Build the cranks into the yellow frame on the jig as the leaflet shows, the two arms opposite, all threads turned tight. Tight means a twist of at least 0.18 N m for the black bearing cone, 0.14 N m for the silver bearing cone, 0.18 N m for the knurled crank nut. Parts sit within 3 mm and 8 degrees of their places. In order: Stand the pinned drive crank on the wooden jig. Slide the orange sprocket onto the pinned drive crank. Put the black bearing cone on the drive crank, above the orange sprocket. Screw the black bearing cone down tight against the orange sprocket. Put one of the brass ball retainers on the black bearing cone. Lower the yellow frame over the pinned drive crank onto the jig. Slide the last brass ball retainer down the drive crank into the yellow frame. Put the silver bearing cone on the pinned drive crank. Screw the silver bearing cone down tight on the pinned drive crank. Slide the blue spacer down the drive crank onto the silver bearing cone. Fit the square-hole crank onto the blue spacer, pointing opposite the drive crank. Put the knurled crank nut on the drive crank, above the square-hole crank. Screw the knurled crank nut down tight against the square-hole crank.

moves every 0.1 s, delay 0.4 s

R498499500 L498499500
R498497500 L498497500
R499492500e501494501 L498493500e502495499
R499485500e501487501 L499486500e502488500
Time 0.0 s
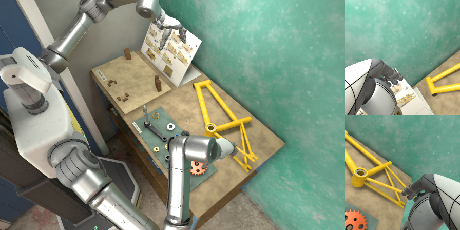C554 R542692342500600500584500554104t509490633i525612635m507613635r489613631e496699266 L502659469500600500416500446104t509510633i525388635m506387635r489387631e409633499

R498479501e501480501 L498480500e502481500
R498474501e502476501 L498475501e501478499
R498472500e503475502 L498473501e502478498
R499475500e502478502 L499475500e502479499
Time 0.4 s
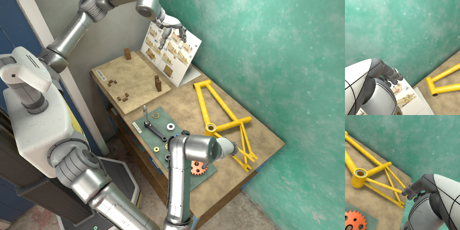C554 R542690342500600500584500554104t509490633i525612635m507613635r489613631e496698266 L502657468500600500416500446104t509510633i525388635m506387635r489387631e409633499

R499476500e501478502 L499476500e502479499
R499476500e501478501 L498477500e501479500
R498478500e501479501 L498478500e501480500
R498478501e501480501 L498478500e501480500
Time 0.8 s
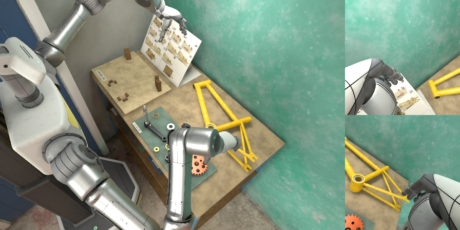C554 R542680342500600500584500554104t509490633i525612635m507613635r489613631e497688266 L502647469500600500416500446104t509510633i525388635m506387635r489387631e409624499

R498478501e501479501 L498478501e502480500
R499477500e501478501 L498478500e501480500
R498479500e500480501 L498479500e502481500
R498477500e501479501 L498477500e502479499
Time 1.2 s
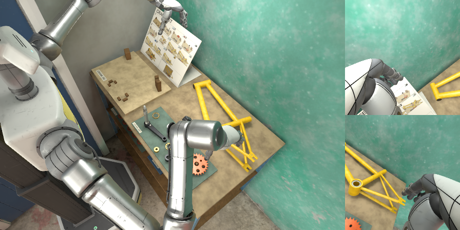C554 R542671342500600500584500554104t509490633i525612635m507613635r489613631e497679266 L502638468500600500416500446104t509510633i525388635m506387635r489387631e410614499

R498477500e501479501 L498478501e501479500
R498477500e501478501 L498478501e501479500
R498479501e500480501 L498480500e502481500
R499484501e499484501 L499484500e502483501
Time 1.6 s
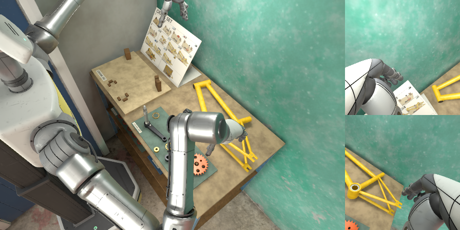C554 R542662342500600500584500554104t509490633i525612635m507613635r489613631e497671266 L502629468500600500416500446104t509510633i525388635m506387635r489387631e410606499

R499491500 L499492500
hold
hold
hold
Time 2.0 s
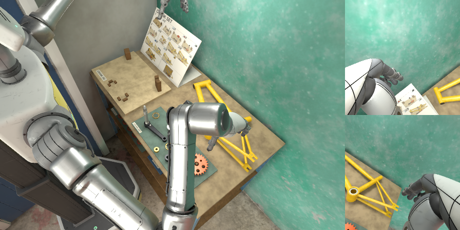C554 R542653342500600500584500554104t509490633i525612635m507613635r489613631e497662266 L502621468500600500416500446104t509510633i525388635m506387635r489387631e409597499

hold
hold
B499498502
B498491506
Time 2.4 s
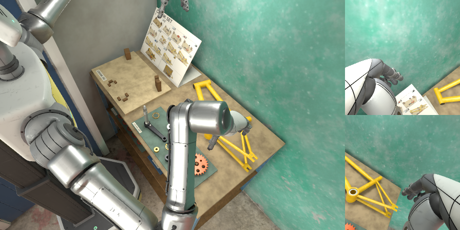C554 R542653342500600500584500554104t509490633i525612635m507613635r489613631e496660266 L502620468500600500416500446104t509510633i525388635m506387635r489387631e410594499

L498498500 B496482513
L499498498 B494473519
B492464526
B490456531
B489449536
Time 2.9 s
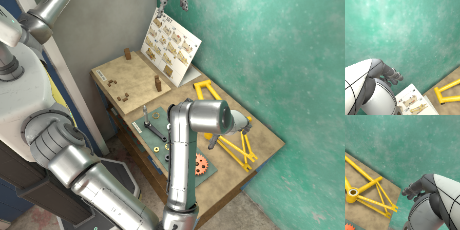C554 R543652342500600500584500555104t509490633i525612635m507613635r489613631e497659265 L501620469500600500416500445104t509510633i525388635m506387635r489387631e409594498

B488444540
B487438545
B487434547
B486431549
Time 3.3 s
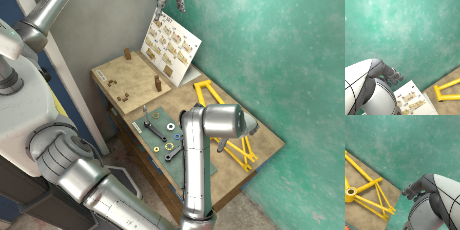C554 R550652340500600500579500561104t509490633i525612635m507613635r489613631e509659261 L498620463500600500421500439104t509510633i525388635m506387635r489387631e404594487

B486431550
B486430550
B487432549
R498499501 B487434547
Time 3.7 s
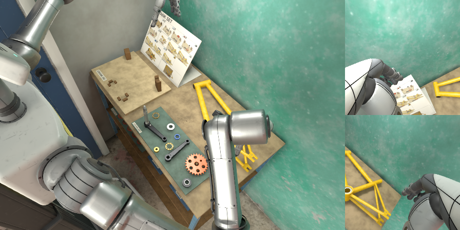C554 R561652338500600500571500571104t509490633i525612635m507613635r489613631e530659255 L494620454500600500429500429104t509510633i525388635m506387635r489387631e398594467

B487438544
B488443541
B489449537
B490456532
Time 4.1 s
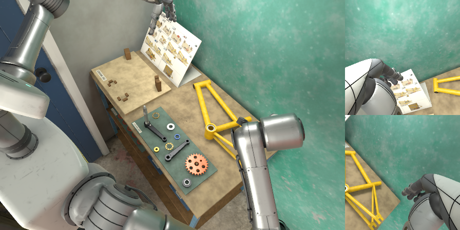C554 R574652338500600500560500580104t509490633i525612635m507613635r489613631e555659251 L492620443500600500440500420104t509510633i525388635m506387635r489387631e394594442

B492464526
B494473520
B496482513
B498491507
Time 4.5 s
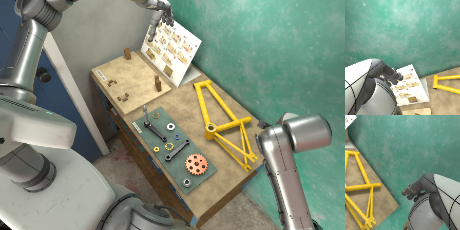C554 R584652339500600500550500586104t509490633i525612635m507613635r489613631e576659251 L491620434500600500450500414104t509510633i525388635m506387635r489387631e394594421

hold
hold
hold
hold
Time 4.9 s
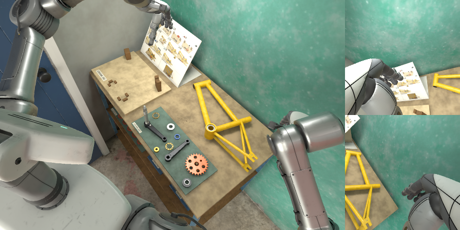C554 R589653340500600500546500589104t509490633i525612635m507613635r489613631e587659252 L490620430500600500454500411104t509510633i525388635m506387635r489387631e394594411

hold
hold
hold
hold
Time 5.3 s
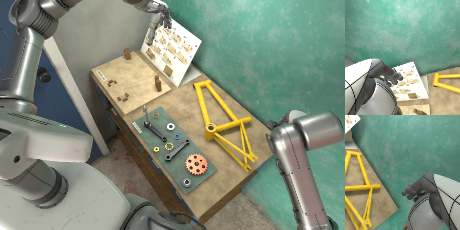C554 R588652341500600500545500589104t509490633i525612635m507613635r489613631e587659252 L490620431500600500455500411104t509510633i525388635m506387635r489387631e394594410

hold
R497499503500498500500
R493501509499495500500e502497507
R488503518499490499500e504491510 L499499499
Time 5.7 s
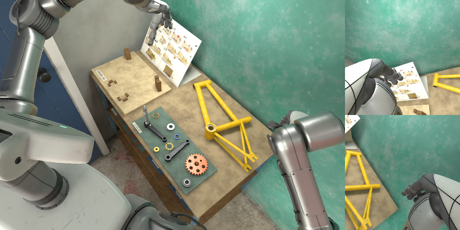C554 R589652341500600500545500589104t509490633i525612635m507613635r489613631e587659252 L490620430500600500454500411104t509510633i525388635m506387635r489387631e394594410

R482504526498485499500e506485512
R477507533498482500500e506483517
R474509536498479500500e506480520
R472512537499477500500e506476519
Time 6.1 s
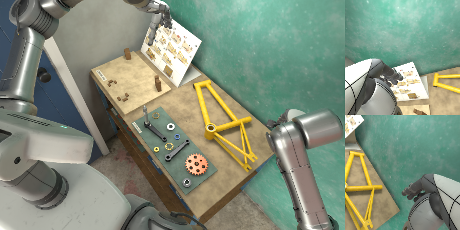C554 R587653343500600499541501591104t509490633i525612635m507613635r489613631e587659253 L490620430500600500454500411104t509510633i525388635m506387635r489387631e394594410

R472514536499477501500e506472519
R474515533499477501500e505469518
R478517529500479502500e504467515
R484517525501482502500e503467511
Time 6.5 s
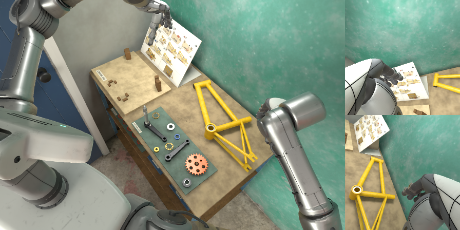C554 R578657357501600495515505599104t509490633i525612635m507613635r489613631e590651259 L490620430500600500455500411104t509510633i525388635m506387635r489387631e394594410

R490517521502485502500e502469510
R496515517502488502500e500471508 Le502500500
R501514512503491502500e499472505
R506512508504493501500e499476502
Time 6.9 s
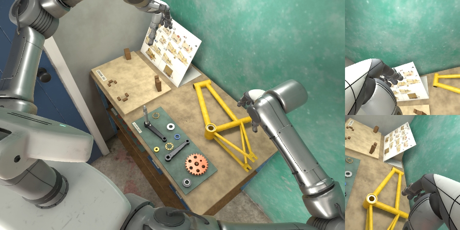C554 R569664370502600493485507599104t509490633i525612635m507613635r489613631e592639266 L490620430500600500455500411104t509510633i525388635m506387635r489387631e394594410

R509509506504495501500e499481501
R510505504503497500500e499483501
R508505502503499500500e499489501
R506502501e499491501
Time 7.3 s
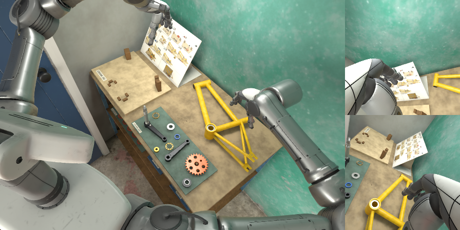C554 R568671377500600495469505595104t509490633i525612635m507613635r489613631e592626269 L490620430500600500455500411104t509510633i525388635m506387635r489387631e395594410

hold
hold
hold
hold
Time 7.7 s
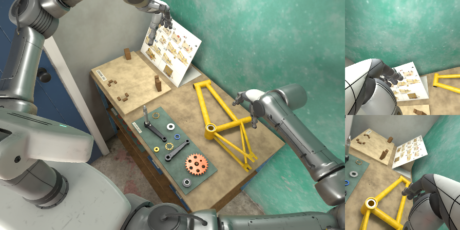C554 R572674379500600499465501594104t509490633i525612635m507613635r489613631e592619268 L490620430500600500454500411104t509510633i525388635m506387635r489387631e394594410

hold
R497498499
hold
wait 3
L499500498499500499500
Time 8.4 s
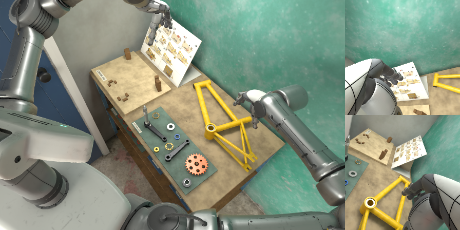C554 R572674379500600500465500594104t509490633i525612635m507613635r489613631e591617268 L490620430500600500454500411104t509510633i525388635m506387635r489387631e394594410

L499502495497500498500
L500504490494501496500
L501506486490501495500e497509503
L503507482487501493500e496509503
L504508479484501492500e494510503
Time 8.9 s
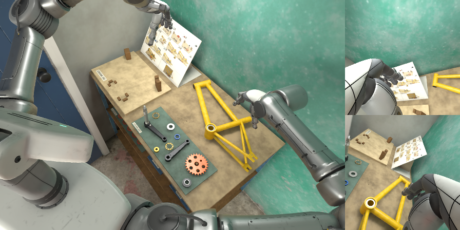C554 R572674378500600500465500594104t509490633i525612635m507613635r489613631e591617268 L490620430501600499455499411104t509510633i525388635m506387635r489387631e394594410

L504506474481500490500e492513504
L503503471477499488500e489514504
L503500468473499487500e488517505
L502495467469498486500e487519505
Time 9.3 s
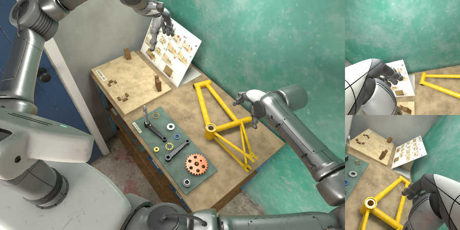C554 R572674378500600500465500594104t509490633i525612635m507613635r489613631e591617268 L492623423508598484453490412104t509510633i525388635m506387635r489387631e393596411

L501489466465496486500e487522505
L500482469462494486500e485522504
L499474473459492486500e483522503
L496466480455490487500e481522502
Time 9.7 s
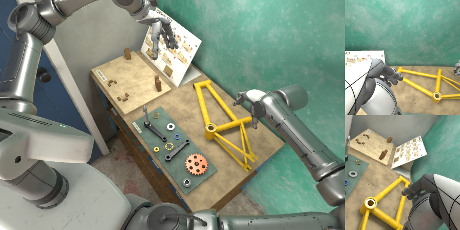C554 R572673378500600500465500594104t509490633i525612635m507613635r489613631e591617268 L495624410524585454450470419104t509510633i525388635m506387635r489387631e388601412

L494460490451489488500e482526502
L492456502448487490500e480526501
L490455515445486491500e480526500
L491458528441485494500e480522498
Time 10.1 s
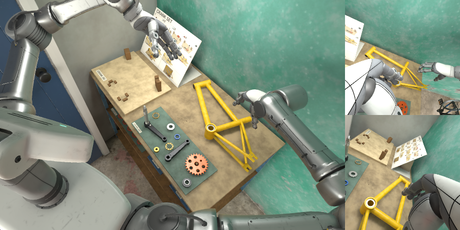C554 R572674379500600500465500594104t509490633i525612635m507613635r489613631e591617268 L497614396544544422448441438104t509510633i525388635m506387635r489387631e381609414

L498469536436486500500e486522499
L512487538430487508500e496519501
L531511533424489517500e508511502
L547542525419491527500e517506504
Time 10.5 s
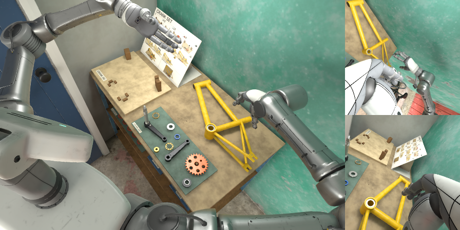C554 R572673379500600500465500594104t509490633i525612635m507613635r489613631e591617268 L495593399561477424446418482104t509510633i525388635m506387635r489387631e372618414

L554571518416491535500e524506505
Re500497503 L551592510416489540500e526502504
L539607504421485542500e527502503
L526602505433480539500e523501503
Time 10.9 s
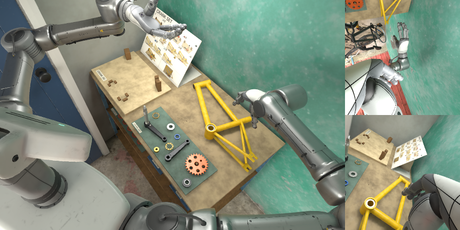C554 R572674379500600500465500594104t509490633i525612635m507613635r489613631e591617268 L503590416578439485455430555104t509510633i525388635m506387635r489387631e370623414

L514575512455476532500e521501502
L505544519477477526500e517501502
Re501505503 L497522521491481523500e514502500
L491514516496486522500e513504501
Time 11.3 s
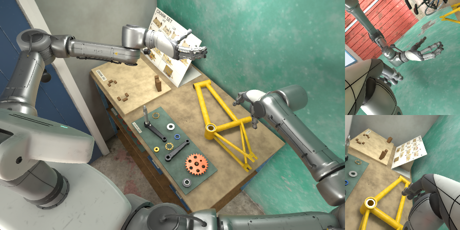C554 R572674378500600500465500594104t509490633i525612635m507613635r489613631e591617268 L523631423592506540460502592104t509510633i525388635m506387635r489387631e379625415

L485516509496490523500e512506501
L478520504493493524500e510504501
L470528498487496526500e507502501
R498498500 L464532492482498525500e504501501
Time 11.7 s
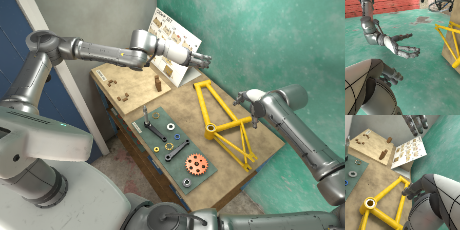C554 R572674378500600500465500594104t509490633i525612635m507613635r489613631e591616268 L524650432567549555432511573104t509510633i525388635m506387635r489387631e386627416

L462531486479498523500e500500501
Re500501504 L463526483479498520500e499499500
L466521482480500518500
L468515481481501516500
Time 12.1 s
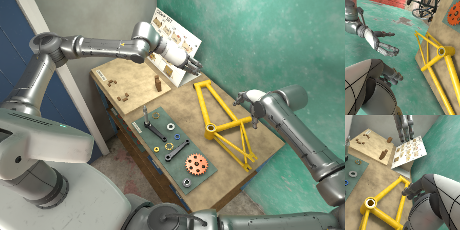C554 R572674378500600500465500594104t509490633i525612635m507613635r489613631e591617268 L514661433542575551426496567104t509510633i525388635m506387635r489387631e389629416

L472510481483501514500
L476506482485501511500
L480503484487502509500e501499501
L483501487489502507500e502498500
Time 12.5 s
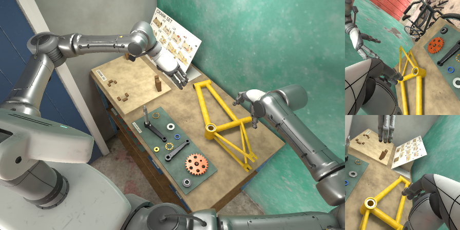C554 R572673379500600500465500594104t509490633i525612635m507613635r489613631e591617268 L499673425518595526427495568104t509510633i525388635m506387635r489387631e387629416

L487500490492501505500
L491500493495501504500
L495499496
L497499498499500501500
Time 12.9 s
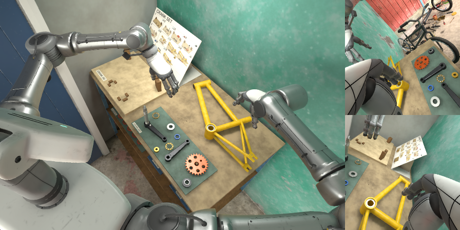C554 R572673379500600500465500594104t509490633i525612635m507613635r489613631e591617268 L489675417504600506429499570104t509510633i525388635m506387635r489387631e386628416

hold
L499499500
hold
L499502499500502500500t500497501i500503501m500503500r500503500
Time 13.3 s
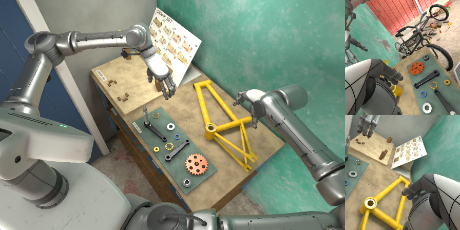C554 R572673379500600500465500594104t509490633i525612635m507613635r489613631e591617268 L486676414500600500430500571104t509510633i525388635m506387635r489387631e385628416

L498506497500507500500t501494501i500506501m500506500r500506500
L497512495500513499500t501491500i500509500m500509500r500509500
L496519493500519499500t502490500i500510500m500511500r500510500
L495524492500524500500t502491499i500509499m500511500r500511500
L495528490500527500500t502490500i500509500m500511500r500511500e525516499
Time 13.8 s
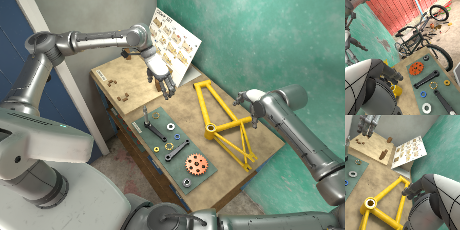C554 R572673379500600500465500594104t509490633i525612635m507613635r489613631e591617268 L486676414500600500430500572104t509510633i525388635m506388635r489387631e386628416

L496529490500528500500t502490500i500510500m500511500r500511500
L495529490501528500500t502489500i500511500m500511500r500511500
L495529490501529500500t502489500i500511500m500511500r500511500
L495529490501529501500t502489500i500511500m500511500r500511500
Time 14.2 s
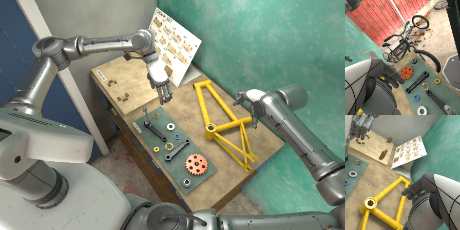C554 R572673379500600500465500594104t509490633i525612635m507613635r489613631e591617268 L485683412501600500450501587081t511498634i525400636m506400635r489399631e390634416

L495529490500529501500t502490501i500511500m500510500r500510500
L495529490500529500500i500505500m500505500r500505500e526513494
L495529490501529500500t500498500i500504500m500504500r500504500
L495529490501528500500m500501500
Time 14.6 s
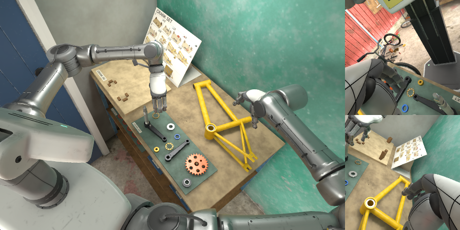C554 R572673379500600500465500594104t509490633i525612635m507613635r489613631e591617268 L484696408501600500489500599055t513485634i525414635m506414635r489413631e400641415

L496528490501528500500t500494498i500505499m500503499e523512492
L496526491500526500500t500498500i500501500m500501500e522501494
L496522492500522500500t500496500i500503500m500501500e520497495
L496517494501517500500t500502501i500498501m500499501e516493497
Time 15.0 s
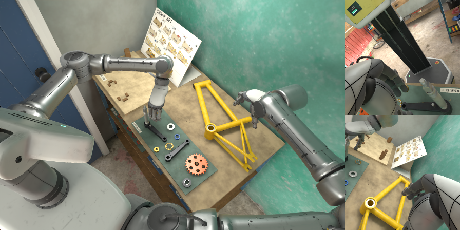C554 R572673379500600500465500594104t509490633i525612635m507613635r489613631e591617268 L482708404501600500530500595036t514476634i525423636m506423635r489422631e409647413

L497510496501511500500i500499500m500499500e512492498
L498504498i500498500e508494499
L498500499500501500500e504499499
hold
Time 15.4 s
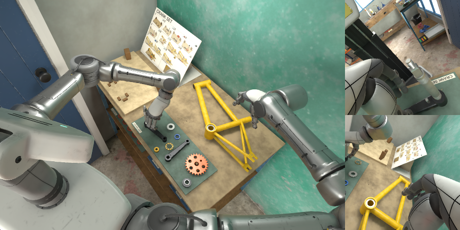C554 R572673379500600500465500594104t509490633i525612635m507613635r489613631e591617268 L481720400500600499563500578031t515473634i525426635m506425635r489424631e417648411

hold
L499499500
L499500500
L495508502
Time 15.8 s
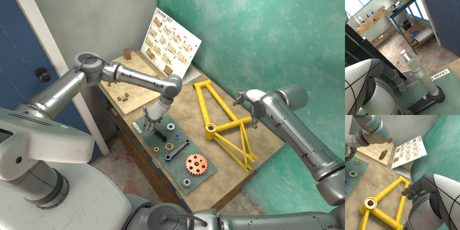C554 R572673379500600500465500594104t509490633i525612635m507613635r489613631e591617268 L481722399500600500570500571034t514474634i525425636m506424635r489424631e419646411

L491518505
L489523506
L491522506
L494518503
L496514501
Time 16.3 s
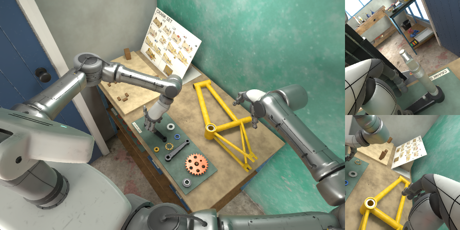C554 R572673379500600500465500594104t509490633i525612635m507613635r489613631e591617268 L480724400500600500570500571034t514474634i525424636m506424635r489424631e419647411

L498512500
L498511500
L499507499
hold
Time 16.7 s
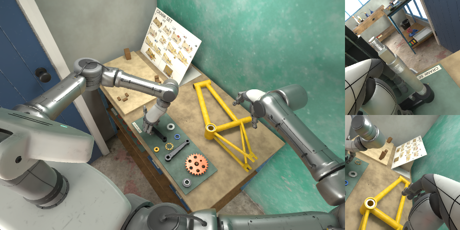C554 R572673379500600500465500594104t509490633i525612635m507613635r489613631e591617268 L477733402500600500570500571034t514474634i525424636m506424635r489424631e417652410

hold
Lt500499500i500501500m500501500r500501500
Lt501495500i500505500m500504500r500505500
Lm500505500
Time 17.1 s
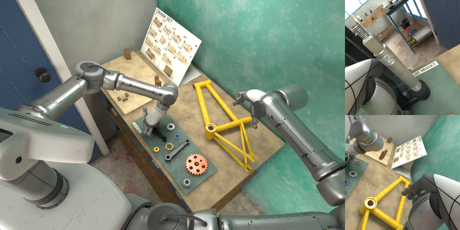C554 R572673379500600500465500594104t509490633i525612635m507613635r489613631e591617268 L477737402500600500570500572034t514474634i525424636m506424635r489424631e418655409

Lt501495500i500506500m500505500r500505500
Lt501495500i500506500m500505500r500505500
Li500506500m500505500r500505500
Lt501496500i500507499m500502500r500505500
Lt500496499i499504499r500501500
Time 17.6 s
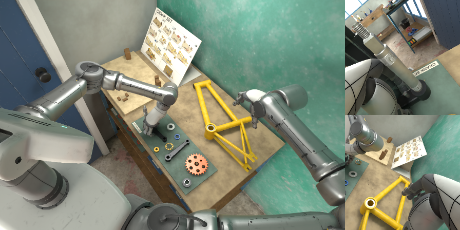C554 R572673379500600500465500594104t509490633i525612635m507613635r489613631e591617268 L477737402500600500570500571028t515471634i525427636m506427635r489428631e418655409

Lt502482494i498510496m500504498r500503499
Lt503470488i498517493m500508496r500505498
Lt504465485i498520492m500510496r500506498
Lt504466486
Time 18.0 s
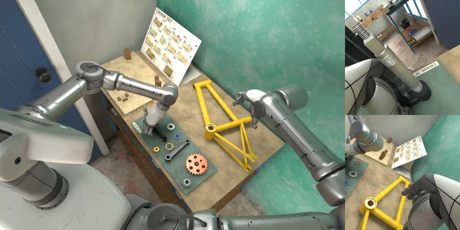C554 R572673378500600500465500594104t509490633i525612635m507613635r489613631e591617268 L477737402500600500570500571021t515469635i525431636m506431636r489433632e418655409

Lt504466486
L498500500t504467486
Lt504466486
Lt504466486
L498496500t504466486
L498492500t504466485
L499488500t504466485e502490502
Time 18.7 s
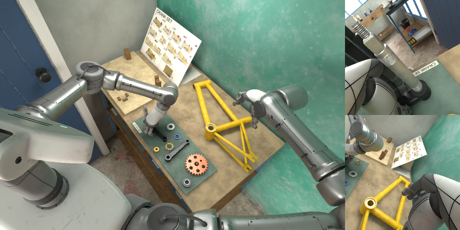C554 R572673379500600500465500594104t509490633i525612635m507613635r489613631e591617268 L477737402500600500570500571018t516467634i526432635m507432635r489433631e418655409

L499485499500499500500t504466485e502490502
L498484501500497500500t504467486
L497487504500494500500t504467486
L495491509500489500500t504467486
L494494513500484500500t504467486
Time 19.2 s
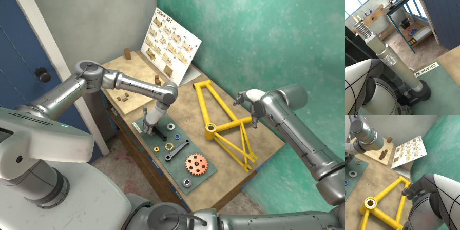C554 R572674379500600500465500594104t509490633i525612635m507613635r489613631e591617268 L477736403500600500570500571018t516467634i526432635m507432635r489433631e417654410

L492496516500480500500t504466486
L491496517500477500500t504466486
L491496518500476500500t504467486
L491495518500476500500t504466486e484497504
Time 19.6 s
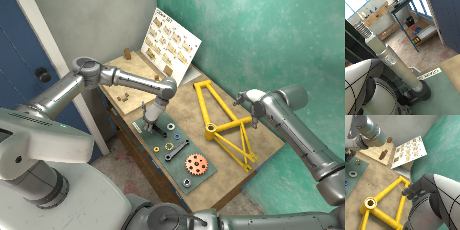C554 R572673379500600500465500594104t509490633i525612635m507613635r489613631e591617268 L476731404500600500563500577018t516467634i526432635m507432635r489433631e415651411

L491496519501476500500t504467486r500506498e485497504
L491496519501476500500t504466486e483498503
L491496518500477500500t504466486e483499502
L491495519500477499500t504466486e482499502
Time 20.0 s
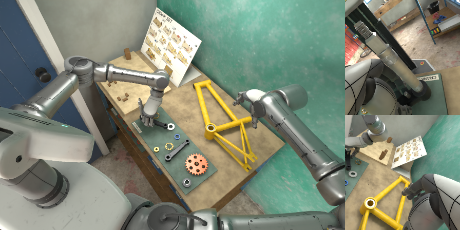C554 R572673379500600500465500594104t509490633i525612635m507613635r489613631e591617268 L473730411500600500537500593018t516467634i526432635m507432635r489433631e407651412

L491495519500476499500t504466485e481499502
L491495518500476500500t504466486e481499501
L491496518500476500500t504466486e480499500
L491495518500476500500t504466485i497519493e481498500
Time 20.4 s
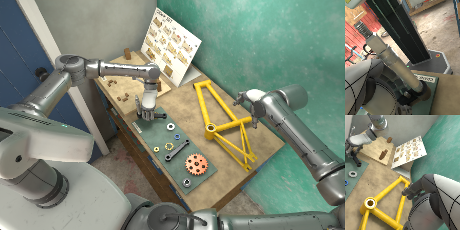C554 R572673379500600500465500594104t509490633i525612635m507613635r489613631e591617268 L470730419499600500503500600018t516467634i526432635m507432635r489433631e399650414

L489495517500476500500t504466485e480497500
L488495516500477500500t504467486e478497499
L487496515501477500500t504467486e477497499
L487496515501476499500t503467486i497520493e477497499
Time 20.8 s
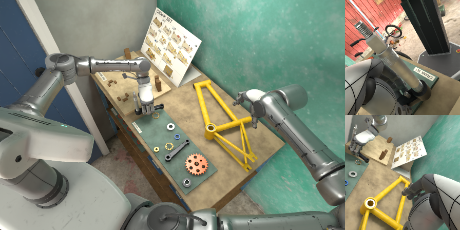C554 R572673379500600500465500594104t509490633i525612635m507613635r489613631e591617268 L466729427500600500469500595018t516467634i526432635m507432635r489433631e390649414

L486495514500476499500t503467486e476495498
L485495513500476500500t503467486m499510496e476494497
L483496512500476500500t503467486e475494496
L483496511500476500500t503467486e476491496
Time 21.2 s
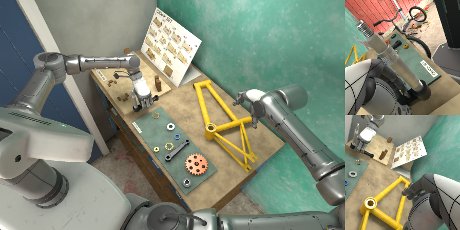C554 R572674379500600500465500594104t509490633i525612635m507613635r489613631e591617268 L462728434499600500439500579018t516467634i525432635m507432635r489433631e380648414

L481496510500476500500t503467486e477490496
L481495510501477499500t503467485e477490495
L481495510500477499500t503467485e478490494
L481495510500476500500t503467486e481488495
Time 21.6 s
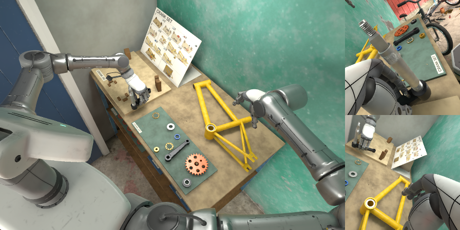C554 R572673379500600500465500594104t509490633i525612635m507613635r489613631e591617268 L456727440500600500416500554018t516466634i524431636m506432635r489433631e369645412

L481496510500476500500t503467486e483487495
L481495510500476500500t503467486e483486494
L482494510500476500500t503467486e485486494
L482496509500476500500t503467486e486491494
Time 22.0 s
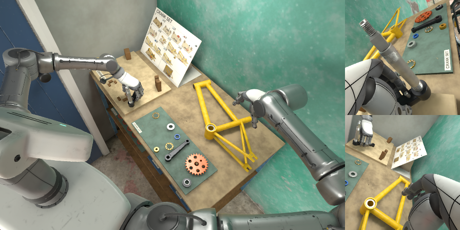C554 R572673379500600500465500594104t509490633i525612635m507613635r489613631e591617268 L449726445500600500403500523018t516466634i524431636m506432635r489433631e358640410

L482496509501476500500t503467486e485497493
L482496509500476500500t502467486
L482495509500477500500t502467486
L483496509500478499500t502467486
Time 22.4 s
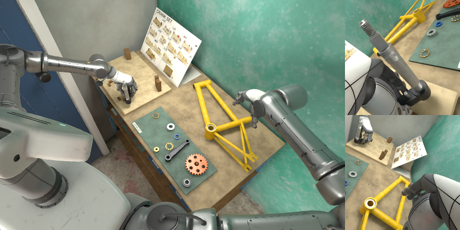C554 R572673379500600500465500594104t509490633i525612635m507613635r489613631e591617268 L441725450500600500401500488018t516466634i524431636m506432635r489433631e350634407

L486497507500482499500t502467486
L490497505500487500500t502467486
L495496502501493500500t502467486
L498497500t502467486
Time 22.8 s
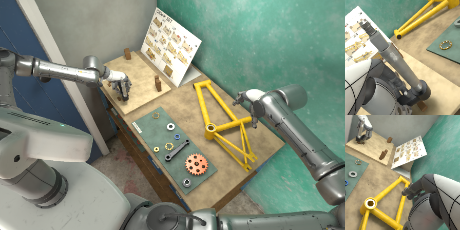C554 R572673379500600500465500594104t509490633i525612635m507613635r489613631e591617268 L434724454500600500410499456018t516466634i524431636m506432635r489433631e343635403

Lt502467486
Lt502467486
Lt502467486
Lt502467486
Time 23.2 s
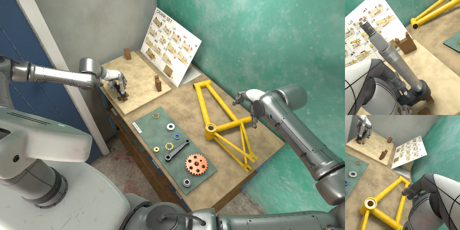C554 R572673379500600500465500594104t509490633i525612635m507613635r489613631e591617268 L429724457500600500421500439018t516466634i524431636m506432635r489433631e339639400

L500497498t502467486
L500497497t501467486
Lt501467486
L499497498t501467486
Lt501467486
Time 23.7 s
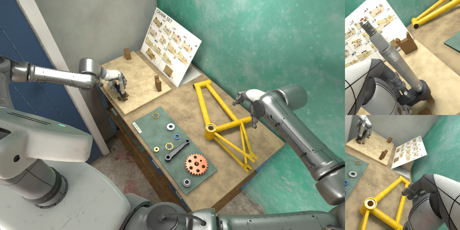C554 R572673379500600500465500594104t509490633i525612635m507613635r489613631e591617268 L429724457500600500421500439018t516466634i524431636m506432635r489433631e338639400

Lt501467486
L499498501499500500500t501467486
L496501506498502499500t501467486
L494503511498503498500t501467486
L494504513498504497500t501467486
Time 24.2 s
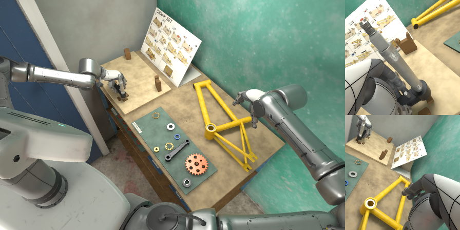C554 R572673379500600500465500594104t509490633i525612635m507613635r489613631e591617268 L429724456500600500421500439018t516466634i524431636m506432635r489433631e338639400

L495505511498503498500t501467486
L497506506t501467486
L498508501t501467486
L499508499500500500500t500467486
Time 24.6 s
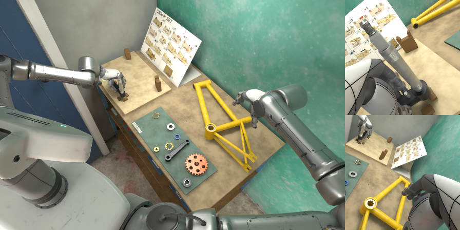C554 R572673379500600500465500594104t509490633i525612635m507613635r489613631e591617268 L427726460502600498419500442018t516466634i524431636m506432635r489433631e339637401

L500506499t500467486
L500505498t500467486
L500504498t500467486
L500504498t500467486
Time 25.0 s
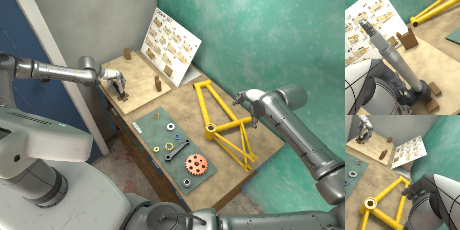C554 R572673379500600500465500594104t509490633i525612635m507613635r489613631e591617268 L426730462503600496418500443018t516466634i524431636m506432635r489433631e342637402

L500503499t500467486
Lt500467486
Lt500467486
Lt500467486
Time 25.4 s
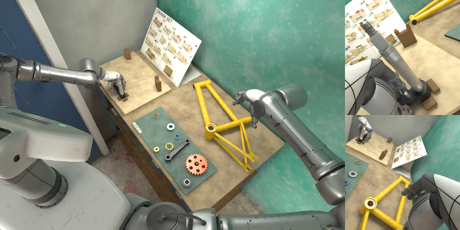C554 R572673379500600500465500594104t509490633i525612635m507613635r489613631e591617268 L426733462503600496418500443018t516466634i524431636m506432635r489433631e343640402

Lt500467486
L500499498t499480493i499512496m500506498r500503499
Lt500496499i500502499m500501499r500501500
Lt500501500i500499500m500499500r500499500
hold
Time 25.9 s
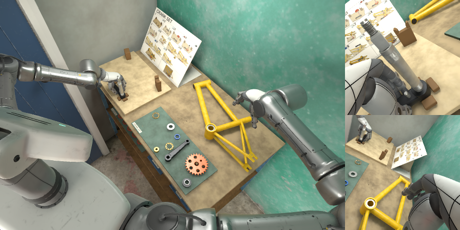C554 R572673379500600500465500594104t509490633i525612635m507613635r489613631e591617268 L426734463503600496418500443018t516466634i524431636m506432635r489433631e343641402

Li500499500m500499500r500499500
Lt500500499i500499500m500499500r500498500
Lt500503500i500496500m500496500r500496500
Lt499507500i500493500m500493500r500492500
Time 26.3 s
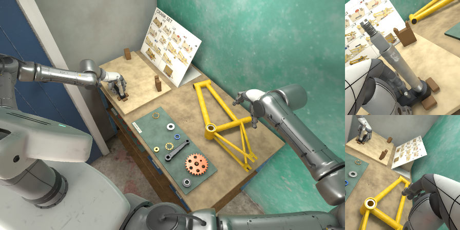C554 R572673379500600500465500594104t509490633i525612635m507613635r489613631e591617268 L426734462503600496418501443021t515469634i524430636m506431635r489433631e343641402

Lt498510500i500491500m500490500r500489500
Lt499507500m500493500
Li500497499
hold
hold
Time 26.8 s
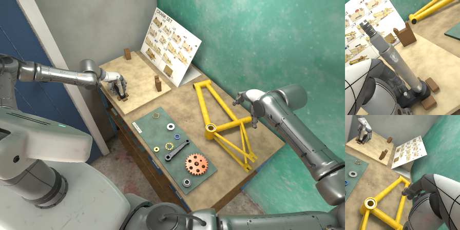C554 R572673379500600500465500594104t509490633i525612635m507613635r489613631e591617268 L426734462503600496418500443029t515472634i524426636m506427635r489428631e343641402

hold
L500496499t500499500
L500489499
L499480499
L499470498e497479500
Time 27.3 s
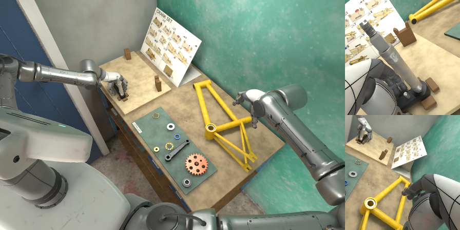C554 R572673379500600500465500594104t509490633i525612635m507613635r489613631e591617268 L426734462503600496418500443042t514479634i524420635m506420635r489420631e343641402

L499462499
L500455499
L500451499
L500449499
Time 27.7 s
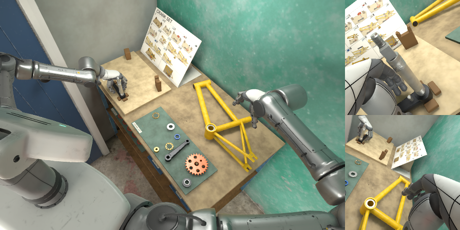C554 R572673379500600500465500594104t509490633i525612635m507613635r489613631e591617268 L426729462503600496418501443042t514478634i524420635m506420635r489420631e342638402

L500449499
L500451499
L500455499e498478496
L500464499
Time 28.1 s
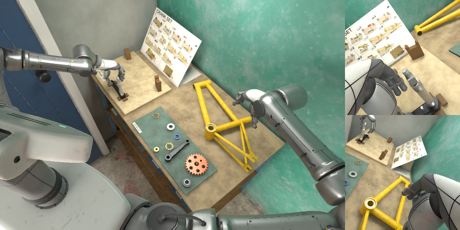C554 R572673379500600500465500594104t509490633i525612635m507613635r489613631e591617268 L426711462503600496418501443042t514478634i524420635m506420635r489420631e339627401

L500475499
L500488499
hold
hold
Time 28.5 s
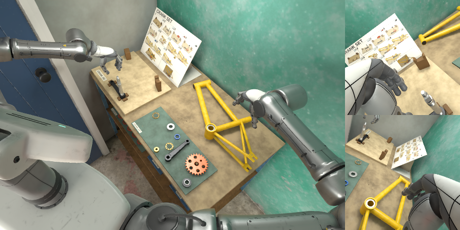C554 R572673379500600500465500594104t509490633i525612635m507613635r489613631e591617268 L426692462503600497418501443042t514478634i524420635m506420635r489420631e337618398

hold
hold
Lt500502501i500497502m500503499r500501500
Lt498511502i498487503m499517489r500511495
Lt496522501i495478501m499527472r499526481
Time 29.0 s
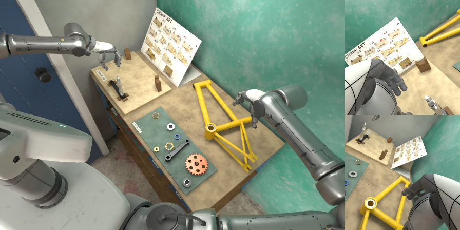C554 R572673379500600500465500594104t509490633i525612635m507613635r489613631e591617268 L426687462503600496418500443042t514478634i524420635m506420635r489420631e336615397

Lt496525499i495478499m500529456r500536455
Lt497522497i496481497m500515460r501525449
Li496488497m500504476r501510462
Li496494498m501502492r501499485
Li498499499m501501495r500499495
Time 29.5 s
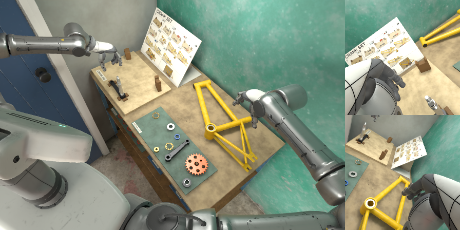C554 R572673379500600500465500594104t509490633i525612635m507613635r489613631e591617268 L426687462503600496418500443054t511493636i522403638m506443616r488439619e336615397

L500499498
L506501493499501500500
L515504486499502499500
L527507478497503499500
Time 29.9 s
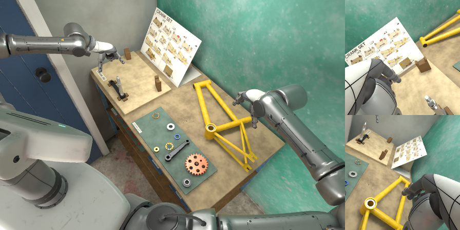C554 R572673379500600500465500594104t509490633i525612635m507613635r489613631e591617268 L426687462503600496418500443072t509510633i517389635m506453584r489456573e336615397

L537510470496504498500
L544512465495505498500e520511514
L546513462495505498500e523512515
L547512462495505497500e527514516
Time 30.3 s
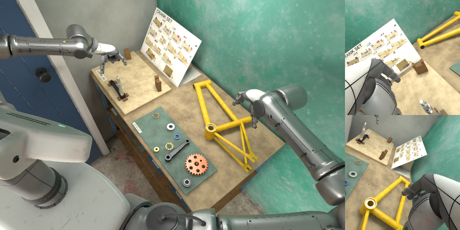C554 R572673379500600500465500594104t509490633i525612635m507613635r489613631e591617268 L430689459504600495417500445073t509510633i517388634m507453580r489456572e337615398

L547513461495505497500e530516516
L547513461495505497500e531517515
L547513461495505497500
L547513461495505497500
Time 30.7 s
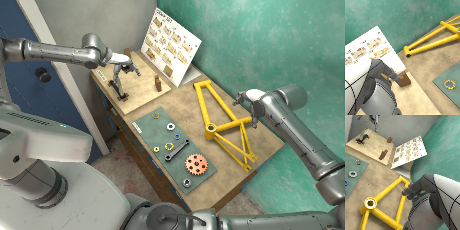C554 R572673379500600500465500594104t509490633i525612635m507613635r489613631e591617268 L449694445506599487413499450073t509510633i517388634m507453580r489456572e344619403

L546513460495505498500
L544514459494505498500
L543514458494505497500
L541514456495505497500e539522506
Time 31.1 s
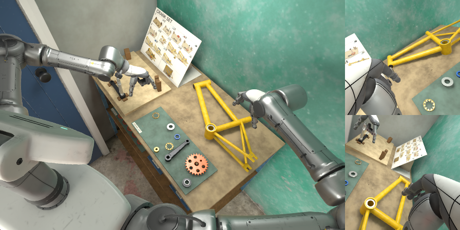C554 R572673379500600500465500594104t509490633i525612635m507613635r489613631e591618268 L469699429508598480410499457073t509510633i517388634m507453580r489456572e356626409

L539514454495505498500e539523503
L538513453494505498500e539525501
L536514451494505498500e540527499
L536514452494505498500
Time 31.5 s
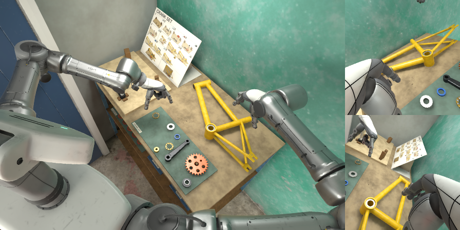C554 R572673379500600500465500594104t509490633i525612635m507613635r489613631e591618268 L488706413509595471407498464073t509510633i517388634m507453580r489456572e371636414

L536513453495505498500
L536514452494505499500
L536514452494505498500
L534513454495505498500
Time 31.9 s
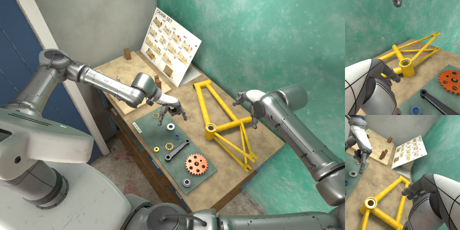C554 R572674379500600500465500594104t509490633i525612635m507613635r489613631e591617268 L504711393508593463404497471073t509510633i517388634m507453580r489456572e386645415

L531512458496505498500e539518486
L524509467496503499500e532512488
L517506476497502499500
L508503487
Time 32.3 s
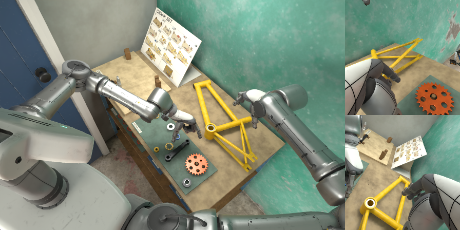C554 R572673379500600500465500594104t509490633i525612635m507613635r489613631e591617268 L520717374507589455402497479073t509510633i517388634m507453580r489456572e404656412

L502500495
L499499499
hold
hold
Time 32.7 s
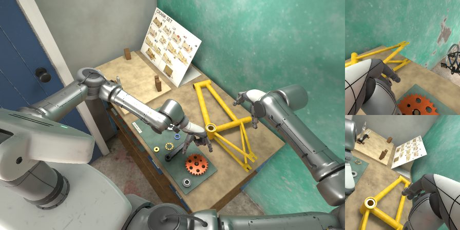C554 R572673379500600500465500594104t509490633i525612635m507613635r489613631e591617268 L530721361505587450401497484073t509510633i517388634m507453580r489456572e417662407

hold
L498499500
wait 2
L498499500
hold
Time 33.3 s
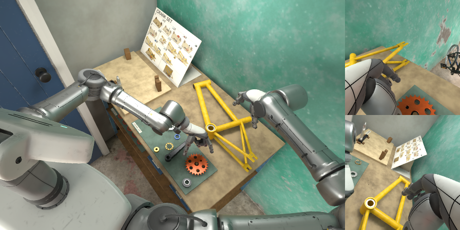C554 R572673379500600500465500594104t509490633i525612635m507613635r489613631e591617268 L530721361506587450401497483073t509510633i517388634m507453580r489456572e418663406

hold
hold
hold
L498506494
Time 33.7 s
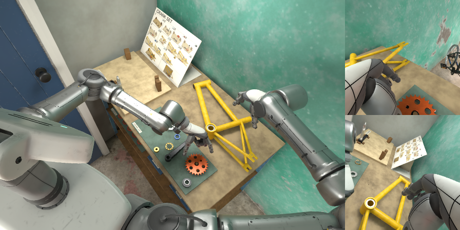C554 R572673379500600500465500594104t509490633i525612635m507613635r489613631e591617268 L530721361506587450401497483073t509510633i517388634m507453580r489456572e417663407

L498514489
L497520485
L497520486
L498517489
L499513493
L498511497
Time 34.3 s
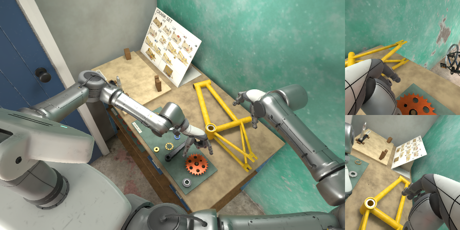C554 R572673379500600500465500594104t509490633i525612635m507613635r489613631e591617268 L530724359506587450401497484073t509510633i517388634m507453580r489456572e418665405

L498510498
L498509499
L499508499
L499505499
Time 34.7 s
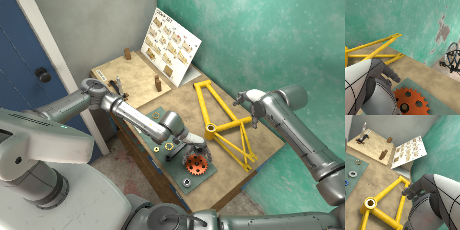C554 R572673379500600500465500594104t509490633i525612635m507613635r489613631e591617268 L530731354506587450401497483073t509510633i517388634m507453580r489456572e418672402

hold
hold
hold
hold
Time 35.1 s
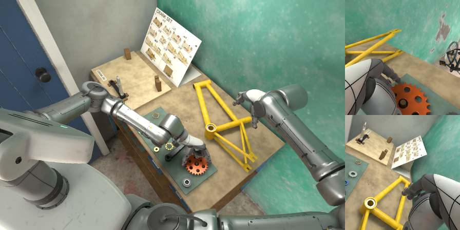C554 R572673379500600500465500594104t509490633i525612635m507613635r489613631e591617268 L529736354506587450401497483073t509510633i517388634m507453580r489456572e418675401

hold
Lt500498501i499501501
Lt501493501i500508502
hold
Lt500498500i500505501
Lt500493503i500507502m500500499r500500498
Lt500490504i500510503m500500496r500500497
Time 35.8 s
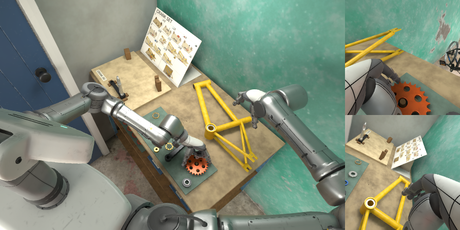C554 R572673379500600500465500594104t509490633i525612635m507613635r489613631e591617268 L530736354506587450401497483073t509510633i516388634m507453580r489456572e418676400

Lt500490503r500500497
Lt500490502m500500496r500500497
Lt500491502i499510502m500500497r500500497
Lt500491502m500500497r500500497
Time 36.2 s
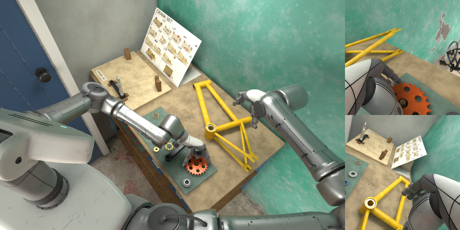C554 R572673379500600500465500594104t509490633i525612635m507613635r489613631e591617268 L530736354506587450401497483071t509509633i517391635m507453579r489456571e418676400

Lt500490503m500500497r500500497
hold
L498497500t500490503m500500497r500499497
L499492500
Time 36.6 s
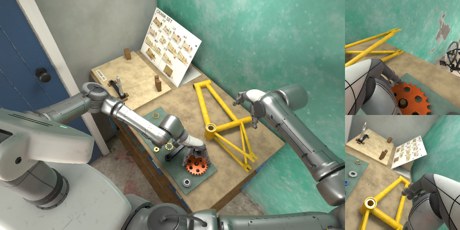C554 R572673379500600500465500594104t509490633i525612635m507613635r489613631e591617268 L530736354506587451401497483070t509509633i517391635m507453574r489456567e418676400

L499489500t500490502m500500497r500499497
L499487499
L498488500t499495501i500505501m500499498r500499498
L498487501t499498500i501503500r500499499
L495487505500499500500t499499500m500498499r500498499
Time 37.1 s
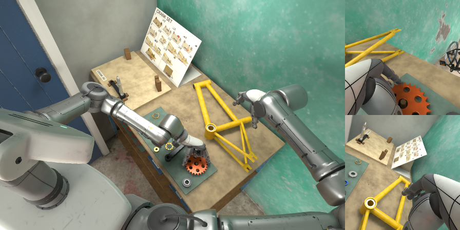C554 R572673379500600500465500594104t509490633i525612635m507613635r489613631e591617268 L529735354506587450401497483069t509508634i516392635m507453571r489455563e417675401

L492487510500496500500t499505498i500493498m500501512r500502511
L484485519500493500500t500504498i500493498e480494508
L476483529500489500500e468495510
L475483531500489500500t500502500i500499500e466495510
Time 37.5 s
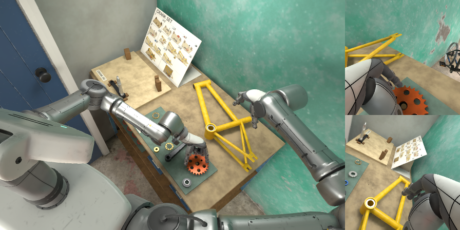C554 R572673379500600500465500594104t509490633i525612635m507613635r489613631e591617268 L529730354506587450401497483055t510499636i516403638m507452568r489454561e417672402

L484491518499493500500t500495501i500506501m500500499r500500498e481498505
Lt500499500i500502500m500499500r501500500
L500500499500500500500t500494500i500505500m500500499r500500499
Lt500494500i500505500m500500496r500500497
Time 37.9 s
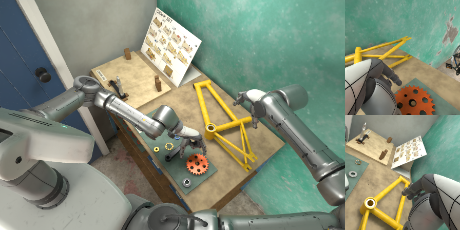C554 R572673379500600500465500594104t509490633i525612635m507613635r489613631e591617268 L524724362511587452404497474061t510502634i517397636m507453580r489456571e408670405

Lt500502499i500496499m500500501r500500501
L498499499
hold
L499499500t499505500i500494500
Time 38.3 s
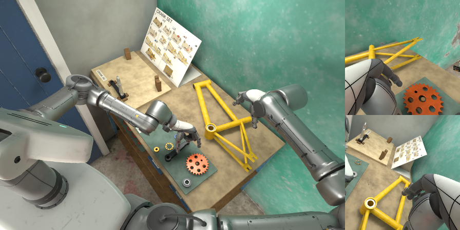C554 R572673379500600500465500594104t509490633i525612635m507613635r489613631e591617268 L520722367514586452405497468057t510500634i517400636m507453579r489456571e403670406

Lt499507500i500493500
Lt499508499i500492499
hold
hold
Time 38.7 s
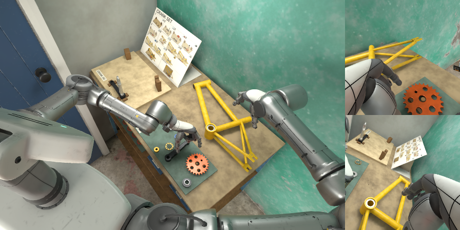C554 R572673379500600500465500594104t509490633i525612635m507613635r489613631e591617268 L520722367514587452405497468060t510501634i517397635m507453580r489456571e403670406

Lt500501500
hold
hold
hold
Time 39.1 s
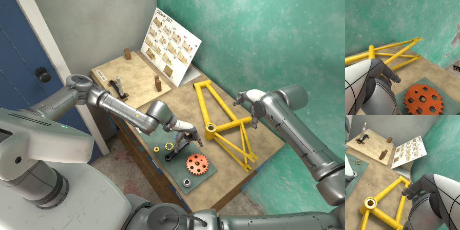C554 R572673379500600500465500594104t509490633i525612635m507613635r489613631e591617268 L520722367514587452405497468072t509509633i516389635m507453580r489456572e403670407

hold
hold
L499498499
L498494499
L498491499
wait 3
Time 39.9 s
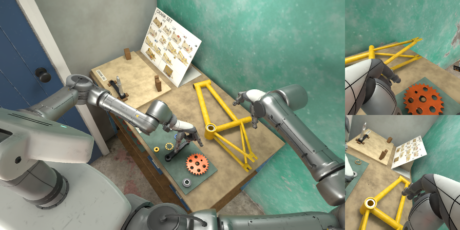C554 R572673379500600500465500594104t509490633i525612635m507613635r489613631e591617268 L520722367514587452405497468073t509510633i516389635m507453580r489456572e403670407

L505499496500503500500
L511500491500506500500
L516501486500508500500
L518502484500509500500
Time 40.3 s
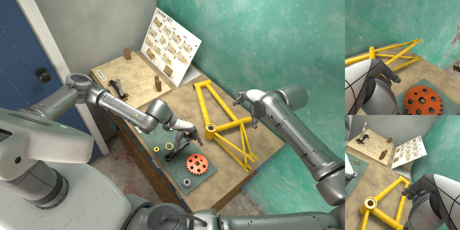C554 R572673379500600500465500594104t509490633i525612635m507613635r489613631e591617268 L520720367514587452405497468073t509510633i516389635m507453580r489456572e403669407

L516501486500508499500
L511501490500506499500
L505500494
hold
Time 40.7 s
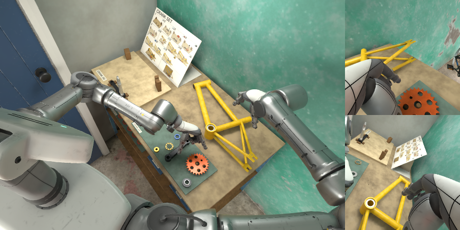C554 R572673379500600500465500594104t509490633i525612635m507613635r489613631e591617268 L525721363509586451403497476073t509510633i516389635m507453580r489456572e409667407

hold
hold
L499507495
L500515491
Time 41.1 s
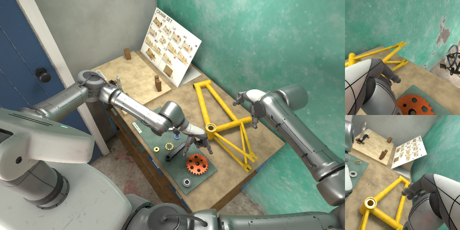C554 R572673379500600500465500594104t509490633i525612635m507613635r489613631e591617268 L530721359506586450401497483073t509510633i516389635m507453580r489456572e417664406

L500521488500501500500
L500521489
L499517492501500500500
L499513496e503506496
L499510498e503503497
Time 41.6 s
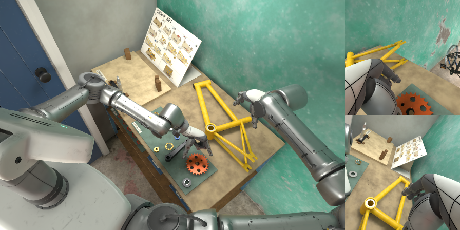C554 R572673379500600500465500594104t509490633i525612635m507613635r489613631e591617268 L530724358506586450401497483073t509510633i516389635m507453580r489456572e417667405

L499509499
L498509499
L498508499
hold
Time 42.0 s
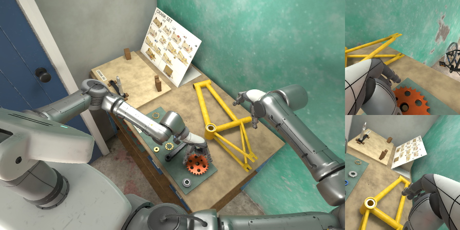C554 R572673379500600500465500594104t509490633i525612635m507613635r489613631e591617268 L530732355505587451401497484073t509510633i516389635m507453580r489456572e418672402

L499501500
hold
hold
Lt500496501i499502500
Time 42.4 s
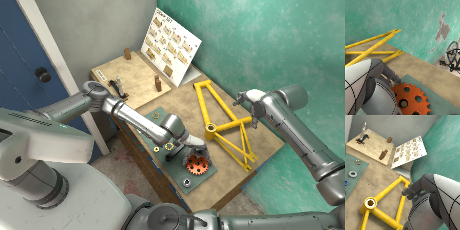C554 R572673379500600500465500594104t509490633i525612635m507613635r489613631e591617268 L530736354506587451401497484073t509510633i517389635m507453580r489456572e419674401

Lt500491502i499507502m500500498r500500498
Lt500488503i500509503m500500496r500500497
Lt500488503r500500497
Lt500489502m500500497r500500497
Lt500490502i500508502m500500497r500500497
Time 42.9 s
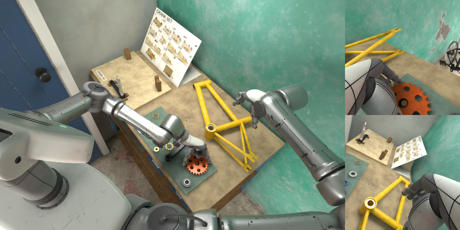C554 R572673379500600500465500594104t509490633i525612635m507613635r489613631e591617268 L530736355506587451401497484072t509510633i516390635m507453580r489456572e419675400

Lt500490502m500500497r500500497
L499499499t500491502i500509502m500500497r500500497
L499495499t500491502m500500497r500499497
L498490499t500491502m500500497r500499497
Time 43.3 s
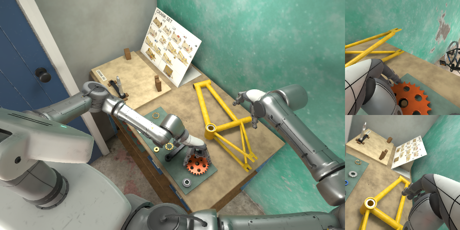C554 R572673379500600500465500594104t509490633i525612635m507613635r489613631e591617268 L530736355506587451401497484070t509508634i517391635m507453576r489456568e419675401

L498487500t500491502m500500497r500499497
L499487500t500490502i499507502m500500497
L499488500t500491501m500499497r500499498
L498488502500499500500t500492501
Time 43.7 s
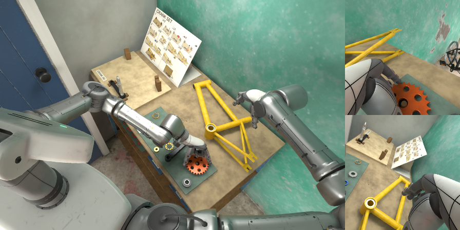C554 R572673379500600500465500594104t509490633i525612635m507613635r489613631e591617268 L530735354506587451401497484069t509508634i517392636m507453572r489456564e419674401

L494487506500497500500t499496500i500501500m500499499r499499499
L489485512500495500500t499499500
L480484523499492500500t499499500i500501500
L473482532499489500500t499506498i500493498m500501512r501503511
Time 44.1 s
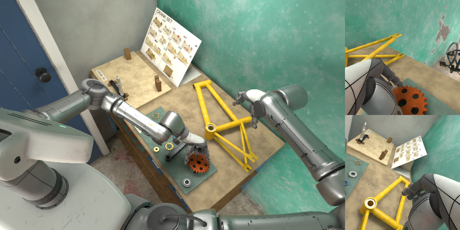C554 R572673379500600500465500594104t509490633i525612635m507613635r489613631e591617268 L530731355506587451401497484056t510499636i516400638m507452568r489455561e418672402

L468480540500486500500t499507498
L466478543500484500500t499501500i500499500m500501509r500501508e455492510
R499499499 L465478543499484500500t500501499i500499499m500500503r500500503e454489509
L466478542500484500500t500498500i500501500
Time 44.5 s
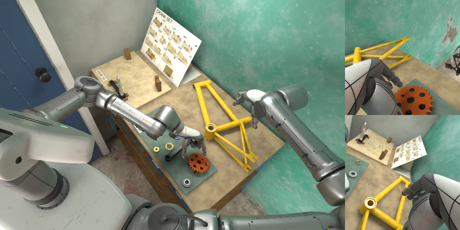C554 R572673379500600500465500594104t509490633i525612635m507613635r489613631e591617268 L525725362510587451403497475054t511497636i516401637m507452568r489454561e412671404

L478486527500490500500t500495500i500504500m500500498r500500498
L491494510t500501500i500499500m500500501r500499500
Lt500499500i500501500m500500501
Lt499503499i500497499r500500502
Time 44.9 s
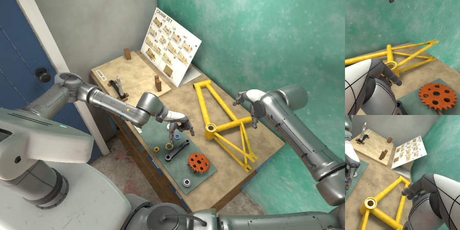C554 R572673379500600500465500594104t509490633i525612635m507613635r489613631e591617268 L511716380521586454411497454059t510500634i516397636m507453579r489457571e393668408

L499499499t499506499i500495499
Lt498509499i500492499
Lt498509499i500492499
hold
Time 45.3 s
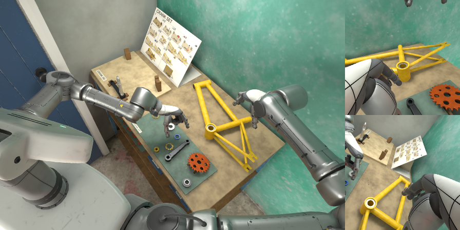C554 R572673378500600500465500594104t509490633i525612635m507613635r489613631e591617268 L508714384524586456414497448058t510499634i516398636m507453580r489456571e385667409

hold
hold
hold
hold
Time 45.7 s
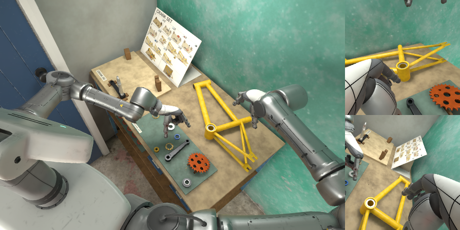C554 R572673379500600500465500594104t509490633i525612635m507613635r489613631e591617268 L508713384524586456414497448072t509509633i516389635m507453580r489456572e385667409

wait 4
L503500496502505500500
L507501492504511500500
L513501487507519501500
L517502483509524501500
L520502481511528501500
L521503480512529500500
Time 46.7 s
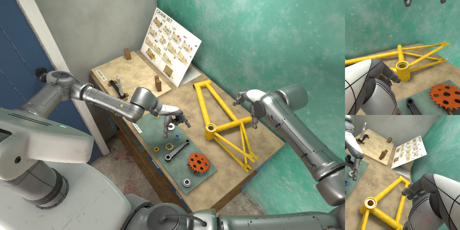C554 R572673379500600500465500594104t509490633i525612635m507613635r489613631e591617268 L508714384523587456413498450073t509510633i516389635m507453580r489456572e386666409

L521502479512530500500
L520503478511530499500
L519502479511530497500
L518503479511529496500
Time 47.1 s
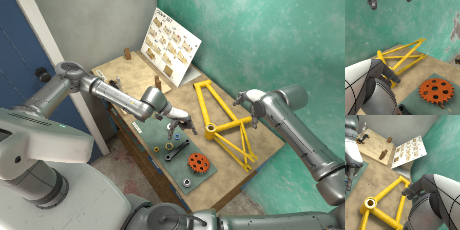C554 R572674379500600500465500594104t509490633i525612635m507613635r489613631e591617268 L515715378508592462402500480073t509510633i516389635m507453580r489456572e400656412

L518503479510529495500
L518503479510529495500
L517502479509528494500
L515503481509526494500
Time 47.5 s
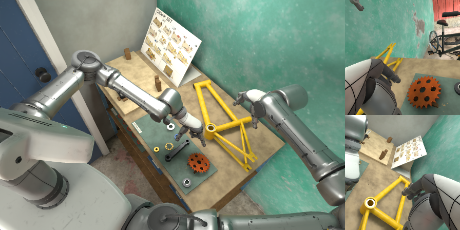C554 R572673379500600500465500594104t509490633i525612635m507613635r489613631e591617268 L523717370496597476403502523073t509510633i516389635m507453580r489456572e419643411

L511502485507521495500
L507501490505515497500
L503500495
L500499498501502499500
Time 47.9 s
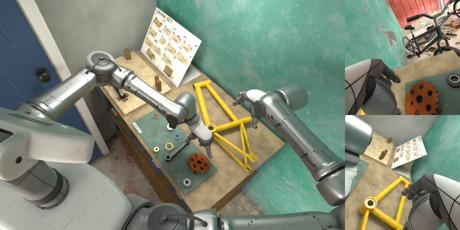C554 R572673379500600500465500594104t509490633i525612635m507613635r489613631e591617268 L531719363496600492420502560073t509510633i516389635m507453580r489456572e434642406

hold
hold
L494510496e500504499
L490520493e498510499
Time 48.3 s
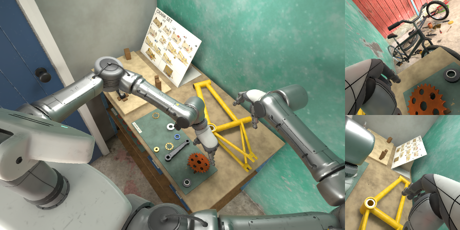C554 R572673378500600500465500594104t509490633i525612635m507613635r489613631e591617268 L536720358500600500436500577073t509510633i516389635m507453580r489456572e440644402

L489524492e499513498
L490521494
L493517495
L496514497
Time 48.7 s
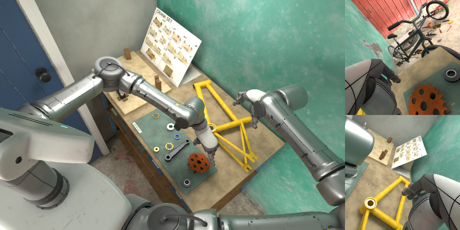C554 R572673379500600500465500594104t509490633i525612635m507613635r489613631e591617268 L535721358500600500436500577073t509510633i516389635m507453580r489456572e440644402

L498511499
L499509500
L499506499
L498502499
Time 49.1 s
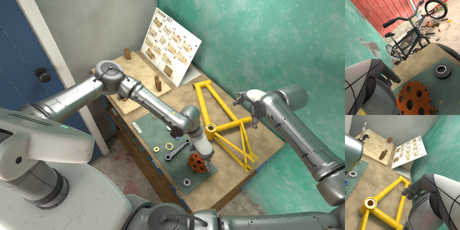C554 R572673379500600500465500594104t509490633i525612635m507613635r489613631e591617268 L532730356500600500436500577073t509510633i516389635m507453580r489456572e439649401

hold
hold
hold
Lt501495501i500502501
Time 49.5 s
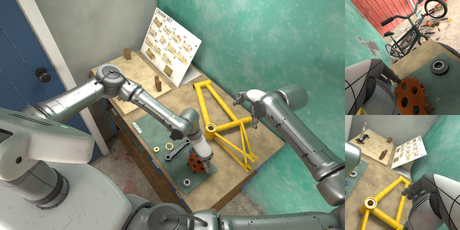C554 R572673379500600500465500594104t509490633i525612635m507613635r489613631e591617268 L532735356500600500436500577073t509510633i516389635m507453580r489456572e439652400

Lt501492501i500505501
hold
Lt500497501i500503501r500500499
Lt500493502i500507502m500500498r500500498
Lt500488502i500512503m500500496r500500497
Lt500487502i500513503r500500497
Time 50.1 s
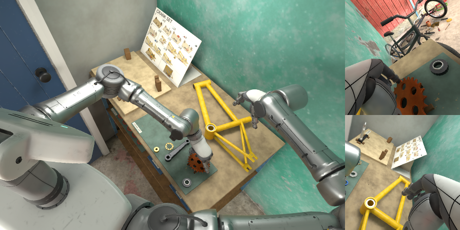C554 R572673379500600500465500594104t509490633i525612635m507613635r489613631e591617268 L532735356500600500436500576069t509507633i516390635m507453580r489456572e439652401

Lt500487502m500500497r500500497
Lt500487502m500500497r500500497
Lt500487502m500500497r500500497
Lt500487502m500500497r500500497
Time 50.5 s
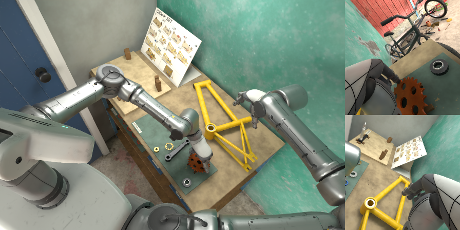C554 R572673379500600500465500594104t509490633i525612635m507613635r489613631e591617268 L532735355500600500436500576068t509506634i516391635m507453578r489456570e439652401

L499498499t500487502m500500497r500499497
L499493499t500487502m500500497r500499497
L499487499t500487502m500500497r500499497
L498483500501500499500t499487502m500500497
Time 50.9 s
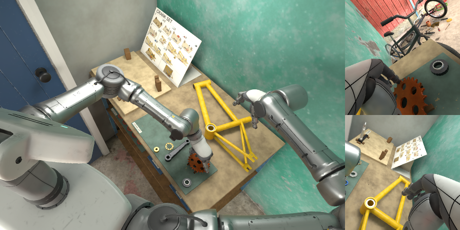C554 R572673379500600500465500594104t509490633i525612635m507613635r489613631e591617268 L532735355500600500436500577067t509506634i516392635m507453574r489456566e439652401

L497483499502500497500t499487502m500499498r500499498
L494488498505500493500t499487502m500499498
L491494496509500488500t499487502m500499499r500498499
L489498494510500486500t499487502
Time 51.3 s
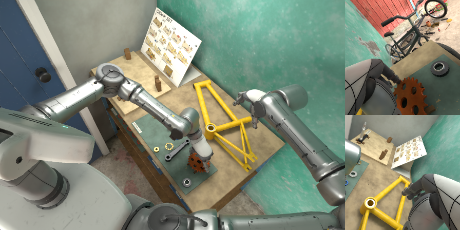C554 R572674379500600500465500594104t509490633i525612635m507613635r489613631e591617268 L532732355500600500436500577067t509506634i516392636m507453570r489455562e439651401

L489499493509501487500t499487502e478520506
L493499496505500491500t499487502e488515502
L497499498502500496500t499487502e496506500
Lt499487502
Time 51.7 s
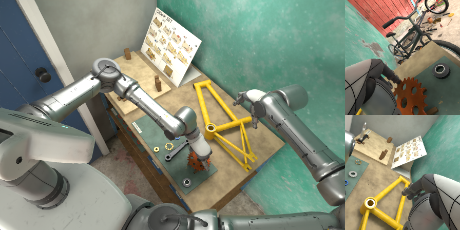C554 R572673378500600500465500594104t509490633i525612635m507613635r489613631e591617268 L531728355509599508436500576068t509506634i516392636m507452568r489454560e435647404

L499499499t499487502
L499500499t499487502
L499505499t499487502
L499510499499501499500t499487502
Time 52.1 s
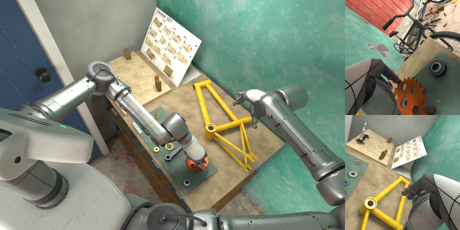C554 R572673379500600500465500594104t509490633i525612635m507613635r489613631e591617268 L528728354522596516436502577068t509506634i516392636m507452568r489453560e429653405

L499512499t499487502
L499511499499500499500t499487502
L498509499t499487502
L498507500500500499500t499487502
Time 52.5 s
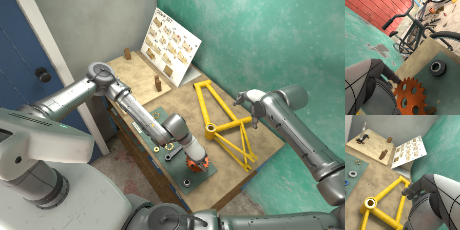C554 R572673379500600500465500594104t509490633i525612635m507613635r489613631e591617268 L529729354522596516436502577068t509506634i516392636m507452568r489453560e429654405

L499507500t499487502
L499506499t499487502
L499503499t499487502
Lt499487502
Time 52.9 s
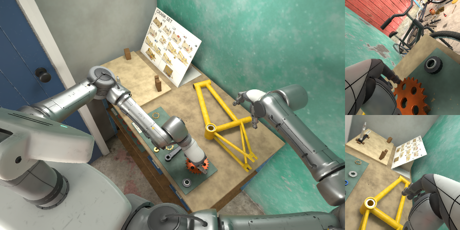C554 R572673379500600500465500594104t509490633i525612635m507613635r489613631e591617268 L529734354522596514436503577068t509506634i516392636m507452568r489453560e428658404

Lt499487502
Lt499487502
Lt499490502i500508502
Lt500497501i500503501
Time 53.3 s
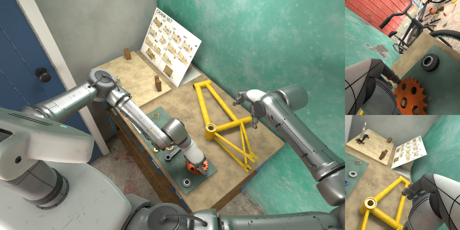C554 R572673379500600500465500594104t509490633i525612635m507613635r489613631e591617268 L529736354523596514436504577068t509506634i516392636m507452568r489453560e428660403

Lt500501500i500499500
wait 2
L498500499t500501500i500499500
hold
Li500499500
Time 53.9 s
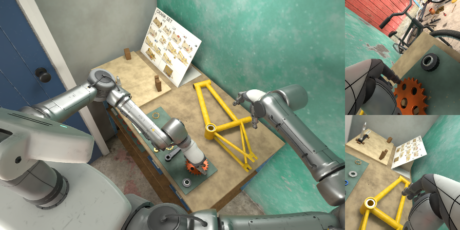C554 R572673379500600500465500594104t509490633i525612635m507613635r489613631e591617268 L529736354523596515436504577070t509508634i516392636m507452568r489453560e428660403

hold
hold
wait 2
L499499500
hold
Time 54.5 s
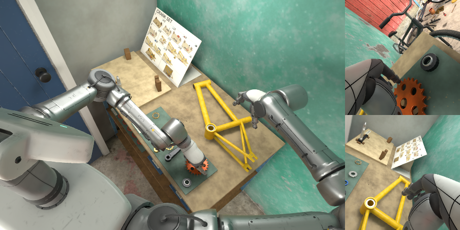C554 R572673379500600500465500594104t509490633i525612635m507613635r489613631e591617268 L529736354523596514436504577072t509509633i516391635m507452568r489453560e428660403

hold
Li500498499
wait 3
Li500496499
hold
Li500496499
Li500499500
Li500501500
hold
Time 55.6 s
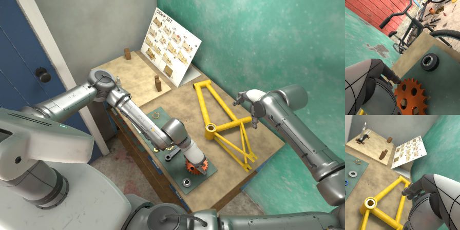C554 R572673379500600500465500594104t509490633i525612635m507613635r489613631e591617268 L529736354523596514436504577072t509510633i516392636m507452568r489453560e428660403

hold
hold
hold
hold
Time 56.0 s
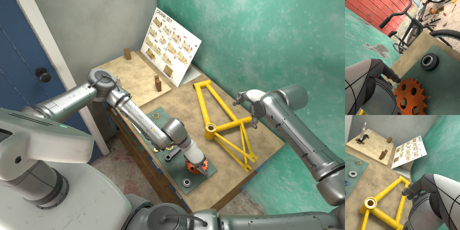C554 R572673379500600500465500594104t509490633i525612635m507613635r489613631e591617268 L529736354523596515436504577073t509510633i516390635m507452568r489453560e428660403

Lt500499500
hold
L499498499
L499492499
L499485499
L499483500499498501500t500501500m500500502r500501502
L499485501497495502500i500499500m500501506r500502505
L500488502494490505500r500501506
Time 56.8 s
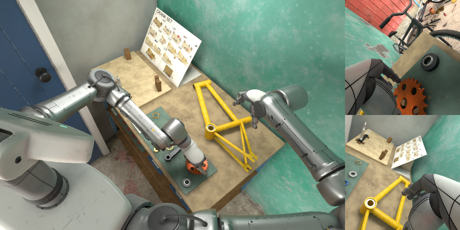C554 R572673379500600500465500594104t509490633i525612635m507613635r489613631e591617268 L529736354523596515436504577072t509509633i516390635m507452568r489453560e428660403

L501491503491486508500i500499500m500500507r500501506
L502493505489481510500m500500506r500501505
L501493506487478511500i500499500m500500506r500502504
L501492506486477510500r500501503
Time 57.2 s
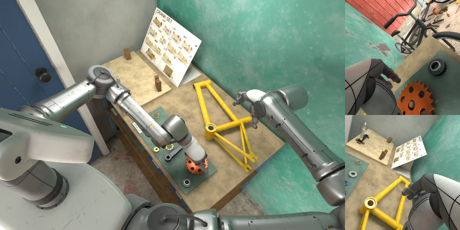C554 R572673378500600500465500594104t509490633i525612635m507613635r489613631e591617268 L529730354521597513433504574073t509510633i516389635m507453572r489455563e428657405

L501492507485477509500
L500492507484477508500r500500501
L499493506483477507500
L498494506483477506500
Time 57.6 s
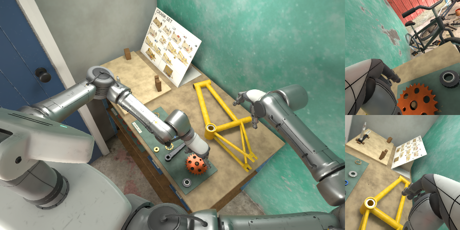C554 R572673379500600500465500594104t509490633i525612635m507613635r489613631e591617268 L529727356505600499414504552073t509510633i516389635m507453579r489456570e428658404

L497494506483477505500e485515500
L497493505484478504500
L497494505485481502500
L497496503488485502500
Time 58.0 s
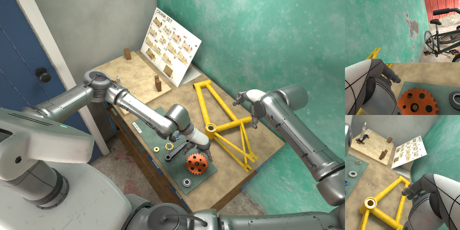C554 R572673379500600500465500594104t509490633i525612635m507613635r489613631e591617268 L529724357497597476402502520072t509510633i516389635m507453580r489456571e424662404

L497497502492490501500
L498498500496495501500
L499499500499498500500
L499499499
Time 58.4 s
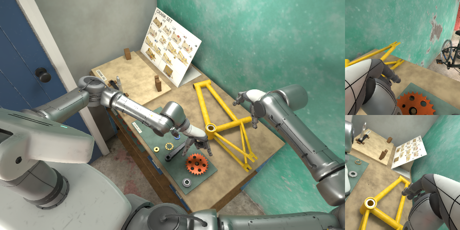C554 R572673379500600500465500594104t509490633i525612635m507613635r489613631e591617268 L529722359503589455400499491072t509510633i516389635m507453580r489456571e417669404

hold
L499501498
L500510494
L501519489
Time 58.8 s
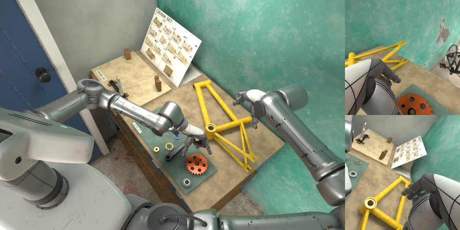C554 R572673378500600500465500594104t509490633i525612635m507613635r489613631e591617268 L529721359506587450401497484072t509510633i516389635m507453580r489456571e415673403

L501523488
L500521490
L500518494
L499514497
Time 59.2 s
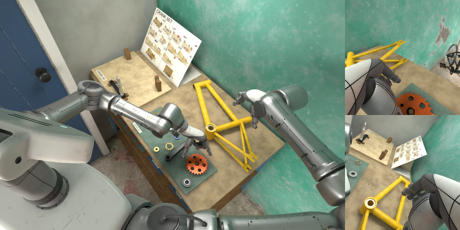C554 R572673379500600500465500594104t509490633i525612635m507613635r489613631e591617268 L529724358506587450401497484072t509510633i516389635m507453580r489456571e415674402

L499511499
L498510499
L499506499
hold
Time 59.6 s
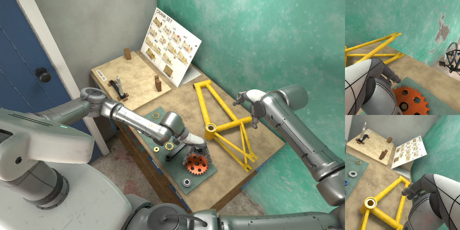C554 R572673378500600500465500594104t509490633i525612635m507613635r489613631e591617268 L530733354506587450401497484072t509510633i516389635m507453580r489456571e416680398

L499499500
hold
Lt501497501i500502501
Lt501493501i500505501
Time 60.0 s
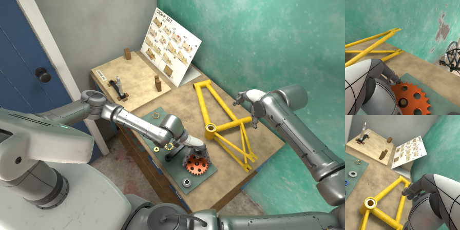C554 R572673379500600500465500594104t509490633i525612635m507613635r489613631e591617268 L530737354506587450401497484073t509510633i516389635m507453580r489456571e416683397

hold
Lt500498501i500502501
Lt500494502i500507502m500500498r500500499
Lt500492502i500510503m500500496r500500497
Lt500491502
Lt500490502m500500497r500500497
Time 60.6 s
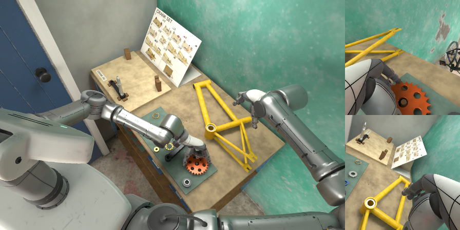C554 R572673379500600500465500594104t509490633i525612635m507613635r489613631e591617268 L530737354506587450401497484069t509507633i516391635m507453580r489456571e416683397

Lt500490502m500500497r500500497
Lt500490502m500500497r500500497
Lt500490502m500500497r500500497
Lt500491502m500500497r500499497
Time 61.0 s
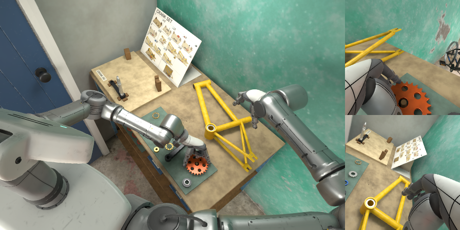C554 R572673378500600500465500594104t509490633i525612635m507613635r489613631e591617268 L530736354506587450401497484069t509507634i517392636m507453576r489456568e416683397

L499495499t500491502m500500497r500499497
L499490499t500491502m500500497r500499497
L499487499t500490502m500500497
L498488500t500492501m500499498r500499498
L498488501t500494501i500502500m500499498r500499499
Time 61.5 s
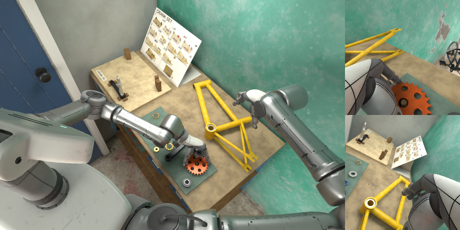C554 R572673379500600500465500594104t509490633i525612635m507613635r489613631e591617268 L530736354506587450401497484069t509507634i517392636m507453572r489456564e416683397

L497487502500499500500t499495501i500501500r500498499
L494487506500498500500t499498500i500501500
L489486513500496500500t499498500
L481484524500492500500t499506498i500494498m500501513r500503511
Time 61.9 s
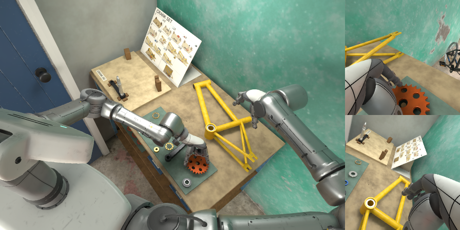C554 R572673379500600500465500594104t509490633i525612635m507613635r489613631e591617268 L530732354506587450401497484060t510502635i516400638m507452569r489455561e416681398

L473482534500489500500t500505498i500495498e466493512
L468480540500487500500t499505498i500495498e459491513
L476485530500490500500t500499500i500502500m500500502r500500502e471492509
L489493513t500501500i500500499m500500501r500500501
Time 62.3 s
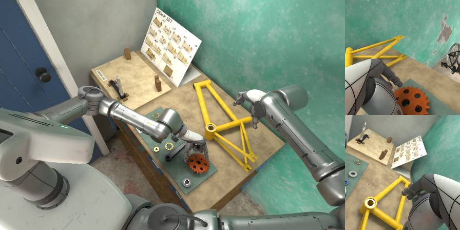C554 R572674378500600500465500594104t509490633i525612635m507613635r489613631e591617268 L528727357507587451402497481054t511497636i517401638m507452568r489453560e413679400

Lt500498500i500502500m499500500
Lt500494501i500505501m500500498r500500499
L499499500500500500500t500504499i500494500m499500500r500501500
Lt499509499i500490499m500500501r500500501
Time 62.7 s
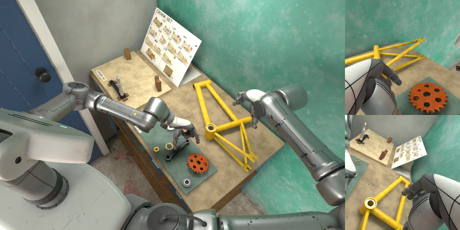C554 R572673379500600500465500594104t509490633i525612635m507613635r489613631e591617268 L517720371515587453406497465061t510502634i516397636m507453580r489456571e398677404

R497498500 Lt498511498i500489498m500500501r500500501
hold
hold
Lt500501500i500498499
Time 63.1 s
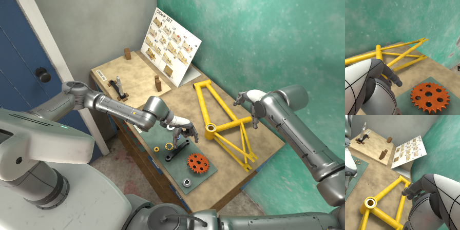C554 R572674378500600500465500594104t509490633i525612635m507613635r489613631e591617268 L517720372515587453407497464057t510499635i516399636m507453579r489456570e398676404

hold
hold
hold
hold
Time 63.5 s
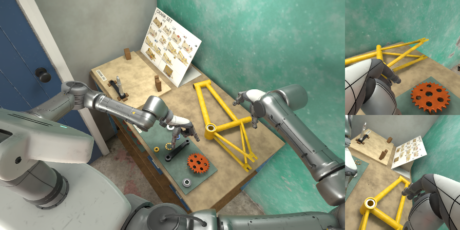C554 R572673379500600500465500594104t509490633i525612635m507613635r489613631e591617268 L517720372515587453407497464072t509510633i516391635m507453580r489456572e398676404

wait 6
L501499497502504500500
L504499495504510500500
L508498492507516500500
L511498491509521499500
L513498489511525499500
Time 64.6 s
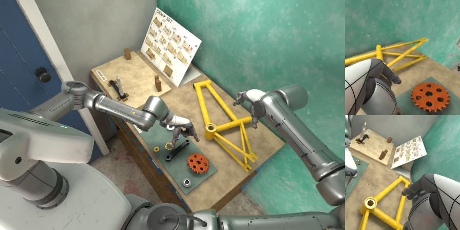C554 R572673379500600500465500594104t509490633i525612635m507613635r489613631e591617268 L517720372515587453407497464071t509510633i516393636m507453580r489456572e398676404

L513498488511526499500
L513497487511526499500
L512497487511526498500
L512497487511527496500
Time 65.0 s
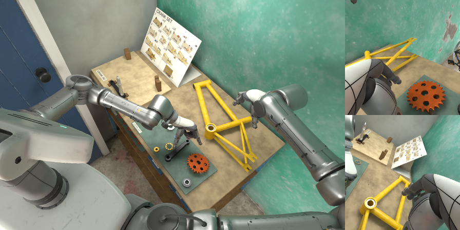C554 R572673379500600500465500594104t509490633i525612635m507613635r489613631e591617268 L520720370506591458401500484071t509510633i516393636m507453580r489456572e405669407

L512498487511527495500
L512498487510527495500
L511498487509526494500
L510498488509525494500
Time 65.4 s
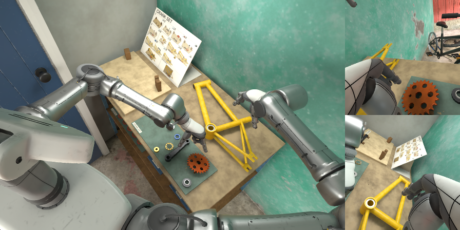C554 R572673379500600500465500594104t509490633i525612635m507613635r489613631e591617268 L526720365495596473402501522071t509510633i517393636m507453580r489456572e420656408

L508499489508522494500
L506499492506517495500
L504499494504512497500
L502499497502506498500
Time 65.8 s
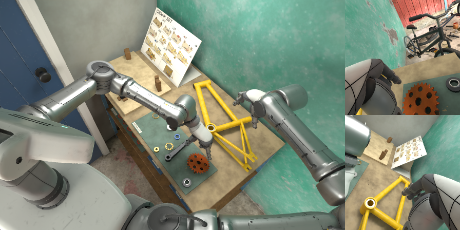C554 R572673379500600500465500594104t509490633i525612635m507613635r489613631e591617268 L531720361494599489418502557071t509510633i516393636m507453580r489456572e431651405

L499499499501502499500
L498499500
hold
L498501499
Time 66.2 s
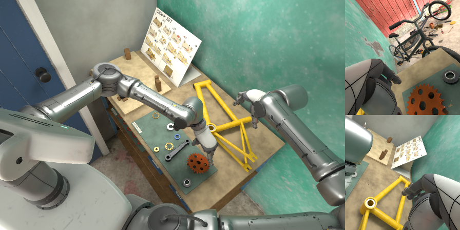C554 R572673379500600500465500594104t509490633i525612635m507613635r489613631e591617268 L535720358500600499435500576071t509510633i516393636m507453580r489456572e438651402

L494509496e500503499
L490519493
L489522492500500500500
L490521494
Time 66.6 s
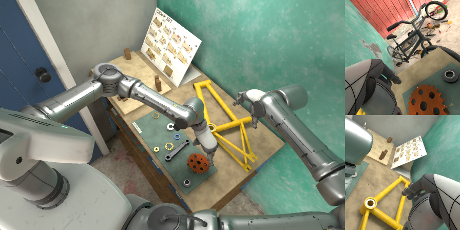C554 R572673379500600500465500594104t509490633i525612635m507613635r489613631e591617268 L535720358500600500436500577071t509510633i516393636m507453580r489456572e438651402

L494517496
L496514498
L498511499
L498510499
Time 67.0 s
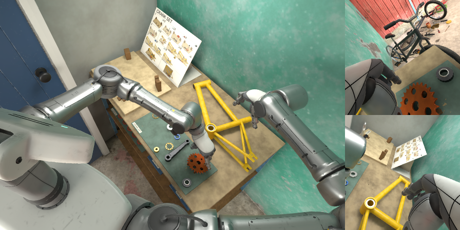C554 R572673379500600500465500594104t509490633i525612635m507613635r489613631e591617268 L532726356500600500436500577071t509510633i516393636m507453580r489456572e437654401

L499506499
hold
hold
hold
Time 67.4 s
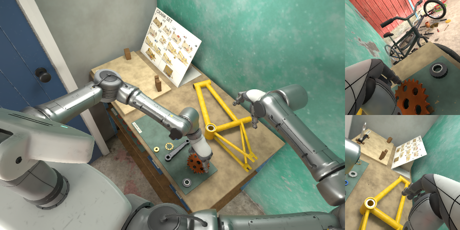C554 R572673379500600500465500594104t509490633i525612635m507613635r489613631e591617268 L531733355500600500436500577071t509510633i516393636m507453580r489456572e436658400

Lt501494501i499500500
Lt501493501i500502500
hold
Lt500501500i500502500
Lt500498500i500501500
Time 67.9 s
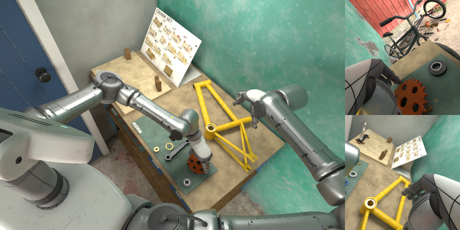C554 R572673379500600500465500594104t509490633i525612635m507613635r489613631e591617268 L531735355500600500436500577071t509510633i516393636m507453580r489456572e436659400

Lt500493501i500506501m500500498r500500498
Lt500487502i500510502m500500496r500500497
Lt500500499i500500499m500500501r500500501
Lt499503499i500496499m500500502r500500501
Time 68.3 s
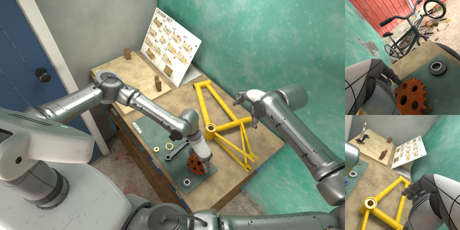C554 R572673379500600500465500594104t509490633i525612635m507613635r489613631e591617268 L531735355500600500436500577064t510504634i516395636m507453580r489456572e436659400

Lt499500500i500499500m500500501r500500501
Lt500502499i500498499m500500501r500500501
hold
Lm500500501
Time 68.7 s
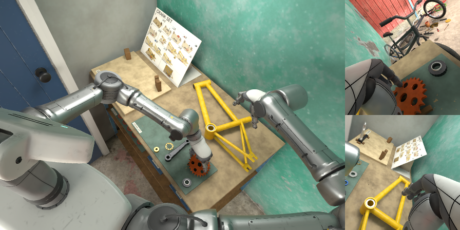C554 R572673379500600500465500594104t509490633i525612635m507613635r489613631e591617268 L531735355500600500436500577053t511496635i516402637m507453578r489457570e436659400

Lt500501500
hold
Lr500500499
hold
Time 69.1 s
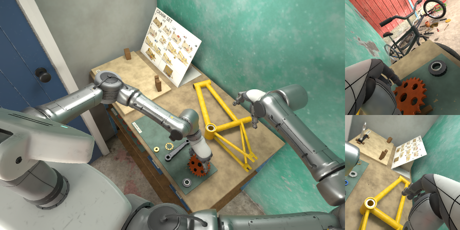C554 R572673379500600500465500594104t509490633i525612635m507613635r489613631e591617268 L531735355500600500436500577059t510500634i516398636m507453580r489457572e436659400

Lt500502500i500498500
Lt499506500i500494500
Lt499508499i500492499
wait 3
Lt500501500
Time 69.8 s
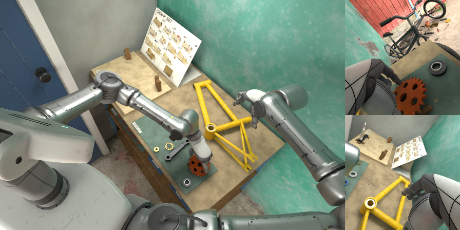C554 R572673379500600500465500594104t509490633i525612635m507613635r489613631e591617268 L531735355500600500436500577064t510504634i516394635m507453580r489457571e436659400

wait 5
L498496499
L498490499
L499485500
L501483501
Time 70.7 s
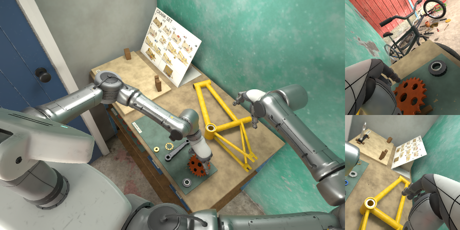C554 R572673379500600500465500594104t509490633i525612635m507613635r489613631e591617268 L531735355500600500436500577074t509510633i516388634m507453580r489457571e436659400

L503481503
L506477505
L507477507e507485501
L507479506
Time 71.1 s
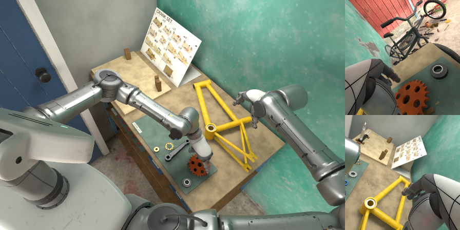C554 R572673379500600500465500594104t509490633i525612635m507613635r489613631e591617268 L531731355500600500436500577074t509510633i516388634m507453580r489457571e436658401

L504486504
hold
L499498500
hold
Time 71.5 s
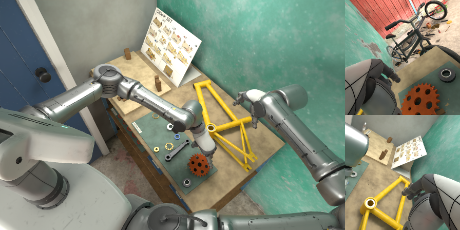C554 R572673379500600500465500594104t509490633i525612635m507613635r489613631e591617268 L534722357500600500436500577074t509510633i516388634m507453580r489457571e437652401

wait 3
L496506495
L494514490
L492519487
L492520488
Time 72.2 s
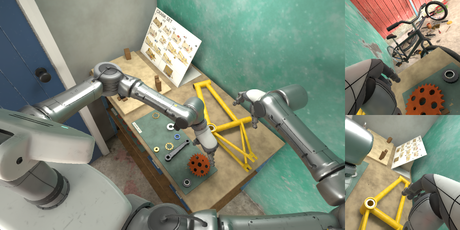C554 R572673379500600500465500594104t509490633i525612635m507613635r489613631e591617268 L535720358500600500436500577074t509510633i516388634m507453580r489457571e438650402

L494517491
L496514494
L498510497
L498509499
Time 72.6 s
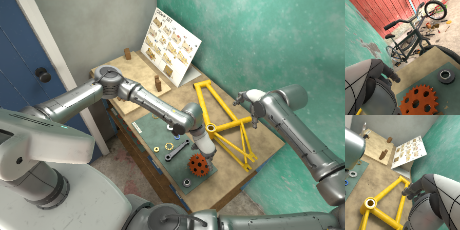C554 R572673379500600500465500594104t509490633i525612635m507613635r489613631e591617268 L533726354500600500436500577074t509510633i516388634m507453580r489457571e438653401

L498509499
L498509499
hold
L499501500
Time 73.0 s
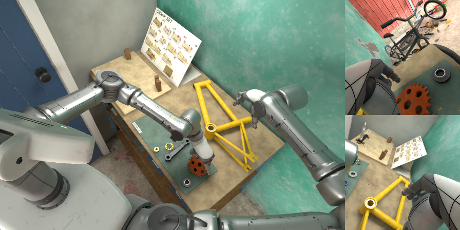C554 R572673379500600500465500594104t509490633i525612635m507613635r489613631e591617268 L532732352500600500436500577074t509510633i516388634m507453580r489457571e438657400

hold
hold
hold
hold
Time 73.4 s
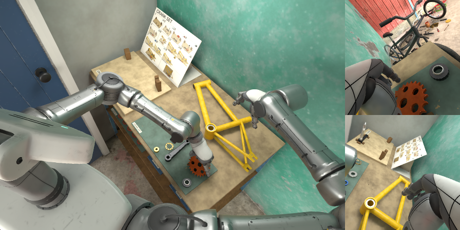C554 R572673379500600500465500594104t509490633i525612635m507613635r489613631e591617268 L532735352500600500436500577074t509510633i516388634m507453580r489457571e438660399

hold
Lt501494501i500508502
Lt501492501i500508501
Li500507501
Lt500499500i500501500
Lt500494501i500506501m500500499r500500499
Lt500498500i500501500m501500500r500500501
Lm501500500r500500501
Li500497499m500500501r500500501
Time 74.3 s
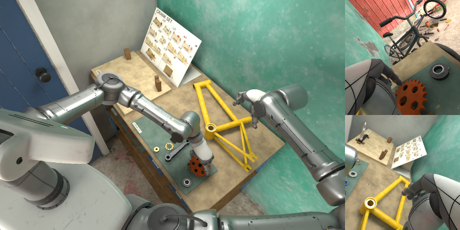C554 R572673379500600500465500594104t509490633i525612635m507613635r489613631e591617268 L532735352500600500436500577062t510503634i516396635m507453580r489457571e438660399

Lm499500500
Li500499500
hold
Lt500503500i500498500
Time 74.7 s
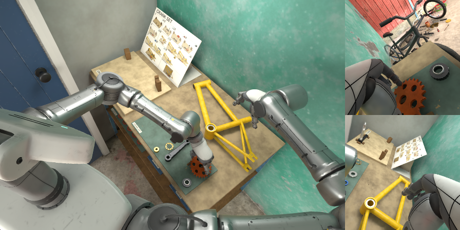C554 R572673379500600500465500594104t509490633i525612635m507613635r489613631e591617268 L532735352500600500436500577059t510500634i516398636m507453580r489457571e438660399

Lt499506500i500494500
Lt499509499i500492499
Lt499506499
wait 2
L498496499
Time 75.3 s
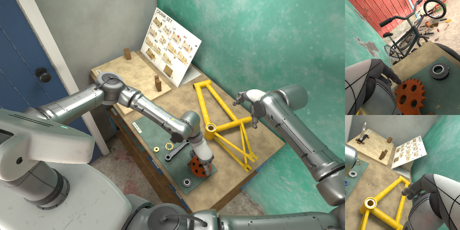C554 R572673379500600500465500594104t509490633i525612635m507613635r489613631e591617268 L532735352500600500436500577067t509506634i516391635m506453580r489457572e438660399

L498491499e503493501
L499486500
L500483502
L502481505
L504477510
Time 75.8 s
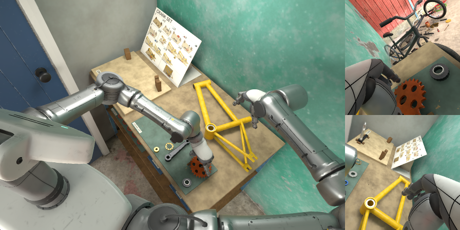C554 R572673379500600500465500594104t509490633i525612635m507613635r489613631e591617268 L532734352500600500436500577073t509510633i516388634m506453580r489457572e438660399

L505476512
L504479510
L503484507
hold
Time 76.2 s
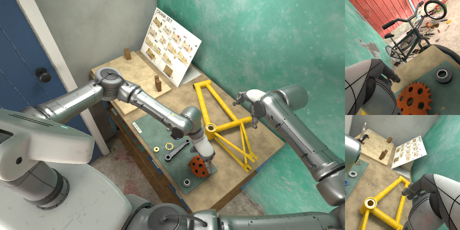C554 R572673379500600500465500594104t509490633i525612635m507613635r489613631e591617268 L533727354500600500436500577073t509510633i516388634m506453580r489457572e438655400

hold
hold
L497507494
L496515489
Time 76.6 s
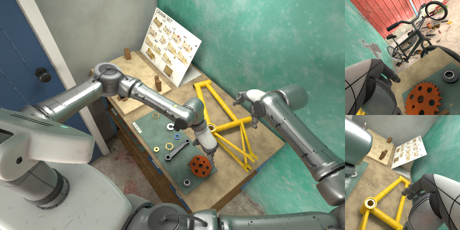C554 R572673379500600500465500594104t509490633i525612635m507613635r489613631e591617268 L535720358500600500436500577073t509510633i516388634m506453580r489457572e438651402

L495520485
L495521484e504511494
L495518487
L497514493
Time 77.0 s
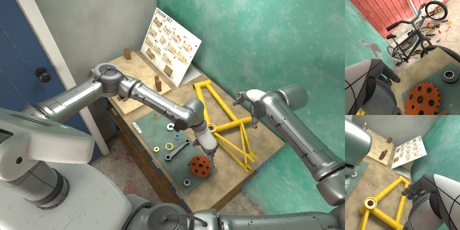C554 R572673379500600500465500594104t509490633i525612635m507613635r489613631e591617268 L535722357500600500436500577073t509510633i516388634m506453580r489457572e438651401

L498510497
L498509499
L498509499
L499509499
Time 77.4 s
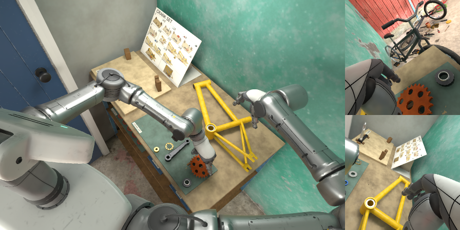C554 R572673378500600500465500594104t509490633i525612635m507613635r489613631e591617268 L533730351500600500436500577073t509510633i516388634m506453580r489457572e439655399

L499505499
hold
hold
Lt500496501i500502501
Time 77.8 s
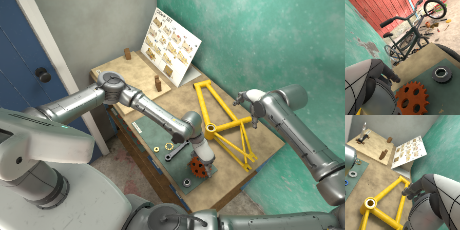C554 R572673379500600500465500594104t509490633i525612635m507613635r489613631e591617268 L533734351500600500436500577073t509510633i516388634m506453580r489457572e439658398

Lt501493501i500505501
L499499500
Lt501495500i500505500
Lt499500500i500502500
Lt500495501i500507501m500500499r500500498
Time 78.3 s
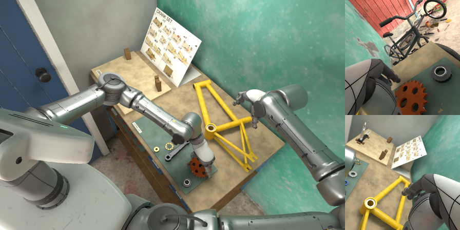C554 R572673379500600500465500594104t509490633i525612635m507613635r489613631e591617268 L533735351500600500436500577071t509508633i516389635m506453580r489457572e439659398

Lt500490501i500511501m500500496r500500497
Lt500488501i500513501r500500497
Lt500491501m501500497r500500497
Lt499507499i500491499m500500503r500500502
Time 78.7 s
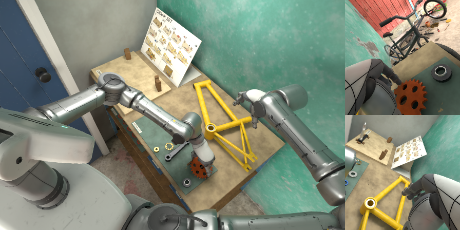C554 R572673379500600500465500594104t509490633i525612635m507613635r489613631e591617268 L533735351500600500436500577063t510503634i516395635m506453580r489457572e439659398

Lt498510498i500488499m500500504r500500503
Lt498511498i500488499
hold
Lt499505500i500495500
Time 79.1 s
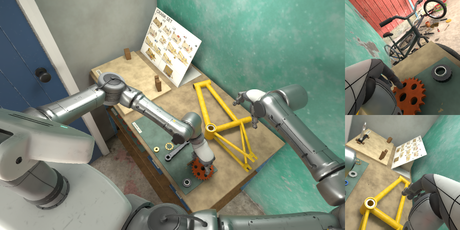C554 R572673379500600500465500594104t509490633i525612635m507613635r489613631e591617268 L533735351500600500436500577046t511493635i516407636m507453576r489456568e439659398

Lt499507500i500494499
hold
hold
hold
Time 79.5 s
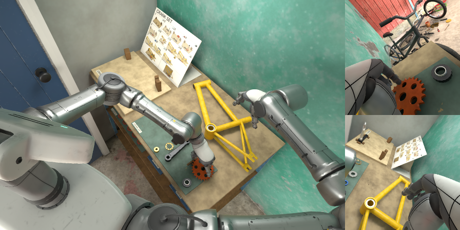C554 R572673379500600500465500594104t509490633i525612635m507613635r489613631e591617268 L533735351500600500436500577064t510504634i516394635m506453580r489457571e439659398

L498497499
L498492499
L499487500
L500484502
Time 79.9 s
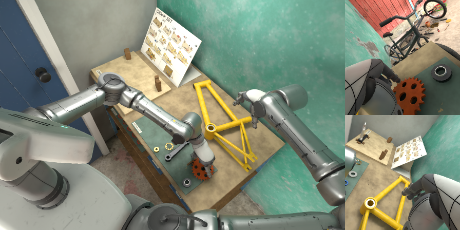C554 R572673379500600500465500594104t509490633i525612635m507613635r489613631e591617268 L533735351500600500436500577074t509510633i516388634m506453580r489457571e439659398

L500482505
L501477511
L502474515
L502477514
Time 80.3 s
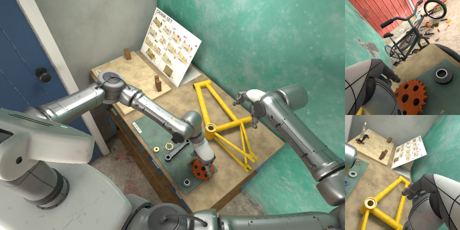C554 R572673379500600500465500594104t509490633i525612635m507613635r489613631e591617268 L533732351500600500436500577074t509510633i516388634m506453580r489457571e439658399

L501483510
L500490505
hold
hold
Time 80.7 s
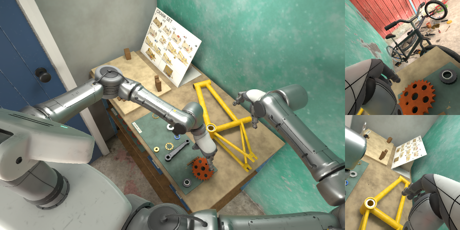C554 R572673379500600500465500594104t509490633i525612635m507613635r489613631e591617268 L534723356500600500436500577074t509510633i516388634m506453580r489457571e438653401

L499501499
L499507493e506503496
L499514486e507507494
L499520480e507512492
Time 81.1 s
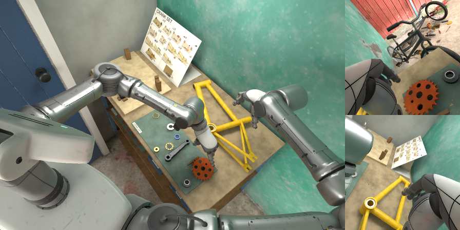C554 R572673379500600500465500594104t509490633i525612635m507613635r489613631e591617268 L535720358500600500436500577074t509510633i516388634m506453580r489457571e438651402

L499522479
L500519483
L499515490
L498512495
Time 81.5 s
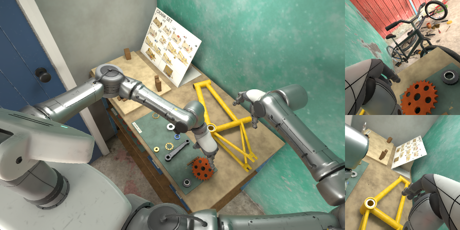C554 R572673379500600500465500594104t509490633i525612635m507613635r489613631e591617268 L535724354500600500436500577074t509510633i516388634m506453580r489457571e439651401

L498510498
L499509499
L499509499
hold
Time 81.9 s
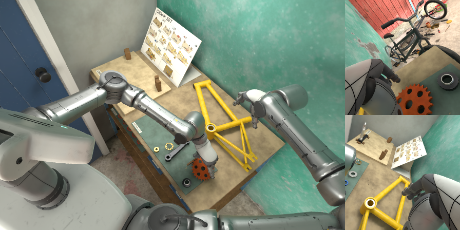C554 R572673379500600500465500594104t509490633i525612635m507613635r489613631e591617268 L535732349500600500436500577074t509510633i516388634m506453580r489457571e442657397

hold
hold
hold
Lt500498501i500502501
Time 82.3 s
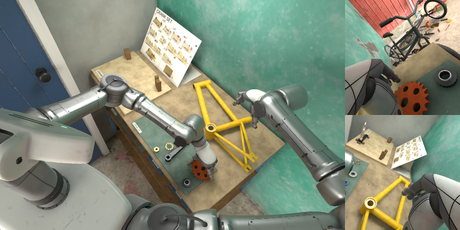C554 R572673379500600500465500594104t509490633i525612635m507613635r489613631e591617268 L535736348500600500436500577074t509510633i516388634m506453580r489457571e442660396

Lt501495501i500505501
hold
Li500505500
Li500504500
L499500499
Lt499502499
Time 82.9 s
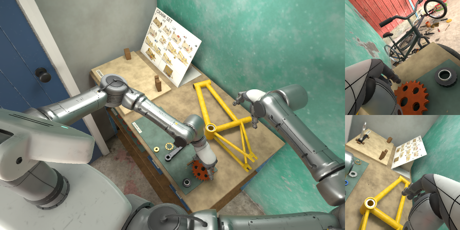C554 R572673379500600500465500594104t509490633i525612635m507613635r489613631e591617268 L536736348500600500436500577070t509508633i516392635m506453580r489457571e442660396

Lt500496501i500506501m500500499r500500499
Lt500490502i500510501m500500496r500500497
Lt500487502i500512501
Lt500489502m500500497r500500497
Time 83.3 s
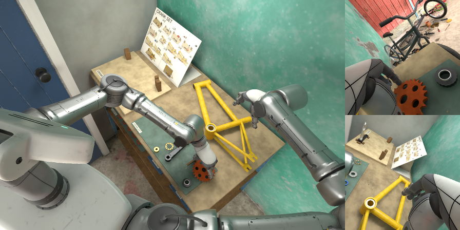C554 R572673379500600500465500594104t509490633i525612635m507613635r489613631e591617268 L536736348500600500436500577065t509506634i516397635m506453580r489457571e442660396

Lt500494501i501503500m500500497r500500497
Lt500499499i500488499m500500504r500500503
Lt500500499
Lt500499498
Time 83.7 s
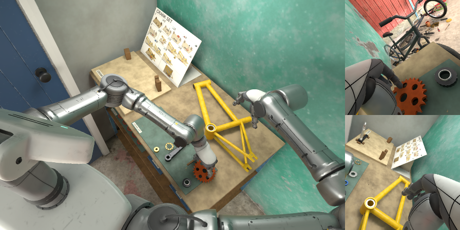C554 R572673379500600500465500594104t509490633i525612635m507613635r489613631e591617268 L536736349500600500436499577056t510503635i516407636m507453577r489456568e442660396

Lt501497499
hold
Li500498500
Lt500501501i500495500
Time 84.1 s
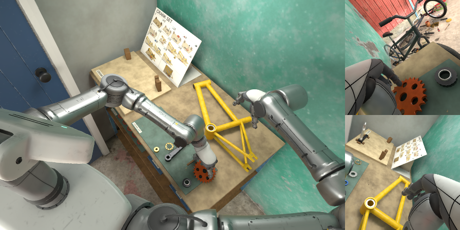C554 R572673379500600500465500594104t509490633i525612635m507613635r489613631e591617268 L536736348500600500436499577062t510504634i516398636m507453580r489457571e442660396

Lt499505501i500492499
Lt499506501
L498499500t499505499i500497499
hold
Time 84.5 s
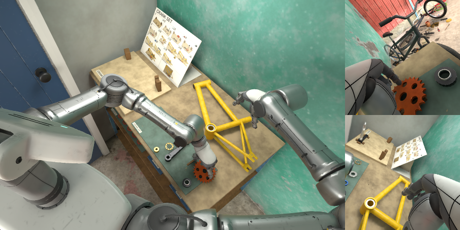C554 R572673379500600500465500594104t509490633i525612635m507613635r489613631e591617268 L535736349500600500436500577063t510504633i516395636m506453580r489456571e442660396

L498498500t500501500
L499493500
L499486500
L499482503t500499500
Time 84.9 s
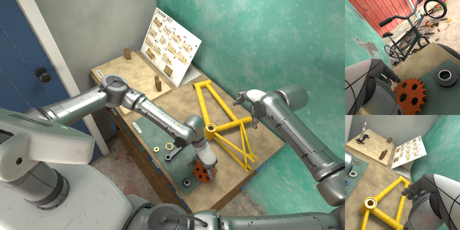C554 R572673378500600500465500594104t509490633i525612635m507613635r489613631e591617268 L536736348500600500436500577073t509510633i516389635m506453580r489456571e442660396

L498480506t500499500
L497477514
L497474520
L498476520e497484507
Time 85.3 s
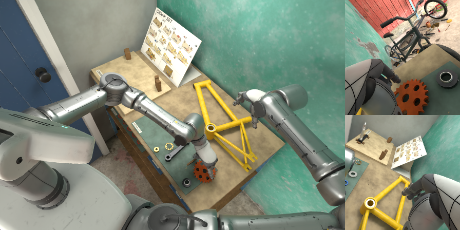C554 R572673379500600500465500594104t509490633i525612635m507613635r489613631e591617268 L536732349500600500436500577073t509511633i516390635m506453580r489456571e442659397

L498481515
L499489508
hold
hold
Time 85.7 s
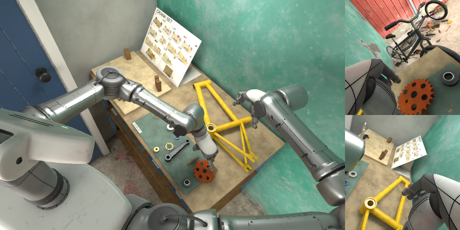C554 R572673379500600500465500594104t509490633i525612635m507613635r489613631e591617268 L535723355500600500436500577072t509510633i516390635m506453580r489456571e439654400

hold
L498500498499495501500
L498500498498490501500
L499500497498483501500
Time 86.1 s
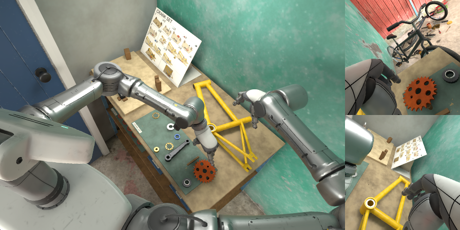C554 R572673379500600500465500594104t509490633i525612635m507613635r489613631e591617268 L535720358500600500436500577072t509510633i516390635m506453580r489456571e438650402

L499501496497478502500
L499501494496475503500
L498501495496473503500
L499501495496472502500
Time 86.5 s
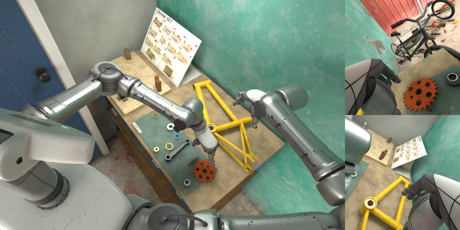C554 R572673379500600500465500594104t509490633i525612635m507613635r489613631e591617268 L535720358499600498429500571072t509510633i516390635m506453580r489456571e438650402

L499501495495471501500
L499501494495471501500
L498501494495472501500
L498501495495472501500
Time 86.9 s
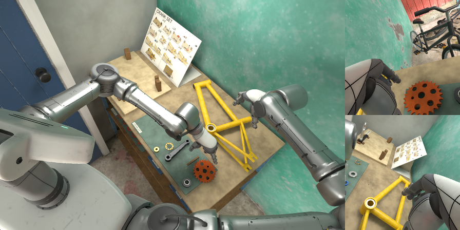C554 R572673379500600500465500594104t509490633i525612635m507613635r489613631e591617268 L535720356496600492409500541072t509510633i516390635m506453580r489456571e434653403

L498501495495472500500
L498502494495472500500
L498502494495472499500e500528483
L498501495496474499500e502525482
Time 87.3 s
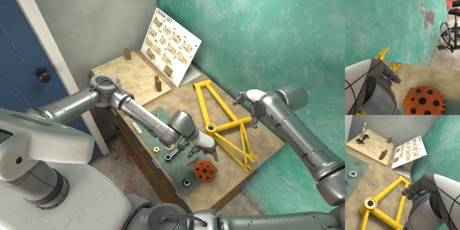C554 R572673379500600500465500594104t509490633i525612635m507613635r489613631e591617268 L535721353499599484400500502072t509510633i516390635m506453580r489456571e430666401

L498501495496477499500e503522482
L498501495497482500500
L499501497498487500500
L499500498
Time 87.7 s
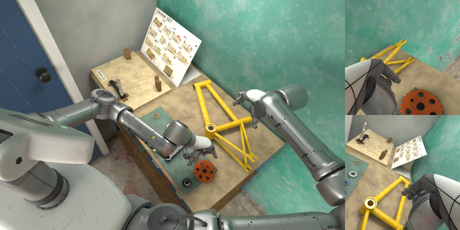C554 R572673379500600500465500594104t509490633i525612635m507613635r489613631e591617268 L535722351508597478407499462072t509510633i516390635m506453580r489456571e428679395

L499500499500498500500
hold
hold
Li503497499
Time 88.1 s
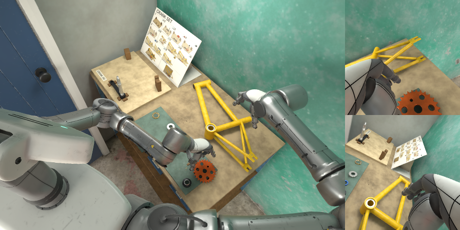C554 R572673379500600500465500594104t509490633i525612635m507613635r489613631e591617268 L535722350514596476419497442072t509510633i516390635m506453580r489456571e429686389

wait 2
Li503497499
Li503497499
Li503497499
Li503497499
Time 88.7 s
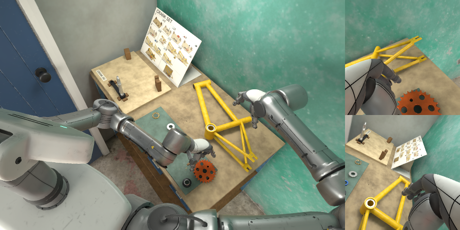C554 R572673379500600500465500594104t509490633i525612635m507613635r489613631e591617268 L535722350514596476419497441072t509510633i518391635m506453580r489456571e429687388

Li503498499
hold
Li501497499
Li501497499
Li500497499
Lt500499501i493493498
Lt500501500i493492497
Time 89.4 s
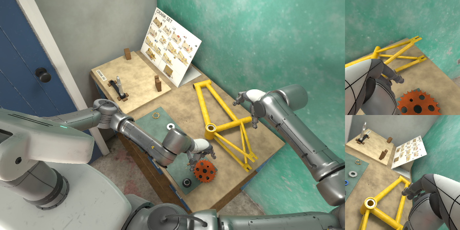C554 R572673379500600500465500594104t509490633i525612635m507613635r489613631e591617268 L535722350514596476419497441069t509510633i524395637m506453580r489456571e429687388

Li494492497
hold
Li499496499
hold
Lt500499500
hold
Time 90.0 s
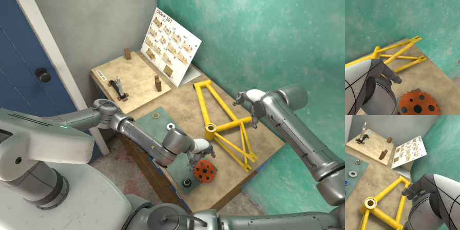C554 R572673379500600500465500594104t509490633i525612635m507613635r489613631e591617268 L535722350514596476419497441072t509510633i518392636m506453580r489456571e429687388

hold
hold
hold
hold
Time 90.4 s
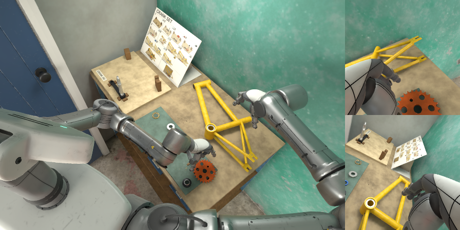C554 R572673379500600500465500594104t509490633i525612635m507613635r489613631e591617268 L535722350514596476419497441074t509510633i517388634m506453580r489456571e429687388

L501508496
L504517492
L505523489
L505522490
L503517494
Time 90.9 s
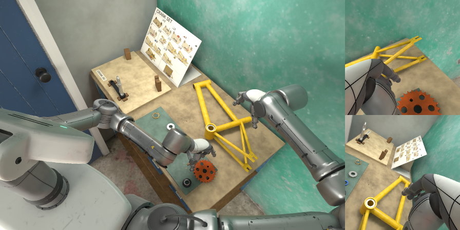C554 R572673379500600500465500594104t509490633i525612635m507613635r489613631e591617268 L536723350514596476419497441073t509510633i517388634m506453580r489456571e429687388

L500511497
L499508498e501501499
L499507499
L499507500
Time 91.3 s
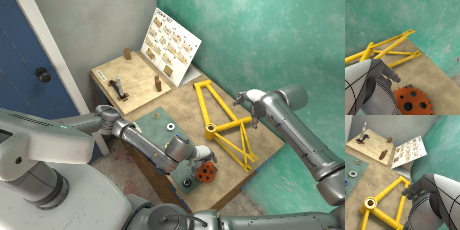C554 R572673378500600500465500594104t509490633i525612635m507613635r489613631e591617268 L538732346513596476419497442073t509510633i517388634m506453580r489456571e430691383

L499507500
hold
hold
hold
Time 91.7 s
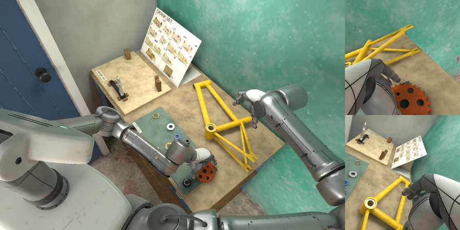C554 R572673379500600500465500594104t509490633i525612635m507613635r489613631e591617268 L538736346514596476419497441073t509510633i517388634m506453580r489456571e430692382

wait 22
Lt501495501i500506501
Lt501492501i499509501
Li500507501
Lt500494502i500506502m500500499
Lt500489502i500511503m500500497r500500497
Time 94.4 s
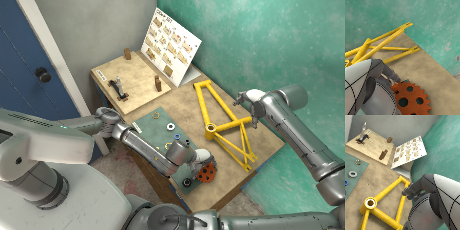C554 R572673379500600500465500594104t509490633i525612635m507613635r489613631e591617268 L538737346514596476419497441073t509510633i517388634m506453580r489456571e430693382

Lt500483503i500517504
Lt500483502i500517503m500500497r500500497
Lt500484502m500500497r500500497
Lt499484502m500500497r500500497
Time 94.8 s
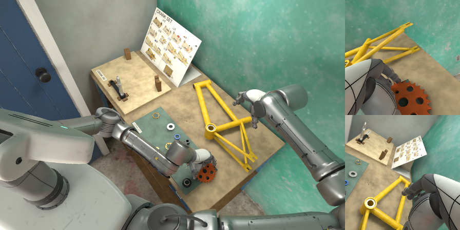C554 R572673379500600500465500594104t509490633i525612635m507613635r489613631e591617268 L538737346514596476419497441069t509507633i516391635m507453580r489456571e430693382

Lt499484502m500500497r500500497
L498500499t499484502m500500497r500499497
Lt499484502m500500497r500499497
L499499499t499484502m500500497r500499497
L499498500t499484503m500500497
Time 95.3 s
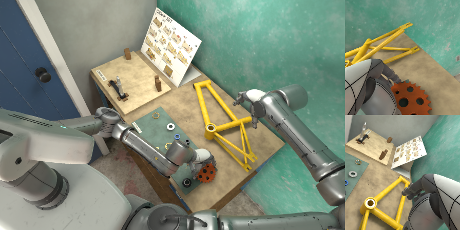C554 R572673379500600500465500594104t509490633i525612635m507613635r489613631e591617268 L538737346514596476419497441068t509506634i516392636m507453575r489456566e430693382

L499497500t499484503m500500497r500499498
L499496500t499483502m500499497
L499495499t499483502r500499499
L499494499t499483502r499499499
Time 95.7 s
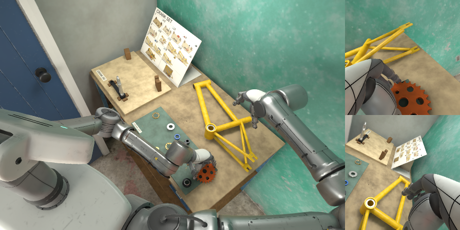C554 R572673379500600500465500594104t509490633i525612635m507613635r489613631e591617268 L538737346514596476419497441068t509506634i517392635m507453572r489455563e430693382

L499493499t499483502
L499493500t499483502
L498495500t499483502
Lt499483502
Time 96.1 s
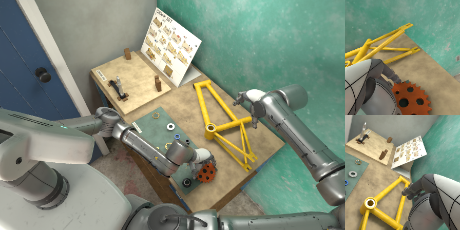C554 R572673379500600500465500594104t509490633i525612635m507613635r489613631e591617268 L538736346514596476419497441068t509507634i516393636m507452568r489454561e430693382

Lt499483502
Lt499483502
L499498500t499483502
L499493500t499483502
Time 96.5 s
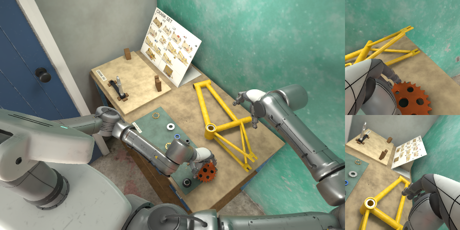C554 R572673379500600500465500594104t509490633i525612635m507613635r489613631e591617268 L538734346514596476419497441068t509507634i516393636m507452568r488454560e430692382

L499487500t499483502
L497485501t499483502
L494485504500498500500t499483502
L488484514500495499500t499483502
L481483523499493499500t499483502e482495515
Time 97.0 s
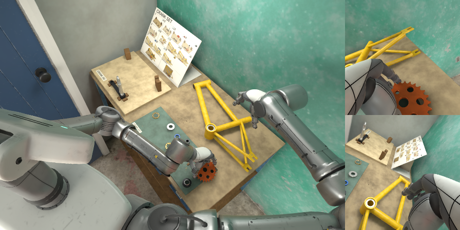C554 R572673379500600500465500594104t509490633i525612635m507613635r489613631e591617268 L538733346514596476419497441068t509506633i517393636m507452568r488454560e430692383

L474483531499491499500t499483502e475495518
L471482535499490499500t499483502e471496518
L470481536499490498500t499483502e470497516
L471481536499489498500t499483502e470496515
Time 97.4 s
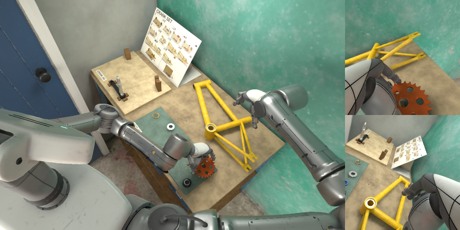C554 R572673378500600500465500594104t509490633i525612635m507613635r489613631e591617268 L535727350516596477422498438068t509506633i516393636m507452568r488454560e429691385

L471481535499489499500t499483502e471494514
L471481535498489499500t499483502e471493513
L471481536498489499500t499483502
L470481536499489499500t499483502
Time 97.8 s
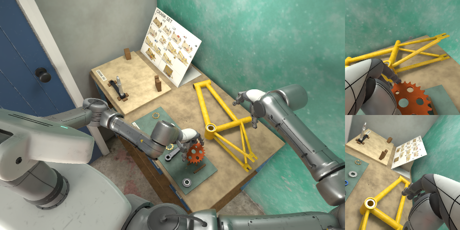C554 R572673379500600500465500594104t509490633i525612635m507613635r489613631e591617268 L524719364521595478431498428068t509506633i516393636m507452568r488454560e417689392

L470481536499490499500t498483502
L470481535499490498500t498483502
L470482535499489498500t498483502e471489509
L470482535500489499500t498483502
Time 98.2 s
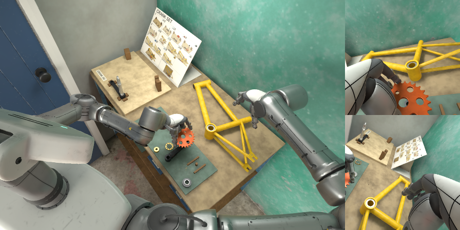C554 R572673379500600500465500594104t509490633i525612635m507613635r489613631e591617268 L512712379527594479443497418068t509506633i516393636m507452568r488454560e404687397

L470482536500489498500t498483502i501515502
L470483535499489498500t498483502
L469483535499489498500t498483502
L469482535500489498500t498483502i500515503e473486504
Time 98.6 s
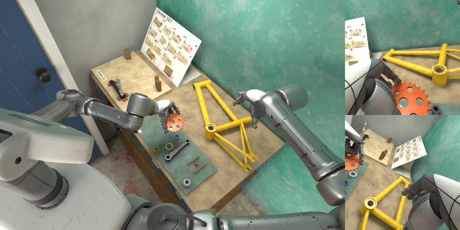C554 R572673379500600500465500594104t509490633i525612635m507613635r489613631e591617268 L500705393532593482456497410068t509506633i516393636m507452568r488454560e391684400

L469483535500489498500t498483502e473485504
L469483535500489498500t498483502e475486502
L469484534500489499500t498483502e475488501
L468484533500489498500t498483502e475488499
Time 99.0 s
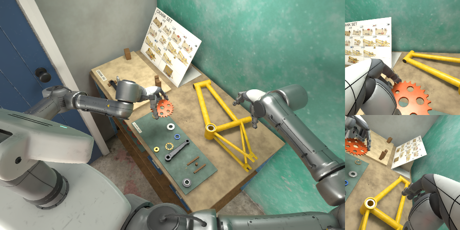C554 R572673379500600500465500594104t509490633i525612635m507613635r489613631e591617268 L488697408537592486471497404068t509506633i518393635m507452568r488454560e379680402

L465487532500489498500t498483502e473490497
L462489530500489498500t498483502e471491495
L459493526500489498500t498483502e469492492
L457495523500489498500t499483502e466493489
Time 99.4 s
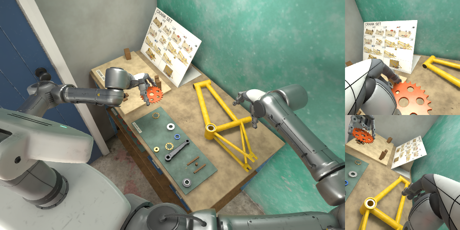C554 R572673379500600500465500594104t509490633i525612635m507613635r489613631e591617268 L476691423541591492486498401068t509506634i517392636m507452568r488454560e368674402

L455498521501489498500t499483502e465493486
L454501519501489498500t499483502e465494484
L454503517501490498500t499483502e466492483
L453503516500490499500t499483502e467493482
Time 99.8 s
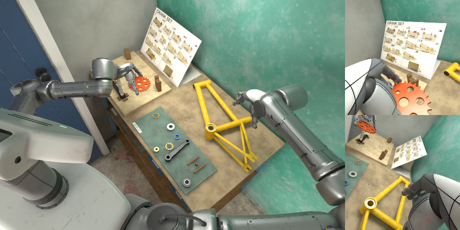C554 R572673379500600500465500594104t509490633i525612635m507613635r489613631e591617268 L460687435545589498501497400068t509506634i517392636m507452568r488454560e355670400

L453503516500490499500t499483502e468492481
L454503516500490498500t499484502e470491480
L454503516501490498500t499483502e472490480
L456503514501491499500t499483502
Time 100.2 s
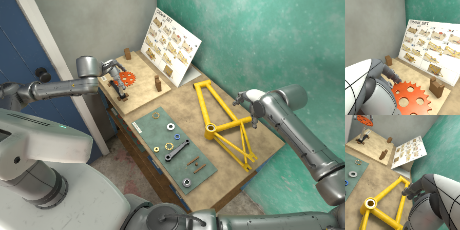C554 R572673379500600500465500594104t509490633i525612635m507613635r489613631e591617268 L442688443547588506516498401068t509506634i517392636m507452568r488454560e340667393

L464502511501492499500t499483502
L474501508500494499500t499483502
L486500504t499483502
Lt499483502
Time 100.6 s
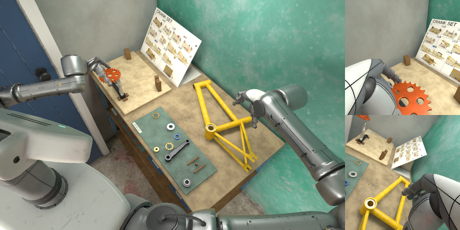C554 R572673379500600500465500594104t509490633i525612635m507613635r489613631e591617268 L423689450548587512529497404068t509506634i517392636m507452568r488454560e326663384

Lt499483502
Lt499483502
L500499499t499483502
Lt499483502
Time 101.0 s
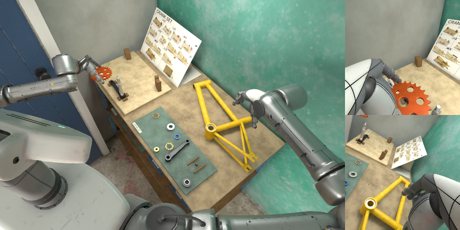C554 R572673379500600500465500594104t509490633i525612635m507613635r489613631e591617268 L413690453549586515536497407068t509506634i517392636m507452568r488454560e320660379

L500499499t499483502
L501499499t499483502
Lt499483502
Lt499483502i499516502
Lt499483502
Lt499483502
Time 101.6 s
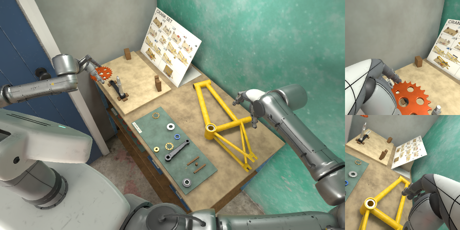C554 R572673379500600500465500594104t509490633i525612635m507613635r489613631e591617268 L414690453548586516536497407068t509506634i517392636m507452568r488454560e320661379

L505499499t500483503i500515503
L512500499501500500500t499483503
L519501500t499483502
L521502500t499484502
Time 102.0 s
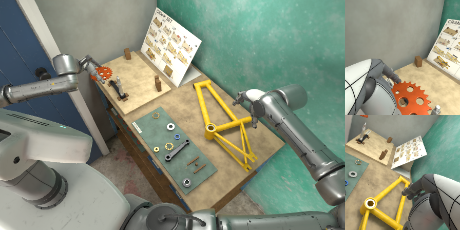C554 R572673379500600500465500594104t509490633i525612635m507613635r489613631e591617268 L414690453548586516536497407068t509506634i517392635m507452568r488454560e320661379

L521501500t499484502
L520501500501499500500t499484502
L520501500t499484502i500517503e521509513
L521501500t499484502
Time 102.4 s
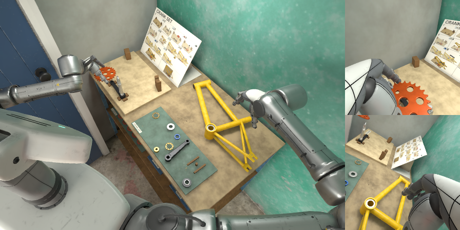C554 R572673379500600500465500594104t509490633i525612635m507613635r489613631e591617268 L419691453548586516536498407068t509505634i517391635m507452568r488454560e324664381

L517503500t499484502
L510507500t499484502i500516503
L504510499t499484502
L501510499t499484502
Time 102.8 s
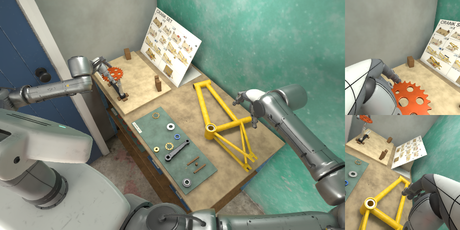C554 R572673379500600500465500594104t509490633i525612635m507613635r489613631e591617268 L428692454548586517537498407068t509505634i517391635m507452568r488454560e332668386

L500510499t499484502
L499510499t499484502
L499511499t499484502
L499511499t498484502i500517503
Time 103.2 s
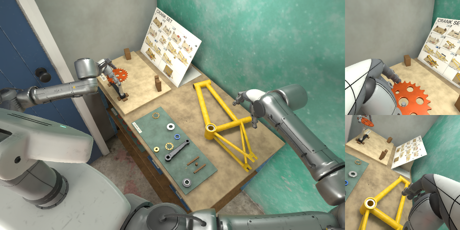C554 R572673379500600500465500594104t509490633i525612635m507613635r489613631e591617268 L432695454548586517537498407068t509505634i517391635m507452568r488454560e337672388

L499511499t498484502
L499511499t498484502
L500511499t498484502
L500511499500500501500t498484502e502504499
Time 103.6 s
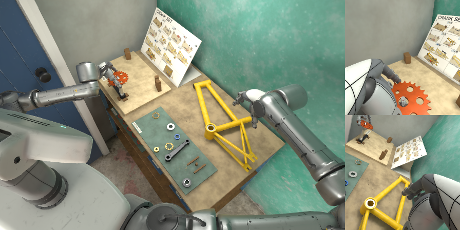C554 R572673379500600500465500594104t509490633i525612635m507613635r489613631e591617268 L432700454548586517536498407068t509505634i517391635m507452568r488454560e337674387

L499514499t498484502e502505498
L499518499t498484502e502508496
L499524499t498484502e502512494
L499525499t498484502e503513493
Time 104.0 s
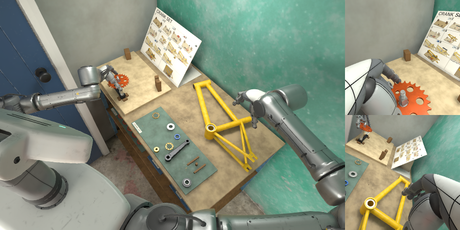C554 R572673379500600500465500594104t509490633i525612635m507613635r489613631e591617268 L432705454548586517536498407068t509506634i517391635m507452568r488454560e337677385

L499524499t498484502e503513493
L500524499t498484502e504512493
L500523499t498484502e504511494
L500519499t498484502i501516503e504510495
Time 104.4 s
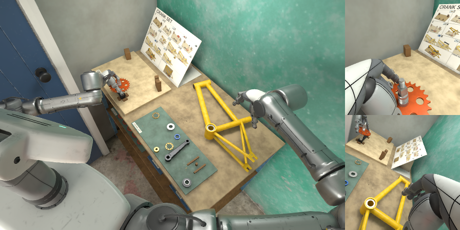C554 R572673379500600500465500594104t509490633i525612635m507613635r489613631e591617268 L432714454547587517536499407068t509506634i517392635m507452568r488454560e337680384

L499515499t498484502e503508496
L499511499t498484502
L499509499t498484502
L499508499t498484502
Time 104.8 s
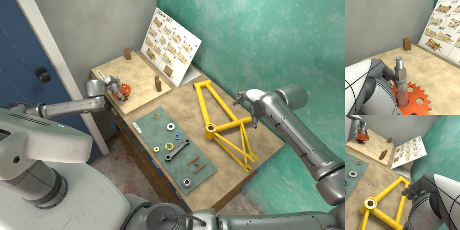C554 R572673379500600500465500594104t509490633i525612635m507613635r489613631e591617268 L432724454547586517536499407068t509506634i517392635m507452568r488454560e339685381

L500506499t498484502
Lt498484502
Lt498484502
Lt498484502i499516503
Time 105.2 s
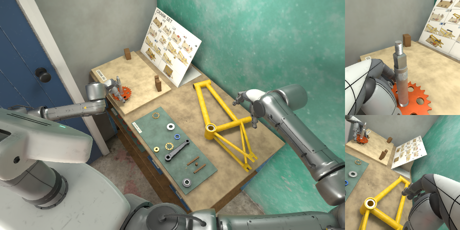C554 R572673379500600500465500594104t509490633i525612635m507613635r489613631e591617268 L432729454547586517536499407068t509506634i518392635m507452568r488454560e339687379

Lt498485502
Lt499493501i500507502
Lt500501500i501500500
Li501500500
Li500499500
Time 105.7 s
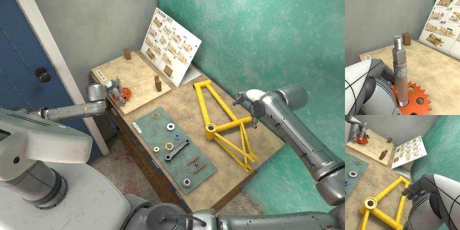C554 R572673379500600500465500594104t509490633i525612635m507613635r489613631e591617268 L432730454547586517537499407068t509506634i517391635m507452568r488454560e340688378

Lt500499500
Lt500500501i500498499
Lt500501500i500497499
hold
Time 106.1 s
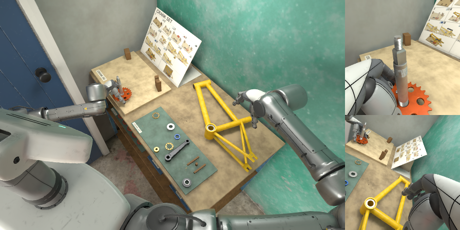C554 R572673379500600500465500594104t509490633i525612635m507613635r489613631e591617268 L432730454547586517537499407071t509508633i518391635m507452568r488454560e340688378

Lt500501500m500500501r500500501
Li499501500m500501506r500502505
Lr501503507
Lm500500506r501503507
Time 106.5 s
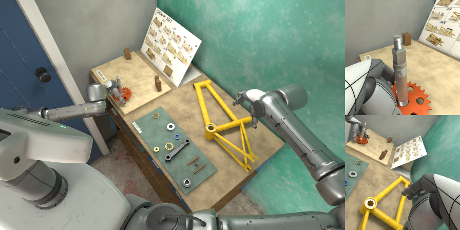C554 R572673379500600500465500594104t509490633i525612635m507613635r489613631e591617268 L432730454547586517536499407073t509509633i518387634m507452568r488454560e340688378

Li499500500m500500506r501501506
Lt500501500m500500506r500500504
Lr500500503
hold
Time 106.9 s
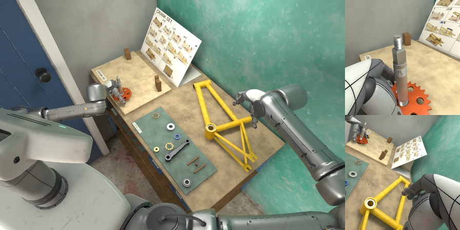C554 R572673379500600500465500594104t509490633i525612635m507613635r489613631e591617268 L432730454547586517537499407073t509510633i517388634m507453573r489456566e340688378

L499494499m500500501r500500501
L499488499
L499479500
L500471500e498487510
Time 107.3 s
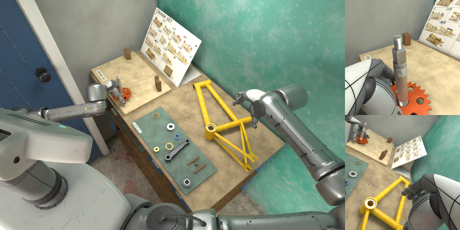C554 R572673379500600500465500594104t509490633i525612635m507613635r489613631e591617268 L432730454547586517537499407074t509510633i516388634m507453579r489457571e340688378

L500462499e497482513
L500457499e497479514
L500454499e498479514
L499453499e499478514
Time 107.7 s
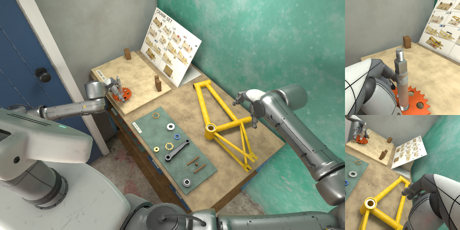C554 R572673379500600500465500594104t509490633i525612635m507613635r489613631e591617268 L432724454547586517537499407074t509510633i516388634m507453580r489457571e339687379

L500454499e500479514
L500455499e501478514
L500462500e501481512
L500471500
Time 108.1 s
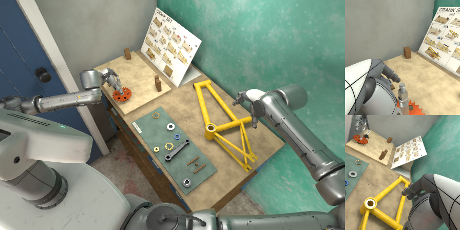C554 R572673379500600500465500594104t509490633i525612635m507613635r489613631e591617268 L432707454547586518537499407074t509510633i516388634m507453580r489457571e337679384

L499483499
hold
hold
hold
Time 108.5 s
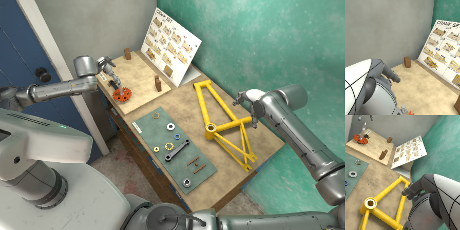C554 R572673379500600500465500594104t509490633i525612635m507613635r489613631e591617268 L432690454547586517537499407074t509510633i516388634m507453580r489457571e337670389

hold
L500500499
L506503496499504500500
L518510488497511501500e511514501
L533518479496519503500e521526501
L547524469495528503500e531535499
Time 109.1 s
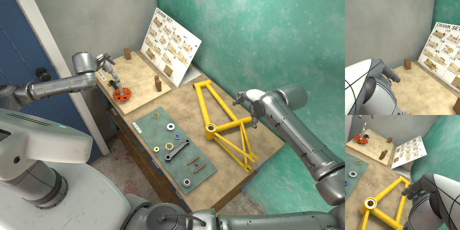C554 R572673379500600500465500594104t509490633i525612635m507613635r489613631e591617268 L432688454547586517537499407074t509510633i516388634m507453580r489457571e337668390

L557524460495535502500e537540497
L561522453497539500500e542542493
L561517450500539498500e544541491
L557511452502537495500e543537489
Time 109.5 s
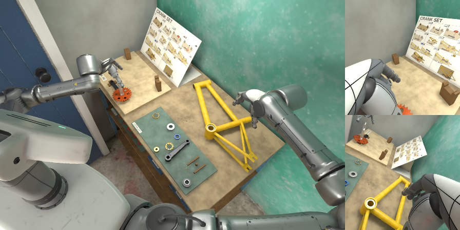C554 R572673379500600500465500594104t509490633i525612635m507613635r489613631e591617268 L442693448547588504518495402074t509510633i516388634m507453580r489457571e341673391

L547506458503531494500e538530488
L534502468503523494500e529522490
L520499480502514496500e518513493
L507499491501506497500
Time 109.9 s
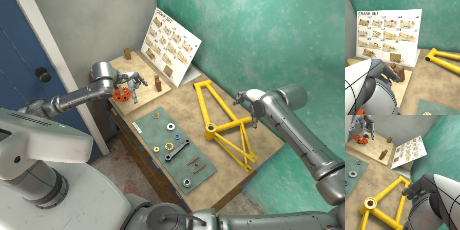C554 R572673379500600500465500594104t509490633i525612635m507613635r489613631e591617268 L467702429541588477465492407074t509510633i516388634m507453580r489457571e357689389

hold
hold
L499499500
hold
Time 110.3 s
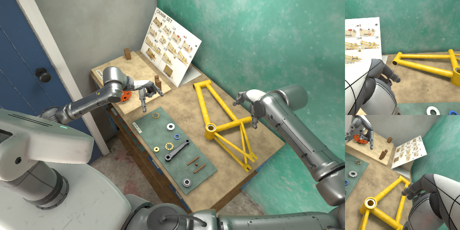C554 R572673379500600500465500594104t509490633i525612635m507613635r489613631e591617268 L480703417539587469439499420074t509510633i516388634m507453580r489457571e369699385

L501500498500501500500t501496501i500506501
L506502492500505500500t501492501i500509501
L513504485500510500500t502490501i500511501
L522507476500517500500t502490500i500510500
L529510467500522500500t502490500i500510498
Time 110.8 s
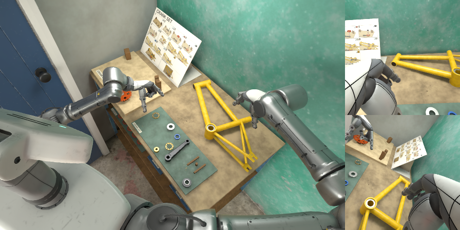C554 R572673379500600500465500594104t509490633i525612635m507613635r489613631e591617268 L480703417540586469439499421074t509510633i516388634m507453580r489457571e369699384

L532512459500526500500t502490497i500511494
L532513454500528500500t502490493i500511491
L529513451500529500500t503490491i500508492
L526514449500529499500i500504495
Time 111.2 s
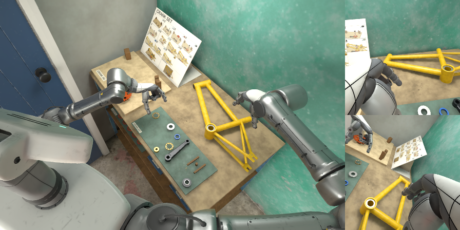C554 R572673379500600500465500594104t509490633i525612635m507613635r489613631e591617268 L485705412535586464429499430057t510500634i516400636m507453580r489457571e373699386

L525514447499529499500t501496495i500503497
L524513446499529500500t501497497
L524513446500529500500t500499500i500501500
L524513445500528499500t500496502i501505499m500500499r500500499
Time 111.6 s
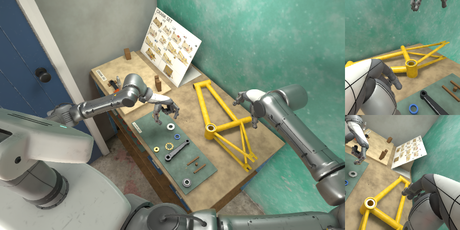C554 R572673379500600500465500594104t509490633i525612635m507613635r489613631e591617268 L498711394518587454408499462036t513486628i516415627m507453580r489457571e384697390

L524514445500528499500t500501501i500500499m500500501r500499500
L523513445500528500500t500499500i500500499m500501500r500499500
L522512449500527500500t500500497i499497500m500500501r500500501
L519510455500524499500
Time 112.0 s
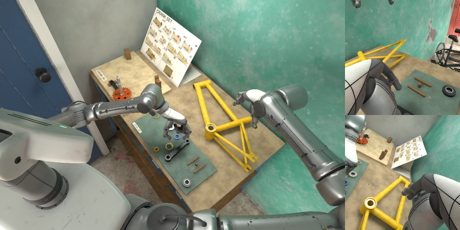C554 R572673379500600500465500594104t509490633i525612635m507613635r489613631e591617268 L508717372498586450400499502031t514482623i516418624m507453580r489457571e399695391

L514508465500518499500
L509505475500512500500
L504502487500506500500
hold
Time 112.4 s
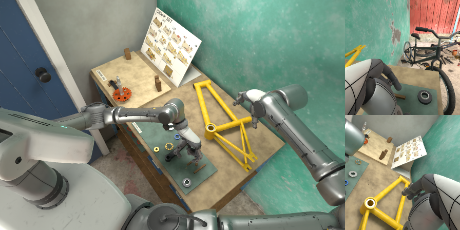C554 R572673379500600500465500594104t509490633i525612635m507613635r489613631e591617268 L518723350478586454409499541029t514481624i517418623m507453580r489456571e420693388

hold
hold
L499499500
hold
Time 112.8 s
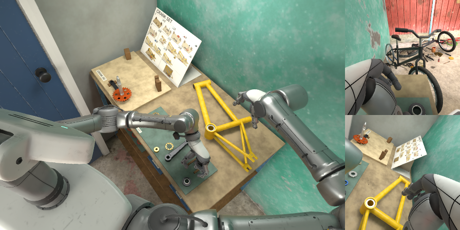C554 R572673379500600500465500594104t509490633i525612635m507613635r489613631e591617268 L522725339470586459419499558029t515481622i516417623m507453581r489456572e431691383

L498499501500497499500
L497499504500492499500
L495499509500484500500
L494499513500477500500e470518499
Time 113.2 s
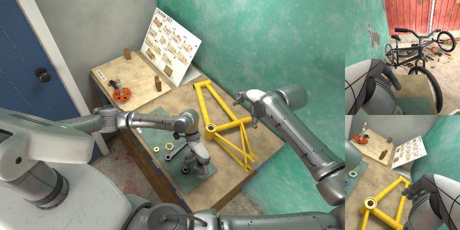C554 R572673379500600500465500594104t509490633i525612635m507613635r489613631e591617268 L522725340470586459419499558029t515481622i516417623m507453581r489456572e431691383

L492499515500472500500
L491499515500469500500
L489500514500468499500
L488500512500469499500
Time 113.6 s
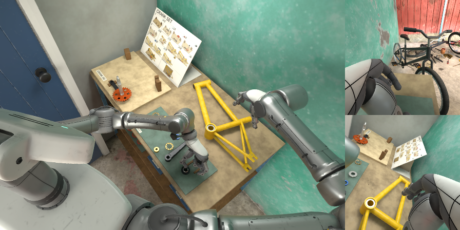C554 R572673379500600500465500594104t509490633i525612635m507613635r489613631e591617268 L522725342477586455410499545029t515481622i516417623m507453581r489456572e426693384

L487500511500469500500
L486500510500468500500e475530466
L485500509500469500500e479530461
L485500507501471500500e484526460
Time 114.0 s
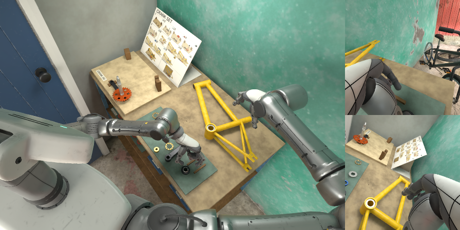C554 R572673379500600500465500594104t509490633i525612635m507613635r489613631e591617268 L519725348499586450400500502029t515481622i516417623m507453581r489456572e411702381

L488500506501476500500
L491500504501482500500
L494500502500489500500
L497500500500495501500
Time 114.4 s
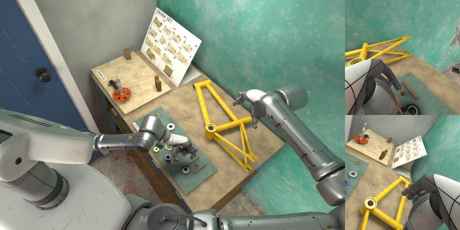C554 R572673379500600500465500594104t509490633i525612635m507613635r489613631e591617268 L515725353520586453409500459029t515481622i516417623m507453581r489456572e400714368

L498500500
hold
hold
hold
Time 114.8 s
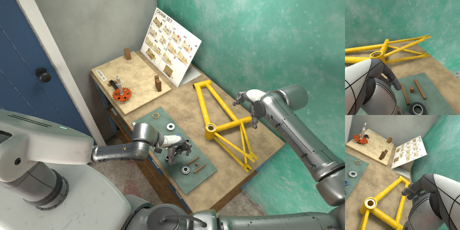C554 R572673379500600500465500594104t509490633i525612635m507613635r489613631e591617268 L512725355531586460420500440029t515481622i516417623m507453581r489456572e396721356

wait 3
L502507494e499498503
L506514488e499497506
L509519485e501498505
L510519484e503497507
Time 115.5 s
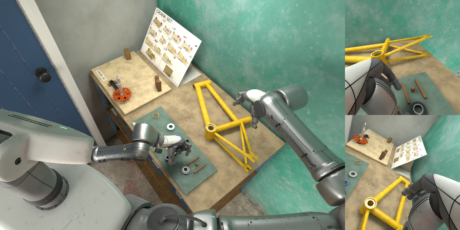C554 R572673379500600500465500594104t509490633i525612635m507613635r489613631e591617268 L512725355530587460420499439029t515481622i516417623m507453581r489456572e396721356

L507517487e502498504
L503514492e500500499
L501511497500499499500e499502496
L500510498
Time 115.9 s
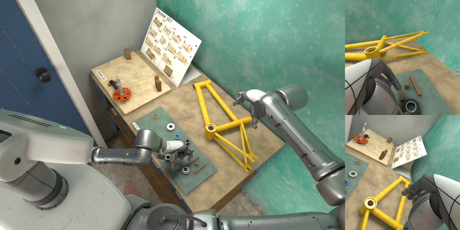C554 R572673379500600500465500594104t509490633i525612635m507613635r489613631e591617268 L515731350530587460420499439029t515481622i516417623m507453581r489456572e396720357

L499509499
L499509500
L499505500
hold
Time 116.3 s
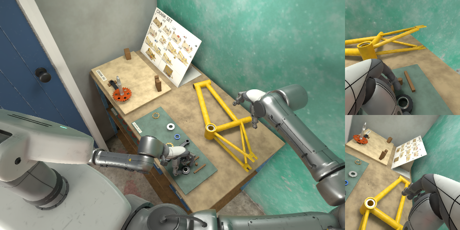C554 R572673379500600500465500594104t509490633i525612635m507613635r489613631e591617268 L517737347530587460421500439029t515481622i516417623m507453581r489456572e396720357

Lt500500501
hold
Lt500499501i500502500
Lt501496500i501505500
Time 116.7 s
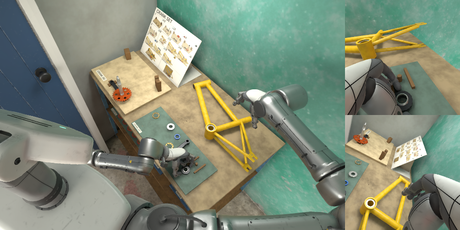C554 R572673378500600500465500594104t509490633i525612635m507613635r489613631e591617268 L517740347531586460421500439029t515481621i516417623m507453581r489456572e396721356

hold
Li501505500
Lt500497500i500505500
Lt500497501
Lt500500501i500501500
Lt500497500i501503499m500500498r500500498
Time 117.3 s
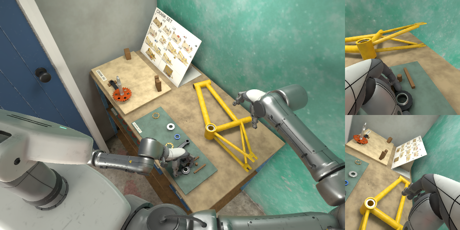C554 R572673379500600500465500594104t509490633i525612635m507613635r489613631e591617269 L517740347531586460421500439025t515479621i517421623m507453581r489456572e396721356

Lt500497500i501504499m500500496r500500497
Lt500495500i501506499r500500497
Lt500495500m500500497r500500497
Lt500495500m500500497r500500497
Lt500495500m500500497r500500497
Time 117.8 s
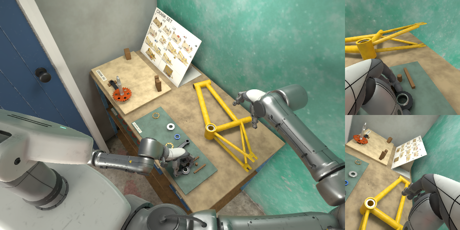C554 R572673379500600500465500594104t509490633i525612635m507613635r489613631e591617269 L517740347531586460421500439023t515477622i517424624m507453580r489456571e396721356

L499500500m500500497r500500497
L499496500m500500497r500499497
L499492500
L499488500t500495499i500504498m500500497r500499498
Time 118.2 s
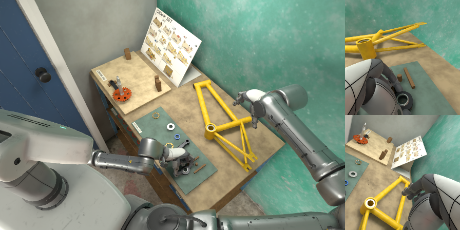C554 R572673379500600500465500594104t509490633i525612635m507613635r489613631e591617268 L517740347531586460421500439022t515477622i518425624m507453575r489456567e396721356

L498486501t500497499i500503499m500500499r500499499
L497486504500499500500m500500501r500500501
L495486508500497500500
L490485519500493500500t500496499
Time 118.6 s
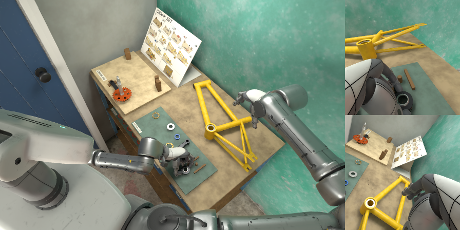C554 R572673379500600500465500594104t509490633i525612635m507613635r489613631e591617268 L517738347531586460421500439022t515477622i518425624m507453572r489455564e396720356

L484484531500489500500
L480481541500485500500t500495500i501505499
L477478546500483500500t500495499m500500499r500499499e489497508
L477476549500482500500t500494499m500499498e491496510
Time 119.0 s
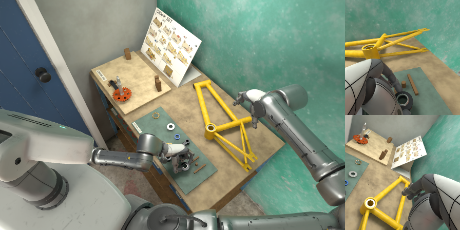C554 R572673379500600500465500594104t509490633i525612635m507613635r489613631e591617268 L516733350532586461423500437022t515477622i517424624m507453572r489455564e396720358

L477476550501482500500t500494499r500499498e493495510
L477476549501482500500t500495499e495495510
L476477549500481500500t500495499m500500499e497494511
L476476550500481500500
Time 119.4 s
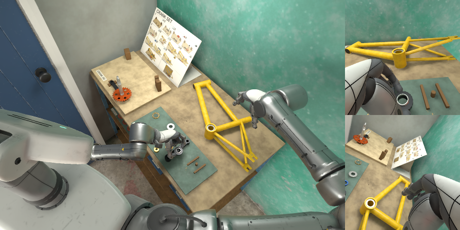C554 R572673379500600500465500594104t509490633i525612635m507613635r489613631e591617268 L508725367539586468438499422022t515477622i517425624m507453572r489455564e392719360

L476476550501482500500
L474477548501482501500
L471479546500481501500
L466480544500480500500
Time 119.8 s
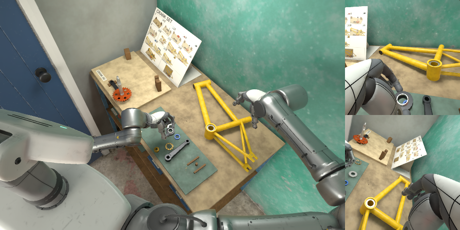C554 R572673379500600500465500594104t509490633i525612635m507613635r489613631e591617268 L499716388546586479460499408022t515476622i517424624m507452570r489454562e389717363

L460482541501480500500e491494509
L455484536501481501500e486494508
L452486533500481501500e485495506
L451488531500481500500e485497504
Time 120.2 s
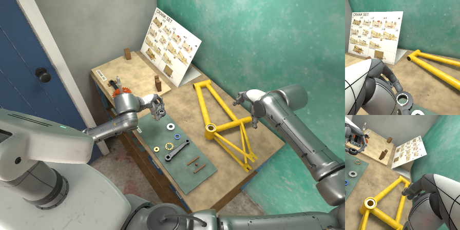C554 R572673379500600500465500594104t509490633i525612635m507613635r489613631e591617268 L488707408550586492485499401022t515476622i517424624m507452570r489454562e388715368

L450489531501481500500e485497504
L450489530501481501500e485496505
L449488530500481501500e487494505
L449488531500481500500e487493506
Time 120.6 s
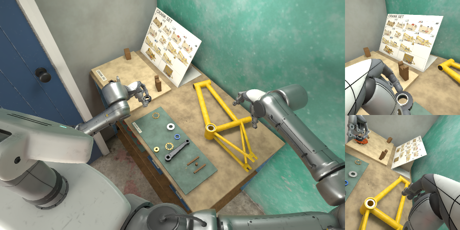C554 R572673379500600500465500594104t509490633i525612635m507613635r489613631e591617268 L470701423550586505512499401022t515476622i517424624m507452570r489454562e383713370

L450488530500481500500e488493507
L452489529500482501500e490492508
L456489527500483501500e491492509
L465492521500487501500
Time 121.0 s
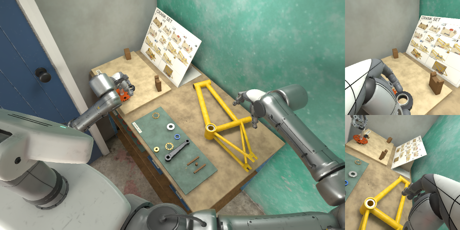C554 R572673379500600500465500594104t509490633i525612635m507613635r489613631e591617268 L449697436547586518537499407022t515476622i517424624m507452570r489454562e377712371

L475494515501490501500
L487496508
hold
L499499499500500500500
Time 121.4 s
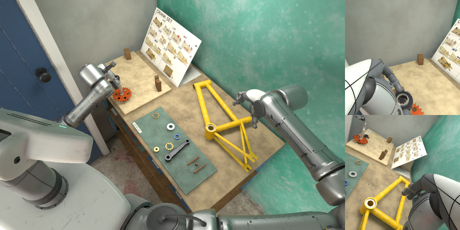C554 R572673379500600500465500594104t509490633i525612635m507613635r489613631e591617268 L430692448542586529558499419022t515476622i517424624m507452570r489454562e372709374

hold
L500500500
L506501503
L513503507
L516505508
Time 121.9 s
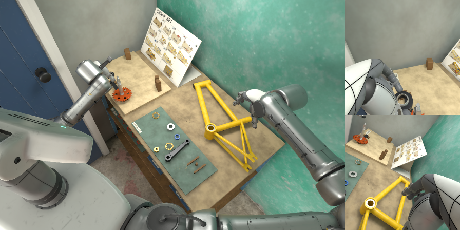C554 R572673379500600500465500594104t509490633i525612635m507613635r489613631e591617268 L426691451539586532563500423022t515476622i517424624m507452570r489454562e370708375

L514506507
L508508504
L502509501
L499510499
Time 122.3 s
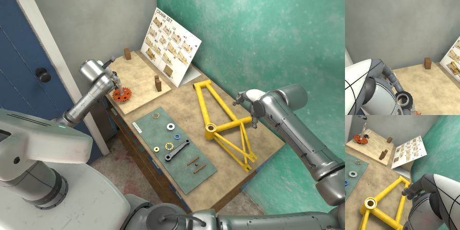C554 R572673379500600500465500594104t509490633i525612635m507613635r489613631e591617268 L429693453539587531563500423022t515476622i517424624m507452570r489454562e372707376

L499511499e495503495
L499512499
L499511500
L499511499
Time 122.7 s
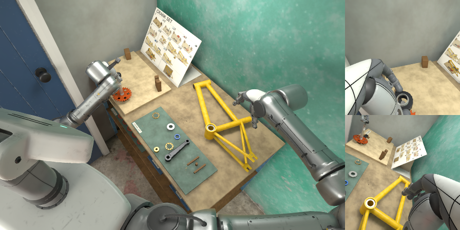C554 R572673379500600500465500594104t509490633i525612635m507613635r489613631e591617268 L432696455539587531563500423022t515476622i517424624m507452570r489454562e375708376

L499511499
L499511499
L499512499
L499515499
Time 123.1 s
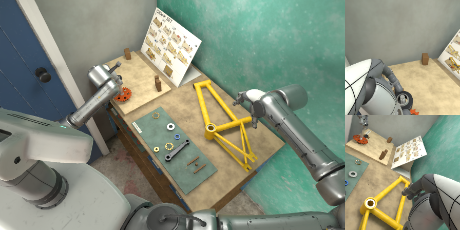C554 R572673379500600500465500594104t509490633i525612635m507613635r489613631e591617268 L432701455539586531563500423022t515476622i517424624m507452570r489454562e373709374

L499519499
L499522499e495505491
L499524499e494505490
L499525499e495505490
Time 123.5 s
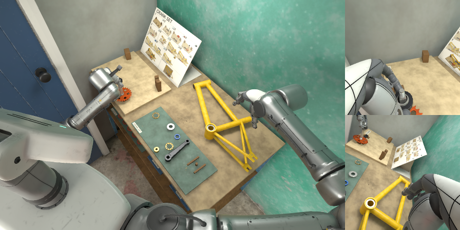C554 R572673379500600500465500594104t509490633i525612635m507613635r489613631e591617268 L432707455539587531563500423022t515476622i518424624m507452570r489454562e372711371

L499525499e497506490
L499523499e498505491
L499519499e499504492
L499514499e499502495
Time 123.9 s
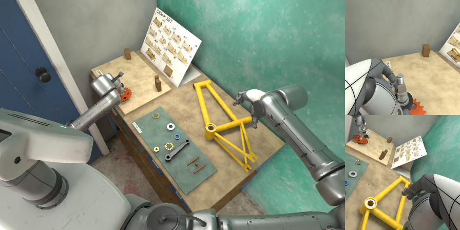C554 R572673379500600500465500594104t509490633i525612635m507613635r489613631e591617268 L432716455539587531563500423022t515476622i517424624m507452570r489454562e370713367

L499511499t500497500i500504499
L499509499t500497500m500500502r500501501
L499507499t500497500r500501502
L499505499t500497499m500501503
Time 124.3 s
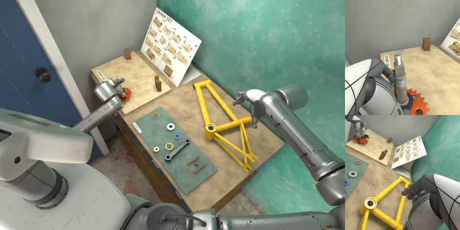C554 R572673379500600500465500594104t509490633i525612635m507613635r489613631e591617268 L432725455539587531563500423022t515476622i517424624m507452570r489454562e369715363

Lt500497499r500500502
hold
hold
L499500500500508500500t500494499i501507498m500500499r500500499
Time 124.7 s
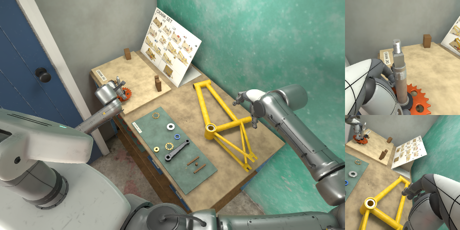C554 R572673379500600500465500594104t509490633i525612635m507613635r489613631e591617268 L432729455539586532563500423022t515476622i517424624m507452572r489455564e369716361

L499500500500518500500t500493499i501508498m500499497r500499497
L498501501500530500500t500492499i501509498m500500497e457482508
L499501502500541499500t500492499m500500497r500499497
L499501503499551499500t500492499m500499498
L500501502499556499500t500492499
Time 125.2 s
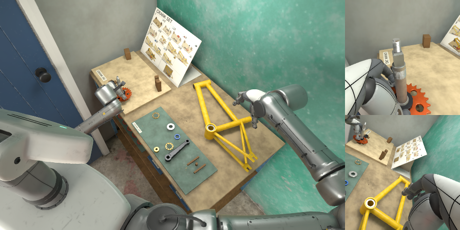C554 R572673379500600500465500594104t509490633i525612635m507613635r489613631e591617268 L432729455540586530560500420021t515476622i517424624m507453573r489455565e367716361

L500500502500554499500t500493499m500499499
L500500502500549499500t500493499
L499500503500545499500t499493499
L499499503499545500500t499492499e523465541
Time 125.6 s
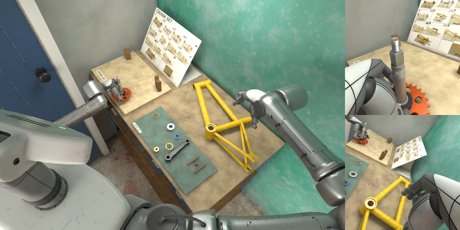C554 R572673378500600500465500594104t509490633i525612635m507613635r489613631e591617268 L433730454549587505511500401021t515476622i517425624m507452569r489454561e347705366

L500499502500547500500t500492499i501507498
L503499501499552499500t500492499r500499499
L503499500499556499500t500492499
L504499499500555500500t500492499
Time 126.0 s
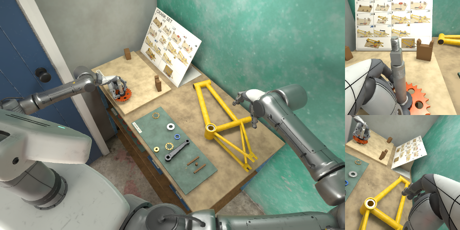C554 R572673379500600500465500594104t509490633i525612635m507613635r489613631e591617268 L433730454541587471443500418021t515476622i517426623m507451568r489454561e336678384

L504499499500551500500t500492499
L503498498500540500500t499492499
L502498497499529501500t499492499
L500498497500516501500t499492499
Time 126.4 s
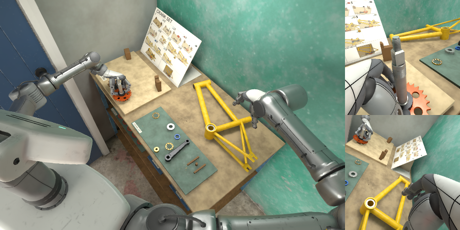C554 R572673379500600500465500594104t509490633i525612635m507613635r489613631e591617268 L432730454513586451404500474021t515476622i517425623m507451568r489453560e358673400

L499498497500507501500t499492499
Lt499492498
Lt499492498
Lt499494499i501507498
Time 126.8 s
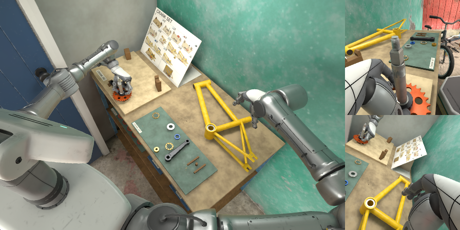C554 R572673379500600500465500594104t509490633i525612635m507613635r489613631e591617268 L433730454486587452404501529021t515476622i517425624m507451568r489453560e390665410

L499498497500499500500t500498500i501503500
L498498497500496500500t500501500i500499500
L498498497500490500500
L497498497500482500500t500501500
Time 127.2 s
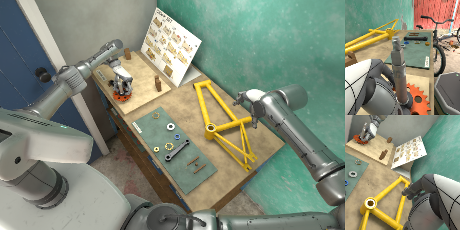C554 R572673379500600500465500594104t509490633i525612635m507613635r489613631e591617268 L433730454483586453406500535021t515476622i517425624m507451568r489453560e396663410

L496498497500470500500i500499500e436517487
L495498498500459500500t500502500i500497500e422517478
L495498498501449500500t499504500i499495500
L495498498501444499500t500503500i499496499
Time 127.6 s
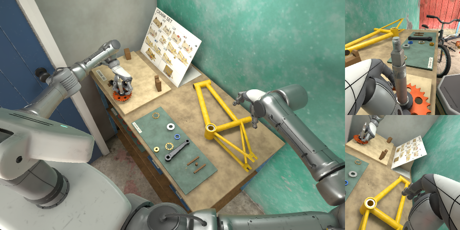C554 R572673379500600500465500594104t509490633i525612635m507613635r489613631e591617268 L433730454487586452403500526024t515478622i517424624m507451568r489453560e389665410

L496498497500447498500t500501500
L498498497500452498500m500501503r500502503
L500499497501456499500m500501507r500501505
L501499495501458498500m500502508r500501506e480526468
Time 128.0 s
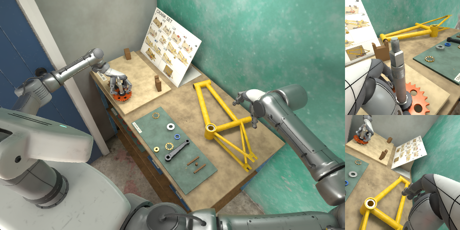C554 R572673379500600500465500594104t509490633i525612635m507613635r489613631e591617268 L432729454514587453406498467029t515480622i517420624m507451568r489453560e359672401

L501499495501459498500m500500507r500501506e496548463
L501500496501455499500m500500505r500501505
L500500497501448500500r500502504
L500499498501443500500m500500502r500501503
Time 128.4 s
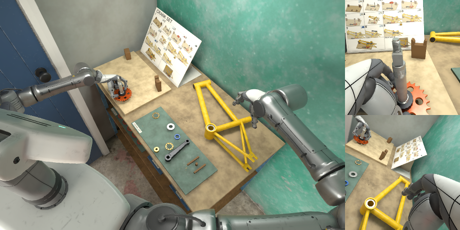C554 R572673379500600500465500594104t509490633i525612635m507613635r489613631e591617268 L432729454540587472446498416029t515480622i516418623m507453573r489454564e336673387

L500499497501442500500r500501502
L501500497501444500500e575543486
L502500497501449501500
L502499498501457501500
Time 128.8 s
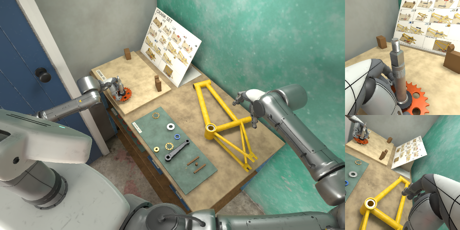C554 R572673379500600500465500594104t509490633i525612635m507613635r489613631e591617268 L433729454550587503509498400029t515480622i516418623m507453579r489456570e340695372

L502500498500468501500e550507505
L500500498500480501500
L500499499500491501500
L499499499
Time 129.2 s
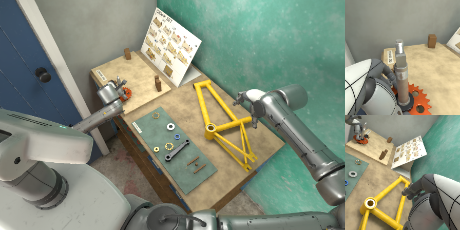C554 R572673379500600500465500594104t509490633i525612635m507613635r489613631e591617268 L432729455535586537574499433029t515480622i516418623m507453580r489457571e367714365

hold
hold
L499500500500498500500t500497500i500503500
L499500500500497500500t501496500i501504500
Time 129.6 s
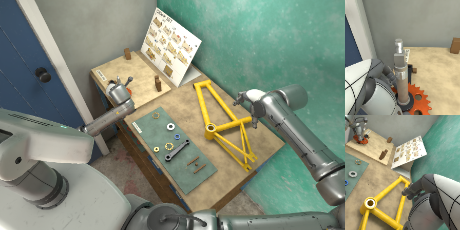C554 R572673379500600500465500594104t509490633i525612635m507613635r489613631e591617268 L433729455525586544588499452029t515480622i516418623m507453580r489457571e380716366

L499499500500499500500i501504500
L499499500500502500500t501496500i501504500
L498499500500509500500t500496500i500504500
L498500500500517500500t501496500i499500500
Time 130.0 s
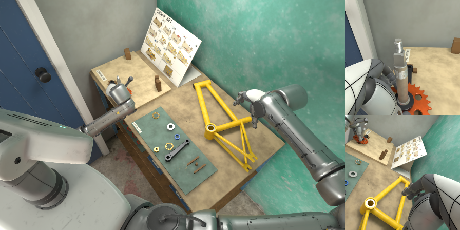C554 R572673379500600500465500594104t509490633i525612635m507613635r489613631e591617268 L433729455524586544589499454027t515479622i517419623m507453580r489457571e381716366

L498500500500529500500t500499500i500502500e458493499
L497500501500539500500t500496499i501505499m500500498r500500498
L497499502500548499500t500494498i501509497m500500496r500500497e432475504
L498499502500553499500t500494499i501508498r500500497
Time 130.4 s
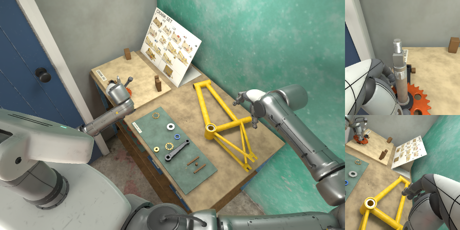C554 R572673379500600500465500594104t509490633i525612635m507613635r489613631e591617268 L433729455527587542585500447022t515476622i517423623m507453580r489457571e380716366

L499499501500556499500t500493499i501509498m500500497r500500497e433449521
L500499501500555499500t500493499m500500497r500500497
L500499501499550499500t500493499m500500497r500500497
L500499501499545499500t500493499m500500497r500500497
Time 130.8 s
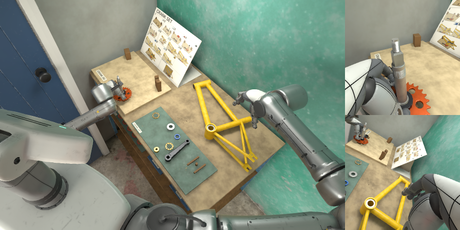C554 R572673379500600500465500594104t509490633i525612635m507613635r489613631e591617268 L433729455545587521543500410021t516475622i517423623m507453577r489457569e359710365

L499499501499542499500t500493499m500500497r500499497
L499499502500540499500t500493499m500500497r500499497e512456537
L500499501500540499500t500493499m500500497r500499497
L501499500499545500500t500493499m500499497r500499498
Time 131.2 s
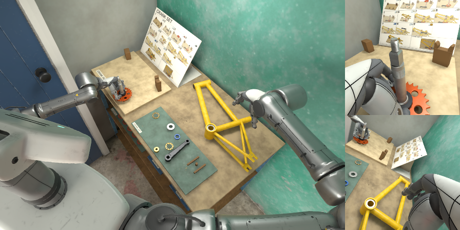C554 R572673379500600500465500594104t509490633i525612635m507613635r489613631e591617268 L433729454547587485471499404020t516475622i517423623m507453573r489456565e336687376

L502499500499551500500t500493499
L503499499499552500500t500493499r500498499
L503498499499549500500t500493499
L502498498500541500500t500493499
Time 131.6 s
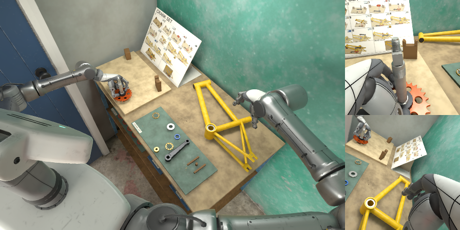C554 R572673378500600500465500594104t509490633i525612635m507613635r489613631e591617268 L433729454532587462424500435020t516475622i517423623m507453570r489455562e338669391

L501498497500530501500t500493499
L500498497500518501500t500492498
L500499497499508501500t500492498
Lt500492498
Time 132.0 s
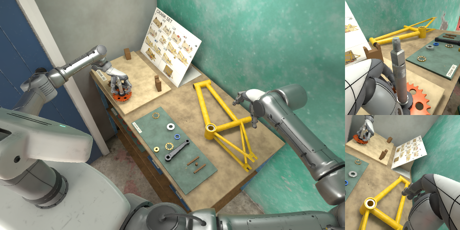C554 R572673379500600500465500594104t509490633i525612635m507613635r489613631e591617268 L432729454501587450400500499021t515475622i517424623m507452568r489453560e365668404

L499498498500501501500t499492499
Lt499493499i501507498
L499499498500499500500t500496499i501504499
L499499498500497500500t500500499i500501500
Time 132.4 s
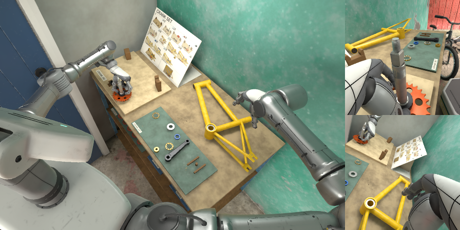C554 R572673379500600500465500594104t509490633i525612635m507613635r489613631e591617268 L432729454490587451402500520021t515475622i517424623m507452568r489453560e381665409

L499499498500492500500i500499500
L499499498500486500500t500501500
L497499498500475500500i500499500
L497499499501464500500t500501500i500498500e438509481
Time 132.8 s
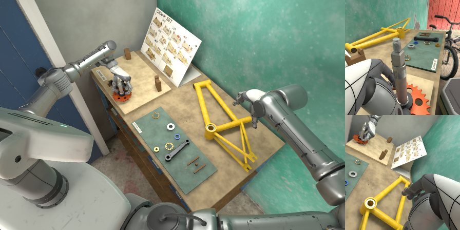C554 R572673379500600500465500594104t509490633i525612635m507613635r489613631e591617268 L432729454490586451402500520022t515476622i517424623m507452568r489453560e381665409

L496500499501455500500t499504500i499496500
L495500498501449499500i499496500
L496499497500449499500t500502500m500501502r500501502
L498498497500455498500i500499500m500501506r500502505
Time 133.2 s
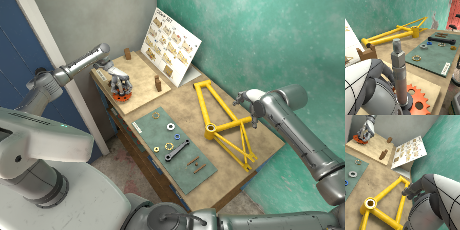C554 R572673379500600500465500594104t509490633i525612635m507613635r489613631e591617268 L433729454502586450400499494024t515477622i517422624m507452568r489453560e370668406

L500499497501460498500m500500506r500503507
L501500496501462499500m500500507r500502507
L501499495501462499500m500500506r500501506e494546467
L501499496501461499500m500501505
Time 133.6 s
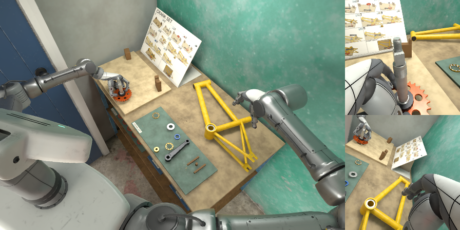C554 R572673379500600500465500594104t509490633i525612635m507613635r489613631e591617268 L432729454532587462426498432029t515481622i516418624m507452569r489454561e341668394

L500500497501455499500
L500500498501449500500r500500501
L500500498501446500500m500500501
L501499498501446500500e566549486
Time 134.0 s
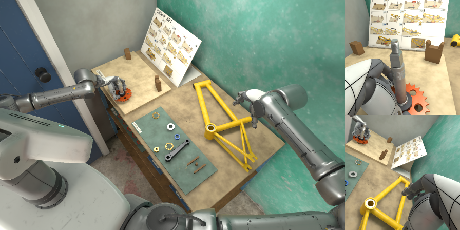C554 R572673379500600500465500594104t509490633i525612635m507613635r489613631e591617268 L433729454547587484471498404029t515480622i516418624m507453578r489456570e332675383

L501500497501450501500
L501499497501455502500
L501500497500465502500
L501500498500476501500e539506505
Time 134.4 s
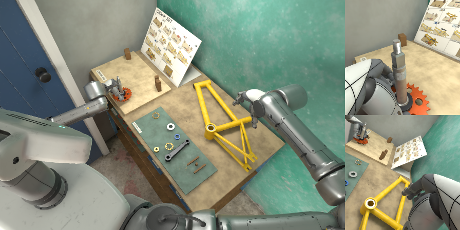C554 R572673379500600500465500594104t509490633i525612635m507613635r489613631e591617268 L433729454547586518539498408028t515480622i516418624m507453580r489456571e346701370

L500500499500487501500
hold
hold
hold
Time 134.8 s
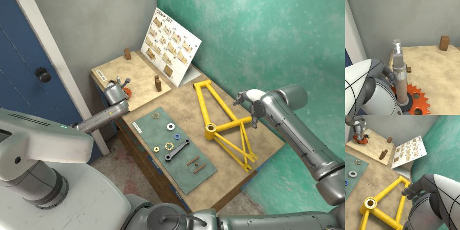C554 R572673379500600500465500594104t509490633i525612635m507613635r489613631e591617268 L433729455529586541582499443028t515480622i517418624m507453580r489456571e371713368

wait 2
L499499500500498500500t500497500i500504500
L499499500500497500500t501496500i501505500
Li501505500
L499499500500502500500t501496500i501505500
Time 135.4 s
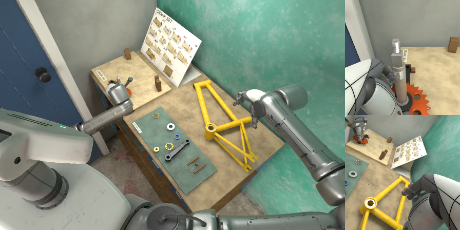C554 R572673379500600500465500594104t509490633i525612635m507613635r489613631e591617268 L433729455525587543586500450028t515480622i517418624m507453580r489456571e376713369

L499499500500509500500t501496500i499500500
L498499500500517500500t500501500i500501500
L497499500500529499500t500498500i501504499m500500499r500500499e456490499
L497499501500539499500t500496499i501508498m500500497r500500497
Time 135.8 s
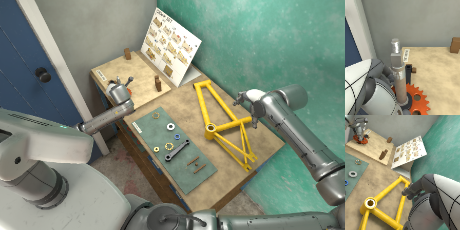C554 R572673379500600500465500594104t509490633i525612635m507613635r489613631e591617268 L433729455524587543588500452023t515477622i517422624m507453580r489456571e377713369

L497500501500548499500t500493498i501509497m500500496e432470505
L498500502500553499500t500493498r500500497
L499499501500556499500t500492499i501508498m500500497r500500497
L499499501500555499500t500492499m500500497r500500497e450432530
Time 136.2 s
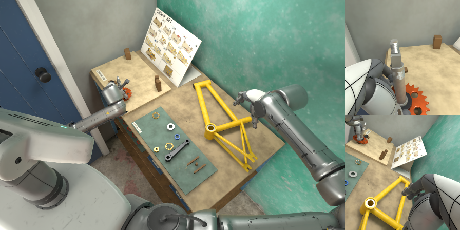C554 R572673379500600500465500594104t509490633i525612635m507613635r489613631e591617268 L433729455536587534569500428022t515476622i517423624m507453580r489456571e367712368

L499498501500548499500t500492499m500500497r500500497
L499498501500541499500t500493499m500500497r500499497
L499499501499537499500t500492499m500500497r500499497e500441537
L498499502499535499500
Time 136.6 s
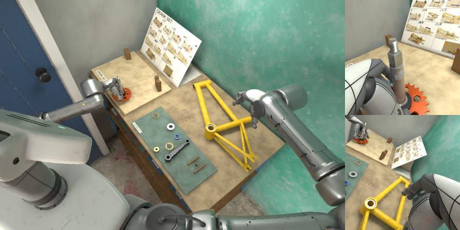C554 R572673379500600500465500594104t509490633i525612635m507613635r489613631e591617268 L433729454549587500502499400020t515475622i517424623m507453575r489456567e341696372

L498499503500535500500t500492499m500500497r500499498
L499498502500536500500e534503522
L502499501500542500500
L502499500499550500500t500492499m500499498r499499499
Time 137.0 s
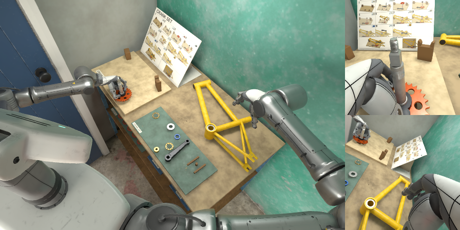C554 R572673379500600500465500594104t509490633i525612635m507613635r489613631e591617268 L433729454542587473447499415020t515475622i517424623m507453571r489455563e333669387

L503499500499552500500
L503499499499548500500
L502498498500538500500
L501498498500528500500
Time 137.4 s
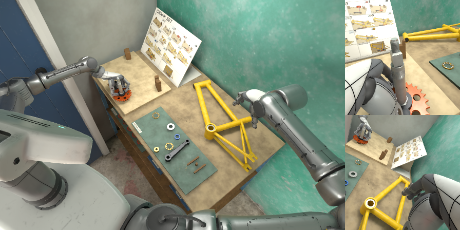C554 R572673379500600500465500594104t509490633i525612635m507613635r489613631e591617268 L432729454522587456411499455020t515475622i517424623m507453569r489455561e345666396

L500498498500516501500
hold
hold
hold
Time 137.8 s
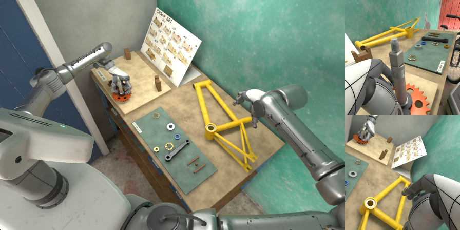C554 R572673379500600500465500594104t509490633i525612635m507613635r489613631e591617268 L432729454494587451401500514021t515476622i517424624m507452568r488454561e374666408

hold
hold
L500498497
hold
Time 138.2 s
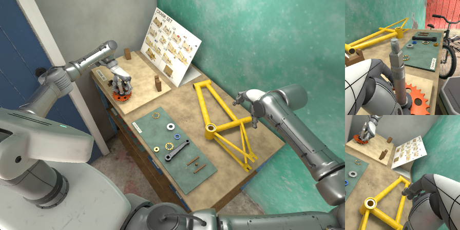C554 R572673379500600500465500594104t509490633i525612635m507613635r489613631e591617268 L432729454488587452403500523021t515475622i517424624m507452568r488454561e382664410

hold
hold
L500498498500499500500t500493498i501507498m500499500
L500498498500496500500t500497499i500503499
L499499498500489499500t500501500i500499500m500501500
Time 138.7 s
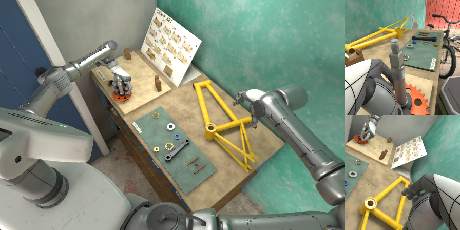C554 R572673379500600500465500594104t509490633i525612635m507613635r489613631e591617268 L432729454488587452403499523021t515476623i517424624m507452568r488454561e382664409

L498499498500481499500m500501500
L496499499500469500500i500499500e446506486
L496500499500458500500t500501500i500499500
L495500498500450500500t500502500i500497500
L495499498501447499500t499505500i499495500
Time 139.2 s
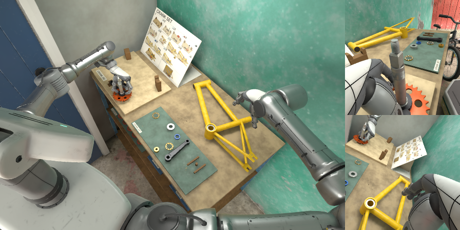C554 R572673379500600500465500594104t509490633i525612635m507613635r489613631e591617268 L433729454493587450401500513023t515477622i517424624m507452568r488454561e378665409

L496498498501451499500t499503500
L498498497501459498500
L500499496501464498500m500501505r500502504
L503500494501465498500t500499500i500501500m500501506r500501506e485535471
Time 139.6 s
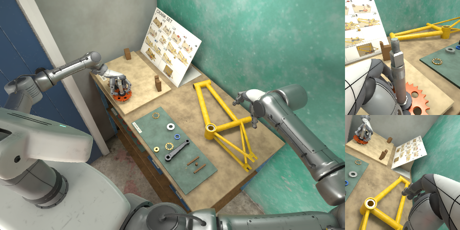C554 R572673379500600500465500594104t509490633i525612635m507613635r489613631e591617268 L433729454520587455411497455026t515479622i517421624m507452568r488454561e352667400

L503500494501463498500m500500506r501501506e501570459
L500499497501459499500m500500507r501501506e516582455
L497500498501453500500m500500506r501501505
L498500498501447500500m500500505
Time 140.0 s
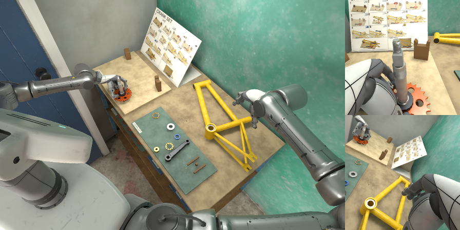C554 R572673379500600500465500594104t509490633i525612635m507613635r489613631e591617268 L433729454542587474450498414029t514481623i516418624m507453570r488455563e334664390

L499500498501443500500
L501499497501442500500e576548487
L502500497500446501500
L502500497500451501500
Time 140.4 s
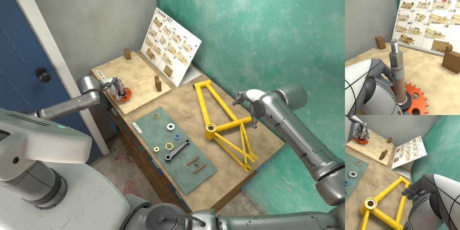C554 R572673379500600500465500594104t509490633i525612635m507613635r489613631e591617268 L433729454550587502507499400028t515480623i516419624m507453578r490456570e338692374

L502500497500461501500e562509505
L501499497500472502500
L500499499500484502500
L499499499500493501500
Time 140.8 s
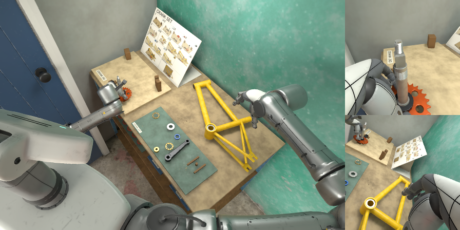C554 R572673379500600500465500594104t509490633i525612635m507613635r489613631e591617268 L433729455535586536574498433028t515480623i516419624m507453580r490456571e365712367

hold
hold
L499500500
hold
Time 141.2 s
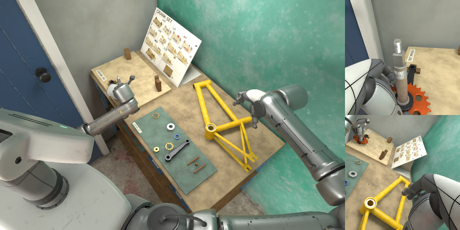C554 R572673379500600500465500594104t509490633i525612635m507613635r489613631e591617268 L433729454520587546592499462028t515480623i516419624m507453580r490456571e383715368

Lt500499500i500503500
L499499500500498500500t501496500i501505500
L498499500500497500500i501506500
L499499500500499500500i500501500
L499500500500504500500t501497500
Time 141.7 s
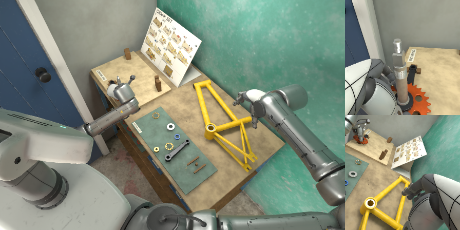C554 R572673379500600500465500594104t509490633i525612635m507613635r489613631e591617268 L433729454519587546593499463028t515480623i516419624m507453580r490456571e384714368

L499500500500511500500t500499499i500503499
L498499500500520500500t500497499i501507498m500500499r500500499e469498499
L497499500500532499500t500494498i501510497m500500496r500500497
L497499501500542499500t500493499e437487498
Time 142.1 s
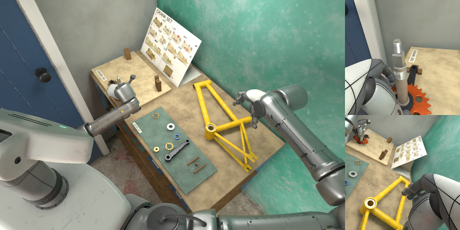C554 R572673379500600500465500594104t509490633i525612635m507613635r489613631e591617268 L433729455518587546594500465023t515477623i517423624m507453580r490456571e385714368

L497500501500549499500t500493499i501508498m500500497r500500497
L498500501500554499500t500493499i501508498m500500497r500500497e427464508
L499500501500556499500t500493499m500500497r500500497
L499500501500555499500t500493499m500500497r500500497
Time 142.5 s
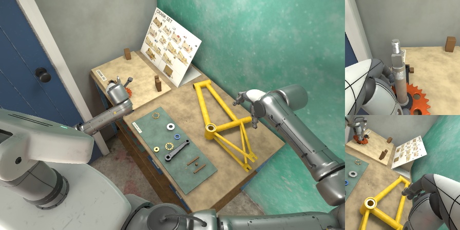C554 R572673379500600500465500594104t509490633i525612635m507613635r489613631e591617268 L433729455530587540581500441020t515475622i517424623m507453578r490456570e373714367

L500500501500550499500t500494499m500500497r500500497
L500500500499546499500
L500500500499542499500t500494499i501509498m500500497r500499497
L499500501499539499500
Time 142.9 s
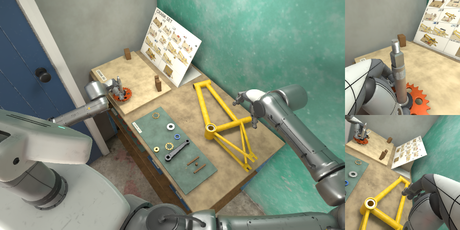C554 R572673378500600500465500594104t509490633i525612635m507613635r489613631e591617268 L433729454548587510520499402019t516474622i517424623m507453574r490456566e345700370

L499500501500538500500t500494499m500499497
L500500501500542500500t500494499r499499499
L502500500499547500500
L503499500499549499500
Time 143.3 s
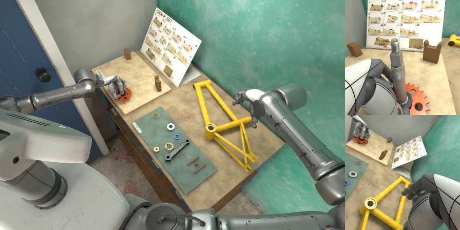C554 R572673379500600500465500594104t509490633i525612635m507613635r489613631e591617268 L433729454544587477455499411019t516474621i517424623m507453571r490456563e333674384

L502499499499547500500
L502499498499539500500
L501499497499529501500
L500499497500517501500
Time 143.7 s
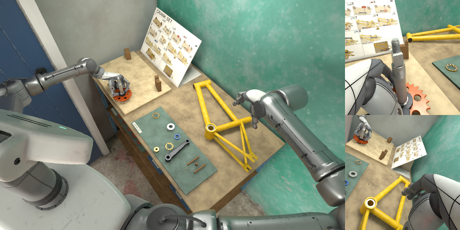C554 R572673378500600500465500594104t509490633i525612635m507613635r489613631e591617268 L433729454524587457413499450020t516474622i517424623m507452568r489454561e346667397

hold
hold
hold
L499500498500499501500t500494499i501507498m500499500r500499499
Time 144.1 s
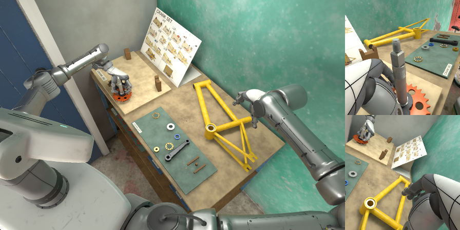C554 R572673379500600500465500594104t509490633i525612635m507613635r489613631e591617268 L433729454500587450400501502020t516475622i517425623m507452568r489454561e370666407

L499500498500496500500t500497499i500503499r500499500
L498500498500489500500t500501500i500499500m500501500r500501500
L498500498500480500500m500501500r500501501
L497500499500468500500i500499500e450504483
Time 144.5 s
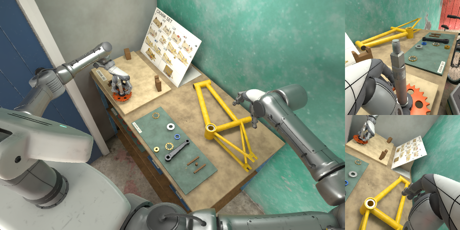C554 R572673379500600500465500594104t509490633i525612635m507613635r489613631e591617268 L433729454496587450400500508020t516475622i517425623m507452568r489454561e373666408

L496500499500458500500t500501500i500499500
L496499498500455500500t500501500i500498500
L497499498501457499500t499504500i499497500
L498499498501459499500i499497500
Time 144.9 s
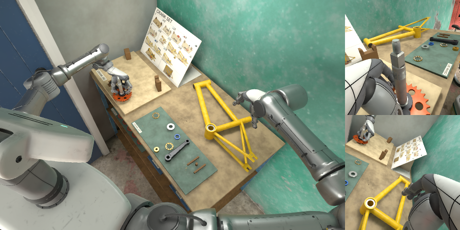C554 R572673379500600500465500594104t509490633i525612635m507613635r489613631e591617268 L433729454502587450400499493022t515476622i517424623m507452568r489455561e365667405

L499499496501461498500t500502500m500500501e469508475
L500498495501463498500m500500504r500501503e480529470
L502498495501463498500m500500506r500501506e494554464
L502498496501457499500m500500507e512576456
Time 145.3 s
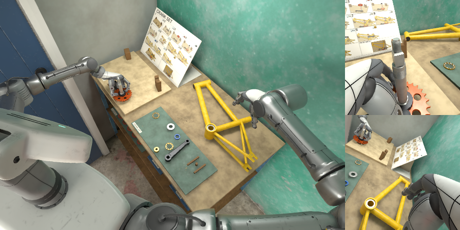C554 R572673379500600500465500594104t509490633i525612635m507613635r489613631e591617268 L432729454528587460420498440025t515478622i517421623m507452568r489454561e342666395

L500499497501449499500m500500506r500501506
L499498498501444500500m500501505
L500498498501442500500m500500504r501501503
L501498498501445500500r501500502
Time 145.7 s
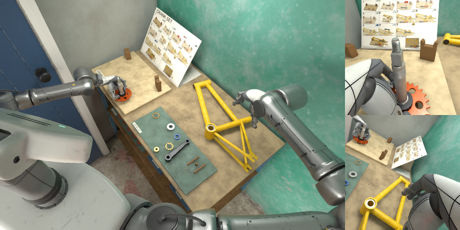C554 R572673379500600500465500594104t509490633i525612635m507613635r489613631e591617268 L433729454545587480462498408028t515480622i516419623m507452571r489455564e333675383

L501499497501449500500e571532494
L501499497501460501500t500500501m500500501r500500501
L501499498501471501500
L500499499500484501500
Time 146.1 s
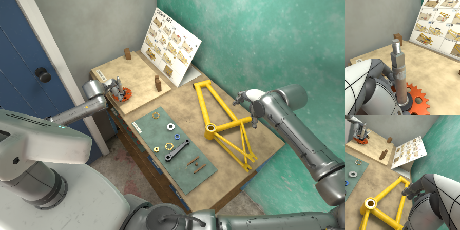C554 R572673379500600500465500594104t509490633i525612635m507613635r489613631e591617268 L433729454547587515534498406028t515480622i516419623m507453578r489457570e349704368

L499499499500493501500
hold
hold
hold
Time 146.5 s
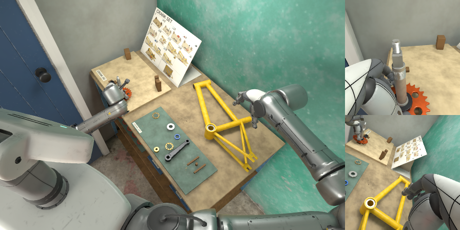C554 R572673379500600500465500594104t509490633i525612635m507613635r489613631e591617268 L433729455531586539580499439028t515480622i516418624m507453580r490457571e372714366

hold
L499499501
L499500502
hold
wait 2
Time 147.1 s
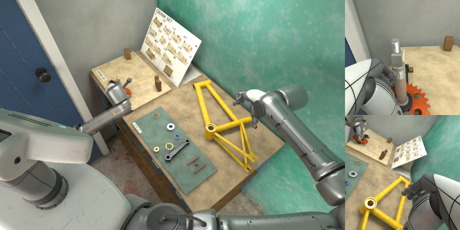C554 R572673379500600500465500594104t509490633i525612635m507613635r489613631e591617268 L433729454528587541583500444028t515480622i516418624m507453580r489457571e375714367

L499499499500499500500t500499500i500503500
L499499499500497500500t501497500i501505500
L499499499500498500500i501505500
L499499500500502499500t501496500i501505500
L499499500500509499500t501496500i501505500
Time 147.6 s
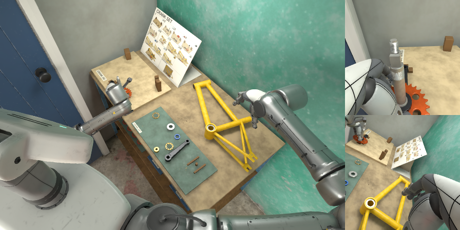C554 R572673379500600500465500594104t509490633i525612635m507613635r489613631e591617268 L433729455528587541583500444028t515480622i516418624m507453580r489457571e376714367

L498499500500517500500t500498499i500502499e474494501
L498500500500528500500t500496499i500505498m500500498r500500498
L497500501500539500500t500494498i500507497m500500496r500500497e443481503
L497499501500548499500t500493499i501507498r500500497
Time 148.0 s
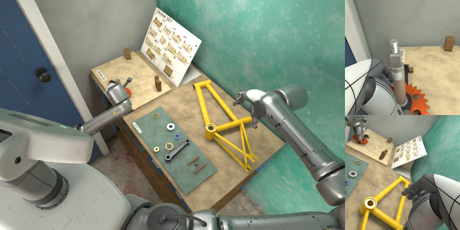C554 R572673379500600500465500594104t509490633i525612635m507613635r489613631e591617268 L433729455528587541583499444023t515477623i517423624m507453580r489457571e376714367

L497499501500553499500t500493499m500500497r500500497e432456514
L498500501500555499500t500493499m500500497r500500497
L499500501500555499500t500493499m500500497r500500497
L498499502499549498500t500493499m500500497r500500497
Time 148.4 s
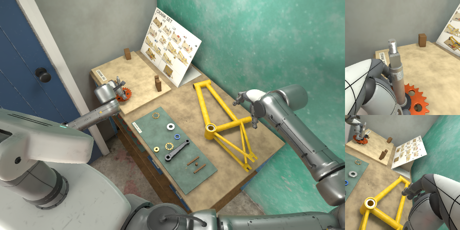C554 R572673379500600500465500594104t509490633i525612635m507613635r489613631e591617268 L433729455542587525551500414021t515477622i517425623m507453577r490457569e361710367

L497498502499542499500t500494499m500500497r500499497
L497498503500538499500
L497499504500538500500t500493499m500500497r500499497e520467533
L499498503500539500500
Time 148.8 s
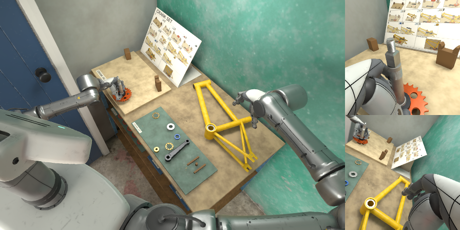C554 R572673379500600500465500594104t509490633i525612635m507613635r489613631e591617268 L434730454548587489478499403021t515476622i517425623m507453574r490457565e337689376

L500498502500542499500t500493499m500499497r500499498
L501499503499548499500
L502499502499552500500
L503498501499550500500t500493498r499499499
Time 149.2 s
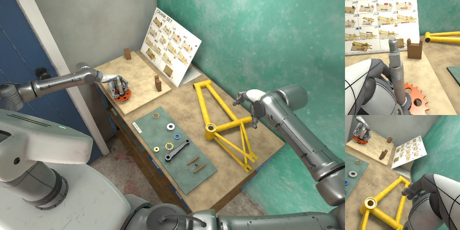C554 R572673378500600500465500594104t509490633i525612635m507613635r489613631e591617268 L433730454535587465430499428021t515477622i518425623m507453570r489455562e336667390

L503497499500543500500
L502497498500533500500
L500497497500522501500
L499497497499511501500
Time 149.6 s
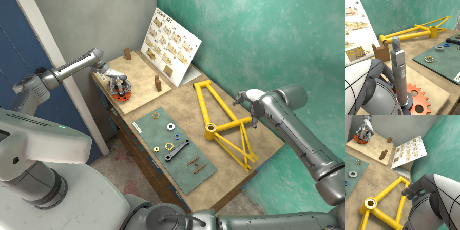C554 R572673379500600500465500594104t509490633i525612635m507613635r489613631e591617268 L432730454507587451401500486022t515476622i518425623m507452568r489455561e359668402

hold
Lt500496499i501504499
Lt500498500i500502500r500500501
Lt500498500m500500502r500501502
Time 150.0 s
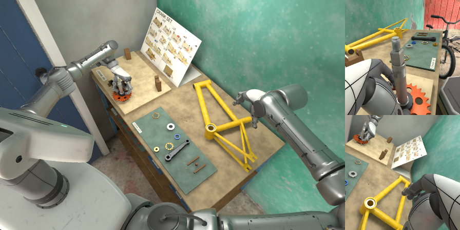C554 R572673379500600500465500594104t509490633i525612635m507613635r489613631e591617268 L432730454487587452403500526022t515476622i517425623m507452568r489454560e384664410

Lt500498500m500501503r501501503
L499498496t500496499i501504499
L499497495
hold
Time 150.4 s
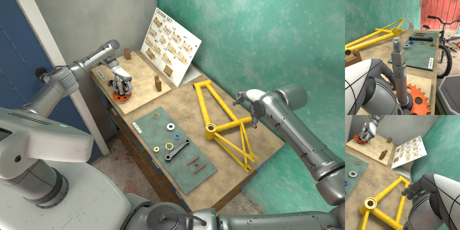C554 R572673379500600500465500594104t509490633i525612635m507613635r489613631e591617268 L432729454486586451404500528022t515477622i517424623m507452568r489454560e388663410

hold
hold
hold
L500499498500499500500t500498500i500502500
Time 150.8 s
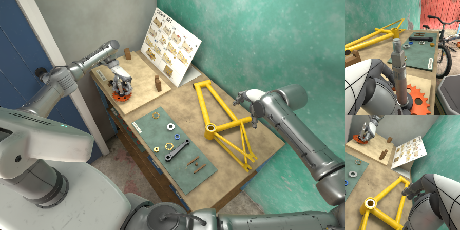C554 R572673379500600500465500594104t509490633i525612635m507613635r489613631e591617268 L432729454486586452404500528022t515477622i518425624m507453571r489455563e386664410

L499499498501496500500t500500501i500499500
L498499498501489500500t500501500
L498499498500481500500
L497500499500469500500t500501500i500499500e445508487
L496500500500458500500t500501500i500498500
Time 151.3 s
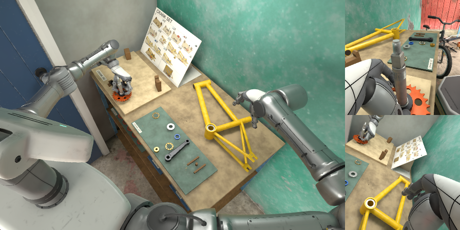C554 R572673379500600500465500594104t509490633i525612635m507613635r489613631e591617268 L433729453486586451404500527021t515477622i518425624m507453571r489455563e386664410

L495500499501449499500t499503500i499496500
L496499498501445499500i499496500
L497498497501451498500t500501500i499496500m500500503r500501503
L498498497501459498500m500500505r500501505
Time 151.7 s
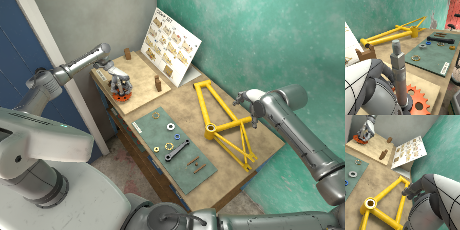C554 R572673379500600500465500594104t509490633i525612635m507613635r489613631e591617268 L433729454501587450400498494024t515478622i518424624m507453571r489455563e370667406

L499499497500463498500i500499500m500500506r500501506
L501500496500465498500m500500505r500501505
L502499495501465499500m500500504e494550467
L501499496501463499500r500500502e507567462
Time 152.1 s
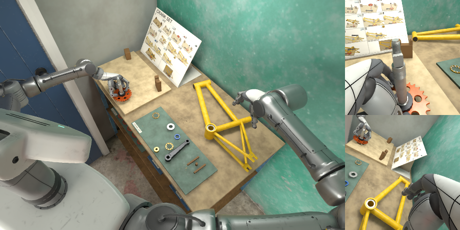C554 R572673378500600500465500594104t509490633i525612635m507613635r489613631e591617268 L432729454533587463427498432029t515481622i517419624m507453572r490455564e341666394

L499500497501457500500m500500502e522573461
L499500498501450500500
L500500497501444500500
L501499497501442500500e570554483
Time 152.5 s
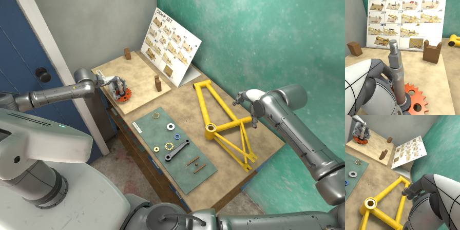C554 R572673379500600500465500594104t509490633i525612635m507613635r489613631e591617268 L433729453547587483468498405028t515480622i517418624m507453579r490457570e332673384

L502499497501446501500
L502499498501451501500
L502500498500460501500e562515504
L501500498500471501500
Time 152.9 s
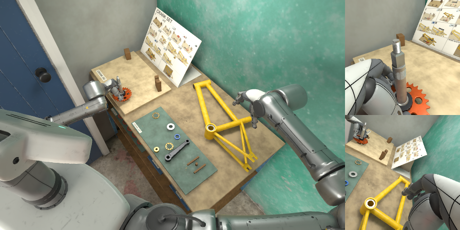C554 R572673379500600500465500594104t509490633i525612635m507613635r489613631e591617268 L433729454547586517538498407028t515480622i517418624m507453580r490456571e346701370

L500499498500483501500
L499499499500492501500
hold
hold
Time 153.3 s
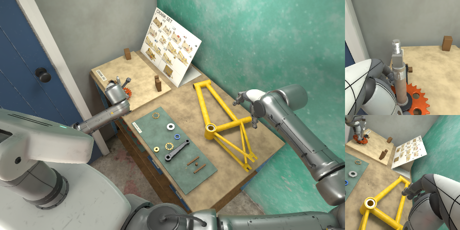C554 R572674379500600500465500594104t509490633i525612635m507613635r489613631e591617268 L433729455528586542585498447028t515480622i517418624m507453580r490456571e373713368

hold
hold
hold
L499501501
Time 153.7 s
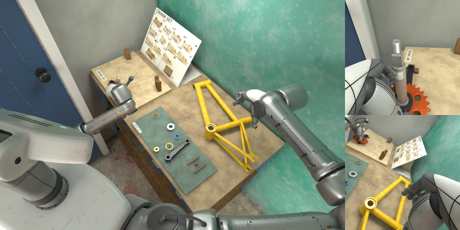C554 R572673379500600500465500594104t509490633i525612635m507613635r489613631e591617268 L433729454522587545590499456028t515480622i517418624m507453580r490456571e379714369

hold
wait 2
L500499499500499500500t500497500i500503500
L500499499500497500500t501496500i501505500
L499499500500499500500t501496500
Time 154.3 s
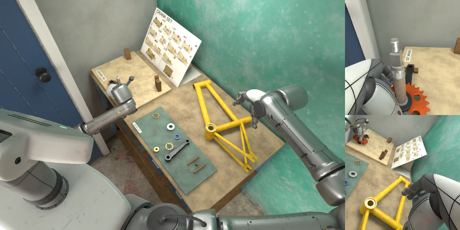C554 R572673379500600500465500594104t509490633i525612635m507613635r489613631e591617268 L433729455522587545590499456028t515480622i517418624m507453580r490456571e380714369

L498499500500502500500t501496500i500501500
L498499500500509500500t501496500i499500500
L498499500500517500500t500499500i500502500
L497500500500528500500t500498499i501506498m500500499r500500499e457492499
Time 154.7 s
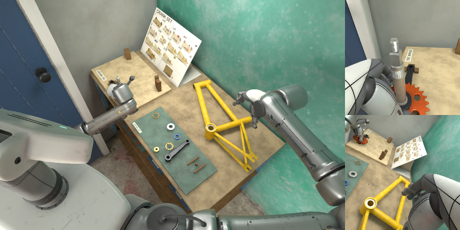C554 R572673379500600500465500594104t509490633i525612635m507613635r489613631e591617268 L433729455521587545591499459024t515477622i517421624m507453580r490456571e381714369

L497500501500538499500t500495499i501509498m500500496r500500497
L497500501500547499500t500493498i501508497e431474502
L497499501500553499500t500492498i501508498m500500497r500500497
L498499501500556499500t500492498m500500497r500500497
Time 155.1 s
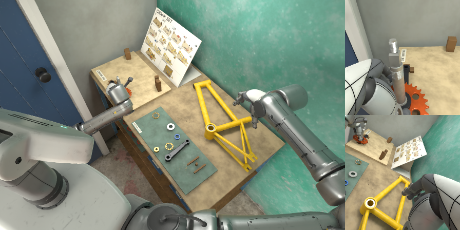C554 R572673379500600500465500594104t509490633i525612635m507613635r489613631e591617268 L433729455528587541583500444022t515475622i517422624m507453580r490456571e376713369

L498500501500555499500t500492499m500500497r500500497e444439526
L498499502500550499500t500492499m500500497r500500497
L498499502500545499500t500492499m500500497r500499497
L498499502499541499500t500492499i501507499m500500497r500499497
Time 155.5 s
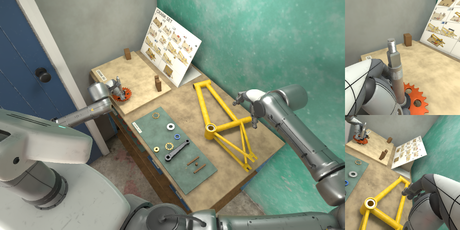C554 R572673378500600500465500594104t509490633i525612635m507613635r489613631e591617268 L434729455547587514530499405020t516475622i517424623m507453576r490456568e351704369

L498499503499537499500t500492499m500500497r500499497e508446537
L498499504500535499500t500492499m500500497
L499499503500537500500t500492499m500499497r499499498
L500499503500545500500t500491498
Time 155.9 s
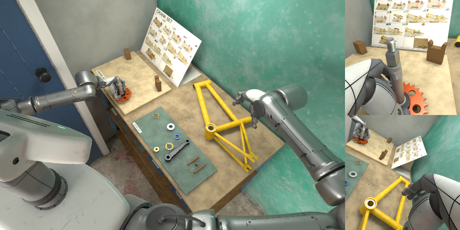C554 R572673379500600500465500594104t509490633i525612635m507613635r489613631e591617268 L434730454545587481462499407020t515475622i517425623m507453572r490456564e333678381

L502499502500551500500t500491498r500499499
L503498501499550499500
L503498500499544500500
L502498499499534500500
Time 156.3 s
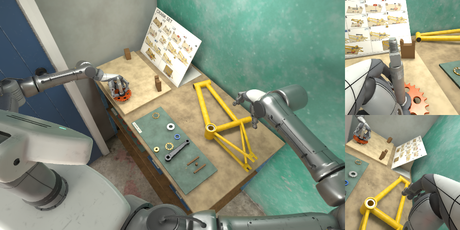C554 R572673378500600500465500594104t509490633i525612635m507613635r489613631e591617268 L433730453530587461421499438021t515476622i518425623m507452568r489454561e339664394

L501497498500523500500
L499498498500512501500t501491498
L499498498t500491498
Lt500492498i501506498
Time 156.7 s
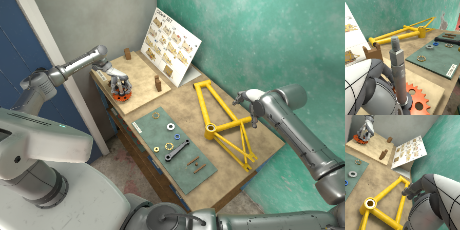C554 R572673379500600500465500594104t509490633i525612635m507613635r489613631e591617268 L433730454501587450400500498021t515476622i518425623m507452568r489454560e365666405

Lt500495499i500504499
Lt500496499i500502499m500500501r500500501
Lt500496499m500500503r500501502
L500498497t500496499r500501503
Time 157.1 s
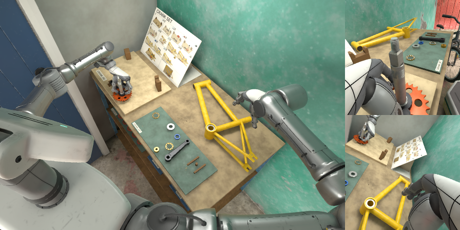C554 R572673379500600500465500594104t509490633i525612635m507613635r489613631e591617268 L433729454493587451401500513021t515476622i517425623m507452568r489454560e376665408

Lt500496499m500501503
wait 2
L499498498500498500500t500497500i500502500
L499498498500495500500t500499500i500501500
L499498498500489500500t500501500i500499500m500500499
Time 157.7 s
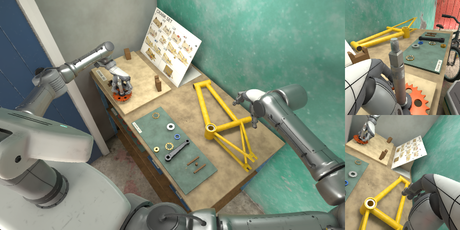C554 R572673379500600500465500594104t509490633i525612635m507613635r489613631e591617268 L433729454493587450401500513022t515476622i517424623m507452571r489455563e376665408

L498499499500481500500
L497500499500468500500t500501500i500499500e448504483
L496500499501458500500t500501500i500499500
L496499498501454499500t499504500i499496500
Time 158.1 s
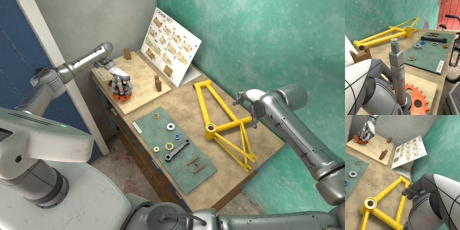C554 R572673379500600500465500594104t509490633i525612635m507613635r489613631e591617268 L433729453495586450400499508022t515476622i517423624m507453572r489455563e374665408

L496499498501456499500t499503500
L497500498500458499500
L499499497500462499500m500500501
L500499496501465498500m500500505r500501504
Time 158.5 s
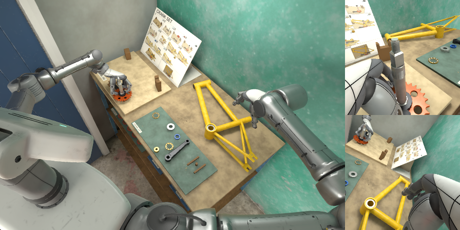C554 R572673379500600500465500594104t509490633i525612635m507613635r489613631e591617268 L433729454517587453407498463024t515478622i517422624m507453571r489455563e354666401

L502498495501468498500m500500507r500501505e487535473
L503500494501464499500m500500506r500501506e502572459
L500500496501453500500m500500504r500501504e521592451
L497501498501444500500r500501503
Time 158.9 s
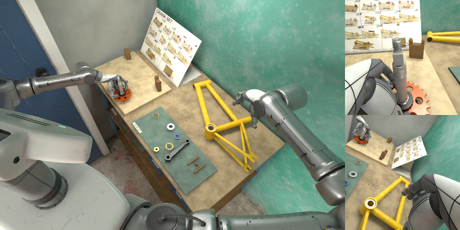C554 R572673379500600500465500594104t509490633i525612635m507613635r489613631e591617268 L433729454539587470442498419029t515481622i516418624m507453571r489455563e336662392

L498499499502440500500m500500502
L500499498501442500500m500500501e569557480
L501500497501446501500
L501500497501455501500e566525499
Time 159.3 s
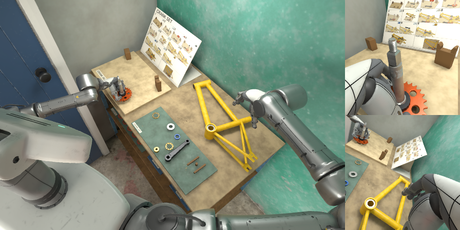C554 R572673379500600500465500594104t509490633i525612635m507613635r489613631e591617268 L433729454550587496495498400029t515481622i516418624m507453579r489456570e335685377

L501500497500466501500
L500499498500478501500
L500500499
L500500499500497501500
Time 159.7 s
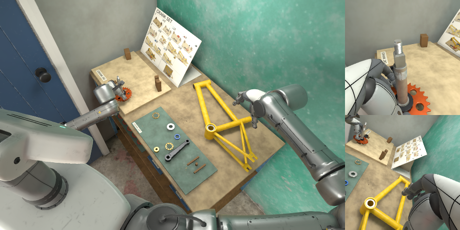C554 R572673379500600500465500594104t509490633i525612635m507613635r489613631e591617268 L433729454539586533566499425029t515481622i516418624m507453580r489457571e359709367

hold
L499499500
hold
hold
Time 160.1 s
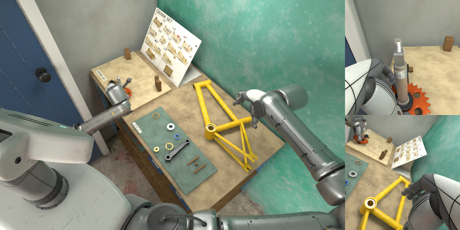C554 R572673379500600500465500594104t509490633i525612635m507613635r489613631e591617268 L433729454528586541583499445029t515481622i516418624m507453580r489457571e374713368

L499500501
L498500501
L498500501
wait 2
L500499499500498500500i500501500
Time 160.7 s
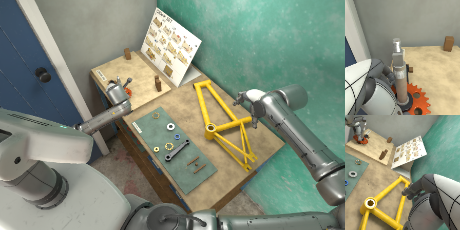C554 R572673379500600500465500594104t509490633i525612635m507613635r489613631e591617268 L433729455528587541583499445029t515481622i516418624m507453580r489457571e374713368

L500499499500497500500t501497500i501504500
Lt501496500i501505500
L499499499500502500500i501505500
L499499500500509500500t500496500i500505500
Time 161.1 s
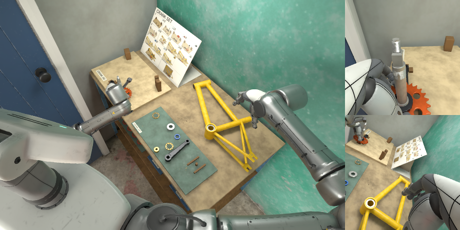C554 R572673379500600500465500594104t509490633i525612635m507613635r489613631e591617268 L433729455528587541583499445029t515481622i516418624m507453580r489457571e374713368

L499500500500517500500t501496500i499500500e474494501
L498500500500528500500t501496500i500499500
L497500501500538500500t500499500i501503499e444481502
L497500502500547499500t500497499i501507498m500500498r500499498
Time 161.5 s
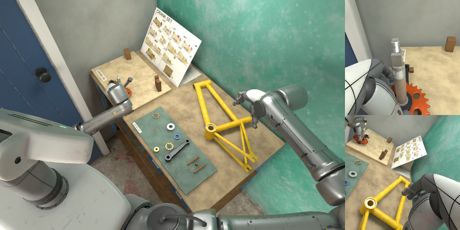C554 R572673379500600500465500594104t509490633i525612635m507613635r489613631e591617268 L433729455527587542584500446023t515477622i517422624m507453580r489457571e375713368

L498500502500553499500t500494498i501510497m500500496r500500497e434456513
L499500501499555499500t500493498i501509498r500500497
L500499501499554499500t500493499m500500497r500500497
L500499501499548498500t500493499m500500497r500500497
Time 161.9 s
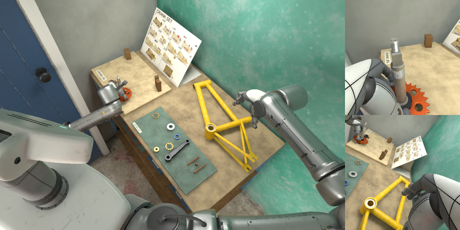C554 R572673378500600500465500594104t509490633i525612635m507613635r489613631e591617268 L433729455540587529560500420021t515475622i517422623m507453580r489457571e360709368

L499499501500541498500t500493499m500500497r500500497
L498499501500537499500
L498499502500535500500t500493499m500500497r500499497
L499499502500535500500
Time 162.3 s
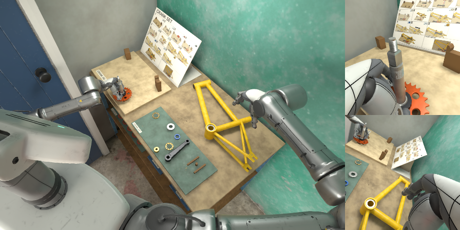C554 R572673379500600500465500594104t509490633i525612635m507613635r489613631e591617268 L434730454548587493489499401020t516475622i517424623m507453576r489457568e337688376

L501499501500537500500t500493499m500500497r500499497
L502499501499544500500t500493498m500500497r500499498
L502499500499551500500t500493498m500499497
L503499499499551500500t500493499r500499499
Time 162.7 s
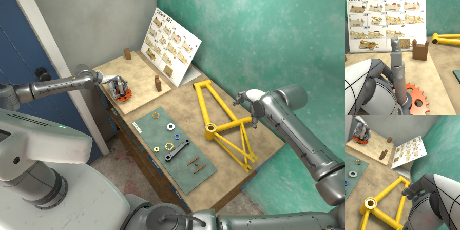C554 R572673379500600500465500594104t509490633i525612635m507613635r489613631e591617268 L433730454539587469439499421020t515475622i517424623m507453573r489456564e335665391

L503499499500546500500
L502498498500536501500
L501498498500525501500
L500499498499514501500t500492498m500499500r500499499
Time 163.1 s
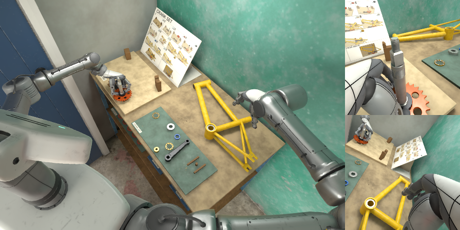C554 R572673379500600500465500594104t509490633i525612635m507613635r489613631e591617268 L433730454515587453405500469020t515475622i517425623m507453569r489455561e354667401

L499499498
hold
hold
L499499498500498501500t500494499i501505499
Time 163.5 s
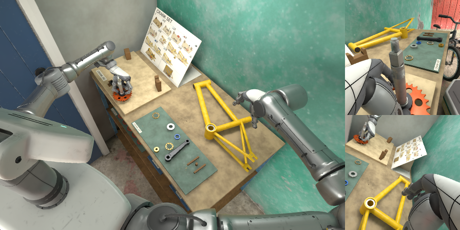C554 R572673379500600500465500594104t509490633i525612635m507613635r489613631e591617268 L433729454491587451402500520021t515476622i517425623m507452568r489454561e381664409

L499499498500496500500t500498500i500502500
L499499498500490500500t500501500i500499500
L499499499500482500500
L497500499500471500500i500499500e448508488
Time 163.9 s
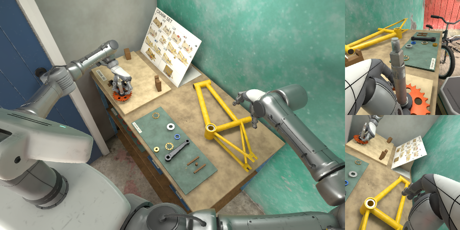C554 R572673379500600500465500594104t509490633i525612635m507613635r489613631e591617268 L433729454488587451403500524021t515476622i517425623m507451568r489453560e385663410

L496500498500462500500t500501500i500499500
L496500498500453500500t500502500i500497500
L496499498501449499500t499504500i499496499
L497498497501454499500t500503500e443490475
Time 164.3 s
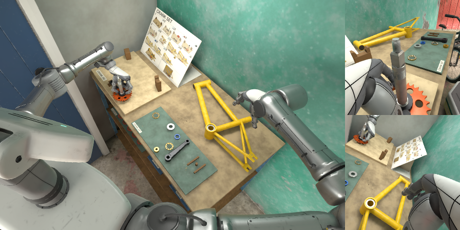C554 R572673379500600500465500594104t509490633i525612635m507613635r489613631e591617268 L433729454496587450400499506024t515478622i517424624m507451568r489453560e376665408

L498499496500461499500t500501500i499497500m500501503r500501503
L499500497500465499500m500501506r500501505
L500500497501467498500m500500506r500501506e479512479
L502499495501468498500m500500507r500501506e489544469
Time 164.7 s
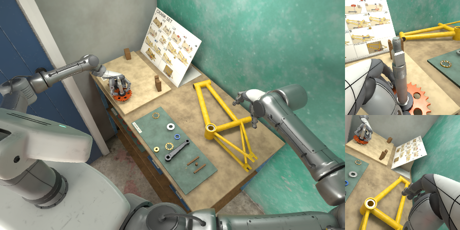C554 R572673379500600500465500594104t509490633i525612635m507613635r489613631e591617268 L433730454526587458417498445028t515480622i517420623m507451568r489453560e347666398

L502499495501466499500m500501506r500501505e502570460
L500500497501460500500m500501505r500502505e517581456
L498500498501452500500
L498500498501448500500
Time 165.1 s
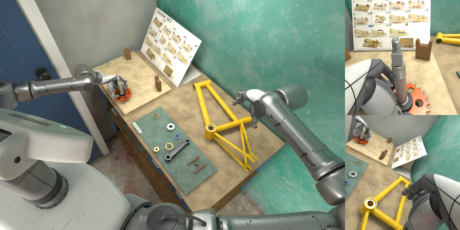C554 R572673379500600500465500594104t509490633i525612635m507613635r489613631e591617268 L433729454543587475452498412029t515480622i516418623m507452574r489455565e333663390

L500500498501447500500m500500501e559556478
L501500498501450500500
L501500497501454501500
L501499497500464501500e554519501
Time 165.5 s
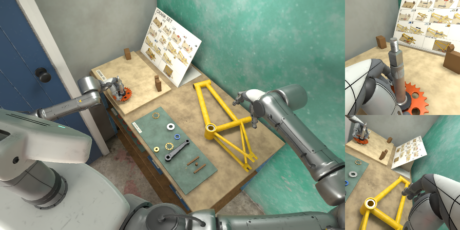C554 R572673379500600500465500594104t509490633i525612635m507613635r489613631e591617268 L433729454550587503508499400029t515480622i516418623m507453579r489457571e338692374

L501500497500474501500i500502500
L500500498500485501500
Li500501500
hold
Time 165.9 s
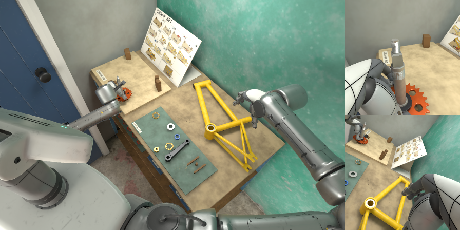C554 R572673379500600500465500594104t509490633i525612635m507613635r489613631e591617268 L433729455538586534568499427029t515480622i516417624m507453580r489457571e362711367

hold
L498500500500498500500i500501500
L498500500500497500500t501496500i501505500
L499499499
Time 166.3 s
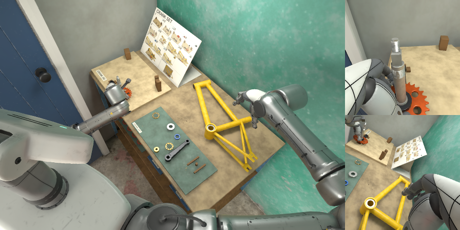C554 R572673379500600500465500594104t509490633i525612635m507613635r489613631e591617268 L433729455531586540580499440028t515480622i516419624m507453580r489457571e372713367

L499499499500502500500i501505500
L499499500500508500500t501496500i500500499
L499499500500515500500t501496500i500500499
L498499500500526500500t501496500e462488501
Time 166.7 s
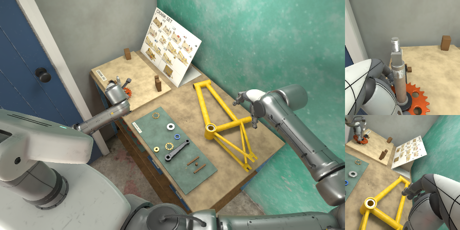C554 R572673379500600500465500594104t509490633i525612635m507613635r489613631e591617268 L433729455529587540581499442025t515479622i517421624m507453580r489457571e373714368

L498499501500536500500t499500500i500504500
L497500502500544499500t500498499i501507499m500500497r500500498e440470507
L498500502500547499500t500495498i501510498r500500497
L498500501500546499500t500494499i501508498m500500496r500500497
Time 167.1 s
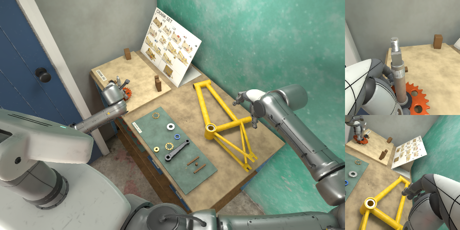C554 R572673379500600500465500594104t509490633i525612635m507613635r489613631e591617268 L433729455535587535572500431021t516474622i517421623m507453580r489457571e369713367

L499499500500542499500t500493499i501508499m500500497r500500497e460449524
L499499500500533499500t500493499m500500497r500500497
L499499500499522499500t500493499m500500497r500500497
L499499500499511499500t500493499m500500497r500500497
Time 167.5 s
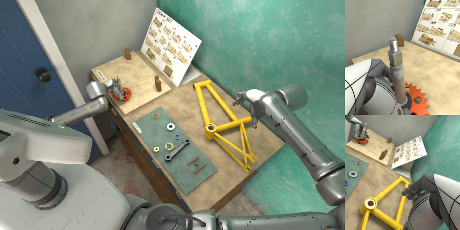C554 R572673379500600500465500594104t509490633i525612635m507613635r489613631e591617268 L433729455548587509519500402020t516475621i517424623m507453578r489457569e347702370

hold
L499500499500501500500t500493499i501507498m500500497r500499497
Lt500493499m500500497
Lt500493498m500500497r500499498
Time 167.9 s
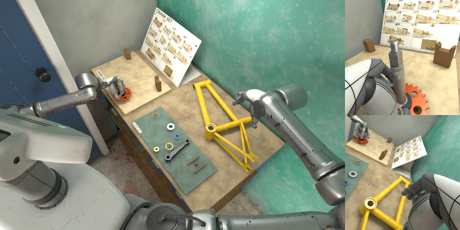C554 R572673379500600500465500594104t509490633i525612635m507613635r489613631e591617268 L433729454548587489478499402020t516475622i517424623m507453574r489457565e334684378

Lt500490498i501509497m500499498r500499499
L500500499500501500500t501482495i503517494r500498500
L500500499500503500500t502476493i504522491r500498500
L500500500500509500500t502476492r500499499
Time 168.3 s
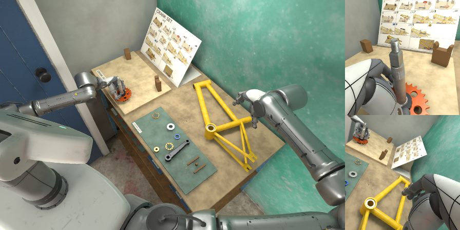C554 R572673379500600500465500594104t509490633i525612635m507613635r489613631e591617268 L433729454548587488477499403020t516475622i517424623m507453570r489456562e334683378

L501500500500517500500t502475492i504523490m500500499
L501500500500524500500t502475492
L500501501500527500500t502475492
L500500501500526500500t502475492
L500500501500523500500t502475492
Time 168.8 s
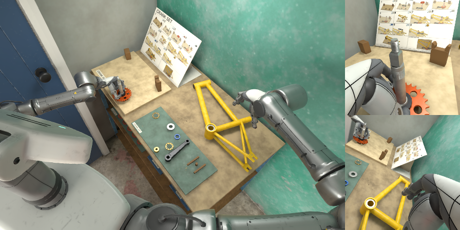C554 R572673379500600500465500594104t509490633i525612635m507613635r489613631e591617268 L433729454548587485471499404019t516474622i518425623m507452569r489454561e333680380

L501500500500514500500t502475492
L500500500500506500500t502474492
Lt502474491
L500500499t502474491
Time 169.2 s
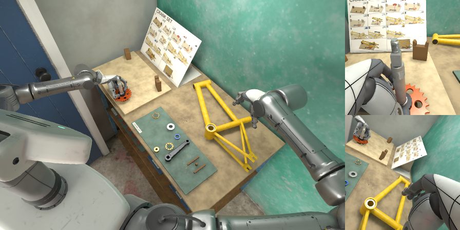C554 R572673379500600500465500594104t509490633i525612635m507613635r489613631e591617268 L433729454540587470440500420019t516474622i518425623m507452568r489454561e335665390

L500500499500501500500t502474491
L500500499500505500500t502474491
L500500499500510500500t502474491
L501500500500515500500t502474491
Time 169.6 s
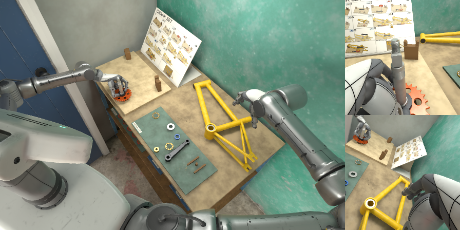C554 R572673379500600500465500594104t509490633i525612635m507613635r489613631e591617268 L433729454536587465431500428019t516474622i518426623m507452568r489454561e337664392

L501500500500517500500t502474491
L501500499500512500500t502474491i504522491
Lt502474491
Lt502474491
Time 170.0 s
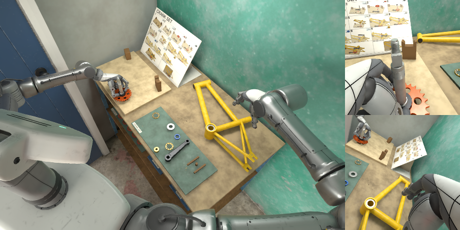C554 R572673379500600500465500594104t509490633i525612635m507613635r489613631e591617268 L433729454533587463426500433019t516474622i518426623m507452568r489454560e339665393

L500500499500501500500t502474491
Lt502474491
Lt502474491
L501500499500501500500t502474491
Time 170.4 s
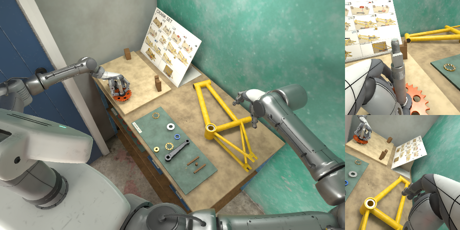C554 R572673379500600500465500594104t509490633i525612635m507613635r489613631e591617268 L433729454527586458417500445019t516474622i518426623m507452568r489454560e343666396

L501500499500506500500t502474491
L501500499500511500500t502474491
L501500499500515500500t502474491
L502500499500517500500t502474491
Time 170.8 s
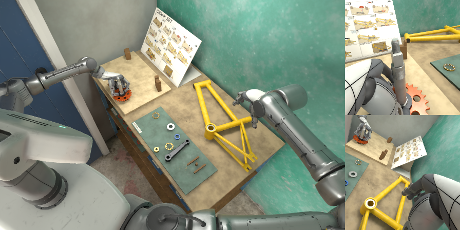C554 R572673379500600500465500594104t509490633i525612635m507613635r489613631e591617268 L433729454527586458416500445019t516474622i518426623m507452568r489454560e344666396

L501500499500513500500t502474491
L501500499t502475491
Lt503474491
Lt503474491
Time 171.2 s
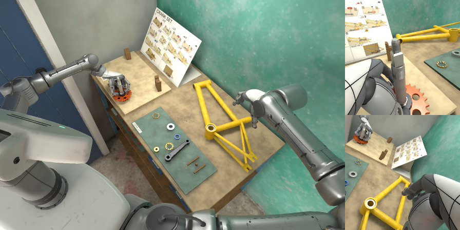C554 R572673379500600500465500594104t509490633i525612635m507613635r489613631e591617268 L433729454521586454409500458019t516474622i518426623m507452568r489454560e348667398

Lt503474491
L501500499500506500500t503474491
L501500499500511500500t503474490
L502500499501516501500t503474491
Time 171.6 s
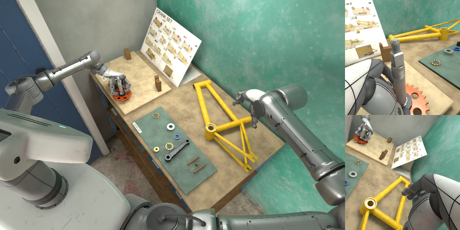C554 R572673379500600500465500594104t509490633i525612635m507613635r489613631e591617268 L433729454518586453406500465019t516474622i518426623m507452568r489454560e352668400

L502500499501518501500t503474491
L501500499500513500500t503474490
Lt503474490
Lt503474490
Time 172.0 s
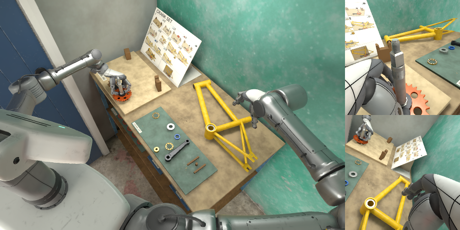C554 R572673379500600500465500594104t509490633i525612635m507613635r489613631e591617268 L433729454514586451404500473019t516474622i518426623m507452568r489454560e355668401

Lt503474490
L501500499500503501500t503474490
L501500499500507500500t503474490
L501500499500512500500t503474490
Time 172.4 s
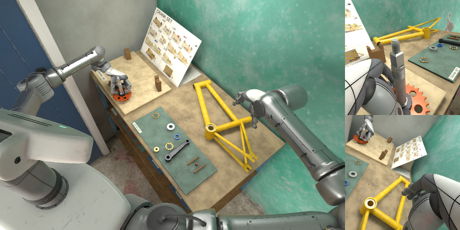C554 R572673379500600500465500594104t509490633i525612635m507613635r489613631e591617268 L433729454507586450401500486019t516474623i517426623m507452568r489454560e362667404

L502501499501517500500t503474490
L502501499501519501500t503474490
L502500499500514500500t503474490
L501500499500507500500t503474490
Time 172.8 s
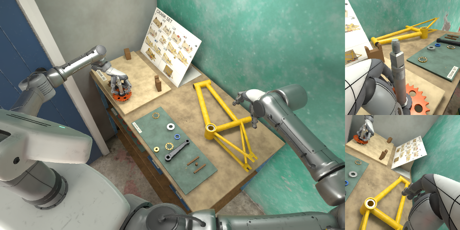C554 R572673379500600500465500594104t509490633i525612635m507613635r489613631e591617268 L432729454505586450400500490019t516474623i517425623m507452568r489454560e364667404

Lt503474490
L500501498t503474490
Lt503474490i504522492
Lt502480493i503517494
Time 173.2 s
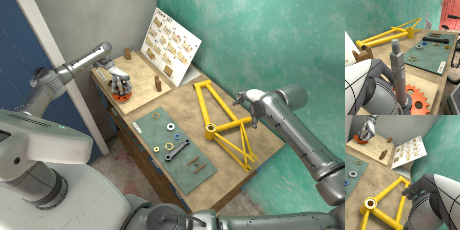C554 R572673379500600500465500594104t509490633i525612635m507613635r489613631e591617268 L432729454496586450400500508020t516474623i517425623m507452568r489454560e374666408

Lt501493498i501506498
Lt500501500i500499500
hold
Lt500501500
Li500498500
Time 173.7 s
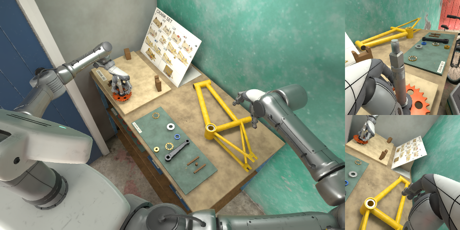C554 R572673379500600500465500594104t509490633i525612635m507613635r489613631e591617268 L432729454496587450400500508020t515475623i517425623m507452568r489454560e374666408

Lt500502500i500496500
Lt499505499i499493500m500501504r500501503
Lm500501507r500502506
Lt500502499i499497500m500502508r500503507
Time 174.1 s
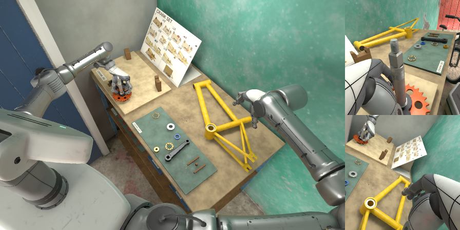C554 R572673379500600500465500594104t509490633i525612635m507613635r489613631e591617268 L433729454495587450401500510023t515477623i517424623m507452568r489454560e375666408

Lt500499500i500500501m500500507r500502507
Lm500500505
L499497499m500499504r500500503
L499491499
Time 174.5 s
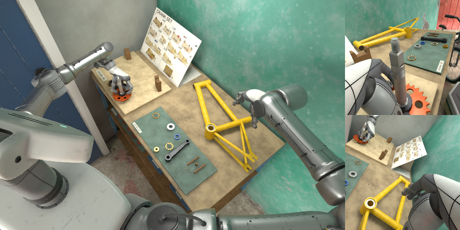C554 R572673379500600500465500594104t509490633i525612635m507613635r489613631e591617268 L433729454495587450401500510030t514482622i517418623m507453573r489455565e375666408

L500483499
L499473499
L500464498e492483505
L499456498
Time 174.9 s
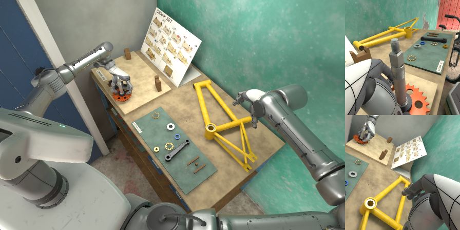C554 R572673379500600500465500594104t509490633i525612635m507613635r489613631e591617268 L433729454495587450401500511029t515481622i517418624m507453579r489457570e375666408

L500451499
L499449499
L502450499
L513461495499496500500
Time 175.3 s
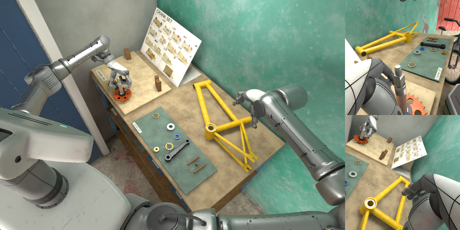C554 R572673379500600500465500594104t509490633i525612635m507613635r489613631e591617268 L433717454494587451401500511029t515481622i517418624m507453580r489457571e371662409

L528475492499492500500e503491503
L542496489499488500500
L551513486500485500500
L552526482500483499500
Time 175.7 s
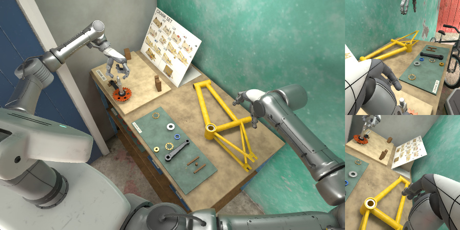C554 R572673379500600500465500594104t509490633i525612635m507613635r489613631e591617268 L433697454495587451401500510029t515481622i517418624m507453580r489457571e366653410

L549532479500483499500
L541539475501483499500
L535544471501484499500e497527490
L529544470501485499500e496526489
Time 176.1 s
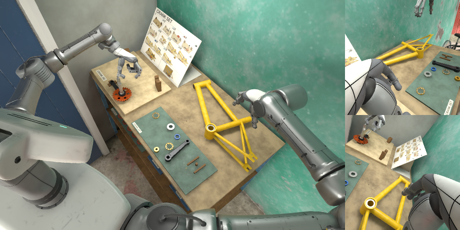C554 R572673379500600500465500594104t509490633i525612635m507613635r489613631e591617268 L452697449503586450400499492029t515481622i517418624m507453580r489457571e367653410

L524541473500487499500e500525490
L518533478500490499500
L513523484501493499500
L506512491501496499500
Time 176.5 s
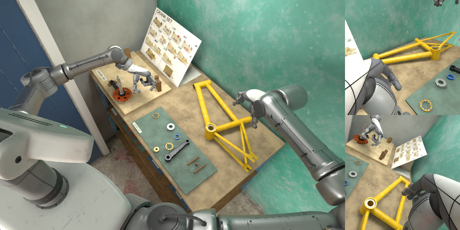C554 R572673379500600500465500594104t509490633i525612635m507613635r489613631e591617268 L469713440514586452405499470029t515481622i517418624m507453580r489457571e366663407

hold
hold
hold
L502507494
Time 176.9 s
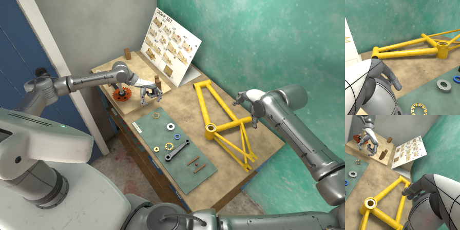C554 R572673379500600500465500594104t509490633i525612635m507613635r489613631e591617268 L477725432520586454409499458029t515481622i517418624m507453580r489457571e366671404

L504514487
L506519482
L507519482
L505518485
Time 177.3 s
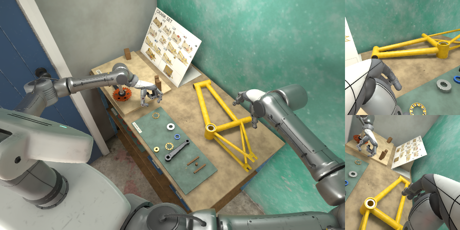C554 R572673379500600500465500594104t509490633i525612635m507613635r489613631e591617268 L477725432521586454409500458029t515481622i517418624m507453580r489457571e366672403

L502514491
L500511496
L499510498
L499510499
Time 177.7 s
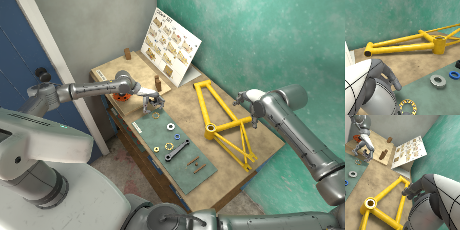C554 R572673379500600500465500594104t509490633i525612635m507613635r489613631e591617268 L480734425521586454409500458029t515481622i517418624m507453580r489457571e367677401

L499509499
hold
Lt500499500
hold
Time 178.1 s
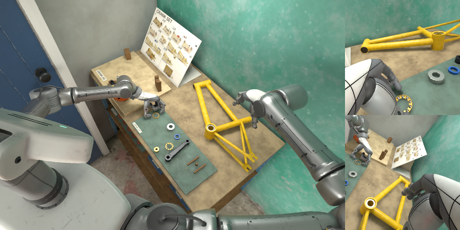C554 R572673379500600500465500594104t509490633i525612635m507613635r489613631e591617268 L480738424521586454409500458029t515481622i517418624m507453580r489457571e368680399

hold
L500499499t500497501i500504500
L499498499t500496501i500505500
L499497499i500505500
Lt501496500i501505500
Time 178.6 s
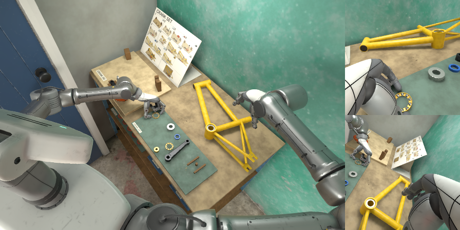C554 R572673379500600500465500594104t509490633i525612635m507613635r489613631e591617268 L480740424521586454409500458029t515480622i517418624m507453580r489457571e368681399

Lt501496500i501505500
Lt501495500i501505500
Lt500499500i500501500
Lt500498499i500503499m500500499
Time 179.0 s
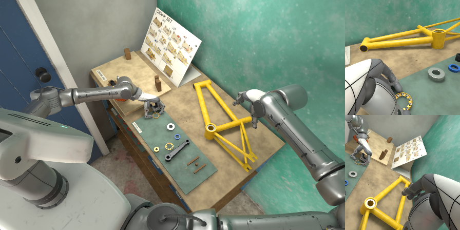C554 R572673379500600500465500594104t509490633i525612635m507613635r489613631e591617268 L480740424521586454409500458023t515477623i517423624m507453580r489457571e368681399

Lt500496498i500504498m500500496r500500497
Lt500496499
Lt500495499i500505498m500500497r500500497
Lt500497500i500503500m500500497r500500497
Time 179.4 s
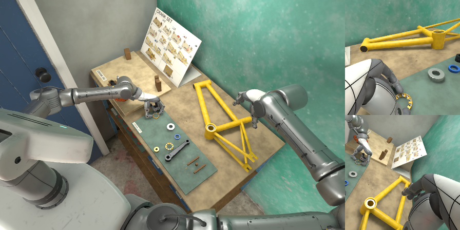C554 R572673379500600500465500594104t509490633i525612635m507613635r489613631e591617268 L480739424521586454409500458018t516474623i518427624m507453580r489457571e368680399

L500500499m500500497r500499497
L500500498
hold
hold
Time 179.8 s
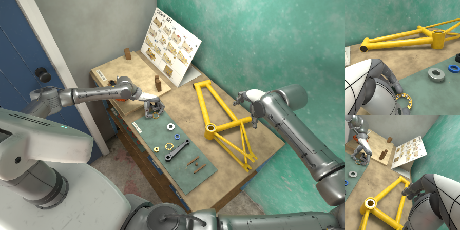C554 R572673379500600500465500594104t509490633i525612635m507613635r489613631e591617268 L480739424521586454409500458018t516474622i518427623m507453576r490457568e368680399

Lt500496499i501504498r500499500
Lt500495499m500500499r500499499
L499500499t500494499i501505498m500500498r500499498
L499499499t500495499m500499497
L499498499t500495499r500499498
L499497499t500496499i500504499m500500499r500500499
L499496499t500497499i500503499m500501501r500500501
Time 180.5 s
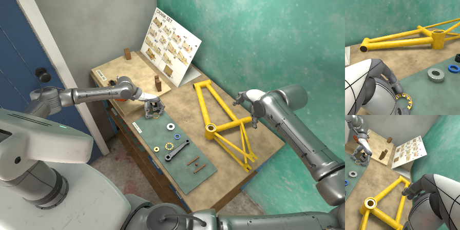C554 R572673379500600500465500594104t509490633i525612635m507613635r489613631e591617268 L480739424521586454409500458018t516474622i518427623m507453573r489455564e368681399

L499495499m500501502r500501502
L499495499
L499495500t500497500m500500502
L499496500
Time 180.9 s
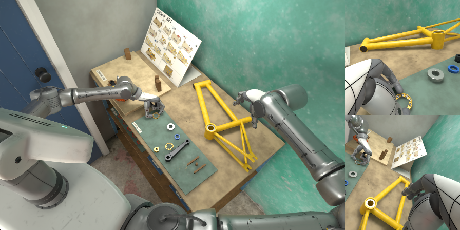C554 R572673379500600500465500594104t509490633i525612635m507613635r489613631e591617268 L480739424521586454409500458018t516474622i518427624m507452570r489454562e368680399

hold
hold
hold
L499495499
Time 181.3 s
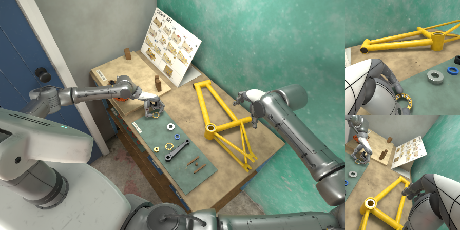C554 R572673379500600500465500594104t509490633i525612635m507613635r489613631e591617268 L480737424521586454409500458018t516474622i518427624m507453573r489455564e367680399

L499490499
L498487501500499500500
L496486503
L492481509500498500500
L487474516500497500500
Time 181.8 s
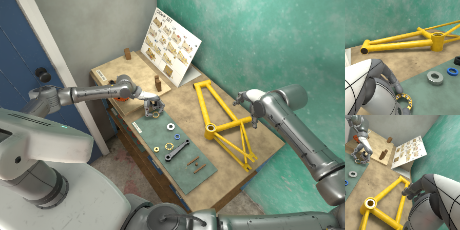C554 R572673379500600500465500594104t509490633i525612635m507613635r489613631e591617268 L480736424521586454409500458017t516474623i518427624m507453573r489455564e367679399

L480467523500496500500e487477508
L477461527500496500500
L474457529500496500500
L474457529500496500500
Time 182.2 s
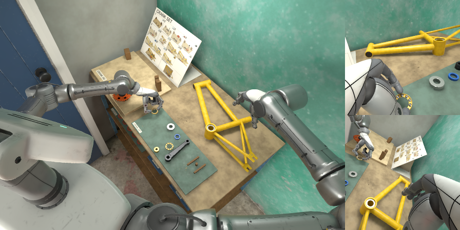C554 R572673379500600500465500594104t509490633i525612635m507613635r489613631e591617268 L478729426522586455410500456017t516474623i518427624m507453573r489455564e365676400

L473457528500495500500
L472458527500495500500
L470459526500495500500
L467461526500495500500
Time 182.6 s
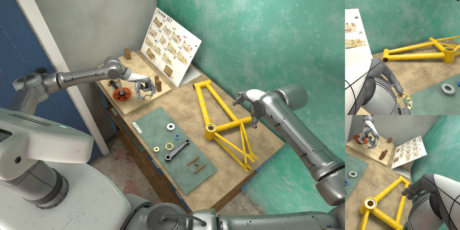C554 R572673379500600500465500594104t509490633i525612635m507613635r489613631e591617268 L469714438525587457413500450017t516474623i518427624m507453573r489455564e358666403

L461469524500495500500
L454479522500495500500e478481493
L451491517500495500500
L453499514500495500500
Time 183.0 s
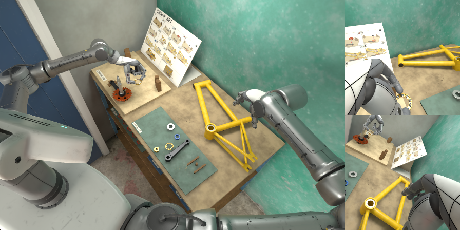C554 R572673379500600500465500594104t509490633i525612635m507613635r489613631e591617268 L457697449528587459417500444017t516474623i518427624m507453573r489455564e351656404

L462502509499496500500
L473502506
L486501503500499501500t500497499r500500501
hold
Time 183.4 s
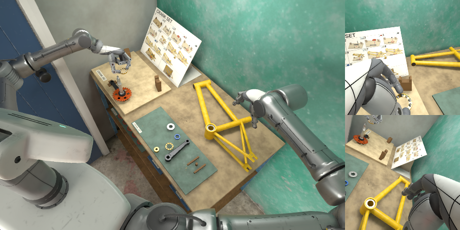C554 R572673379500600500465500594104t509490633i525612635m507613635r489613631e591617268 L439690457531587461421501438017t516474623i518427624m507453573r489455564e341648400

hold
hold
hold
hold
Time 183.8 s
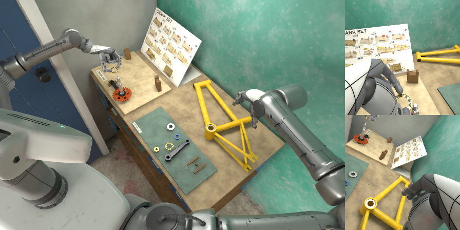C554 R572673379500600500465500594104t509490633i525612635m507613635r489613631e591617268 L429691460532586462424500436017t516474623i518427624m507453573r489455565e336647397

Lt499497499
L501499498t499497499
Lt499497499
Lt499497499
Lt499497499
Lt499497499
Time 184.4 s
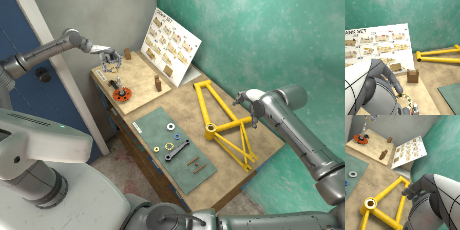C554 R572673379500600500465500594104t509490633i525612635m507613635r489613631e591617268 L429691460532587462424500436018t516474622i518427624m507453573r489455565e336647397

L502499496499500499500t499497499
L506501490498500498500t499497499
L508504486497500498500t499497499
L508506486t499497499
L506508489498500499500t499497499
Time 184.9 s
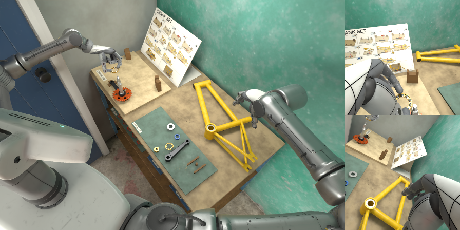C554 R572673379500600500465500594104t509490633i525612635m507613635r489613631e591617268 L429691460532587462423500436018t516474622i518427624m507453573r489455565e336647397

L503509494t499497499
L500510498t499497499
L499511499t499497499
L499511499t499497500
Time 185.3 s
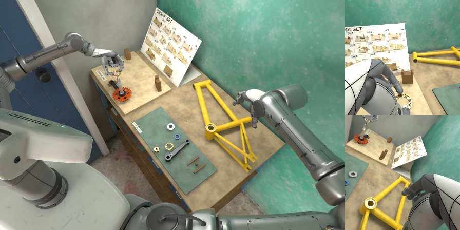C554 R572673379500600500465500594104t509490633i525612635m507613635r489613631e591617268 L433693455534585459423499436018t516474622i518427624m507453573r489455565e335648396

L500510499t499497500
L500510499t499497499
L500510499t499497499
L499510499t499497499
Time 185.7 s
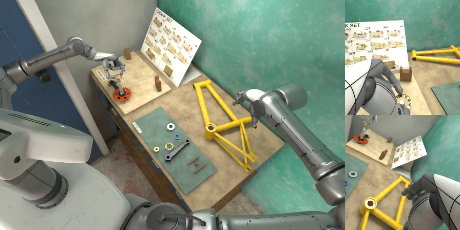C554 R572673379500600500465500594104t509490633i525612635m507613635r489613631e591617268 L433698454534584458423499436018t516474622i518427624m507453573r489455565e335651396

L499510499t499497499
L499512499t499497499
L500515499t499497499
L500518498t499497499
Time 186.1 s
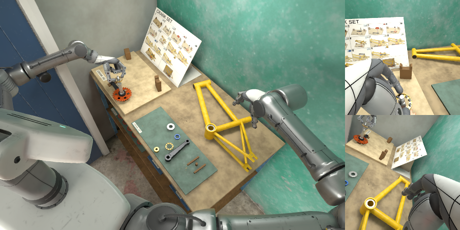C554 R572673379500600500465500594104t509490633i525612635m507613635r489613631e591617268 L433702454534584458423499436018t516474622i518427624m507453573r489455565e336653395

L500521498t499497500e505509500
L499523499t499497500
L500524499t499497499
L500523499t499497499
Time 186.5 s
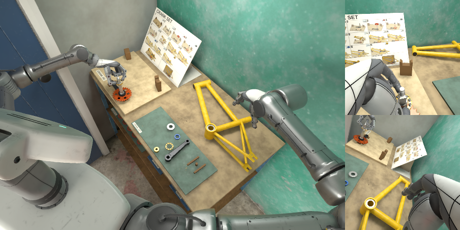C554 R572673379500600500465500594104t509490633i525612635m507613635r489613631e591617268 L433708454534584458423499436018t516474622i518427624m507453573r489455565e337656395

L500519499t499497499
L499514499t499497499
L499510499t499497499
L499508499t499497499
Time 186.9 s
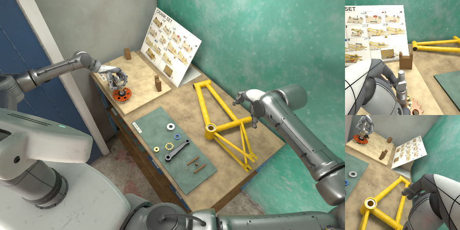C554 R572673379500600500465500594104t509490633i525612635m507613635r489613631e591617268 L433718454534584458423499436018t516474622i518427624m507453573r489455565e338660395

L500508499t499497499
L500507499t499497500
Lt499497500
Lt499497499
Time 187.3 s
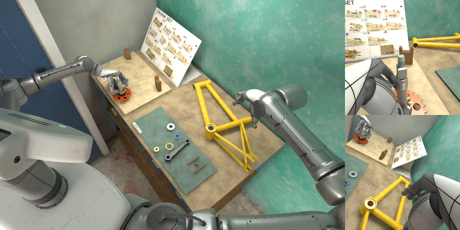C554 R572673379500600500465500594104t509490633i525612635m507613635r489613631e591617268 L433724454534584458423499436018t516474622i518427624m507453573r489455565e340664394

Lt499497499
Lt499497499
Lt499498500i500502500
Lt500500501i500501500
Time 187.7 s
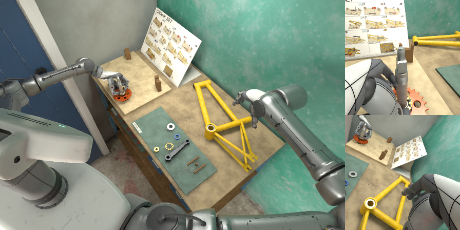C554 R572673379500600500465500594104t509490633i525612635m507613635r489613631e591617268 L433726454534584458423499436018t516474622i518427623m507453573r489455565e341666394

Lt500501500i500499500
hold
Lt500502500i500498500
Lt499504500i499494500m500500503r500501503
Lt499506500i499493500m500500505r500501504
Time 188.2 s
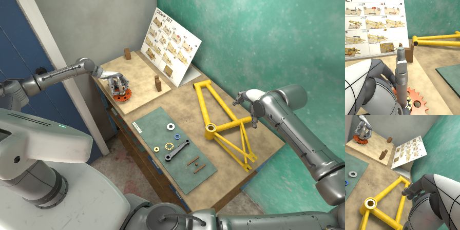C554 R572673379500600500465500594104t509490633i525612635m507613635r489613631e591617268 L433726454534584458423499436018t516474622i518428624m507453573r489455565e341666394

Lt499504500i499494500m500500505r500501504
Lm500500504r500500503
Lr500500502
hold
hold
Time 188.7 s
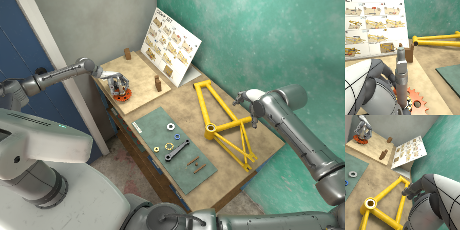C554 R572673379500600500465500594104t509490633i525612635m507613635r489613631e591617268 L433726454534584458423499436024t515478622i517422624m507453576r489456568e341666394

L500495499
L500488499
L499477499
L499468499
L500459499
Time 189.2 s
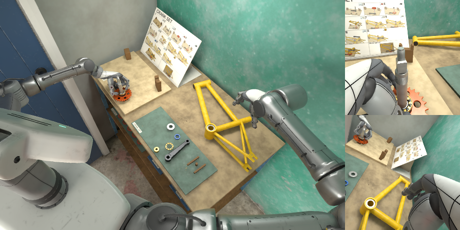C554 R572673379500600500465500594104t509490633i525612635m507613635r489613631e591617268 L433726454534584458423499436028t515480622i516419624m507453580r489456571e341666394

L500453499e494476504
L500449499e494473504
L499450499e496475504
L500455499e498479504
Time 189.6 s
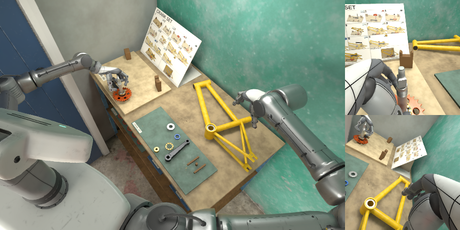C554 R572673379500600500465500594104t509490633i525612635m507613635r489613631e591617268 L433716454534584458424499436028t515480622i516419624m507453580r489456571e339662394

L500465499
L500478499
L500489499
hold
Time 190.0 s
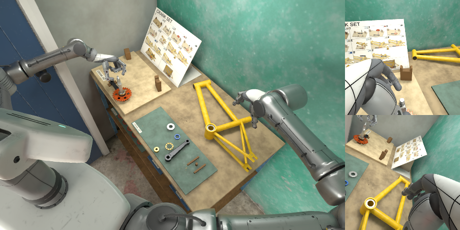C554 R572673379500600500465500594104t509490633i525612635m507613635r489613631e591617268 L433697454534584458424499435028t515480622i516419624m507453580r489456571e335651396

hold
hold
B501502495
B504509480
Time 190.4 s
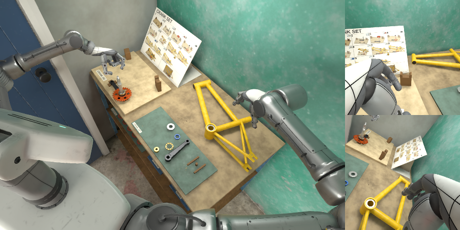C554 R572673379500600500465500594104t509490633i525612635m507613635r489613631e591617268 L433689454534584458423499436028t515480622i516419624m507453580r489456571e335646396

B509517462
B512522450
B513522450
B510518460
B505510478
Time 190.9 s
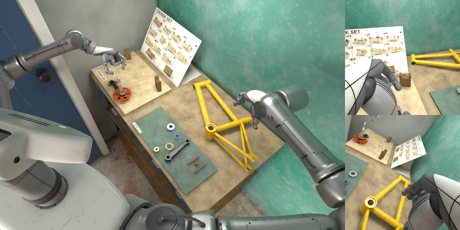C554 R573673376500600500467500594104t509490633i525612635m507613635r489613631e590617266 L436689455534584457422499437028t515480622i516419624m507453580r489456571e336646399

hold
hold
L500498497
hold
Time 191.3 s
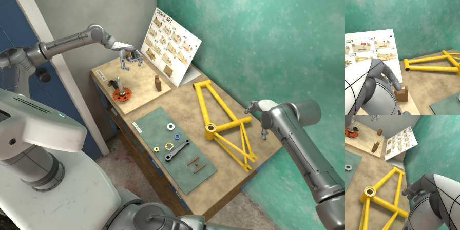C554 R580673366500600499480501598104t509490633i525612635m507613635r489613631e583617254 L455689462527584453414499448028t515480622i516419624m507453580r489456571e349646419

hold
hold
hold
hold
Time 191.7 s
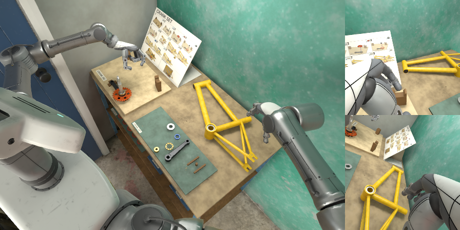C554 R581673364500600500481500598104t509490633i525612635m507613635r489613631e582617252 L457688461527584453414499449028t515480622i516419624m507453580r489456571e350646421

hold
hold
Li500499501
Lt499503504i500493506m499500508r500501503
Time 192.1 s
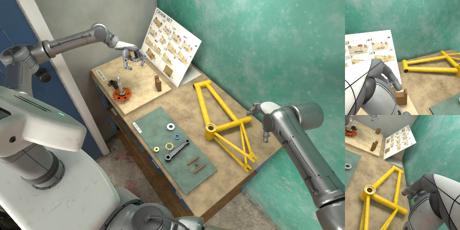C554 R581673365500600500481500598104t509490633i525612635m507613635r489613631e582617252 L457689462527584453414499449028t515480622i516419624m507453580r489456571e350646421

Lt497513510i502482511m499494528r499502521
Lt495524511i504475510m499467549r498478551
Lt495524507i505478505m502444545r497450556
Lt497516501i503495502m503440528r500436538
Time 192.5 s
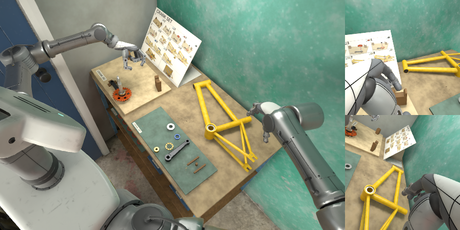C554 R581673364500600500481500598104t509490633i525612635m507613635r489613631e582617252 L457689462527584453414499449028t515480622i516419624m507453580r489456571e350646421

Li503499500m500468507r501450511
Lt499504499m499485500r502476500
Lm499492499r501489498
Lm499493500
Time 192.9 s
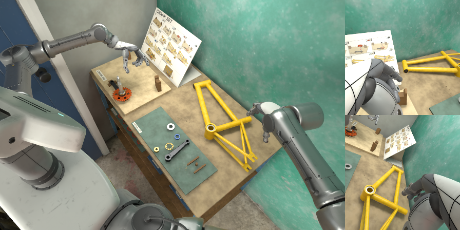C554 R581673364500600500481500598104t509490633i525612635m507613635r489613631e582617252 L457689462527584453414499449077t510502635i522389635m507428628r488439621e350646421

R499502502t500502501i500497501m500497500r500497500 L504500498501501500500t501495501i500499500m500505500r500501499
R498509509500499500500t501506501i500494501m500494500r500494500 L514503496503502501500t501492501i500503500m500511501r500507500
R496519518499497500500t501509500i500491500m500491500r500491500 L528508493505504502500t502489501i500506500m500512500r500510500
R495528529499496500500t502510500i500490500m500489500r500490500 L544513490507505503500t502489500i500509499m500510500r500511500
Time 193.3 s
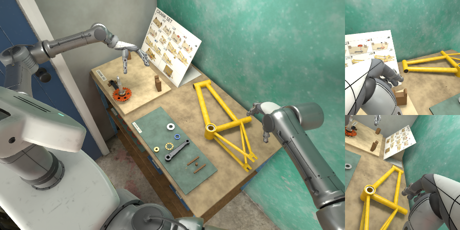C554 R581673364500600500481500598104t509490633i525612635m507613635r489613631e582617252 L457689462527584453414499449103t509510633i524391636m506390635r489390632e350646421

R494536537499496499500t502510500i500491499m500489500r500489500 L554517488508507503500t502490500i501509499m500510500r500511500
R493540541499495499500t502510500i500491500m500489500r500489500 L560518486510508503500t502491500i501509500m500511500r500511500
R492541542499495499500t502511500i500490500m500489500r500489500 L562518485510508503500t502491500i500509500m500511500r500511500
R491542542499495499500t502511500i500489500m500489500r500489500e495528552 L562518485511508503500t502490500i500510500m500505500r500510500
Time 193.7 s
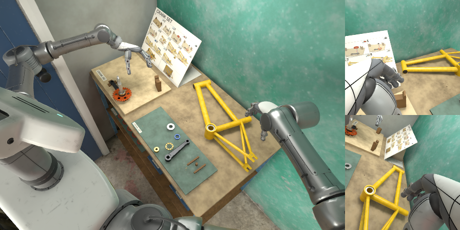C554 R580677368500600499479501598094t510496634i525605636m506607635r489607631e583620257 L462691461524586455412500452090t510502634i524395636m506398636r489394631e354648423

R491541541499495499500t500502500i500499500m500499500r500495500e491527552 L562518485511508503500t500497500i500509500m500504500r500505500
R492538539499495499500t501512499i500493499m500496499r500495500e488526549 L562518485512508503500t500497500i500504500m500502500r500503500
R493533534499496499500t500500501i500498500m500498500r500499500e487522545 L562519484512508502500t500501500m500501500
R494525525500497499500t500503500i500495500m500495500r500498500e488519533 L562520484511508502500t500494499i500502499m500502499
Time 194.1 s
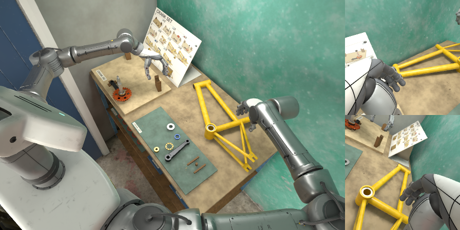C554 R577693385500600497473503596069t512508634i525594636m506593635r489593631e583631275 L486699457515592464408500461065t512490634i525406636m506411636r489408631e374655428

R496514516500498498500t500509499i500494500m500496500e491512523 L560518485511508501500t500499500i500502500m500501500
R498506506t500500499i500499500m500499500 L557516486511507501500t500498500m500501500
Rt500499500 L549516487510506501500
R499498499501500500500 L537510490508505500500
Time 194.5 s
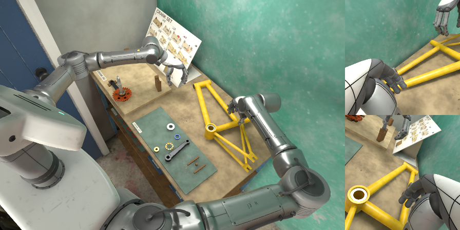C554 R574709401501600494466506594052t513518634i525586635m506587635r489586631e579641294 L511707452507597476404500473055t513485634i525414636m506415636r489414631e400659428

L523507493506503500500
Rt500499500 L509503498
L501500500
L498499500500500499500
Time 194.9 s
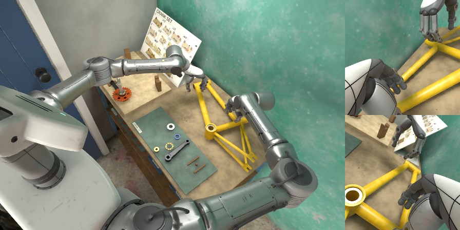C554 R574714405502600494465507593049t513519634i525583635m506584635r489586631e577643299 L535715448502599489401501483051t513483634i525416636m506416635r489414631e424660422

hold
hold
hold
hold
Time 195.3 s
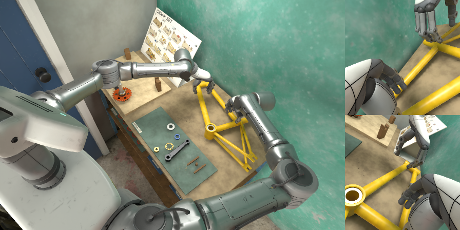C554 R574714405502600494464506593051t513517634i525584635m506585635r489586631e577643299 L541717447502600494401501486051t513483634i525416636m506416635r489414631e431660419

L497499499
hold
hold
hold
R499510499 L500511499
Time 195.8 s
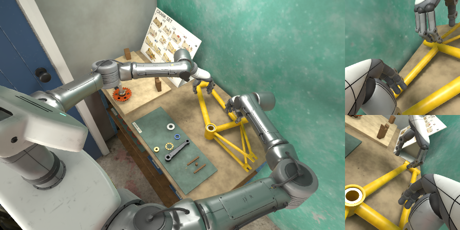C554 R574714405502600494464506593051t513517634i525584635m506585635r489586631e577643299 L541717447502600494401501486051t513483634i525416636m506416635r489414631e431661419

R500522499 L501522499e510507492
R500528499 L501528499
R501524500500500499500 L500524500
R499522499 L499522499
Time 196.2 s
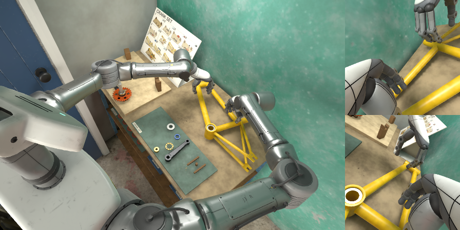C554 R574714405502600494464506593051t513517634i525584635m506585635r489586631e577643299 L541717447502600494401502486051t513483634i525416636m506416635r489414631e431661420

R498520499 L498521499
R498519499 L498520498
R499518499 L498517499
R499511499 L498510500
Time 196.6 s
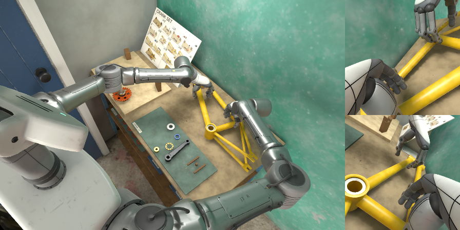C554 R574725405502600494464507593052t513517634i525584635m506585635r489586631e576649300 L542728447502600494401501486051t513483634i525416636m506416635r489414631e433664417

hold
L498499498
hold
L498499499
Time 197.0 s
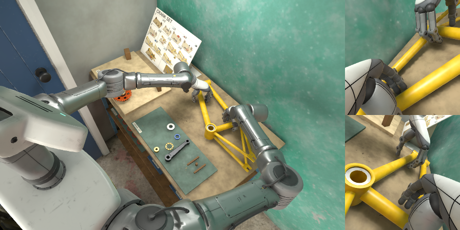C554 R574733405503600494464507593052t513517634i525584635m506585635r489586631e574654301 L542736447502600494401501486051t513483634i525416636m506416635r489414631e435668414

hold
hold
R499499499
hold
hold
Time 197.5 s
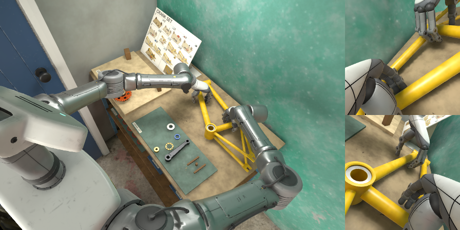C554 R574733405503600494464507593052t513517634i525584635m506585635r489586631e574655301 L542737447502600494401501486051t513483634i525416636m506416635r489414631e436669414

Rt501503500i500497500m500497500r500496500 Lt500497500i500504500m500504500r500504500
Rt501505500i500495500m500495500r500495500 Lt501496500i500505500m500505500r500505500
Rr500495500 Lt501496500i500505500m500505500r500505500
Rt501504500i500495500m500495500r500495500 Lt501496500i500506500m500505500r500505500
Rt501503500i500495500m500495500r500495500 Lt501496500i500505500m500505500r500505500
Rt500503500i500495500r500495500 Lt501496500i500506500m500505500r500505500
Rt500503500i500495500m500495500r500495500 Lt501496500i500501500m500502500r500505500
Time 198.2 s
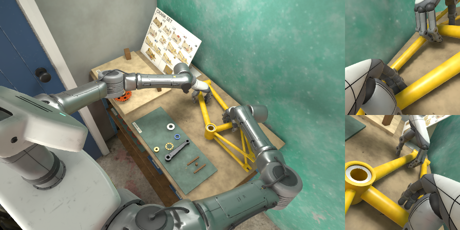C554 R574733405503600494464507593047t513519634i525582635m506582635r489583631e574655301 L542736447502600494401501486046t513481634i525419636m506419635r489417631e436669414

Rt501503500i500495500m500495500r500495500 Lt501496500m500500499r500502500
Rt501504500i500495500r500495500 Lt501496500r499500500
Ri500495500m500495500r500495500 Lt501496500m500499500r500499500
Rt501504500i500499500m500495500r500495500 Lt501496500
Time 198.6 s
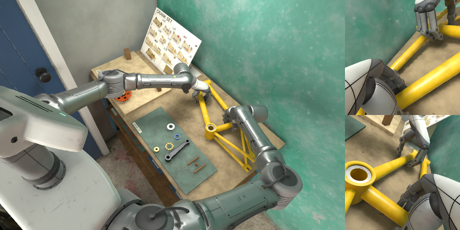C554 R574733405503600494464507593036t514523634i525576635m506576635r489577631e574655301 L542736447502600494401502486036t514476634i525424636m506424636r489423631e436669414

Rm500498500r500495500 Lt501496500
Rt501504501i500501500m500501500r500500499 Lt501497500
Rt500506499i500494499m500497499r500498499 Lt500497501
Rt502519494i499487496m500493497r500496499
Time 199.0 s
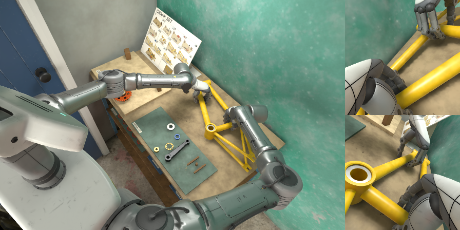C554 R574733405503600494464507593028t515527634i525571636m506571635r489571631e574655301 L542736447502600494401501486031t515471634i525424636m506423635r489423632e436669414

Rt503530488i498480493m500488495r500495498 Lt501496500
Rt503532487i497480493r500494498 Lt501494500
Rt503533487i497480493m499488496r500494498 Lt501487496i499508498m500504499r500503499
Rt503532487m499488496r500495499 Lt503475491i498516496m500508498r500505499
Rt503532487 Lt504466483i498522493m500511496r500506498
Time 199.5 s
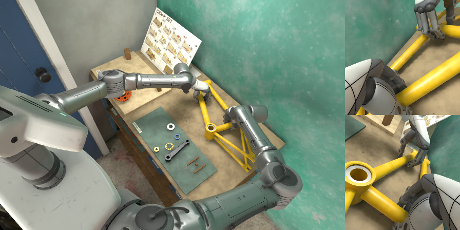C554 R574733405503600494464507593023t515530634i525570636m506570635r489570631e574655301 L542736447502600494401501486028t516467635i525424636m506423636r489423632e436669414

R499498499500500500500t503532487 Lt504467484
Rt503532487r500494498 Lt504467485m500511497r500506499
Rt503532487 Lt503467485m500510497r500505499
Rt503532487 Lt503467485
Rt503532487 Lt503467485
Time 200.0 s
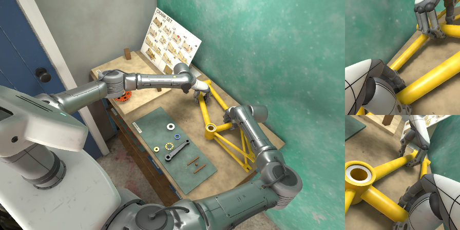C554 R574733405503600494464507593021t515531634i524568635m506569635r489569631e574655301 L542737447502600494401501486022t516464634i525426635m506424635r489424631e436669414

Rt503532487 Lt503467485
Rt503532487 Lt503467485
Rt503532487 L498495498t503467485
Rt502532487 Lt503467485
Rt502532487 Lt503467485
Rt502532487 Lt503467485
Rt502533487 Lt503467485
R499497499t502533487 L499495498t503467485
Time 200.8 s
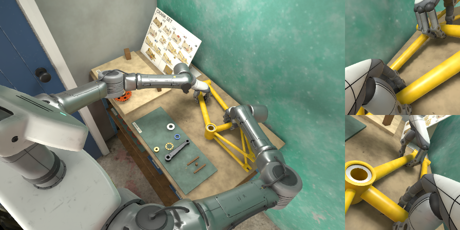C554 R574733405503600494464507593021t515531634i524568635m506568635r489569631e574655301 L542737447502600494401502486022t516464634i525426635m507425635r489424631e435669414

R499490499501500500500t502533487 L498487498501500500500t503467485
R498481499502500500500t502533487r500495499e503490500 L498476498t503467485
R496473498t502533487 L495469497502500500500t503467486
R491469495502501500500t502533487 L491466495502500500500t503467486
R481470489502501501500t502533486r500494498 L481467489502500500500t503467486
R470471484t502533486 L471468484t503467486e467492517
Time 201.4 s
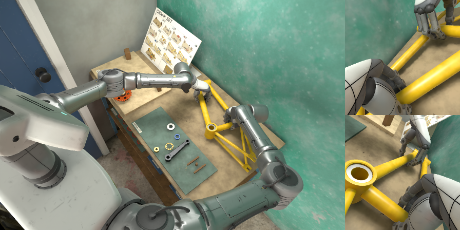C554 R575732405502600494464506593021t515531634i524568635m506568635r489569631e574655301 L542734447502600495401501486022t516464634i525426635m507425635r489424631e435669414

R462471480501500500500t502533486 L462470479501500500500t503467485e459493517
R459470478501500500500t502533486 L458469478t503467485e459491516
R458470478t502533486 L458469478t503467485
R458470479501500501500t502533486 L458469479500501501500t503467486
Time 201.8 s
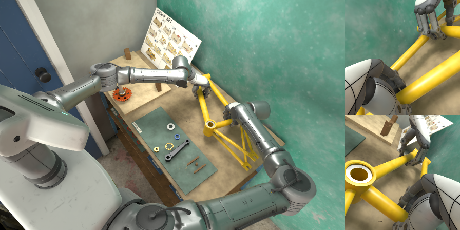C554 R570721402501600497464503593021t515531634i524568635m506568635r489568631e577648296 L537722444501600498401501486022t516464634i525426635m507425635r489424631e428665419

R457470484t502533486 L457469484t503467485
R456471490t501533487 L456469490t502467485
R454472499t501533487r500495499 L454471500500500500500t502467486
R454472508t501533487 L454471509t502467486
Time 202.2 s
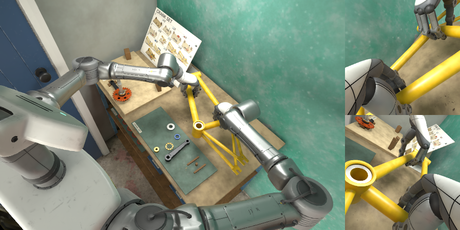C554 R554710393502600499464502593021t515530634i524568635m506568635r489568631e581643287 L521711435501600499401501486022t516464634i525426635m507425635r489424631e409662426

R455474518t501534487 L455474518t502467486
R458477524t501534487 L457476524t502467485
R460479528501500500500t501534487r500494498 L460478529t502467485
R461480531t501534487i498482494 L461480531t502467485
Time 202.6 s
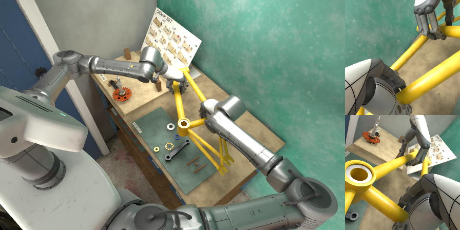C554 R536699390501600499464501593021t515530634i524568635m506568635r489568631e581640286 L504699432501600501401501487022t516464634i525426635m507425635r489424631e392656429

R461482532t501534486e480495547 L462481533t502467485
R461484533t501534486e477495547 L462484534t502467486
R462487534t501534486e474497546 L462487534t502467486
R463490535t501534486i498482493e472497544 L463489535t502467485
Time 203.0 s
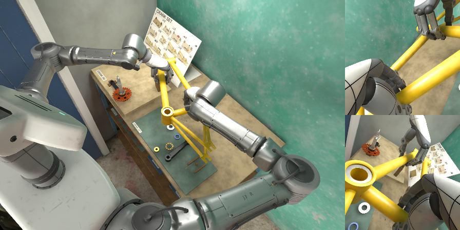C554 R519691401501600500464501593021t515530634i524567635m506568635r489568631e577640300 L486691442501600500401501487022t516464634i525426635m507425635r489424631e375648429

R464492535t501534486 L464491536t502467485
R465494535t501534486m500490496 L465493536t502467485
R465496536t501534486 L465496537t502467485e493493498
R465496537501501500500t501534486 L465496537t502467486e496495499
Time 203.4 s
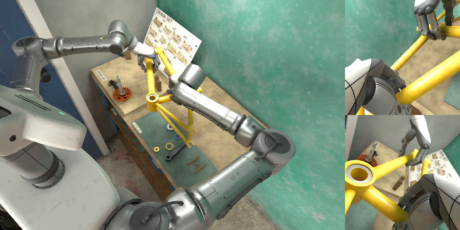C554 R503686415501600499464501593021t515530634i524567635m506568635r489568631e568638319 L470686457501600500401501487022t516464634i525426635m507425635r489424631e363640427

R466497537t501534486 L465496537t502467486e499497500
R466497536t501534486 L465496537501499501500t502467485e502499501
R466497536t500534486 L465496537t502467485e505501502
R466497536t500534486 L465496537t502467485e508503503
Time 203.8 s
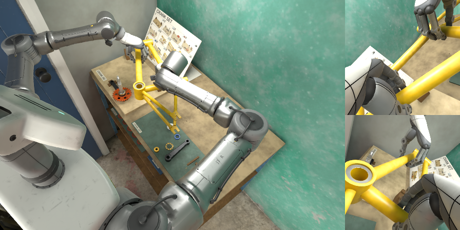C554 R488685431501600499464501593021t515530634i524567635m506568635r489568631e555637335 L456685473501600499401501487022t516464634i525426635m507425635r489424631e356636425

R466497536t500534486 L465496536t502468486e512503505
R467497535t500534486 L466496535t502468486e516504506
R473496529t500534486 L472496529t501468486e518502507
R481496520t500534486e457494515 L480497520t501468485m499511496
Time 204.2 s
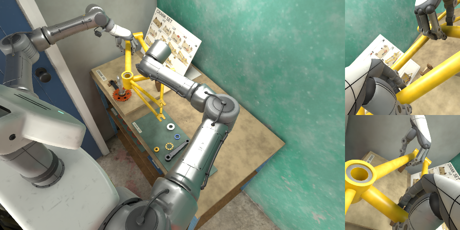C554 R473686447501600499464501593021t515530634i524567635m506568635r489568631e537636349 L441685489500600500401500487022t516463634i525426635m507425635r489424631e354635424

R491497509t500534486e474494508 L490495509t501467486
R499495502t500534486 L497494501t501467486
Rt500534486 Lt501467486
Rt500534486 Lt501467486
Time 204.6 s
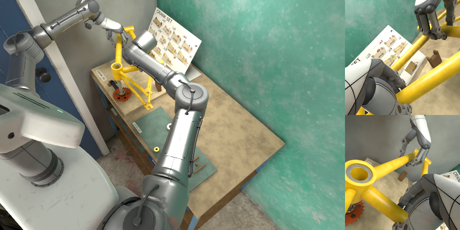C554 R460686461501600499464501593021t515530634i524567635m506568635r489568631e515635359 L428686503501600499401500487022t516464634i525426635m507425635r489424631e358636426

Rt500534486 Lt501467486
Rt500534486 Lt501467486
R500496496t500534486 L500497498t501467485
R501496495t500534486 L501497497500500499500t501467485
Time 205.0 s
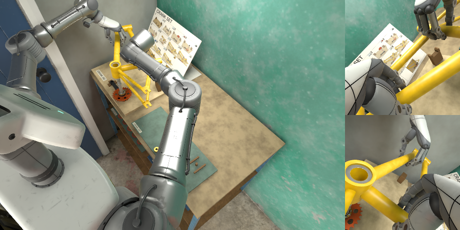C554 R459686463501600500464501593021t515530634i524567635m506568635r489568631e510633360 L426685505500600500401500487022t516464634i525426635m506425635r489424631e360636426

R502496495t500534486 L501497497t501467486
Rt499534486 Lt501468486
Rt499534486 Lt501468486
Rt499533487 Lt501468486
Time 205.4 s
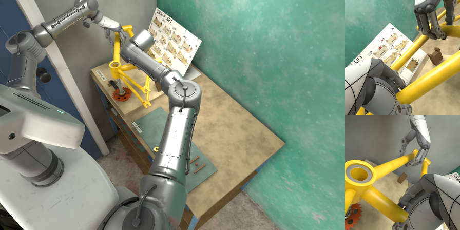C554 R458686463501600500464500593021t515530634i524567635m506568635r489568631e510633360 L426686505500600500401500487022t516464634i525426635m506425635r489424631e360636426

R499497498t499533487 L498497499t501468486
R497499500501500498500t499533487e486498504 L496500502501499498500t501468486
R497502502501500497500t499533486e482496505 L495504503501499497500t501468486
R498506501t499533487e484497505 L496508501t501468486
R499509498t499533487e490502502 L498509499t501468486
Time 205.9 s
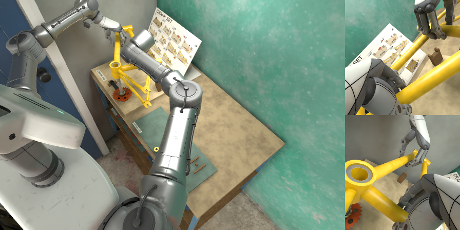C554 R459686463501600500464500593021t515530634i524568635m506568636r489568631e511633360 L426686505501600500401501487022t516464634i525426635m506425635r489424631e360636426

R501510497t499533487e491503503 L500509498t500468486
R501510496t499533487e491503503 L500508497t500468486
R501510496t499533487e492503502 L500509497t500468486
R500509496t499533486e492503502 L500509498t500468486
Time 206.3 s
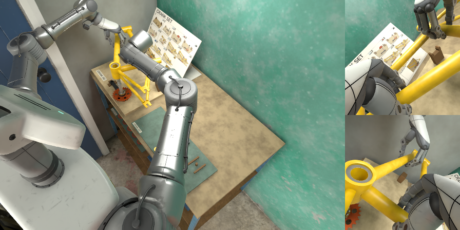C554 R458688464503600500464501593021t515530634i524568635m506568636r489568631e507632361 L425689506503600500401503486022t516464634i525426635m506425635r489424631e360638426

R500509497t499533487e490503503 L499509498t500468486
R501510497t499533487e491503501 L499509498t500468486
R501512496t498533487e491504502 L500511497t500468486
R501513496t498533487m499489495e491508501 L500513497t500468486
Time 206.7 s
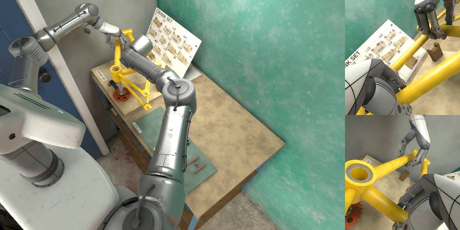C554 R458694464503600500464501593021t515530634i524568635m506568636r489568631e506632361 L425694506503600500401503486022t516464634i525426635m506425635r489424631e360640426

R501515496t498533487e490512502 L500514498t500468486
R501516497t498533487e489514501 L500515498t500468486
R501517496t498533487m500489495e489516502 L500516498t500468486
R501517496t498533486e489516501 L499516497t500468486
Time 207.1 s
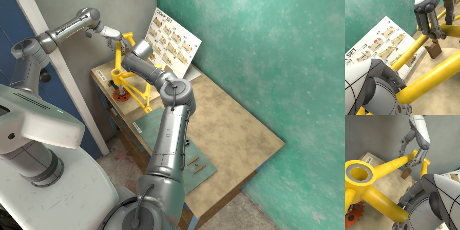C554 R458699464503600500464501593021t515530634i524568635m506568636r489568631e505633361 L425700506503600500401503486022t516464634i525426635m506425635r489424631e361643426

R500517496t498533487e488516500 L499515497t500468486
R500515496t498533487e488515500 L499513497t500468486
R501510496t498533487e489512501 L500510498t500468486
R501507496t498533486e490509501 L500507498t500468486
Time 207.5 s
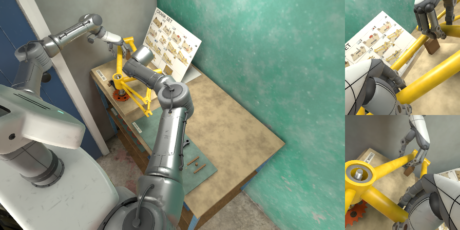C554 R458707465503600500464501593021t515530634i524568635m506568636r489568631e504637361 L425708506503600500401503486022t516464634i525426635m506425635r489424631e362647426

R501506496t498533487e490509501 L500505497t500468486
R500505496t498533487e490509500 L500504497t499468486
R501505496t498533486e490508501 L500504498t499468486
R501503496t497533486i499482493 L500502498t499468486
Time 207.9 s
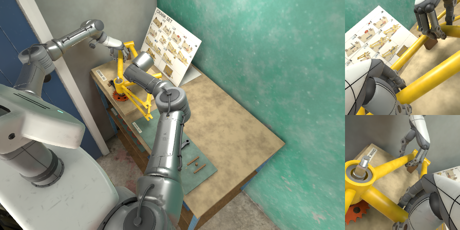C554 R458714464503600500464501593021t515530634i524568635m506568636r489568631e501642361 L425715506503600500401503486022t516464634i525426635m506425635r489424631e364650426

Rt497533487 L500499497t499468486
R500498496t497533486r501495498 Lt499468486
Rt497533487i497483494 Lt499468486
Rt497534487 Lt499468486
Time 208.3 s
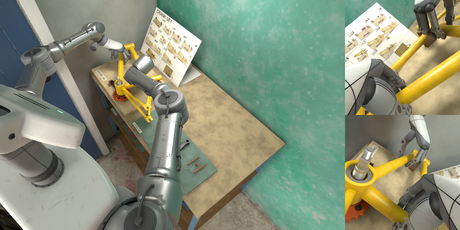C554 R458718464503600500464501593021t515530634i524568635m506568635r489568631e500645361 L425719506503600500401503486022t516464634i525426635m506425635r489424631e365652426

Rt497534487r500496499 Lt499468486
Rt497534487 Lt499468486
Rt497533487 Lt499468486
R501499497t498526491i498487495m500492496r500496499 L500499498t499475490i498515496m500508497r500504499
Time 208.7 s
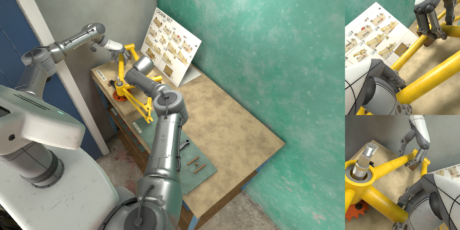C554 R458719464503600501464501593021t515530634i526567635m506568635r489568631e500645361 L425719506503600501401503486022t516464634i525426635m506425635r489424631e365653426

Rt499509498i499496499m500497499r500499500 Lt499491497i499505499m500503499r500501500
Rt500499500i500501500m500501500r500501500 Lt500501500i500499500m500499500r500499500
hold
Ri500501500m500501500r500501500 Lt500501500i500499500m500499500r500499500
Rt500500499m500501500r500501500 L500499498m500499500r500499500
R500498496t500498500i500503500m500503500r500503500 Lt500503500i500497500m500497500r500497500
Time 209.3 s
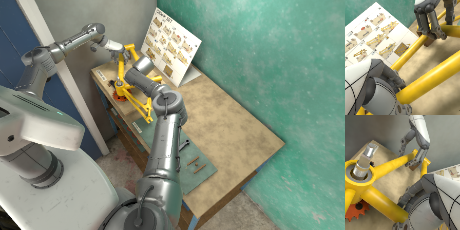C554 R458719464503600501464501593023t515529634i525568636m507568635r489568632e499646361 L425720506503600501401503486023t516464634i525425635m506424635r489423631e365653426

Rt499494500i500507500m500507500r500507500 Lt499508500i500493500m500494500r500494500
Rt499492501i500510500m500509500r500511500 Lt498514500i500490500m500491500r500491500
R500498497500499500500t498491500i499511500m500511500r500512500 Lt498514500i500491500m500490500r500490500
Rt499493500i499509500m500509500r499509500 Li500495500m500494500r500494500
Rt499497500 Lt499505500i500499500m500498500r500498500
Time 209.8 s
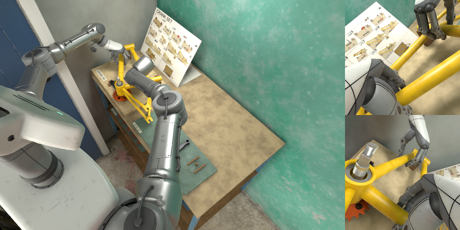C554 R458719464503600500464501593027t515527633i525570636m506570636r489570631e499646361 L425720506503600501401503486027t516466634i525423635m506422635r489421631e366653426

Li500501500m500502500r500501500
Li500502500m500503500r500502500
Rr500501500 Li500502500m500503500r500503500
Li500502500m500502500r500503500
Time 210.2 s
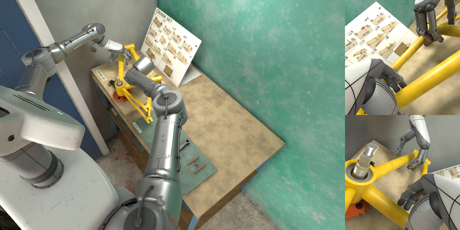C554 R458719464503600500463501593048t513518634i525582636m507582636r489583632e499646361 L425720506503600501401503486052t513481634i525413635m506412635r489411631e366653426

R500497497 L500497498
R500491497 L500490498
R500485497r500501500 L500483498
R501481496 L500479498
R502479496 L500478498
R504474496 L500478498
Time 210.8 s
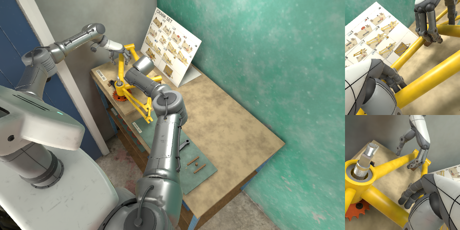C554 R458719464503600500463501593051t513517634i525585636m507585636r489585631e499645361 L425720506503600500401503486052t513483634i525415635m506415635r489414631e366653426

R507467495 L500477498
R512455493e518470498 L500477498
R518445489r500499500e525463496 L501476497
R529442481e539461488 L500476497
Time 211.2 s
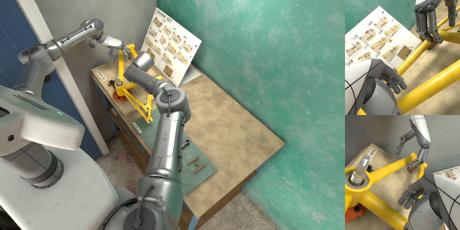C554 R458713464504600501463501593051t513517634i525585636m507585636r489586631e502641361 L425713506503600501401503486051t513483634i525415635m506415635r489414631e364650426

R541447471e550463481 L499476498
R552463461 L501476498
R558479454499501501500 L501477497
R561490450 L500478498e504488503
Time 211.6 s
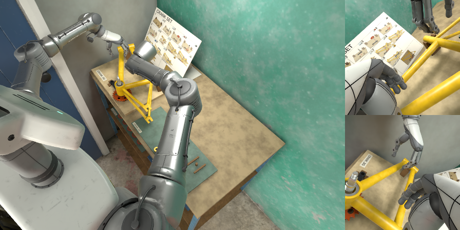C554 R463696462504600501463500593051t513517634i525585636m507585636r489586631e512629360 L425704506503600501401503486051t513483634i525415635m506415635r489414631e362646426

R562494449 L499480498e504491502
R561495449499500501500 L500486498e506495503
R561495450
R561496449498501501500e541493447
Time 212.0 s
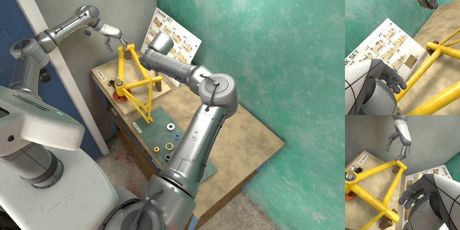C554 R482680449503600502464500593051t513517634i525585636m507585636r489585631e537617349 L425695506503600501401503486051t513483634i525415635m506415635r489414631e361642426

R562495449e536492445
R561495449e531492444
R561495450499500501500e526494444
R562495450e521493444
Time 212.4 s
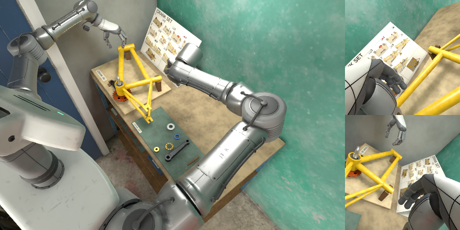C554 R507678429502600502464499593051t513517634i525585636m507585636r489585631e560614328 L425690506503600500401503486051t513483634i525415635m506415635r489414631e360638426

R562495449499501501500
R561495450
R559496451
R554496456
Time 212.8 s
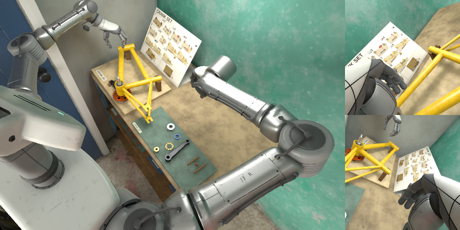C554 R532675410502600501465499594051t513517634i525585636m507585636r489585631e574610304 L425690506503600500401503486051t513483634i525415635m506415635r489414631e360638426

R546496462499500501500e502497467
R534497472e501499478
R524498480e500499486
R512499489e500501496
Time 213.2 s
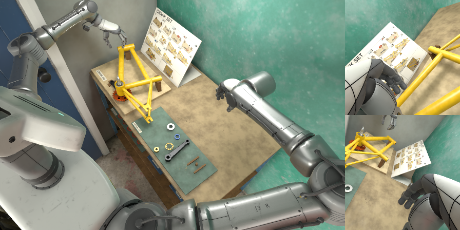C554 R557673390501600501466499594051t513517634i525585636m507585636r489585631e581609280 L425690506503600501401503486051t513483634i525415635m506415635r489414631e360638426

R504499496
hold
hold
hold
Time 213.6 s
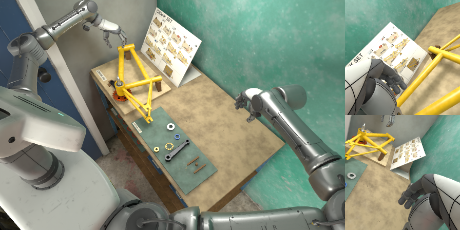C554 R572672379500600501466499594051t513517634i525585636m507585636r489585631e582608268 L425690506503600501401503486051t513483634i525415635m506415635r489414631e360638426

hold
hold
R500500499
hold
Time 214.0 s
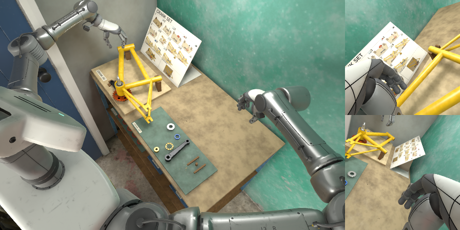C554 R573672378500600500466500594051t513517634i525585636m507585636r489585631e581608267 L425690506503600501401503486051t513483634i525415635m506415635r489414631e360639426

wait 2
Lt500501500i500499500m500501500
Lt499507501i498492502m499511497r499507498
Lt497516501i495482501m499530477r499525487
Lt497522500i494480500m500536456r500541462
Lt497520498i494481497m501525456r501534452
Li495489497m501508469r501516456
Li497495498m501502489r501502476
Lm500500494
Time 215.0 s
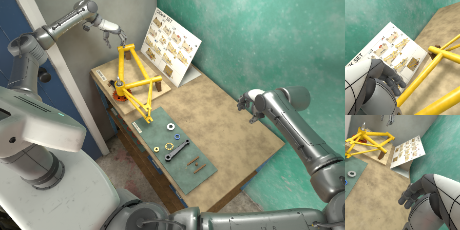C554 R573672378500600500466500594051t513517634i525585636m507585636r489585631e581608268 L425690506503600501401503486056t512490635i523407637m505429629r488424628e360639426

Lm500500497r500500497
Lr500500499
hold
L501499499500499501500
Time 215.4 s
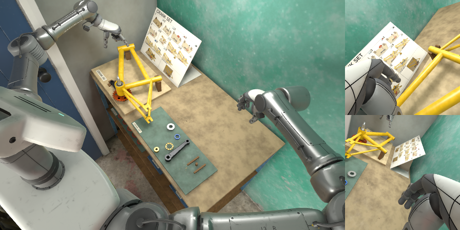C554 R573672378500600500466500594051t513517634i525585636m507585636r489585631e581608268 L425690506503600501401503486072t509509633i516388634m506453583r489457575e360639426

L504498498500497503500
L508498497500495505500
L511497497501493507500
L515497497501490508500
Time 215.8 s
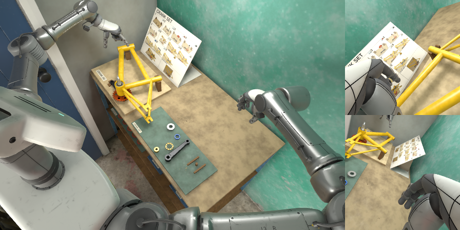C554 R573672378500600500466500594051t513517634i525585636m507585636r489585631e581608268 L425690506503600501401503486073t509510633i516388634m506453580r489457572e360639426

L518497495502488508500e508491503
L522496494504487508500e508488503
L525494492506487507500e509488504
L530494489507486505500e509488504
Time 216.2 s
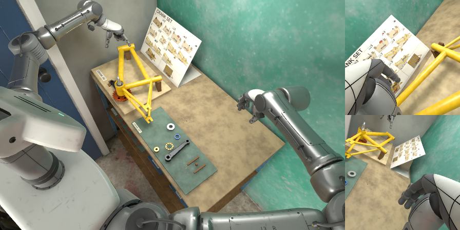C554 R573672378500600500466500594051t513517634i525585636m507585636r489585631e581608268 L428689506495600501403495478073t509510633i516388634m506453580r489457572e361637427

L534494485507486502500e508487503
L537496479507487499500e508487502
L540496473507488496500e508486502
L541498466507489493500e506485501
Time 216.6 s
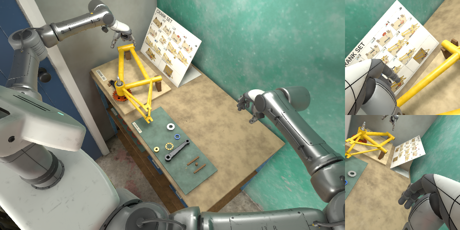C554 R573672378500600500466500594051t513517634i525585636m507585636r489585631e582608268 L437688504484599504409487460073t509510633i516388634m506453580r489457572e363633428

L540500459505491490500e507483501
L539502452501494488500e505483500
R499499499 L535504445498496486500e505486500
L531506438495498486500e505488500
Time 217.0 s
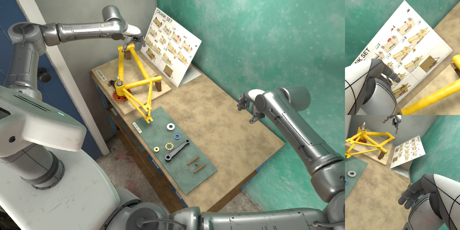C554 R573672378500600500466500594051t513517634i525585636m507585636r489585631e581608268 L453687496484598511418493443073t509510633i516388634m506453580r489457572e366627428

L525508434492499486500e503486499
L519508432489499487500e504486499
L513507432486500489500e503487499
L507506434485500491500e502488499
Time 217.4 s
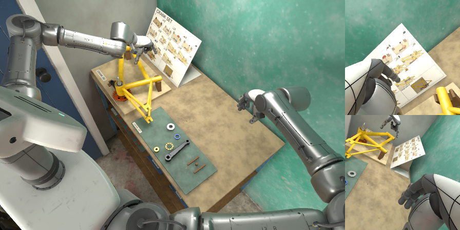C554 R573673378500600500466500594051t513517634i525585636m507585636r489585631e581608268 L470688476499599512424507436073t509510633i516388634m506453580r489457572e367620428

L502505439485500492500e502488498
L499504446486500493500e502491498
L497502454487500495500e501493499
L497501463489500497500e502494500
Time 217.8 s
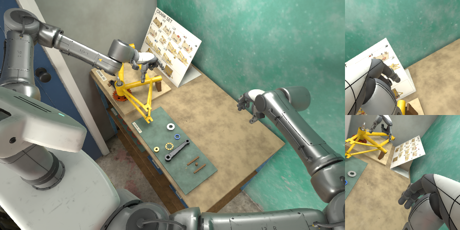C554 R573672378500600500466500594051t513517634i525585636m507585636r489585631e581608268 L478691448516599497425511434073t509510633i516388634m506453580r489457572e367614427

L497500473491501498500e502495500
L497500483494501499500e501497500
L498499493e502498500
L499500498
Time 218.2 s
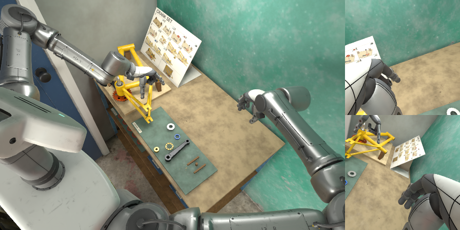C554 R573672378500600500466500594051t513517634i525585636m507585636r489585631e581608268 L479693426525595480426505433073t509510633i516388634m506453580r489457572e366610427

hold
hold
hold
hold
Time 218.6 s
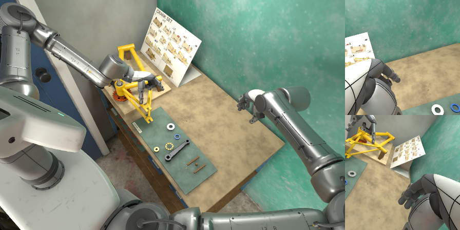C554 R573673378500600500466500594051t513517634i525585636m507585636r489585631e581608268 L478693419526593473426502433073t509510633i516388634m506453580r489457572e366609426

hold
L499499500
hold
hold
L500499500
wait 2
L502505491499498499500t500496500i500507501
L505511482499497499500t501493501i500511502
L509518472498495498500t501490500i500513501
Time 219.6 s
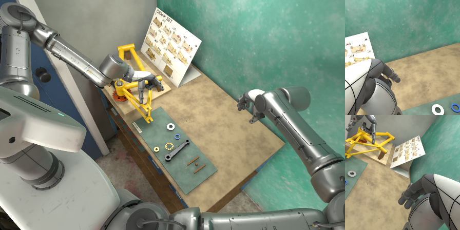C554 R573673378500600500466500594051t513517634i525585636m507585636r489585631e581608268 L478693420526593473426502433073t509510633i516388634m506453580r489457572e366609426

L513523466497494498500t502490500i500511500
L515528460496493497500t502489499i500511496e528542510
L515531457497493497500t502490496i500510493e533547508
L513535456497493496500t502490493i500510490e533555504
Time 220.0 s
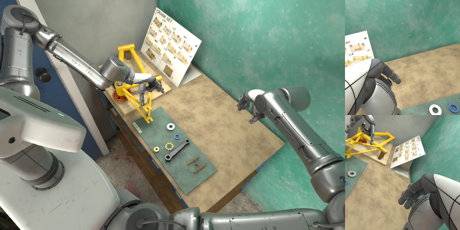C554 R573673378500600500466500594051t513517634i525585636m507585636r489585631e581608268 L480695417527592473427502431066t509506634i516394635m506453580r489457572e368612427

L511537458497493496500t502490490i500507493e531557500
L508536463497494497500t501494494i500504495
L506532469498495498500t501496496i500503498
L504526476498496498500t500498498
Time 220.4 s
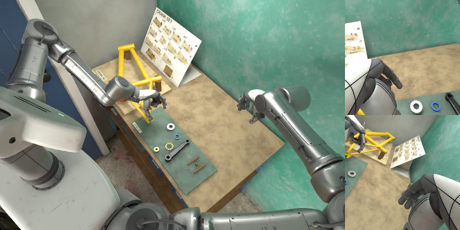C554 R573673378500600500466500594051t513517634i525585636m507585636r489585631e581608268 L486706402533590472434501425044t512492633i516410632m506453580r489457572e378628431

L503518483
L501508491499499499500t500498500
Lt500498502i501504499m500500499r500500499
Lt500500499i500500499m501500500
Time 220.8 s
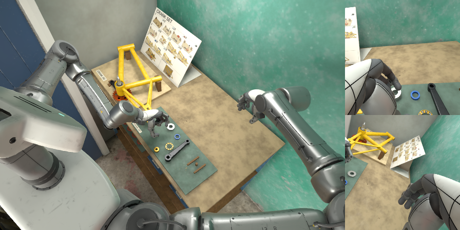C554 R573673378500600500466500594051t513517634i525585636m507585636r489585631e581608268 L491721387539588472441500419031t514483624i516418624m506453580r489457572e389650430

Lt500499499i500499500
L500501499m500500501
L504507496r500500501e509504499
L509514492e516511496
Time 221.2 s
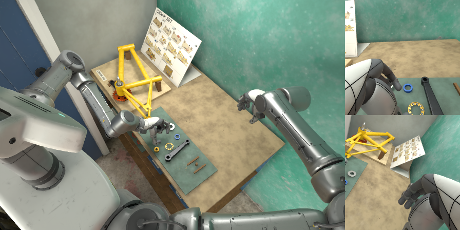C554 R573673378500600500466500594051t513517634i525585636m507585636r489585631e581608268 L492726382541587471443500418028t514481623i517419624m506453580r489457572e391658429

L513519490e519516494
L513520489
L509517492
L505513495
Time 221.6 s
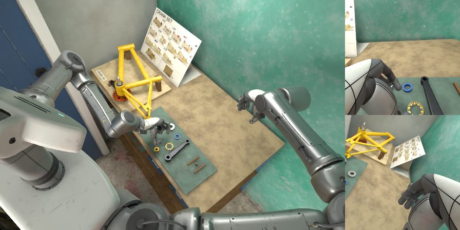C554 R573673378500600500466500594051t513517634i525585636m507585636r489585631e581608268 L492727381541586471443500418028t515480622i517419624m507453581r489457571e392658428

L501510498
L500509499
L499509500
L499509500e502504498
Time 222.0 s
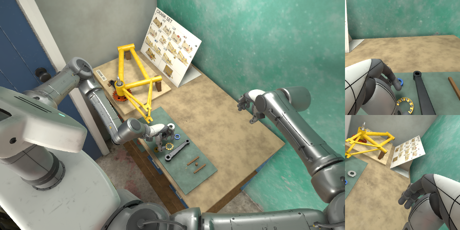C554 R574673378500600500466500594051t513517634i525585636m507585636r489585631e581608268 L498735378541587471443500418028t515480622i517419624m507453581r489457572e399665426

hold
L499502500501500500500
hold
hold
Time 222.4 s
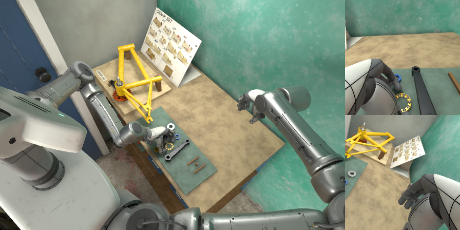C554 R573673378500600500466500594051t513517634i525585636m507585636r489585631e581608268 L499739377541587471443500418028t515480622i517419624m507453581r489457572e399669424

L499500500t500499501i500502500
L498498500t501495501i501505500
hold
L499499500i501505500
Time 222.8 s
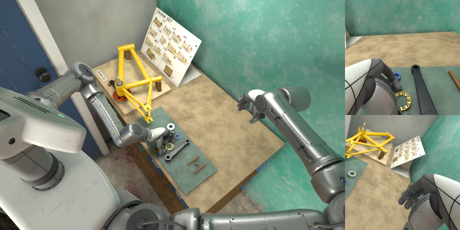C554 R573673378500600500466500594051t513517634i525585636m507585636r489585631e581608268 L499740377541587472443500418028t515480622i517419623m507453581r489457572e400669424

Lt501495500i500505500
Lt501495500i500505500
Lt500499500i500501500
Lt500497499i501503499m500500498r500500498
Li501504498m500500496r500500497
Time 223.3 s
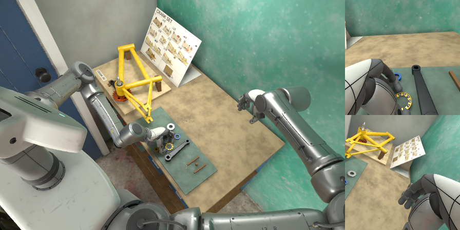C554 R574673378500600500466500594051t513517634i525585636m507585636r489585631e581608268 L498740377541587472443500418021t515476623i518424623m507453581r489457572e400669424

Lt500495498i500506498r500500497
Lt500495499i500505499m500500497r500500497
Lt500495499m500500497r500500497
Lt500495499m500500497r500500497
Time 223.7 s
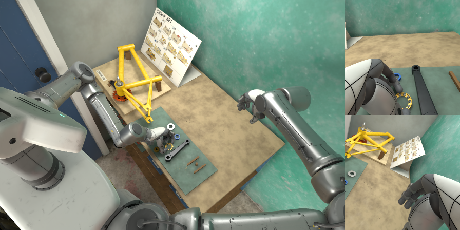C554 R573673378500600500466500594051t513517634i525585636m507585636r489585631e581608268 L498740377541587472443500418018t516474623i518426624m507453580r489457571e400669424

Lt500495499m500500497r500500497
Lt500495499m500500497r500499497
hold
Lt500495499m500500497r500499498
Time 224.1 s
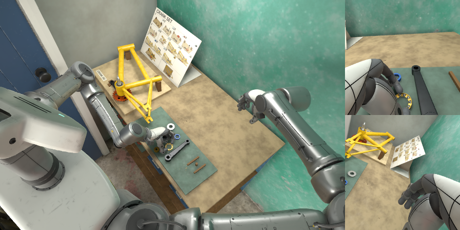C554 R573673378500600500466500594051t513517634i525585636m507585636r489585631e581608268 L498740377541587472443500418017t516474622i518427623m507453575r489457567e400669424

hold
L499499499t500495499m500499498r500499499
hold
L499498499
L499497500
L499496500
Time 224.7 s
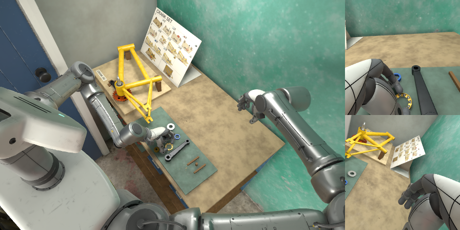C554 R573673378500600500466500594051t513517634i525585636m507585636r489585631e581608268 L498740377541587472443500418017t516474622i517427623m507453570r489455563e400669424

L499495500t500497500i501503499m500500502r500500501
L499495499t500497500
L499495500t500497499m500501503r500500502
L499497500t499498499i500503499
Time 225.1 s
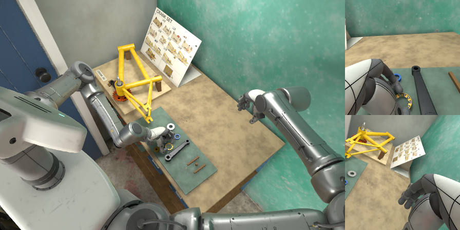C554 R573673378500600500466500594051t513517634i525585636m507585636r489585631e581608268 L498739377541587472443500418018t516473622i517427624m507452569r489455562e400669424

hold
hold
L499494500
L499490500
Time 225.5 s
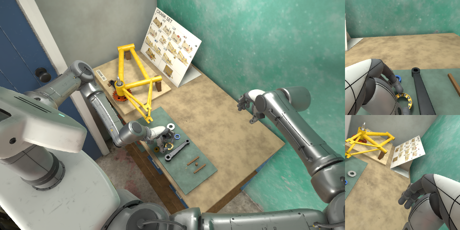C554 R573673378500600500466500594051t513517634i525585636m507585636r489585631e581608268 L498737377541587472443500418017t516473622i518427624m507453572r489455564e399668425

L498486502e501488504
L497484505e499484506
L495477514500499500500e492477509
L492470523500498500500e484470511
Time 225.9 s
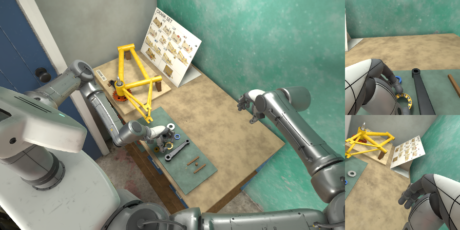C554 R573673378500600500466500594051t513517634i525585636m507585636r489585631e581608268 L498736377541587472443500418017t516473622i517427624m507453573r489455564e399668425

L490461531500498500500e478460512
L488456535500498500500e473454511
L486454537500497500500t499497499m500500501r500501501e471451508
L484456539500497500500e468452504
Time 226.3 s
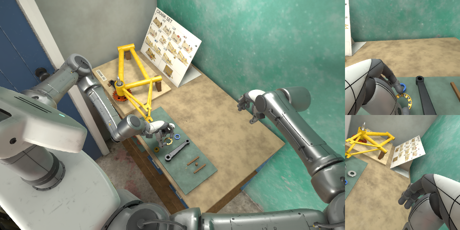C554 R574673378500600500466500594051t513517634i525585636m507585636r489585631e581608268 L497728381541587472444500417017t516473622i517427624m507453573r489455564e398661427

L481461542500497500500e463455500
L478466545500497500500t499497500e459459496
L474473547500496500500t499497500e458466492
L471480548500496500500t499497500e459472489
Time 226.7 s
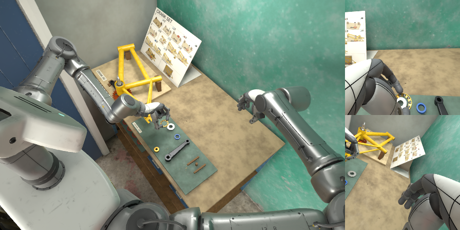C554 R573673378500600500466500594051t513517634i525585636m507585636r489585631e581608268 L492711396542587474447500415017t516473622i517427624m507453573r489455565e387644431

L468484549500496500500t499497499e461476486
L465487548500496500500t499497499e460478485
L461489545500495500500t499497499e462482483
L457491542501495500500t499497499e462485481
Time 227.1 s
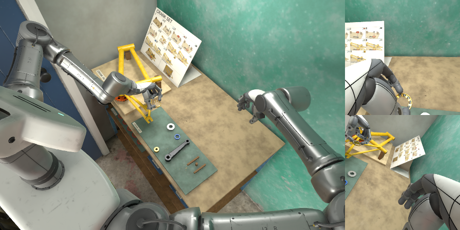C554 R573673378500600500466500594051t513517634i525585636m507585636r489585631e582608268 L483698415543587476451500413017t516473623i517427624m507453574r489456565e370627430

L453494537501496500500t499497499e464487479
L449495533500496500500t499497499e465487477
L447496529500496500500t499497499e467487476
L447497528500496500500t499497499
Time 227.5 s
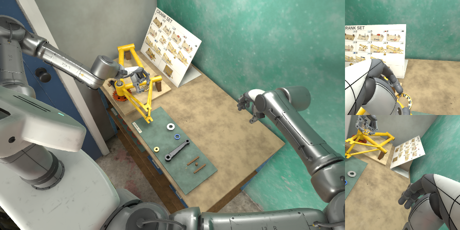C554 R573672378500600500466500594051t513517634i525585636m507585636r489585631e581608268 L468693434545587478457500410017t516473623i517427624m507453574r489456565e353617423

L449497526500496500500t499497499
L453497524500496500500t499497499
L462497519t499497499
L473498513500498501500t499497500
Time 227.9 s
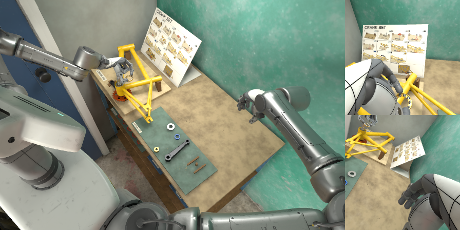C554 R573672378500600500466500594051t513517634i525585636m507585636r489585631e581608268 L447692448546587481461500408017t516473622i517427624m507453574r489456565e338612413

L486498507t499497500
Lt499497499
L500499499501500500500t499496499i501504499
Lt499496499
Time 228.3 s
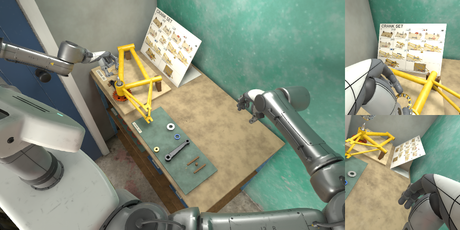C554 R573672378500600500466500594051t513517634i525585636m507585636r489585631e581608268 L429691457547586483465500406017t516473622i517427624m507453574r489456565e328608403

Lt499496499
L501499498t499496499
L507501494500500499500t499496499
L512503491499500499500t499496499
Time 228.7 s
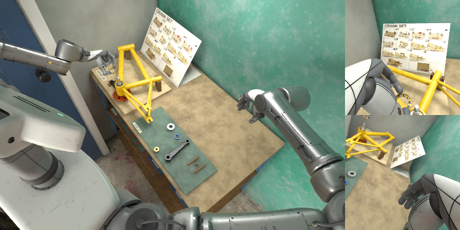C554 R573673378500600500466500594051t513517634i525585636m507585636r489585631e581608268 L427691458547587483466500406017t516473622i518427624m507453574r489456565e327607402

L515504489499500499500t499496499
L514505490499500498500t499496499
L509507493t499496499
L503508496t499496499
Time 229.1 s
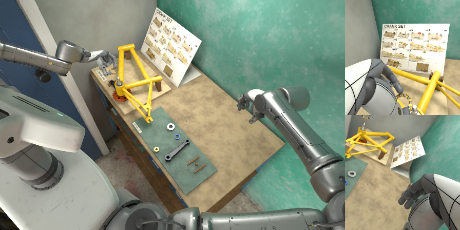C554 R573672378500600500466500594051t513517634i525585636m507585636r489585631e581608268 L428691457548586483466501406017t516473623i518427624m507453574r489456565e327608402

L501508498t499496499
L499509498t499496499
L500509499t499496499
L500510499t499496499
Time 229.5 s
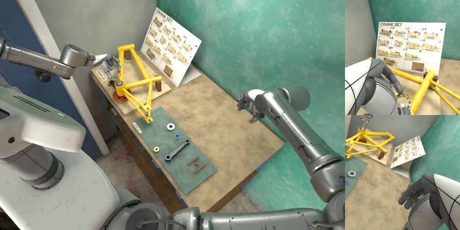C554 R573673378500600500466500594051t513517634i525585636m507585636r489585631e581608268 L433694454549585482466500406017t516473623i518427624m507453574r489456565e329611405

L500509499t499496499
L499510498t499496499
L499509499t499496499
L499509499t499496499
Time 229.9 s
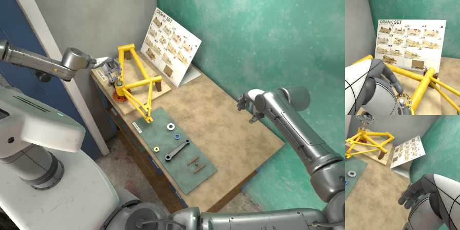C554 R573672378500600500466500594051t513517634i525585636m507585636r489585631e581608268 L433698454549585482467500406017t516473623i518427624m507453574r489456565e329613406

L500509499t499496499
L500509498t499496499
L500509499t499496499
L499509499t499496499
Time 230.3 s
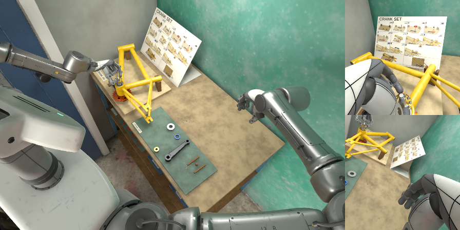C554 R573672378500600500466500594051t513517634i525585636m507585636r489585631e581608268 L433702454549585482466500406017t516473623i518427624m507453574r489456565e330616407

L500509499t499496499
L500508498t499496499
L500505499t499496499
Lt499496499
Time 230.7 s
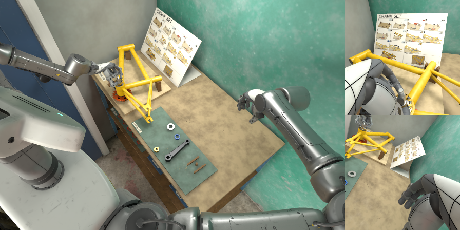C554 R573673378500600500466500594051t513517634i525585636m507585636r489585631e581608268 L433706454549585482466500406017t516473623i518427624m507453574r489456565e330619408

Lt499496499
Lt499496499
Lt499497499i500503499
Lt500499500i500501500
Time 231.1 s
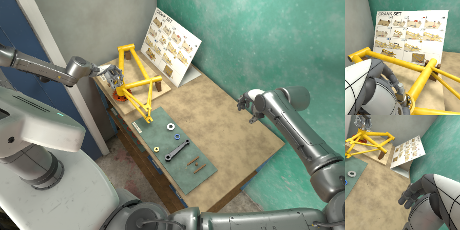C554 R573672378500600500466500594051t513517634i525585636m507585636r489585631e581608268 L433709454549585482466500406017t516473623i518427624m507453574r489456565e330622409

Lt500501500i500499500
hold
Lt500502500i500498500
Lt499504500i499496500m500500503r500500502
Lt499506500i499493500m500500504r500501504
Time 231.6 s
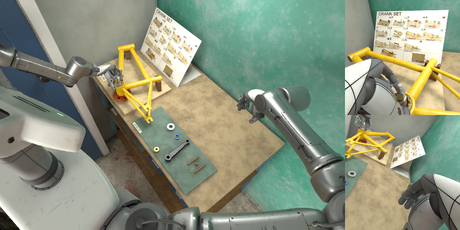C554 R573672378500600500466500594051t513517634i525585636m507585636r489585631e581608268 L433709454549585482466500406017t516473623i518427624m507453574r489456565e330622409

Lm500500505r500501505
hold
Lm500500502r500500502
Lm500500501
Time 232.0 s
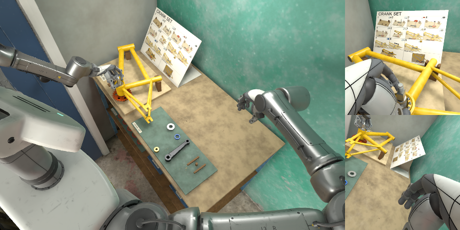C554 R573672378500600500466500594051t513517634i525585636m507585636r489585631e581608268 L433709454549585482466500406021t515476623i517424624m507453575r489456566e330622409

Lm500500501
hold
L499494498
L499487498
L500479499e502482499
L501473499
L500467499
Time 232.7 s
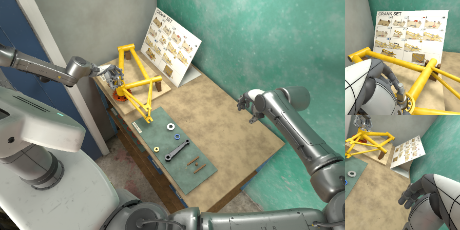C554 R573672378500600500466500594051t513517634i525585636m507585636r489585631e581608268 L433709454549585482466500406028t515480623i517419624m507453580r489457571e330622409

L500465499
L500469499
L500477498
L500488498
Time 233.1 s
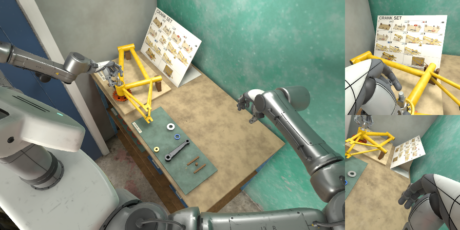C554 R573672378500600500466500594051t513517634i525585636m507585636r489585631e581608268 L433702454549585483467500406028t515480623i517419624m507453580r489457571e330616407

hold
L499499499
hold
hold
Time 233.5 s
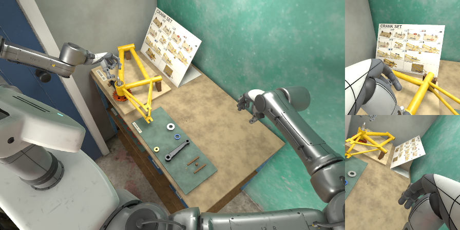C554 R573672378500600500466500594051t513517634i525585636m507585636r489585631e582608268 L433690454549585482466500406028t515480623i517419624m507453580r489457571e328608404

hold
R500495498e500498503 L500495499e503496502
R500487499e500491503 L500487499e503488502
R500478499e500483503 L500477499e502481501
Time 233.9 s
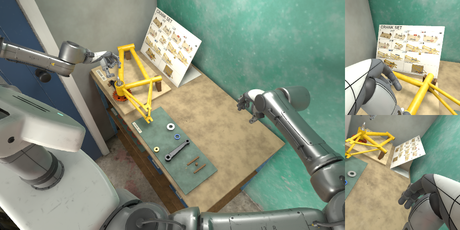C554 R573673378500600500466500594051t513517634i525585636m507585636r489585631e581608268 L433689454549585482466500406028t515480623i517419624m507453580r489457571e328608403

R499473498e500479503 L500473498e501478501
R499475498e500479503 L500475498e501479502
R500477499e500479503 L500477499e502479503
R500478499e500479503 L500478499e503479503
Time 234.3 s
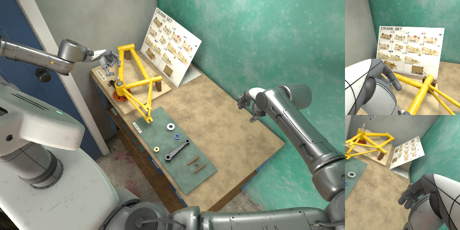C554 R573669378500600500466500594051t513517634i525585636m507585636r489585631e581606268 L433686454549585482466500406028t515480623i517419624m507453580r489457571e328606403

R500479499e500480503 L500479499e503479503
R499481499e501481503 L500481499e503481503
R499486498e501484504 L500486499e503485505
hold
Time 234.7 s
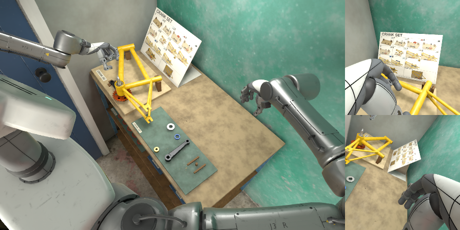C554 R573659378500600500466500594051t513517634i525585636m507585636r489585631e581597268 L433676454549585482466500406028t515480623i517419624m507453580r489457571e328596403

R500499499
hold
hold
L499498498
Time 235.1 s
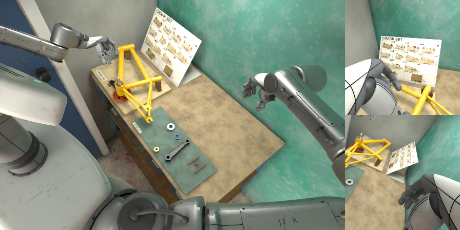C554 R573652378500600500466500594051t513517634i525585636m507585636r489585631e581589268 L433669454549585482466500406028t515480623i517419624m507453580r489457571e328588403

hold
L503500498501501501500
L509504498503503502500
L517509496504504504500
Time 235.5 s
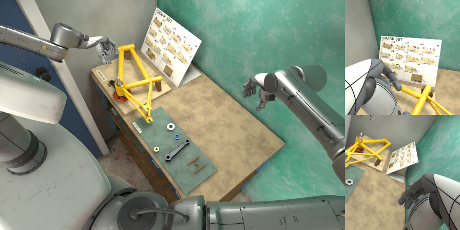C554 R573653378500600500466500594051t513517634i525585636m507585636r489585631e582588268 L433669454549585482466500406028t515480623i517419624m507453580r489457571e328588404

L525514494505506505500
L533517491507508506500e524519524
L539521488509509507500e529527527
L545523483510509507500e533536528
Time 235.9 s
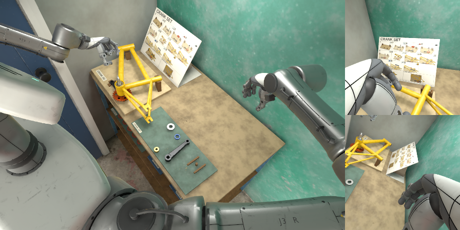C554 R573652378500600500466500594051t513517634i525585636m507585636r489585631e582588268 L435671454547587483464501407028t515480623i517419624m507453580r489457571e329588405

L550524478510510506500e538540528
L554525473510510504500e542550525
L556524469510509503500e545557521
L555523464509506502500e544566514
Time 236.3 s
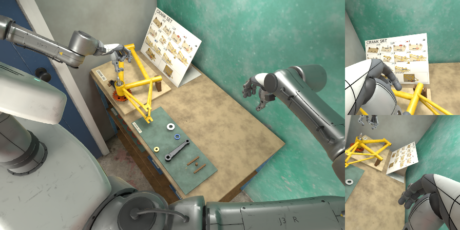C554 R573653378500600500466500594051t513517634i525585636m507585636r489585631e582588268 L449679451537592487453507412028t515480623i517419624m507453580r489457571e338596414

L552519462508504500500e543573505
L547515461507502499500e541576496
R499499498 L541512462505499499500e540579486
L533509464503496499500e537578477
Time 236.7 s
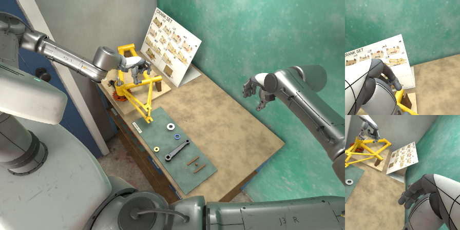C554 R573653378500600500466500594051t513517634i525585636m507585636r489585631e582588268 L472689441529595496441514420028t515480623i517419624m507453580r489457571e354615424

L524508468500493500500e534575469
L516507473498491501500e530569463
L508507477496490502500e527562459
L501508481495490503500e523554457
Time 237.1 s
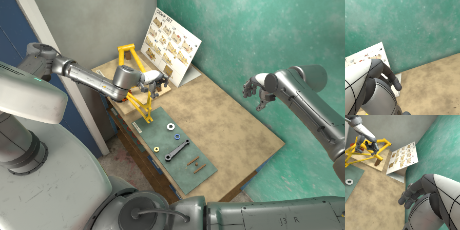C554 R573653378500600500466500594051t513517634i525585636m507585636r489585631e582588268 L491696426529596503440521422028t515480623i517419624m507453580r489457571e371644424

L496509484494490503500e520546458
L492509487494490504500e518538460
L491509488494491504500e515530465
L491508491495493504500e512522471
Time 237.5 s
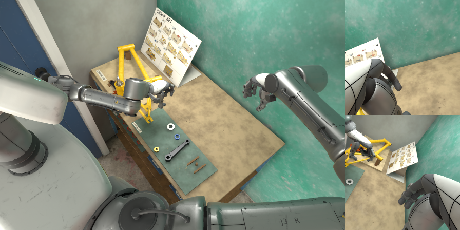C554 R574653378500600500466500594051t513517634i525585636m507585636r489585631e582588268 L497699416527596502450516415028t515480623i517419624m507453580r489457571e383673410

L492506493496495503500e509515479
L494503496497497502500e506508487
L497501498e504503495
hold
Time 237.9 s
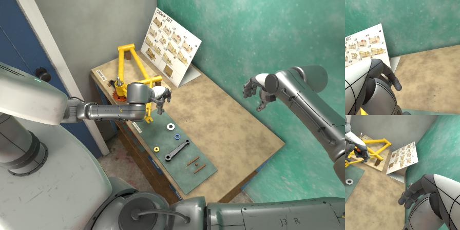C554 R574653378500600500466500594051t513517634i525585636m507585636r489585631e582588268 L494703410522597496461505408028t515480623i517419624m507453580r489457571e390689393

hold
hold
hold
hold
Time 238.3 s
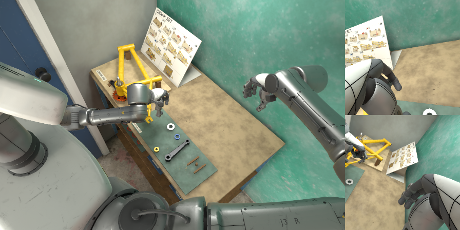C554 R574653378500600500466500594051t513517634i525585636m507585636r489585631e582588268 L492704408520598493465501406028t515480623i517419624m507453580r489457571e393694386

L498499500
hold
L498500500
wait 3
L498510500t500501500i500499500
L498522500
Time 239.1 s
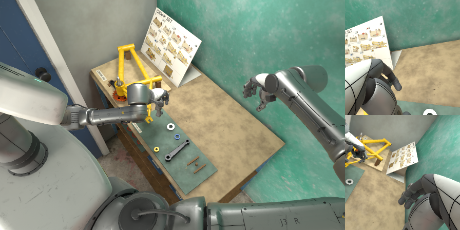C554 R574653378500600500466500594051t513517634i525585636m507585636r489585631e582588268 L492704409520598493464501407028t515480623i517419624m507453580r489457571e393694387

L498534499
L499539499501500500500
L499535499e491504492
L498526500
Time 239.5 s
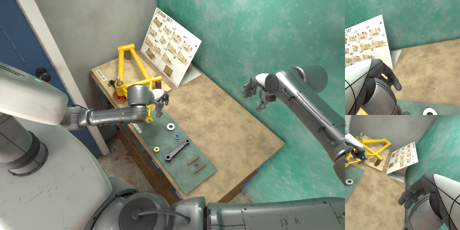C554 R574653378500600500466500594051t513517634i525585636m507585636r489585631e582588268 L492707409520598493465501407028t515480622i517418624m507453580r489457571e392694386

L498513500
hold
hold
hold
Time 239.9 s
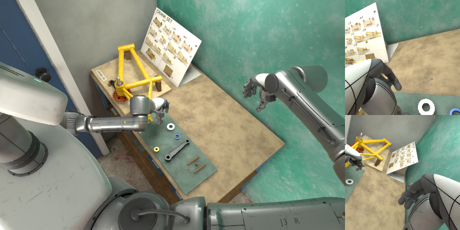C554 R574653378500600500466500594051t513517634i525585636m507585636r489585631e582588268 L492722409519598494464501407029t514481622i517418624m507453580r489457571e388697381

L505506497
L512514495
L516519493
L516520492499500500500
L512517494
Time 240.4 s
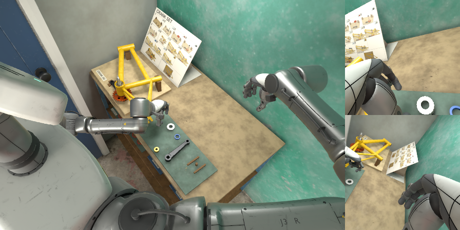C554 R574653378500600500466500594051t513517634i525585636m507585636r489585631e582588268 L492724409520598494464502407029t514481622i517418624m507453580r489457571e387697381

L507514496
L502511498
L500510499
L499509500e500500501
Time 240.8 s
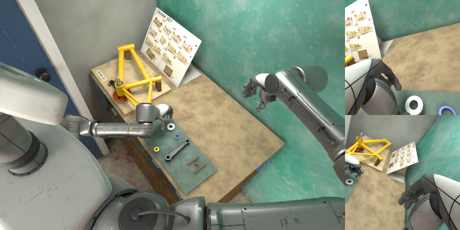C554 R574653378500600500466500594051t513517634i525585636m507585636r489585631e582588268 L498731406519598493465501407029t514481622i517418624m507453580r489457571e392699378

L499509500e500500501
Le500500501
hold
hold
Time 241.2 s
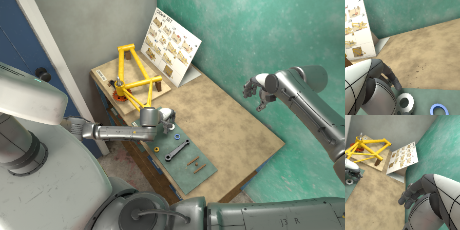C554 R574653378500600500466500594051t513517634i525585636m507585636r489585631e582588268 L500737405519598493464500407029t514481622i517418624m507453580r489457571e393700376

Lt501497500i500503500
Lt501496500i500504500
Li500505500
Li500505500
Lt501497500i501505500
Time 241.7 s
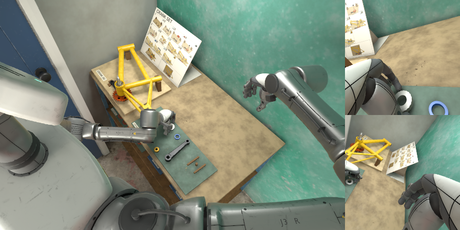C554 R574653378500600500466500594051t513517634i525585636m507585636r489585631e582588268 L500739405519598493464501407029t514481622i517418624m507453580r489457571e393700376

Lt500501500i500501500
Lt500497499i500503499m500500499
Lt500495499i500504498m500500496r500500497
hold
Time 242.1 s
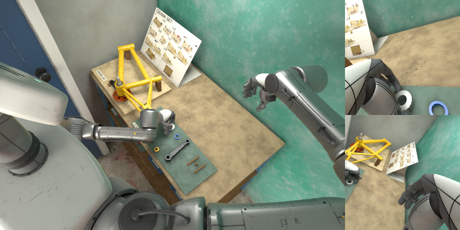C554 R574653378500600500466500594051t513517634i525585636m507585636r489585631e582588268 L500739405519598493465501407023t515477622i517423624m507453580r489457571e393700376

Lt501494499i501505498m500500497r500500497
Li501505499m500500497r500500497
Lm500500497r500500497
Lt500495499m500500497r500500497
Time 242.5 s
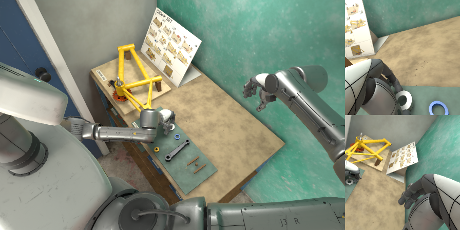C554 R574653378500600500466500594051t513517634i525585636m507585636r489585631e582588268 L500739405519598493465501407022t515477622i517424623m507453577r489457569e393700376

L499497500t500495499m500500497r500499497
L499492500
L498488500t500495499m500499497r500499498
L498487500
L497486501500499500500r500499499
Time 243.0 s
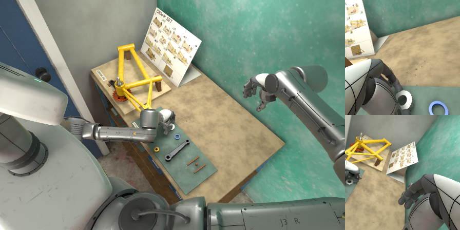C554 R574653378500600500466500594051t513517634i525585636m507585636r489585631e582588268 L500739405519598493465501407021t515476622i517424624m507453573r489457565e393700376

L496484502
L491477506500498500500e499496508
L485468511500496500500e496494511
L478458516500494500500e495493513
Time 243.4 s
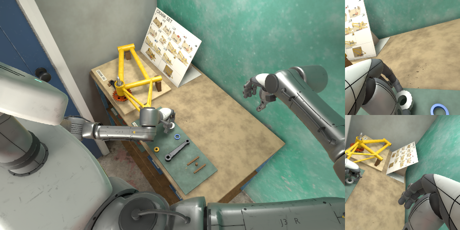C554 R574653378500600500466500594051t513517634i525585636m507585636r489585631e582588268 L500736405520598493465501407022t515476622i517424624m507452570r489455563e393700377

L474451519500492500500e496492515
L472449523500491500500e497491517
L470450526500491500500e497489518
L467457532500489501500e495489518
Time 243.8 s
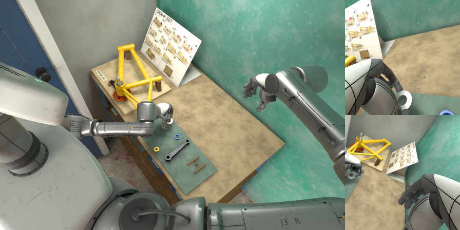C554 R574653378500600500466500594051t513517634i525585636m507585636r489585631e582588268 L497727408520598494468501405022t515476622i517424624m507452570r489455562e392698379

L465464538500487501500e494488517
L463473543500486501500e490489516
L460480545500486500500e485490514
L454486542501485500500e480492510
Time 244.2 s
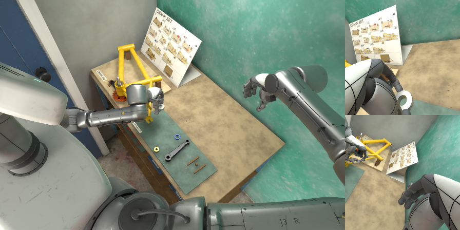C554 R574653378500600500466500594051t513517634i525585636m507585636r489585631e582588268 L486707417521598496479501402022t515476622i517424624m507452570r489455562e389695385

L449489536501485501500e475493505
L445492529501486501500e471495501
L442494524500487501500e467496497
L441496520500487500500e466497494
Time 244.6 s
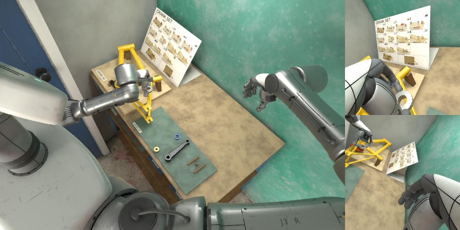C554 R574653378500600500466500594051t513517634i525585636m507585636r489585631e582588268 L471695434521598500498500400022t515476622i517424624m507452570r489455562e385691391

L442496518501488500500e467496492
L451498514501490501500e472496493
L463497511500492501500
L477498507500495501500
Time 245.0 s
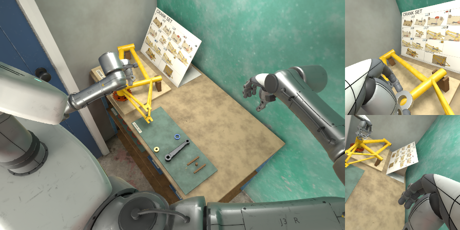C554 R573653378500600500466500594051t513517634i525585636m507585636r489585631e582588268 L449692446521598504517500402022t515476622i517424624m507452570r489455562e372689391

L489499502
hold
hold
hold
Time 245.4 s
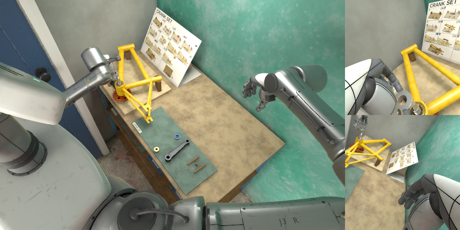C554 R573653378500600500466500594051t513517634i525585636m507585636r489585631e582588268 L429691453520598507531500405022t515476622i517424624m507452570r489455562e360687388

hold
hold
L501499499
hold
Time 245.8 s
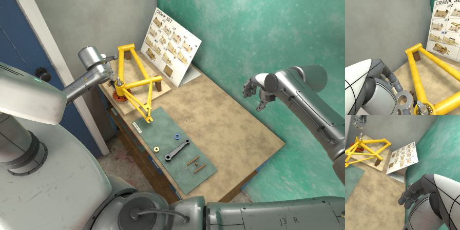C554 R573653378500600500466500594051t513517634i525585636m507585636r489585631e582588268 L426691454519598507533501406022t515476622i517424624m507452570r489455562e359687387

hold
hold
L507501501
L514503502
L515505502
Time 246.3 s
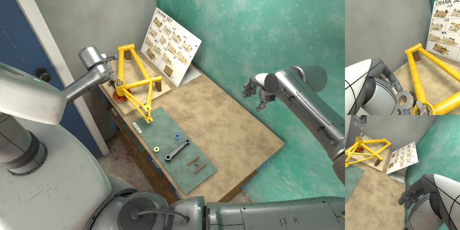C554 R573653378500600500466500594051t513517634i525585636m507585636r489585631e582588268 L427691454519598508533501406022t515476622i517424624m507452570r489455562e359687387

L511507502
L506508501
L501509499
L499510499
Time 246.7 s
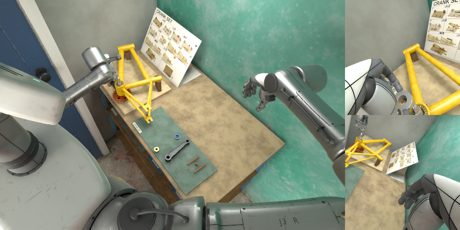C554 R573653378500600500466500594051t513517634i525585636m507585636r489585631e582588268 L430692454519598507533501406022t515476622i517424624m507452570r489455562e362687388

L499510499
L499510499
L499510499
L499509499
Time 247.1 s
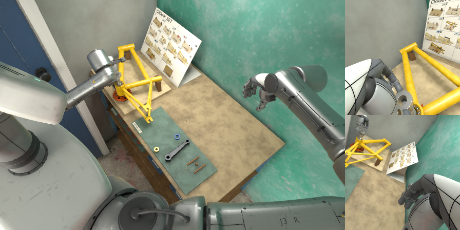C554 R573653378500600500466500594051t513517634i525585636m507585636r489585631e582588268 L433696455519598507533501406022t515476622i517424624m507452570r489455562e364688388

L499509499e498500498
L499509499e498500499
L499509500
L499510499
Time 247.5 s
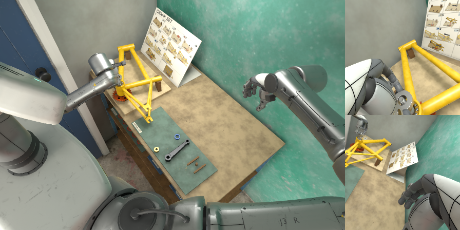C554 R573653378500600500466500594051t513517634i525585636m507585636r489585631e582588268 L433700455519598507533501406022t515476622i517424624m507452570r489455562e363690385

L500510499
L500509499
L499508499
L499506499
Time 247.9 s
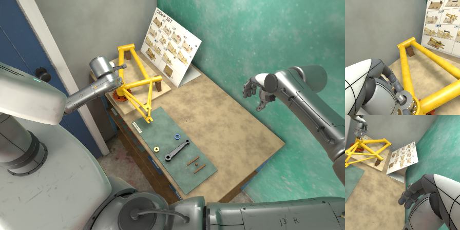C554 R573653378500600500466500594051t513517634i525585636m507585636r489585631e582588268 L433705455519598507533501406022t515476622i517424624m507452570r489455562e362690384

hold
hold
L500500499500507500500t502493499i501508497r500499499
L500500500500516500500m500500499
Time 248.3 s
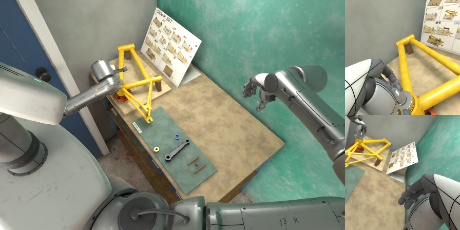C554 R573653378500600500466500594051t513517634i525585636m507585636r489585631e582588268 L433709455519598508533501406022t515476622i518424624m507452570r489455562e361691382

L499500500500528500500e467481505
L499500500500538500500i501508498r500500499
L500500500500546499500m500499499
L500500500500551499500
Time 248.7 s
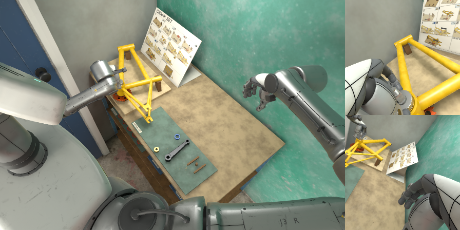C554 R573653378500600500466500594051t513517634i525585636m507585636r489585631e582588268 L433709455519598507527501404021t515476622i517425623m507452569r489454562e360691382

L500500500500553499500
L500500499500553499500
L500500500499553499500
L500500500499553499500e509454539
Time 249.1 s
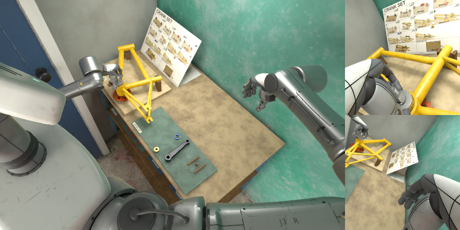C554 R573653378500600500466500594051t513517634i525585636m507585636r489585631e582588268 L433709455519598495472501404021t515476622i517425623m507451568r489454560e345681385

L500500500499553499500
L501499499499554499500
L501499498499554499500
L501499498499554500500
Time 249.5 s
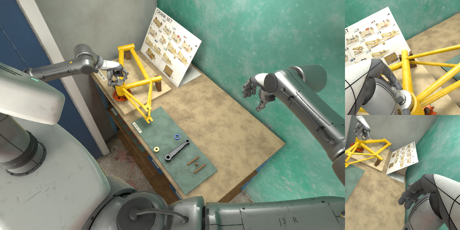C554 R573653378500600500466500594051t513517634i525585636m507585636r489585631e582588268 L433709455510598483414500449022t515476621i517425623m507451568r489454560e333657398

L501500498499554500500
L501500497499554500500
L500499497500550501500
L500499498500545501500e549493517
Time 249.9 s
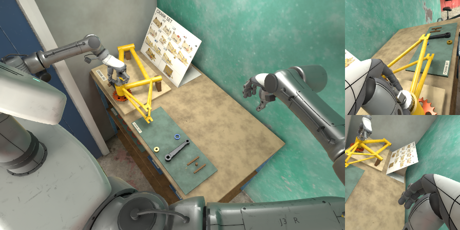C554 R573653378500600500466500594051t513517634i525585636m507585636r489585631e582588268 L433709454497598480402501521022t515476622i517425623m507451568r489454560e345650411

L500499498500535501500e537489514
L500499498500524501500e525486511
L500499498500513501500
hold
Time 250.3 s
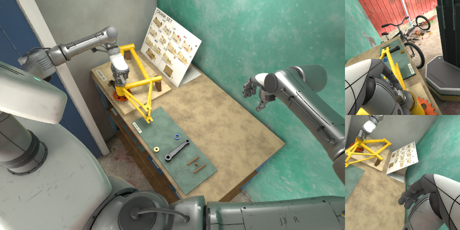C554 R573653378500600500466500594051t513517634i525585636m507585636r489585631e582588268 L432709454486598487440502580022t515476622i517425623m507451568r489454560e366649420

hold
L500500499500499501500t502494499i501505498
L500500499500496501500t500498500i500502500
L500500499500489500500t500501500i500499500
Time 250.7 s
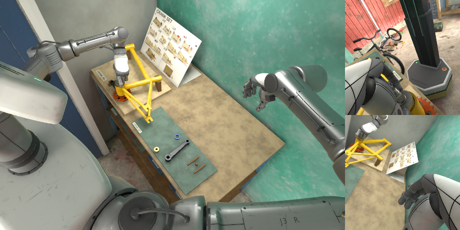C554 R573653378500600500466500594051t513517634i525585636m507585636r489585631e582588268 L432709454482598492466502594022t515476622i517425623m507451568r489454560e375645424

L499499499500482500500
L498499500500471500500t500501500i500499500
L498499500500460500500t500501500i500499500e465499491
L498499500500451500500t500503500i500497500
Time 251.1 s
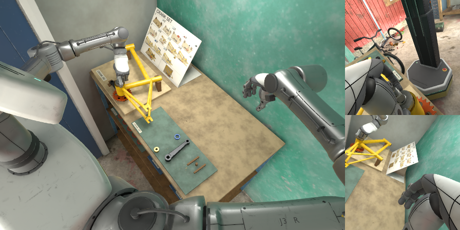C554 R573653378500600500466500594051t513517634i525585636m507585636r489585631e582588268 L432709454481598491463501593023t515477622i517425623m507451568r489454560e375645425

L498498500500446499500t499504500i499496499
L497499500501445499500t499502500i499496500m500501503r500501503
L497499500501445499500t500499500m500501506r500501506
L498499499501447499500t500499500m500500506r500501506
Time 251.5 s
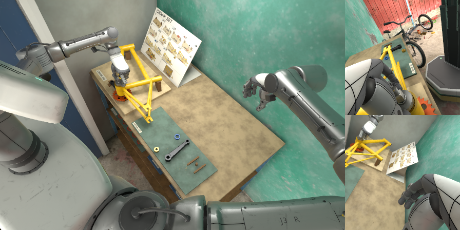C554 R573653378500600500466500594051t513517634i525585636m507585636r489585631e582588268 L433709454486598484425501567026t515479622i517423623m507451568r489454560e365645422

L499499498501449499500m500500507r500501506
L500499496500451499500m500501506r500501505e472522470
L501499496501451498500m500501505r500501504e483551463
L499500498501449499500m500500502e496565461
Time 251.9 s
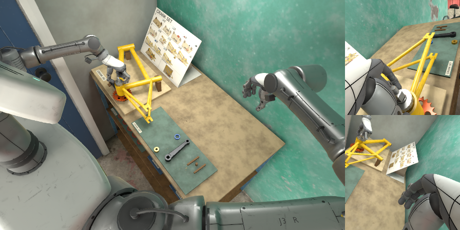C554 R573653378500600500466500594051t513517634i525585636m507585636r489585631e582588268 L432709455500598479400500496029t515481622i517419623m507452572r489455564e344642413

L499498499502447499500m500500502
L499499499502445500500m500500501
L500499498502444500500
L501499498501447501500
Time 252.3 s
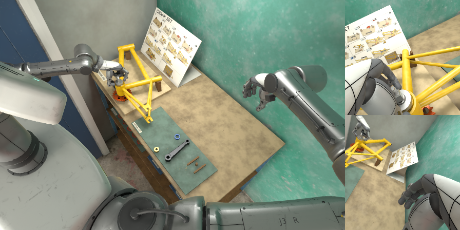C554 R573653378500600500466500594051t513517634i525585636m507585636r489585631e582588268 L433709454514598484426500433028t515481622i517419623m507453579r489456570e332649401

L501499498501451501500
L500499498501461501500e548528498
L500499497500471501500
L500499498500483501500
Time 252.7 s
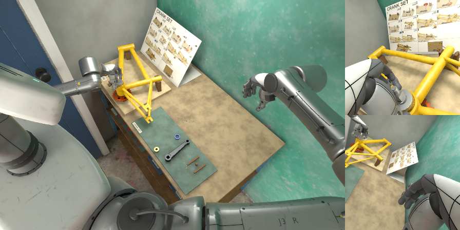C554 R573653378500600500466500594051t513517634i525585636m507585636r489585631e582589268 L433709455522598499493500400029t515481622i517419623m507453580r489456571e340674389

hold
L499499499500498501500
hold
hold
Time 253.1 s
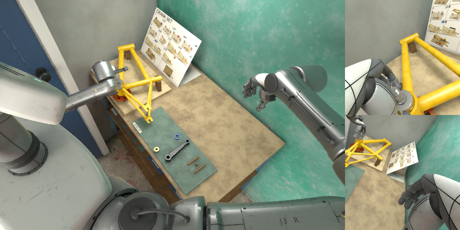C554 R573653378500600500466500594051t513517634i525585636m507585636r489585631e582588268 L433709455520598509542500409029t515481622i517419623m507453580r489456571e358687386

L500499500500499501500t500497500i500504500
L500499500500498501500t501496500i501505500
Lt501496500
L499499500500500500500t501496500i501505500
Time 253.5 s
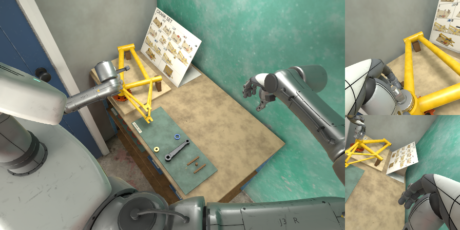C554 R573653378500600500466500594051t513517634i525585636m507585636r489585631e582588268 L433709455519598510545501411029t515481622i517419623m507453580r489456571e361688386

L499499499500506500500t501496500i500499500
L499499499500513500500t500501500i500501500
L499500500500524500500t500498500i500504499m500500499e470484503
L499500501500535499500t500495499i501508498m500500496r500500497
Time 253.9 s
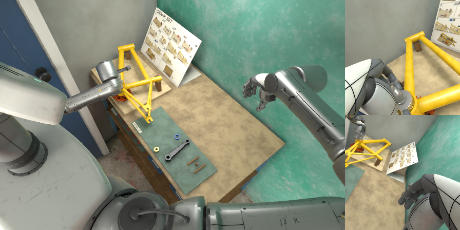C554 R573653378500600500466500594051t513517634i525585636m507585636r489585631e582588268 L433709455518598510547501412023t515477622i517423623m507453580r489456571e362688387

L499499501500544499500t500493499i501508498
L500499500500551499500t500493499i501507498m500500497r500500497e451455512
L500499500500554499500t500492499i501508498m500500497r500500497
L500499499499555499500t500492499m500500497r500500497
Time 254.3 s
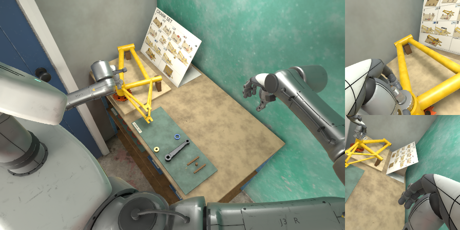C554 R573653378500600500466500594051t513517634i525585636m507585636r489585631e582588268 L433709455519598506524501403022t515476622i517423624m507453579r489456571e355685387

L501499499499554499500t500492499m500500497r500500497
L500499500500552499500t500492499m500500497r500499497
L499499501500549499500e513457533
L500499501499549499500t500492499m500500497r500499497
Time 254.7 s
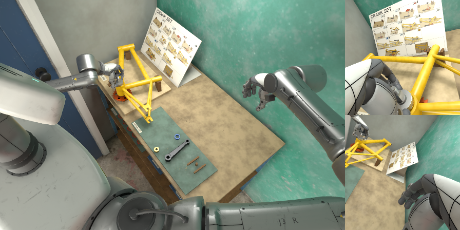C554 R573653378500600500466500594051t513517634i525585636m507585636r489585631e582588268 L433709455518598491455500411021t515475622i517424623m507453575r489456567e336668391

L501499500499550499500
L501498499499553499500t500493499m500499497r500499498
L501499499499555500500
L501499498499556500500
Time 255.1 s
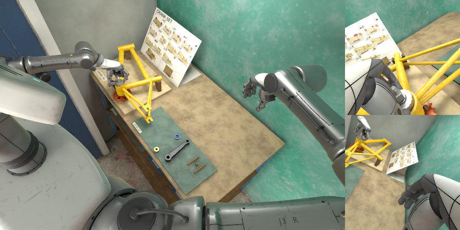C554 R573653378500600500466500594051t513517634i525585636m507585636r489585631e582588268 L433709454508598481407500463020t515475622i517424623m507453571r489455563e333644405

L501499498499554501500
L500498498499550501500
L500498498500544501500t500493498r500499499
L500499498500534501500
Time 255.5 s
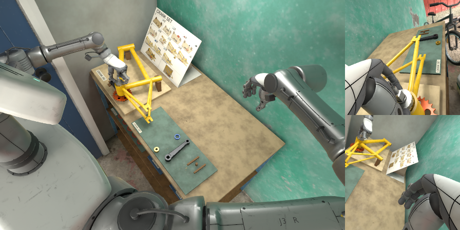C554 R573653378500600500466500594051t513517634i525585636m507585636r489585631e582588268 L433709454494598481407501536021t515475622i517424624m507452568r489454561e349645415

L499499498500523501500
hold
L499498499500504501500t500493499
Lt500496499i501506498
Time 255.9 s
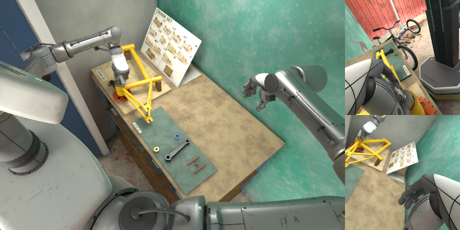C554 R574653378500600500466500594051t513517634i525585636m507585636r489585631e582588268 L432709454484598489448501586021t516475622i517424624m507452568r489454560e369646423

Lt500497500i501504499m500500501r500501502
Lt500497499m500500502
Lt500497499m500501503r500501503
L500499499500498500500t500499500i500502500m500500501r500499500
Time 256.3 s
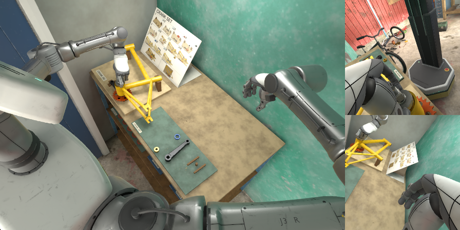C554 R573653378500600500466500594051t513517634i525585636m507585636r489585631e582588268 L432709454481598491462501592021t515475622i517424624m507452568r489453560e375646424

L500499499500497500500t500499500i499500500m500500498r500499498
L499499499500491500500t500501500i500499500
L499499499500484500500
L499499499500473500500t500501500i500499500
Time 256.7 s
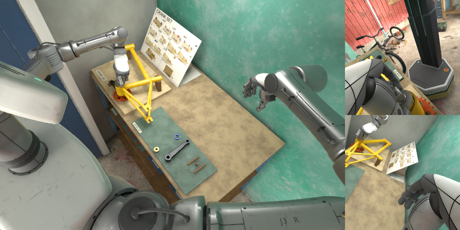C554 R573653378500600500466500594051t513517634i525585636m507585636r489585631e582588267 L432709454481598491461501592022t515476622i517423624m507452570r489454562e375646424

L498499500501463500500t500502500i500498500e466500491
L498499500501453499500t499504500i499496500
L497499500501446499500t499504500
L497499499500443499500t500502500m500501504r500502504
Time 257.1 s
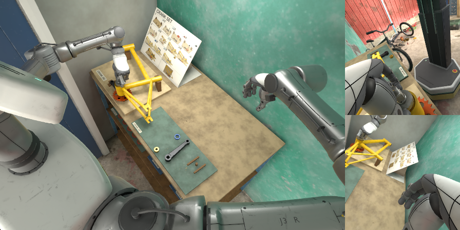C554 R573653378500600500466500594051t513517634i525585636m507585636r489585631e582588268 L433709454482598487446501584024t515477622i517422624m507452568r489453560e372646423

L498499499500443499500m500501507r500501505e447490475
L498500499501446499500t500499500m500502508r500501506
L499499498501449499500m500500507r500501506e463497476
L500499497501451498500i500500499m500500505r500501505e474522471
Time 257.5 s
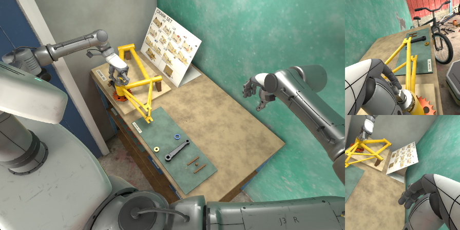C554 R573653378500600500466500594051t513517634i525585636m507585636r489585631e582588268 L432709455493598480405499532029t515481622i516419624m507452568r489453560e354646417

L501499496501451498500r500501504
L500499497501449499500m500500502e498557465
L500499498502446500500
L499499498502444500500r500501501
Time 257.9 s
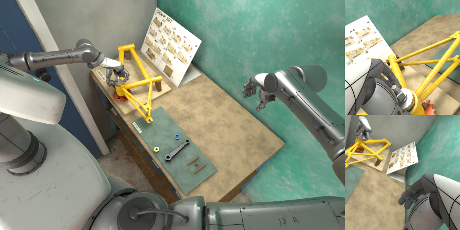C554 R573653378500600500466500594051t513517634i525585636m507585636r489585631e582588268 L432709455508598480409499459028t515480622i516418624m507454577r489455568e335642407

L500499498502443500500
L500499498501445501500
L501499498501449501500
L501500498501455501500e557530499
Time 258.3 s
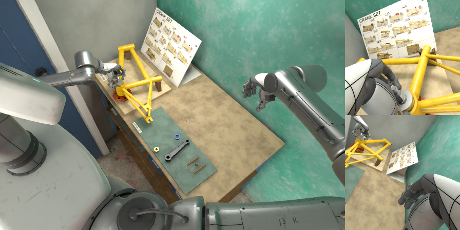C554 R573653378500600500466500594051t513517634i525585636m507585636r489585631e582588268 L433709455519598491460500408028t515480622i516418623m507453580r489456571e333662394

L501500497500466501500
L500499498500478502500
L499499498500489502500
hold
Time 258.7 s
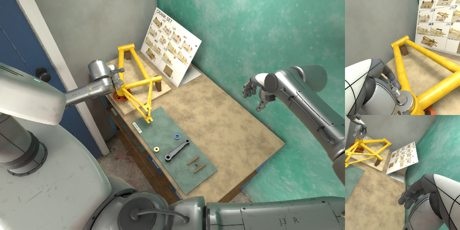C554 R573653378500600500466500594051t513517634i525585636m507585636r489585631e582588268 L433709455521598507533500405028t515480622i516418623m507453580r489457571e352684387

hold
L500499499500498500500t500501500
L500499499500497500500t500497500i500504500
L500500499500499500500t501496500
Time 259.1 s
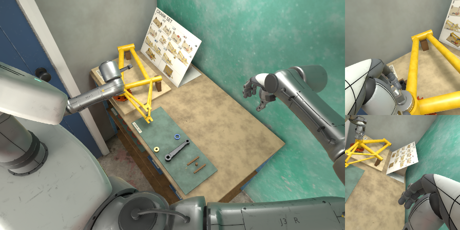C554 R573653378500600500466500594051t513517634i525585636m507585636r489585631e582588268 L433709455517598513557501418028t515480622i516418623m507453580r489457571e365689387

L500500499500502500500i501505500
L499499499500509500500t501496500i501504500
L499499500500517500500t501496500i500499500
L499499500500528500500t501496500i500499500e464483504
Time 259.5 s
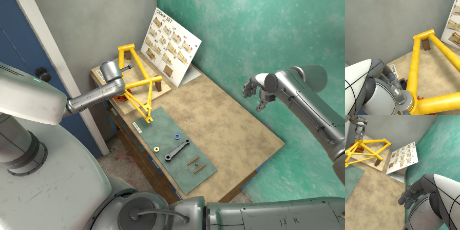C554 R573653378500600500466500594051t513517634i525585636m507585636r489585631e582588268 L433709455516598513559501419026t515479622i517420623m507453580r489457571e366690387

L499499500500538500500t500499499i500503499
L498499501500547499500t500496499i501507499m500500498r500499497
L499499501500553499500t500494499i501510498m500500496r500500497e446455510
L500499501500555499500t500493499i501508498r500500497
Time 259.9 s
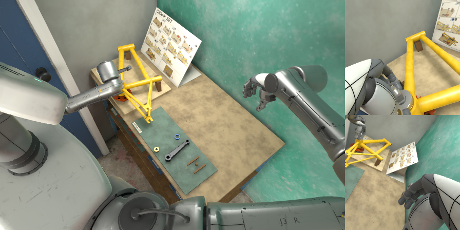C554 R573653378500600500466500594051t513517634i525585636m507585636r489585631e582588268 L433709455518598510545501411021t515475622i517422623m507453580r489457571e362689387

L500499500499555499500t500492499i501508498m500500496r500500497
L501499500499554499500t500492498m500500497r500500497
L501499500499553499500t500492498m500500497r500500497
L500499500499551499500t500492499m500500497r500499497e509448535
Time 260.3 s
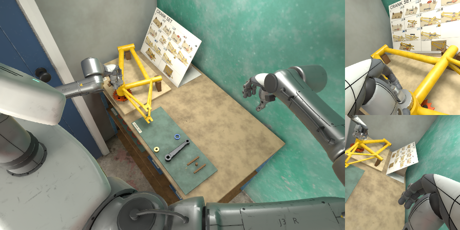C554 R573653378500600500466500594051t513517634i525585636m507585636r489585631e582588268 L433709454519598497479501402020t516475622i517423623m507454577r489457569e342675389

L500498501499549499500
L501498500499551499500t500492499m500500497r500499497
L501498499499554499500
L502498499499555499500t500492498m500499498r500499497
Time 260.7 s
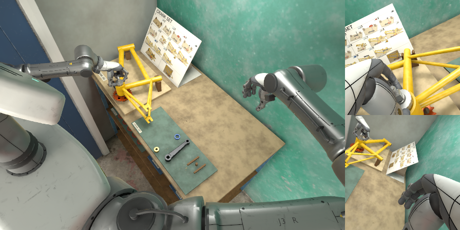C554 R573653378500600500466500594051t513517634i525585636m507585636r489585631e582588268 L433710454511598483417500444020t516475622i517424623m507454573r489457565e332649401

L502498498499555499500
L502498498499553500500
L501498498499548501500t500493499m500499498r500499499
L501498498500539501500
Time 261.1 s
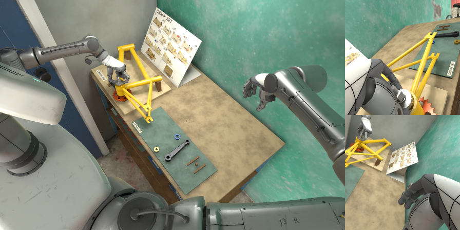C554 R573653378500600500466500594051t513517634i525585636m507585636r489585631e582588268 L433709454498598480401501512020t516475622i517423623m507453570r489455562e343643412

L501498498500528501500
L500498498500516501500t500492498
L500498498500507501500
hold
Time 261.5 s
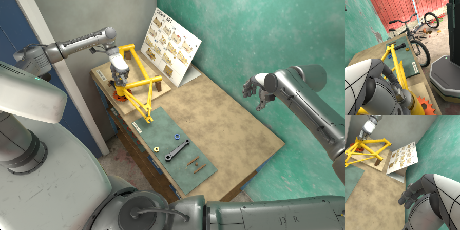C554 R573653378500600500466500594051t513517634i525585636m507585636r489585631e582588268 L433709454486598485432502573021t516475622i517423623m507452568r489454560e363646421

hold
L500498498500498500500t500495499i501505499
L500499498500496500500t500499500i500501500
L500499499500489500500t500501500i500499500
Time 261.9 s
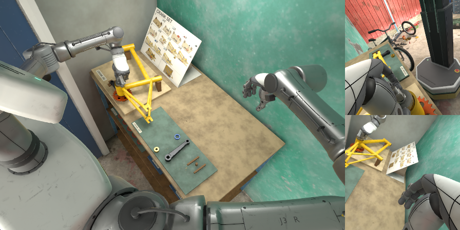C554 R573653378500600500466500594051t513517634i525585636m507585636r489585631e582588268 L432709454483598488448501585021t515475622i517424623m507452567r489454560e371646423

L500499499500481500500
L499499499500468500500i500498500
L498499499500457500500t500501500e458498487
L497499499501448500500t499503500i499496500
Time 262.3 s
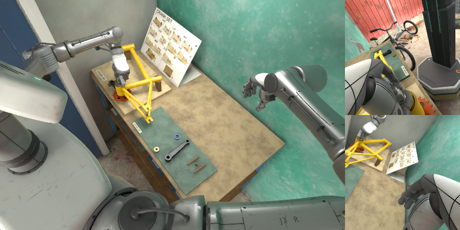C554 R573653378500600500466500594051t513517634i525585636m507585636r489585631e582588268 L433709454483598487445501583022t515476622i517423624m507452567r489454560e371646423

L497499499501443500500
L497499499501443499500m500500501r500501501
L497499499501445499500i500499500m500501506r500502505
L499499498501448498500r500501506e465504474
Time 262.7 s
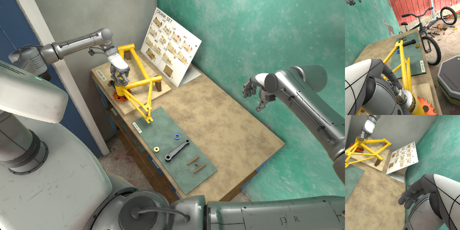C554 R573653378500600500466500594051t513517634i525585636m507585636r489585631e582588268 L433709454490598481412500547025t515478622i517422623m507452567r489454560e359646419

L501499497501451498500m500500506r500501506e477536466
L501499496501450499500m500500507r500501506e491561460
L499499498501445500500m500500506r500501505e506571459
L499498499502442499500m500500505r500501504
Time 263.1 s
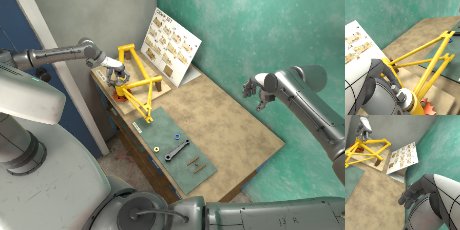C554 R573653378500600500466500594051t513517634i525585636m507585636r489585631e582588268 L432709455505598480404499471029t515480622i516418623m507453571r489455563e338641410

L499499499502441500500m500500502
L500499498502443501500
L501499498501447501500
L501499498501455501500e554533496
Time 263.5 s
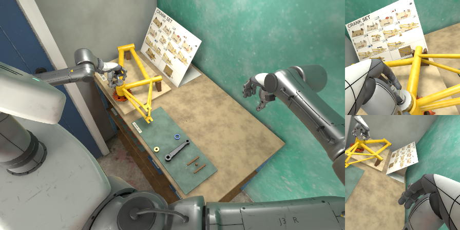C554 R573653378500600500466500594051t513517634i525585636m507585636r489585631e582588268 L433709454518598488448499414029t515480622i517418623m507453579r489456570e333660395

L500499498501467501500
L500499498501479502500
L499500499500490502500
L499499499
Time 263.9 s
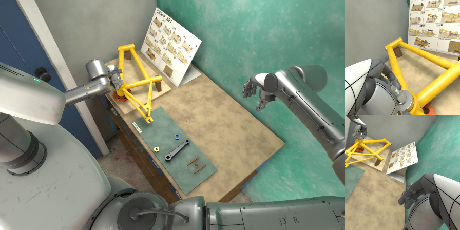C554 R573653378500600500466500594051t513517634i525585636m507585636r489585631e582588268 L433709455521598505522500403029t515480622i517418623m507453580r489457571e350684386

hold
L499499499500500500500
L499500499500499500500t500498500i500503500
L500500499500498500500t501496500i501505500
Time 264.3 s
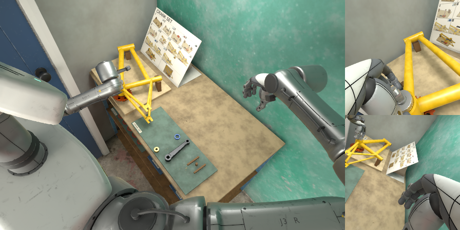C554 R573653378500600500466500594051t513517634i525585636m507585636r489585631e582588268 L433709455518598510546501411029t515480622i517418623m507453580r489457571e362689385

L500499499500498500500
L499499500500500500500t501496500i501505500
L499499500500505500500t501496500i499500500
L499499499500511500500t500501500i500501500
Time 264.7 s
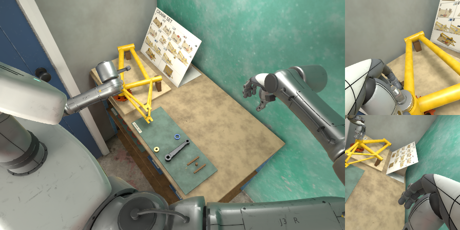C554 R573653378500600500466500594051t513517634i525585636m507585636r489585631e582588268 L433709455518598510547501412027t515480622i517420623m507453580r489457571e363690385

L499499499500521500500t500497499i500504499m500500499r500500499e474487504
L499499500500532500500t500495499i501508498m500500497r500500497
L499499501500542499500t500493499m500500496
L500499501500550499500t500493499i501508498r500500497e449458511
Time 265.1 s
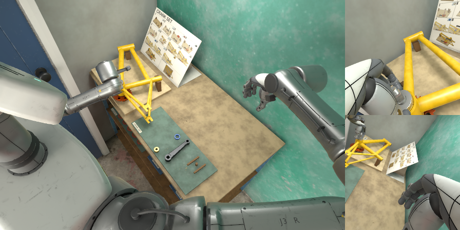C554 R573653378500600500466500594051t513517634i525585636m507585636r489585631e582588268 L433709455518598510544501410023t515476622i517422624m507453580r489457571e362690385

L500499500500554499500t500493499i501507498m500500497r500500497
L500499499500555499500t500492499i501509498m500500497r500500497
L501499499499554499500t500492499m500500497r500500497
L501499500499553499500t500492499m500500497r500499497
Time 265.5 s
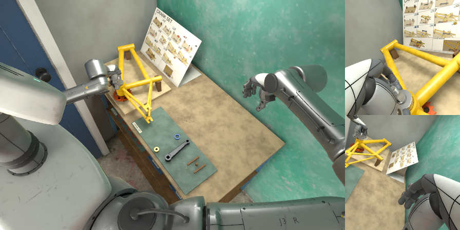C554 R573653378500600500466500594051t513517634i525585636m507585636r489585631e582588268 L433709455520598500498501400021t515476622i517424623m507453576r489457569e348682387

L500499501499552499500e509449537
L500499501499551499500t500492499i501508498m500500497r500499497
L500498500499552499500
L501498499499554499500t500492498m500499497r500499498
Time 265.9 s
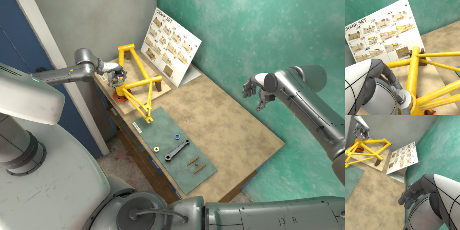C554 R573653378500600500466500594051t513517634i525585636m507585636r489585631e582588268 L433710454514598486428500430020t515475622i517424624m507453573r489457565e333659396

L501498499499555499500
L501498498499555500500
L501498498499554500500t500493498r500498499
L501498498499550501500
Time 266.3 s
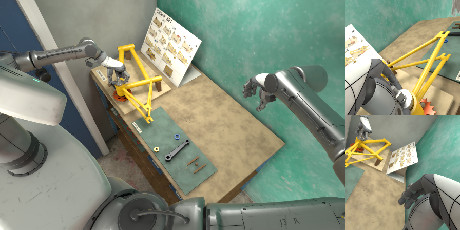C554 R573653378500600500466500594051t513517634i525585636m507585636r489585631e582588268 L433710454501598480400500495020t515475622i517424624m507453570r489456562e339644409

L501498498499544501500
L500498498500534501500
L500498498500522501500
L500498498500511501500
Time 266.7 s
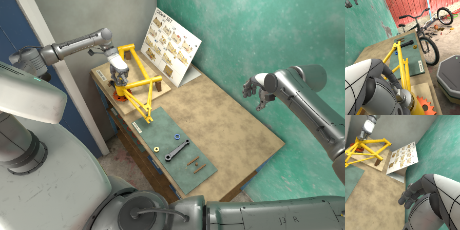C554 R573653378500600500466500594051t513517634i525585636m507585636r489585631e582588268 L433710454488598484424502565020t516475622i517424624m507452568r489454561e359647419

hold
hold
hold
hold
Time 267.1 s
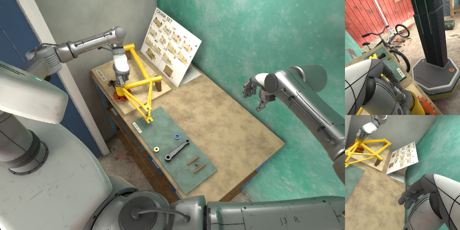C554 R573653378500600500466500594051t513517634i525585636m507585636r489585631e582588268 L433709454482598490457502590021t516475622i517424624m507452568r489453560e373647423

hold
L500497498
hold
L500498498
hold
Lt500493499i501507497
L500498498500499500500t500497500i500503499
L500498498500497500500t500500499i500499500
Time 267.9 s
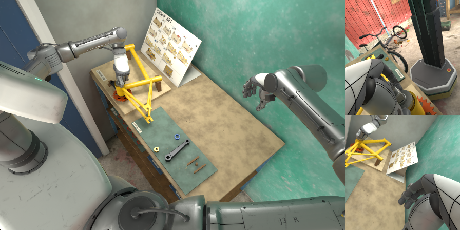C554 R573653378500600500466500594051t513517634i525585636m507585636r489585631e582588268 L433709454482598490458502591021t515475622i517424624m507452568r489453560e374647424

L500498499500492500500t500500499
L499498499501485500500t500500499i500499500
L499499499501473500500t500501500i500499500
L498499500500462500500t500501500i500498500e466500491
L498499500500453500500t499503501i499496500
L497499500500446499500t499503500
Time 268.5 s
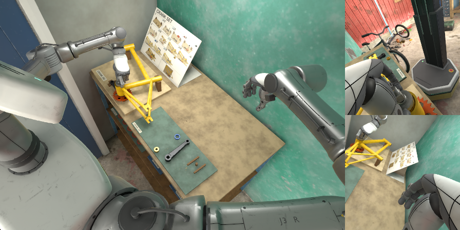C554 R573653378500600500466500594051t513517634i525585636m507585636r489585631e582588268 L433709454482598489454502589023t515477622i517423624m507452568r489453560e373647423

L497499499501444499500t500502500i500497500m500501504r500502504
L497499499501443499500m500501507r500501505
L498499499501445499500t500499500m500502508r500501506
L499500498501448499500i500500499m500500507r500501506e465507472
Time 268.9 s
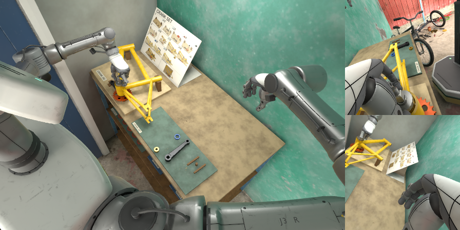C554 R573653378500600500466500594051t513517634i525585636m507585636r489585631e581588267 L433709454488598482417500556026t515479622i517421624m507452568r489453560e360647419

L500500497501449499500m500500505e477529468
L501499497501448499500r500502504
L500499498502447499500e503560464
L499499498502445499500
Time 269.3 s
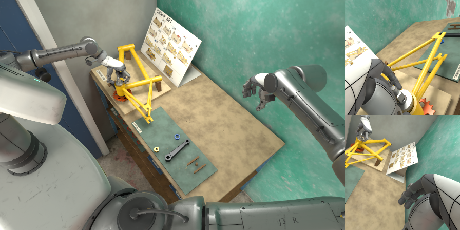C554 R573653378500600500466500594051t513517634i525585636m507585636r489585631e582589268 L433709454503598479402499481029t515481622i517418624m507453575r489454565e338644409

L499499498502444500500
L500499498501443500500
L501499499501445501500
L501499498501450501500
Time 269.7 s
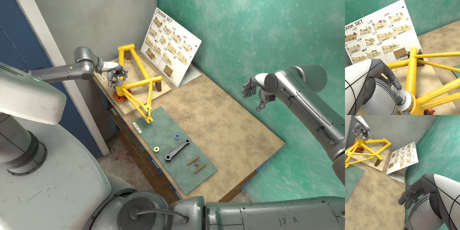C554 R573653378500600500466500594051t513517634i525585636m507585636r489585631e582588268 L433709454516598487439499421028t515480622i517419623m507453579r489457570e332659396

L501499498501458502500m500500501e554525500
L500499497501469502500
L500499498500480502500
L499500498500490501500
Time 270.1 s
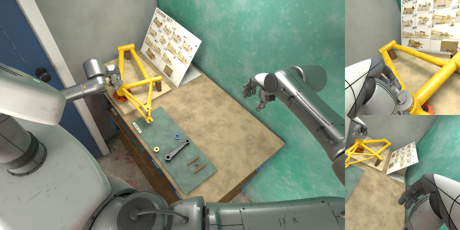C554 R573653378500600500466500594051t513517634i525585636m507585636r489585631e582589268 L433709455522598503513500401028t515480622i517418623m507453580r489457571e349683386

hold
hold
L499499500r500500501
hold
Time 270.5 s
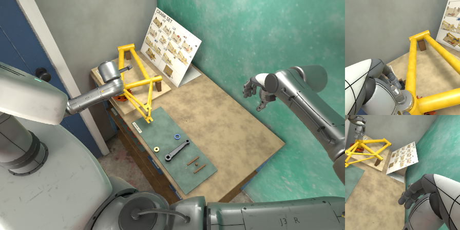C554 R574653378500600500466500594051t513517634i525585636m507585636r489585631e582588268 L433709454517598512556501417028t515480622i517418623m507453580r489457571e366691386

hold
L499500501
hold
hold
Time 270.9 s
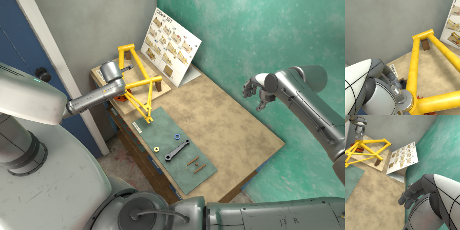C554 R573653378500600500466500594051t513517634i525585636m507585636r489585631e582588268 L433709454516598513558501419028t515480622i517418623m507453580r489457571e367691386

hold
L499500499500499500500t500498500i500503500
L499500499500498500500t500496500i500505500
L499499499t501496500
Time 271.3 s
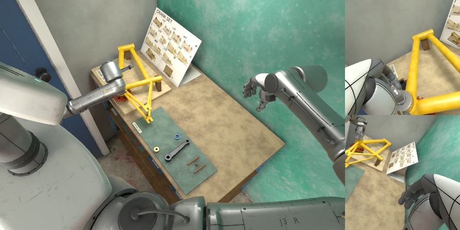C554 R573653378500600500466500594051t513517634i525585636m507585636r489585631e582588268 L433709455516598513558501419028t515480622i517418623m507453580r489457572e367691386

L499499499500502500500t501496500i501504500
L499499499500509500500t500501500i500501500
L499499499500517500500t500498499i500503499m500500499r500500499
L499499500500528500500t500495499i501506498m500500497r500500497e464484503
L499499501500538499500t500493499i501508498m500500496
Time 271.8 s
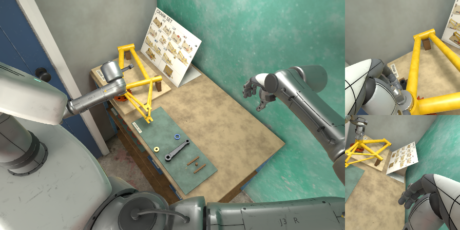C554 R573653378500600500466500594051t513517634i525585636m507585636r489585631e582588268 L433709455516598513559501420023t515478622i517422623m507453580r489457572e368691386

L498499500500546499500t500494499r500500497
L499499500500552499500t500492499i501507499m500500497r500500497e445457510
L500499500500554499500t500492499m500500497r500500497
L500499500499555499500t500493499i501508498m500500497r500500497
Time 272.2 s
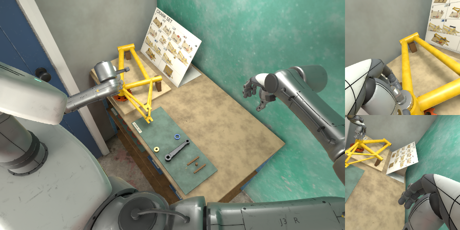C554 R573653378500600500466500594051t513517634i525585636m507585636r489585631e582588268 L433709455518598508533501406021t515476622i517424623m507453579r489457570e359688386

L500499500499555499500t500493499m500500497r500499497
L500499500499554499500t500493499m501500497r500499497
L500499500499551499500e507448536
L499499501499550499500t500493499m500500497r500499497
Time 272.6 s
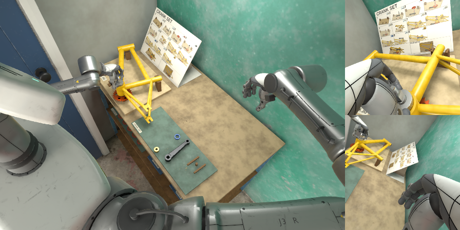C554 R573653378500600500466500594051t513517634i525585636m507585636r489585631e582588268 L433710454518598493462501407020t515475622i517424623m506453574r489457566e338671390

L500499500499551499500
L501498499499553499500
L501499499499555499500t500494499m500499498r500498499
L501499499499555500500
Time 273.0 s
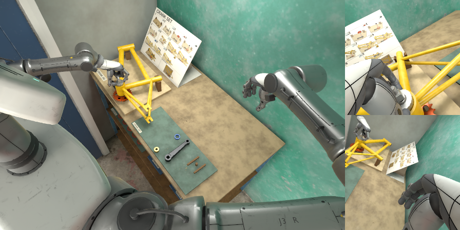C554 R573653378500600500466500594051t513517634i525585636m507585636r489585631e582588268 L433710454508598482409500458020t515475622i517424623m507453571r489456563e333646403

L501499498499552500500
L500498498499547501500
L500498498499537501500
L500499498500527501500
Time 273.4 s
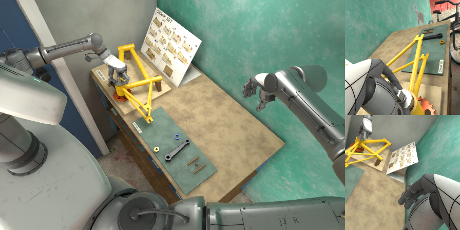C554 R573653378500600500466500594051t513517634i525585636m507585636r489585631e582588268 L433710454495598480405501531020t516475622i517424623m507453568r489454560e348645414

L499499498500515501500
L499498499500506501500
Lt500493499m500499500
hold
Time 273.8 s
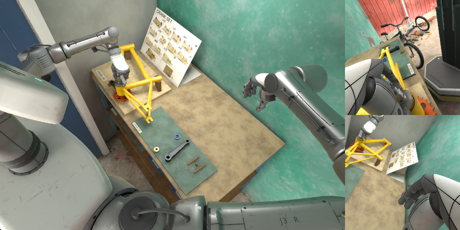C554 R574653378500600500466500594051t513517634i525585636m507585636r489585631e582588268 L433709454485598486438502578021t515475622i517424623m507452568r489453560e366647422

Lt500494499i501507498
L500499499500499500500t500498499i500503499
L500499499500497500500t500501500i500499500m500501500
L499499499500490500500
L499499499500483500500t500501500i500499500
L498500499500471500500t500501500i500499500
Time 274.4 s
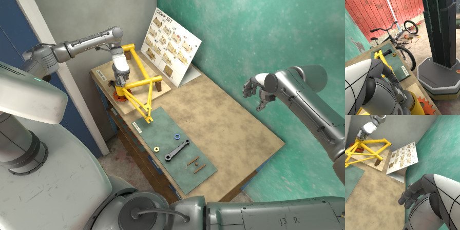C554 R573653378500600500466500594051t513517634i525585636m507585636r489585631e581588268 L433709454483598487445501584021t515475622i517424623m507451568r489453560e371647423

L498499500501460500500t500502500i500498500
L498499499501450499500t499504500i499496500e450497482
L498499499501444499500t499503500
L497499499500443499500m500501505r500502505
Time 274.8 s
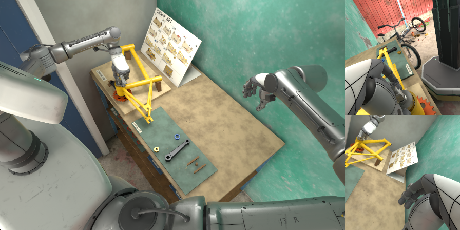C554 R573653378500600500466500594051t513517634i525585636m507585636r489585631e582588268 L433709454484598485435501576023t515477622i517422624m507452568r489453560e367647422

L497500499500445499500m500501506r500503507
L499499498501448499500m500500506r500503507e465509472
L501499496501449499500m500500507r500501506e477541462
L501499496501447499500m500500506e491562457
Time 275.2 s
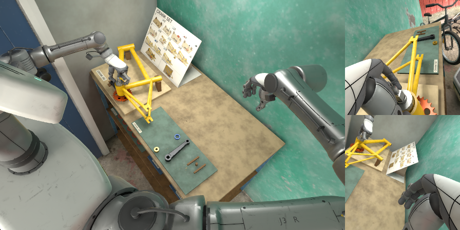C554 R573653378500600500466500594051t513517634i525585636m507585636r489585631e582588268 L433710454495598479402500520028t515480622i516419624m507452568r489453560e348645414

L499499498502444499500m500500505r500500503e508568459
L499499499502442500500
L499499499502441500500
L500499498502443500500
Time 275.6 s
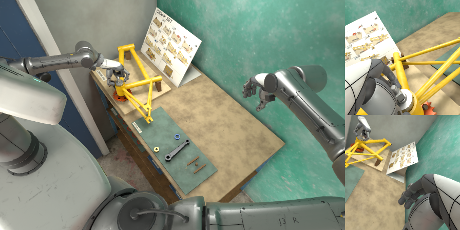C554 R573653378500600500466500594051t513517634i525585636m507585636r489585631e582589268 L433710454510598481414499448029t515481622i516418624m507453575r489456568e333649402

L501499498501448501500
L501499498500456501500
L501500497500467502500
L500500497501479502500e529510502
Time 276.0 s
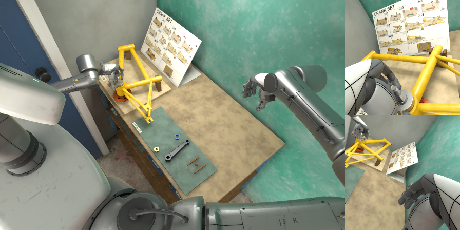C554 R573653378500600500466500594051t513517634i525585636m507585636r489585631e582588268 L433709455521598495478500403029t515481622i516418624m507453580r489456571e340675388

hold
L499499500500497501500
hold
hold
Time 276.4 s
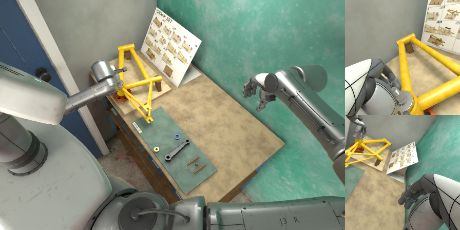C554 R574653378500600500466500594051t513517634i525585636m507585636r489585631e582588268 L433709455520598508539500408029t515481622i516418624m507453580r489456571e360690384

L500500499500499500500t500498500i500503500
L500500498500498500500t501496500i501505500
Li501505500
L500499499500502500500t501497500i501505500
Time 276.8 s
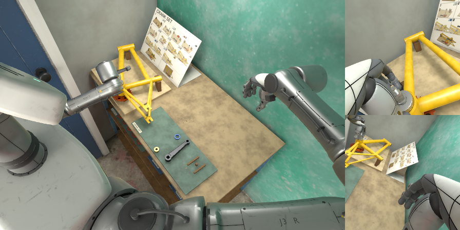C554 R573653378500600500466500594051t513517634i525585636m507585636r489585631e582588268 L433709455518598511547501412029t515481622i516418624m507453580r489456571e364691384

L500499499500509500500t501496500i499500500
L499499499500517500500t501496500i499500500
L499499500500528500500t500499500
L499499501500538499500t500499500i501505499e455474506
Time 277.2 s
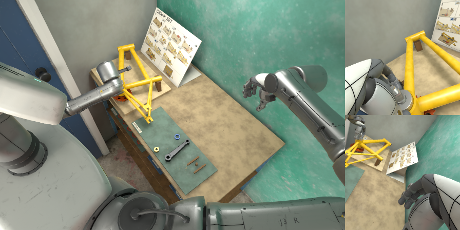C554 R573653378500600500466500594051t513517634i525585636m507585636r489585631e582588268 L433709454518598511548501413024t515478622i517422624m507453580r489456571e364691384

L499499501500546499500t500496499i501508498m500500497r500500497
L499499501500551499500t500493498i502511497m500500496
L500499500500554499500t500493498i501509497r500500497
L501499500499555499500t500492499i501509498m500500497r500500497
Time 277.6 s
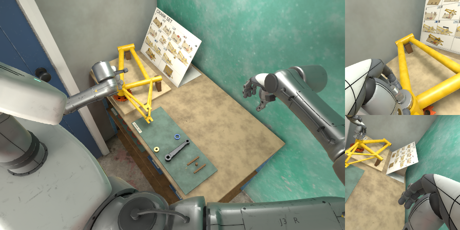C554 R573653378500600500466500594051t513517634i525585636m507585636r489585631e582588268 L433710454519598506527501404022t515475622i517421624m507453580r489456571e357688384

L501498499499555499500t500492499m500500497r500500497
L500498500499554499500t500492499m500500497r500500497
L500498500500552499500t500492498m500500497r500499497e516461535
L501498500500551499500
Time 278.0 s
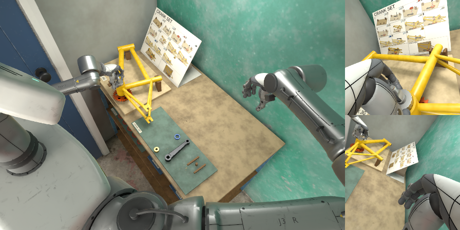C554 R573653378500600500466500594051t513517634i525585636m507585636r489585631e582588268 L433710454518598492459500409021t515475622i517424623m507453576r489456568e337671390

L501498499499552499500t500492499m500500497r500499497
L501498499499554499500
L502498498499555500500t500492499m500499497r500499498
L502498498499555500500
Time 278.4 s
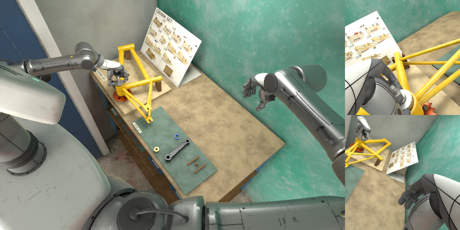C554 R573653378500600500466500594051t513517634i525585636m507585636r489585631e582588268 L433710454507598481408500462021t515476622i517424623m507453572r489456564e335647405

L501498498499551501500
L501498498499546501500t500492498m500499499r499499499
L500498498500536501500
L500498498500525501500
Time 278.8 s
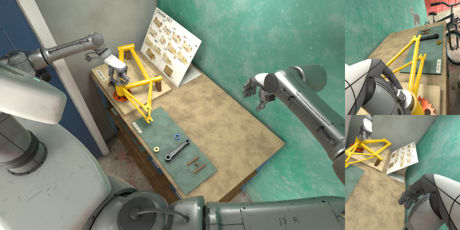C554 R573653378500600500466500594051t513517634i525585636m507585636r489585631e582588268 L433710454494598481406501535021t515475622i517424624m507453569r489455562e352648415

L500498498500514501500
hold
Lt500494499i501506498
Lt500496499i500503499m500500501r501500501
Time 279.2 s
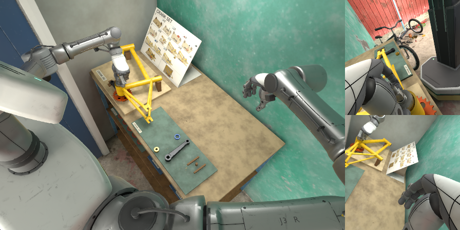C554 R573653378500600500466500594051t513517634i525585636m507585636r489585631e582588268 L433710454484598487445502584021t515476622i517424624m507451568r489454560e370648422

Lt500496499m500501503r501501502
Lt500496499r500501503
L500498498m500501503
L500498497
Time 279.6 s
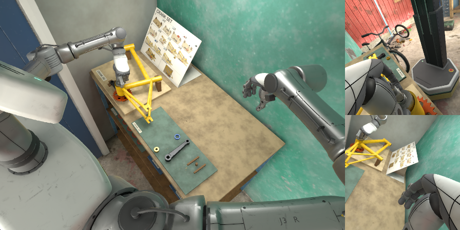C554 R573653378500600500466500594051t513517634i525585636m507585636r489585631e582588268 L433710454482598489456502590022t515476622i517424624m507451567r488454560e374648423

hold
Lt500494499m500500501
Li501504499
Lt501493499i501505499m500499499r500500499
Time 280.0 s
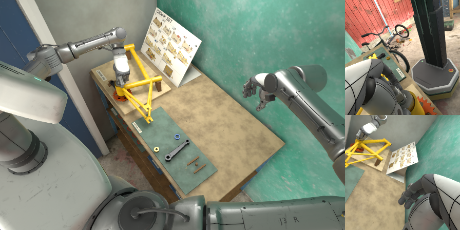C554 R573653378500600500466500594051t513517634i525585636m507585636r489585631e582588268 L433710454482598489456502590022t515477622i517424624m507452571r489455563e374648423

Lt500496499i500503499m500500499
L500498498500498500500t500499500i499500500r500500501
L500498498500493500500t500501500i500499500m500501501r500500501
L500498498501487500500i500498500
L500499499501478500500t500501500
L499499499500467500500i500498500
L498499500500457500500t499503500i499496500e460500487
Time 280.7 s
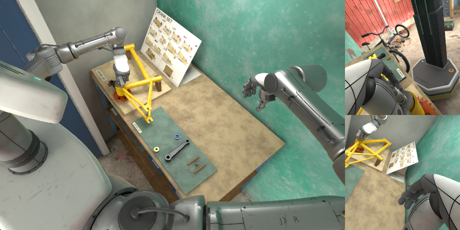C554 R573653378500600500466500594051t513517634i525585636m507585636r489585631e582588268 L433710454482598489455502589023t515477622i517424624m507452571r489455563e374648423

L497499500500450500500
L497499500501447499500
L497500499501446499500t500500499i500498500m500500503r500501503
L498500499501446499500t500498500r500501504
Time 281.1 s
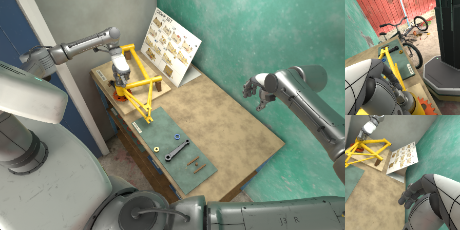C554 R573653378500600500466500594051t513517634i525585636m507585636r489585631e582588268 L433709454485598485430501572026t515480623i517422624m507453572r489455564e366648421

L498500498501447499500m500500503
L499500497501449499500t500499500m500500504e471519470
L500499496501449499500m500500502e485544464
L500500497501447499500m500500502e499560461
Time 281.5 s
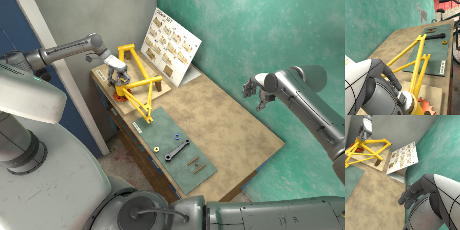C554 R573653378500600500466500594051t513517634i525585636m507585636r489585631e582588268 L433709454498598479400499508030t514482622i516419624m507453572r489455564e345647412

L500499498502446499500
L500499498502446500500
L500499498502446500500
L500499498501448501500m500500499
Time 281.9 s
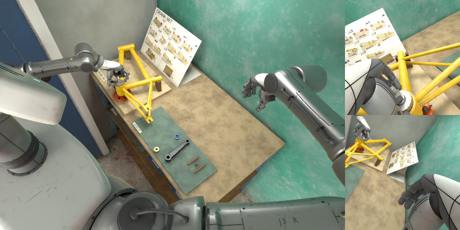C554 R573653378500600500466500594051t513517634i525585636m507585636r489585631e582589268 L433710454512598483421499439029t515480622i517418624m507453577r489455567e332653400

L501500497501452501500
L501499497501458501500m500501498
L501499498501469502500
L500499498500480502500e529509503
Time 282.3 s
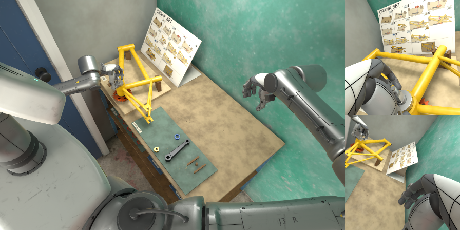C554 R573653378500600500466500594051t513517634i525585636m507585636r489585631e582588268 L433709454521598497484500401029t515480622i517418624m507453578r489455567e342677387

L499500499500490501500
hold
L499500499
Lm500500502r500501502
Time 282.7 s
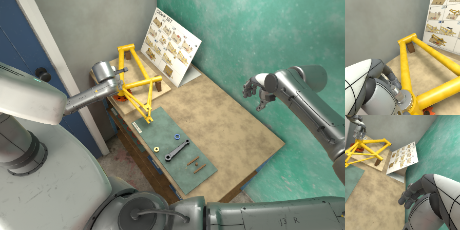C554 R573653378500600500466500594051t513517634i525585636m507585636r489585631e582588268 L433709454520598509541500409029t515480622i517418624m507453576r489455567e361690384

Lm500500503r501501503
Lm500499504
L499500500
Lr500500501
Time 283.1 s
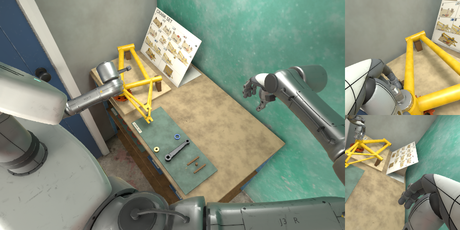C554 R573653378500600500466500594051t513517634i525585636m507585636r489585631e582588268 L433709454518598511549501413028t515480622i517418624m507454576r489456568e364691384

L499500500
L499500500
hold
hold
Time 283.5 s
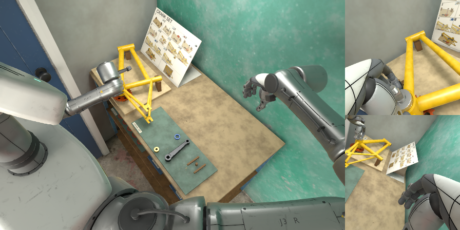C554 R573653378500600500466500594051t513517634i525585636m507585636r489585631e582588268 L433709454518598511549501413029t515480622i517418624m507453580r490457570e364691384

L499499500500499500500t500497500i500504499
L499499500500497500500t500496500
L499499500500498500500i501504500
L499499500500501500500t501496500i501505500
L499499500500507500500t501496500
L499499500500514500500t500501500i500502500
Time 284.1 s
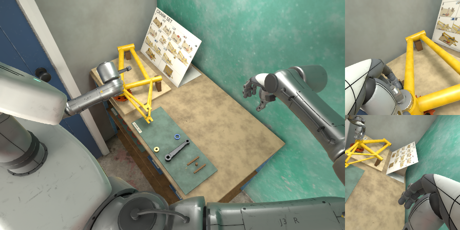C554 R573653378500600500466500594051t513517634i525585636m507585636r489585631e582588268 L433710454518598511550501413027t515479622i517420623m507453580r489457571e364691384

L499499500500524500500t500498499i500502499e470486504
L499499500500533500500t500495499i500506498m500500497r500500497
L499499500500542500500t500492498i501508497
L499499501500548499500t500493499m500500497r500500497e450460511
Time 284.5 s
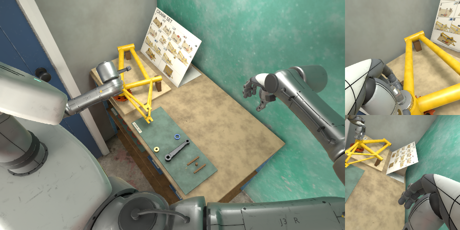C554 R573653378500600500466500594051t513517634i525585636m507585636r489585631e582588268 L433710455518598510545501411022t515476622i517423624m507453580r489457571e364691384

L499498500500551499500t500492499i501508498m500500497r500500497
L500498500500551499500t500492499m500500497r500500497
L501498500499547499500t500493498m500500497r500500497
L500498500499543498500t500493498i501508498m500500497r500499497
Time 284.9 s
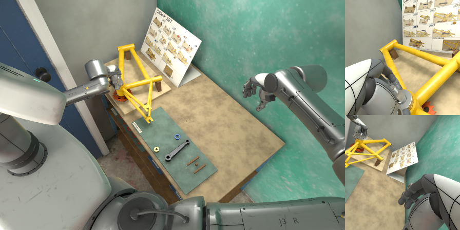C554 R573653378500600500466500594051t513517634i525585636m507585636r489585631e582588268 L433710454520598500497501400021t515476622i517424623m507453577r489456568e349683386

L500498500500534498500t500493499m500500497r500499497
L499497501500524499500
L499497501500514499500t500493499m500500497r500499498
Lt500492498m500500497r500499498
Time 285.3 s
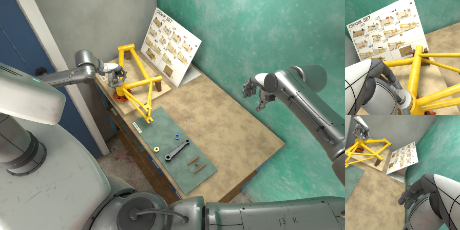C554 R573653378500600500466500594051t513517634i525585636m507585636r489585631e582588268 L433710454515598487435500424021t515475622i517424623m507453574r489456565e333662394

Lt500492498m500499497
Lt500492498r499499499
Lt500491498i501509497
Lt501484496i503515494m500500501r500500501
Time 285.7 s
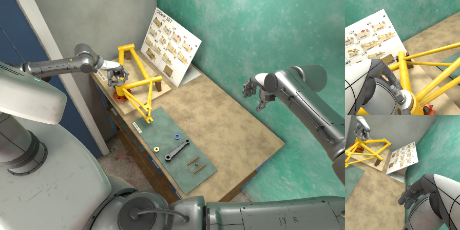C554 R573653378500600500466500594051t513517634i525585636m507585636r489585631e582588268 L433710454512598483415501447021t515476622i517425623m507453570r489455562e332649401

L500498499500501500500t501477493i504522491
L500498499500504500500t501477493r500499500
L500498499500507500500t502476492i504523490m500500499r500499499
L500498499500510500500t501476492
L500498499500512500500t501477493
L500498499500512500500t501477493
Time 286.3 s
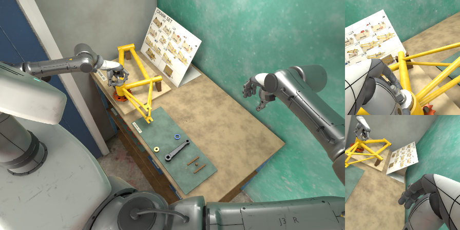C554 R573653378500600500466500594051t513517634i525585636m507585636r489585631e582588268 L433710454512598483415501448020t516475622i518425623m507452569r489454561e332649402

L500498500500511500500t501477493
L500497499500507500500t501477493
Lt501477493
L500498499t501477493
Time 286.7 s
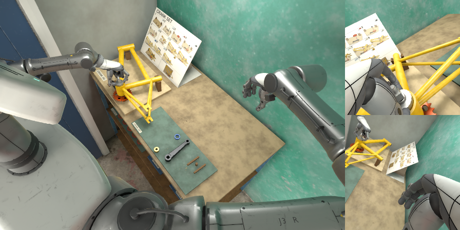C554 R573653378500600500466500594051t513517634i525585636m507585636r489585631e582588268 L433710454510598481409501458019t516474622i517425623m507452568r489453560e334647404

Lt501477493
L500498499500502500500t501477493
L500498499500506500500t501477493
L500498499500510500500t501477493
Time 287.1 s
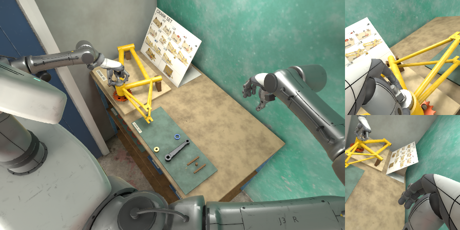C554 R573653378500600500466500594051t513517634i525585636m507585636r489585631e582588268 L433710454508598480406501467020t516474622i517425623m507452568r489453560e335646405

L500498499500515500500t501477493
L501498499500518501500t501477493
L501498498500514500500t501477493
L501498497500507500500t501477493
Lt501477493
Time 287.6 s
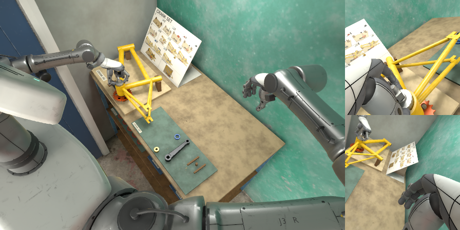C554 R573653378500600500466500594051t513517634i525585636m507585636r489585631e582588268 L433710454507598480404501473020t516474622i517425623m507452568r489453560e336646406

Lt501477493
Lt501480494i504520492
Lt500492498i501509497
Lt500501500i500501500
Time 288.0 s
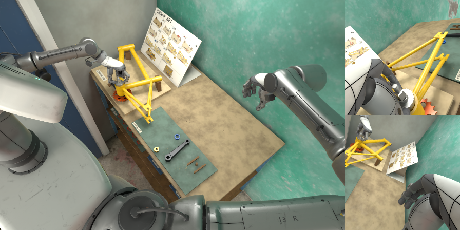C554 R573653378500600500466500594051t513517634i525585636m507585636r489585631e582588268 L433710455504598479401501489019t516474622i517425623m507452568r489453560e340646409

Li500499500
hold
Lt500500499i500499500
Lt500501500i500499500
Lt499504500i499495500m500501503r500501502
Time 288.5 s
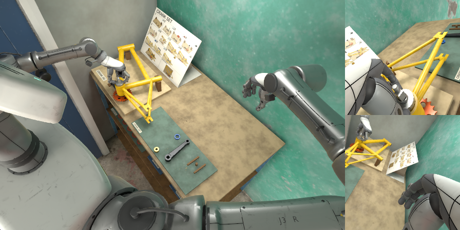C554 R573653378500600500466500594051t513517634i525585636m507585636r489585631e582588268 L433710455503598479401501490022t515476622i517424624m507452568r489453560e340646409

Lt499504500m500501506r500501505
Lm500502508r500501506
Lt500501500i500499500m500501508r500501506
Lm500500503r500501505
Lm500500504r500502504
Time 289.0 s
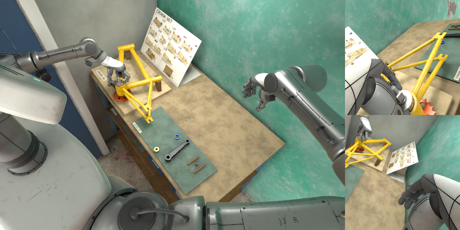C554 R573653378500600500466500594051t513517634i525585636m507585636r489585631e582588268 L433710454503598479401501490027t515479622i517420624m507453569r489454561e340646409

L499493499m500499504r500501503
L500485499t500499500m500499505
L500474499m500498504r500500501
L501465498m500499501
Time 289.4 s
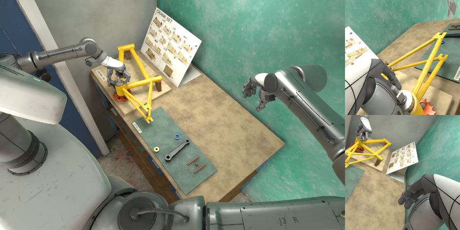C554 R573653378500600500466500594051t513517634i525585636m507585636r489585631e582588268 L433710454503598479401501490029t515481622i516418624m507454577r489455569e340646409

L508462495500499500500m500500499
L520465490501498500500
L536479484501496500500
L550495478502495500500
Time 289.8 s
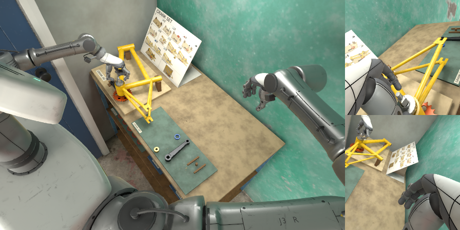C554 R573653378500600500466500594051t513517634i525585636m507585636r489585631e582588268 L433702454503598479401501490029t515480622i516418624m507452582r489456571e339644409

L557507473502494500500m500500499
L557509469503494499500
L553509464503493499500
L549509458504493499500
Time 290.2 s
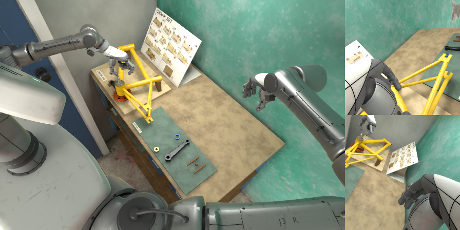C554 R573653378500600500466500594051t513517634i525585636m507585636r489585631e582588268 L443692450503598481401501486028t515480622i516418624m507453581r489456571e340639412

L545511453504493500500
L541513451503493500500
L539519452503493500500
L537525454503494500500
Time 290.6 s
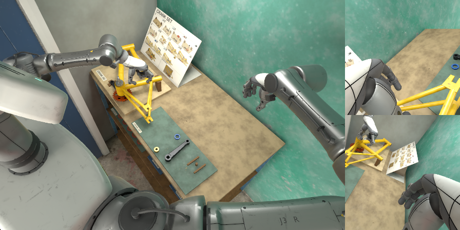C554 R573653378500600500466500594051t513517634i525585636m507585636r489585631e582588268 L466695438505599484403501477028t515480622i516418624m507453580r489456571e353650415

L536533459503494500500
L534538464503494500500
L532540468503495500500
L529539471502496500500
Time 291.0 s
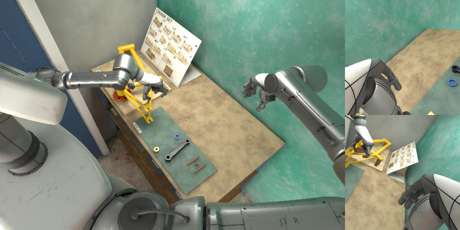C554 R573653378500600500466500594051t513517634i525585636m507585636r489585631e582588268 L484702419505599489405501467028t515480622i516418624m507453580r489456571e368665412

L522531477502497499500
L515522484501497499500
L507513492
L502505497
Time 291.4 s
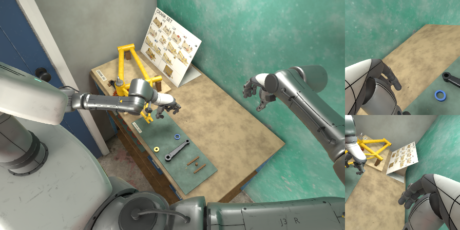C554 R574653378500600500466500594051t513517634i525585636m507585636r489585631e582588268 L498718405505600493408502460028t515480622i516418624m507453580r489456571e383682402

L499500500501500500500
hold
hold
hold
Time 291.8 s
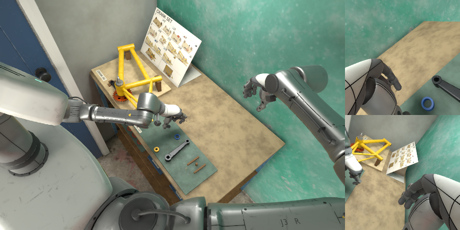C554 R574653378500600500466500594051t513517634i525585636m507585636r489585631e582588268 L505726399506600494410503457028t515480622i516418624m507453580r489456571e391689394

hold
L498499500
L498499501
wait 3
L501506494t500498500i500502500
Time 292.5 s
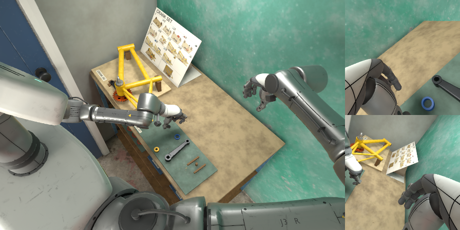C554 R574653378500600500466500594051t513517634i525585636m507585636r489585631e582588268 L505726399506600495410503457028t515480622i516418624m507453580r489456571e391689393

L504513487t500500501i500501500
L506518483t500496500i500504499m500500498r500500498
L506519483t500499500i500502500m500501500r500501500
L504517486t500501500i500502500m500500501r500500501
L502514491t500498499i501505499m500500499r500500499
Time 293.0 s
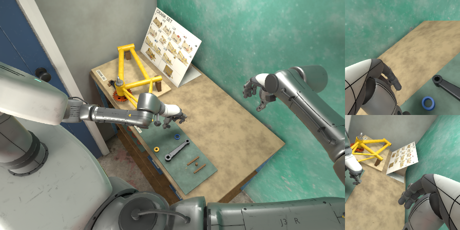C554 R574653378500600500466500594051t513517634i525585636m507585636r489585631e582588268 L505727399506600495410503457028t515480622i516418624m507453580r489456571e391690393

L500512495t500499500i500501500m500500501r500499500
L499511498t500498500i500502500m500500499
L499510499i500498501m500500501r500500501
L499509500
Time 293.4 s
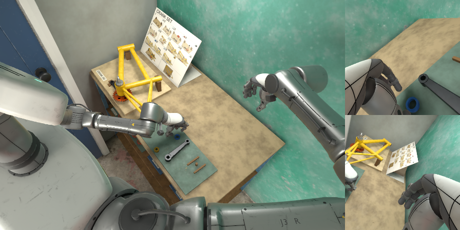C554 R574653378500600500466500594051t513517634i525585636m507585636r489585631e582588268 L508734393505600495410503457024t515478622i517421624m507453580r489457571e394694387

hold
L499501500
hold
hold
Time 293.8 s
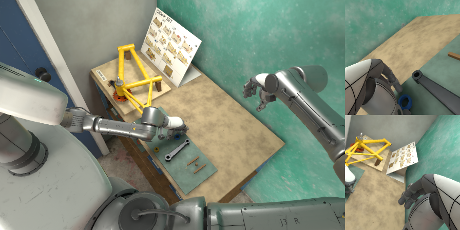C554 R574653378500600500466500594051t513517634i525585636m507585636r489585631e582588268 L508739391506600495410503457022t515477622i517423623m507453579r489456571e394695385

Lt500497501i500504500
Lt500495501i500505500
hold
Lt501495500i501505500
Lt501495500i501505500
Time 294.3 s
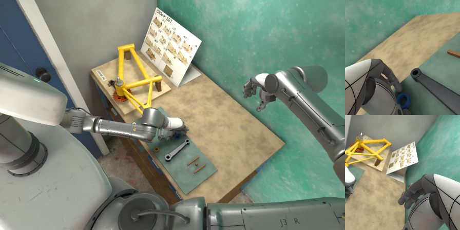C554 R574653378500600500466500594051t513517634i525585636m507585636r489585631e582588268 L508740391506600495410503457023t515477622i517422624m507453580r489456571e394695384

Lt501495500i501505500
Lt500499500i500501500
Lt500497499i500503498m500500498r500500499
Lt500497499i500504498m500500496r500500497
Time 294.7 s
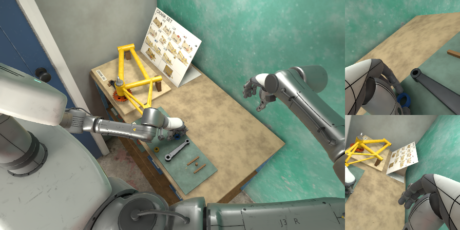C554 R574653378500600500466500594051t513517634i525585636m507585636r489585631e582588268 L508740391506600495410503457015t516472622i518428624m507453580r489456571e394695384

Lt500496499
Lm500500497r500500497
Lm500500497r500500497
hold
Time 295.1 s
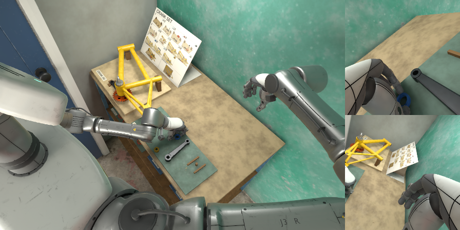C554 R574653378500600500466500594051t513517634i525585636m507585636r489585631e582588268 L508741392506600495410503457013t516471622i518429623m507453579r489456571e394695384

L499497500t500497500m500500497r500499497
L499493500
L499488500
L498487500
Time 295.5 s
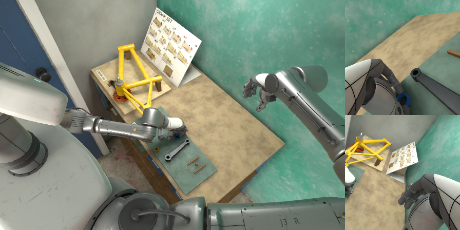C554 R574653378500600500466500594051t513517634i525585636m507585636r489585631e582588268 L508741391506600495410503457013t516471622i518429623m507453574r489456567e394695384

L497486501
L496485503e499493510
L491479508
L485470514500499500500
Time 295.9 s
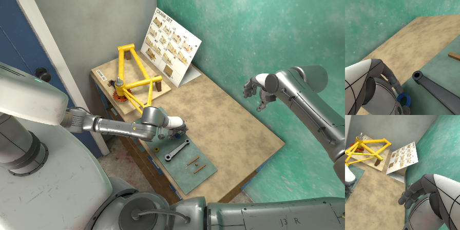C554 R574653378500600500466500594051t513517634i525585636m507585636r489585631e582588268 L508738392506600495410503457013t516471622i518430623m507453572r489455564e394695385

L479461520500498500500
L475454524500497500500
L472452527499497500500
L470453531499497500500
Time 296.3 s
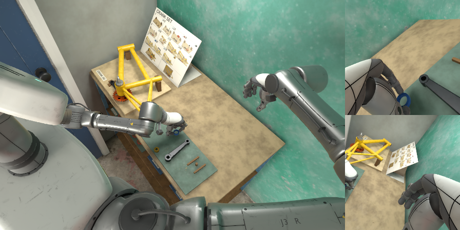C554 R574653378500600500466500594051t513517634i525585636m507585636r489585631e582588268 L506730394506600495410503457013t516471622i518430623m507453572r489455564e393693388

L469458535500496500500
L467464539500496501500e473472525
L465472543500496501500e469471522
L463478547500496500500
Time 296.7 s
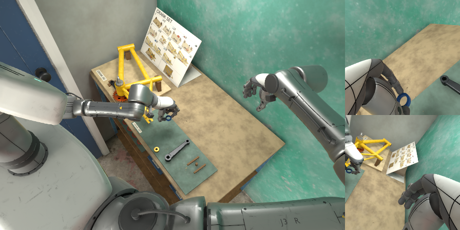C554 R574653378500600500466500594051t513517634i525585636m507585636r489585631e582588268 L496712404507600495412504454013t516471622i518430623m507453572r489455564e385686396

L461484547500495500500
L459488546500495500500
L456490543500495501500
L452492539500495501500
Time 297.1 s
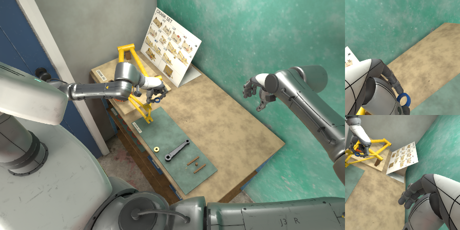C554 R574653378500600500466500594051t513517634i525585636m507585636r489585631e582588268 L482699420507600495414503449013t516471622i518430623m507453572r489455564e373676406

L449493536501496500500t500496499r500499499
L447495533501496500500
L447496530500496500500
L449497528500496500500
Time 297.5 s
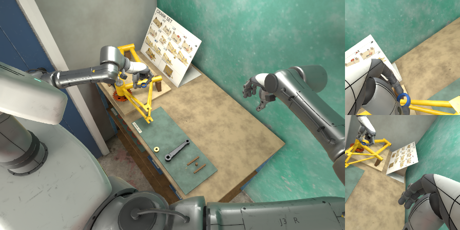C554 R573653378500600500466500594051t513517634i525585636m507585636r489585631e582588268 L465694439506600495418503443013t516471622i518430623m507453572r489455564e358665408

L456497524500496500500
L466498518500497501500
L479498511500498501500
hold
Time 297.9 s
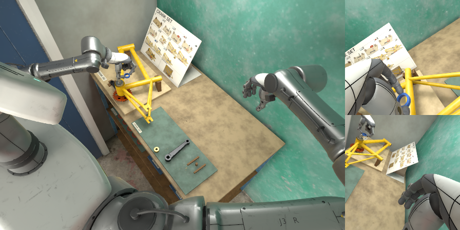C554 R573653378500600500466500594051t513517634i525585636m507585636r489585631e582588268 L443692452507600496421503438013t516471622i518430623m507453572r489454563e340655405

L498499500
hold
hold
hold
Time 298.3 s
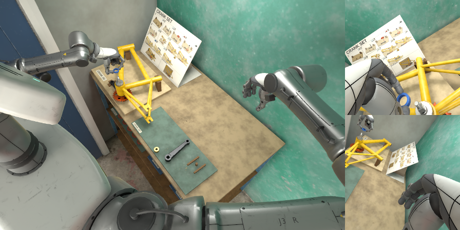C554 R573653378500600500466500594051t513517634i525585636m507585636r489585631e582588268 L431692459507600496424503436013t516471622i518430623m507453572r489454563e331647401

hold
L500499498
L501499498
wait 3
L502502492499500500500
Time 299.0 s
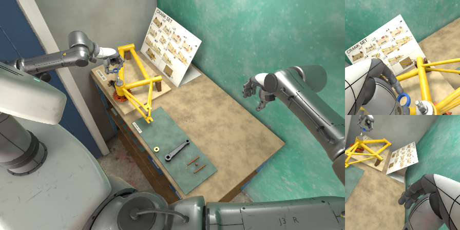C554 R573653378500600500466500594051t513517634i525585636m507585636r489585631e582588268 L431692459507600496424503435013t516471622i518430623m507453572r489454563e330647401

L505505486498500501500
L505508486
L504508492499500501500
L501510496t500496499i501503500
L500510499
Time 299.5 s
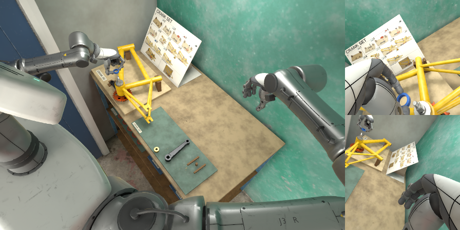C554 R573653378500600500466500594051t513517634i525585636m507585636r489585631e582588268 L432693457507600495424502435013t516471622i518430623m507453572r489454563e331648401

L499510499
L500509499t499496499i500504499
L500510498
L500510498
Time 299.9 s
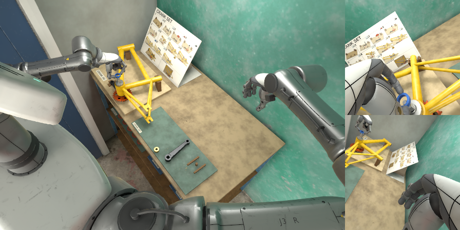C554 R573653378500600500466500594051t513517634i525585636m507585636r489585631e582588268 L433697454505600494424500435013t516471622i518429624m507453572r489454563e332650401

L499510499
L499510499
L500510499t500496499
L500509499
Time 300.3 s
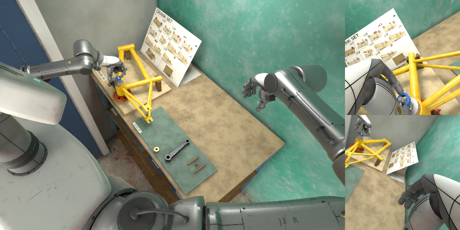C554 R573653378500600500466500594051t513517634i525585636m507585636r489585631e582588268 L433701454505600494424500435013t516471622i518429624m507453572r489454563e332653400

L500505499t500496499
Lt500497499
Lt500497499i501503499r500501501
Lt499497499m500500501
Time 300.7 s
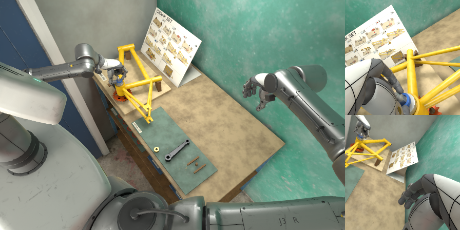C554 R573653378500600500466500594051t513517634i525585636m507585636r489585631e582588268 L433706454505600494424500435013t516470622i518429624m507453572r489454563e333656399

Lt499498499i500502499
Lt500499500i500501500r500499500
Lt500501500i499500500m500500499r500499499
Li500499500
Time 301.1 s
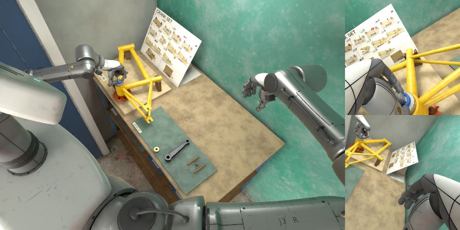C554 R573653378500600500466500594051t513517634i525585636m507585636r489585631e582588268 L433707454505600494424500435013t516471622i518429624m507453572r489455564e333656398

Lt500501500
Lt500501500i500498500
Lt500503500i500497500
L499499499t499506500i499493499m500500503r500501502
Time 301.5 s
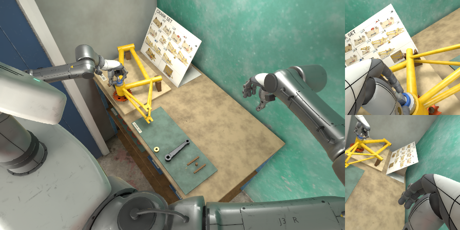C554 R573653378500600500466500594051t513517634i525585636m507585636r489585631e582588268 L433707454505600494424500435014t516472622i518429624m507453572r489454564e333656398

Lt499504500r500502505
Lm500500504r500501505
Li500499500m500500505r500501505
Lm500500506
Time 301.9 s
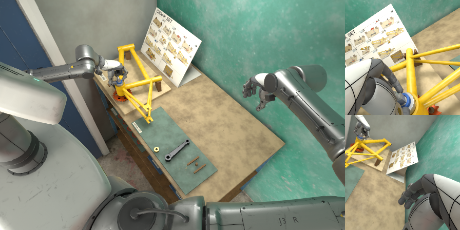C554 R573653378500600500466500594051t513517634i525585636m507585636r489585631e582588268 L433707454505600494424500435018t516474622i518426624m507453572r489454563e333656398

L500498499i500501500m500499507r500501502
L500492499m500500504r500500501
L500483499m500500501r500500501
L500473499m500500498
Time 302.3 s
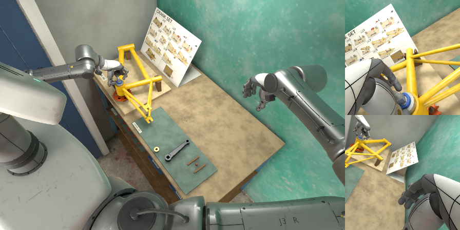C554 R573653378500600500466500594051t513517634i525585636m507585636r489585631e582588268 L433707454505600494424500435023t515477622i517421623m507453577r489456569e333656398

L500466498m500500498
L499467499
L500473499
L500484499
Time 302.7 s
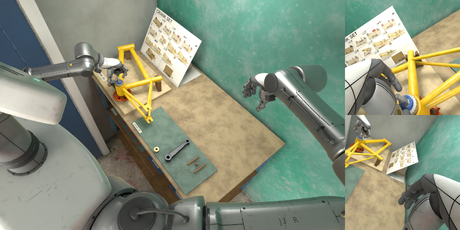C554 R573653378500600500466500594051t513517634i525585636m507585636r489585631e582588268 L433703454505600494424500435023t515477622i517422623m507453582r489457571e333655399

hold
hold
L499499499
hold
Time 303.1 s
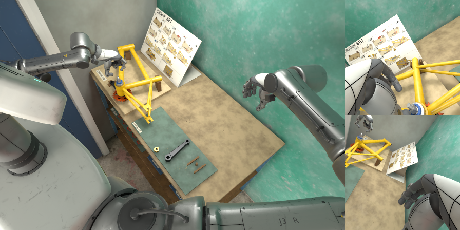C554 R573653378500600500466500594051t513517634i525585636m507585636r489585631e582588268 L433691454505600494424500435023t515477622i517422623m507453580r489457571e331648402

Lt499502503i500496504m500500504
Lt497511510i502485511m499495523
Lt495523512i505474512m498471546
Lt495527508i505475507m499446548
Lt496522501i506483501m500442530
Lt498512499i505492499m502464509
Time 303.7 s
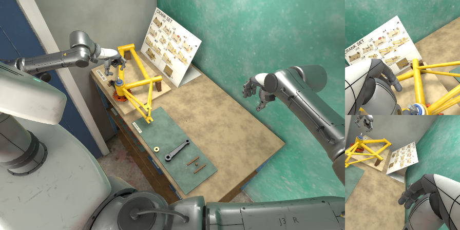C554 R573653378500600500466500594051t513517634i525585636m507585636r489585631e582588268 L433690454505600494424500435026t515478624i517419626m507453583r489457571e331647402

Lm502482500
Lt500502500i502498500m501493500
hold
L500499499
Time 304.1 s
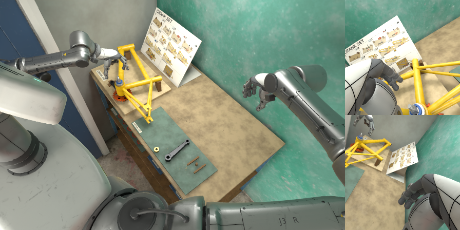C554 R573653378500600500466500594051t513517634i525585636m507585636r489585631e582588268 L433690454505600494424500435096t509507634i523390635m505398635r489457571e331647402

L504499497500502500500
L513500493499505499500
L525501486499508498500e516506510
L538501479498513497500e523507514
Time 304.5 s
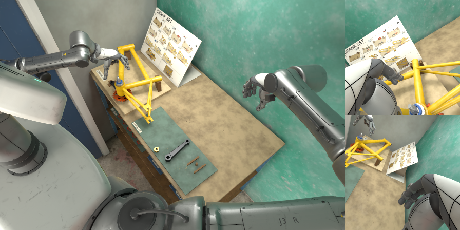C554 R573653378500600500466500594051t513517634i525585636m507585636r489585631e582588268 L433690454505600494424500435104t509510633i526389635m507387635r489457571e331647402

L551500470498518496500e533508519
L561497462498522495500e540508522
L568495453499525495500e547506525
L571492445499529495500e555501527
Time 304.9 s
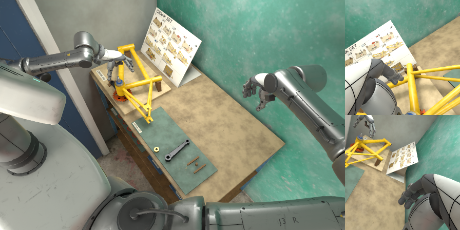C554 R573653378500600500466500594051t513517634i525585636m507585636r489585631e582588268 L440691451506599492419500442104t509510633i526389635m507387635r489457571e334648404

L571489437500531495500e560496527
L568486430502533495500e564490526
L561486426503534496500e566485523
L551486426504534497500e567478520
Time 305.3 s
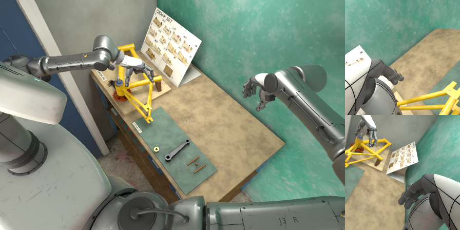C554 R573653378500600500466500594051t513517634i525585636m507585636r489585631e582588268 L466690435508599488404504471104t509510633i526389635m507387635r489457571e349651413

L541488429505533498500e565473516
L531491434505531499500e561470512
L521494442505528500500e555467508
L513497451506525501500e548469504
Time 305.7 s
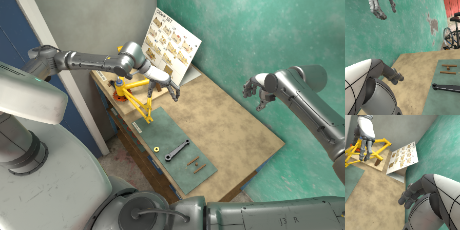C554 R573653378500600500466500594051t513517634i525585636m507585636r489585631e582588268 L493685407507599487402509518104t509510633i526389635m507387635r489457571e374647424

L507499460506521501500e541472501
L503500470505516501500e533477499
L500500480503511501500e522482499
L499499489501507500500e512490499
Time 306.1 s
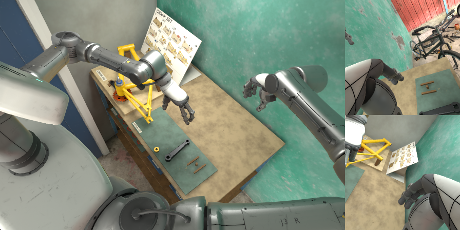C554 R574653378500600500466500594051t513517634i525585636m507585636r489585631e582588268 L506683383502600493418506557104t509510633i526389635m507387635r489457571e399635429

L498499496500503500500
L498500499
hold
hold
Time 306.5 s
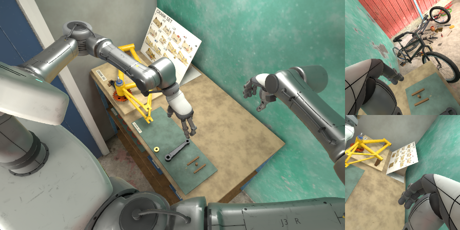C554 R574653378500600500466500594051t513517634i525585636m507585636r489585631e582588268 L507683372500600500432500573104t509510633i526389635m507387635r489457571e413625429

hold
hold
L498499500
L497499500
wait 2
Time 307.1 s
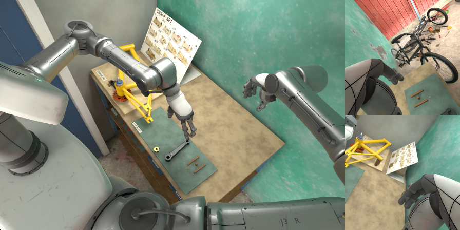C554 R574653378500600500466500594051t513517634i525585636m507585636r489585631e582588268 L507683371500600500433500574104t509510633i526389635m507387635r489457571e414624429

hold
L498509500t501495501i500501500m500503500
L498520500t501492501i500505500m500507500
L498533500t502489501i500507500m500510500
L499541500t502490500i500505499m500511500
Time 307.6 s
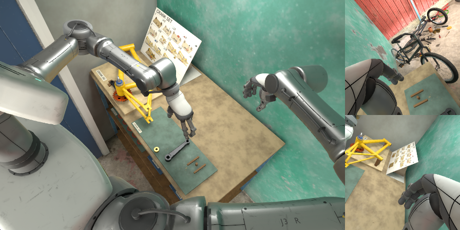C554 R574653378500600500466500594051t513517634i525585636m507585636r489585631e582588268 L507683371500600500433500574104t509510633i526389635m507387635r489457571e413624429

L499550500t501491500i500503498m500511500
L499553500501500499500t501491500i500504499m500511500
L498550500t502491500i500507500m500511500
L498544500t502491500i500510500m500511500
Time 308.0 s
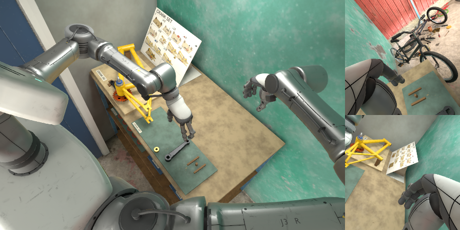C554 R574653378500600500466500594051t513517634i525585636m507585636r489585631e582588268 L507691371500600500433500574091t510502634i526396637m507394635r489457571e413629429

L498533499t501491500i500510500m500511500e502517493
L498523499t501491500i500510500m500505500
L499511500t501493500i500510500m500505500
Lt500498500i500505500m500504500
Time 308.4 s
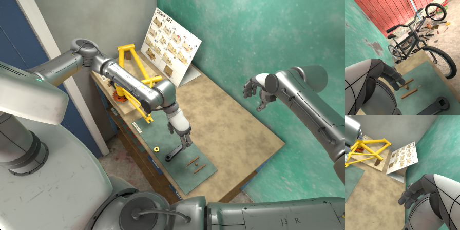C554 R574653378500600500466500594051t513517634i525585636m507585636r489585631e582588268 L507712372500600500433500574069t512490634i525402636m507407635r489457571e413642425

Lt500498500i500505500
Lt500497499i500502499
L498501499t500499500i500502500
L498511499i500501500
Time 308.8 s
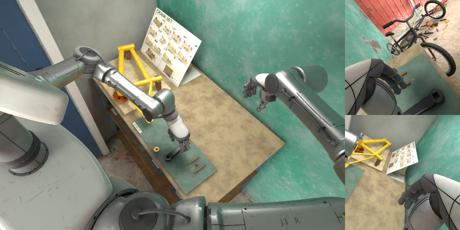C554 R574653378500600500466500594051t513517634i525585636m507585636r489585631e582588268 L507723371500600500433500574048t514480634i525415636m506417635r489457571e414648423

L499521499
L499524499500499500500
L499520500
L498516500500500500500
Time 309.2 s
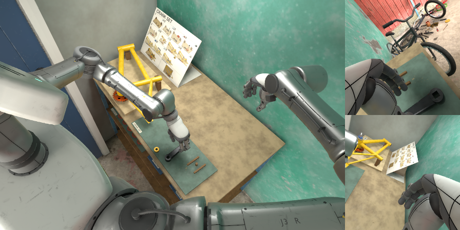C554 R574653378500600500466500594051t513517634i525585636m507585636r489585631e582588268 L507723372500600500433500574041t514477634i525420635m506421635r489457571e413648423

L498513500
L498511499
L499509499
L499505499
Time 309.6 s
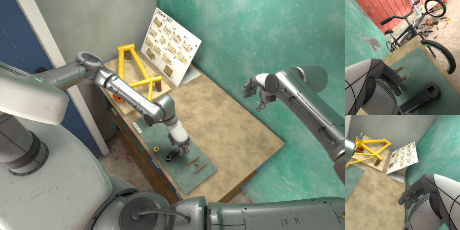C554 R574653378500600500466500594051t513517634i525585636m507585636r489585631e582588268 L507732371500600500433500574042t514479634i525420636m506421635r489457571e414653420

hold
L498500500
hold
Lt500498500i500502500m500502500
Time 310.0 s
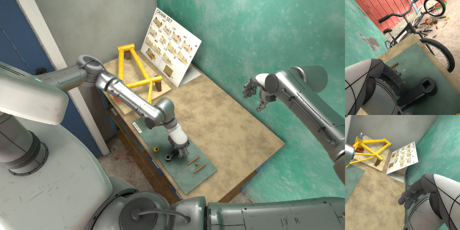C554 R574653378500600500466500594051t513517634i525585636m507585636r489585631e582588268 L507737371500600500433500574042t514479634i525420636m506421635r489457571e414656419

Lt501494500i500505500m500505500
hold
Lt501494500i500506500m500505500
Lt501495500i500506500m500505500
Lt501495500i500506500m500505500
Lt501495500i500506500m500505500
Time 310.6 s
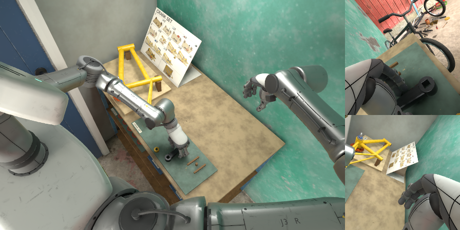C554 R574653378500600500466500594051t513517634i525585636m507585636r489585631e582588268 L507737371500600500433500574039t514477634i525421636m506423635r489457571e414656418

Lt501495500i500506500m500505500
Lt501495500i500507500m500505500
Lt500499500i500507500m500501500
Lt501489497i499506498m500504498r500500499
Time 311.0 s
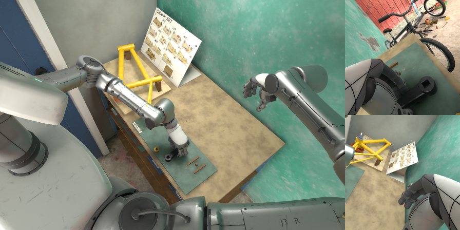C554 R574653378500600500466500594051t513517634i525585636m507585636r489585631e582588268 L507737371500600500433500574027t515472635i526428636m506429635r489457571e414656418

Lt502479493i498509496m500508496r500500497
Lt503470489i498513494m500512494
Lt503472490i498514495r500500497
Lt503473490i498515495m499513495r500500497
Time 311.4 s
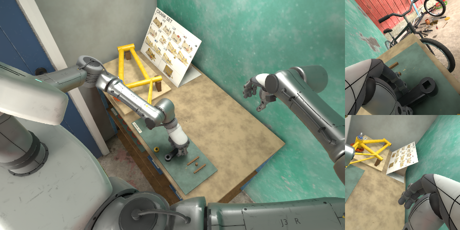C554 R574653378500600500466500594051t513517634i525585636m507585636r489585631e582588268 L507737371500600500433500574020t515469635i526433637m506433636r489457571e414656418

Lt503473490r500500497
Lt503473490r500500497
Lt503473490r500499497
L498495500t503472490r500499497
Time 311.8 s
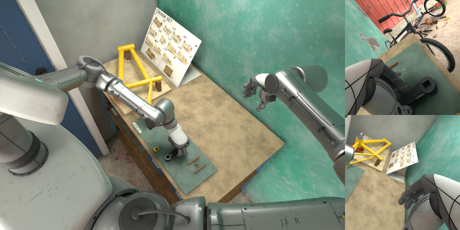C554 R574653378500600500466500594051t513517634i525585636m507585636r489585631e582588268 L507737371500600500433500574017t516467634i526433636m507433635r489457568e414656418

L498491500t503472490r500499497
L499487500t503473490
L499486499t503473490m499513494r500499498
L498484501500501500500t503473490
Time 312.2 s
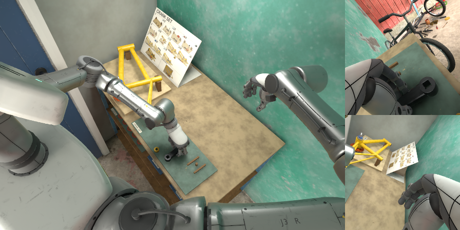C554 R574653378500600500466500594051t513517634i525585636m507585636r489585631e582588268 L507737371500600500433500574017t516467634i526433636m507434635r489456564e414656418

L497481505500503500500t503472490r500498499
L494474514500507500500t503472490
L491467522500511500500t503472490
L488457529500515500500t503472490
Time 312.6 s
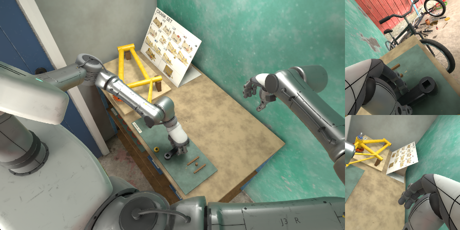C554 R574653378500600500466500594051t513517634i525585636m507585636r489585631e582588268 L507733372500600500433500574017t516467634i526433636m507433635r489455561e414654420

L486452532500517500500t503472490
L484450535500519500500t503473490
L481453538499521501500t503473490
L478459540499523501500t503473490
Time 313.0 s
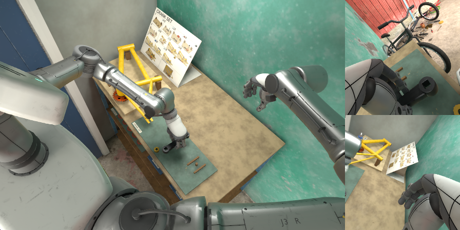C554 R574653378500600500466500594051t513517634i525585636m507585636r489585631e582588268 L505724377500600501440500580017t516467634i526433636m506434635r489453560e413645424

L476466542500524501500t503473490
L474475542500525501500t503472490e499484503
L472482542500525501500t503472490e501487502
L470486540500525501500t503473490e501491501
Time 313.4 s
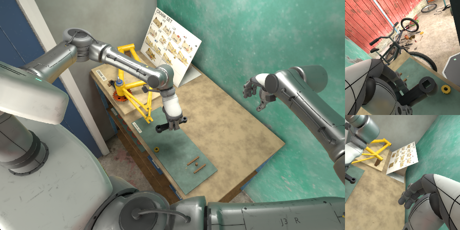C554 R574653378500600500466500594051t513517634i525585636m507585636r489585631e582588268 L499705391501600501462500593017t516467634i526433636m506434635r489453560e409630429

L467488539500525501500t503473490i497515495e498493501
L464490536500525501500t503473490e496493501
L461492534501525501500t503472490e493492502
L456493531501525501500t503472490e487492502
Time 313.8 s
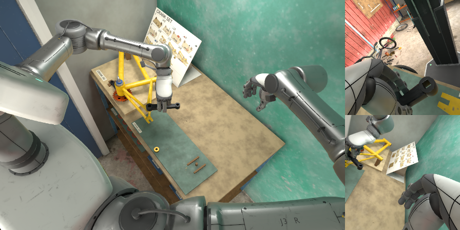C554 R574653378500600500466500594051t513517634i525585636m507585636r489585631e581588267 L488695408501600500496500600017t516467634i526433636m506434635r489453560e406624431

L452495528501525501500t503473490e482494502
L450495526501525501500t503473489e478493502
L448497524501525501500t503473489e477487502
L450497523500524501500t502473490e477482501
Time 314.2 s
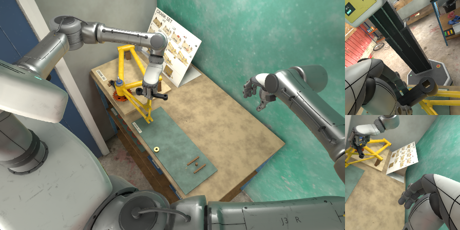C554 R574653378500600500466500594051t513517634i525585636m507585636r489585631e582588267 L474691423501600500531500595017t516467634i526433636m506434635r489453560e402620432

L453496522500522501500t502473490e479482501
L462497517501518501500t502473490e483484500
L472498511501513501500t502473490e490488500
L486496506500507501500t502473490e499490500
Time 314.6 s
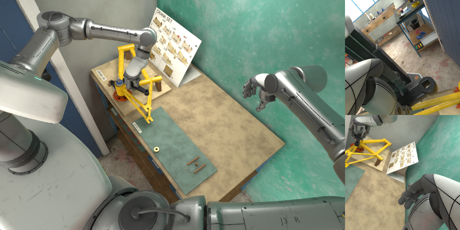C554 R573653378500600500466500594051t513517634i525585636m507585636r489585631e582588267 L455690433501600500562499579017t516467634i526433636m506434635r489453560e392616432

L494499501t502473490
Lt502473490
Lt502473490
Lt502473490
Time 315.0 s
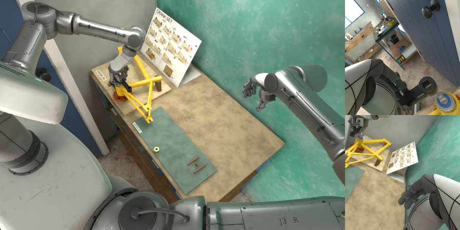C554 R573652378500600500466500594051t513517634i525585636m507585636r489585631e581588267 L439689440501600500580499560017t516467634i526433636m506434635r489453560e383608432

L499498499501500500500t502473490
L502500501t502473490
L507504505500500500500t502473490
L509507506t502473490
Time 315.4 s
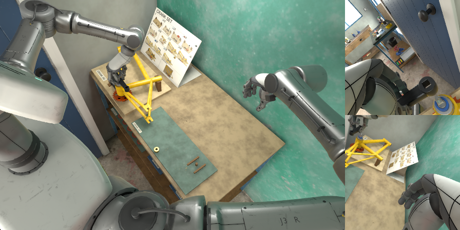C554 R573653378500600500466500594051t513517634i525585636m507585636r489585631e582588268 L438689441500600499581500559017t516467634i526433636m506434635r489453560e383608432

L506509503t502473490
L502509500t502473490
L499509499t502473490
L498509499t502473490
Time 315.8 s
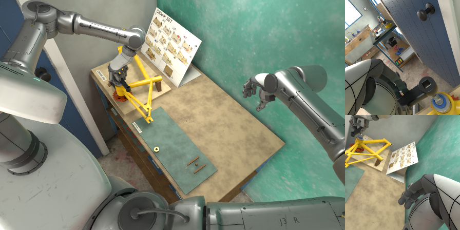C554 R573653378500600500466500594051t513517634i525585636m507585636r489585631e582588268 L440690442500600500581500559017t516467634i526433636m506434635r489453560e385609432

L499509499t502473490
L500509499t501473490
L500509499t501473490
L499509499t501473490
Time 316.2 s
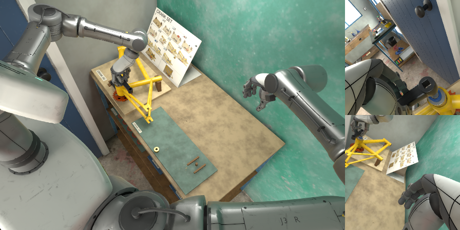C554 R573653378500600500466500594051t513517634i525585636m507585636r489585631e582588267 L441694443500600500581500559017t516467634i526433636m506434635r489453560e387611432

L498509499t501473490m500513494
L498508500t501473490
Lt501473490
Lt501473490
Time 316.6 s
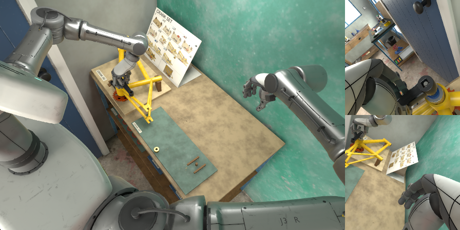C554 R573653378500600500466500594051t513517634i525585636m507585636r489585631e582588268 L441699443500600500581500559017t516467634i526433636m506434635r489453560e388614432

Lt501473490
Lt501473490
Lt501473490
Lt501473490
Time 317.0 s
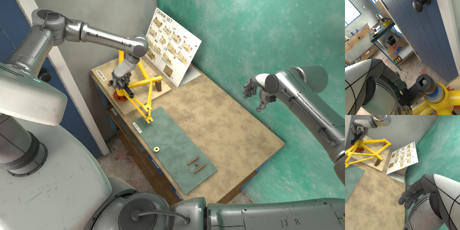C554 R574653377500600500466500594051t513517634i525585636m507585636r489585631e582588268 L441700443500600500581500559017t516467634i526433636m507434635r489453560e389616432

L498501500498501498500t501473490
L498498500495501497500t501473490
L498495501493501496500t501473490
L498492501492501495500t501473490
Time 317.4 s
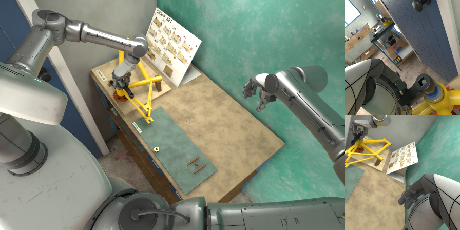C554 R574653378500600500466500594051t513517634i525585636m507585636r489585631e582588268 L441701443500600500581500559017t516467634i526433636m507434635r489453560e389616432

L498490501492500495500t501473490e498496500
L498490501493500495500t501473490e498496500
L498489500495500496500t501473490e499496500
L498487499497501498500t501473490
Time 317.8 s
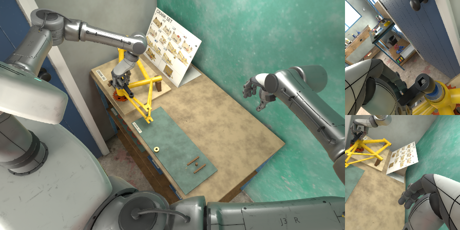C554 R574653378500600500466500594051t513517634i525585636m507585636r489585631e582588268 L441700443504600493581501558017t516467634i526433636m507434635r489453560e388616432

L499485499t501473490
L499485498t501473490
L496485497t501473490
L491486494t501473490
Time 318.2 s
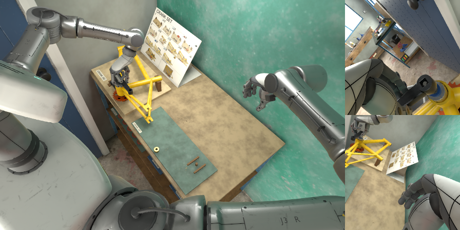C554 R573653378500600500466500594051t513517634i525585636m507585636r489585631e582588268 L441696443510598485581501558017t516467634i526433636m507434635r489453560e385614432

L491490493t501473490
Lt501473490
L498498498t501473490
Lt501473490
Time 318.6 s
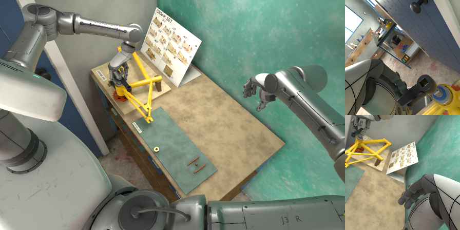C554 R573653378500600500466500594051t513517634i525585636m507585636r489585631e582587268 L440690443510598484582501557017t516467634i526433636m507434635r489453560e384611432

Lt501473490
Lt501473490
Lt501473490
L500498498t501473490
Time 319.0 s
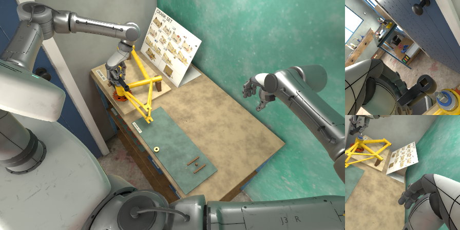C554 R573653378500600500466500594051t513517634i525585636m507585636r489585631e582587268 L438689441510598484582501557017t516467634i526433636m507434635r489453560e381609432

Lt501473490
Lt501473490
Lt501473490
Lt501473490
L500499499500499500500t501473490
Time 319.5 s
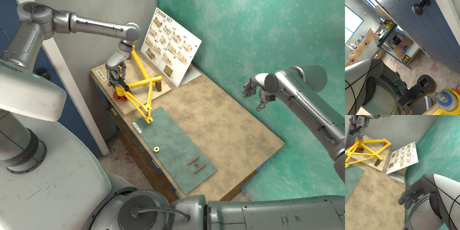C554 R573653378500600500466500594051t513517634i525585636m507585636r489585631e582587268 L438689441510598484582501557017t516467634i526433636m507434635r489453560e381609432

L505503502502499502500t501473490
L508506505503499503500t501473490
L507508504503499502500t501474490
L503509501t501474490
L500509499t501473490
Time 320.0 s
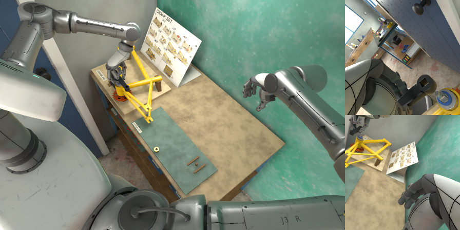C554 R573653378500600500466500594051t513517634i525585636m507585636r489585631e582587268 L438689441510598484581501558017t516467634i526433636m507434635r489453560e381610432

L498509499t501473490
L499509499t501473490
L499509499t501473490
L500509499t501473490
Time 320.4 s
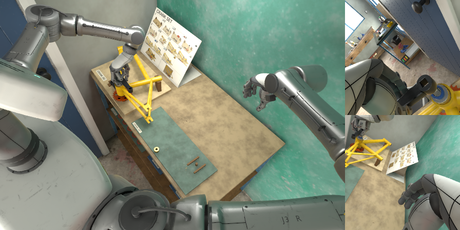C554 R574653378500600500466500594051t513517634i525585636m507585636r489585631e582587268 L441693443507599487581502559017t516467634i526433636m507434635r489453560e385612432

L499509499t501473490
L499509499t501473490
L499508499t500473490
Lt500473490
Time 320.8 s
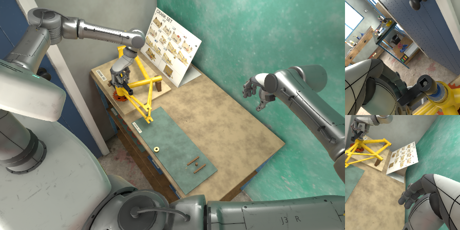C554 R573653378500600500466500594051t513517634i525585636m507585636r489585631e582587268 L441698443507599487581502559017t516467634i526433636m507434635r489453560e386615432

Lt500473490
Lt500473490
L499499499t500473490
Lt500481494i498511496m500509496
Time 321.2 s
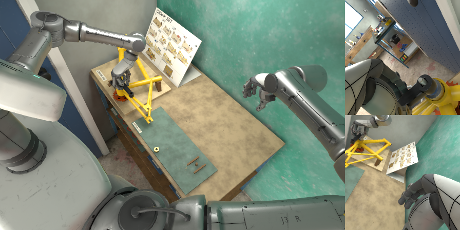C554 R573653378500600500466500594051t513517634i525585636m507585636r489585631e582587268 L441702443507599487581502559017t516467634i526433636m507434635r489453560e387617432

Lt500494499i500503499m500503499
Lt500501500i500499500m500499500
hold
L500499499i500499500m500499500
Lt500500499i500499500m500499500
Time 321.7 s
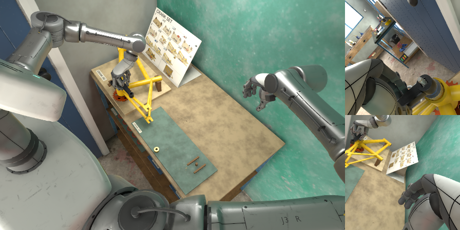C554 R573653378500600500466500594051t513517634i525585636m507585636r489585631e582587268 L441702443507599488581502559017t516467634i526433636m507434635r489453560e387618432

Lt500503500i500497500m500497500
Lt499507499i499493499m500493499r500502504
Lt499509500i500491499m500491499r500501505
Li500492500m500491500r500501506
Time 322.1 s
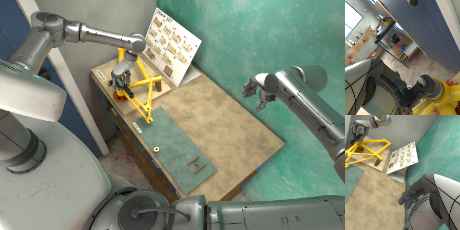C554 R573653378500600500466500594051t513517634i525585636m507585636r489585631e582587268 L441702443507599488581502559022t515469634i526431636m507432636r489453560e387618432

Lr500501506
Lt500501500i500498500r500501505
Lr500502504
hold
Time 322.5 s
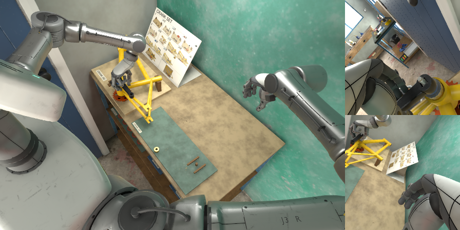C554 R573653378500600500466500594051t513517634i525585636m507585636r489585631e582587268 L441702443507599488581502559037t514476634i526423635m507424635r489455564e387618432

L499498499
L499492499r500500501
L499486499
L499480499e501488501
L499477499
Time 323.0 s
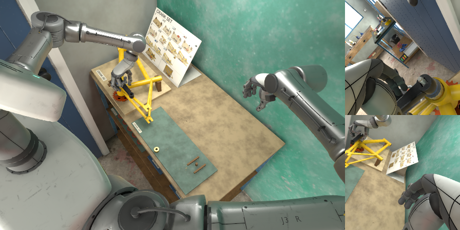C554 R573653378500600500466500594051t513517634i525585636m507585636r489585631e582587268 L441702443507599488581502559042t514478634i526420635m507420635r489457571e387618432

L499477499
L499481499
L499489500
hold
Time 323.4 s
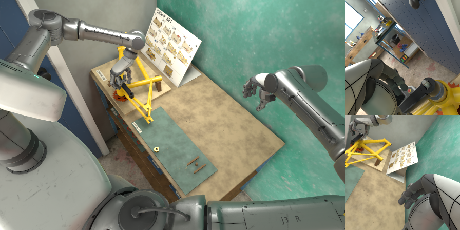C554 R573653378500600500466500594051t513517634i525585636m507585636r489585631e582587268 L441697443507599488581502559042t514478634i526420635m507420635r489457571e386615432

hold
L500499499
hold
hold
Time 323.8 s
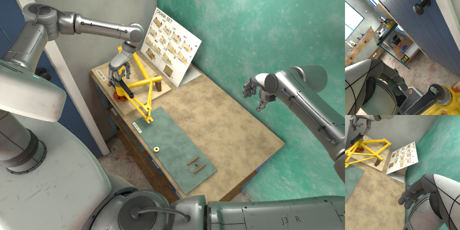C554 R573653378500600500466500594051t513517634i525585636m507585636r489585631e582587268 L441690443507599488581501559042t514478634i526420635m507420635r489457572e385611432

hold
R499498499 L500498499
R499494499e500496505 L500494499e505496500
R499486499e500488505 L499486499e504488500
R499477499e500482504 L499478500e503481500
R498473499e500480504 L499473499e503479500
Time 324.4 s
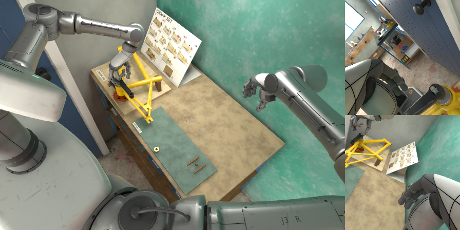C554 R573653378500600500466500594051t513517634i525585636m507585636r489585631e582587268 L441690443507599488581502559042t514478634i526420635m507420635r489457572e385611432

R499476499e500481504 L499476499e504481500
R499480499e501483504 L499479499e504483500
R499480499e501482504 L499480499e504482500
R499479499e501480504 L500478499e504480500
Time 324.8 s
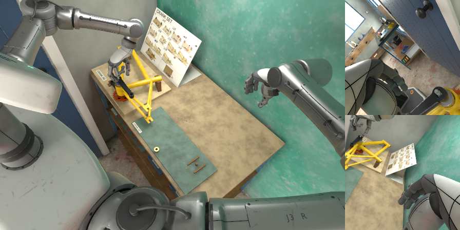C554 R573646378500600500466500594051t513517634i525585636m507585636r489585631e581583268 L441684443507599488581502559042t514478634i526420635m507420635r489457572e385606432

R499479499e500479505 L499480499e505480500
R499485498e501483505 L499485499e505485500
Le504494500
Re501500505 Le505500500
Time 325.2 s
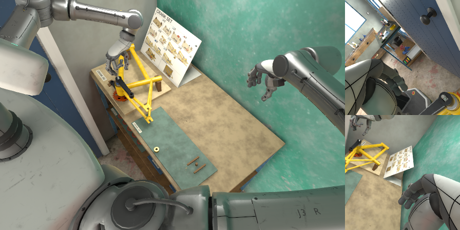C554 R573637378500600500466500594051t513517634i525585636m507585636r489585631e582574268 L441674443507599487581502559042t514478634i526420635m507420635r489457572e385597432

R499500500
hold
hold
L499499498
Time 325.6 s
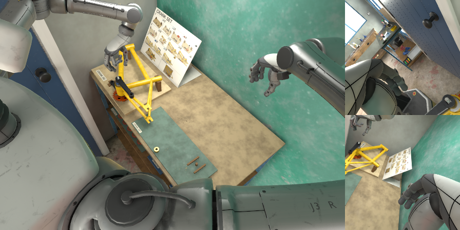C554 R573633378500600500466500594051t513517634i525585636m507585636r489585631e582567268 L441670443507599488581502559042t514478634i526420635m507420635r489457572e385590432

L502503496501499500500
L509510491503496501500
L518520484506493502500e515522500
L527529475508489502500e517534498
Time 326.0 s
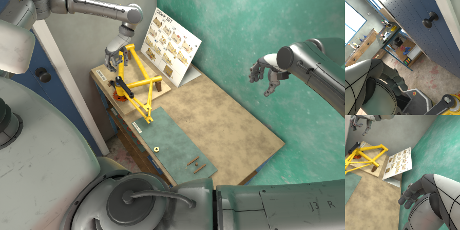C554 R573633378500600500466500594051t513517634i525585636m507585636r489585631e582567268 L441670443507599488581502559042t514478634i526420635m507420635r489457572e385590432

L534536464509485502500e522541496
L539539454509481501500e524544493
L543541444509477500500e522554488
L546537435507474499500e522556484
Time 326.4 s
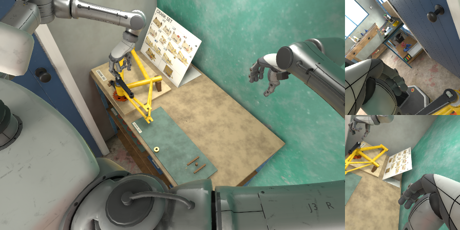C554 R573633378500600500466500594051t513517634i525585636m507585636r489585631e582568268 L446676439506600494576500564042t514478634i526420635m507420635r489457572e388594432

L546533428504471498500e521558479
L544526426500470497500e518556476
L541518428497470497500e514553473
L536510434495471498500e512547473
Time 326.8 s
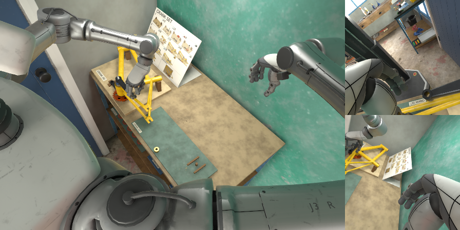C554 R573633378500600500466500594051t513517634i525585636m507585636r489585631e582568268 L463692421503600508555492583042t514478634i526420635m507420635r489457572e396612430

L530503442494474499500e509540474
L523499455494479499500e506531478
L516498469494485499500e504521484
L508498483496492499500e502512491
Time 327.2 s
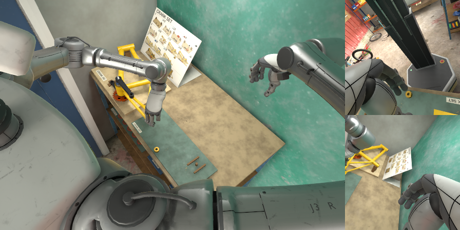C554 R574633378500600500466500594051t513517634i525585636m507585636r489585631e582567268 L482702392501600508517492598042t514478634i526420635m507420635r489457572e403635421

L502499493
hold
hold
hold
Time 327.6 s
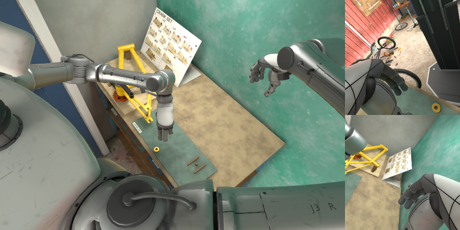C554 R574633378500600500466500594051t513517634i525585636m507585636r489585631e582567268 L491702375499600501490499599042t514478634i526420635m507420635r489457572e406648412

hold
hold
L497499500
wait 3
L499511500t500498500i500502500m500503500
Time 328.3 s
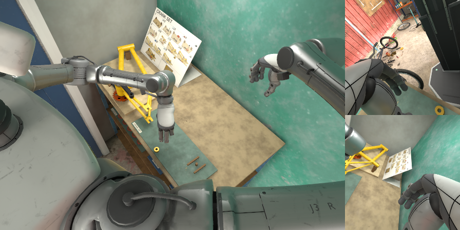C554 R574633378500600500466500594051t513517634i525585636m507585636r489585631e582568268 L492702374500600500489500599042t514478634i526420635m507420635r489457572e406649411

L499523500i500501500m500502500
L498534500t501489498i499505499m500505498r500500498
L498539501t500499500i500502500m500501500r500500499
L499535500500499499500t500496500i500503500m500503500
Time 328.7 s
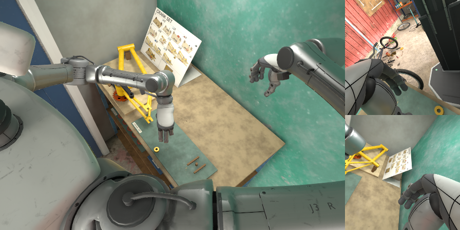C554 R574633378500600500466500594051t513517634i525585636m507585636r489585631e582568268 L491702374500600500489500599042t514478634i526420635m507420635r489457572e406649411

L498526500t500490498i500506499m499506499r500499498
L499512500t500501500i500500501m500501500r500500501
L498504499t499504501i500498501m500498501
L499500499501500500500i500496501
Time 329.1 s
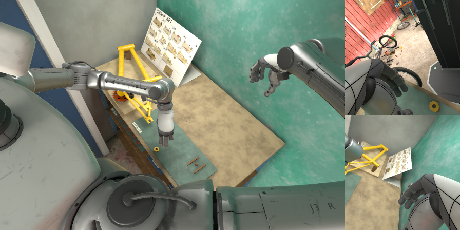C554 R574633378500600500466500594051t513517634i525585636m507585636r489585631e582568268 L491715375500600500489500599032t515472633i525424635m507424634r489457570e406653407

L498499500
Lm500499500
L497500500
L492506499
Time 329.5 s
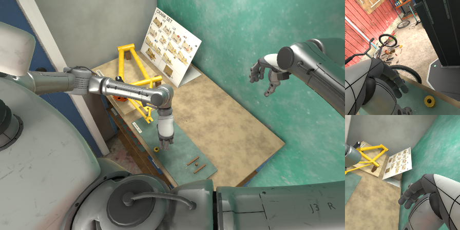C554 R574633378500600500466500594051t513517634i525585636m507585636r489585631e582568268 L491722375500600499488501599030t515471633i526425636m507426635r489457571e407656405

L486513498
L481518498
L480519498
L484517498
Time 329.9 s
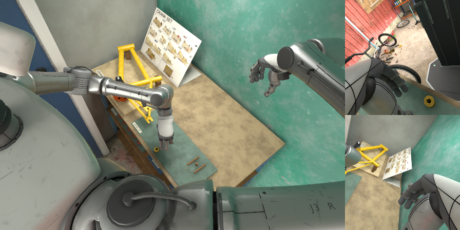C554 R574633378500600500466500594051t513517634i525585636m507585636r489585631e582568268 L491722375500600500488500599035t514475634i525423636m507424636r489457571e406656405

L491513499
L496511499
L498510500
L498509500
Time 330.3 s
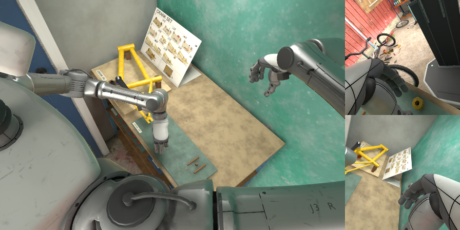C554 R574633378500600500466500594051t513517634i525585636m507585636r489585631e582568268 L485729374500600500488500599035t514475634i525423636m507423636r489457571e401659403

L498508500
L498505500
hold
L499499499
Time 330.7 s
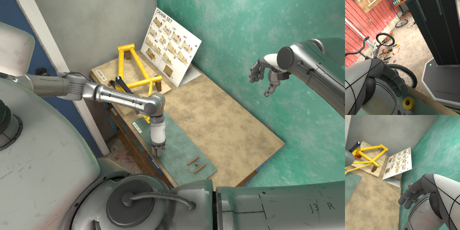C554 R574633378500600500466500594051t513517634i525585636m507585636r489585631e582568268 L483735374500600500488500599035t514475634i525423636m507423636r489457571e400660402

hold
hold
hold
Lt501496500i500504500m500504500
Lt501495500i500506500m500505500
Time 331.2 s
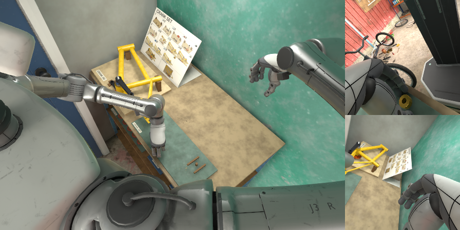C554 R574633378500600500466500594051t513517634i525585636m507585636r489585631e582568268 L482737374500600500488500599035t514475634i525423636m507423636r489457571e400661401

Lt501495500i500506500m500505500
Lt501496500i500506500m500506500
Lt501496500i500506500m500506500
Lt501496500i500506500m500506500
Lt500500499i500502500m500501500
Lt500495499i500502499m500502499r500500499
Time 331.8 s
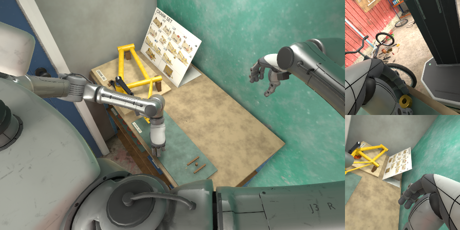C554 R574633378500600500466500594051t513517634i525585636m507585636r489585631e582568268 L482737374500600500488500599025t515470634i525429636m507428636r489457571e400661401

L499500500t501490497i499504498m500504498r500500497
Lt501490498
Lt501490498i499505499r500500497
Lt501491498m500505498r500500497
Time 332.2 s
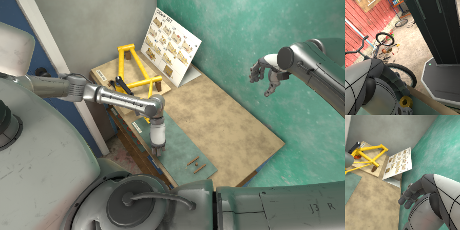C554 R574633378500600500466500594051t513517634i525585636m507585636r489585631e582568268 L483737374500600500488500599021t515470634i526433636m507432636r489457571e400661401

Lt501491498r500500497
Lt501491498r500500497
hold
L499497500t501491498r500499497
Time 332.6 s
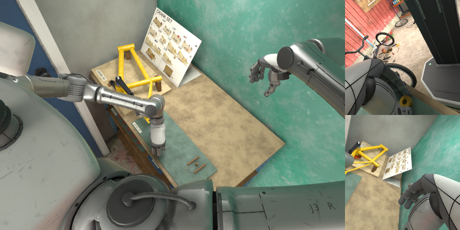C554 R574633378500600500466500594051t513517634i525585636m507585636r489585631e582568268 L483737374500600500488500599019t515468634i526433636m507432636r489457568e400661401

L499492500
L499489500
L498488500t501491498r500499498
L498487500
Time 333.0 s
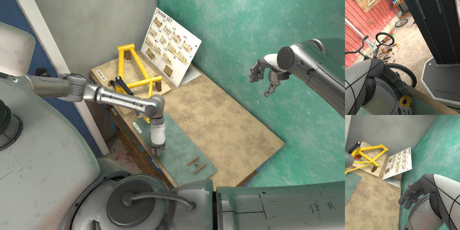C554 R574633378500600500466500594051t513517634i525585636m507585636r489585631e582568268 L483737374500600500488500599019t515468634i526433636m507433635r489456564e400661401

L499486501
L499481504500498500500t501491498r500498499
L499472508500495500500
L498462513499493500500
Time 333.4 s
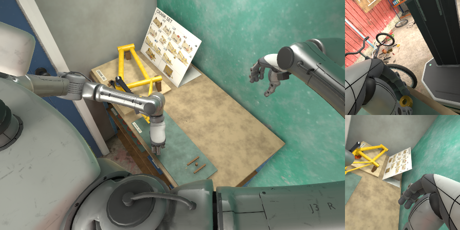C554 R574633378500600500466500594051t513517634i525585636m507585636r489585631e582568268 L482733374500600500488500599019t515468634i526433636m507433635r489455562e399660402

L498452517499491500500
L497447522500488500500
L496448527500484500500
L493454533500480500500
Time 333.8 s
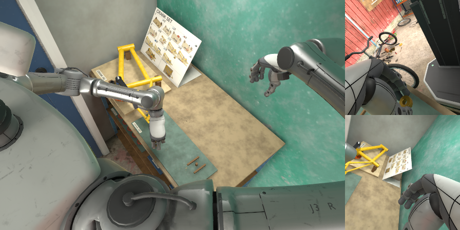C554 R574633378500600500466500594051t513517634i525585636m507585636r489585631e582568268 L483724376500600500484500599019t515468634i526433636m507433635r489453560e397657405

L490463540499475500500
L487474545499472500500
L485484547500470500500
L485490547500470500500
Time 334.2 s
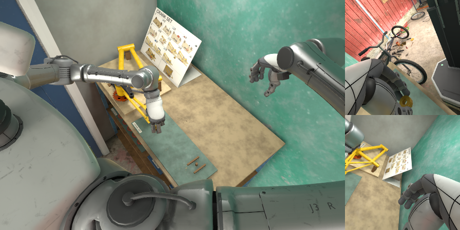C554 R574633378500600500466500594051t513517634i525585636m507585636r489585631e582568268 L481703386500600500465500594019t515468634i526433636m507433635r489453560e390650412

L485492546500470500500
L483493545500470500500
L481493542501469500500
L477494540501469500500
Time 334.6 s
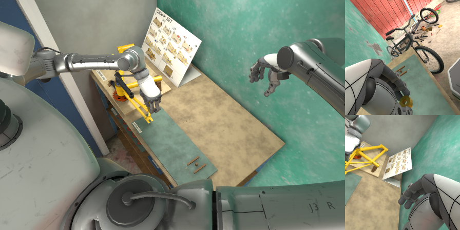C554 R573633378500600500466500594051t513517634i525585636m507585636r489585631e582568268 L476693404500600500432500573019t515468634i526433636m507433635r489453560e376644414

L474495537501470500500
L470497535501470500500
L467498532501470500500
L465499531500470500500
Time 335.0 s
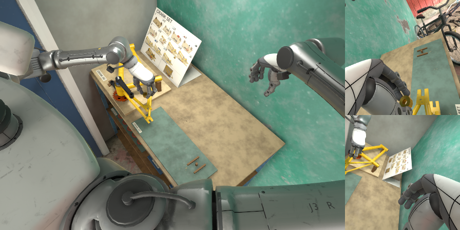C554 R573633378500600500466500594051t513517634i525585636m507585636r489585631e582568268 L469690422500600499407500537019t515468634i526433636m507433635r489453560e364641412

L464499529500470500500e476508480
L463499529501470500500
L463499529501470500500
L465499528501471501500
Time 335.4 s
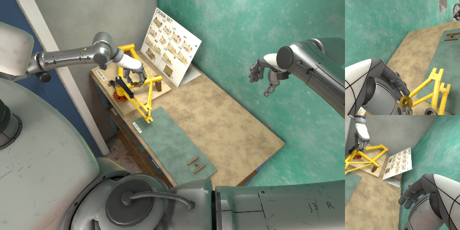C554 R573633378500600500466500594051t513517634i525585636m507585636r489585631e582568268 L457689437500600499400500495019t515468634i526433636m507433635r489453560e351640407

L466500527501472501500
L471500523501476501500
L478500517500481501500
L487499510500488501500
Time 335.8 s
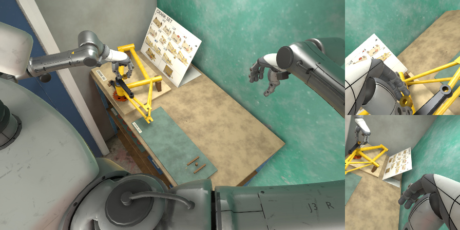C554 R573633378500600500466500594051t513517634i525585636m507585636r489585631e582568268 L442689449501600499411501454019t515468634i526433636m507433635r489453560e341643399

L494500503
L499499500501499500500
hold
hold
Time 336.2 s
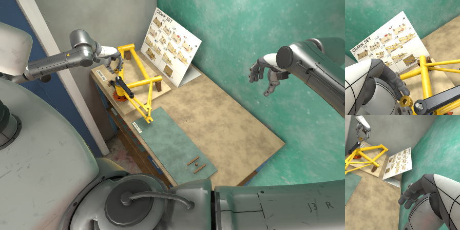C554 R573633378500600500466500594051t513517634i525585636m507585636r489585631e582568268 L431689458501600499430500429019t515468634i526433636m507433635r489453560e338646394

L504501493499500500500
L507503488497500500500
L507506488497500500500
L505507491498500500500
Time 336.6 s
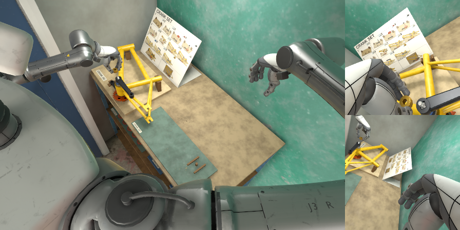C554 R573633378500600500466500594051t513517634i525585636m507585636r489585631e582568268 L430689459500600500431500427019t515468634i526433636m507433635r489453560e338646393

L502509495
L500509498
L499509499
L500508499t501491498m499504499
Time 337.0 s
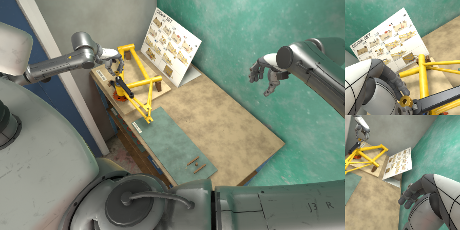C554 R573633378500600500466500594051t513517634i525585636m507585636r489585631e582568268 L433691455501600497431498427019t515468634i526433636m507433635r489453560e339648393

L500505499
hold
hold
L500500499500508500500t502485496i499506498m500505498r500501500
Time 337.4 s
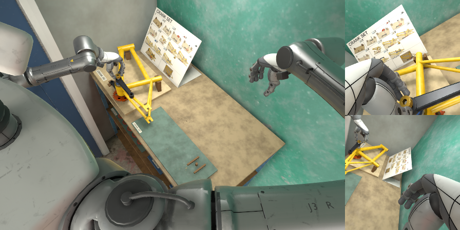C554 R573633378500600500466500594051t513517634i525585636m507585636r489585631e582568268 L433695454501600496431497427019t515468634i526433636m507433635r489453560e340650392

L500500499500517500500t502482494i499508497m500507497
L500500499500530500500t502482494
L500500499500540500500t502481494i499508497m500507497e497462528
L499500499499549500500t502482495m500507498
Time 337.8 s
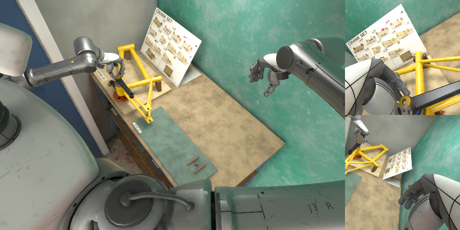C554 R573633378500600500466500594051t513517634i525585636m507585636r489585631e582568268 L433696454501600496431498428019t515469634i526434636m506433635r489453560e340651391

L499500499499553500500t502482495e519470533
L500500499499556500500t502482495
L501500499499557500500t502482495r500499500
L500500498499557500500t502482495
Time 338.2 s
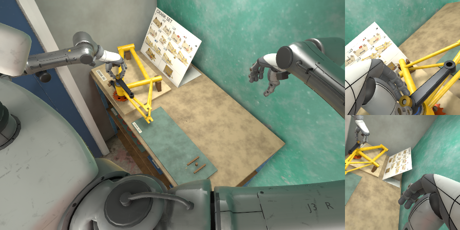C554 R573632378500600500466500594051t513517634i525585636m507585636r489585631e582568268 L433696454498600497406497466017t516468634i526435635m506434635r489454560e337639398

L500500498499557500500t502482495
L500500498499558500500t502482495
L500500498500557501500t502482495
L500500498500553501500t502482495
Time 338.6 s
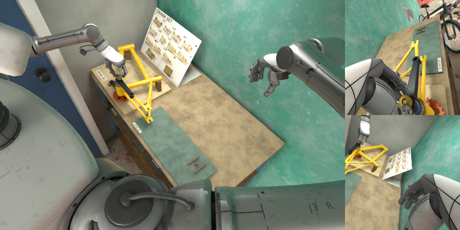C554 R573633378500600500466500594051t513517634i525585636m507585636r489585631e582568268 L433696454496600499409497542017t516468634i526435635m507434635r489453560e347630411

L500500498500547502500t501482495m500508497e541492514
L500499498500537502500t501482495e531483514
L500499498500525501500t501482494e520481511
L499500499500513501500t502482495
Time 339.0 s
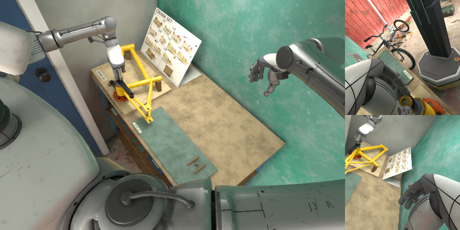C554 R573633378500600500466500594051t513517634i525585636m507585636r489585631e582568268 L433696454497600502467497594017t516467634i526434635m507433635r489453560e365629419

Lt502482495
Lt501482494
L500500498t501482494
Lt501486496i498506498m500506498
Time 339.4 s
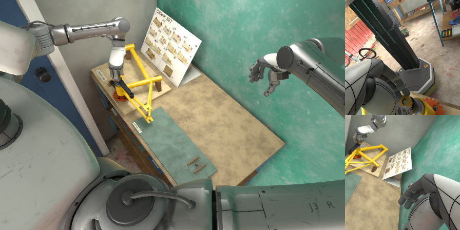C554 R573633378500600500466500594051t513517634i525585636m507585636r489585631e582568268 L433696454498600503512497599017t516467634i526434635m507433635r489453560e376624424

L500500499499500499500t500495499i499502499m500502499
L499500499499497499500t500501500i500499500m500499500
L499499499499491499500
L499499499499483499500t500501500i500499500m500499500
L499499500499471499500i500499500m500499500
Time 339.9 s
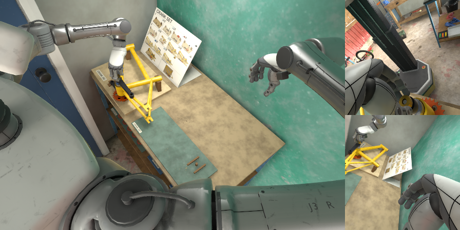C554 R573633378500600500466500594051t513517634i525585636m507585636r489585631e582568268 L433696454497600503514497599018t516468634i526434635m507433635r489453560e377623425

L498499500500460499500t500502500i500497500m500497500e473499494
L497499499500452498500t499505500i500493500m500494500r500501503
L497499498500447498500t499504500r500503507
L498499498500444498500t500502500i500496500r500503507e451496483
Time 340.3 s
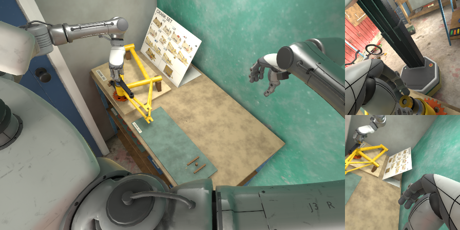C554 R573633378500600500466500594051t513517634i525585636m507585636r489585631e582568268 L433696454498600501497499600022t515470634i526432635m507432635r489453560e375623424

L499498498500444499500r500502507
L500498499501445499500t500499500i499500500
L500499498501446499500r500500503
L501499497501448498500
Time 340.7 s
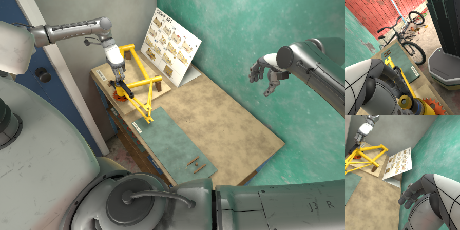C554 R573633378500600500466500594051t513517634i525585636m507585636r489585631e582567268 L432696454499600500434499575032t515474634i526426635m507426635r489455565e359623420

L502499496501452498500r500500501e476526473
L503499496501452498500e485555464
L501500498501447499500e497569460
L500498499502444500500
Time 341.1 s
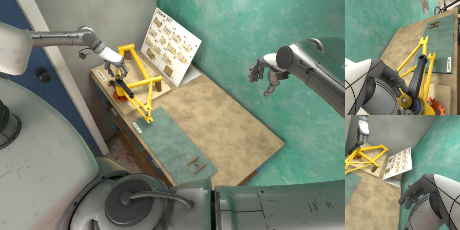C554 R573633378500600500466500594051t513517634i525585636m507585636r489585631e582568268 L432696454498600499400498507031t515473634i525425635m507425635r489456570e341618412

L501498500502443500500
L501499500502443500500
L501499500502443501500
L501499500501446501500
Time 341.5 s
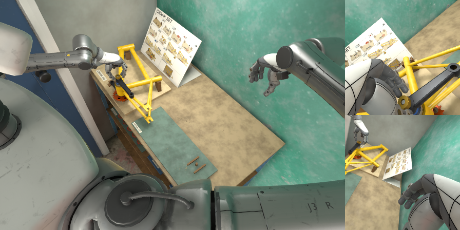C554 R573632378500600500466500594051t513517634i525585636m507585636r489585631e582568268 L433696454500600498420499440031t515473634i525425635m507425635r489456571e334634400

L501499500501450501500
L501499499501459502500e552522499
L500498498501469502500
L500498499500481501500
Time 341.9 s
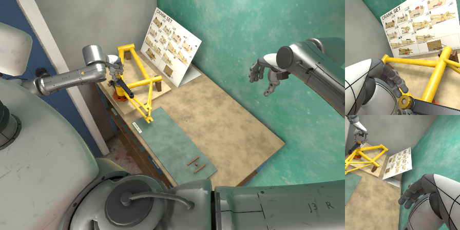C554 R573633378500600500466500594051t513517634i525585636m507585636r489585631e582568268 L433696454501600499487499401031t515473634i525425635m507425635r489456571e348658389

L499499499500491501500
hold
hold
hold
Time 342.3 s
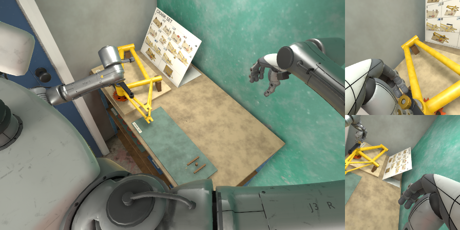C554 R574633378500600500466500594051t513517634i525585636m507585636r489585631e582568268 L433696454501600500538500408031t515473634i525425635m507425635r489456571e367668387

L500499500500502500500t501496500i500503500m500504500
L500499500500503500500t501495500i500505500m500505500
L499499499500503500500t501495500m500505500
L498499499500504500500t501496500i500505500m500506500
L499500499500509500500t501496500i500505500m500500499
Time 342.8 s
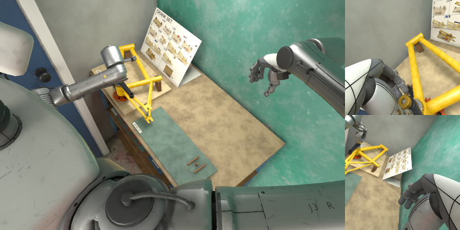C554 R573633378500600500466500594051t513517634i525585636m507585636r489585631e582568268 L433696454500600500542500409031t515473634i525425635m507425635r489456571e370669387

L499500499500517500500t500501500i500505500m500500499
L499500499500530500500i500505500e465484505
L498499499500541499500t500495499i500502499m500504499
L498499498500549499500t501488497i499504498m500507498r500500498
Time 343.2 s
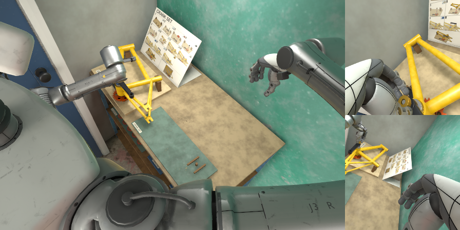C554 R573633378500600500466500594051t513517634i525585636m507585636r489585631e582568268 L434696454500600500538500408022t515468634i525431635m507430636r489456571e369669387

L497499498500554499500t502482495i499506497m499509497r500500497e447457512
L497498499500557499500t502482494i499507497m499509497r500500497
L498498499499558499500t501483495i499507498r500500497
L498499500499556499500t501484495r500500497
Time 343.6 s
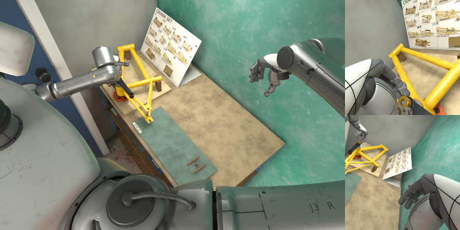C554 R574633378500600500466500594051t513517634i525585636m507585636r489585631e582568268 L434696454499600500500500400020t515469634i526435636m507430635r489456571e356663389

L498498501499554498500t501484495r500500497
L497498502499551499500t501484495i499505498r500499497e507448534
L497499502499549499500t501484495r500499497
L498498502499551499500t501484495i499506498r500499497
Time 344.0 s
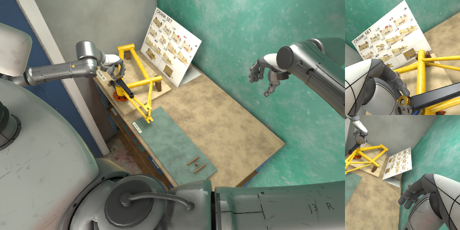C554 R573632378500600500466500594051t513517634i525585636m507585636r489585631e582568268 L433696453498600500429499430016t516466634i526436634m506431635r489456568e337643395

L499498502499555499500t500484495r500499497
L500498502499558499500t500485495
L500498502499558500500t500485495m500510496r500499498
L501498501499558501500t500485495r500499499
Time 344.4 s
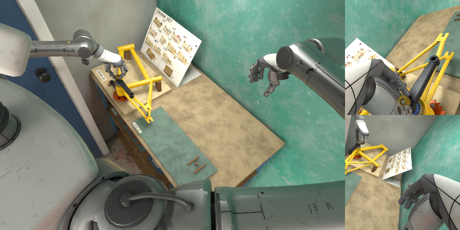C554 R573633378500600500466500594051t513517634i525585636m507585636r489585631e582568268 L433696453499600501400499495016t516466634i526435635m506431635r489455564e337622408

L501498501500558501500t500485495
L502498500500556501500t500485495
L502498500500551501500t500485495
L502498499500543501500t500485495e539493511
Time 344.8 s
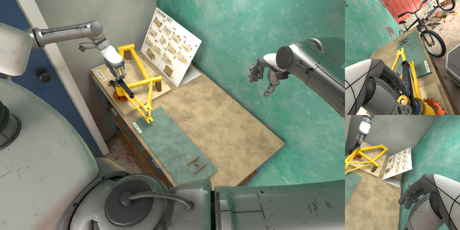C554 R573633378500600500466500594051t513517634i525585636m507585636r489585631e582568268 L432696454501600501426500568016t516465634i526435635m506430635r489454561e353624417

L501498499500532501500t500485495e529487510
L501498499500519501500t500484495
L501498499500509501500t499484495
Lt499484495
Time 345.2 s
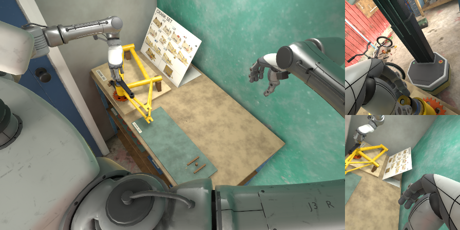C554 R573633378500600500466500594051t513517634i525585636m507585636r489585631e582568268 L432696455501600500494500600016t516466634i526435635m506431635r489454560e372625423

Lt499484495
Lt499484495
L500498499501499500500t499492498i499503499m500505498
L500498499501498500500t500500499i500501500m500501500
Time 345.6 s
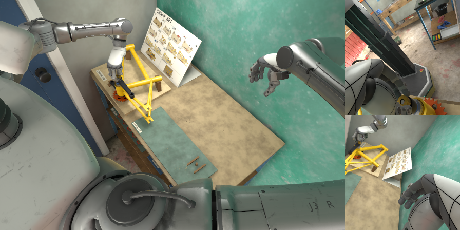C554 R573633378500600500466500594051t513517634i525585636m507585636r489585631e582567268 L432696455501600499526500597016t516466634i526436635m506431635r489454560e379621426

L500498498500494500500t500501500i500499500m500499500
L500498498500487500500
L500499498500476500500t500501500i500499500m500499500
L499499498500464500500i500499500m500499500
L499499499500454500500t499504500i500495500m500495500e469499493
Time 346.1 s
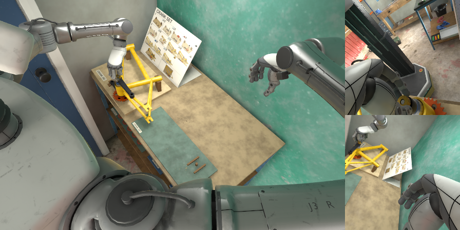C554 R573633378500600500466500594051t513517634i525585636m507585636r489585631e582567268 L432696455500600500525500597018t516467634i526435635m506430635r489454560e379621426

L498499498500447499500t499504500i499493500m500496500r500502505
L498499498500442499500i499492500m500498500
L498499498500441499500i499496500r500501507e448492483
L499499498501442499500i500499500r500501506
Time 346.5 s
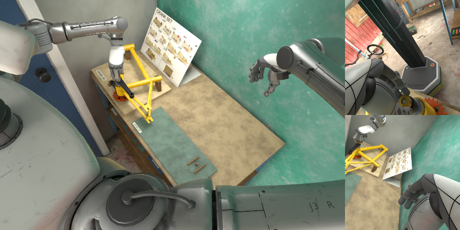C554 R573633378500600500466500594051t513517634i525585636m507585636r489585631e582567268 L433696455499600500493500600022t515469634i526432635m506429635r489454560e373622425

L499499498501443499500i500501500r500501505
L500499498501445499500r500501504
L501499497501450498500e471501481
L503499495501454498500e477533472
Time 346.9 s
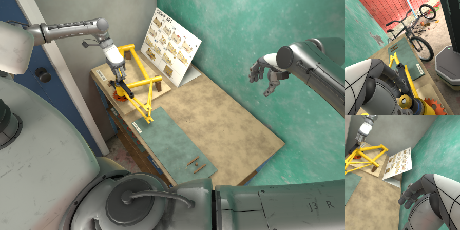C554 R573633378500600500466500594051t513517634i525585636m507585636r489585631e582568268 L432696455499600500424499565031t515473634i525425635m506425635r489456565e354620419

L503500495501452498500e486567460
L501500498501445499500e499580456
L499499500502441500500
L500499500502440501500
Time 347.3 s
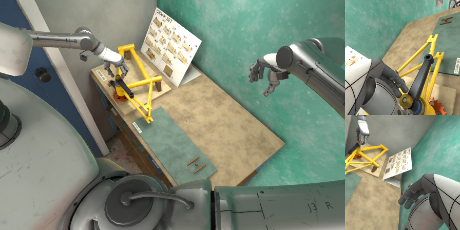C554 R573632378500600500466500594051t513517634i525585636m507585636r489585631e582568268 L432696455498600499400498494031t515473634i525425635m506426635r489457571e338615411

L501499500502444501500
L501499500502449501500
L500500499501460501500
L500499499501472501500
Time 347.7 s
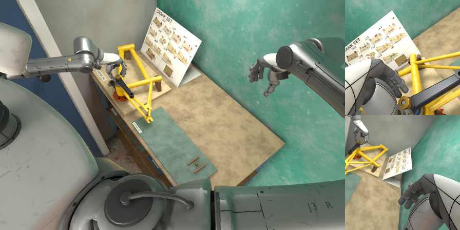C554 R573632378500600500466500594051t513517634i525585636m507585636r489585631e582568268 L433696454500600498430499429031t515473634i525425635m506426635r489457571e336642396

L499499499501484502500
hold
hold
hold
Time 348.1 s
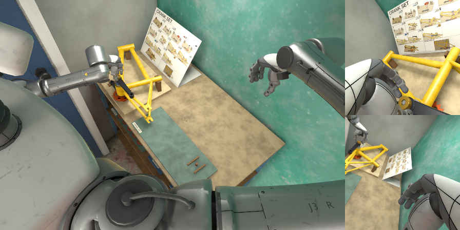C554 R573633378500600500466500594051t513517634i525585636m507585636r489585631e582568268 L433696454501600499493499400031t515473634i525425635m506426635r489457571e353661389

L499499499500500500500
hold
Lt500498500i500502500m500503500
L499500499500502500500t501496500i500504500m500505500
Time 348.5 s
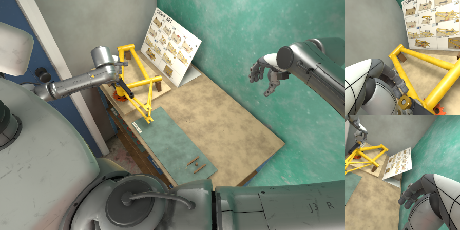C554 R573633378500600500466500594051t513517634i525585636m507585636r489585631e582568268 L433696454500600500508500400031t515473634i525425635m506426635r489457571e358664388

L499500499500503500500i500504500
L499499499500503500500t501497500i500504500m500505500
L500499499500505500500t500497500i500504500m500505500
L500499499500512500500i500504500m500500499
L499499498500521500500t500502500i500504500m500499499
L498499498500533500500i500504500e467474508
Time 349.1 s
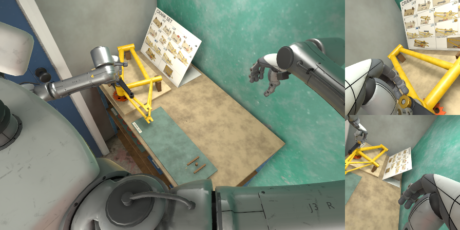C554 R573633378500600500466500594051t513517634i525585636m507585636r489585631e582568268 L433696454500600500506500400024t515470634i525429635m506430635r489457571e357664388

L498499498500543499500t500496499i500501499m500504499
L498499499499551499500t501488497i499504498m500507498r500500497
L498499499499555499500t502482495i499507497m500509497
L498499499499556499500t501484496m500509497r500500497
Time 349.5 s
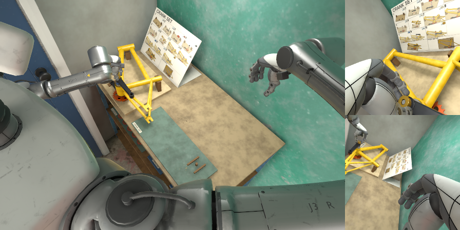C554 R573633378500600500466500594051t513517634i525585636m507585636r489585631e582568268 L433696454499600500489500401021t515469634i525433635m506430635r489457571e352661389

L498499499499555499500t501485496r500500497
L498499500499551499500t501485496r500500497
L498499501499549499500t501485495r500500497
L498499501499551499500t501485495r500499497
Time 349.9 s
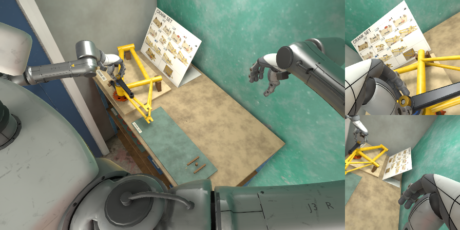C554 R573632378500600500466500594051t513517634i525585636m507585636r489585631e582568268 L433696454498600500429499430018t516467633i525434635m506431635r489457569e337642396

L499498501499555499500t501485496r500499497
L499498500499557499500t501486496r500499497
L500499500499558500500t501486496r500499497
L500499500499559501500t500486496
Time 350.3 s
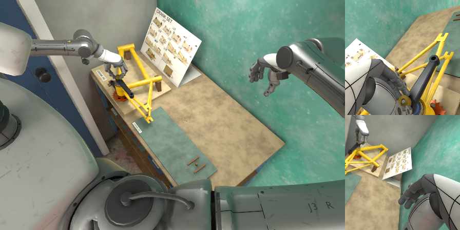C554 R573633378500600500466500594051t513517634i525585636m507585636r489585631e582568268 L433696454499600500400499496017t516466634i526434635m506432635r489457566e338620409

L501498500499558501500t500486496r500499498
L501498500500554501500t500486496r500498499
L501498500500550501500t500486496
L501499499500540501500t500486496e537497509
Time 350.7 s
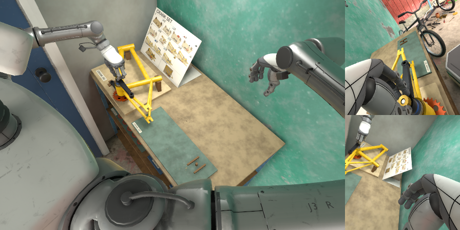C554 R573633378500600500466500594051t513517634i525585636m507585636r489585631e582568268 L432696454501600501427500568017t516466634i526434635m506431635r489455562e353623417

L501499499500528502500t500486496e527490508
L500498499500516502500t500486496
Lt500486496
Lt500486495
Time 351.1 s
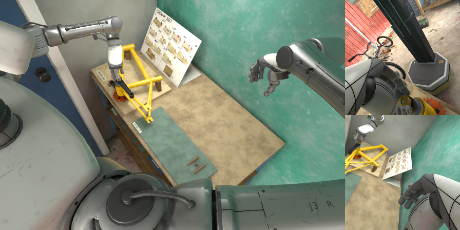C554 R573633378500600500466500594051t513517634i525585636m507585636r489585631e582567268 L432696455501600500494500600017t516466634i526434635m506431635r489453560e372624424

Lt500486495
Lt500488496i499506498m500508497
L500499499501499500500t500495499i499502499m500503499
L500499499501498500500t500500501i500499500m500499500
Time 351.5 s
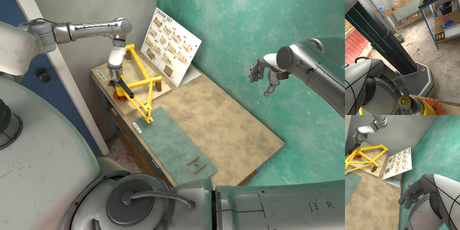C554 R573633378500600500466500594051t513517634i525585636m507585636r489585631e582568268 L432696455500600499521501598017t516466634i526434635m506431635r489453560e378622426

L500498498500492500500t500501500
L500499498500485500500i500499500m500499500
L499499498500474499500t500501500m500499500e487498499
L498499499500464499500t500502500i500498500m500497500
L498499498500455500500t499504500i500496500m500496500
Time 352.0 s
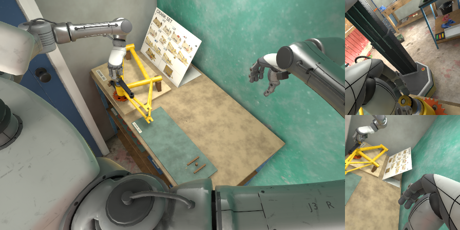C554 R573633378500600500466500594051t513517634i525585636m507585636r489585631e582568268 L432696455500600500520500598019t516467634i526433635m506431635r489453560e378622426

L498499498500450500500t500503500i500496500
L498499498500446499500r500501503
L499499498501445499500i500498500r500501505e452492484
L499499498501446499500t500501500r500501506
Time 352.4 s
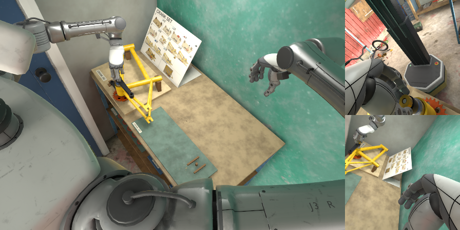C554 R573633378500600500466500594051t513517634i525585636m507585636r489585631e582567268 L433696455500600500486500599023t515469634i526431635m506429635r489453560e371621425

L499499498501446499500r500501506
L500499498501449499500r500501505
L501499497501453498500i499499500r500502504
L502499496501456498500r500502503e477524476
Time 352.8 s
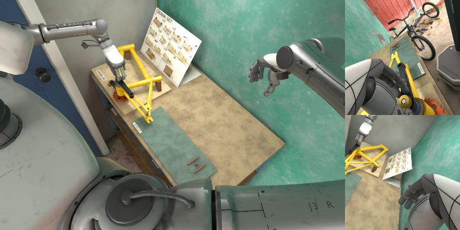C554 R573633378500600500466500594051t513517634i525585636m507585636r489585631e582568268 L432696454499600500423499563029t515472634i526427635m506426635r489454563e353619419

L502499496501455498500e482551467
L500499498501451499500e492563465
L500499499501448499500
L501499500502447500500
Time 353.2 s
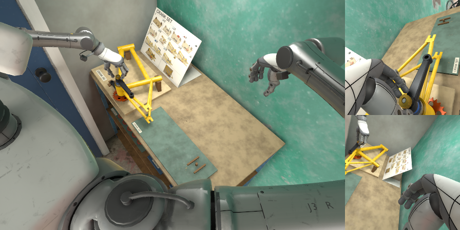C554 R573632378500600500466500594051t513517634i525585636m507585636r489585631e582568268 L432696454498600500400498497030t515473634i526426635m506426635r489455570e339614412

L501499500502449500500
L501499500502455501500
L500500499501466501500
L500499499501477501500
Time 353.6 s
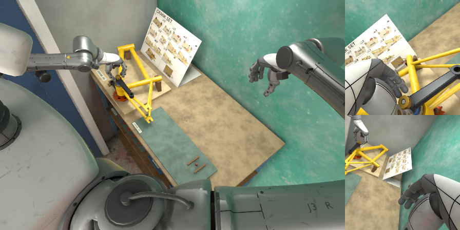C554 R573633378500600500466500594051t513517634i525585636m507585636r489585631e582568268 L433696454500600498424499435031t515473634i525425635m506426635r489457571e335635399

L499499499501488501500
hold
hold
hold
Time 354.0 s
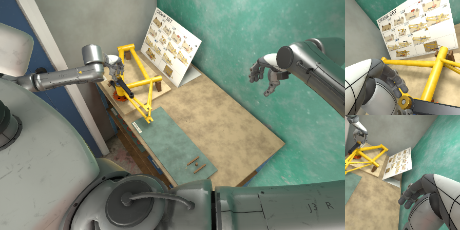C554 R573633378500600500466500594051t513517634i525585636m507585636r489585631e582568268 L433696454501600499476499403031t515473634i525425635m506426635r489457571e346654392

hold
L500499499
L501499499
hold
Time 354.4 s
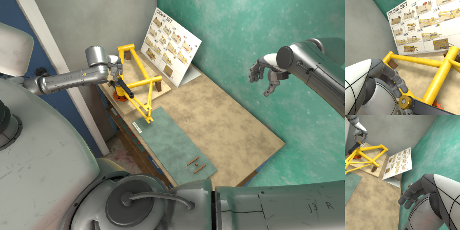C554 R573633378500600500466500594051t513517634i525585636m507585636r489585631e582568268 L433696454500600500486500401031t515473634i525425635m506426635r489457571e349657392

hold
Li500499500
L499499499500501500500t500497500i500502500m500504500
L498499499500502500500t501496500i500503500m500505500
L498499499500503500500m500505500
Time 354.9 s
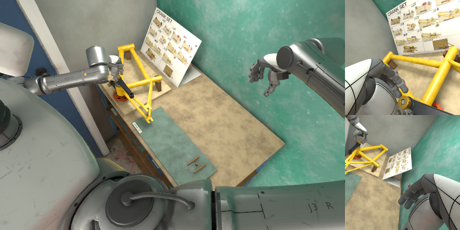C554 R573633378500600500466500594051t513517634i525585636m507585636r489585631e582568268 L434696454500600500486500401031t515473634i525425635m506426635r489457571e349657392

L499500499500504500500t501497500i500504500m500505500
L499500499500510500500t500497501m501500500
L499500499500517500500i500504500
L499499498500529499500t500502500i500504500
L499499498499540499500e471459514
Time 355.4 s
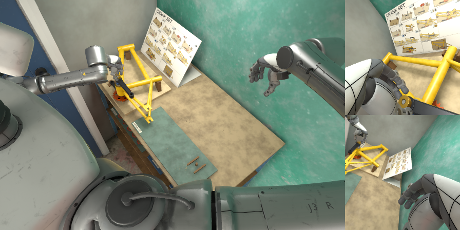C554 R573633378500600500466500594051t513517634i525585636m507585636r489585631e582568268 L433696454500600500483500401024t515469634i525428635m506430636r489457571e348656392

L498499499499550500500i500504500
L498499499500554499500i500502501
L498499499500552499500t501492498i500502499m499504498r500500499
L497498501499548499500t501486497i499504498m499507497r500500497
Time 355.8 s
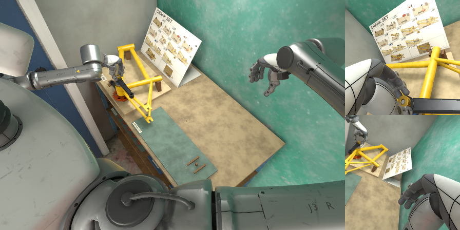C554 R573633378500600500466500594051t513517634i525585636m507585636r489585631e582568268 L433696454500600500454500411022t515469635i525433635m507429636r489457571e342651393

L497497502499545499500t502482495i499506497m499509497e517461529
L498496501499545499500t501484495i499507497r500500497
L499497500499546499500t501486496i499508497r500500497
L500497500499551499500t500487496r500500497
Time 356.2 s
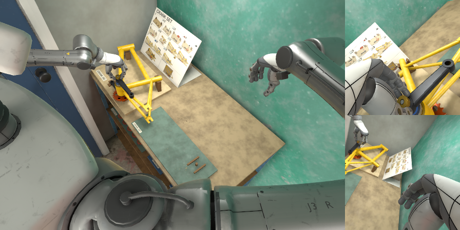C554 R573633378500600500466500594051t513517634i525585636m507585636r489585631e582568268 L433697453499600501406499465020t516468634i525434635m507430635r489457571e334627403

L500497500499555500500t500487496m500510496r500500497
L500497500499558500500t500487496r500499497
L501496500499558501500t500487496i498508498r500499497
L501496500500558501500t500487496r500499497
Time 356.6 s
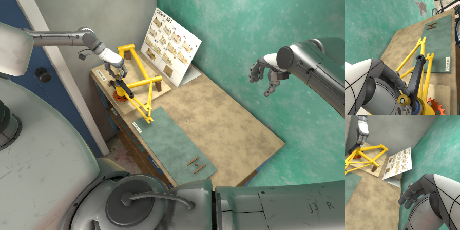C554 R573633378500600500466500594051t513517634i525585636m507585636r489585631e582568268 L432697454500600501404500528018t516466633i526434635m506430636r489457567e341617413

L501497499500557501500t500486496r500499498e556501515
L501496499500553501500t500486496m500508497r500499498
L502496499500548502500t500486496r500499499e542493510
L502497499500537502500t500486496r500498499e531488508
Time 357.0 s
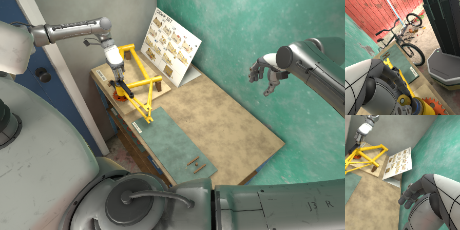C554 R573633378500600500466500594051t513517634i525585636m507585636r489585631e582568268 L432697455501600500454500589017t516466633i526434635m506431635r489456563e360622421

L501496499500526501500t500486496e522487507
L500496498500514500500t500486496e513492504
L500497498t500486496
Lt500485496
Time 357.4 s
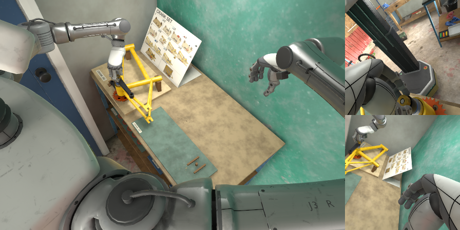C554 R573633378500600500466500594051t513517634i525585636m507585636r489585631e582567268 L432697455501600500523500597017t516466634i526434635m506431635r489455561e377622425

Lt499485496
Lt499489497i499505498m500506498
L501497498500499501500t500496499i500502499m500502499
L500497498500497500500t500501500i500499500m500499500
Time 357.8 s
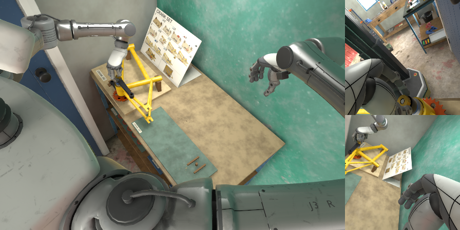C554 R573633378500600500466500594051t513517634i525585636m507585636r489585631e582567268 L432697455501600499539500592017t516466634i526434635m506431635r489453560e381618427

L500497498500490500500
L499498498501482500500t500501500i500499500m500499500
L499499498500470500500
L498499499500459500500t500502500i500497500m500497500
L498499499500450500500t499504500i499494500m500496500r500501503e467498494
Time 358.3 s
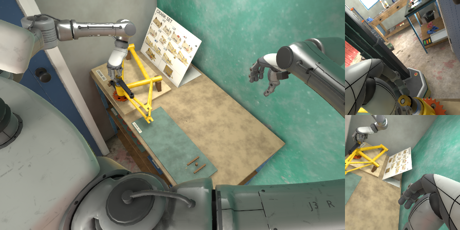C554 R573633378500600500466500594051t513517634i525585636m507585636r489585631e582567268 L433696455500600500536500593020t516468634i526433635m506430636r489453560e381618427

L498499498500444499500t499505500i499494500r500501505
L498499498500442499500t500503500r500501506
L498499498500441499500i500499500r500501506e450490485
L499499498500441499500r500501505
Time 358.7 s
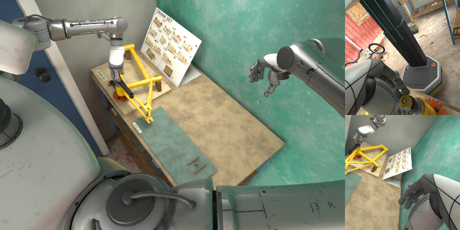C554 R573633378500600500466500594051t513517634i525585636m507585636r489585631e582567268 L433696455499600500490500599024t515470634i526430635m506428635r489453560e375618426

L500499498501442499500r500502504
L500499498501449499500
L500498497501456498500r500501502
L501499497501460498500e478507484
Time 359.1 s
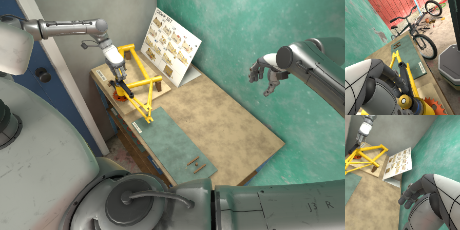C554 R573632378500600500466500594051t513517634i525585636m507585636r489585631e582568268 L432696454498600500420499561032t515473634i525425635m506425636r489455568e355615421

L503499495501460498500e478537475
L502500495501459499500e483561467
L500500498501454499500e492567466
L500499500502448500500
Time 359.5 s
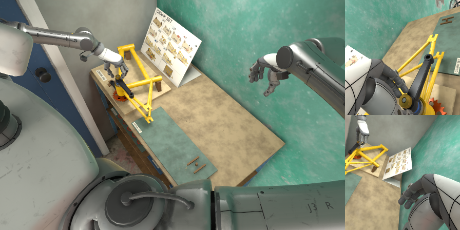C554 R573633378500600500466500594051t513517634i525585636m507585636r489585631e582568268 L432696454498600499400498495032t515473634i525426635m506425636r489457571e341608415

L501499500502445500500
L501499500502447500500
L501500499501454501500
L501499499501466501500
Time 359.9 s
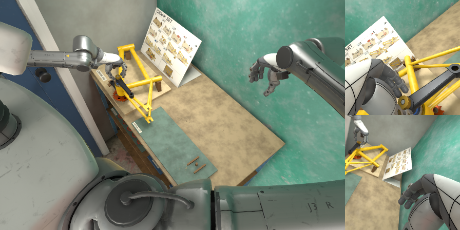C554 R573632378500600500466500594051t513517634i525585636m507585636r489585631e582568268 L433696454500600498421499438032t515473634i525426635m506425636r489457572e334627403

L500499499501478501500
L499499499501489501500
hold
L499499499
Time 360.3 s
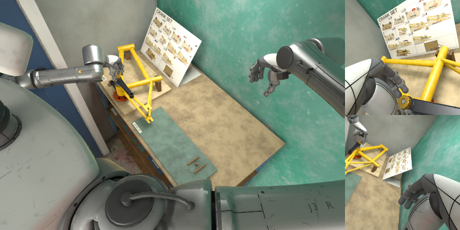C554 R573633378500600500466500594051t513517634i525585636m507585636r489585631e582568268 L433696454501600499479499402032t515473634i525426635m506425636r489457572e343649395

hold
Lt500497500i500502500m501503500
L500499499500502500500t501495500i500505500m501505500
L499499499500503500500t501495500m500505500
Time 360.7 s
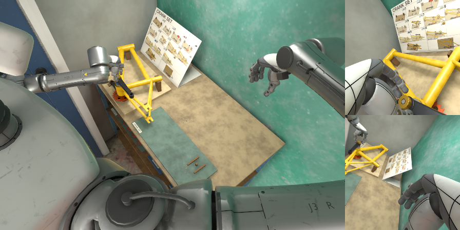C554 R573633378500600500466500594051t513517634i525585636m507585636r489585631e582568268 L433696454500600500493500400032t515473634i525426635m506425636r489457572e349655394

L499499499500503500500t501495500i500505500m500506500
L499499499500505500500t501496500i500505500m500501499
L499500499500511500500t500501500i500505500m500500499
L499500499500521500500i500505500
L498499499500533500500t500497499i500501499m500502499
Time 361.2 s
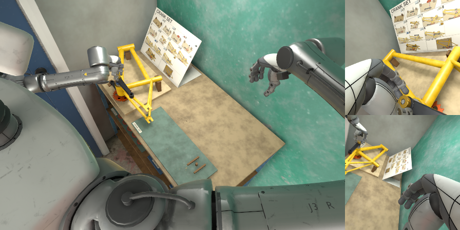C554 R573633378500600500466500594051t513517634i525585636m507585636r489585631e582568268 L433696454500600500491500400024t515469634i525430635m507429636r489457572e349654394

L498499498500543500500t501489498i499503499m500505499r500500498e470456514
L498499498500552499500t502483496i499506498m500508498r500500497
L498499499499554499500t501483495i499509497m499509497r500500497
L498499500499550499500t501484495m499510496r500500497
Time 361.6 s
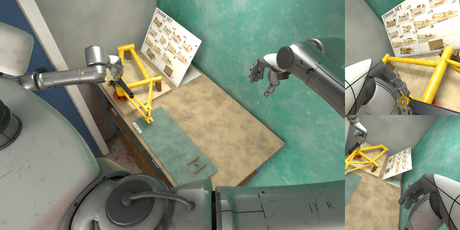C554 R573633378500600500466500594051t513517634i525585636m507585636r489585631e582568268 L433696454500600500475500403021t515469634i526434636m507429635r489457572e344651395

L498499501499545499500t501484495r500500497
L498498502499542499500t501484495r500500497
L498498502499540499500t501484495i498506498m500509497r500500497
L498498502500541499500t501484495r500499497
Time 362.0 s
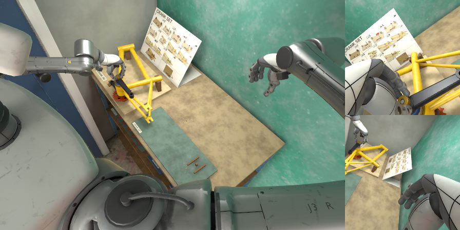C554 R573632378500600500466500594051t513517634i525585636m507585636r489585631e582568268 L433697453498600500419499441016t516466634i526435635m507430635r489457569e334630402

L499498502500547500500t501484495r500499497
L499498501499553500500t500485495r500499497
L500498501499557500500t500485495m500510496
L501499501499558500500t500485495r500499498
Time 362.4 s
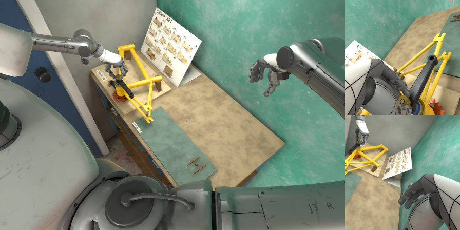C554 R573633378500600500466500594051t513517634i525585636m507585636r489585631e582568268 L432697454499600500400499497016t516465634i526436635m506431635r489456565e339612413

L501498501499558501500t500485495e560508519
L501498500499558501500t500485495r500498499e559500517
L502498500500555501500t500485495
L502498499500549501500t500485496
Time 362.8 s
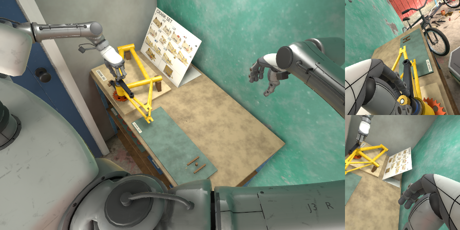C554 R573633378500600500466500594051t513517634i525585636m507585636r489585631e582568268 L432697454500600501423500563016t516465634i525435635m506430635r489455562e352617419

L501498499500539501500t500485496e534500506
L501498499500528501500t499485495
L501498498501516501500t499484495
Lt499485495
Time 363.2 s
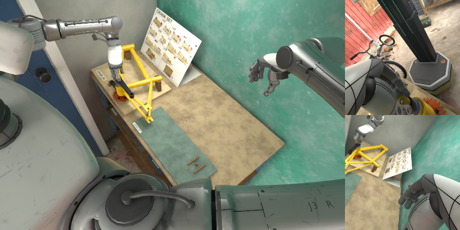C554 R573633378500600500466500594051t513517634i525585636m507585636r489585631e582567268 L432697455501600500492500600016t516465634i525435635m506430635r489453560e372619426

Lt499485495m500510496
Lt499485495
Lt499487496i499506498m500509497
Lt500494499i500502500m500504499
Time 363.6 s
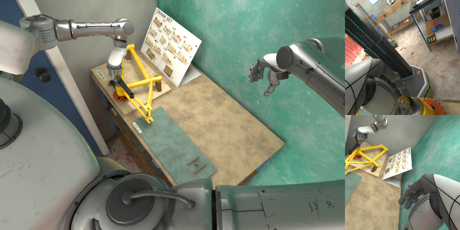C554 R573633378500600500466500594051t513517634i525585636m507585636r489585631e582567268 L432697455500600500533500594016t516465634i525435635m506430635r489453560e380618427

L500498499500498500500t500501500i500499500m499500500
L500499498500492500500m500499500
L500499498500484500500t500501500
L499499498500472500500i500499500m500499500
L499499498500460500500t500501500i500498500m500498500
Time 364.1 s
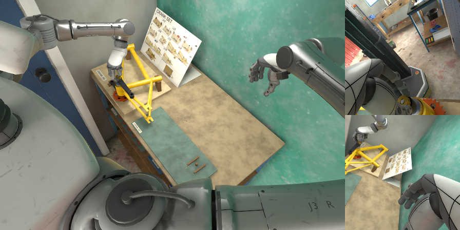C554 R573633378500600500466500594051t513517634i525585636m507585636r489585631e582567268 L432696455500600500534500594017t516466634i526435635m507430635r489453560e380618427

L499499498500450499500t499505500i499493500m500495500r500501502e466498494
L498499499500444499500t499506500i499492500m500496500r500502505
L498498498500441499500m500498500r500501506
L498498498500440499500t500501500i500498500m500501500r500501506e449490484
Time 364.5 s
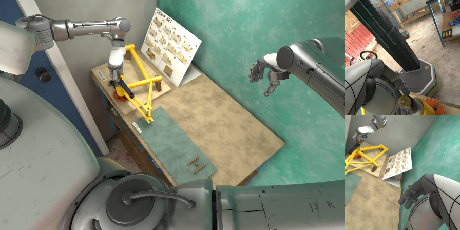C554 R573633378500600500466500594051t513517634i525585636m507585636r489585631e582567268 L432697455499600500504500600021t515468634i526432635m506429636r489453560e377618427

L499498498501441499500r500501505
L499499498501442499500i501501500r500502505
L500500497501448499500
L501499497501456498500
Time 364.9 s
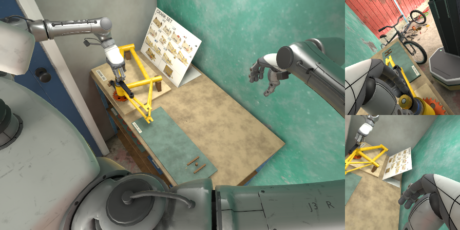C554 R573633378500600500466500594051t513517634i525585636m507585636r489585631e582568268 L432697454499600500432499573033t514474634i525425635m506425636r489455566e360617422

L502499497501461498500e480512484
L503500496501460499500e479548471
L502500496501454499500e485572462
L499499498502449499500e496574462
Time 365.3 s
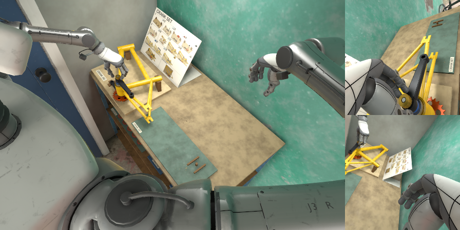C554 R573632378500600500466500594051t513517634i525585636m507585636r489585631e582568268 L432697454498600499400498504031t515473634i526426635m506426635r489457571e342610416

L499499500502449500500
L500499500502455500500
L501499500502465501500
L500499500502477501500
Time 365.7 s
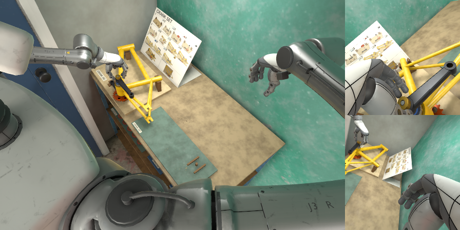C554 R573633378500600500466500594051t513517634i525585636m507585636r489585631e582568268 L433696454500600498415499447031t515473634i526426635m506426635r489457571e334624405

L500500499501489501500
hold
hold
hold
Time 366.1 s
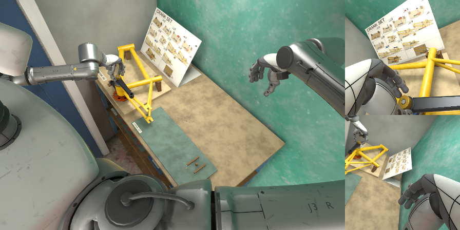C554 R573633378500600500466500594051t513517634i525585636m507585636r489585631e582568268 L433696454501600499458500409031t515473634i526426635m506426635r489457571e339645396

L499499499500501500500t501496500i500503500m501503500
L499499500500502500500t501494500i500505500m501505500
L499499500500503500500i500505500m500505500
L499499499500504500500t501495500i500505500m500506500
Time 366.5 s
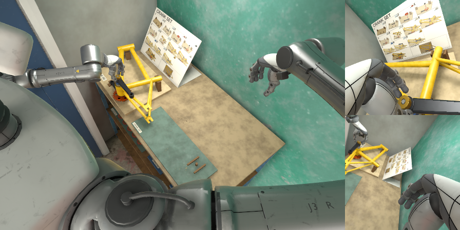C554 R573633378500600500466500594051t513517634i525585636m507585636r489585631e582568268 L433696454500600500463500407031t515473634i526426635m506426636r489457571e341648395

L498499499500509500500t500500499i500505500m500506500
L499499499500517500500i500505500m500501499
L499500499500529500500i500505500
L499500498500539500500t501492499i499502499m500504498r500500499
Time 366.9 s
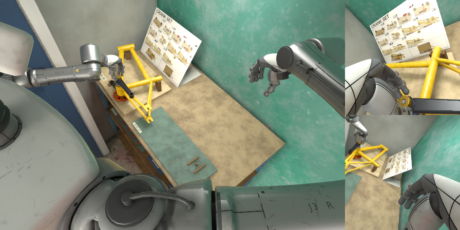C554 R573633378500600500466500594051t513517634i525585636m507585636r489585631e582568268 L433696454500600500460500408022t515469635i526430635m507430636r489457571e341647395

L498499498500547500500t501485497i499504498m500508498r500500497
L498499498499551499500t502481495i498507497m499511497e500432535
L497499499499549499500t502482495i498508497r500500497
L497499501499545499500t501483495r500500497
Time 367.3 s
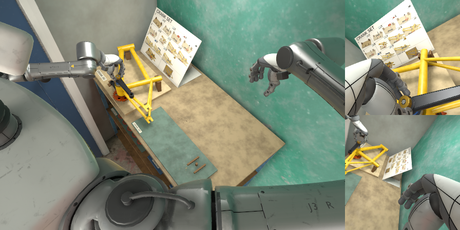C554 R573633378500600500466500594051t513517634i525585636m507585636r489585631e582568268 L433697454499600500435499424021t515469634i526434636m507431635r489457571e337641397

L498499500499544500500t501484495i498509497r500500497
L499498499499548500500t501485495i498511496m501511495r500500497
L500498497499552500500t500486496i498513496m502510496r500499497
L500498497499555500500t500486496i497513497r500499497
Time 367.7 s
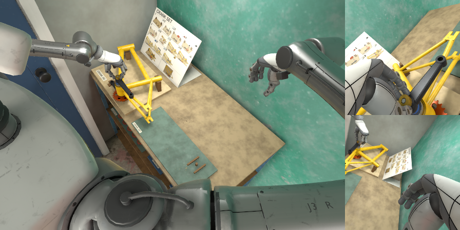C554 R573633378500600500466500594051t513517634i525585636m507585636r489585631e582568268 L432697454499600501402499483018t516466634i526433636m505431636r489457568e336617409

L500498498499556500500t500486496i497515496m501504498r500499497
L499498498499557501500t500489497m501499500
L499498498500556501500t499490497i498515495m500496501r500499498e557503518
L498499499501556502500t499492498i498513496m500496502
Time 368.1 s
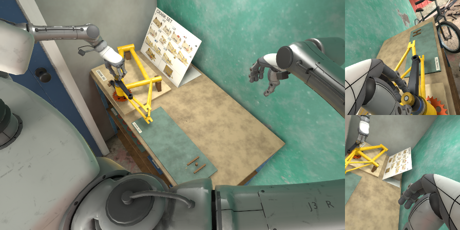C554 R573633378500600500466500594051t513517634i525585636m507585636r489585631e582568268 L432697455500600501413500549014t516465634i527430636m506438634r489456564e346615416

L497499501501554502500t499491497m500498501r500498499e549498511
L497499502501550501500t499489497i498514496m500501500
L497499502501544501500t499488496i498516495m500503499
L497499502501533501500t499487496m500507497e522493505
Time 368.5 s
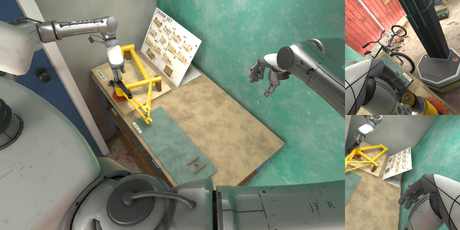C554 R574633378500600500466500594051t513517634i525585636m507585636r489585631e582567268 L433697454501600500474501597015t516465634i526430636m507437634r489455561e366620424

L497499502501522501500t499487496m500506497e517488506
L496498503501511501500t499487496
Lt499486496m500504498
Lt499486496
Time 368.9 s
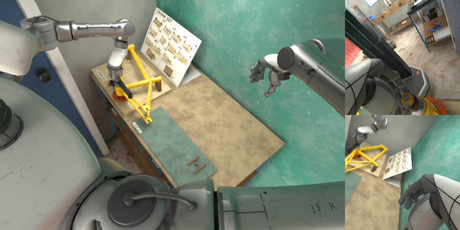C554 R574633378500600500466500594051t513517634i525585636m507585636r489585631e582567268 L433697454501600499540500592015t516465634i526430636m506436635r489453560e380619427

Lt499486496
L496499503t499486495
Lt499486495e501512496
Lt499486495e499522493
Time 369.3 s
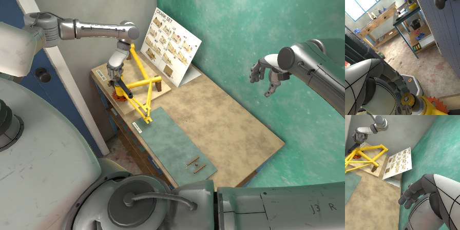C554 R574633378500600500466500594051t513517634i525585636m507585636r489585631e582568268 L433697454500600499553501585015t516465634i526430636m507437634r489453560e384616428

Lt499486496e499526491
Lt499486496e502526491
Lt499486496e503523491
Lt499486496
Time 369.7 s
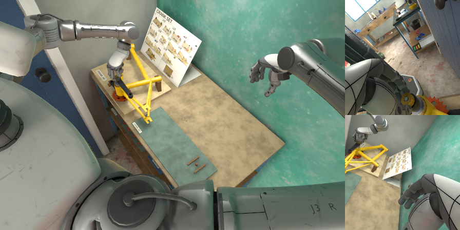C554 R574633378500600500466500594051t513517634i525585636m507585636r489585631e582567268 L433697454500600499553501585015t516465634i526430636m507437634r489453560e384617428

Lt499486496
Lt499486496
Lt499486496
Lt499486496
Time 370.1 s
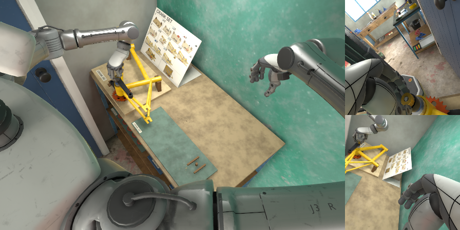C554 R574633378500600500466500594051t513517634i525585636m507585636r489585631e582568268 L433697454500600499553501585015t516465634i526430636m507437634r489453560e383628424

Lt499491497i498510497m500503499
Lt500498500i500502500m500501500
L495498503501498500500t500501500i500499500m500499500e501495502
L495498503501495500500e500492503
L496499503501492500500t500501499i500499499m500500499e500491503
L496499502501487500500t500501500i500499500m500501499e499490504
L496499501501484500500t499504500i500496500m500499499e497488504
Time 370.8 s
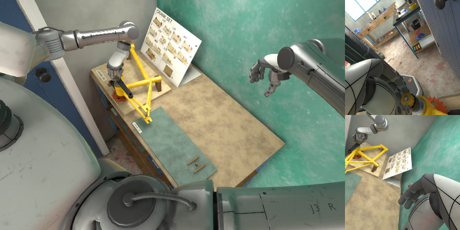C554 R574633378500600500466500594051t513517634i525585636m507585636r489585631e582568268 L433697454500600499553501585017t516466634i526429637m507436635r489453560e383629424

L497499501501483500500t499506500i500495500m501493499r500502504e496487504
L497499501501484500500t499505500i499497499m501492499r500501506e498489504
L498499500501487499500i499500499m501493499r500501506
L499499499500491499500m500497500r500501506
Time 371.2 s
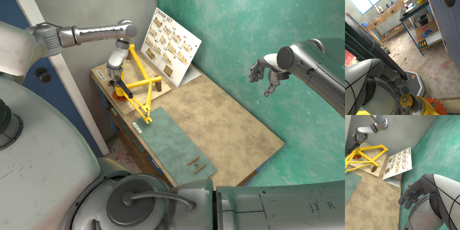C554 R574633378500600500466500594051t513517634i525585636m507585636r489585631e582568268 L433696455500600499541501591022t516468634i526428636m506433636r489453560e382625425

L499500498500495500500i500501500m500500501r500501505
L500499499500498500500m500502501r500501504
hold
hold
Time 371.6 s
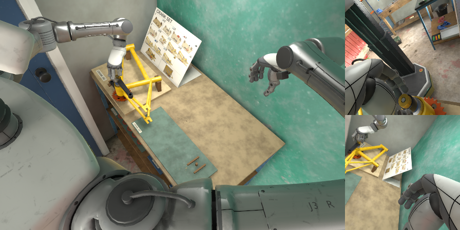C554 R573633378500600500466500594051t513517634i525585636m507585636r489585631e582567268 L432696455500600500523500597032t515473634i525425635m507424634r489455566e379620426

L499499498
Le504492503
Le507485506
Le507486505
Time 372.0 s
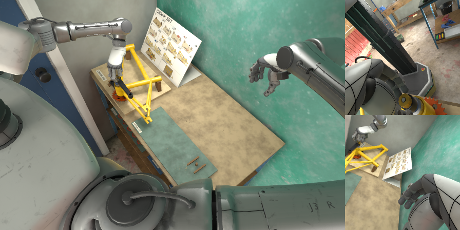C554 R573633378500600500466500594051t513517634i525585636m507585636r489585631e582567268 L432696455500600500520500598032t515474634i526425635m507426635r489456571e378621426

hold
hold
hold
L499499499500501500500t500498500i500502500m500502500
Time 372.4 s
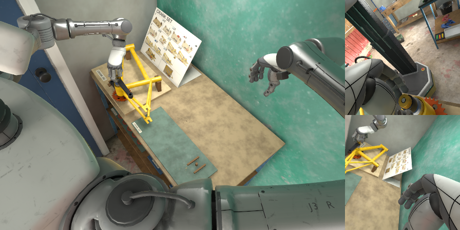C554 R573633378500600500466500594051t513517634i525585636m507585636r489585631e582568268 L432696455500600500520500598032t515474634i526425635m507426635r489456571e379617427

L499499498500502500500t501495500i500505500m500505500
L500499498500503500500
L500499498500504500500t501496500i500505500m500505500
L500499499500509500500t501496500i500505500m499500500
L500499499500517500500i500505500
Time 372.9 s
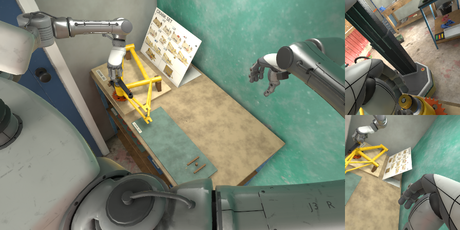C554 R573633378500600500466500594051t513517634i525585636m507585636r489585631e582567268 L432696455500600500521500598030t515473634i526426635m507427635r489456571e379616428

L500499499500529500500t500499500i500500499
L500499499501539500500t500495499i499504499m500505499e518492504
L500499499501544500500t501489497i499507498m500508498r500500497e516486505
L501499499500544500500t501484495i498510497m500510497e515484505
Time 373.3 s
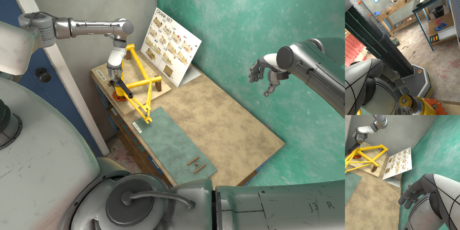C554 R573633378500600500466500594051t513517634i525585636m507585636r489585631e582567268 L432696455500600500531500595021t516468634i526431636m507430636r489456571e380616428

L500499499500535500500t501485495r500500497e513485505
L500499499500525500500t501484495i498510497m500510496r500500497
L499499500500513500500t501484495r500500497
Lt501484495r500500497
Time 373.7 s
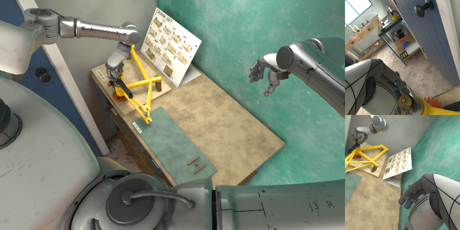C554 R573633378500600500466500594051t513517634i525585636m507585636r489585631e582567268 L432697455500600500576500566019t516466634i526432636m506431636r489456570e385613429

Lt501484495r500500497
L500498499501500500500t501484495r500499497
Lt501484495r500499497
Lt501484495
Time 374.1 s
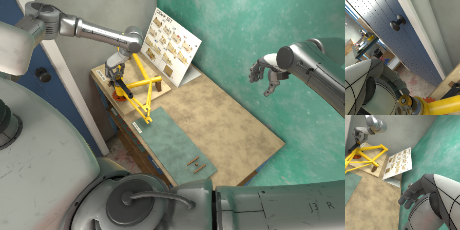C554 R573633378500600500466500594051t513517634i525585636m507585636r489585631e582568268 L432697455500600499592500540018t516466634i525433635m506431635r489456566e386608430

Lt501488497i499507498m500507498
L500499499500499500500t500496499i500502499m500502499r500500501
L499499499500497500500t500501500i500499500m500499500
L499499499500490500500
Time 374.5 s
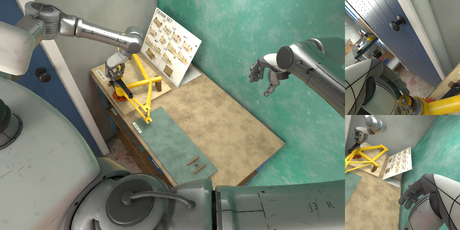C554 R573633378500600500466500594051t513517634i525585636m507585636r489585631e582568268 L432697455500600500592500540018t516466634i525433635m506431635r489455562e386608430

L499499500500482500500t500501500
L499499499500470500500t500501500i500499500m500499500
L498499499500459500500t500503500i500497500m500498500
L498499499500451499500t499505500i499494500m500496499r500501503e493503499
L498499499500446499500r500501505
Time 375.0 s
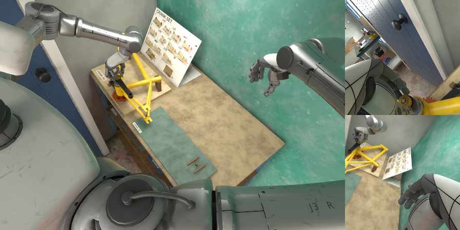C554 R573633378500600500466500594051t513517634i525585636m507585636r489585631e582568268 L432696455500600500589500545021t516468634i526431636m506429636r489455563e387609430

L498499498500443499500i500498500m500498500r500501506
L497499497500442499500r500501505e469498497
L497499498500442499500
L498499498500442499500r500500502
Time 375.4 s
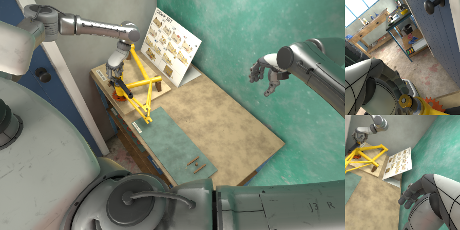C554 R573633378500600500466500594051t513517634i525585636m507585636r489585631e582568268 L432697455500600500554500584026t515470634i526428636m506427636r489455563e385610430

L499499498500442499500e455490489
L499499498500443499500
L499499498500447498500
L499500497500453498500e469481489
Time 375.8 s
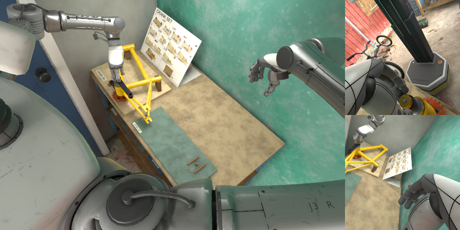C554 R573633378500600500466500594051t513517634i525585636m507585636r489585631e582568268 L432696455499600501475499597031t515473634i526426636m507425636r490457570e371608428

L500499497501463498500
L501498497501475499500
L500499497500487499500
L500499498
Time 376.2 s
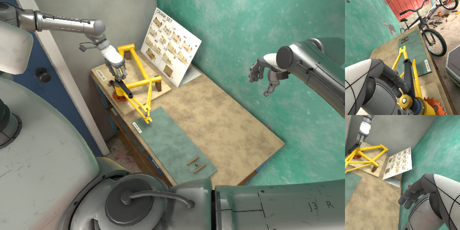C554 R573633378500600500466500594051t513517634i525585636m507585636r489585631e582567268 L432697455499600500413499550031t515473634i526426636m507425636r489457571e353603423

hold
hold
L500499498501500500500
hold
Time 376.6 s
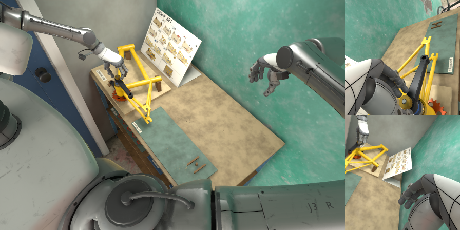C554 R573633378500600500466500594051t513517634i525585636m507585636r489585631e582568268 L432696454500600499401500513031t515473634i526426636m507425636r489457571e347597420

L499499498500501500500t500497500i500505500m500504500
L499499498500502500500t501496501i500506500m500506500
L499499498500502500500t501496500i500506499
L499499499500503500500t501496500i500506500m500506500
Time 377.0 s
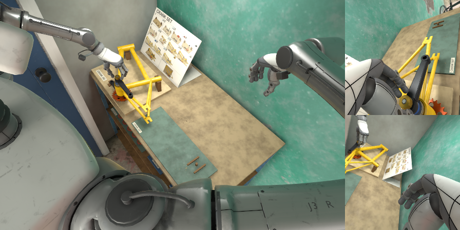C554 R573633378500600500466500594051t513517634i525585636m507585636r489585631e582568268 L432697454500600500401500512031t515473634i526426636m507425636r489457571e347596420

L499499499500507500500t501494500i500506500m500506500
L500499499500513500500t500499500i499500500m500502499
L499500499500523500500t501493498i499502499m500503498
L499500500500534500500t501487496i499505498m500506497r500500497
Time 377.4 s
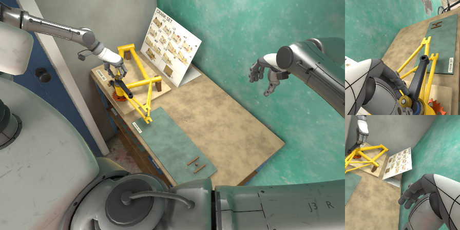C554 R573633378500600500466500594051t513517634i525585636m507585636r489585631e582568268 L432696454500600500401500514022t515469635i526432635m506430636r489457571e347597420

L499499500500544500500t502483494i499509497m500508496e535519513
L500499499500551501500t501484495r500500497
L500499499500555501500t501484495i498510497m500510496r500500497
L500498500500556501500t501484495r500500497e554514513
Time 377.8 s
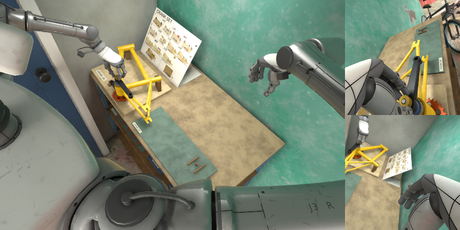C554 R573633378500600500466500594051t513517634i525585636m507585636r489585631e582568268 L432697454500600500408500538019t516467634i525432636m506432636r489457571e349600421

L500498500501556501500t501484495i499509497m500509497r500500497
L500498500501557501500t501483495r500499497
L500498500501557502500t501484495r500499497e544505506
L500499500501556502500t501483495r500499497
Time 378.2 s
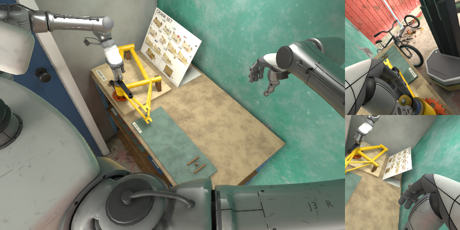C554 R573633378500600500466500594051t513517634i525585636m507585636r489585631e582568268 L432697454501600500456501590017t516466634i525433635m507432635r490456567e363608426

L500498500501554501500t501483495
L500498500501550501500t501483495r500499498e517498501
L500499500501542501500t501483495
L500498500501530501500t501483495r499498499
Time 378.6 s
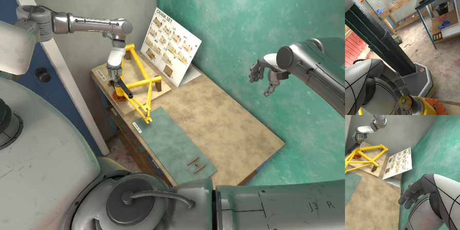C554 R573633378500600500466500594051t513517634i525585636m507585636r489585631e582567268 L432697455501600499534500594017t516467634i526434635m507432635r489456563e380610429

L500498499501518500500t501483495
L500499500501508500500t501483495
Lt501483495
L499498499t501483495
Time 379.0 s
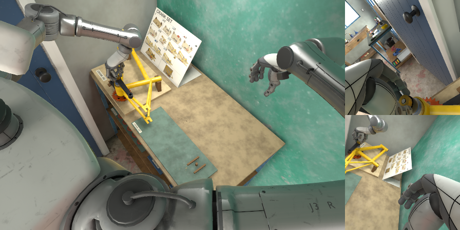C554 R573633378500600500466500594051t513517634i525585636m507585636r489585631e582567268 L432697455500600499584500554017t516467634i526434635m507432635r489454561e386610430

Lt501483495
Lt501483495
Lt500491498i499504499m500504499
L499498499500498500500t500501500i500500501m500501500
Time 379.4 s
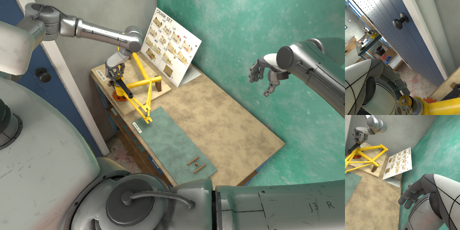C554 R573633378500600500466500594051t513517634i525585636m507585636r489585631e582567268 L432697455500600500590500544017t516466634i526434635m507432635r489453560e386609430

L499499500500494500500i500499500m500499500
L499499500500487500500
L499499499501476500500t500500499i500499499m500499499
L499499499501465500500t500501500i500499500e500502499
L498499499500455499500t499505500i500494500m500496500
L498499499500448499500t499505500i499492500m500494500r500502505
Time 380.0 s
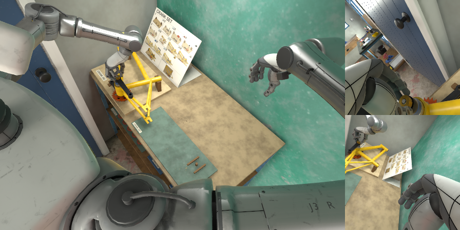C554 R573633378500600500466500594051t513517634i525585636m507585636r489585631e582567268 L432697455500600500588500548020t515468634i526433636m507431636r489453560e386609430

L498499498500444499500t499503500i499495500r500501505e480501498
L498499498499442499500m500498500r500501506
L498499498499442499500m500501500r501501506
L498499498500442499500e459494493
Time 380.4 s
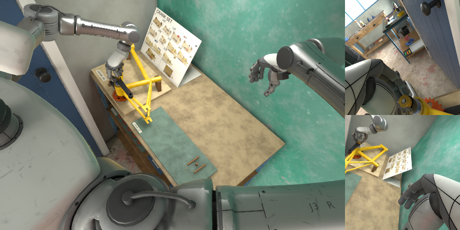C554 R573633378500600500466500594051t513517634i525585636m507585636r489585631e582568268 L432697455500600501557500582024t515470634i526431635m507429636r489453560e385610430

L499498498500443499500r500502504
L499498498500442499500r500501502
L499499497500445499500e457484486
L499499497501449499500
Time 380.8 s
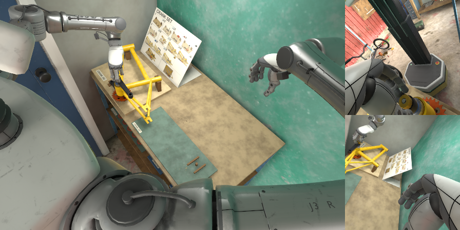C554 R573633378500600500466500594051t513517634i525585636m507585636r489585631e582567268 L432697455499600500480500598032t515473634i525425635m507424636r489455567e372610428

L500499497501458498500
L501499497501469498500e485484494
L501499497501481498500
hold
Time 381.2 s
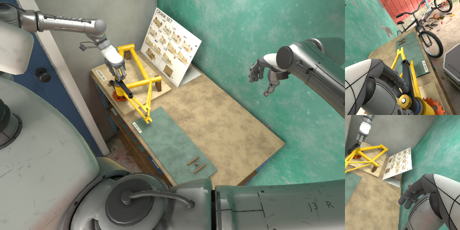C554 R573633378500600500466500594051t513517634i525585636m507585636r489585631e582568268 L432697454498600500416499554031t515473634i525425635m507425636r489457571e354604423

hold
L499499498500500500500
hold
hold
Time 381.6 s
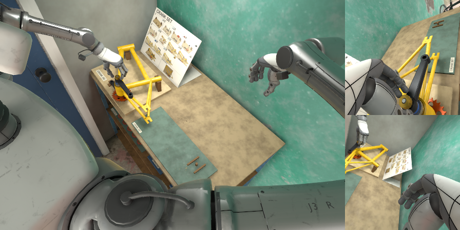C554 R573632378500600500466500594051t513517634i525585636m507585636r489585631e582567268 L432696454500600500400500509031t515473634i525425635m507426636r489457571e346596420

L500499499500501500500t501497500i500504500m500504500
L500499499500503500500t501495500i500505500m500505500
L500499499500503500500i500505500m500506500
L500499499500504500500t501496500i500505500m500506500
L500499499500509500500t501496500i500505500m500501500
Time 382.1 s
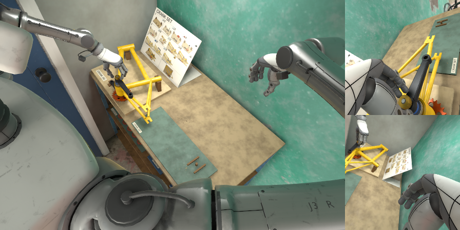C554 R573633378500600500466500594051t513517634i525585636m507585636r489585631e582567268 L432697454500600500400500508031t515473634i525425635m507426636r489457571e346596420

L499499499501517500500t500501500i500505500
L499499499500529500500t500497499i500502499m500504498
L499500500500540500500t501491497i499504498m500507497r500500498e527519510
L499500500500548501500t501487496i499506497m500509497r500500497
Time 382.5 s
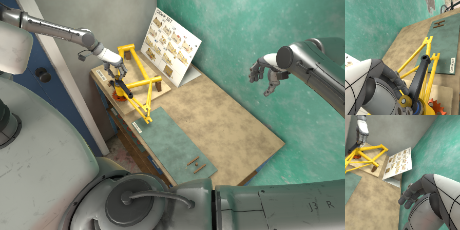C554 R573633378500600500466500594051t513517634i525585636m507585636r489585631e582567268 L432697454500600500401500512021t515468634i525431636m507431636r489457571e346597420

L500499500500553501500t501486496i499507498m499509497r500500497
L500499500500556501500t501485496i499508498m499510497r500500497e552517514
L500499500500557501500t501485496r500500497
L500499500500556502500t501484496r500500497
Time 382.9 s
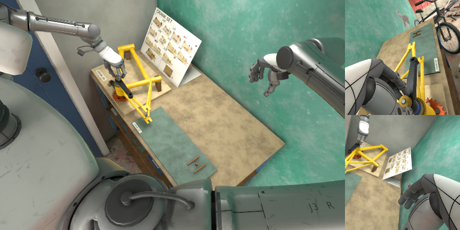C554 R573633378500600500466500594051t513517634i525585636m507585636r489585631e582567268 L432697454501600501412500548019t516468634i526433635m507431635r489457571e351603422

L500499500500556502500t501485495r500500497e548506507
L500499500501557502500t501485495r500499497
L500499500501556501500t501484495r500499497
L500499500501552501500t501485495e524500502
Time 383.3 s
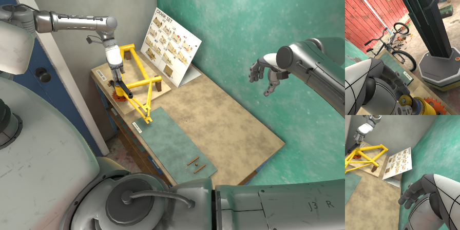C554 R573633378500600500466500594051t513517634i525585636m507585636r489585631e582567268 L432697455502600500470500595017t516466634i526433635m506432636r489457567e369609427

L500499500501546501500t501485495r500499498
L500499499501536501500t501485495
L500499499501525501500t501485495r500499499
L500499500501513501500t501484495r500498499
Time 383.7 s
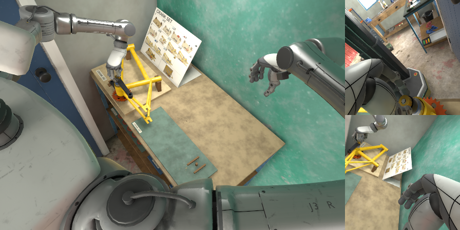C554 R573633378500600500466500594051t513517634i525585636m507585636r489585631e582568268 L432697455501600499547500588017t516467634i526434635m506432636r489456563e383611429

Lt500485495
Lt500485495
Lt500485495
Lt500488497i499506498m500507497
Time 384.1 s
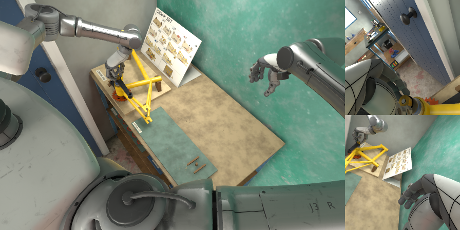C554 R573633378500600500466500594051t513517634i525585636m507585636r489585631e582567268 L432697455500600499585500552017t516467634i526434635m506432636r489455561e386610430

L499499499501499499500t500496499i500502499m500502499
L499499499501497499500t500501500i500499500m500499500
L499499499500492500500
L499499499500485500500t500501500i500499500m500499500
L499499499500475500500i500499500
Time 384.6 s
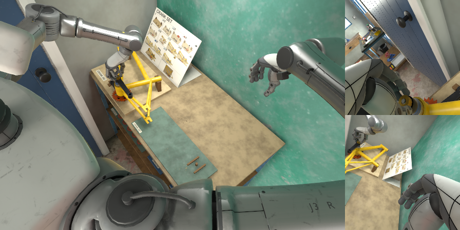C554 R573633378500600500466500594051t513517634i525585636m507585636r489585631e582567268 L432697455499600500587501549017t516467633i526434635m506432636r489453560e386610430

L499499499500466500500t500503500i500497500m500497500e500503499
L498499499500458500500t499505500i499493500m500494499r500502503
L498499499500454499500t499504500r500503507
L498499498500452499500i500496500m501498500r500503507e482500498
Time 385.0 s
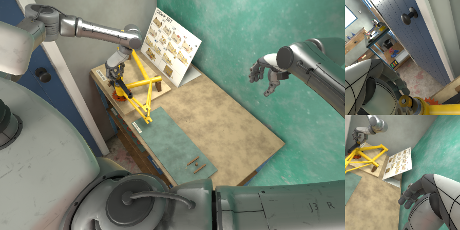C554 R573633378500600500466500594051t513517634i525585636m507585636r489585631e582567268 L432697455500600500581500559021t515469634i526432635m506430636r489453560e386610430

L498499498500451499500r500502507
L498499498500451499500i500501500
L498499498500452499500r500500503e466496494
L499499499500455499500
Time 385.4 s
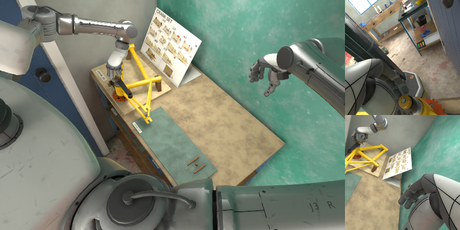C554 R573633378500600500466500594051t513517634i525585636m507585636r489585631e582567268 L432697455499600501537500593031t515473634i526426635m506425635r489455563e382611429

L499499499500460499500r500500501
L499499498500469499500r500500501
L499498498500479499500
L500499498500489499500
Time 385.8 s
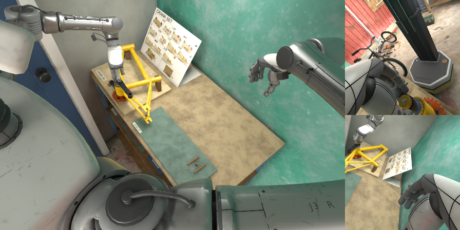C554 R573633378500600500466500594051t513517634i525585636m507585636r489585631e582567268 L432697454499600501470499595031t515473634i526426635m507425636r489457570e370609427

hold
L500500498500500499500
hold
hold
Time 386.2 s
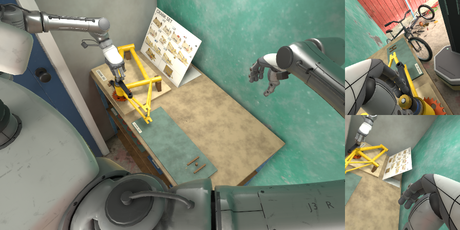C554 R573632378500600500466500594051t513517634i525585636m507585636r489585631e582568268 L431697454499600500431499572031t515473634i526426635m507425636r489457571e358607424

hold
hold
hold
L500498498
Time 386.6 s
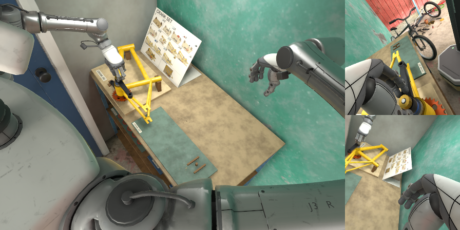C554 R573633378500600500466500594051t513517634i525585636m507585636r489585631e582568268 L432697454500600500428500570031t515473634i526426635m507425636r489457571e357607424

Le504498502
hold
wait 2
L499499499500501500500t500498500i500503500m500504499
L499499499500502500500t501497501i500505500m500506500
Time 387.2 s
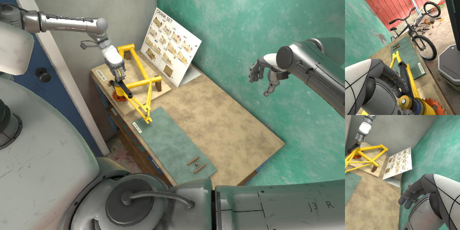C554 R573633378500600500466500594051t513517634i525585636m507585636r489585631e582568268 L432697454500600500428500570031t515473634i526426635m507425636r489457571e357606424

L499499499500503500500
L500499499500504500500t501496500i500505500m500505500
L500499499500510500500t501495500i500505500m500500499
L499500500501518500500t501495500i500505500m500499499
L499500500501529500500t500499500i500501500m500501500
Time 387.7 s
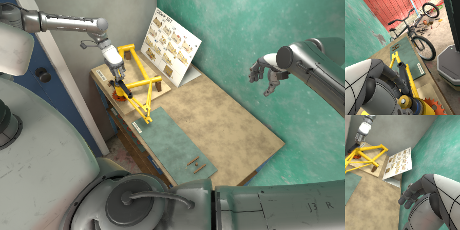C554 R573633378500600500466500594051t513517634i525585636m507585636r489585631e582568268 L431697454500600500430500571026t515471634i526429635m507429636r489457571e358606424

L500500500500540501500t500495499i499503499m500506499r500500499e540509509
L501499500500550501500t501489496i499506497m499510497r500500497
L501499500500555501500t501484495i498509497m499511496
L500499500500558501500t501485495r500500497e543505505
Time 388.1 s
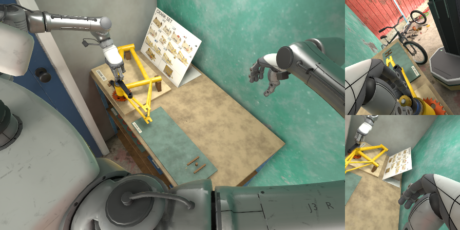C554 R573633378500600500466500594051t513517634i525585636m507585636r489585631e582568268 L431697454501600500444500583020t516468635i526433636m507429635r489457571e361607425

L500498500501558501500t501484495r500500497
L500498499501554501500t501484495i499509497r500500497
L500498499501547501500t501484495r500500497e519499502
L501498499501537501500t501484495r500499497
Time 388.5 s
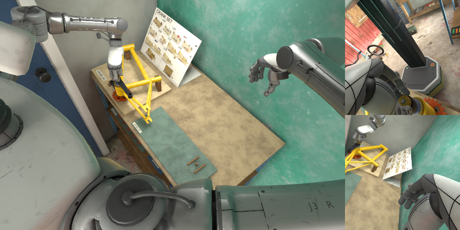C554 R573633378500600500466500594051t513517634i525585636m507585636r489585631e582568268 L431697455501600500511500599017t516466634i526434635m506432635r489457569e376611428

L500498499501526501500t501484495r500499497
L500498499500514500500t500484495r500499497
L500498499500505500500t500487496i498507498m501508497
Lt500489497i499506499m501507498r500499498
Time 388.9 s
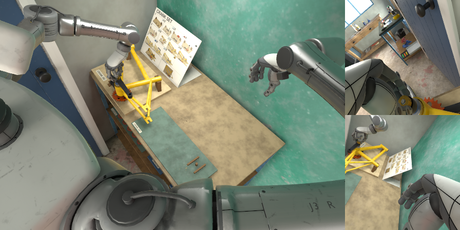C554 R573633378500600500466500594051t513517634i525585636m507585636r489585631e582567268 L432697455500600500574500567017t516466634i526434635m506432635r489457565e385610430

Lt500489497
Lt500489497i499506498r500499499
Lt500489497r500499499
L499499499500499500500t500494499i499503499m500504499
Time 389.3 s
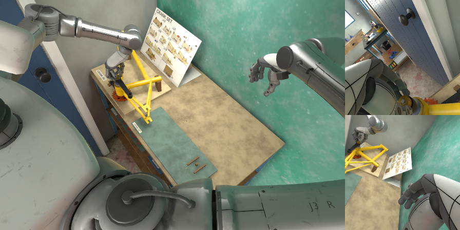C554 R573633378500600500466500594051t513517634i525585636m507585636r489585631e582567268 L432697455500600500585500553017t516467634i526434635m506432635r489455562e386610430

L499499499500498500500t500499500i500500501m499500500r500501500
L499499499500494500500t500501500i500499500m500499500r500501501
L499499499500488500500i500499500m500499500
L499499499500478500500t500501500m501499500
L499499499501467500500i500498500m500499500
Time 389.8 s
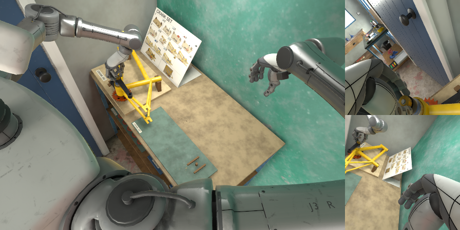C554 R573633378500600500466500594051t513517634i525585636m507585636r489585631e582567268 L432697455500600500584500554018t516467634i526434636m507432636r489454560e386610430

L498499499501458499500t499504500i500494500m500495500e494503500
L498499498500452499500t499505500i500491500m500494499r500501505
L498499498500448499500t499503500i499494500m500496499r500501506
L498499498500446499500i499498500m500499500r500501506e472498497
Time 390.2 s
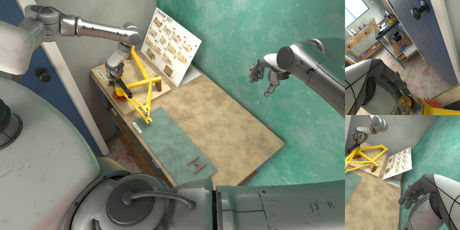C554 R573633378500600500466500594051t513517634i525585636m507585636r489585631e582567268 L432697455499600500569500572022t515469634i526432636m507429636r489455561e386611430

L498499499500448499500m500501500r500501506
L498498498499453499500
L499499498499461499500
L499499498500471499500r500500501
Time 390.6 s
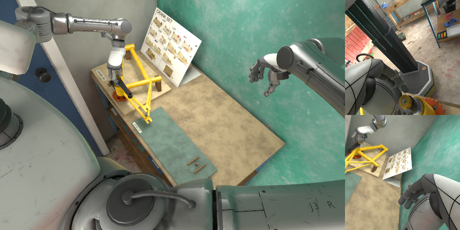C554 R573633378500600500466500594051t513517634i525585636m507585636r489585631e582567268 L432697455499600501507499600033t515473634i526424636m507424635r489456566e379611429

L500499498500482499500e488495497
hold
hold
hold
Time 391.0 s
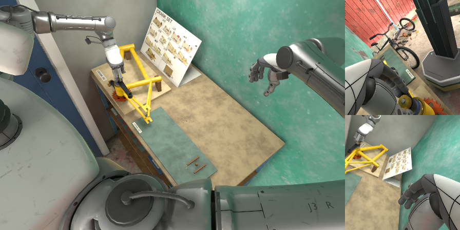C554 R573632378500600500466500594051t513517634i525585636m507585636r489585631e582568268 L431697455499600500448500585031t515473634i525425636m507425636r489457571e365609426

hold
L499499499501501500500t501496500i500505500m500504500
L499499499501502500500t501494500i500506500m500506500
L499499499500502500500i500507500
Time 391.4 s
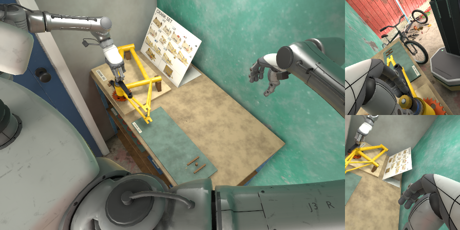C554 R573633378500600500466500594051t513517634i525585636m507585636r489585631e582568268 L432697454500600500439500579031t515473634i525425636m507425636r489457571e361607425

L500499499500504500500t501495500i500507500m500506500
L500499499500509500500t501495500i500507500m500500499
L499500499500516500500t500497499i500503499m500502499
L499500500500527500500t501491497i499505498m500505498r500500498
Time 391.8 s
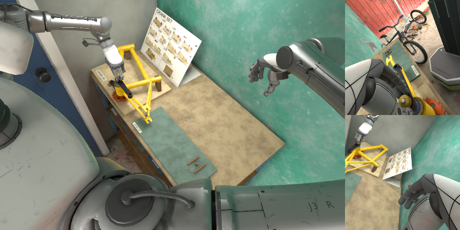C554 R573633378500600500466500594051t513517634i525585636m507585636r489585631e582567268 L431697454500600500440500580023t515469634i525430636m507429636r489457571e361607425

L500500500500537500500t501488496i499507497m499508498r500500497
L500499500500545500500t501487496i499508497m499508497r500500497e540506507
L500499499501549501500t501486496i499509497m500509497r500500497
L501499499501548501500t501484495r500500497
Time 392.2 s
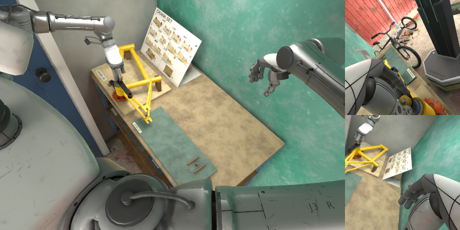C554 R573633378500600500466500594051t513517634i525585636m507585636r489585631e582567268 L431697454500600500454500589019t516467635i526433636m507429636r489457571e364608426

L501499499501544501500t501484495r500500497
L500498499500534501500t501484495r500500497e522500502
L500499499500523501500t501484495r500499497
L500499499500512501500t501484495r500499497
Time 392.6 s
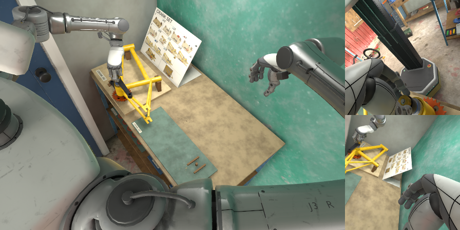C554 R573633378500600500466500594051t513517634i525585636m507585636r489585631e582568268 L431697455501600500516500599017t516466634i526434635m506431635r489457567e377611429

Lt501489497i498505499m500507498
L499499499501501500500t501489497r500499498
Lt501489497i498505498
Lt501489497m500507497r500499499
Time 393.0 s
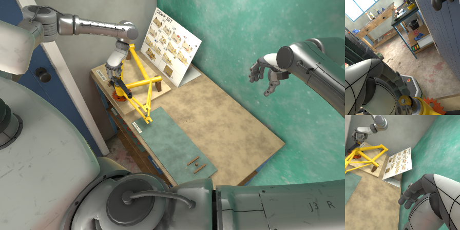C554 R573633378500600500466500594051t513517634i525585636m507585636r489585631e582567268 L432697455500600500556500583017t516466634i526434635m507431636r489456563e384611430

Lt501492498i499504499m500505498
L500499499500499500500t500497499i500501500m500502499
L500499499500497500500t500500499i500500501m500499500r500501500
L499499498500490500500t500501500i500499500
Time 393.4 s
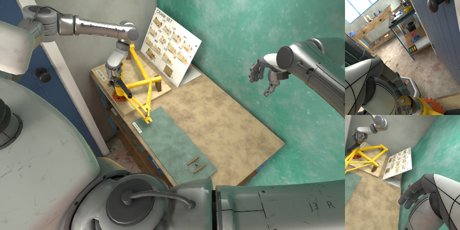C554 R573633378500600500466500594051t513517634i525585636m507585636r489585631e582567268 L432697455500600500557500582018t516466634i526434636m507430636r489455561e384611430

L499499498500482500500m500499500
L499499499500471499500t500501500i500499499m500499500
L499499499500460499500t500502500i500497500m500497500e486500499
L497499498500451500500t499505500i500492500m500495500r500500503
L498499498500446500500m500497500r500501506
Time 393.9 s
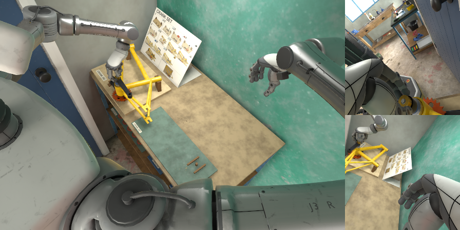C554 R573633378500600500466500594051t513517634i525585636m507585636r489585631e582567268 L432697455500600500552500585021t516468634i526432636m507429636r489455561e384611430

L498499498500448499500i500496500r500500507e461495492
L498498499500453499500t500501500r500501506
L499498499500463499500i500501500r500500505
L500499498500475499500
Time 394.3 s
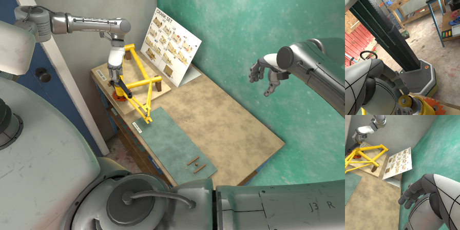C554 R573633378500600500466500594051t513517634i525585636m507585636r489585631e582568268 L432697455499600500502500600026t515470634i526429636m507426636r489456561e377611429

L500499498500487499500
hold
hold
hold
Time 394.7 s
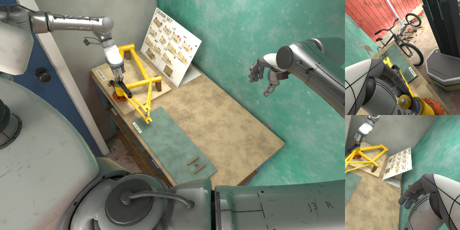C554 R573632378500600500466500594051t513517634i525585636m507585636r489585631e582568268 L431697455499600500441499580032t515473634i526425636m507425636r489457569e362608425

L499499498501500499500t500498500i500504500m500503500
L500499498t501495500i500507499m500506499
Li500507499
Lt501496500i500506500m500506500
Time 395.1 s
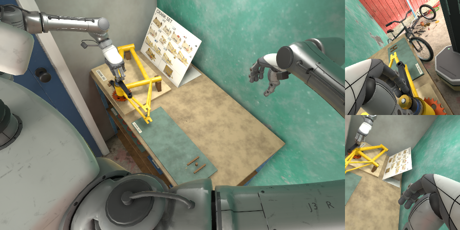C554 R573633378500600500466500594051t513517634i525585636m507585636r489585631e582568268 L431697454499600500432500573032t515473634i526425636m507425636r489456571e359607424

L500499499500502500500t501496500i500504500m499500500
L499499499500507500500t500501500i499500500m500501500
L499499500500522500500t501488496i499505498m500506497r500500499e524506507
L500500500500538500500t502476492i498511496m500512495r500500497
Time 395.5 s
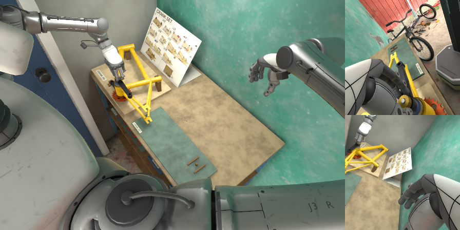C554 R573632378500600500466500594051t513517634i525585636m507585636r489585631e582568268 L431697454500600500432500573023t515469634i526431635m507429635r489456571e358607424

L501499500500549501500t502475491i498513495m499513494
L501499499500549501500t502474490i497514495m499514494r500500497e546506509
L500498499500533501500t503471488i497516494m499515493r500500497
Lt503470487m500515493r500500497
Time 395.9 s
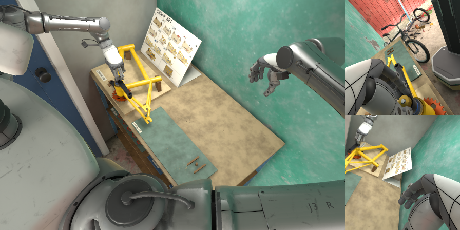C554 R573632378500600500466500594051t513517634i525585636m507585636r489585631e582568268 L431697454501600500442500582020t516467634i526432635m507430635r489456571e361608425

Lt503470487r500500497
Lt503470487r500499497
Lt503470487r500499497
Lt503470487r500499497
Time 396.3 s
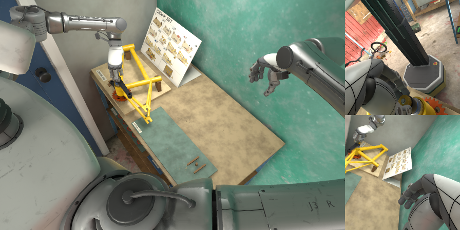C554 R574633378500600500466500594051t513517634i525585636m507585636r489585631e582568268 L432697455501600500499500600016t516465633i525433635m506432635r489456567e376610428

L500499499501504500500t503470487
L500499499501511500500t502470487r500499498
L500498499500518500500t502470487
L500498499500524500500t502470487r499498499
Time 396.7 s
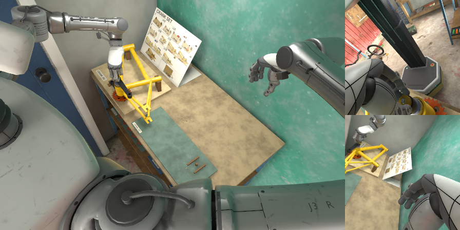C554 R573632378500600500466500594051t513517634i525585636m507585636r489585631e582567268 L432697455500600500501500600016t516465633i526434635m507432635r489455563e376610429

L500498499500521500500t502470487
Lt502470487
Lt502470487
Lt502470487
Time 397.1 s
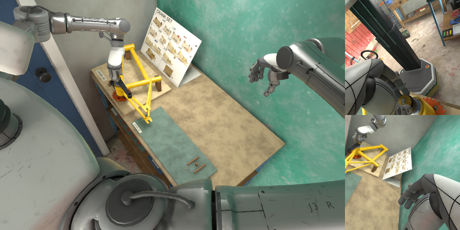C554 R573632378500600500466500594051t513517634i525585636m507585636r489585631e582568268 L432697455501600500515500599016t516465633i526434635m507432635r489454561e379611429

Lt502470487
Lt502470487
Lt502470487
L499498499t502470487
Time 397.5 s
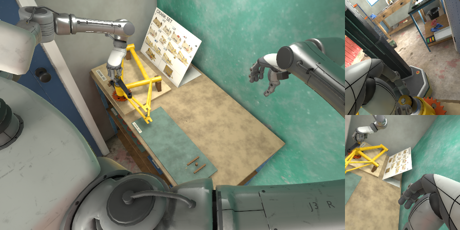C554 R573633378500600500466500594051t513517634i525585636m507585636r489585631e582568268 L432697455501600500532500595016t516465633i526433635m507431635r488453560e381611429

Lt502470487m499515494
Lt502470487
Lt502470487
Lt502470487
L499498499501502500500t502470487
L499498499501508500500t502470487
L499498499500515500500t501470487
L500498499500521500500t501471487i497517494
L500498499500523501500t501470487
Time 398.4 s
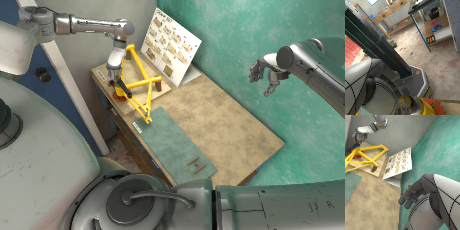C554 R573633378500600500466500594051t513517634i525585636m507585636r489585631e582568268 L432697455500600500532500595016t516465633i526433635m506432635r488453560e381611429

L500498499500516501500t501470487
Lt501471487
Lt501471487
Lt501471487
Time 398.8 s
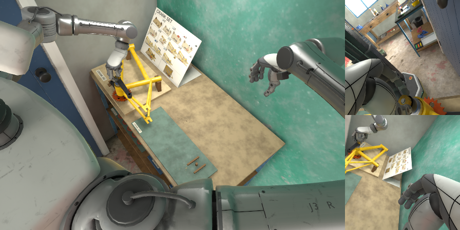C554 R573633378500600500466500594051t513517634i525585636m507585636r489585631e582568268 L432697455501600500553500585016t516465633i525433635m506432635r488453560e383611429

L499498499501502499500t501471487
L499498499501508499500t501471487
L499498499500514500500t500471487e508498501
L499498499500521500500t500471487
L500498499500523500500t500471487
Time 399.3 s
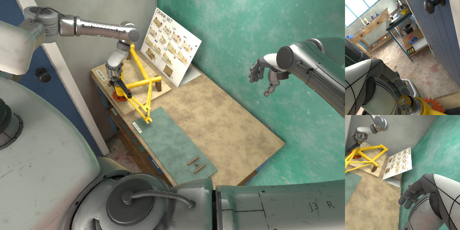C554 R573633378500600500466500594051t513517634i525585636m507585636r489585631e582567268 L432697455500600500561501579016t516465633i525433635m506432635r488453560e385612429

L499498499501516500500t500471487
L499498499501507500500t500471487i498517493
Lt500471487
Lt500470487
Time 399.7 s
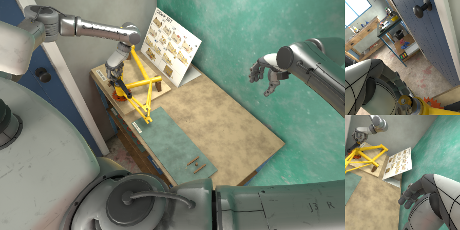C554 R573633378500600500466500594051t513517634i525585636m507585636r489585631e582567268 L432697455500600500574500567016t516465633i525433635m506432635r488453560e386611430

Lt499477492i498512496m500511496
L499498499500499500500t500492498i499503499m500504499
L499498499500497500500t500501500i499499500m501500500
L499498499500491500500i499498500m500499500
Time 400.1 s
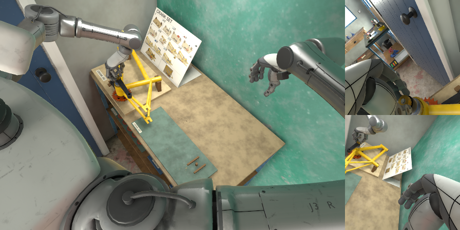C554 R573633378500600500466500594051t513517634i525585636m507585636r489585631e582567268 L432697455500600500583500556016t516465633i526435635m506432635r488453560e386610430

L499498499500484500500t500500499
L499499499500473500500t500500499i500499500m500499499
L498499498500462499500t500502500i500497500m500498499e496501500
L498500498500454499500t499505500i500494500m500495499r500502503
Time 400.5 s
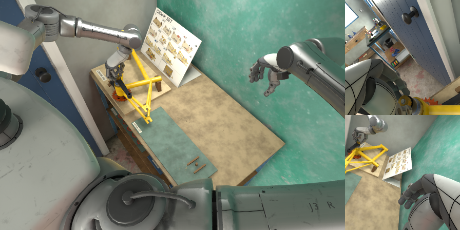C554 R573633378500600500466500594051t513517634i525585636m507585636r489585631e582567268 L432697455500600500581500558019t516467634i526433635m506431636r488453560e386610430

L498499499500450499500t499506501i500494500m501495500r500501505
L498499498499451499500t499504501m501497500r500501506
L498499498500456499500t500501501m501500501r501501506
L498499498500466500500r501501505e482497498
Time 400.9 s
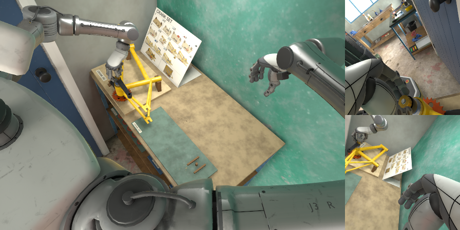C554 R573633378500600500466500594051t513517634i525585636m507585636r489585631e582568268 L432697455500600501549500587023t515469633i526430635m506428635r488453560e384611430

L499498498500477499500r501502504
L500498498500488499500r500501503
hold
hold
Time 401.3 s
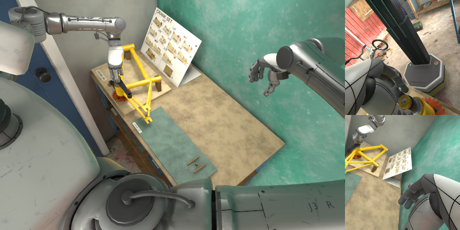C554 R573633378500600500466500594051t513517634i525585636m507585636r489585631e582568268 L431697455500600501486499599032t515473634i526425635m507425635r489455567e374611428

L500499499
Lt500498500i500501500m500502500
L500500499t501495500i500504500m500506500
hold
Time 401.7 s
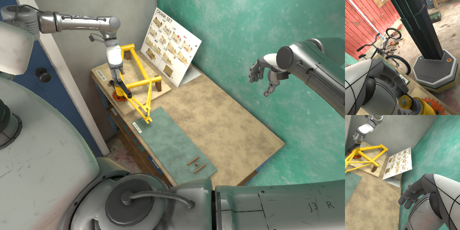C554 R573633378500600500466500594051t513517634i525585636m507585636r489585631e582567268 L431697455500600500471499596031t515473634i526425635m507425636r489456571e369609427

Lt501496500i500504500m500506499
Lt501496500i500504500m500501499
L499499499500501500500i500504500
L499499500500503500500t500501500i500504500
L500499499500509500500t500499500i499500500
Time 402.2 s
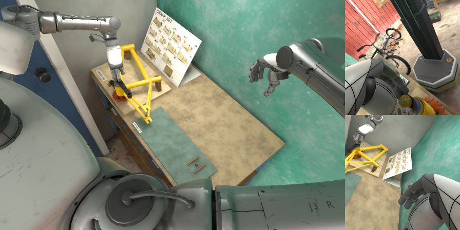C554 R573633378500600500466500594051t513517634i525585636m507585636r489585631e582567268 L431697455500600500471500596024t515469634i526428635m507429636r489456571e370610427

L500499499500516500500t501487496i499505498m500507497r500500499
L500499499500521500500t503474491i498512496m500513495r500500497
L500499499500521500500t503471488i498515495m499514494
L499498499500513500500t503471488m499514494r500500497
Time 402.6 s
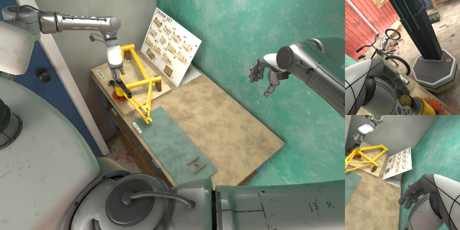C554 R573633378500600500466500594051t513517634i525585636m507585636r489585631e582567268 L431697455500600500473500596021t516467634i526432635m507429635r489456571e370610427

L499498499t503468486i497517494m499516493r500500497
Lt503469487r500500497
Lt503469487r500500497
L500498499501502500500t503469486r500499497
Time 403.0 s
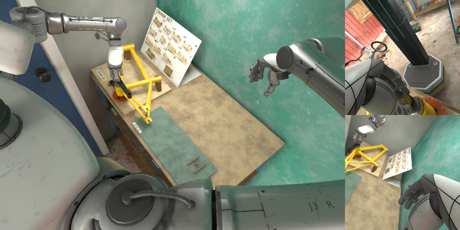C554 R573633378500600500466500594051t513517634i525585636m507585636r489585631e582567268 L432697455501600500498500600017t516465634i526432635m507431635r489456569e375611428

L500499499501508500500t503469486r500499497
L500499499500515500500t503469486r500499497
L500498499500521500500t502469487
L500498499500523501500t502469487r500499498e517500501
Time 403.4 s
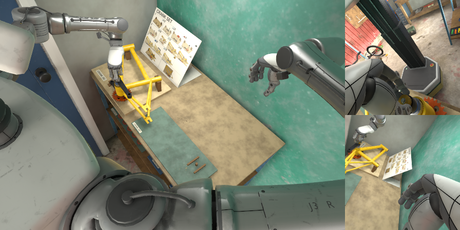C554 R573633378500600500466500594051t513517634i525585636m507585636r489585631e582567268 L431697455501600500502500600016t516464634i526433635m505432634r489456565e376611428

L500499499500516501500t502470487
L499498498500507500500t502470487r500499499
L499498498t502470487
Lt502470487
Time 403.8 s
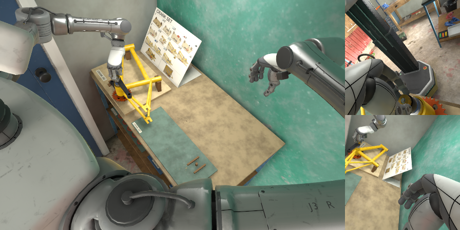C554 R573633378500600500466500594051t513517634i525585636m507585636r489585631e582567268 L432697455501600500521500598016t516464633i526432635m505431635r489455562e379612429

L500498499501502500500t501470486
L500499499501508500500t501470486
L500499498500515500500t501470487
L500498498500521500500t501470487
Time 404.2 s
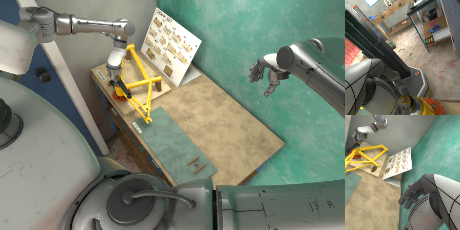C554 R573633378500600500466500594051t513517634i525585636m507585636r489585631e582567268 L432697455500600500534500594015t516464634i526433635m505431635r489454560e381612429

L500498499500523500500t501470487
L500498498501517500500t500470487
Lt500470487
Lt500470487
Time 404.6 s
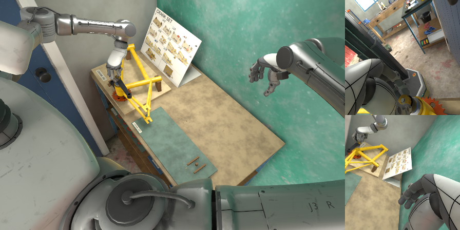C554 R573633378500600500466500594051t513517634i525585636m507585636r489585631e582567268 L432697455501600500544500590015t516464633i526433635m505431635r489454560e383612429

L499498499t500470487
L499498499500502500500t500470487
L499498499500508500500t500470487e507498501
L499498499500515500500t499470487
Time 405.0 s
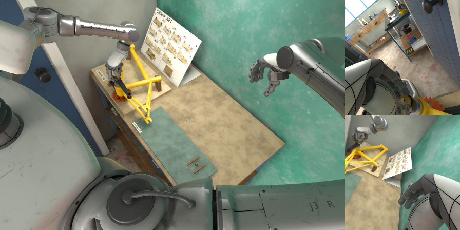C554 R573633378500600500466500594051t513517634i525585636m507585636r489585631e582567268 L432697455501600500562499578015t516464633i526433635m504431635r489454560e384612429

L499498499500521500500t499470487m502516493
L499498498501524500500t499470487
L499498499501517500500t499470487
L499499499t499470487
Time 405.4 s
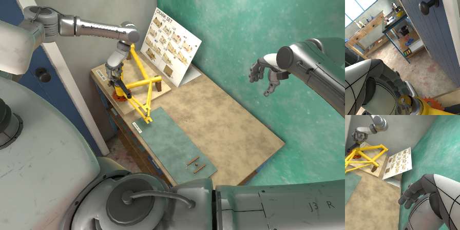C554 R573633378500600500466500594051t513517634i525585636m507585636r489585631e582567268 L432697455501600500567500574015t516463633i526433635m504431635r489454560e385611430

Lt499470487i498513495
Lt499469487
Lt499469487
Lt499470486
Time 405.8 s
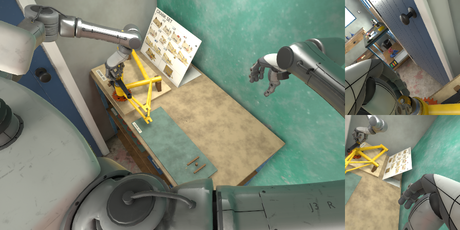C554 R573633378500600500466500594051t513517634i525585636m507585636r489585631e582567268 L432697455500600500584500555015t516464633i525435634m507430635r489454560e385611430

Lt499470486
Lt499469486
Lt499470487
L500499498t499470487
Lt499470487
Lt499470487
L500499498500500500500t499484495i498506498m499509497
L500499498500499500500t500499500i500501500m500501500
L499499498500495500500t500501500i500499500m500499500
L499499498500488500500
L499500499500479500500t500500499i500499500m500499500
L499500499500468500500i500499500m500499500
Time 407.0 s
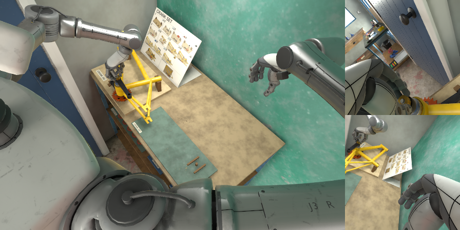C554 R573633378500600500466500594051t513517634i525585636m507585636r489585631e582567268 L432697455500600500584500555015t516464633i526435634m507430635r489454560e386611430

L499499498500458500500t499504500i500495500m500495500r500500501e495501499
L498498499500451499500t499507500i499493500m500495500r500502505
L498498499500450499500t499507500i499492500m500497500r500501506
L498499498500453499500t499503501i499496501r500501506
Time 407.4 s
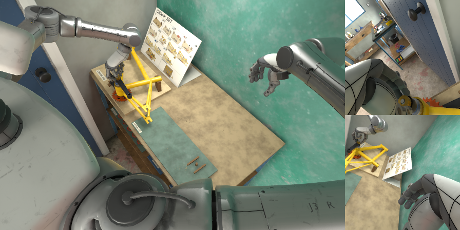C554 R573633378500600500466500594051t513517634i525585636m507585636r489585631e582568268 L432697455500600500573500568020t516467634i526434635m507428635r489454560e385611430

L498499499500461500500m500502500r500501506e479498497
L498499499500471499500
L499499499500483499500t500499500i500501500r500501503
L500499498500493499500
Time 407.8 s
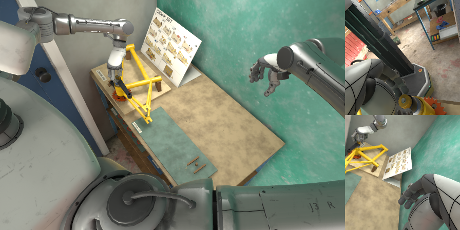C554 R573633378500600500466500594051t513517634i525585636m507585636r489585631e582568268 L432697455500600500517500598032t515473634i526426635m507423635r489455564e379612429

Lr500500501
L500499499500500500500
hold
hold
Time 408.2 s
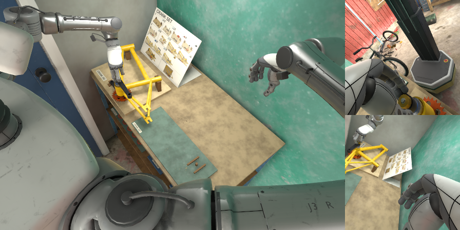C554 R573632378500600500466500594051t513517634i525585636m507585636r489585631e582568268 L431697455500600500474500597032t515473635i525425636m507425635r489456570e370610427

Lt501496500i500504500m500504500
L499499498t501495500i500506500m500505500
Lt501495500m500505500
Lt501496500i500506500m500506500
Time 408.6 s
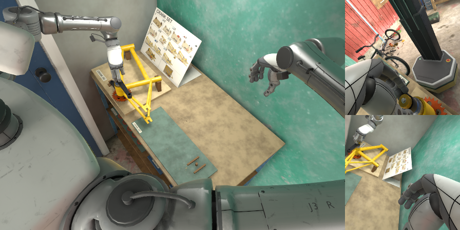C554 R573633378500600500466500594051t513517634i525585636m507585636r489585631e582568268 L432697455500600500473500596031t515473634i525425636m507425635r489456571e370610427

Lt501496500i500506500m499500500
Lt500500499i500501499m500502499
Lt501487496i499506498m499507497r500500499
Lt502477492i498511496m499513495r500500497
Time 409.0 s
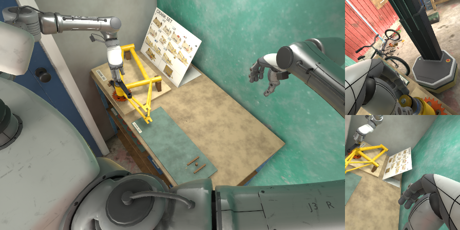C554 R573633378500600500466500594051t513517634i525585636m507585636r489585631e582568268 L432697454500600500473500596022t515468634i525431636m507429636r489456571e370610427

Lt502476492i498512496m499513495
Lt502477492i498512496m500514494r500500497
Lt502474490i498513495m500516493r500500497
L499499499500501500500t502475491i498512496m500515494r500500497
L499499499500506500500t502477492i498511496m499514494r500500497
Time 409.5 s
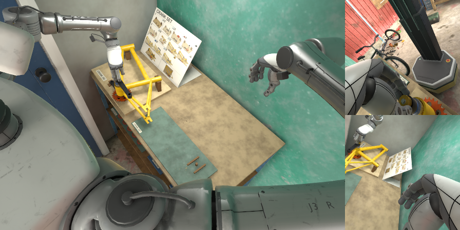C554 R573633378500600500466500594051t513517634i525585636m507585636r489585631e582568268 L432697454500600500473500596018t516466634i525433635m506430636r489456569e370610427

L499499499501513500500t502477492r500499497
L500498499501519500500t502475491i498512496r500499497
L500498499500522500500t502472489i498515495m500514494r500499497
L500498499500518500500t503469487i498515494m500516493
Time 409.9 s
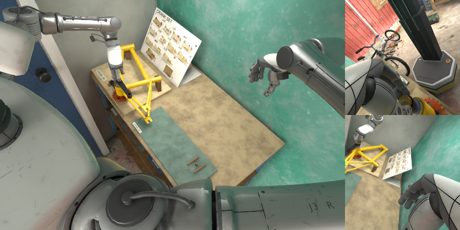C554 R573633378500600500466500594051t513517634i525585636m507585636r489585631e582568268 L432697454500600500474500597017t516466634i526433635m507431635r489456566e370611427

L500498499t503468486i498515494m500517492r500499498
Lt503468486m499518492
L501498499500501500500t503468486r500498499
Lt503469486i497513495
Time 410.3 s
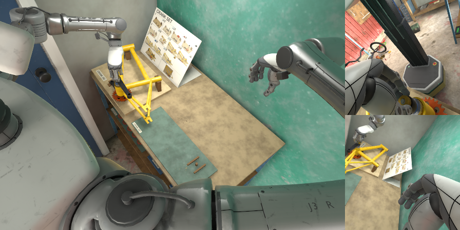C554 R573633378500600500466500594051t513517634i525585636m507585636r489585631e582568268 L431697455501600500500500600016t516465634i525435635m506431635r489455562e375612428

Lt502469486
Lt502469487
L500499498501505500500t502469487
L500499498501512500500t502469487
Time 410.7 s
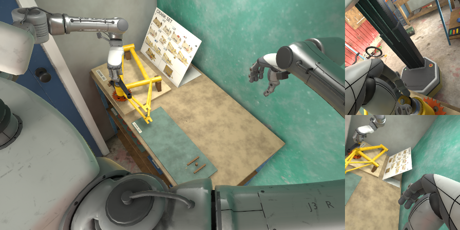C554 R573632378500600500466500594051t513517634i525585636m507585636r489585631e582568268 L431697455501600500504500600015t516464633i526436634m506431635r489454560e376612428

L500499499500519500500t502469486e517499502
L501499499500524501500t502469487
L501499499500521501500t501470486m501519491
Lt501470487m501518492
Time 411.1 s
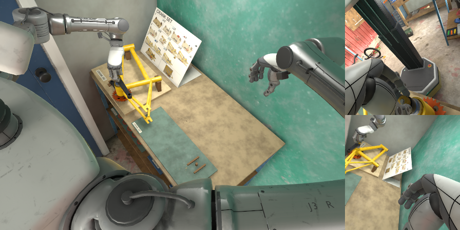C554 R573633378500600500466500594051t513517634i525585636m507585636r489585631e582568268 L431697455501600500508500600015t516464634i525436635m505431635r489453560e377612428

Lt501470487
Lt501471487
Lt500471487m501520491
L500499498501506500500t500471487
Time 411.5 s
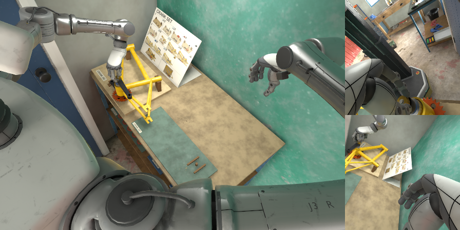C554 R573633378500600500466500594051t513517634i525585636m507585636r489585631e582567268 L432697455500600499535500594013t516463633i525437634m505430635r489453560e382612429

L500499498501513500500t500471487
L500499498500520500500t500471487
L501499498500525500500t500471487i498511496m501519491
L501499498501521500500t499471487
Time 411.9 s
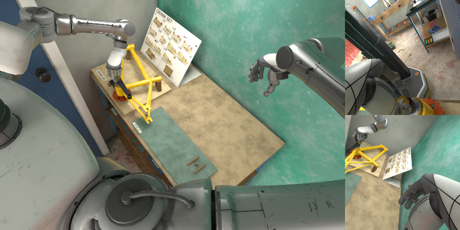C554 R573632378500600500466500594051t513517634i525585636m507585636r489585631e582567268 L431697455500600500535500593013t516463633i525437634m505430635r489453560e382612429

L501499498501511500500t499471487i499507497m501521490
Lt499472487i499505498
Lt499472488i499503499
Lt498473489m499519492
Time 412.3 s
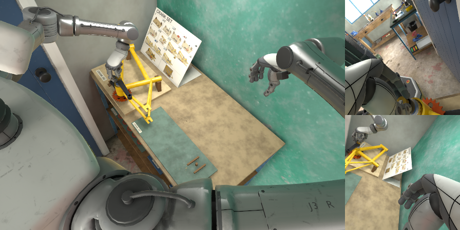C554 R573633378500600500466500594051t513517634i525585636m507585636r489585631e582567268 L432697455500600499560500580011t517463633i525441633m505430635r489453560e384612429

Lt499487496i500501500m499510497
Lt500500499i500501500m499500500
Lt500501500i500500499
Li500500499m500500499
Lt500500499i500499500m500500499
Lt500500499i500498500m500499500
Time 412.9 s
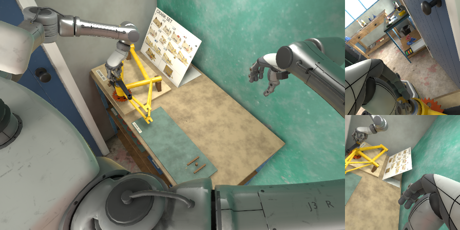C554 R573633378500600500466500594051t513517634i525585636m507585636r489585631e582567268 L431697455500600500563500577011t517463633i524442633m507429635r489453560e385612429

Lt499505500i500493501m501495500r500501501
Lt498511501i501484502m501491500r500502505
Lt498513501i501478502m500490499r500503507
Lt498509501i500480501m500495500r500503507
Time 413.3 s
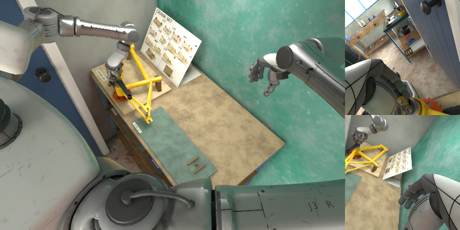C554 R573633378500600500466500594051t513517634i525585636m507585636r489585631e582567268 L432697455500600500564500577015t516465633i525440633m507427635r489453560e385612429

Li500493501m499500500r500501506
Li500501500m500503500
Li500505500
Lr500500501
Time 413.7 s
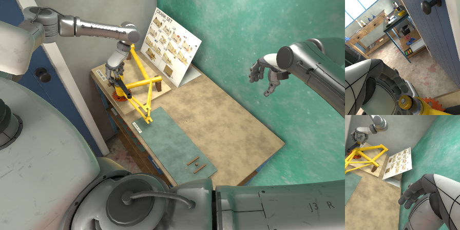C554 R573633378500600500466500594051t513517634i525585636m507585636r489585631e582567268 L432697455500600500564500577040t514476634i526422635m507418635r489456566e385612429

L499494499
L499486499
L500481498500496500500
L501482496500490500500
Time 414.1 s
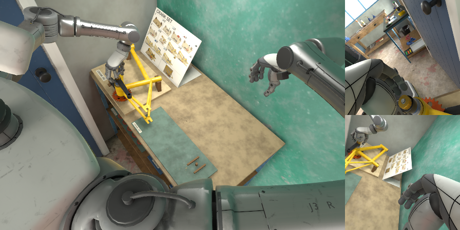C554 R573633378500600500466500594051t513517634i525585636m507585636r489585631e582567268 L432697455500600500564500577043t514479634i526420635m507420635r489456570e385612429

L502488495500482500500e498493501
L503494493500475500500
L504498492500470500500
L504499492499469499500
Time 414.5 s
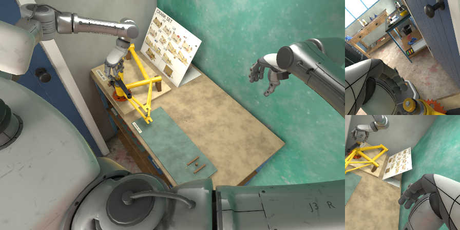C554 R573633378500600500466500594051t513517634i525585636m507585636r489585631e582567268 L432692454500600500561500579042t514479634i526420635m507420635r489456571e383609430

L503499492499468499500
L504499491500468499500
L504500491500468500500e482496497
L505499491500469499500
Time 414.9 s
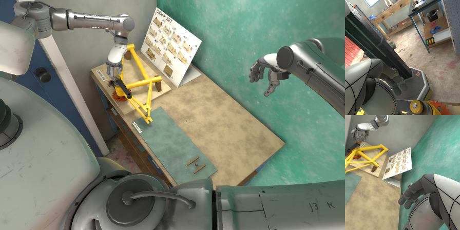C554 R573633378500600500466500594051t513517634i525585636m507585636r489585631e582567268 L434690452499600501529500596042t514479634i526420635m507420635r489456571e380607430

L504499491500469499500
L504499491500468499500
L504499491500468499500
L504500491500468499500
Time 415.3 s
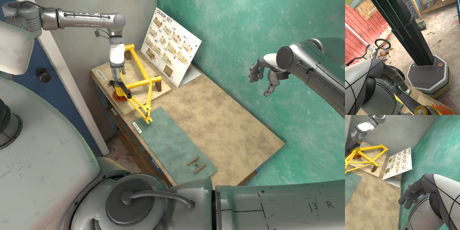C554 R573633378500600500466500594051t513517634i525585636m507585636r489585631e582568268 L436690449499600500484500599042t514479634i526420635m507420635r489456571e372607428

L504500491500469499500e478492493
L505499491500469499500e479489493
L505499491500468499500e480488493
L504500491500468499500
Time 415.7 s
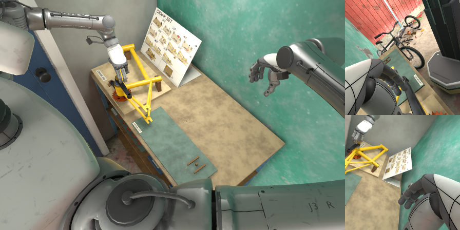C554 R573633378500600500466500594051t513517634i525585636m507585636r489585631e582568268 L438690446499600500443499582042t514479634i526420635m507420635r489456571e361605426

L504499491501468499500
L504499491501469499500
L505499490501469499500
L505499489500469499500
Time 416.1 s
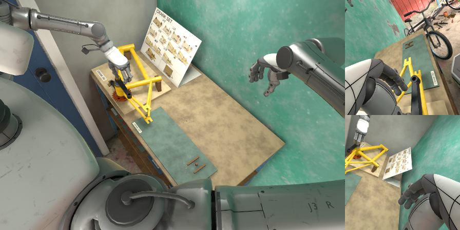C554 R573633378500600500466500594051t513517634i525585636m507585636r489585631e582568268 L440690443499600500413499549042t514479634i526420635m507420635r489456571e352600423

L506499488500469499500
L505500489501469499500
L505500491501469499500
L505499492501471499500
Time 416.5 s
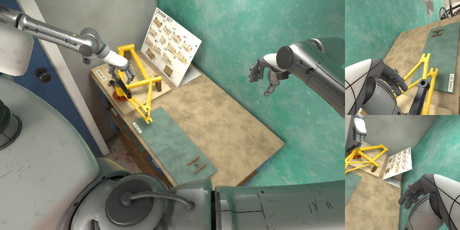C554 R573633378500600500466500594051t513517634i525585636m507585636r489585631e582568268 L442690440499600500400499506042t514479634i526420635m507420635r489456571e345596420

L504499493501476499500
L503499495502482499500
L502499496501489500500
L500500498501495500500
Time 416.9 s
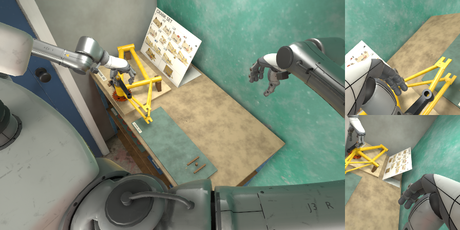C554 R573632378500600500466500594051t513517634i525585636m507585636r489585631e582568268 L444690436499600499407499463042t514479634i526420635m507420635r489456571e339607414

hold
hold
L500500498
L499507498500501500500
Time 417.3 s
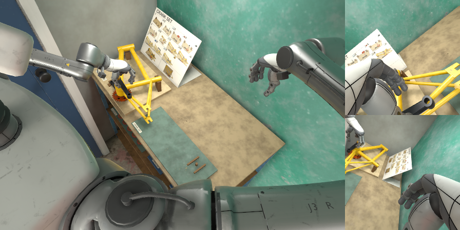C554 R573633378500600500466500594051t513517634i525585636m507585636r489585631e582568268 L445689435500600499418500443042t514479634i526420635m507420635r489456571e338617411

L498514498500502500500
L498518498500502500500
L499517498500502500500
L499514498
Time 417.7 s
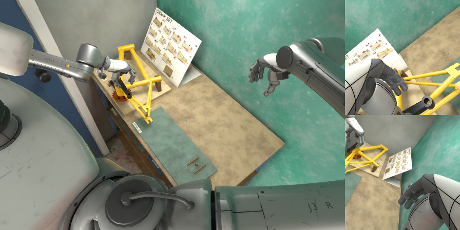C554 R573633378500600500466500594051t513517634i525585636m507585636r489585631e582568268 L446690435500600500418500443042t514479634i526420635m507420635r489456571e338618411

L499511499
L499509499
L500509499
hold
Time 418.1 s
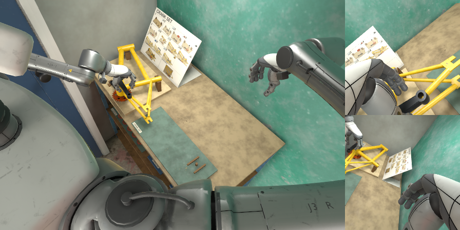C554 R573633378500600500466500594051t513517634i525585636m507585636r489585631e582568268 L445697434500600500416500445042t514479634i526420635m507420635r489456571e339622409

hold
L499499499
hold
hold
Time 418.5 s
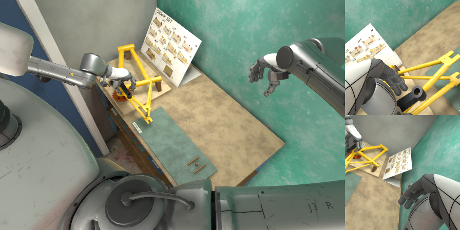C554 R573633378500600500466500594051t513517634i525585636m507585636r489585631e582568268 L445702434500600500416500445042t514479634i526420635m507420635r489456571e339625408

hold
hold
L500499500
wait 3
Lt500497500i500502500m500503500
Lt501495500i500504500m500504500
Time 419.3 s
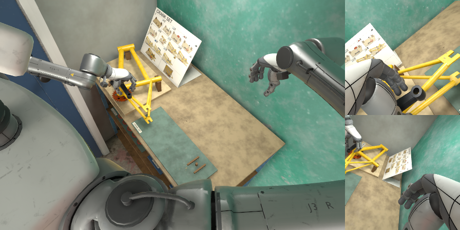C554 R573633378500600500466500594051t513517634i525585636m507585636r489585631e582568268 L445702434500600500416500445042t514479634i526420635m507420635r489456571e339626408

Lm500504500
Lt501496500i500504500m500504500
Lt501496500i500504500m500504500
Li500504500m500504500
Lt501496500i500504500m500504500
Lt501496500i500504500m500504500
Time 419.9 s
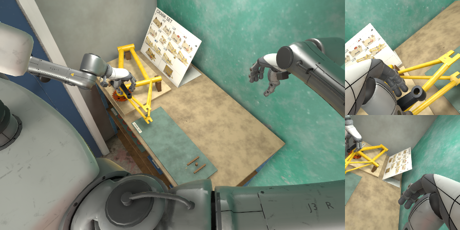C554 R573633378500600500466500594051t513517634i525585636m507585636r489585631e582568268 L445702435500600500416500445035t514475634i526424635m507424635r489456571e339626408

Li500504500m500504500
Lt501496500i500504500m500504500
Li500504500m500504500
Lt500499500i500504500m500505500
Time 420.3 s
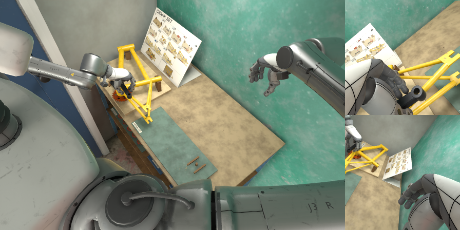C554 R573633378500600500466500594051t513517634i525585636m507585636r489585631e582568268 L445702435500600500416500445026t515471634i526428635m507429635r489456571e339626408

Lt500501500i500504500m500499500
Lt501493498i499502499m499503498
Lt502479493i498507497m499508496r500500498
Lt504467487i497513495m499515493r500500497
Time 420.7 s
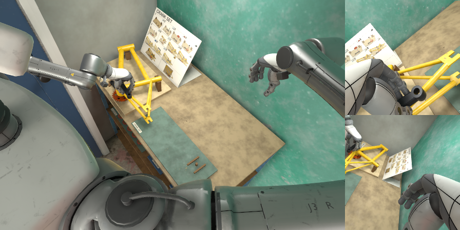C554 R573633378500600500466500594051t513517634i525585636m507585636r489585631e582568268 L445702435500600500416500445018t516467634i526433635m507433635r489456571e339626408

Lt504466486i498515494m499516493r500500497
Lt503467486r500500497
Lt503468486i498516494r500500497
Lt503468486r500500497
Lt503468486r500499497
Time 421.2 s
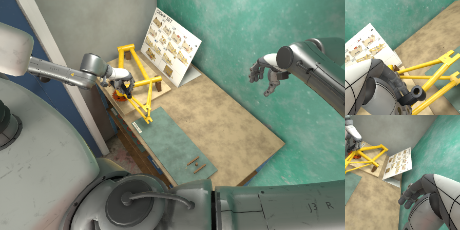C554 R573633378500600500466500594051t513517634i525585636m507585636r489585631e582568268 L445702434500600500416500445015t516465634i525435635m507434635r489456569e339626408

L500499499500499500500t503468486r500499497
L501499500500498500500t503468486r500499497
L501499501500497500500t503468486r500499497
L502499501500496500500t503468486
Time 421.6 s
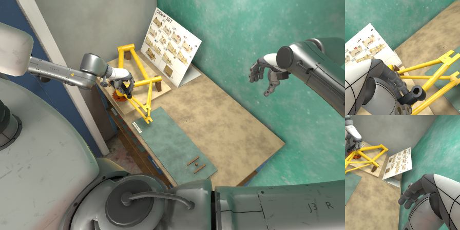C554 R573633378500600500466500594051t513517634i525585636m507585636r489585631e582568268 L445702434500600500416500445014t516465634i526435635m506434635r489456565e339626408

L502499501500496500500t503468486r500499499
L503499501500496500500t503468486r500499499
L502499501t503468486i497515494
Lt502468486
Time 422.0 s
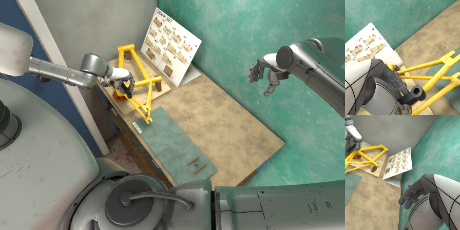C554 R573633378500600500466500594051t513517634i525585636m507585636r489585631e582568268 L445702435500600500417500443014t516465634i526435635m506434635r489455562e340626408

L500499500501499500500t502468486
Lt502468486
Lt502468486
Lt502468486
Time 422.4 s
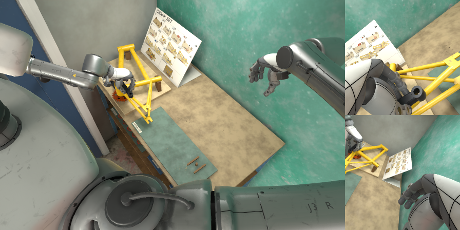C554 R573633378500600500466500594051t513517634i525585636m507585636r489585631e582568268 L446702435500600500420500440014t516465634i525435635m506434635r489454560e341628408

L499499499t501483494i499508497m500508496
Lt500501500i500501500m500501500
Li500499500m500499500
hold
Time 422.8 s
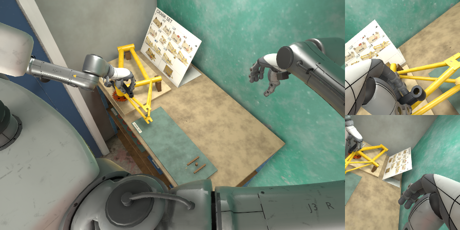C554 R573633378500600500466500594051t513517634i525585636m507585636r489585631e582568268 L447702436500600500421500439014t516465634i525435635m506434635r489454560e341629408

Lt500500499i500499500m500499500
Li500499500m500499500
Lt499504500i500495500m500495500r500500501
Lt499509501i500491500m500491500r500502505
Lr500501506
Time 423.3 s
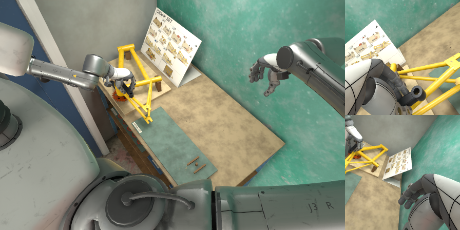C554 R573633378500600500466500594051t513517634i525585636m507585636r489585631e582568268 L447702436500600500421500439019t516467634i525433635m506432635r489454560e341629408

Lt499505500r500501506
Lt500501500r500501506
Li501499500r500501505
hold
hold
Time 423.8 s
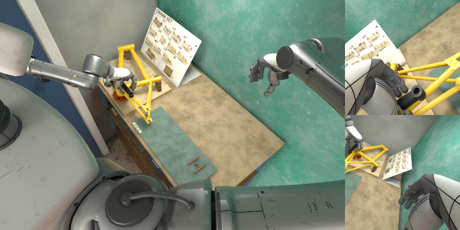C554 R573633378500600500466500594051t513517634i525585636m507585636r489585631e582568268 L446702436500600500421500439035t514475634i525424635m506424635r489455565e341629408

L499488499t499503500i500496500m501497500
L500476499t499507500i500493500m501493500
L502468497t498510500i500490500m500490500
L505467494t499509500i500492500m500491500
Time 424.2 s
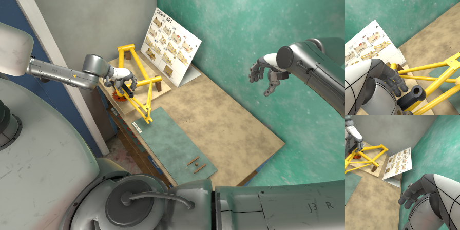C554 R573633378500600500466500594051t513517634i525585636m507585636r489585631e582568268 L446702436500600500421500439036t514475634i526423635m506423635r489456571e341629408

L513465487i500495500
L522463480
L529462474
L531463472e531500517
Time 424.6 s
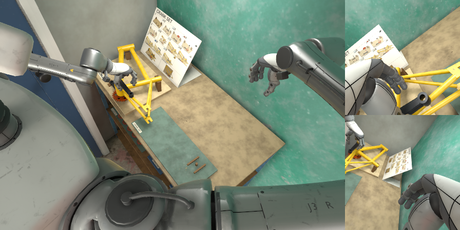C554 R573633378500600500466500594051t513517634i525585636m507585636r489585631e582568268 L447692435500600501421501439052t513483634i526415635m507415635r489456571e340624409

L526469476e529497516
L518478483e522499511
L508488491
hold
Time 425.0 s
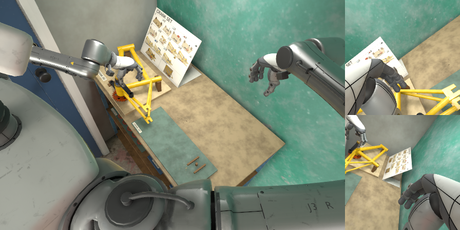C554 R573633378500600500466500594051t513517634i525585636m507585636r489585631e582568268 L456678427500600501421501439059t512487634i526412635m507411635r489456571e345622414

hold
L499500499
hold
hold
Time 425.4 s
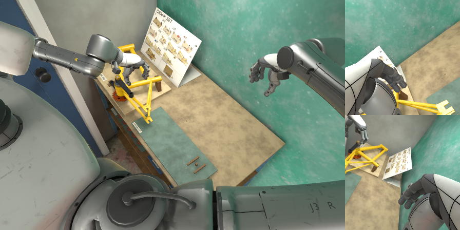C554 R574633378500600500466500594051t513517634i525585636m507585636r489585631e582567268 L463670421500600501421500439059t512487634i526412635m507411635r489456571e354621418

hold
L499499499
hold
hold
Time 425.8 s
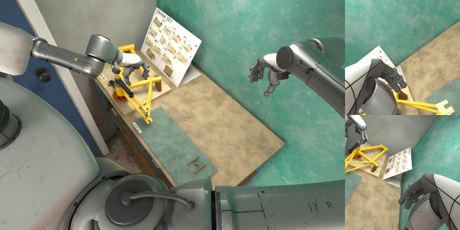C554 R573633378500600500466500594051t513517634i525585636m507585636r489585631e582568268 L463670421500600500421500439059t512487634i526412635m507411635r489456571e354621419

hold
hold
hold
hold
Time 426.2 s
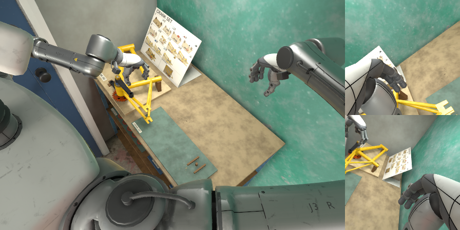C554 R573633378500600500466500594051t513517634i525585636m507585636r489585631e582568268 L463670421500600500421500439059t512487634i526412635m507411635r489456571e354621418

done
